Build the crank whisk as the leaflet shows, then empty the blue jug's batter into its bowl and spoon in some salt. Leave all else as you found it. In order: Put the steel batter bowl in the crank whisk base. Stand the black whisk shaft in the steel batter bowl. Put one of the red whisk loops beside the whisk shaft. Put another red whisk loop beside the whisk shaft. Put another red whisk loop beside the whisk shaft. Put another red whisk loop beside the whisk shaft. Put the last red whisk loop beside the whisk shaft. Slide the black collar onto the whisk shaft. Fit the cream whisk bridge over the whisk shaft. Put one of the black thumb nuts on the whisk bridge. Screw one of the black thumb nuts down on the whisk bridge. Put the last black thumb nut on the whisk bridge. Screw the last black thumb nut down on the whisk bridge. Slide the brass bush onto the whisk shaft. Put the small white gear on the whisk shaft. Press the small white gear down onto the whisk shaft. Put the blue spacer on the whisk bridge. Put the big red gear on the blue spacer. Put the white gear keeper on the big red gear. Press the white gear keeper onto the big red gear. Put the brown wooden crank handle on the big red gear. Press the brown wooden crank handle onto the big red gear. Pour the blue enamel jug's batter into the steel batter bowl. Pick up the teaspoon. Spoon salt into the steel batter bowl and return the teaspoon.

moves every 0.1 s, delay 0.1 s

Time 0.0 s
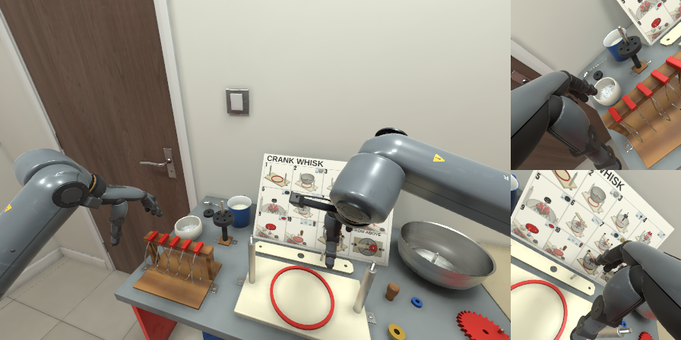C525 R545581330501600500539500592096t517487622i529606624m506607625r482607621e611544260 L427584347500600500461500408096t517513622i529394623m506393625r482393621e388591261 E523525

hold
E490509
E465530
E434556
E413574
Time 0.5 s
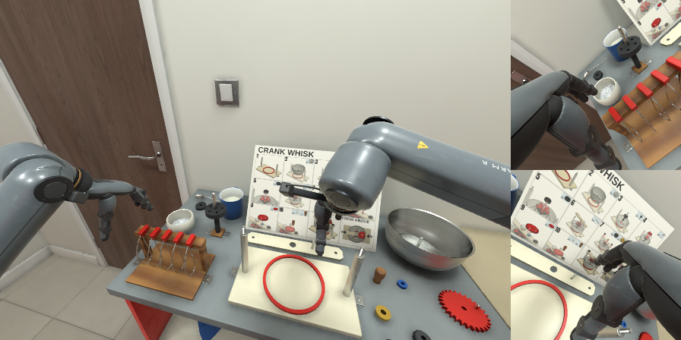C529 R537580333501600500532500595096t517487622i529606624m506607625r482607621e608542268 L418582342500600500468500405096t517513622i529394623m506393625r482393621e386590253 E519529

E413575
E436555
hold
hold
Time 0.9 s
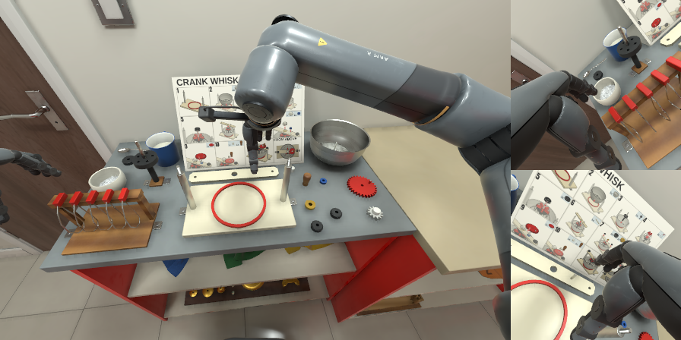C546 R500573342501600500500500600096t517487622i529606624m506607625r482607621e588536304 L384576311500600500501500400096t517513622i529394623m506393625r482393621e383583217 E500546

hold
hold
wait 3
R500497500 L500497500
R500490500e500491500 L500490500e500491500
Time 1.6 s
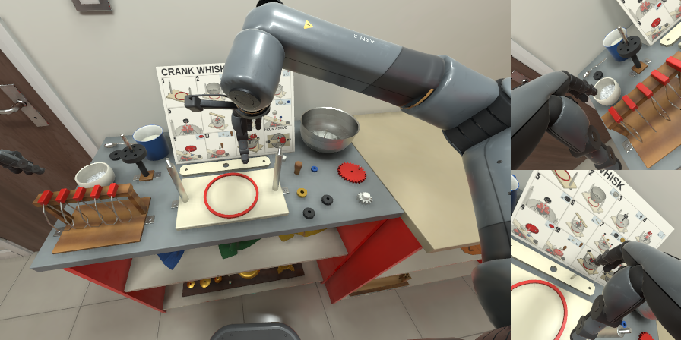C547 R496573342501600500497500600096t517487622i529606624m506607625r482607621e585535307 L382575308500600500504500400096t517513622i529394623m506393625r482393621e384582213 E498547

R500482500e500482500 L500482500e500482500
R500476499e500477500 L500476499e499477501
R501475499e500478500 L501475499e498478502
R500477500e500479500 L500478500e499480501
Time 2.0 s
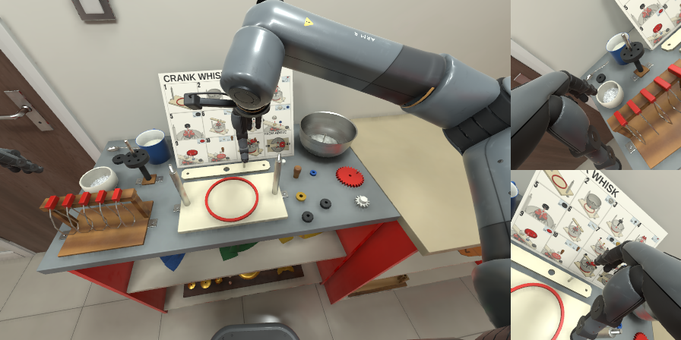C547 R496572342501600500497500600096t517487622i529606624m506607625r482607621e585535307 L382574308500600500504500400096t517513622i529394623m506393625r482393621e383582214 E498547

R500481501e500481500 L500482500e501481500
R500482500e500480500 L500481500e501480499
R500480500e500479500 L500479500e500479499
R500482500e500480500 L500482500e501481499
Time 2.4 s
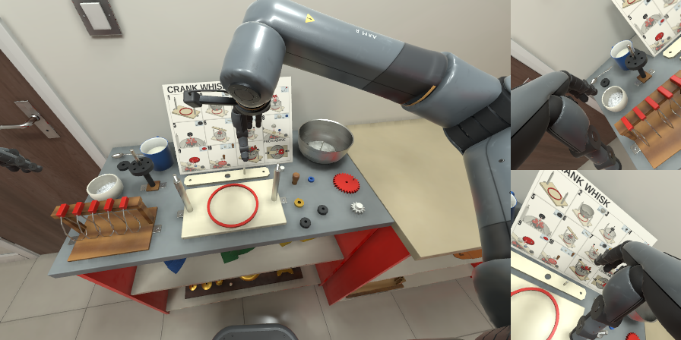C547 R496571342501600500497500600096t517487622i529606624m506607625r482607621e585535306 L382574308500600500504500400096t517513622i529394623m506393625r482393621e383582214 E498547

R500489500e501486500 L500490500e502486497
hold
L500500500
hold
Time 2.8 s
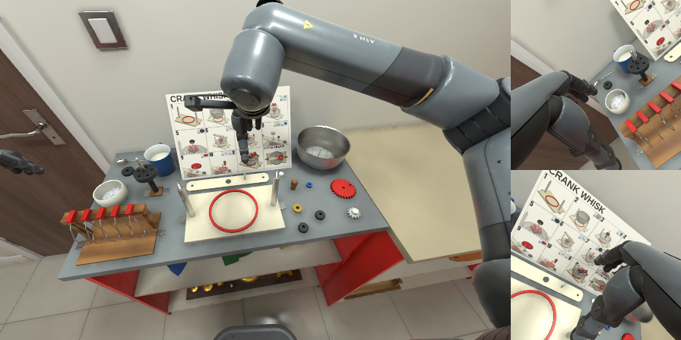C547 R496573342501600500497500600096t517487622i529606624m506607625r482607621e585535307 L382575308500600500504500400096t517513622i529394623m506393625r482393621e384582213 E498547

hold
hold
B496500504
B483500514
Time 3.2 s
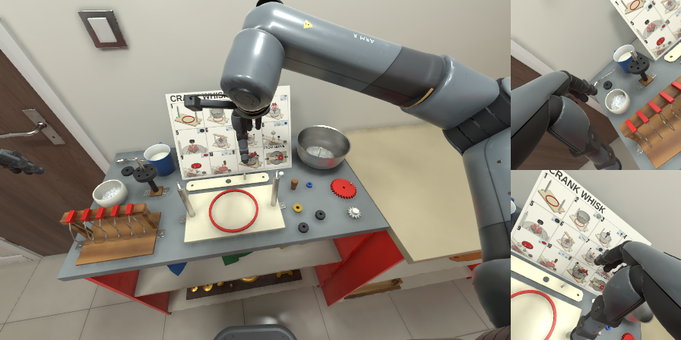C547 R496573342501600500497500600096t517487622i529606623m506607625r482607621e585535307 L382575308500600500504500400096t517513622i529394623m506393625r482393621e384582213 E498547

R500499498 B468499527
L499498493 B458499536
R498495491 B459499536
B469499526
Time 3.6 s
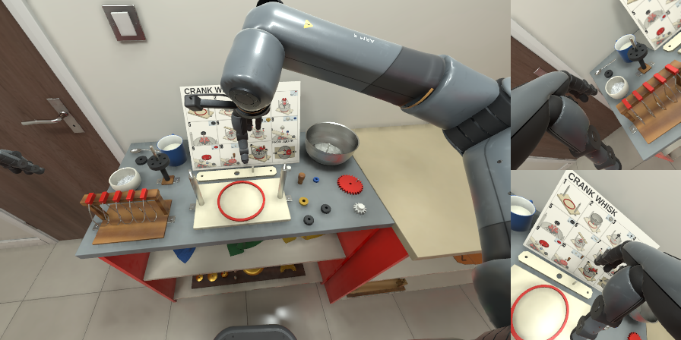C547 R496573342501600499497501600096t517487622i529606623m506607625r482607621e584535303 L382575307500600499504499400096t517513622i529394623m506393625r482393621e383582207 E498547

B485500512
R504505510 L503502510
hold
hold
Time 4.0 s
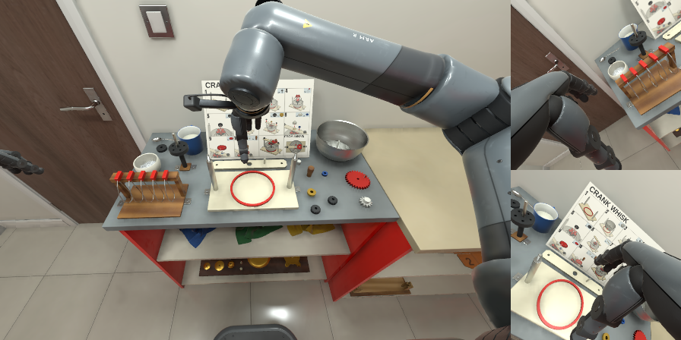C547 R496572342501600500497500600096t517487622i529606623m506607625r482607621e586535308 L382575308500600500504500400096t517513622i529394623m506393625r482393621e384583214 E498547

hold
hold
hold
hold
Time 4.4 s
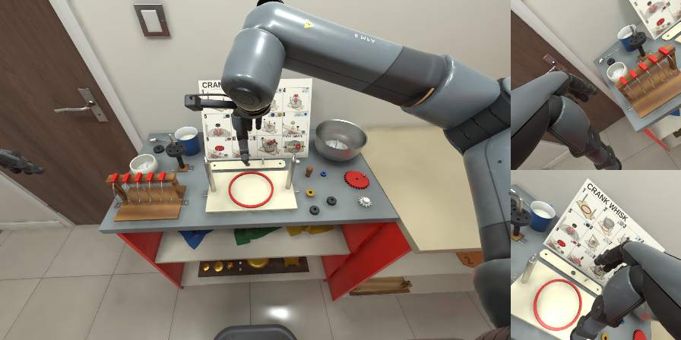C547 R496572342501600500497500600096t517487622i529606623m506607625r482607621e586535307 L382575308500600500504500400096t517513622i529394623m506393625r482393621e384582214 E498547

hold
R500500500
hold
R499500497499500501500
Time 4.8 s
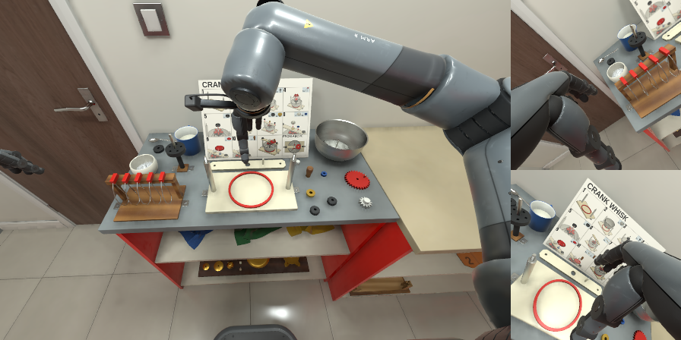C547 R496573342501600500497500600096t517487622i529606623m506607625r482607621e585535306 L382575308500600500504500400096t517513622i529394623m506393625r482393621e383582213 E498547

R497502496497501505500
R493504494494502510500
R489505489490504514500e507507498
R485504484486506519500e508508497
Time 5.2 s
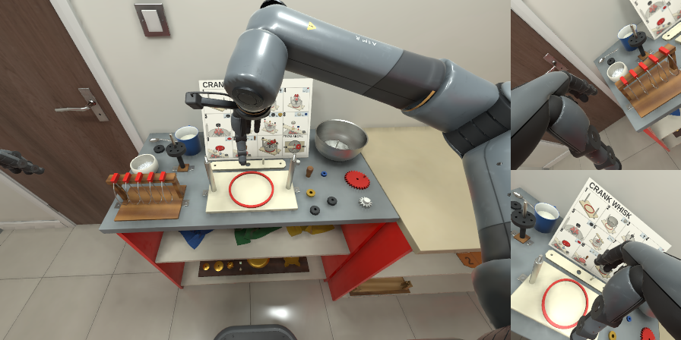C547 R495573340493600495498505600096t517487622i529606623m506607625r482607621e587537306 L382575308500600500504500400096t517513622i529394623m506393625r482393621e384582213 E498547

R482501480482508524500e511515496
R480496478478511528500e512519495
R479490478474514532500e516519492
R480482480469517535500e518521490
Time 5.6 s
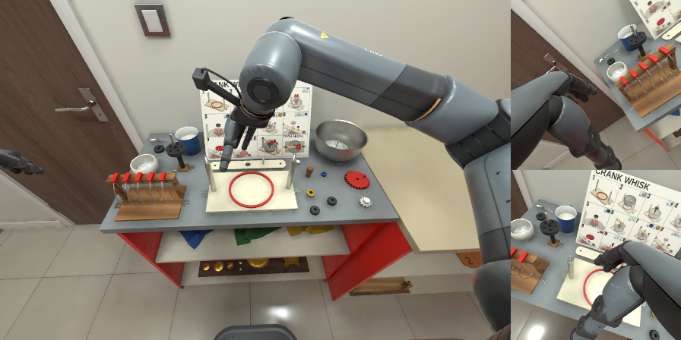C547 R486573332459588474504530595096t517487622i529606623m506607625r482607621e591542305 L382575308500600500504500400096t517513622i529394623m506393625r482393621e384582213 E498547

R482471484463521537500e517523489
R487461491457524538500e518525487
R495454501452526540500e519525484
R506449515447529540500e522525480
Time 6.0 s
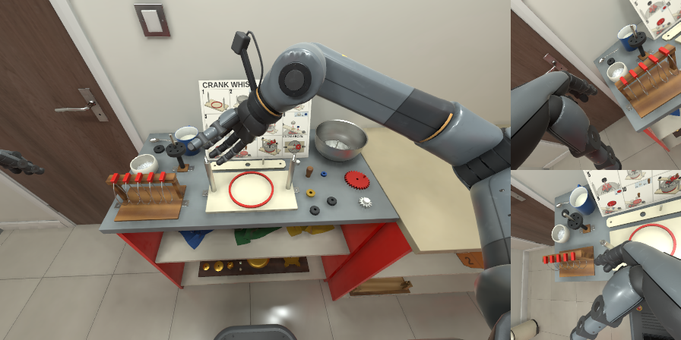C547 R476560324414534461500576565096t517487622i529606623m506607625r482607621e598552300 L382575308500600500504500400096t517513622i529394623m506393625r482393621e384582213 E498547

R519449530443530540500e522526477
R532453543439529540500e520525476
R546463554436529541500e519525474
R558476562434528542500e519522472
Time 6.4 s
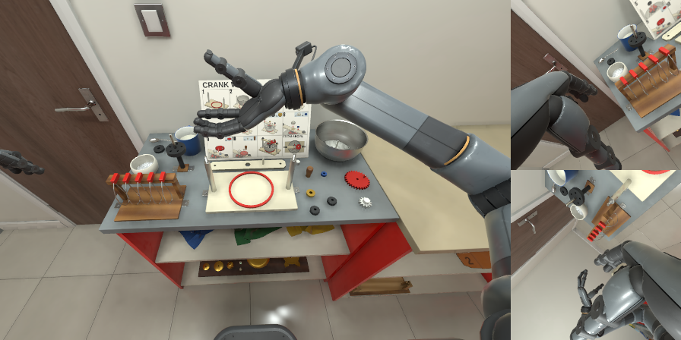C547 R483537337408462507462592496096t517487622i529606623m506607625r482607621e606562291 L382575308500600500504500400096t517513622i529394623m506393625r482393621e384582213 E498547

R569493566433527543500e519519470
R578510567434526543500
R585525563437527544500
R588536555441529544500
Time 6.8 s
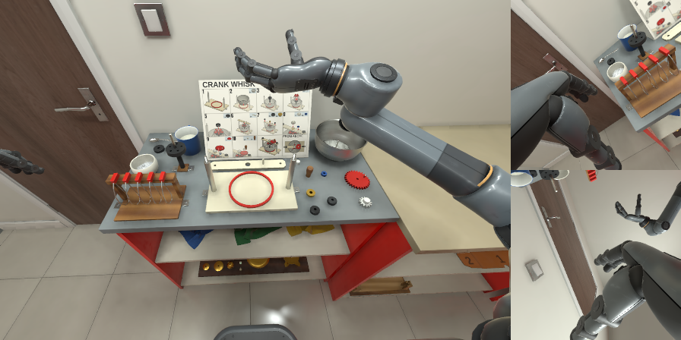C547 R512532367454464581411523460096t517487622i529606623m506607625r482607621e615569279 L382575308500600500504500400096t517513622i529394623m506393625r482393621e384582213 E498547

R587546544446530543500
R583553531452530540500
R577558518456529537500e509506476
R568559506460528534500e507505478
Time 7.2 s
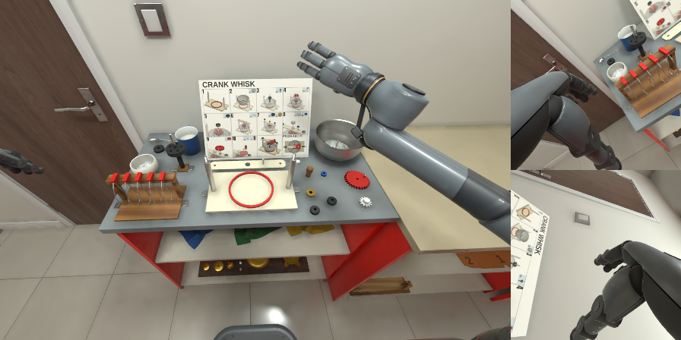C547 R550552387498528596415450513096t517487622i529606623m506607625r482607621e620572268 L382575308500600500504500400096t517513622i529394623m506393625r482393621e384582213 E498547

R559558496464527530500e506503480
R551554490469526526500e506501482
R542548486474523523500e505500485
R533540484478520519500
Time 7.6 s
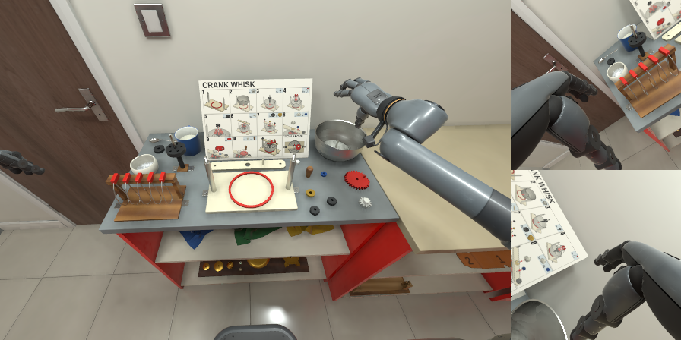C547 R577579386506575566458442570096t517487622i529606623m506607625r482607621e623573259 L382575308500600500504500400096t517513622i529394623m506393625r482393621e384582213 E498547

R525532484482517514500
R518525486486513510500
R512516490490509507500
R506509495494505504500
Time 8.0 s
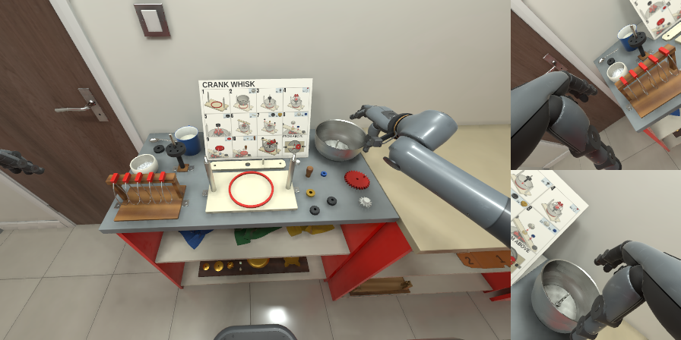C547 R588594379500591542491458590096t517487622i529606623m506607625r482607621e624573254 L382575308500600500504500400096t517513622i529394623m506393625r482393621e384582213 E498547

R502503498
hold
R500499500
hold
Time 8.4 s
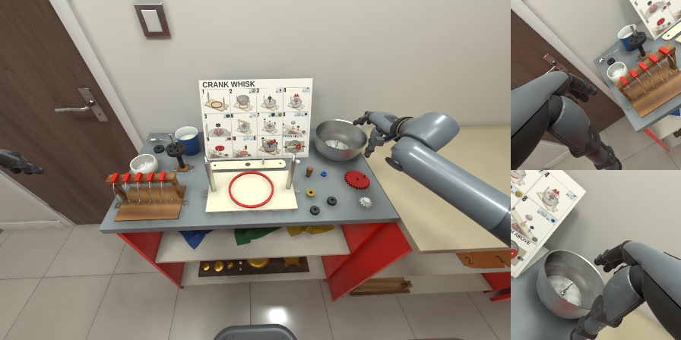C547 R590596377498593537497463593096t517487622i529606623m506607625r482607621e625572253 L382575308500600500504500400096t517513622i529394623m506393625r482393621e384582213 E498547

hold
R498502502500502500500
R489513512500509500500t500506502i499494501m500494500r501494500
R480524521500516500500t500511502i499489501m500488500r501488500
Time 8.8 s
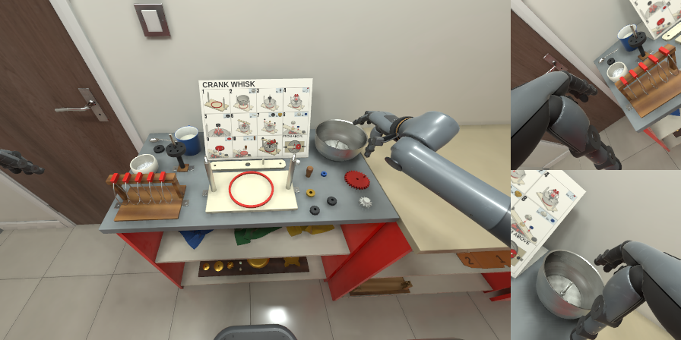C547 R589596377499593537497463593096t517487622i529606623m506607625r482607621e624573254 L382575308500600500504500400096t517513622i529394623m506393625r482393621e384582213 E498547

R479528521501517499500t500512501i499488501m500488500r501488500
R484525514501514499500t500512500i499488500m500488500r501489500
R492515505t500510500i499488500m500488500r501488500
Rt500511500i499489500m500488500r501488500
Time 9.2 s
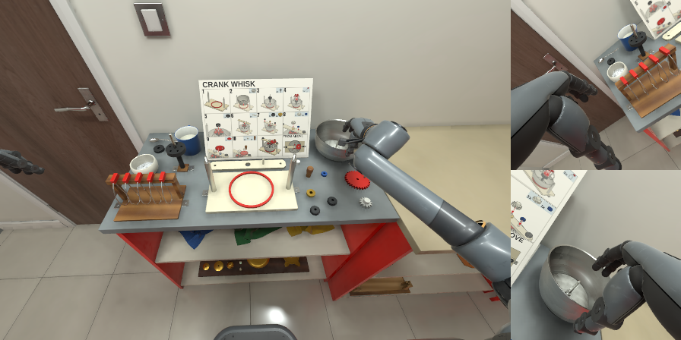C547 R583607384507593537518462591075t517501624i528592625m506593625r483593621e614587264 L382575308500600500504500400096t517513622i529394623m506393625r482393621e384582213 E498547

R501500499500501500500t500513500i499489500m500488500r501488500
Rt500511500i499490500m500488500r501489500
R499500501500500500500t500509500i500495500m500495500r500495500
Rt500502500i500496500m500496500r500496500
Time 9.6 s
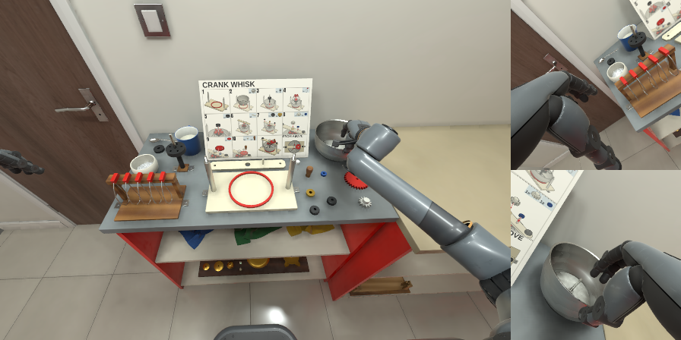C547 R582608385508593537520462590050t517513624i526579625m506580625r484580621e612589266 L382575308500600500504500400096t517513622i529394623m506393625r482393621e383582214 E498547

Rt500503500
R501499499t500505499i500494499m500497499
Rt500501500i500499500m500499500
Rt499500500i500501500
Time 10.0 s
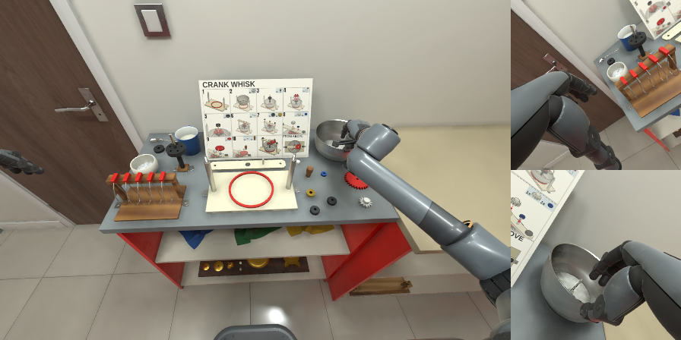C547 R582608385508593537520462590037t517520624i526573625m506574624r485574621e612588265 L382575308500600500504500400096t517513622i529394623m506393625r482393621e384582213 E498547

Rt500499500
hold
hold
R501511500
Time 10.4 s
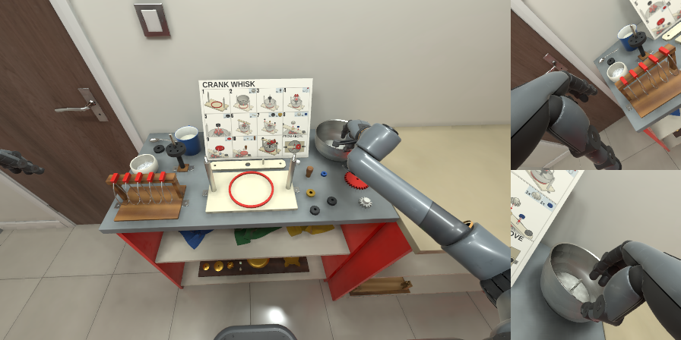C547 R582608385508593537520462590037t517520624i526573625m506574625r485574621e613588265 L382575308500600500504500400096t517513622i529394623m506393625r482393621e384582213 E498547

R501522501
R501525502
R501522502
R501521502
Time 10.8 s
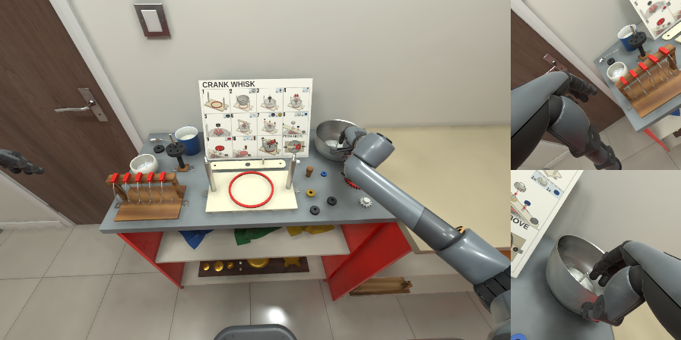C547 R582616386508593537520462590037t517520623i526574625m506574625r485574621e611591264 L382575308500600500504500400096t517513622i529394623m506393625r482393621e384582213 E498547

R500519502e497504499
R500512501
hold
R500500500
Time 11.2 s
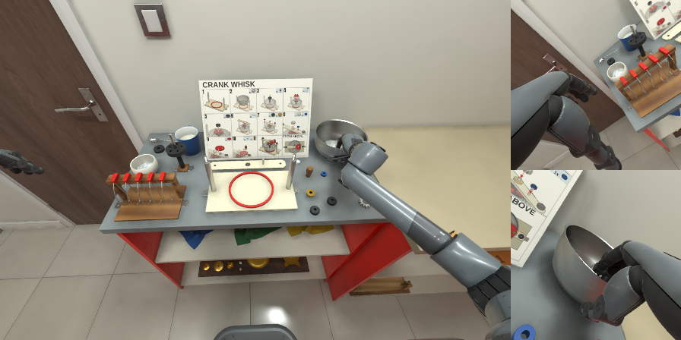C547 R582623386508593537520462590037t517520623i526574625m506574625r485574621e610593264 L382575308500600500504500400096t517513622i529394623m506393625r482393621e384582213 E498547

hold
Rt500503500i500497500m500497500r500497500
Rt500505500i500495500m500495500r500495500
Ri500495500m500495500r500495500
Rt500504500i500495500m500495500r500495500
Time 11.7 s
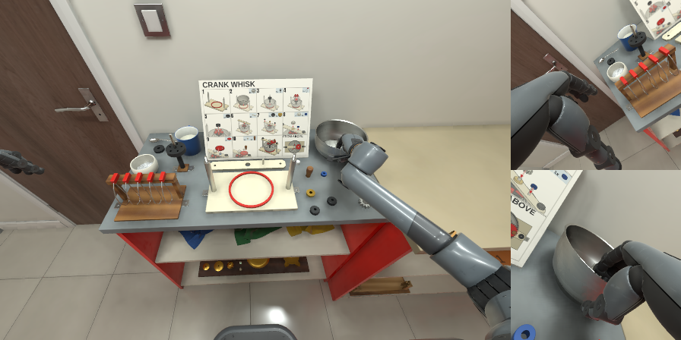C547 R582623386508593537520462590030t517523623i526570625m506570625r485570621e610593264 L382575308500600500504500400096t517513622i529394623m506393625r482393621e384582213 E498547

Rt500504500i500495500m500495500r500495500
Ri500495500m500495500r500495500
Rt500504500i500495500m500495500r500494500
Rt500504500i500495500m500495500r500494500
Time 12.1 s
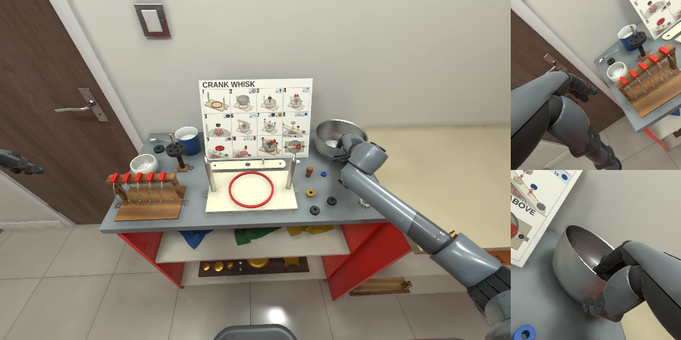C547 R582623386508593537520462590021t517527624i525565625m506565625r486565621e610593264 L382575308500600500504500400096t517513622i529394623m506393625r482393621e384582213 E498547

Rt500504500i499495500m500495500r501494500
Rt500504500i499495500m500495500r501494500
Rt500504500i499494500m500495500r500499500
Rt500504500i499494500m500495500
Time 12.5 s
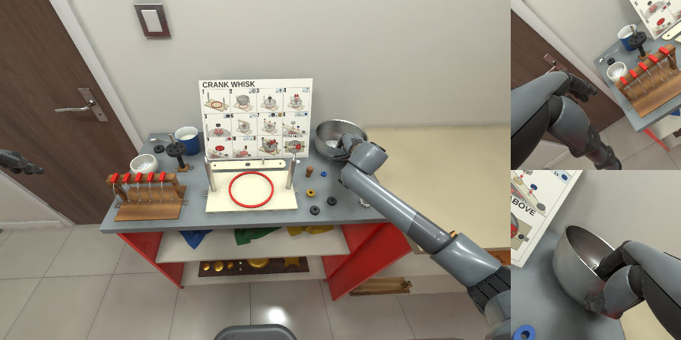C547 R582623386508593537520462590009t517532624i524558625m506558625r486558622e610593264 L382575308500600500504500400096t517513622i529394623m506393625r482393621e384582213 E498547

Rt500505500i499494500m500494500r500501499
Rt500507498i500496498m500498499r500497499
Rt502518493i499491495m500497497
Rt503527487i499487492m500494495r500495498
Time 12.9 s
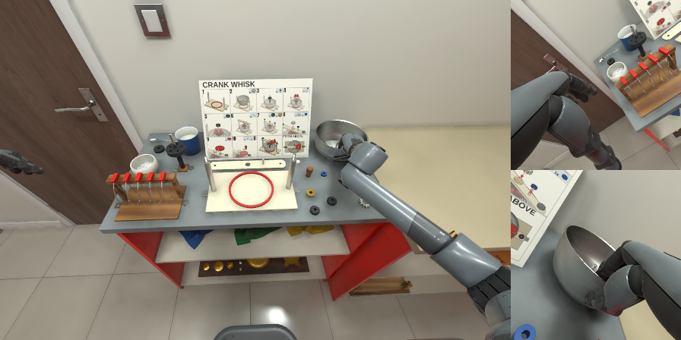C547 R582623386508593537520462590000t517536624i524552624m506553625r486559621e610593264 L382575308500600500504500400096t517513622i529394623m506393625r482393621e384582213 E498547

R500498500t504528486i499486492m500493495r500494498
R500489499t505529485i499483492m500491496
R500479498t505531483i498481490m500490495r501493497
R500475496t505530484
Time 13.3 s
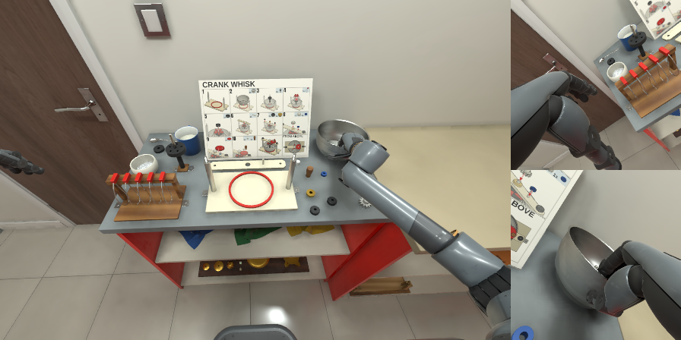C547 R582620386508593537520462591000t517539622i524553624m506554624r486558621e610593264 L382575308500600500504500400096t517513622i529394623m506393625r482393621e384582213 E498547

R500474493
R500474492
R500476492
R500485495
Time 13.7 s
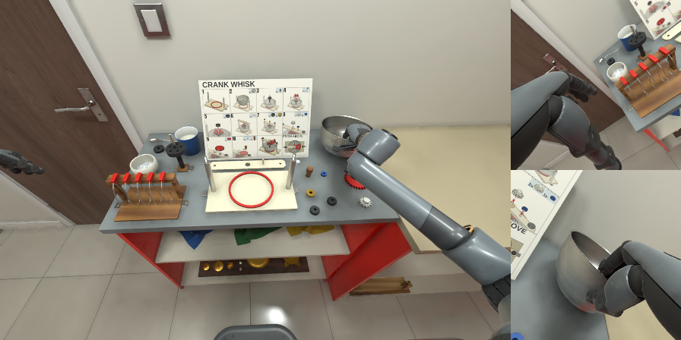C547 R583610383508593536520463591000t517539622i524553624m506553624r487557620e613589263 L382575308500600500504500400096t517513622i529394623m506393625r482393621e384582213 E498547

hold
R499498500
hold
R499498499502500499500
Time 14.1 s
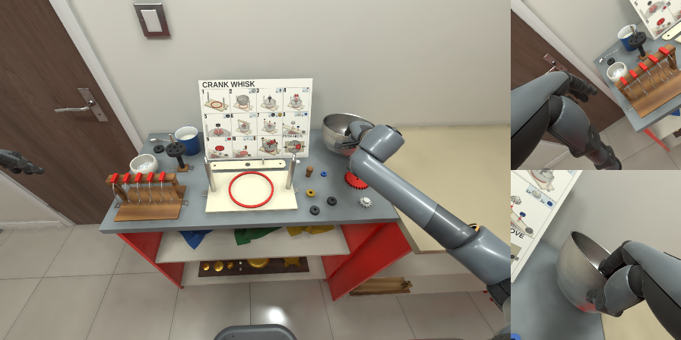C547 R582608383508593536520463591000t517539622i524553624m506553624r487557620e614588263 L382575308500600500504500400096t517513622i529394623m506393625r482393621e383582213 E498547

R500498499
R499492500
R498481503501500500500
R496468506500500500500e502486514
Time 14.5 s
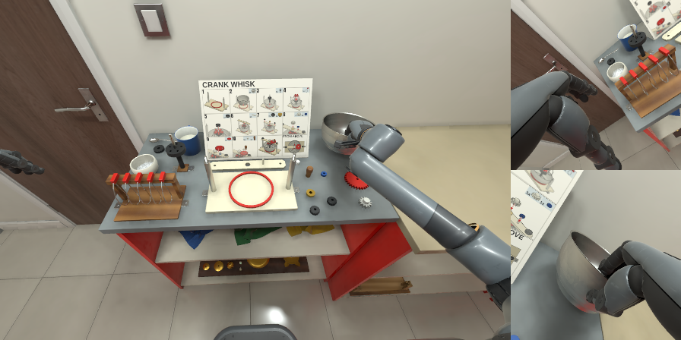C547 R582606383508593537520462590000t517539622i524553624m506553624r487557620e613588263 L382575308500600500504500400096t517513622i529394623m506393625r482393621e383582213 E498547

R495458507e502482519
R492451507e500482521
R489449506e497483522
R483452502e494485522
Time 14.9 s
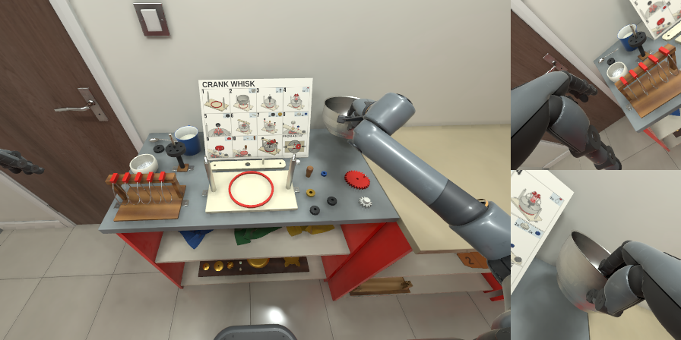C547 R580588386508593536520463591000t517539622i524553624m506553624r487557620e614581271 L382575308500600500504500400096t517513622i529394623m506393625r482393621e383582213 E498547

R475458496e492489520
R466467489e491493518
R460477483e489497516
R456487479e488501514
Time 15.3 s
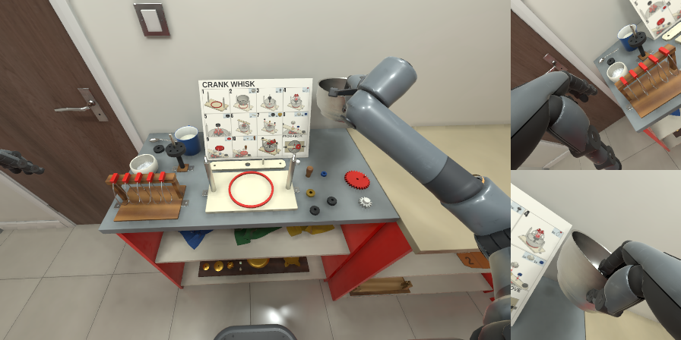C547 R568572384508593536520463591000t517539622i524553624m506553623r487556620e611576280 L382575308500600500504500400096t517513622i529394623m506393625r482393621e383582213 E498547

R456493477e487503513
R456498475501499499500e487505512
R457499474502496499500e487506510
R457499473502494500500e488506508
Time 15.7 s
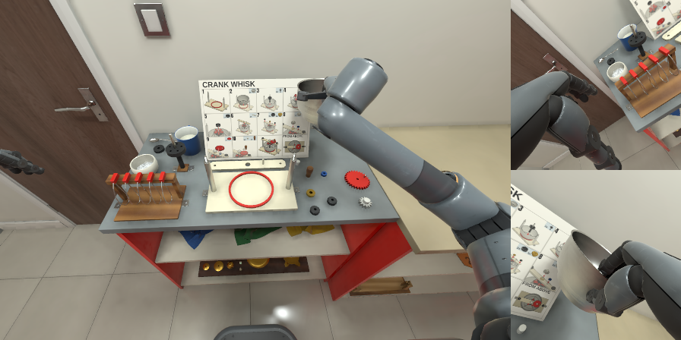C547 R549570374508593537519462591000t517539622i524553624m506553623r487556620e605577285 L382575308500600500504500400096t517513622i529394623m506393625r482393621e384582213 E498547

R458499472502492500500e489505507
R459499472502491500500e490505506
R459499471503490499500e488504507
R459499470503490499500e486504508
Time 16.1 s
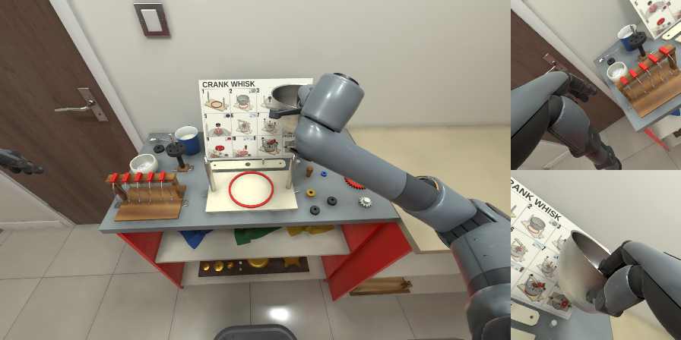C547 R531570362504592539508461592000t517539622i524553624m506553623r487556620e600580289 L382575308500600500504500400096t517513622i529394623m506393625r482393621e384582213 E498547

R460500469502491500500e486505508
R461503469502491500500e485505508
R463507468503490499500e487506506
R467515469503490500500e491509500
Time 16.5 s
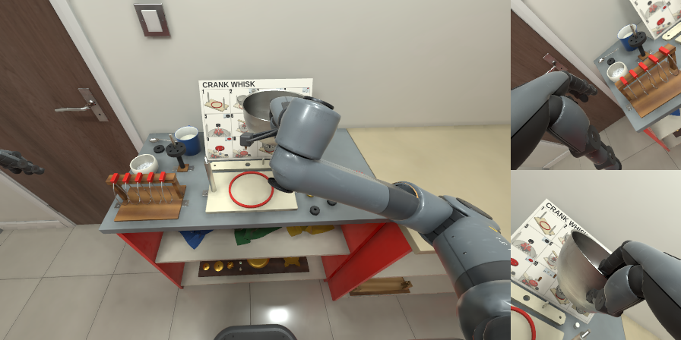C547 R513571349498591542495458591000t517539622i524553624m506553623r487556620e594582292 L382575308500600500504500400096t517513622i529394623m506393625r482393621e384582213 E498547

R473525471502490500500e498512493
R482535475502490500500e508514484
R492542480502491500500e518514476
R500547486502491500500e526511469
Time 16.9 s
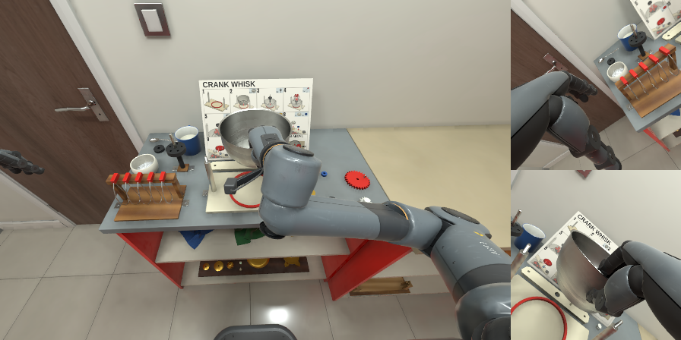C547 R503581339493590543483456588000t517539622i524553624m506553623r487556620e593587290 L382575308500600500504500400096t517513622i529394623m506393625r482393621e384582213 E498547

R505549489503490500500e530507465
R507548491503491500500e529503466
R507547492502491500500
R505540494502492500500
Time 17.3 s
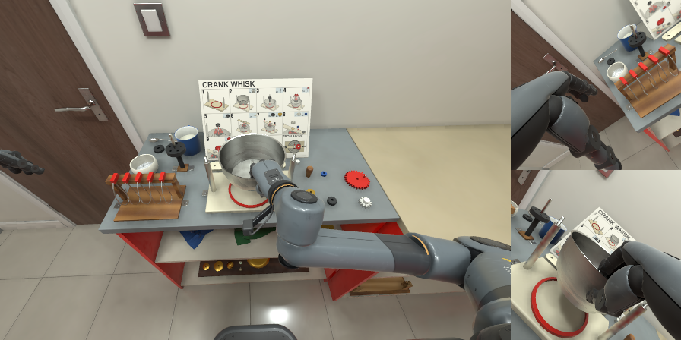C547 R504604333487589544470454583000t517539622i524553624m506553623r487556620e604590276 L382575308500600500504500400096t517513622i529394623m506393625r482393621e383582213 E498547

R503528496502494500500
R502515499
R501505500501499501500
hold
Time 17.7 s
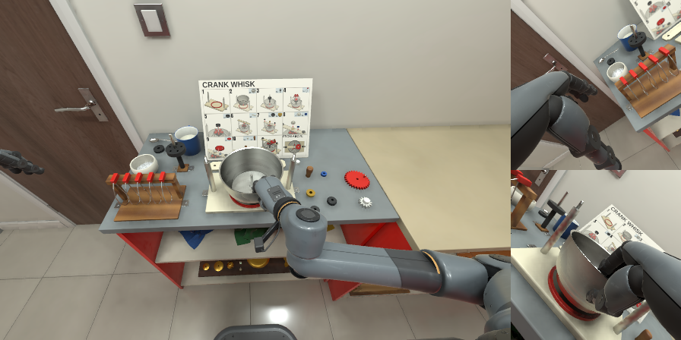C547 R505616332484588544464453581000t517539622i524553624m506553623r487556620e609591268 L382575308500600500504500400096t517513622i529394623m506393625r482393621e384582213 E498547

hold
hold
hold
hold
R500498500
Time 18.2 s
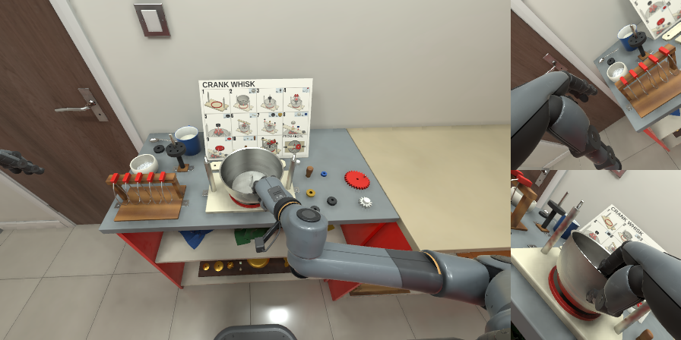C547 R505615332483588544464453581000t517539622i524553624m506553623r487556620e609591268 L382575308500600500504500400096t517513622i529394623m506393625r482393621e384582213 E498547

hold
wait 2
R499504499504500502500
R498510497506500503500
R499510495
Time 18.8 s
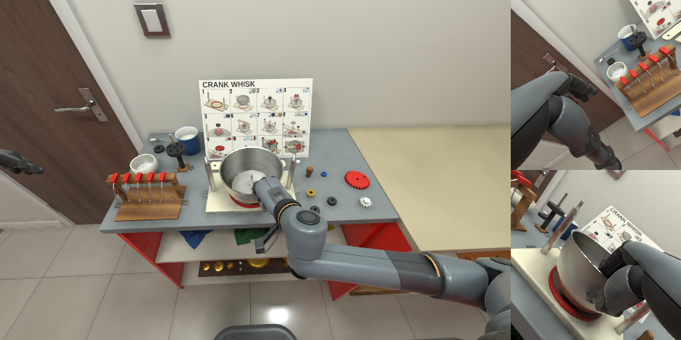C547 R505617332482587546465450579000t517539622i524553624m506553623r487556620e609591267 L382575308500600500504500400096t517513622i529394623m506393625r482393621e384582213 E498547

R500505495501500500500
R500502499497500499500
R500500502496500499500t505529485i498479489
R500500502
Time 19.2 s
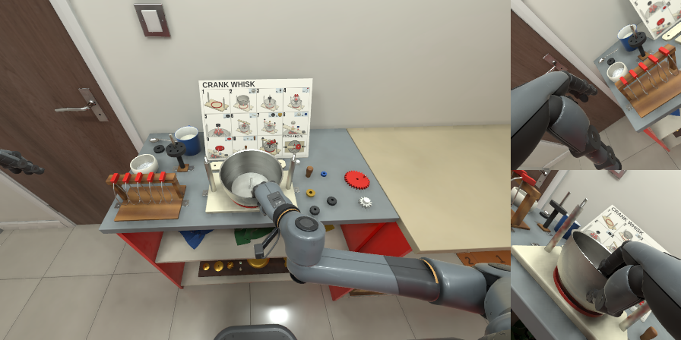C547 R504619331482587545465451580000t517540622i524553624m506553623r487556620e609593266 L382575308500600500504500400096t517513622i529394623m506393625r482393621e384582213 E498547

R500500500499500500500
hold
hold
R500501500500500500500t503522490i499484492m500494496r500496499
Rt501508497i500494498m500498499r500499500
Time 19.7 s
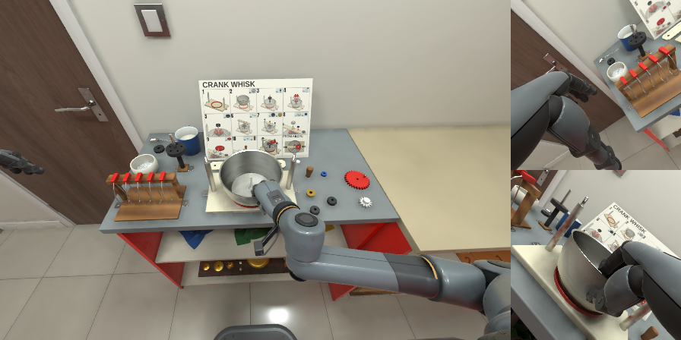C547 R504619331483588544464453581000t517539622i524553624m506553623r487556620e609592267 L382575308500600500504500400096t517513622i529394623m506393625r482393621e384582213 E498547

R500500500t500499500i500501500m500501500r500501500
R501499500t500499500i500501500m500501500r500501500
Rt500498500i500501500m500501500r500502500
R500498500t500498500i500501500m500502500r500502500
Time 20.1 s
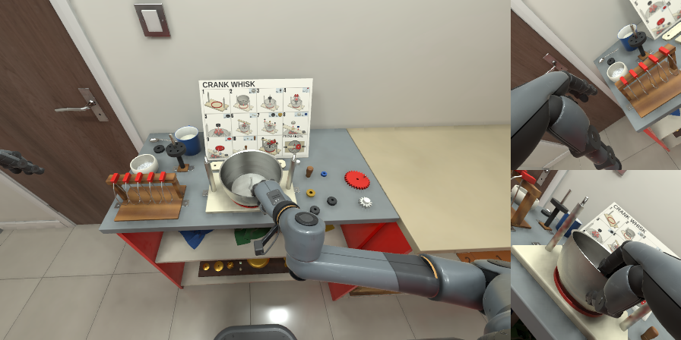C547 R505619331483588543464453581001t517538622i524556624m506555624r486558621e609592267 L382575308500600500504500400096t517513622i529394623m506393625r482393621e384582213 E498547

R500493500t500494500i501506500m500507500r500505500e501496505
R499486500t500486501i501513500m500513500r499510500
R500479500t500484501i501516500m500515500r499513500
R501474500t499489501m500512501r499510500
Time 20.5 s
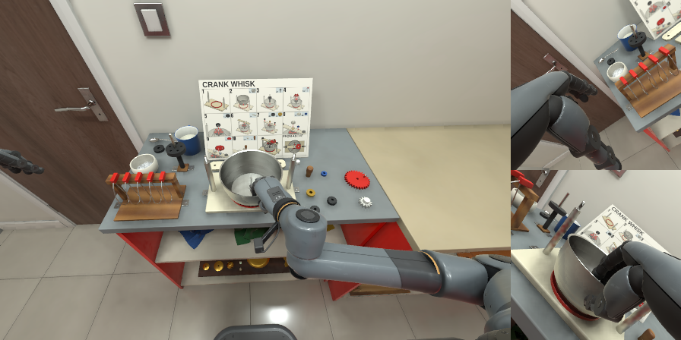C547 R504614331483588543464453581020t517528623i525565625m506564624r486565621e609591268 L382575308500600500504500400096t517513622i529394623m506393625r482393621e384582213 E498547

R505472501498504500500
R511473501495507500500r500502500
R518482502493510500500e496506497
R524492502492512500500e480542471
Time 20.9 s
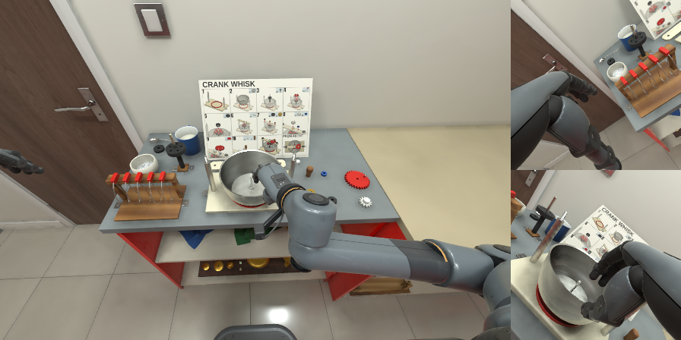C547 R508603331485590541470457585037t517520623i526573624m506573625r485573621e609588272 L382575308500600500504500400096t517513622i529394623m506393625r482393621e384582213 E498547

R529498502491513499500e464561455
R538500503489516499500e462550461
R549502506486520499500e475526479
R556504510484524499500
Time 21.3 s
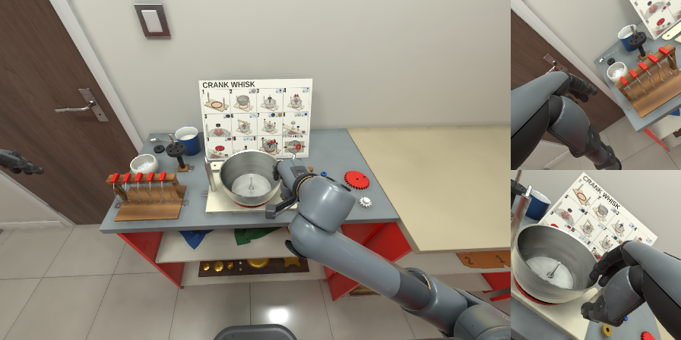C547 R523602333493596528490471595037t516520623i526573624m506573625r485573621e598607258 L382575308500600500504500400096t517513622i529394623m506393625r482393621e384582214 E498547

R558503515483525499500
R557502521484524499500
R553500529487520499500
R549501535491513499500
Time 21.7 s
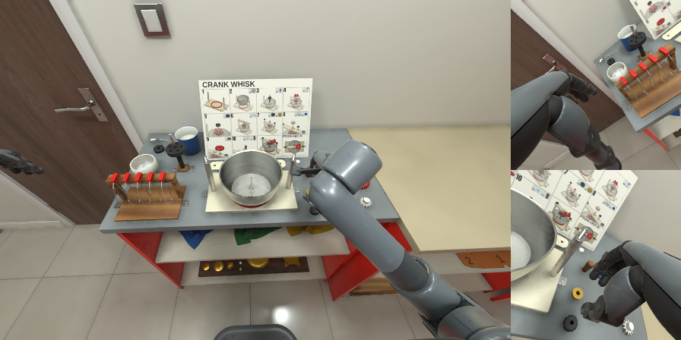C547 R547604339499600506523495597037t516520623i526573624m506573625r485573621e594609259 L382575308500600500504500400096t517513622i529394623m506393625r482393621e383582213 E498547

R547502539496506499500
R545503541
R541504540501501500500e511487509
R534504533
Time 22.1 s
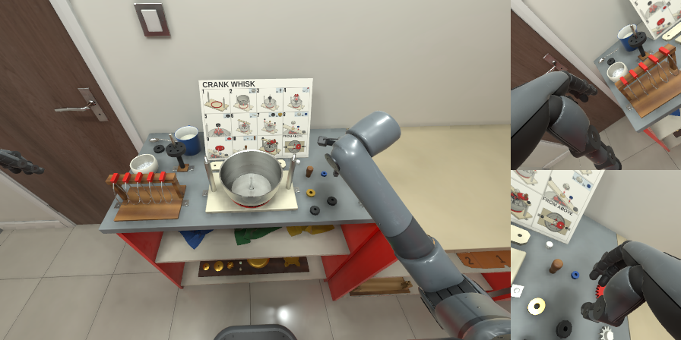C547 R564605353500600499531501595037t516520623i526573624m506573625r485573621e595606265 L382575308500600500504500400096t517513622i529394623m506393625r482393621e384582213 E498547

R523503523
R513502514
R505500506
hold
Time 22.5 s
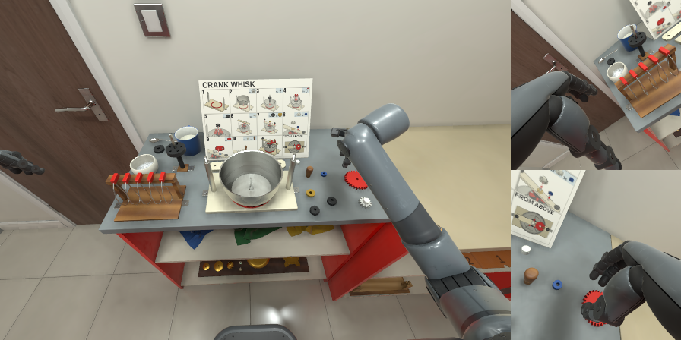C547 R575607364500600500531500595037t516520623i526573624m506574625r485573621e598602268 L382575308500600500504500400096t517513622i529394623m506393625r482393621e384582213 E498547

hold
hold
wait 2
R500501499
hold
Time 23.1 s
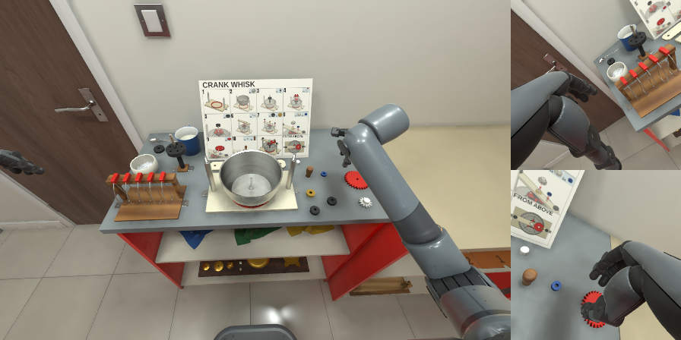C547 R575606364500600500531500595037t516520623i526573624m506574625r485573621e598602268 L382575308500600500504500400096t517513622i529394623m506393625r482393621e384582213 E498547

R500501500
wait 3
Lr500501500
Lr502518501
Lr504547491
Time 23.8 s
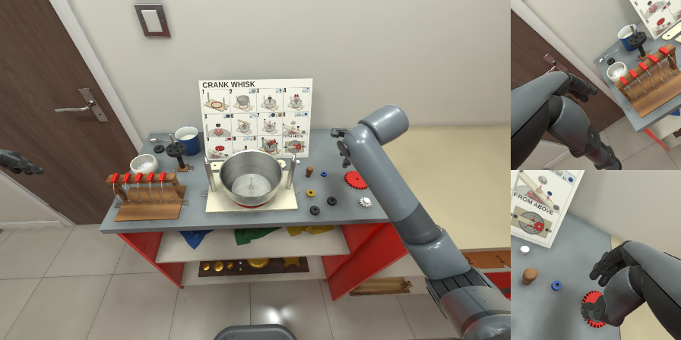C547 R575607364500600500531500595037t516520623i526573624m506573625r485573621e598602268 L382575308500600500504500400096t517513622i529394623m506393625r482393621e384582213 E498547

Lr505562462
Lr503544447
hold
hold
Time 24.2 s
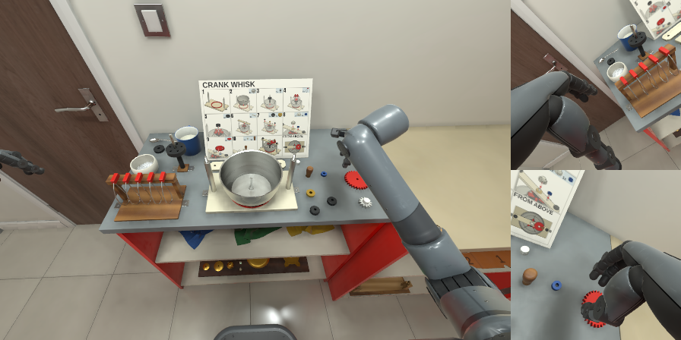C547 R575607364500600500531500595037t516520623i526573624m506574625r485573621e598602268 L382575308500600500504500400096t517513622i529394623m506393625r487453598e384582213 E498547

Lr500500494
L501500501500501500500t500498501i500502501m500502500r500500498
L506501509500506500500t500496501i500504501m500505500
L513503520500512500500m500505500
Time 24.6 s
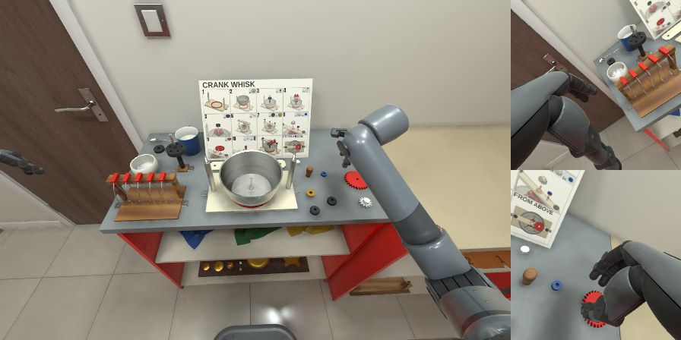C547 R575607364500600500531500595037t516520623i526573624m506574625r485573621e598602268 L382575308500600500503500400096t517513622i529394623m506393625r487460567e384582213 E498547

L521505533500519500500t500496501i499506500m500505500
L528506543501524500500t500495501m500505500
L531507547501527500500t500489502i500504501r500500499
L532507548501527500500t500497500i500501500m500501500
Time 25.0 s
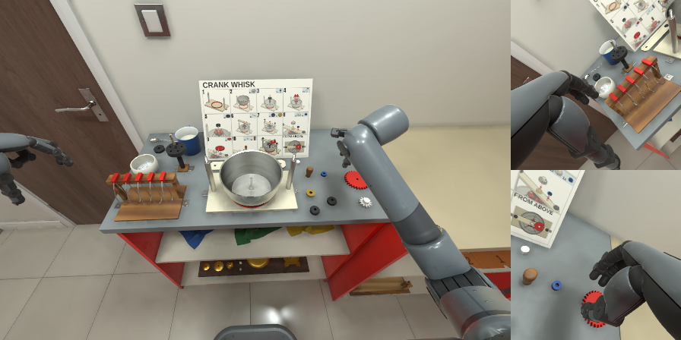C547 R575607364500600500531500595037t516520623i526573624m506573625r485573621e598602268 L391577321500600500477500403090t517507623i528402625m506400625r487460567e380578223 E498547

L532506548501527500500m500501500
L531506548501527500500
L531507548501528499500i500499500r500500501
L531508548501528499500
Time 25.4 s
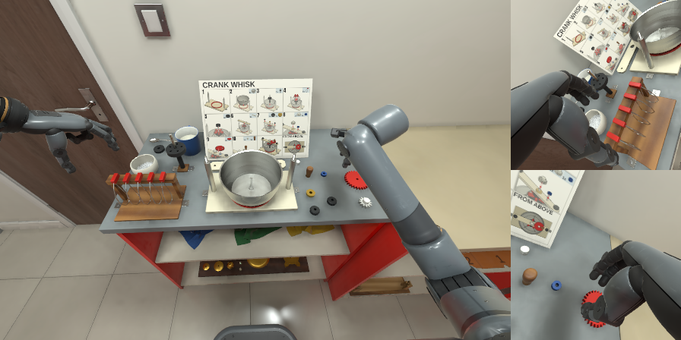C547 R575607364500600500531499595037t516520623i526573624m506573625r485573621e598602268 L404581341499600499441499419084t517504624i528403625m506402625r487460566e376568243 E498547

L532508548501528499500
L533507548501528499500
L534507548502527500500
L534507547502527500500
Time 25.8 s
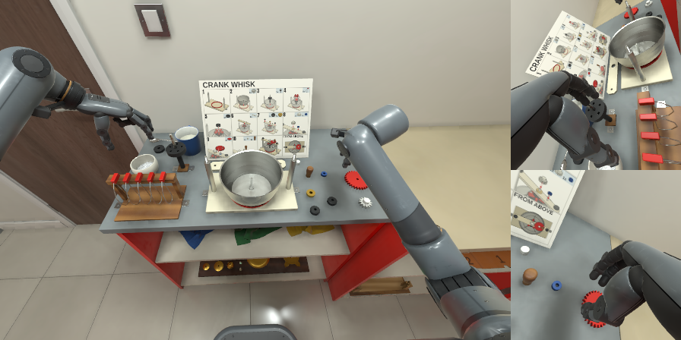C547 R575607364500600500531500595037t516520623i526573624m506573625r485573621e598602268 L415584359500600499416500446085t517504623i528402625m506402625r487460567e385567270 E498547

L532509543501526500500
L528512538501524500500
L519514526501518501500
L510513513501511501500
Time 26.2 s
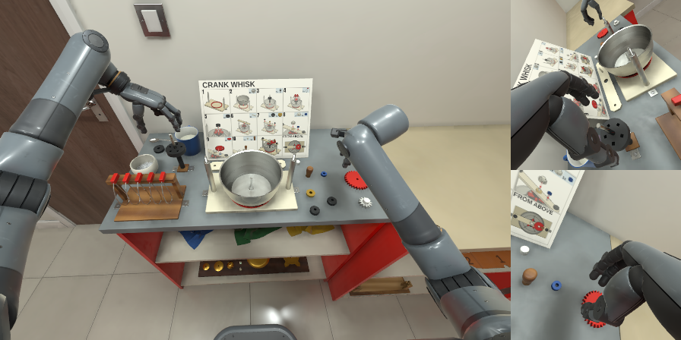C547 R575607364500600500531500595037t516520623i526573624m506573625r485573621e598602268 L429589380501600499401501486085t517504623i528402625m506402625r487460567e406561295 E498547

L502508504501505500500
L499502500
hold
hold
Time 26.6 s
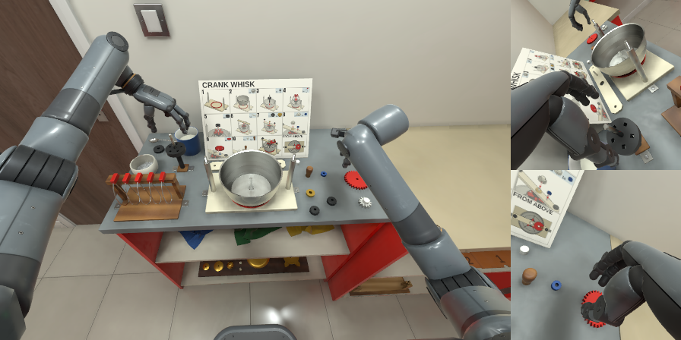C547 R575607364500600500531500595037t516520623i526573624m506574625r485573621e598602268 L432592384500600500400500497085t517504623i528402625m506402625r487460567e413558300 E498547

L500506500
L499512500499499501500
L497518500
L497521501500499500500
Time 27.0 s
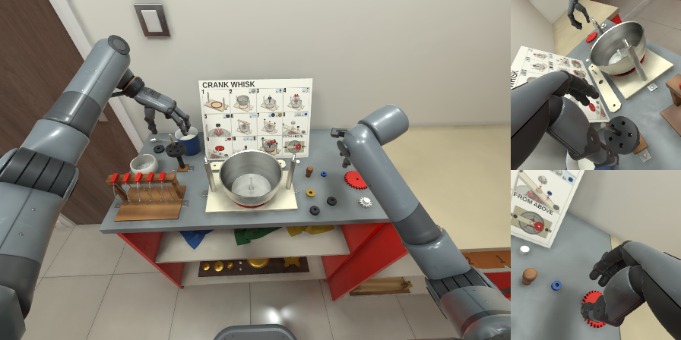C547 R575607364500600500531500595037t516520623i526573624m506573625r485573621e598602268 L431595383500600500400500496085t517504623i528402625m506402625r487460567e413559300 E498547

L498524500500499500500
L499524500
L500524500
L500522500
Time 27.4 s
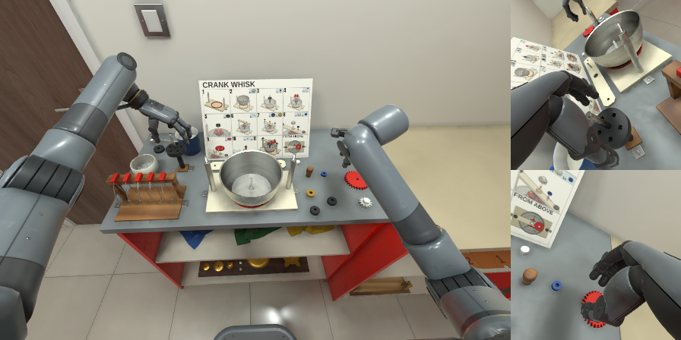C547 R575607364500600500531500595037t516520623i526573624m506573625r485573621e598602268 L430604384500600499400500495085t517504623i528402625m506402625r487460567e414563300 E498547

L500519500
L500514500
L500507500
L500502500
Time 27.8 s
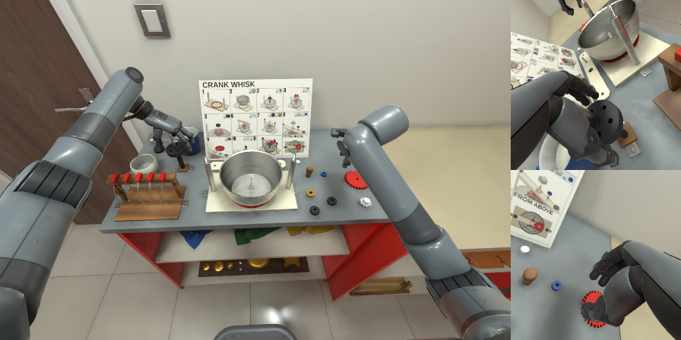C547 R575607364500600500531500595037t516520623i526573624m506574625r485573621e598602268 L431613384500600499400499495085t517504623i528402625m506402625r487460567e415566299 E498547

hold
hold
Lt500494500i500505500m500505500
hold
Lt500494500i500505500m500505500
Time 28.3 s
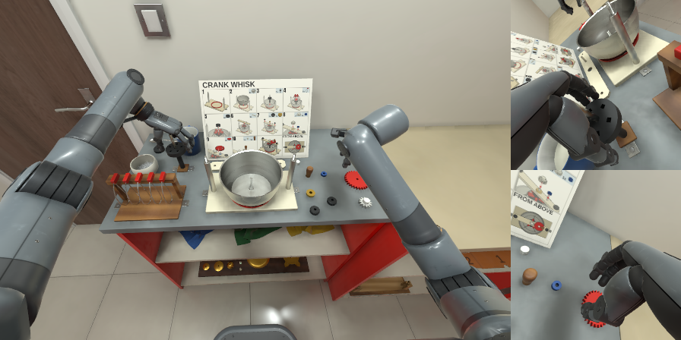C547 R575607364500600500531500595037t516520623i526573624m506573625r485573621e598602268 L431613384499600499400499495079t517501624i528405625m506405625r487460567e415566299 E498547

Lt500495500i500505500m500505500
Lt500494500i500505500m500505500
Lt500495500i500505500m500505500
Lt500495500i500505500m500505500
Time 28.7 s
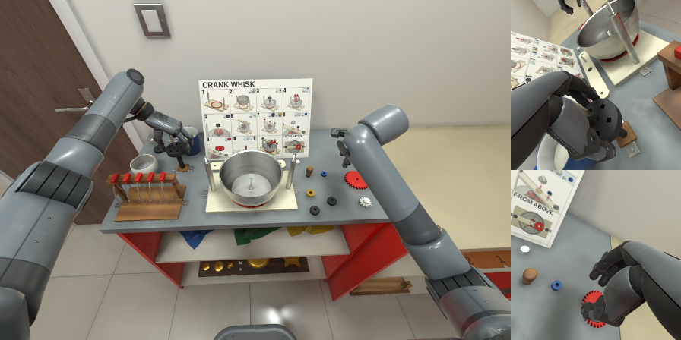C547 R575607364500600500531500595037t516520623i526573624m506574625r485573621e598602268 L430613384499600499400499495066t517494623i527411625m506411625r487460567e415566299 E498547

Lt499500500i500501500m500505500
Lm500505500
Lt500492500i500503500m500502500r500500499
Lt502478499i499510500m500507499r500500497
Lt503467495i499515499m500513497
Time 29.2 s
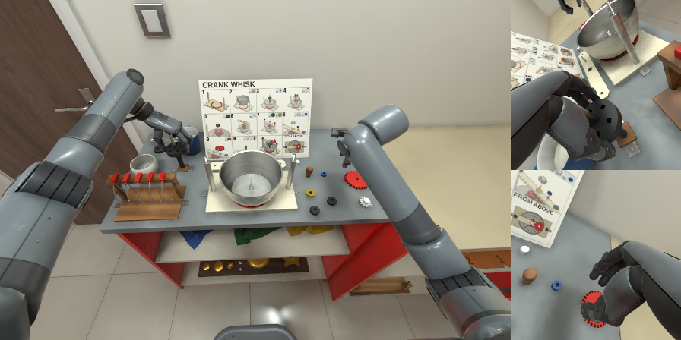C547 R575607364500600500531500595037t516520623i526573624m506573625r485573621e598602268 L430613384499600499400499495063t516494623i527413625m506415625r487460567e415566299 E498547

L500496499t503466494i499517499m500516497r500500497
L500490499t503466493i499519498m500517496r500500497
L500481499r500500497
L500474499r500500497
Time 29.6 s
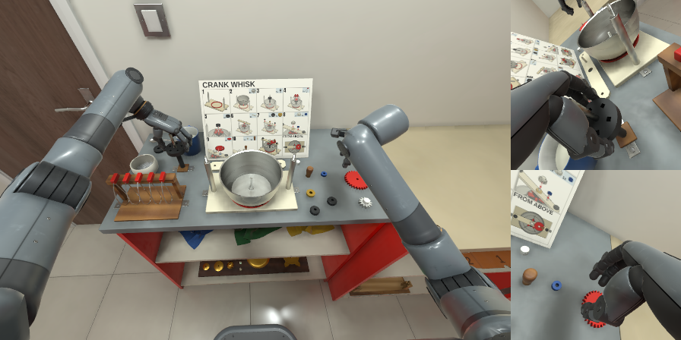C547 R575607364500600500531500595037t516520623i526573624m506574625r485573621e598602268 L430612383499600499400499495060t517490624i527413625m506415625r487459563e414566299 E498547

L504468498500495500500r500500497
L512463495500486500500
L521460490500478500500r500499497e471508479
L530458485500473500500
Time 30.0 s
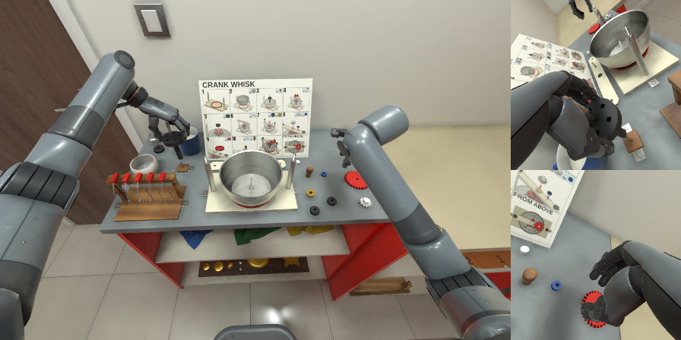C547 R575607364500600500531500595037t516520623i526573624m506574625r485573621e598602268 L433599383499600500401499485060t517491623i527414625m506415624r487459559e409565296 E498547

L538459482500471500500
L544462481500469500500r500499499
L549472479500469499500
L553484478500469499500
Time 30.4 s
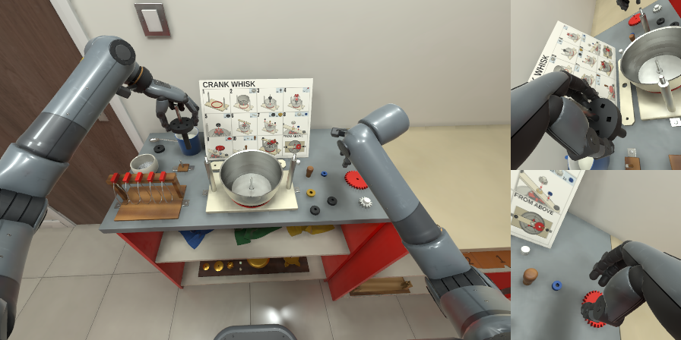C547 R575606364500600500531500595037t516520623i526573624m506574625r485573621e598602268 L448581376499600500416499446060t517491623i527414625m506415624r487458557e400567289 E498547

L555495477500469500500
L556501476500470500500
L556507477500470499500
L554515478500469499500
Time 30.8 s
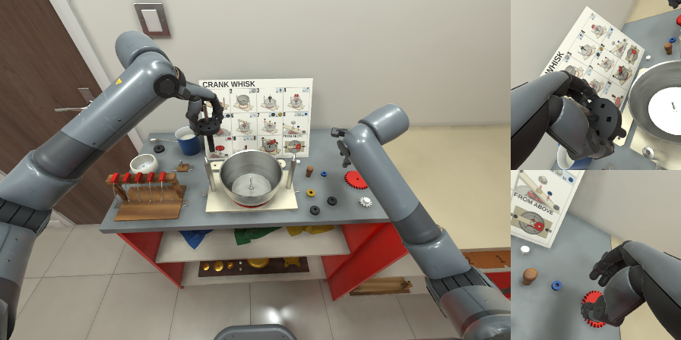C547 R575606364500600500531500595037t516520623i526573624m506573625r485573621e598602268 L471578366499600500448499415060t517491623i527414625m506415624r486458557e402569289 E498547

L550522479500470500500
L544527481501472500500
L533526486501477500500
L518521492500484499500
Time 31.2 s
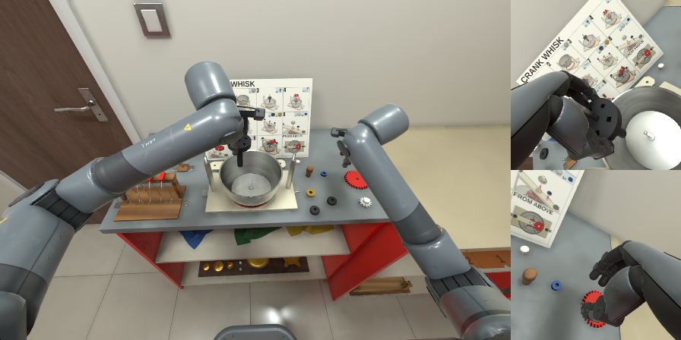C547 R575607364500600500531500595037t516520623i526573624m506573625r485573621e598602268 L493587357499600500489500401060t517491623i527414625m506415624r486458557e415574296 E498547

L507513497500491499500
hold
hold
hold
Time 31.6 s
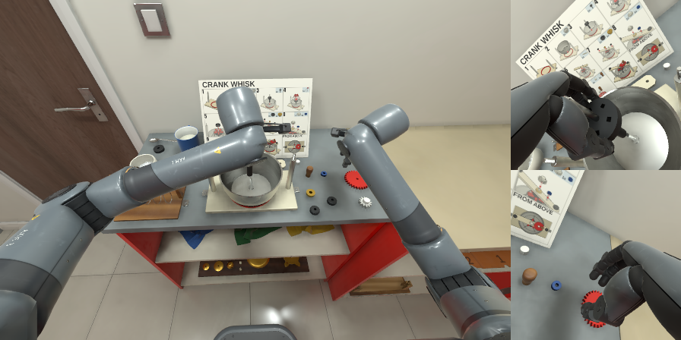C547 R575607364500600500531500595037t516520623i526573624m506574625r485573621e598602268 L498593355500600500505500400060t517491623i527414625m506415624r486458557e420577297 E498547

hold
L501504499500501499500
L501508498499501498500
L501509498
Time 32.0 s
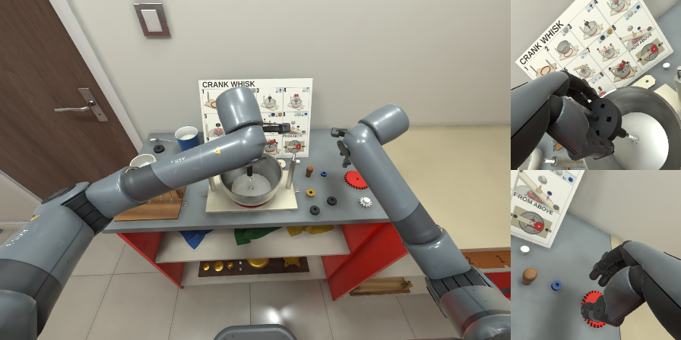C547 R575607364500600500531500595037t516520623i526573624m506573625r485573621e598602268 L498594355501600500504500400060t517491623i527414625m506415624r486458557e420578297 E498547

L500507499500500499500
L500505500
L500504500
L500503500
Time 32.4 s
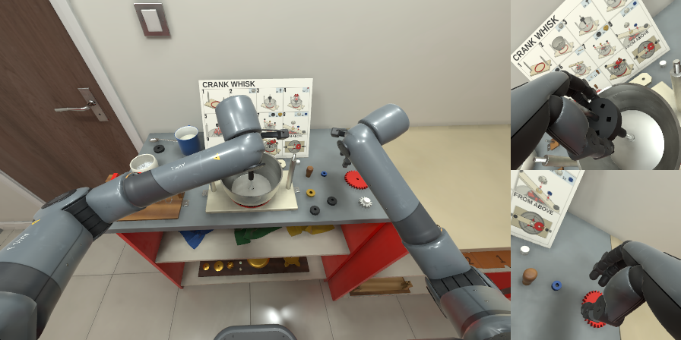C547 R575607364500600500531500595037t516520623i526573624m506574625r485573621e598602268 L498597354502600500504499400060t517491623i527414625m506415624r486458557e419580296 E498547

hold
hold
hold
L500506499
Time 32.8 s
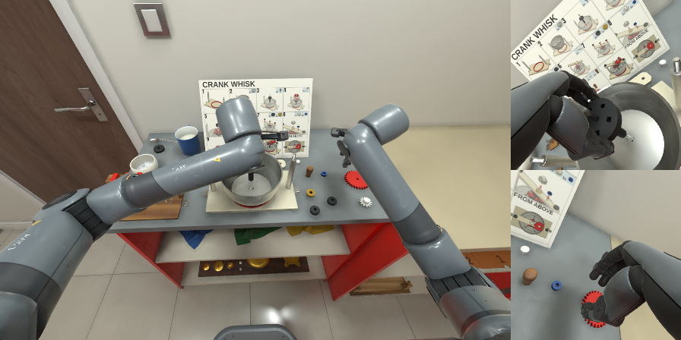C547 R575607364500600500531500595037t516520623i526573624m506573625r485573621e598602268 L498598354502600500504499400060t517491623i527414625m506415624r486458557e419580296 E498547

L500513500
L499517500
L500517500
L500517500
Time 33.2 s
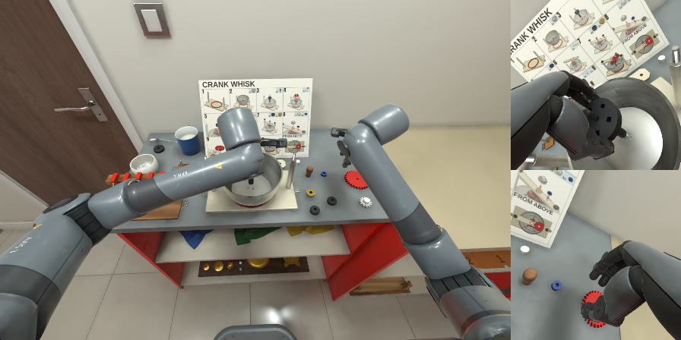C547 R575607364500600500531500595037t516520623i526573624m506573625r485573621e598602268 L498604354502600500504499400060t517491623i527414625m506415624r486458557e419582294 E498547

L500515500
L500509500
hold
hold
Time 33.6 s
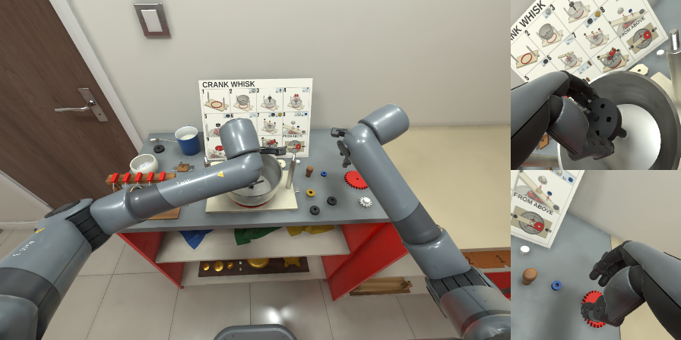C547 R575607364500600500531500595037t516520623i526573624m506574625r485573621e598602268 L498608354502600500504500400060t517491623i527414624m506416624r486458557e418584293 E498547

hold
Lt502482499i499509500m500508499
Lt499500500i500501500m500501500
L499501499t500501500i500499500m500499500
L499499499t500501500i500498500m500498500
L500489500t500501500i500498500m500498500
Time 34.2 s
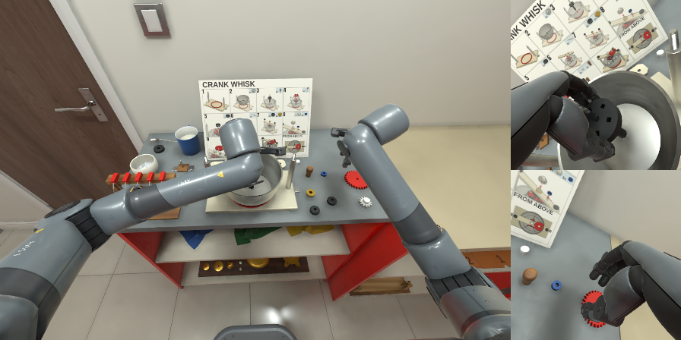C547 R575607364500600500531500595037t516520623i526573624m506574625r485573621e598602268 L498608354502600500504500400063t516493623i527413624m506415624r486458557e418584293 E498547

L500478500t500502500i500498500m500498500
L500472499t500508499i501493500m500492500r500501504
L500471499t500511500i501489500m500488500r500501505
L501471499i501492500m500491500r500501505
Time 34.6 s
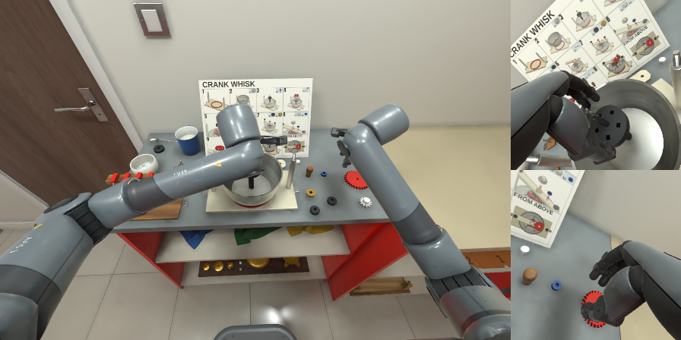C547 R575607364500600500531500595037t516520623i526573624m506574625r485573621e598602268 L498599354502600500504500400074t517499623i528407625m506408624r487458559e419582295 E498547

L500472500t500504500i500498500m500496500r500501505
L500483500r500501505
L500494500t500499500
hold
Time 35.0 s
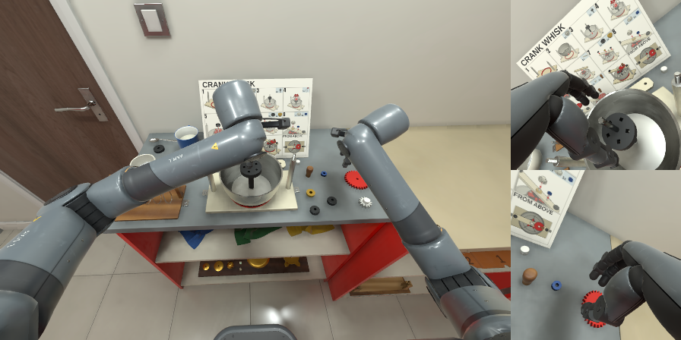C547 R575607364500600500531500595037t516520623i526573624m506574625r485573621e598602268 L498590354502600500504500400086t516505623i528402625m506402624r487460565e421578297 E498547

Lr500500501
hold
hold
L487497498t500496500i500503500m500503500
L473493496500499500500t500491500i499509500m500509500e479498491
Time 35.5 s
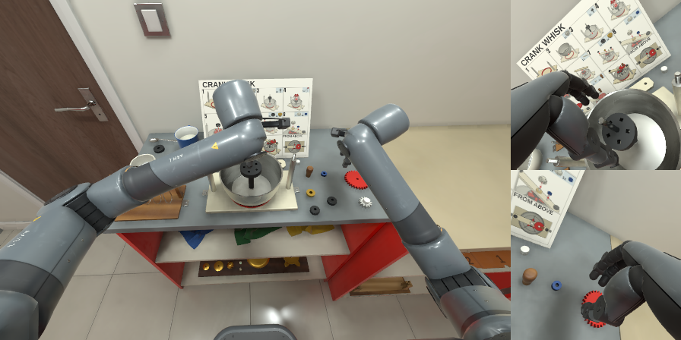C547 R575607364500600500531500595037t516520623i526573624m506574625r485573621e598602268 L498590354502600500504500400086t516504623i528402625m506402624r487460567e421578297 E498547

L462490494500494500500t500487500i499512500m500512500e475497488
L457490493500487500500t500487500i499512500m500512500e476496488
L461492494500479500500t500488500i499512500m500512500e478486493
L468494496499471501500t500488500i499512500m500512500e483474501
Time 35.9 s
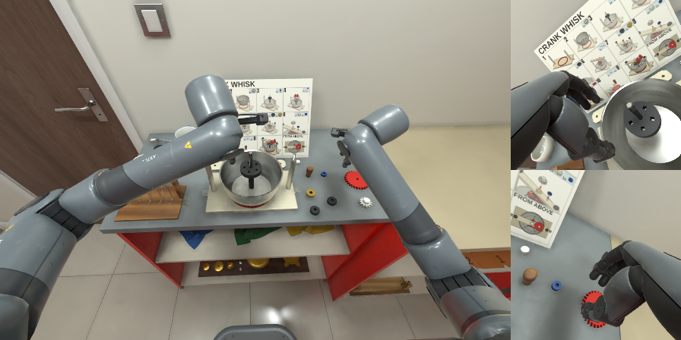C547 R575607364500600500531500595037t516520623i526573624m506573625r485573621e598602268 L484587352502600500514500401061t517492623i527414625m506414624r487460567e411577293 E498547

L471496497499468501500t500490500i499512500m500512500e487468504
L471498497500467501500t500491500i499512500m500512500e486464503
L470499496500468501500t500491500i500505500m500505500e485451502
L470499496500468501500t500496500i500505500m500505500e485444499
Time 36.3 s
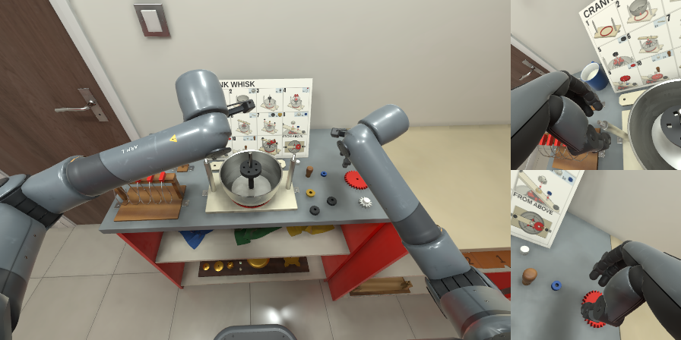C547 R575607364500600500531500595037t516520623i526573624m506573625r485573621e598602268 L470586350502600501555499417033t517479624i526430625m506429625r487460567e404565293 E498547

Re500500499 L469498496500467500500t500497500m500503500e491446497
L470500496499467500500m500502500e495452496
L471502497499468500500t501488497i499507498m500506498r500500498e498462496
L471505497500468500500t500499500i500501500m500501500r500499500e501471497
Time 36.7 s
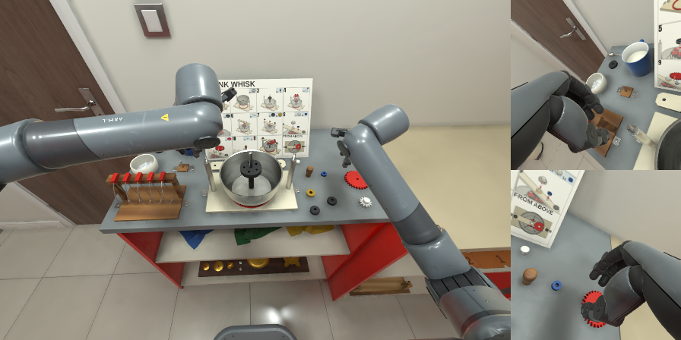C547 R575606364500600500531500595037t516520623i526573624m506573625r485573621e598602268 L457586349501600501588499452024t517474624i525434625m506434625r487460567e400542292 E498547

L472508497500468500500t501492498i500504499m500504499r500500499e503475498
L471511496499470501500t500504501i500497501m500498501r500500501e502479497
L467517496500481501500e495481490
L464522496500493500500e489483484
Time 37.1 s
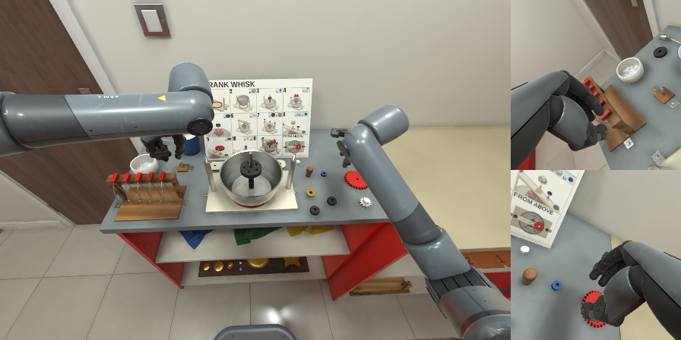C547 R575607364500600500531500595037t516520623i526573624m506574625r485573621e598602268 L444589347500600500600500498014t517467622i525438624m506437624r487460566e400531290 E498547

L473521497e492489488
L486516498500500500500i500499500e497496495
L496508499
hold
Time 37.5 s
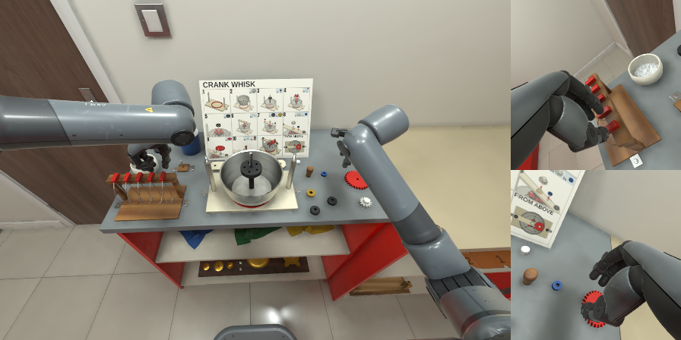C547 R575606364500600500531500595037t516520623i526573624m506573625r485573621e598602268 L433598346500600500600500504020t517472623i525435625m506435625r487460567e397526286 E498547

L501500500
hold
L499502500
L499510498
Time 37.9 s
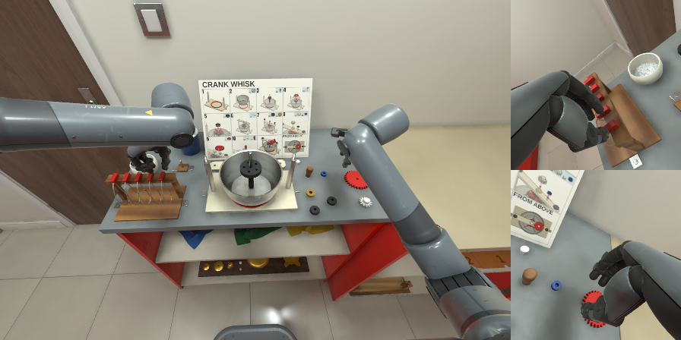C547 R575607364500600500531500595037t516520623i526573624m506573625r485573621e598602268 L433598346500600500600500504021t517472623i525434625m506435625r487460567e396526286 E498547

L499519497
L499522498
L500519499
L500511499
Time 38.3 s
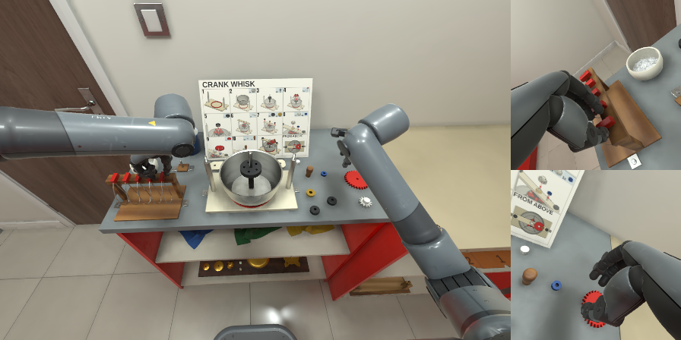C547 R575607364500600500531500595037t516520623i526573624m506573625r485573621e598602268 L432605345500600500600500504021t517472623i525434625m506435625r487460567e396529286 E498547

hold
L499504500m500497501
hold
Lt500498500i500503500m500500501
Lt500496500i500505500m500503501
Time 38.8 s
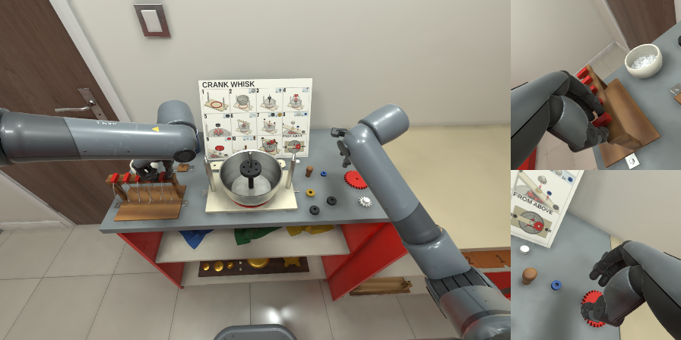C547 R575607364500600500531500595037t516520623i526573624m506573625r485573621e597602268 L432607345499600500600501504020t517472623i525435625m506437624r487460567e396530287 E498547

Li499505500
Lt500496501i499506500m500504501
Lt500496500i499506500m500504500
Lt500496500i499506500m500505500
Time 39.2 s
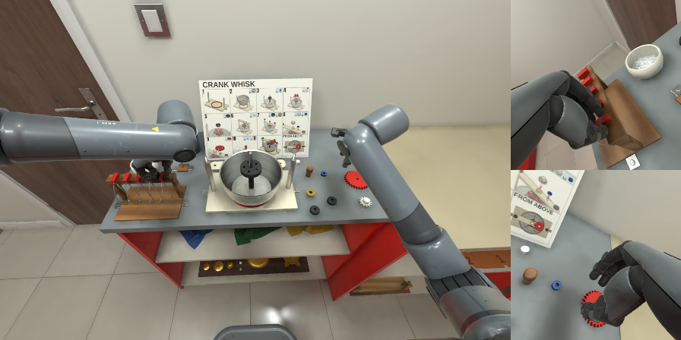C547 R575606364500600500531500595037t516520623i526573624m506573625r485573621e598602268 L432607345499600500600501504011t517468624i525441625m506439625r487460567e397530287 E498547

Lt500500499i500501500m500505500
Lt500493498i500504498m500501499
Lt501483494i499509496m500504497r500500498
Lt503474490i499513494m500508495r500500497
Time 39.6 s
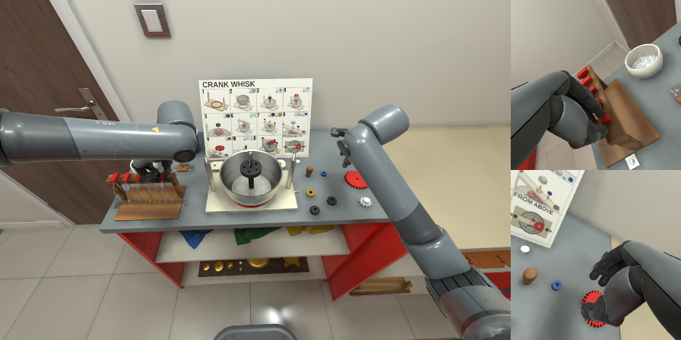C547 R575606364500600500531500595037t516520623i526573624m506573625r485573621e598602268 L432607345500600500600500504008t517467624i524443625m506443624r487460567e396530287 E498547

L500501500t503473489i499514494m500509495
L500493499t503474490r500500497
L500485498500500500500r500500497
L501480490r500500497
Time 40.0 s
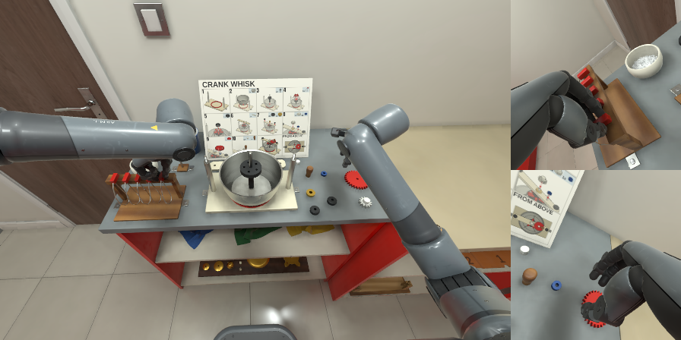C547 R575607364500600500531500595037t516520623i526573624m506574625r485573621e598602268 L432605345500600500600500504006t516465623i524443625m506442624r487460563e396530286 E498547

L502478482i499515494r500500497
L504476479500501500500
L508471481500502500500t504475490r500499497e497482489
L516460488499504500500e507469493
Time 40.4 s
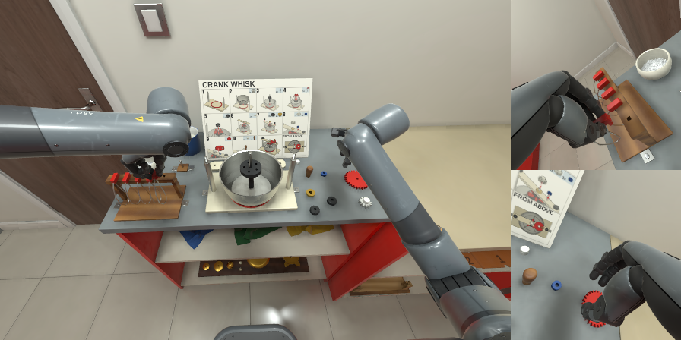C547 R575606364500600500531500595037t516520623i526573624m506574625r485573621e598602268 L434596338500600501600500503006t516465623i524443625m506442624r487459559e394526282 E498547

L523449495499505501500e518456496
L528444500498506501500r500499499e526451496
L530444503498506500500e532450494
L533447505498506500500e537451493
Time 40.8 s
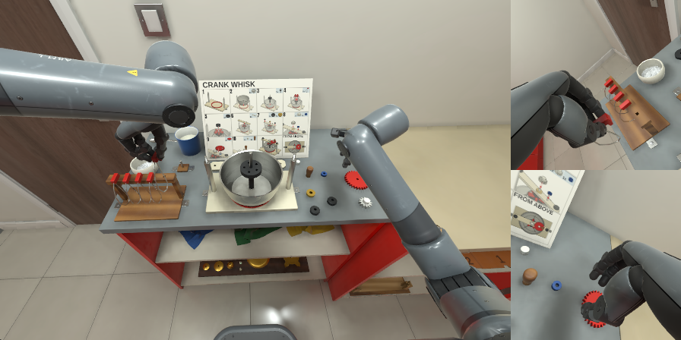C547 R575607364500600500532500595037t516520623i526573624m506573625r485573621e598602268 L444574336499600499600501495006t516465623i524443625m506442624r487458557e400509279 E498547

L537452506499506500500e544453493
L547468507499506500500e554459497
L556485508499505500500e556474507
L560502510499505500500e551492517
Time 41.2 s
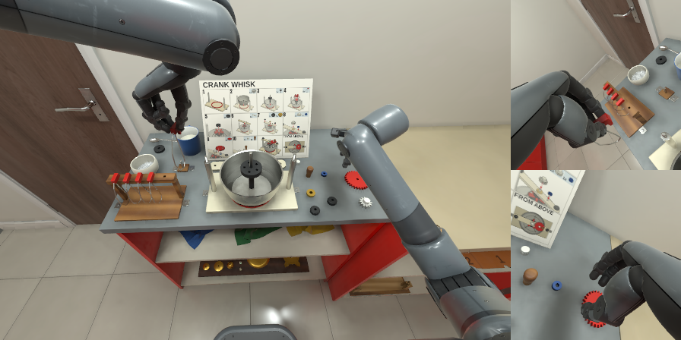C547 R575607364500600500531500595037t516520623i526573624m506573625r485573621e598602268 L459558339499600498599501488006t516465623i524443625m506442624r487458557e419490277 E498547

L558515510499506500500e546504523
L551528509499506500500e541512524
L545538508499506499500e537517524
L537541507500506499500e531519521
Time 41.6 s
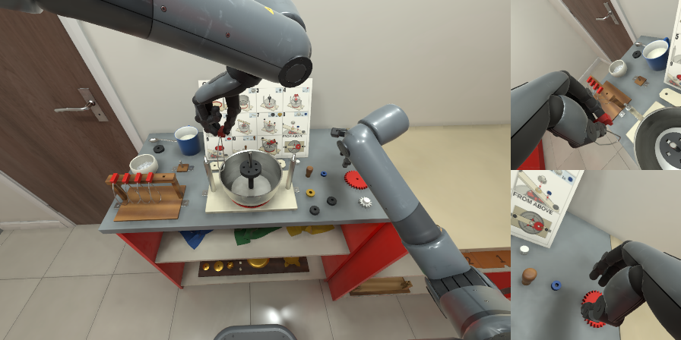C547 R575607364500600500531500595037t516520623i526573624m506573625r485573621e597602268 L482563342498600496598501480006t516465623i524443625m506442624r487458557e440490286 E498547

L529541505500505499500e525519518
L516538503
L505536502500501500500
L499536501
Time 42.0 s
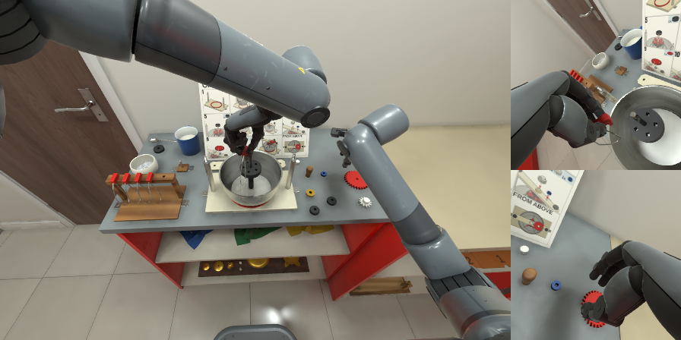C547 R575607364500600500531500595037t516520623i526573624m506574625r485573621e597602268 L495582344498600495596501473006t516465623i524443625m506442624r487458557e451497293 E498547

L499536500
L499529500
L500522500
L500512500
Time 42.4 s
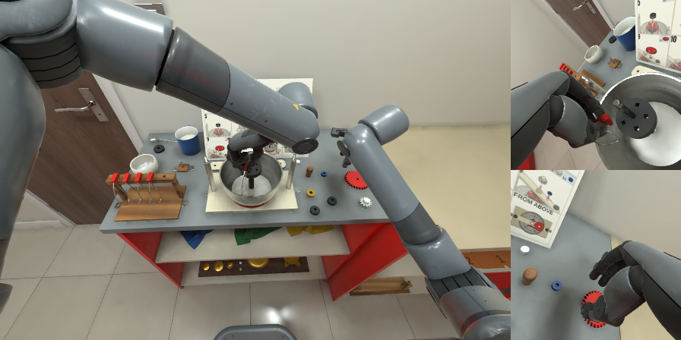C547 R575607364500600500531500595037t516520623i526573624m506574625r485573621e598602268 L495596345497600495596501473006t516465623i524443625m506442624r487458557e454504298 E498547

hold
hold
hold
L502502505502501499500
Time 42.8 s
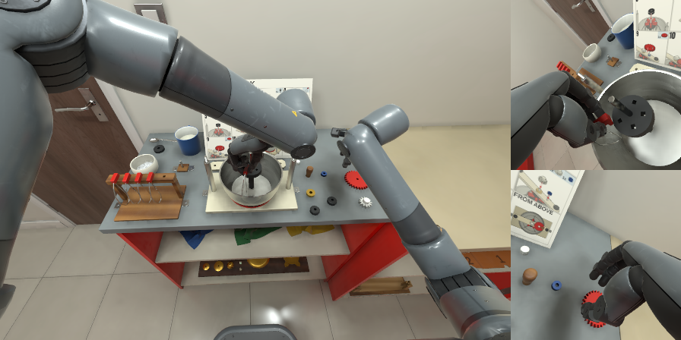C547 R575607364500600500531500595037t516520623i526573624m506573625r485573621e598602268 L495598345498600495596501473006t516465623i524443625m506442624r487458557e454506299 E498547

L503505509503502498500e504501500
L502508507502502499500t505475490m500510496r500499499
L501507503
L500504500
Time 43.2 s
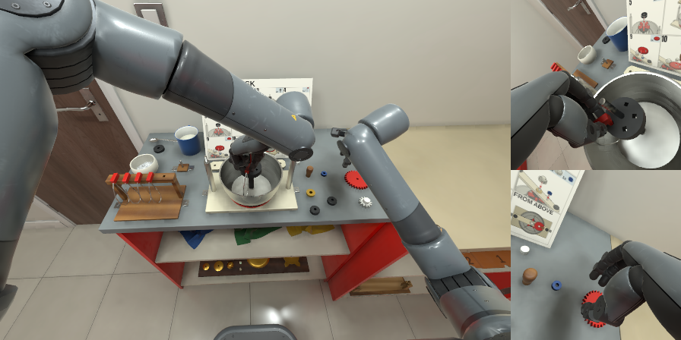C547 R575607364500600500531500595037t516520623i526573624m506573625r485573621e598602268 L496601347499600498596500471006t517465623i524443625m506442624r486457556e455506299 E498547

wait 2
L500500500
hold
L500503500
L500505500
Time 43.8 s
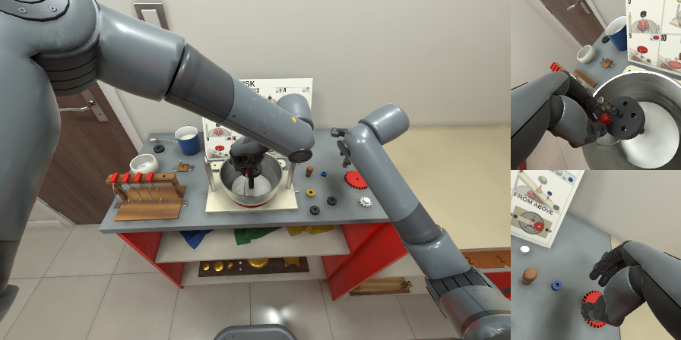C547 R575606364500600500531500595037t516520623i526573624m506573625r485573621e598602268 L496601347499600498596500471006t517465623i524443625m506442624r486457556e455507299 E498547

L500506500
L500506500501500500500
hold
hold
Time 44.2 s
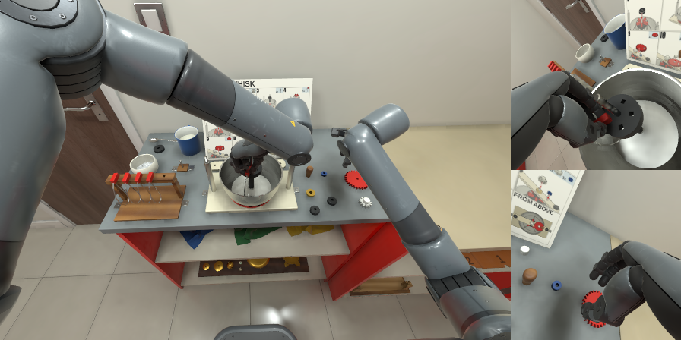C547 R575607364500600500531500595037t516520623i526573624m506574625r485573621e598602268 L496604347499600498596500471006t517465623i524443625m506442624r486457556e456508300 E498547

hold
hold
Lt502487496i499508497m500505498
L500499500t501500500i500501500m500501500
Lt500501500i500499500m500499500
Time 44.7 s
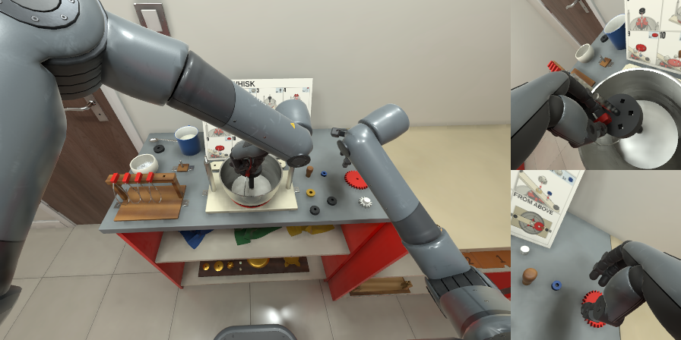C547 R575606364500600500531500595037t516520623i526573624m506573625r485573621e598602268 L496604347499600499596500471006t517465623i524442625m506442624r486457556e456508300 E498547

L500498500t500501500i500498500m500498500
L500493499t500501500i500498500m500497500
L499487499t500502500i500497500m500497500
L496478499500499500500t500505500i501494500m500495500r500502504
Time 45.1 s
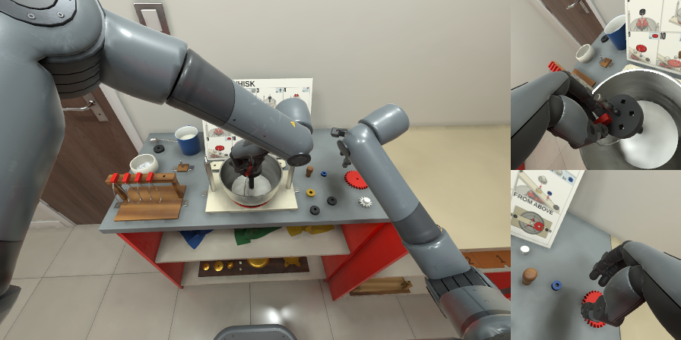C547 R575607364500600500531500595037t516520623i526573624m506574625r485573621e598602268 L496603347499600499596500471011t517468624i525440625m506440624r486457556e455507300 E498547

L490471499500498500500t500504500r500501505
L474468499500496500500m500497500r500501505
L458469498500494500500r500501506e467478485
L448473498500493500500e462479482
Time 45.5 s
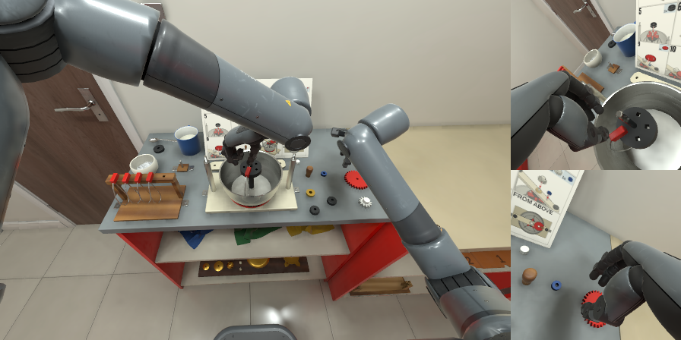C547 R575607364500600500531500595037t516520623i526573624m506574625r485573621e597602268 L493593347499600499596500473020t517472624i525435625m506436624r487458560e449501296 E498547

L444478498500493500500r500501504e460484481
L442487498500493500500e459491482
L441495498500493500500e460496483
L440501498500493500500r500500501e462500483
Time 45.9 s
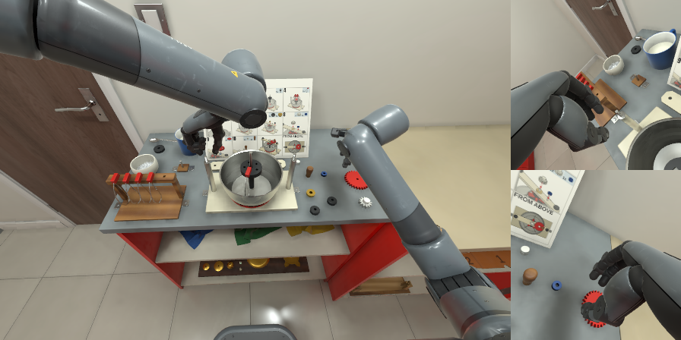C547 R575607364500600500531500595037t516520623i526573624m506573625r485573621e598602268 L468582346500600499599500484021t517472624i525434625m506435624r487460566e432494288 E498547

L440505498500493500500e465503484
L442513499500493501500
L445521499500493501500e464518492
L451527499500493500500e462528495
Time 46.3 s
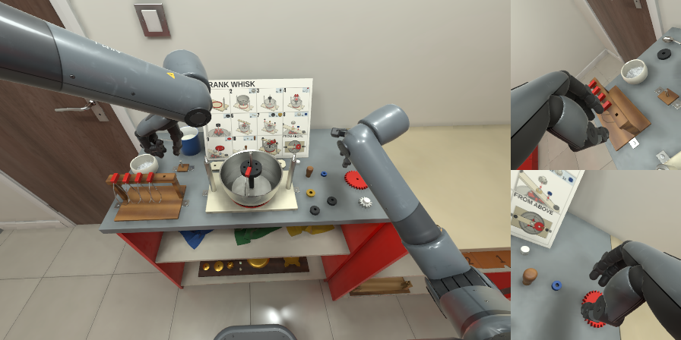C547 R575607364500600500531500595037t516520623i526573624m506574625r485573621e598602268 L445584346501600499600499493021t517472624i525434625m506435624r487460567e416496282 E498547

L458529499501494500500e468528496
L472525499501496500500e479523499
L487518499500497501500e488517502
L497509500e495510503
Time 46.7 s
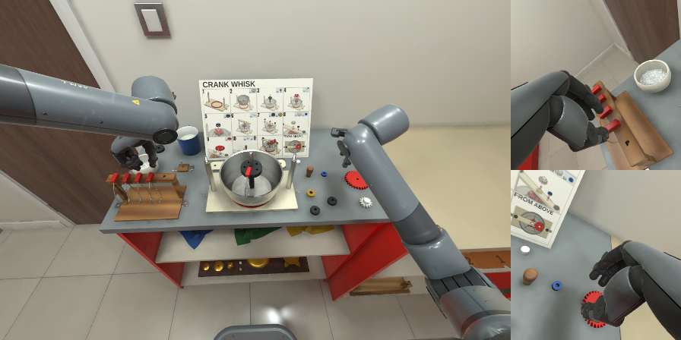C547 R575607364500600500531500595037t516520623i526573624m506573625r485573621e598602268 L425596345501600500600499503021t517472624i525434625m506435624r487460567e403506280 E498547

hold
hold
hold
L499510498500501499500
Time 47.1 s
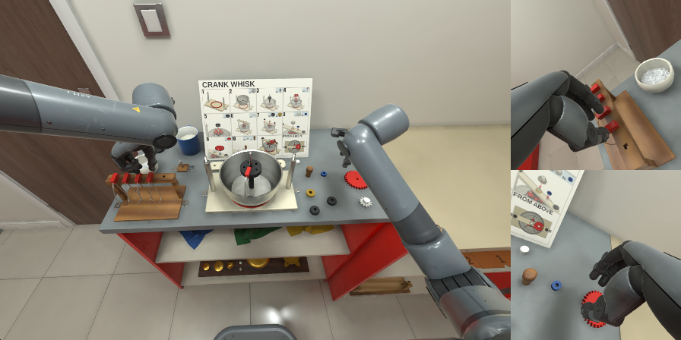C547 R575607364500600500531500595037t516520623i526573624m506573625r485573621e597602268 L424598345500600499600500504021t517472624i525434625m506435624r487460567e401509281 E498547

L499519497
L499522498501501500500
L500519500501501500500
L501511500
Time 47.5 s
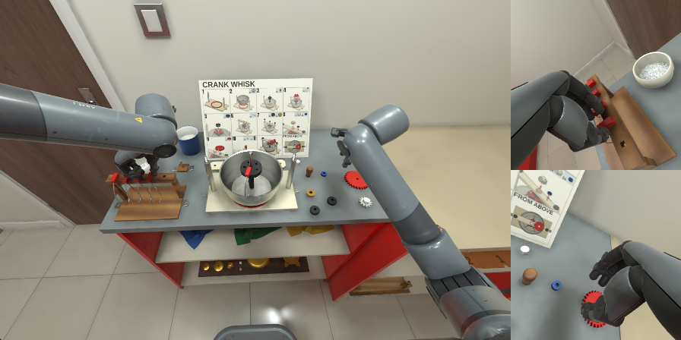C547 R575607364500600500531500595037t516520623i526573624m506574625r485573621e598602268 L424604344501600500600499503021t517472624i525434625m506435624r487460567e401512282 E498547

Lm500498501
L499503500
Lm500497502
Lt500497500i500504500m500500502
Lt500495500i499506500m500503501
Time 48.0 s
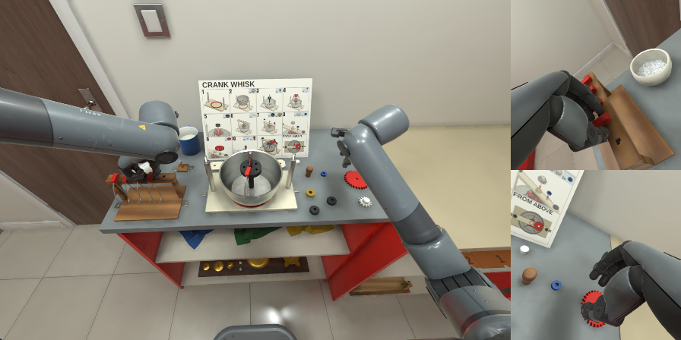C547 R575607364500600500531500595037t516520623i526573624m506573625r485573621e597602268 L424607344500600500600500502020t517472624i525434625m506437624r487460567e401513283 E498547

Lt500495500i499507500m500504501
Lt500495500i499507499m500505500
Lt500495500i499507500m500505500
Lt499500500i500502500m500506500
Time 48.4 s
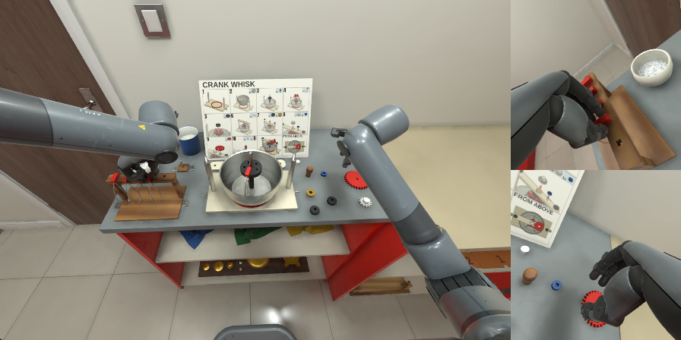C547 R575607364500600500531500595037t516520623i526573624m506573625r485573621e598602268 L423607344500600500600500502010t517468624i525441625m506440625r487460567e401512283 E498547

Lt500494498i500503498m500503498
Lt501484494i499508496m500506496r500500498
Lt503474490i499512495m500509495r500500497
Lt503473489i499513495m500510495
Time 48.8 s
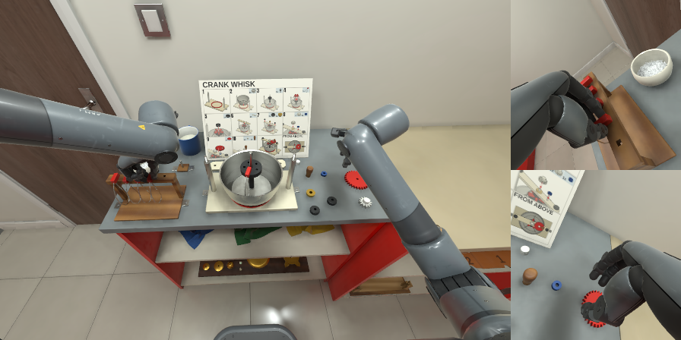C547 R575607364500600500531500595037t516520623i526573624m506573625r485573621e598602268 L423607344501600500600499502007t517467624i524443625m506443624r487460566e401513283 E498547

L500500500i499514495r500500497
L500493500t503475490m500511495r500500497
L501485498500500500500r500500497
L502480490
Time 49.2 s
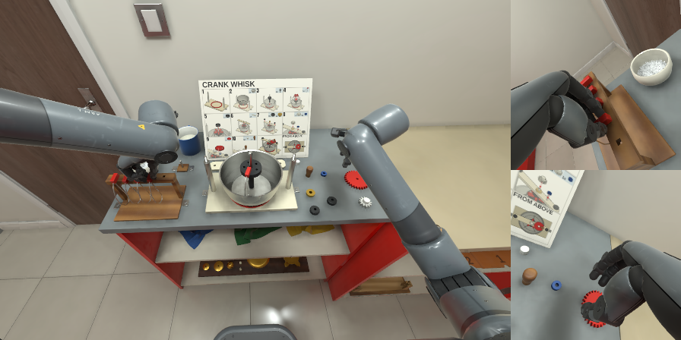C547 R575607364500600500531500595037t516520623i526573624m506573625r485573621e598602268 L424606344501600500600499502006t517465623i524443625m506443624r487460562e401512282 E498547

L502479483500501500500i499514494r500500497e493489484
L504478480500505500500
L509473482500510501500
L519464491499518501500r500499498
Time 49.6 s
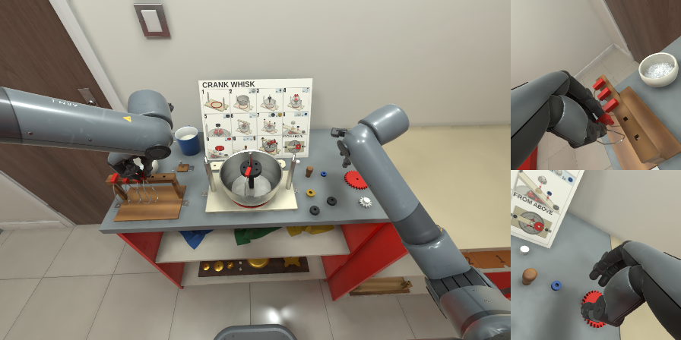C547 R575607364500600500531500595037t516520623i526573624m506574625r485573621e598602268 L425597338501600500600499499006t517466623i524443625m506443624r487460559e398508276 E498547

L529455500499524501500
L535452507499527501500e505484490
L538452510498528501500t504475490r500499499e509484494
L541456512498529501500e511485498
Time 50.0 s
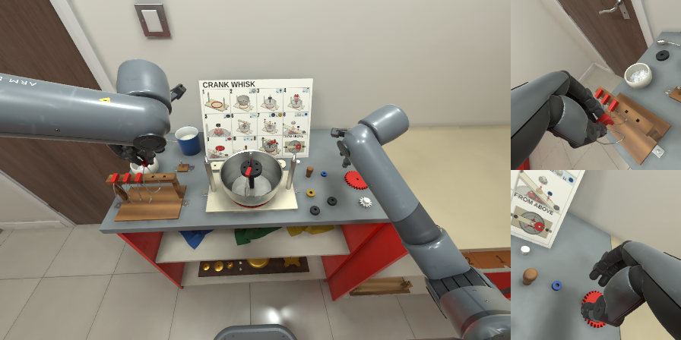C547 R575607364500600500531500595037t516520623i526573624m506574625r485573621e598602268 L436580337499600500594501467006t517466623i524443625m506443624r487459557e397503270 E498547

L545463513499529501500e514487503
L551479515499529500500e519489512
L556493517499528500500e523492519
L559500519500528500500e526495522
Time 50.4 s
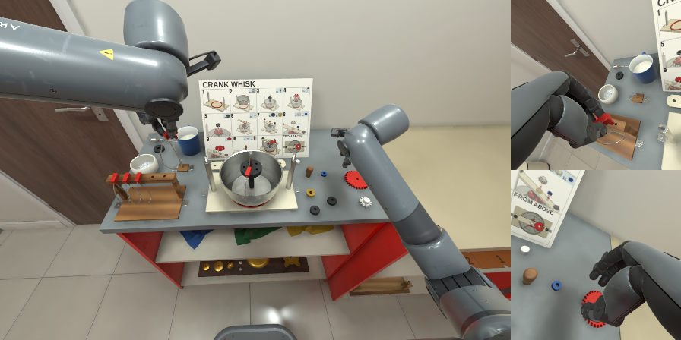C547 R575607364500600500531500595037t516520623i526573624m506573625r485573621e598602268 L455564343498600498572501430006t517466623i524443625m506443624r486458556e404497271 E498547

L559503519500529500500e526499523
L557509518499529500500e525503524
L551517516499528500500e522507524
L532531511500526500500e508514519
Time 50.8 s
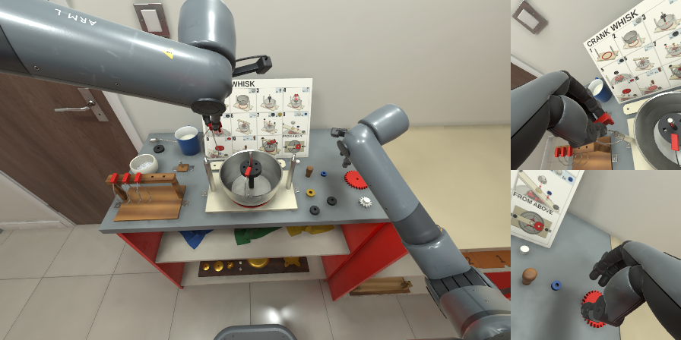C547 R575607364500600500531500595037t516520623i526573624m506574625r485573621e598602268 L480565351496600498536500407006t517466623i524443625m506443624r486458556e415496281 E498547

L512541505500522500500e494518513
L500543501500514499500e491518510
L497540500500507499500e495516509
L498538500e499516511
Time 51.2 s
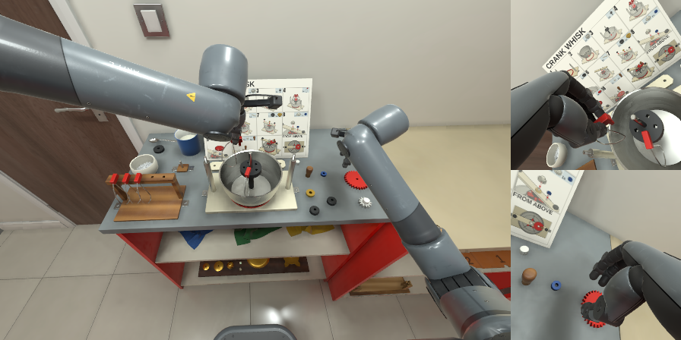C547 R575607364500600500531500595037t516520623i526573624m506573625r485573621e598602268 L489580353495600499506500400006t517466623i524443625m506443624r487458556e416502288 E498547

L500536501e501516512
L500530501e502513510
L499522500e502510507
L499512499
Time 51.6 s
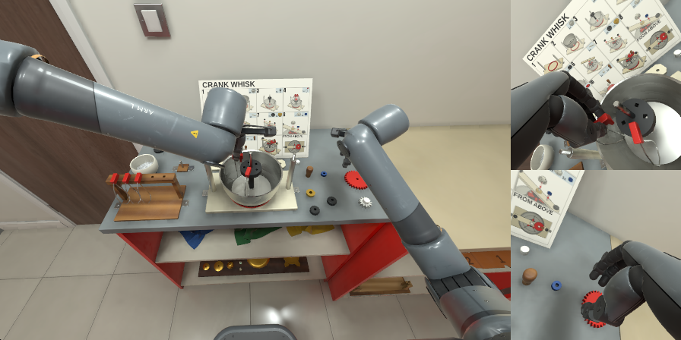C547 R575607364500600500531500595037t516520623i526573624m506574625r485573621e597602268 L489595354495600499503499400006t517466623i524443625m506443624r487458556e417508292 E498547

hold
hold
hold
hold
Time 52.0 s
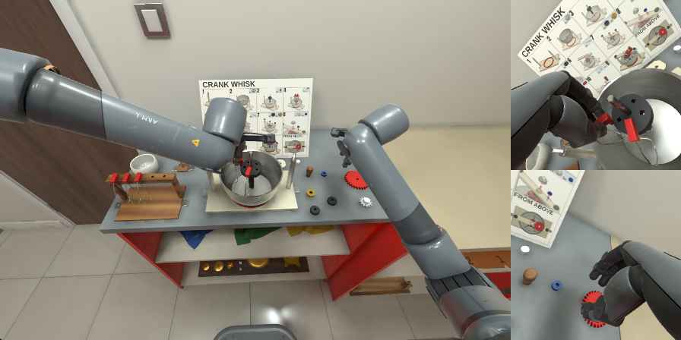C547 R575607364500600500531500595037t516520623i526573624m506573625r485573621e598602268 L489598353495600499504499400006t517466623i524443625m506443624r486458556e417510294 E498547

hold
L506503501501502503500
L511506502501503505500
L509508502501502504500
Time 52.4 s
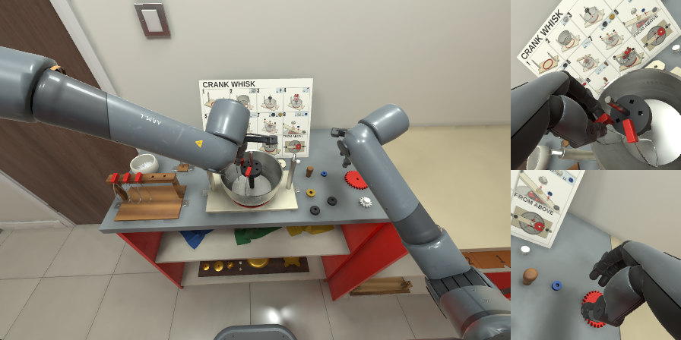C547 R575606364500600500531500595037t516520623i526573624m506573625r485573621e598602268 L490599354492600500502500400006t517466623i524443625m506443624r486458556e419510294 E498547

L503507501
L500504500
L499502499
hold
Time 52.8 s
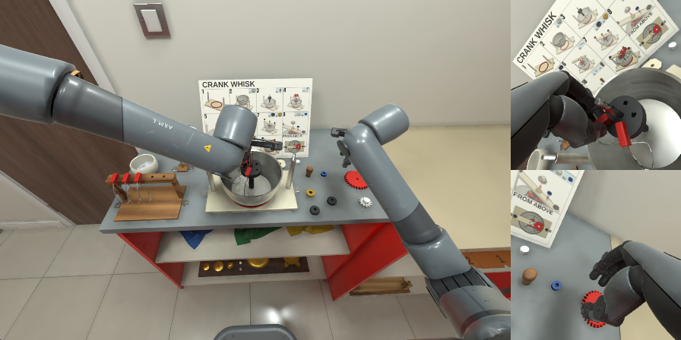C547 R575607364500600500531500595037t516520623i526573624m506573625r485573621e598602268 L492601354490599501501501400006t517466623i524443625m506443624r486458556e422511297 E498547

hold
L500502500
L500505500
L500507500
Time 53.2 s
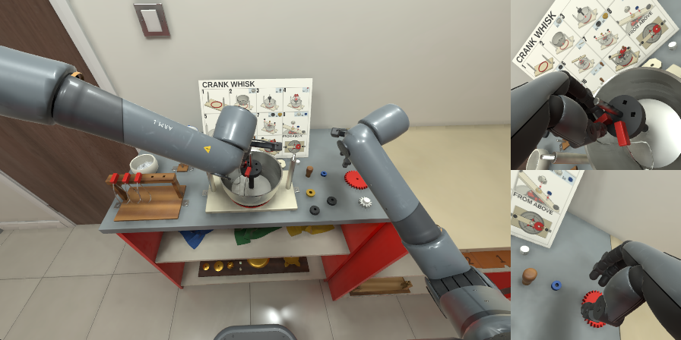C547 R575607364500600500531500595037t516520623i526573624m506574625r485573621e598602268 L492602354490599501501501400006t517466623i524443625m506443624r486458556e421511297 E498547

L500506500
L500503500
hold
hold
Lt502487496i499507498m500505498
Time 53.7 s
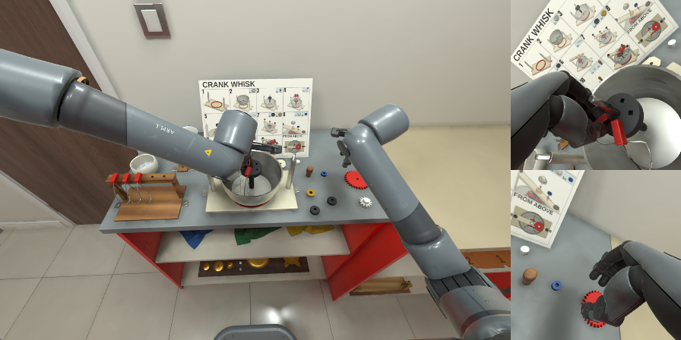C547 R575607364500600500531500595037t516520623i526573624m506574625r485573621e598602268 L492604354490600501501501400006t517466623i524443625m506443624r486458556e422513298 E498547

L500500500t500501500i500501500m500501500
L500499500i500499500m500499500
L500498500t500501500i500499500m500498500
L500493500t500501500i500498500m500498500
L499487499500499500500t500502500i500497500m500497500e500491495
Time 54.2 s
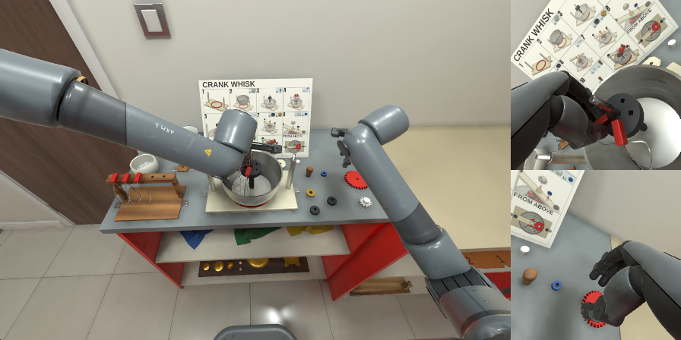C547 R575607364500600500531500595037t516520623i526573624m506573625r485573621e598602268 L492604354490600501501501400010t517468624i525441625m506441625r487458556e422513297 E498547

L497480499500496500500t500506500i501493500m500494500r500501504e500487493
L493474498501492500500t500504500r500501505e497486491
L480470497501484499500t500502500r500501505e491485486
L465471495501477498500r500501506e485485482
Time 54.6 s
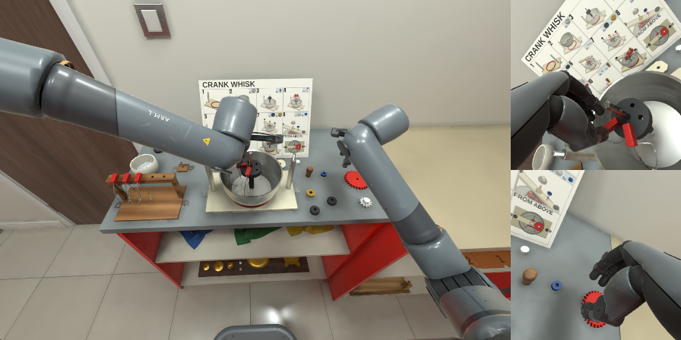C547 R575607364500600500531500595037t516520623i526573624m506573625r485573621e598602268 L490596354490600501507501400020t517473624i525435625m506436625r487459560e421508294 E498547

L454474493501473498500r500501505e481488480
L449478493500471499500e480491480
L446484493500471499500e480495481
L446490493501471499500r500500501e480498482
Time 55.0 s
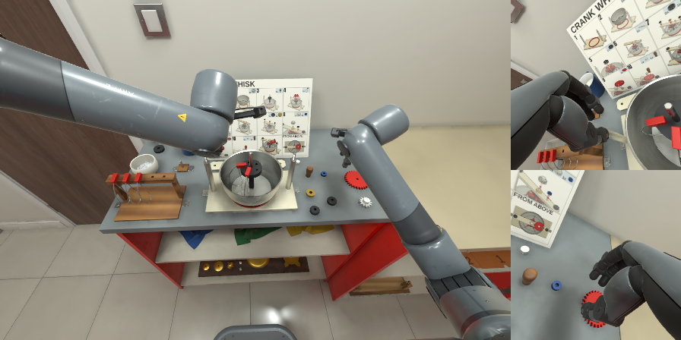C547 R575607364500600500531500595037t516520623i526573624m506574625r485573621e598602268 L473584352493600499543502410022t517473624i525434625m506435625r487460566e413503286 E498547

L445495492501470499500e480501483
L443499492501470499500e481504484
L443505493501470499500e482506486
L444510493500470499500e484508489
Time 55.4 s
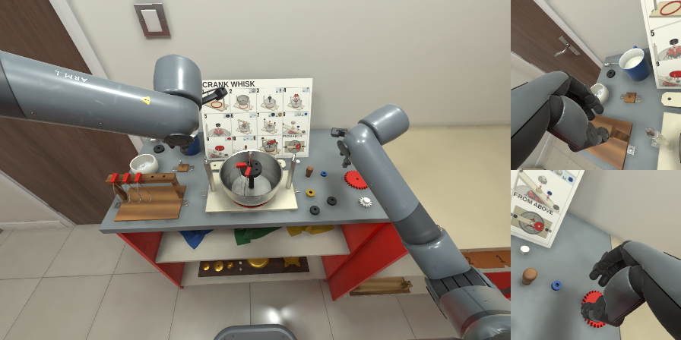C547 R575607364500600500531500595037t516520623i526573624m506573625r485573621e598602268 L452581349496600498574502432022t517473624i525434625m506435625r487460567e404503278 E498547

L446517493500471499500e485510492
L450522494501471499500e487511495
L455527494501472499500e492511500
L462527495501475499500
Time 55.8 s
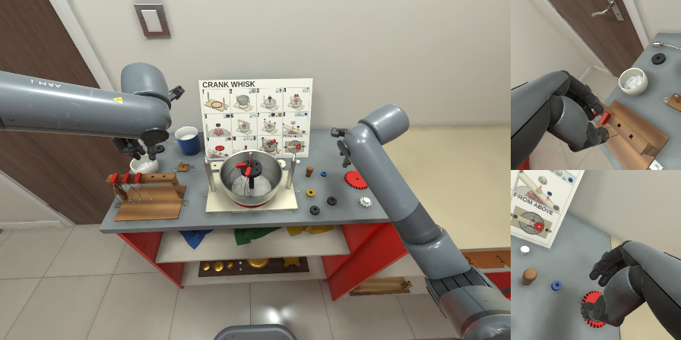C547 R575607364500600500531500595037t516520623i526573624m506574625r485573621e598602268 L427588345500600498597500475022t517473624i525434625m506435625r487460567e397507274 E498547

L476522497501483500500
L489516498500489500500
L497509499
hold
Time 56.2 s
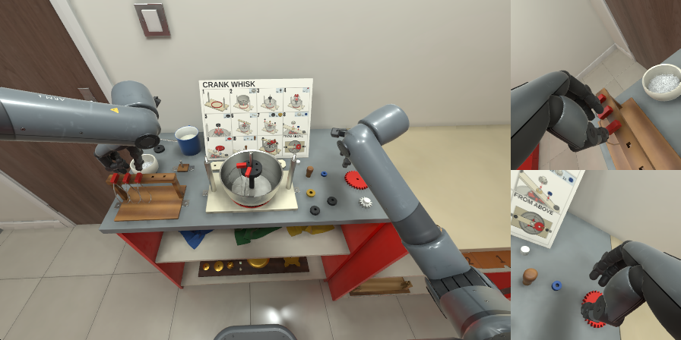C547 R575607364500600500531500595037t516520623i526573624m506574625r485573621e598602268 L415598344501600499600499503022t517473624i525434625m506435625r487460567e396511276 E498547

hold
hold
L500509500501500500500
L500518500
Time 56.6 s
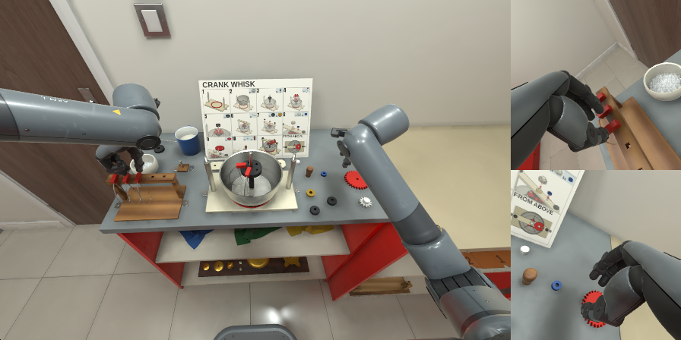C547 R575607364500600500531500595037t516520623i526573624m506573625r485573621e598602268 L415599344501600499600499504022t517473624i525434625m506435625r487460567e396511276 E498547

L500522500e497514506
L500518501
L500511500
hold
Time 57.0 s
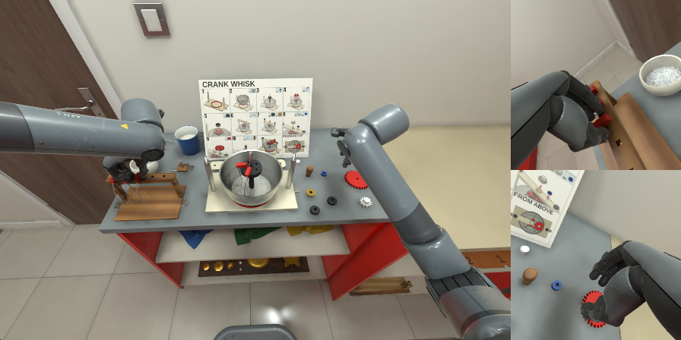C547 R575606364500600500531500595037t516520623i526573624m506574625r485573621e598602268 L415606344501600499600499504021t517473624i525434625m506436624r487460567e395515278 E498547

L499503499
Lm500497501
L499502500500500500500t500497500i500505500m500501501
Lt500495500i499507500m500504501
Lt500495500i499507499
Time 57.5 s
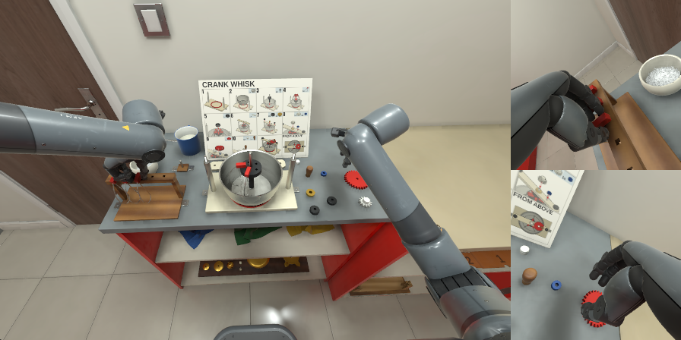C547 R575606364500600500531500595037t516520623i526573624m506573625r485573621e597602268 L415607344500600500600500504018t517471624i525436625m506437624r487460567e395516279 E498547

Lt500495500i499507499m500505500
Lt500495500i499506500m500506500
Lt500500499i500501500m500506500
Lt501494498i500503498m500502498
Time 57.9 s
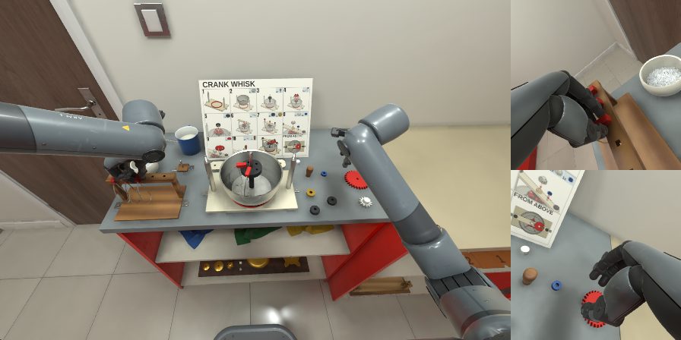C547 R575606364500600500531500595037t516520623i526573624m506574625r485573621e598602268 L415607344500600500600500504009t517468624i524442626m506442625r487460567e395516279 E498547

Lt502484495i499508497m500506496r500500498
Lt503475490i499512495m500509494r500500497
Lt503473490i499513495m500510495
L500500499m500511495r500500497
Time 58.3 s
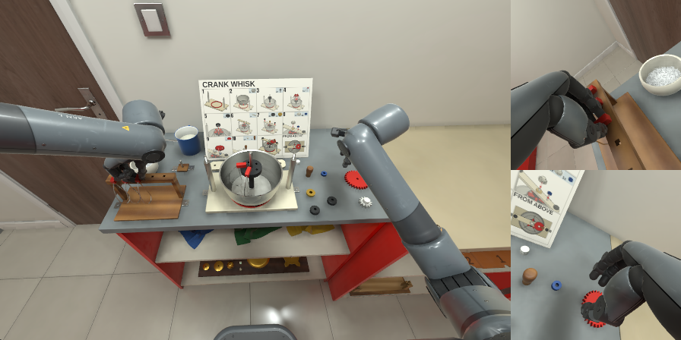C547 R575606364500600500531500595037t516520623i526573624m506573625r485573621e598602268 L415607344500600500600500504006t517466623i524443625m506443624r487460564e395516279 E498547

L500493499t503475490i499514494r500500497
L501485498r500500497
L502480491r500500497
L502479484500501500500
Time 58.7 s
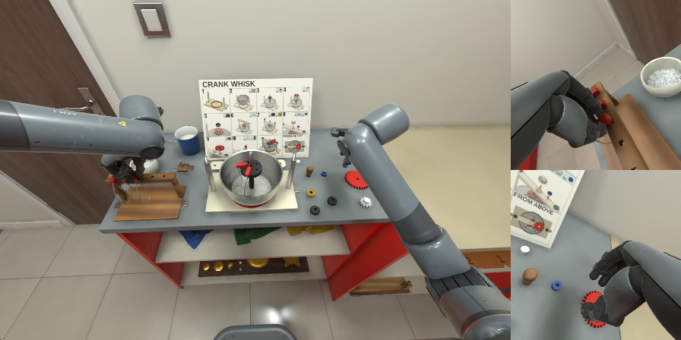C547 R575606364500600500531500595037t516520623i526573624m506573625r485573621e598602268 L415603343501600500600499504006t517465623i524443625m506443624r487460561e395515277 E498547

L504478482500505500500r500499497
L507475485500512501500
L514468495500521501500
L522461507499529501500r500499499
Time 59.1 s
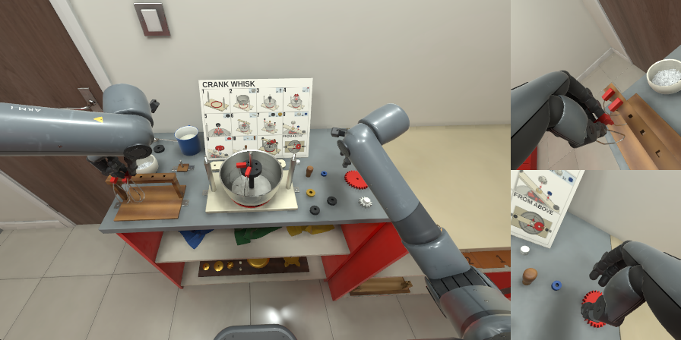C547 R575606364500600500531500595037t516520623i526573624m506573625r485573621e598602268 L418593337500600500600500491006t517465623i524443625m506443624r487459558e391513269 E498547

L526459514499532501500e500489489
L527459517500533501500e502489491
L527460518500533501500
L526461519500533501500
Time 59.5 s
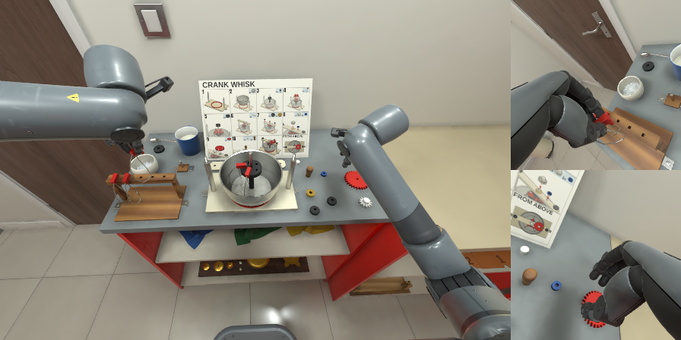C547 R575607364500600500531500595037t516520623i526573624m506573625r485573621e597602268 L429575343499600500584501446006t517465623i524443625m506443624r487458557e390509264 E498547

L527463520500533501500
L530465521500534501500
L534473524500534501500
L538482525500533501500e512491512
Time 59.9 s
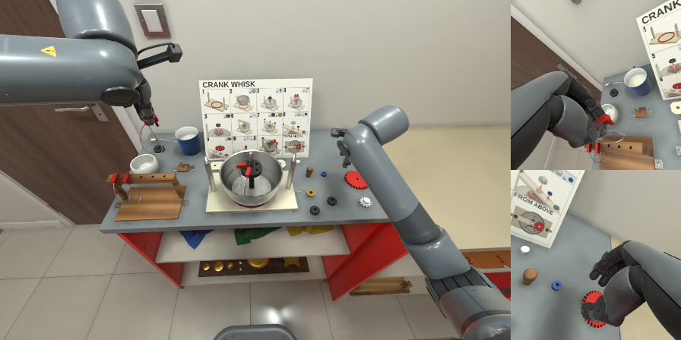C547 R575607364500600500531500595037t516520623i526573624m506574625r485573621e598602268 L441560352497600501548502412006t517465623i524443625m506443624r487458557e391507263 E498547

L543492524500533501500
L547497521500533501500
L549501517500533501500
L549502515500534500500e517498521
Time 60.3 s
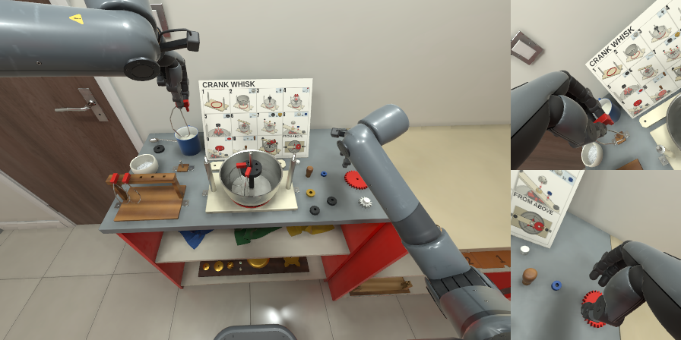C547 R575607364500600500531500595037t516520623i526573624m506574625r485573621e598602268 L460556362496600503501503400006t517465623i524443625m506443624r487458557e397504270 E498547

L550503513500534500500
L550503512500533500500
L550510509499533501500
L546518505499533501500
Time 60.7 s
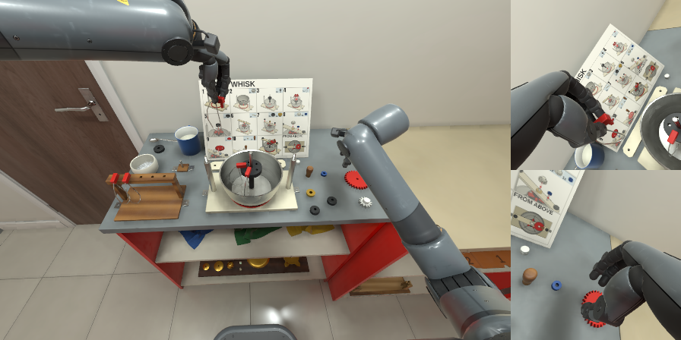C547 R575607364500600500531500595037t516520623i526573624m506573625r485573621e598602268 L481557367496600504453502412006t517465623i524443625m506443624r487458557e405504280 E498547

L535530496500534500500e510517521
L522540488500533500500e501522516
L511543486500531500500e497525514
L504542488499527500500
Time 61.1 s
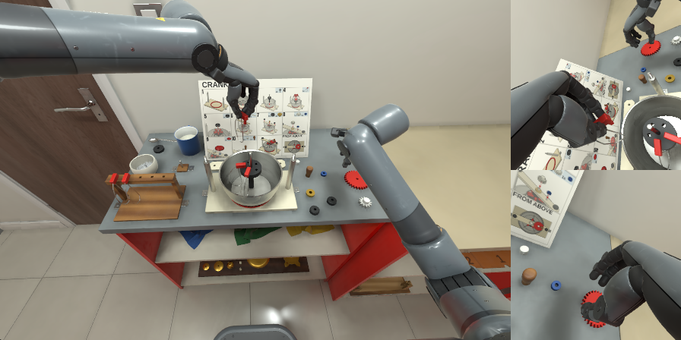C547 R575607364500600500531500595037t516520623i526573624m506574625r485573621e597602268 L495570365497600506417501445006t517465623i524443625m506443624r487458557e410510289 E498547

L501539494499517500500
L501537498500508500500
L501535499
L500534499e502509505
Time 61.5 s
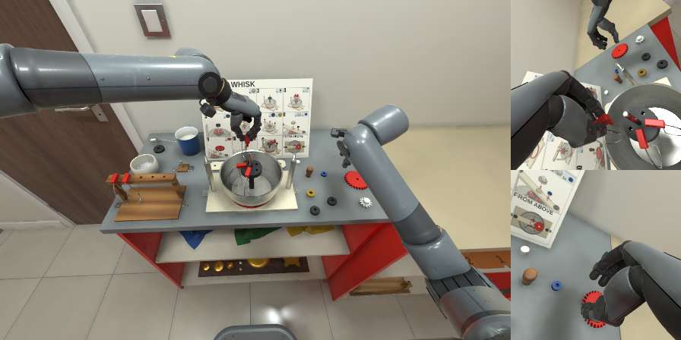C547 R575607364500600500531500595037t516520623i526573624m506574625r485573621e598602268 L496587363499600506407501464006t517465623i524443625m506443624r487458557e409520294 E498547

L499529499
L499521500
L500511500
L500503500
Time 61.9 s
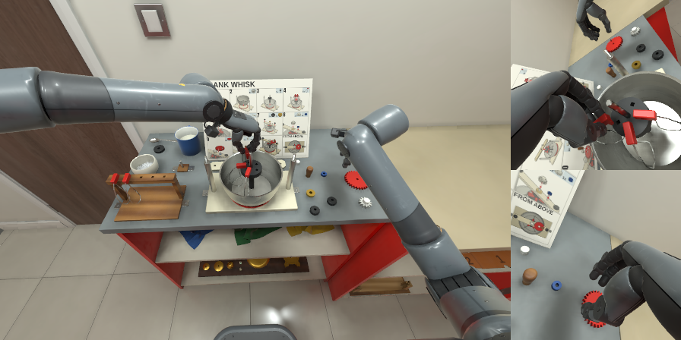C547 R575607364500600500531500595037t516520623i526573624m506573625r485573621e598602268 L496598363499600506407501464006t517465623i524443625m506443624r487458557e409524296 E498547

hold
hold
L501503497502502500500
L502507495503504500500
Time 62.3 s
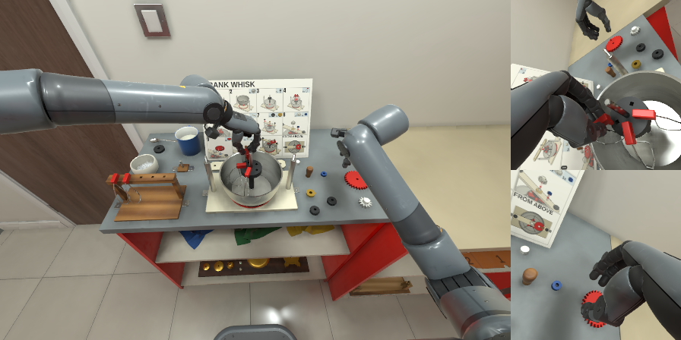C547 R575607364500600500531500595037t516520623i526573624m506573625r485573621e598602268 L496598362499600507407501464006t517465623i524443625m506443624r487458557e409525296 E498547

L501509496
L501507498
L501504499
L500503499500500500500
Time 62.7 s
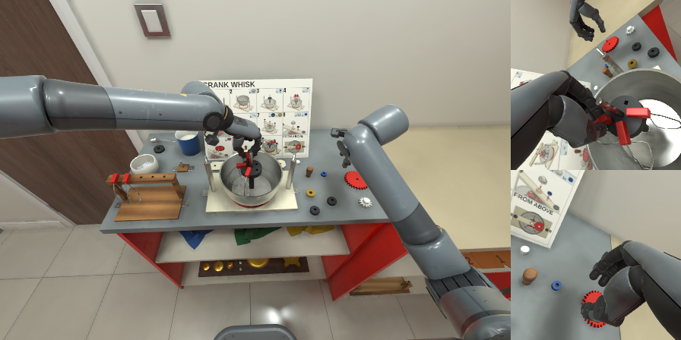C547 R575607364500600500531500595037t516520623i526573624m506574625r485573621e598602268 L496601361499600509405502467006t516465623i524443625m506443624r487458557e409526296 E498547

hold
hold
L500501500
L500499500
L501499500
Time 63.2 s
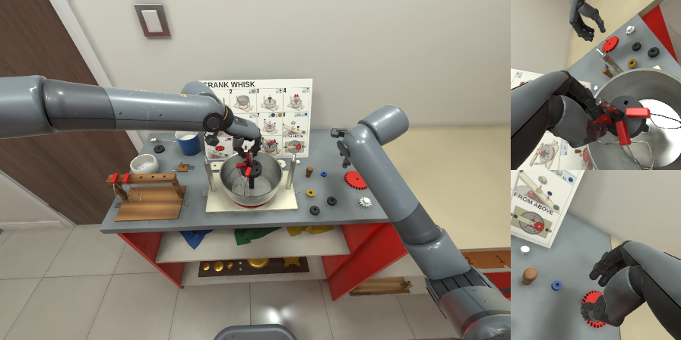C547 R575607364500600500531500595037t516520623i526573624m506574625r485573621e598602268 L496601361499600509405502468006t516465623i524443625m506443625r487458557e409526296 E498547

L502499500
L501500500
L500502500
L500503500
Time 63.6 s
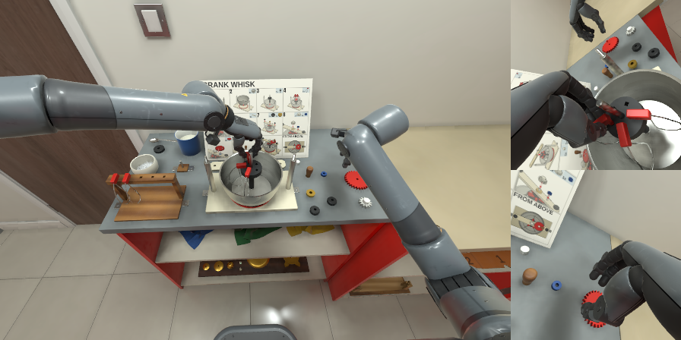C547 R575607364500600500531500595037t516520623i526573624m506573625r485573621e598602268 L497600361499600509405502467006t516465623i524443625m506443625r487458557e409526296 E498547

L500502500
hold
hold
hold
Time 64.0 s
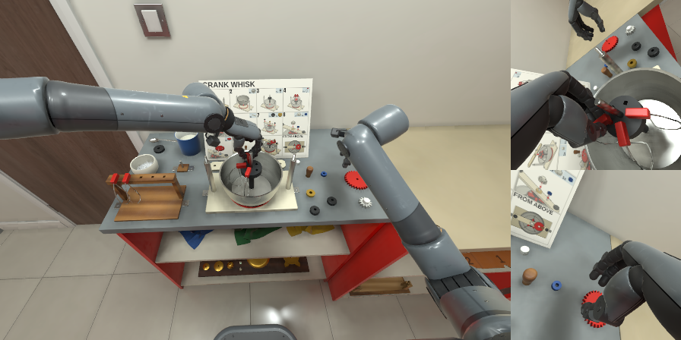C547 R575607364500600500531500595037t516520623i526573624m506573625r485573621e598602268 L497602361499600509405502467006t516465623i524443625m506443625r487458557e409526296 E498547

L500502500
L500505500
L500507500
L500506500
hold
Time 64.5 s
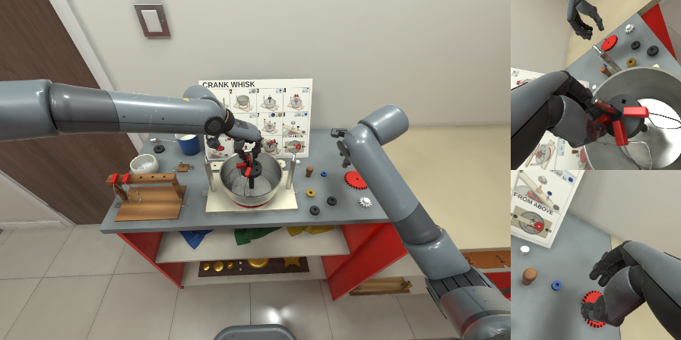C547 R575607364500600500531500595037t516520623i526573624m506573625r485573621e598602268 L497603361499600509405502467006t516465623i524443625m506443625r487458557e409527296 E498547

L500501500
hold
hold
hold
L498501499500493500500e502490498
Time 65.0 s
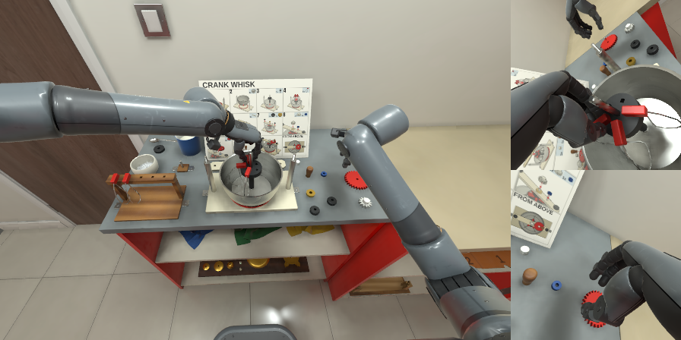C547 R575607364500600500531500595037t516520623i526573624m506573625r485573621e598602268 L497604361499600509405502467006t516465623i524443625m506443625r487458557e409527297 E498547

L496501499500484500500
L495501497500477500500t505476490i499515494r500499499e494495494
L494501496500473500500e487508494
L493501495501470500500
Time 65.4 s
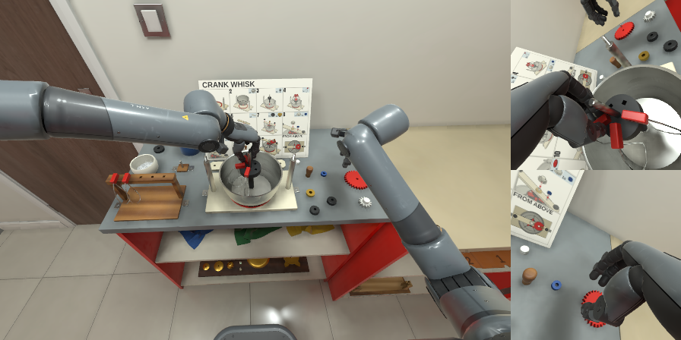C547 R575607364500600500531500595037t516520623i526573624m506573625r485573621e597602268 L495604361497600508416502445006t517465623i524443625m506443624r486457556e409523295 E498547

L493501495501468499500
L495501495501467499500
L496501494500467500500
L497500493500467500500
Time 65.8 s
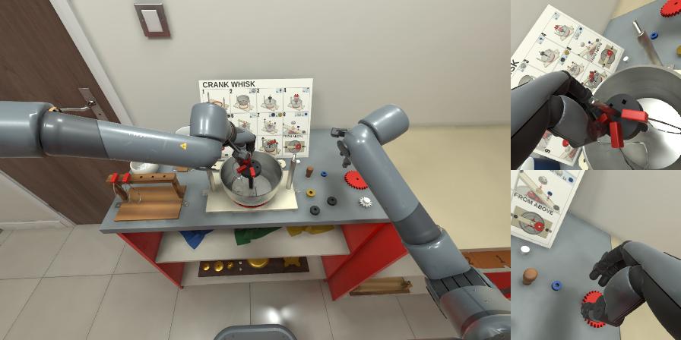C547 R575607364500600500531500595037t516520623i526573624m506574625r485573621e598602268 L493604358494600507450503413006t517465623i524443625m506443624r486457556e406529294 E498547

L497500492500467500500e512501509
L498501492500468500500e517499511
L499501492501468500500e522501513
L500500491500467500500e523501513
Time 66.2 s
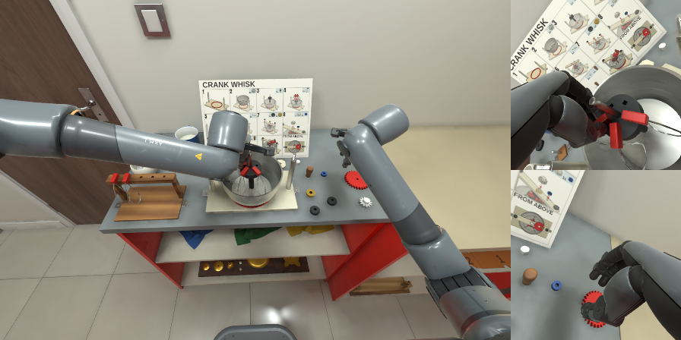C547 R575607364500600500531500595037t516520623i526573624m506574625r485573621e598602268 L491604355492600503495502400006t517465623i524443625m506443624r486457556e411530298 E498547

L502500491500467500500e525501513
L503500492500468500500e529502513
L503501492500468501500e532498512
L504501492499468500500e532500511
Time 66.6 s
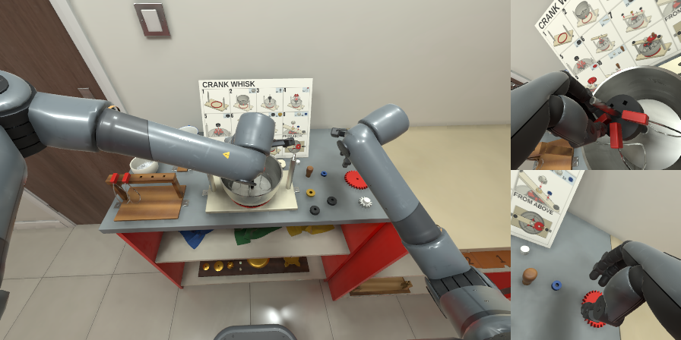C547 R575607364500600500531500595037t516520623i526573624m506574625r485573621e598602268 L492604351491600499542503409006t517465623i524443625m506443624r486457556e421530303 E498547

L505500493500468500500e531505510
L506501494500468500500e531503508
L507501494499468500500t503476491e534489504
L508501495499468500500e538481501
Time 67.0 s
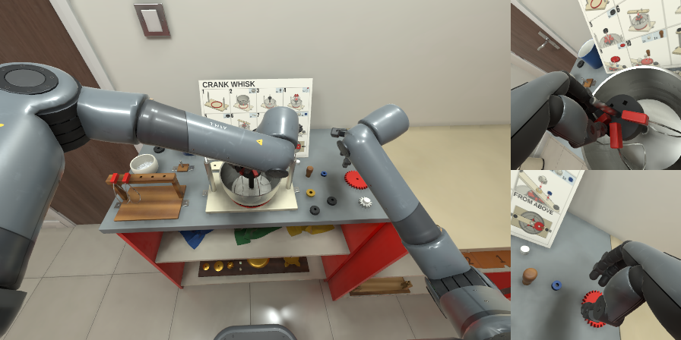C547 R575607364500600500531500595037t516520623i526573624m506573625r485573621e598602268 L493604349492600496576503435006t517465623i524443625m506443624r486457556e433531307 E498547

L508501495500468500500e538480498
L507500496500473500500e532484497
L506500498500479500500e525490497
L503500499500488499500e514494498
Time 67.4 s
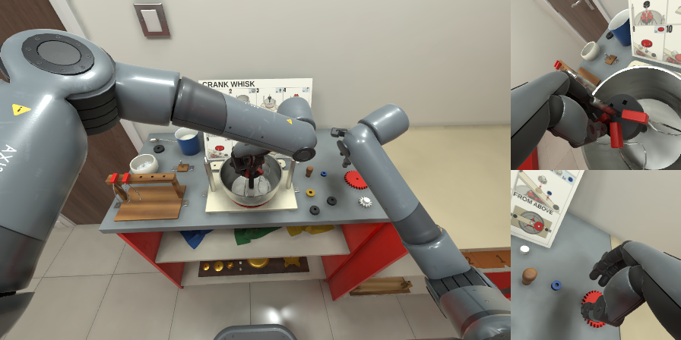C547 R575607364500600500531500595037t516520623i526573624m506574625r485573621e597602268 L496604347495600492598503478006t517465623i524443625m506443624r486457556e448523307 E498547

hold
hold
L500500500500500500500t502479492i499513494m500509495
Lt501491497i500506498m500504498e505494498
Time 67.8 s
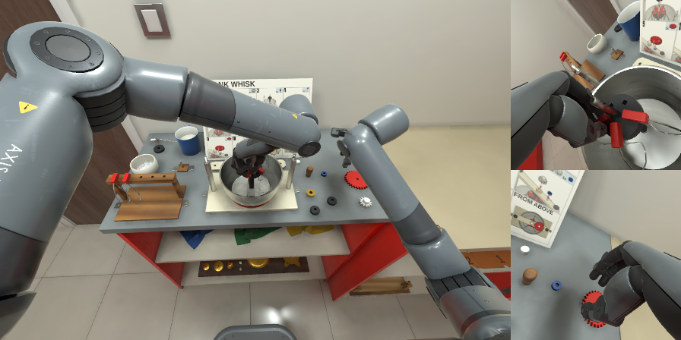C547 R575607364500600500531500595037t516520623i526573624m506574625r485573621e598602268 L497604347496600492599503485006t517465623i524443625m506443624r486457556e452521306 E498547

L501499500t500501500i500499500m500499500
L501497500t500501500i500499500m500499500e506492497
L500492499t500501500i500498500m500498500e506486494
L498486499t500502500i500498500m500498500e506481492
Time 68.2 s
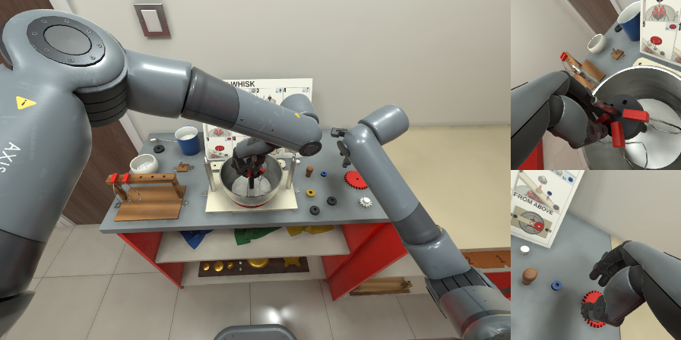C547 R575607364500600500531500595037t516520623i526573624m506573625r485573621e598602268 L497603347496600492599503485010t517468624i525441625m506441625r486457556e454519305 E498547

L494478499t500504500i500495500m500495500r500500501e498480492
L487471499501499500500t500505500i501494500m500494500r500501505e488480492
L470469499501497500500t500503500e472478490
L453471499501497500500m500498500r500501505e460477487
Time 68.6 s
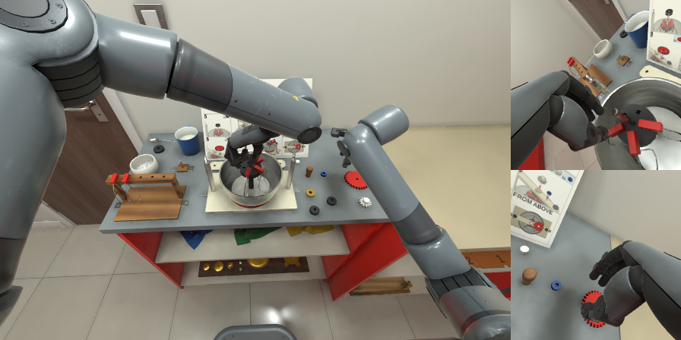C547 R575607364500600500531500595037t516520623i526573624m506573625r485573621e597602268 L494595347496600493599503486018t517471624i525436625m506437625r486457558e452510302 E498547

L444475498501497499500r500501505e453480483
L441479498501496499500r500501505e452484481
L439486498501496500500r500501504e453489480
L439492498501496500500e455494478
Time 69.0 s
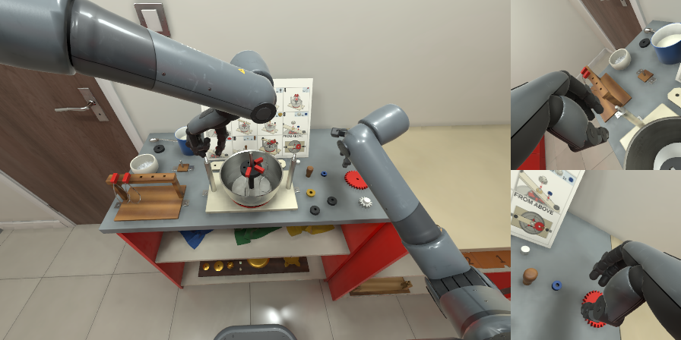C547 R575607364500600500531500595037t516520623i526573624m506574625r485573621e598602268 L469583346498600495600501492022t517472624i525434625m506434625r487459565e433502295 E498547

L438497498501496500500e457499477
L438499498501497500500e458502476
L438504498501497500500
L438509498501496500500
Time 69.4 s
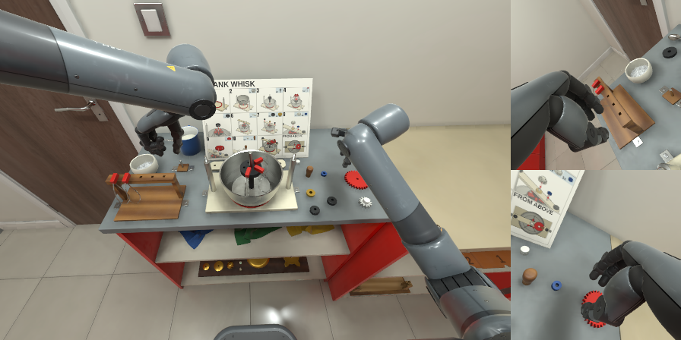C547 R575607364500600500531500595037t516520623i526573624m506574625r485573621e598602268 L443582345499600496600500497022t517473624i525434625m506434625r487460567e414500285 E498547

L440515498502496500500
L442520498502496500500
L447525498501497500500
L454527499501497500500e477522488
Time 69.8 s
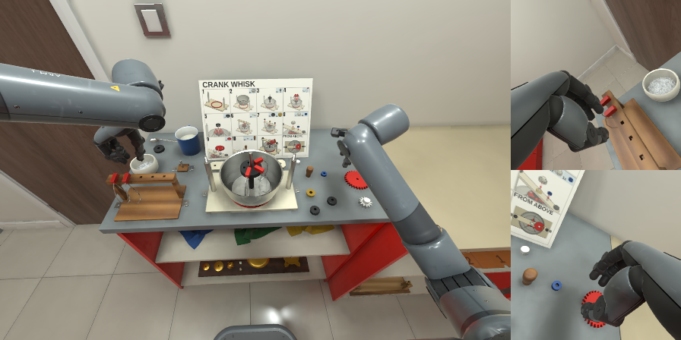C547 R575607364500600500531500595037t516520623i526573624m506574625r485573621e598602268 L417589344501600498600499503022t517472624i525434625m506434625r487460567e398506275 E498547

L470523499e484520494
L485517500501498501500e493511498
L495509500e499504501
hold
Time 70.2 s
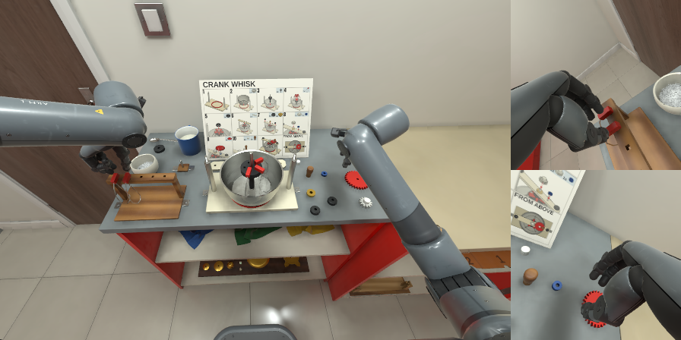C547 R575606364500600500531500595037t516520623i526573624m506573625r485573621e598602268 L406598344500600499600500506022t517472624i525434625m506434625r487460567e392513272 E498547

hold
hold
L501510499501501499500
L502520499501502499500
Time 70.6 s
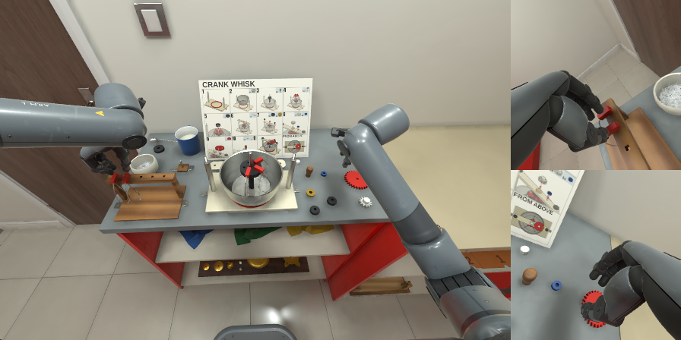C547 R575606364500600500531500595037t516520623i526573624m506574625r485573621e598602268 L406598344500600500600500505022t517472624i525434625m506434625r487460567e392514272 E498547

L501523499e496513505
L501519500
L500511499
L500504499
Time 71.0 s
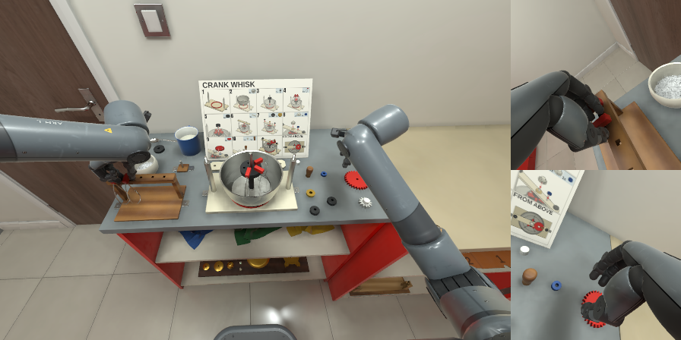C547 R575607364500600500531500595037t516520623i526573624m506574625r485573621e598602268 L407607344501600500600499504020t517472624i525434625m506437624r487460567e391518274 E498547

Lm500497501
hold
Lt500497500i500503500m500500501
Lt500495500i499505500m500503501
Lt500495500i499506500
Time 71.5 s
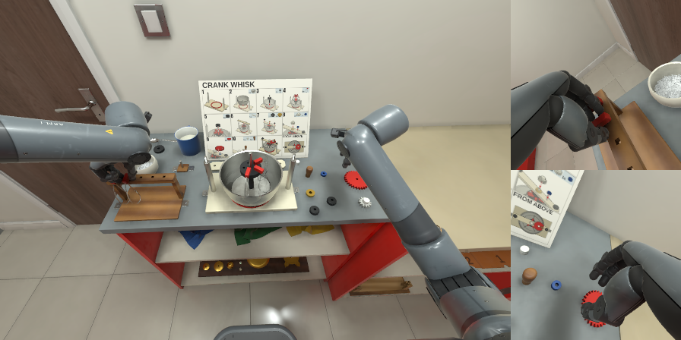C547 R575607364500600500531500595037t516520623i526573624m506574625r485573621e597602268 L406607344500600500600500504018t517471624i525436625m506437624r487460567e391518274 E498547

Lt500495500i499506500m500504501
Lt500495500i499506500m500505500
Lt500498500m500505500
Li500503499m500501499
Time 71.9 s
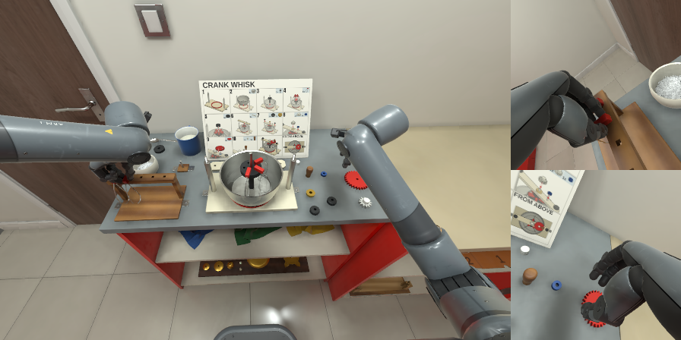C547 R575607364500600500531500595037t516520623i526573624m506573625r485573621e598602268 L406607344500600500600500504009t517467624i525441626m506441625r487460567e391518274 E498547

Lt501489497i499507498m500504498r500500499
Lt502479493i499511496m500508496r500500497
Lt503473488i499514494m500511494
L500501500t503474489r500500497
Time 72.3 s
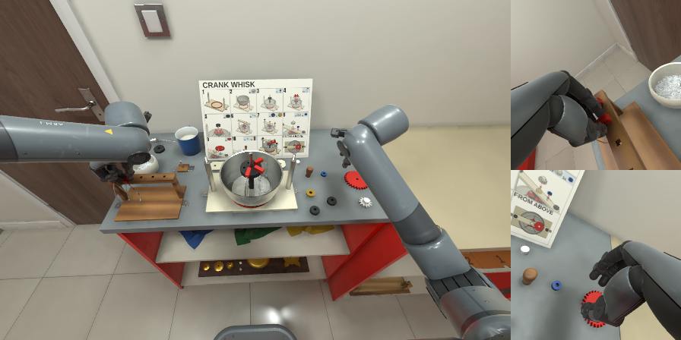C547 R575607364500600500531500595037t516520623i526573624m506573625r485573621e598602268 L406607344500600500600500504007t517465624i524442625m506442624r487460565e391518274 E498547

L500494499t504474489i499515494m500512495r500500497
L501485498500500500500r500500497
L502480490r500500497
L502479483500501500500
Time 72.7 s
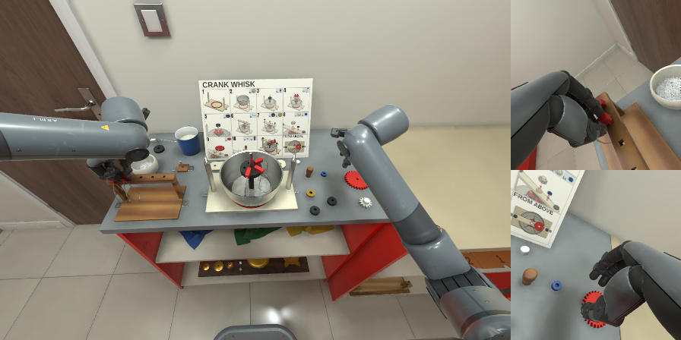C547 R575607364500600500531500595037t516520623i526573624m506573625r485573621e598602268 L407603343500600500600500504006t516465623i524442625m506442625r487460561e390518272 E498547

L505477480500504500500i499516494m500512494r500499497
L510473482500508500500
L520464490499514501500
L530455499499520501500r500499498
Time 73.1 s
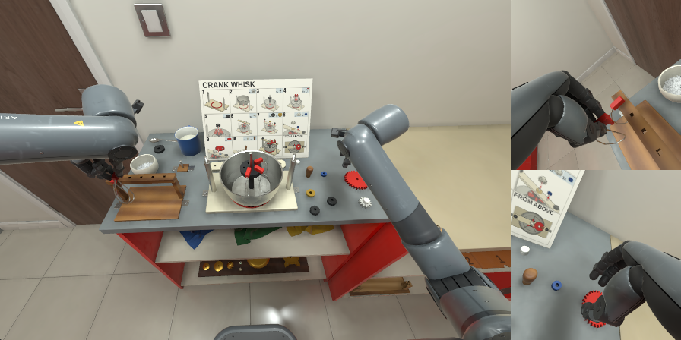C547 R575607364500600500531500595037t516520623i526573624m506574625r485573621e598602268 L410593335500600501600500495006t516465623i524443625m506442625r487459558e386516264 E498547

L536451505499522501500e506485495
L538451507498522501500e508483499
L539452508498523501500e510483503
L540455509499523500500e512483505
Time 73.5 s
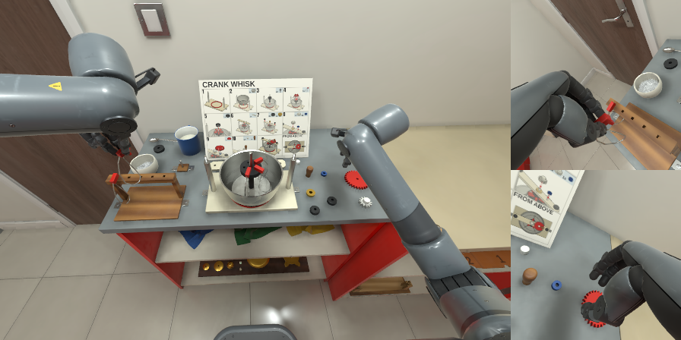C547 R575607364500600500531500595037t516520623i526573624m506573625r485573621e598602268 L425571337499600499593501463006t516465623i524443625m506442624r486458556e388510261 E498547

L545462511499523500500
L551471512499523501500
L556485513499522501500
L559496515500522500500e525487523
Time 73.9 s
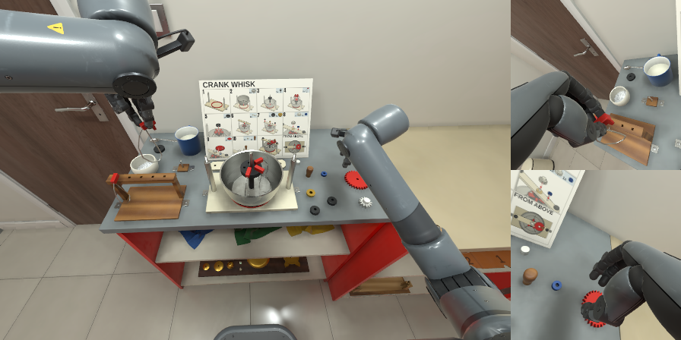C547 R575607364500600500531500595037t516520623i526573624m506573625r485573621e598602268 L445557342497600499575501434006t516465623i524443625m506442624r486458556e395503266 E498547

L559500515500523500500e527489524
L559501514500523500500e528492524
L559504514499523500500e529496525
L558509514499523500500e529500525
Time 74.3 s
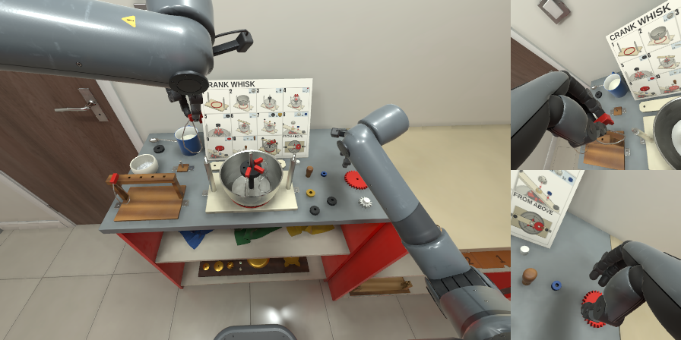C547 R575607364500600500531500595037t516520623i526573624m506574625r485573621e598602268 L468557348496600499552501415006t516465623i524443625m506442624r486458556e407498276 E498547

L548523513500522500500e521507523
L535539510500522500500e511514521
L517547506500521499500e499518515
L504548503500518499500
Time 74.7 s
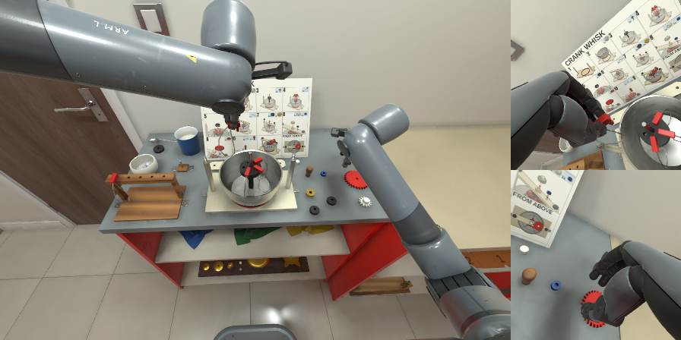C547 R575607364500600500531500595037t516520623i526573624m506573625r485573621e597602268 L490568353494600499517500401006t516465623i524443625m506442624r486458556e416500286 E498547

L498543500500511499500
L498539500500505500500
L499537500
L499536501e502515510
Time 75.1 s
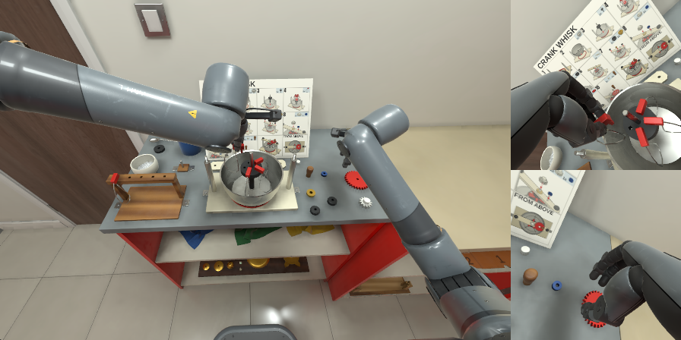C547 R575607364500600500531500595037t516520623i526573624m506573625r485573621e598602268 L490586353494600499502500400006t516465623i524443625m506442624r486458556e415508291 E498547

L499530501e502511508
L499522500e502509506
L499512499e500505503
Le500502501
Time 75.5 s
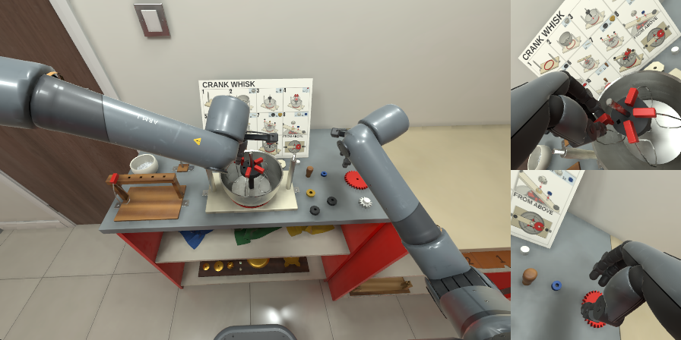C547 R575607364500600500531500595037t516520623i526573624m506573625r485573621e598602268 L490598353494600499503499400006t516465623i524443625m506442624r486458556e415513295 E498547

hold
L500500500
hold
L503504501502499502500
L507507501503498504500
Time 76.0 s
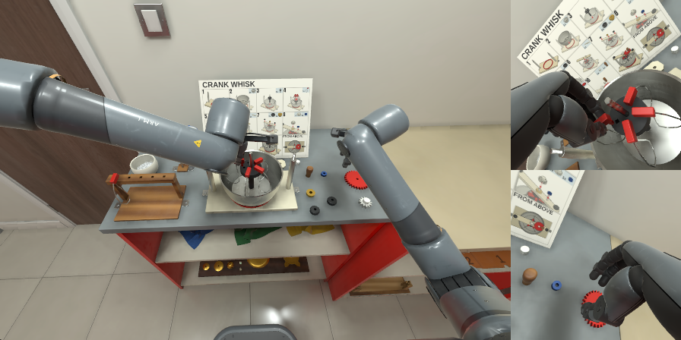C547 R575607364500600500531500595037t516520623i526573624m506574625r485573621e598602268 L490598353494600500503500400006t516465623i524443625m506442624r486458556e415514295 E498547

L506508501502498504500
L503507501501499502500
L500504500
hold
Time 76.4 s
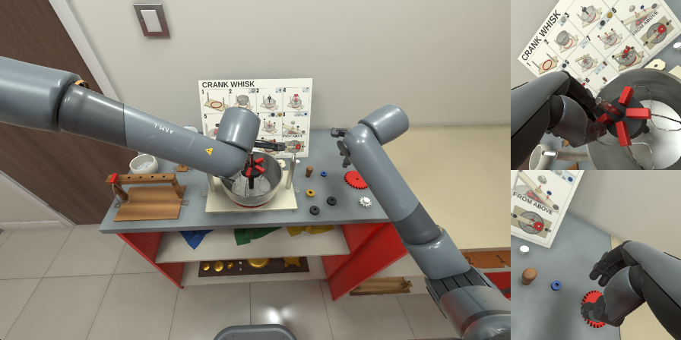C547 R575607364500600500531500595037t516520623i526573624m506574625r485573621e597602268 L492601354489599502505503400006t516465623i524443625m506442624r486458556e420515298 E498547

hold
hold
L501500500
hold
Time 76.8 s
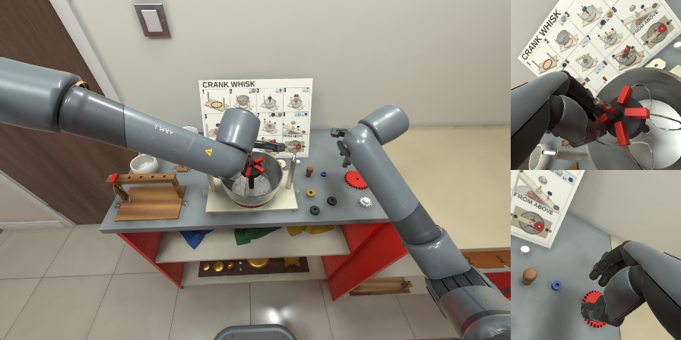C547 R575607364500600500531500595037t516520623i526573624m506574625r485573621e598602268 L492601354490599502505503400006t516465623i524443625m506442624r486458556e420516298 E498547

hold
L500500500
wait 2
L500502500
L500505500
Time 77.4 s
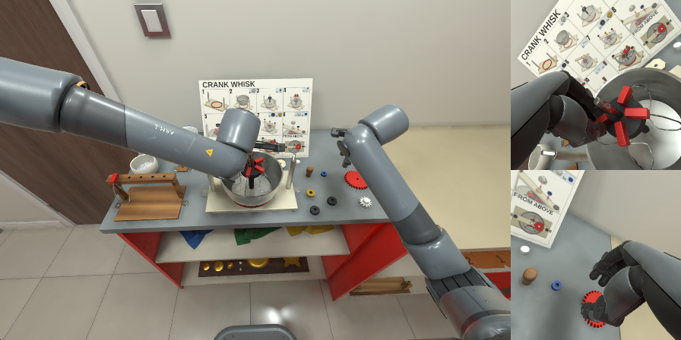C547 R575607364500600500531500595037t516520623i526573624m506574625r485573621e598602268 L492602354490599502505503400006t516465623i524443625m506442624r486458556e420516298 E498547

L500506500
L500506500
hold
hold
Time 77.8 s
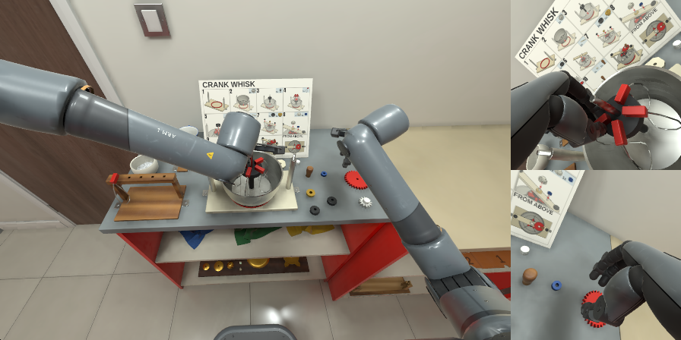C547 R575607364500600500531500595037t516520623i526573624m506574625r485573621e598602268 L492604354489599502505503400006t516465623i524443625m506442624r486458556e420517299 E498547

hold
Lt502487496i499508497m500506498
L500499499t499500500i500501500m500501500
Lt500501500i500499500m500499500
L500498500t500501500i500498500m500498500
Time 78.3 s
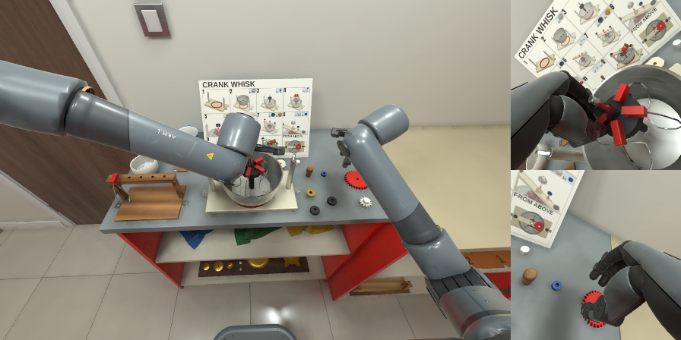C547 R575607364500600500531500595037t516520623i526573624m506574625r485573621e598602268 L492604353489599502505503400008t516466624i524442625m506442625r486458556e420517299 E498547

L500493500t500501500i500498500m500498500
L500487500t500502500i500497500m500497500e500491496
L496480499500497500500t500506499i501493499m500494499r500501504e499487493
L490473498500493500500t501504499r500501505e495486490
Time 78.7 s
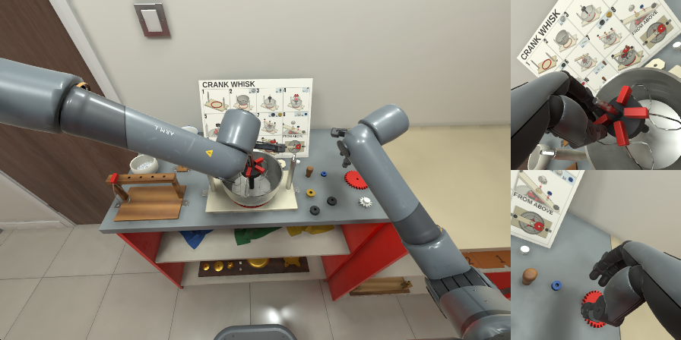C547 R575607364500600500531500595037t516520623i526573624m506574625r485573621e598602268 L492601353490599502505503400012t516468624i525440626m506439625r486458556e420515298 E498547

L476471497500486499500t501502500i500496500m500497500r500501505e487486486
L460472495501479499500i500499500r500501506e480487481
L450476494501476498500r500501505e476489478
L446480494500476498500e474493476
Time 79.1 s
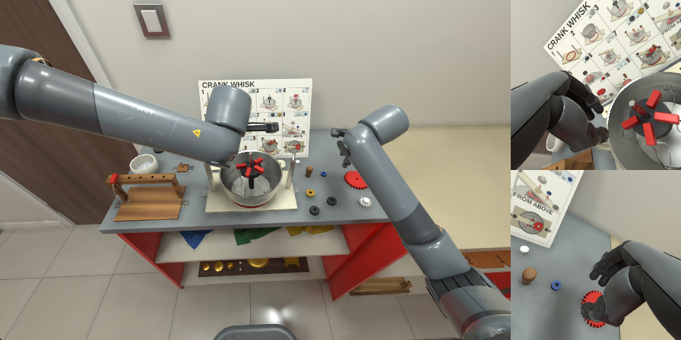C547 R575607364500600500531500595037t516520623i526573624m506574625r485573621e597602268 L482589352490600501524504403021t517472623i525434625m506434625r487459563e414509292 E498547

L444484494500475499500r500500502e475496477
L443489493501475499500e476499477
L443494494501475499500e477501478
L441498494500475499500e478505479
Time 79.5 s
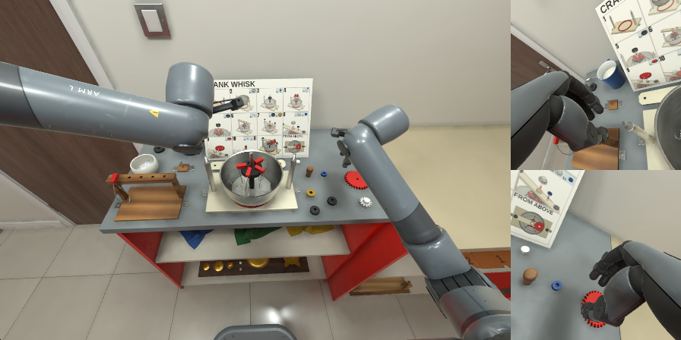C547 R575607364500600500531500595037t516520623i526573624m506574625r485573621e598602268 L459582350493600499557503418021t517472624i525434625m506434625r487460566e403507281 E498547

L441500493500475499500e480507479
L441502493500475499500e481508480
L443506494501475499500e484509483
L444512494501475499500e486509485
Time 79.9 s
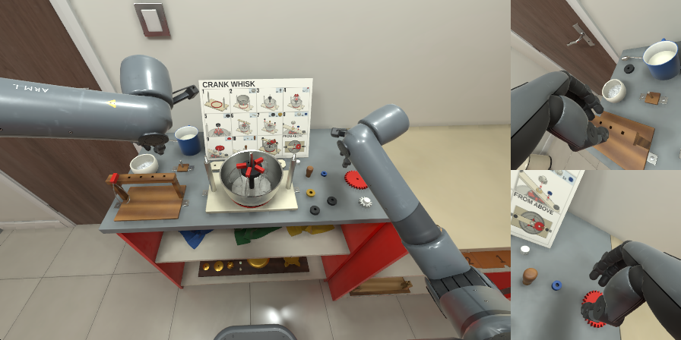C547 R575607364500600500531500595037t516520623i526573624m506573625r485573621e598602268 L434582347496600498583502444021t517472624i525434625m506434625r487460567e394510272 E498547

L445517494501475499500e488510488
L447521494500476499500e490510491
L451524495500477499500
L459525496501479499500
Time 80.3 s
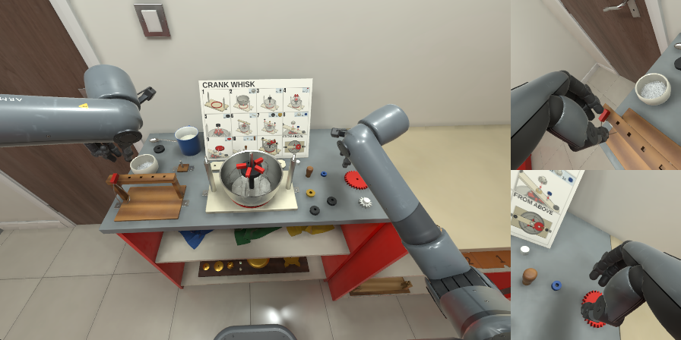C547 R575607364500600500531500595037t516520623i526573624m506573625r485573621e598602268 L410589344499600498598500478021t517472624i525434625m506434625r487460567e388514266 E498547

L473522497501485500500
L487516498500491500500
L497507499500496500500
L500501500
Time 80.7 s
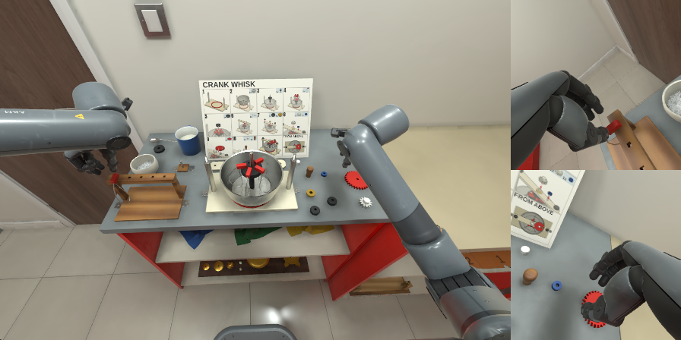C547 R575607364500600500531500595037t516520623i526573624m506574625r485573621e598602268 L398598343501600498600499502021t517472624i525434625m506434625r487460567e387518267 E498547

hold
L500500500
L500502500
L500510500501500500500
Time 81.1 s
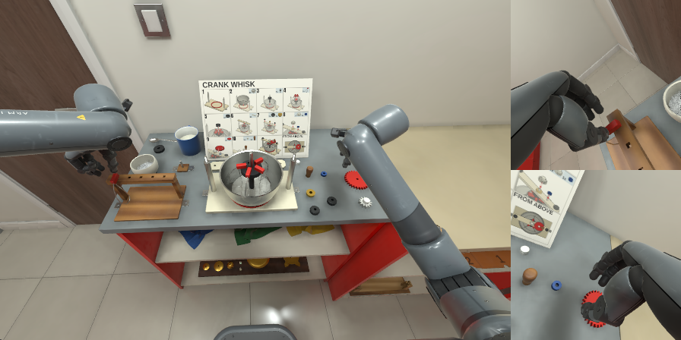C547 R575607364500600500531500595037t516520623i526573624m506574625r485573621e598602268 L398599343501600499600499503021t517472624i525434625m506434625r487460567e387518267 E498547

L500519500
L500522500
L500519500
L500511500
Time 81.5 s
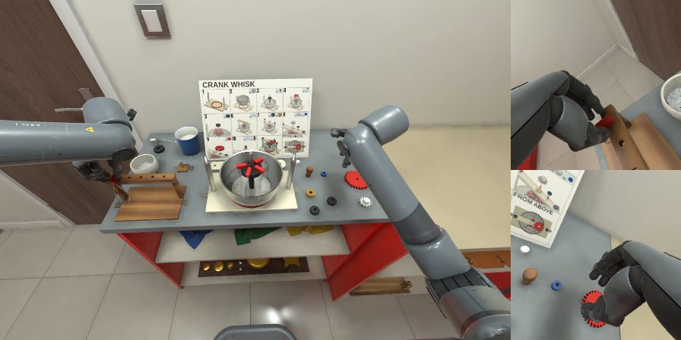C547 R575607364500600500531500595037t516520623i526573624m506574625r485573621e598602268 L398606343501600499600499503021t517472624i525434625m506434625r487460567e387520269 E498547

hold
hold
hold
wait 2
Lt500495500i500505500m500505500
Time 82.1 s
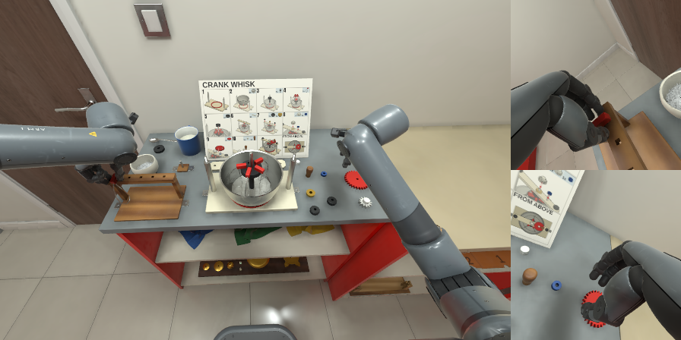C547 R575607364500600500531500595037t516520623i526573624m506573625r485573621e598602268 L398608343501600499600499503021t517472624i525434625m506434625r487460567e387521269 E498547

hold
Lt500495500i500505500m500505500
Lt500495500i500505500m500505500
Lt500495500i500505500m500505500
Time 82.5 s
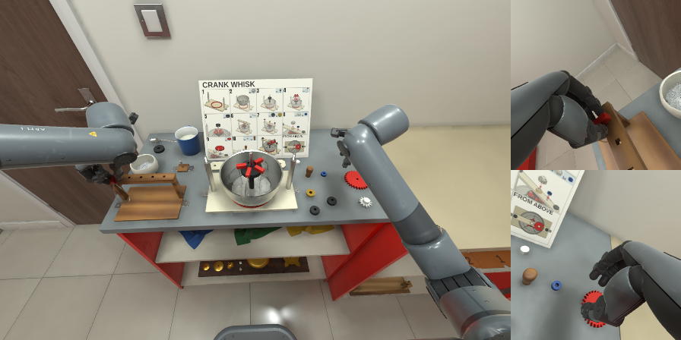C547 R575607364500600500531500595037t516520623i526573624m506573625r485573621e598602268 L398608343501600499600499503012t517468624i525439625m506440625r487460567e387521269 E498547

Lt500496500i499506500m500503500
L500501500t501490497i500504498m500504498r500500499
Lt502480492i499508496m500508495r500500497
Lt503473488i499512494m500512493
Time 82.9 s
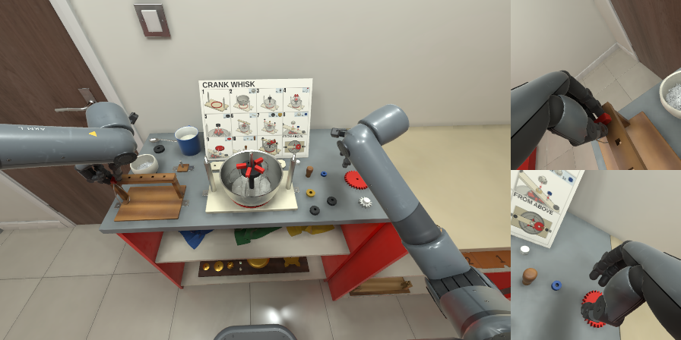C547 R575607364500600500531500595037t516520623i526573624m506573625r485573621e598602268 L398608343501600499600499503008t517466624i525442625m506442625r487460566e387521270 E498547

Lr500500497
L500496500i499514495m500512494r500500497e501496499
L500489499t503475490r500500497e501494497
L500483494r500500497
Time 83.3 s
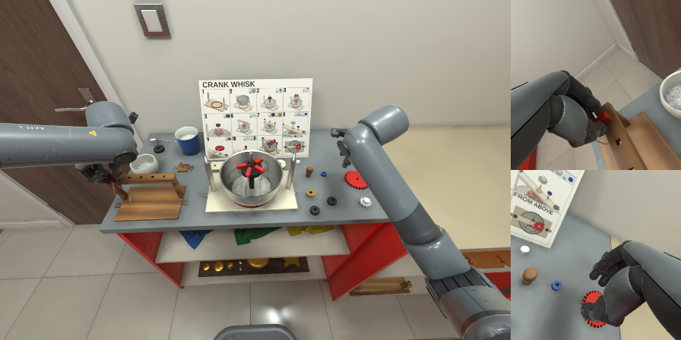C547 R575607364500600500531500595037t516520623i526573624m506573625r485573621e598602268 L398607343501600499600499503006t517464623i525441625m506442624r487460562e387520269 E498547

L500481486
L503480482500503500500r500499497
L506477483500508501500
L514471491500515501500
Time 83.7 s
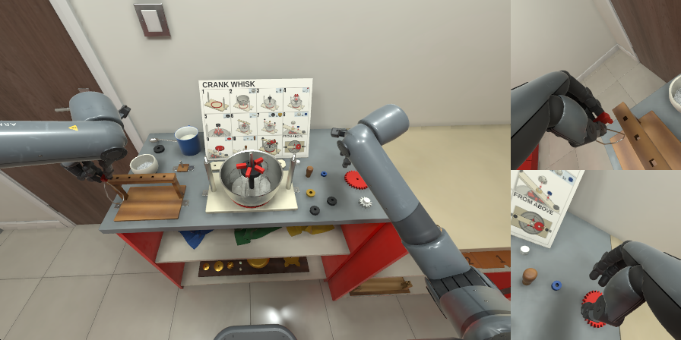C547 R575607364500600500531500595037t516520623i526573624m506573625r485573621e598602268 L398600338501600500600499501006t517465623i525442625m506442624r487459559e385518263 E498547

L525463502499524501500r500499499
L532458512499531501500
L535457517499533501500
L535458519499533501500e504489498
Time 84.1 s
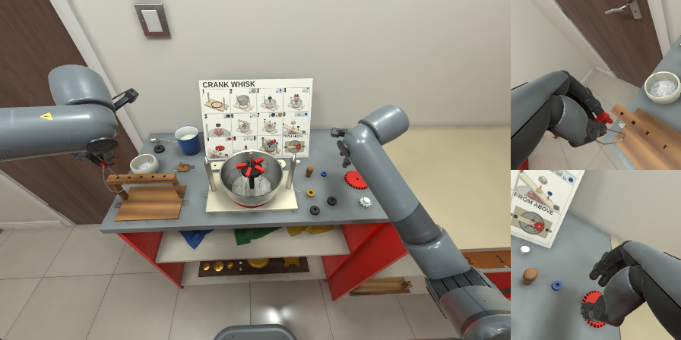C547 R575607364500600500531500595037t516520623i526573624m506574625r485573621e598602268 L408585338499600499595501468006t517465623i525442625m506442624r487458557e383517256 E498547

L535459520499534501500e506488501
L537460522500534501500e507488504
L539463522500533501500
L542470523499533501500
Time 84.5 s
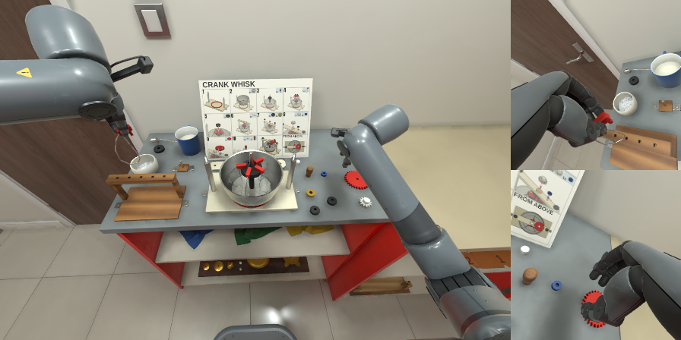C547 R575607364500600500531500595037t516520623i526573624m506573625r485573621e598602268 L425565349497600500563502423006t517465623i525442625m506442624r487458557e385512256 E498547

L546480525499534501500
L550489525500534501500
L553496522500533500500e516491522
L555500518500533500500e517492523
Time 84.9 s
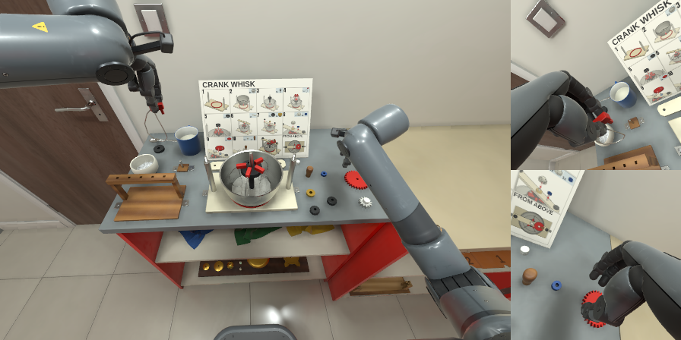C547 R575607364500600500531500595037t516520623i526573624m506573625r485573621e598602268 L445557359495600501518502402006t517465623i525442625m506442624r487458557e391508264 E498547

L556501515500533501500e518495524
L557502513499534501500e520497526
L557503512499534500500e523499528
L556506511500533500500e524503529
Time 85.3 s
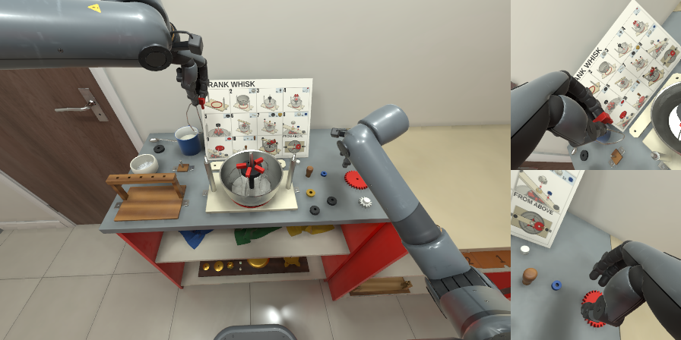C547 R575607364500600500531500595037t516520623i526573624m506574625r485573621e598602268 L470557365494600502468500405006t517465623i525442625m506442624r487458557e399505275 E498547

L556511508500533500500e525507530
L549522501499534500500e520513528
L536535492499534501500
L522544487499531501500
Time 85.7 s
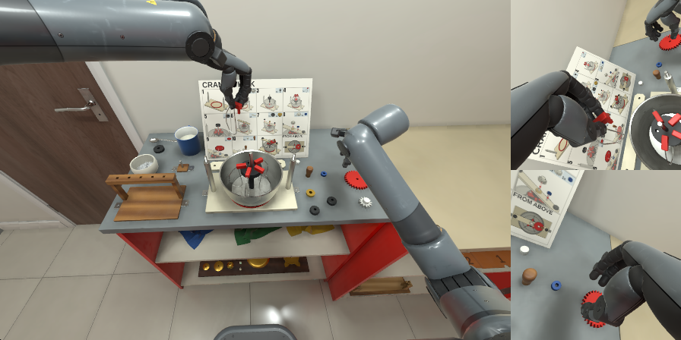C547 R575607364500600500531500595037t516520623i526573624m506574625r485573621e597602268 L491563367495600505427499432006t517465623i525442625m506442624r487458557e409507287 E498547

L510545487499528500500
L502542490499521500500
L500538495500511500500e499516507
L500535499500504500500e501511505
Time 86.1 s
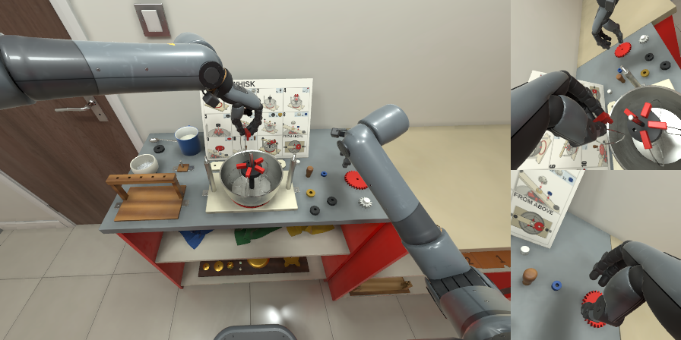C547 R575607364500600500531500595037t516520623i526573624m506574625r485573621e598602268 L496582362496600506408498462006t517465623i525442625m506442624r487458557e410518293 E498547

L500535500e501512505
L500532500e501511505
L499526500e501509504
L499516500e501506503
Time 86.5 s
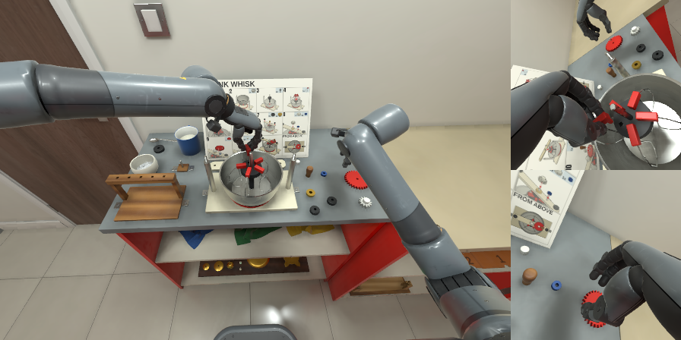C547 R575607364500600500531500595037t516520623i526573624m506574625r485573621e598602268 L496596362496600506407498464006t517465623i525442625m506442624r487458557e410523296 E498547

L500507500e500503501
hold
hold
hold
hold
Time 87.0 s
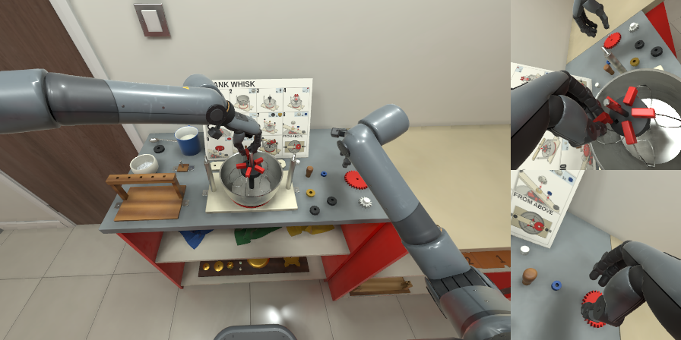C547 R575607364500600500531500595037t516520623i526573624m506574625r485573621e598602268 L496599362496600506407498464006t517465623i525442625m506442624r487458557e410525296 E498547

hold
L499499499
hold
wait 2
L501504498503503498500
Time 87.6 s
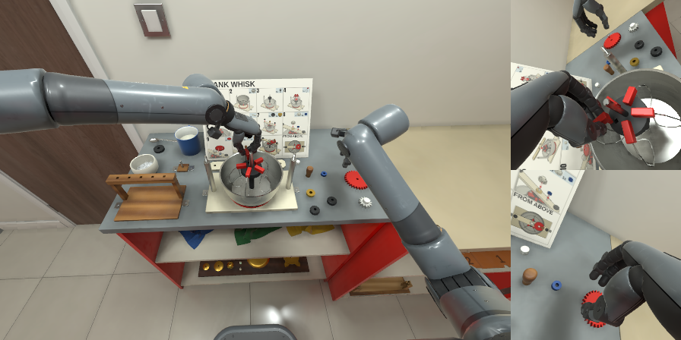C547 R575607364500600500531500595037t516520623i526573624m506573625r485573621e598602268 L496598362496600506407498464006t517465623i525442625m506442624r487458557e410525296 E498547

L501508496505505496500
L500509496
L499507498
L500504500
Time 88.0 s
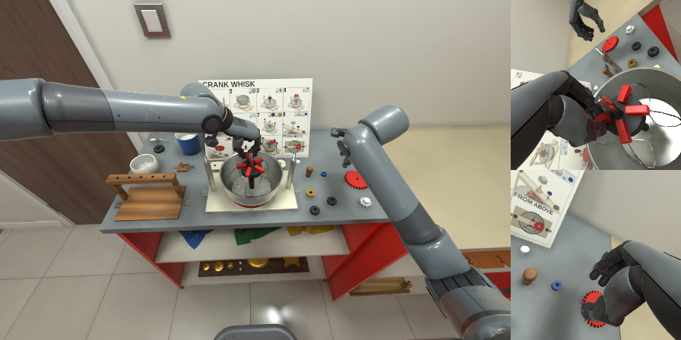C547 R575607364500600500531500595037t516520623i526573624m506574625r485573621e598602268 L496601361500599510405503468006t517465623i525442625m506442624r487458557e408526295 E498547

hold
hold
hold
L500505500
L500509500
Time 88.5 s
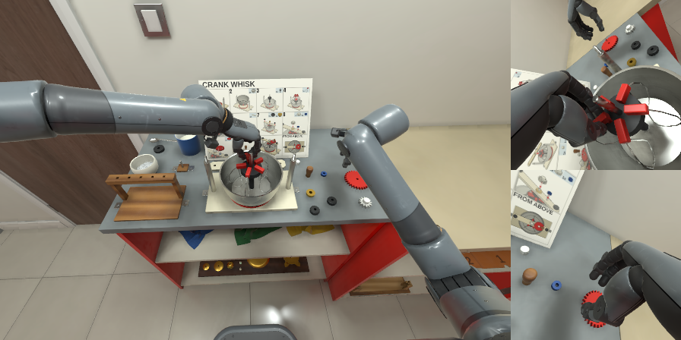C547 R575607364500600500531500595037t516520623i526573624m506573625r485573621e598602268 L496602361500599510405503468006t517465623i525442625m506442624r487458557e408527296 E498547

L500507500
hold
hold
Lt502487496i499507498m500506498
L499500500t501500500i500501500m500501500
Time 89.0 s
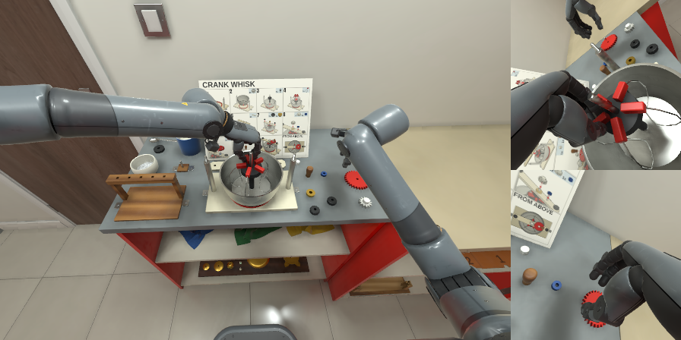C547 R575607364500600500531500595037t516520623i526573624m506574625r485573621e598602268 L496604361500599510405503468006t517465623i525442625m506442624r487458557e408528296 E498547

L499500500500500500500t500501500i500499500m500499500
L500498500t500501500i500498500m500498500
L500486500t500501500i500497500m500497500
L500472500t500502500i500497500m500497500e499487495
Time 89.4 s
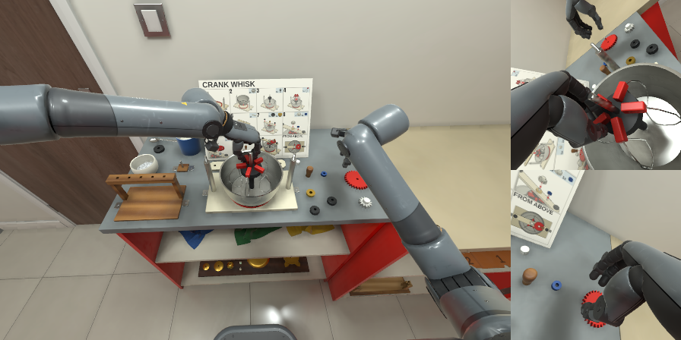C547 R575607364500600500531500595037t516520623i526573624m506573625r485573621e598602268 L496604361500599510405503468010t517467624i525440625m506441625r487458557e408528296 E498547

L500460499t500504500i500496500m500496500r500501503e498483493
L501453498r500501505e498483492
L501450499r500501505e498484492
L500454499r500501506e500486494
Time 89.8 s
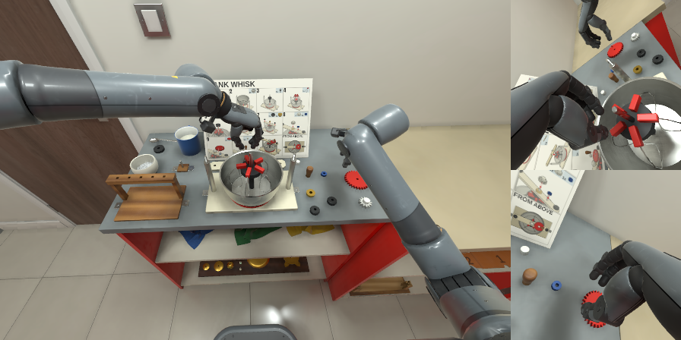C547 R575607364500600500531500595037t516520623i526573624m506574625r485573621e598602268 L496588361500599511405503468018t517470624i525436625m506436625r487459560e407522293 E498547

L500471500e500491496
Lr500500503
L500500500
Lr500500501
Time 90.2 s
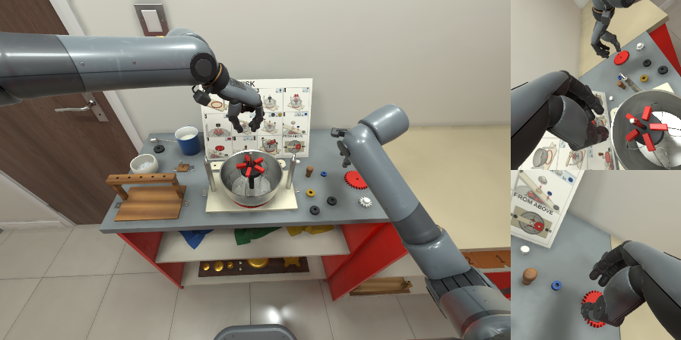C547 R575607364500600500531500595037t516520623i526573624m506573625r485573621e598602268 L496576361500599511405503468019t517471624i525435625m506436625r487460565e407518291 E498547

B501500500
B509500500
B521500499
B530500498
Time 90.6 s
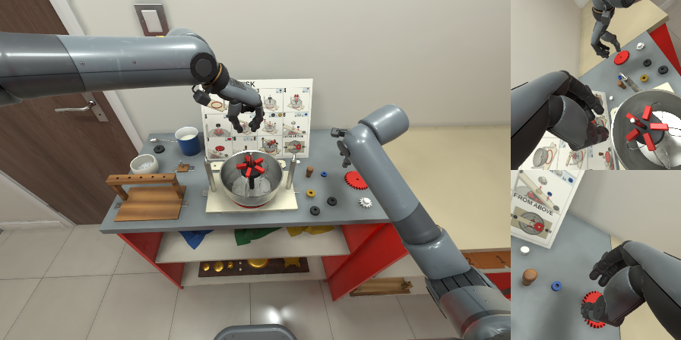C547 R575606364500600501531499595037t516520623i526573624m506573625r485573621e598602269 L496575361500599511405503468019t517471624i525435625m506436625r487460567e407518292 E498547

B527500496
B515500496
hold
hold
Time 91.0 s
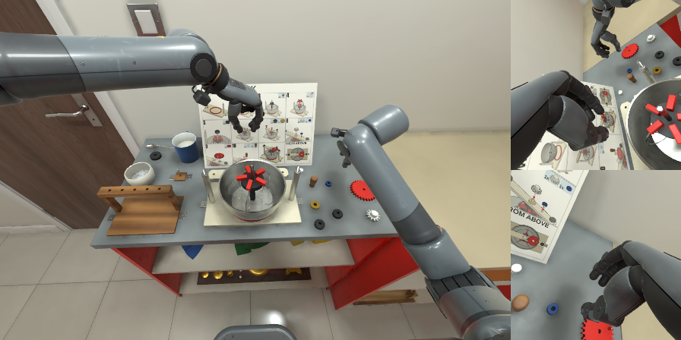C547 R575607363500600500531500595037t516520623i526573624m506574625r485573621e598602266 L496577361500600510405503467019t517471624i525435625m506436625r487460567e407518290 E498547

hold
hold
hold
hold
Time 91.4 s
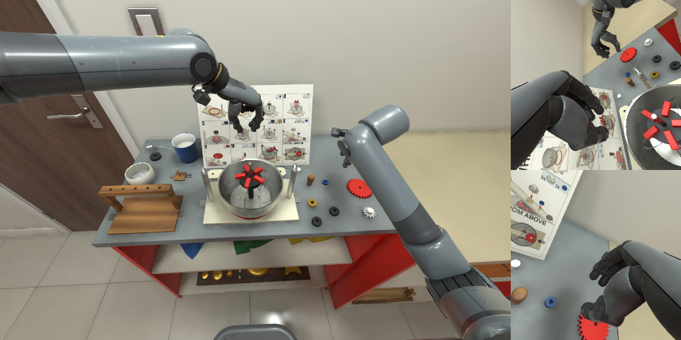C547 R575606365500600501531499595037t516520623i526573624m506573625r485573621e598602270 L496575362500599511405503468019t517471624i525435625m506436625r487460567e407518294 E498547

hold
hold
hold
L489504500500493500500t500501500i500499500m500498500
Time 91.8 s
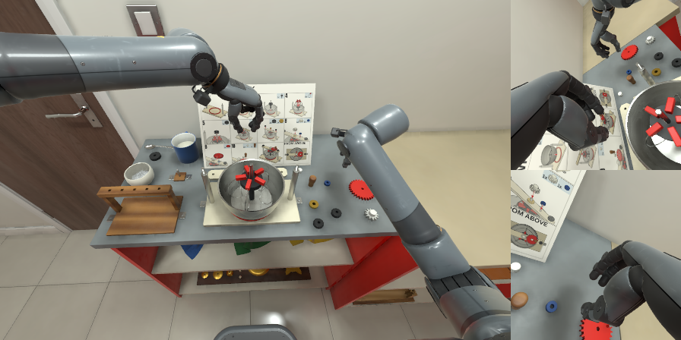C547 R575607364500600500531500595037t516520623i526573624m506574625r485573621e598602268 L496576361500599510405503468019t517471624i525435625m506436625r487460567e407518291 E498547

L476512505500484499500t500507500i501493500m500493500
L463517506500476499500t500512500i501488500m500488500
L454519505500471498500t500516500i502484500m500484500
L451520504500468498500t500515500i501486500m500486500
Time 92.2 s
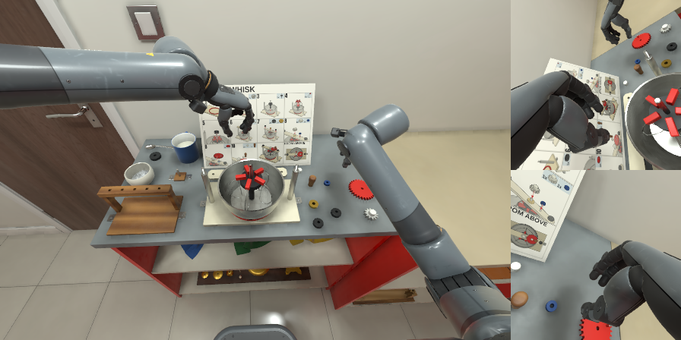C547 R575607364500600500531500595037t516520623i526573624m506574625r485573621e598602267 L487580362498599510414504449032t517477624i526429625m506429625r487460567e402517286 E498547

L452521504500467498500
L453521506500468498500e483508483
L452521508499468498500e486509487
L452521509499467498500e489511491
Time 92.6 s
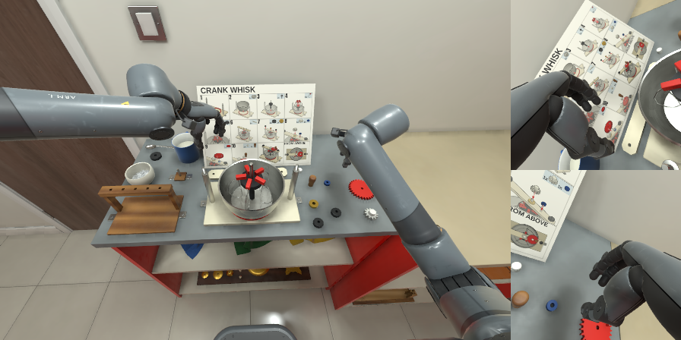C547 R575607364500600500531500595037t516520623i526573624m506573625r485573621e598602268 L466589364497600508447505415059t517491624i527415625m506415625r487460567e393519278 E498547

L452520509500467498500e492510494
L452517512500468499500e495510498
L453512517500468499500e499508503
L454509522500468498500e503506508
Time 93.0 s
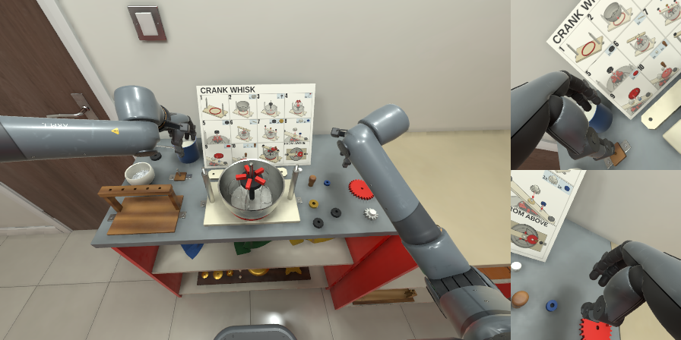C547 R575607364500600500531500595037t516520623i526573624m506574625r485573621e598602268 L446597368496600505493505400060t517492624i527415625m506415625r487460567e389524275 E498547

L456507525500468498500
L458511527500468498500
L460517527500468499500
L462522527500468499500
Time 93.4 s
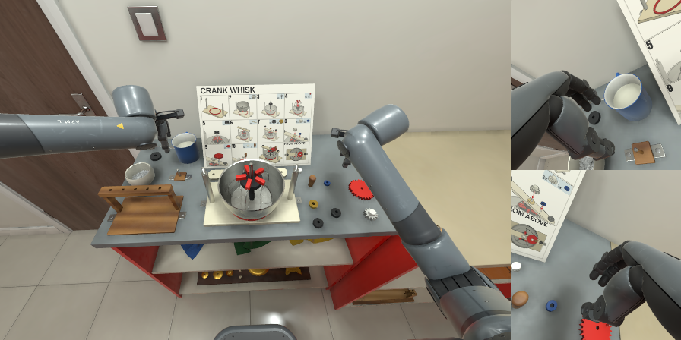C547 R575607364500600500531500595037t516520623i526573624m506574625r485573621e598602268 L428601377497600503534504406060t517492624i527415625m506415625r487460567e392527280 E498547

L464526526499468498500e524516530
L466529526499468498500
L468530526500468499500
L472531522500471499500
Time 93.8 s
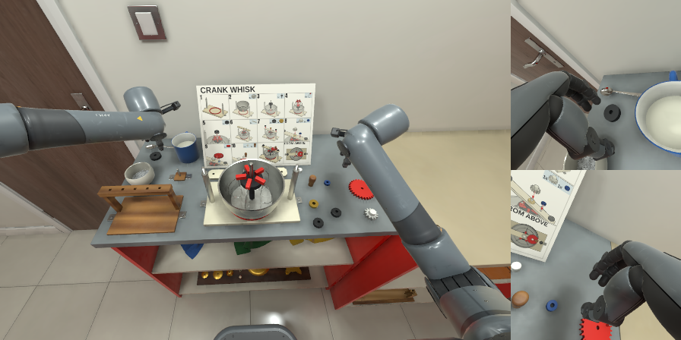C547 R575607364500600500531500595037t516520623i526573624m506573625r485573621e598602268 L412611388499600500574501433060t517492624i527415625m506415625r487460567e401534292 E498547

L477529519500474499500
L484525513500479499500
L492519507500486499500
L497511503501493500500
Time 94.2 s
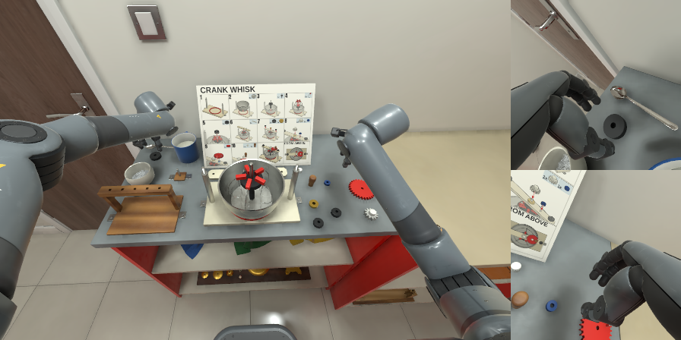C547 R575606364500600500531500595037t516520623i526573624m506574625r485573621e598602268 L399625398500600499596499472060t517492624i527415625m506415625r487460567e417549303 E498547

L500504501501497500500
L500500500
hold
L500501500
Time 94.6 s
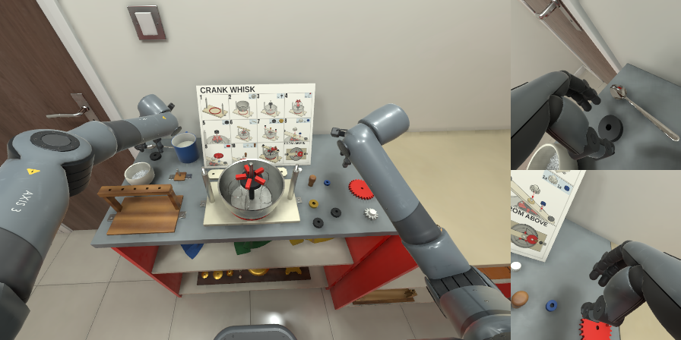C547 R575606364500600500531500595037t516520623i526573624m506573625r485573621e598602268 L398628399501600500598499479060t517492624i527415625m506415625r487460567e421553305 E498547

L501507500499501501500
L502516500
L502522500
L501521500500501500500
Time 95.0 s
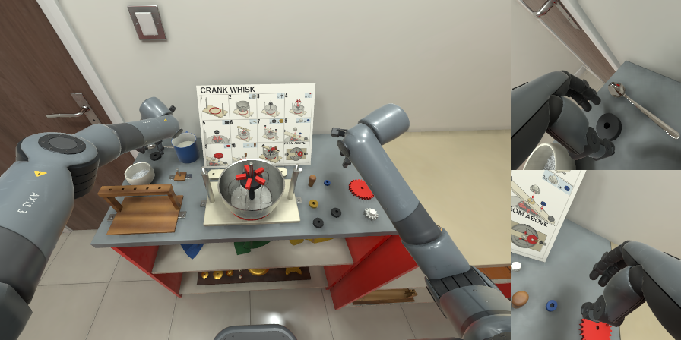C547 R575606364500600500531500595037t516520623i526573624m506573625r485573621e598602268 L398631399500600499598500478060t517492624i527415625m506415625r487460567e423556305 E498547

L500514500
L500505500
hold
hold
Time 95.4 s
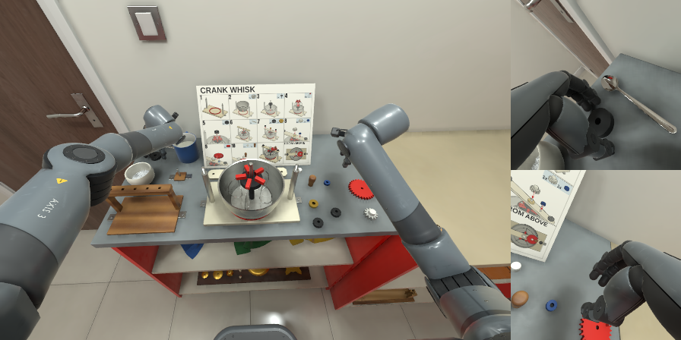C547 R575606364500600500531500595037t516520623i526573624m506573625r485573621e598602268 L398636399500600499597500477060t517492624i527415625m506415625r487460567e427561306 E498547

L500502500t500499500m500501500
L500501500t500496500i500501500m500502500
Lt501486499i500506500m500507499r500500498
Lt501476497i499511499m500512498r500500497
Lt502474495i499514498m500513497
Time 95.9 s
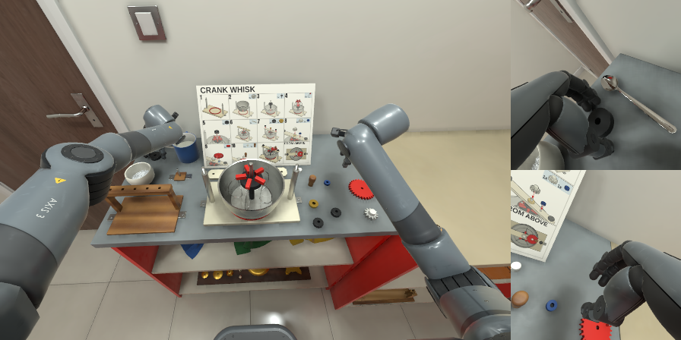C547 R575606364500600500531500595037t516520623i526573624m506574625r485573621e598602268 L398636399500600499597500477055t517488624i527416625m506418624r487460566e427560306 E498547

Lt501488498i499508499m500506499r500500497
Lt500495500i499507500m500508500r500500497
Lt500491498i499509499m500509499r500500497
L500500499t501488497m500510498r500500497
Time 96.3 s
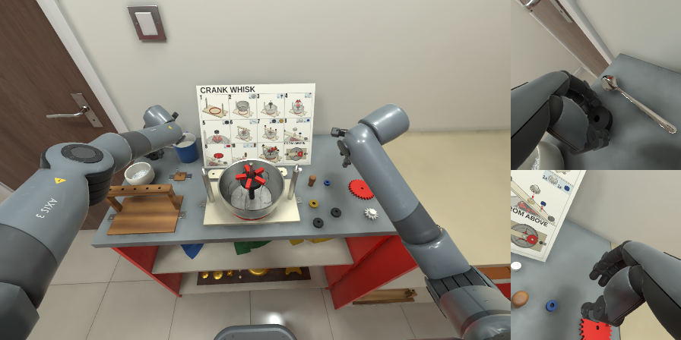C547 R575606364500600500531500595037t516520623i526573624m506574625r485573621e598602268 L398636399500600499597500477037t517477623i526423624m506424624r487460562e426560306 E498547

L500493499t501484496i499510499m500510498
L501485499t501483496i499509499r500499497e489481498
L504474498500501500500
L507466495500503500500
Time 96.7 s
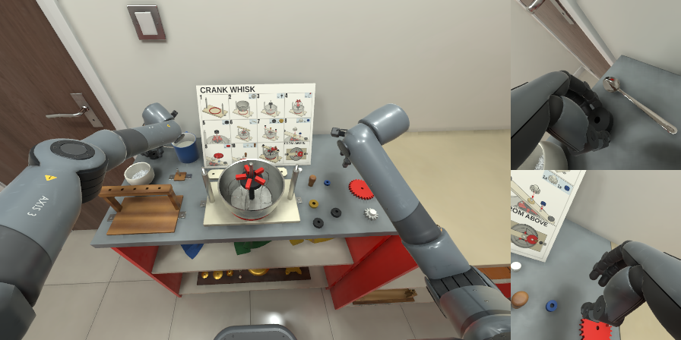C547 R575607364500600500531500595037t516520623i526573624m506574625r485573621e598602268 L399633398500600499597500477036t517478623i526425625m506426624r487459559e424557305 E498547

L516459490500505500500r500499499
L524455486500506500500
L532457482500506500500
L538462479500506500500e485467487
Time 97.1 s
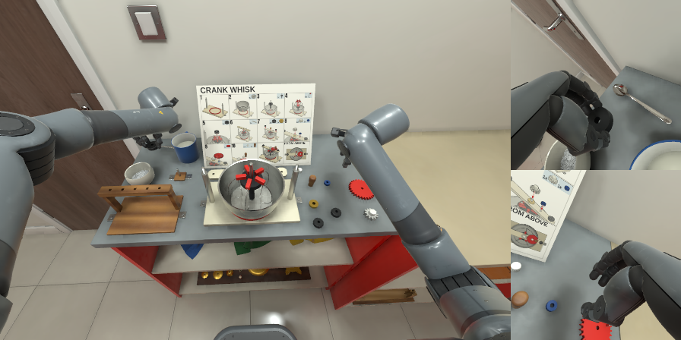C547 R575607364500600500531500595037t516520623i526573624m506574625r485573621e598602268 L405617395499600500596500471036t517478623i526425625m506426624r487458557e413542301 E498547

L543472476499507500500e490473489
L547482474499507500500e494481492
L550491473499507500500e497487494
L551495472499506499500e501490498
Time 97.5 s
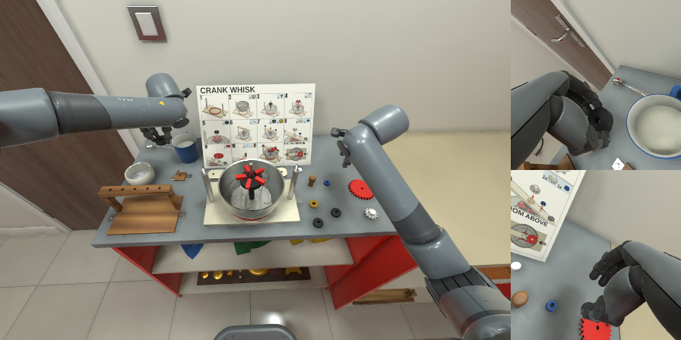C547 R575607364500600500531500595037t516520623i526573624m506574625r485573621e598602268 L423605385499600500592501462036t517478623i526425625m506426624r487458557e407530296 E498547

L551496472499506499500e504493501
L551495472499507500500e507491502
L551492472500507500500
L550488472500507500500
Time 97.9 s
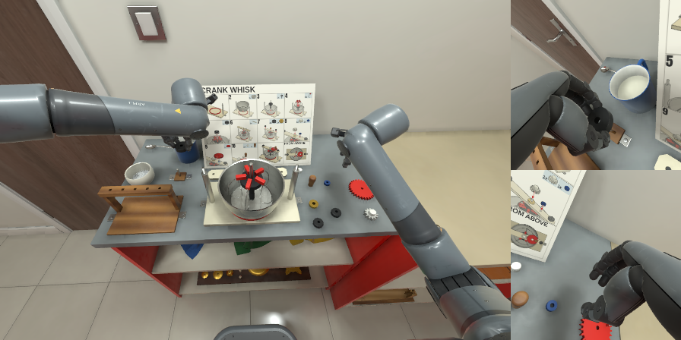C547 R575607364500600500531500595037t516520623i526573624m506573625r485573621e598602268 L442603374500600500589500454036t517478623i526425625m506426624r487458557e409526296 E498547

L549484473499506500500
L548482474499506500500e517489506
L548481474499507500500e518486505
L548479473499507500500e519487505
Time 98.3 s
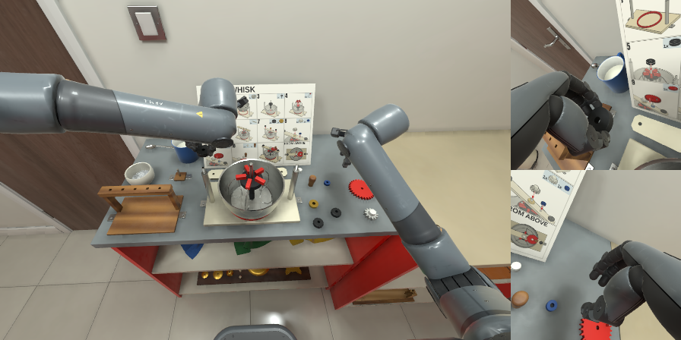C547 R575607364500600500531500595037t516520623i526573624m506574625r485573621e598602268 L466596361499600500583501445036t517478623i526425625m506426624r487458557e414522298 E498547

L547479473499507500500e522489506
L546479474500506500500e524489506
L545482475500506500500e526490506
L541487477499506500500t503483496m500510497r500499499e525492505
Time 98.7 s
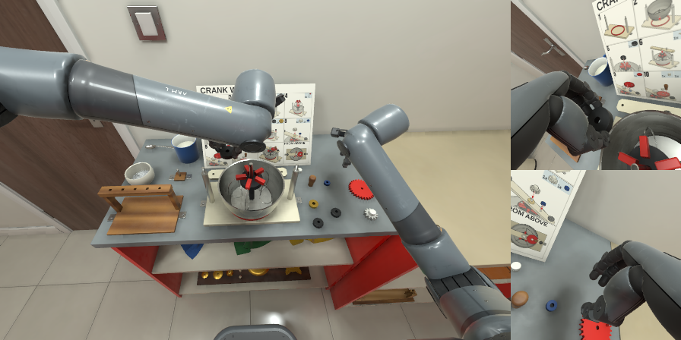C547 R575607364500600500531500595037t516520623i526573624m506574625r485573621e598602268 L486587349499600500577501436036t517478623i526425625m506426624r487458557e424517300 E498547

L528497484499504499500
L514506492500502499500
L505506498
L500503500
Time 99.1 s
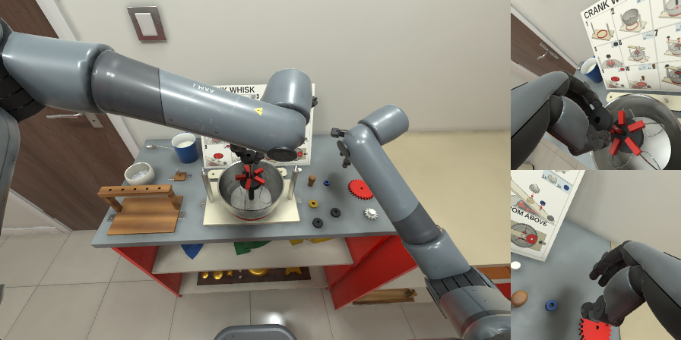C547 R575607364500600500531500595037t516520623i526573624m506574625r485573621e597602268 L498584343500600500573500432036t518478623i526425625m506426624r486457556e431516302 E498547

hold
hold
L502504500500500501500
L503508501501500502500
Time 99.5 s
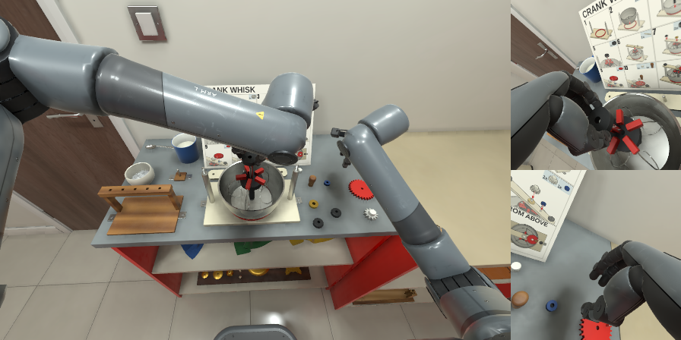C547 R575607364500600500531500595037t516520623i526573624m506573625r485573621e598602268 L499586342500600500573500432036t518478623i526425625m506426624r486457556e432516302 E498547

L502509501
L501507501501500501500
L500506500t500483496
L500505500
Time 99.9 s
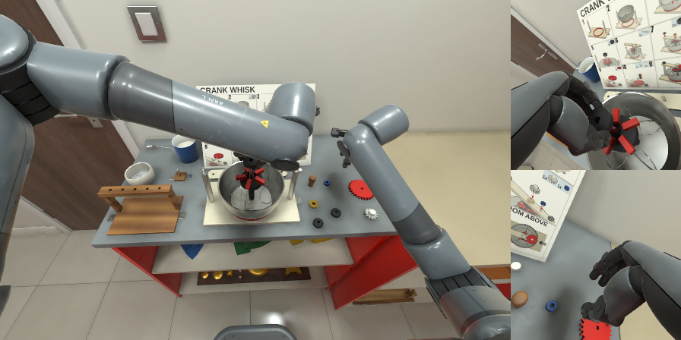C547 R575607364500600500531500595037t516520623i526573624m506573625r485573621e598602268 L500589343498600501573502432036t518478623i526425625m506426624r486457556e434518303 E498547

hold
L500501500
hold
hold
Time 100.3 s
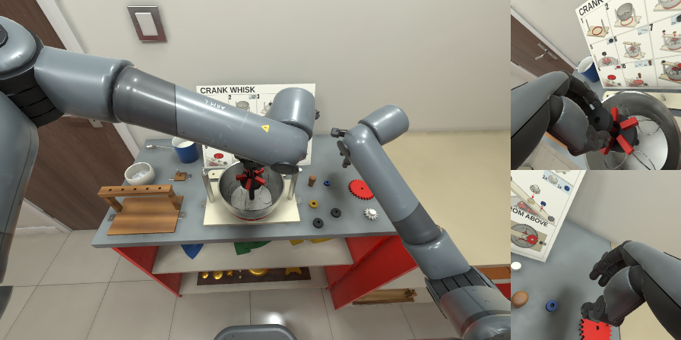C547 R575607364500600500531500595037t516520623i526573624m506573625r485573621e598602268 L500590343498600501573503432036t517478623i526425625m506426624r486457556e434518304 E498547

L500506500
L500513500
L500516500
L499516500
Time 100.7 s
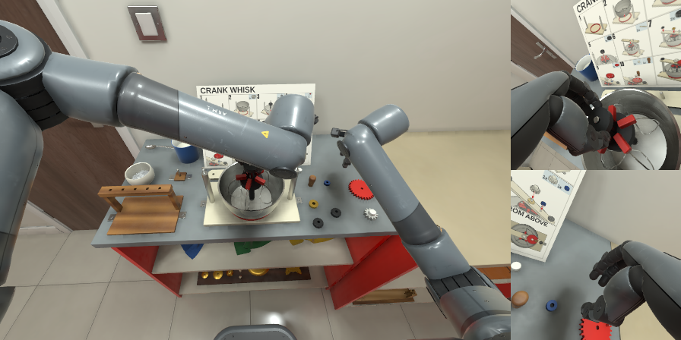C547 R575607364500600500531500595037t516520623i526573624m506573625r485573621e598602268 L500593343498600501573503432036t517478623i526425625m506426624r486457556e435520305 E498547

L499515500
L500514500
L500509499
hold
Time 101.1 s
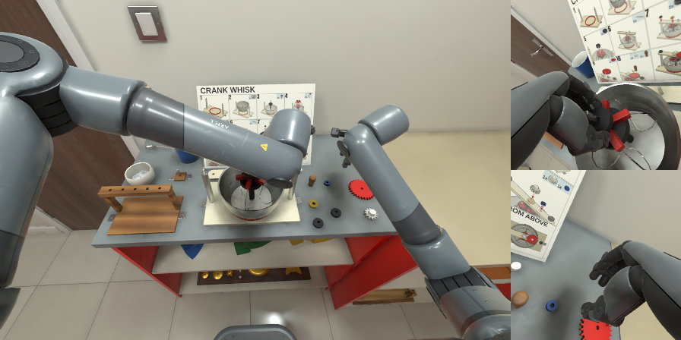C547 R575607364500600500531500595037t516520623i526573624m506573625r485573621e598602268 L500600343498600501573502432036t517478623i526425625m506426624r486457556e435523306 E498547

L500500500
hold
Lt502487498i500506499m500507498
L500499500t500496500i500502500m500503500
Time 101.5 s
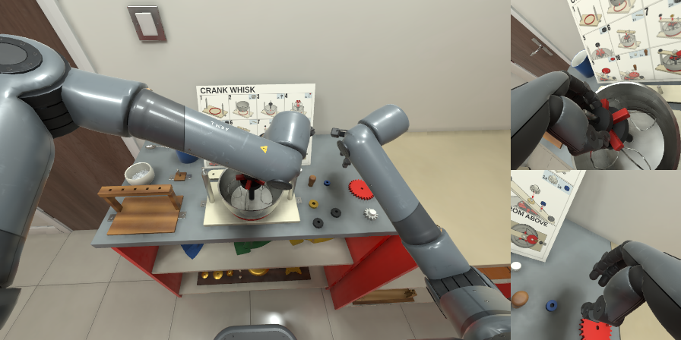C547 R575607364500600500531500595037t516520623i526573624m506573625r485573621e598602268 L500601343498600501573502432036t517478623i526425625m506426624r486457556e435524306 E498547

Lt500501500i500499500m500499500
L500498500i500498500
L500497500t500501500i500498500m500498500
L500493499t500502500i500498500m500498500e500493498
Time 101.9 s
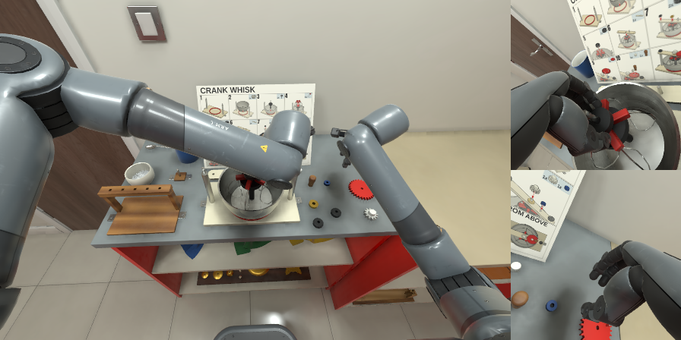C547 R575607364500600500531500595037t516520623i526573624m506574625r485573621e598602268 L500600343498600501573502432040t517480623i526423625m506424624r486457556e435523306 E498547

L500487498t500506500i500495500m500494500r500501502
L500479497t500509500i501493500m500492500r500501505
L499474498t500508500m500494500r500501505
L497471502501502498500r500501505
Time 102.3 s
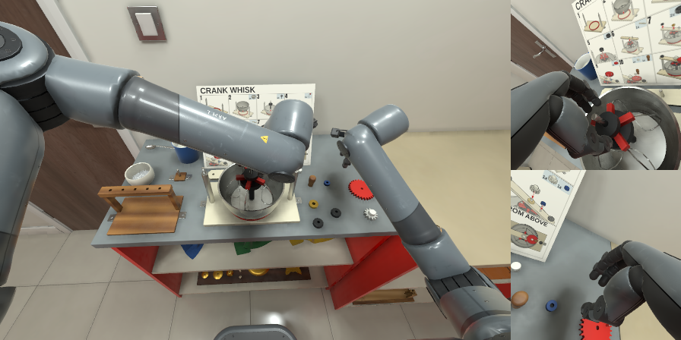C547 R575607364500600500531500595037t516520623i526573624m506574625r485573621e598602268 L500593342498600501573503432053t517487623i527417625m506417625r487458559e435520305 E498547

L492472507501506496500r500501505
L478480519503511493500r500501505
L463491531504515491500e446501479
L455498538504518489500e440508473
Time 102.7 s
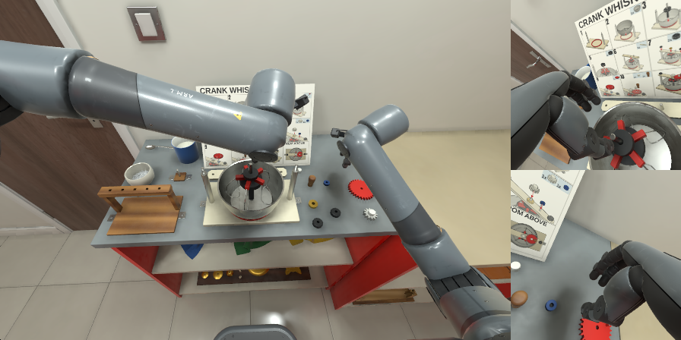C547 R575607364500600500531500595037t516520623i526573624m506573625r485573621e597602268 L493584348506600504564500423057t517490623i527416625m506416624r487459566e424516301 E498547

L454503539505519488500e444514470
L459517536506519487500
L466533530506518488500
L473546524505518488500
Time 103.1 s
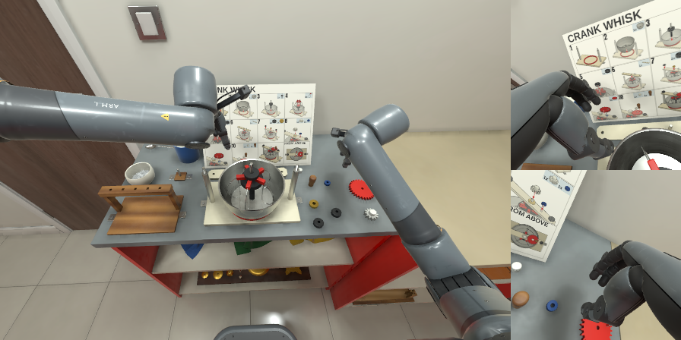C547 R575607364500600500531500595037t516520623i526573624m506574625r485573621e598602268 L479586362523597507544496410058t517490623i527416625m506416624r487459566e402522289 E498547

L478554520505519488500
L483555517505518488500e485533492
L488551513505516489500e492530497
L495538508504512492500
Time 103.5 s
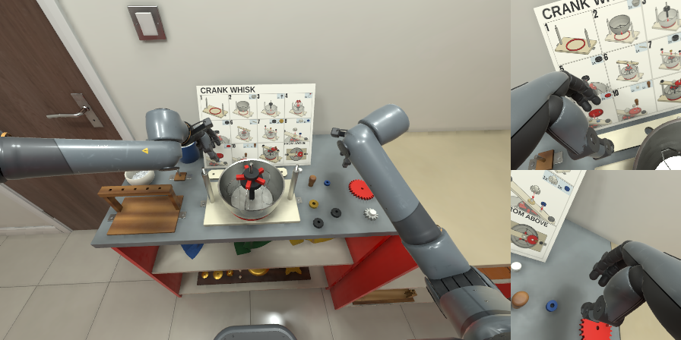C547 R575607364500600500531500595037t516520623i526573624m506574625r485573621e598602268 L469609371542591504514498401058t517490623i527416625m506416624r487459566e392535283 E498547

L500524504502507495500
L502511501501503497500
L501504500
hold
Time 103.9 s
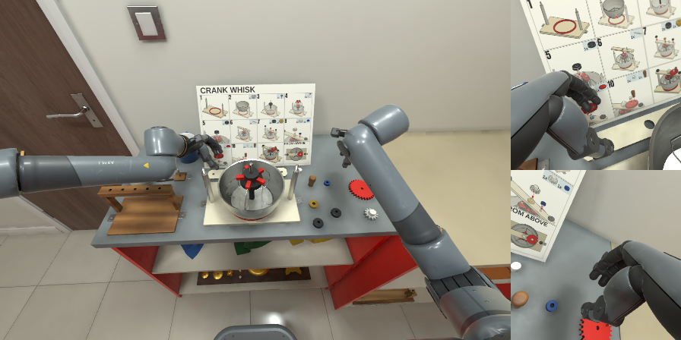C547 R575607364500600500531500595037t516520623i526573624m506574625r485573621e598602268 L469617373549587503505500400058t517490623i527416625m506416624r487459566e391543283 E498547

hold
hold
Rt500496501i500505501m500502500
Rt500487502i501513502m500510501r501489495
Rt500476501i502524501m500522502r502471477
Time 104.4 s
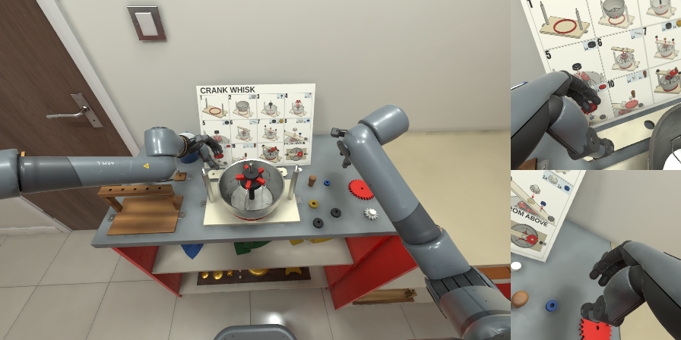C547 R575607364500600500531500595041t516518624i526577625m506575625r485573620e598602268 L469617373549587503505500400058t517490623i527416625m506416624r487459566e391543284 E498547

Rt501473498i502524499m500528500r502469458
Rt501480496m500523498r501481455
Ri501509497r500494474
Rr500501489
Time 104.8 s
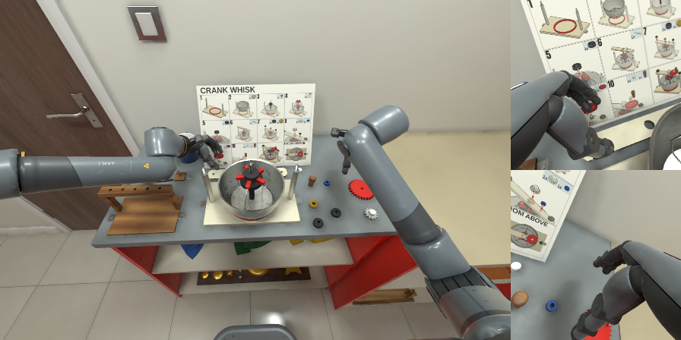C547 R575607364500600500531500595096t517489622i529602625m506604625r487540574e598602268 L469617373549587503505500400058t517490623i527416625m506416624r487459566e391543284 E498547

Rt500499500r500501495
hold
hold
R488500502500492501500t500511502i500498500m500495500
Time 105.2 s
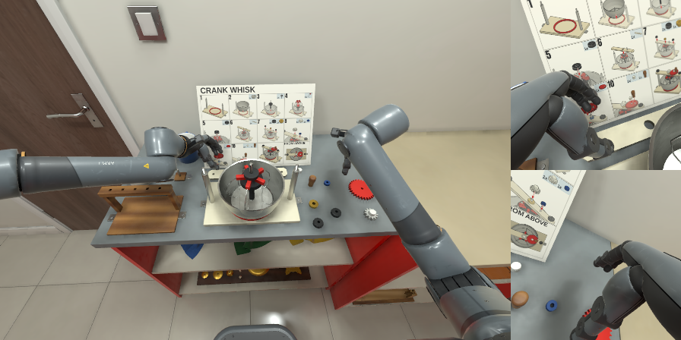C547 R575607364500600500531500595096t517487622i529603625m506607624r487541567e598602268 L469617373549587503505500400058t517490623i527416625m506416624r487459566e391543284 E498547

R475501504499483502500t500512502i499492500m500489500
R463501507499475503500t500512501i499490500m500487500
R454502510498469504500t500511500m500487500 L500500500
R450503512498466505500t500511500i499492499m500487500
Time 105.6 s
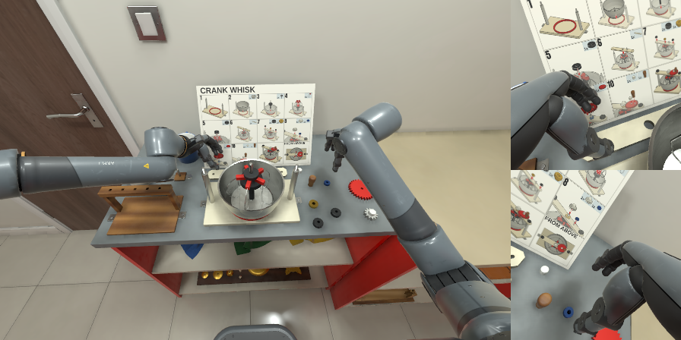C547 R566607366498600499510501600080t517499624i528594626m506597624r487541566e596602270 L469617373549587503505500400058t517490623i527416625m506416624r487459566e391543284 E498547

R449503512498466505500t500512500i499490500m500488501
R450502512498466505500t500513500i499490500m500488500
R449501512498466505500t500511500i499489500m500488500
R449501512498466506500t500509500i499489500m500489500
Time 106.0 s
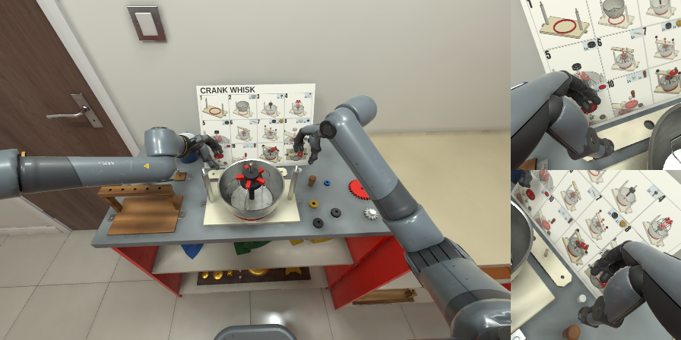C547 R544608371494600493460504592053t517513624i527583625m506581625r487541566e591598280 L469617373549587503505500400058t517490623i527416625m506416624r487459566e391543284 E498547

R449503512498465506500t500507500i500495500m500495500
R451506512498466505500t500502500i499494500m500496500
R454509510499469505500t500499500i500498500m500499500
R468512505499476504500t500506499i500494499m500495499r500500499
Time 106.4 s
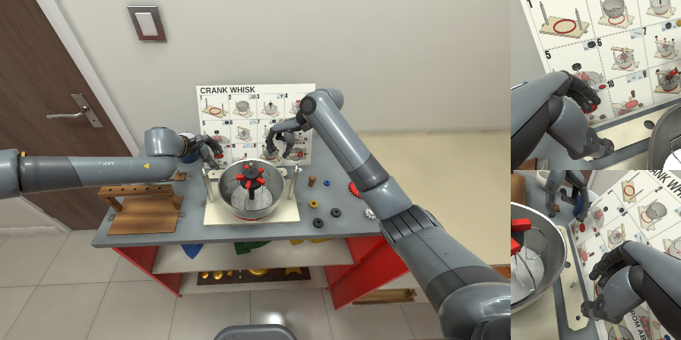C547 R520611376492599485417502555033t517522624i526572625m506571625r487541566e581591294 L469617373549587503505500400058t517490623i527416625m506416624r487459566e391543284 E498547

R483512501500485503500t500502500i500499500m500499500r500499500
R494508500500493502500t500506499i500496499m500497499
Rt500499500i500501500m500501500r500500501
R501500500500500500500
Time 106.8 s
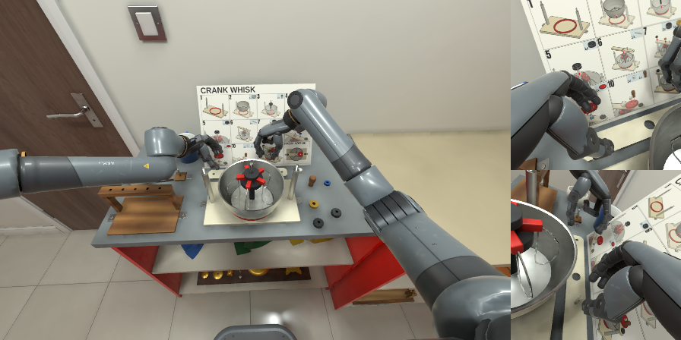C547 R513615377492598483408499538027t517525623i526569625m506569624r487540566e573587299 L469617373549587503505500400058t517490623i527416625m506416624r487459566e391543284 E498547

hold
hold
hold
R501505499
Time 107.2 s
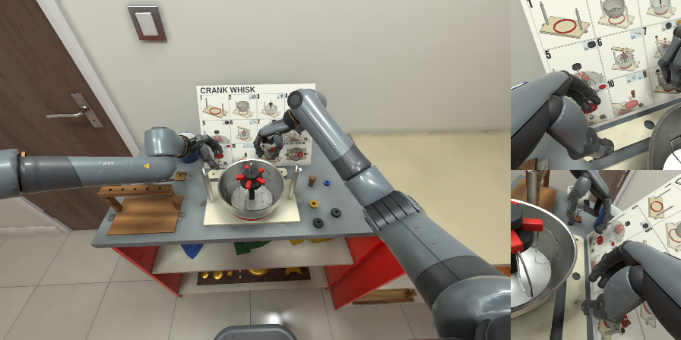C547 R513615377492598483407499538029t517524623i526570625m506569624r487540567e573587299 L469617373549587503505500400058t517490623i527416625m506416624r487459566e391543284 E498547

R501511498
R500518497
R499521497500501500500
R498520497
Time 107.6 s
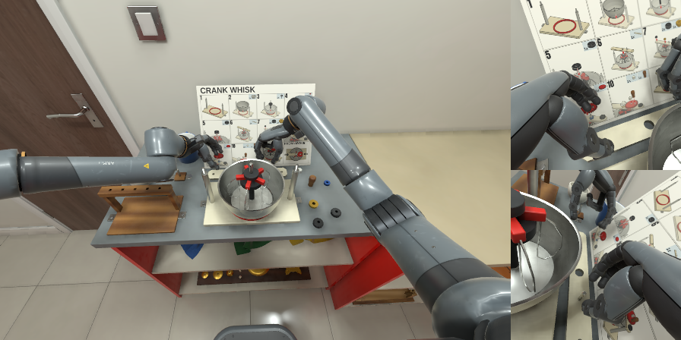C547 R513620376492598482408499538029t517524623i526570625m506569624r487540567e573589298 L469617373549587503505500400058t517490623i527416625m506416624r487459566e391543284 E498547

R498519497
R499518497
R499517497
R499514497
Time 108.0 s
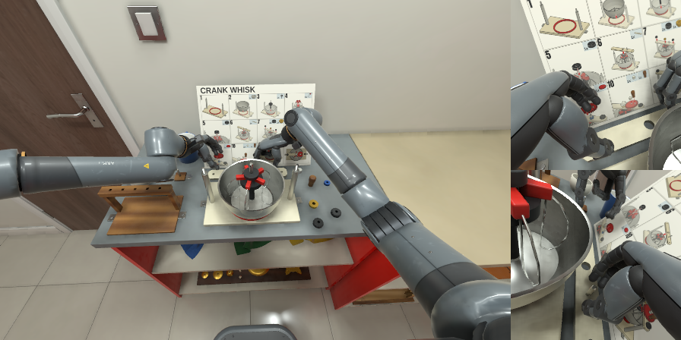C547 R512629375492598483408499539029t517524623i526570625m506569624r487540567e572592296 L469617373549587503505500400058t517490623i527416625m506416624r487459566e391543284 E498547

R499510498
R500506499
hold
hold
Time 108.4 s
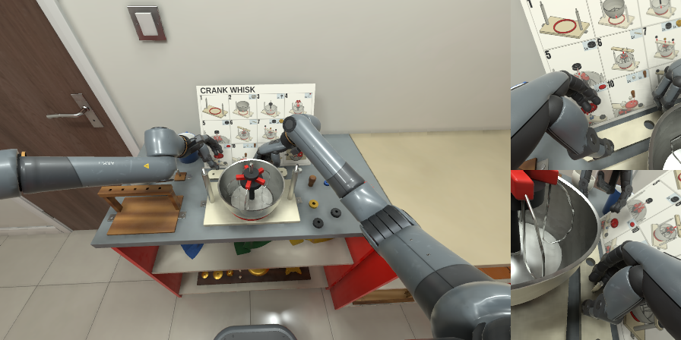C547 R512632374492598483408499539029t517524623i526570625m506569624r487540567e572594295 L469617373549587503505500400058t517490623i527416625m506416624r487459566e391543284 E498547

Rt500502500i500498500m500498500
Rt500504500i500495500m500496500
hold
Rt500504500i500495500m500496500
Rt500503500i500495500m500496500
Rt499503500i500495500m500496500
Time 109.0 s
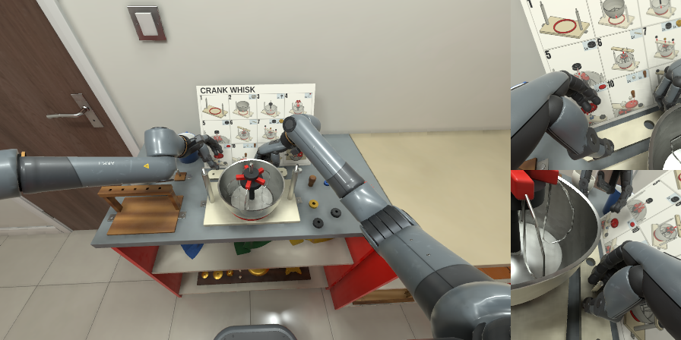C547 R512632374492598483408499539020t517528623i525565625m506565624r487540567e572594295 L469617373549587503505500400058t517490623i527416625m506416624r487459566e391543284 E498547

Rt499503500i500495500m500496500
Rt500504500i500495500m500499500
Rt500504500i500495500m500501500
Rt500504500i499494500
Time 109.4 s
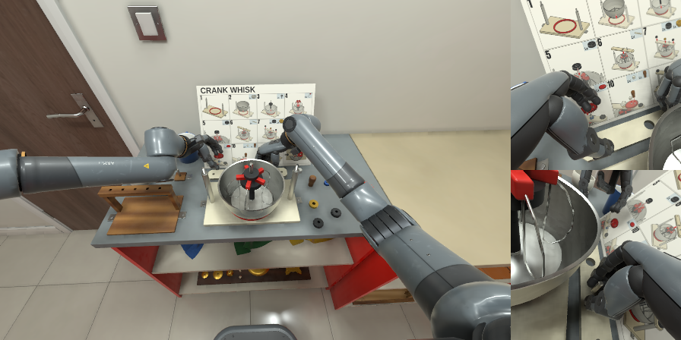C547 R512632374492598483408499539012t517532623i525559625m506562624r487540567e572594295 L469617373549587503505500400058t517490623i527416625m506416624r487459566e391543284 E498547

Rt500504500i499494499
Rt500504500
Rt500504500i500496499
Rt500504500i500499500
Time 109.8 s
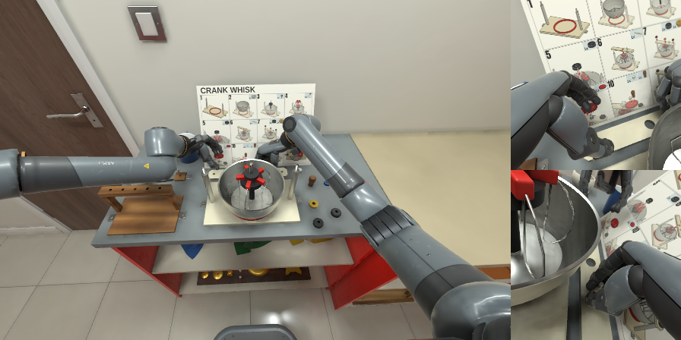C547 R512632374492598483408499539005t517537623i524554625m506563624r487540567e572594295 L469617373549587503505500400058t517490623i527416625m506416624r487459566e391543284 E498547

Rt500504500
Rt500502499i500498499m500499500
Rt501511495i499493497m500495498r500500498
Rt503521490i499488495m500490496r500500497
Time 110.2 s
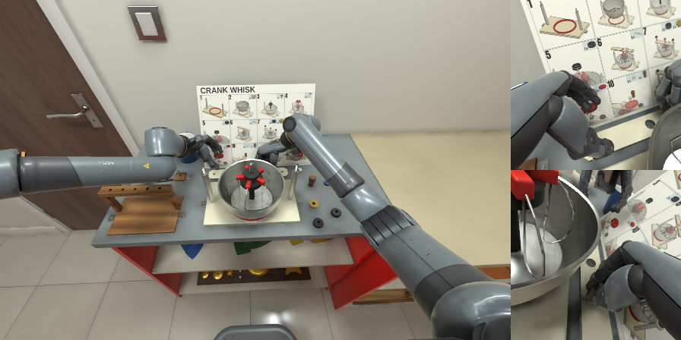C547 R512632374492598483408499539001t517541623i524553625m506562624r487540567e572594295 L469617373549587503505500400058t517490623i527416625m506416624r487459566e391543284 E498547

Rt503522489i499487494m500489495r500500497
Rt503518492i499490495m500491496r500500497
Rt503516493i499490496m500492497r500500497
Rr500500497
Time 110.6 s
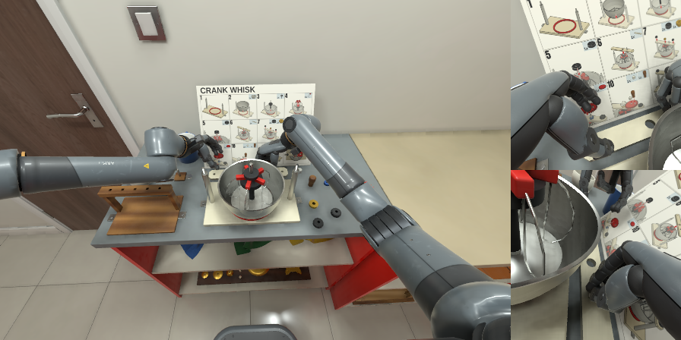C547 R512632374492598483408499539000t516544622i524551624m506561623r487540563e572594294 L469617373549587503505500400058t517490623i527416625m506416624r487459566e391543284 E498547

Rr500500497
R500499500t504517493r500500497
hold
Rr500501498
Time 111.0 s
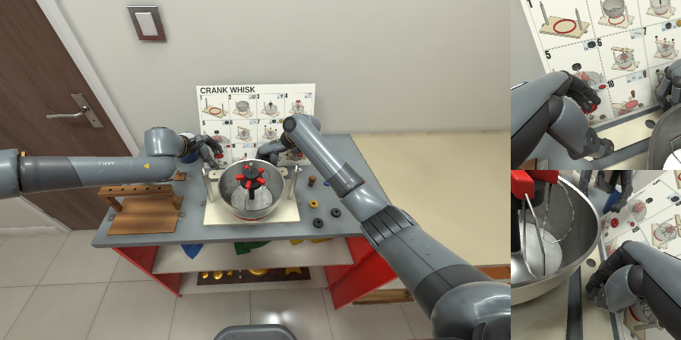C547 R512632374492598483408499539000t516544622i524551624m506561624r487540559e572594294 L469617373549587503505500400058t517490623i527416625m506416624r487459566e391543284 E498547

hold
Rr500501499
Rr500501499
R499495500500500498500i499489495r500501499
R497489500500500495500r500501499
R495480500501500491500t504519491i499488495m500491496
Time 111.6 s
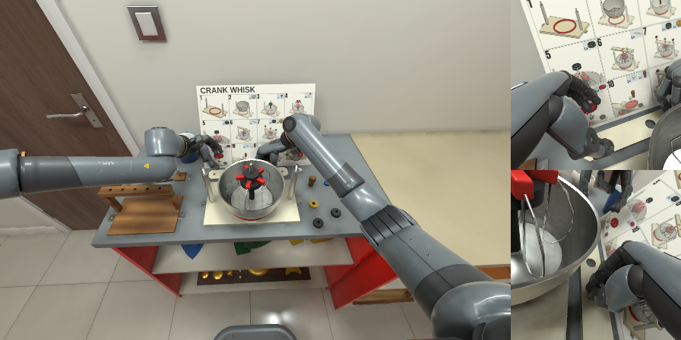C547 R512632374493598483408500539000t516544622i524551624m506561624r487542557e572593295 L469617373549587503505500400058t517490623i527416625m506416624r487459566e391543283 E498547

R492474500501500487500
R489469499501500484500t505522489i499487494m500489495
R487468499501500483500t505524488i499485493m500488495
R485469499501500483500t505526487m500487494
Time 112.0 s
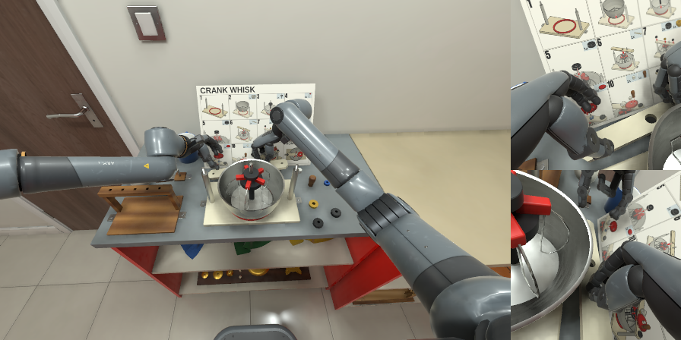C547 R510624374507598483409513539000t515544622i524551624m506561624r486543556e569588300 L469617373549587503505500400058t517490623i527416625m506416624r487459566e391543283 E498547

R484471499501500483500i499485493
R487477499501500487500
Rt506525487i499484493
hold
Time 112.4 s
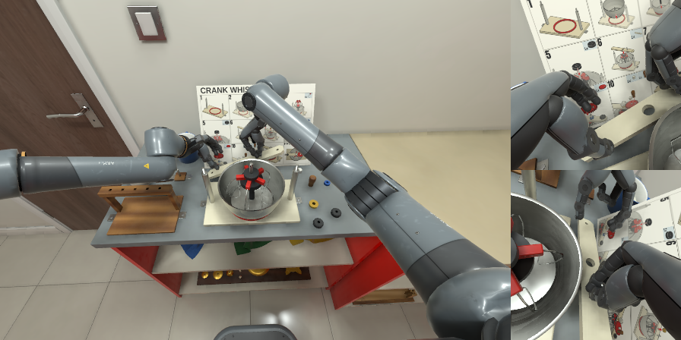C547 R504610374533593485415536539000t515545622i524551624m506561624r486543556e562578306 L469617373549587503505500400058t517490623i527416625m506416624r487459566e391543283 E498547

R502499500m500486493
hold
Rt506526487
L500501499499500500500t500499500
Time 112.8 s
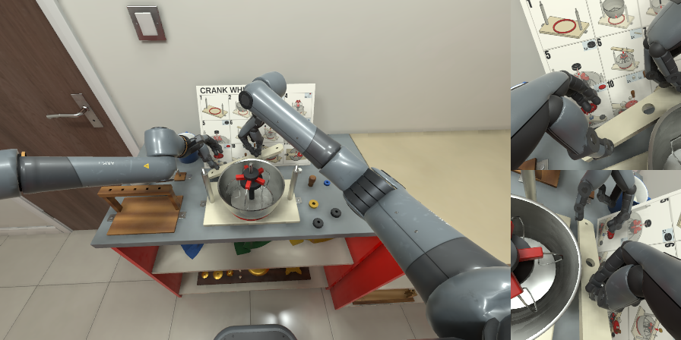C547 R504610374533593485416537539000t515545622i524550624m506561624r486543556e561577306 L469617373549587503505500400058t517490623i527416625m506416624r487459566e391543283 E498547

L506508500495503499500i500501500m500501500
L512515500491505499500
L513517501492504499500
L511516501495502500500
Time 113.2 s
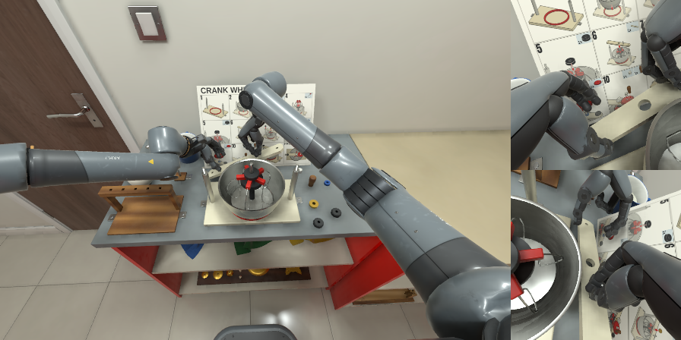C547 R504610374533593485416537539000t515545622i524550624m506561624r486543556e562577307 L471621373550587495501493400056t517490623i527416625m506417625r487459566e395541287 E498547

R499499500500500499500 L509515500
L507512500
L504508500
hold
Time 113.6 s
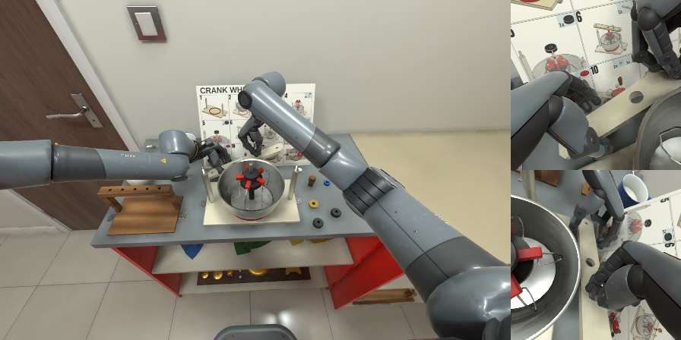C547 R504610374534593485416537539000t515545622i524550624m506561624r486543556e561577307 L475627373550586490499489401056t517490623i527417625m506417625r487459566e399543291 E498547

hold
hold
R500499499t506524488m500486494 Lt500495500i500505500m500505500
hold
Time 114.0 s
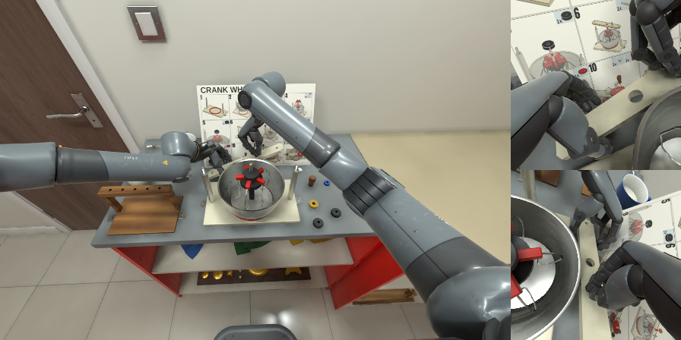C547 R504610374534593485416537539000t515545622i524550624m506561624r486543556e561577306 L476628373550586490499489401056t517490623i527417625m506417624r487459566e399544291 E498547

Rt505523489i499486493m500487494 Lt500495500i500505500m500505500
Rt505522489i499486494 Lt500496500i500505500m500505500
Rm500488494 Lt500496500i499505500m500505500
Rt505522490 Lt500496500i499506500m500505500
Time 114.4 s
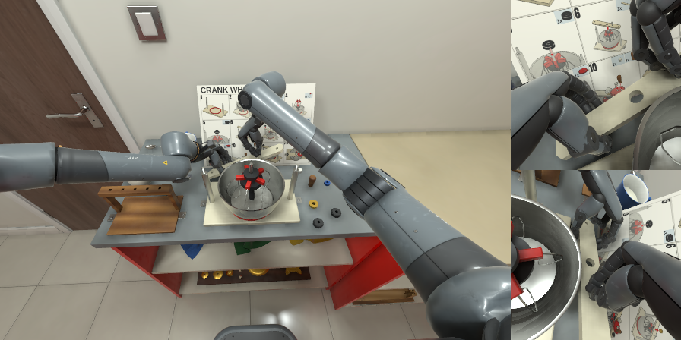C547 R504610374534593485416537539000t515545622i524550624m506560624r486543556e561577306 L476628373550586490499489401046t517485623i526422625m506423624r487459566e399544292 E498547

Lt500501500i499506500m500499500
Lt500491499i500504499m500504499r500500499
Lt501481496i499508498m500508497r500500497
Lt502472493i499511497m500512496
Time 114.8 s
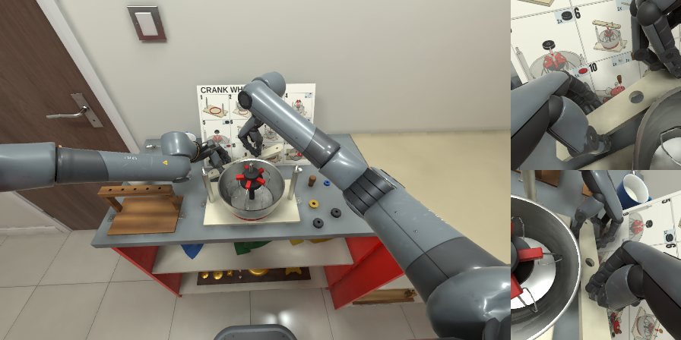C547 R504610374534593485416537539000t515545622i524550625m506560624r486543556e561577306 L476628373550586490499489401040t517483624i526426625m506426624r487459566e399544291 E498547

R501497500501499502500 L500495499501500501500i499512497r500500497
R502492500502499504500 L499488500502499504500t503474494i499514497m500513497r500500497e501490500
R504486500503499507500 L499479501503499507500m500513496e500485499
R505482500504499510500t505521490 L500471501504499510500r500500497e500481498
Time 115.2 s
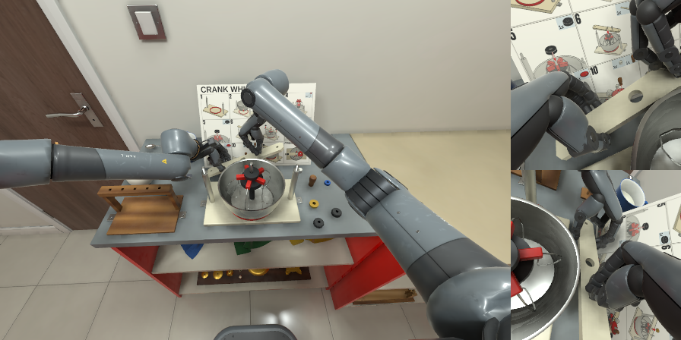C547 R504608374532594487415534539000t515545622i524550625m506560624r486543556e563578306 L476626373548588491500490400038t517481623i526426625m506426624r487459562e399542291 E498547

R506479499505498512500 L500465500505498511500e501478498
R507477498505498513500 L501463499505498512500r500499497
R509474497504499513500 L505459497504499513500
R513473494502500513500 L509456494502500513500
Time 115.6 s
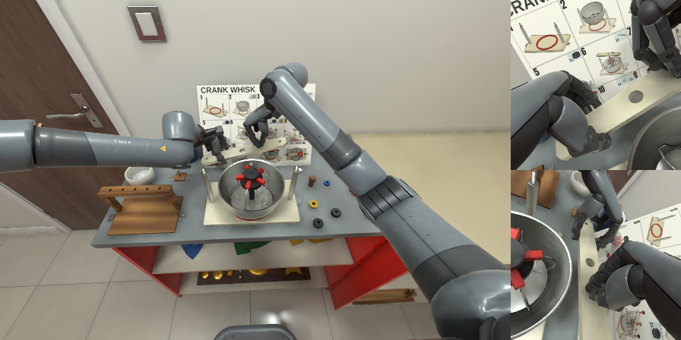C547 R506599375513599495409514539000t515545622i524550625m506560624r486543556e569581304 L475611374531595499504498400038t517481623i526427625m506427624r487459558e399534290 E498547

R515470490500500512500m500488495 L512454489500500513500r500499498
R516469485499500512500 L514453484499500512500e513467498
R514471478499500510500 L513458477499500510500e510470495
R511476469499499507500m500488494 L511466469500500507500e503477491
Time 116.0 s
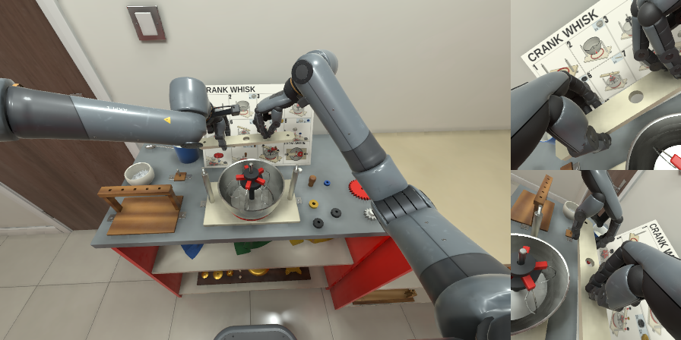C547 R512586370495600496408497539000t515544622i524550625m506560625r486543556e576583300 L479592369513599500505500400038t517481623i526427625m506427624r486458556e403521290 E498547

R506481463499499504500 L507476463500501504500e495484487
R502487459 L503485459499501502500e490489484
R500495460 L502495460e489494485
R501504465 L502504464e491499489
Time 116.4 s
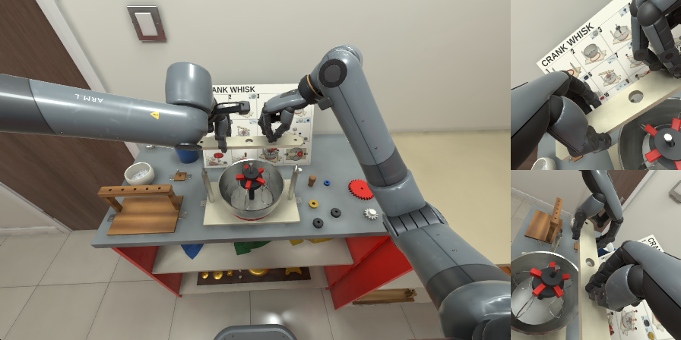C547 R515579354490599495408492538000t515544622i524550625m506560624r486543556e582589295 L481583353507600500504500400038t517482623i526427625m506427624r486458556e402514285 E498547

R501509472 L502508472e493501493
R501510479 L502509479e495502496
R500507487 L501507487500500500500e497502498
hold
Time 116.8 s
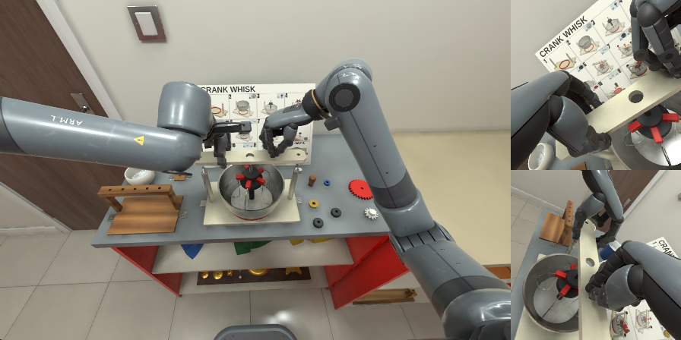C547 R515582343490599495408493538000t515544622i524550625m506560624r486543556e585595288 L482586342507600500504499400038t517481623i526427625m506427624r486458556e398514281 E498547

hold
hold
hold
hold
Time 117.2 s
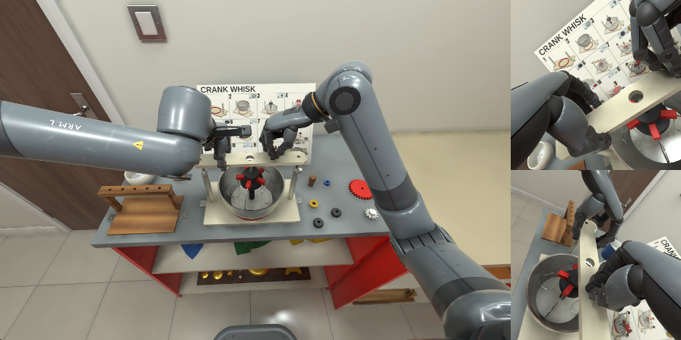C547 R515583342490599495408493538000t515544622i524550625m506560624r486543556e585595287 L482587341507600500504499400038t517481623i526427625m506427624r486458556e398514281 E498547

R500502499501501500500 L500502500501501499500
R500504499501502499500 L500505501
R500506499501501499500 L500507501501501499500
R500507500502501499500 L501508501501501499500
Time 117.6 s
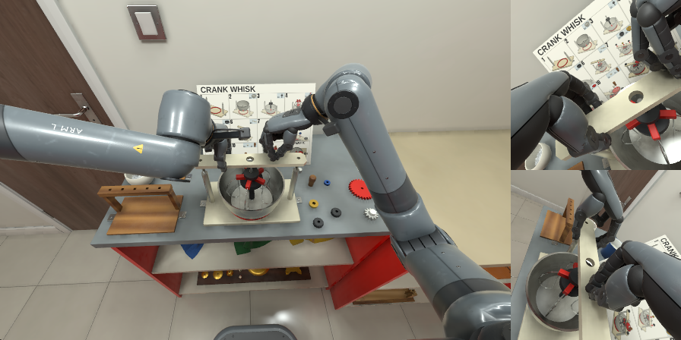C547 R515584342491599495408493540000t515544622i524550625m506560624r486543556e586596287 L482588342508600500503500400038t517482623i526427625m506427624r486458556e398515281 E498547

R500507500 L501508501501501499500
R500506500 L500507500
R500506500 L500506499
R500507500 L500506499
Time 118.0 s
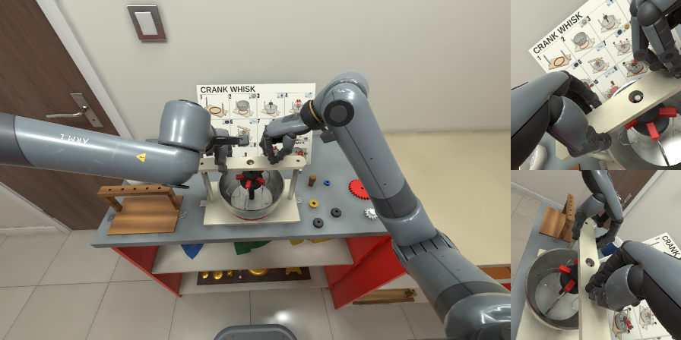C547 R515587342491600497409493540000t515544622i524550625m506560624r486543556e586597285 L482592342509600501502501400038t517481623i526427625m506427624r486458556e397517282 E498547

R500505499 L500505500
R500504499 L500503500
L500501500
hold
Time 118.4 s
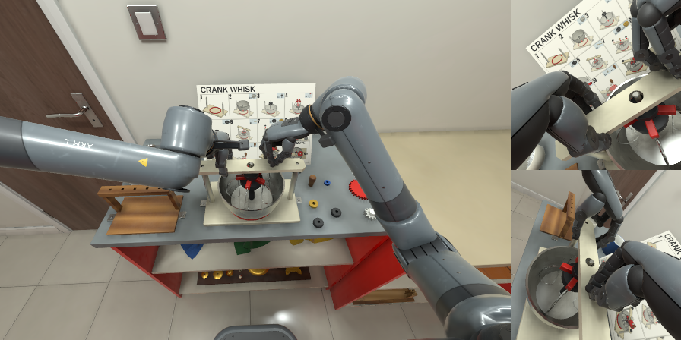C547 R515589342491600497409493540000t515544622i524550625m506560624r486543556e587598284 L482594342509600501502501400038t517482623i526427625m506427624r486458556e398518283 E498547

hold
R499503500 L500503500
R499507500m500488494 L500507500
R500509500 L500509500
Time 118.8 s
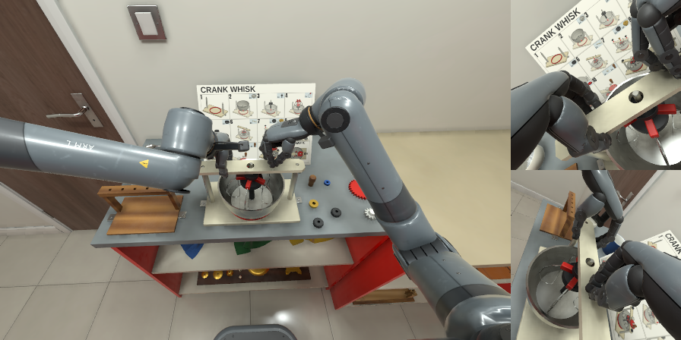C547 R515590342491600497409493540000t515544622i524550625m506560624r486543556e587598283 L482595342509600501502501400038t517482623i526427625m506427624r486458556e398519283 E498547

R500508500 L501509500
R500505500
L500501500
hold
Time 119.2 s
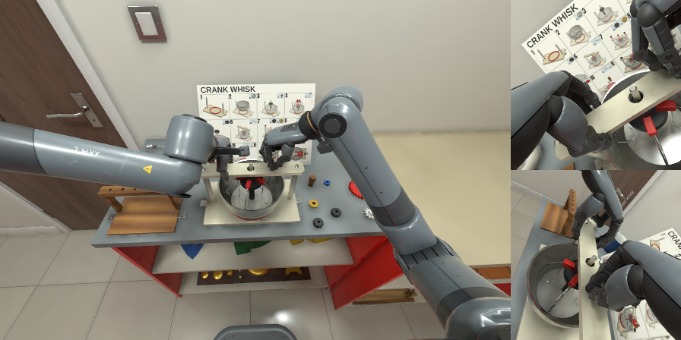C547 R515593343491600498409493540000t515544622i524550625m506560624r486543556e587600282 L482598342509600502502501400038t517482623i526427625m506427624r486458556e398520285 E498547

hold
Rt503511496i499493498m500494498 Lt501486498i500507499m500506499
Rt500499500i500499500m500499500 Lt500501500i500501500m500501500
R500500500i500501500m500501500 L500500500i500499500m500499500
R500499500t500499500i500501500m500502500 L500499500t500501500i500498500m500498500
R500493499t500499500i500505501m500502500 L500492499t500501500i500498500m500498500
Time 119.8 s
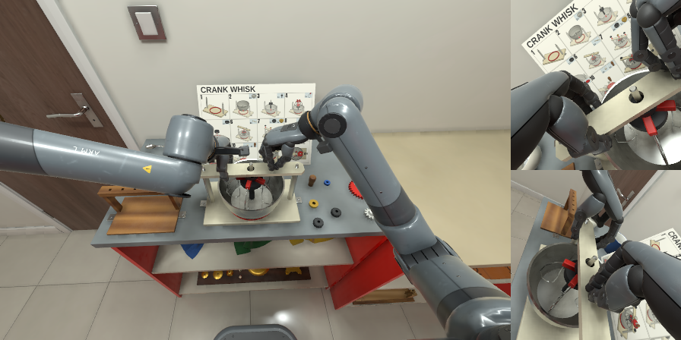C547 R515593342491600497409493540000t514541623i524550625m506561625r486543556e587600282 L482598342509600501502501400042t517484624i526426625m506426624r486458556e398520284 E498547

R500485498t501499500i500504500m500503500 L499485498t500502500i500497500m500497500e499490494
R500478498501500500500t502491500i502516499m500508500r500499504 L495477499500504500500t500507500i501492500m500492500r500501504e494487486
R499474497501498500500t502485501i502520500m500513500r500499505 L487474502500509501500i501492500m500492500r500502506e487489478
R495478486501494499500t502480501i502522499m500517500r500499505 L468481508500517503500t500504500r500502508e476497466
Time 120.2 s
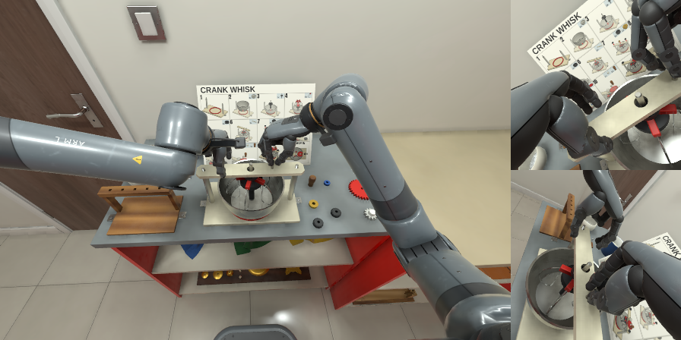C547 R515588342491600498409493540004t515539623i524554626m506565625r487542557e587598284 L481592342509600501500501400048t517487624i526422625m506422624r487458557e396517281 E498547

R493487476501489498500t501483501i502517500m500514500r500499505e506491505 L451491513500524504500e472503458
R502508470501486497500t501489500i501509500m500507500r500499505e520497489 L442497515500526504500r500500504e475505459
R516528469501485497500m500500499r500499504e525508473 L443498515501526503500e483504466
R527537471501484498500m500497500 L446501514501526504500
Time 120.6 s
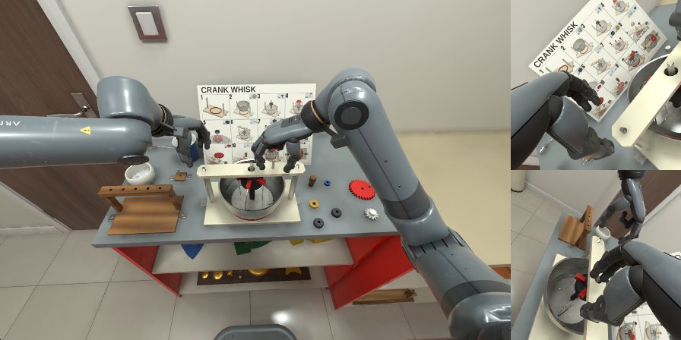C547 R516585332495600499403496524046t517517624i526578625m506583625r487541565e591595285 L460587347505600499465501406058t517491624i527416625m506416624r487460565e387518265 E498547

R532537476501484498500m500496500 L448502514501525504500r500500501
R537534483501485498500t500499500 L449512514500518503500
R542531489501487498500 L449525514
R543534495500491498500 L453534513
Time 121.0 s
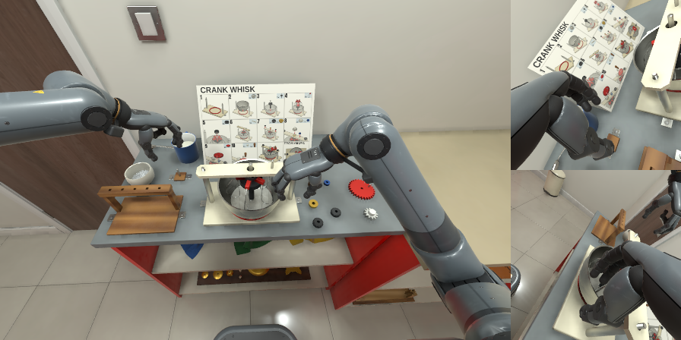C547 R529600322498600501400498502046t517516624i526578625m506579624r487540566e599600269 L437590354501600500439501421058t517491624i527416625m506416624r487460567e383519258 E498547

R541539500 L459536511500501501500
R536542502e506506468 L470530508e501505508
R530542502 L481520506
R520535500 L491509503
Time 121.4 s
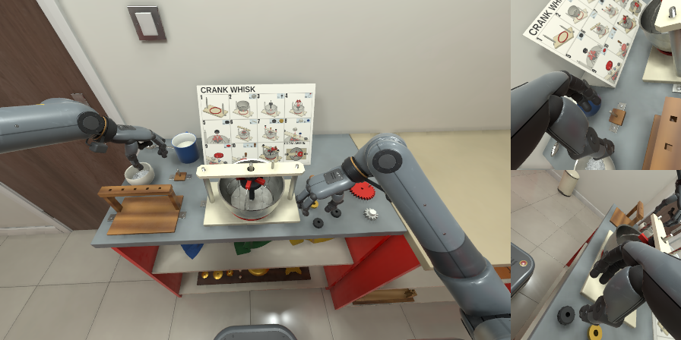C547 R546617322499600500400499496046t517516624i526578625m506578624r487540566e605602254 L421604358500600500438500421058t517491624i527416625m506416624r487460567e382523260 E498547

R511524500 L497503500500500500500
R504512500
hold
L500500500
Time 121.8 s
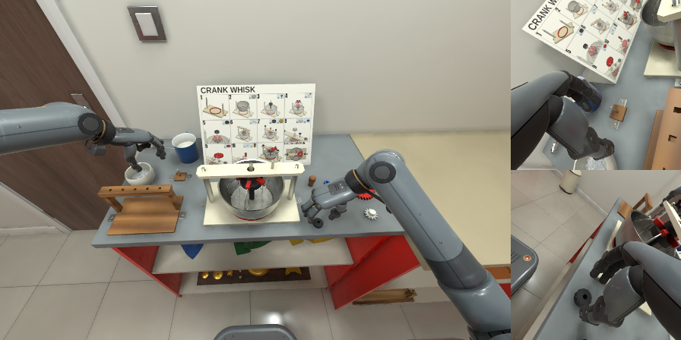C547 R551626322500600500400500496046t517516624i526578625m506578624r487540566e606603248 L420606359500600500438500421058t517491624i527416625m506416624r487460567e382524261 E498547

hold
R500500500
R500507500
R500516501
R500520501
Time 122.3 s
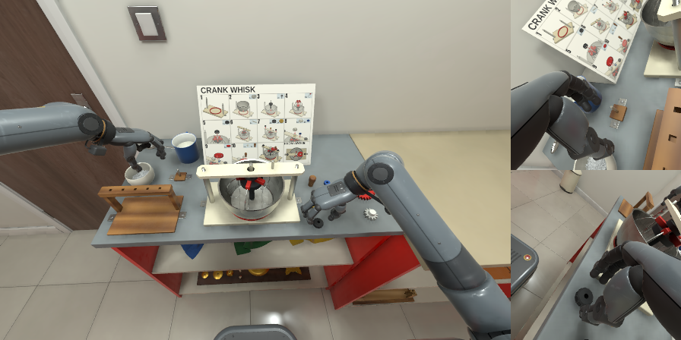C547 R550628322500600500400500496046t517516624i526578625m506578624r487540566e606603248 L420606359500600500438500421058t517491624i527416625m506416624r487460567e382524261 E498547

R500520500
R500514500501500500500
hold
hold
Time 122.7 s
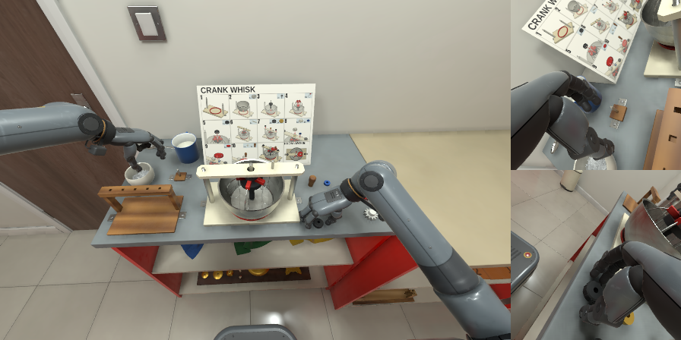C547 R550635322500600501400500496046t517515624i526578625m506578624r487540566e605604246 L420606359500600500438500421058t517491624i527416625m506416624r487460567e382524261 E498547

hold
Rt500504500i500496500m500496500
Rt500505500i500495500m500495500
Ri499495500m500495500
Rt500505500i499494500m500495500
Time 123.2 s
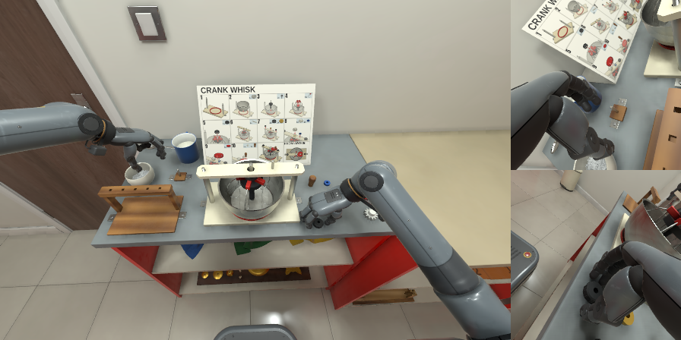C547 R550635322500600501400500496040t517518624i526574625m506574624r487540566e605604246 L420606359500600500438500421058t517491624i527416625m506416624r487460567e382524261 E498547

Ri499494500m500495500
Rt500505500i499494500m500495500
Rt500505500i499494500m500495500
Rt500505500i499494500m500495500
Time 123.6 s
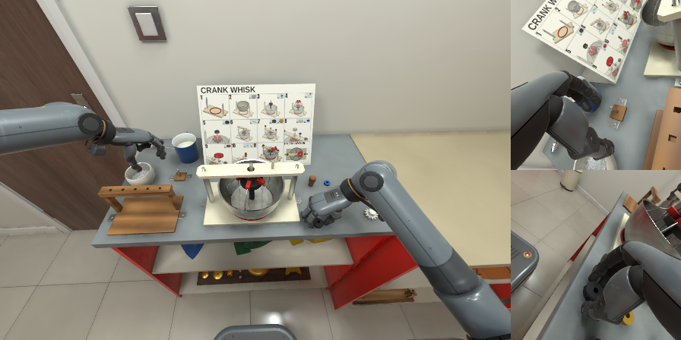C547 R550635322500600501400500496029t517522624i525568625m506568624r487540566e605604246 L420606359500600500438500421058t517491624i527416625m506416624r487460567e382524261 E498547

Rt500506500i499494500m500495500
Rt500501499i500499499m500495500
Rt501504499i500496499m500499500
Rt501511497i499493498m500497498r500500499
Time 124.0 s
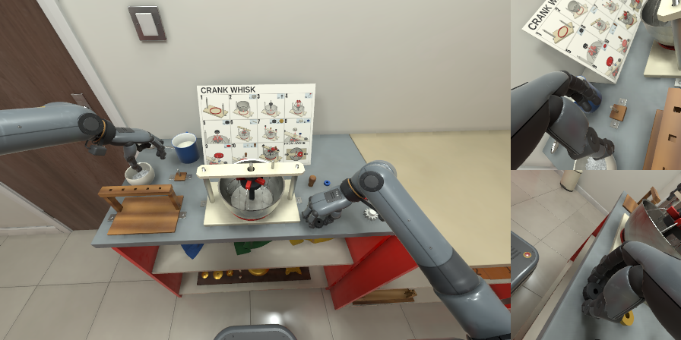C547 R550635322500600501400500496025t516523624i525565625m506564625r487540566e605604246 L420606359500600500438500421058t517491624i527416625m506416624r487460567e382524261 E498547

Rt502518496i499490498m500495497r500500497
Rt502521495i499488497m500492497
R500499500r500500497
R500492499i499488496r500500497
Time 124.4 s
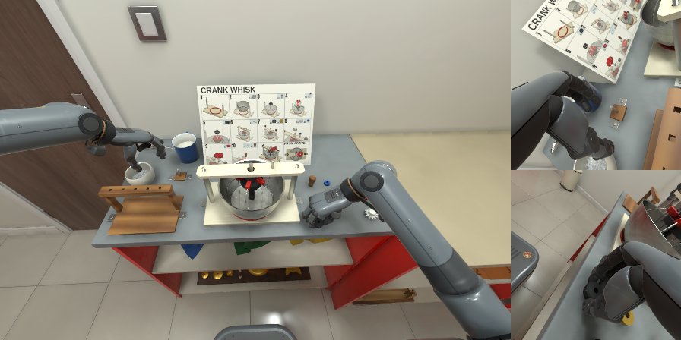C547 R550635322500600501400500496022t516526624i525565625m506564624r487540564e605604246 L420606359500600500438500421058t517491624i527416625m506416624r487460567e382524261 E498547

R498481499r500500497
R494470498500498500500m500492497r500500497
R488461498500495500500
R479453498500493500500r500501497
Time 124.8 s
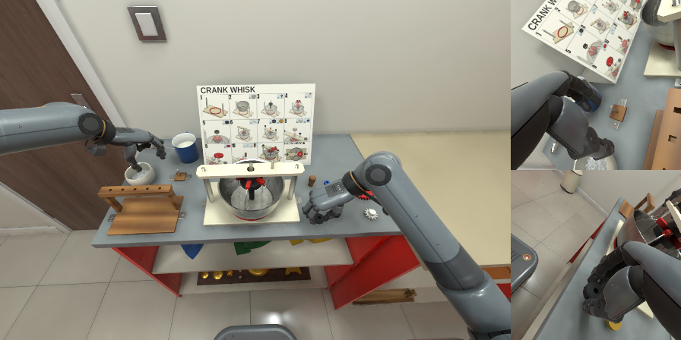C547 R549628322500600501400500495022t516526624i525564625m506563624r487540560e606603248 L420606359500600500438500421058t517491624i527416625m506416624r487460567e382524261 E498547

R472448498500493500500e502486537
R468447497500492500500e502480541
R467448496500492500500r500501499e503472544
R465449496500492500500e498471546
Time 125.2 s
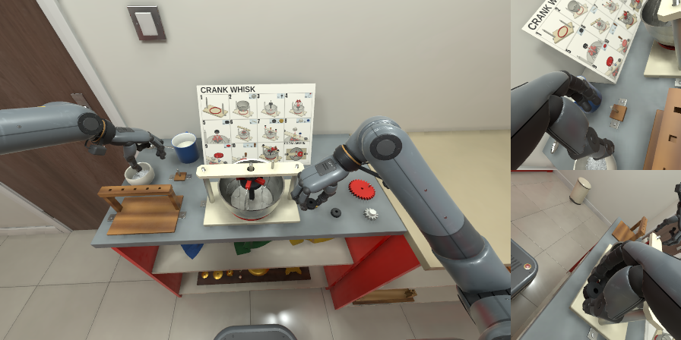C547 R536603321500600502402500483022t516526624i525564625m506563624r487541557e606597263 L420606359500600500438500421058t517491624i527416625m506416624r487460567e382524261 E498547

R461453496500492500500
R455460498500492500500
R449470500499493501500e474476545
R444484504499493501500e471476540
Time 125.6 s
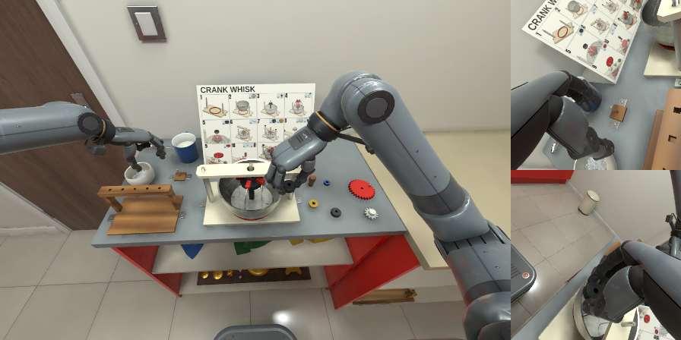C547 R518584319500600502404501471022t516526624i525564625m506563624r487542557e601586284 L420605359500600500438500421058t517491624i527416625m506416624r487460567e382524261 E498547

R441495510500492501500
R441500518501492501500
R443501525501492501500
R444501529500492501500
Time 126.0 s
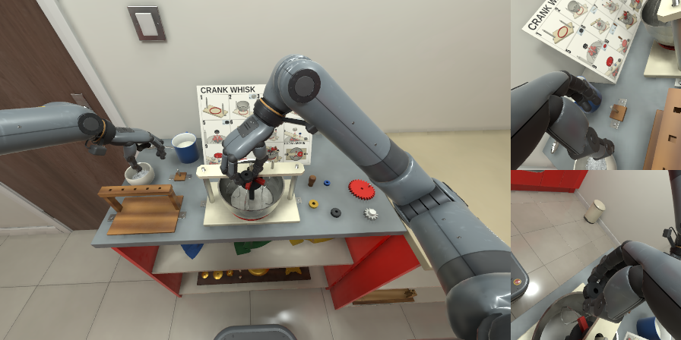C547 R497582324500600501408501461022t516526624i525564625m506563624r487542557e585578300 L420606359500600500438500421058t517491624i527416625m506416624r487460567e382524261 E498547

R446502531500493501500
R450504530501493501500
R458507526501494501500
R473511518501495501500
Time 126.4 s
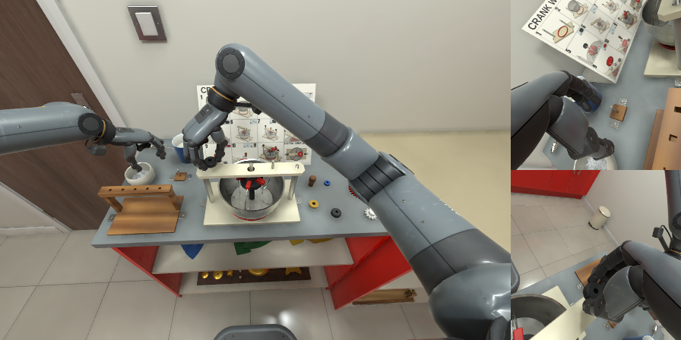C547 R471583337501600500414501450022t516526624i525564625m506563624r487542557e562570309 L420606359500600500438500421058t517491624i527416625m506416624r487460567e383524261 E498547

R487512510
R497508504
R500503501501500501500
hold
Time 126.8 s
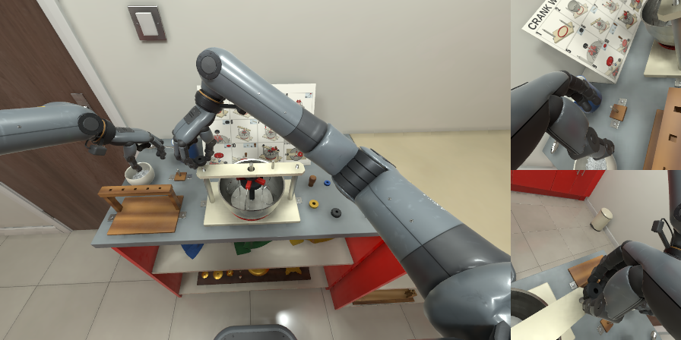C547 R466587341500600501415500447022t516526624i525564625m506563624r487542557e554567310 L420606359500600500438500421058t517491624i527416625m506416624r487460567e382524261 E498547

R500500500
R500502500
R501506502
R501509502499500499500
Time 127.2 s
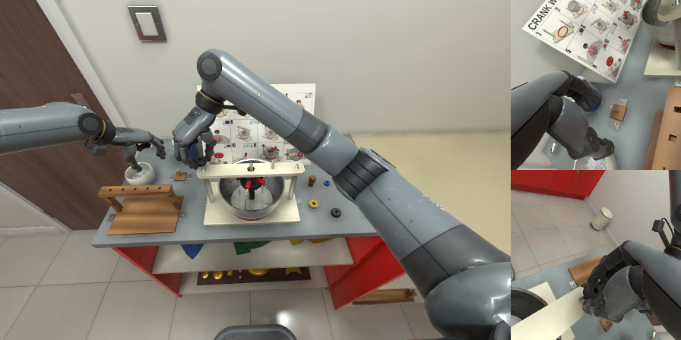C547 R466587341500600502415501447022t516526624i525564625m506563624r487542557e554568310 L420606359500600500438500421058t517491624i527416625m506416624r487460567e383524261 E498547

R500509502
R500507501
R500506500
R500505499
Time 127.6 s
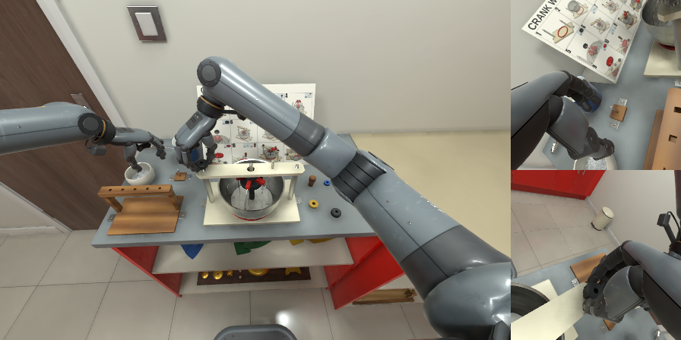C547 R466591342501600501415501447021t516526624i525564625m506563624r487542557e553569310 L420606359500600500438500421058t517491624i527416625m506416624r487460567e382524261 E498547

hold
hold
R500500501
hold
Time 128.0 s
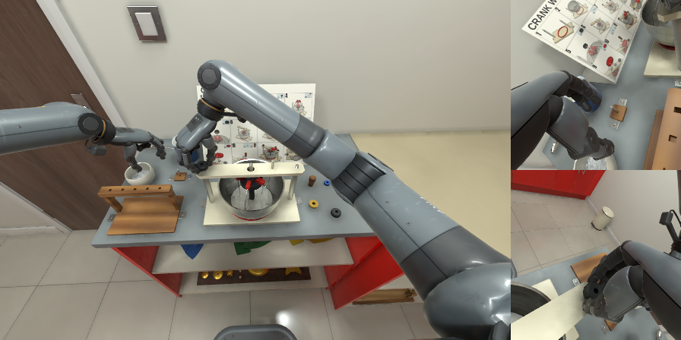C547 R466592342501600501415501447022t516526624i525564625m506563624r487542557e553569310 L420606359500600500438500421058t517491624i527416625m506416624r487460567e382524261 E498547

R500500500
R500502500
R500504500500506500500
R500503501500524500500
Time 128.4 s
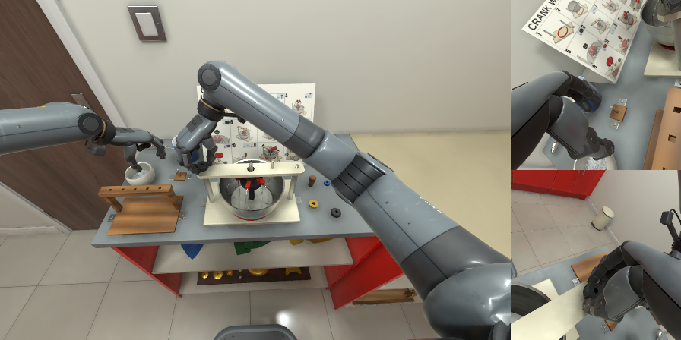C547 R466592342501600501415501448022t516525624i525564625m506563624r487542557e553570310 L420606359500600500438500421058t517491624i527416625m506416624r487460567e382524261 E498547

R501502502501541500500
R501503502501549500500
R501503502500550500500
R501503502500550500500
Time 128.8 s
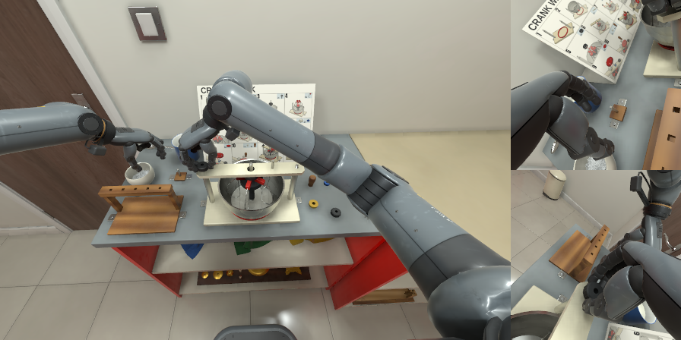C547 R466592342501600501400501503021t516525624i525564625m506563624r487542557e563576308 L420605359500600500438500421058t517491624i527416625m506416624r487460567e382524262 E498547

R501503502500550500500
R501504502501551500500
R501504502501551499500
R501503502500550499500
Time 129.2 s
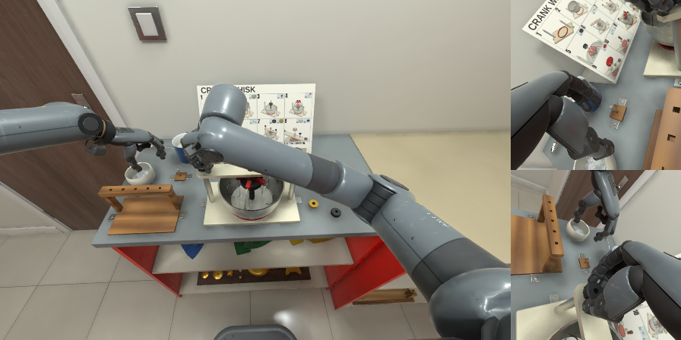C547 R466592342500600500428500569021t516525624i525564625m506563624r487542557e565580305 L420606359500600500438500421058t517491624i527416625m506416624r487460567e382524262 E498547

R501503502500544499500
R501503501501526500500
hold
R501503501500502499500
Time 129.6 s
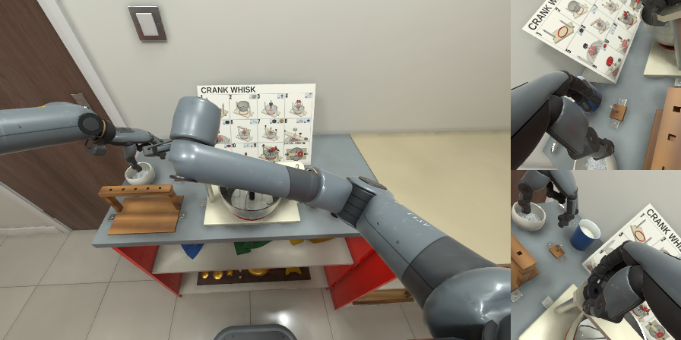C547 R466592342500600500469500595021t516525624i525564625m506563624r487542557e556581305 L420606359500600500438500421058t517491624i527416625m506416624r487460567e383524262 E498547

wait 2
Rt502513497i499493498m500496498
Rt500503500i500498500m500499500
Rt500499500i500501500m500501500
Rt500499500i500501500m500501500
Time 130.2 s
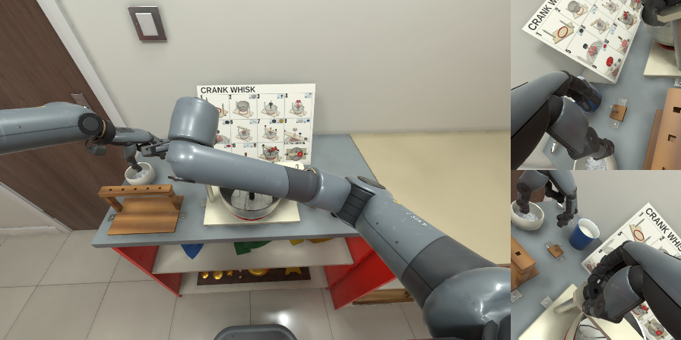C547 R466592342500600500470500596023t516524624i525564625m506563624r487542557e555581305 L420606359500600500438500421058t517491624i527416625m506416624r487460567e382524262 E498547

Rt500499500i500502500m500502500
Rt500498500i500503500m500503500
Rt500494499i501509499m500508500r500499502
Rt501489499i501512499m500513500r500499505
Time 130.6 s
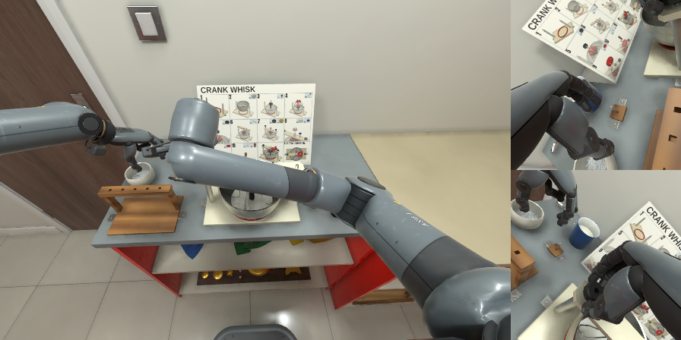C547 R466593342501600500471501596027t516522624i525566625m506565624r487542557e555581305 L420606359500600500438500421058t517491624i527416625m506416624r487460567e382524261 E498547

Rt501492500i501511500m500512501r500498506
Rt501496500m500508500r500499506
Rr500500505
Rt500501500
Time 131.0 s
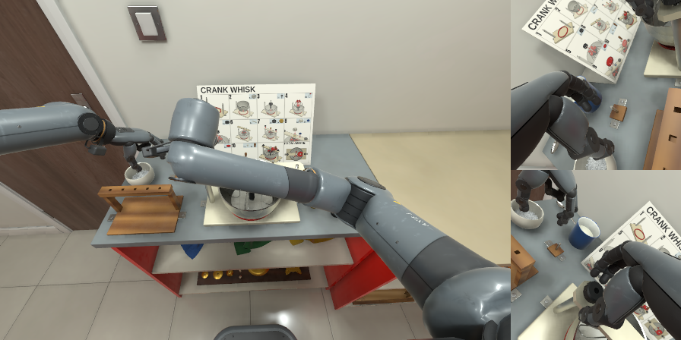C547 R466593342501600500471501596050t517513624i527579625m506579624r487540564e555581305 L420606359500600500438500421058t517491624i527416625m506416624r487460567e382524261 E498547

R500499500
R499496502500499501500
R498494504501499502500
R496496506
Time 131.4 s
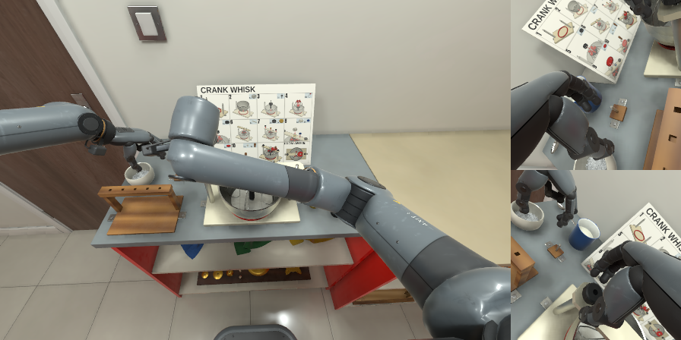C547 R466592343500600500470500595050t517513624i527580625m506580624r487541566e555581305 L420606359500600500438500421058t517491624i527416625m506416624r487460567e382524261 E498547

R493499508
R488500507
R486500508e491489505
R488500514t502506500e495484507
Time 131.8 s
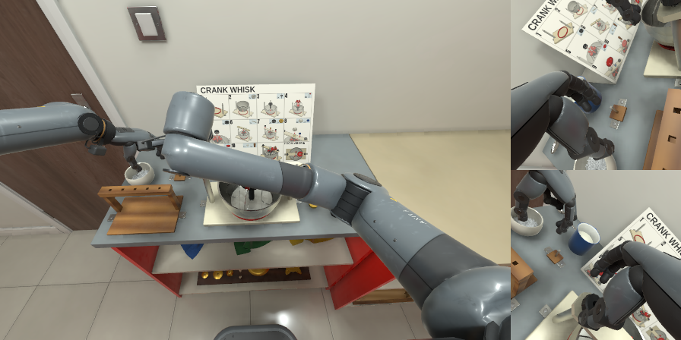C547 R462592346499600500470500595055t515508624i527580625m506580624r487541566e553579306 L420605359500600500438500421058t517491624i527416625m506416624r487460567e382524262 E498547

R495500519e498487506
R505500521t500510500e504494503
R515501517t497511499e510499501
R522501509t494509499e516503499
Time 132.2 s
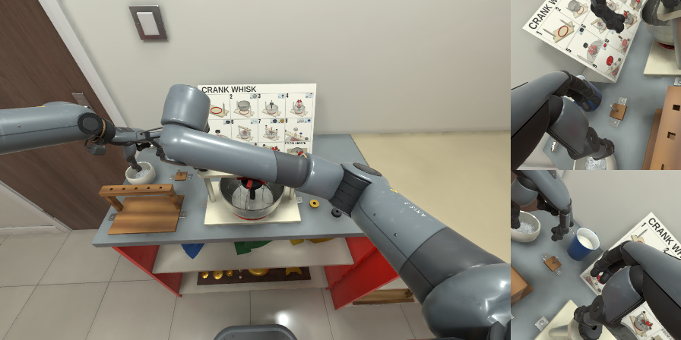C547 R461591352499600500470499595051t524512624i527580625m506580624r487541566e552574308 L420606359500600500438500421058t517491624i527416625m506416624r487460567e383524262 E498547

R525501499500500500500e519506498
R520502488t491496500 L504499500
R509502481t493491501
R495501479t496488501 L499499498
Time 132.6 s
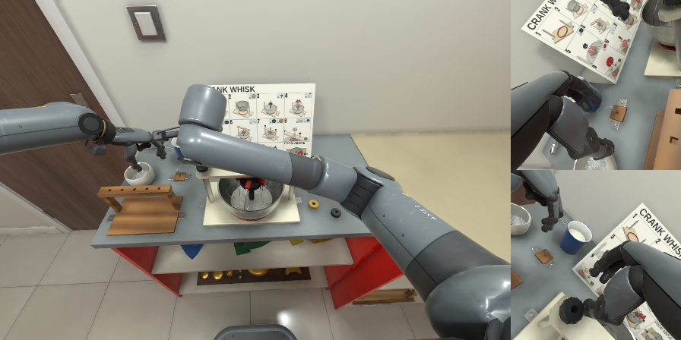C547 R468591350498600500471499596040t515524622i527580625m506580624r487541566e557576307 L420606359500600500438500421058t517491624i527416625m506416624r487460567e382524261 E498547

R485501484t499489501
R479501493t503491501 L497501499
R479500502t506497501
R484500511t508503501 L498500500
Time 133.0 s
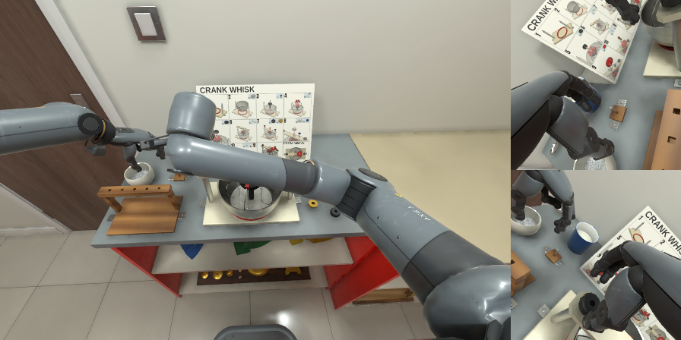C547 R462592346499600500470500595058t510505623i527580625m506580624r487541566e555577307 L420606358500600500438500421058t517491624i527416625m506416624r487460567e382524261 E498547

R493500518t508508501
R504501520t505511501
R515501518t501514500 L502501502
R522501510t497513499
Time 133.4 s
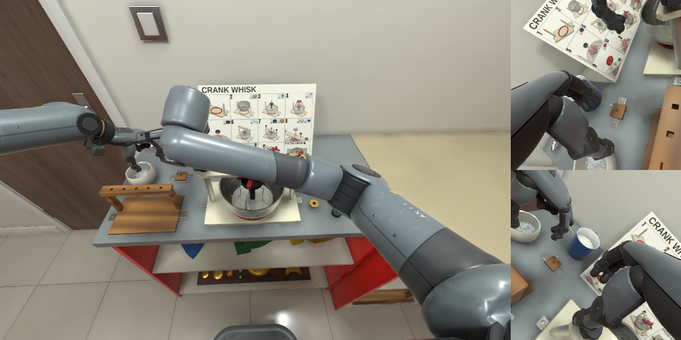C547 R460592352499600500470500595056t524507624i527580625m506580624r487541566e552575308 L420606358500600500438500421058t517491624i527416625m506416624r487460567e383524261 E498547

R525502501t491509499 L504500502
R522502491t488500500
R513502482t490491501e512505498 L504498500
R499502479t493485502
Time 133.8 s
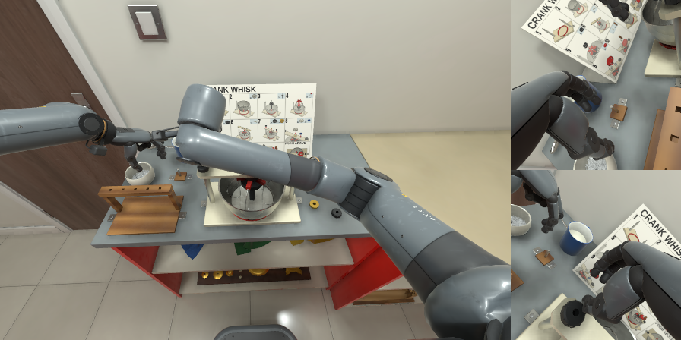C547 R467591351498600500471499596034t518529621i527580625m506580624r487541566e557577306 L420606358500600500438500421058t517491624i527416625m506416624r487460567e382524261 E498547

R486502482t496483502 L498499498
R478501490t500485501 L496500498
R476501500t505491501 L495501498
R482501511t508498501
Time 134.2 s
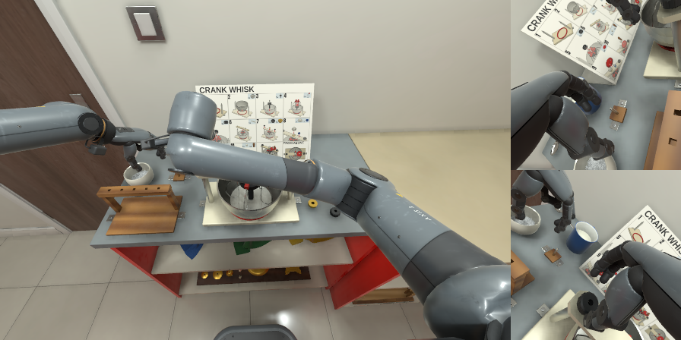C547 R462592346499600500470500595057t509506623i527580625m506580624r487541566e555577307 L420605359500600500438500421058t517491624i527416625m506416624r487460567e382524262 E498547

R492501518t508505501
R504501520t506510501
R515501517t502514500 L503500502
R522501510t497515500
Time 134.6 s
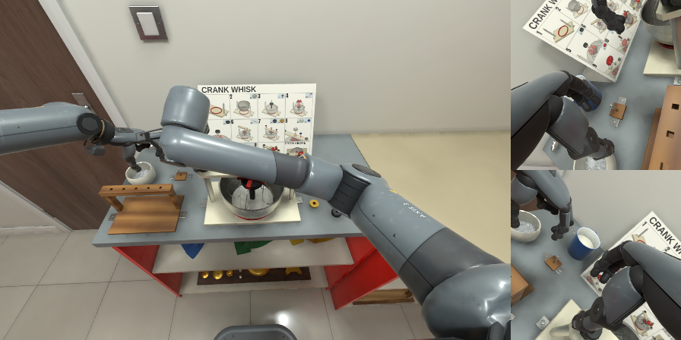C547 R460592352499600500470500595060t524503624i527580625m506580624r487541566e552575308 L420606358500600500438500421058t517491624i527416625m506416624r487460567e383524261 E498547

R525501501t492512499 L503499502
R524502493t486510499 L504499502
R520502489t481504500 L506499502
R512502488t478497500e507501499
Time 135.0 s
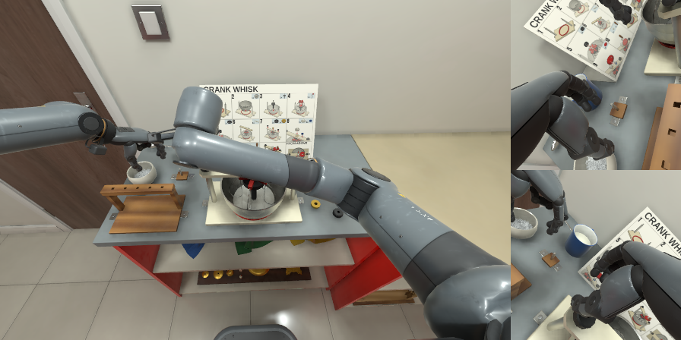C547 R466592349497600500471499596039t534524622i527580625m506580624r487541566e558577307 L421606359501600500438501421058t517491624i527416625m506416624r487460567e384524262 E498547

R507503490t475490501
R507503494t475485501
Rt478489500
R504503504t486496499 L501500501
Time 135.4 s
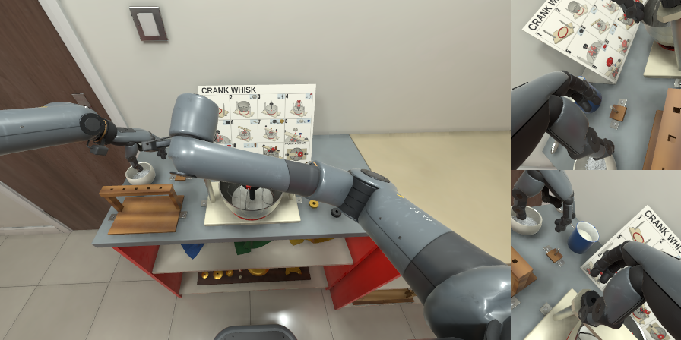C547 R465592345499600500471499596050t513513623i527580625m506580624r487541566e556578308 L420606359500600500438501421058t517491624i527416625m506416624r487460567e383524263 E498547

R498501502t500499500 L497501501
R496500499t509501501 L495501498
R497499497t511502501 L496499497
Rt509503501
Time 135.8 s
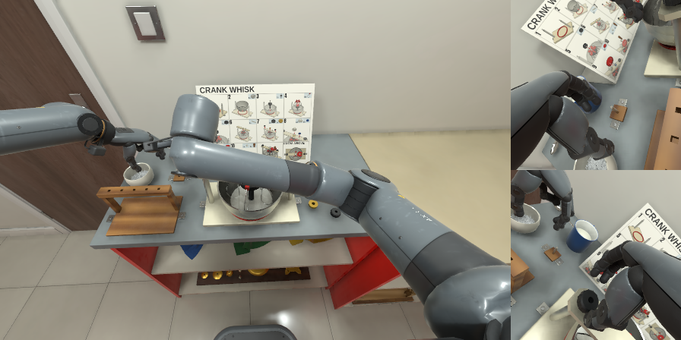C547 R465593345499600500470500595053t510510623i527580625m506580624r487541566e557578306 L420606358500600500438500421058t517491624i527416625m506416624r487460567e383524261 E498547

Rt507504500
R497500502t505504500 L501501501
R490500503t503504500 L501501501
R484499506t503506500
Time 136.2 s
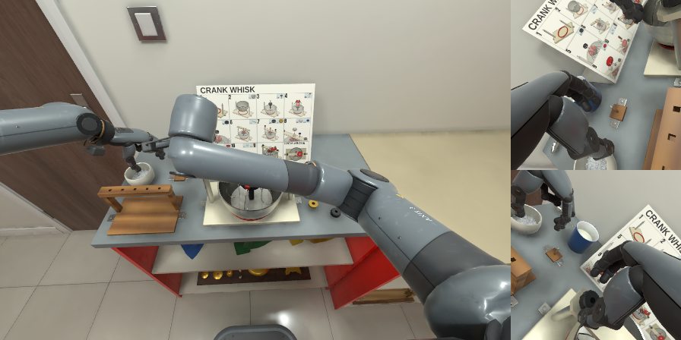C547 R464592345499600500470500595054t517510623i527580625m506580624r487541566e556578307 L419606358500600500438500421058t517491624i527416625m506416624r487460567e382524261 E498547

R487499513t502508500 L501500501
R494500518t501509500
R505501519t499508500
R514500516t497506500 L501500501
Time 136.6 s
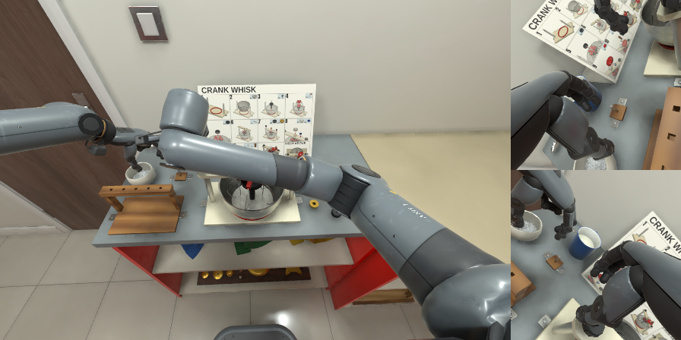C547 R460592350499600500470500595049t521514624i527580625m506580624r487541566e552575308 L420606359500600500438500421058t517491624i527416625m506416624r487460567e383524262 E498547

R521500508t495503500
R523501497t493498500 L502499500
R518502487t493493500
R508502481t494488500
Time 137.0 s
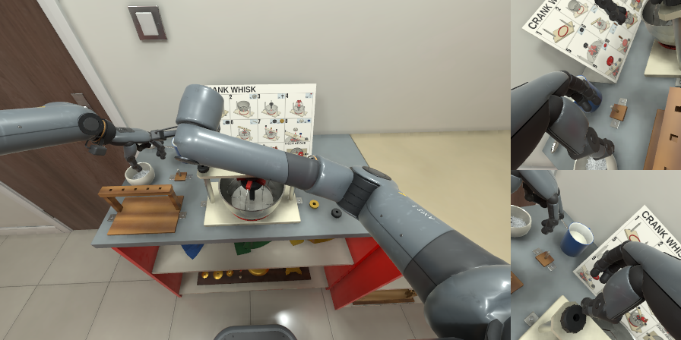C547 R466592353499600500471499596038t520526623i527580625m506580624r487541566e557576307 L420606359500600500438500421058t517491624i527416625m506416624r487460567e383524261 E498547

R495502479t498486501 L499499498
R488501482t500486501 L498500498
R489500489t504490501
R494500496t506495500 L498501499
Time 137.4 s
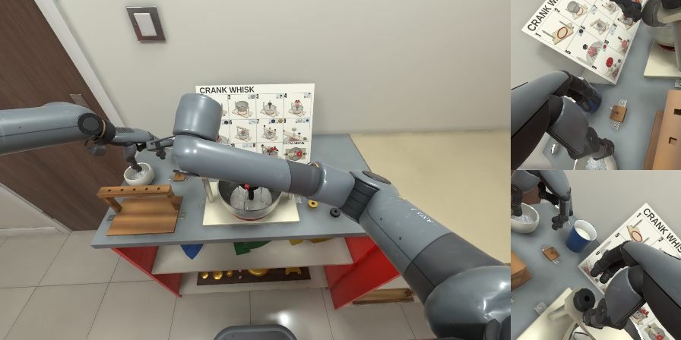C547 R465592345499600500470499595052t512511623i527580625m506580624r487541566e557578306 L420606359500600500438500421058t517491624i527416625m506416624r487460567e382524261 E498547

Rt505498500 L499500500
Rt502503500
R502500500t501505500 L502499501
Rt500505500
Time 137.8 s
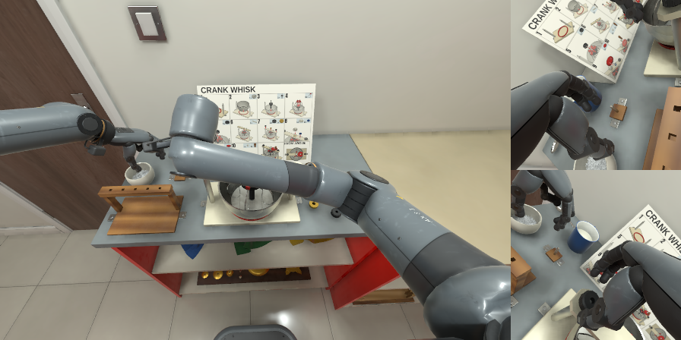C547 R465592345499600500470499595054t517509623i527580625m506580624r487541566e556578306 L420606358500600500438500421058t517491624i527416625m506416624r487460567e382524261 E498547

R495500501 L500500500
R488500503t499504500
R485500507t500505500
R488500513t501508500e490491504
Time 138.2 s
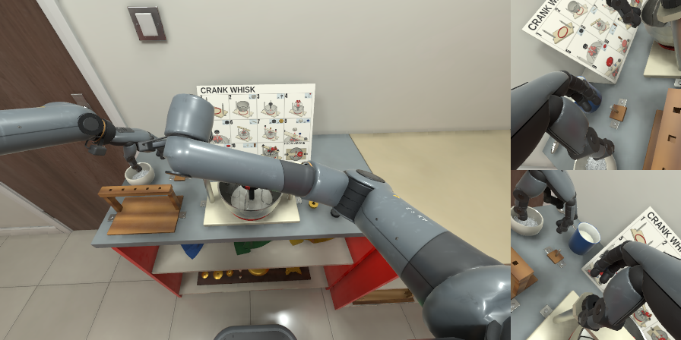C547 R462592346499600500470500595055t516508623i527580625m506580624r487541566e554578307 L420606359500600500438500421058t517491624i527416625m506416624r487460567e382524261 E498547

R495500517t501510500
R503500519t500511500
R512500516t498510500
R519501511t495507499
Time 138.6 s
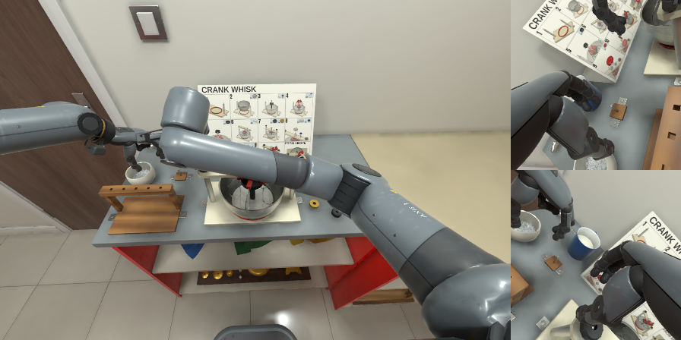C547 R460592351499600500470500595048t522515624i527580625m506580624r487541566e552575308 L420605359500600500438500421058t517491624i527416625m506416624r487460567e383524261 E498547

R522501503t493502499
R520501494t493496500 L503499500
R513501486t495492501
R503501482t497491501 L499500499
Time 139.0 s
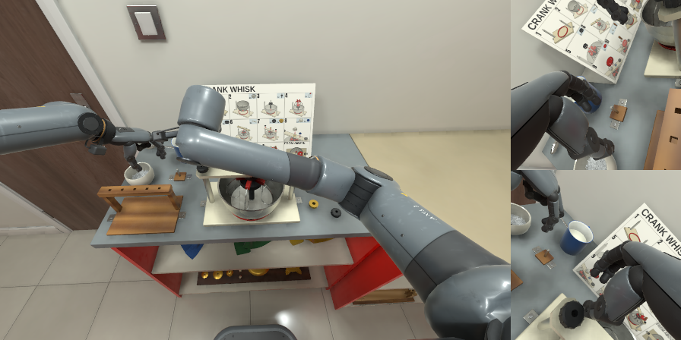C547 R467592352499600500470499596041t515523623i527580625m506580624r487541566e557576307 L420605359500600500438500421058t517491624i527416625m506416624r487460567e382524261 E498547

R495501483t500492501 L498500499
R488500486t502492500
R488500490t505493500 L499500499
R492500495t507496500
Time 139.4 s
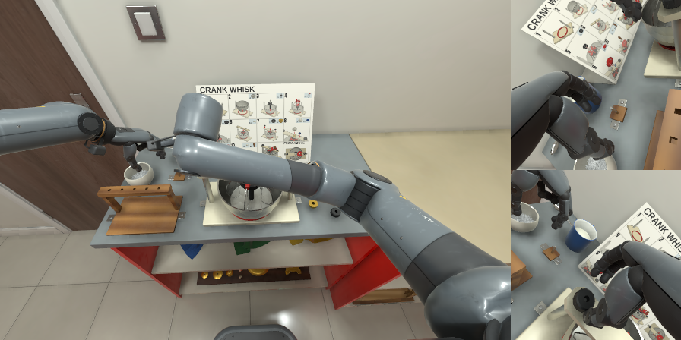C547 R465593345499600500470499595052t511512623i527580625m506580624r487541566e557578306 L420605359500600500438500421058t517491624i527416625m506416624r487460567e382524261 E498547

Rt506500500 L498500499
L500500500
Rt502502500 L502500501
R501499500t501503501
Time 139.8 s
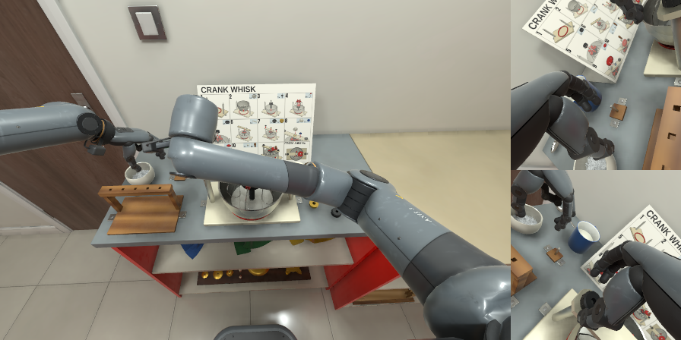C547 R464593345499600500470499595054t518509623i527580625m506580624r487541566e556578306 L420605358500600500438500421058t517491624i527416625m506416624r487460567e382524261 E498547

R501499498t500502500
R500500494t499507500i500497500m500498500
R500500492t499513499i500494499m500495499r500500497
R503500492t500519498i499490499m500491499
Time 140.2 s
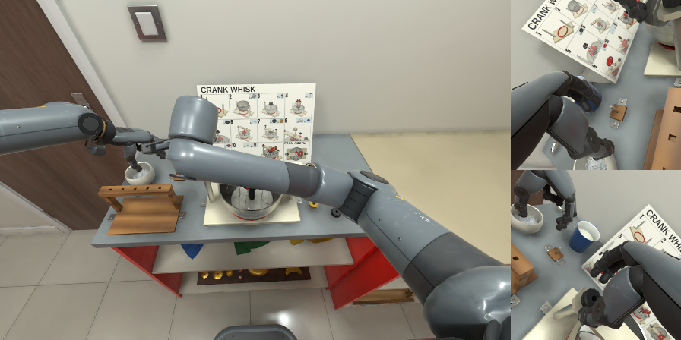C547 R464592343499600500470499595048t517514623i526578625m506579624r487541566e556578306 L420606359500600500438500421058t517491624i527416625m506416624r487460567e382524261 E498547

R506500494500494500500t500499500i500501500m500500501r500499500
R504501497500476500500t499493501r500500503e522498500
R501502500500459499500
R501501500500451500500t500496500m500502500
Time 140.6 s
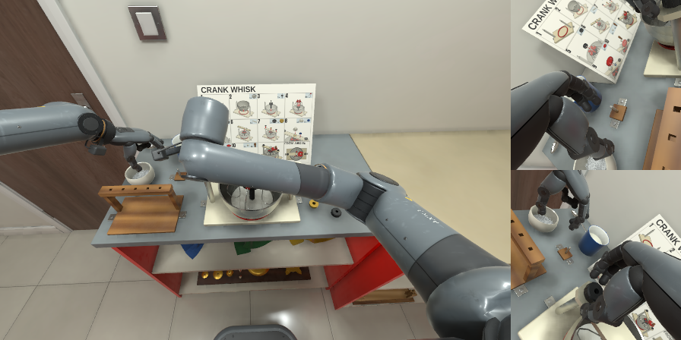C547 R466593341499600500449499586043t517517624i526577624m506577625r487540566e561579306 L420606359500600500438500421058t517491624i527416625m506416624r487460567e382524261 E498547

R501500500499450500500
R500499499499450500500
R500499499500450501500
R500499500500450501500t500501500
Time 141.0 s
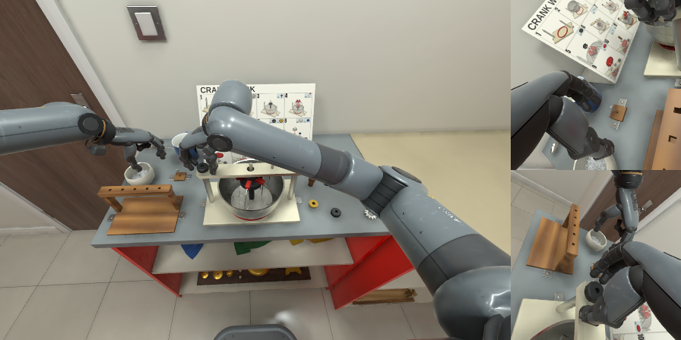C547 R466593341500600500404500530046t517515623i526578624m506578625r487541567e568576306 L420606359500600500438500421058t517491624i527416625m506416624r487460567e382524261 E498547

R501498500499450501500
R500498500499450501500
R500498500500457501500
R499499499500475500500
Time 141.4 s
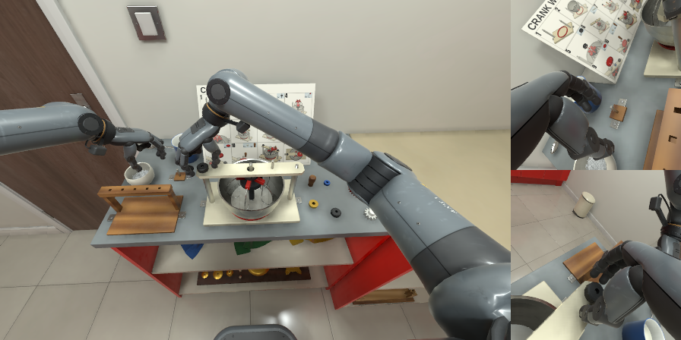C547 R466593341499600500409499458046t517516623i526578624m506578625r487541567e562569310 L420606359500600500438500421058t517491624i527416625m506416624r487460567e382524261 E498547

R500499499500492500500
hold
hold
hold
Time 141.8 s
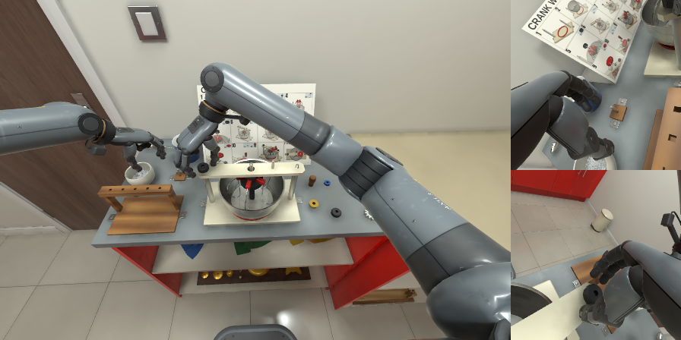C547 R466593341499600500416499446046t517516623i526578624m506578625r487541567e557567311 L420606359500600500438500421058t517491624i527416625m506416624r487460567e382524261 E498547

hold
R500501501
hold
R501501500
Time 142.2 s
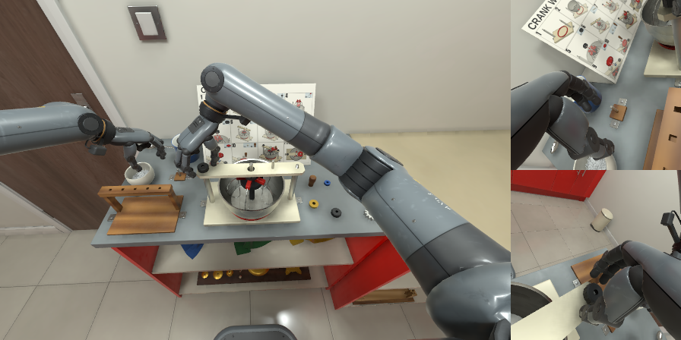C547 R466593341499600500416499446046t517516623i526578624m506578625r487541567e557567311 L420606359500600500438500421058t517491624i527416625m506416624r487460567e382524261 E498547

hold
R500500500
Rt500501500i500499500m500499500
Rt500505500i500495500m500495500
hold
Rt500505500i500495500m500495500
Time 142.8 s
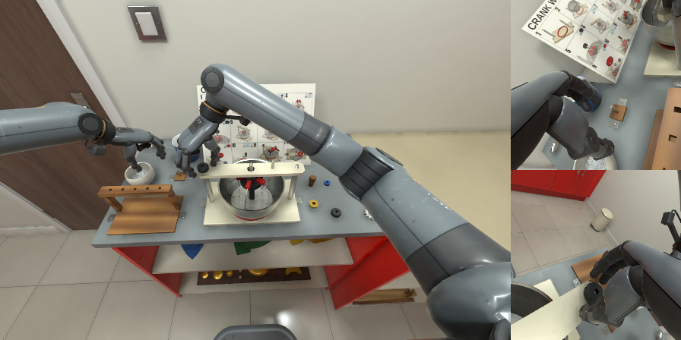C547 R466593341499600500416499447043t517517624i526576625m506577625r487541567e557567310 L420606359500600500438500421058t517491624i527416625m506416624r487460567e382524261 E498547

Rt500504500i500496500m500495500
Rt500504500i500496500m500495500
Rt500504500i500496500m500495500
Rt500504500i500496500m500495500
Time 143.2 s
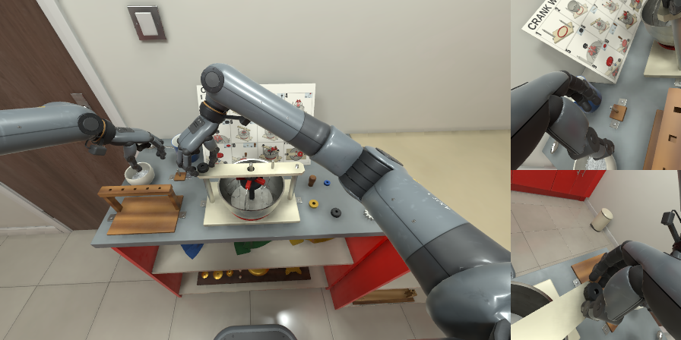C547 R466593341499600500416499446031t517523624i526570624m506570625r487541567e557567310 L420606359500600500438500421058t517491624i527416625m506416624r487460567e382524261 E498547

Rt500504500i500496500m500495500
Rt500499500i500496500m500495500
Ri500496500m500500499
Rt500503499i500499500m500498499
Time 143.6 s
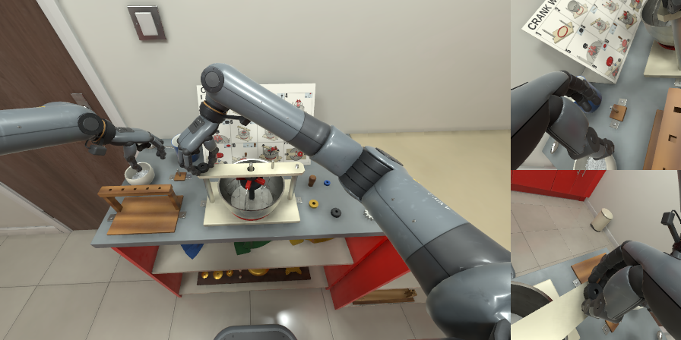C547 R466593341499600500416499446025t517524624i525565625m506565625r487541567e557567311 L420606359500600500438500421058t517491624i527416625m506416624r487460567e382524261 E498547

Rt501514497i500497499m500494498r500500498
Rt501520495i500494498m500491497r500500497
hold
R500500500500514500500i499493498m500491497r500500497
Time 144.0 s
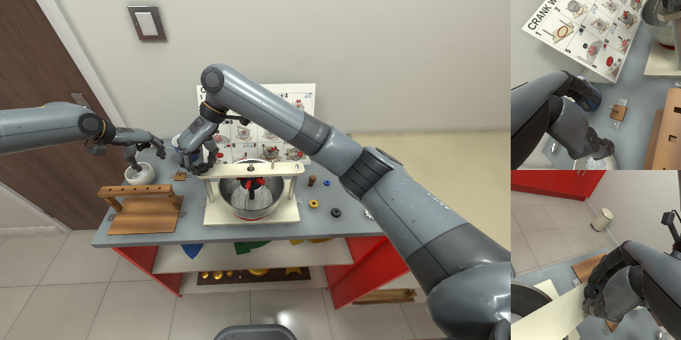C547 R466593341499600500416499446022t517526623i525565624m506565625r487541565e557567310 L420606359500600500438500421058t517491624i527416625m506416624r487460567e382524261 E498547

R499501500500535499500r500500497
R499501500501547499500t503519495i499492498m500490496r500500497
R499501501501550500500t505521494m500488495r500500497
R499501503501550500500t508523493i499491497m500486494r500500497e517514492
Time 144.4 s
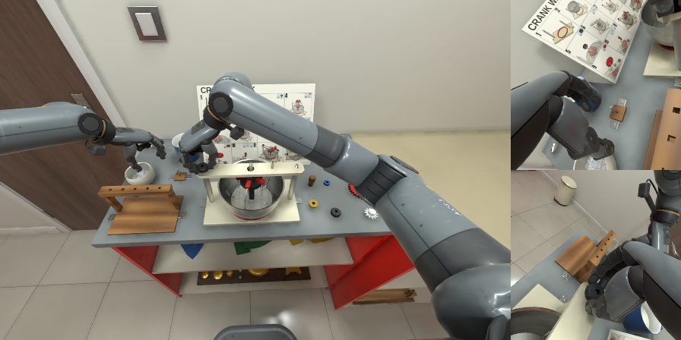C547 R466593341500600501400500494021t512527623i525563624m506566625r487541561e565571309 L420605359500600500438500421058t517491624i527416625m506416624r487460567e382524262 E498547

R499501503501550500500t510524493
R500501503501551500500m500487495r500501497
R500501503501551500500
R500501503501551500500
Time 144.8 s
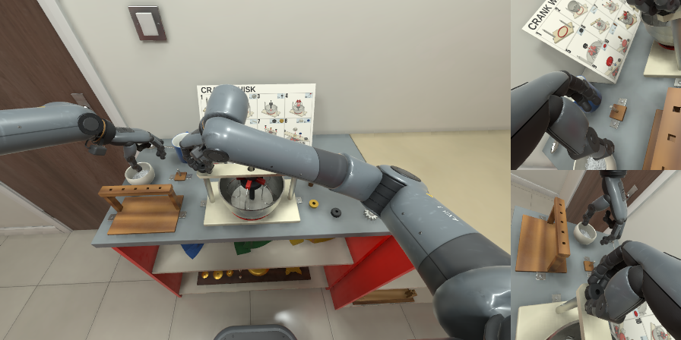C547 R466593341500600501421500562021t513526623i525563624m506565625r487541558e568575307 L420606359500600500438500421058t517491624i527416625m506416624r487460567e382524262 E498547

R501501503501550500500
R501500502501536500500t513524492r500501499
R501500501501517500500
Rt516525492
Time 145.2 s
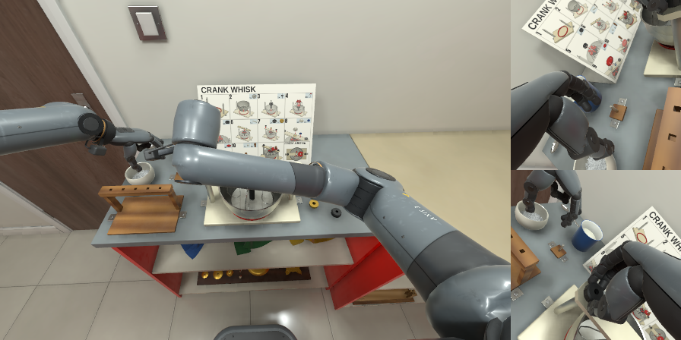C547 R466593342501600501468499595020t510526623i525563624m506563624r486542556e559577307 L420606359500600500438500421058t517491624i527416625m506416624r487460567e383524261 E498547

hold
Rt512522494m500491497
R498500500t506510498i499495499m500496499
Rt499500500i500499500m500501500
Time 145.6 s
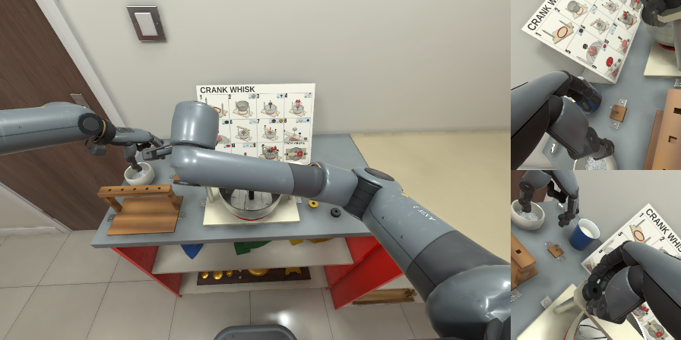C547 R466593342500600501469499595020t511527623i525564624m506563624r486543556e558577307 L420606359500600500438500421058t517491624i527416625m506416624r487460567e382524261 E498547

R498499500t500499500i500501500
Rt500499500i500502500m500502500
R500495499t501499500i500503500m500503500
R501490499t502497500i500504500m500504500
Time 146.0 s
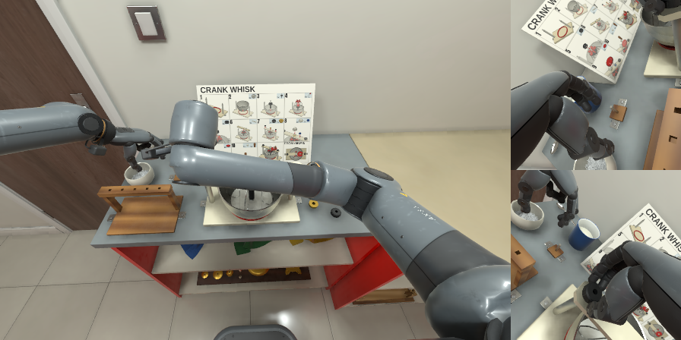C547 R466593342500600501470499595025t509524623i525566624m506565624r486543556e558577307 L420606359500600500438500421058t517491624i527416625m506416624r487460567e382524261 E498547

R503483500500497500500t505491500i501509500m500511500r500498505
R505476500500494500500t505491500i501510500m500511500r500499505
R518477498500486500500t504494500r500499505
R536484496500477500500m500504500r500499506
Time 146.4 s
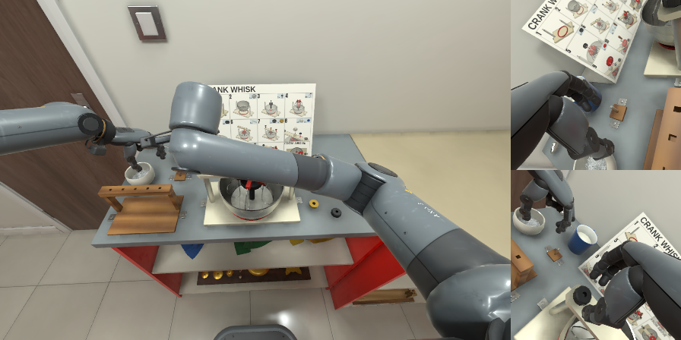C547 R468585342500600501463499593043t514516623i526576624m506576625r487541560e559574308 L420606359500600500438500421058t517491624i527416625m506416624r487460567e382524261 E498547

R550492494499470500500t502500500
R556496494499467500500r500500504
R556499494499466500500r500500502
R555500494499466500500
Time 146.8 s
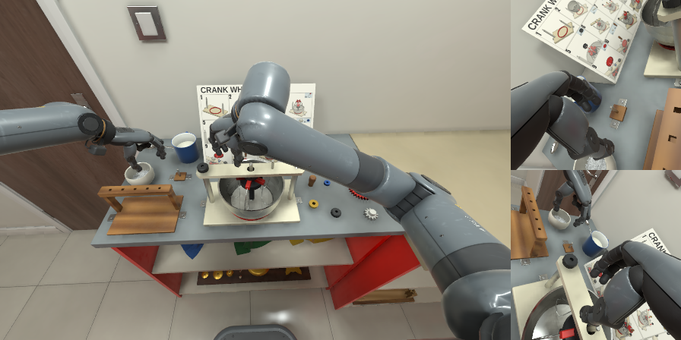C547 R485581340500600502432498573046t516515623i526578624m506578625r487540566e579577303 L420606359500600500438500421058t517491624i527416625m506416624r487460567e382524261 E498547

R554500494499467500500
R554500494499467500500
R555500493499466500500
R556500494499466500500
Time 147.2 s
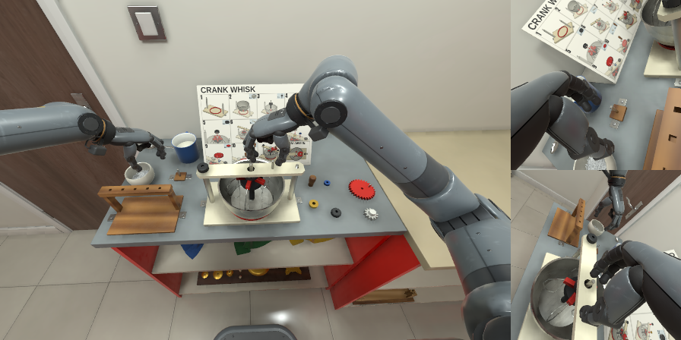C547 R512581337499600502404499526046t517515623i526578624m506578625r487540567e599578291 L420606359500600500438500421058t517491624i527416625m506416624r487460567e382524261 E498547

R554505495499466500500
R552511495499467500500
R549522495499474499500
R546533495499484499500
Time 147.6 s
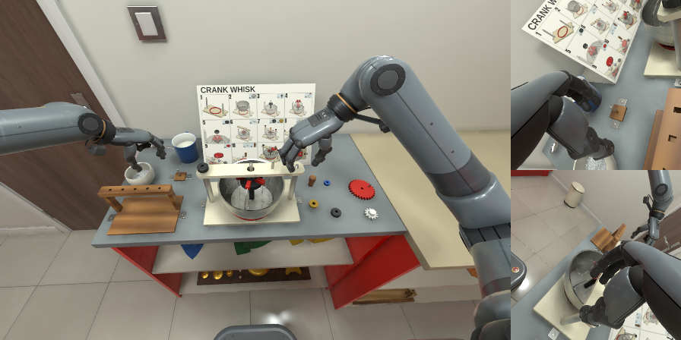C547 R534585334498600502402498479046t517515623i526578624m506578625r487540567e607578283 L420606359500600500438500421058t517491624i527416625m506416624r487460567e382524261 E498547

R543542495498493499500
R540545496
R537547497
R534548497500500500500
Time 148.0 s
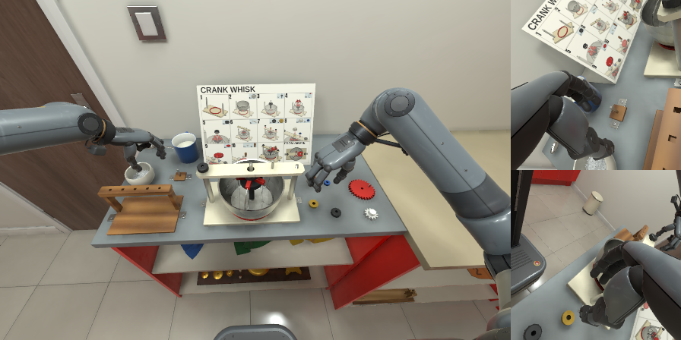C547 R552603333499600500405499469046t517515623i526578624m506578625r487540567e613582272 L420606359500600500438500421058t517491624i527416625m506416624r487460567e382524261 E498547

R531547496
R528544497
R520535498
R510523499
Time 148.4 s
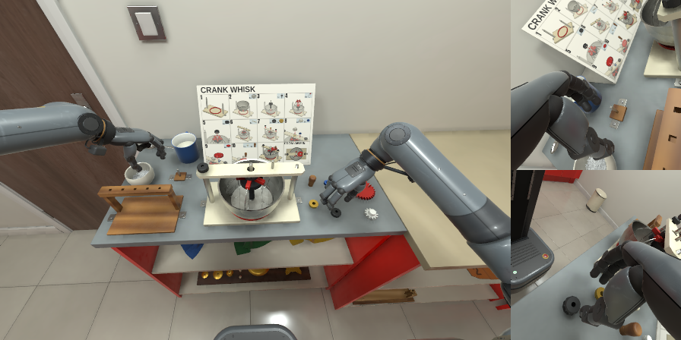C547 R565622331498600500405498469046t517515623i526578624m506578625r487540567e616586261 L420606359500600500438500421058t517491624i527416625m506416624r487460567e382524261 E498547

R504512499
R500504500
hold
R500500500
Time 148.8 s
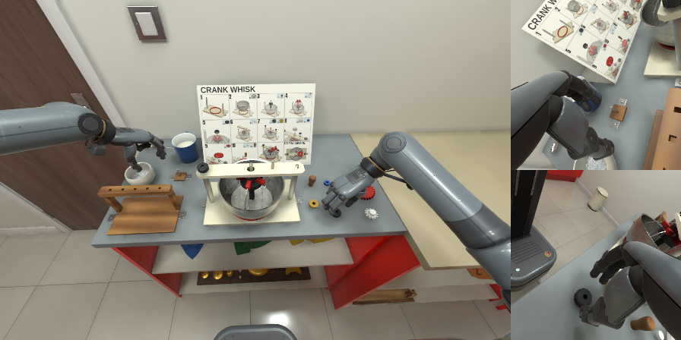C547 R567627331499600500405499469046t517515623i526578624m506578625r487540567e616587259 L420606359500600500438500421058t517491624i527416625m506416624r487460567e382524261 E498547

hold
R501506500
R501514500500501499500
R500519500
R500518500
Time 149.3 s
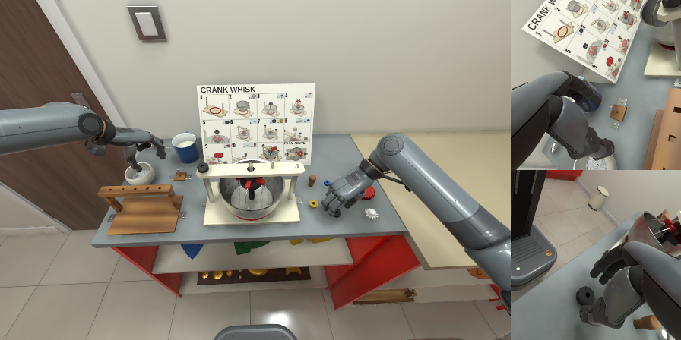C547 R567630331499600500405499470046t517515623i526578624m506578625r487540567e615588259 L420606359500600500438500421058t517491624i527416625m506416624r487460567e382524261 E498547

R500513500
hold
hold
hold
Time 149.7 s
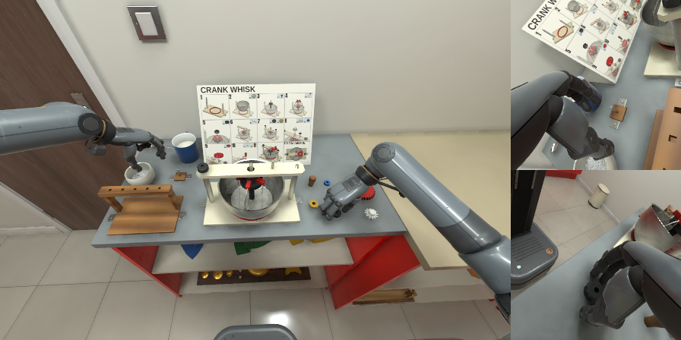C547 R567635331500600500405500470046t517515623i526578624m506578625r487540567e614590258 L420606359500600500438500421058t517491624i527416625m506416624r487460567e382524261 E498547

hold
hold
hold
R501499499
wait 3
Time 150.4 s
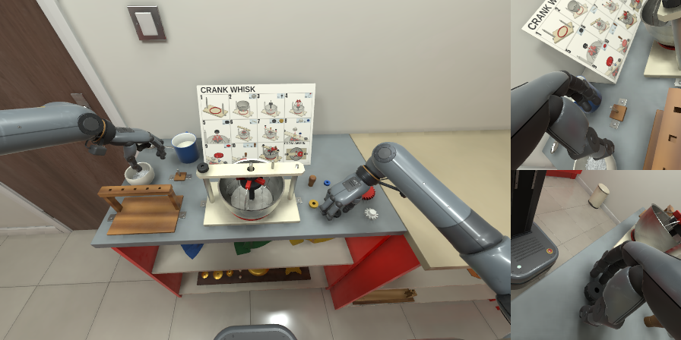C547 R567635331500600500405500470046t517515623i526578624m506578625r487540567e615590258 L420606359500600500438500421058t517491624i527416625m506416624r487460567e382524261 E498547

Rt500504500i500497500m500496500
Ri500495500m500495500
Rt500504500m500495500
Rt500504500i500496500m500495500
Ri500496500m500495500
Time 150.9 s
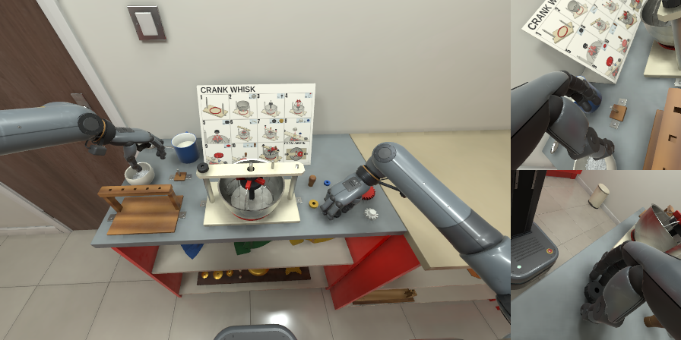C547 R567635331500600500405500470037t517519623i526573624m506573625r487540567e615590258 L420606359500600500438500421058t517491624i527416625m506416624r487460567e382524261 E498547

Rt500503500i500496500m500495500
Rt500503500i500496500m500495500
Rt500503500i500496500m500495500
Rt500503500i500496500m500495500
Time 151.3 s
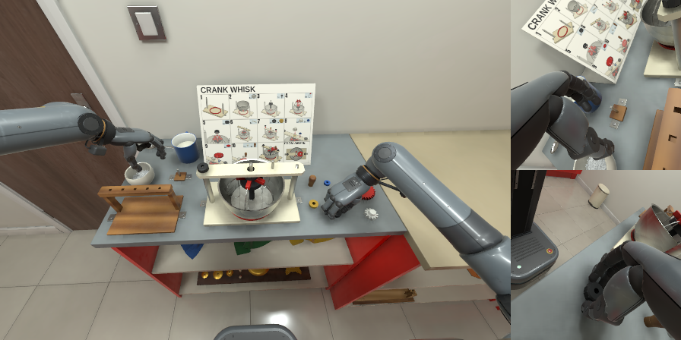C547 R567635331500600500405500470028t517523623i525568624m506567625r487540567e615590258 L420606359500600500438500421058t517491624i527416625m506416624r487460567e382524261 E498547

Rt500503500i500496500m500495500
Rt500499500i500496500m500500499
Ri500495500m500501499
Rt500505500i500499500m500497499
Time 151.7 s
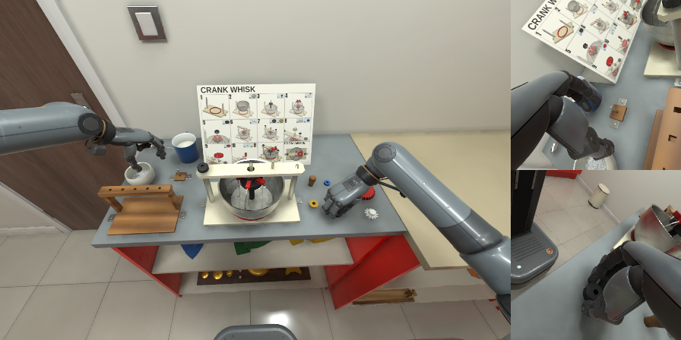C547 R567635331500600500405500470026t517522623i525564625m506564625r487540567e615590258 L420606359500600500438500421058t517491624i527416625m506416624r487460567e382524261 E498547

Rt501512498i500497499m500493499r500500497
R500498500t501513498
R500492500t501513497i500495498m500493498r500500497
R500482500t501513497m500493497r500500497
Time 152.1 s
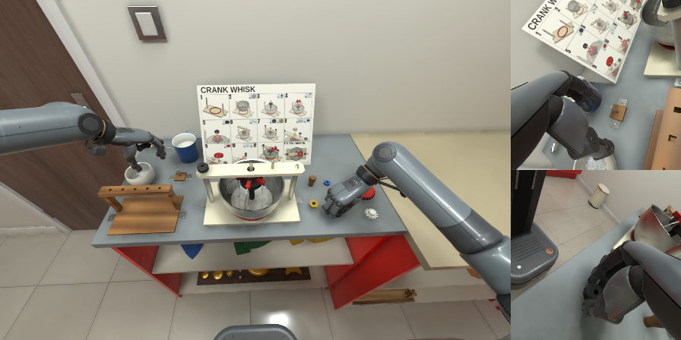C547 R567634331500600500405500470023t517524623i525564625m506564625r487540564e615589258 L420606359500600500438500421058t517491624i527416625m506416624r487460567e382524261 E498547

R498470500t501515497i499493498m500491497r500500497
R495460501r500500497
R491450503r500500497
R487443504t501516496m500491496
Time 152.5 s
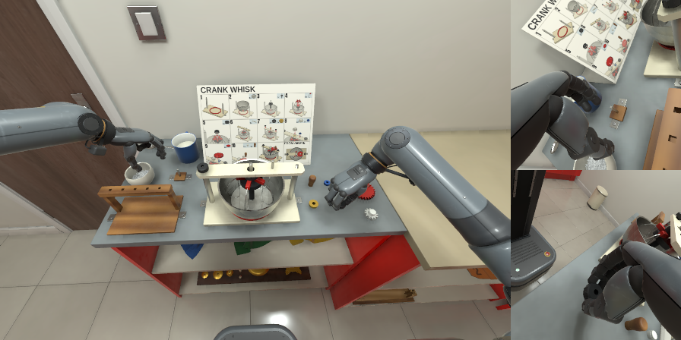C547 R566620331500600500405500470022t517525624i525564624m506563625r487540560e616586260 L420606359500600500438500421058t517491624i527416625m506416624r487460567e382524261 E498547

R485440505m500490496r500501498e504475522
R484441506t501518495i499492498m500489496r500501498e504469524
R482442506t502519495e499473526
R475448508500500500500r500501499e495473528
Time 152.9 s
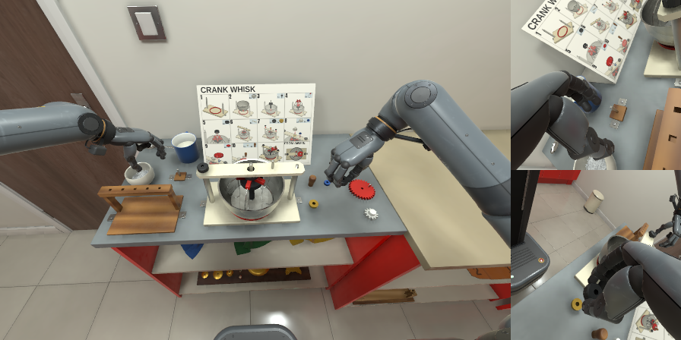C547 R559595334500600500405500470022t517525624i525563624m506563625r487541558e618576269 L420606359500600500438500421058t517491624i527416625m506416624r487460567e382524261 E498547

R462467513m500489495e488478532
R452485518t501519495r500501499
R448498520
R453506518
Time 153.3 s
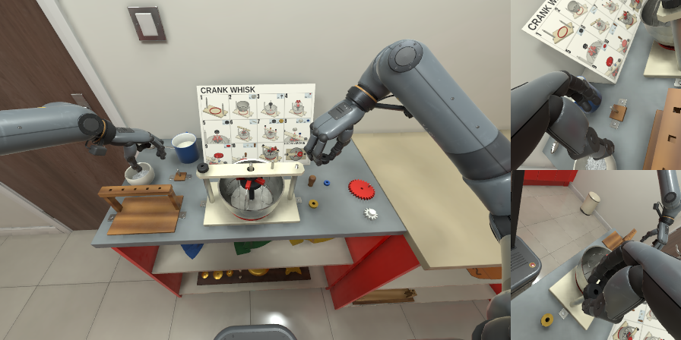C547 R542582340500600500405500470022t517525624i525563625m506563625r486542557e612568283 L420606359500600500438500421058t517491624i527416625m506416624r487460567e382524261 E498547

R470512510
R487513504
R498509500
hold
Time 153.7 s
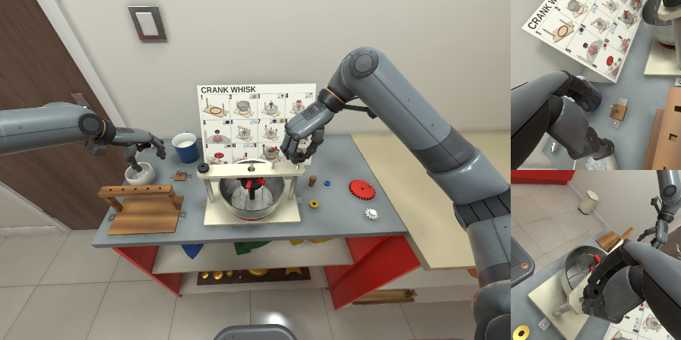C547 R531587344500600500405500470022t517525624i525563625m506563625r486542556e604570291 L420606359500600500438500421058t517491624i527416625m506416624r487460567e382524261 E498547

hold
R499500501 L499500500
R499501501
R499506500502500500500
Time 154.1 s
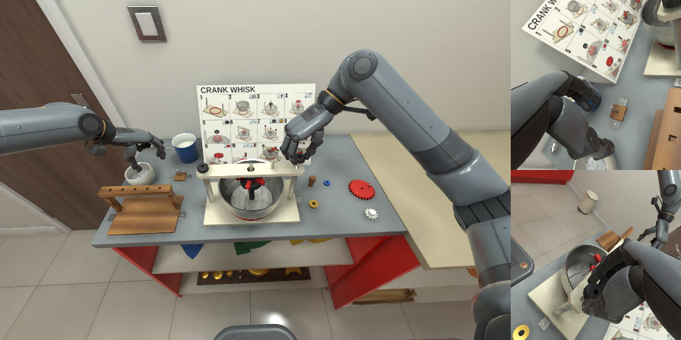C547 R531587344500600500405500470022t517525624i525563625m506563625r486542556e604571290 L420606358500600500438500421058t517491624i527416625m506416624r487460567e382524261 E498547

R499509500503500500500
R499509500
R499507500
R499506500
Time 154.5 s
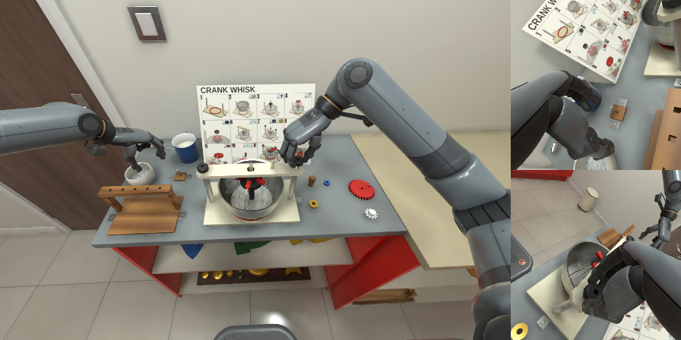C547 R530590344500600503405501470022t517525624i525563625m506563625r486542556e604572289 L420606359500600500438500421058t517491624i527416625m506416624r487460567e382524261 E498547

R500505500
hold
hold
hold
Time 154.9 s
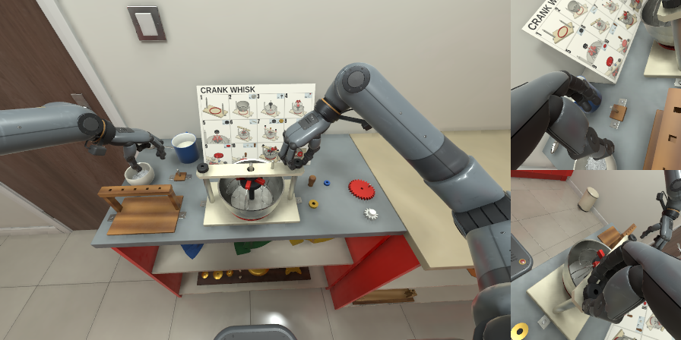C547 R530592344500600503405501470021t517525624i525563625m506563625r486542556e604573289 L420606359500600500438500421058t517491624i527416625m506416624r487460567e382524261 E498547

R500502500
R500503500500504500500
R500503500500521500500
R499503501500539499500
R500503501500548499500
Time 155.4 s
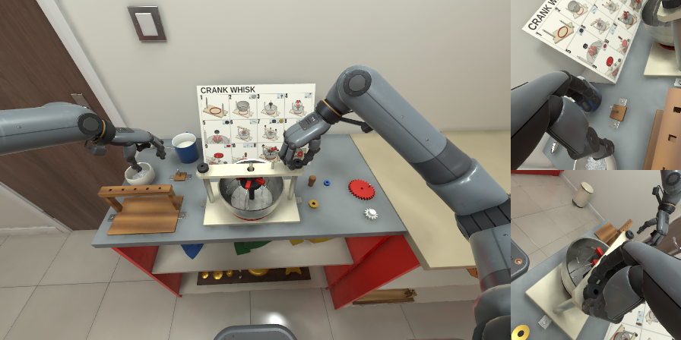C547 R531592344500600503402501482021t517525624i525563625m506562625r486542556e607574287 L420606359500600500438500421058t517491624i527416625m506416624r487460567e382524261 E498547

R500504502501550500500
R500504502501550500500
R501504502500550500500
R501504502500550500500
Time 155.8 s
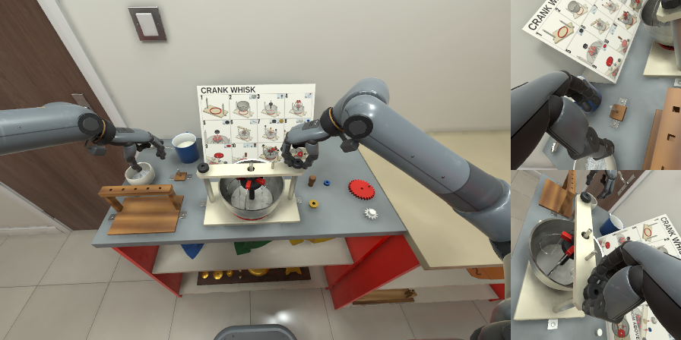C547 R530592345503600503414501551021t517525624i525563624m506562624r486542556e614573278 L420606359500600500438500421058t517491624i527416625m506416624r487460567e382524262 E498547

R502504502500550500500e491509507
R502504502500550500500
R502504502501547499500
R502503501501530499500
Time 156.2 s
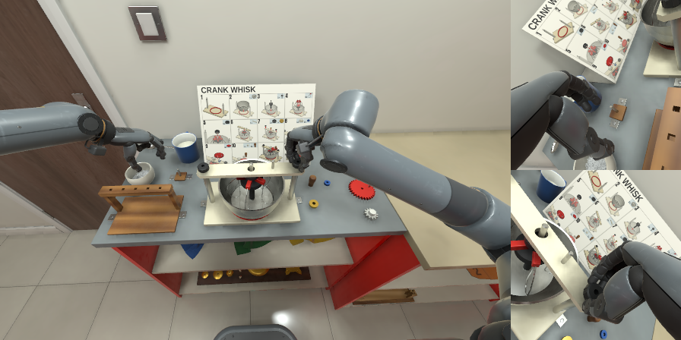C547 R531592345503600500469501595021t517525624i525563624m506562624r486542556e611576280 L420606359500600500438500421058t517491624i527416625m506416624r487460567e382524262 E498547

hold
hold
R501503501499501500500
hold
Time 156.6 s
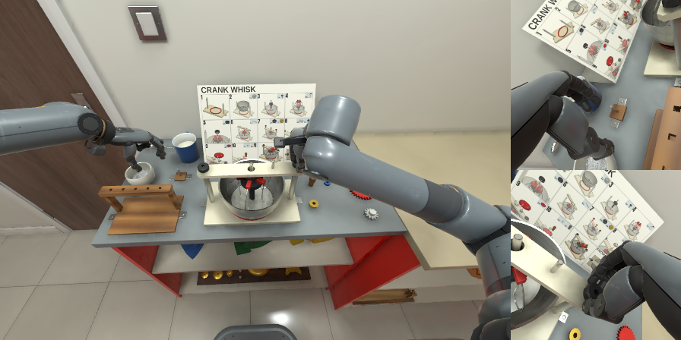C547 R531592345503600500495500600021t516525624i525563624m506562624r486542556e608577284 L420606359500600500438500421058t517491624i527416625m506416624r487460567e382524261 E498547

hold
Rt502515497i500495499m500492497
Rt501505499i500498500m500497499
Rt500499500i500501500m500501500
Rt500499500i500501500
Rt500499500i500502500m500502500
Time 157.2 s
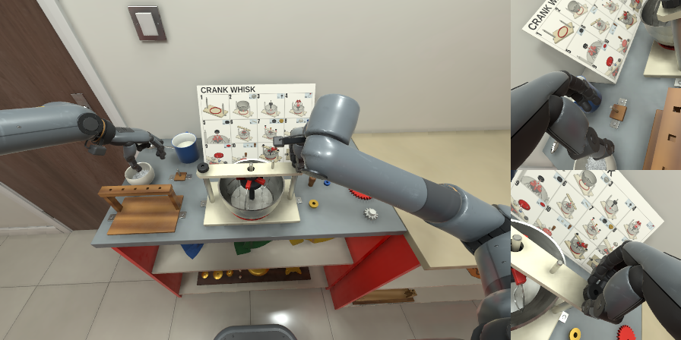C547 R531592345503600500496500600024t517523624i525563625m506563625r486542556e607577284 L420605359500600500438500421058t517491624i527416625m506416624r487460567e382524261 E498547

Rt500498500i500503500m500503500
R501501500t500495500i501508500m500508500r500499502
Rt500490499i501512500m500513500r500499505
Ri501512500m500513500r500499505
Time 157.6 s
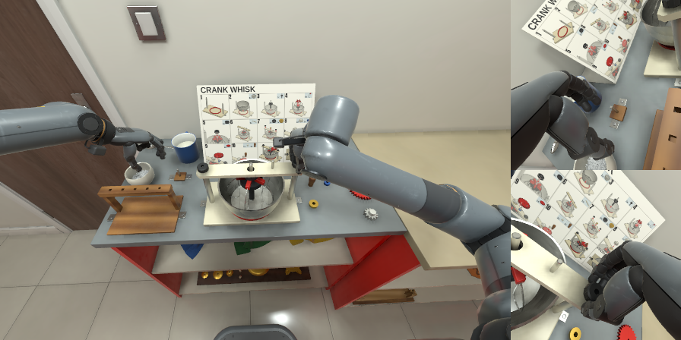C547 R531593345503600499496501600031t517520624i525568625m506567625r487542557e607577284 L420606359500600500438500421058t517491624i527416625m506416624r487460567e382524261 E498547

Rt500496500r500499506
Rr500499505
Rr500499504
hold
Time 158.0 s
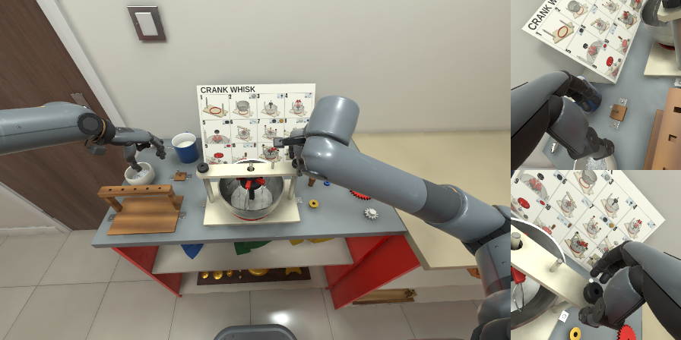C547 R531593345503600499496501600050t517512623i526579625m506579625r487541563e607577284 L420605359500600500438500421058t517491624i527416625m506416624r487460567e382524261 E498547

R501497500501500502500r500500501
R501494502501500504500r500500501
R499495506
R497499509
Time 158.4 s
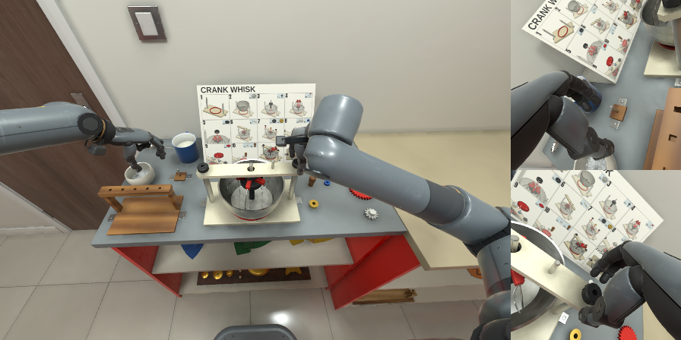C547 R531592345500600500496500600050t517513624i527580625m506580625r487540566e608577283 L420606359500600500438500421058t517491624i527416625m506416624r487460567e382524261 E498547

R492500510
R488500511t500501500
R490500515t501504500
R497500519t502507500
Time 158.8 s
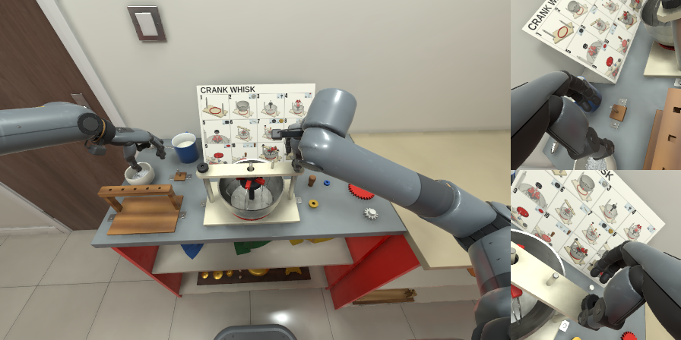C547 R528591350500600500496500600055t515508624i527580625m506580625r487540567e604577287 L420605359500600500438500421058t517491624i527416625m506416624r487460567e382524261 E498547

R507500519t501510500
R517501515t498513500
R523501505t494512499
R525502495t493507499 L504499500
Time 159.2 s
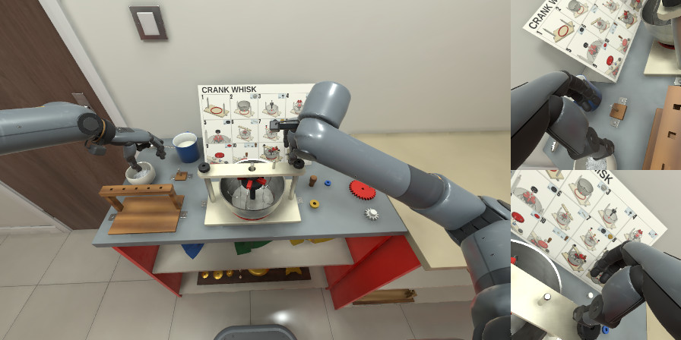C547 R529591356499600500496500600051t526512624i527580625m506580625r487540567e604577288 L420606359501600500438500421058t517491624i527416625m506416624r487460567e383524261 E498547

R518502484t490498500
R507502479t492492501 L503498499
R493502480500499500500t494488501 L499499499
R483500487t498488501 L496500499
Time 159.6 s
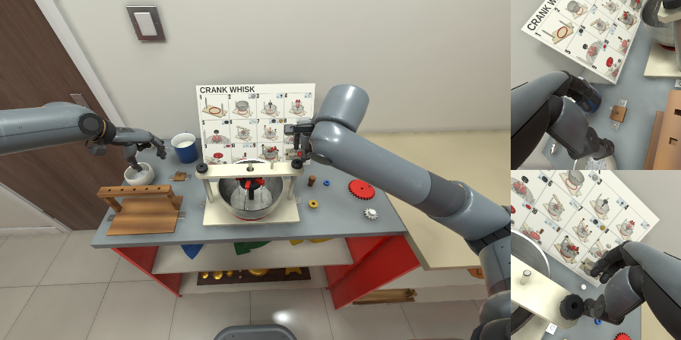C547 R535592351500600500496500600039t514524623i527580625m506580625r487540567e608577282 L420605359500600500438500421058t517491624i527416625m506416624r487460567e382524261 E498547

R479500497t501491500
R479500506t504494500 L498501500
R487500514t506499500
R495500519t507505501
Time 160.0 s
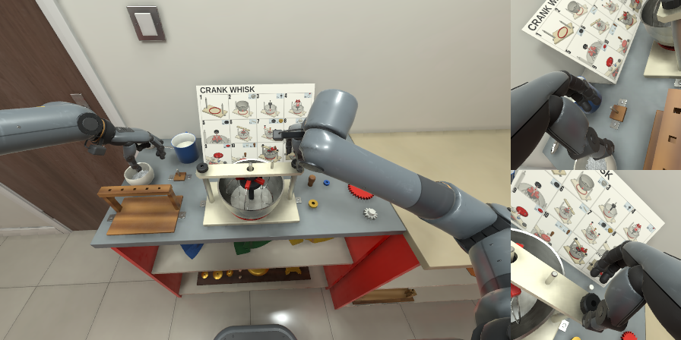C547 R529592349500600500496500600055t510508623i527580625m506580625r487540567e605578286 L420605359500600500438500421058t517491624i527416625m506416624r487460567e382524261 E498547

R506500519t505509501
R516501516t501513500
R523501506t497514500e514495489 L503500502
R525501496t495512500e519495484
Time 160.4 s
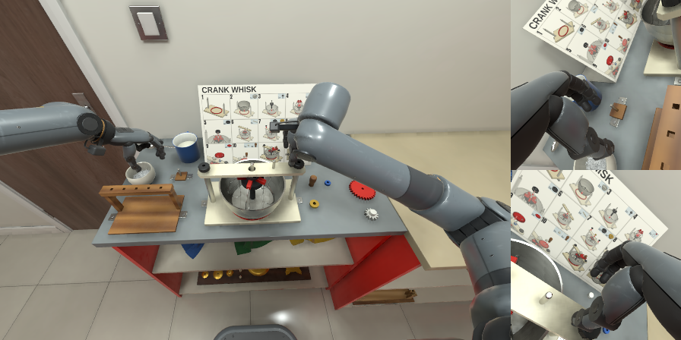C547 R529591356499600500496500600057t526506624i527580625m506580625r487540567e604577288 L420606359500600500438500421058t517491624i527416625m506416624r487460567e383524261 E498547

R523502487t489507500 L505498501
R515503480t487496501 L506498500
R500503479t488486502
R486503483t489478502
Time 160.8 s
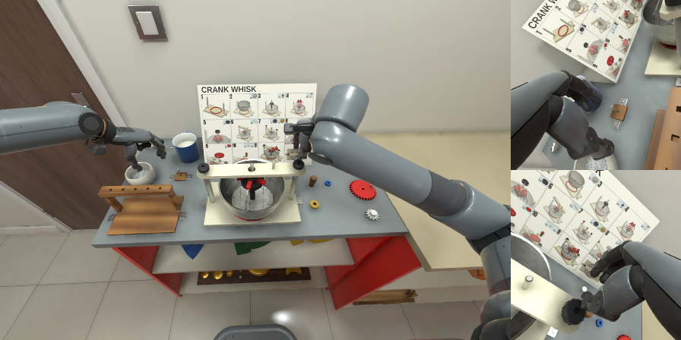C547 R535591352499600501497499600029t521534621i527580625m506580625r487540567e609576282 L420606359500600500438500421058t517491624i527416625m506416624r487460567e382524261 E498547

R476502494t494477501 L495500497
R474502504t499482501 L494501498
R483501514t503491500 L495501500
R494501519t506499501
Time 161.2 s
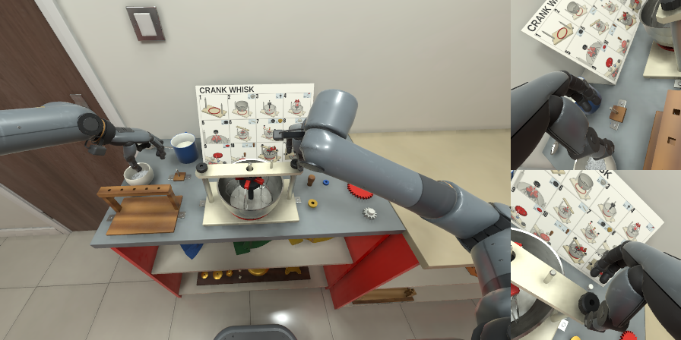C547 R528592350500600500496500600057t507506622i527580625m506580625r487540567e605577286 L420605359500600500438500421058t517491624i527416625m506416624r487460567e382524261 E498547

R507500519t508506501
R517501515t505512501 L502500501
R523502508t500516500 L503501503
R525502499t496518500
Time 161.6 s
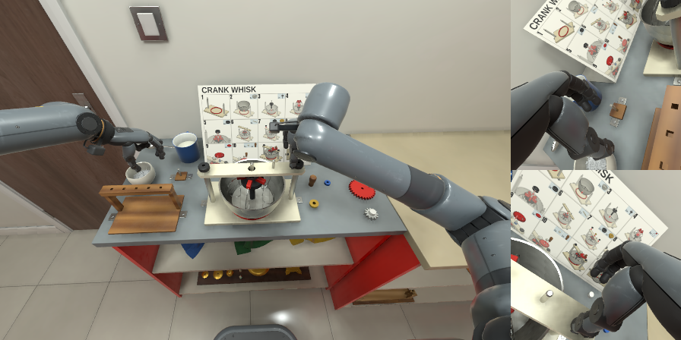C547 R529592355499600500496500600065t524498623i527580625m506580625r487540567e604577289 L420605359500600500438501421058t517491624i527416625m506416624r487460567e383524262 E498547

R523502491t490520500 L505500502
R518503486t485519500 L506499502
R509503487t481517499 L507499502
R499503492t482518499
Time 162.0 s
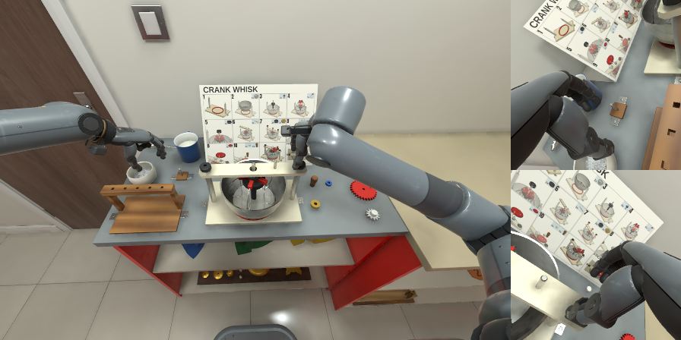C547 R534591351499600500497500600057t532506623i527580625m506580625r487540567e610577283 L421606359501600500438501421058t517491624i527416625m506416624r487460567e384524262 E498547

R494503498t487516498 L501501502
R493501501 L495501500
R494500501t497509499 L494501498
R497500501
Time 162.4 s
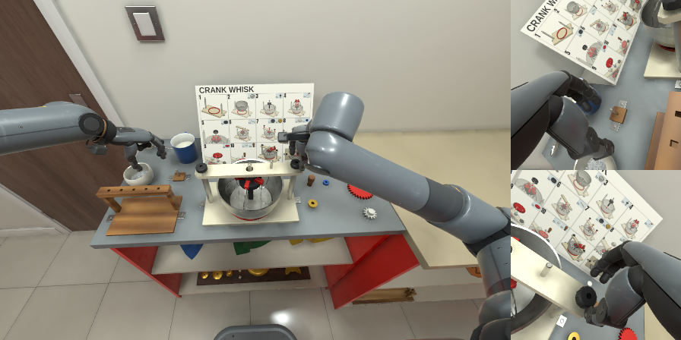C547 R531592348499600500496500600046t509518622i527580625m506580625r487540567e607577283 L420605359500600500438500421058t517491624i527416625m506416624r487460567e382524261 E498547

R498500503t503507500 L500500500
R491500506t505506500
R485500510t506505500 L499501501
R486500516t510507501
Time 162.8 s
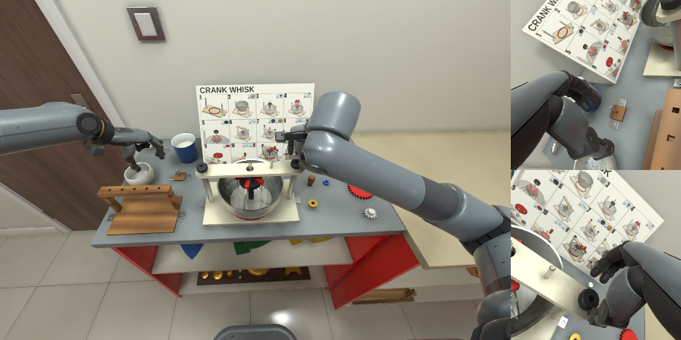C547 R530592349500600500496500600048t505515622i527580625m506580625r487540567e605578285 L419605358500600500438500421058t517491624i527416625m506416624r487460567e381524261 E498547

R493500522t512512501
R504500523t514519501 L499502503
R516502519t509523499e508494496 L501502504
R525502508t502519498 L504501503
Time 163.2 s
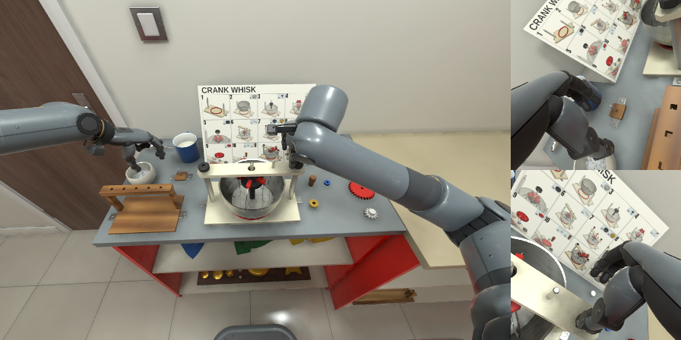C547 R527592355499600500496500600055t520508624i527580625m506580625r487540567e604577289 L420605359500600500438501421058t517491624i527416625m506416624r487460567e383524262 E498547

R524501494t498507499 L506499501
R514499484t495493501
R502500480t495488501
R491501482t496483502
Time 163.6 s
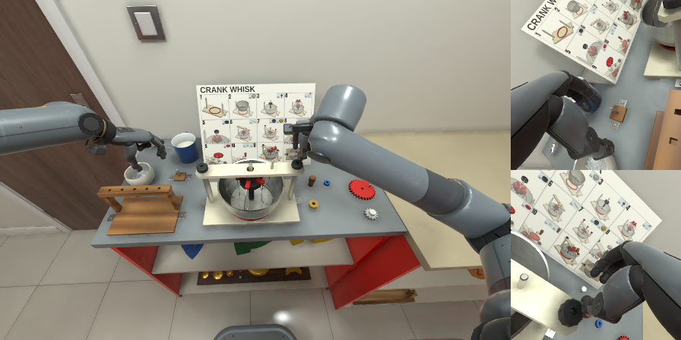C547 R535592354499600501496499600035t520528622i527580625m506580625r487540567e608576283 L420605359500600500438500421058t517491624i527416625m506416624r487460567e381524261 E498547

R483501486t499482501 L497500499
R485501492t503486501 L498500499
R492500497t504493500
Rt502500500 L499500500
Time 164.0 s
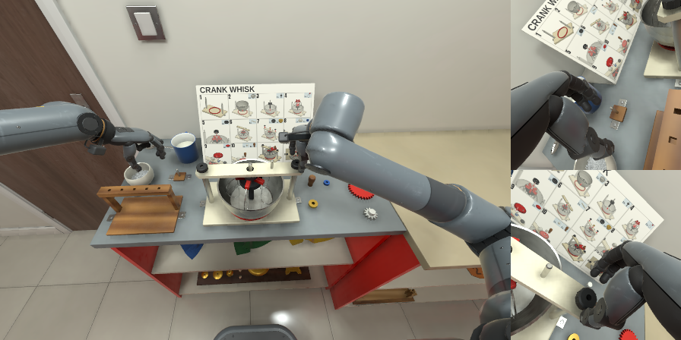C547 R531592348499600501495499600054t515510623i527580625m506580625r487540567e608577283 L420605359500600500438500421058t517491624i527416625m506416624r487460567e382524261 E498547

Rt501505500 L501500500
hold
Rt500504500
R496500502t500503500
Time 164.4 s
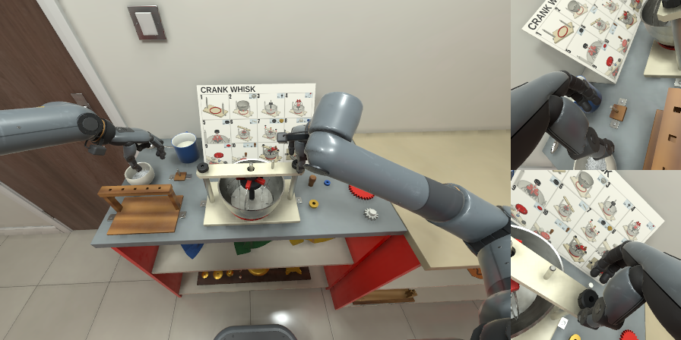C547 R531592348499600500496500600053t517510624i527580625m506580625r487540567e608577283 L420605358500600500438500421058t517491624i527416625m506416624r487460567e382524261 E498547

R489500506t500504500
R487500511
R491500517t501506500
R500500519t501509500
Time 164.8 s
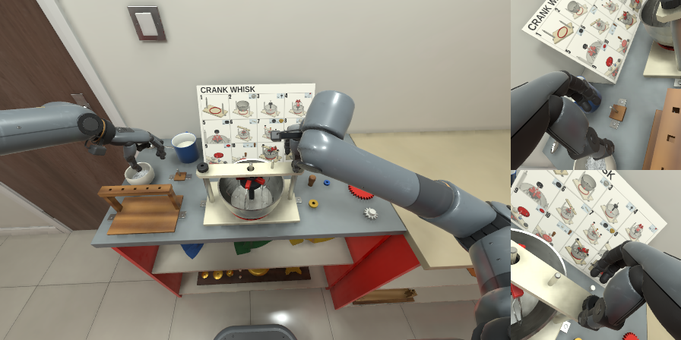C547 R528592350500600500495500600056t516507624i527580625m506580625r487540567e605577287 L420605359500600500438500421058t517491624i527416625m506416624r487460567e382524261 E498547

R510500518t499512500
R518500513t497512500
R524501504t493509499
R524501493t492503499 L504498501
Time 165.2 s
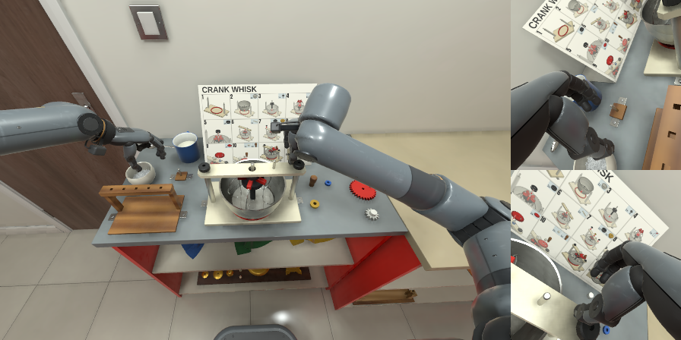C547 R529592356499600500496500600046t525517624i527580625m506580625r487540567e605576287 L420606358501600500438500421058t517491624i527416625m506416624r487460567e383524261 E498547

R516501484t492496500
R504501481t494491501
R492501482t496490501 L498500498
R485500488t499491500 L497501499
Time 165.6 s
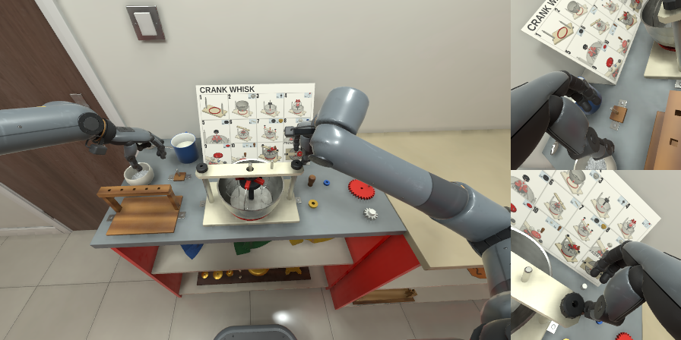C547 R535592351499600500496500600041t514522623i527580625m506580625r487540567e608576282 L420605359500600500438500421058t517491624i527416625m506416624r487460567e382524261 E498547

R480500496t502492500 L497501500
R483500501t505495500
R490500502t506500501 L499500500
Rt505503501
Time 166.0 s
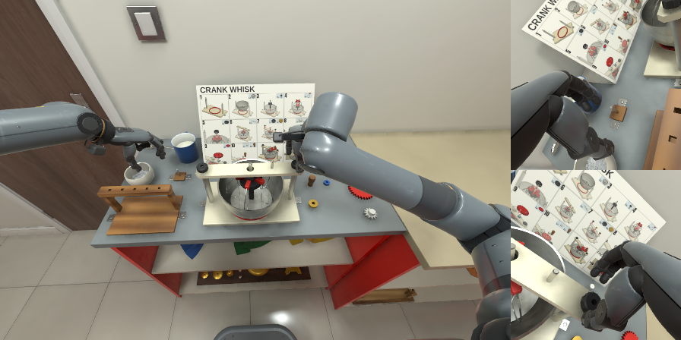C547 R529592348499600500495500600054t511509623i527580625m506580625r487540567e606578285 L420605359500600500438500421058t517491624i527416625m506416624r487460567e382524261 E498547

Rt504504501
R502500500t503504500 L502500500
Rt502504500
Rt501505500
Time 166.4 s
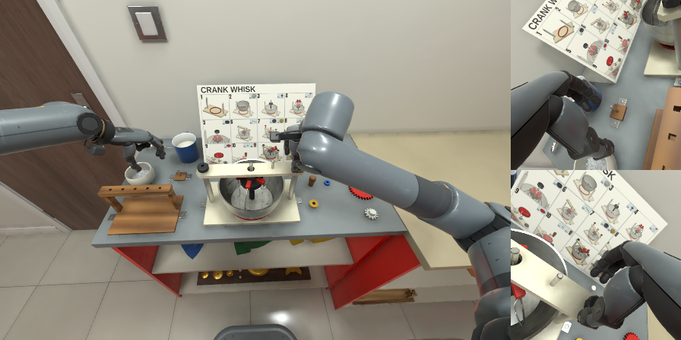C547 R528593349499600500496500600053t518510624i527580625m506580625r487540567e605578286 L420605359500600500438500421058t517491624i527416625m506416624r487460567e382524261 E498547

hold
R500500500t499502500
R499500497t499506500i500497500m500497500r500500499
R498500493t499512499i500494500m500494499r500500497e502498499
R505500489t500518497i499491499m500492498
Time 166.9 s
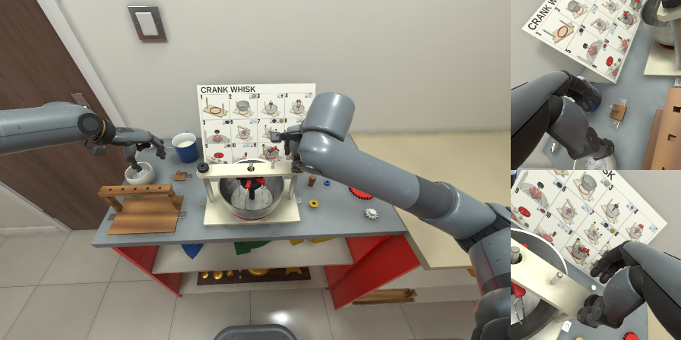C547 R528592348499600500496500600050t518512624i526579625m506579625r487540566e605578285 L420605359500600500438500421058t517491624i527416625m506416624r487460567e382524261 E498547

R512499489500497500500t499499500i500501500m500501500r500500501
R510501493500480500500
R504502498499461500500t498490501
R501502500499452500500t500496500
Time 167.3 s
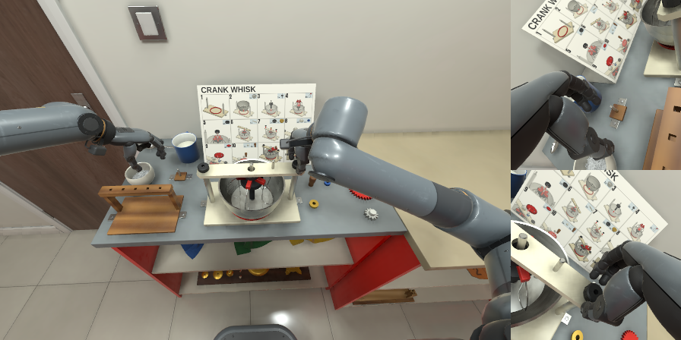C547 R531592344499600501491499600038t517521623i526575625m506575624r487540565e611577280 L420606359500600500438500421058t517491624i527416625m506416624r487460567e382524261 E498547

R500500500500450501500t500499500
R499499499500450501500t500501500
R499499499500450501500t500501500
R500498500500450501500
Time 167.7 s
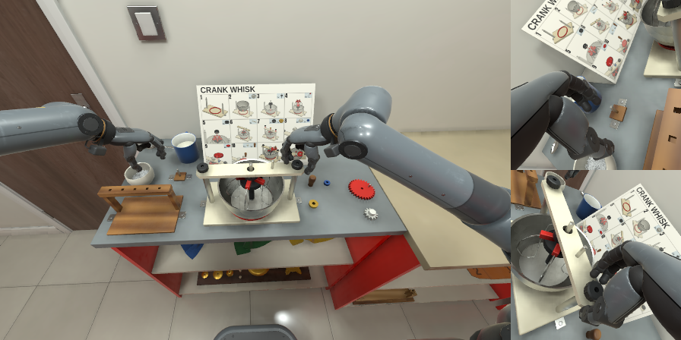C547 R531593344500600500423500564046t517515624i526578625m506578624r487540566e616573275 L420606359500600500438500421058t517491624i527416625m506416624r487460567e382524261 E498547

R500499500500450501500
R499499500500450500500
R499499499500454500500
R499498499500471500500
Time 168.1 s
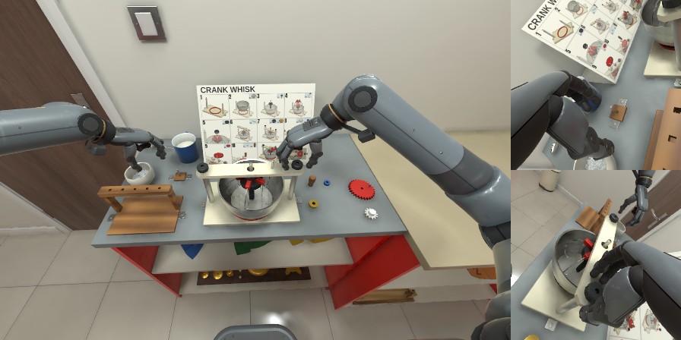C547 R531593344500600501400500495046t517515624i526578625m506578624r487540566e610572284 L420606359500600500438500421058t517491624i527416625m506416624r487460567e382524261 E498547

hold
hold
R501500499500500500500
hold
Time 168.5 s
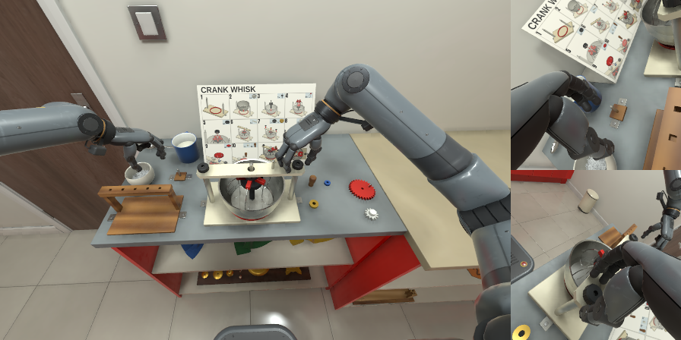C547 R531593344500600501405500470046t517515624i526578625m506578624r487540566e606571289 L420606359500600500438500421058t517491624i527416625m506416624r487460567e382524261 E498547

hold
hold
hold
Rt500505500i500495500m500495500
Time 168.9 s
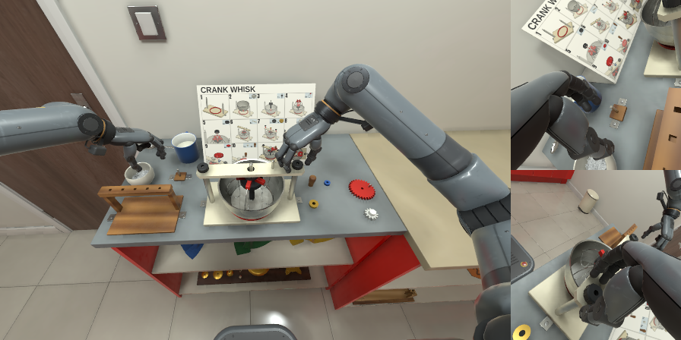C547 R531593344500600501405500470046t517515624i526578625m506578624r487540566e606571289 L420606358500600500438500421058t517491624i527416625m506416624r487460567e382524261 E498547

hold
Rt500505500i500495500m500495500
Rt500504500i499495500m500495500
Rt500504500i499495500m500495500
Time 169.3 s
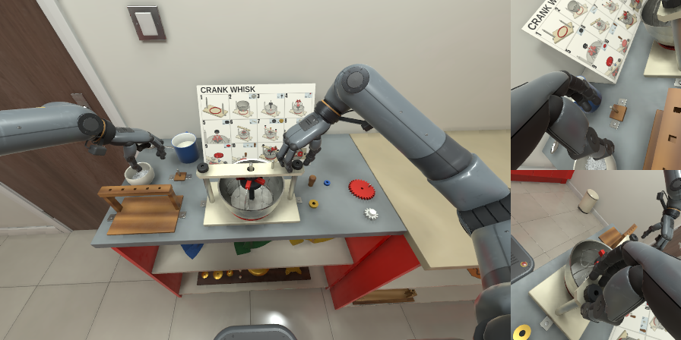C547 R531593344500600501405500470036t517520624i526572625m506573624r487540566e606571289 L420606359500600500438500421058t517491624i527416625m506416624r487460567e382524261 E498547

Rt500504500i499494500m500495500
Rt500505500i499494500m500495500
Rt500500499i499494500m500495500
Rt500499500i499494500m500495500
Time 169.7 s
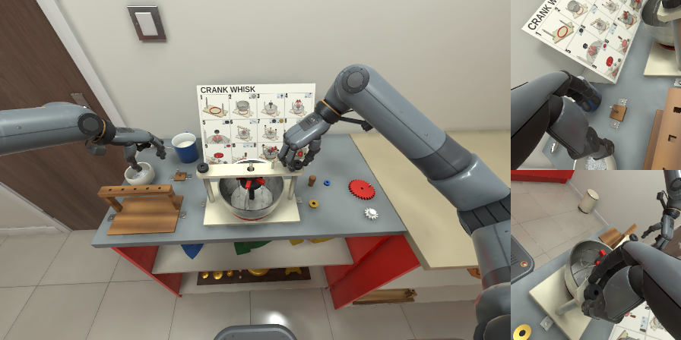C547 R531593344500600501405500470025t517524624i525565625m506566624r487540566e605571289 L420606359500600500438500421058t517491624i527416625m506416624r487460567e382524261 E498547

R500500500i500496500m500501500
Rt501511498i500496498m500497498r500500499
Rt502521495i500493497m500494497r500500497
Rm500493497
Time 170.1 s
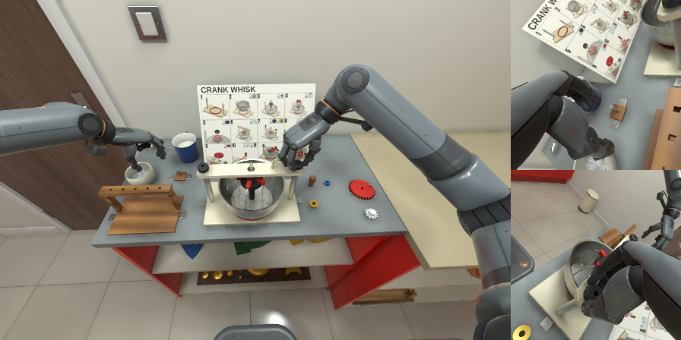C547 R531593344500600501405500470023t517524623i525562625m506565624r487540566e606571289 L420606359500600500438500421058t517491624i527416625m506416624r487460567e382524261 E498547

Rt501517496i499492498m500492498r500500497
R499500500500511500500r500500497
R499500501500531500500r500500497
R499500501500545500500t502518495i499491497m500492497r500500497
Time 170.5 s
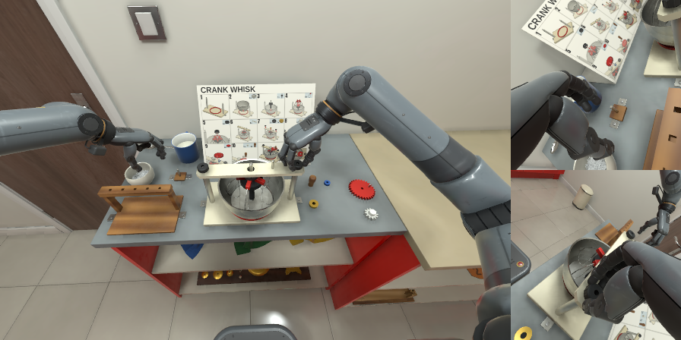C547 R531593344500600500402500482022t517525623i525562625m506565624r487540562e607571288 L420606359500600500438500421058t517491624i527416625m506416624r487460567e382524261 E498547

R500501501500549500500t502520494m500491496r500500497
R500501502500549499500t503521494i499490497m500490496e516499478
R500501503500550499500t505523493i499489496m500488495r500501498
R501501503501550500500
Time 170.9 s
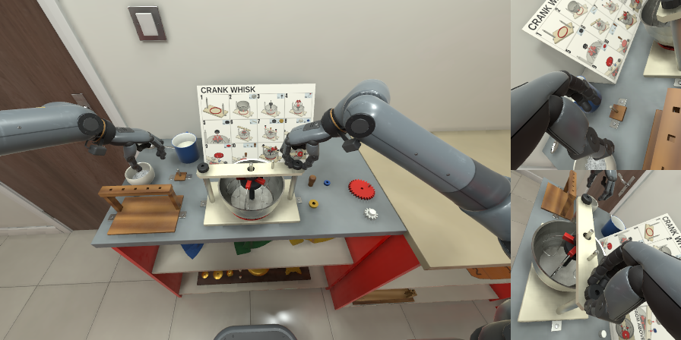C547 R530593344501600500414501550021t514526623i525562625m506565624r487540558e615571278 L420606359500600500438500421058t517491624i527416625m506416624r487460567e382524261 E498547

R502501504501550500500t507523493r500501499
R502501504501551499500t509523493r500501499
R503501504500551499500
R504501504501541499500t512524493i499492497r500501499
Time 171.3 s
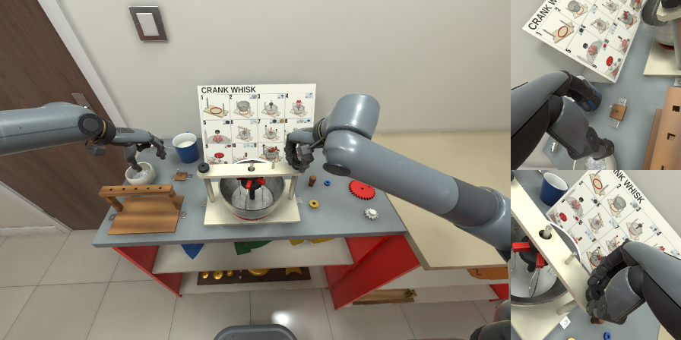C547 R530593344500600500468500595020t511526623i525559624m506566624r487542557e615573278 L420606359500600500438500421058t517491624i527416625m506416624r487460567e382524261 E498547

R505500503501521499500
R507500502500507499500t508523493i500497499m500486495 L503499501
Rt503520493m500486494
hold
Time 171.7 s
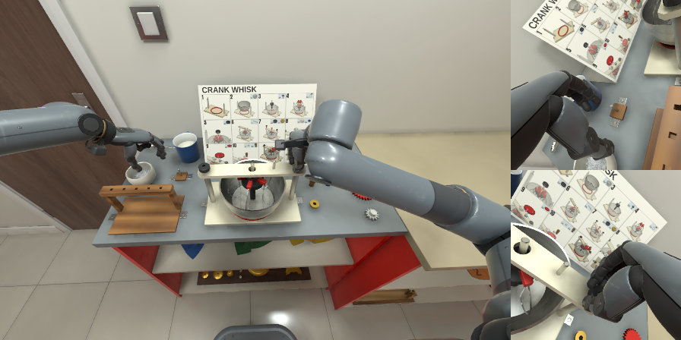C547 R530593344499600501494499600016t519529623i524557623m506566625r486542556e610575282 L420606359500600500438500421058t517491624i527416625m506416624r487460567e383524261 E498547

R508500502t501510497i500498499m500492497
Rt500499500i500499500m500499500
R508499502t500499500i500501500m500501500
Rt500499500i500502500m500502500
R506496501t500499500i500503500m500502500
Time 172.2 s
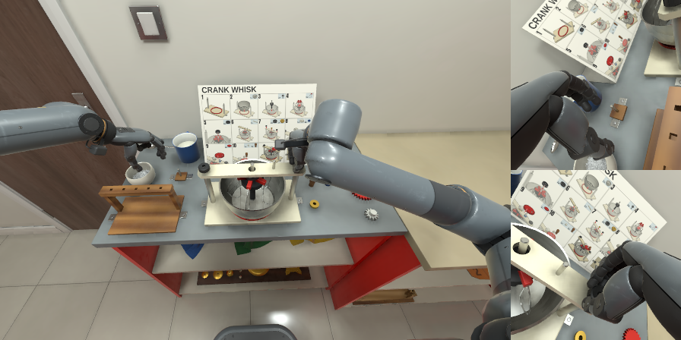C547 R530593344500600501494499600019t519527623i524557623m506567625r486542556e610575283 L420606359500600500438500421058t517491624i527416625m506416624r487460567e383524261 E498547

R501491500500500500500t500498500i500503500m500502500 L501499499
R499484499500498500500t499492500i501513500m500507500r500499504
R499477500500497500500t498488500i502519501m500510500r500498506
R504482510500493500500t498491500i501515501m500507500r500498508
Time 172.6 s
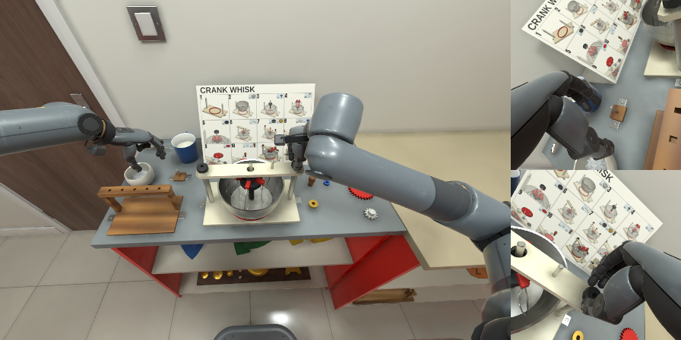C547 R529589344499600501494499600027t519524623i525563623m506571625r487542557e608574284 L420606358500600500438500421058t517491624i527416625m506416624r487460567e382524261 E498547

R512496525499487500500 L498500499
R521511536499481500500t499500500r500500504
R527522540500478500500
R530531535500478500500
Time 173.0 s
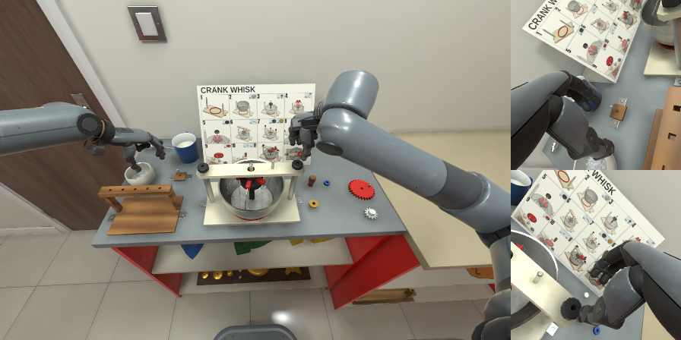C547 R534587354500600500476499597046t517515623i526578624m506578625r487540565e611572283 L420606358500600500438500421058t517491624i527416625m506416624r487460567e382524261 E498547

R531537527500478500500r500500501
R527540509501477501500 L500500500
R521541485501477501500 L501500501
R515538466500478500500
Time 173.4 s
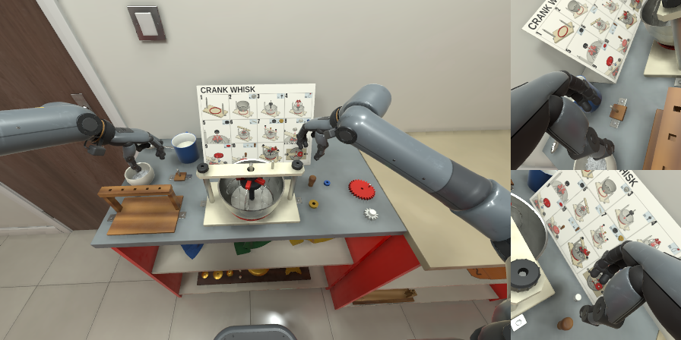C547 R546602364499600500445499584046t517516623i526578624m506578625r487540567e615573276 L420606358500600500438500421058t517491624i527416625m506416624r487460567e382524261 E498547

R508533456500478500500 L501499499
R504529455500478500500
R502528458500479499500
R500525468499483499500
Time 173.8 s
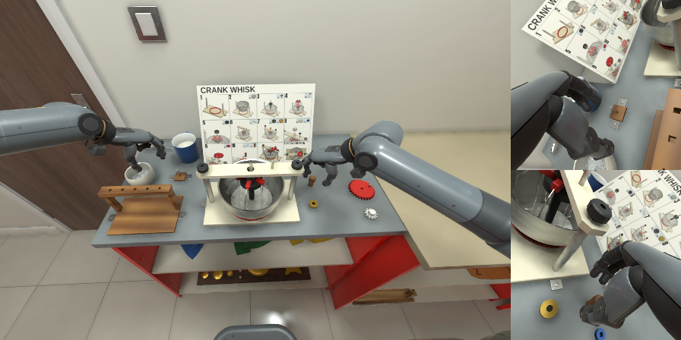C547 R550616348499600501421499562046t517516623i526578624m506578625r487540567e622573262 L420606359500600500438500421058t517491624i527416625m506416624r487460567e382524261 E498547

R500520482499489500500
R500512493499494500500
R500505498
hold
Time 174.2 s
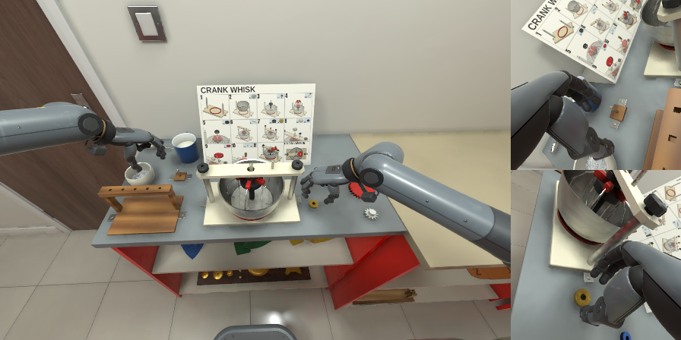C547 R550625338499600500412499547046t517516623i526578624m506578625r487540567e624573257 L420606359500600500438500421058t517491624i527416625m506416624r487460567e382524261 E498547

R500500500500500500500
hold
hold
R500509501
R500518502501501501500
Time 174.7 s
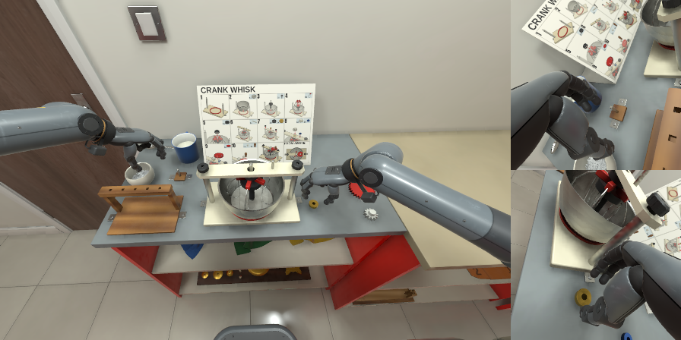C547 R550625338500600500411500546046t517516623i526578624m506578625r487540567e624573257 L420606359500600500438500421058t517491624i527416625m506416624r487460567e382524261 E498547

R500522502
R500519500
R500511499
hold
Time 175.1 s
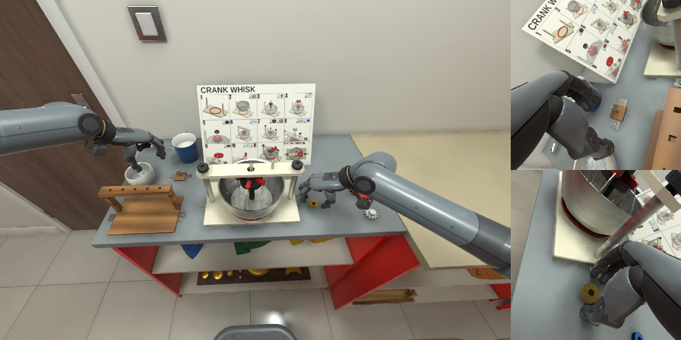C547 R550633339499600501411498546046t517516623i526578624m506578625r487540567e622577256 L420606359500600500438500421058t517491624i527416625m506416624r487460567e382524261 E498547

hold
Rt500503500i500498500m500497499
Rt500505500i500496500m500495499
Ri500496500m500495500
Rt500504500i500496500m500496500
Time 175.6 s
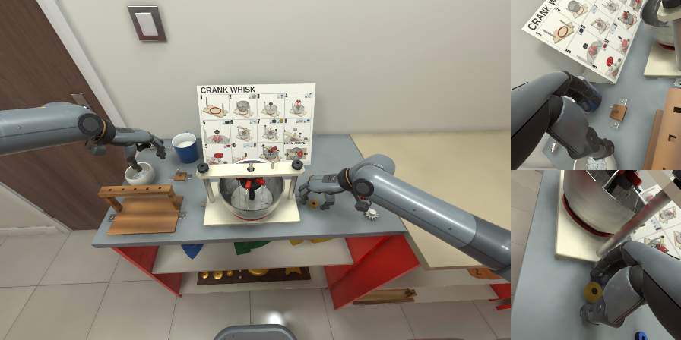C547 R550634339499600501411498546041t517518623i526576624m506575624r487540567e622577256 L420606359500600500438500421058t517491624i527416625m506416624r487460567e382524261 E498547

R500500500t500503500i500496500m500496500
Rt500503500i500496500m500495500
Rt500503500i500496500
Rt500503500i500496500m500496500
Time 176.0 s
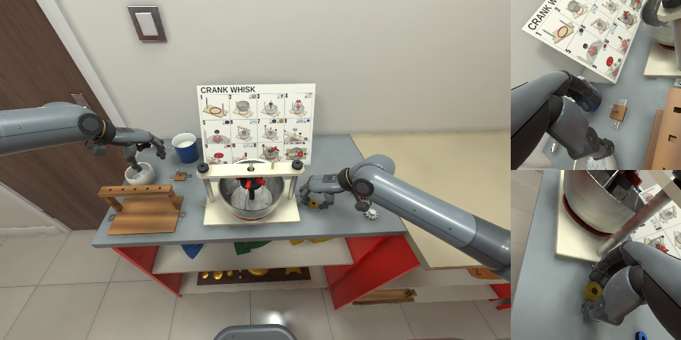C547 R550634339499600501411498546032t517522623i526571624m506570624r487540567e622577256 L420606359500600500438500421058t517491624i527416625m506416624r487460567e382524261 E498547

Rt500503500i500496500m500496500
Rt500504500i500496500m500496500
Rt500499500i500496500m500495500
Rt500503500i500499500m500499500
Rt501511498i500497499m500497498r500500498
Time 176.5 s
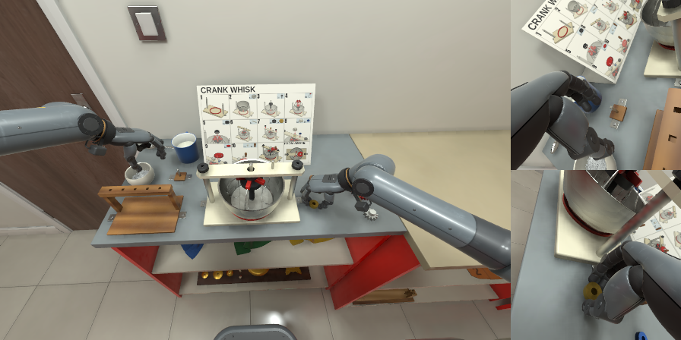C547 R550634339499600501411498546025t517524624i525566625m506565625r487540567e622577256 L420606359500600500438500421058t517491624i527416625m506416624r487460567e382524261 E498547

Rt502519495i500495498m500495497r500500497
R500499500t502518495i499493498m500493497
R500493500t501517495i499490498m500491497r500500497
R500485499500499500500m500490497r500500497
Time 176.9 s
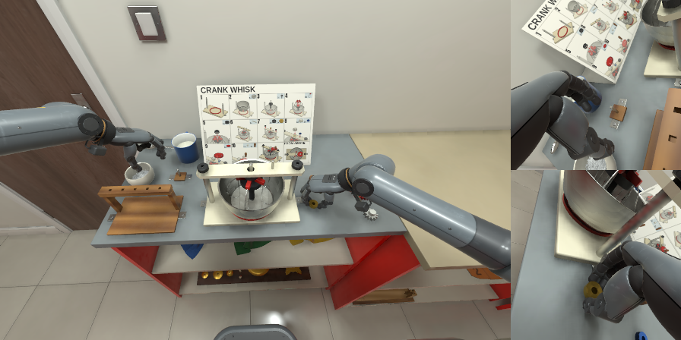C547 R550634339499600501411498546022t517527623i525567624m506565624r487540564e622577256 L420606359500600500438500421058t517491624i527416625m506416624r487460567e382524261 E498547

R500475495500493500500r500500497
R500467489500487500500i499490497r500500497
R498459479500479500500
R496454469500472500500r500501497
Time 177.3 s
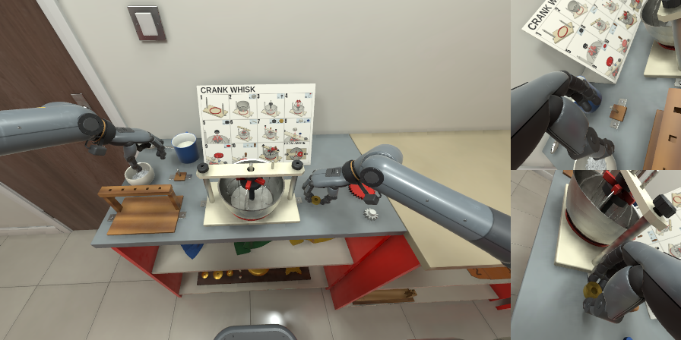C547 R550624337499600501407498538022t517527623i525566625m506564625r487540560e624572256 L420606359500600500438500421058t517491624i527416625m506416624r487460567e382524261 E498547

R490454464499469500500
R481459463499469500500
R466471468499469500500r500501499
R453482476499469499500
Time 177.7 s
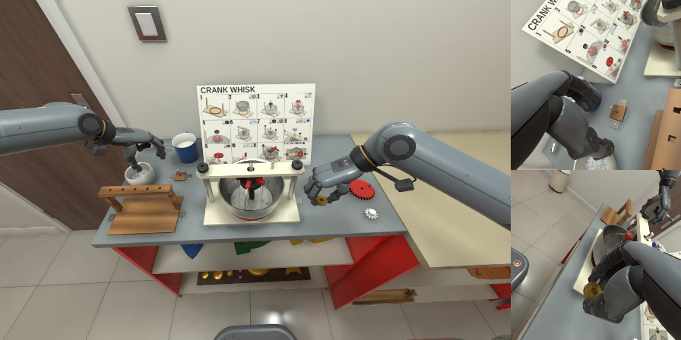C547 R546606323499600501400499496022t517527623i525566625m506564625r487541558e625565258 L420606359500600500438500421058t517491624i527416625m506416624r487460567e382524261 E498547

R445489487499469499500
R444489499500471500500
R451482515500481500500
R460473529500492500500
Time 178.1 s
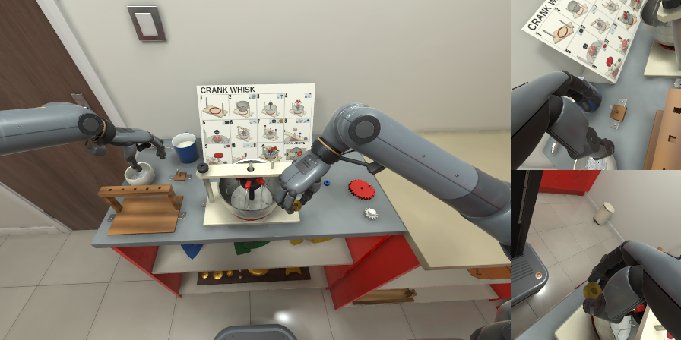C547 R524600316499600500412500453022t517527623i525566625m506564625r487542557e613572280 L420606359500600500438500421058t517491624i527416625m506416624r487460567e382524261 E498547

R466469537
R469469538500500501500
R470471538
R472477535
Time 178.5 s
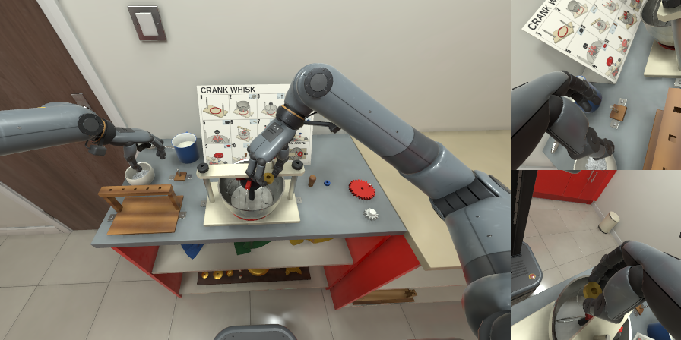C547 R510589329500600500416500446022t517527623i525566625m506564625r487542557e594569299 L420606359500600500438500421058t517491624i527416625m506416624r487460567e382524261 E498547

R479489525
R489500514
R497503506
hold
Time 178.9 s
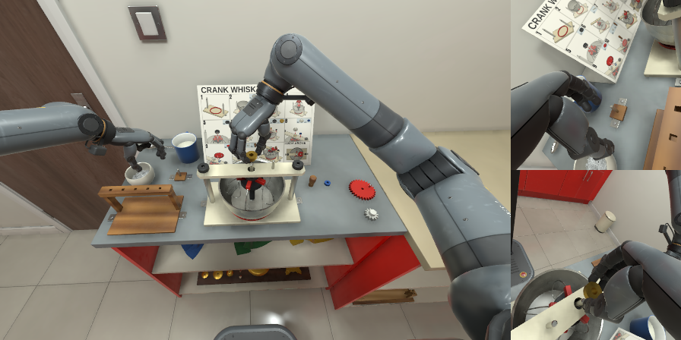C547 R499582342500600499416500446022t517527623i525566625m506564625r487542557e583564306 L420606358500600500438500421058t517491624i527416625m506416624r487460567e383524261 E498547

hold
hold
R500506501
R501511502
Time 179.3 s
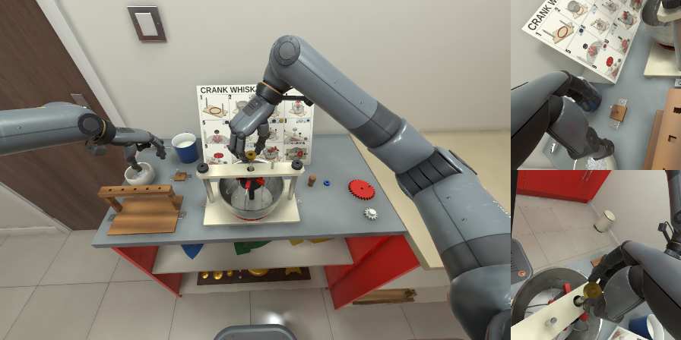C547 R499583343499600500415499447022t517527623i525566625m506564625r487542557e582564306 L420606359500600500438500421058t517491624i527416625m506416624r487460567e382524261 E498547

R501511502
R501508501
R500507500
R500506499
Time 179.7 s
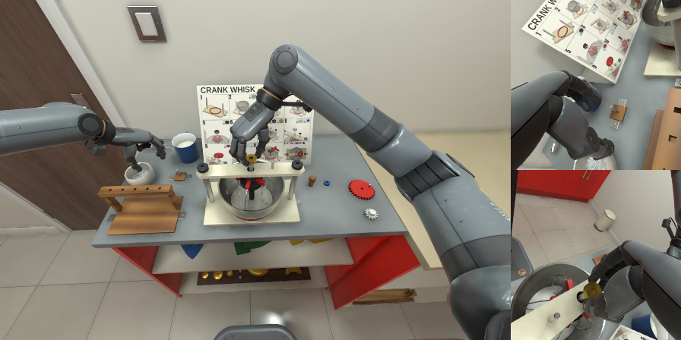C547 R499587343499600500415499447022t517527623i525566625m506564625r487542557e582566306 L420606359500600500438500421058t517491624i527416625m506416624r487460567e382524261 E498547

R500504499
R500501500
hold
hold
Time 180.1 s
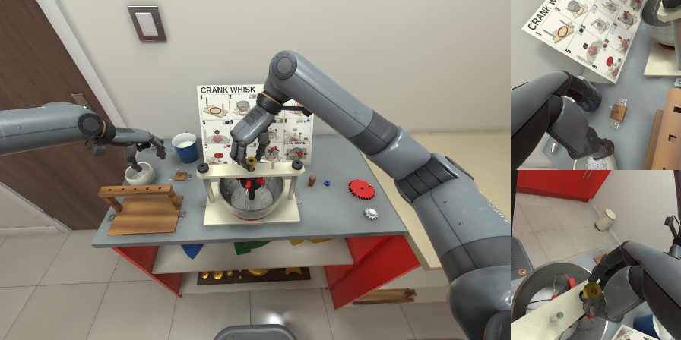C547 R499589343499600500415499447022t517527623i525566625m506564625r487542557e583567305 L420606359500600500438500421058t517491624i527416625m506416624r487460567e382524261 E498547

R500504500499499500500
R499509500
R499510500
R500507500
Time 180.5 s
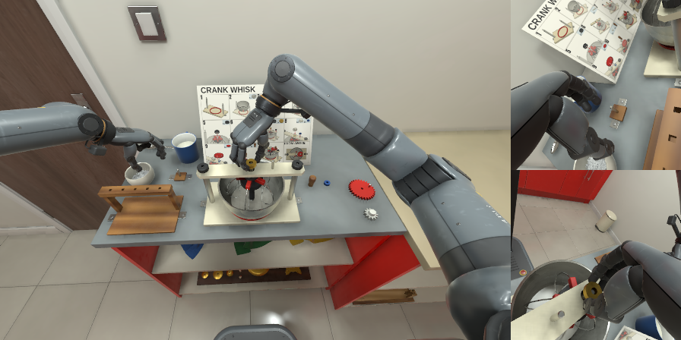C547 R499591343499600499416499446022t517527623i525566625m506564625r487542557e582568305 L420606359500600500438500421058t517491624i527416625m506416624r487460567e382524261 E498547

R501506499
R501505499
R500503500
hold
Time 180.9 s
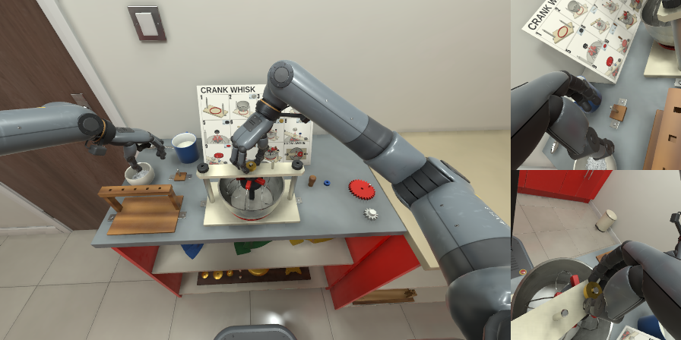C547 R499594343499600499416499446022t516527623i525566625m506564625r487542557e582569305 L420606359500600500438500421058t517491624i527416625m506416624r487460567e382524261 E498547

hold
hold
Rt502513497i500493498m500493497
R501499500t501504499i500498499m500498499
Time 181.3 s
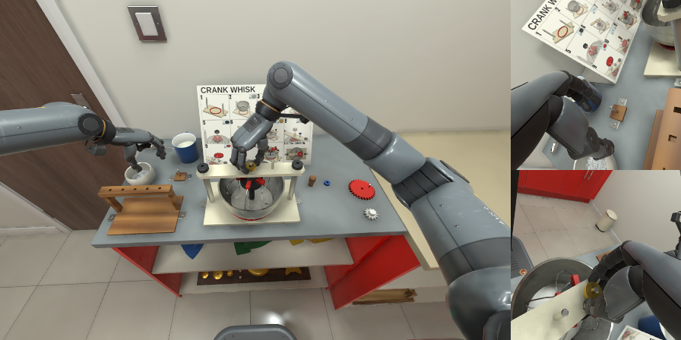C547 R499594343499600499416499446022t516527623i525566625m506564625r487542557e582569305 L420606359500600500438500421058t517491624i527416625m506416624r487460567e382524261 E498547

R501498500t500499500i500501500m500501500
R500497500i500501500m500501500
R500491500t500498500i500501500m500502500
R500485499t500498500i500502500m500502500e501492502
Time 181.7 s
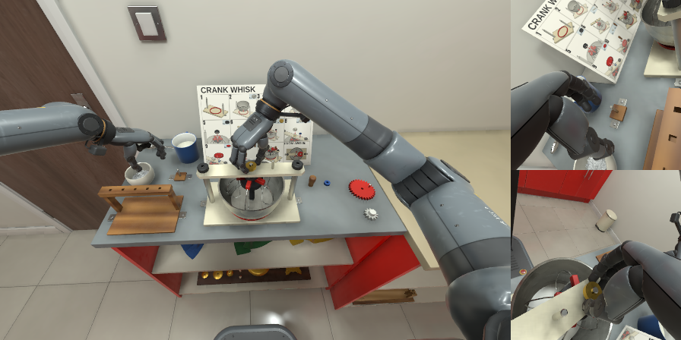C547 R499593343499600499416499446026t517525623i525568625m506566625r487542557e582569305 L420606359500600500438500421058t517491624i527416625m506416624r487460567e382524261 E498547

R500481499t500495500i501506500m500507500r500499501e501489503
R500481500t500492500i501509500m500510500r500499505
R500488500t500494500r500498506
Rr500499506
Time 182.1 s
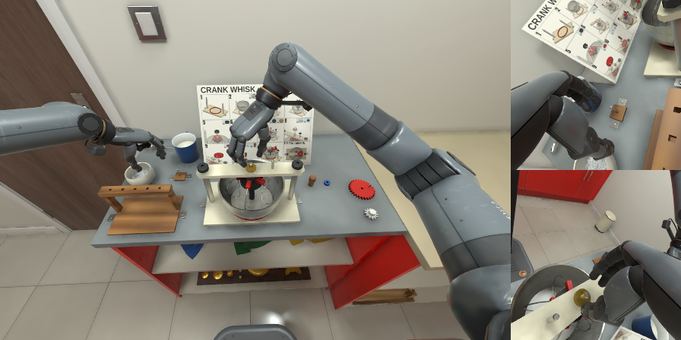C547 R499585343499600499416499446039t517519623i526575625m506574625r487541560e582565306 L420605359500600500438500421058t517491624i527416625m506416624r487460567e382524261 E498547

Ri500501500r500500505
hold
R500500498500501501500t500504500i500497500m500497500r500500502
R501501487500502500500t500503500i500499500m500498500
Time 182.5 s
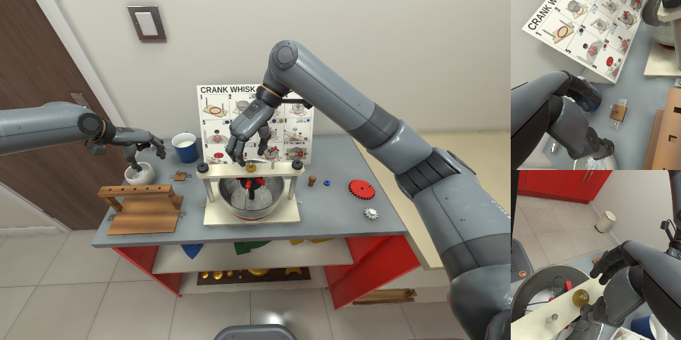C547 R499585343499600499416499446043t517517623i526577625m506577625r487541566e582564306 L420605359500600500438500421058t517491624i527416625m506416624r487460567e382524261 E498547

R506503476500504499500t501509499i500496500m500496499r500500499
R524510474500506499500t500501500i500499500m500499500r500500501
R544516477500507500500t500506499i500496499m500496499r500500499
R554519481500508501500t500497501i500499500m500500501r500500501
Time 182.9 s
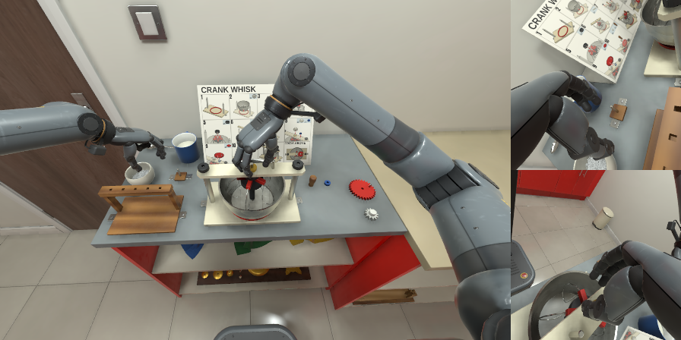C547 R506588334500600500412500452034t517523623i526574625m506573624r487540566e591567302 L420606359500600500438500421058t517491624i527416625m506416624r487460567e383524261 E498547

R556520484500508500500
R556519487499508500500
R555518489499508500500t500499500e540492454
R556517491500508499500m500500499e535488453 Le502496501
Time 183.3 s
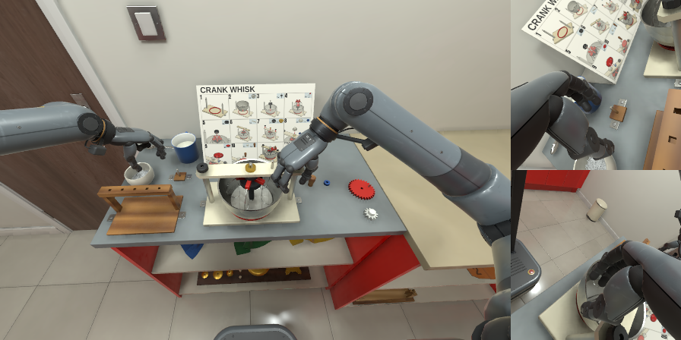C547 R526595328499600500408499462036t517521624i526573625m506573625r487540567e610571283 L420605359500600500438500421058t517491624i527416625m506416624r487460567e382524261 E498547

R558515492500508499500
R559513497500508500500
R559511502500507500500
R557514505499508500500
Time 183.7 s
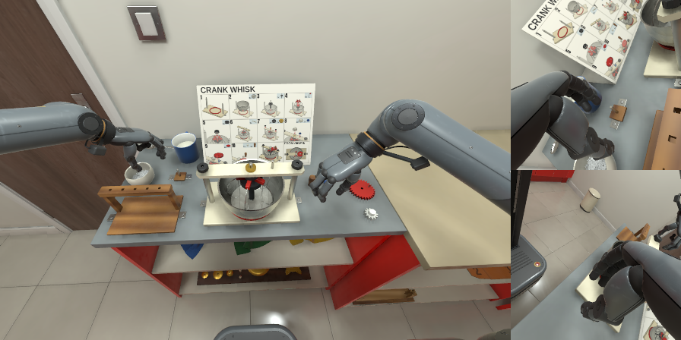C547 R551602325499600501404499474036t517521624i526573625m506573624r487540567e624565263 L420605359500600500438500421058t517491624i527416625m506416624r487460567e382523261 E498547

R555519506499508500500
R554523507500508499500
R553526507500508499500e504495484
R549528506500507499500
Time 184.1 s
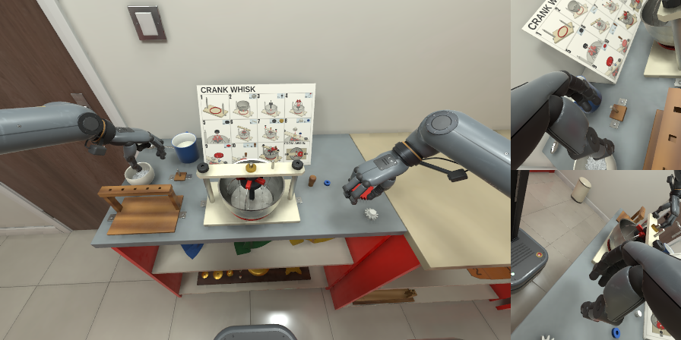C547 R578611328499600500401499487036t517521624i526573625m506573624r487540567e628561252 L420606359500600500438500421058t517491624i527416625m506416624r487460567e383523261 E498547

R542528505500507499500
R528523503500505499500
R514516501501503500500
R504508500
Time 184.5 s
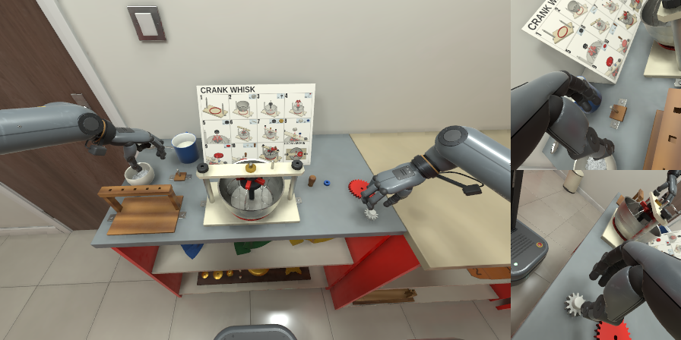C547 R594622330499600500400499495036t517521624i526573625m506573624r487540567e628563248 L420606359500600500438500421058t517491624i527416625m506416624r487460567e382523261 E498547

hold
R499500500500500499500
R500500500
R500501501
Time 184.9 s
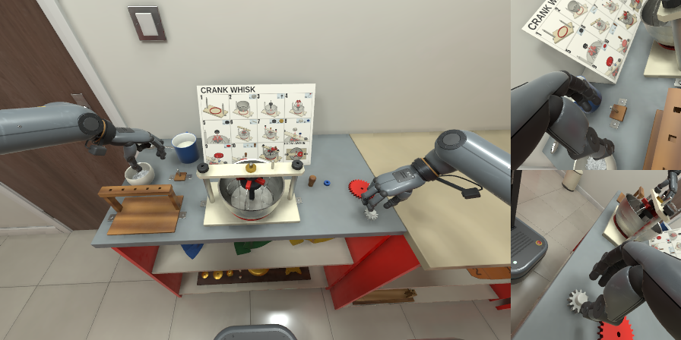C547 R595623330499600501400499496036t517521624i526573625m506573624r487540567e628564248 L420606359500600500438500421058t517491624i527416625m506416624r487460567e383523261 E498547

R500510501
R501519501499500499500
R501522501
R500519501
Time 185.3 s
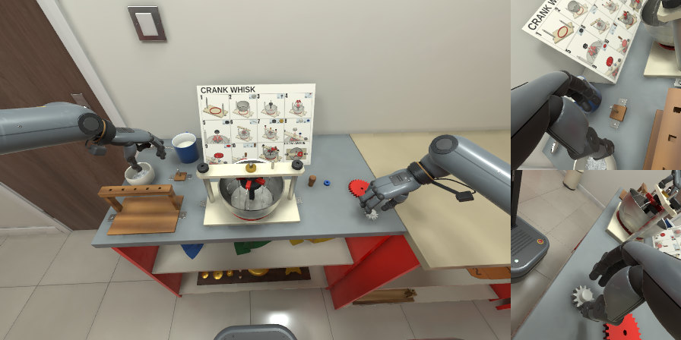C547 R595629330500600500400500496036t517521624i526573625m506573624r487540567e628566249 L420606359500600500438500421058t517491624i527416625m506416624r487460567e383523262 E498547

R500511500
hold
hold
hold
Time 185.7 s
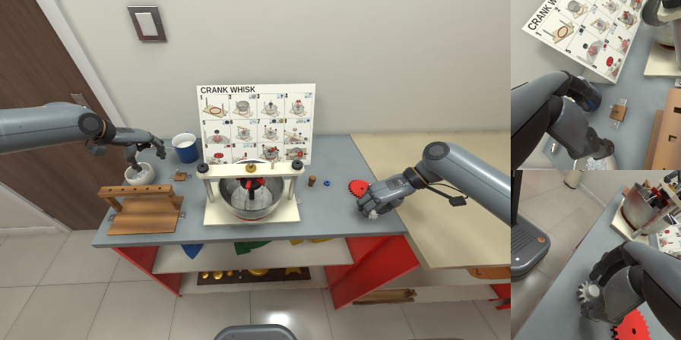C547 R595633330500600500400500496036t517521624i526573625m506573624r487540567e627568249 L420606359500600500438500421058t517491624i527416625m506416624r487460567e382523261 E498547

Rt500503500i500497500m500498500
Rt500505500i500495500m500496500
Rm500496500
Rt500504500i500495500m500496500
Rt500504500i500495500m500496500
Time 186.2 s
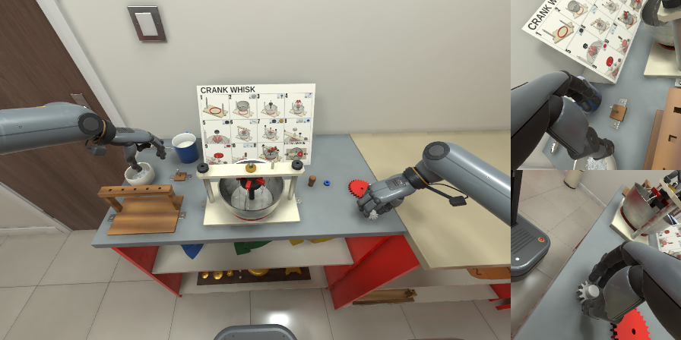C547 R595633330500600500400500496028t517525624i526569625m506570624r487540567e627568249 L420606359500600500438500421058t517491624i527416625m506416624r487460567e382523261 E498547

Rt500504500i500495500m500496500
Rt500504500i500495500m500496500
Rt500504500i500495500m500496500
Rt500499500i500500499m500496500
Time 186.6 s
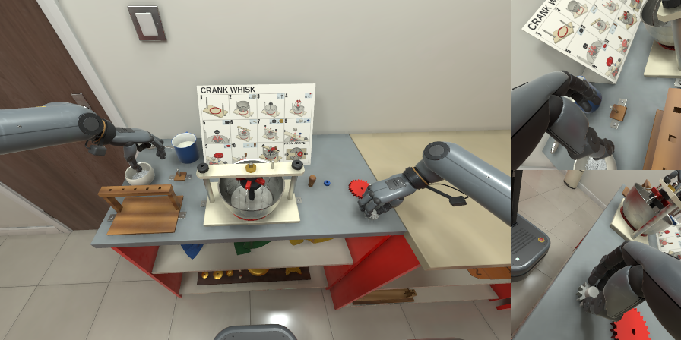C547 R595633330500600500400500496020t517528624i525564625m506565624r487540567e627568249 L420606359500600500438500421058t517491624i527416625m506416624r487460567e383523261 E498547

Ri500500499m500496500
R500501500m500496501
Ri500501500m500496500
Rm500495500
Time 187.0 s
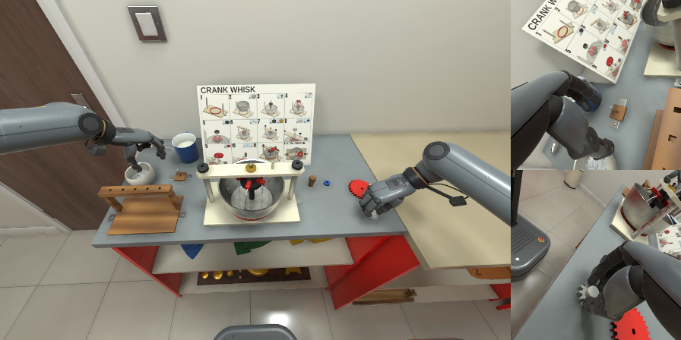C547 R595633330500600500400500496017t517528624i525563624m506560624r487540567e627568249 L420606359500600500438500421058t517491624i527416625m506416624r487460567e382523261 E498547

Rm500495500
Ri500501501m500495500
Rt500509498i500498500m500498499r500500499
Rt501518495i500494498m500496496r500500497
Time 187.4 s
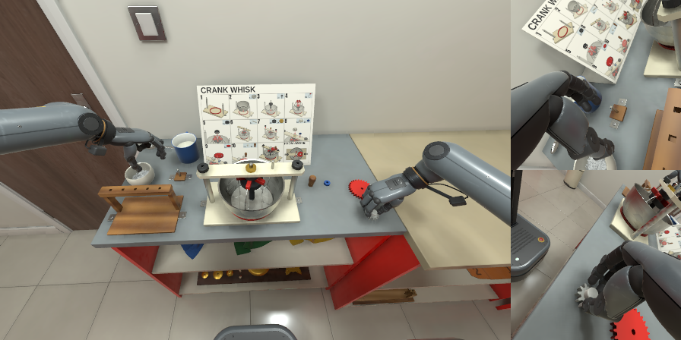C547 R595633330500600500400500496017t517526624i525564624m506555625r487540567e627568249 L420606359500600500438500421058t517491624i527416625m506416624r487460567e383523261 E498547

Rt502524493i499491497m500493495
R500499500t501516495i500495498r500500497
R500493500t500511497i500496499m500491496r500500497
R499486499r500500497
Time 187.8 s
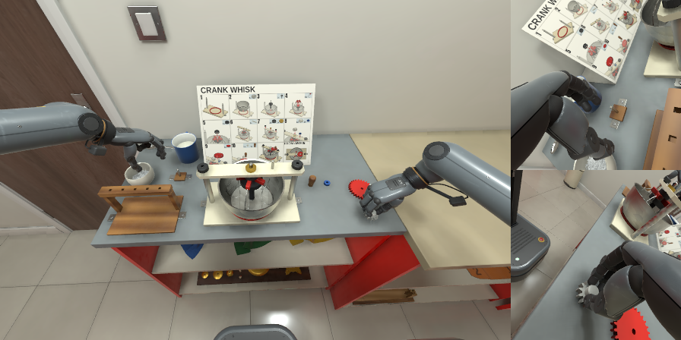C547 R595633330500600500400500496010t518532623i525561624m506557624r487540564e627568249 L420606359500600500438500421058t517491624i527416625m506416624r487460567e382523261 E498547

R494477498r500500497
R487471498t500512497r500500497e504483498
R473467497500501500500
R461465495r500501497
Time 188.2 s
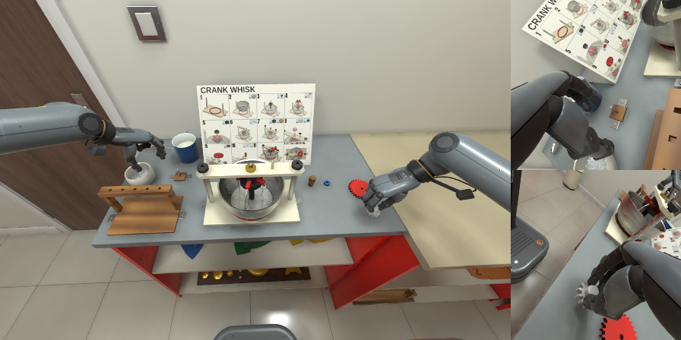C547 R592624329500600500400501496011t518532623i525561624m506557624r487540560e628563248 L420606359500600500438500421058t517491624i527416625m506416624r487460567e382523261 E498547

R454466494
R452468494500501500500
R450472494t499512496r500501499
R449475494t499514495i500495498m500490495r500502499
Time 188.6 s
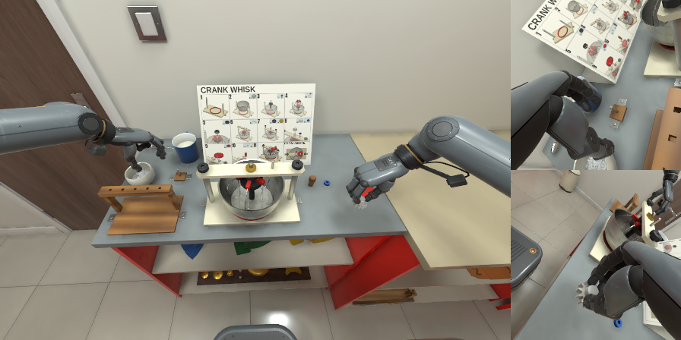C547 R574609327501600500400501497011t518532623i525561624m506557624r487541557e629558249 L420606359500600500438500421058t517491624i527416625m506416624r487460567e383523261 E498547

R447480495500501501500t500516495i500494498m500489495
R445485496t501518494i500493498m500488494
R445486500500501500500
R445483504t501517494
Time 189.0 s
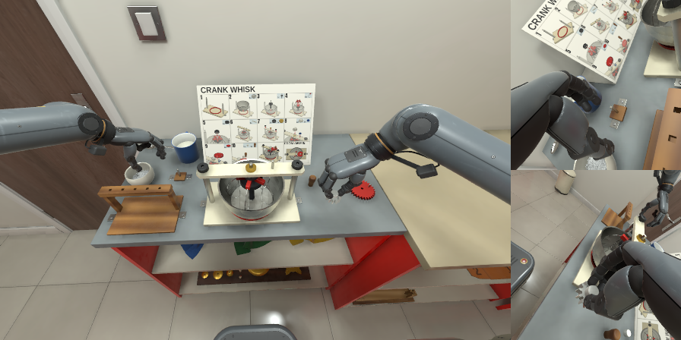C547 R554601325501600500400501499010t517532623i525561623m506557625r486543556e626560258 L420606359500600500438500421058t517491624i527416625m506416624r487460567e382523261 E498547

R446480508500501501500
R447478510
R449477511500501501500
R449476511
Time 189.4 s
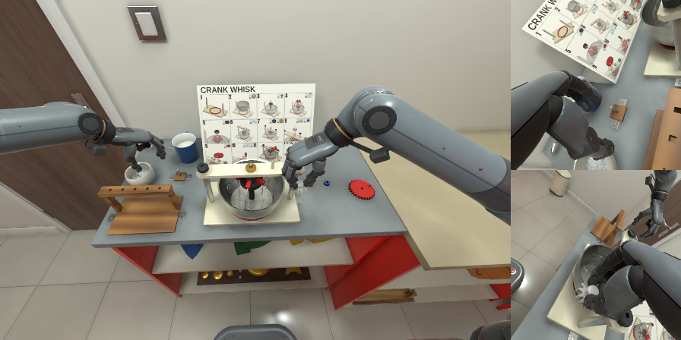C547 R527592328501600500400501500010t517532623i525561624m506557624r486543556e617566277 L420606359500600500438500421058t517491624i527416625m506416624r487460567e382523261 E498547

R449476513500501500500
R451477516501501500500
R462483523e467490530
R475491529501501501500
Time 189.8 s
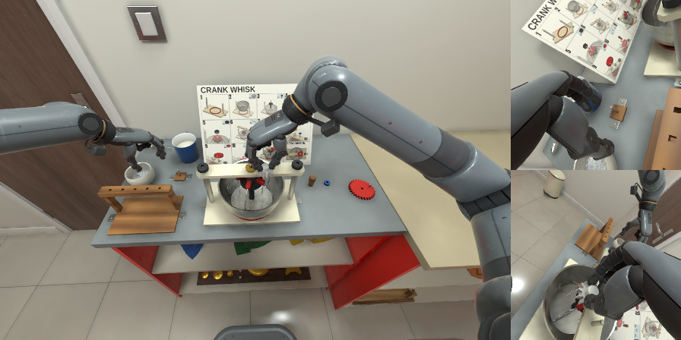C547 R506582334501600499400501501010t517532623i525561624m506557624r486543556e601564295 L420606359500600500438500421058t517491624i527416625m506416624r487460567e383523261 E498547

R489502523
R499510512
R503509504
hold
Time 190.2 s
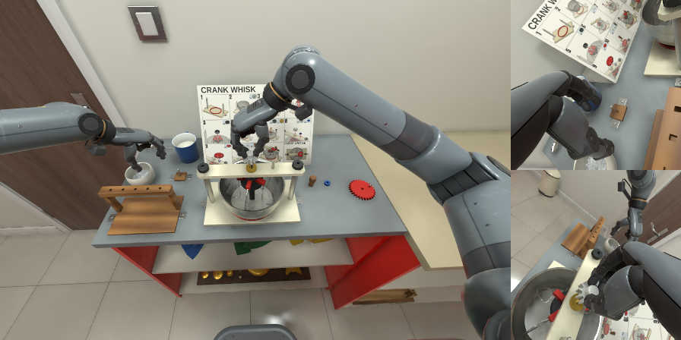C547 R499581343501600500400501502010t517532623i525561624m506557624r486543556e594563301 L420606358500600500438500421058t517491624i527416625m506416624r487460567e383523261 E498547

hold
hold
R500505501
R500510501501500500500
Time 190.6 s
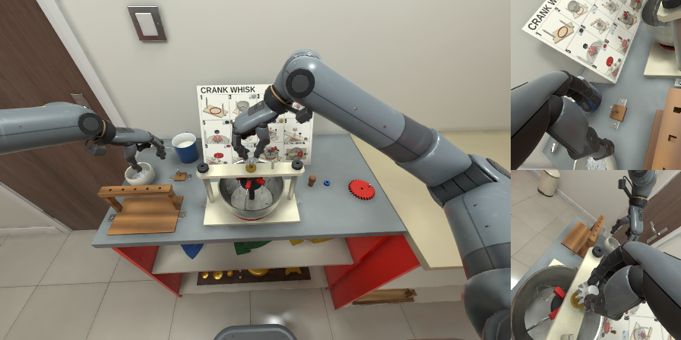C547 R499582343500600500400500502010t517532623i525561624m506557624r486543556e594564301 L420606359500600500438500421058t517491624i527416625m506416624r487460567e383523261 E498547

R500510500
R500508500
hold
hold
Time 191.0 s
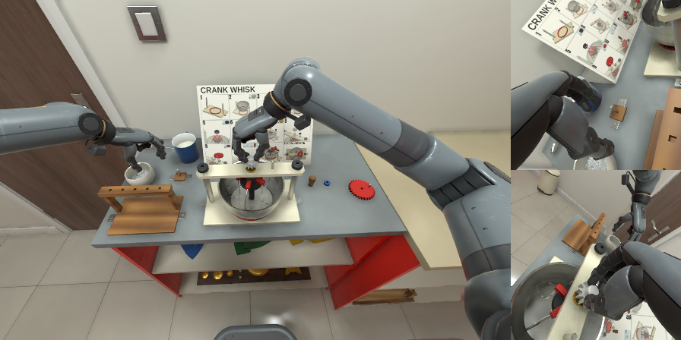C547 R499586343500600501400500502010t517532623i525561624m506557624r486543556e594565300 L420606359500600500438500421058t517491624i527416625m506416624r487460567e382523261 E498547

hold
R500501500t500508498i500497499m500493497
R500502500t500501500i500499500m500499500
R500503500t500499500i500501500m500501500
R500501500t500499500i500502500m500502500
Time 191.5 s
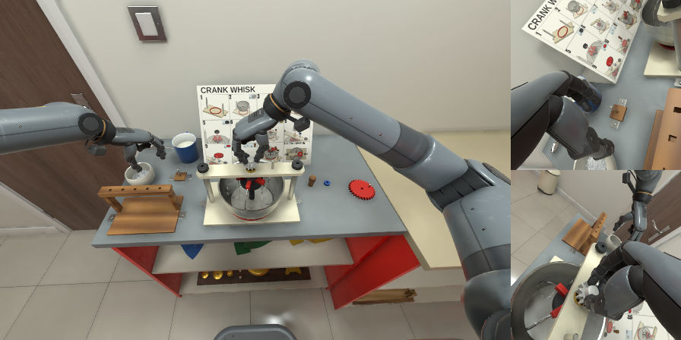C547 R499587343500600501400500502012t517531623i525561624m506558625r486543556e594566300 L420606359500600500438500421058t517491624i527416625m506416624r487460567e383523261 E498547

R500494499t500499500i500503500m500502500
R498487498t500498500i500503500m500503500
R490488499t500493500i501507501m500510500r500498504
R483494501t500495500i500505501r500499505
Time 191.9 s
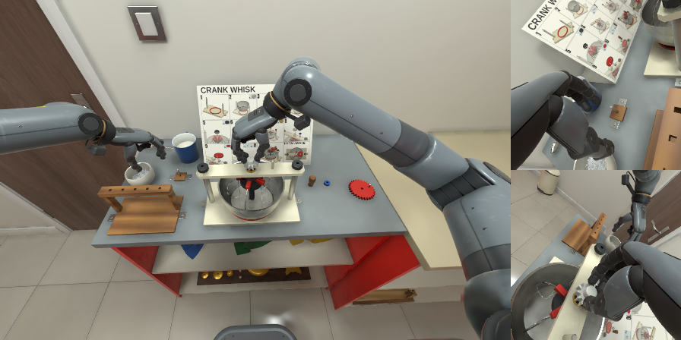C547 R499586343500600501400500502016t517529623i525563624m506560625r486543556e594565300 L420606359500600500438500421058t517491624i527416625m506416624r487460567e383523261 E498547

R485500502499500501500r500499505
R491504501i500501500r500499505
R497507500r500499505
R500509500r500499504
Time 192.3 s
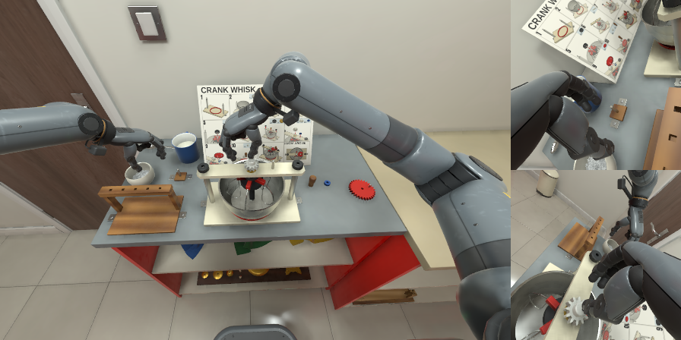C547 R493584343500600500400500502028t517524623i526569625m506570625r487541562e590565303 L420606359500600500438500421058t517491624i527416625m506416624r487460567e383523261 E498547

R501510500
R501513500
R500516501t500498501r500500501
R500518502
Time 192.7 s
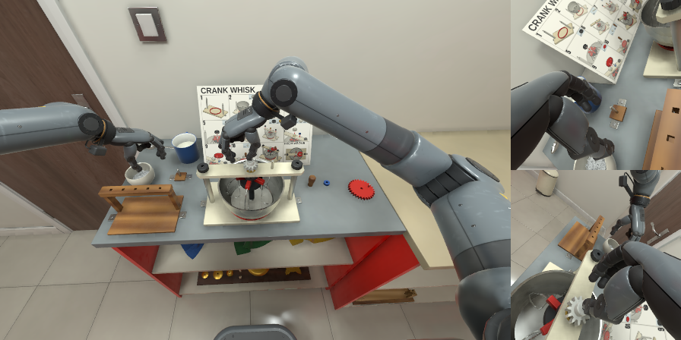C547 R492586344500600501400500502027t517526623i526569625m506570625r487540566e589566304 L420605359500600500438500421058t517491624i527416625m506416624r487460567e382523262 E498547

R501518502499500500500
R502517501t499496502
R501508502t499495502
R502498502t499494502
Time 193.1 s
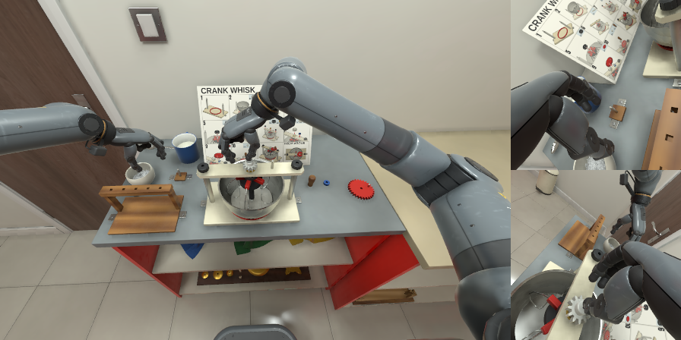C547 R492586344500600502400500502026t517527623i526569625m506570625r487541567e589566304 L420605359500600501438501421058t517491624i527416625m506416624r487460567e382524263 E498547

R507495501t500495501
R514494499
R516497497t501501500
R512501496t501503499
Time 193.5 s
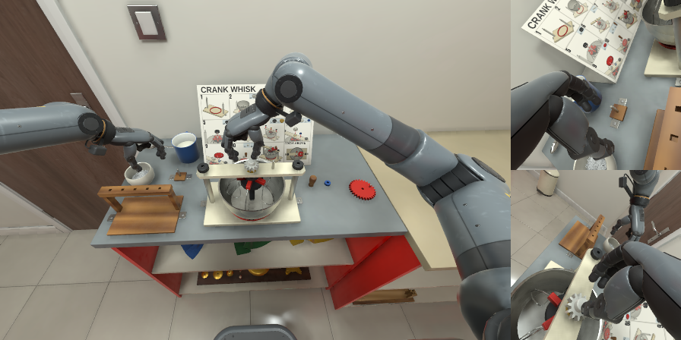C547 R496584343500600500400500502032t516521624i526569625m506570625r487541567e592565301 L420606358500600500438500421058t517491624i527416625m506416624r487460567e383523261 E498547

R506506499
R501510501
R500510501
R500508499
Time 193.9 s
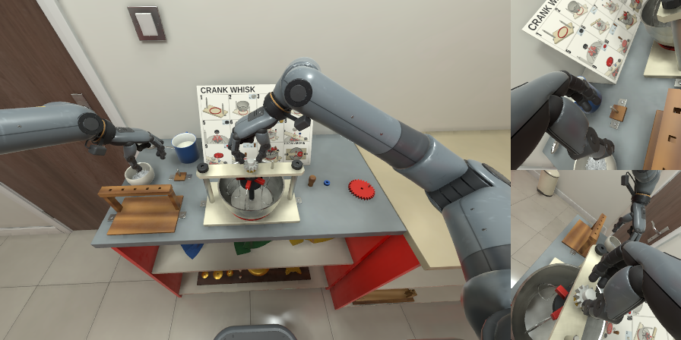C547 R498586343500600501400500502029t517524624i526569625m506570625r487541567e594566300 L420605359500600500438500421058t517491624i527416625m506416624r487460567e382523262 E498547

R501505499
hold
hold
R499500500
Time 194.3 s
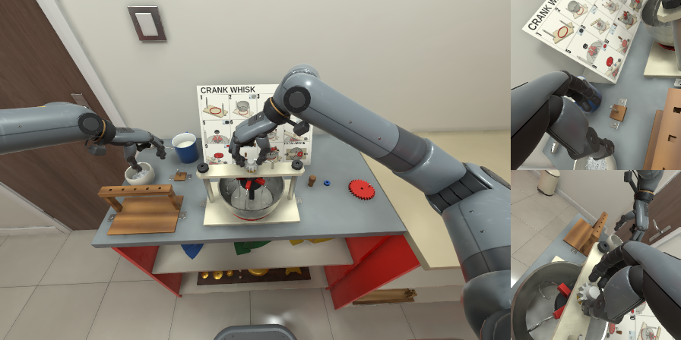C547 R499589343500600500400500502029t517524623i526569625m506570625r487541567e594567299 L420606359500600500438500421058t517491624i527416625m506416624r487460567e382523262 E498547

Rt500502500i500497500m500496499
Rt500504500i500495500m500494499
Ri500495500
Rt500504500i500495500m500495500
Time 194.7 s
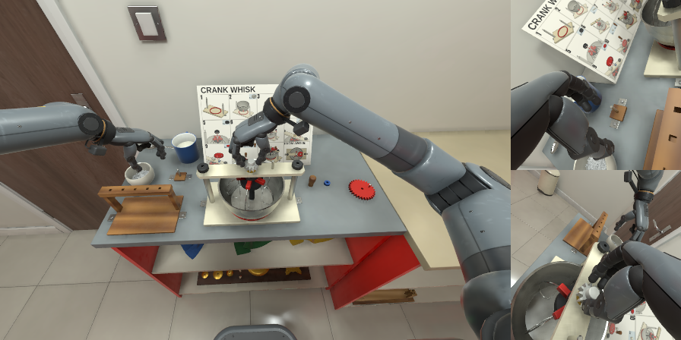C547 R499589343500600500400500502024t517526623i525567625m506566624r487541567e594567299 L420606359500600500438500421058t517491624i527416625m506416624r487460567e383523261 E498547

Rt500504500i500495500m500496500
Rt500499500i500495500m500501500
Rt500504499i500498499m500498499
Rt501511497i500495498m500495498r500500498
Rt501518495i499492497m500492497r500500497
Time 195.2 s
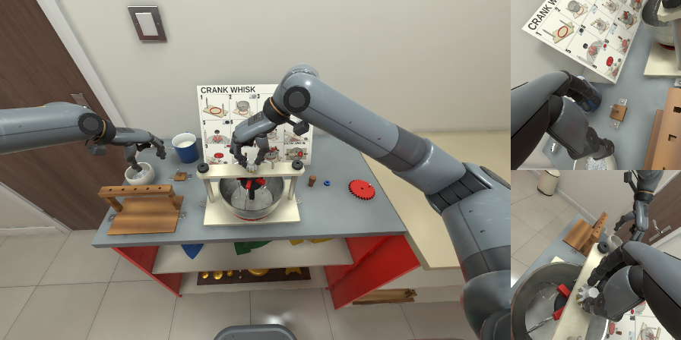C547 R498589343500600500400500502019t517527624i525563625m506563624r487541567e594567299 L420606359500600500438500421058t517491624i527416625m506416624r487460567e383523261 E498547

Rt501519494i499491497
Rr500500497
R501499500r500500497
R501497500r500500497
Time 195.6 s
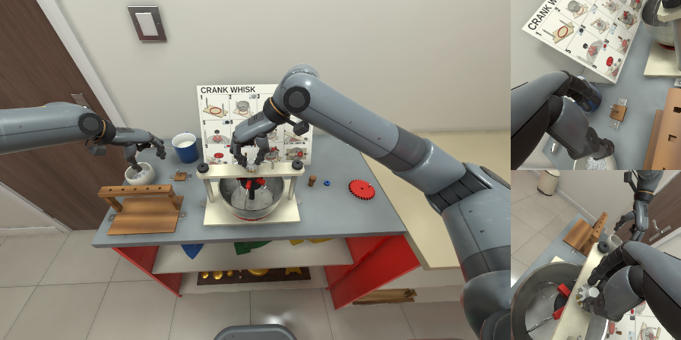C547 R498589343500600501400500502019t517528624i525563625m506563624r487541563e594567299 L420606359500600500438500421058t517491624i527416625m506416624r487460567e383523261 E498547

R500495500r500500497
R500494500
Rr500501497
hold
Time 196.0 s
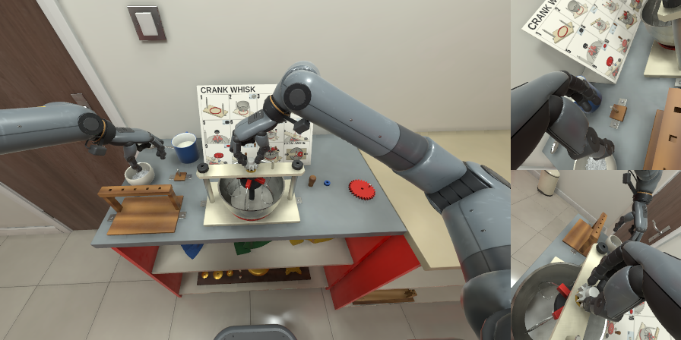C547 R498588343500600500400500502019t517528623i525563625m506564624r487541560e594567299 L420606358500600500438500421058t517491624i527416625m506416624r487460567e383523261 E498547

hold
R500499499t501516495i499492497m500493497
R500501499t500507498i500498499m500499499r500499503
R500503500t500497500i501506500m500506500r500499508
R500501500t500494500i501508500m500508500r500499508
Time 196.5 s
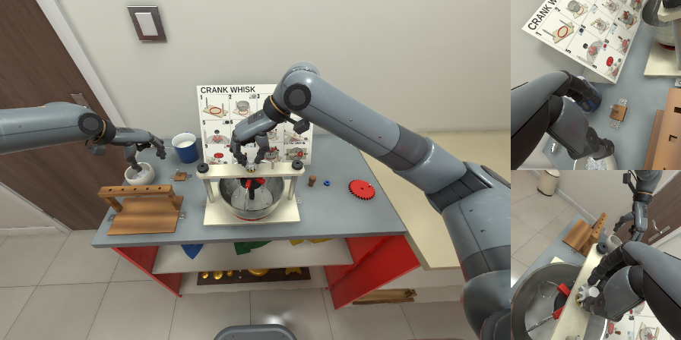C547 R498588343500600501400500502019t517528623i525564625m506564624r487541558e594567299 L420606359500600500438500421058t517491624i527416625m506416624r487460567e383523261 E498547

R500486499t500492501r500500506
R500473499e499486505
R500478499e500487504
hold
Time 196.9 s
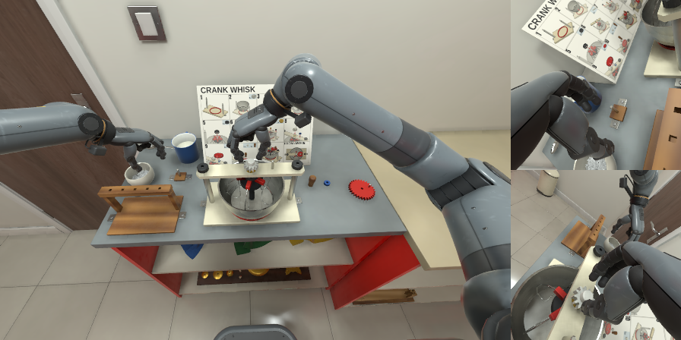C547 R498583343500600501400500502032t517523624i526571625m506572624r487540567e594564301 L420606359500600500438500421058t517491624i527416625m506416624r487460567e383523261 E498547

hold
hold
hold
R500500500
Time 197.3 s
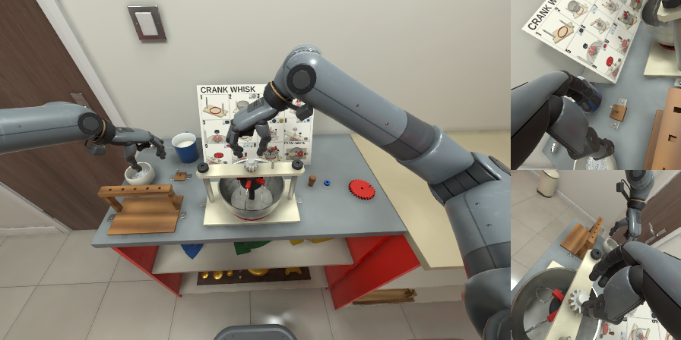C547 R498580343500600500400500502033t517522624i526572625m506572625r487540567e594563301 L420605359500600500438500421058t517491624i527416625m506416624r487460567e382523261 E498547

Rt500499500i500502500m500499500
Rt500492501i501510502m500492496
Rt500480501i502522502m500476478
Rt500471499i503528499m500476463
Rt500474497i502522497m500485463
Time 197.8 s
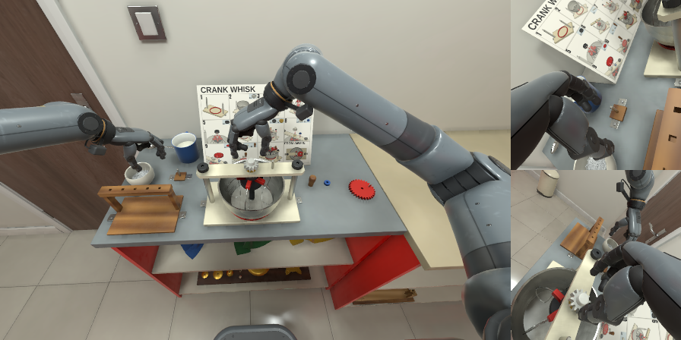C547 R498580343500600500400500502046t517509625i527589627m506554610r487540567e594563301 L420605359500600500438500421058t517491624i527416625m506416624r487460567e383523261 E498547

Rt500484497m500495477
Rt500493498m500497490
Rm500498494
Rm500500495
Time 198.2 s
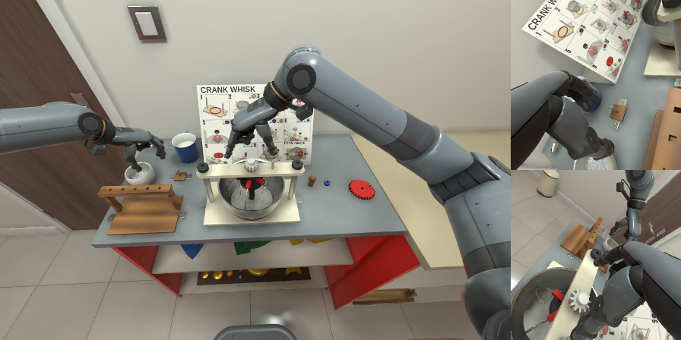C547 R498580343500600500400500502069t517488622i529603624m506543579r487540567e594563301 L420605359500600500438500421058t517491624i527416625m506416624r487460567e383523261 E498547

R508500502500503500500t500505502i499495501
R521500506500507500500t500511502i499489501
R536500510500513500500i499490500
R550499515500518500500t500510500i499493499
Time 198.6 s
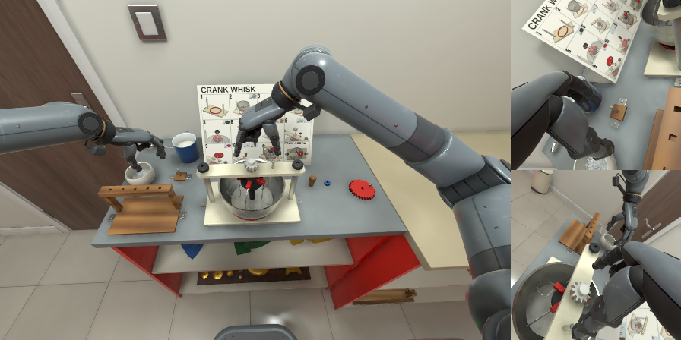C547 R504580344500600500400500509057t517495624i528594627m506544575r487540567e597563299 L420606359500600500438500421058t517491624i527416625m506416624r487460567e383523261 E498547

R558499517500521500500t500510495i500493493
R560499517500521500500t500510491i499490488
R558502517500521500500t500511485i499489485
R556507517500522500500t500510488i499490490
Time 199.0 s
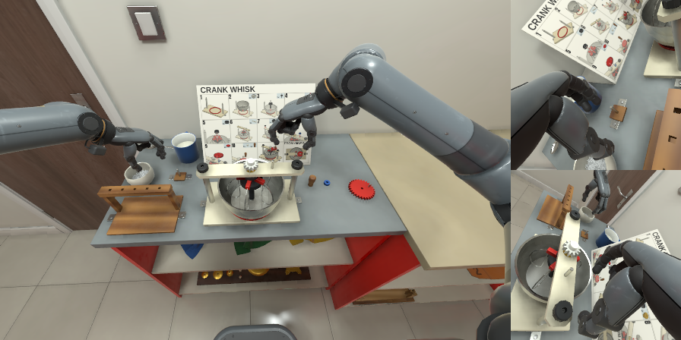C547 R525580351500600500406499535040t517507620i527583619m506544575r487540567e611561287 L420605359500600500438500421058t517491624i527416625m506416624r487460567e382523261 E498547

R551520516500522500500t500510492i499492495
R543536513500522500500t500500501i500500499r500500499
R536547511500521500500t501506498i500494498m500500498r500500498
R532552510500521500500t500503499i500499500m500499500r500499500
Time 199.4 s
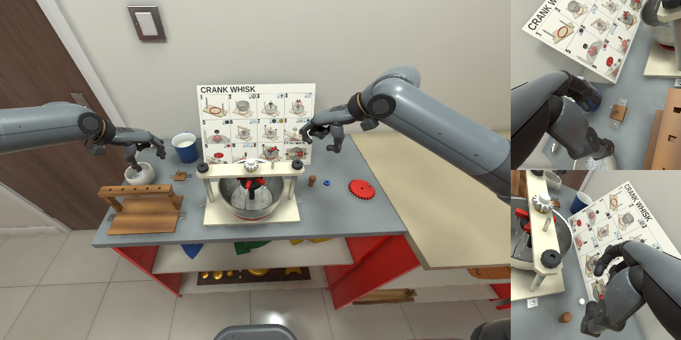C547 R549592358499600500425499567026t517517609i526574609m506544575r487541566e620560274 L420605359500600500438500421058t517491624i527416625m506416624r487460567e382523261 E498547

R530554509500522499500t500505498i499495499m500500499r500500499
R528555509500522499500t499500500i500500501m500500501r500500501
R526554508501521500500t500501500i500498500
R523552507501520500500i500501500
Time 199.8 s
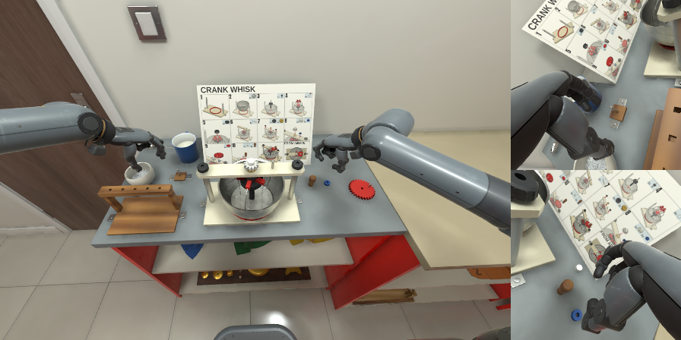C547 R561611361499600500447500585019t517521607i526570608m506544574r487540566e623566266 L420605359500600500438500421058t517491624i527416625m506416624r487460567e383523261 E498547

R518543505501516499500i500501500
R509530503500510499500
R503516501500506500500t500499500
hold
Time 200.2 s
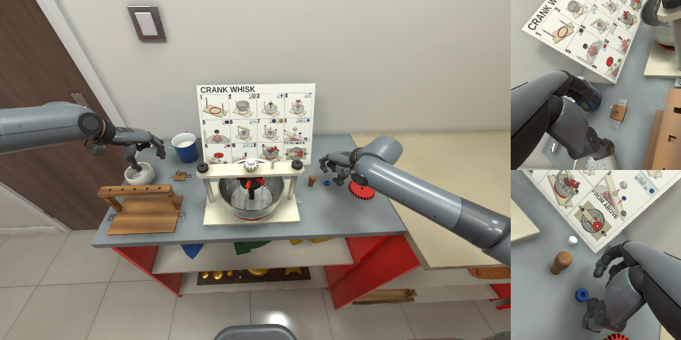C547 R569630364499600500469500595019t517522607i526571609m506544575r487540567e621575262 L420605359500600500438500421058t517491624i527416625m506416624r487460567e382523261 E498547

R500501500
hold
hold
R498510500
R498519500501499499500
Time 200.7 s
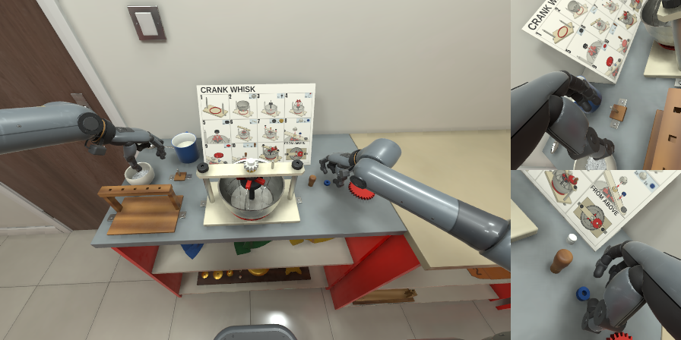C547 R569631364499600500470499595019t517521607i526571609m506544575r487540567e621576262 L420605359500600500438500421058t517491624i527416625m506416624r487460567e382523261 E498547

R499521500
R500518501
R500511500
hold
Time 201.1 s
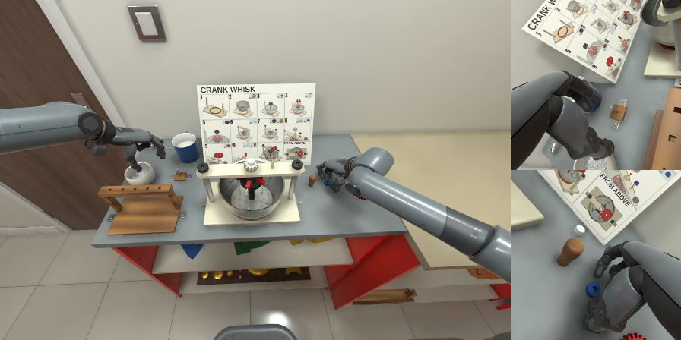C547 R568639364500600501469499595019t517521607i526571609m506544575r487540567e619580262 L420605359500600500438500421058t517491624i527416625m506416624r487460567e382523261 E498547

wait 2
Rt500502501i500498501
R500501500t500502500i500498500
Rt501506499i500494498m500500497r500500498
Rt501511497i499491496r500500497
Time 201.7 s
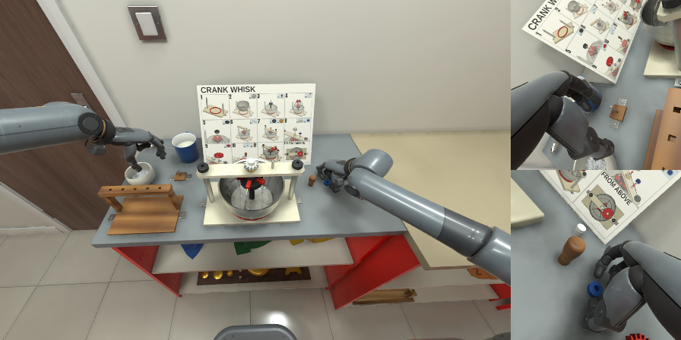C547 R568639364500600501469499595017t517522607i526569609m506544575r487540567e619580262 L420605359500600500438500421058t517491624i527416625m506416624r487460567e383523262 E498547

Ri499491497m500500497
Rt500507499m500500497r500500497
Rt500501501i500499501m500500497r500500497
Rm500500497r500500497
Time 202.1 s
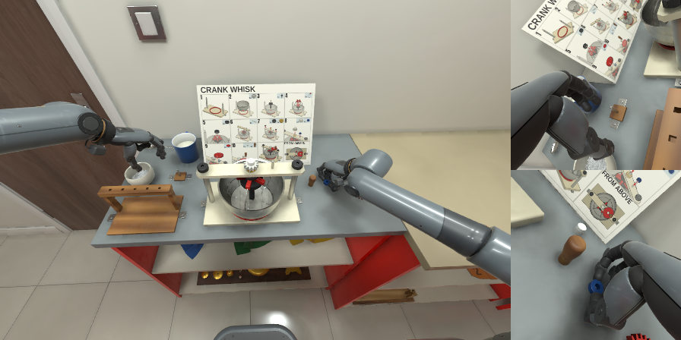C547 R568640364500600501469499595007t518530606i526563607m506544571r487540563e619580262 L420605359500600500438500421058t517491624i527416625m506416624r487460567e383523261 E498547

R500499500m500500497r500500497
R501494500t501503499i500496499m500500497
R500487499t501504499m500500497r500501497
R498476499500499500500i500496499m500500497e506485502
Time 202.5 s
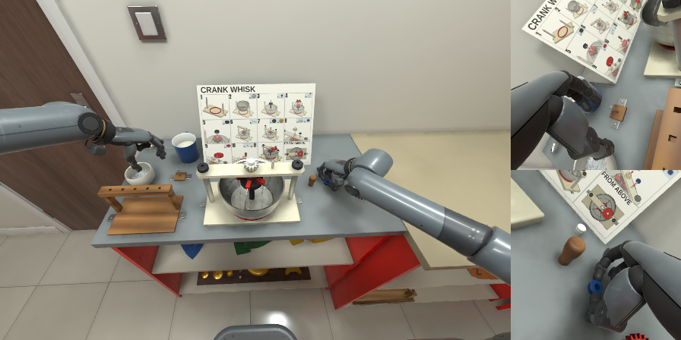C547 R568639364500600501469499595008t518530607i525563608m506544567r487540560e619580262 L420605359500600500438500421058t517491624i527416625m506416624r487460567e383523261 E498547

R495466498500498500500i500496499r500501498
R490455496500497500500m500501498r500501499
R485449495500496500500r500501499
R483445494500495500500t501505499i500495499r500501499
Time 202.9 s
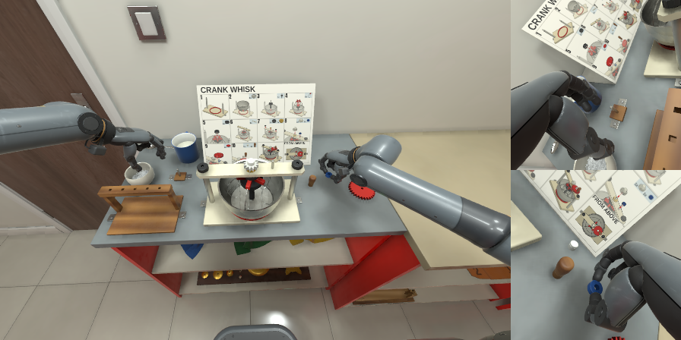C547 R566625363500600501467499594007t518530607i525563608m506544564r487542557e622573263 L420605359500600500438500421058t517491624i527416625m506416624r487460567e382523261 E498547

R482445493499495500500
R481446493499495500500
R479447493500495500500
R475449491500495500500
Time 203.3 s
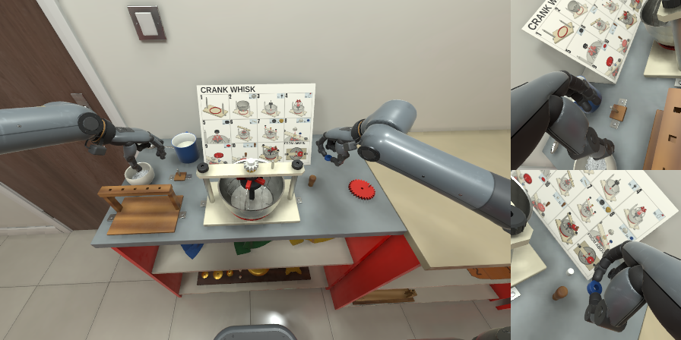C547 R558601360500600501460499592007t518530607i525563609m506545563r486543556e623564266 L420605359500600500438500421058t517491624i527416625m506416624r487460567e383523261 E498547

R470454489499496500500
R460471486499496500500
R451487483500495500500
R446497482500495500500
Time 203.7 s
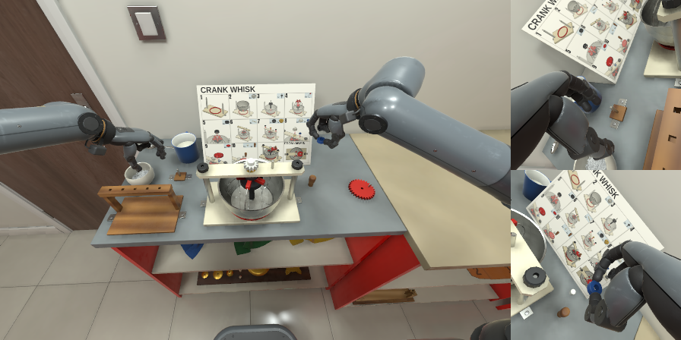C547 R545583356501600501454499589007t518530607i525562609m506545563r486543556e620560274 L420605359500600500438500421058t517491624i527416625m506416624r487460567e382523261 E498547

R446500481500495500500
R449504482500496500500e478508526
R455507484500496501500e479506522
R470510489500497501500i500495497
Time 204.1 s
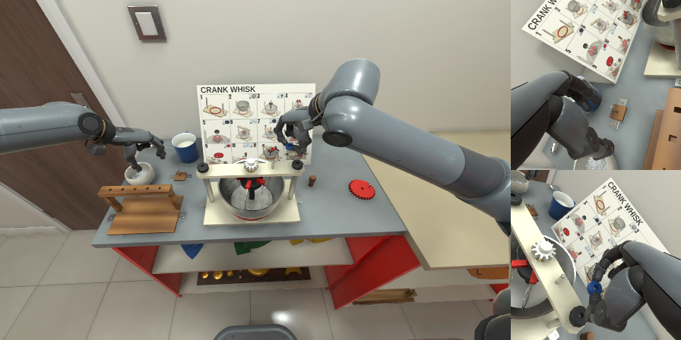C547 R523583348501600501448499586007t518530607i525563609m506545563r486543556e611564286 L420606359500600500438500421058t517491624i527416625m506416624r487460567e383523261 E498547

R486512495500498500500
R497508498
R500503500
hold
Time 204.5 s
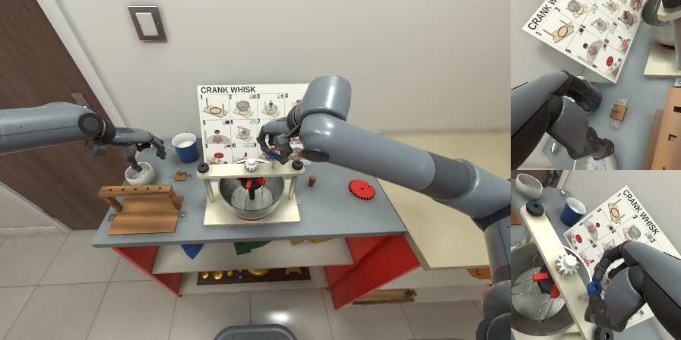C547 R514587344501600501445499584007t518530607i525562608m506545563r486543556e607566289 L420606359500600500438500421058t517491624i527416625m506416624r487460567e383523261 E498547

R500500500
R500500500501500500500
R502504499504500500500
R502509498506500500500
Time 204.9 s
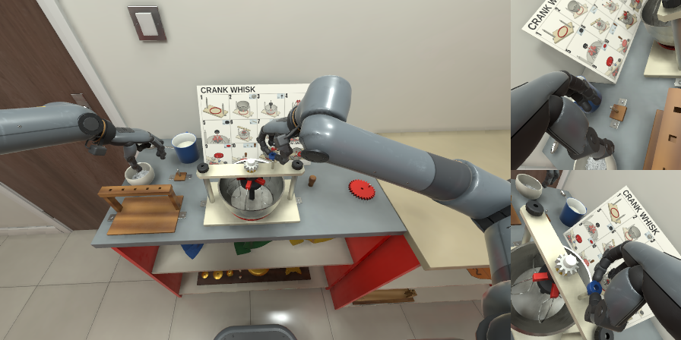C547 R514587345500600502445499584007t518530607i525562608m506545563r486543556e607566289 L420606359500600500438500421058t517491624i527416625m506416624r487460567e383523261 E498547

R502510498505500500500
R501508499
R500504500
hold
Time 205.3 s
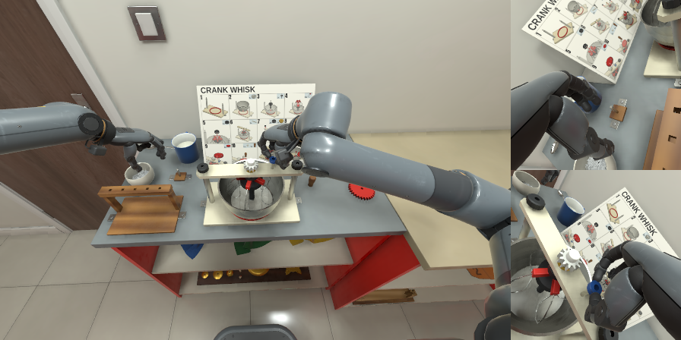C547 R515591344500600508445493584007t518530607i525563608m506545563r486543556e609569286 L420606359500600500438500421058t517491624i527416625m506416624r487460567e382523262 E498547

hold
hold
R500506500
R500512500
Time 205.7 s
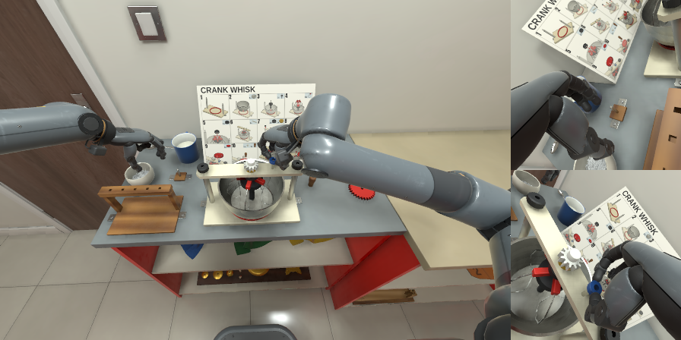C547 R515591344500600508445493584007t518530607i525562608m506545563r486543556e609569286 L420606359500600500438500421058t517491624i527416625m506416624r487460567e382523261 E498547

R500514500
R500513500
R500508500
R500503500
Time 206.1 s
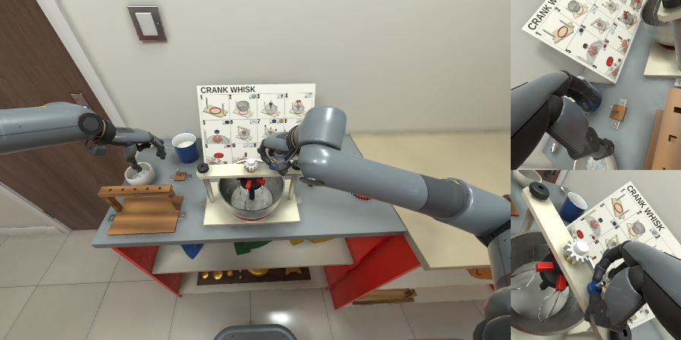C547 R515597344500600508445494584007t518530607i525562608m506545563r486543556e609571285 L420606359500600500438500421058t517491624i527416625m506416624r487460567e383523261 E498547

hold
hold
Rt501503499i500496498
R500499500t500501500i500499500
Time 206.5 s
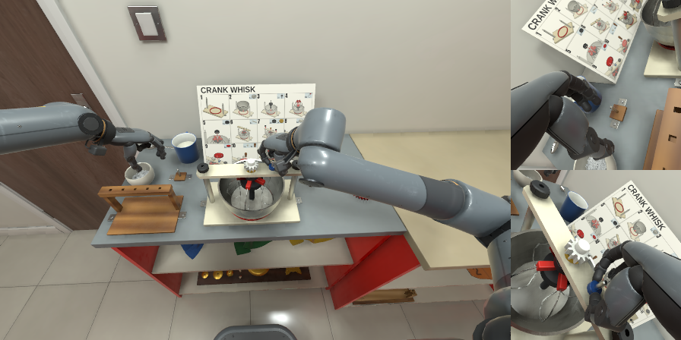C547 R515597344500600508445494584007t518530607i525562608m506545563r486543556e609571285 L420606359500600500438500421058t517491624i527416625m506416624r487460567e383523261 E498547

R500498500t500499500i500501500
R500496500t500499500i500502500
R500490500t500498500i500502500
R500482500t500497501i500502500
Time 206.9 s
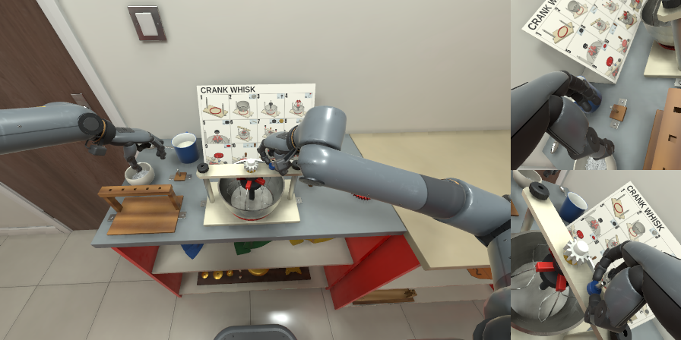C547 R515596344500600508445494584010t517528608i526564609m506545563r486543556e609571285 L420606359500600500438500421058t517491624i527416625m506416624r487460567e383523261 E498547

R500477500t500495500i500505500m500500502r500499502
R500477499m500499506r500499505
R500486499t500497499i500504500m500500506r500497506
Rm500500506r500498506
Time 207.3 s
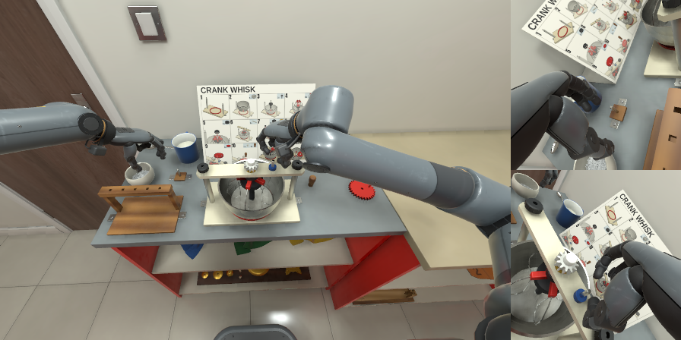C547 R515587344500600508445493584016t517523608i526569609m506544567r487541560e609568287 L420606359500600500438500421058t517491624i527416625m506416624r487460567e383523261 E498547

Rm500500505r500499505
Rm500499505r500500504
hold
Rt500498504i500504506m500500506
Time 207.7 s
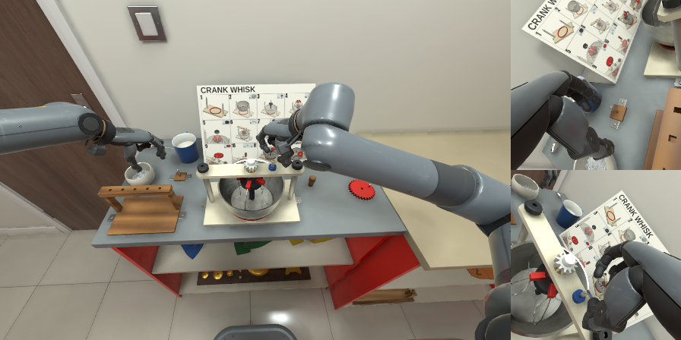C547 R515587344500600508445494584018t517523607i526570609m506544574r487540566e608567287 L420606359500600500438500421058t517491624i527416625m506416624r487460567e382523261 E498547

Rt500489512i501515514m500505522
Rt499475515i502527514m500527542
Rt500470510i503529507m500552543
R500499500t500476503m500552526
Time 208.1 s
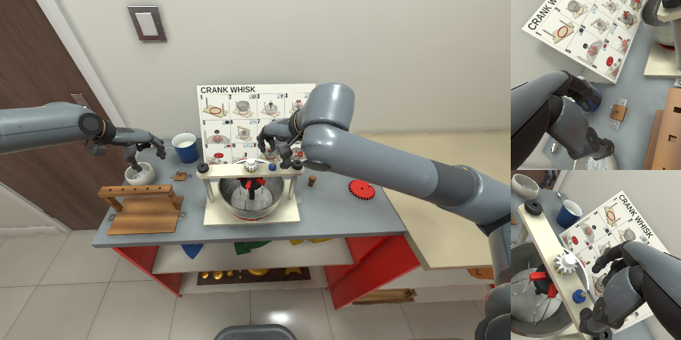C547 R515587344500600508445494584053t516505622i528593624m506557609r487540566e609567287 L420606359500600500438500421058t517491624i527416625m506416624r487460567e383523261 E498547

Rm500538507
Ri500502500m500518500
hold
hold
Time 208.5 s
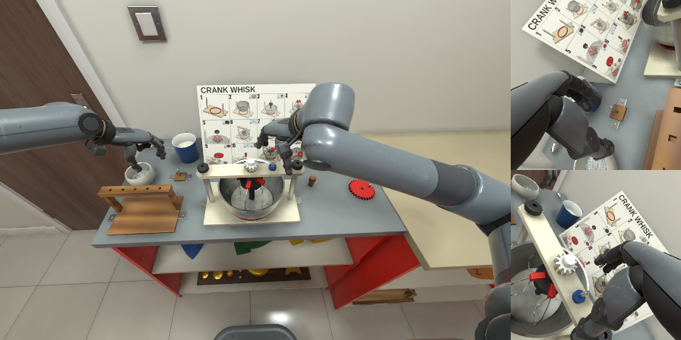C547 R515587344500600508445494584096t517488622i529606623m506606625r487540566e608567288 L420606359500600500438500421058t517491624i527416625m506416624r487460567e383523261 E498547

hold
R512505501
R525510503
R539515505
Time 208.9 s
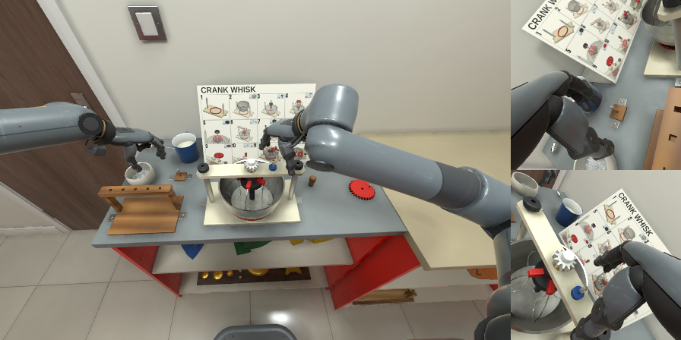C547 R518588345501600508445494584096t517487622i529604624m506607625r487540566e610567286 L420606359500600500438500421058t517491624i527416625m506416624r487460567e383523261 E498547

R548519506
R552522506
R552521506500499500500e524480460
R552520507500494500500
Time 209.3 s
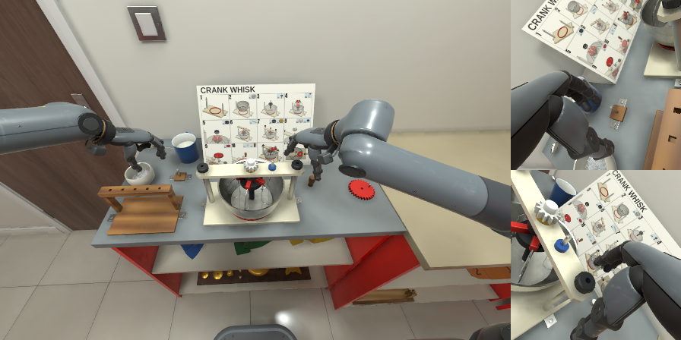C547 R538596347500600508445493583096t517487622i529604624m506607625r487540566e621564271 L420606359500600500438500421058t517491624i527416625m506416624r487460567e382523261 E498547

R553518507499488499500
R554515507498480499500
R555512508498473499500
R553514508498470499500
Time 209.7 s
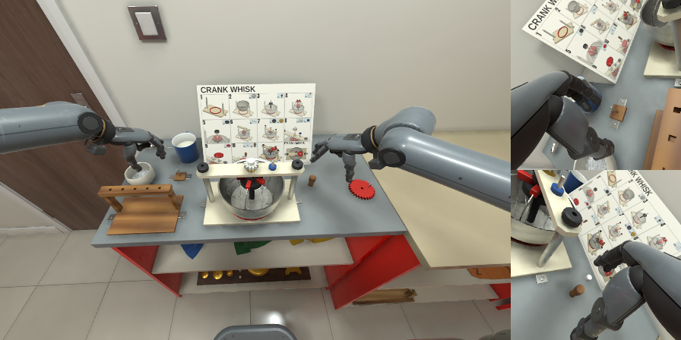C547 R561604350500600506428496569096t517487622i529604624m506607625r487540566e627553257 L420605359500600500438500421058t517491624i527416625m506416624r487460567e383523261 E498547

R550519507498469499500
R547525506498468499500
R545528506498469499500
R541530505497471499500
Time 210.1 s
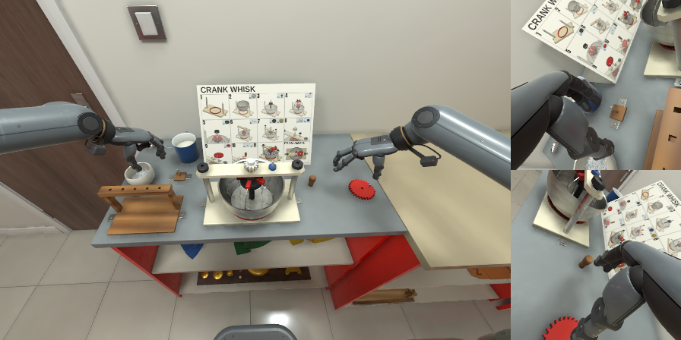C547 R583613354499600504405498531096t517487622i529604624m506607625r487540566e626557260 L420605359500600500438500421058t517491624i527416625m506416624r487460567e382523261 E498547

R534530504498473499500
R521525502498480499500
R510517501499488498500
R503508500499494498500
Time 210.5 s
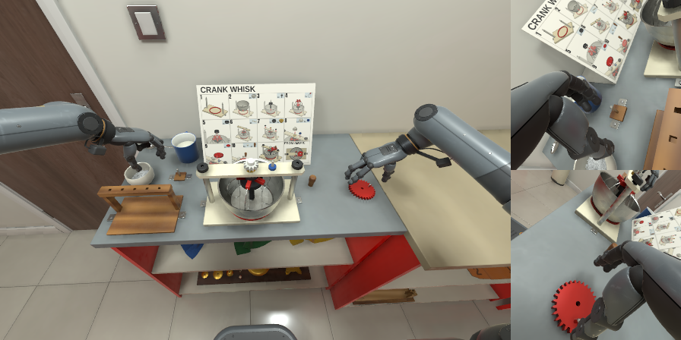C547 R595623355498600501400498500096t517487622i529604624m506607625r487540566e620567271 L420605358500600500438500421058t517491624i527416625m506416624r487460567e382523261 E498547

hold
hold
hold
hold
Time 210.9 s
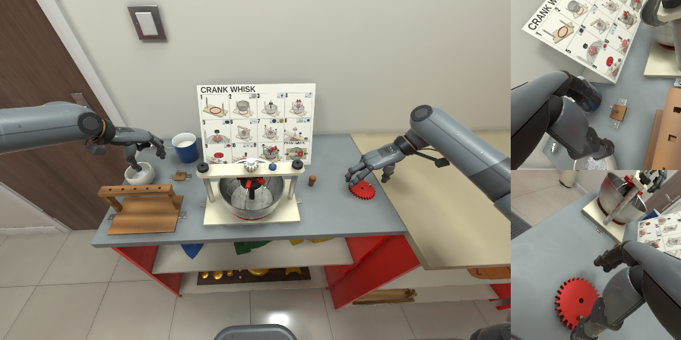C547 R596625355500600500400500495096t517487622i529604624m506607625r487540566e619568273 L420605359500600500438500421058t517491624i527416625m506416624r487460567e382523261 E498547

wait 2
R501508501
R501517502
R500520502500500499500
R501517501
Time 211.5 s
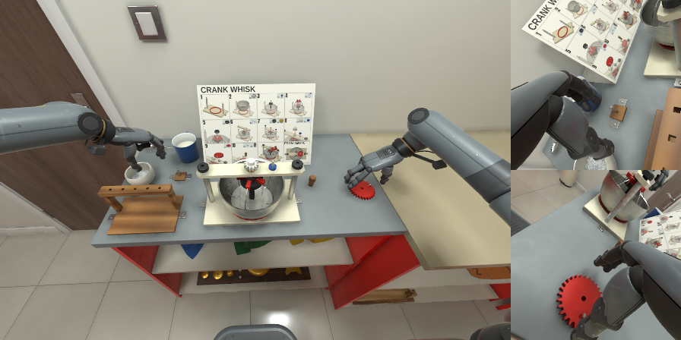C547 R597628355500600500400500495096t517487622i529604624m506607625r487540566e618570274 L420605359500600500438500421058t517491624i527416625m506416624r487460567e383523261 E498547

R500516500
R500514499501501500500
R500509500
R500504500500500500500
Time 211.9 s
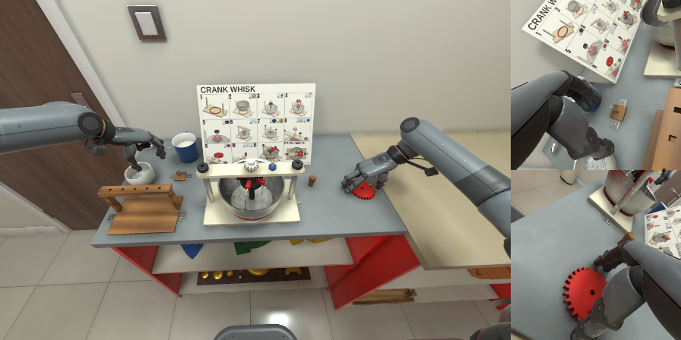C547 R597636356500600501400500496096t517487622i529604624m506607625r487540566e616572274 L420605359500600500438500421058t517491624i527416625m506416624r487460567e383523261 E498547

R500503500m500499500
hold
hold
hold
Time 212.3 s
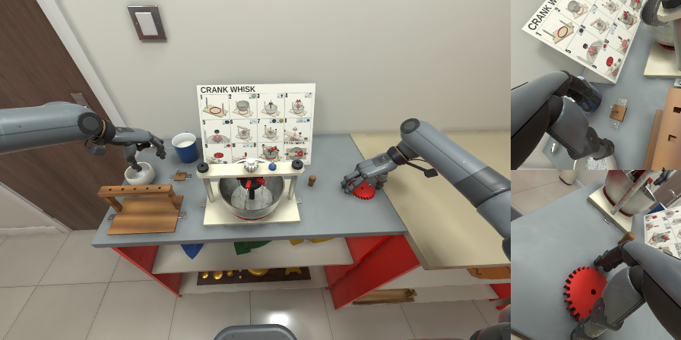C547 R597636356499600501400499495096t517487622i529604624m506607624r487540566e616573275 L420605359500600500438500421058t517491624i527416625m506416624r487460567e383523262 E498547

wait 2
Rm500499501
Rt500502501i500499500m500496501
R500502500m500495501
R500501500m500495501
Rm500495501
Ri500504499m500495501
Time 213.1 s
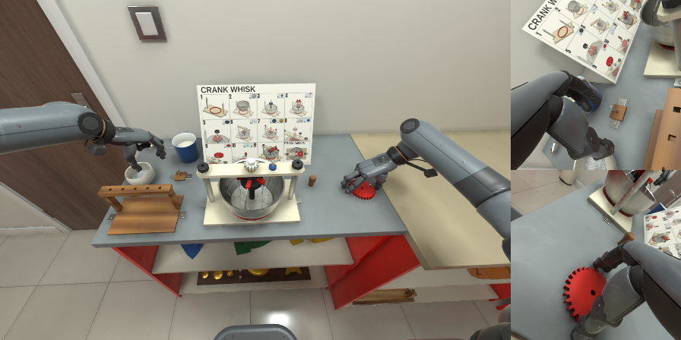C547 R596636356499600501400499495096t517489622i528600625m506606624r487540566e616573275 L420605359500600500438500421058t517491624i527416625m506416624r487460567e383523262 E498547

hold
Rm500495501
Rt500502500i500498500m500496500
Rt500504501i500496500m500495500
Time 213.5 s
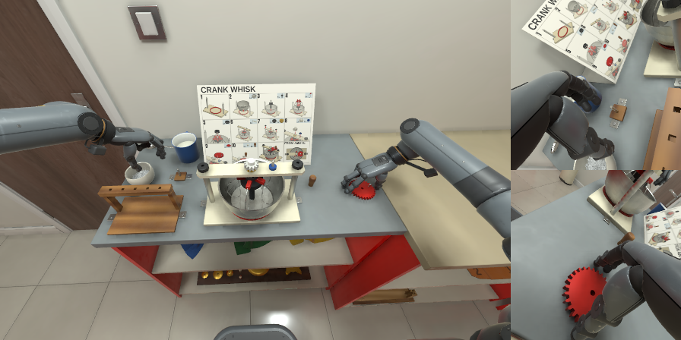C547 R596636356499600501400500495096t517489623i529603624m506605625r487540566e616573275 L420605359500600500438500421058t517491624i527416625m506416624r487460567e383523261 E498547

Rt500505501i500495500m500495500
Rt500507501i500496500m500494501
Ri500495500m500494500
Rt500505500i500495500
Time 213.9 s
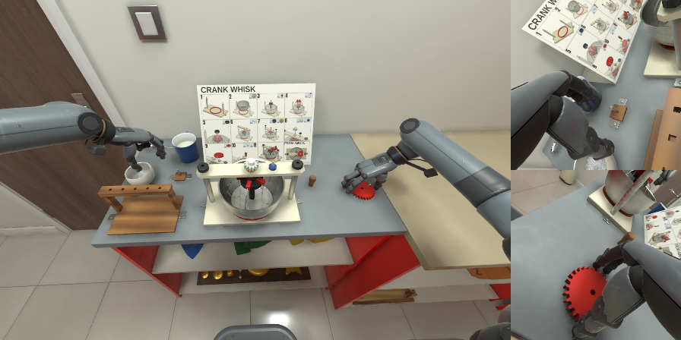C547 R596636356500600501400500495088t517495624i528597625m506602624r487540566e616573275 L420605359500600500438500421058t517491624i527416625m506416624r487460567e383523261 E498547

Rt500499500i500501500m500494500
Rm500494501
Ri500501500m500494501
Rm500494501
hold
Rm500495500
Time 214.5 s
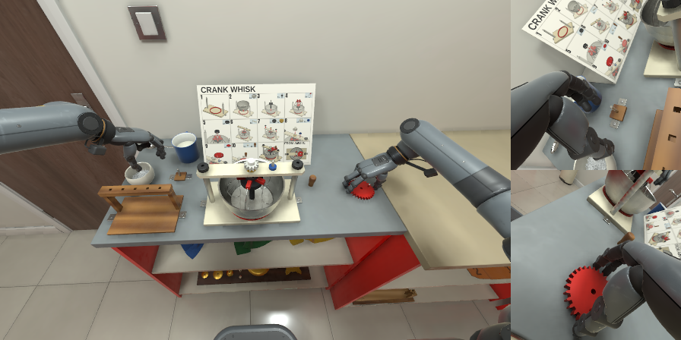C547 R596636356500600501400500495084t517495624i528597625m506596624r487540566e616573275 L420605359500600500438500421058t517491624i527416625m506416624r487460567e383523261 E498547

Rm500495500
Rt500501500i500499500m500499500
Rt500505501i500497501m500498501r500500499
Rt500510502i500495501m500496501r500500497
R501501500t500511502i500495501m500494501
R500495500m500494500r500500497
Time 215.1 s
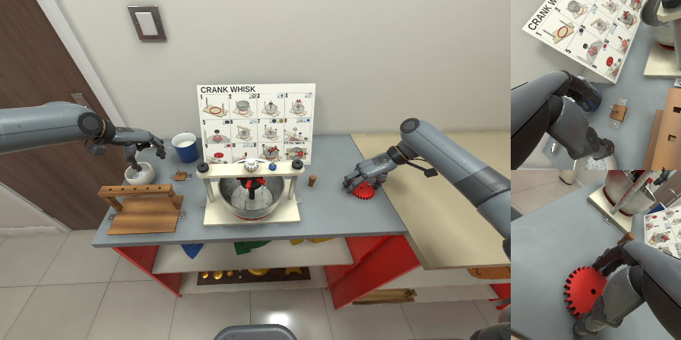C547 R597636356500600501400500496082t517497624i528595625m506595625r487540564e616573275 L420605359500600500438500421058t517491624i527416625m506416624r487460567e383523261 E498547

R499486499500500500500r500500497
R496473499500503500500r500500497e508486494
R492463498500507500500i500495500r500500497e512480490
R485453497500511500500
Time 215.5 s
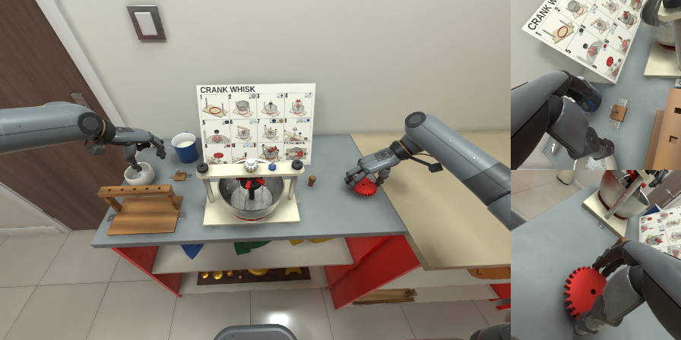C547 R595628355500600501400500499081t517497624i528595625m506595625r487540561e618570273 L420606358500600500438500421058t517491624i527416625m506416624r487460567e382523261 E498547

R478447496500513500500r500501497
R474444496500514500500
R472445496500515501500
R471446495500515501500i500496501r500501499
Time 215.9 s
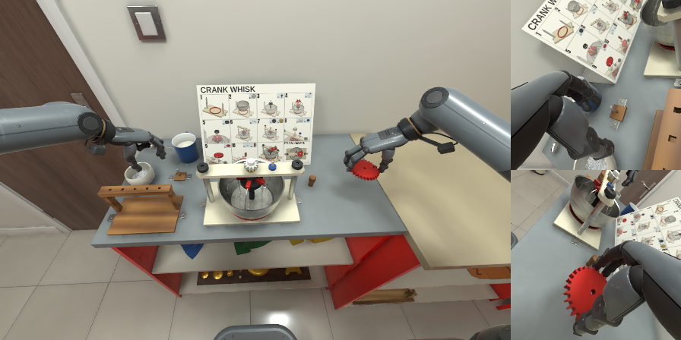C547 R586605354501600501402500518081t517497624i528594625m506594625r487541558e623560267 L420605359500600500438500421058t517491624i527416625m506416624r487460567e382523261 E498547

R469448495500515500500
R465451495500515500500
R459456494500515501500r500501499e501480500
R451471493500515501500e499485502
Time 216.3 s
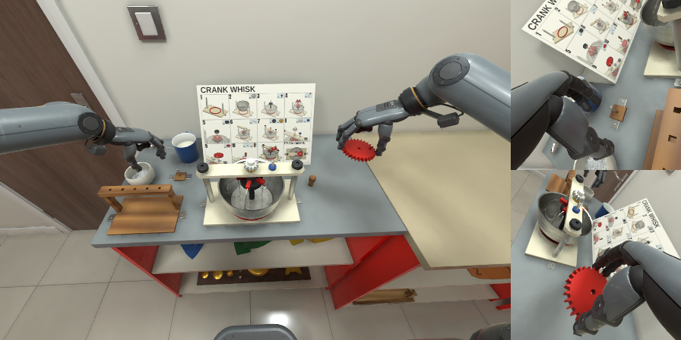C547 R571584352501600502408500540081t517497624i528594625m506594625r487542557e626550263 L420605359500600500438500421058t517491624i527416625m506416624r487460567e382523261 E498547

R445487492500515501500
R441497492500515501500
R439500492500516500500
R439501492500516500500
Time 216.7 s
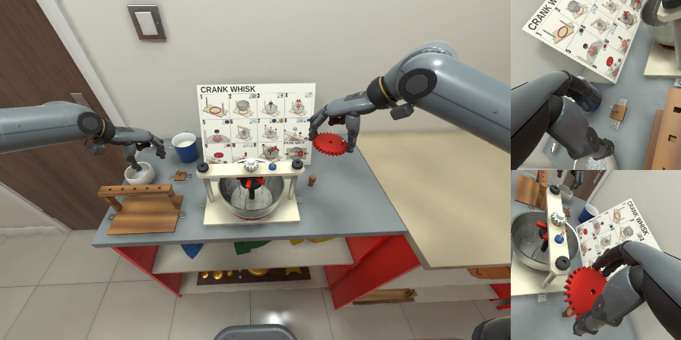C547 R547578349501600501419500559081t517497624i528594625m506594625r486543556e624547267 L420605359500600500438500421058t517491624i527416625m506416624r487460567e382523261 E498547

R439501492500515501500
R442503492500514501500
R447506492501514500500
R463510494501511500500
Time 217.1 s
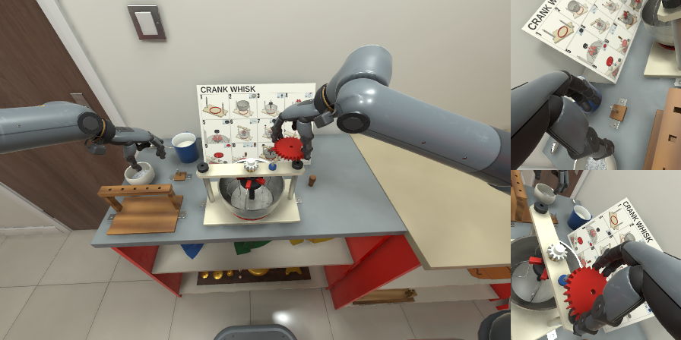C547 R522579345501600501434500575081t517497624i528594625m506594625r486543556e616553282 L420605359500600500438500421058t517491624i527416625m506416624r487460567e383523261 E498547

R481511497500506501500
R494508499500503501500
hold
hold
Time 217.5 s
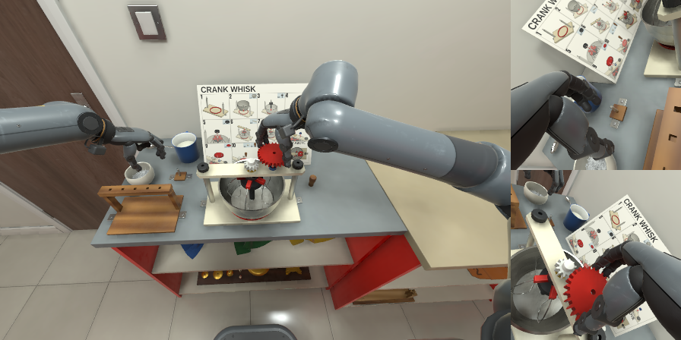C547 R514582344501600501441499580081t517497624i528594625m506594625r486543556e610557289 L420605359500600500438500421058t517491624i527416625m506416624r487460567e383523261 E498547

hold
R499504499500501501500
R499508498500502501500
R500509498
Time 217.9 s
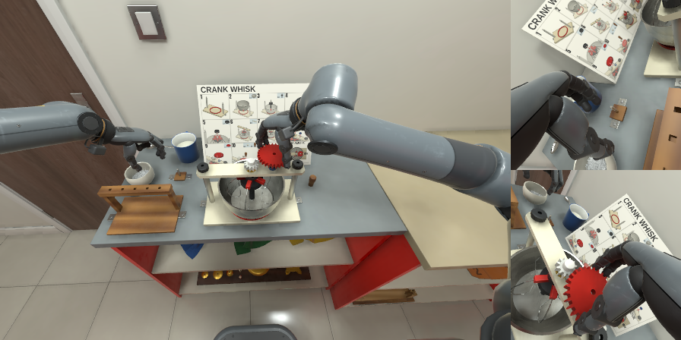C547 R514583344500600501441499581081t517497624i528594625m506594625r486543556e610557289 L420605359500600500438500421058t517491624i527416625m506416624r487460567e383523261 E498547

R500506499
R500505500
R500505500
hold
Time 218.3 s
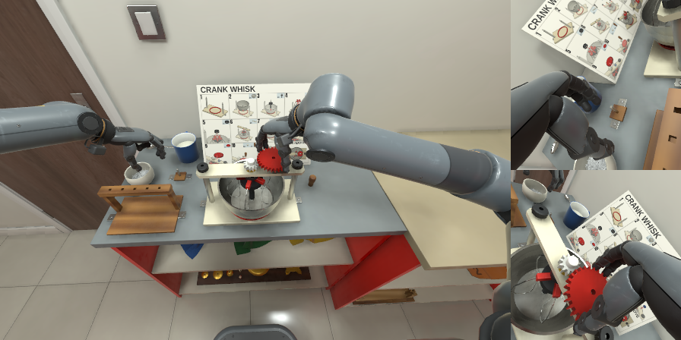C547 R514586344499600501442499582081t517497624i528594625m506594625r486543556e610559288 L420605359500600500438500421058t517491624i527416625m506416624r487460567e382523261 E498547

hold
hold
R500504500
R500508500
R500509500
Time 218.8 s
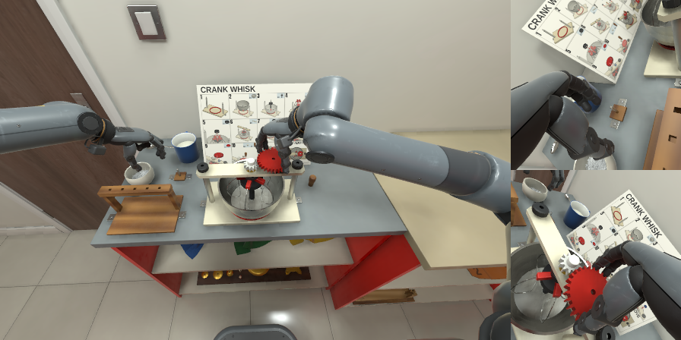C547 R514587344499600501442499582081t517497624i528594625m506594625r486543556e610559288 L420605359500600500438500421058t517491624i527416625m506416624r487460567e382523261 E498547

R500508500
R500505500
hold
Rt501509501
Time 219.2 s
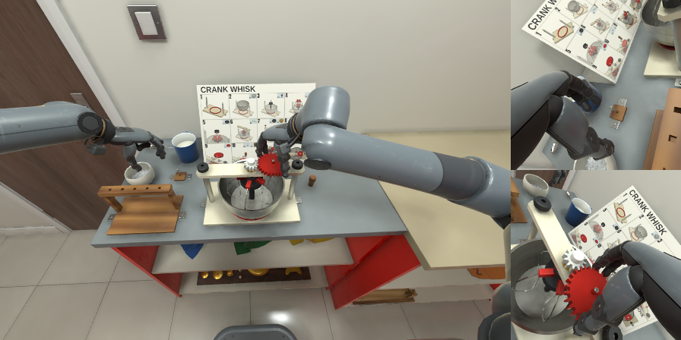C547 R514591344499600501442499582081t517497624i528594625m506594625r486543556e610561288 L420605359500600500438500421058t517491624i527416625m506416624r487460567e382523261 E498547

hold
Rt501506501i500497500m500496500
Rt500502500i500499500m500499500
R501499500t499500500i500501500m500501500
R500498500t500499500i500502500m500502500
R500497500t500498500i500502500m500502500
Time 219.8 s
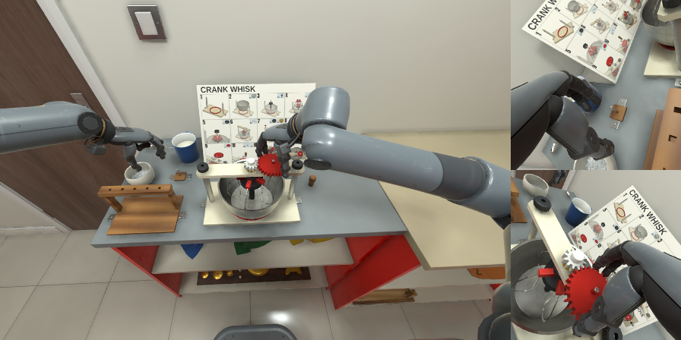C547 R514591344499600501442499582082t517496624i528595625m506595625r486543556e610561287 L420605359500600500438500421058t517491624i527416625m506416624r487460567e383523261 E498547

R500491499t500498500i500502500m500503500
R500485499t500495499i501505500m500508500r500499503
R500481500t500494498i501508499m500510500r500498506
R500481500i501507499r500498506
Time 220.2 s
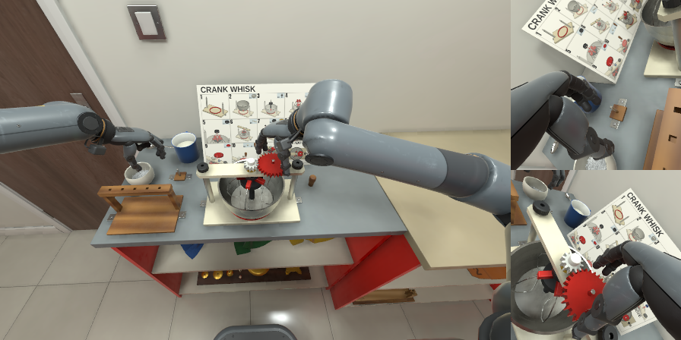C547 R514587343499600501442498582090t517493624i528599625m506600625r487542557e610559288 L420605359500600500438500421058t517491624i527416625m506416624r487460567e382523261 E498547

R500488500r500499506
Rt500498500r500500505
hold
hold
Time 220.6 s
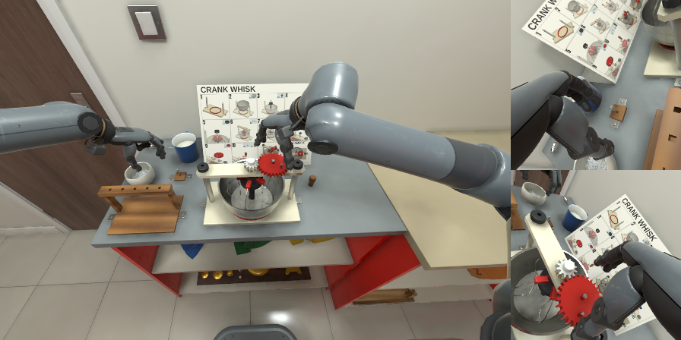C547 R514582344499600501442498582096t517488622i529604624m506607625r487540564e610557289 L420605359500600500438500421058t517491624i527416625m506416624r487460567e383523261 E498547

R508500508500494500500t500502501i500498501m500497500r500500501
R517499518500488500500t500508502i499492501m500492500
R527499528500481500500t500513502i499489501m500488500
R533499535500477500500t500511501i499489500m500488500
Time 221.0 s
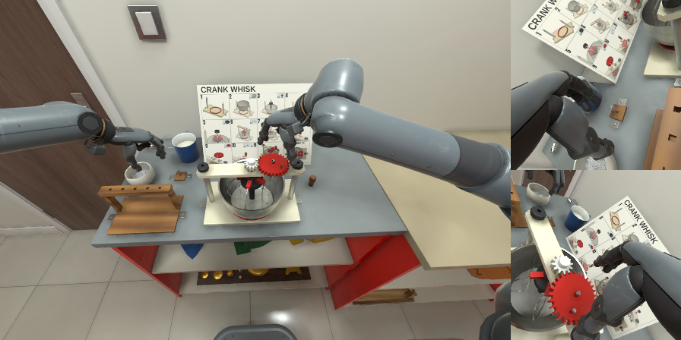C547 R517582347500600501435499576095t517490623i529601625m506603625r487540567e612557288 L420605359500600500438500421058t517491624i527416625m506416624r487460567e383523261 E498547

R535499538500475500500t500511500i499491499m500488500
R534503537500474500500t500509499i499491499m500488500
R527518531500474500500t500510500i499490500m500488500
R521534525500474500500t500511500i499488500m500488500
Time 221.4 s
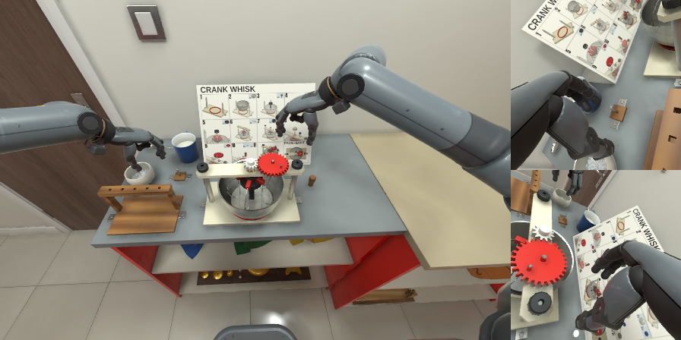C547 R532583363500600501413499549065t517505624i527587625m506588625r487540567e611556288 L420605359500600500438500421058t517491624i527416625m506416624r487460567e382523261 E498547

R517544519500474500500t500511500i499489500m500488500
R515547515501475500500t500510500i500495500m500495500e481514515
R513548513501475499500t500498500e478512515
R511548512501475499500t500502499i500496499m500497499r500500499
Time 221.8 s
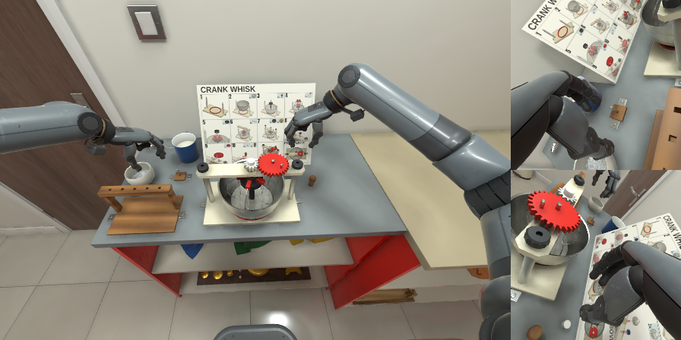C547 R540600372499600500401499513039t517518624i526574625m506574625r487540567e604563293 L420605359500600500438500421058t517491624i527416625m506416624r487460567e382523261 E498547

R509546511501476499500t500501500i500498500m500498500r500499500
R508542510501478499500t500502500i500499500m500499500r500499500
R506530507501484500500t500505500i500498500m500498500r500500499
R503519503500491500500t500501500i500499500m500499500r500501500
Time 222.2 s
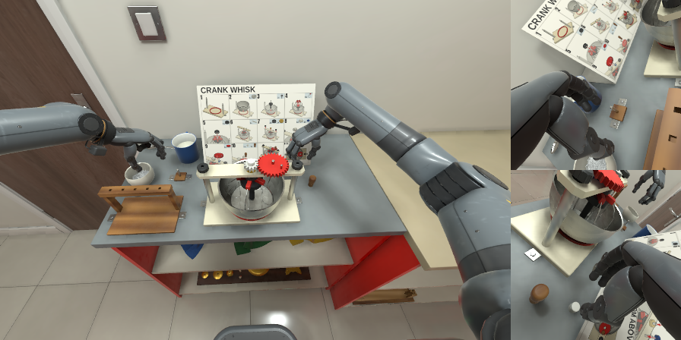C547 R543618376499600500402499482037t517519624i526572624m506572624r487540566e591568301 L420606359500600500438500421058t517491624i527416625m506416624r487460567e382523261 E498547

R502508500500496499500t500505500i500498500m500498500r500501500
Rt500501500i500501500m500501500r500500501
hold
Rt500499500
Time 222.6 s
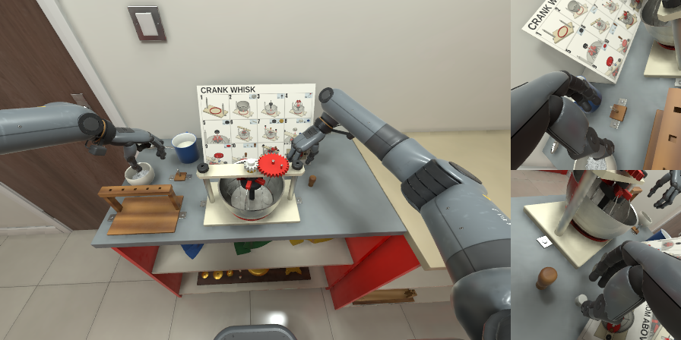C547 R545626377500600500405500469032t517523624i526571625m506571624r487540566e586569303 L420606359500600500438500421058t517491624i527416625m506416624r487460567e383523261 E498547

R500502501
R501511502
R501519503501501500500
R500522502
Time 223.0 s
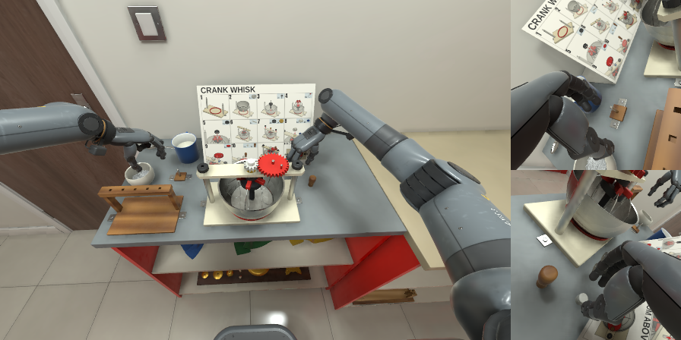C547 R545627378500600500405500469034t517522624i526572624m506572624r487540567e585569304 L420606359500600500438500421058t517491624i527416625m506416624r487460567e383523261 E498547

R500520501
R500512500
hold
hold
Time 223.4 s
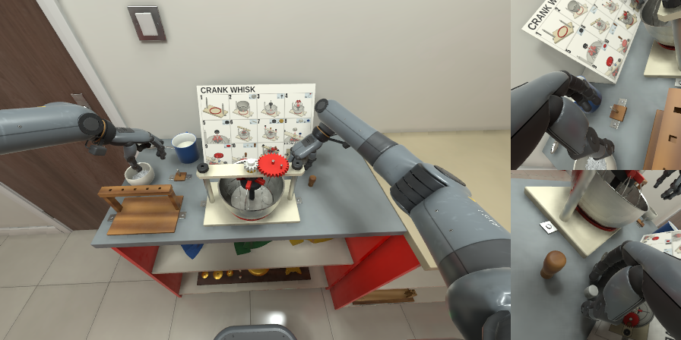C547 R545635378500600501405500470034t517522624i526572624m506572624r487540567e582572304 L420606359500600500438500421058t517491624i527416625m506416624r487460567e383523261 E498547

hold
Rt500503500i500498500m500497500
Rt500505500i500496500m500495500
Rt500505500i500496500
Rt500505500i500496500m500495500
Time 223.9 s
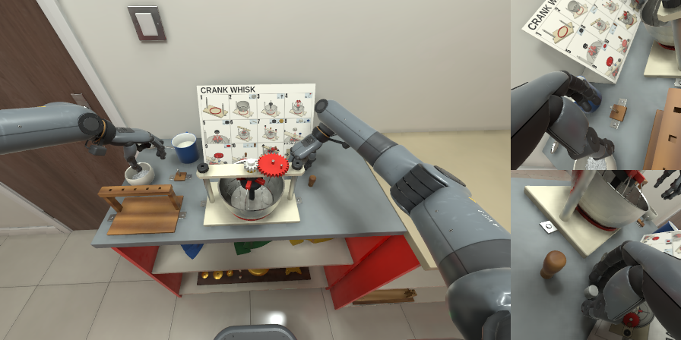C547 R545635378500600501405500470029t517524624i526570624m506570624r487540567e583572304 L420606359500600500438500421058t517491624i527416625m506416624r487460567e383523261 E498547

Rt500504500i500496500m500495500
Rt500504500i500496500m500495500
Rt500504500i500496500m500495500
Rt500504500i500496500m500495500
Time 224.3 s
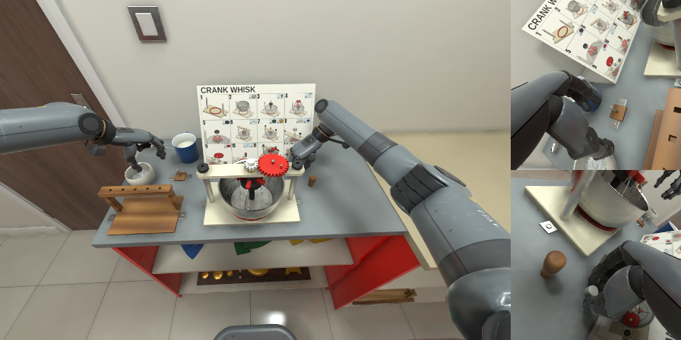C547 R545635378500600501405500470018t517530624i525565624m506564625r487540567e583572304 L420606359500600500438500421058t517491624i527416625m506416624r487460567e383523261 E498547

Rt500504500i500496500m500495500
Rt499500500i500499500m500495500
Rt500501500i500499500m500499500
Rt501508498i500497499m500498499r500500499
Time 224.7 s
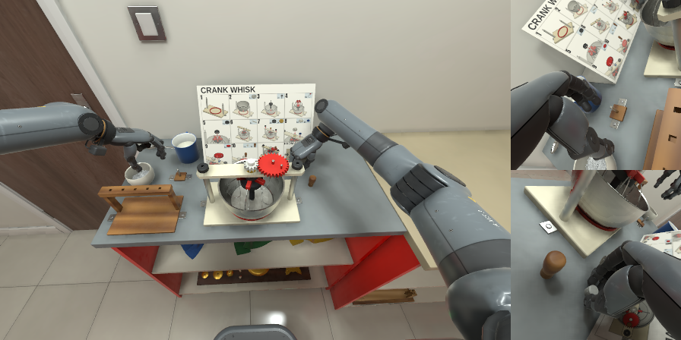C547 R545635378500600501405500470012t517532624i525562625m506558625r487540567e583572304 L420606359500600500438500421058t517491624i527416625m506416624r487460567e383523261 E498547

Rt501513496i500495498m500496497r500500497
Ri500494498
R500499500t501511497m500495498r500500497
R500493499i499493498r500500497
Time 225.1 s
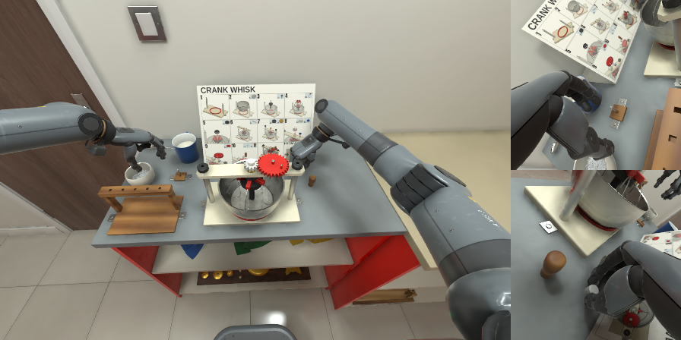C547 R545635378500600501405500470009t517534623i525562624m506558624r487540564e583572304 L420606359500600500438500421058t517491624i527416625m506416624r487460567e383523261 E498547

R500485499r500500497
R499475498500502500500r500500497e514491497
R497465496500505500500
R494454493500508500500r500501497
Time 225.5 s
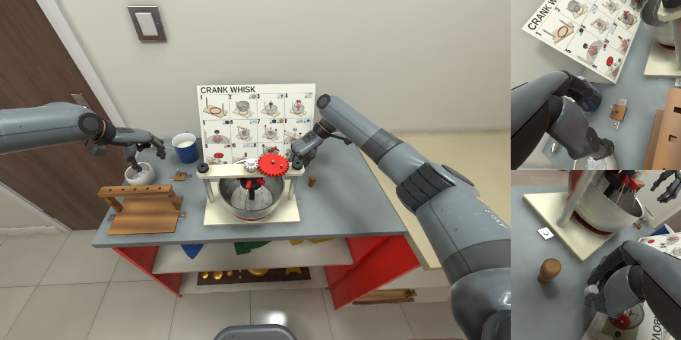C547 R545629378500600501404500471009t517534624i525562624m506558624r487540561e586570303 L420606358500600500438500421058t517491624i527416625m506416624r487460567e383523261 E498547

R492446490499509500500
R490442488499510500500t502512496r500501498
R489442487500510500500t502513496i499492498m500494497r500501498e520481492
R488444486500510500500t502515495r500501499e517479493
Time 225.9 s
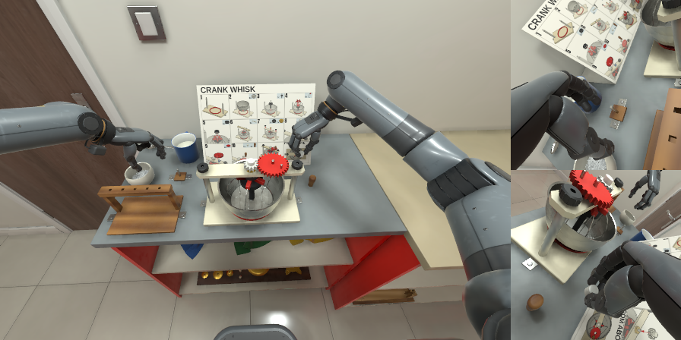C547 R541607374500600501401501484009t517534623i525562624m506558624r487541558e596564299 L420605359500600500438500421058t517491624i527416625m506416624r487460567e382523261 E498547

R487445484500510500500t502515495i499491497m500493497r500501499e514480494
R482451479499511501500e513483493
R476461473499511501500
R469477466500510500500
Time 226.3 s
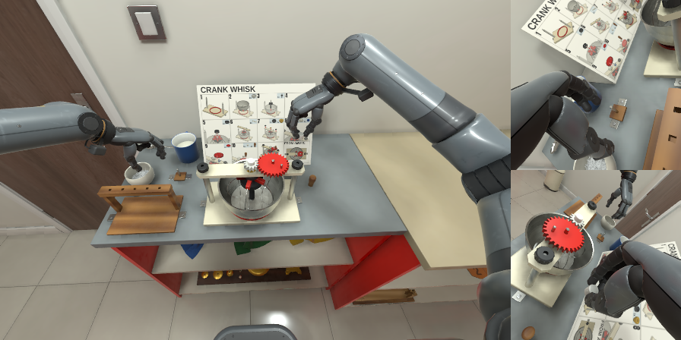C547 R535584367501600501400501500008t517534623i525562625m506557624r486542556e603556296 L420605359500600500438500421058t517491624i527416625m506416624r487460567e382523261 E498547

R464493459500510500500
R463503458499510500500
R467507462499509500500
R478510475500507501500
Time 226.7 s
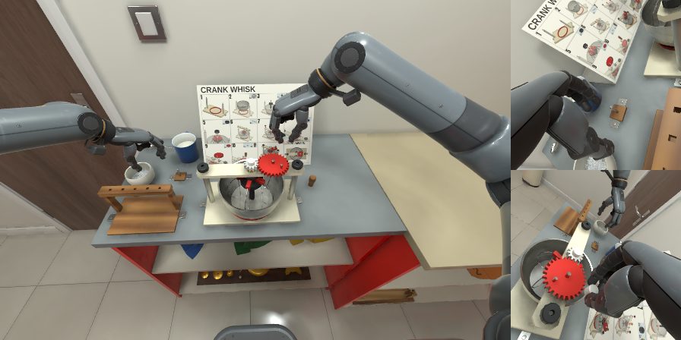C547 R521578351501600501401501515008t517534623i525562625m506557624r486543556e607554292 L420605359500600500438500421058t517491624i527416625m506416624r487460567e383523261 E498547

R490512488500504501500
R497509497
R500504500t502510497i499493498m500496498
hold
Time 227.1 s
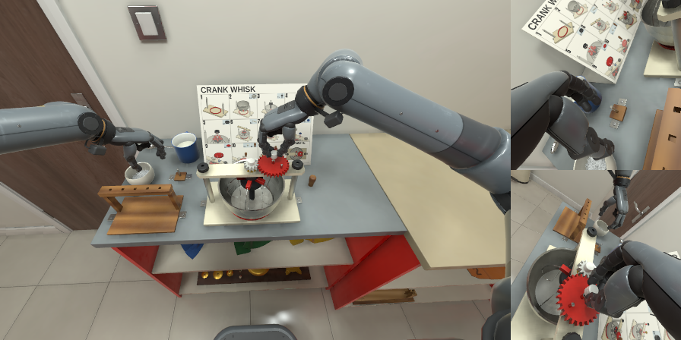C547 R514582344500600501402500521008t517534623i525562625m506557624r486543556e609556291 L420605359500600500438500421058t517491624i527416625m506416624r487460567e383523261 E498547

hold
R500504501498500499500t501511497
R500509502496501499500
R499510502
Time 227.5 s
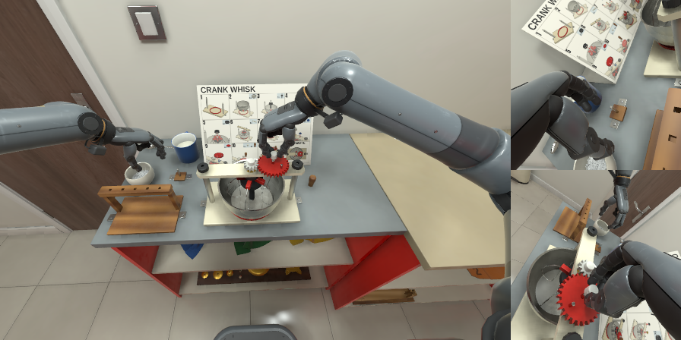C547 R514583344501600500402501521009t517534623i525562625m506557624r486543556e608556291 L420605359500600500438500421058t517491624i527416625m506416624r487460567e383523261 E498547

R500508501
hold
R501501499
hold
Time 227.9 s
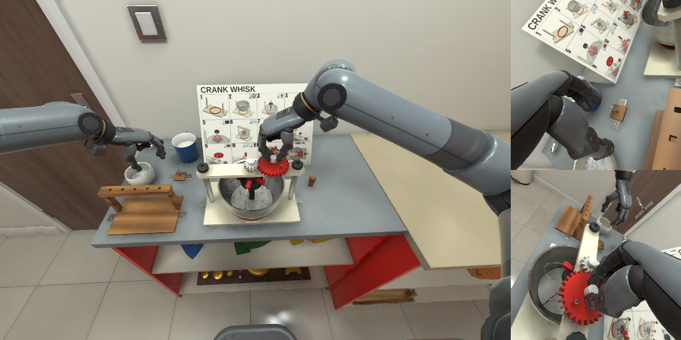C547 R514586344501600497402502522009t517534624i525562625m506557624r486543556e608557291 L420605359500600500438500421058t517491624i527416625m506416624r487460567e383523261 E498547

R500500500
Rt501508498i500495499m500497499
R500501500t500503500i500498500m500499500
R500502500t500499500i500501500m500501500
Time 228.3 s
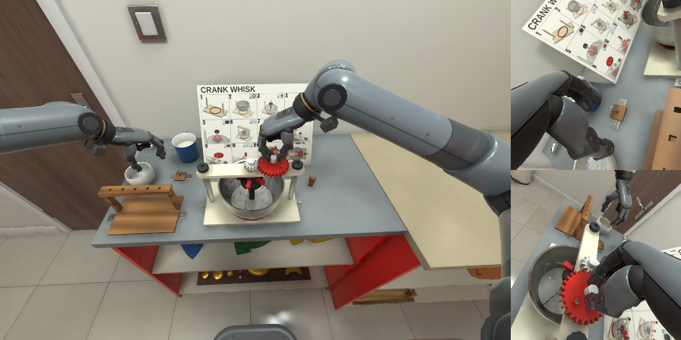C547 R514586344501600497402502522009t517534624i525562625m506557624r486543556e608557291 L420605359500600500438500421058t517491624i527416625m506416624r487460567e383523261 E498547

R500503500t500499500m500501500
R500501500t500499499i500502499m500502499
R499493499t500498500i500503500m500502500
R496486499502500500500t500494500i501506500m500508500r500499502
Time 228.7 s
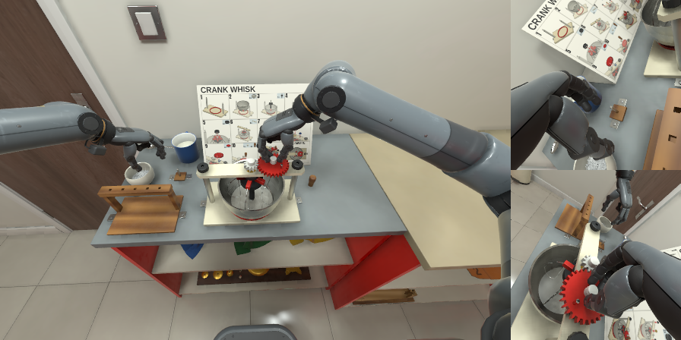C547 R514587344501600497402502522013t517532624i525563625m506559624r486543556e608558291 L420605359500600500438500421058t517491624i527416625m506416624r487460567e383523261 E498547

R489488502502500501500t500493500i501506500m500509500r500499505
R483494505502500501500t500495500i500503500m500507500r500499505
R486500506r500499506
R492503504i500499500r500499505
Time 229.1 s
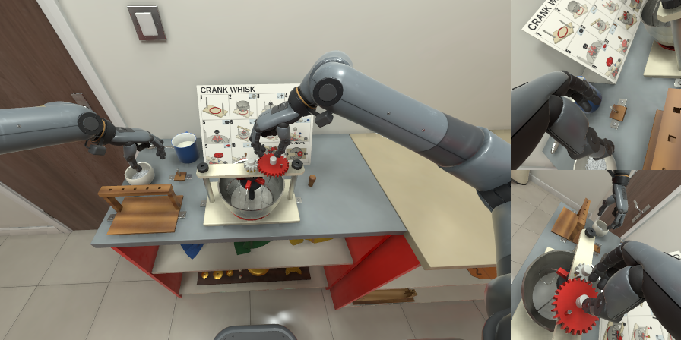C547 R510583345500600500402500522026t517525624i526569625m506568624r487541561e605557294 L420605359500600500438500421058t517491624i527416625m506416624r487460567e382523262 E498547

R497506502r500499504
R500509500
R500510499r500500501
R500514499r500500501
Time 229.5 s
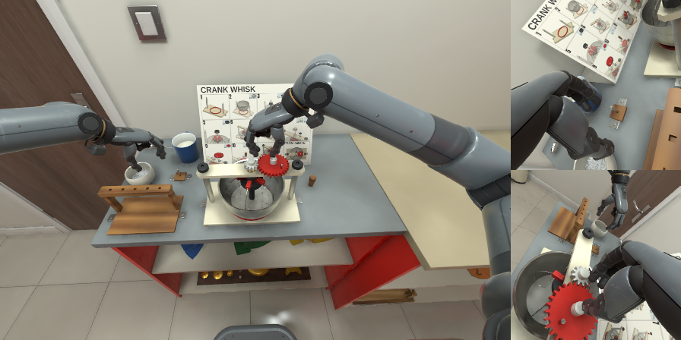C547 R508584346500600500402500522027t517525624i525569625m506568624r487540566e604558295 L420605359500600500438500421058t517491624i527416625m506416624r487460567e383523261 E498547

R500517500
R501519501
R501520501
R501518501
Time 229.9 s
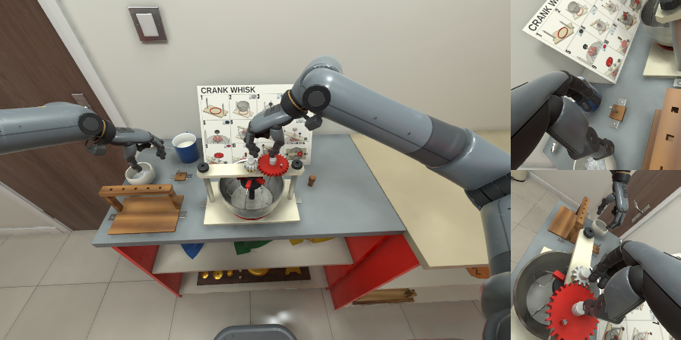C547 R508585347501600502403500522026t516526623i525569625m506568624r487540567e603558296 L420605359500600500438501421058t517491624i527416625m506416624r487460567e383523263 E498547

R501509501
R502499501t502498501
R507496498e509495493
R513494494
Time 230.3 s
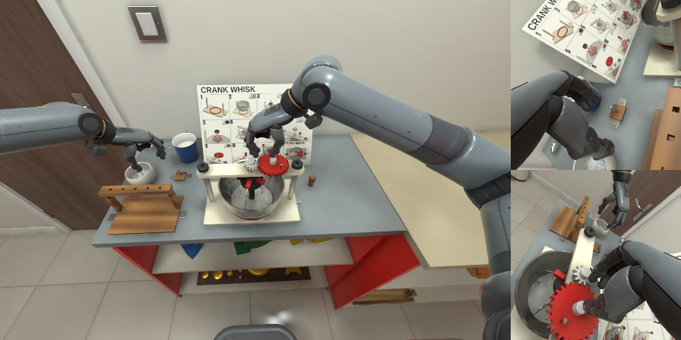C547 R508585346502600500402502522026t517526623i525569625m506568624r487540567e603558295 L420606359500600500438500421058t517491624i527416625m506416624r487460567e383523261 E498547

R514496492
R511501493t499500500
R506507498
R502511501
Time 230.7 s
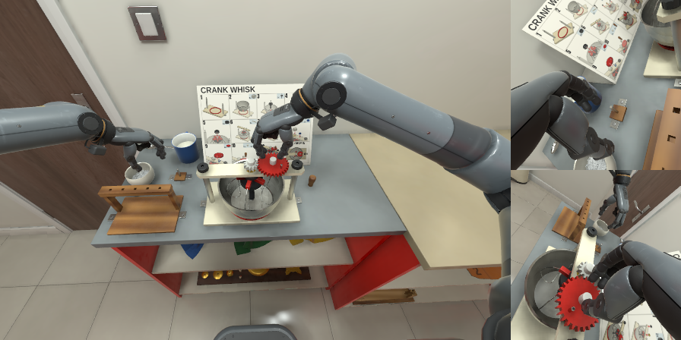C547 R513584344500600500402500522028t517524624i525569625m506568624r487540567e608556292 L420605359500600500438500421058t517491624i527416625m506416624r487460567e382523262 E498547

R500511501
R500509500
R500505499
hold
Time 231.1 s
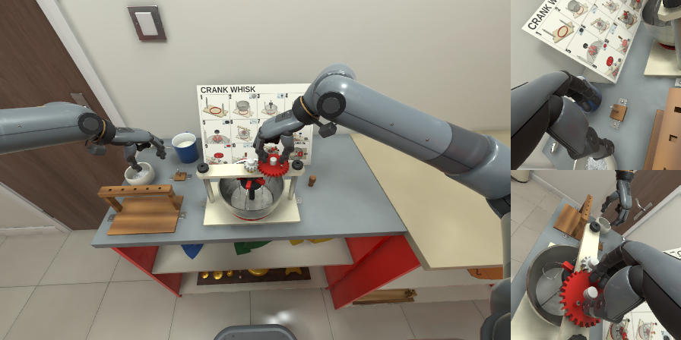C547 R514588344500600500402500522028t517524624i525569625m506568624r487540567e609558290 L420606358500600500438500421058t517491624i527416625m506416624r487460567e383523261 E498547

hold
hold
Rt500506500i500495500m500495500
hold
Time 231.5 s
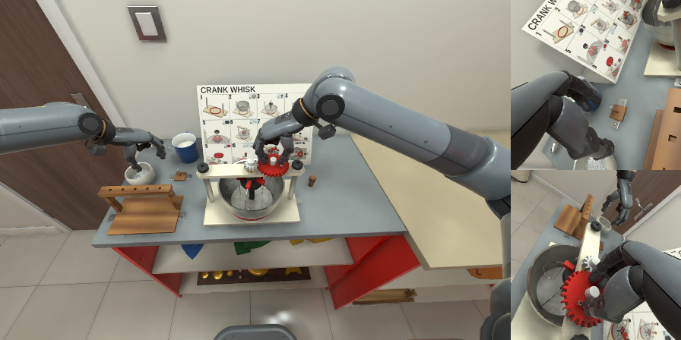C547 R514588344500600500402500522028t517524624i525569625m506568624r487540567e609558290 L420606359500600500438500421058t517491624i527416625m506416624r487460567e383523261 E498547

Rt500505500i500495500m500495500
Rt500505500i500495500m500495500
Rt500500499i500495500m500495500
Rt500499500i499495500m500495500
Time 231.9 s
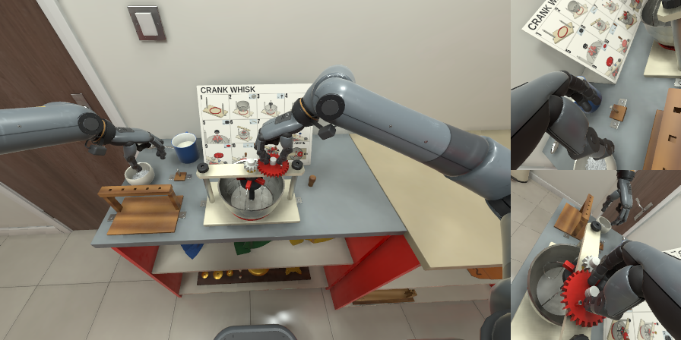C547 R514588344500600500402500522017t517529624i525563625m506563624r487540567e609558290 L420606359500600500438500421058t517491624i527416625m506416624r487460567e382523261 E498547

Ri499494500m500495500
Ri500499500m500495500
Rm500495500
Rt501508498i500495498m500498498r500500499
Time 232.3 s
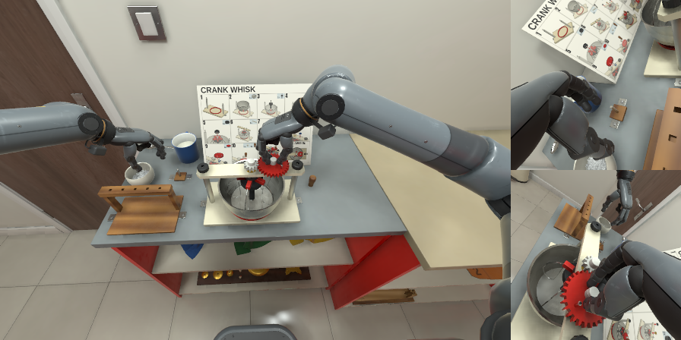C547 R513588344500600500402500522013t516528624i525559625m506556625r487540567e609558290 L420606359500600500438500421058t517491624i527416625m506416624r487460567e383523261 E498547

Rt501514496i499492497m500496497r500500497
hold
R500499500t501513497i499492498m500495498r500500497
R500497500r500500497
R500496500r500500497
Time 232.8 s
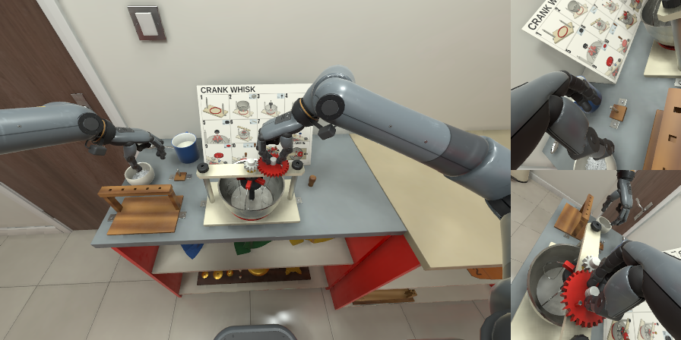C547 R514588344500600500402500522010t516531623i524558625m506556624r487540564e609558290 L420606359500600500438500421058t517491624i527416625m506416624r487460567e383523261 E498547

Ri499492497m500495497r500500497
Rt502514496i499490497m500494497r500500497
Rt502516495i499489496m500493496
Rt502518494r500501498
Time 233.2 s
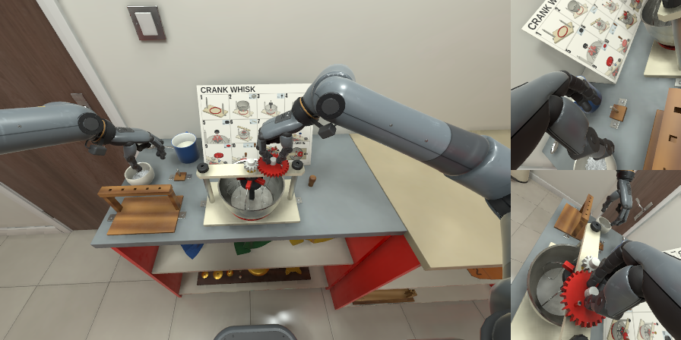C547 R514588343500600500402500522009t516531624i524558625m506556624r487540560e609558290 L420606358500600500438500421058t517491624i527416625m506416624r487460567e383523261 E498547

Rm500493496
Rr500501499
Rt501509498i500494498m500496499
R500499500t500499500i500499500m500500501r500499501
R500500500t500499500i500501500m500501500
R500501500t500499500i500501500m500502499
R501498499t500499500i500502500m500502499
R501491499t500498500i500503500m500503500
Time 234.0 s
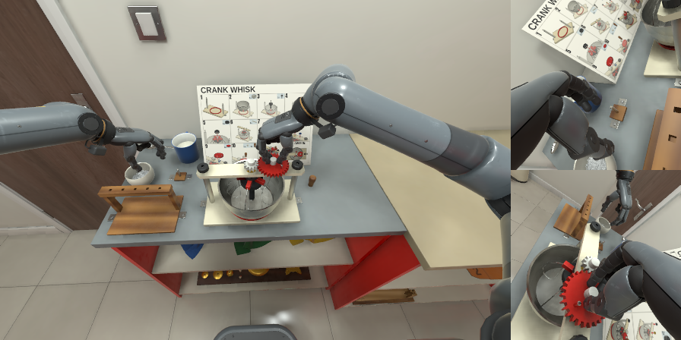C547 R513588344500600500402500522013t516529624i525559626m506557625r487540559e609558290 L420606359500600500438500421058t517491624i527416625m506416624r487460567e383523261 E498547

R501482500t500493499i501513499m500510500r500500503
R502476500t500488500i501515499m500515500r500500505
R512477505t500489500i501513499m500514500r500500505
R529484513t501494500m500509500r500500505
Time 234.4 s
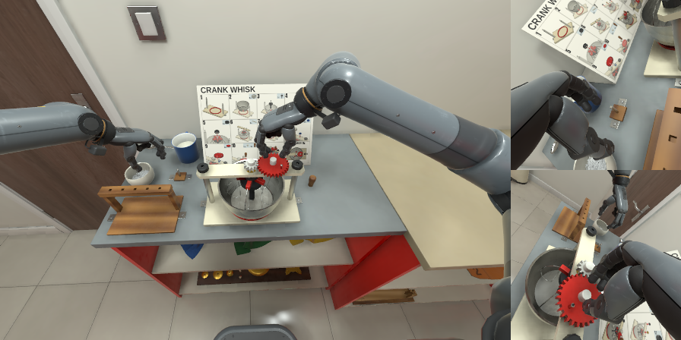C547 R514581344500600500402500522030t516523623i526570625m506567624r487540561e608556291 L420606359500600500438500421058t517491624i527416625m506416624r487460567e383523261 E498547

R543492519t501499500i500502500
R549497522
R547507521500499500500
R541520519
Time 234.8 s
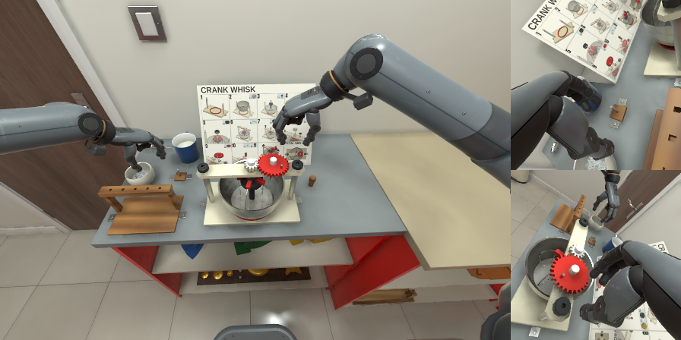C547 R527577350500600500403500522043t517517624i526576625m506576624r487540566e613553286 L420606359500600500438500421058t517491624i527416625m506416624r487460567e383523261 E498547

R532534515500500500500e507506490
R524545512
R519551509500500500500
R517553507
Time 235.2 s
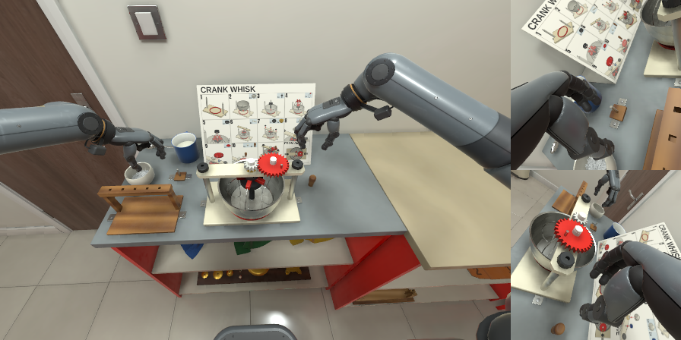C547 R545590358500600500402500522042t517517624i526576625m506576624r487540566e616556282 L420605359500600500438500421058t517491624i527416625m506416624r487460567e383523261 E498547

R515551506
R513547505
R509538504
R505526502
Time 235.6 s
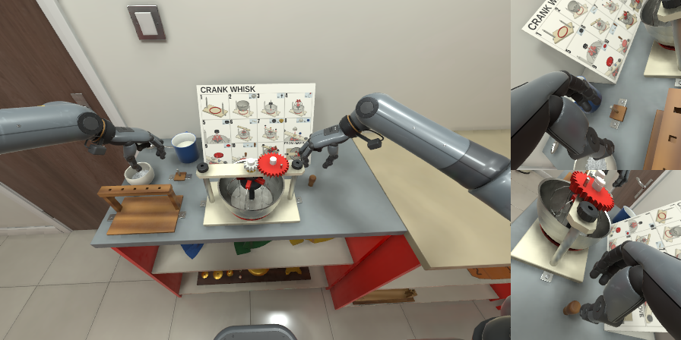C547 R551612361499600500402499521042t517517624i526576625m506576624r487540566e615564280 L420605359500600500438500421058t517491624i527416625m506416624r487460567e382523261 E498547

R502514501
hold
hold
hold
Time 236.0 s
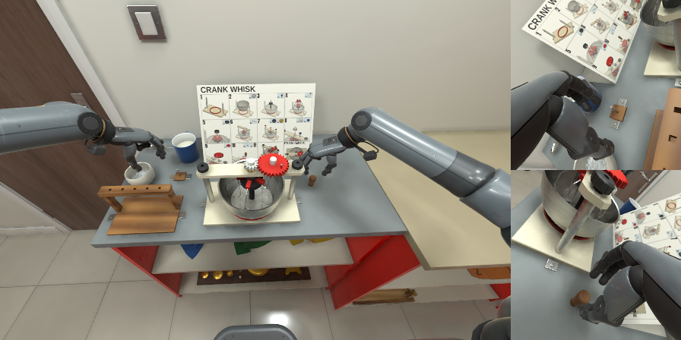C547 R553620361500600500402500521042t517517624i526576625m506576624r487540566e615567279 L420605359500600500438500421058t517491624i527416625m506416624r487460567e382523261 E498547

hold
R500509501
R500519502501500500500
R500522501
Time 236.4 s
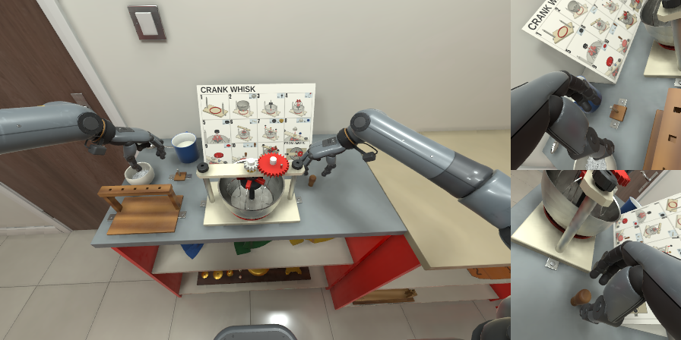C547 R553622361500600500402500521042t517517624i526576625m506576624r487540566e615568279 L420605359500600500438500421058t517491624i527416625m506416624r487460567e383523261 E498547

R500519500e498504500
R500512499
hold
hold
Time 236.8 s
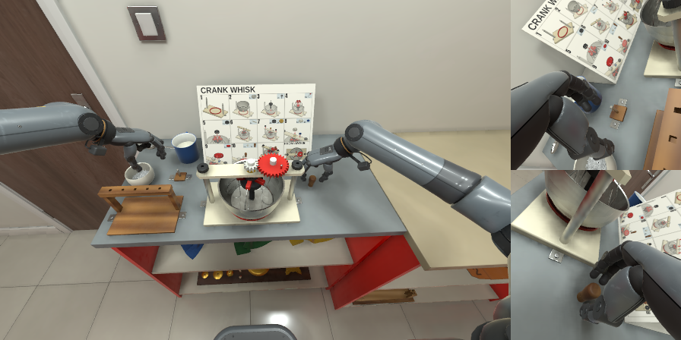C547 R553629362500600501402499521042t517517624i526576625m506576624r487540566e614571279 L420606359500600500438500421058t517491624i527416625m506416624r487460567e382523261 E498547

R500499500
Rt500504500i500497500m500498500
Rt500506500i500495500m500495500
Ri500495500
Rt500505500i499495500m500495500
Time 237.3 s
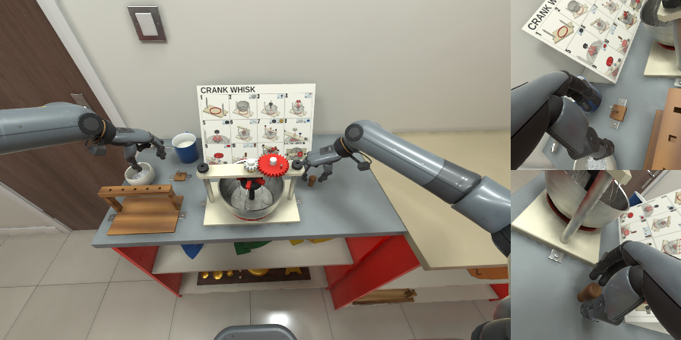C547 R553629362500600501402499521035t517522624i526573625m506573624r487540566e614571279 L420606359500600500438500421058t517491624i527416625m506416624r487460567e383523261 E498547

Rt500504500i499495500m500496500
Rt500504500i499495500m500496500
Rt500504500i499494500m500496500
Rt500504500i499494500m500496500
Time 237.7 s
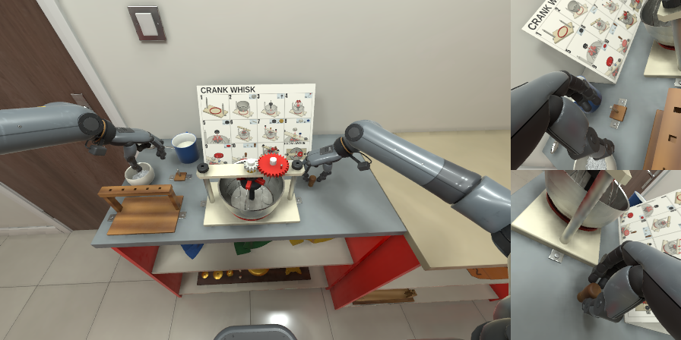C547 R553629362500600501402499521024t517526624i525567625m506568624r487540566e614571279 L420606359500600500438500421058t517491624i527416625m506416624r487460567e383523261 E498547

Rt500504500i499494500m500495500
Rt499500500i500499500m500495500
Rm500495500
Rm500495500
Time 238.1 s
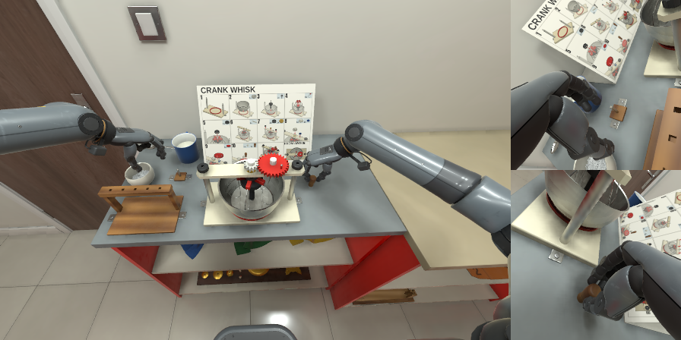C547 R553629362500600501402499521019t517527624i525563625m506562624r487540566e614571279 L420606359500600500438500421058t517491624i527416625m506416624r487460567e383523261 E498547

Rt500503499i500497499m500501500
Rt501510498i500494499m500498499r500500499
Rt502515496i499492498m500496498r500500497
Rt502515496m500494497
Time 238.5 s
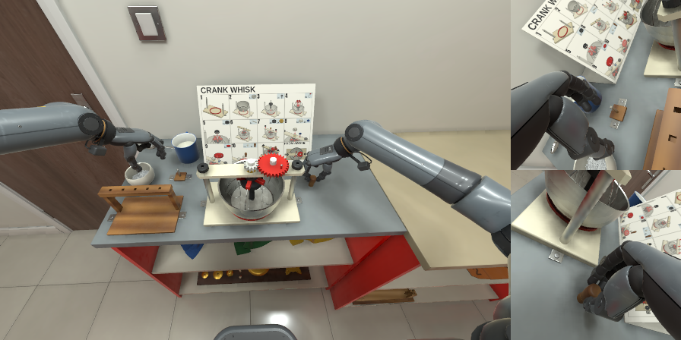C547 R553629362500600501402499521016t516529624i525562625m506561625r487540566e614571279 L420606359500600500438500421058t517491624i527416625m506416624r487460567e383523261 E498547

R500499500i499492497r500500497
R500494500r500500497
R500486499r500500497
R499476498m500495498r500500497
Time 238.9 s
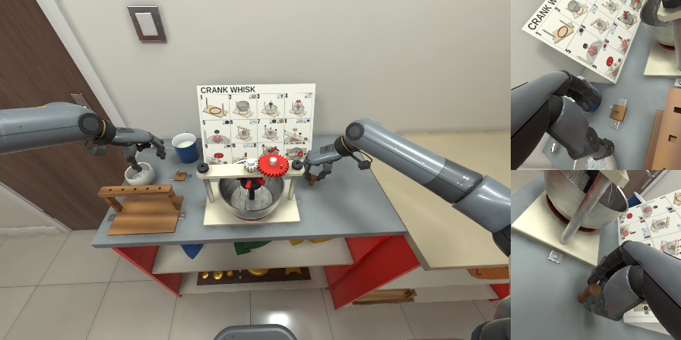C547 R553627362500600501402500521015t516530623i525562625m506560624r487540562e614570279 L420606359500600500438500421058t517491624i527416625m506416624r487460567e382523261 E498547

R497466497
R493455495r500501497
R491448494
R489445493
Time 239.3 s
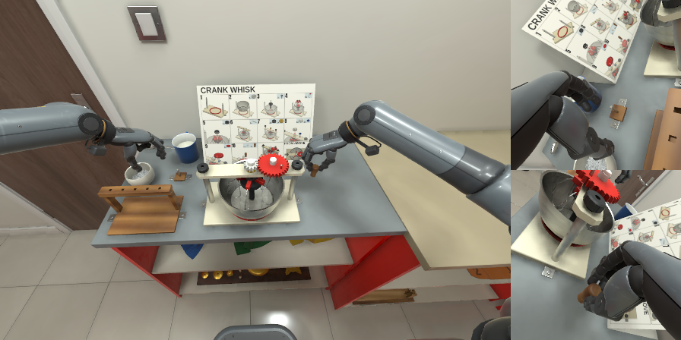C547 R551611360500600501402499521015t516530623i525562625m506560624r487541558e616565279 L420606359500600500438500421058t517491624i527416625m506416624r487460567e382523261 E498547

R488443492r500501499e502478504
R487444491e500477506
R486445490t502514496i499491498m500494498r500501499
R483448488t501513497i499492498m500495498r500501499
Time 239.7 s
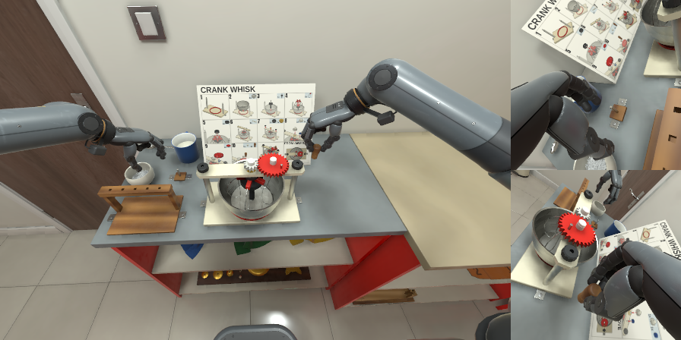C547 R546587357500600501402500522015t516530623i525562625m506560624r487542557e617556280 L420605359500600500438500421058t517491624i527416625m506416624r487460567e383523261 E498547

R477454485
R467472478
R457491472
R456503470
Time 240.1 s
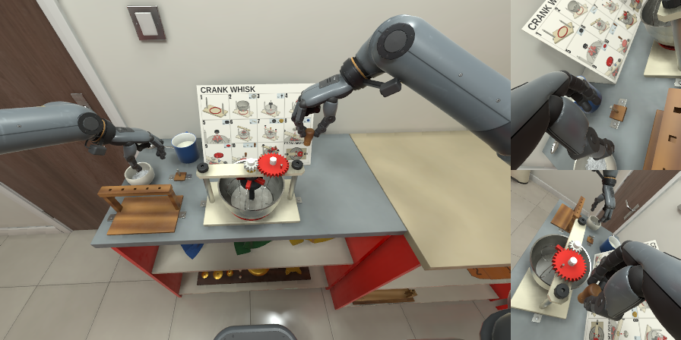C547 R534571349500600501402500522015t516530624i525562625m506560624r486543556e615550283 L420605359500600500438500421058t517491624i527416625m506416624r487460567e382523261 E498547

R460506473500500500500t502513496e493500508
R474510482
R488512492
R497510498
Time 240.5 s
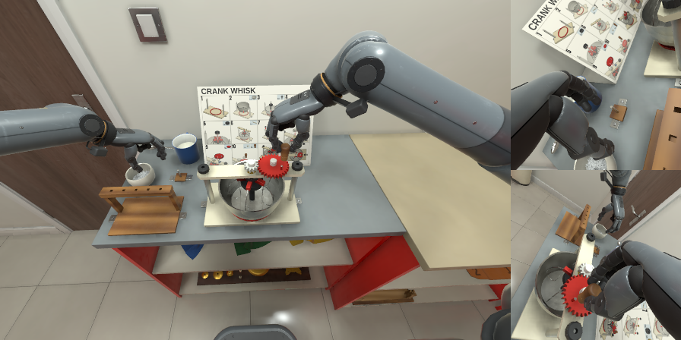C547 R520574340500600501402500521015t516530623i525562625m506560624r486543556e613552286 L420606359500600500438500421058t517491624i527416625m506416624r487460567e383523262 E498547

hold
hold
Ri499491497
R500500500
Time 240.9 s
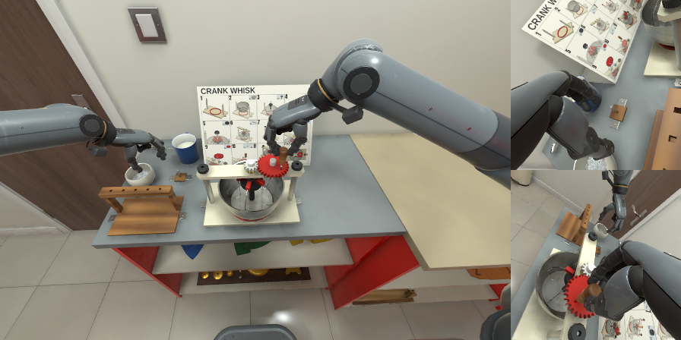C547 R519577339500600501402500521015t516530623i525562625m506560624r486543556e613553286 L420607359500600500438500421058t517491624i527416625m506416624r487460567e383523262 E498547

R501505500500500503500
R502510501501500505500
R502511500501500504500
R501509500
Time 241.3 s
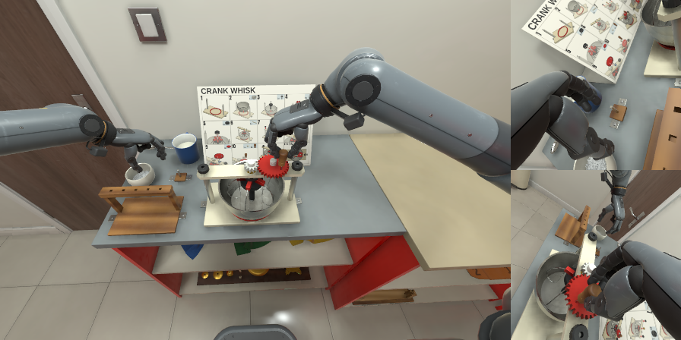C547 R519579339495600502402495521015t516529623i525562625m506560624r486543556e614554284 L420607359500600500438500421058t517491624i527416625m506416624r487460567e383523262 E498547

R500505500
hold
hold
hold
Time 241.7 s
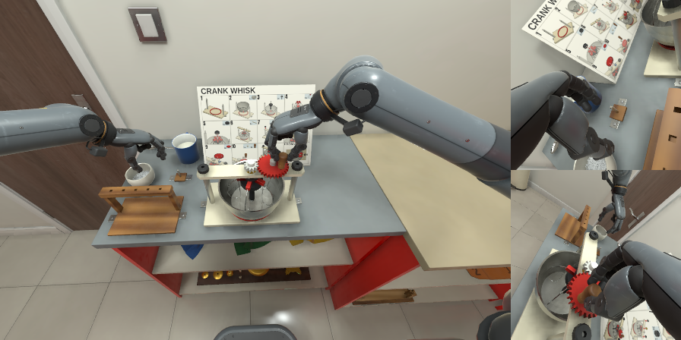C547 R519581339495600502402495521015t516529623i525562625m506560624r486543556e615556283 L420607359500600500438500421058t517491624i527416625m506416624r487460567e383523262 E498547

hold
R500501500t502510498i499494498m500496499
R500502500t501503499i500498499m500499499
R500502500t500499500i500501500m500501500
R500500500t500499500i500501500
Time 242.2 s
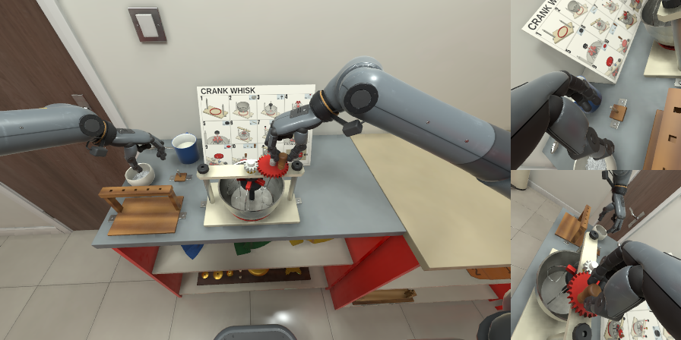C547 R519581339495600502402495521015t516529624i525562625m506560624r486543556e615556283 L420606359500600500438500421058t517491624i527416625m506416624r487460567e383523262 E498547

R499490499499500499500t500499500i500502500m500502500
R497480499499500497500t500498500i500502500m500503500
R489483503499500497500t500495500i501507500m500507500r500499502
R482493506499500497500t500494500i501508500m500508500r500499505
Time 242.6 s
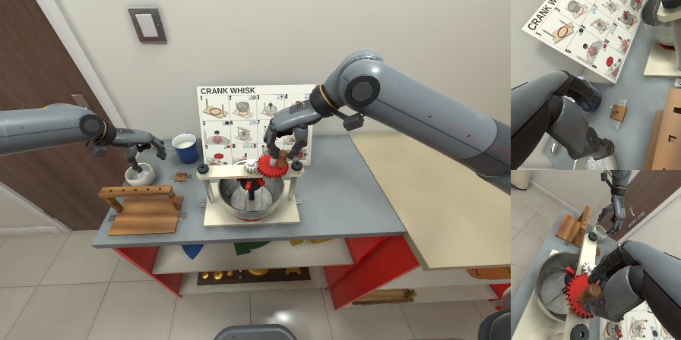C547 R519579339496600501402496521020t516527624i525564625m506562624r486543556e613554285 L420606359500600500438500421058t517491624i527416625m506416624r487460567e382523262 E498547

R484500505t501496500r500498507
R491504503i500502500r500498506
R497508501r500499505
R500511500m500501500
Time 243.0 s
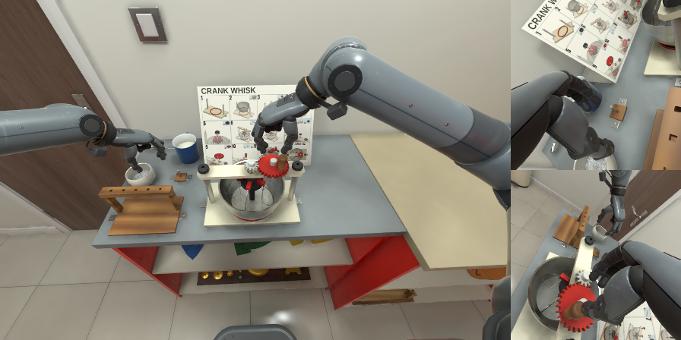C547 R513577341500600500402500521033t517522624i526572625m506571624r487540563e609554291 L420607358500600500438500421058t517491624i527416625m506416624r487460567e383523261 E498547

R501512499r500500502
R500512500t500501500
R500515501r500500501
R500518502t499503500
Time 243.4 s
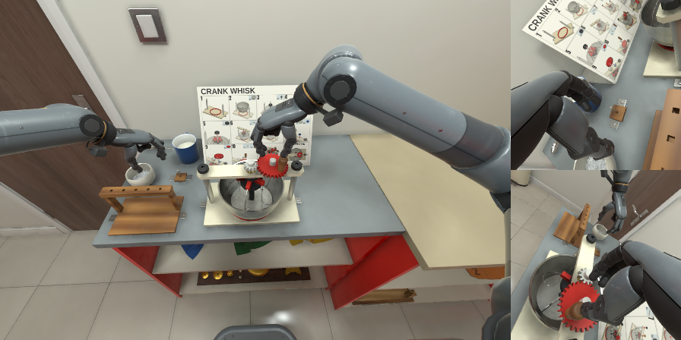C547 R513579341500600501402499522035t517520624i526571625m506572624r487540566e608555292 L420606359500600500438500421058t517491624i527416625m506416624r487460567e382524263 E498547

R500518502t499505500
R500516502t499506500
R500506503t500507500
R501496503t500508500
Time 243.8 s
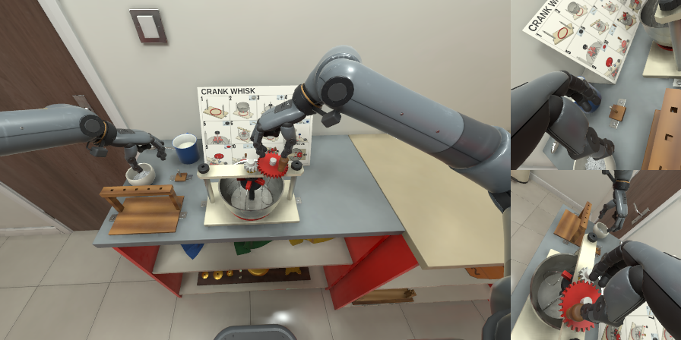C547 R513580342501600501402501522037t516518624i526571625m506572624r487540567e608555292 L420606359500600501438501421058t517491624i527416625m506416624r487460567e383524263 E498547

R507492500
R513492496
R515496493t500499500e513493487
R512501494t500497500e509495490
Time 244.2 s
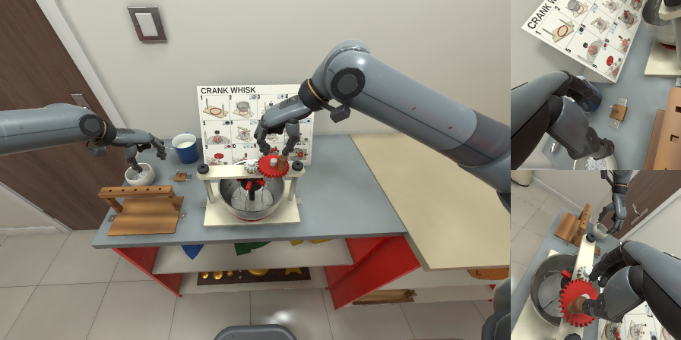C547 R516577340500600500402500522029t516526624i526571625m506572624r487540567e611554288 L420607358500600500438500421058t517491624i527416625m506416624r487460567e383523261 E498547

R507508498
R502512500
R500514500
R500511500
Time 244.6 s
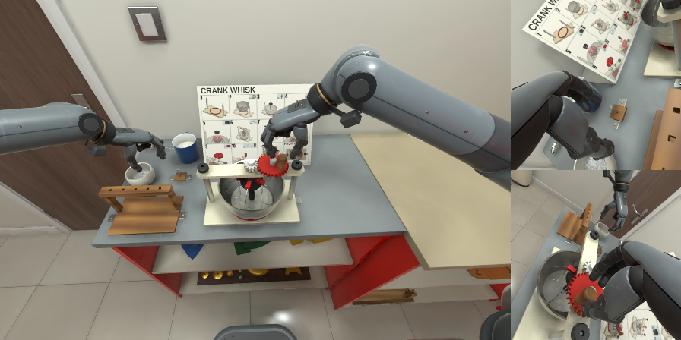C547 R519579339499600500402499521032t516523624i526571625m506572624r487540567e613553286 L420606359500600500438500421058t517491624i527416625m506416624r487460567e382523261 E498547

R500506500
hold
R500501500
hold
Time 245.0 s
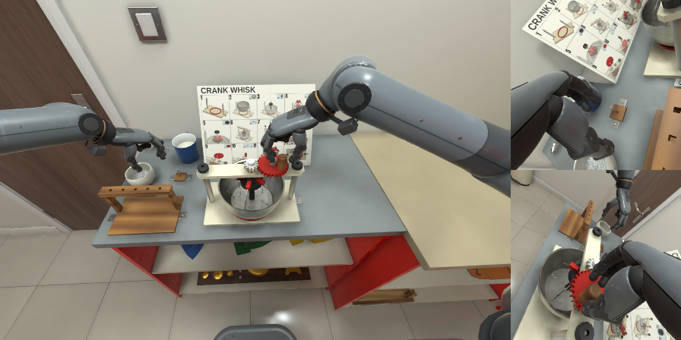C547 R519582339499600500402499521032t516523624i526571625m506572624r487540567e613555285 L420606359500600500438500421058t517491624i527416625m506416624r487460567e382523262 E498547

hold
hold
Rt501505500i499494500m500496500
hold
Rt500505500i499494499m500496500
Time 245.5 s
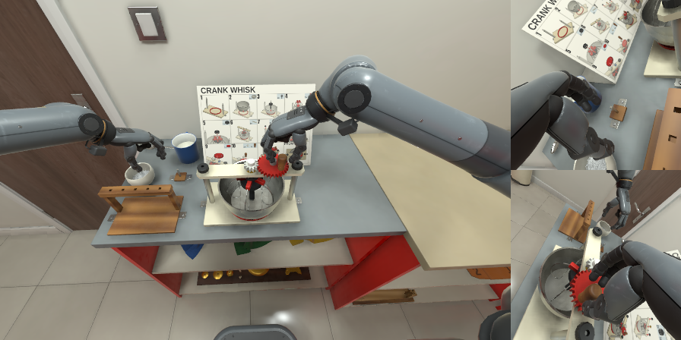C547 R519583339499600500402499521030t516524624i526570625m506571624r487540567e614555285 L420606359500600500438500421058t517491624i527416625m506416624r487460567e383523262 E498547

Rt500504500i499493499m500496500
Rt500504500m500496500
Rt500499500m500496500
Ri500502500m500496500
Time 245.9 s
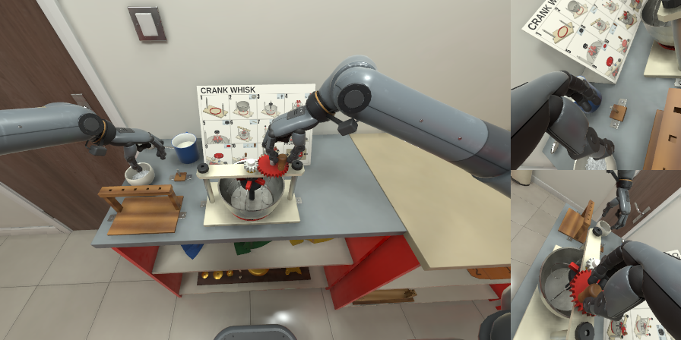C547 R519583339499600500402499521019t517528624i525563625m506565624r487540567e614555285 L420606359500600500438500421058t517491624i527416625m506416624r487460567e383523261 E498547

Rm500496500
Rm500496500
Rt500502500m500501500
Rt501508498i500497499m500499499r500500499
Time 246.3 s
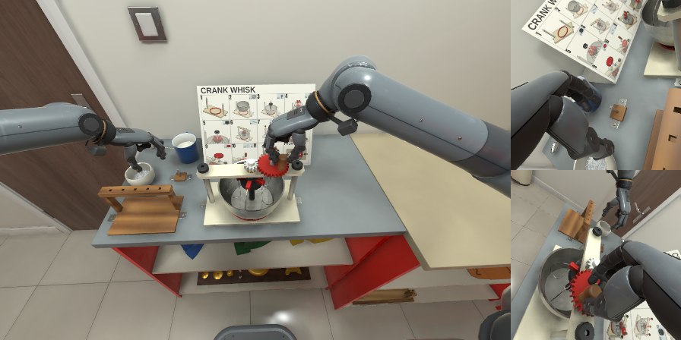C547 R519583339499600500402499521020t517526624i525564625m506561625r487540567e614555285 L420606359500600500438500421058t517491624i527416625m506416624r487460567e383523261 E498547

Rt501510498i500495499m500497499r500500497
R500498500m500496498
R500496500t500508498i500496499m500495498r500500497
R500496500t500510497i500495498m500494497r500500497
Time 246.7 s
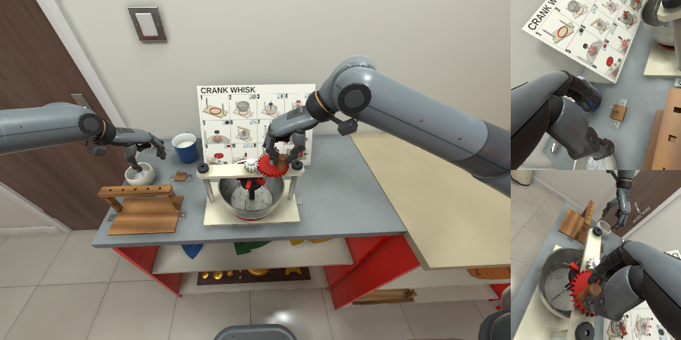C547 R519582339499600500402499521016t517530623i525563624m506562625r487540564e613555285 L420606359500600500438500421058t517491624i527416625m506416624r487460567e383523261 E498547

Rt501511497i500494498r500500497
Rt501512497i499493498m500493497r500500497
Rt501514496m500492496r500500497
Rt501516495i499492498m500491496
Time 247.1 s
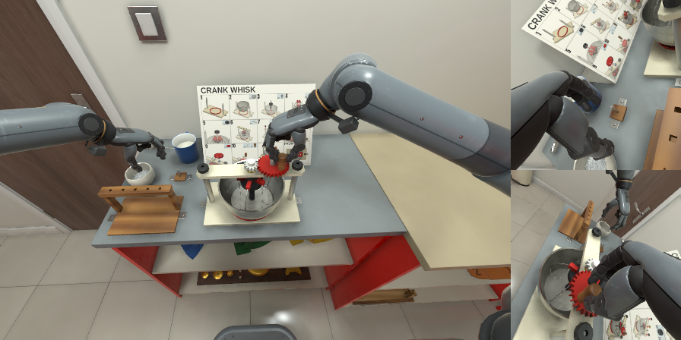C547 R519582339499600500402499521015t517530623i525563624m506562624r487540561e613554285 L420606358500600500438500421058t517491624i527416625m506416624r487460567e383523261 E498547

Rr500501498
hold
Rt501508498i500496499m500495498
R500500499t500499500i500500499m500499500r500499501
R500501499i500501500m500501500
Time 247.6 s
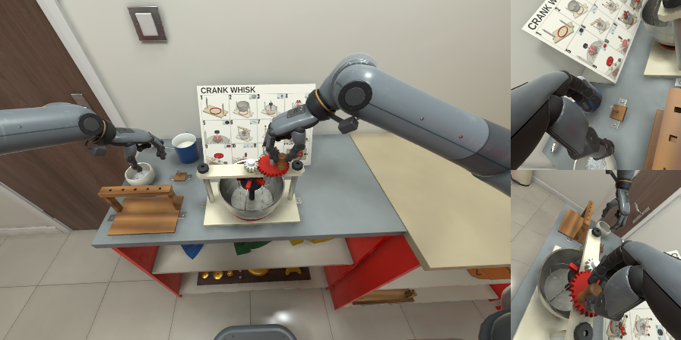C547 R519582339499600500402499521015t517530623i525563624m506562625r487541558e613554285 L420606358500600500438500421058t517491624i527416625m506416624r487460567e383523261 E498547

R501502499t500499500i500502500m500502500
R501498500t500499500i500502501m500502500
R500490500t500498500i500503500m500503500
R501481501500501500500t500491500i501508500m500510500r500500503
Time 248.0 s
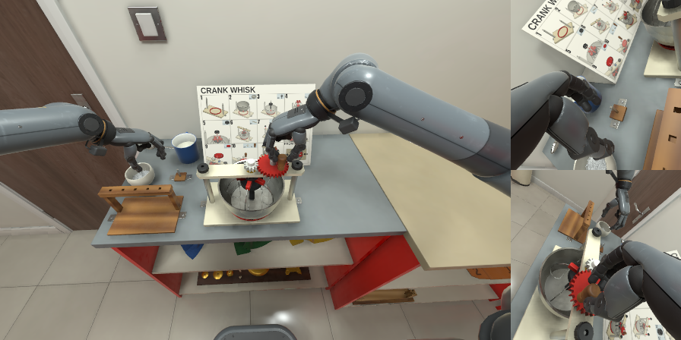C547 R519581339499600500402499522020t516528623i525566625m506564625r487540559e613554285 L420606359500600500438500421058t517491624i527416625m506416624r487460567e382523261 E498547

R504475501500502500500t500492500r500500505
R515481506499506500500r500500505
R531495514500511499500r500500505
R544507520500514500500i500501500
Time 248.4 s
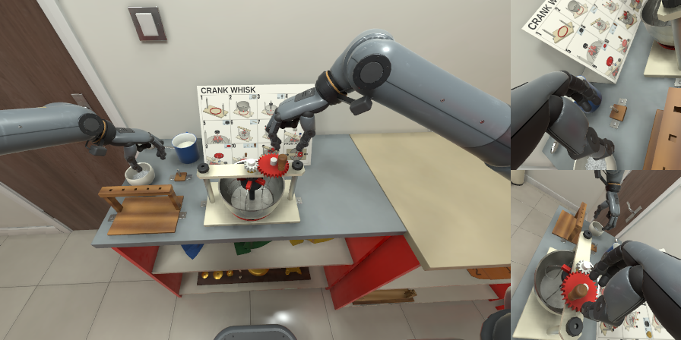C547 R524573341500600500404500528036t516521623i526573625m506574625r487540564e614551285 L420606359500600500438500421058t517491624i527416625m506416624r487460567e383523262 E498547

R550513522500515500500
R550515522500515500500e515492475
R549515523500515500500
R549515523500516499500
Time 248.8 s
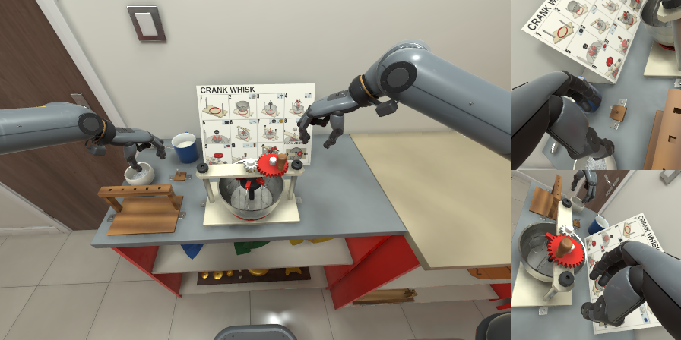C547 R544578351500600500412500548037t516520623i526574625m506574625r487540566e621548274 L420605359500600500438500421058t517491624i527416625m506416624r487460567e382523261 E498547

R549516523500516499500
R548516522500515500500
R546514520500514500500
R537511516500511499500
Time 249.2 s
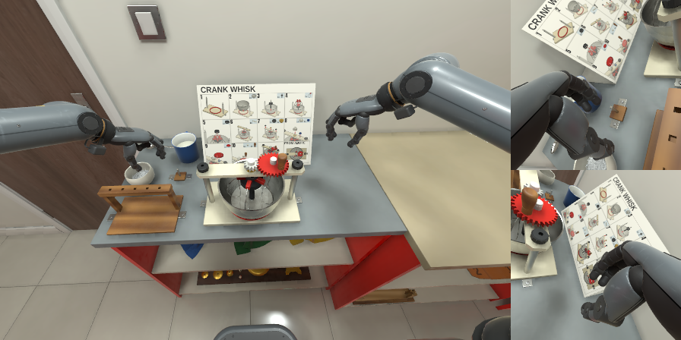C547 R565585360499600500426500567037t516520623i526574625m506574625r487540566e624547267 L420605359500600500438500421058t517491624i527416625m506416624r487460567e382523261 E498547

R524508511501508499500
R512505506
R505501503500502500500
hold
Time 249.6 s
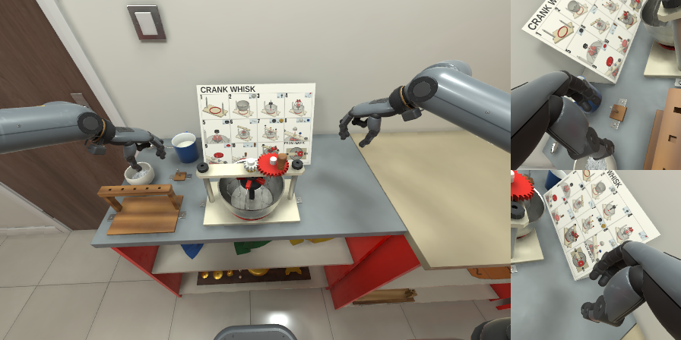C547 R575588365500600500433500574037t516520623i526574625m506574625r487540566e625547265 L420605359500600500438500421058t517491624i527416625m506416624r487460567e382523261 E498547

hold
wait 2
R499499499
R499496499e500493500 L500496500e500496500
R500489500e500486500 L500489500e500489500
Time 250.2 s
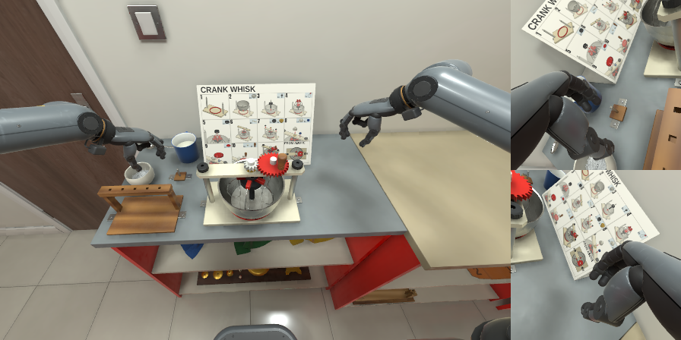C547 R575588365500600500433500574037t516520623i526574625m506574625r487540566e625547265 L420605359500600500438500421058t517491624i527416625m506416624r487460567e382523261 E498547

R500481500e500481500 L500481500e500482499
R501476499e500480500 L500476499e499480498
R500475499e500478500 L500474499e499479498
R500476500e500478500 L500476500e500478499
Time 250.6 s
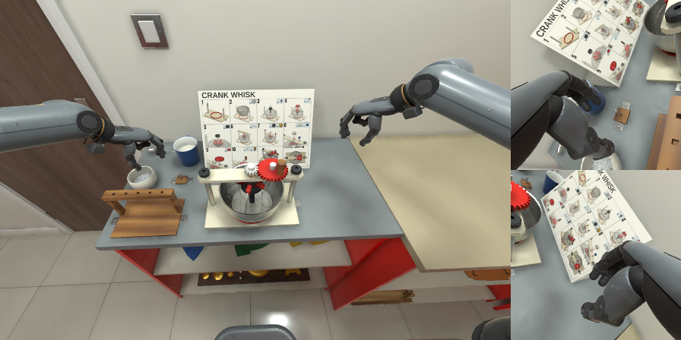C547 R575587365500600500433500574037t516520623i526574625m506574625r487540566e625546265 L420604359500600500438500421058t517491624i527416625m506416624r487460567e382523261 E498547

R500480500e500480500 L500480500e500479501
R500481500e500479500 L500481500e500479501
R500478500e500477500 L500478500e500478500
R500478500e500478500 L500478500e500478500
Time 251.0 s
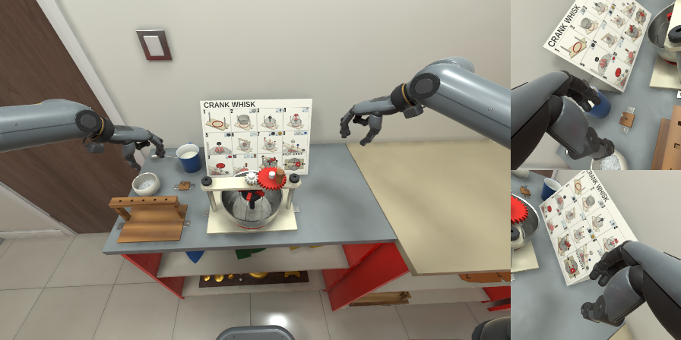C547 R575587365500600500433500574037t516520623i526574625m506574625r487540566e625546265 L420604358500600500438500421058t517491624i527416625m506416624r487460567e382523261 E498547

R500478500e500478500 L500478500e500478500
R500480500e500479500 L500480500e500478501
R500485500e500480499 L500485500e501479502
R500493500 L500493500e501487502
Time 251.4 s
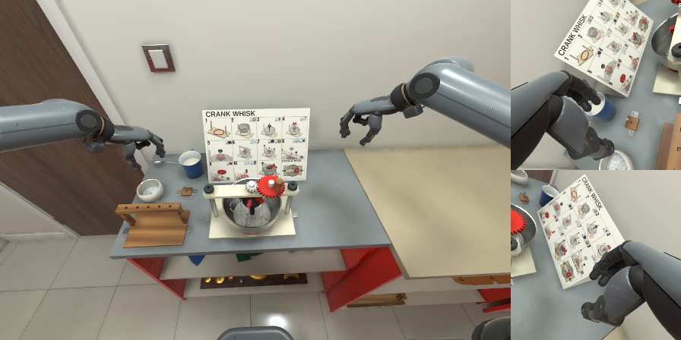C547 R575587365500600500433500574037t516520623i526574625m506574625r487540566e625546266 L420604359500600500438500421058t517491624i527416625m506416624r487460567e382523261 E498547

Le500497500
hold
hold
hold
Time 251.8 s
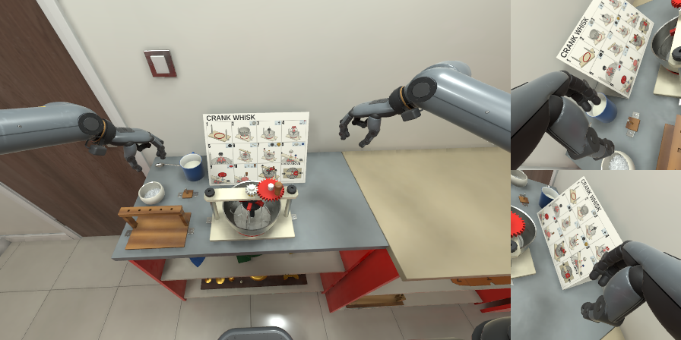C547 R575588365500600500433500574037t516520623i526574625m506574625r487540566e625546265 L420606359500600500438500421058t517491624i527416625m506416624r487460567e382523261 E498547

hold
B500500493
B500500480
R501500499 L501500500 B500500462
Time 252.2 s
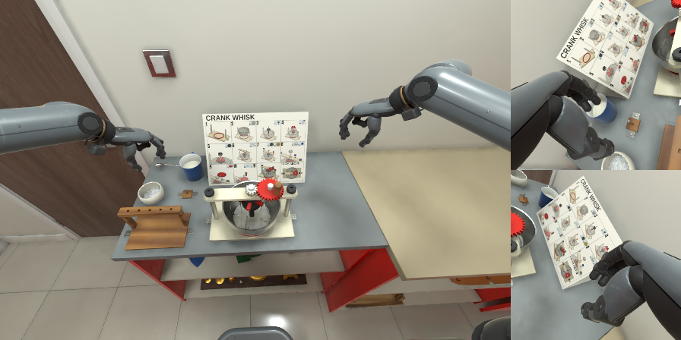C547 R575588365500600500433500574037t516520623i526574625m506574625r487540566e625546266 L420605359500600500438500421058t517491624i527416625m506416624r487460567e382523261 E498547

B500500446
R504500499 L504499501 B500500435
B500500431
R502500499 B500500431
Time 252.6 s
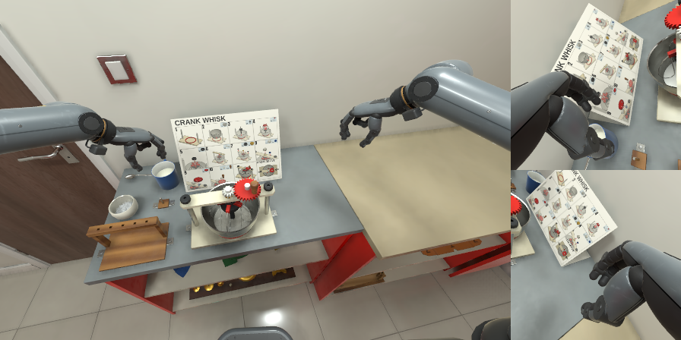C547 R575588364500600500433500574037t516520623i526574625m506574625r487540566e624546268 L420605359500600500438500421058t517491624i527416625m506416624r487460567e381523258 E498547

B500500435
B500500443
R498499500 B500500456
L499500499 B500500473
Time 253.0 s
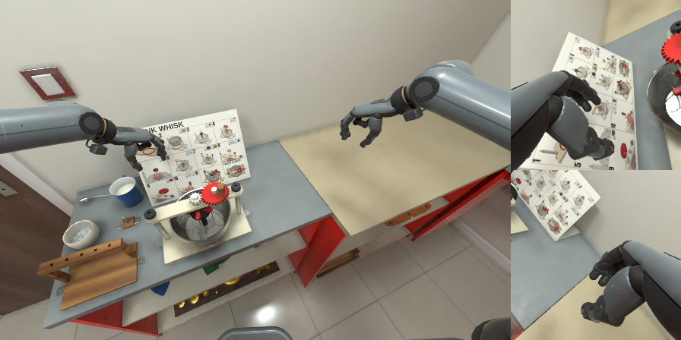C547 R575588364500600500433500574037t516520623i526574625m506574625r487540566e624546267 L420605359500600500438500421058t517491624i527416625m506416624r487460567e382523260 E498547

L498500499 B500500489
R497499501 L497500499
L497500499
hold
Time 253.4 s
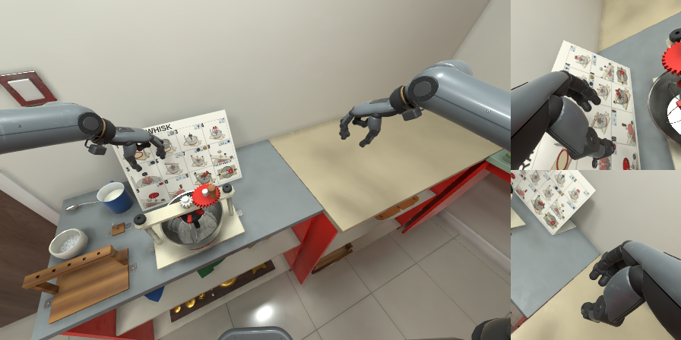C547 R575588365500600500433500574037t516520623i526574625m506574625r487540566e625546265 L420605359500600500438500421058t517491624i527416625m506416624r487460567e382523261 E498547

hold
hold
hold
Lt500502500i500497500m500498500r500500501
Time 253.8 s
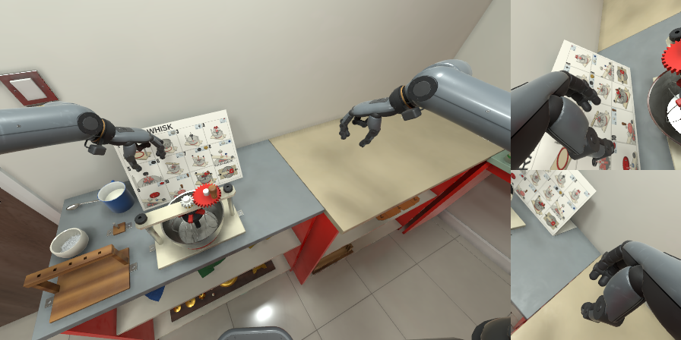C547 R575588365500600500433500574037t516520623i526574625m506574625r487540566e625546265 L420605359500600500438500421058t517491624i527416625m506416624r487460567e382523261 E498547

Lt500509501i501489501m500492501r500501513
Lt500516500i502484500m500485501r500487540
Lt500518498i501485499m500481500r497456552
Lt500513497i501490498m500485499r495440539
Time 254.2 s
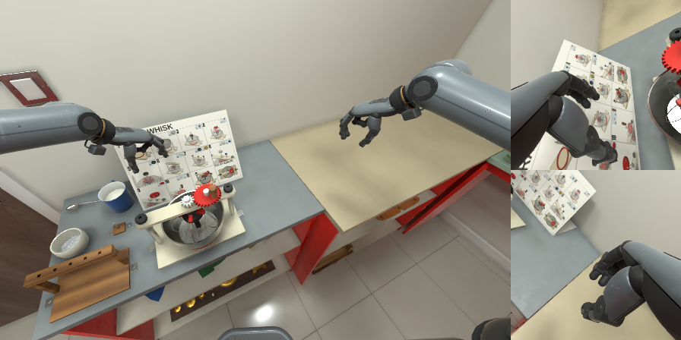C547 R575588365500600500433500574037t516520623i526574625m506574625r487540566e625546265 L420605359500600500438500421083t517503624i528402625m506405625r487456596e383523261 E498547

Li501494498r496452514
Lr498473499
Lr499487498
hold
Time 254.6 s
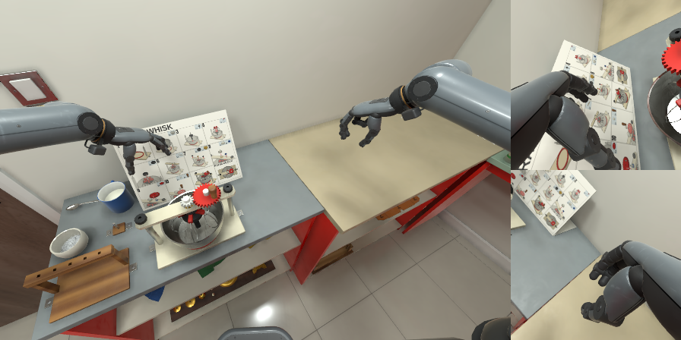C547 R575588365500600500433500574037t516520623i526574625m506574625r487540566e625546265 L420605359500600500438500421096t516513622i529394623m506394624r482398622e382523261 E498547

hold
hold
Le496509497
Le494515496
Le494516495
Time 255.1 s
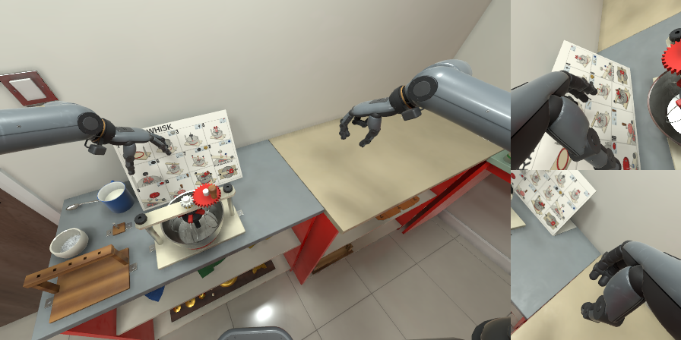C547 R575588365500600500433500574037t516520623i526574625m506574625r487540566e625546265 L420605359500600500438500421096t516513622i529394623m506393624r482393621e382525261 E498547

Le495515496
Le495515496
Le495515495
Le496515497
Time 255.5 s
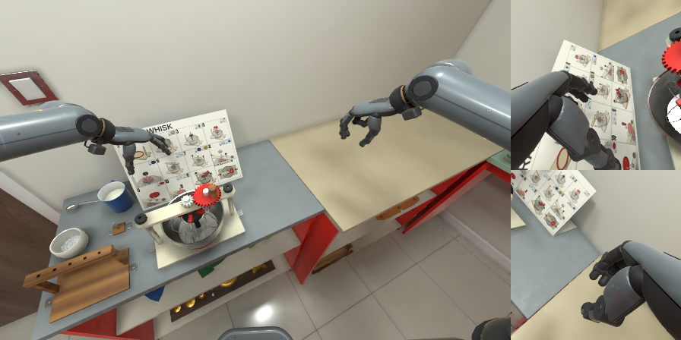C547 R575588365500600500433500574037t516520623i526574625m506574625r487540566e625546265 L420605359500600500438500421096t516513622i529394623m506393624r482393621e380531259 E498547

L500501500e496517496
Le497516498
Le497517497
Le497518496
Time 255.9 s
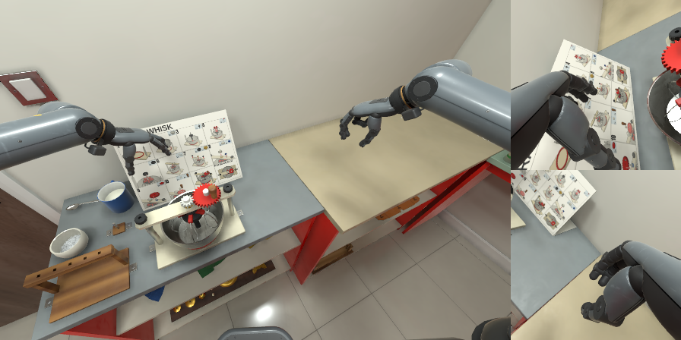C547 R575588365500600500433500574037t516520623i526574625m506574625r487540566e625546265 L420606359500600500438500421096t516513622i529394623m506393624r482393621e378538258 E498547

L500500499e497523496
Le498524498
Re501502500 Le499526498
Le501530499
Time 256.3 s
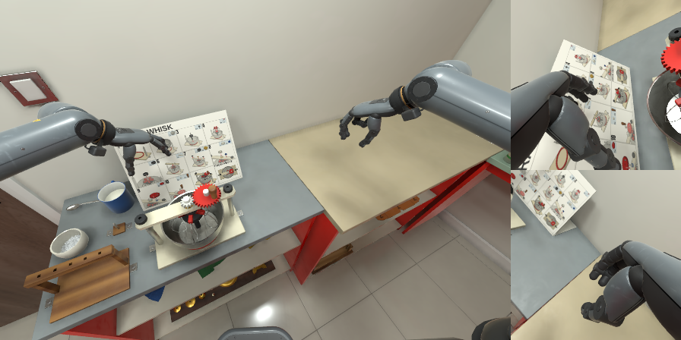C547 R575588365500600500433500574037t516520623i526574625m506574625r487540566e625546265 L420606358500600500438500421096t516513622i529394623m506393624r482393621e377548256 E498547

Le502532498
L500501500e504534499
Le507538500
L500500500e511541502
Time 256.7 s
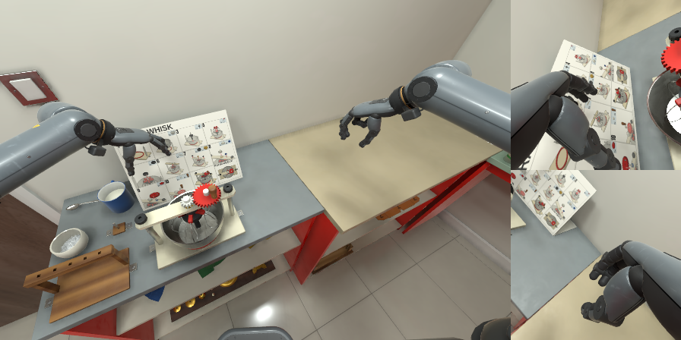C547 R575588365500600500433500574037t516520623i526574625m506574625r487540566e625547265 L420605359500600500438500421096t516513622i529394623m506393624r482393621e378561256 E498547

L500501499499500500500e515542504
Le519542506
Le522541507
L501500500500500500500e522534508
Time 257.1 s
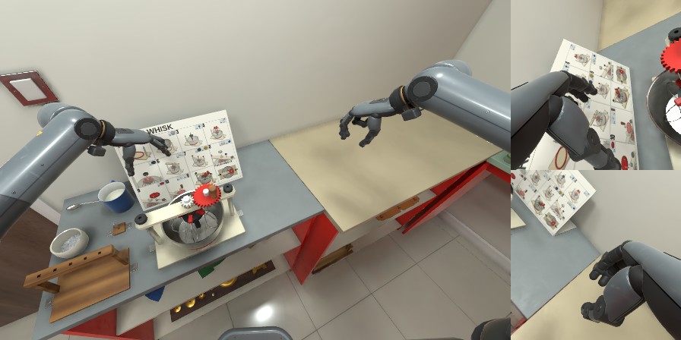C547 R575588365500600500433500574037t516520623i526574625m506574625r487540566e625547265 L420606359500600500438500421096t516513622i529394623m506393624r482393621e384579257 E498547

Le513518505
L500500500
hold
hold
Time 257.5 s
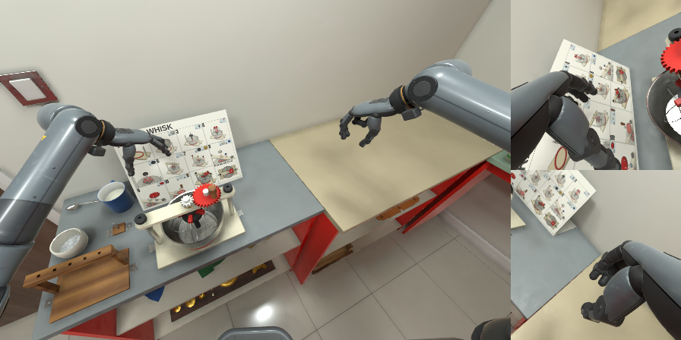C547 R575588365500600500433500574037t516520623i526574625m506574625r487540566e625547265 L420605359500600500438500421096t516513622i529394623m506393624r482393621e390588259 E498547

hold
hold
L492505498501494496500
L483510495502486492500
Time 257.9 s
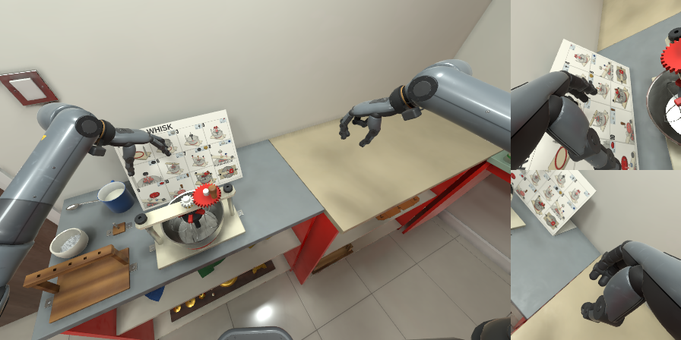C547 R575588365500600500433500574037t516520623i526574625m506574625r487540566e625547265 L419605359501600500439501421096t516513622i529394623m506393624r482393621e390588259 E498547

L473515492503479488500
L467519491504474485500
L463521490504472483500
L464521490504472483500
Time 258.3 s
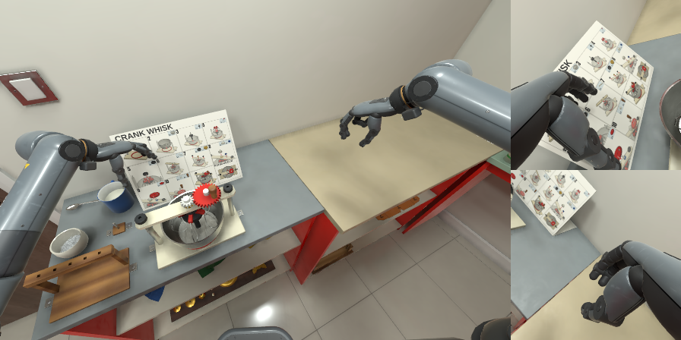C547 R575588365500600500433500574037t516520623i526574625m506574625r487540566e625547266 L408612356519598508470514406096t516513622i529394623m506393624r482393621e391595247 E498547

L464521490505472484500
L464520490504472484500e523523473
L463517489504472484500
L463515489504472484500
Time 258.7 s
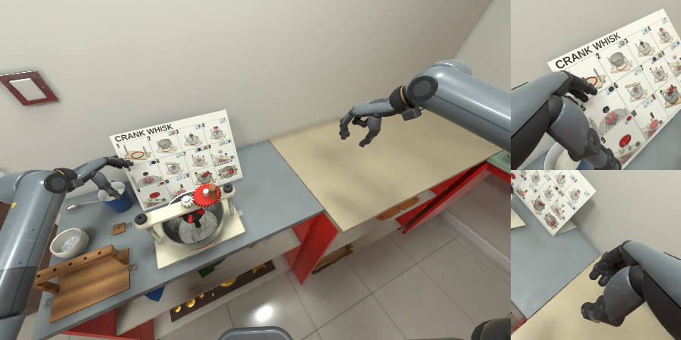C547 R575588365500600500433500574037t516520623i526574625m506574625r487540566e625547266 L393620352536590526515522404096t516513622i529394623m506393624r482393621e398604233 E498547

L464517489504472484500
L466520490504472483500
L469524491504472483500
L471527492504472484500
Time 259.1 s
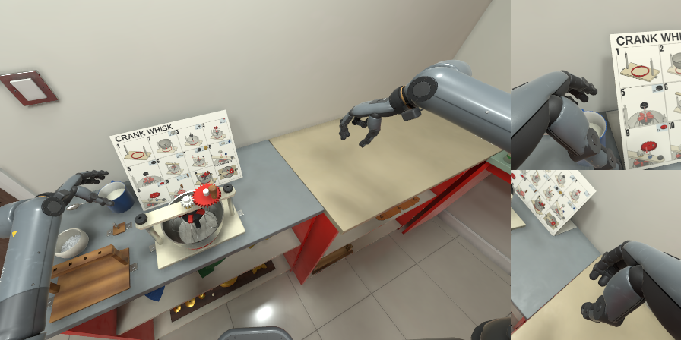C547 R575588365500600500433500574037t516520623i526574625m506574625r487540566e625547266 L377627348541577548558518421096t516513622i529394623m506393624r482393621e409612227 E498547

L474529494504472484500
L477530497504473484500
L486525503503479488500e528511517
L496518507502486492500e517506512
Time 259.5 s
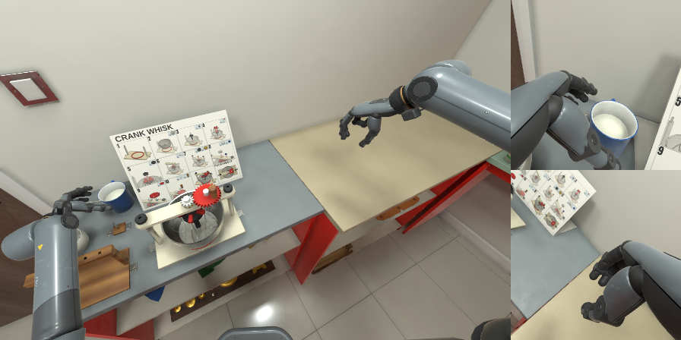C547 R575588365500600500433500574037t516520623i526574625m506574625r487540566e625547266 L365639346535564568587505451096t516513622i529394623m506393624r482393621e424619230 E498547

L500508506501493496500e508502507
Le503500503
hold
hold
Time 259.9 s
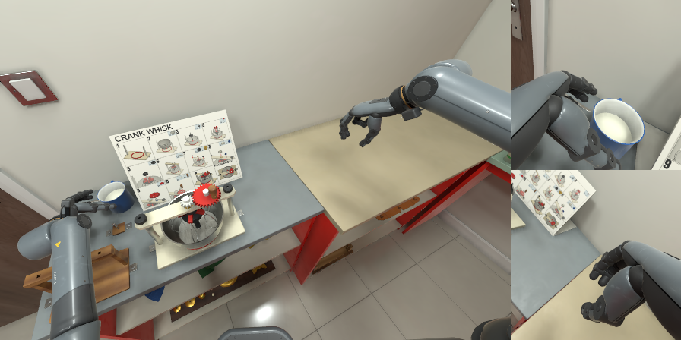C547 R575588365500600500433500574037t516520623i526574625m506574625r487540566e625547265 L365642348531561572592501460096t516513622i529394623m506393624r482393621e428620233 E498547

hold
hold
L500501501
L500503504500499500500e498500502
L501506508e496499503
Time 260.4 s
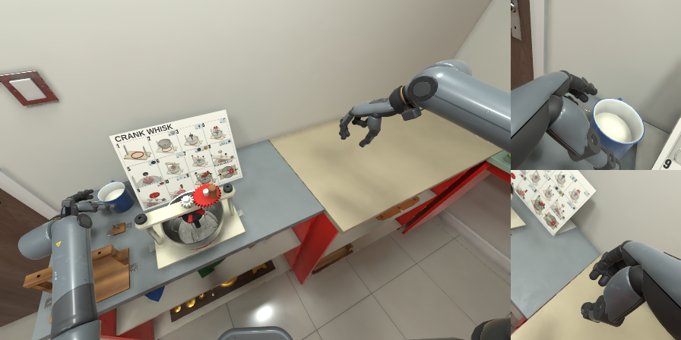C547 R575588365500600500433500574037t516520623i526574625m506574625r487540566e625547265 L365642348531562572592501460096t516513622i529394623m506393624r482393621e428620233 E498547

L502509511e494498504
L502511513499500501500e497499508
L503511512e501500510
L505509512e503500510
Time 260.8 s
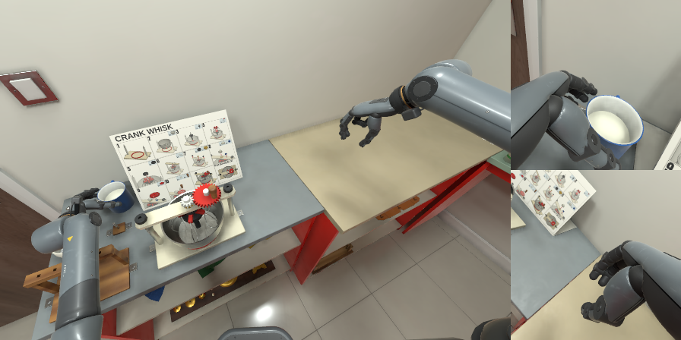C547 R575588365500600500433500574037t516520623i526574625m506574625r487540566e625547266 L366646353530562572592501460096t516513622i529394623m506393624r482393621e426620236 E498547

L505509511
L505509510
L504508508
L503505506
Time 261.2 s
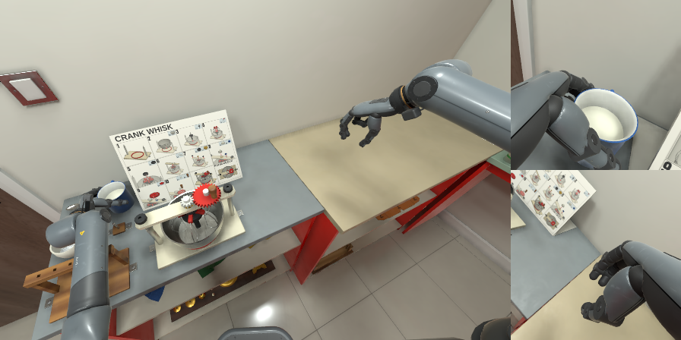C547 R575588365500600500433500574037t516520623i526574625m506574625r487540566e625547265 L367650357530562572592501460096t516513622i529394623m506393624r482393621e427620240 E498547

L503503504
hold
hold
hold
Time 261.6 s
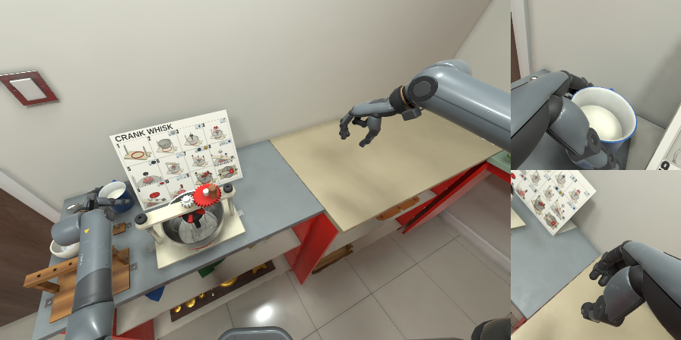C547 R575588365500600500433500574037t516520623i526574625m506574625r487540566e625547266 L368651359530562572592501460096t516513622i529393623m506393624r482393621e428620242 E498547

Li500502500
hold
Lt500490502i499506502m500503500r500503500
Lt500488502m500506500r500505500
hold
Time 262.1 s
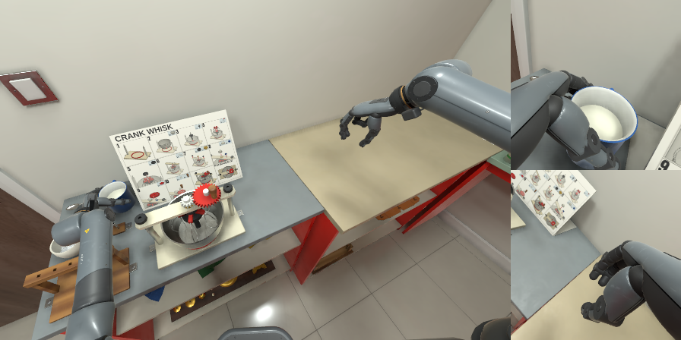C547 R575588365500600500433500574037t516520623i526574625m506574625r487540566e625547266 L368651359530562572592501460096t516508623i529397624m506395624r482395622e428620242 E498547

Lt500498501i500502501m500506500r500504499
Lm500506500r500504499
L500500500m500506500r500504500
Lt501497501m500506500r501506500
Lm500506501r501506500
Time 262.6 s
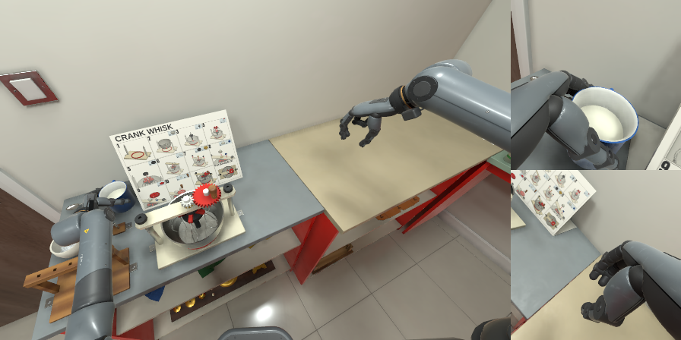C547 R575588365500600500433500574037t516520623i526574625m506574625r487540566e625547266 L368651359530562572592501460092t516508623i529396624m506403624r483401621e428620242 E498547

Lm500501500
Lt501480503i499511503m500503500r500502500
Lt501464502i499519504m500508500
Lt502453498i498526503m500512499
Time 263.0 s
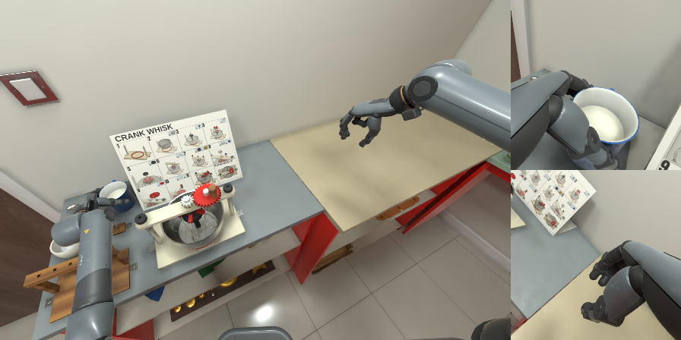C547 R575588365500600500433500574037t516520623i526574625m506574625r487540566e625547266 L368651359530562572592501460088t516507623i529398625m506406625r483407621e428620242 E498547

L500499501t502454498m500512499
L500495500500500500500i499521502m500513499
L501489500i499517502
L500484500t505456498i499516502m500514499
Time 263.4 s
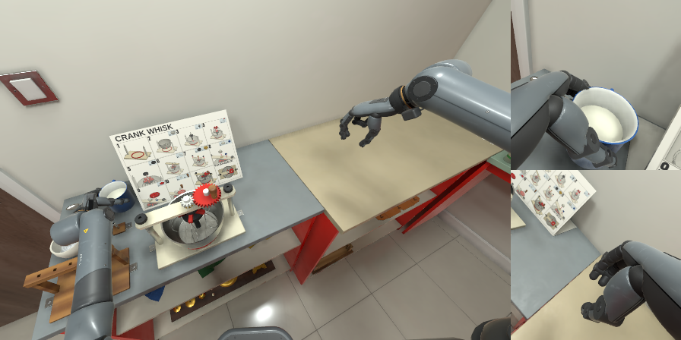C547 R575588365500600500433500574037t516520623i526574625m506574625r487540566e625547265 L368651359531562572592501460081t514504623i528406626m506406625r483407621e428620241 E498547

L500482500
L499487499t508456498i499517502
hold
L500498499
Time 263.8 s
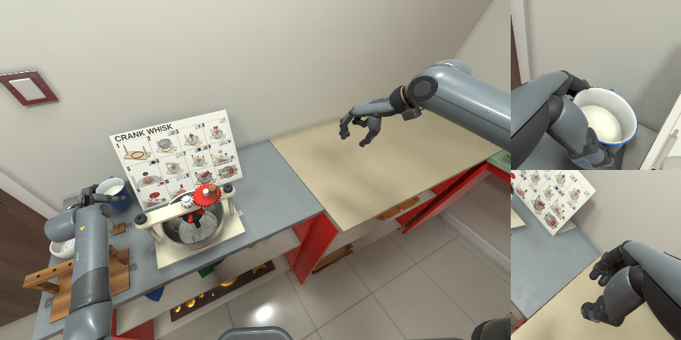C547 R575588365500600500433500574037t516520623i526574625m506574625r487540566e625547265 L368645359530562572592501460081t513504623i528405626m506406625r483407621e428620241 E498547

hold
hold
hold
hold
L500498499
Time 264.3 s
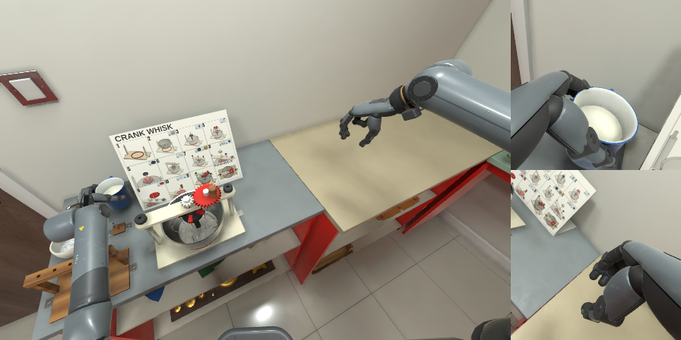C547 R575588365500600500433500574037t516520623i526574625m506574625r487540566e625547265 L368645359530562572592501460082t514504624i528405626m506406625r483407621e428620241 E498547

L500498499
hold
L500498499
Lt507456498i499516502m499514499
L500495499
L501488499
L500479498500504500500
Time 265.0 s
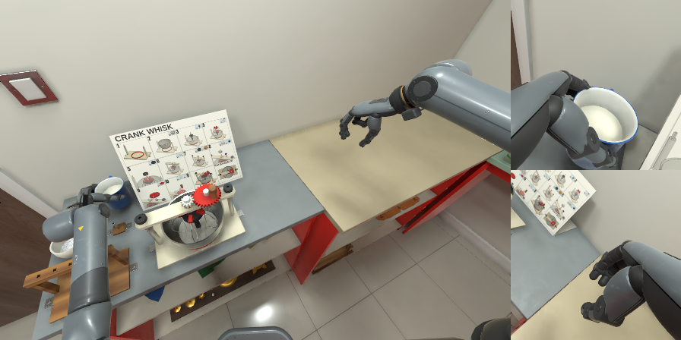C547 R575588365500600500433500574037t516520623i526574625m506574625r487540566e625547265 L368644359530562572592501460082t515504624i528405626m506406625r483407621e428620241 E498547

L498469496500511500500
L497463493500517500500
L497460491500520499500
L498460490500522499500
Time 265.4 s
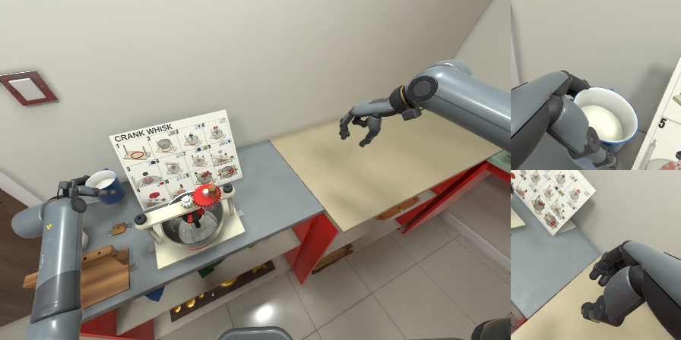C547 R575588365500600500433500574037t516520623i526574625m506574625r487540566e625547265 L368632357543563565583501445082t515504624i528405626m506407625r483407621e417617237 E498547

L500460489500522499500
L506461489501522499500
L514464489501522500500
L522471490501522500500
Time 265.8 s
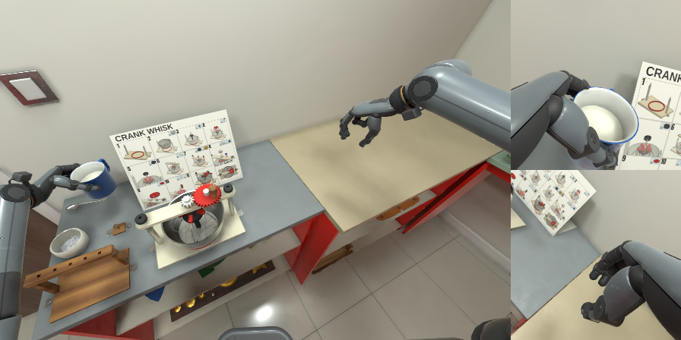C547 R575588365500600500433500574037t516520623i526574625m506574625r487540566e625547265 L370616352562562548562500422082t515504624i528405626m506407625r483407621e401607233 E498547

L530480492500521499500
L535488494500521499500
L537494497500522499500
L538496499500522499500
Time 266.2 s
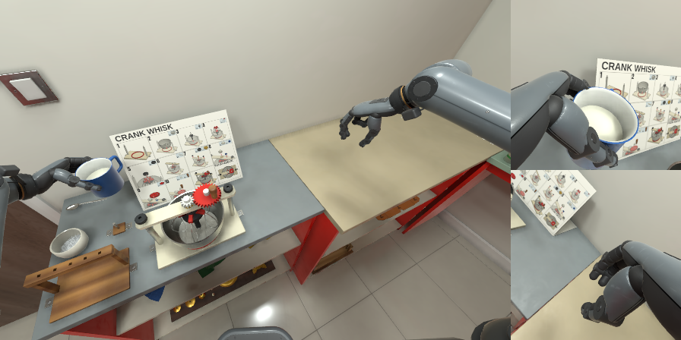C547 R575588365500600500433500574037t516520623i526574625m506574625r487540566e625547265 L382610349573562530539499408082t515504624i528405626m506407625r483407621e396603235 E498547

L538498500500521499500
L539499503500521499500
L538498508500521499500t507455498i499516502m499514499
L537499512500521499500i499516502m499514499
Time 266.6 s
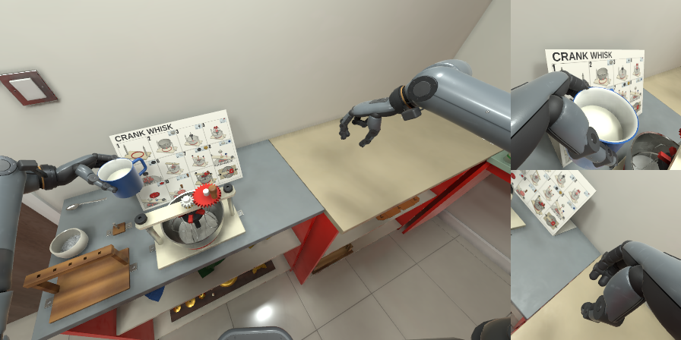C547 R575588365500600500433500574037t516520623i526574625m506574625r487540566e625547265 L401609349579561502504498400082t515504624i528405626m506407625r483407621e396601241 E498547

L536502515500521500500i499516502m499514499
L536504517500521500500i499516502m499514499
L536505517500521499500i500516502m499514499
L536508516500520499500i500515502m499514500
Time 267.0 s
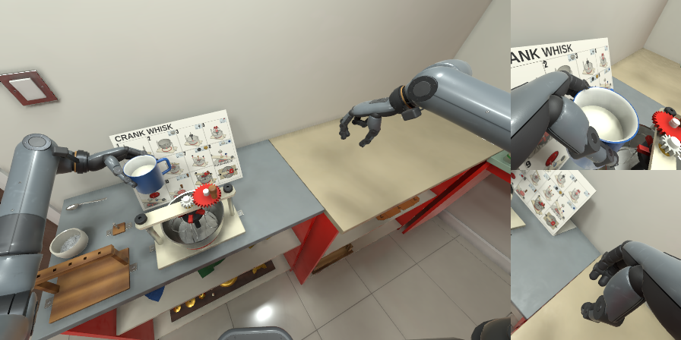C547 R575588365500600500433500574037t516520623i526574625m506574625r487540566e625547265 L416611354576560477472498404082t516504624i528405626m506407625r483407621e397598256 E498547

L536511516500520499500t505455498i500515502m499514500
L529512513500518500500i500516502m499514499
L518512508500513500500i500516502m499514499
L508510503501508500500i500516502m499514499
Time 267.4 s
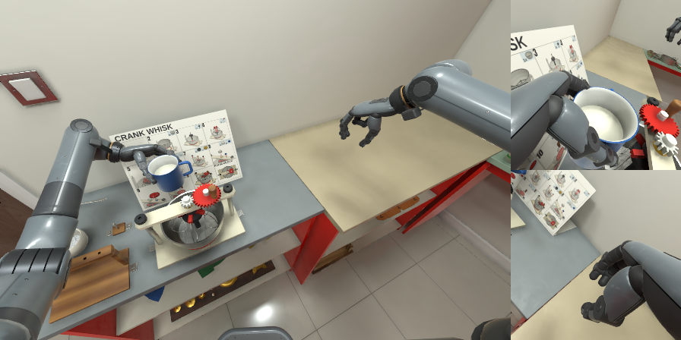C547 R575588365500600500433500574037t516520623i526574625m506574625r487540566e625547265 L428616359568559458449498414082t516504624i528405626m506407625r483407621e404593274 E498547

L502504500501503500500i500515502m499514499
Li500515502m499514499
Li500515502m499514499
Li500515502m499514499
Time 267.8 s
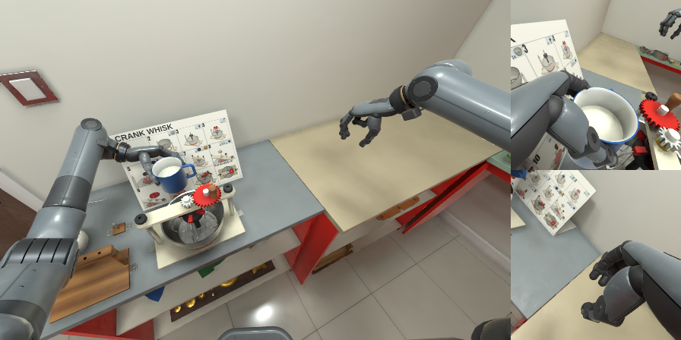C547 R575588365500600500433500574037t516520623i526574625m506574625r487540566e625547265 L430619360565560453443498418082t516504624i528405626m506407625r483407621e406591278 E498547

L498499499501500501500i500515502m499514499
L495499499502501503500i500515502m499514499
L494499498505501507500i500515502m499514499
L498497498508501512500i500515502m498514499
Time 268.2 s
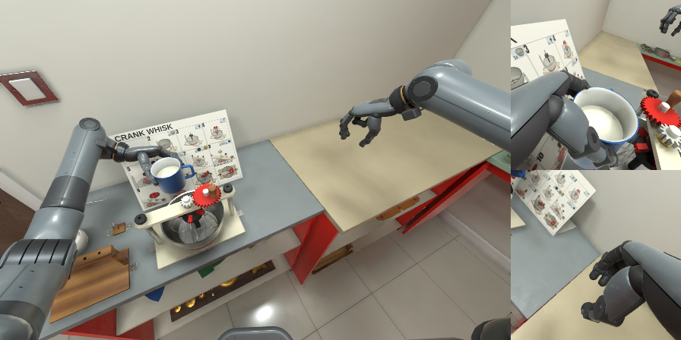C547 R575588365500600500433500574037t516520623i526574625m506574625r487540566e625547265 L429619360563563454442498418082t516504624i528405626m506407625r483407621e405591278 E498547

L501497497510500514500i500515502m498514499
L503497497510500515500i500515502m498514499
L503499497510500515500i500515502m498514499
L504500497511500514500i500515502m498514499
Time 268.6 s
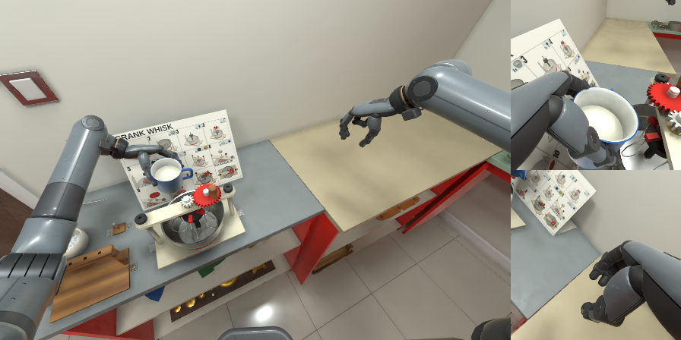C547 R575588365500600500433500574037t516520623i526574625m506574625r487540566e625547265 L429619359547580464442498419082t516504624i528405626m506406625r483407621e402593272 E498547

L504502497511500514500i500515502m498514499
L504502497510500514500i500515502m498514499
L504502497510500514500i500515502m498514499
L505503496510500514500i500515502m498514499
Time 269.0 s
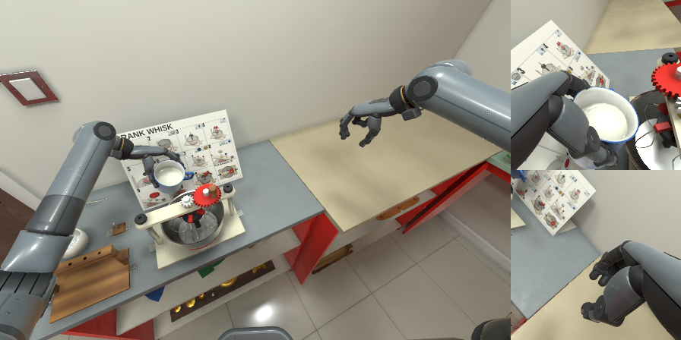C547 R575588365500600500433500574037t516520623i526574625m506574625r487540566e625547265 L430621359529593478442498418082t516504624i528405626m506407625r483407621e400596265 E498547

L505503496509500513500t504455498i500515502m498514499
L504502496508500511500i500515502m498514499
L503501497507500510500i500515502m498514499
L503500498506500508500i501515502m498514499
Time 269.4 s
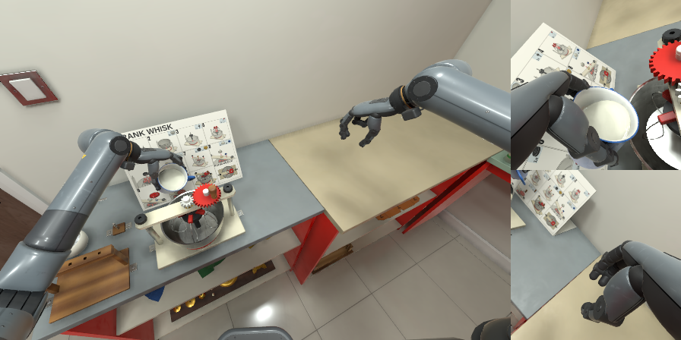C547 R575588365500600500433500574037t516520623i526574625m506574625r487540566e625547265 L431623357511599490442498418081t516503624i528404626m506406625r483407621e398597260 E498547

L502499499505500507500i501515502m498514499
L502499498504500507500i501515502m498514499
L502500498505500506500i501515502m498515499
L502499498505500506500i501515502m498515499
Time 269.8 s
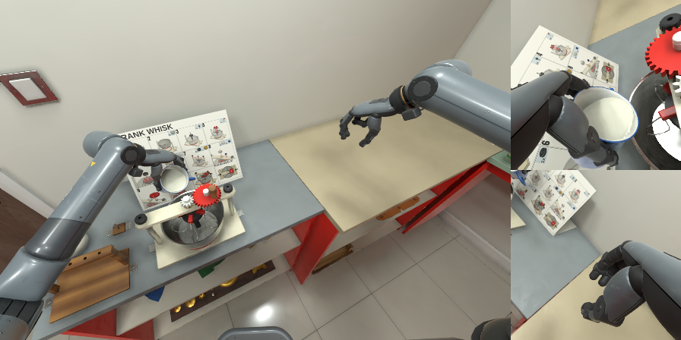C547 R575588365500600500433500574037t516520623i526574625m506574625r487540566e625547265 L432624357500600497443498418081t516503624i528404625m506406625r483407621e397598257 E498547

L502499498504500507500i501515502m498515499
L502499498504500507500i501515502m498515499
L502499498505500506500t503456498i501515502m498515499
L503497497505500506500i501515502m498515499
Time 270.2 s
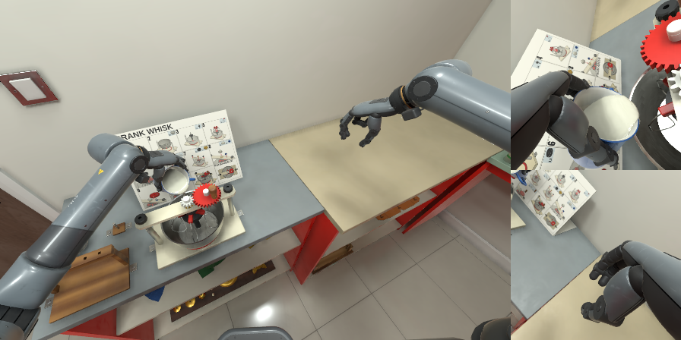C547 R575588365500600500433500574037t516520623i526574625m506574625r487540566e625547265 L432624357491600504443498418081t516503624i528404625m506406625r483407621e397598255 E498547

L503496497505500506500i501515502m498515499
L503495498505500507500i501515502m498515499
L503496497504500507500i501515502m498515499
L503495497504500506500i501515502m498515499
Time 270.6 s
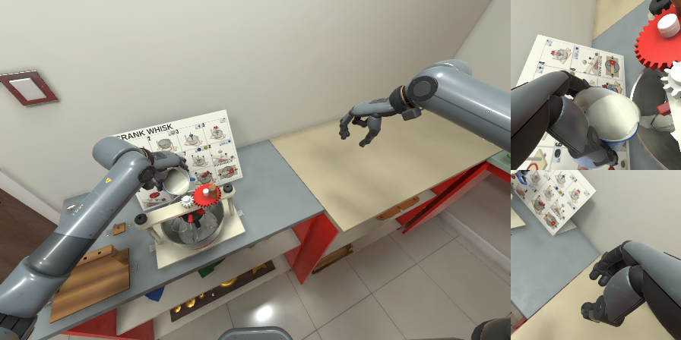C547 R575588365500600500433500574037t516520623i526574625m506574625r487540566e625547265 L433623356482598511443499418081t516503624i528404625m506406625r483407621e396599253 E498547

L503496498505500506500i501515502m498515499
L503495498505500507500i501515502m498515499
L503496497504500507500i501515502m498515499
L503496497504500507500i501515502m498515499
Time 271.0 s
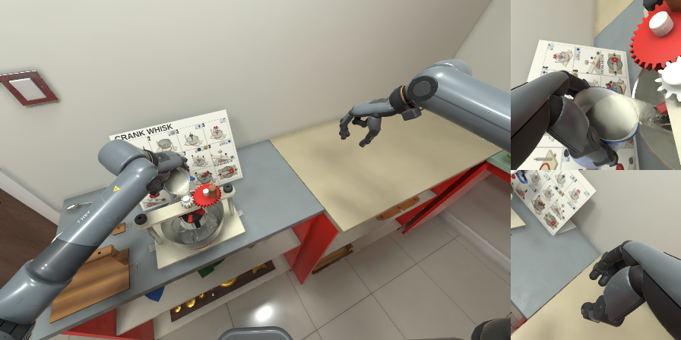C547 R575588365500600500433500574037t516520623i526574625m506574625r487540566e625547265 L434621356473595518443499418081t516503624i528404625m506406625r483407621e396599251 E498547

L503497497505500507500i501515502m498515499
L504498497505500507500i501515502m498515499
L504498497505500507500i501515502m498515499
L504498497505500507500i501515502m498515499
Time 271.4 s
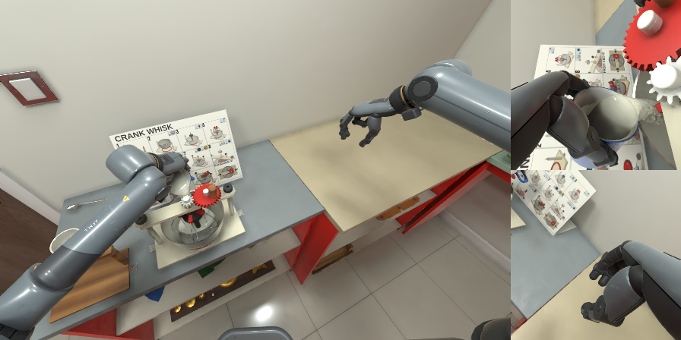C547 R575588365500600500433500574037t516520623i526574625m506574625r487540566e625547265 L435621355464591523443499418081t516503624i528404625m506406625r483407621e396600250 E498547

L504498497505500507500i501515502m498515499
L504499497505500507500i501515502m498515499
L504498497505500507500i501515502m498515499
L504498497505500507500i502514502m498515499
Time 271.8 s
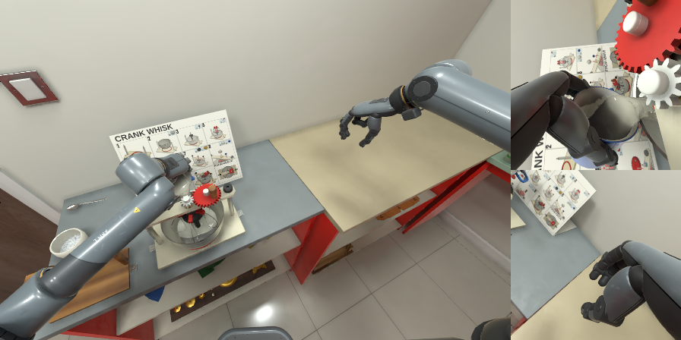C547 R575588365500600500433500574037t516520623i526574625m506574625r487540566e625547265 L436620354455584530443499418081t516503624i528404625m506406625r483407621e396601249 E498547

L504498496506500508500i502514502m498515499
L504498496506501508500i502515502m498515499
L505498496506501508500i502515502m498515499
L505497496506500509500i502515502m498515499
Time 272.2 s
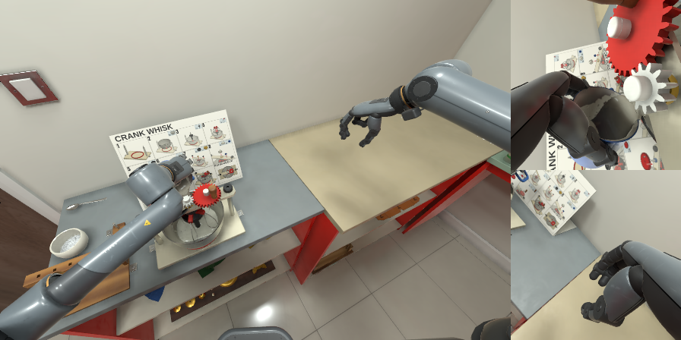C547 R575588365500600500433500574037t516520623i526574625m506574625r487540566e625547265 L438619353446575538443500418081t516503624i528404625m506406625r483407621e397601248 E498547

L505497496506500509500i502514502m498515499
L505497497506500508500t503456497i502514502m498515499
L505497497505500508500i502515502m498515499
L505496496505500508500i502515502m498515499
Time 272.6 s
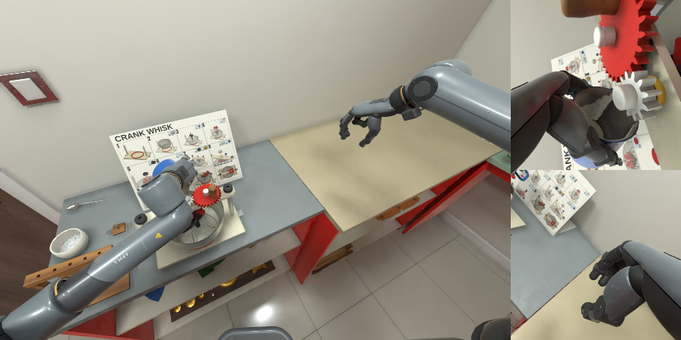C547 R575588365500600500433500574037t516520623i526574625m506574625r487540566e625547265 L439618352437564544443500418081t516503624i528404625m506406625r483407621e398602247 E498547

L505495496506500508500i502515502m498516499
L504496496506500508500i502515502m498516499
L504496497505500508500i502515502m498516499
L504497498504500506500i502515502m498516499
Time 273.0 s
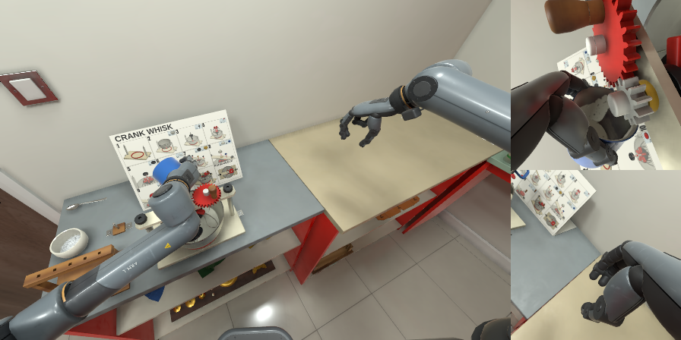C547 R575588365500600500433500574037t516520623i526574625m506574625r487540566e625547265 L441616350430553549443500418081t516502624i528404625m506405625r483407621e399603247 E498547

L502498498503500504500i502515502m498516499
L500499499i502515502m498516499
Li502515502m498516499
Li502515502m498516499
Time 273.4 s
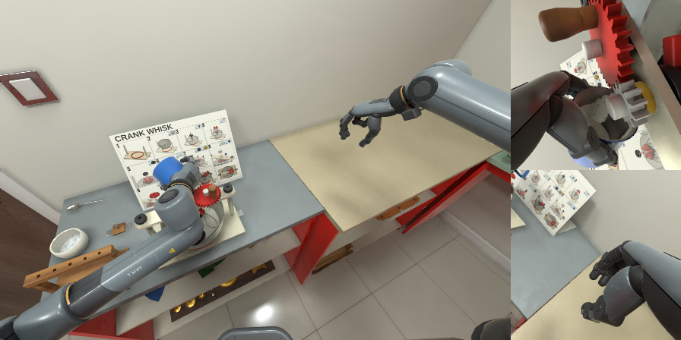C547 R575588365500600500433500574037t516520623i526574625m506574625r487540566e625547265 L442615350428547550443500418081t516502624i528404625m506405625r483407621e399604247 E498547

Li502515502m498516499
Li502515502m498516499
Li502515502m498516499
L500500500i502515502m498516499
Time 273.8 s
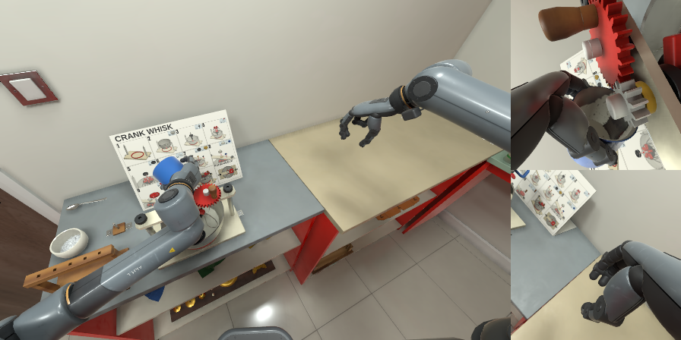C547 R575588365500600500433500574037t516520623i526574625m506574625r487540566e625547265 L442615350428547550443500418081t516502624i528404625m506405625r483407621e399604247 E498547

Li502515502m498516499
Li502515502m498516499
Li502515502m498516499
Li502515502m498517499
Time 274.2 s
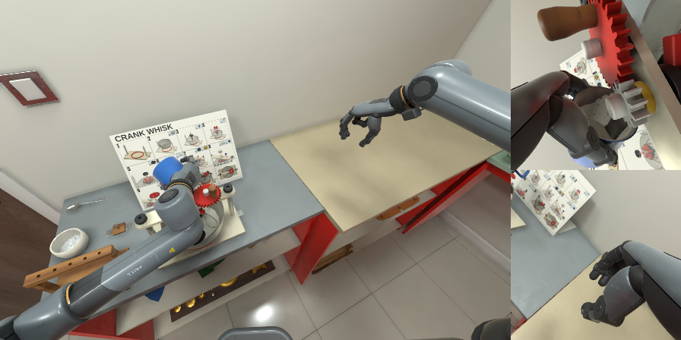C547 R575588365500600500433500574037t516520623i526574625m506574625r487540566e625547265 L442615350428547550443500418081t516502624i528404625m506405625r483407621e399604247 E498547

Li502515502m498517499
Li502515502m498517499
Li502515502m498516499
Li502514502m498516499
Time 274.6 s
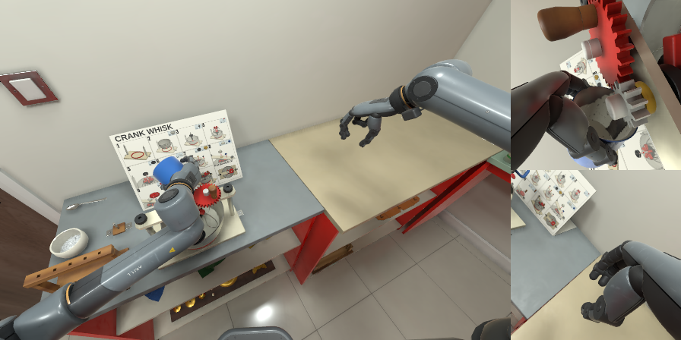C547 R575588365500600500433500574037t516520623i526574625m506574625r487540566e625547265 L442615350428547550443500418081t516502624i528404625m506405625r483407621e399604247 E498547

Li502514502m498517499
Li502515502m498517499
Lt502457497i502515502m498517499
Li503515502m498517499
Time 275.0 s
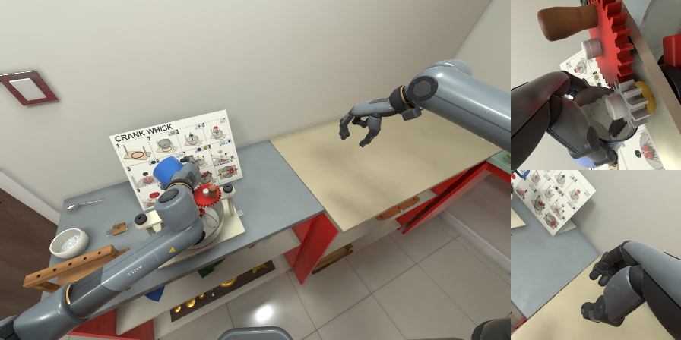C547 R575588365500600500433500574037t516520623i526574625m506574625r487540566e625547265 L442615350428547550443500418081t516502624i528404625m506405625r483407621e399604247 E498547

Li503515502m498517499
Li503514502m498517499
Li503514502m497517499
Lt504458497i503514502m497517499
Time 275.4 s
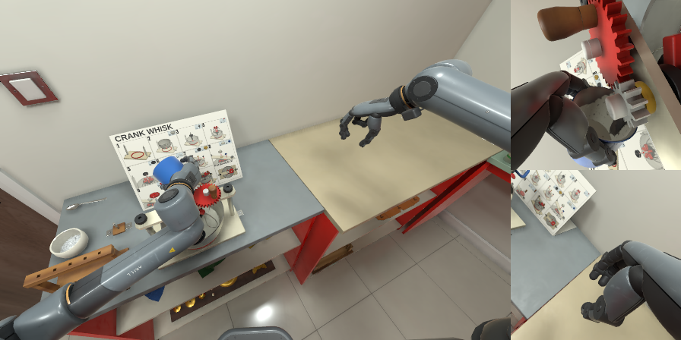C547 R575588365500600500433500574037t516520623i526574625m506574625r487540566e625547265 L442615350428547550443500418081t515502624i528404625m506405625r483407621e399604247 E498547

Li503514502m497517499
Li503514502m497517499
Lt504458498i503514502m497517499
Li503514502m497517499
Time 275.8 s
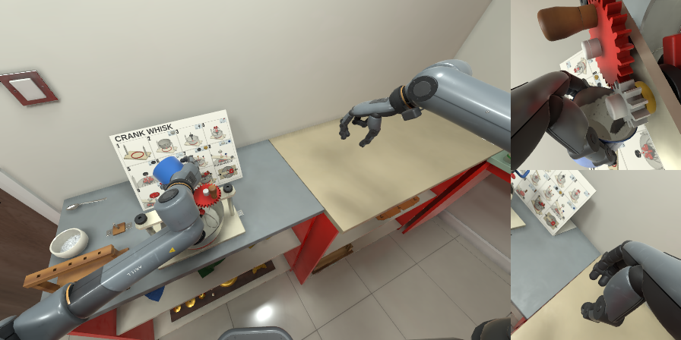C547 R575588365500600500433500574037t516520623i526574625m506574625r487540566e625547265 L442615350428547550443500418081t515502624i528404625m506405625r483407621e399604247 E498547

Lt505457498i503514502m497517499
Li503514502m497517499
Li503514502m497517499
Li503514502m497517499
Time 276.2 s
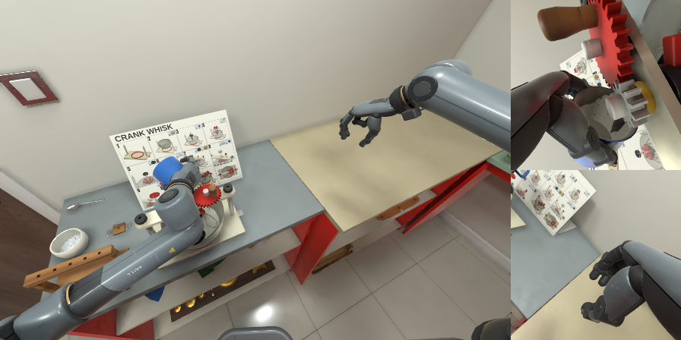C547 R575588365500600500433500574037t516520623i526574625m506574625r487540566e625547265 L442615350428547550443500418081t516502624i528404625m506405625r483407621e399604247 E498547

Li503514502m497517499
Li503514502m497517499
Li503514502m497517499
Li503514502m497517499
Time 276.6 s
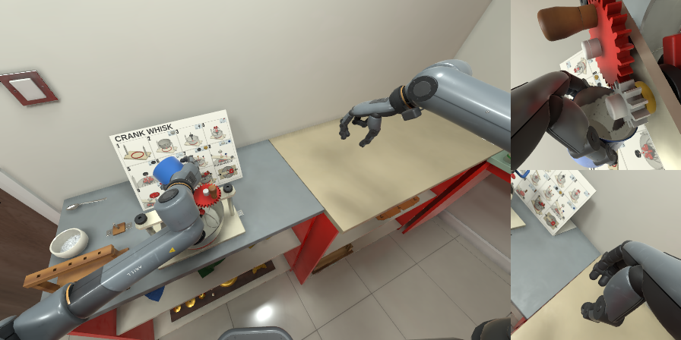C547 R575588365500600500433500574037t516520623i526574625m506574625r487540566e625547265 L442615350428547550443500418081t516502624i528404625m506405625r483407621e399604247 E498547

Li503514502m497517499
Li503514502m497517499
Li503514502m497517499
Li503514502m497517499
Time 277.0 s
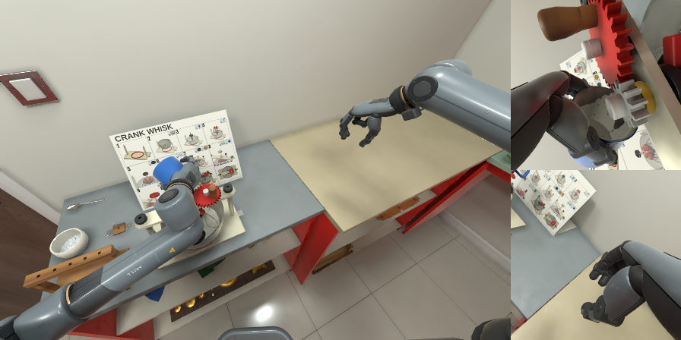C547 R575588365500600500433500574037t516520623i526574625m506574625r487540566e625547265 L442615350428547550443500418081t516502624i528404625m506405625r483407621e399604247 E498547

Li503514502m497517499
Li503514502m497517499
Li503514502m497517499
Li503514502m497517499
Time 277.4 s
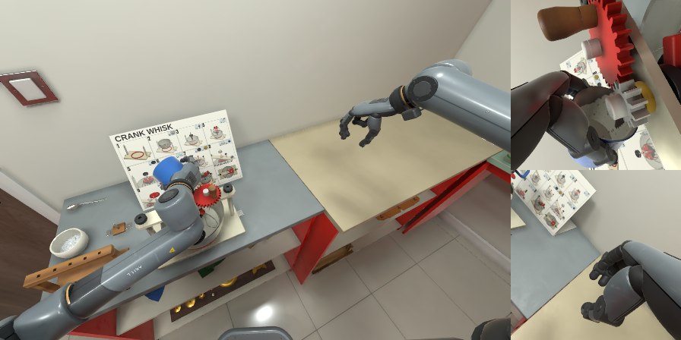C547 R575588365500600500433500574037t516520623i526574625m506574625r487540566e625547265 L442615350428547550443500418081t516502624i528404625m506405625r483407621e399604247 E498547

Lt503458497i503514502m497517499
Li503514502m497517499
Li503514502m497517499
Lt503458498i503514503m497517500
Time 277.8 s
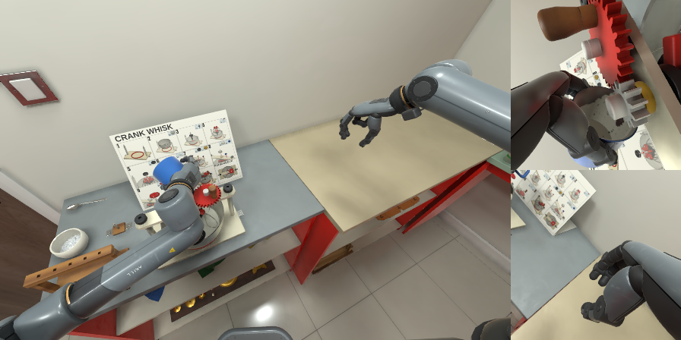C547 R575588365500600500433500574037t516520623i526574625m506574625r487540566e625547265 L442615350428547550443500418081t516502624i528404625m506405625r483407621e399604247 E498547

Li503514503m497517500
Li503515502m497517499
Li503517503m497516499
Li503516502m497516499
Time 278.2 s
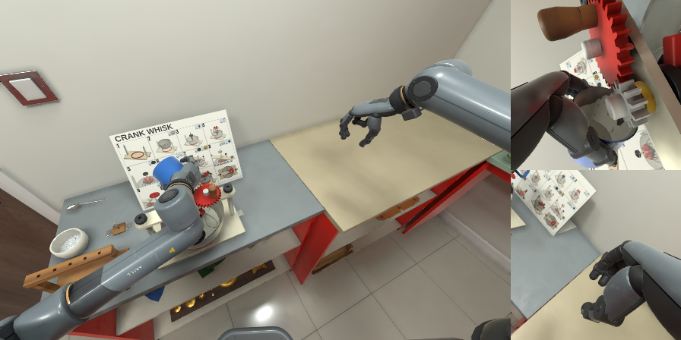C547 R575588365500600500433500574037t516520623i526574625m506574625r487540566e625547265 L442615350428547550443500418081t515503624i528404625m506405625r483407621e399604247 E498547

Li503515502m497516499
Li503515502m497516499
Li503514502m497517499
Li503514502m497517499
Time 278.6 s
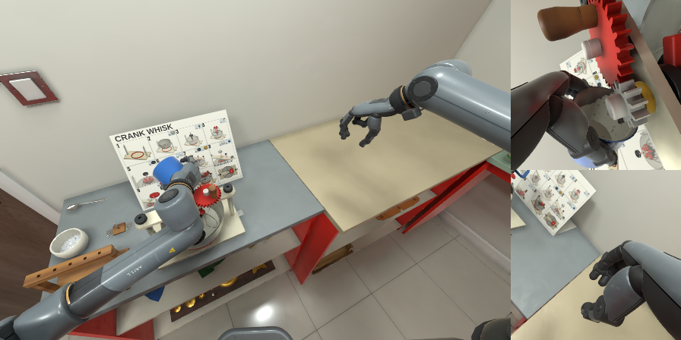C547 R575588365500600500433500574037t516520623i526574625m506574625r487540566e625547265 L442615350428547550443500418081t515502624i528404625m506405625r483407621e399604247 E498547

Li503514502m497517499
Li503514502m497517499
Li503514502m497517499
Li503514502m497517499
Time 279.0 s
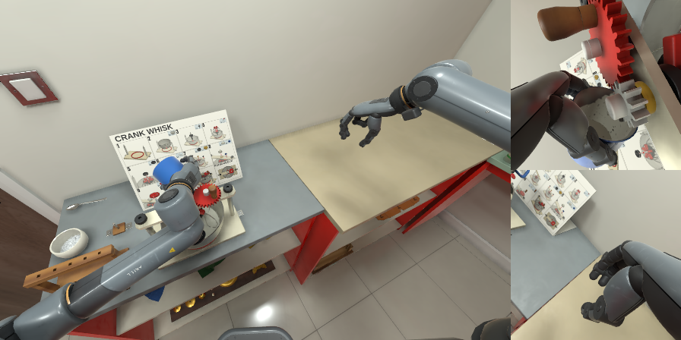C547 R575588365500600500433500574037t516520623i526574625m506574625r487540566e625547265 L442615350428547550443500418081t515502624i528404625m506405625r483407621e399604247 E498547

Li503514502m497517499
Li503514502m497517499
Li503514502m497517499
Li504514502m497517499
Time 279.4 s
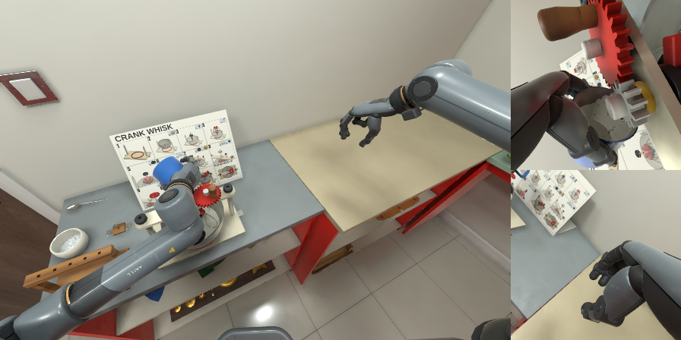C547 R575588365500600500433500574037t516520623i526574625m506574625r487540566e625547265 L442615350428547550443500418081t515502624i528404625m506405625r483407621e399604247 E498547

Li504514502m497517499
L500500500500500499500t504457498i504514502m497517499
L498502501496500495500i504514502m497517499
L496504503492500490500i504514502m496517499
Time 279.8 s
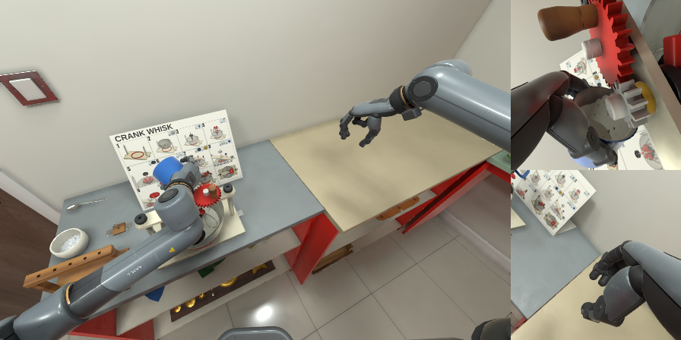C547 R575588365500600500433500574037t516520623i526574625m506574625r487540566e625547265 L442615350428549550443500418081t516502624i528404625m506405625r483407621e399604247 E498547

L494505505489500485500i504514503m496517499
L492506506486500481500i504514503m496517499
L490505507485500479500i504515502m496517499
L489504508485500479500i504516502m496516499
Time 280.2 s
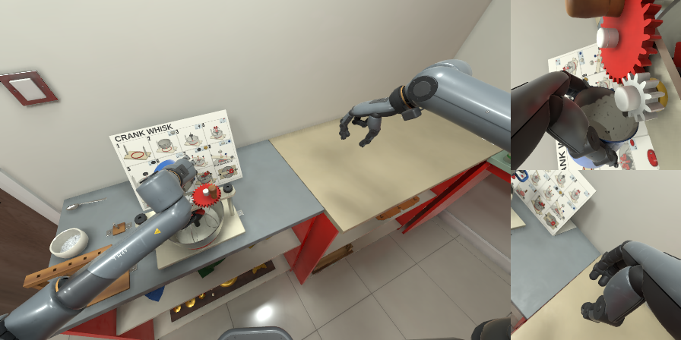C547 R575588365500600500433500574037t516520623i526574625m506574625r487540566e625547265 L439619352443572538443498418082t515503624i528402625m506406625r483407621e398603248 E498547

L489503508486500479500i504516502m496516499
L490503507486500479500i504514502m496517499
L491504506485500478500i504514502m496517499
L492506506485500478500i504514502m496517499
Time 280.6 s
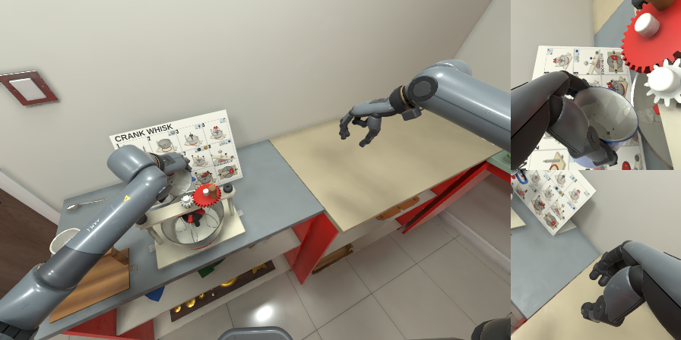C547 R575588365500600500433500574037t516520623i526574625m506574625r487540566e625547265 L435621355469593520442498418081t516502624i528404625m506405625r483407621e397601251 E498547

L493505506485500479500i504514502m496517499
L493503505485500479500i504514502m496517499
L493499504485500479500i504514503m496517499
L494496504486500479500i504514503m496517499
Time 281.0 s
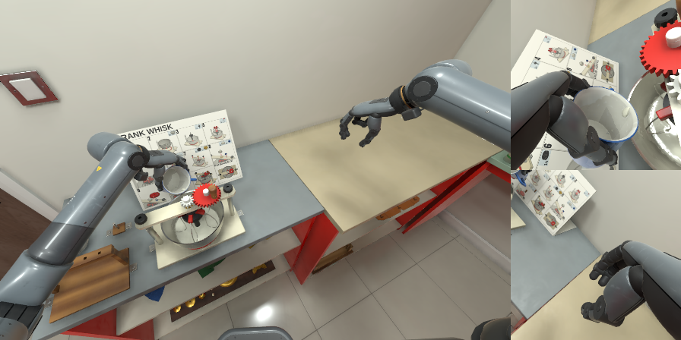C547 R575588365500600500433500574037t516520623i526574625m506574625r487540566e625547265 L433624357500600497442498419081t515502624i528404625m506405625r483407621e397599256 E498547

L494493505486500479500i504515502m496517499
L494492505485500479500i504516502m496516499
L494492505485500479500i504516502m496516499
L494494504486500480500i504514502m496517499
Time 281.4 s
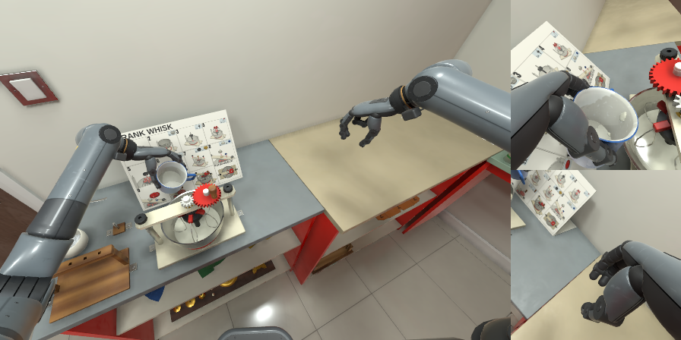C547 R575588365500600500433500574037t516520623i526574625m506574625r487540566e625547265 L431621358530592476441498419081t515503624i528404625m506405625r483407621e399596264 E498547

L496496503489500483500i504514502m496517499
L497497501492500488500i504514502m496517499
L498498500495500494500t505457498i504514502m496517499
Li504514502m496517499
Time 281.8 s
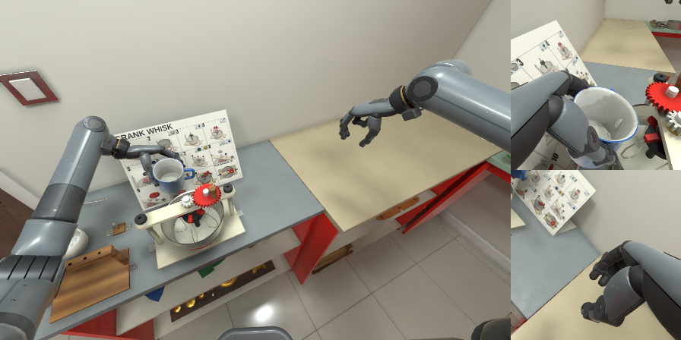C547 R575588365500600500433500574037t516520623i526574625m506574625r487540566e625547265 L430619359549579463441499419081t515502624i528404625m506405625r483407621e402594271 E498547

Li504514502m496517499
Li504514502m496517499
Li504514502m496517499
Li504514503m496517499
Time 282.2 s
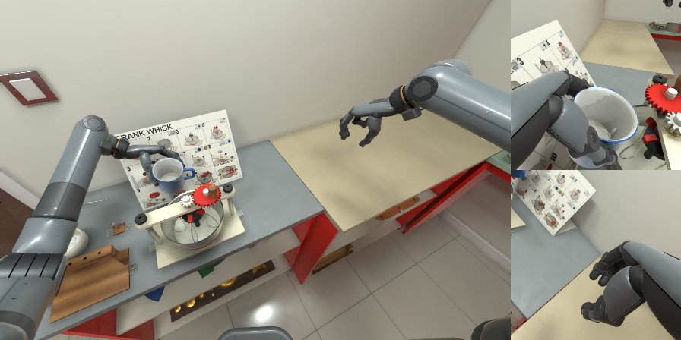C547 R575588365500600500433500574037t516520623i526574625m506574625r487540566e625547265 L430619359550578462441498419081t515502624i528404625m506405625r483407621e402593272 E498547

L500499500i504514503m496517499
L494498497500496499500i504515502m496517499
L482496492501490498500i504516502m496516499
L468493485501482497500i504516502m496516499
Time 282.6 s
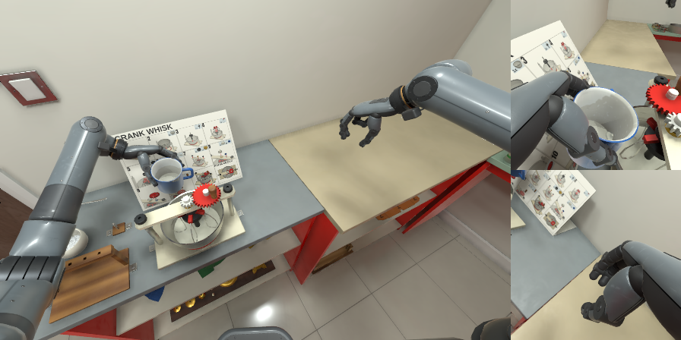C547 R575588365500600500433500574037t516520623i526574625m506574625r487540566e625547265 L428619358552578464445499417082t515503624i528403625m506405625r483407621e402594271 E498547

L455490479501475496500i504514502m496517499
L448490476501471495500i504514502m496517499
L446492476501470495500i504514503m496517499
L446496481501470495500i504514503m496517499
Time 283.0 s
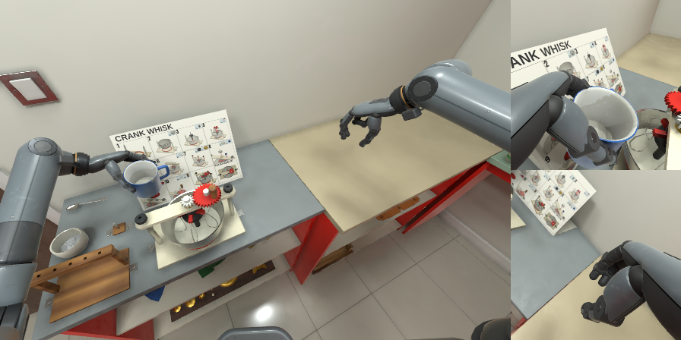C547 R575588365500600500433500574037t516520623i526574625m506574625r487540566e625547266 L409615351565575489479503402081t515502624i528404625m506405625r483407621e396599252 E498547

L446499489501470495500i504515502m496517499
L446502497501470495500i504516502m496516499
L445503502501470495500i504516502m496516499
L448510505501470495500i504514502m496517499
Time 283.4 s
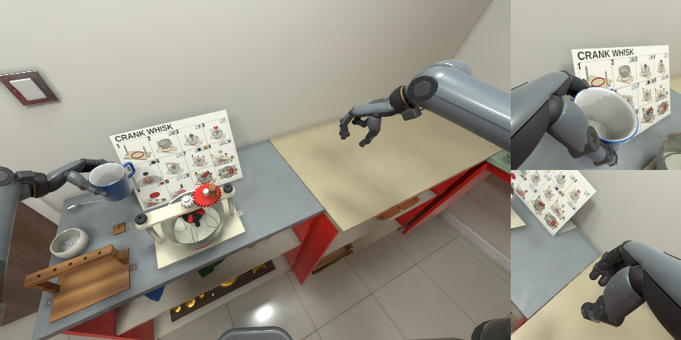C547 R575588365500600500433500574037t516520623i526574625m506574625r487540566e625547266 L385614348569570521524505403081t515502624i528404625m506405625r483407621e395602236 E498547

L455522509501470495500i504514502m496517499
L468536513501470495500i504514502m496517499
L485548515501469495500i504514503m496517499
L498553515501470496500i504514503m496517499
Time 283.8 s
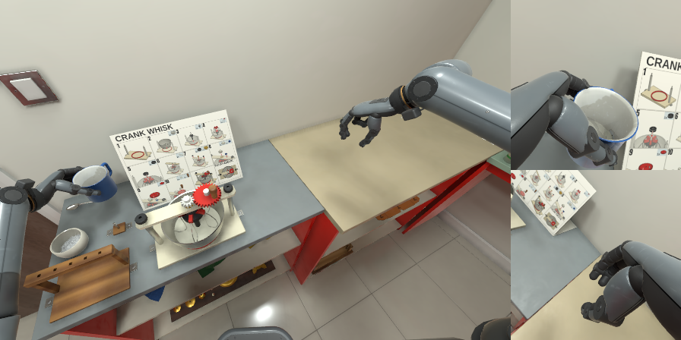C547 R575588365500600500433500574037t516520623i526574625m506574625r487540566e625547266 L367625353558564551564503424081t515502624i528404625m506405625r483407621e401607234 E498547

L504551513501473497500i504515502m496517499
L507541511501478497500i504516502m495516499
L507529507500485498500i504516502m495516499
L505516504500492499500i504514502m495517499
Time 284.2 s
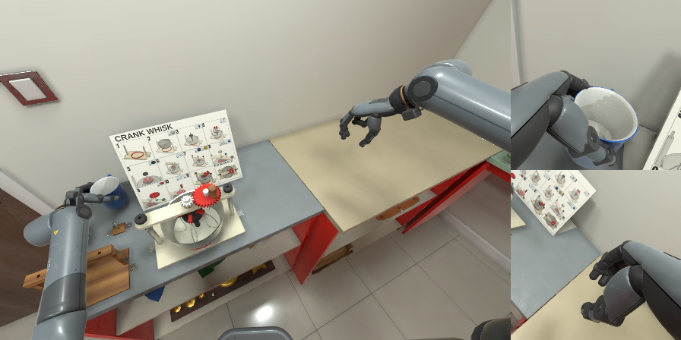C547 R575588365500600500433500574037t516520623i526574625m506574625r487540566e625547265 L367644358538560570588500452081t515502624i528404625m506405625r483407621e419617237 E498547

Li504514502m495517498
L502501501i504514502m495517498
Li504514502m495517498
Lt505457498i504514502m495517499
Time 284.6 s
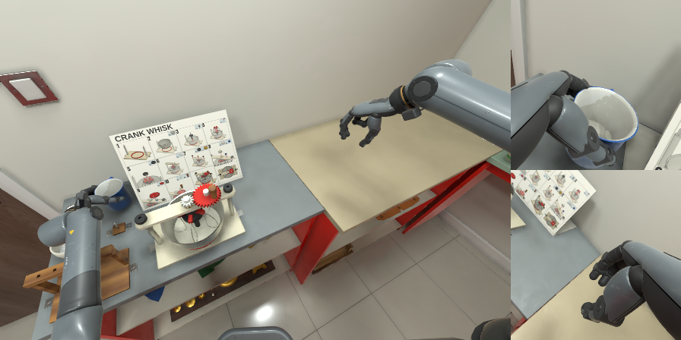C547 R575588365500600500433500574037t516520623i526574625m506574625r487540566e625547265 L367646358535559572590500456081t515502624i528404625m506405625r483407621e424619240 E498547

Li504514502m495517499
Li504514502m495517499
Li504514502m495517499
Li504514502m495517499
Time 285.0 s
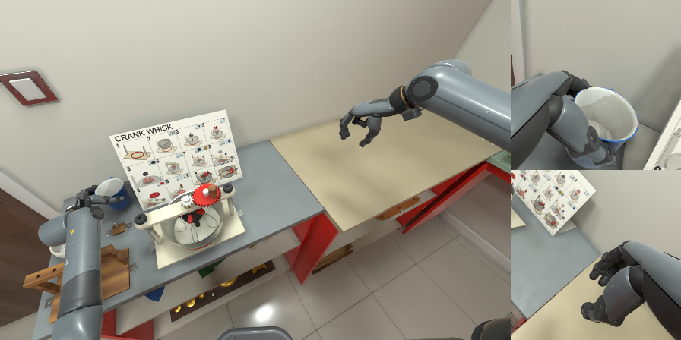C547 R575588365500600500433500574037t516520623i526574625m506574625r487540566e625547265 L367646358536560572590500456081t515502624i528404625m506405625r483407621e424619240 E498547

Li504514503m495517499
L501499500i504514503m495517499
Li504515502m495517499
Lt506457498i504516502m495516499
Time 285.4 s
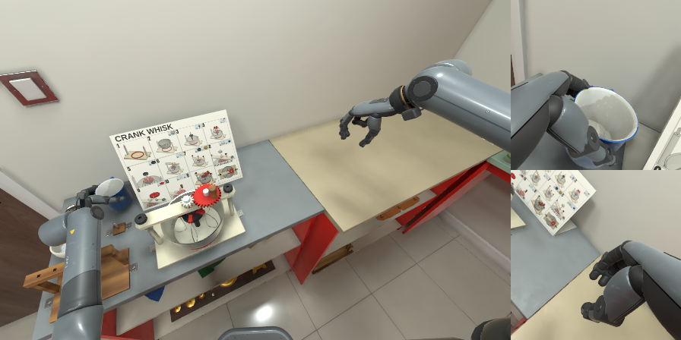C547 R575588365500600500433500574037t516520623i526574625m506574625r487540566e625547265 L368646358536560572590500456082t515502624i528402625m506405625r483407621e424619240 E498547

Li504516502m495517499
Li504514502m495517499
L499504500501500500500i504514503m495517499
L499510500502500501500t504457498i504514503m495517499
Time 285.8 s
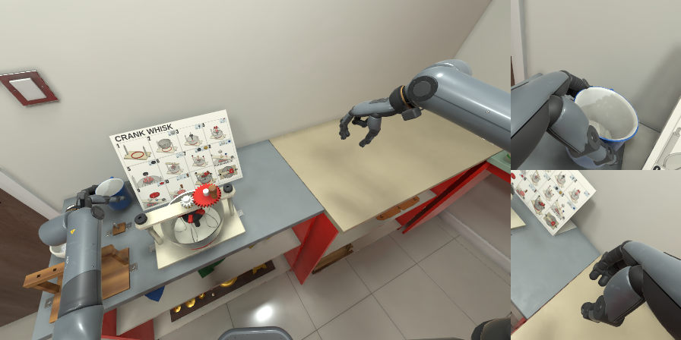C547 R575588365500600500433500574037t516520623i526574625m506574625r487540566e625547265 L368646359536560572590500456081t516502624i528404625m506405625r483407621e424619240 E498547

L499512500502500501500i504515503m495517499
L500510499i504517502m495516499
L500506499i504517502m495516499
Li504516502m495516499
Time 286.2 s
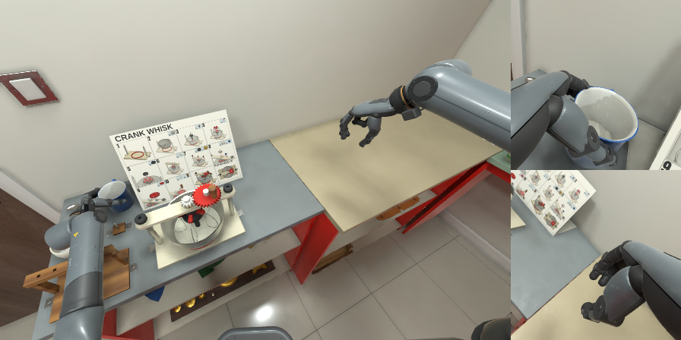C547 R575588365500600500433500574037t516520623i526574625m506574625r487540566e625547265 L367651359535558573590502456081t516502624i528404625m506405625r483407621e424619240 E498547

Li504514502m495517498
Li504515502m495517498
Li504515502m495517498
Li504515502m495517499
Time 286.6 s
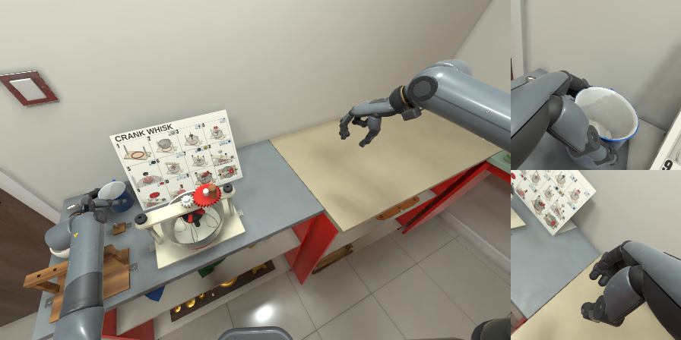C547 R575588365500600500433500574037t516520623i526574625m506574625r487540566e625547266 L367651359535558573590502456081t517502624i528404625m506405625r483407621e424619240 E498547

Lt503457497i504514502m495517499
Li504514502m495517499
Li504515503m495517499
Li504515503m495517499
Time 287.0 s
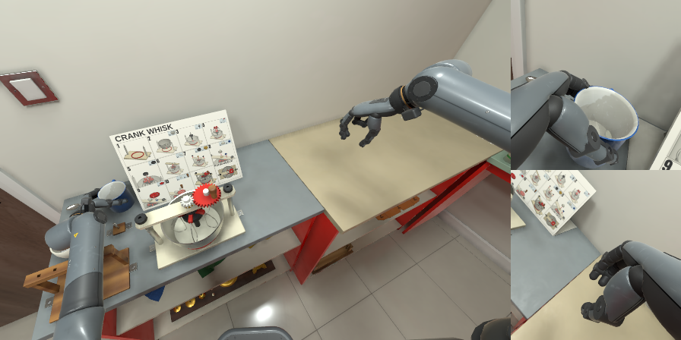C547 R575588365500600500433500574037t516520623i526574625m506574625r487540566e625547266 L367651359535558573590501456081t517502624i528403625m506405625r483407621e424619240 E498547

L500501501t502462498i502514502m497516499
Lt501483501i502507501m498507500
Lt500499500i500501500m500499500
L501500501t500501500i500499500r500499500
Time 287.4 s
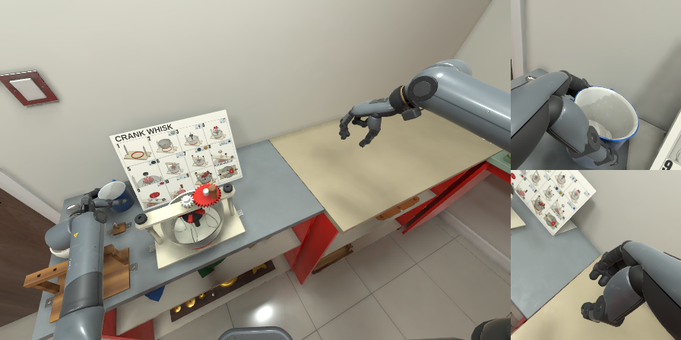C547 R575588365500600500433500574037t516520623i526574625m506574625r487540566e625547266 L367651359535558573590501456082t517503624i528403625m506405625r483407621e424619240 E498547

Li500498500m500498500r500498500
Lt500500501i500498500m500498500r500497500
L500500500t500502500i500500501m500496500r500495500
Lt500506499i500496500m500491500r499491500
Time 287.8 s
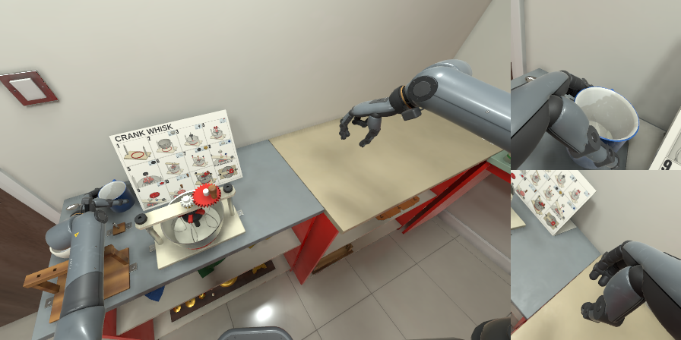C547 R575588365500600500433500574037t516520623i526574625m506574625r487540566e625547266 L367651359535558573590501456090t517507624i529399624m506402625r483405621e424619240 E498547

Lt500506498i501495498
Lt500504498r499493500
Li500497499r500495500
Lt501500500m500499499
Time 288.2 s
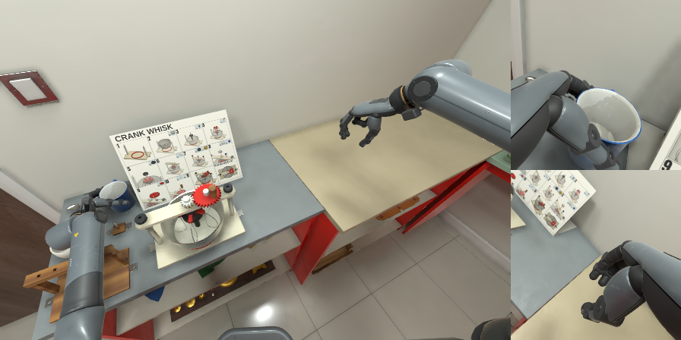C547 R575588365500600500433500574037t516520623i526574625m506574625r487540566e625547266 L367651359535558573590502456096t517516620i529395624m506394625r482395621e424619240 E498547

Lt501498501
hold
Lt500498501i500501501
hold
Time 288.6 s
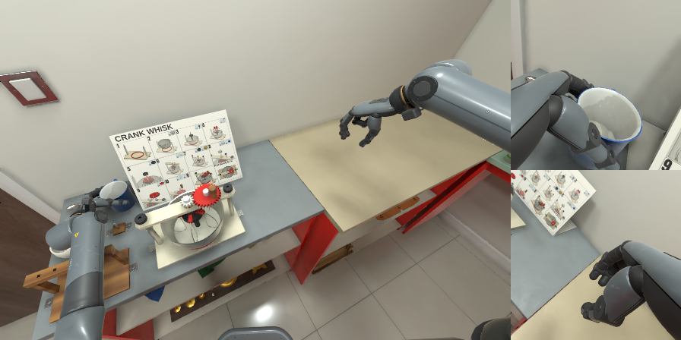C547 R575588365500600500433500574037t516520623i526574625m506574625r487540566e625547265 L367651359535558573590502456096t517514621i529392623m506393624r482393621e424619240 E498547

hold
hold
hold
hold
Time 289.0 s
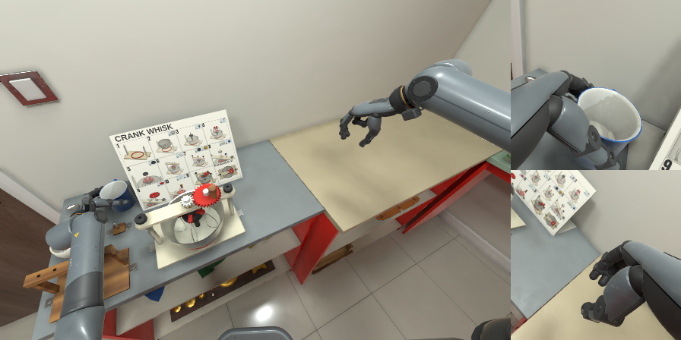C547 R575588365500600500433500574037t516520623i526574625m506574625r487540566e625547265 L367651359535558573590502456096t517513622i529394623m506393624r482393621e424619240 E498547

hold
hold
L500499500
hold
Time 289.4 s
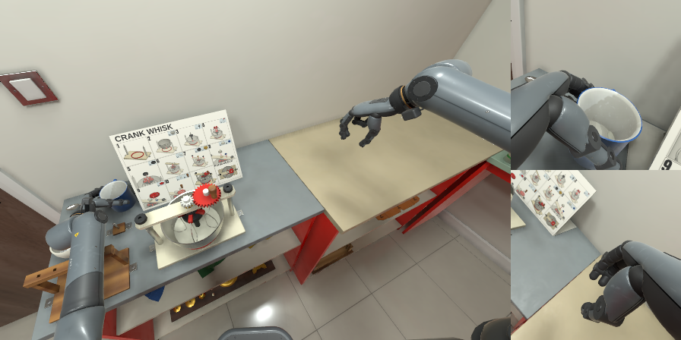C547 R575588365500600500433500574037t516520623i526574625m506574625r487540566e625547265 L367651359535558573590502456096t517513622i529394623m506393624r482393621e424619240 E498547

L500499500
L500499500
hold
L497496494
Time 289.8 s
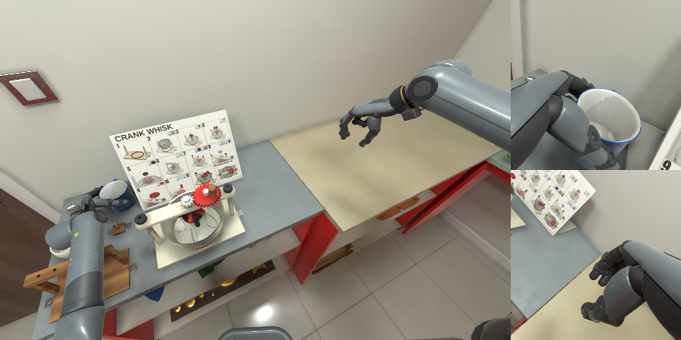C547 R575588365500600500433500574037t516520623i526574625m506574625r487540566e625547265 L367651359535558573590502456096t517513622i529394623m506393624r482393621e424619240 E498547

L494492487
L492489482
L491487482
L491486482
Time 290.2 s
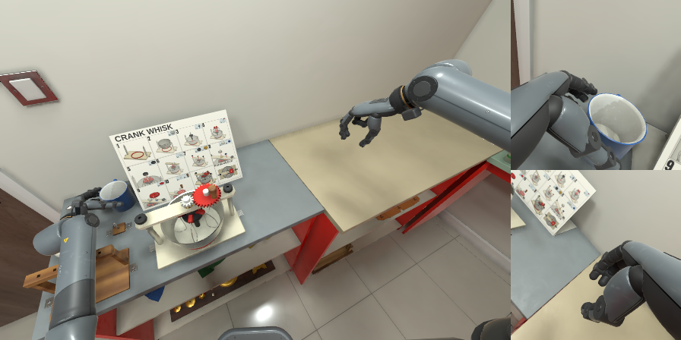C547 R575588365500600500433500574037t516520623i526574625m506574625r487540566e625547265 L365647353535558573590502456096t517513622i529394623m506393624r482393621e423619236 E498547

L492486483
L494490488
hold
L499499499
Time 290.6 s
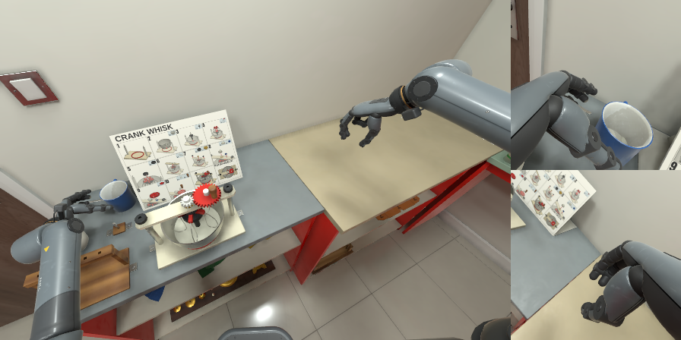C547 R575588365500600500433500574037t516520623i526574625m506574625r487540566e625547266 L362642348535558573590502456096t517513622i529394623m506393624r482393621e421618230 E498547

hold
hold
hold
hold
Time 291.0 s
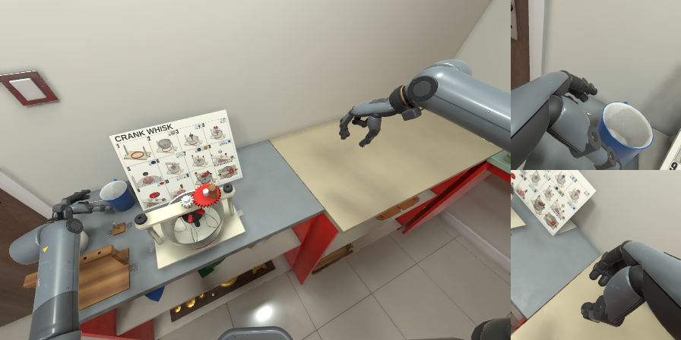C547 R575588365500600500433500574037t516520623i526574625m506574625r487540566e625547265 L362642347535558573590502456096t517513622i529394623m506393624r482393621e421618229 E498547

L499500499
hold
hold
hold
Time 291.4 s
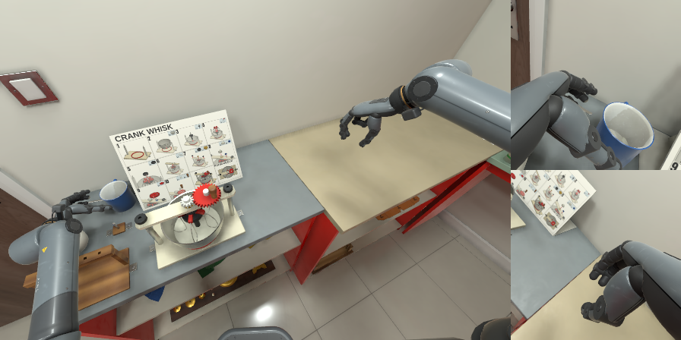C547 R575588365500600500433500574037t516520623i526574625m506574625r487540566e625547265 L362642347535558573590502456096t517513622i529394623m506393624r482393621e421618229 E498547

hold
hold
hold
Lm500504500r500501500
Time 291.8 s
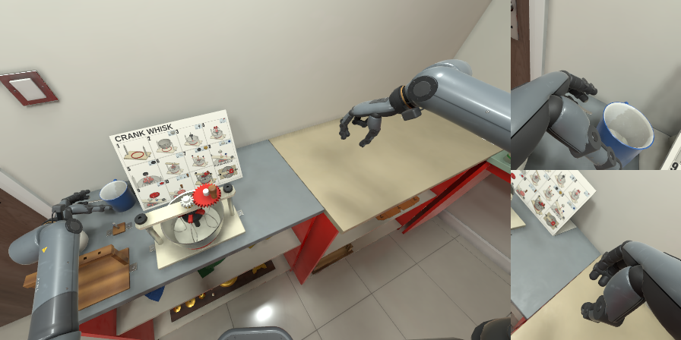C547 R575588365500600500433500574037t516520623i526574625m506574625r487540566e625547265 L362642347535558573590502456096t517513622i529394623m506393624r482393621e421618229 E498547

Li500501500m500523498r501516502
Lm500550481r504543493
Lm500555458r505561466
Lm500534458r503547449
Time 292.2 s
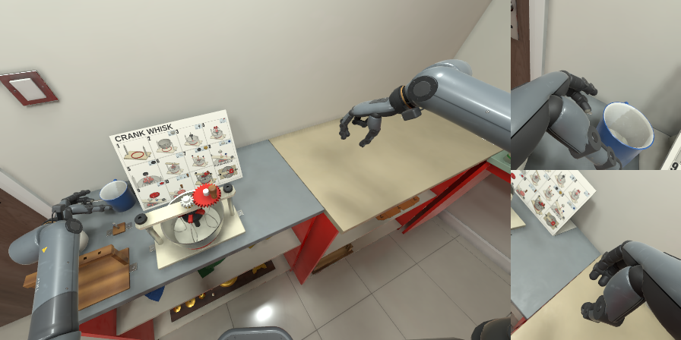C547 R575588365500600500433500574037t516520623i526574625m506574625r487540566e625547265 L362642347535558573590502456082t517513622i529395623m506433614r485426619e421618229 E498547

Li500500501m500513474r501522459
hold
Lm500501495r500501493
Lm500500496r500499495
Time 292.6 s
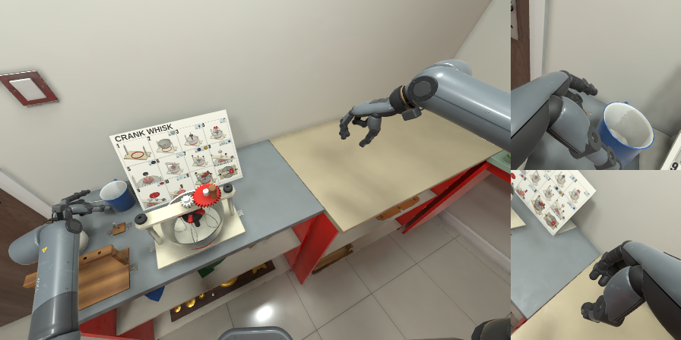C547 R575588365500600500433500574037t516520623i526574625m506574625r487540566e625547266 L362642347535558573590502456071t517513622i529394624m506456579r487461571e421618229 E498547

hold
L499500498499500501500t499491502i499508502
L497499492496502504500t500485502i499513502
L492498486491504508500t500484497i499515499
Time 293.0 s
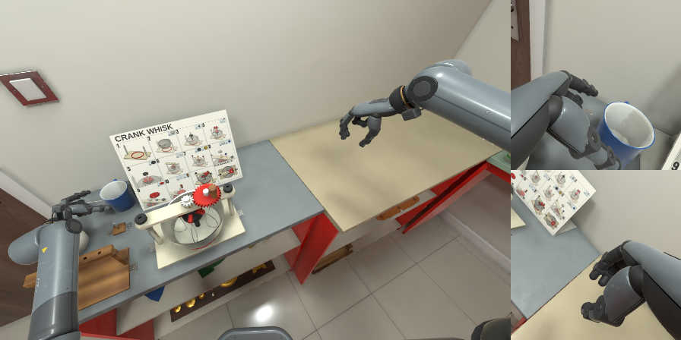C547 R575588365500600500433500574037t516520623i526574625m506574625r487540566e625547265 L362642346535560572589502455064t517508623i529399625m506456575r487460567e421618229 E498547

L483500485486506512500t500489494i499510496
L476503489483508515500t500490488i499509490
L472507497482508516500t500488487i499511486
L471508507482508516500t500488490i499511488
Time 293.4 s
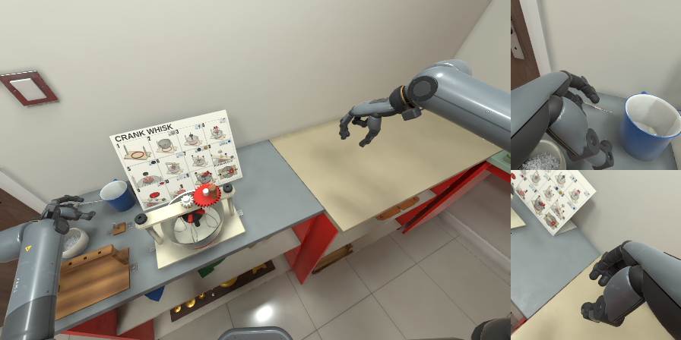C547 R575588365500600500433500574037t516520623i526574625m506574625r487540566e625547266 L353644341528579555584508446037t517490615i527417618m506456575r487460567e412614227 E498547

L474507516482508516500t500489495i499510494
L478506523482508516500t500491498i499510498
L484506528482508516500t500490500i499511500
L488508531482508516500t501496499i500505498m500500499r500500499
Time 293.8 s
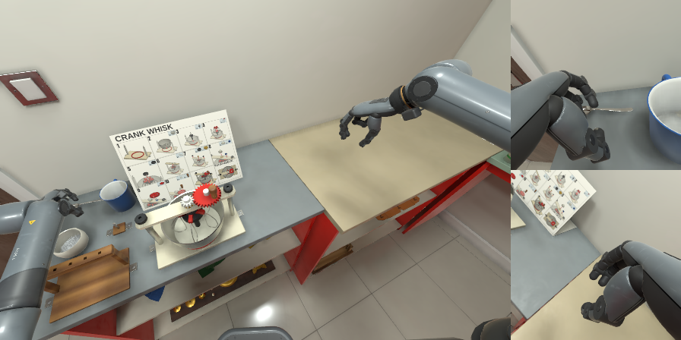C547 R575588365500600500433500574037t516520623i526574625m506574625r487540566e625547266 L342648347512595528574511434017t517477608i526431609m506456575r487460567e401607238 E498547

L491512531482508516500t500504500i500501500m500501500r500501500
L493515528483508515500t500502500i500502500m500501500r500501500
L496516519486506513500t499500500m500500501r500500501
L499514510491504510500t500497500i500502500m500499500
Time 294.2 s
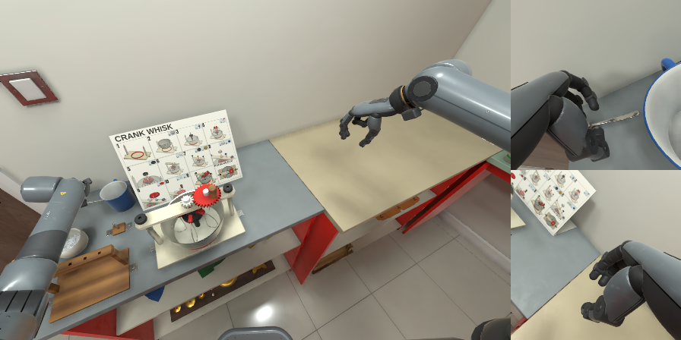C547 R575588365500600500433500574037t516520623i526574625m506574625r487540566e625547265 L337654359492600502564507423013t518476608i526435609m506457575r487460567e399599258 E498547

L501509503496503505500t500496500
L501502500499501501500t501492497i499508496m500500498r500500498
Lt500498500i500500501m500501500r500500499
Lt500497499i500503499m500500499
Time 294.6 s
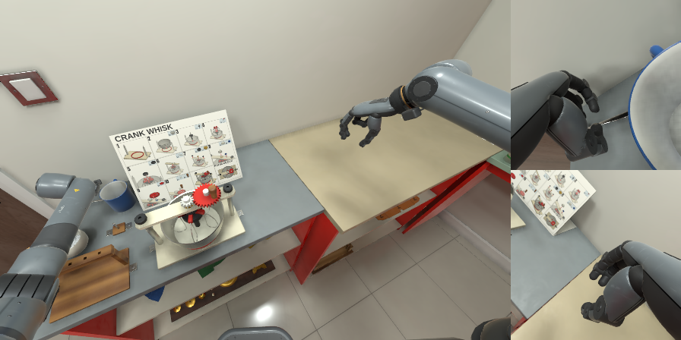C547 R575588365500600500433500574037t516520623i526574625m506574625r487540566e625547266 L337657360485599497561506421005t518470606i525440607m506456574r487460566e400597264 E498547

L500502501t499502502i500496502m500500501r500500501
L499510502
L499517502500499500500t500502501
L500518501
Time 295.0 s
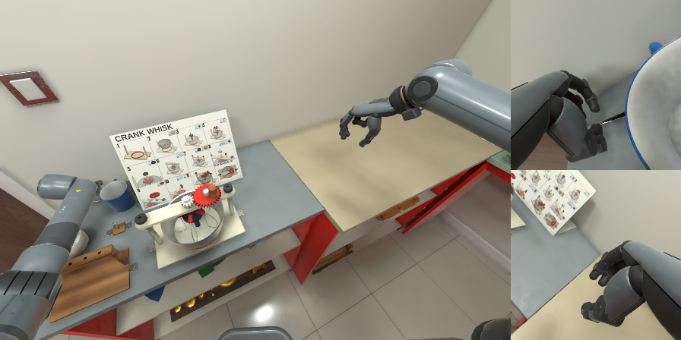C547 R575588365500600500433500574037t516520623i526574625m506574625r487540566e625547266 L337660360485599497561506421007t517471608i525437609m506456575r487460567e401597265 E498547

L500515501
L500513500
L500511500
L500507499
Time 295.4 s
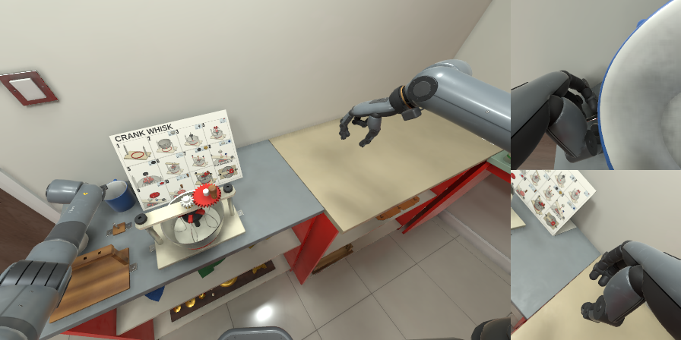C547 R575588365500600500433500574037t516520623i526574625m506574625r487540566e625547265 L337665361485599496562506421008t517471608i525437609m506456575r487460567e403597269 E498547

hold
hold
Lt500500501i500501500
L500501500t500498500i500502499
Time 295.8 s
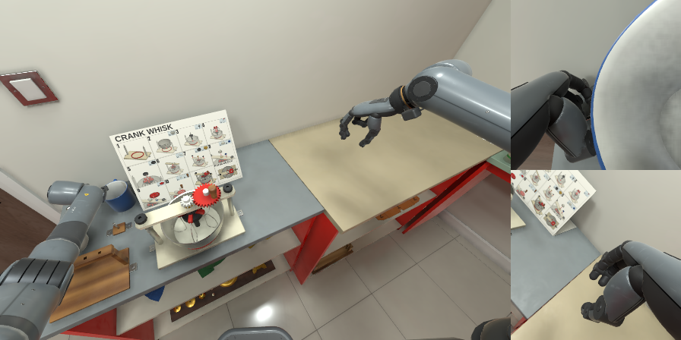C547 R575588365500600500433500574037t516520623i526574625m506574625r487540566e625547266 L337667361485599497562507421007t517471607i525437609m506456575r487460567e404597271 E498547

L500500500t501494498i500506497m500500497r500500498
L500499500t501490496i499509495r500500497
L500499500t501491497m500500497r500500497
Lt499504502i500496503m500500502r500500502
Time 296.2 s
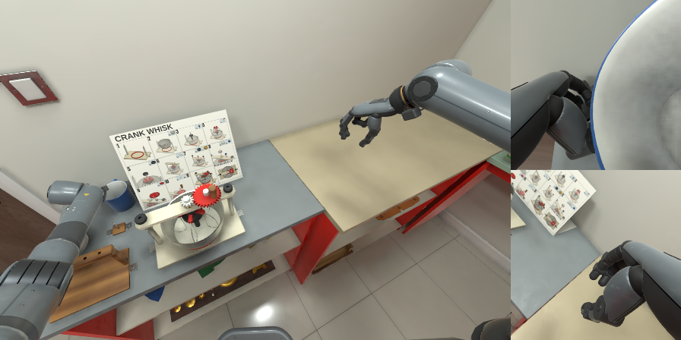C547 R575588365500600500433500574037t516520623i526574625m506574625r487540566e625547265 L337666361485599497562506421000t518463605i525444605m506456572r487460565e404597270 E498547

Lt499507503i500493504
Lt499507503i500493504
Lt500503501i500498501
hold
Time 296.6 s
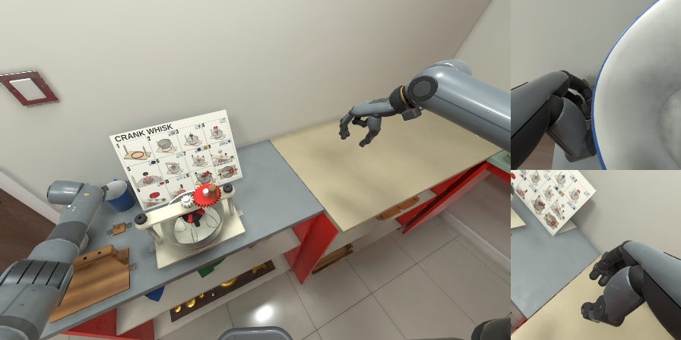C547 R575588365500600500433500574037t516520623i526574625m506574625r487540566e625547266 L337666361485599497562506422006t517469608i525438609m506456575r487460567e404597270 E498547

hold
hold
hold
hold
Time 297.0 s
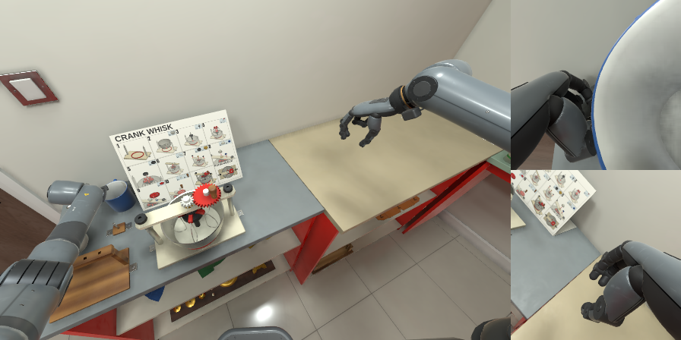C547 R575588365500600500433500574037t516520623i526574625m506574625r487540566e625547266 L337666361485599497562506421006t517469608i525438609m506456575r487460567e404597270 E498547

L500500502500492500500
L499500503500486500500
L500500503500490500500
hold
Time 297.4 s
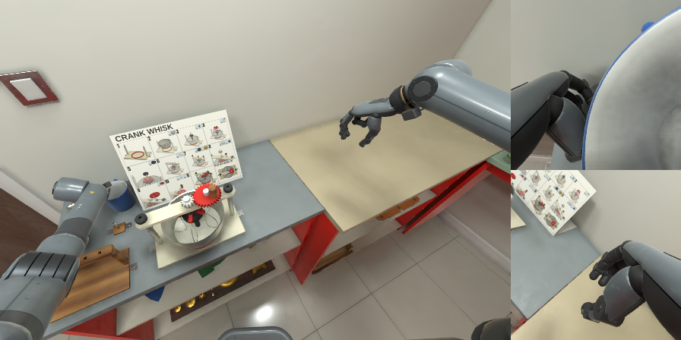C547 R575588365500600500433500574037t516520623i526574625m506574625r487540566e625547266 L337666362486599495571506430006t517469608i525438609m506456575r487460567e406596273 E498547

hold
hold
Lt500496500i500503500
Lt500494500i500505500
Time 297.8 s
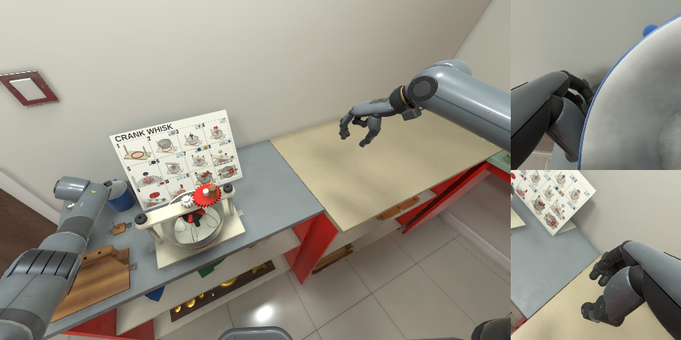C547 R575588365500600500433500574037t516520623i526574625m506574625r487540566e625547266 L337666362486599495571506430006t517469608i525438609m506456575r487460567e406596274 E498547

Li500505500
Li500505500
L500499500t500498500i500505500
Lt500501500i500501500
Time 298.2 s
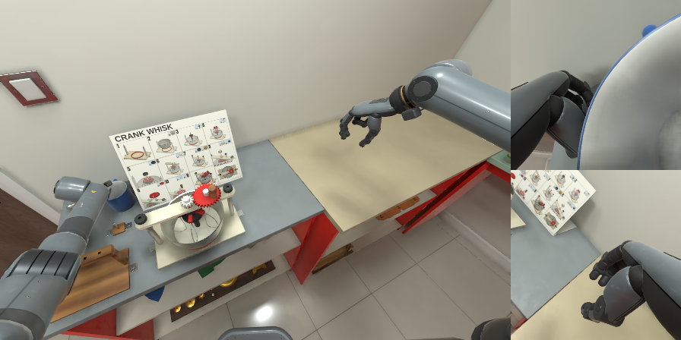C547 R575588365500600500433500574037t516520623i526574625m506574625r487540566e625547265 L337666362486599495571506430000t517464608i525444609m506456575r487460567e406596274 E498547

Lt500500499i500502498r500500499
Lt501497498i500503497m500500497r500500497
Lt501496498
Li500503499m500500497r500500497
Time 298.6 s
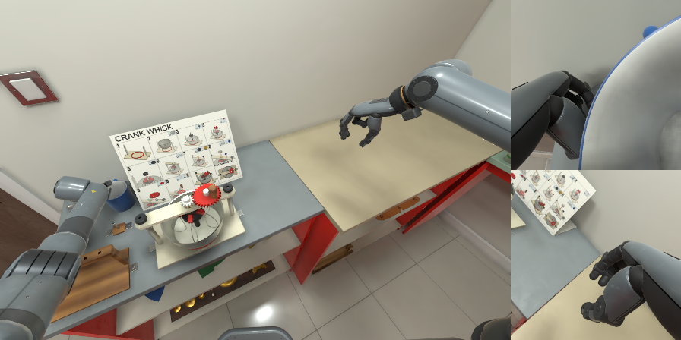C547 R575588365500600500433500574037t516520623i526574625m506574625r487540566e625547265 L337666362486599495571506430000t517464607i525446608m506456573r487460565e406596274 E498547

Lm500500497r500500497
L500497500m500500497r500500497
L499493500m500500497r500500497
L499490500i500503499m500500497r500499498
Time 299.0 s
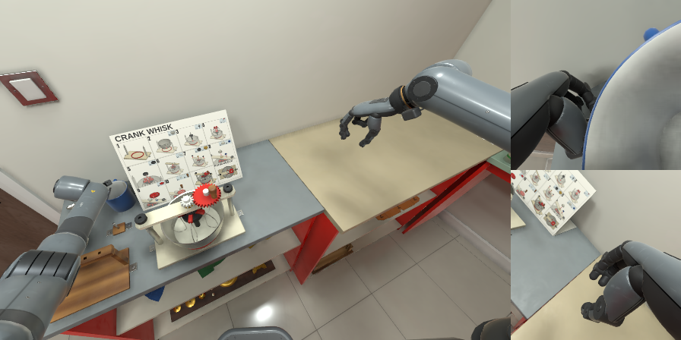C547 R575588365500600500433500574037t516520623i526574625m506574625r487540566e625547265 L337665362486599495571506430000t517463607i525446608m506456569r487460561e406596274 E498547

L500490499r500499498
L500490500r500499499
L500490500t501497499
L500494500
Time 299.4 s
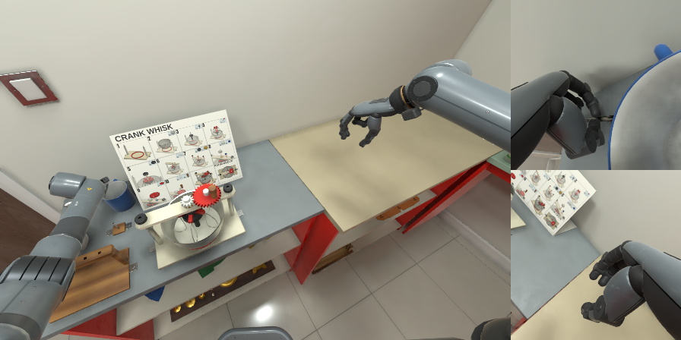C547 R575588365500600500433500574037t516520623i526574625m506574625r487540566e625547266 L336661362486599495571506430000t517463607i524447609m506456567r487459559e405596272 E498547

hold
hold
hold
hold
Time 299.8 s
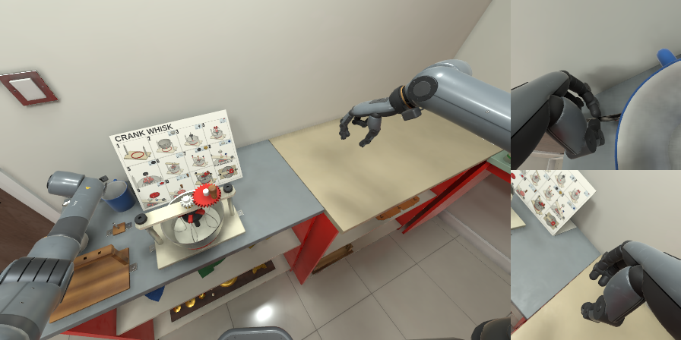C547 R575588365500600500433500574037t516520623i526574625m506574625r487540566e625547265 L336660362486599495571506430000t517463607i525447609m506456567r487459559e404596271 E498547

L501500500
hold
L501500500
hold
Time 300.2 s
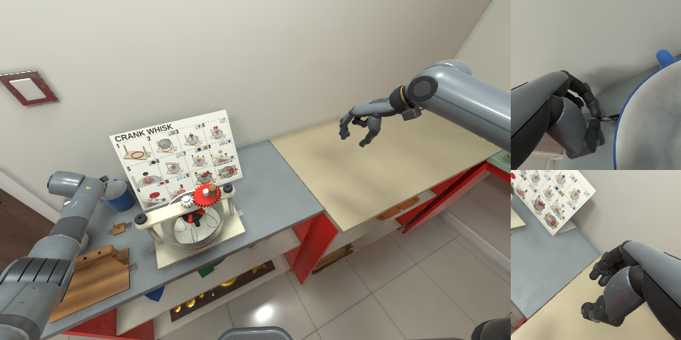C547 R575588365500600500433500574037t516520623i526574625m506574625r487540566e625547265 L337660362486599495571506430000t517463607i525447609m506456567r487459559e404596271 E498547

hold
hold
L504491494504497496500
L509481487509494492500
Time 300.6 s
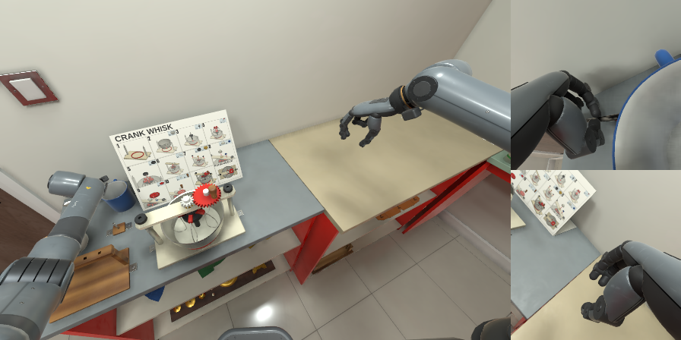C547 R575588365500600500433500574037t516520623i526574625m506574625r487540566e625547265 L337660362487599495572506431000t517463607i525447609m506456567r487459559e404596271 E498547

L512470477513491488500
L516465470516489484500
L520470463518487483500
L523478459518487483500
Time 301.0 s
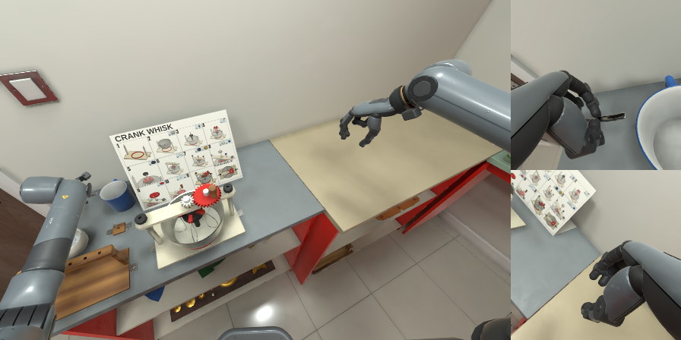C547 R575588365500600500433500574037t516520623i526574625m506574625r487540566e625547266 L344647352505599516582505443000t517463607i525447609m506456567r487459559e402604253 E498547

L524478459517487482500
L522474462517488482500
L521474464516489484500
L519479468515490486500
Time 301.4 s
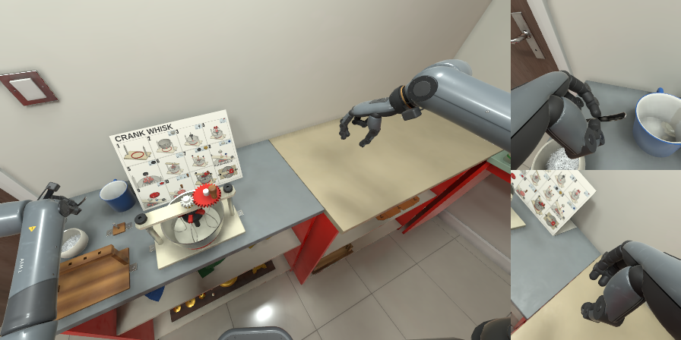C547 R575588365500600500433500574037t516520623i526574625m506574625r487540566e625547266 L354636336523587543591496459000t517463607i525447609m506456567r487459559e411614232 E498547

L514492478511492489500
L508505489507495492500
L503507497t500497500i500504498
hold
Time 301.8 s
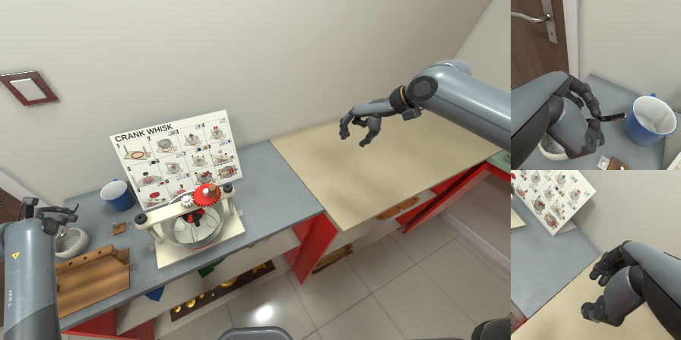C547 R575588365500600500433500574037t516520623i526574625m506574625r487540566e625547266 L360633328529576558594489467000t517463607i525447609m506456567r487459559e421618223 E498547

hold
hold
L501501498499503498500
L500503498498507496500
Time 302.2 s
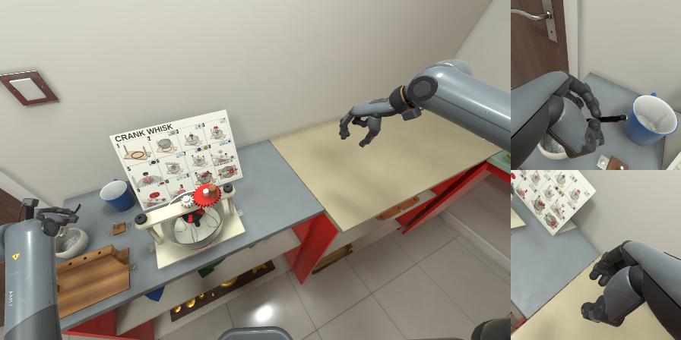C547 R575588365500600500433500574037t516520623i526574625m506574625r487540566e625547265 L360634328530576558594488467000t517463608i524447609m506456567r487459559e422618222 E498547

L499505497497511494500e479490495
L499505496497514493500
L499506495496515492500
L500505495496515491500
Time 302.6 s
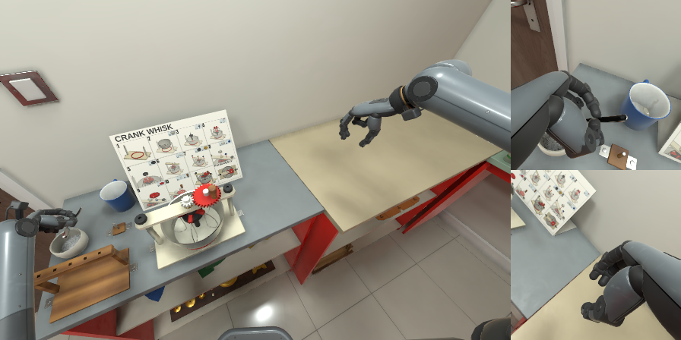C547 R575588365500600500433500574037t516520623i526574625m506574625r487540566e625547265 L360636327546575547585478452000t517463608i524447609m506456567r487459559e414614221 E498547

L501505496496515492500
L501506497496515492500
L500507497497515491500
L499509496498513490500
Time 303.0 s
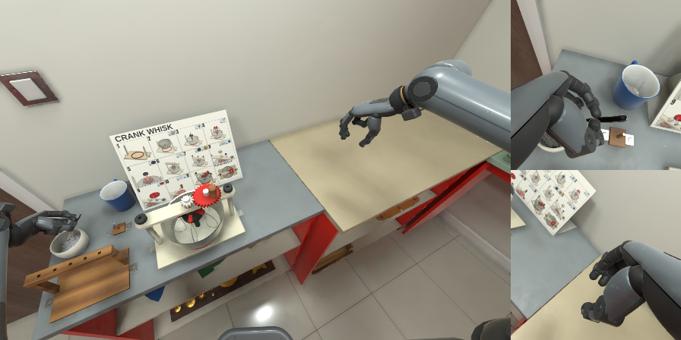C547 R575588365500600500433500574037t516520623i526574625m506574625r487540566e625547265 L361639324564570530569464437000t517463608i524447609m506456567r487459559e405609224 E498547

L498512497501508489500
L498516498504503490500
L499516499503501494500
L500513499500500500500
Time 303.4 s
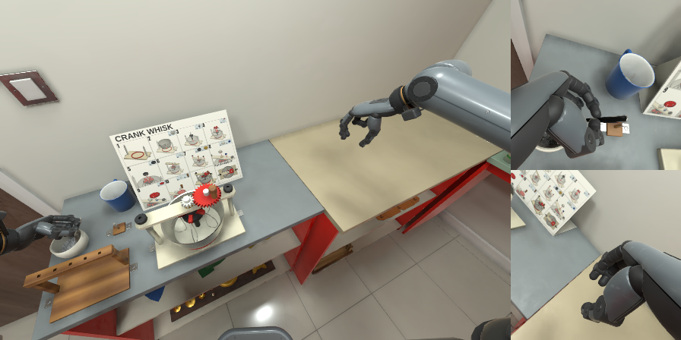C547 R575588365500600500433500574037t516520623i526574625m506574625r487540566e625547265 L361645323577559524556457429000t517463608i524447609m506456567r487459559e401607229 E498547

L499511499496500508500
L498510499493500513500
L498509499493500516500
L498508499493499516500
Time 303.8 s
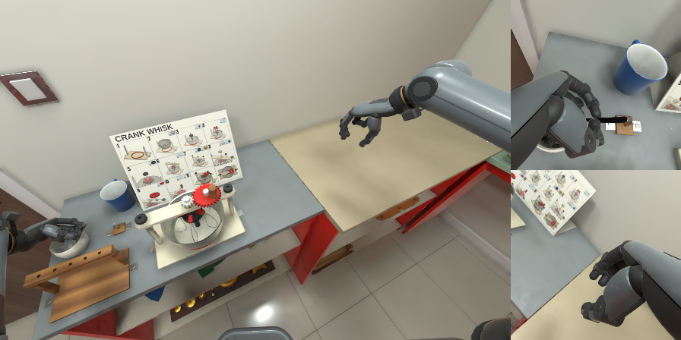C547 R575588365500600500433500574037t516520623i526574625m506574625r487540566e625547266 L360649323569570520561460432000t517463608i524447609m506456567r487459559e401607229 E498547

L497508498493499516500
L496507498493500516500
L496505498492500516500
L497503499492500516500
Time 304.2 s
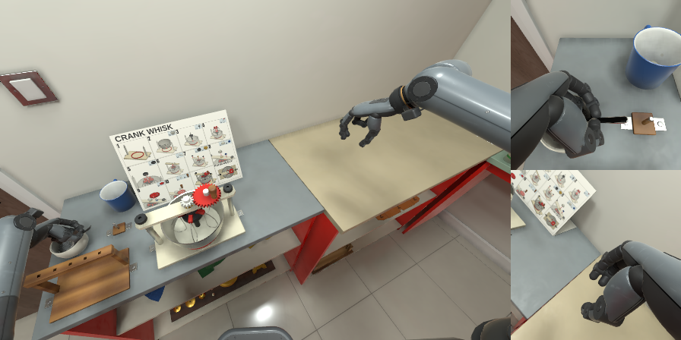C547 R575588365500600500433500574037t516520623i526574625m506574625r487540566e625547266 L358653322550586512570468436000t517463608i524447609m506456567r487459559e402607226 E498547

L500501500493500516500t501496498i500504498
L503499501493500516500
L505499502492500516500
L506499503492500516500
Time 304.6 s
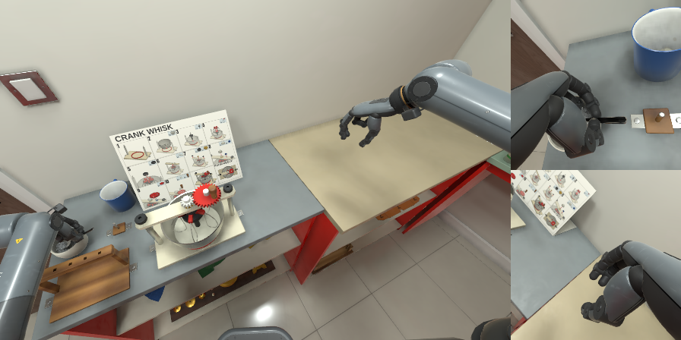C547 R575588365500600500433500574037t516520623i526574625m506574625r487540566e625547266 L357654321531595504576478438000t516463608i524447609m506456567r487459559e402607224 E498547

L506500503493500516500
L506501503493500516500
L506501502493499515500
L506499502493499515500
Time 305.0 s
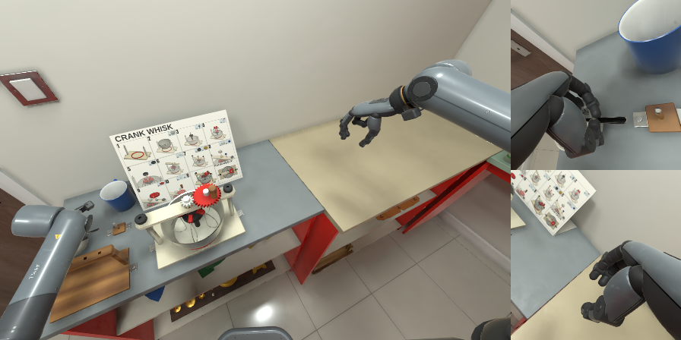C547 R575588365500600500433500574037t516520623i526574625m506574625r487540566e625547265 L359654322505600492580491440000t516463608i524447609m506456567r487459559e403608225 E498547

L505497502494500513500
L504497502495500510500
hold
L500500500499500502500
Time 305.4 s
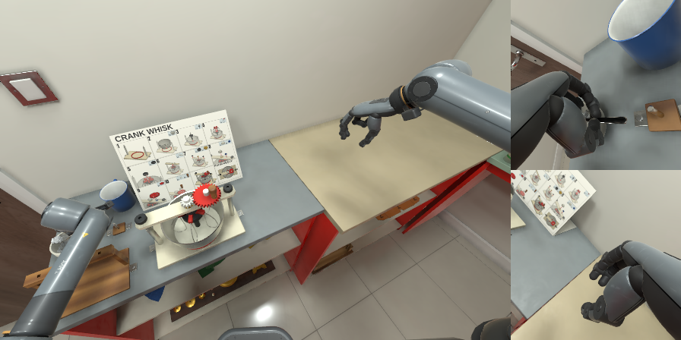C547 R575588365500600500433500574037t516520623i526574625m506574625r487540566e625547265 L361653323488598484581501441000t516463608i524447609m506456567r487459559e403608227 E498547

hold
hold
hold
hold
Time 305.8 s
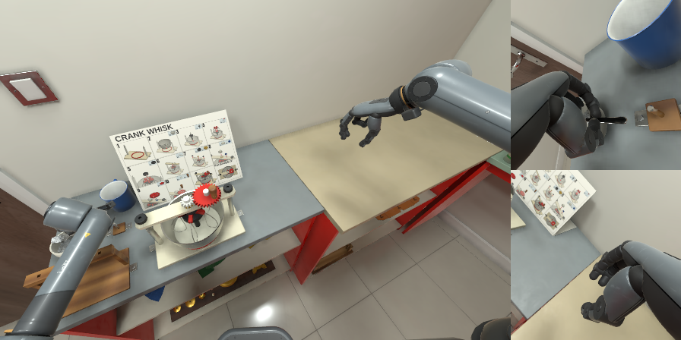C547 R575588365500600500433500574037t516520623i526574625m506574625r487540566e625547266 L361653323487598483581501441000t516463608i524447609m506456567r487459559e403608228 E498547

hold
L500495500
L500491500
L500493500
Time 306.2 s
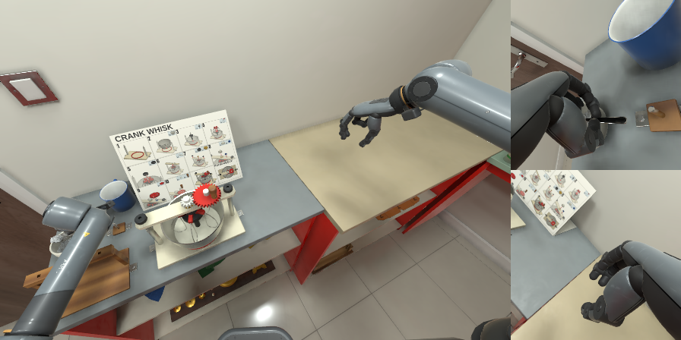C547 R575588365500600500433500574037t516520623i526574625m506574625r487540566e625547265 L361652323487598483581501441000t516463608i524447609m506456567r487459559e403608228 E498547

hold
L500499500
hold
Le495497499
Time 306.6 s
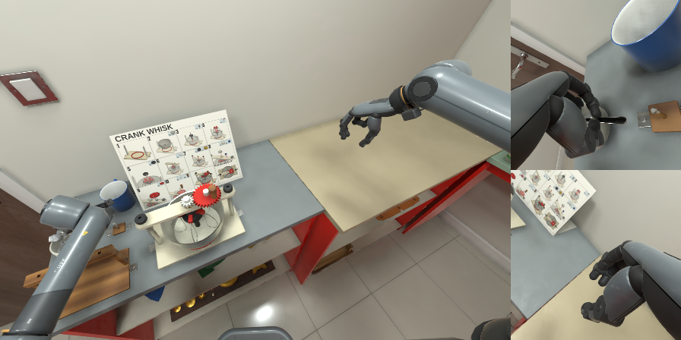C547 R575588365500600500433500574037t516520623i526574625m506574625r487540566e625547265 L361651323487598483581501441000t516463608i524447609m506456567r487459559e403608228 E498547

Le484487496
L499499500e473476495
Le469469496
Le470467498
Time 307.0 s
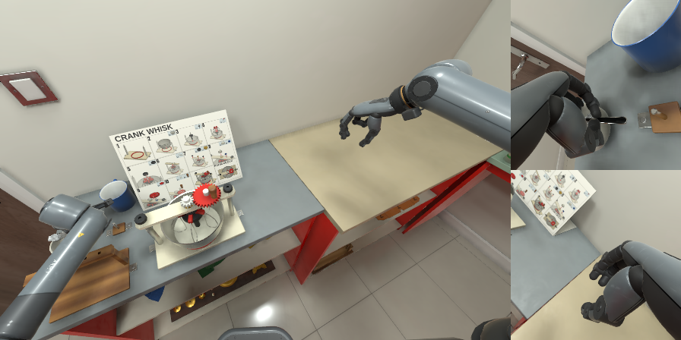C547 R575588365500600500433500574037t516520623i526574625m506574625r487540566e625547265 L361651323487598483581501441000t516463608i524447609m506456567r487459559e396603227 E498547

L500499500e473465500
Le475464503
L500499501e477463506
L500499501501500500500e480463508
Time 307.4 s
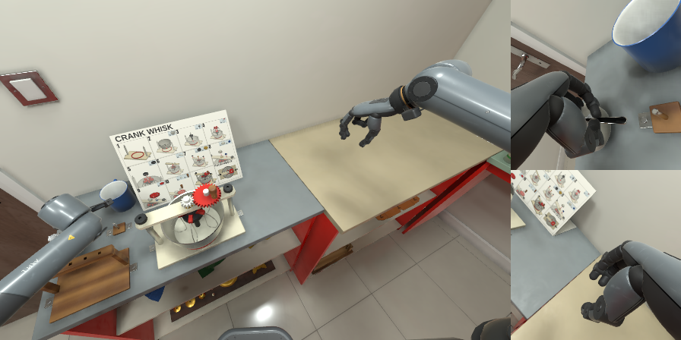C547 R575588365500600500433500574037t516520623i526574625m506574625r487540566e625547265 L361651323487598483581500441000t516463608i524447609m506456567r487459559e384588227 E498547

L499498501e483462510
Le486463512
L500499500e489465514
Le492470513
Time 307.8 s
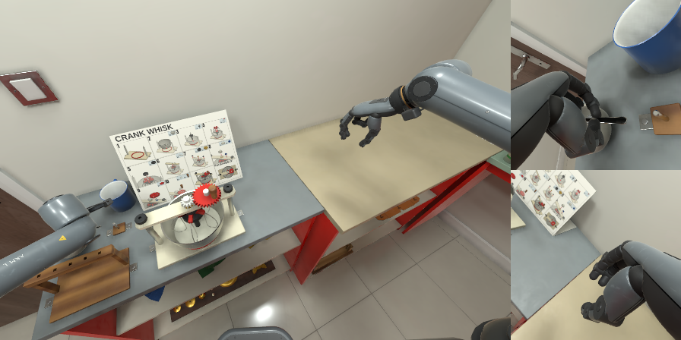C547 R575588365500600500433500574037t516520623i526574625m506574625r487540566e625547266 L361651323487598484581501441000t516463608i524447609m506456567r487459559e377572231 E498547

L500499501
hold
hold
hold
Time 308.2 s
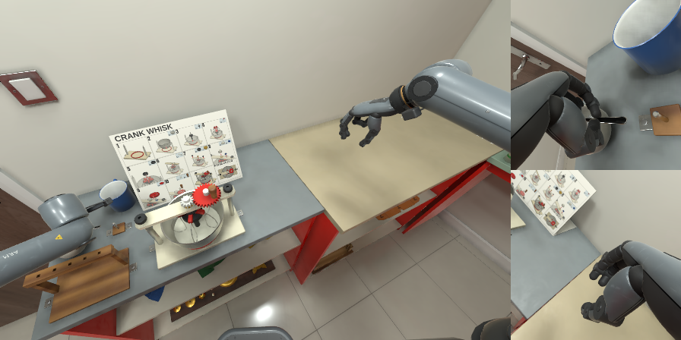C547 R575588365500600500433500574037t516520623i526574625m506574625r487540566e625547265 L361651323487598484581501441000t516463608i524447609m506456567r487459559e375564235 E498547

L508496506
L518491513t503495498
L527486520
L532484524
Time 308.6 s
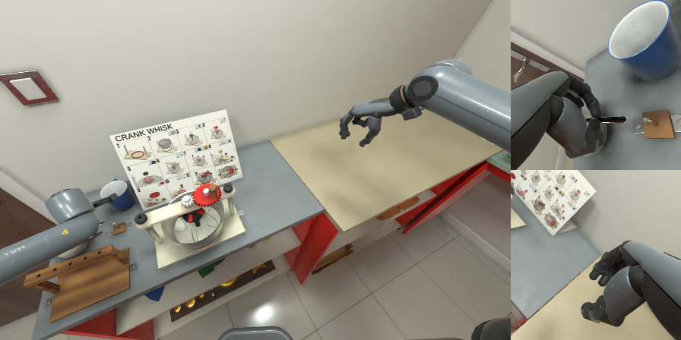C547 R575588365500600500433500574037t516520623i526574625m506574625r487540566e625547266 L366648327487598484581501441000t517463608i524447609m506456567r487459559e376566236 E498547

L534482526499499500500
L534482526499497500500
L534483526500492499500e512517532
L534484525499488499500
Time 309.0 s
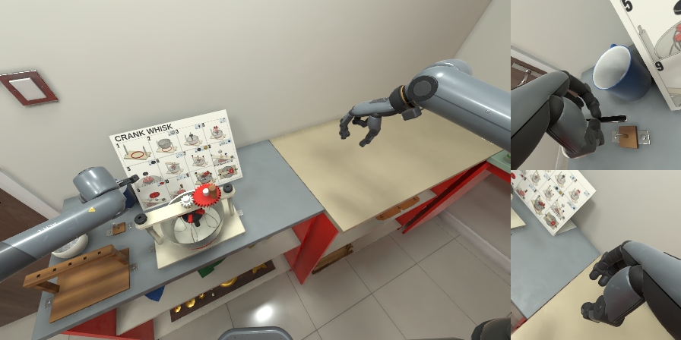C547 R575588365500600500433500574037t516520623i526574625m506574625r487540566e625547266 L380641338488598483583500444000t517463608i524447609m506456567r487459559e378573245 E498547

L535485526499486499500
L536488527499485498500
L536492527499485498500
L537495526499485499500
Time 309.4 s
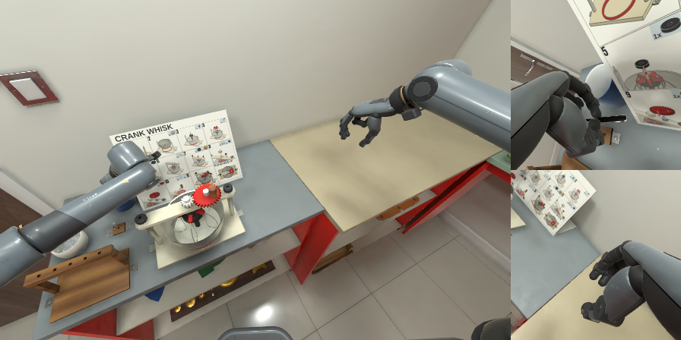C547 R575588365500600500433500574037t516520623i526574625m506574625r487540566e625547265 L393636348494598480592498460000t517463608i524447609m506456567r487459559e387581262 E498547

L539498523499485500500
L540499520499486499500
L541500518499486499500e534501534
L542500518500485499500e528486535
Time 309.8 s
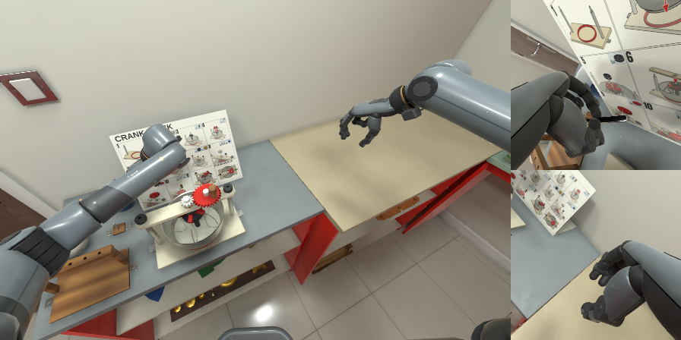C547 R575588365500600500433500574037t516520623i526574625m506574625r487540566e625547265 L412634359501597478599496485000t517463608i524447609m506456567r487459559e402587279 E498547

L542499517500485499500e525475536
L541498516500486499500e528475534
L542499515499486499500e534479530
L543499515499487499500e541484526
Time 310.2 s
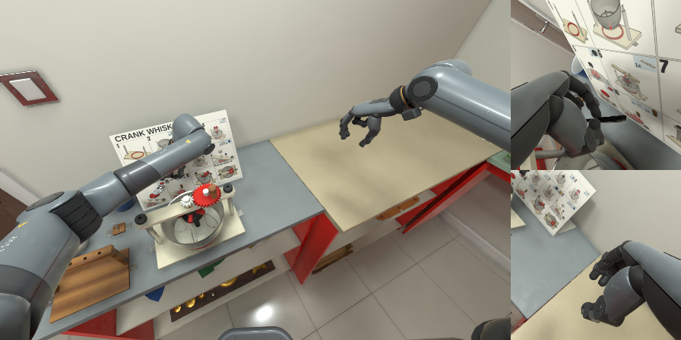C547 R575588365500600500433500574037t516520623i526574625m506574625r487540566e625547265 L430635366506597478600495507000t517463608i524447609m506456567r487459559e415579294 E498547

L543499514500492499500e542489520
L543499511500496499500e541493514
L543500505e536497509
L540499498e525497506
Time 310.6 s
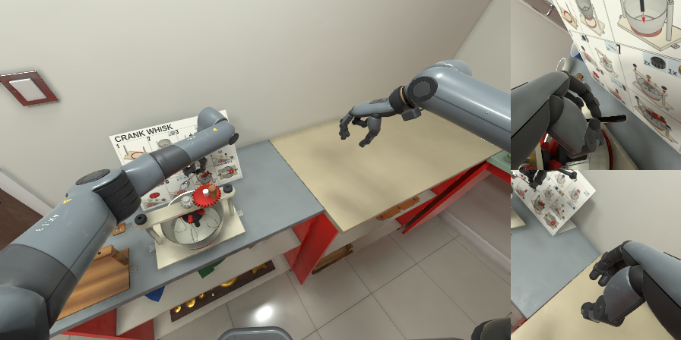C547 R575588365500600500433500574037t516520623i526574625m506574625r487540566e625547265 L449635371510597478598494518000t517463608i524447609m506456567r487459559e432573303 E498547

L527499491501501500500e504495504
L513499487e488494501
L503500490e488495500
hold
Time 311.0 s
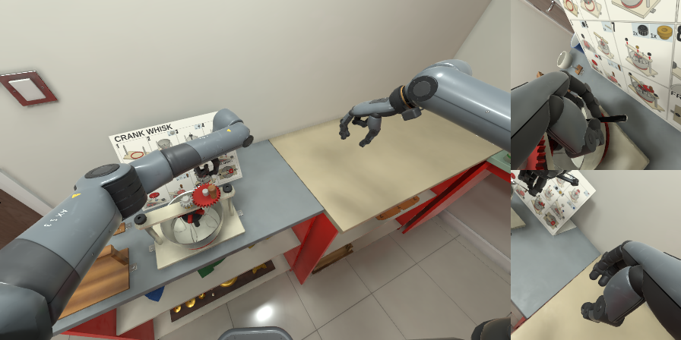C547 R575588365500600500433500574037t516520623i526574625m506574625r487540566e624547265 L459634368510597479598494517000t517463608i524447609m506456567r487459559e436572304 E498547

hold
hold
hold
hold
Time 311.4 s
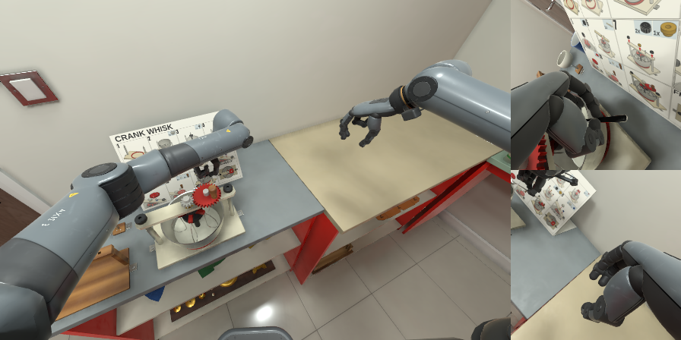C547 R575588365500600500433500574037t516520623i526574625m506574625r487540566e625547265 L459634367510597479598494517000t517463608i524447609m506456567r487459559e435571304 E498547

hold
hold
hold
hold
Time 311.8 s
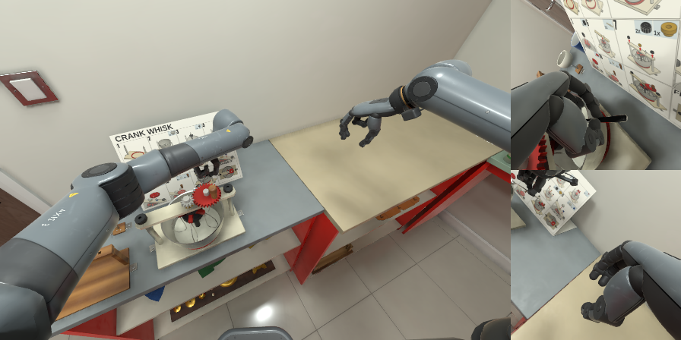C547 R575588365500600500433500574037t516520623i526574625m506574625r487540566e625547266 L459634367510597479598494517000t517463608i524447609m506456567r487459559e435571305 E498547

hold
hold
hold
hold
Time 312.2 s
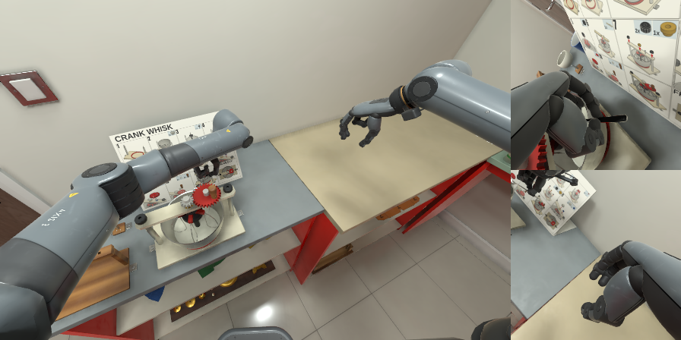C547 R575588365500600500433500574037t516520623i526574625m506574625r487540566e625547265 L459634367510597479598494517000t517463608i524447609m506456567r487459559e435571305 E498547

L498497499504500495500e482498497
L496495498508500489500
L492492497513501483500
L491489497516501479500
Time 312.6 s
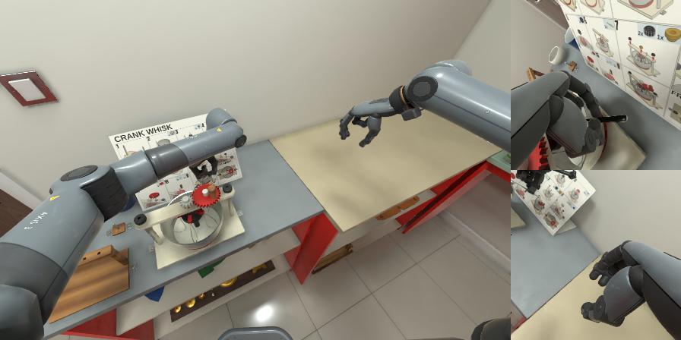C547 R575588365500600500433500574037t516520623i526574625m506574625r487540566e624547265 L459633367520597486597482516000t517463608i524447609m506456567r487459559e427571303 E498547

L491487495517502477500e444503469
L494488494518504477500
L496488494518505478500
L496489494518506479500
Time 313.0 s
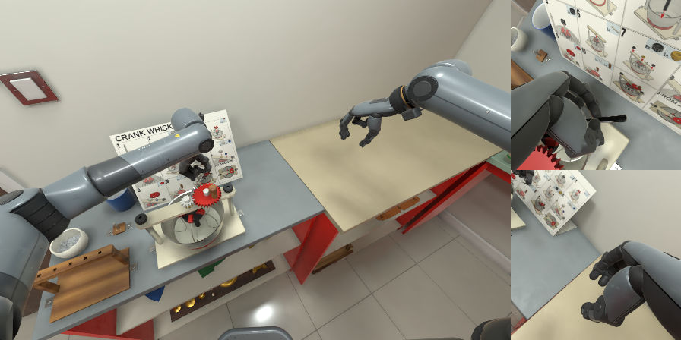C547 R575588365500600500433500574037t516520623i526574625m506574625r487540566e625547266 L457628366551585509586448503000t517463608i524447609m506456567r487459559e405573290 E498547

L495490493518508479500
L494491492519509480500
L494491491519509480500
L495492490519510481500
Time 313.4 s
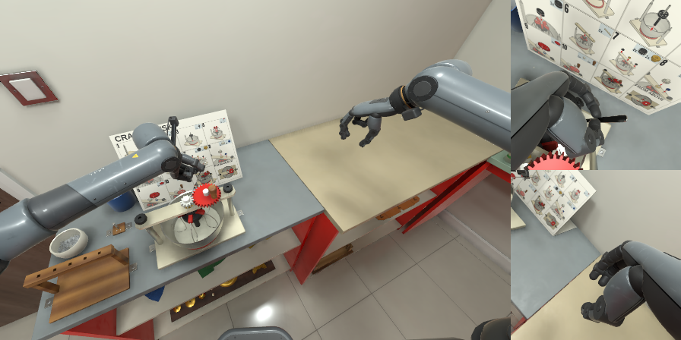C547 R575588365500600500433500574037t516520623i526574625m506574625r487540566e625547265 L456622363576562522565428476000t517463608i524447609m506456567r487459559e389575272 E498547

L494494490520511482500e481498459
L495495490520512484500e486497465
L495496491517510487500e491498474
L496497494513507490500e495499482
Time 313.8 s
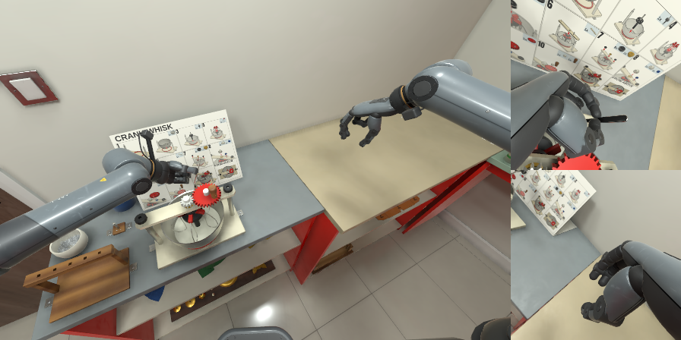C547 R575588365500600500433500574037t516520623i526574625m506574625r487540566e625547266 L455618359591534521540426446000t517463608i524447609m506456567r487459559e381575255 E498547

L498499497507504494500
Lt502495497i500503499
hold
hold
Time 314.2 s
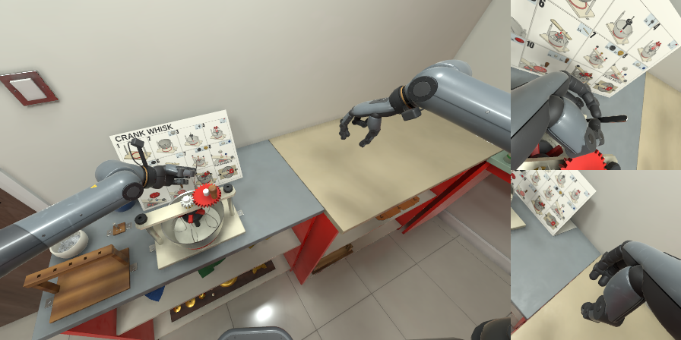C547 R575588365500600500433500574037t516520623i526574625m506574625r487540566e625547265 L454618357595526519532428438000t517463608i524447609m506456567r487459559e380575250 E498547

hold
hold
hold
hold
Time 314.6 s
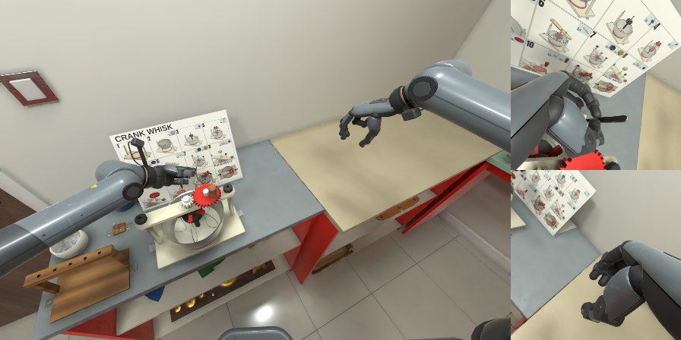C547 R575588365500600500433500574037t516520623i526574625m506574625r487540566e625547266 L454618357595526519532428438000t517463608i524447610m506456567r487459559e380575250 E498547

hold
hold
hold
hold
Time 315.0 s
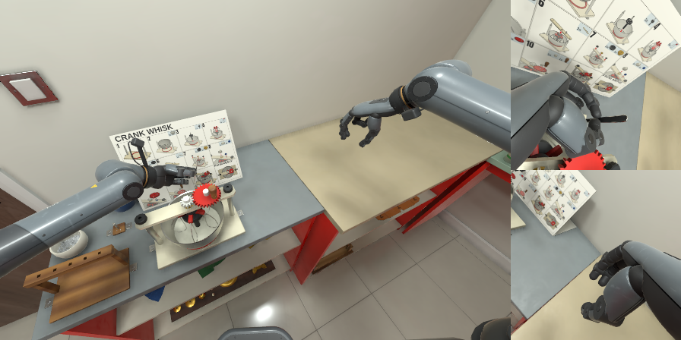C547 R575588365500600500433500574037t516520623i526574625m506574625r487540566e625547265 L454618357595526519532428438000t517463608i524447610m506456567r487459559e380575250 E498547

hold
L500493500
L497486500
L483482497
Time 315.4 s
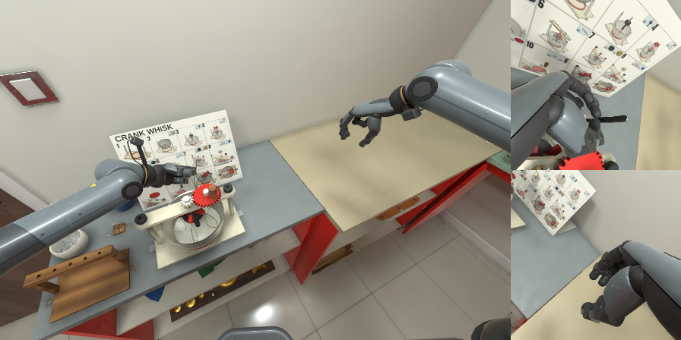C547 R575588365500600500433500574037t516520623i526574625m506574625r487540566e625547265 L454616357595526519532428438000t517463608i524447610m506456567r487459559e380574250 E498547

L466483493
L452489490
L444495488
L441499487
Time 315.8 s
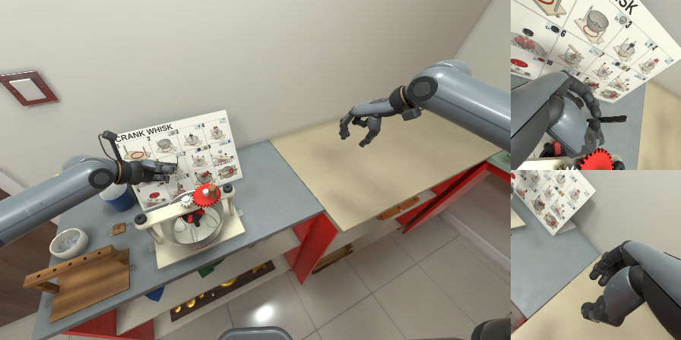C547 R575588365500600500433500574037t516520623i526574625m506574625r487540566e625547266 L438610354594526520533428438000t517463608i524447610m506456567r487459559e376565245 E498547

L442499486
L443499484501503501500
L444499482502506503500
L445500479504511507500
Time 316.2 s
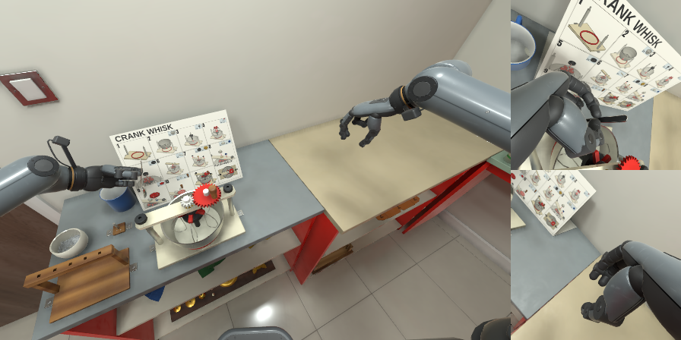C547 R575588365500600500433500574037t516520623i526574625m506574625r487540566e625547265 L413610348595527518532429437000t517463608i524447610m506456567r487459559e374560235 E498547

L447500475506517511500
L451503470507520513500
L455507467507521514500e500500496
L458515466506521514500e500500498
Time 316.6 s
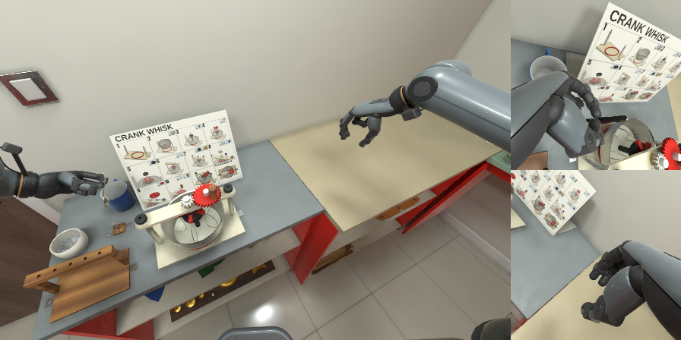C547 R575588365500600500433500574037t516520623i526574625m506574625r487540566e625547265 L391611336591542499526440424000t517462608i524447610m506456567r487459559e375562231 E498547

L461522466506521514500
L464529466507520514500
L466532468507520514500
L469533470506519513500
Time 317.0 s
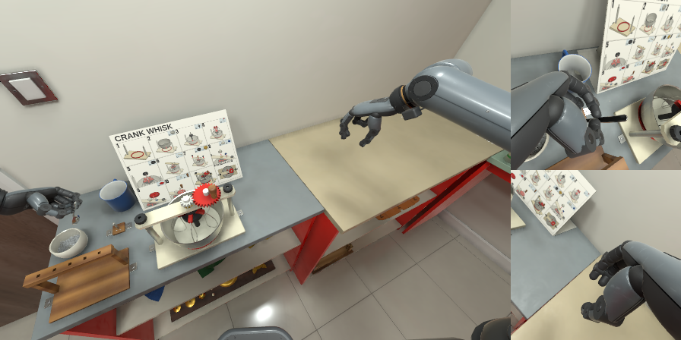C547 R575588365500600500433500574037t516520623i526574625m506574625r487540566e625547265 L374621321577560479513453413000t517462608i524447610m506456567r487459559e375563230 E498547

L474532475506518512500
L484526484504513509500
L493517492502508506500
L498508497501504503500
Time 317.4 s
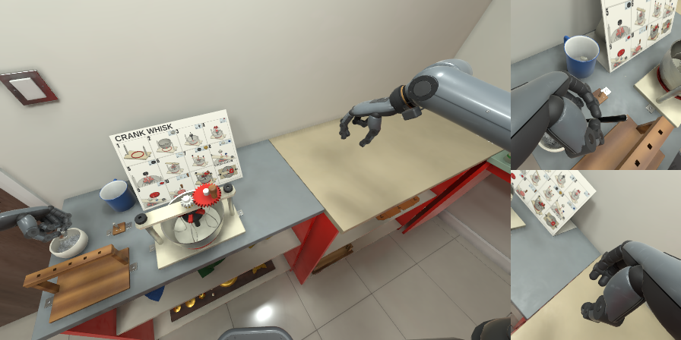C547 R575588365500600500433500574037t516520623i526574625m506574625r487540566e625547266 L364633312561573468499460408000t517462608i524447610m506456567r487459559e376568230 E498547

hold
L500500500
hold
L499501500
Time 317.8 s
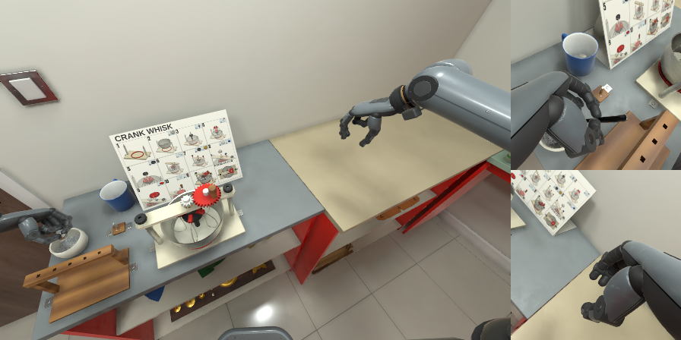C547 R575588365500600500433500574037t516520623i526574625m506574625r487540566e625547266 L363635311559574467497461408000t517462608i524447610m506456567r487459559e376569230 E498547

L498506500499500498500
L497512501498500494500
L496518502496500490500
L496522503495500487500
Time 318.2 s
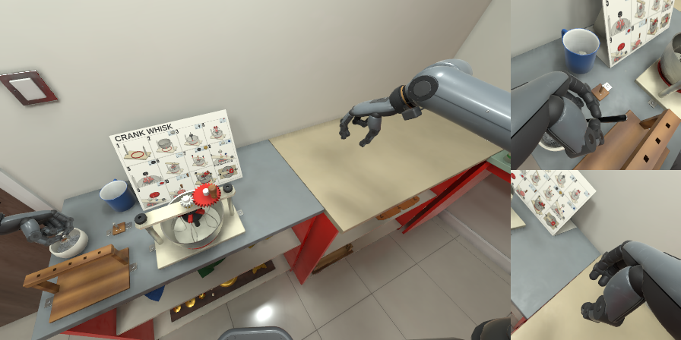C547 R575588365500600500433500574037t516520623i526574625m506574625r487540566e625547266 L362638311563569465495459409000t517462608i524447610m506456567r487459559e377571234 E498547

L497522503496500488500
L499519502498500493500
L500515500500500501500
L499512499502500508500
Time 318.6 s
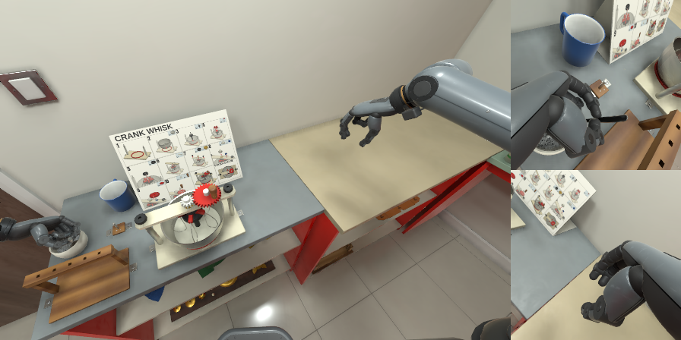C547 R575588365500600500433500574037t516520623i526574625m506574625r487540566e625546265 L361647312572558463489456411000t517462608i524447610m506456567r487459559e382579249 E498547

L497509498504500514500
L497508499506500517500e491491467
L497509500507500517500
L496509501507500517500
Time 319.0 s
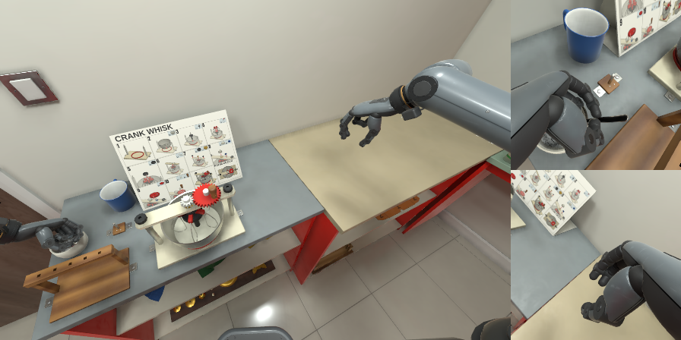C547 R575588365500600500433500574037t516520623i526574625m506574625r487540566e625547266 L360651312561572466496460409000t517462608i524447610m506456567r487459559e380578241 E498547

L496507502506499518500
L496504502506499518500
L498502500507500517500
L500500499507500518500
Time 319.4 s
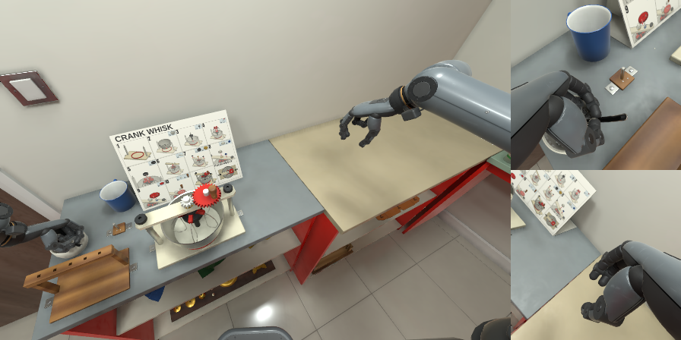C547 R575588365500600500433500574037t516520623i526574625m506574625r487540566e625547265 L358655313537590475507470405000t517462608i524447610m506456567r487459559e377574229 E498547

L502499498506499518500
L504499498506499518500
L506501497506500518500
L508502497506500517500
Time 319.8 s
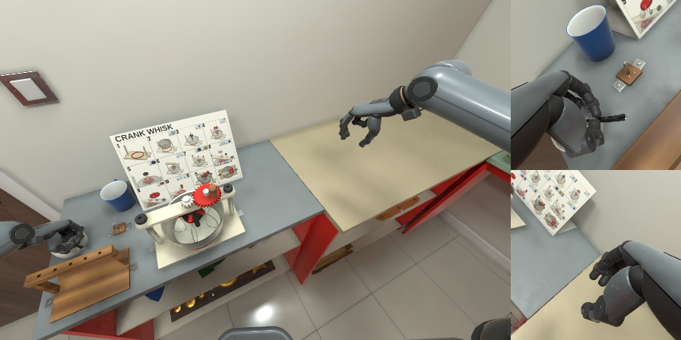C547 R575588365500600500433500574037t516520623i526574625m506574625r487540566e625547266 L358655313512598484513482403000t517462608i524447610m506456567r487459559e376565220 E498547

L508501497507500517500
L507499497507500517500
L504498498506500515500
L502498499504500511500
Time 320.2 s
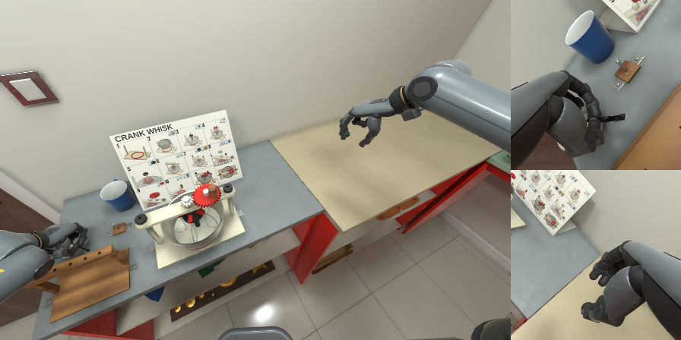C547 R575588365500600500433500574037t516520623i526574625m506574625r487540566e625547266 L361655312488599493515495401000t517462608i524447610m506456567r487459559e379568211 E498547

L501499499502500506500
hold
hold
hold
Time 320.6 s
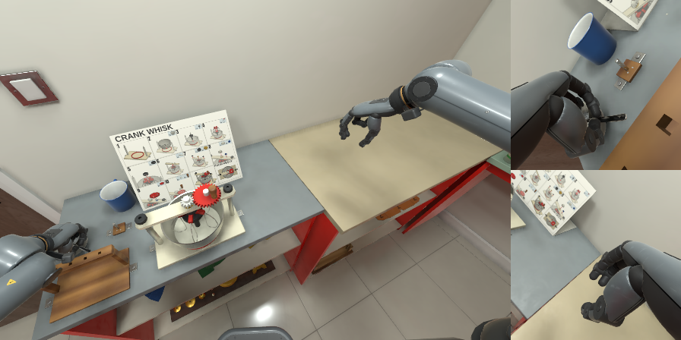C547 R575588365500600500433500574037t516520623i526574625m506574625r487540566e625547265 L362654312480598496515499401000t517462608i524447610m506456567r487459559e382574207 E498547

hold
hold
hold
hold
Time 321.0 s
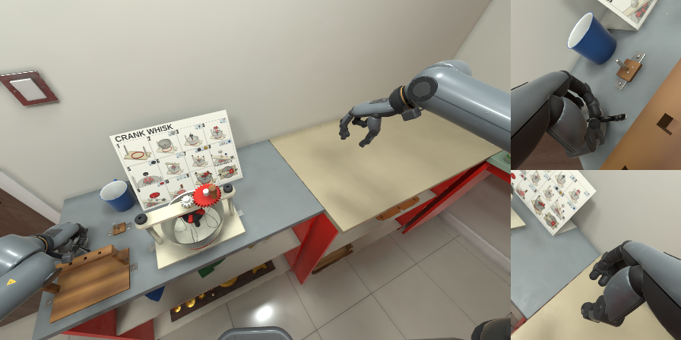C547 R575588365500600500433500574037t516520623i526574625m506574625r487540566e625547266 L362654312480598496515499401000t517462608i524447610m506456567r487459559e382574207 E498547

L501493500500499500500
L503484501500498500500
L509474504500494500500
L516467508500489500500e498496502
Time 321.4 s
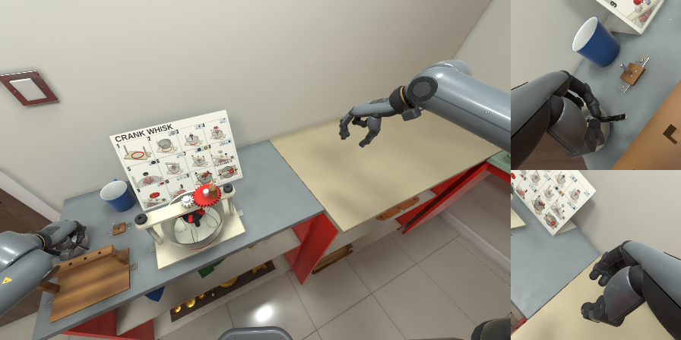C547 R575588365500600500433500574037t516520623i526574625m506574625r487540566e625547265 L363650312480598496518499402000t517462608i524447610m506456567r487459559e382572206 E498547

L522465512500486500500
L526467515500486500500
L530473518499486500500
L534479520499486500500
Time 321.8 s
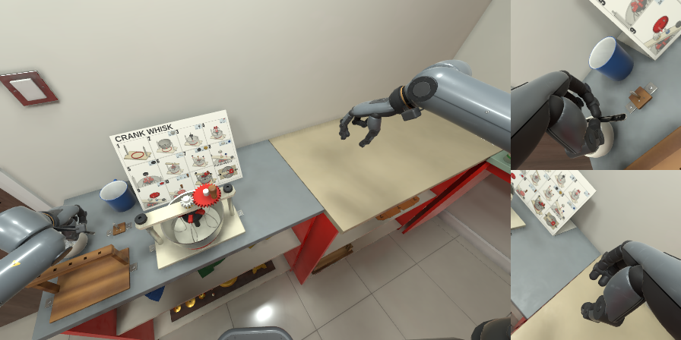C547 R575588365500600500433500574037t516520623i526574625m506574625r487540566e625547266 L372635317482598492537500407000t517462608i524447610m506456567r487459559e381573209 E498547

L537485521500486500500
L539491521500486500500
L539494521500487500500
L540497521499487500500i500504497
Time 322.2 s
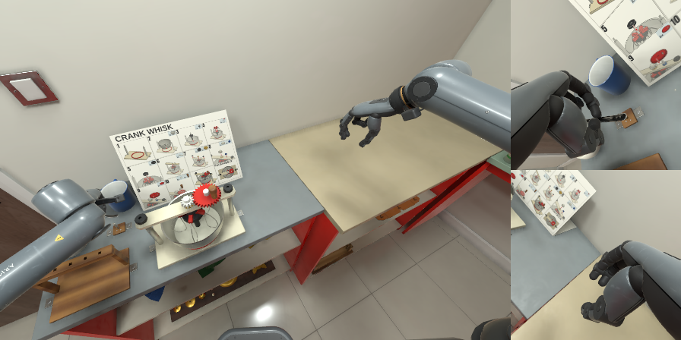C547 R575588365500600500433500574037t516520623i526574625m506574625r487540566e625547266 L388630326484598488556499417000t517462608i524447610m506456567r487459559e380579223 E498547

L540499521499486500500
L540499522500486500500
L539500522500487500500
L540500521500487500500e525518547
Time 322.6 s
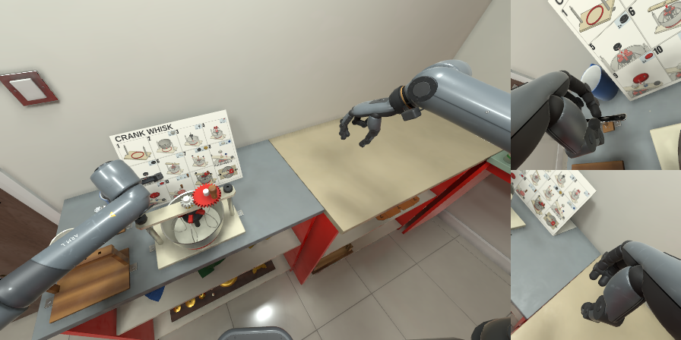C547 R575588365500600500433500574037t516520623i526574625m506574625r487540566e625547265 L405629335486598485572499430000t517462607i524447610m506456567r487459559e386590242 E498547

L540500521500486500500
L539499521500486500500
L538499520500488500500e518492544
L534499518500489500500e499462548
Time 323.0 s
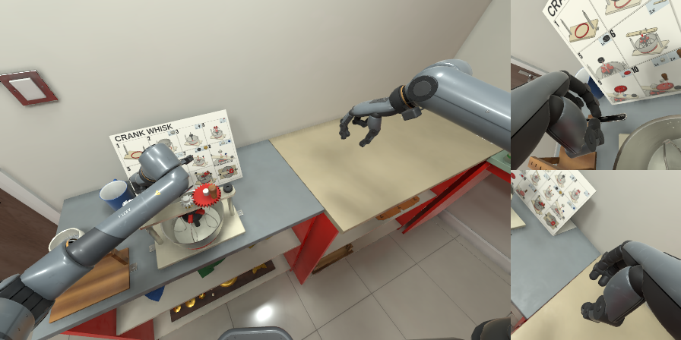C547 R575588365500600500433500574037t516520623i526574625m506574625r487540566e625547265 L420629343489598483583500445000t517462607i524447610m506456567r487459559e399597262 E498547

L531499518500489500500e497449550
L533500519500487499500e510454549
L536501520500486499500e523464546
L539502521500486500500e533475541
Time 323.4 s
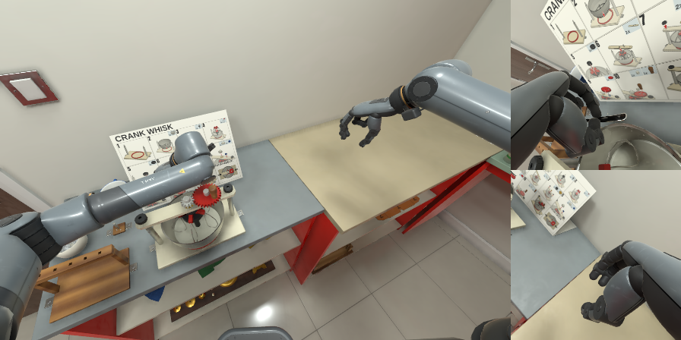C547 R575588365500600500433500574037t516520623i526574625m506574625r487540566e625547266 L437630352493598481593500463000t517462607i524447610m506456567r487459559e402580283 E498547

L539504521500486500500e539481536
L539507520500486499500e543483531
L532508517501488499500e538484524
L523507512501492500500e529487516
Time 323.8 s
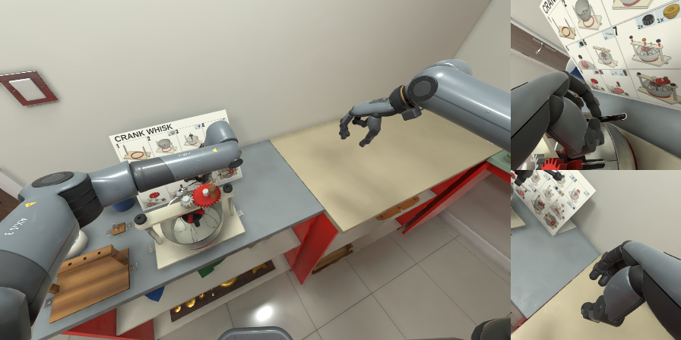C547 R575588365500600500433500574037t516520623i526574625m506574625r487540566e625547265 L453633361497598479599499483000t517462607i524447610m506456567r487459559e417571299 E498547

L513504507501495500500e518492509
hold
L500500500500500499500
hold
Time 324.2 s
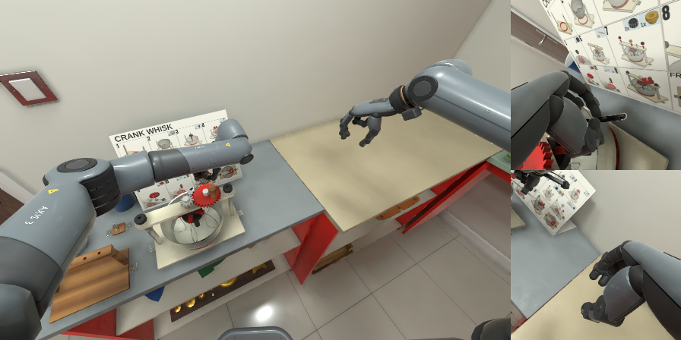C547 R575588365500600500433500574037t516520623i526574625m506574625r487540566e625547265 L458634363498598480599500490000t517462607i524447610m506456567r487459559e426567304 E498547

hold
hold
hold
L499497499503500494500e486493497
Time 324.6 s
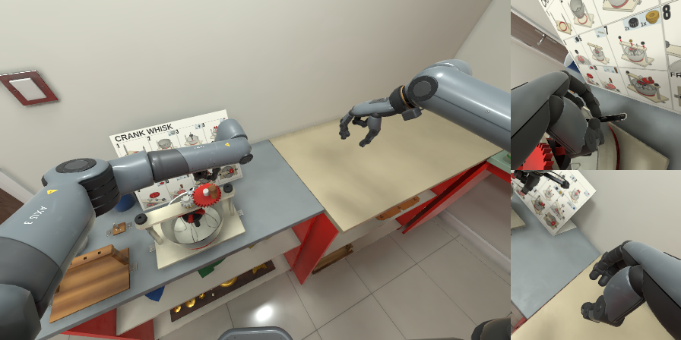C547 R575588365500600500433500574037t516520623i526574625m506574625r487540566e625547265 L458634363498598480599499489000t517462607i524447610m506456567r487459559e426567304 E498547

L497494498506501488500e472488493
L494490497509501481500e457488484
L493489495511501476500e450494475
L492488495512503474500
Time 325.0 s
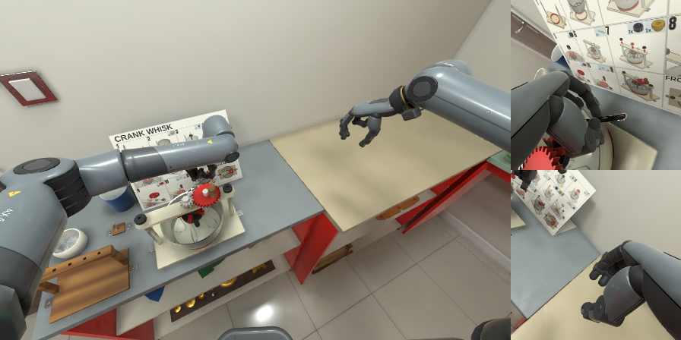C547 R575588365500600500433500574037t516520623i526574625m506574625r487540566e625547265 L458631363519598490597480487000t517462607i524447610m506456567r487459559e415564300 E498547

L493488495513504474500
L494488495513505475500
L494488494514506475500
L493489493514507476500
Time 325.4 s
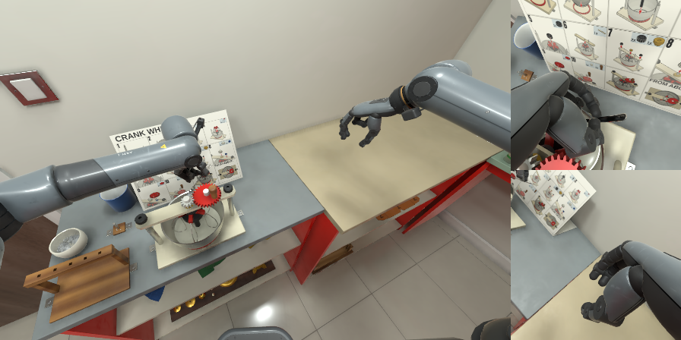C547 R575588365500600500433500574037t516520623i526574625m506574625r487540566e625547265 L457626361554584505582449474000t517462607i524447610m506456567r487459559e395563286 E498547

L492490492514509476500
L492491492515510477500t501497499i499505497
L492493491515510477500
L492495490515511478500
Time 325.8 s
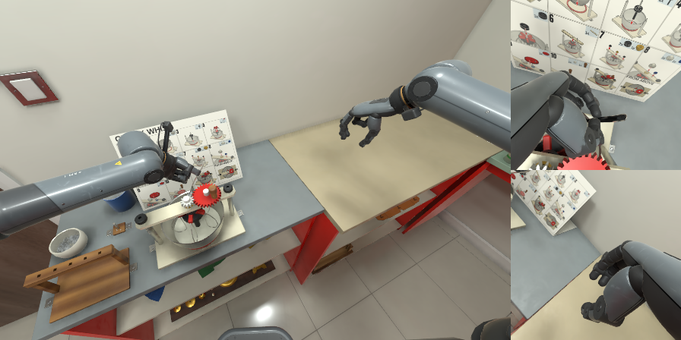C547 R575588365500600500433500574037t516520623i526574625m506574625r487540566e625547266 L455621358580559511556433452000t517462608i524447610m506456567r487459559e382561267 E498547

L491495491516512480500
L492496492514510483500
L494497495510507487500
L497499498506504493500
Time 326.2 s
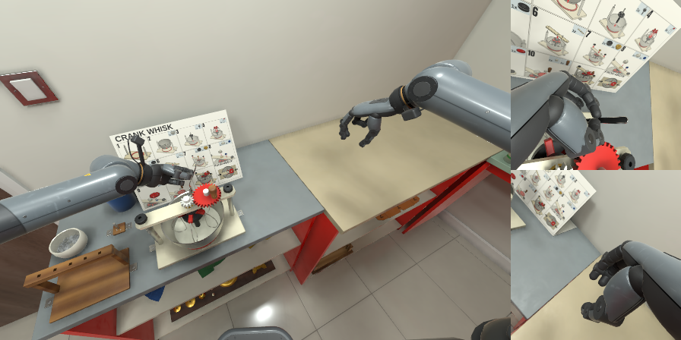C547 R575588365500600500433500574037t516520623i526574625m506574625r487540566e625547266 L452618354594533508529433432000t517462608i524448609m506456567r487459559e377559255 E498547

hold
hold
hold
hold
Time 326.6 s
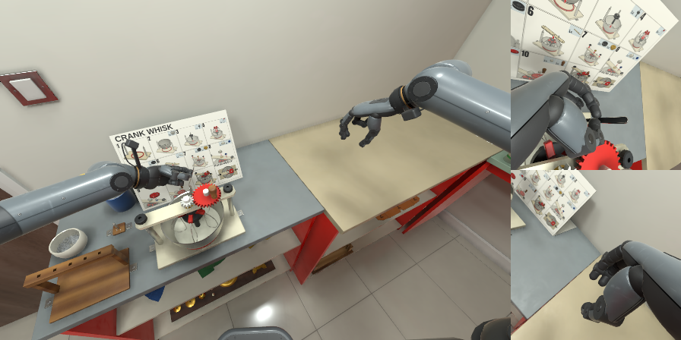C547 R575588365500600500433500574037t516520623i526574625m506574625r487540566e625547265 L451617353596529507525435428000t517462608i524448609m506456567r487459559e377559254 E498547

hold
hold
hold
hold
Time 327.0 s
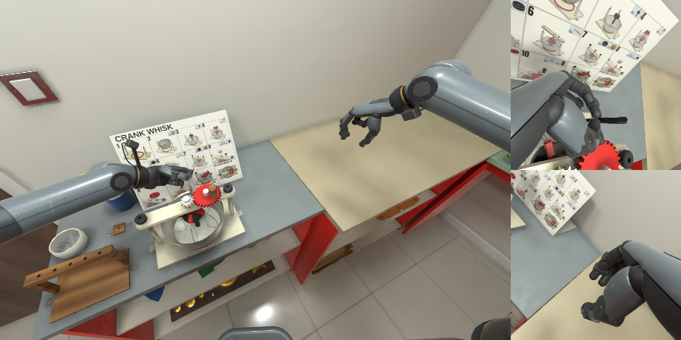C547 R575588365500600500433500574037t516520623i526574625m506574625r487540566e625547265 L452617354596529507525435429000t517462608i524448609m506456567r487459559e377559254 E498547

hold
hold
hold
hold
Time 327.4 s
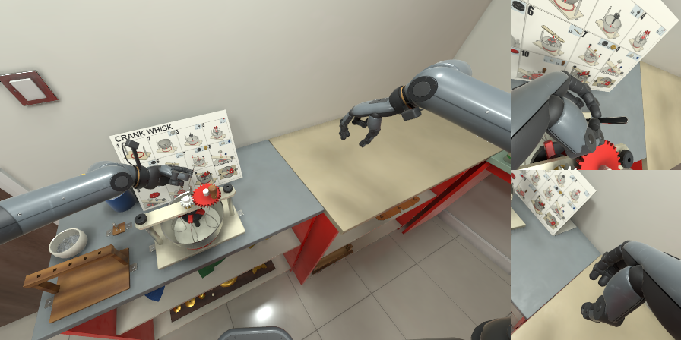C547 R575588365500600500433500574037t516520623i526574625m506574625r487540566e625547265 L452617354595529506525434429000t517462608i524448609m506456567r487459559e377559254 E498547

L500493500
L498486501
L485480502
L469479502
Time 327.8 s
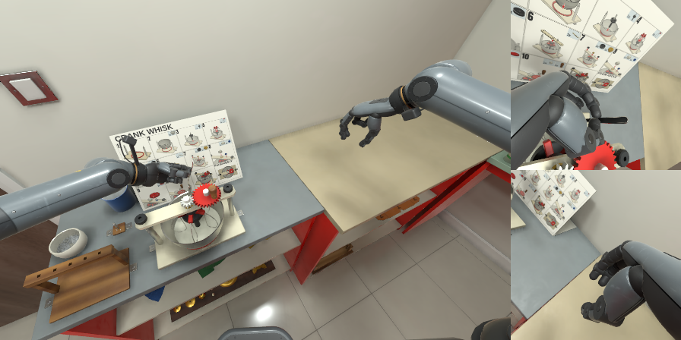C547 R575588365500600500433500574037t516520623i526574625m506574625r487540566e625547265 L451614354595529507525434429000t517462608i524448609m506456567r487459559e377558253 E498547

L455482502500500499500
L447487502
L443491503
L442493503
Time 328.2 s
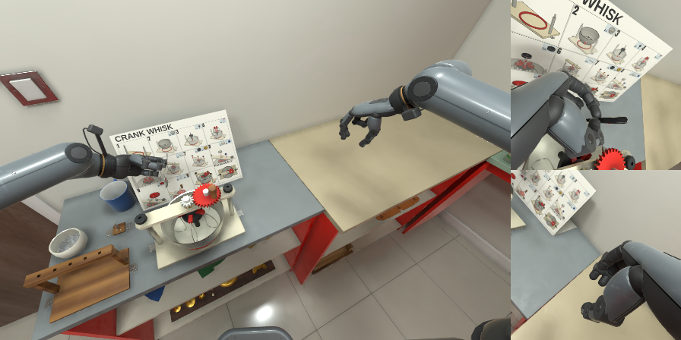C547 R575588365500600500433500574037t516520623i526574625m506574625r487540566e625547266 L431607355596529507525434429000t517462608i524448609m506456567r487459559e375553249 E498547

L443494504
L443496504
L443498503e502509507
L443500503500500502500e503507510
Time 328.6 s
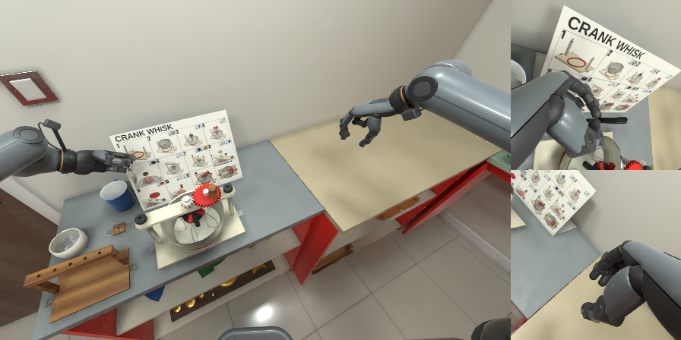C547 R575588365500600500433500574037t516520623i526574625m506574625r487540566e625547265 L405605357596529507525434429000t517462608i524448609m506456567r487459559e375555247 E498547

L444499504498500511500e503500513
L445500504496500520500e502493516
L448507504495500524500
L451517503494500526500
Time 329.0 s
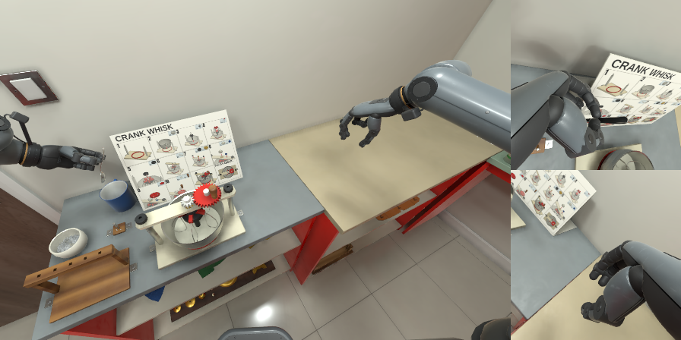C547 R575587365500600500433500574037t516520623i526574625m506574625r487540566e625546266 L381605359588546505537438431000t517462608i524448609m506456567r487459559e376554253 E498547

L456528504494499526500
L461538504495499526500
L465543504495499526500
L469545504495500526500
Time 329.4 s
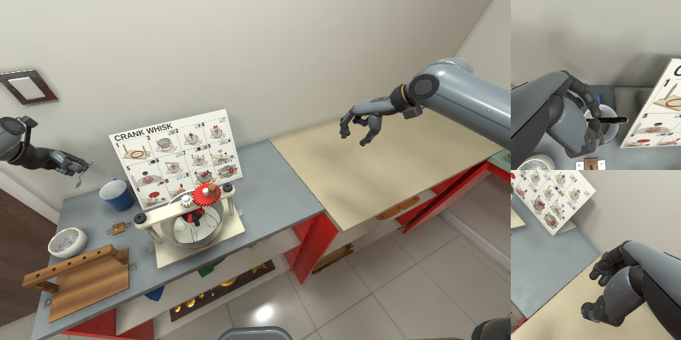C547 R575587365500600500433500574037t516520623i526574625m506574625r487540566e625546266 L362619359566575500558450436000t517462608i524448609m506456567r487459559e378556259 E498547

L471546504495500526500
L473547504495499526500
L474549503496499526500
L475549504496500526500
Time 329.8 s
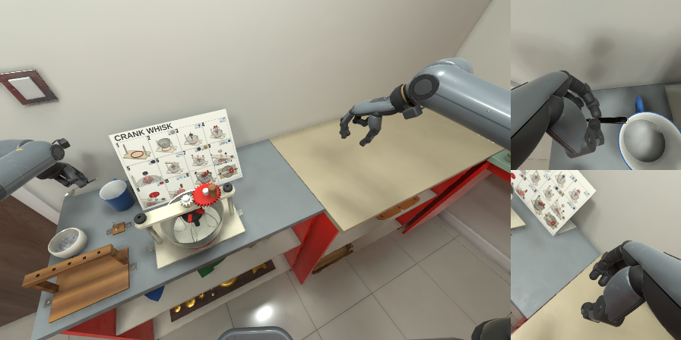C547 R575587365500600500433500574037t516520623i526574625m506574625r487540566e625546265 L348639360535594493573469439000t517462608i524448609m506456567r487459559e382563266 E498547

L477547504496500525500e522525523
L482543504496500522500
L489532503498500516500
L496520503499501511500
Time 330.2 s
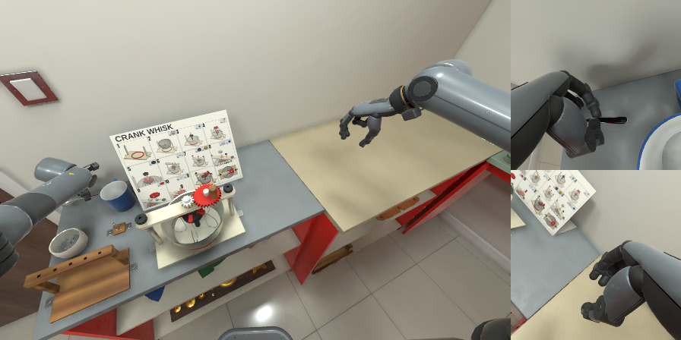C547 R575588365500600500433500574037t516520623i526574625m506574625r487540566e625547265 L338659361503599486580489441000t517462608i524448609m506456567r487459559e391575275 E498547

L499509502500501506500
hold
hold
hold
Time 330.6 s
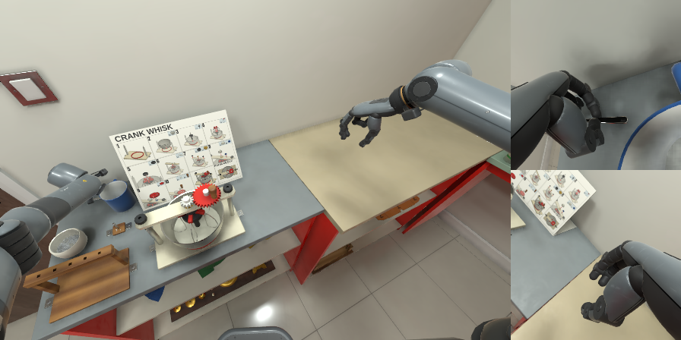C547 R575588365500600500433500574037t516520623i526574625m506574625r487540566e625547266 L336663361496599486580495440000t517462608i524448609m506456567r487459559e396579278 E498547

L499505501
L498510501501500501500
L500510501
L500507500
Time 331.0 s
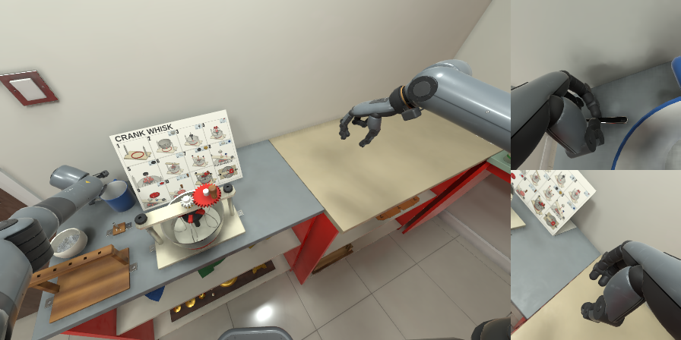C547 R575588365500600500433500574037t516520623i526574625m506574625r487540566e625547265 L336666362496599487580496440000t517462608i524448609m506456567r487459559e399580280 E498547

hold
hold
hold
L500501500
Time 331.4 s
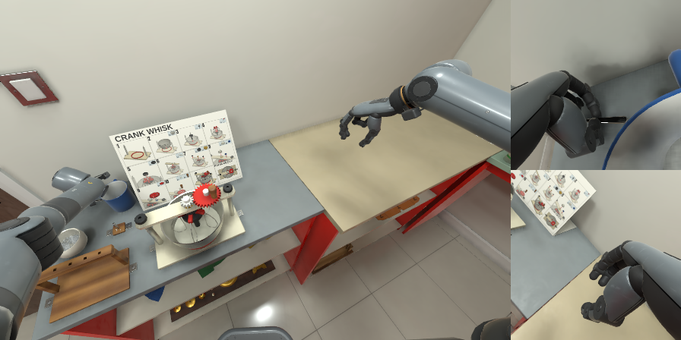C547 R575588365500600500433500574037t516520623i526574625m506574625r487540566e625547266 L336667362495599487580496440000t517462608i524448609m506456567r487459559e401582282 E498547

Li500503498
Lt500499499i500501499
Lt500501500i500499500
L500500500t500502500
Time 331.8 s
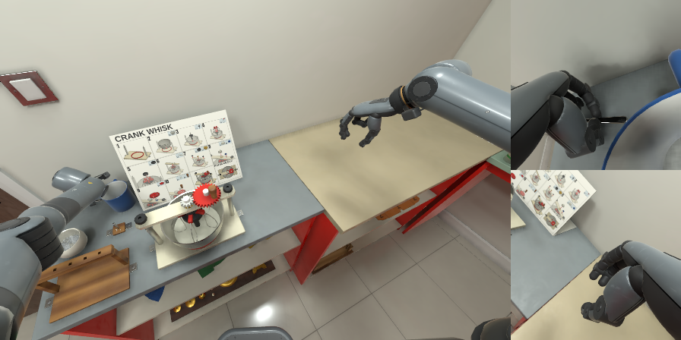C547 R575588365500600500433500574037t516520623i526574625m506574625r487540566e625547266 L336667362495599487580496440000t517462607i524447609m506456567r487459559e401582282 E498547

L500498500t500503500i500498500
L500493500t500503500i500497500
L500486500t500506500i501492500m500500501r500500501
L501478500500503500500t500508500i501490500m500500504r500501504
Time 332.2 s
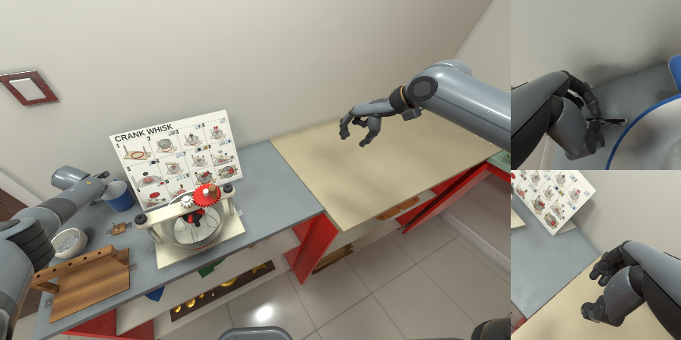C547 R575588365500600500433500574037t516520623i526574625m506574625r487540566e625547265 L336665362495599487580496440000t517466608i525445609m506456567r487459559e399581280 E498547

L505471500500507499500t501506500m500500506r500501505
L515465499501516498500t500502500m500500506r500501505
L527462498501525497500i500499500e466464463
L538461497501531497500m500500502r500500502
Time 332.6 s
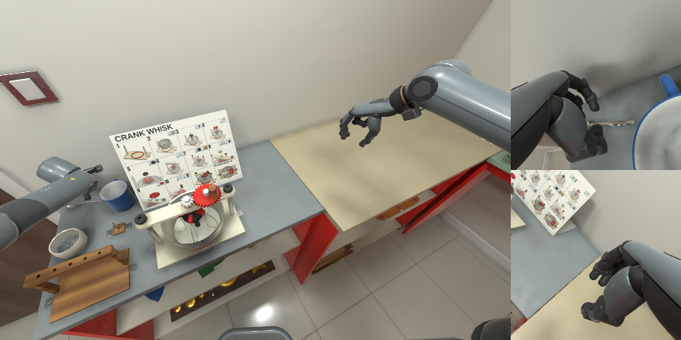C547 R575588365500600500433500574037t516520623i526574625m506574625r487540566e625547265 L341652362494599489569496427009t517472607i526436609m506456573r487460565e387573270 E498547

L545463496501533497500
L550468497501534496500r500500501
L553475497501534496500
L555478498501534496500
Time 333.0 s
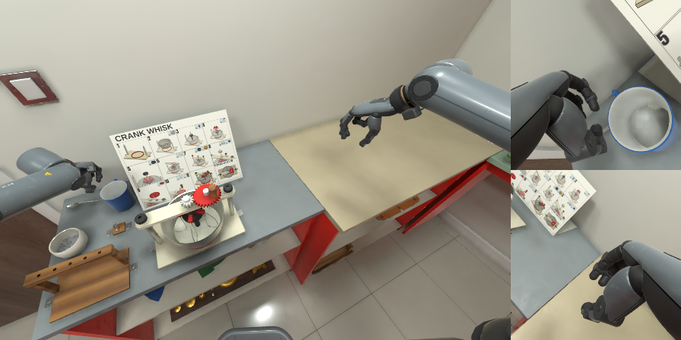C547 R575588365500600500433500574037t516520623i526574625m506574625r487540566e625547266 L360637360494600493527495404009t517471607i526436609m506456574r487460566e378558257 E498547

L555477497501534496500
L554474497501535496500
L553471498501535496500
L551471498501533496500
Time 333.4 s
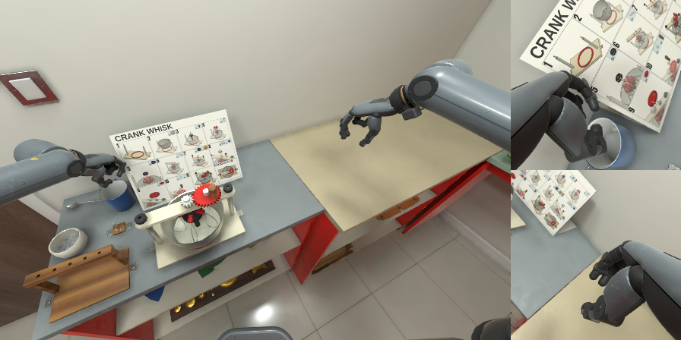C547 R575588365500600500433500574037t516520623i526574625m506574625r487540566e625547266 L383627359496600497477496403009t517471607i526436609m506456574r487460567e376549253 E498547

L547473498501530496500e502493505
L535480499501523496500
L522487500501515497500
L510494500500507498500
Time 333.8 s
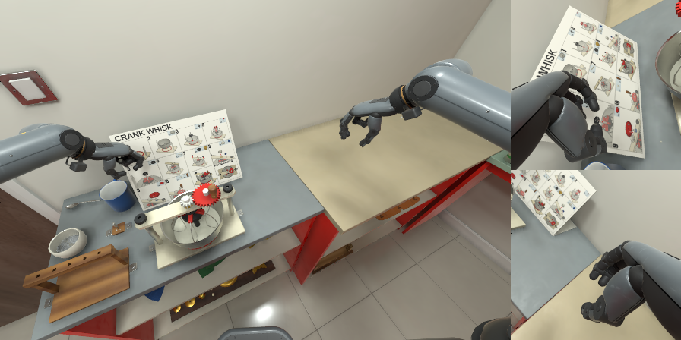C547 R575588365500600500433500574037t516520623i526574625m506574625r487540566e625547266 L400617358499600500442499419009t517471607i526436609m506456574r487460567e376546254 E498547

hold
L500499501
L500500501500500500500
hold
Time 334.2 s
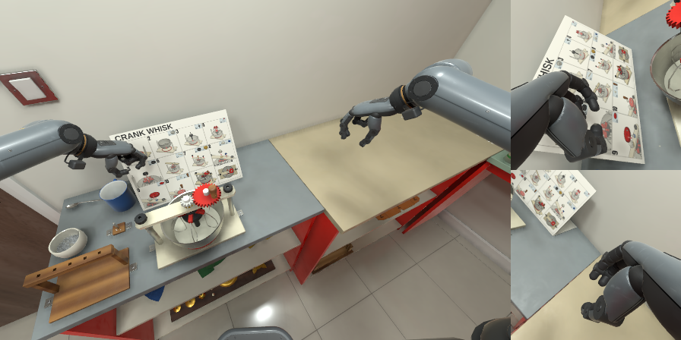C547 R575588365500600500433500574037t516520623i526574625m506574625r487540566e625547266 L402616358500600500439500421009t517471607i526436609m506456574r487460567e377546255 E498547

hold
hold
hold
hold
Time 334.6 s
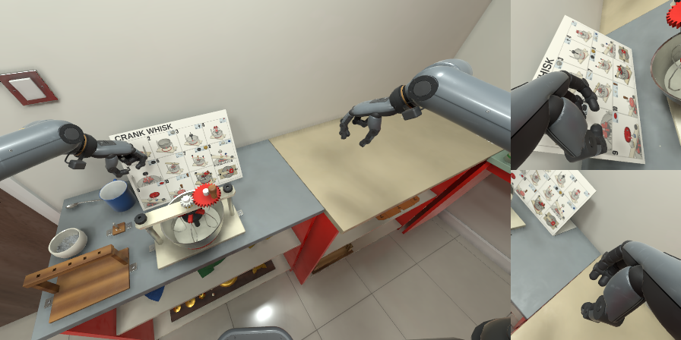C547 R575588365500600500433500574037t516520623i526574625m506574625r487540566e625547265 L402616358500600500439500421009t517471607i526436609m506456574r487460567e376546255 E498547

hold
hold
hold
hold
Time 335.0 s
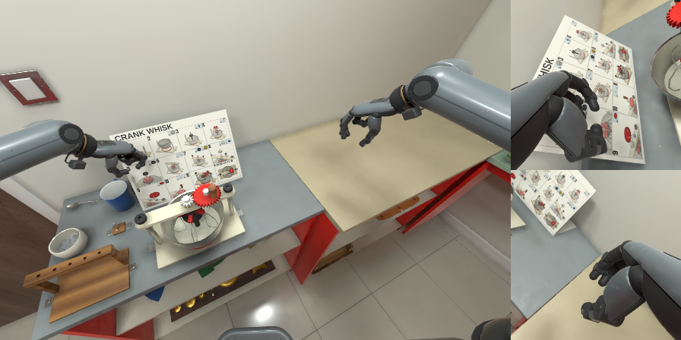C547 R575588365500600500433500574037t516520623i526574625m506574625r487540566e625547265 L402616358500600500439500421009t517471607i526436609m506456574r487460567e377546255 E498547

hold
hold
hold
hold
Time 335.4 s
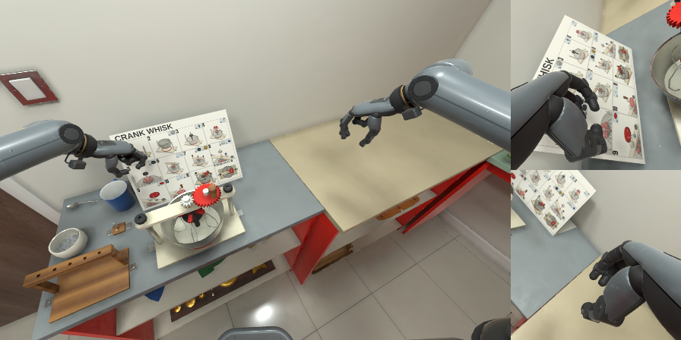C547 R575588365500600500433500574037t516520623i526574625m506574625r487540566e625547266 L402616358500600500439500421009t517471607i526436609m506456574r487460567e377546255 E498547

done
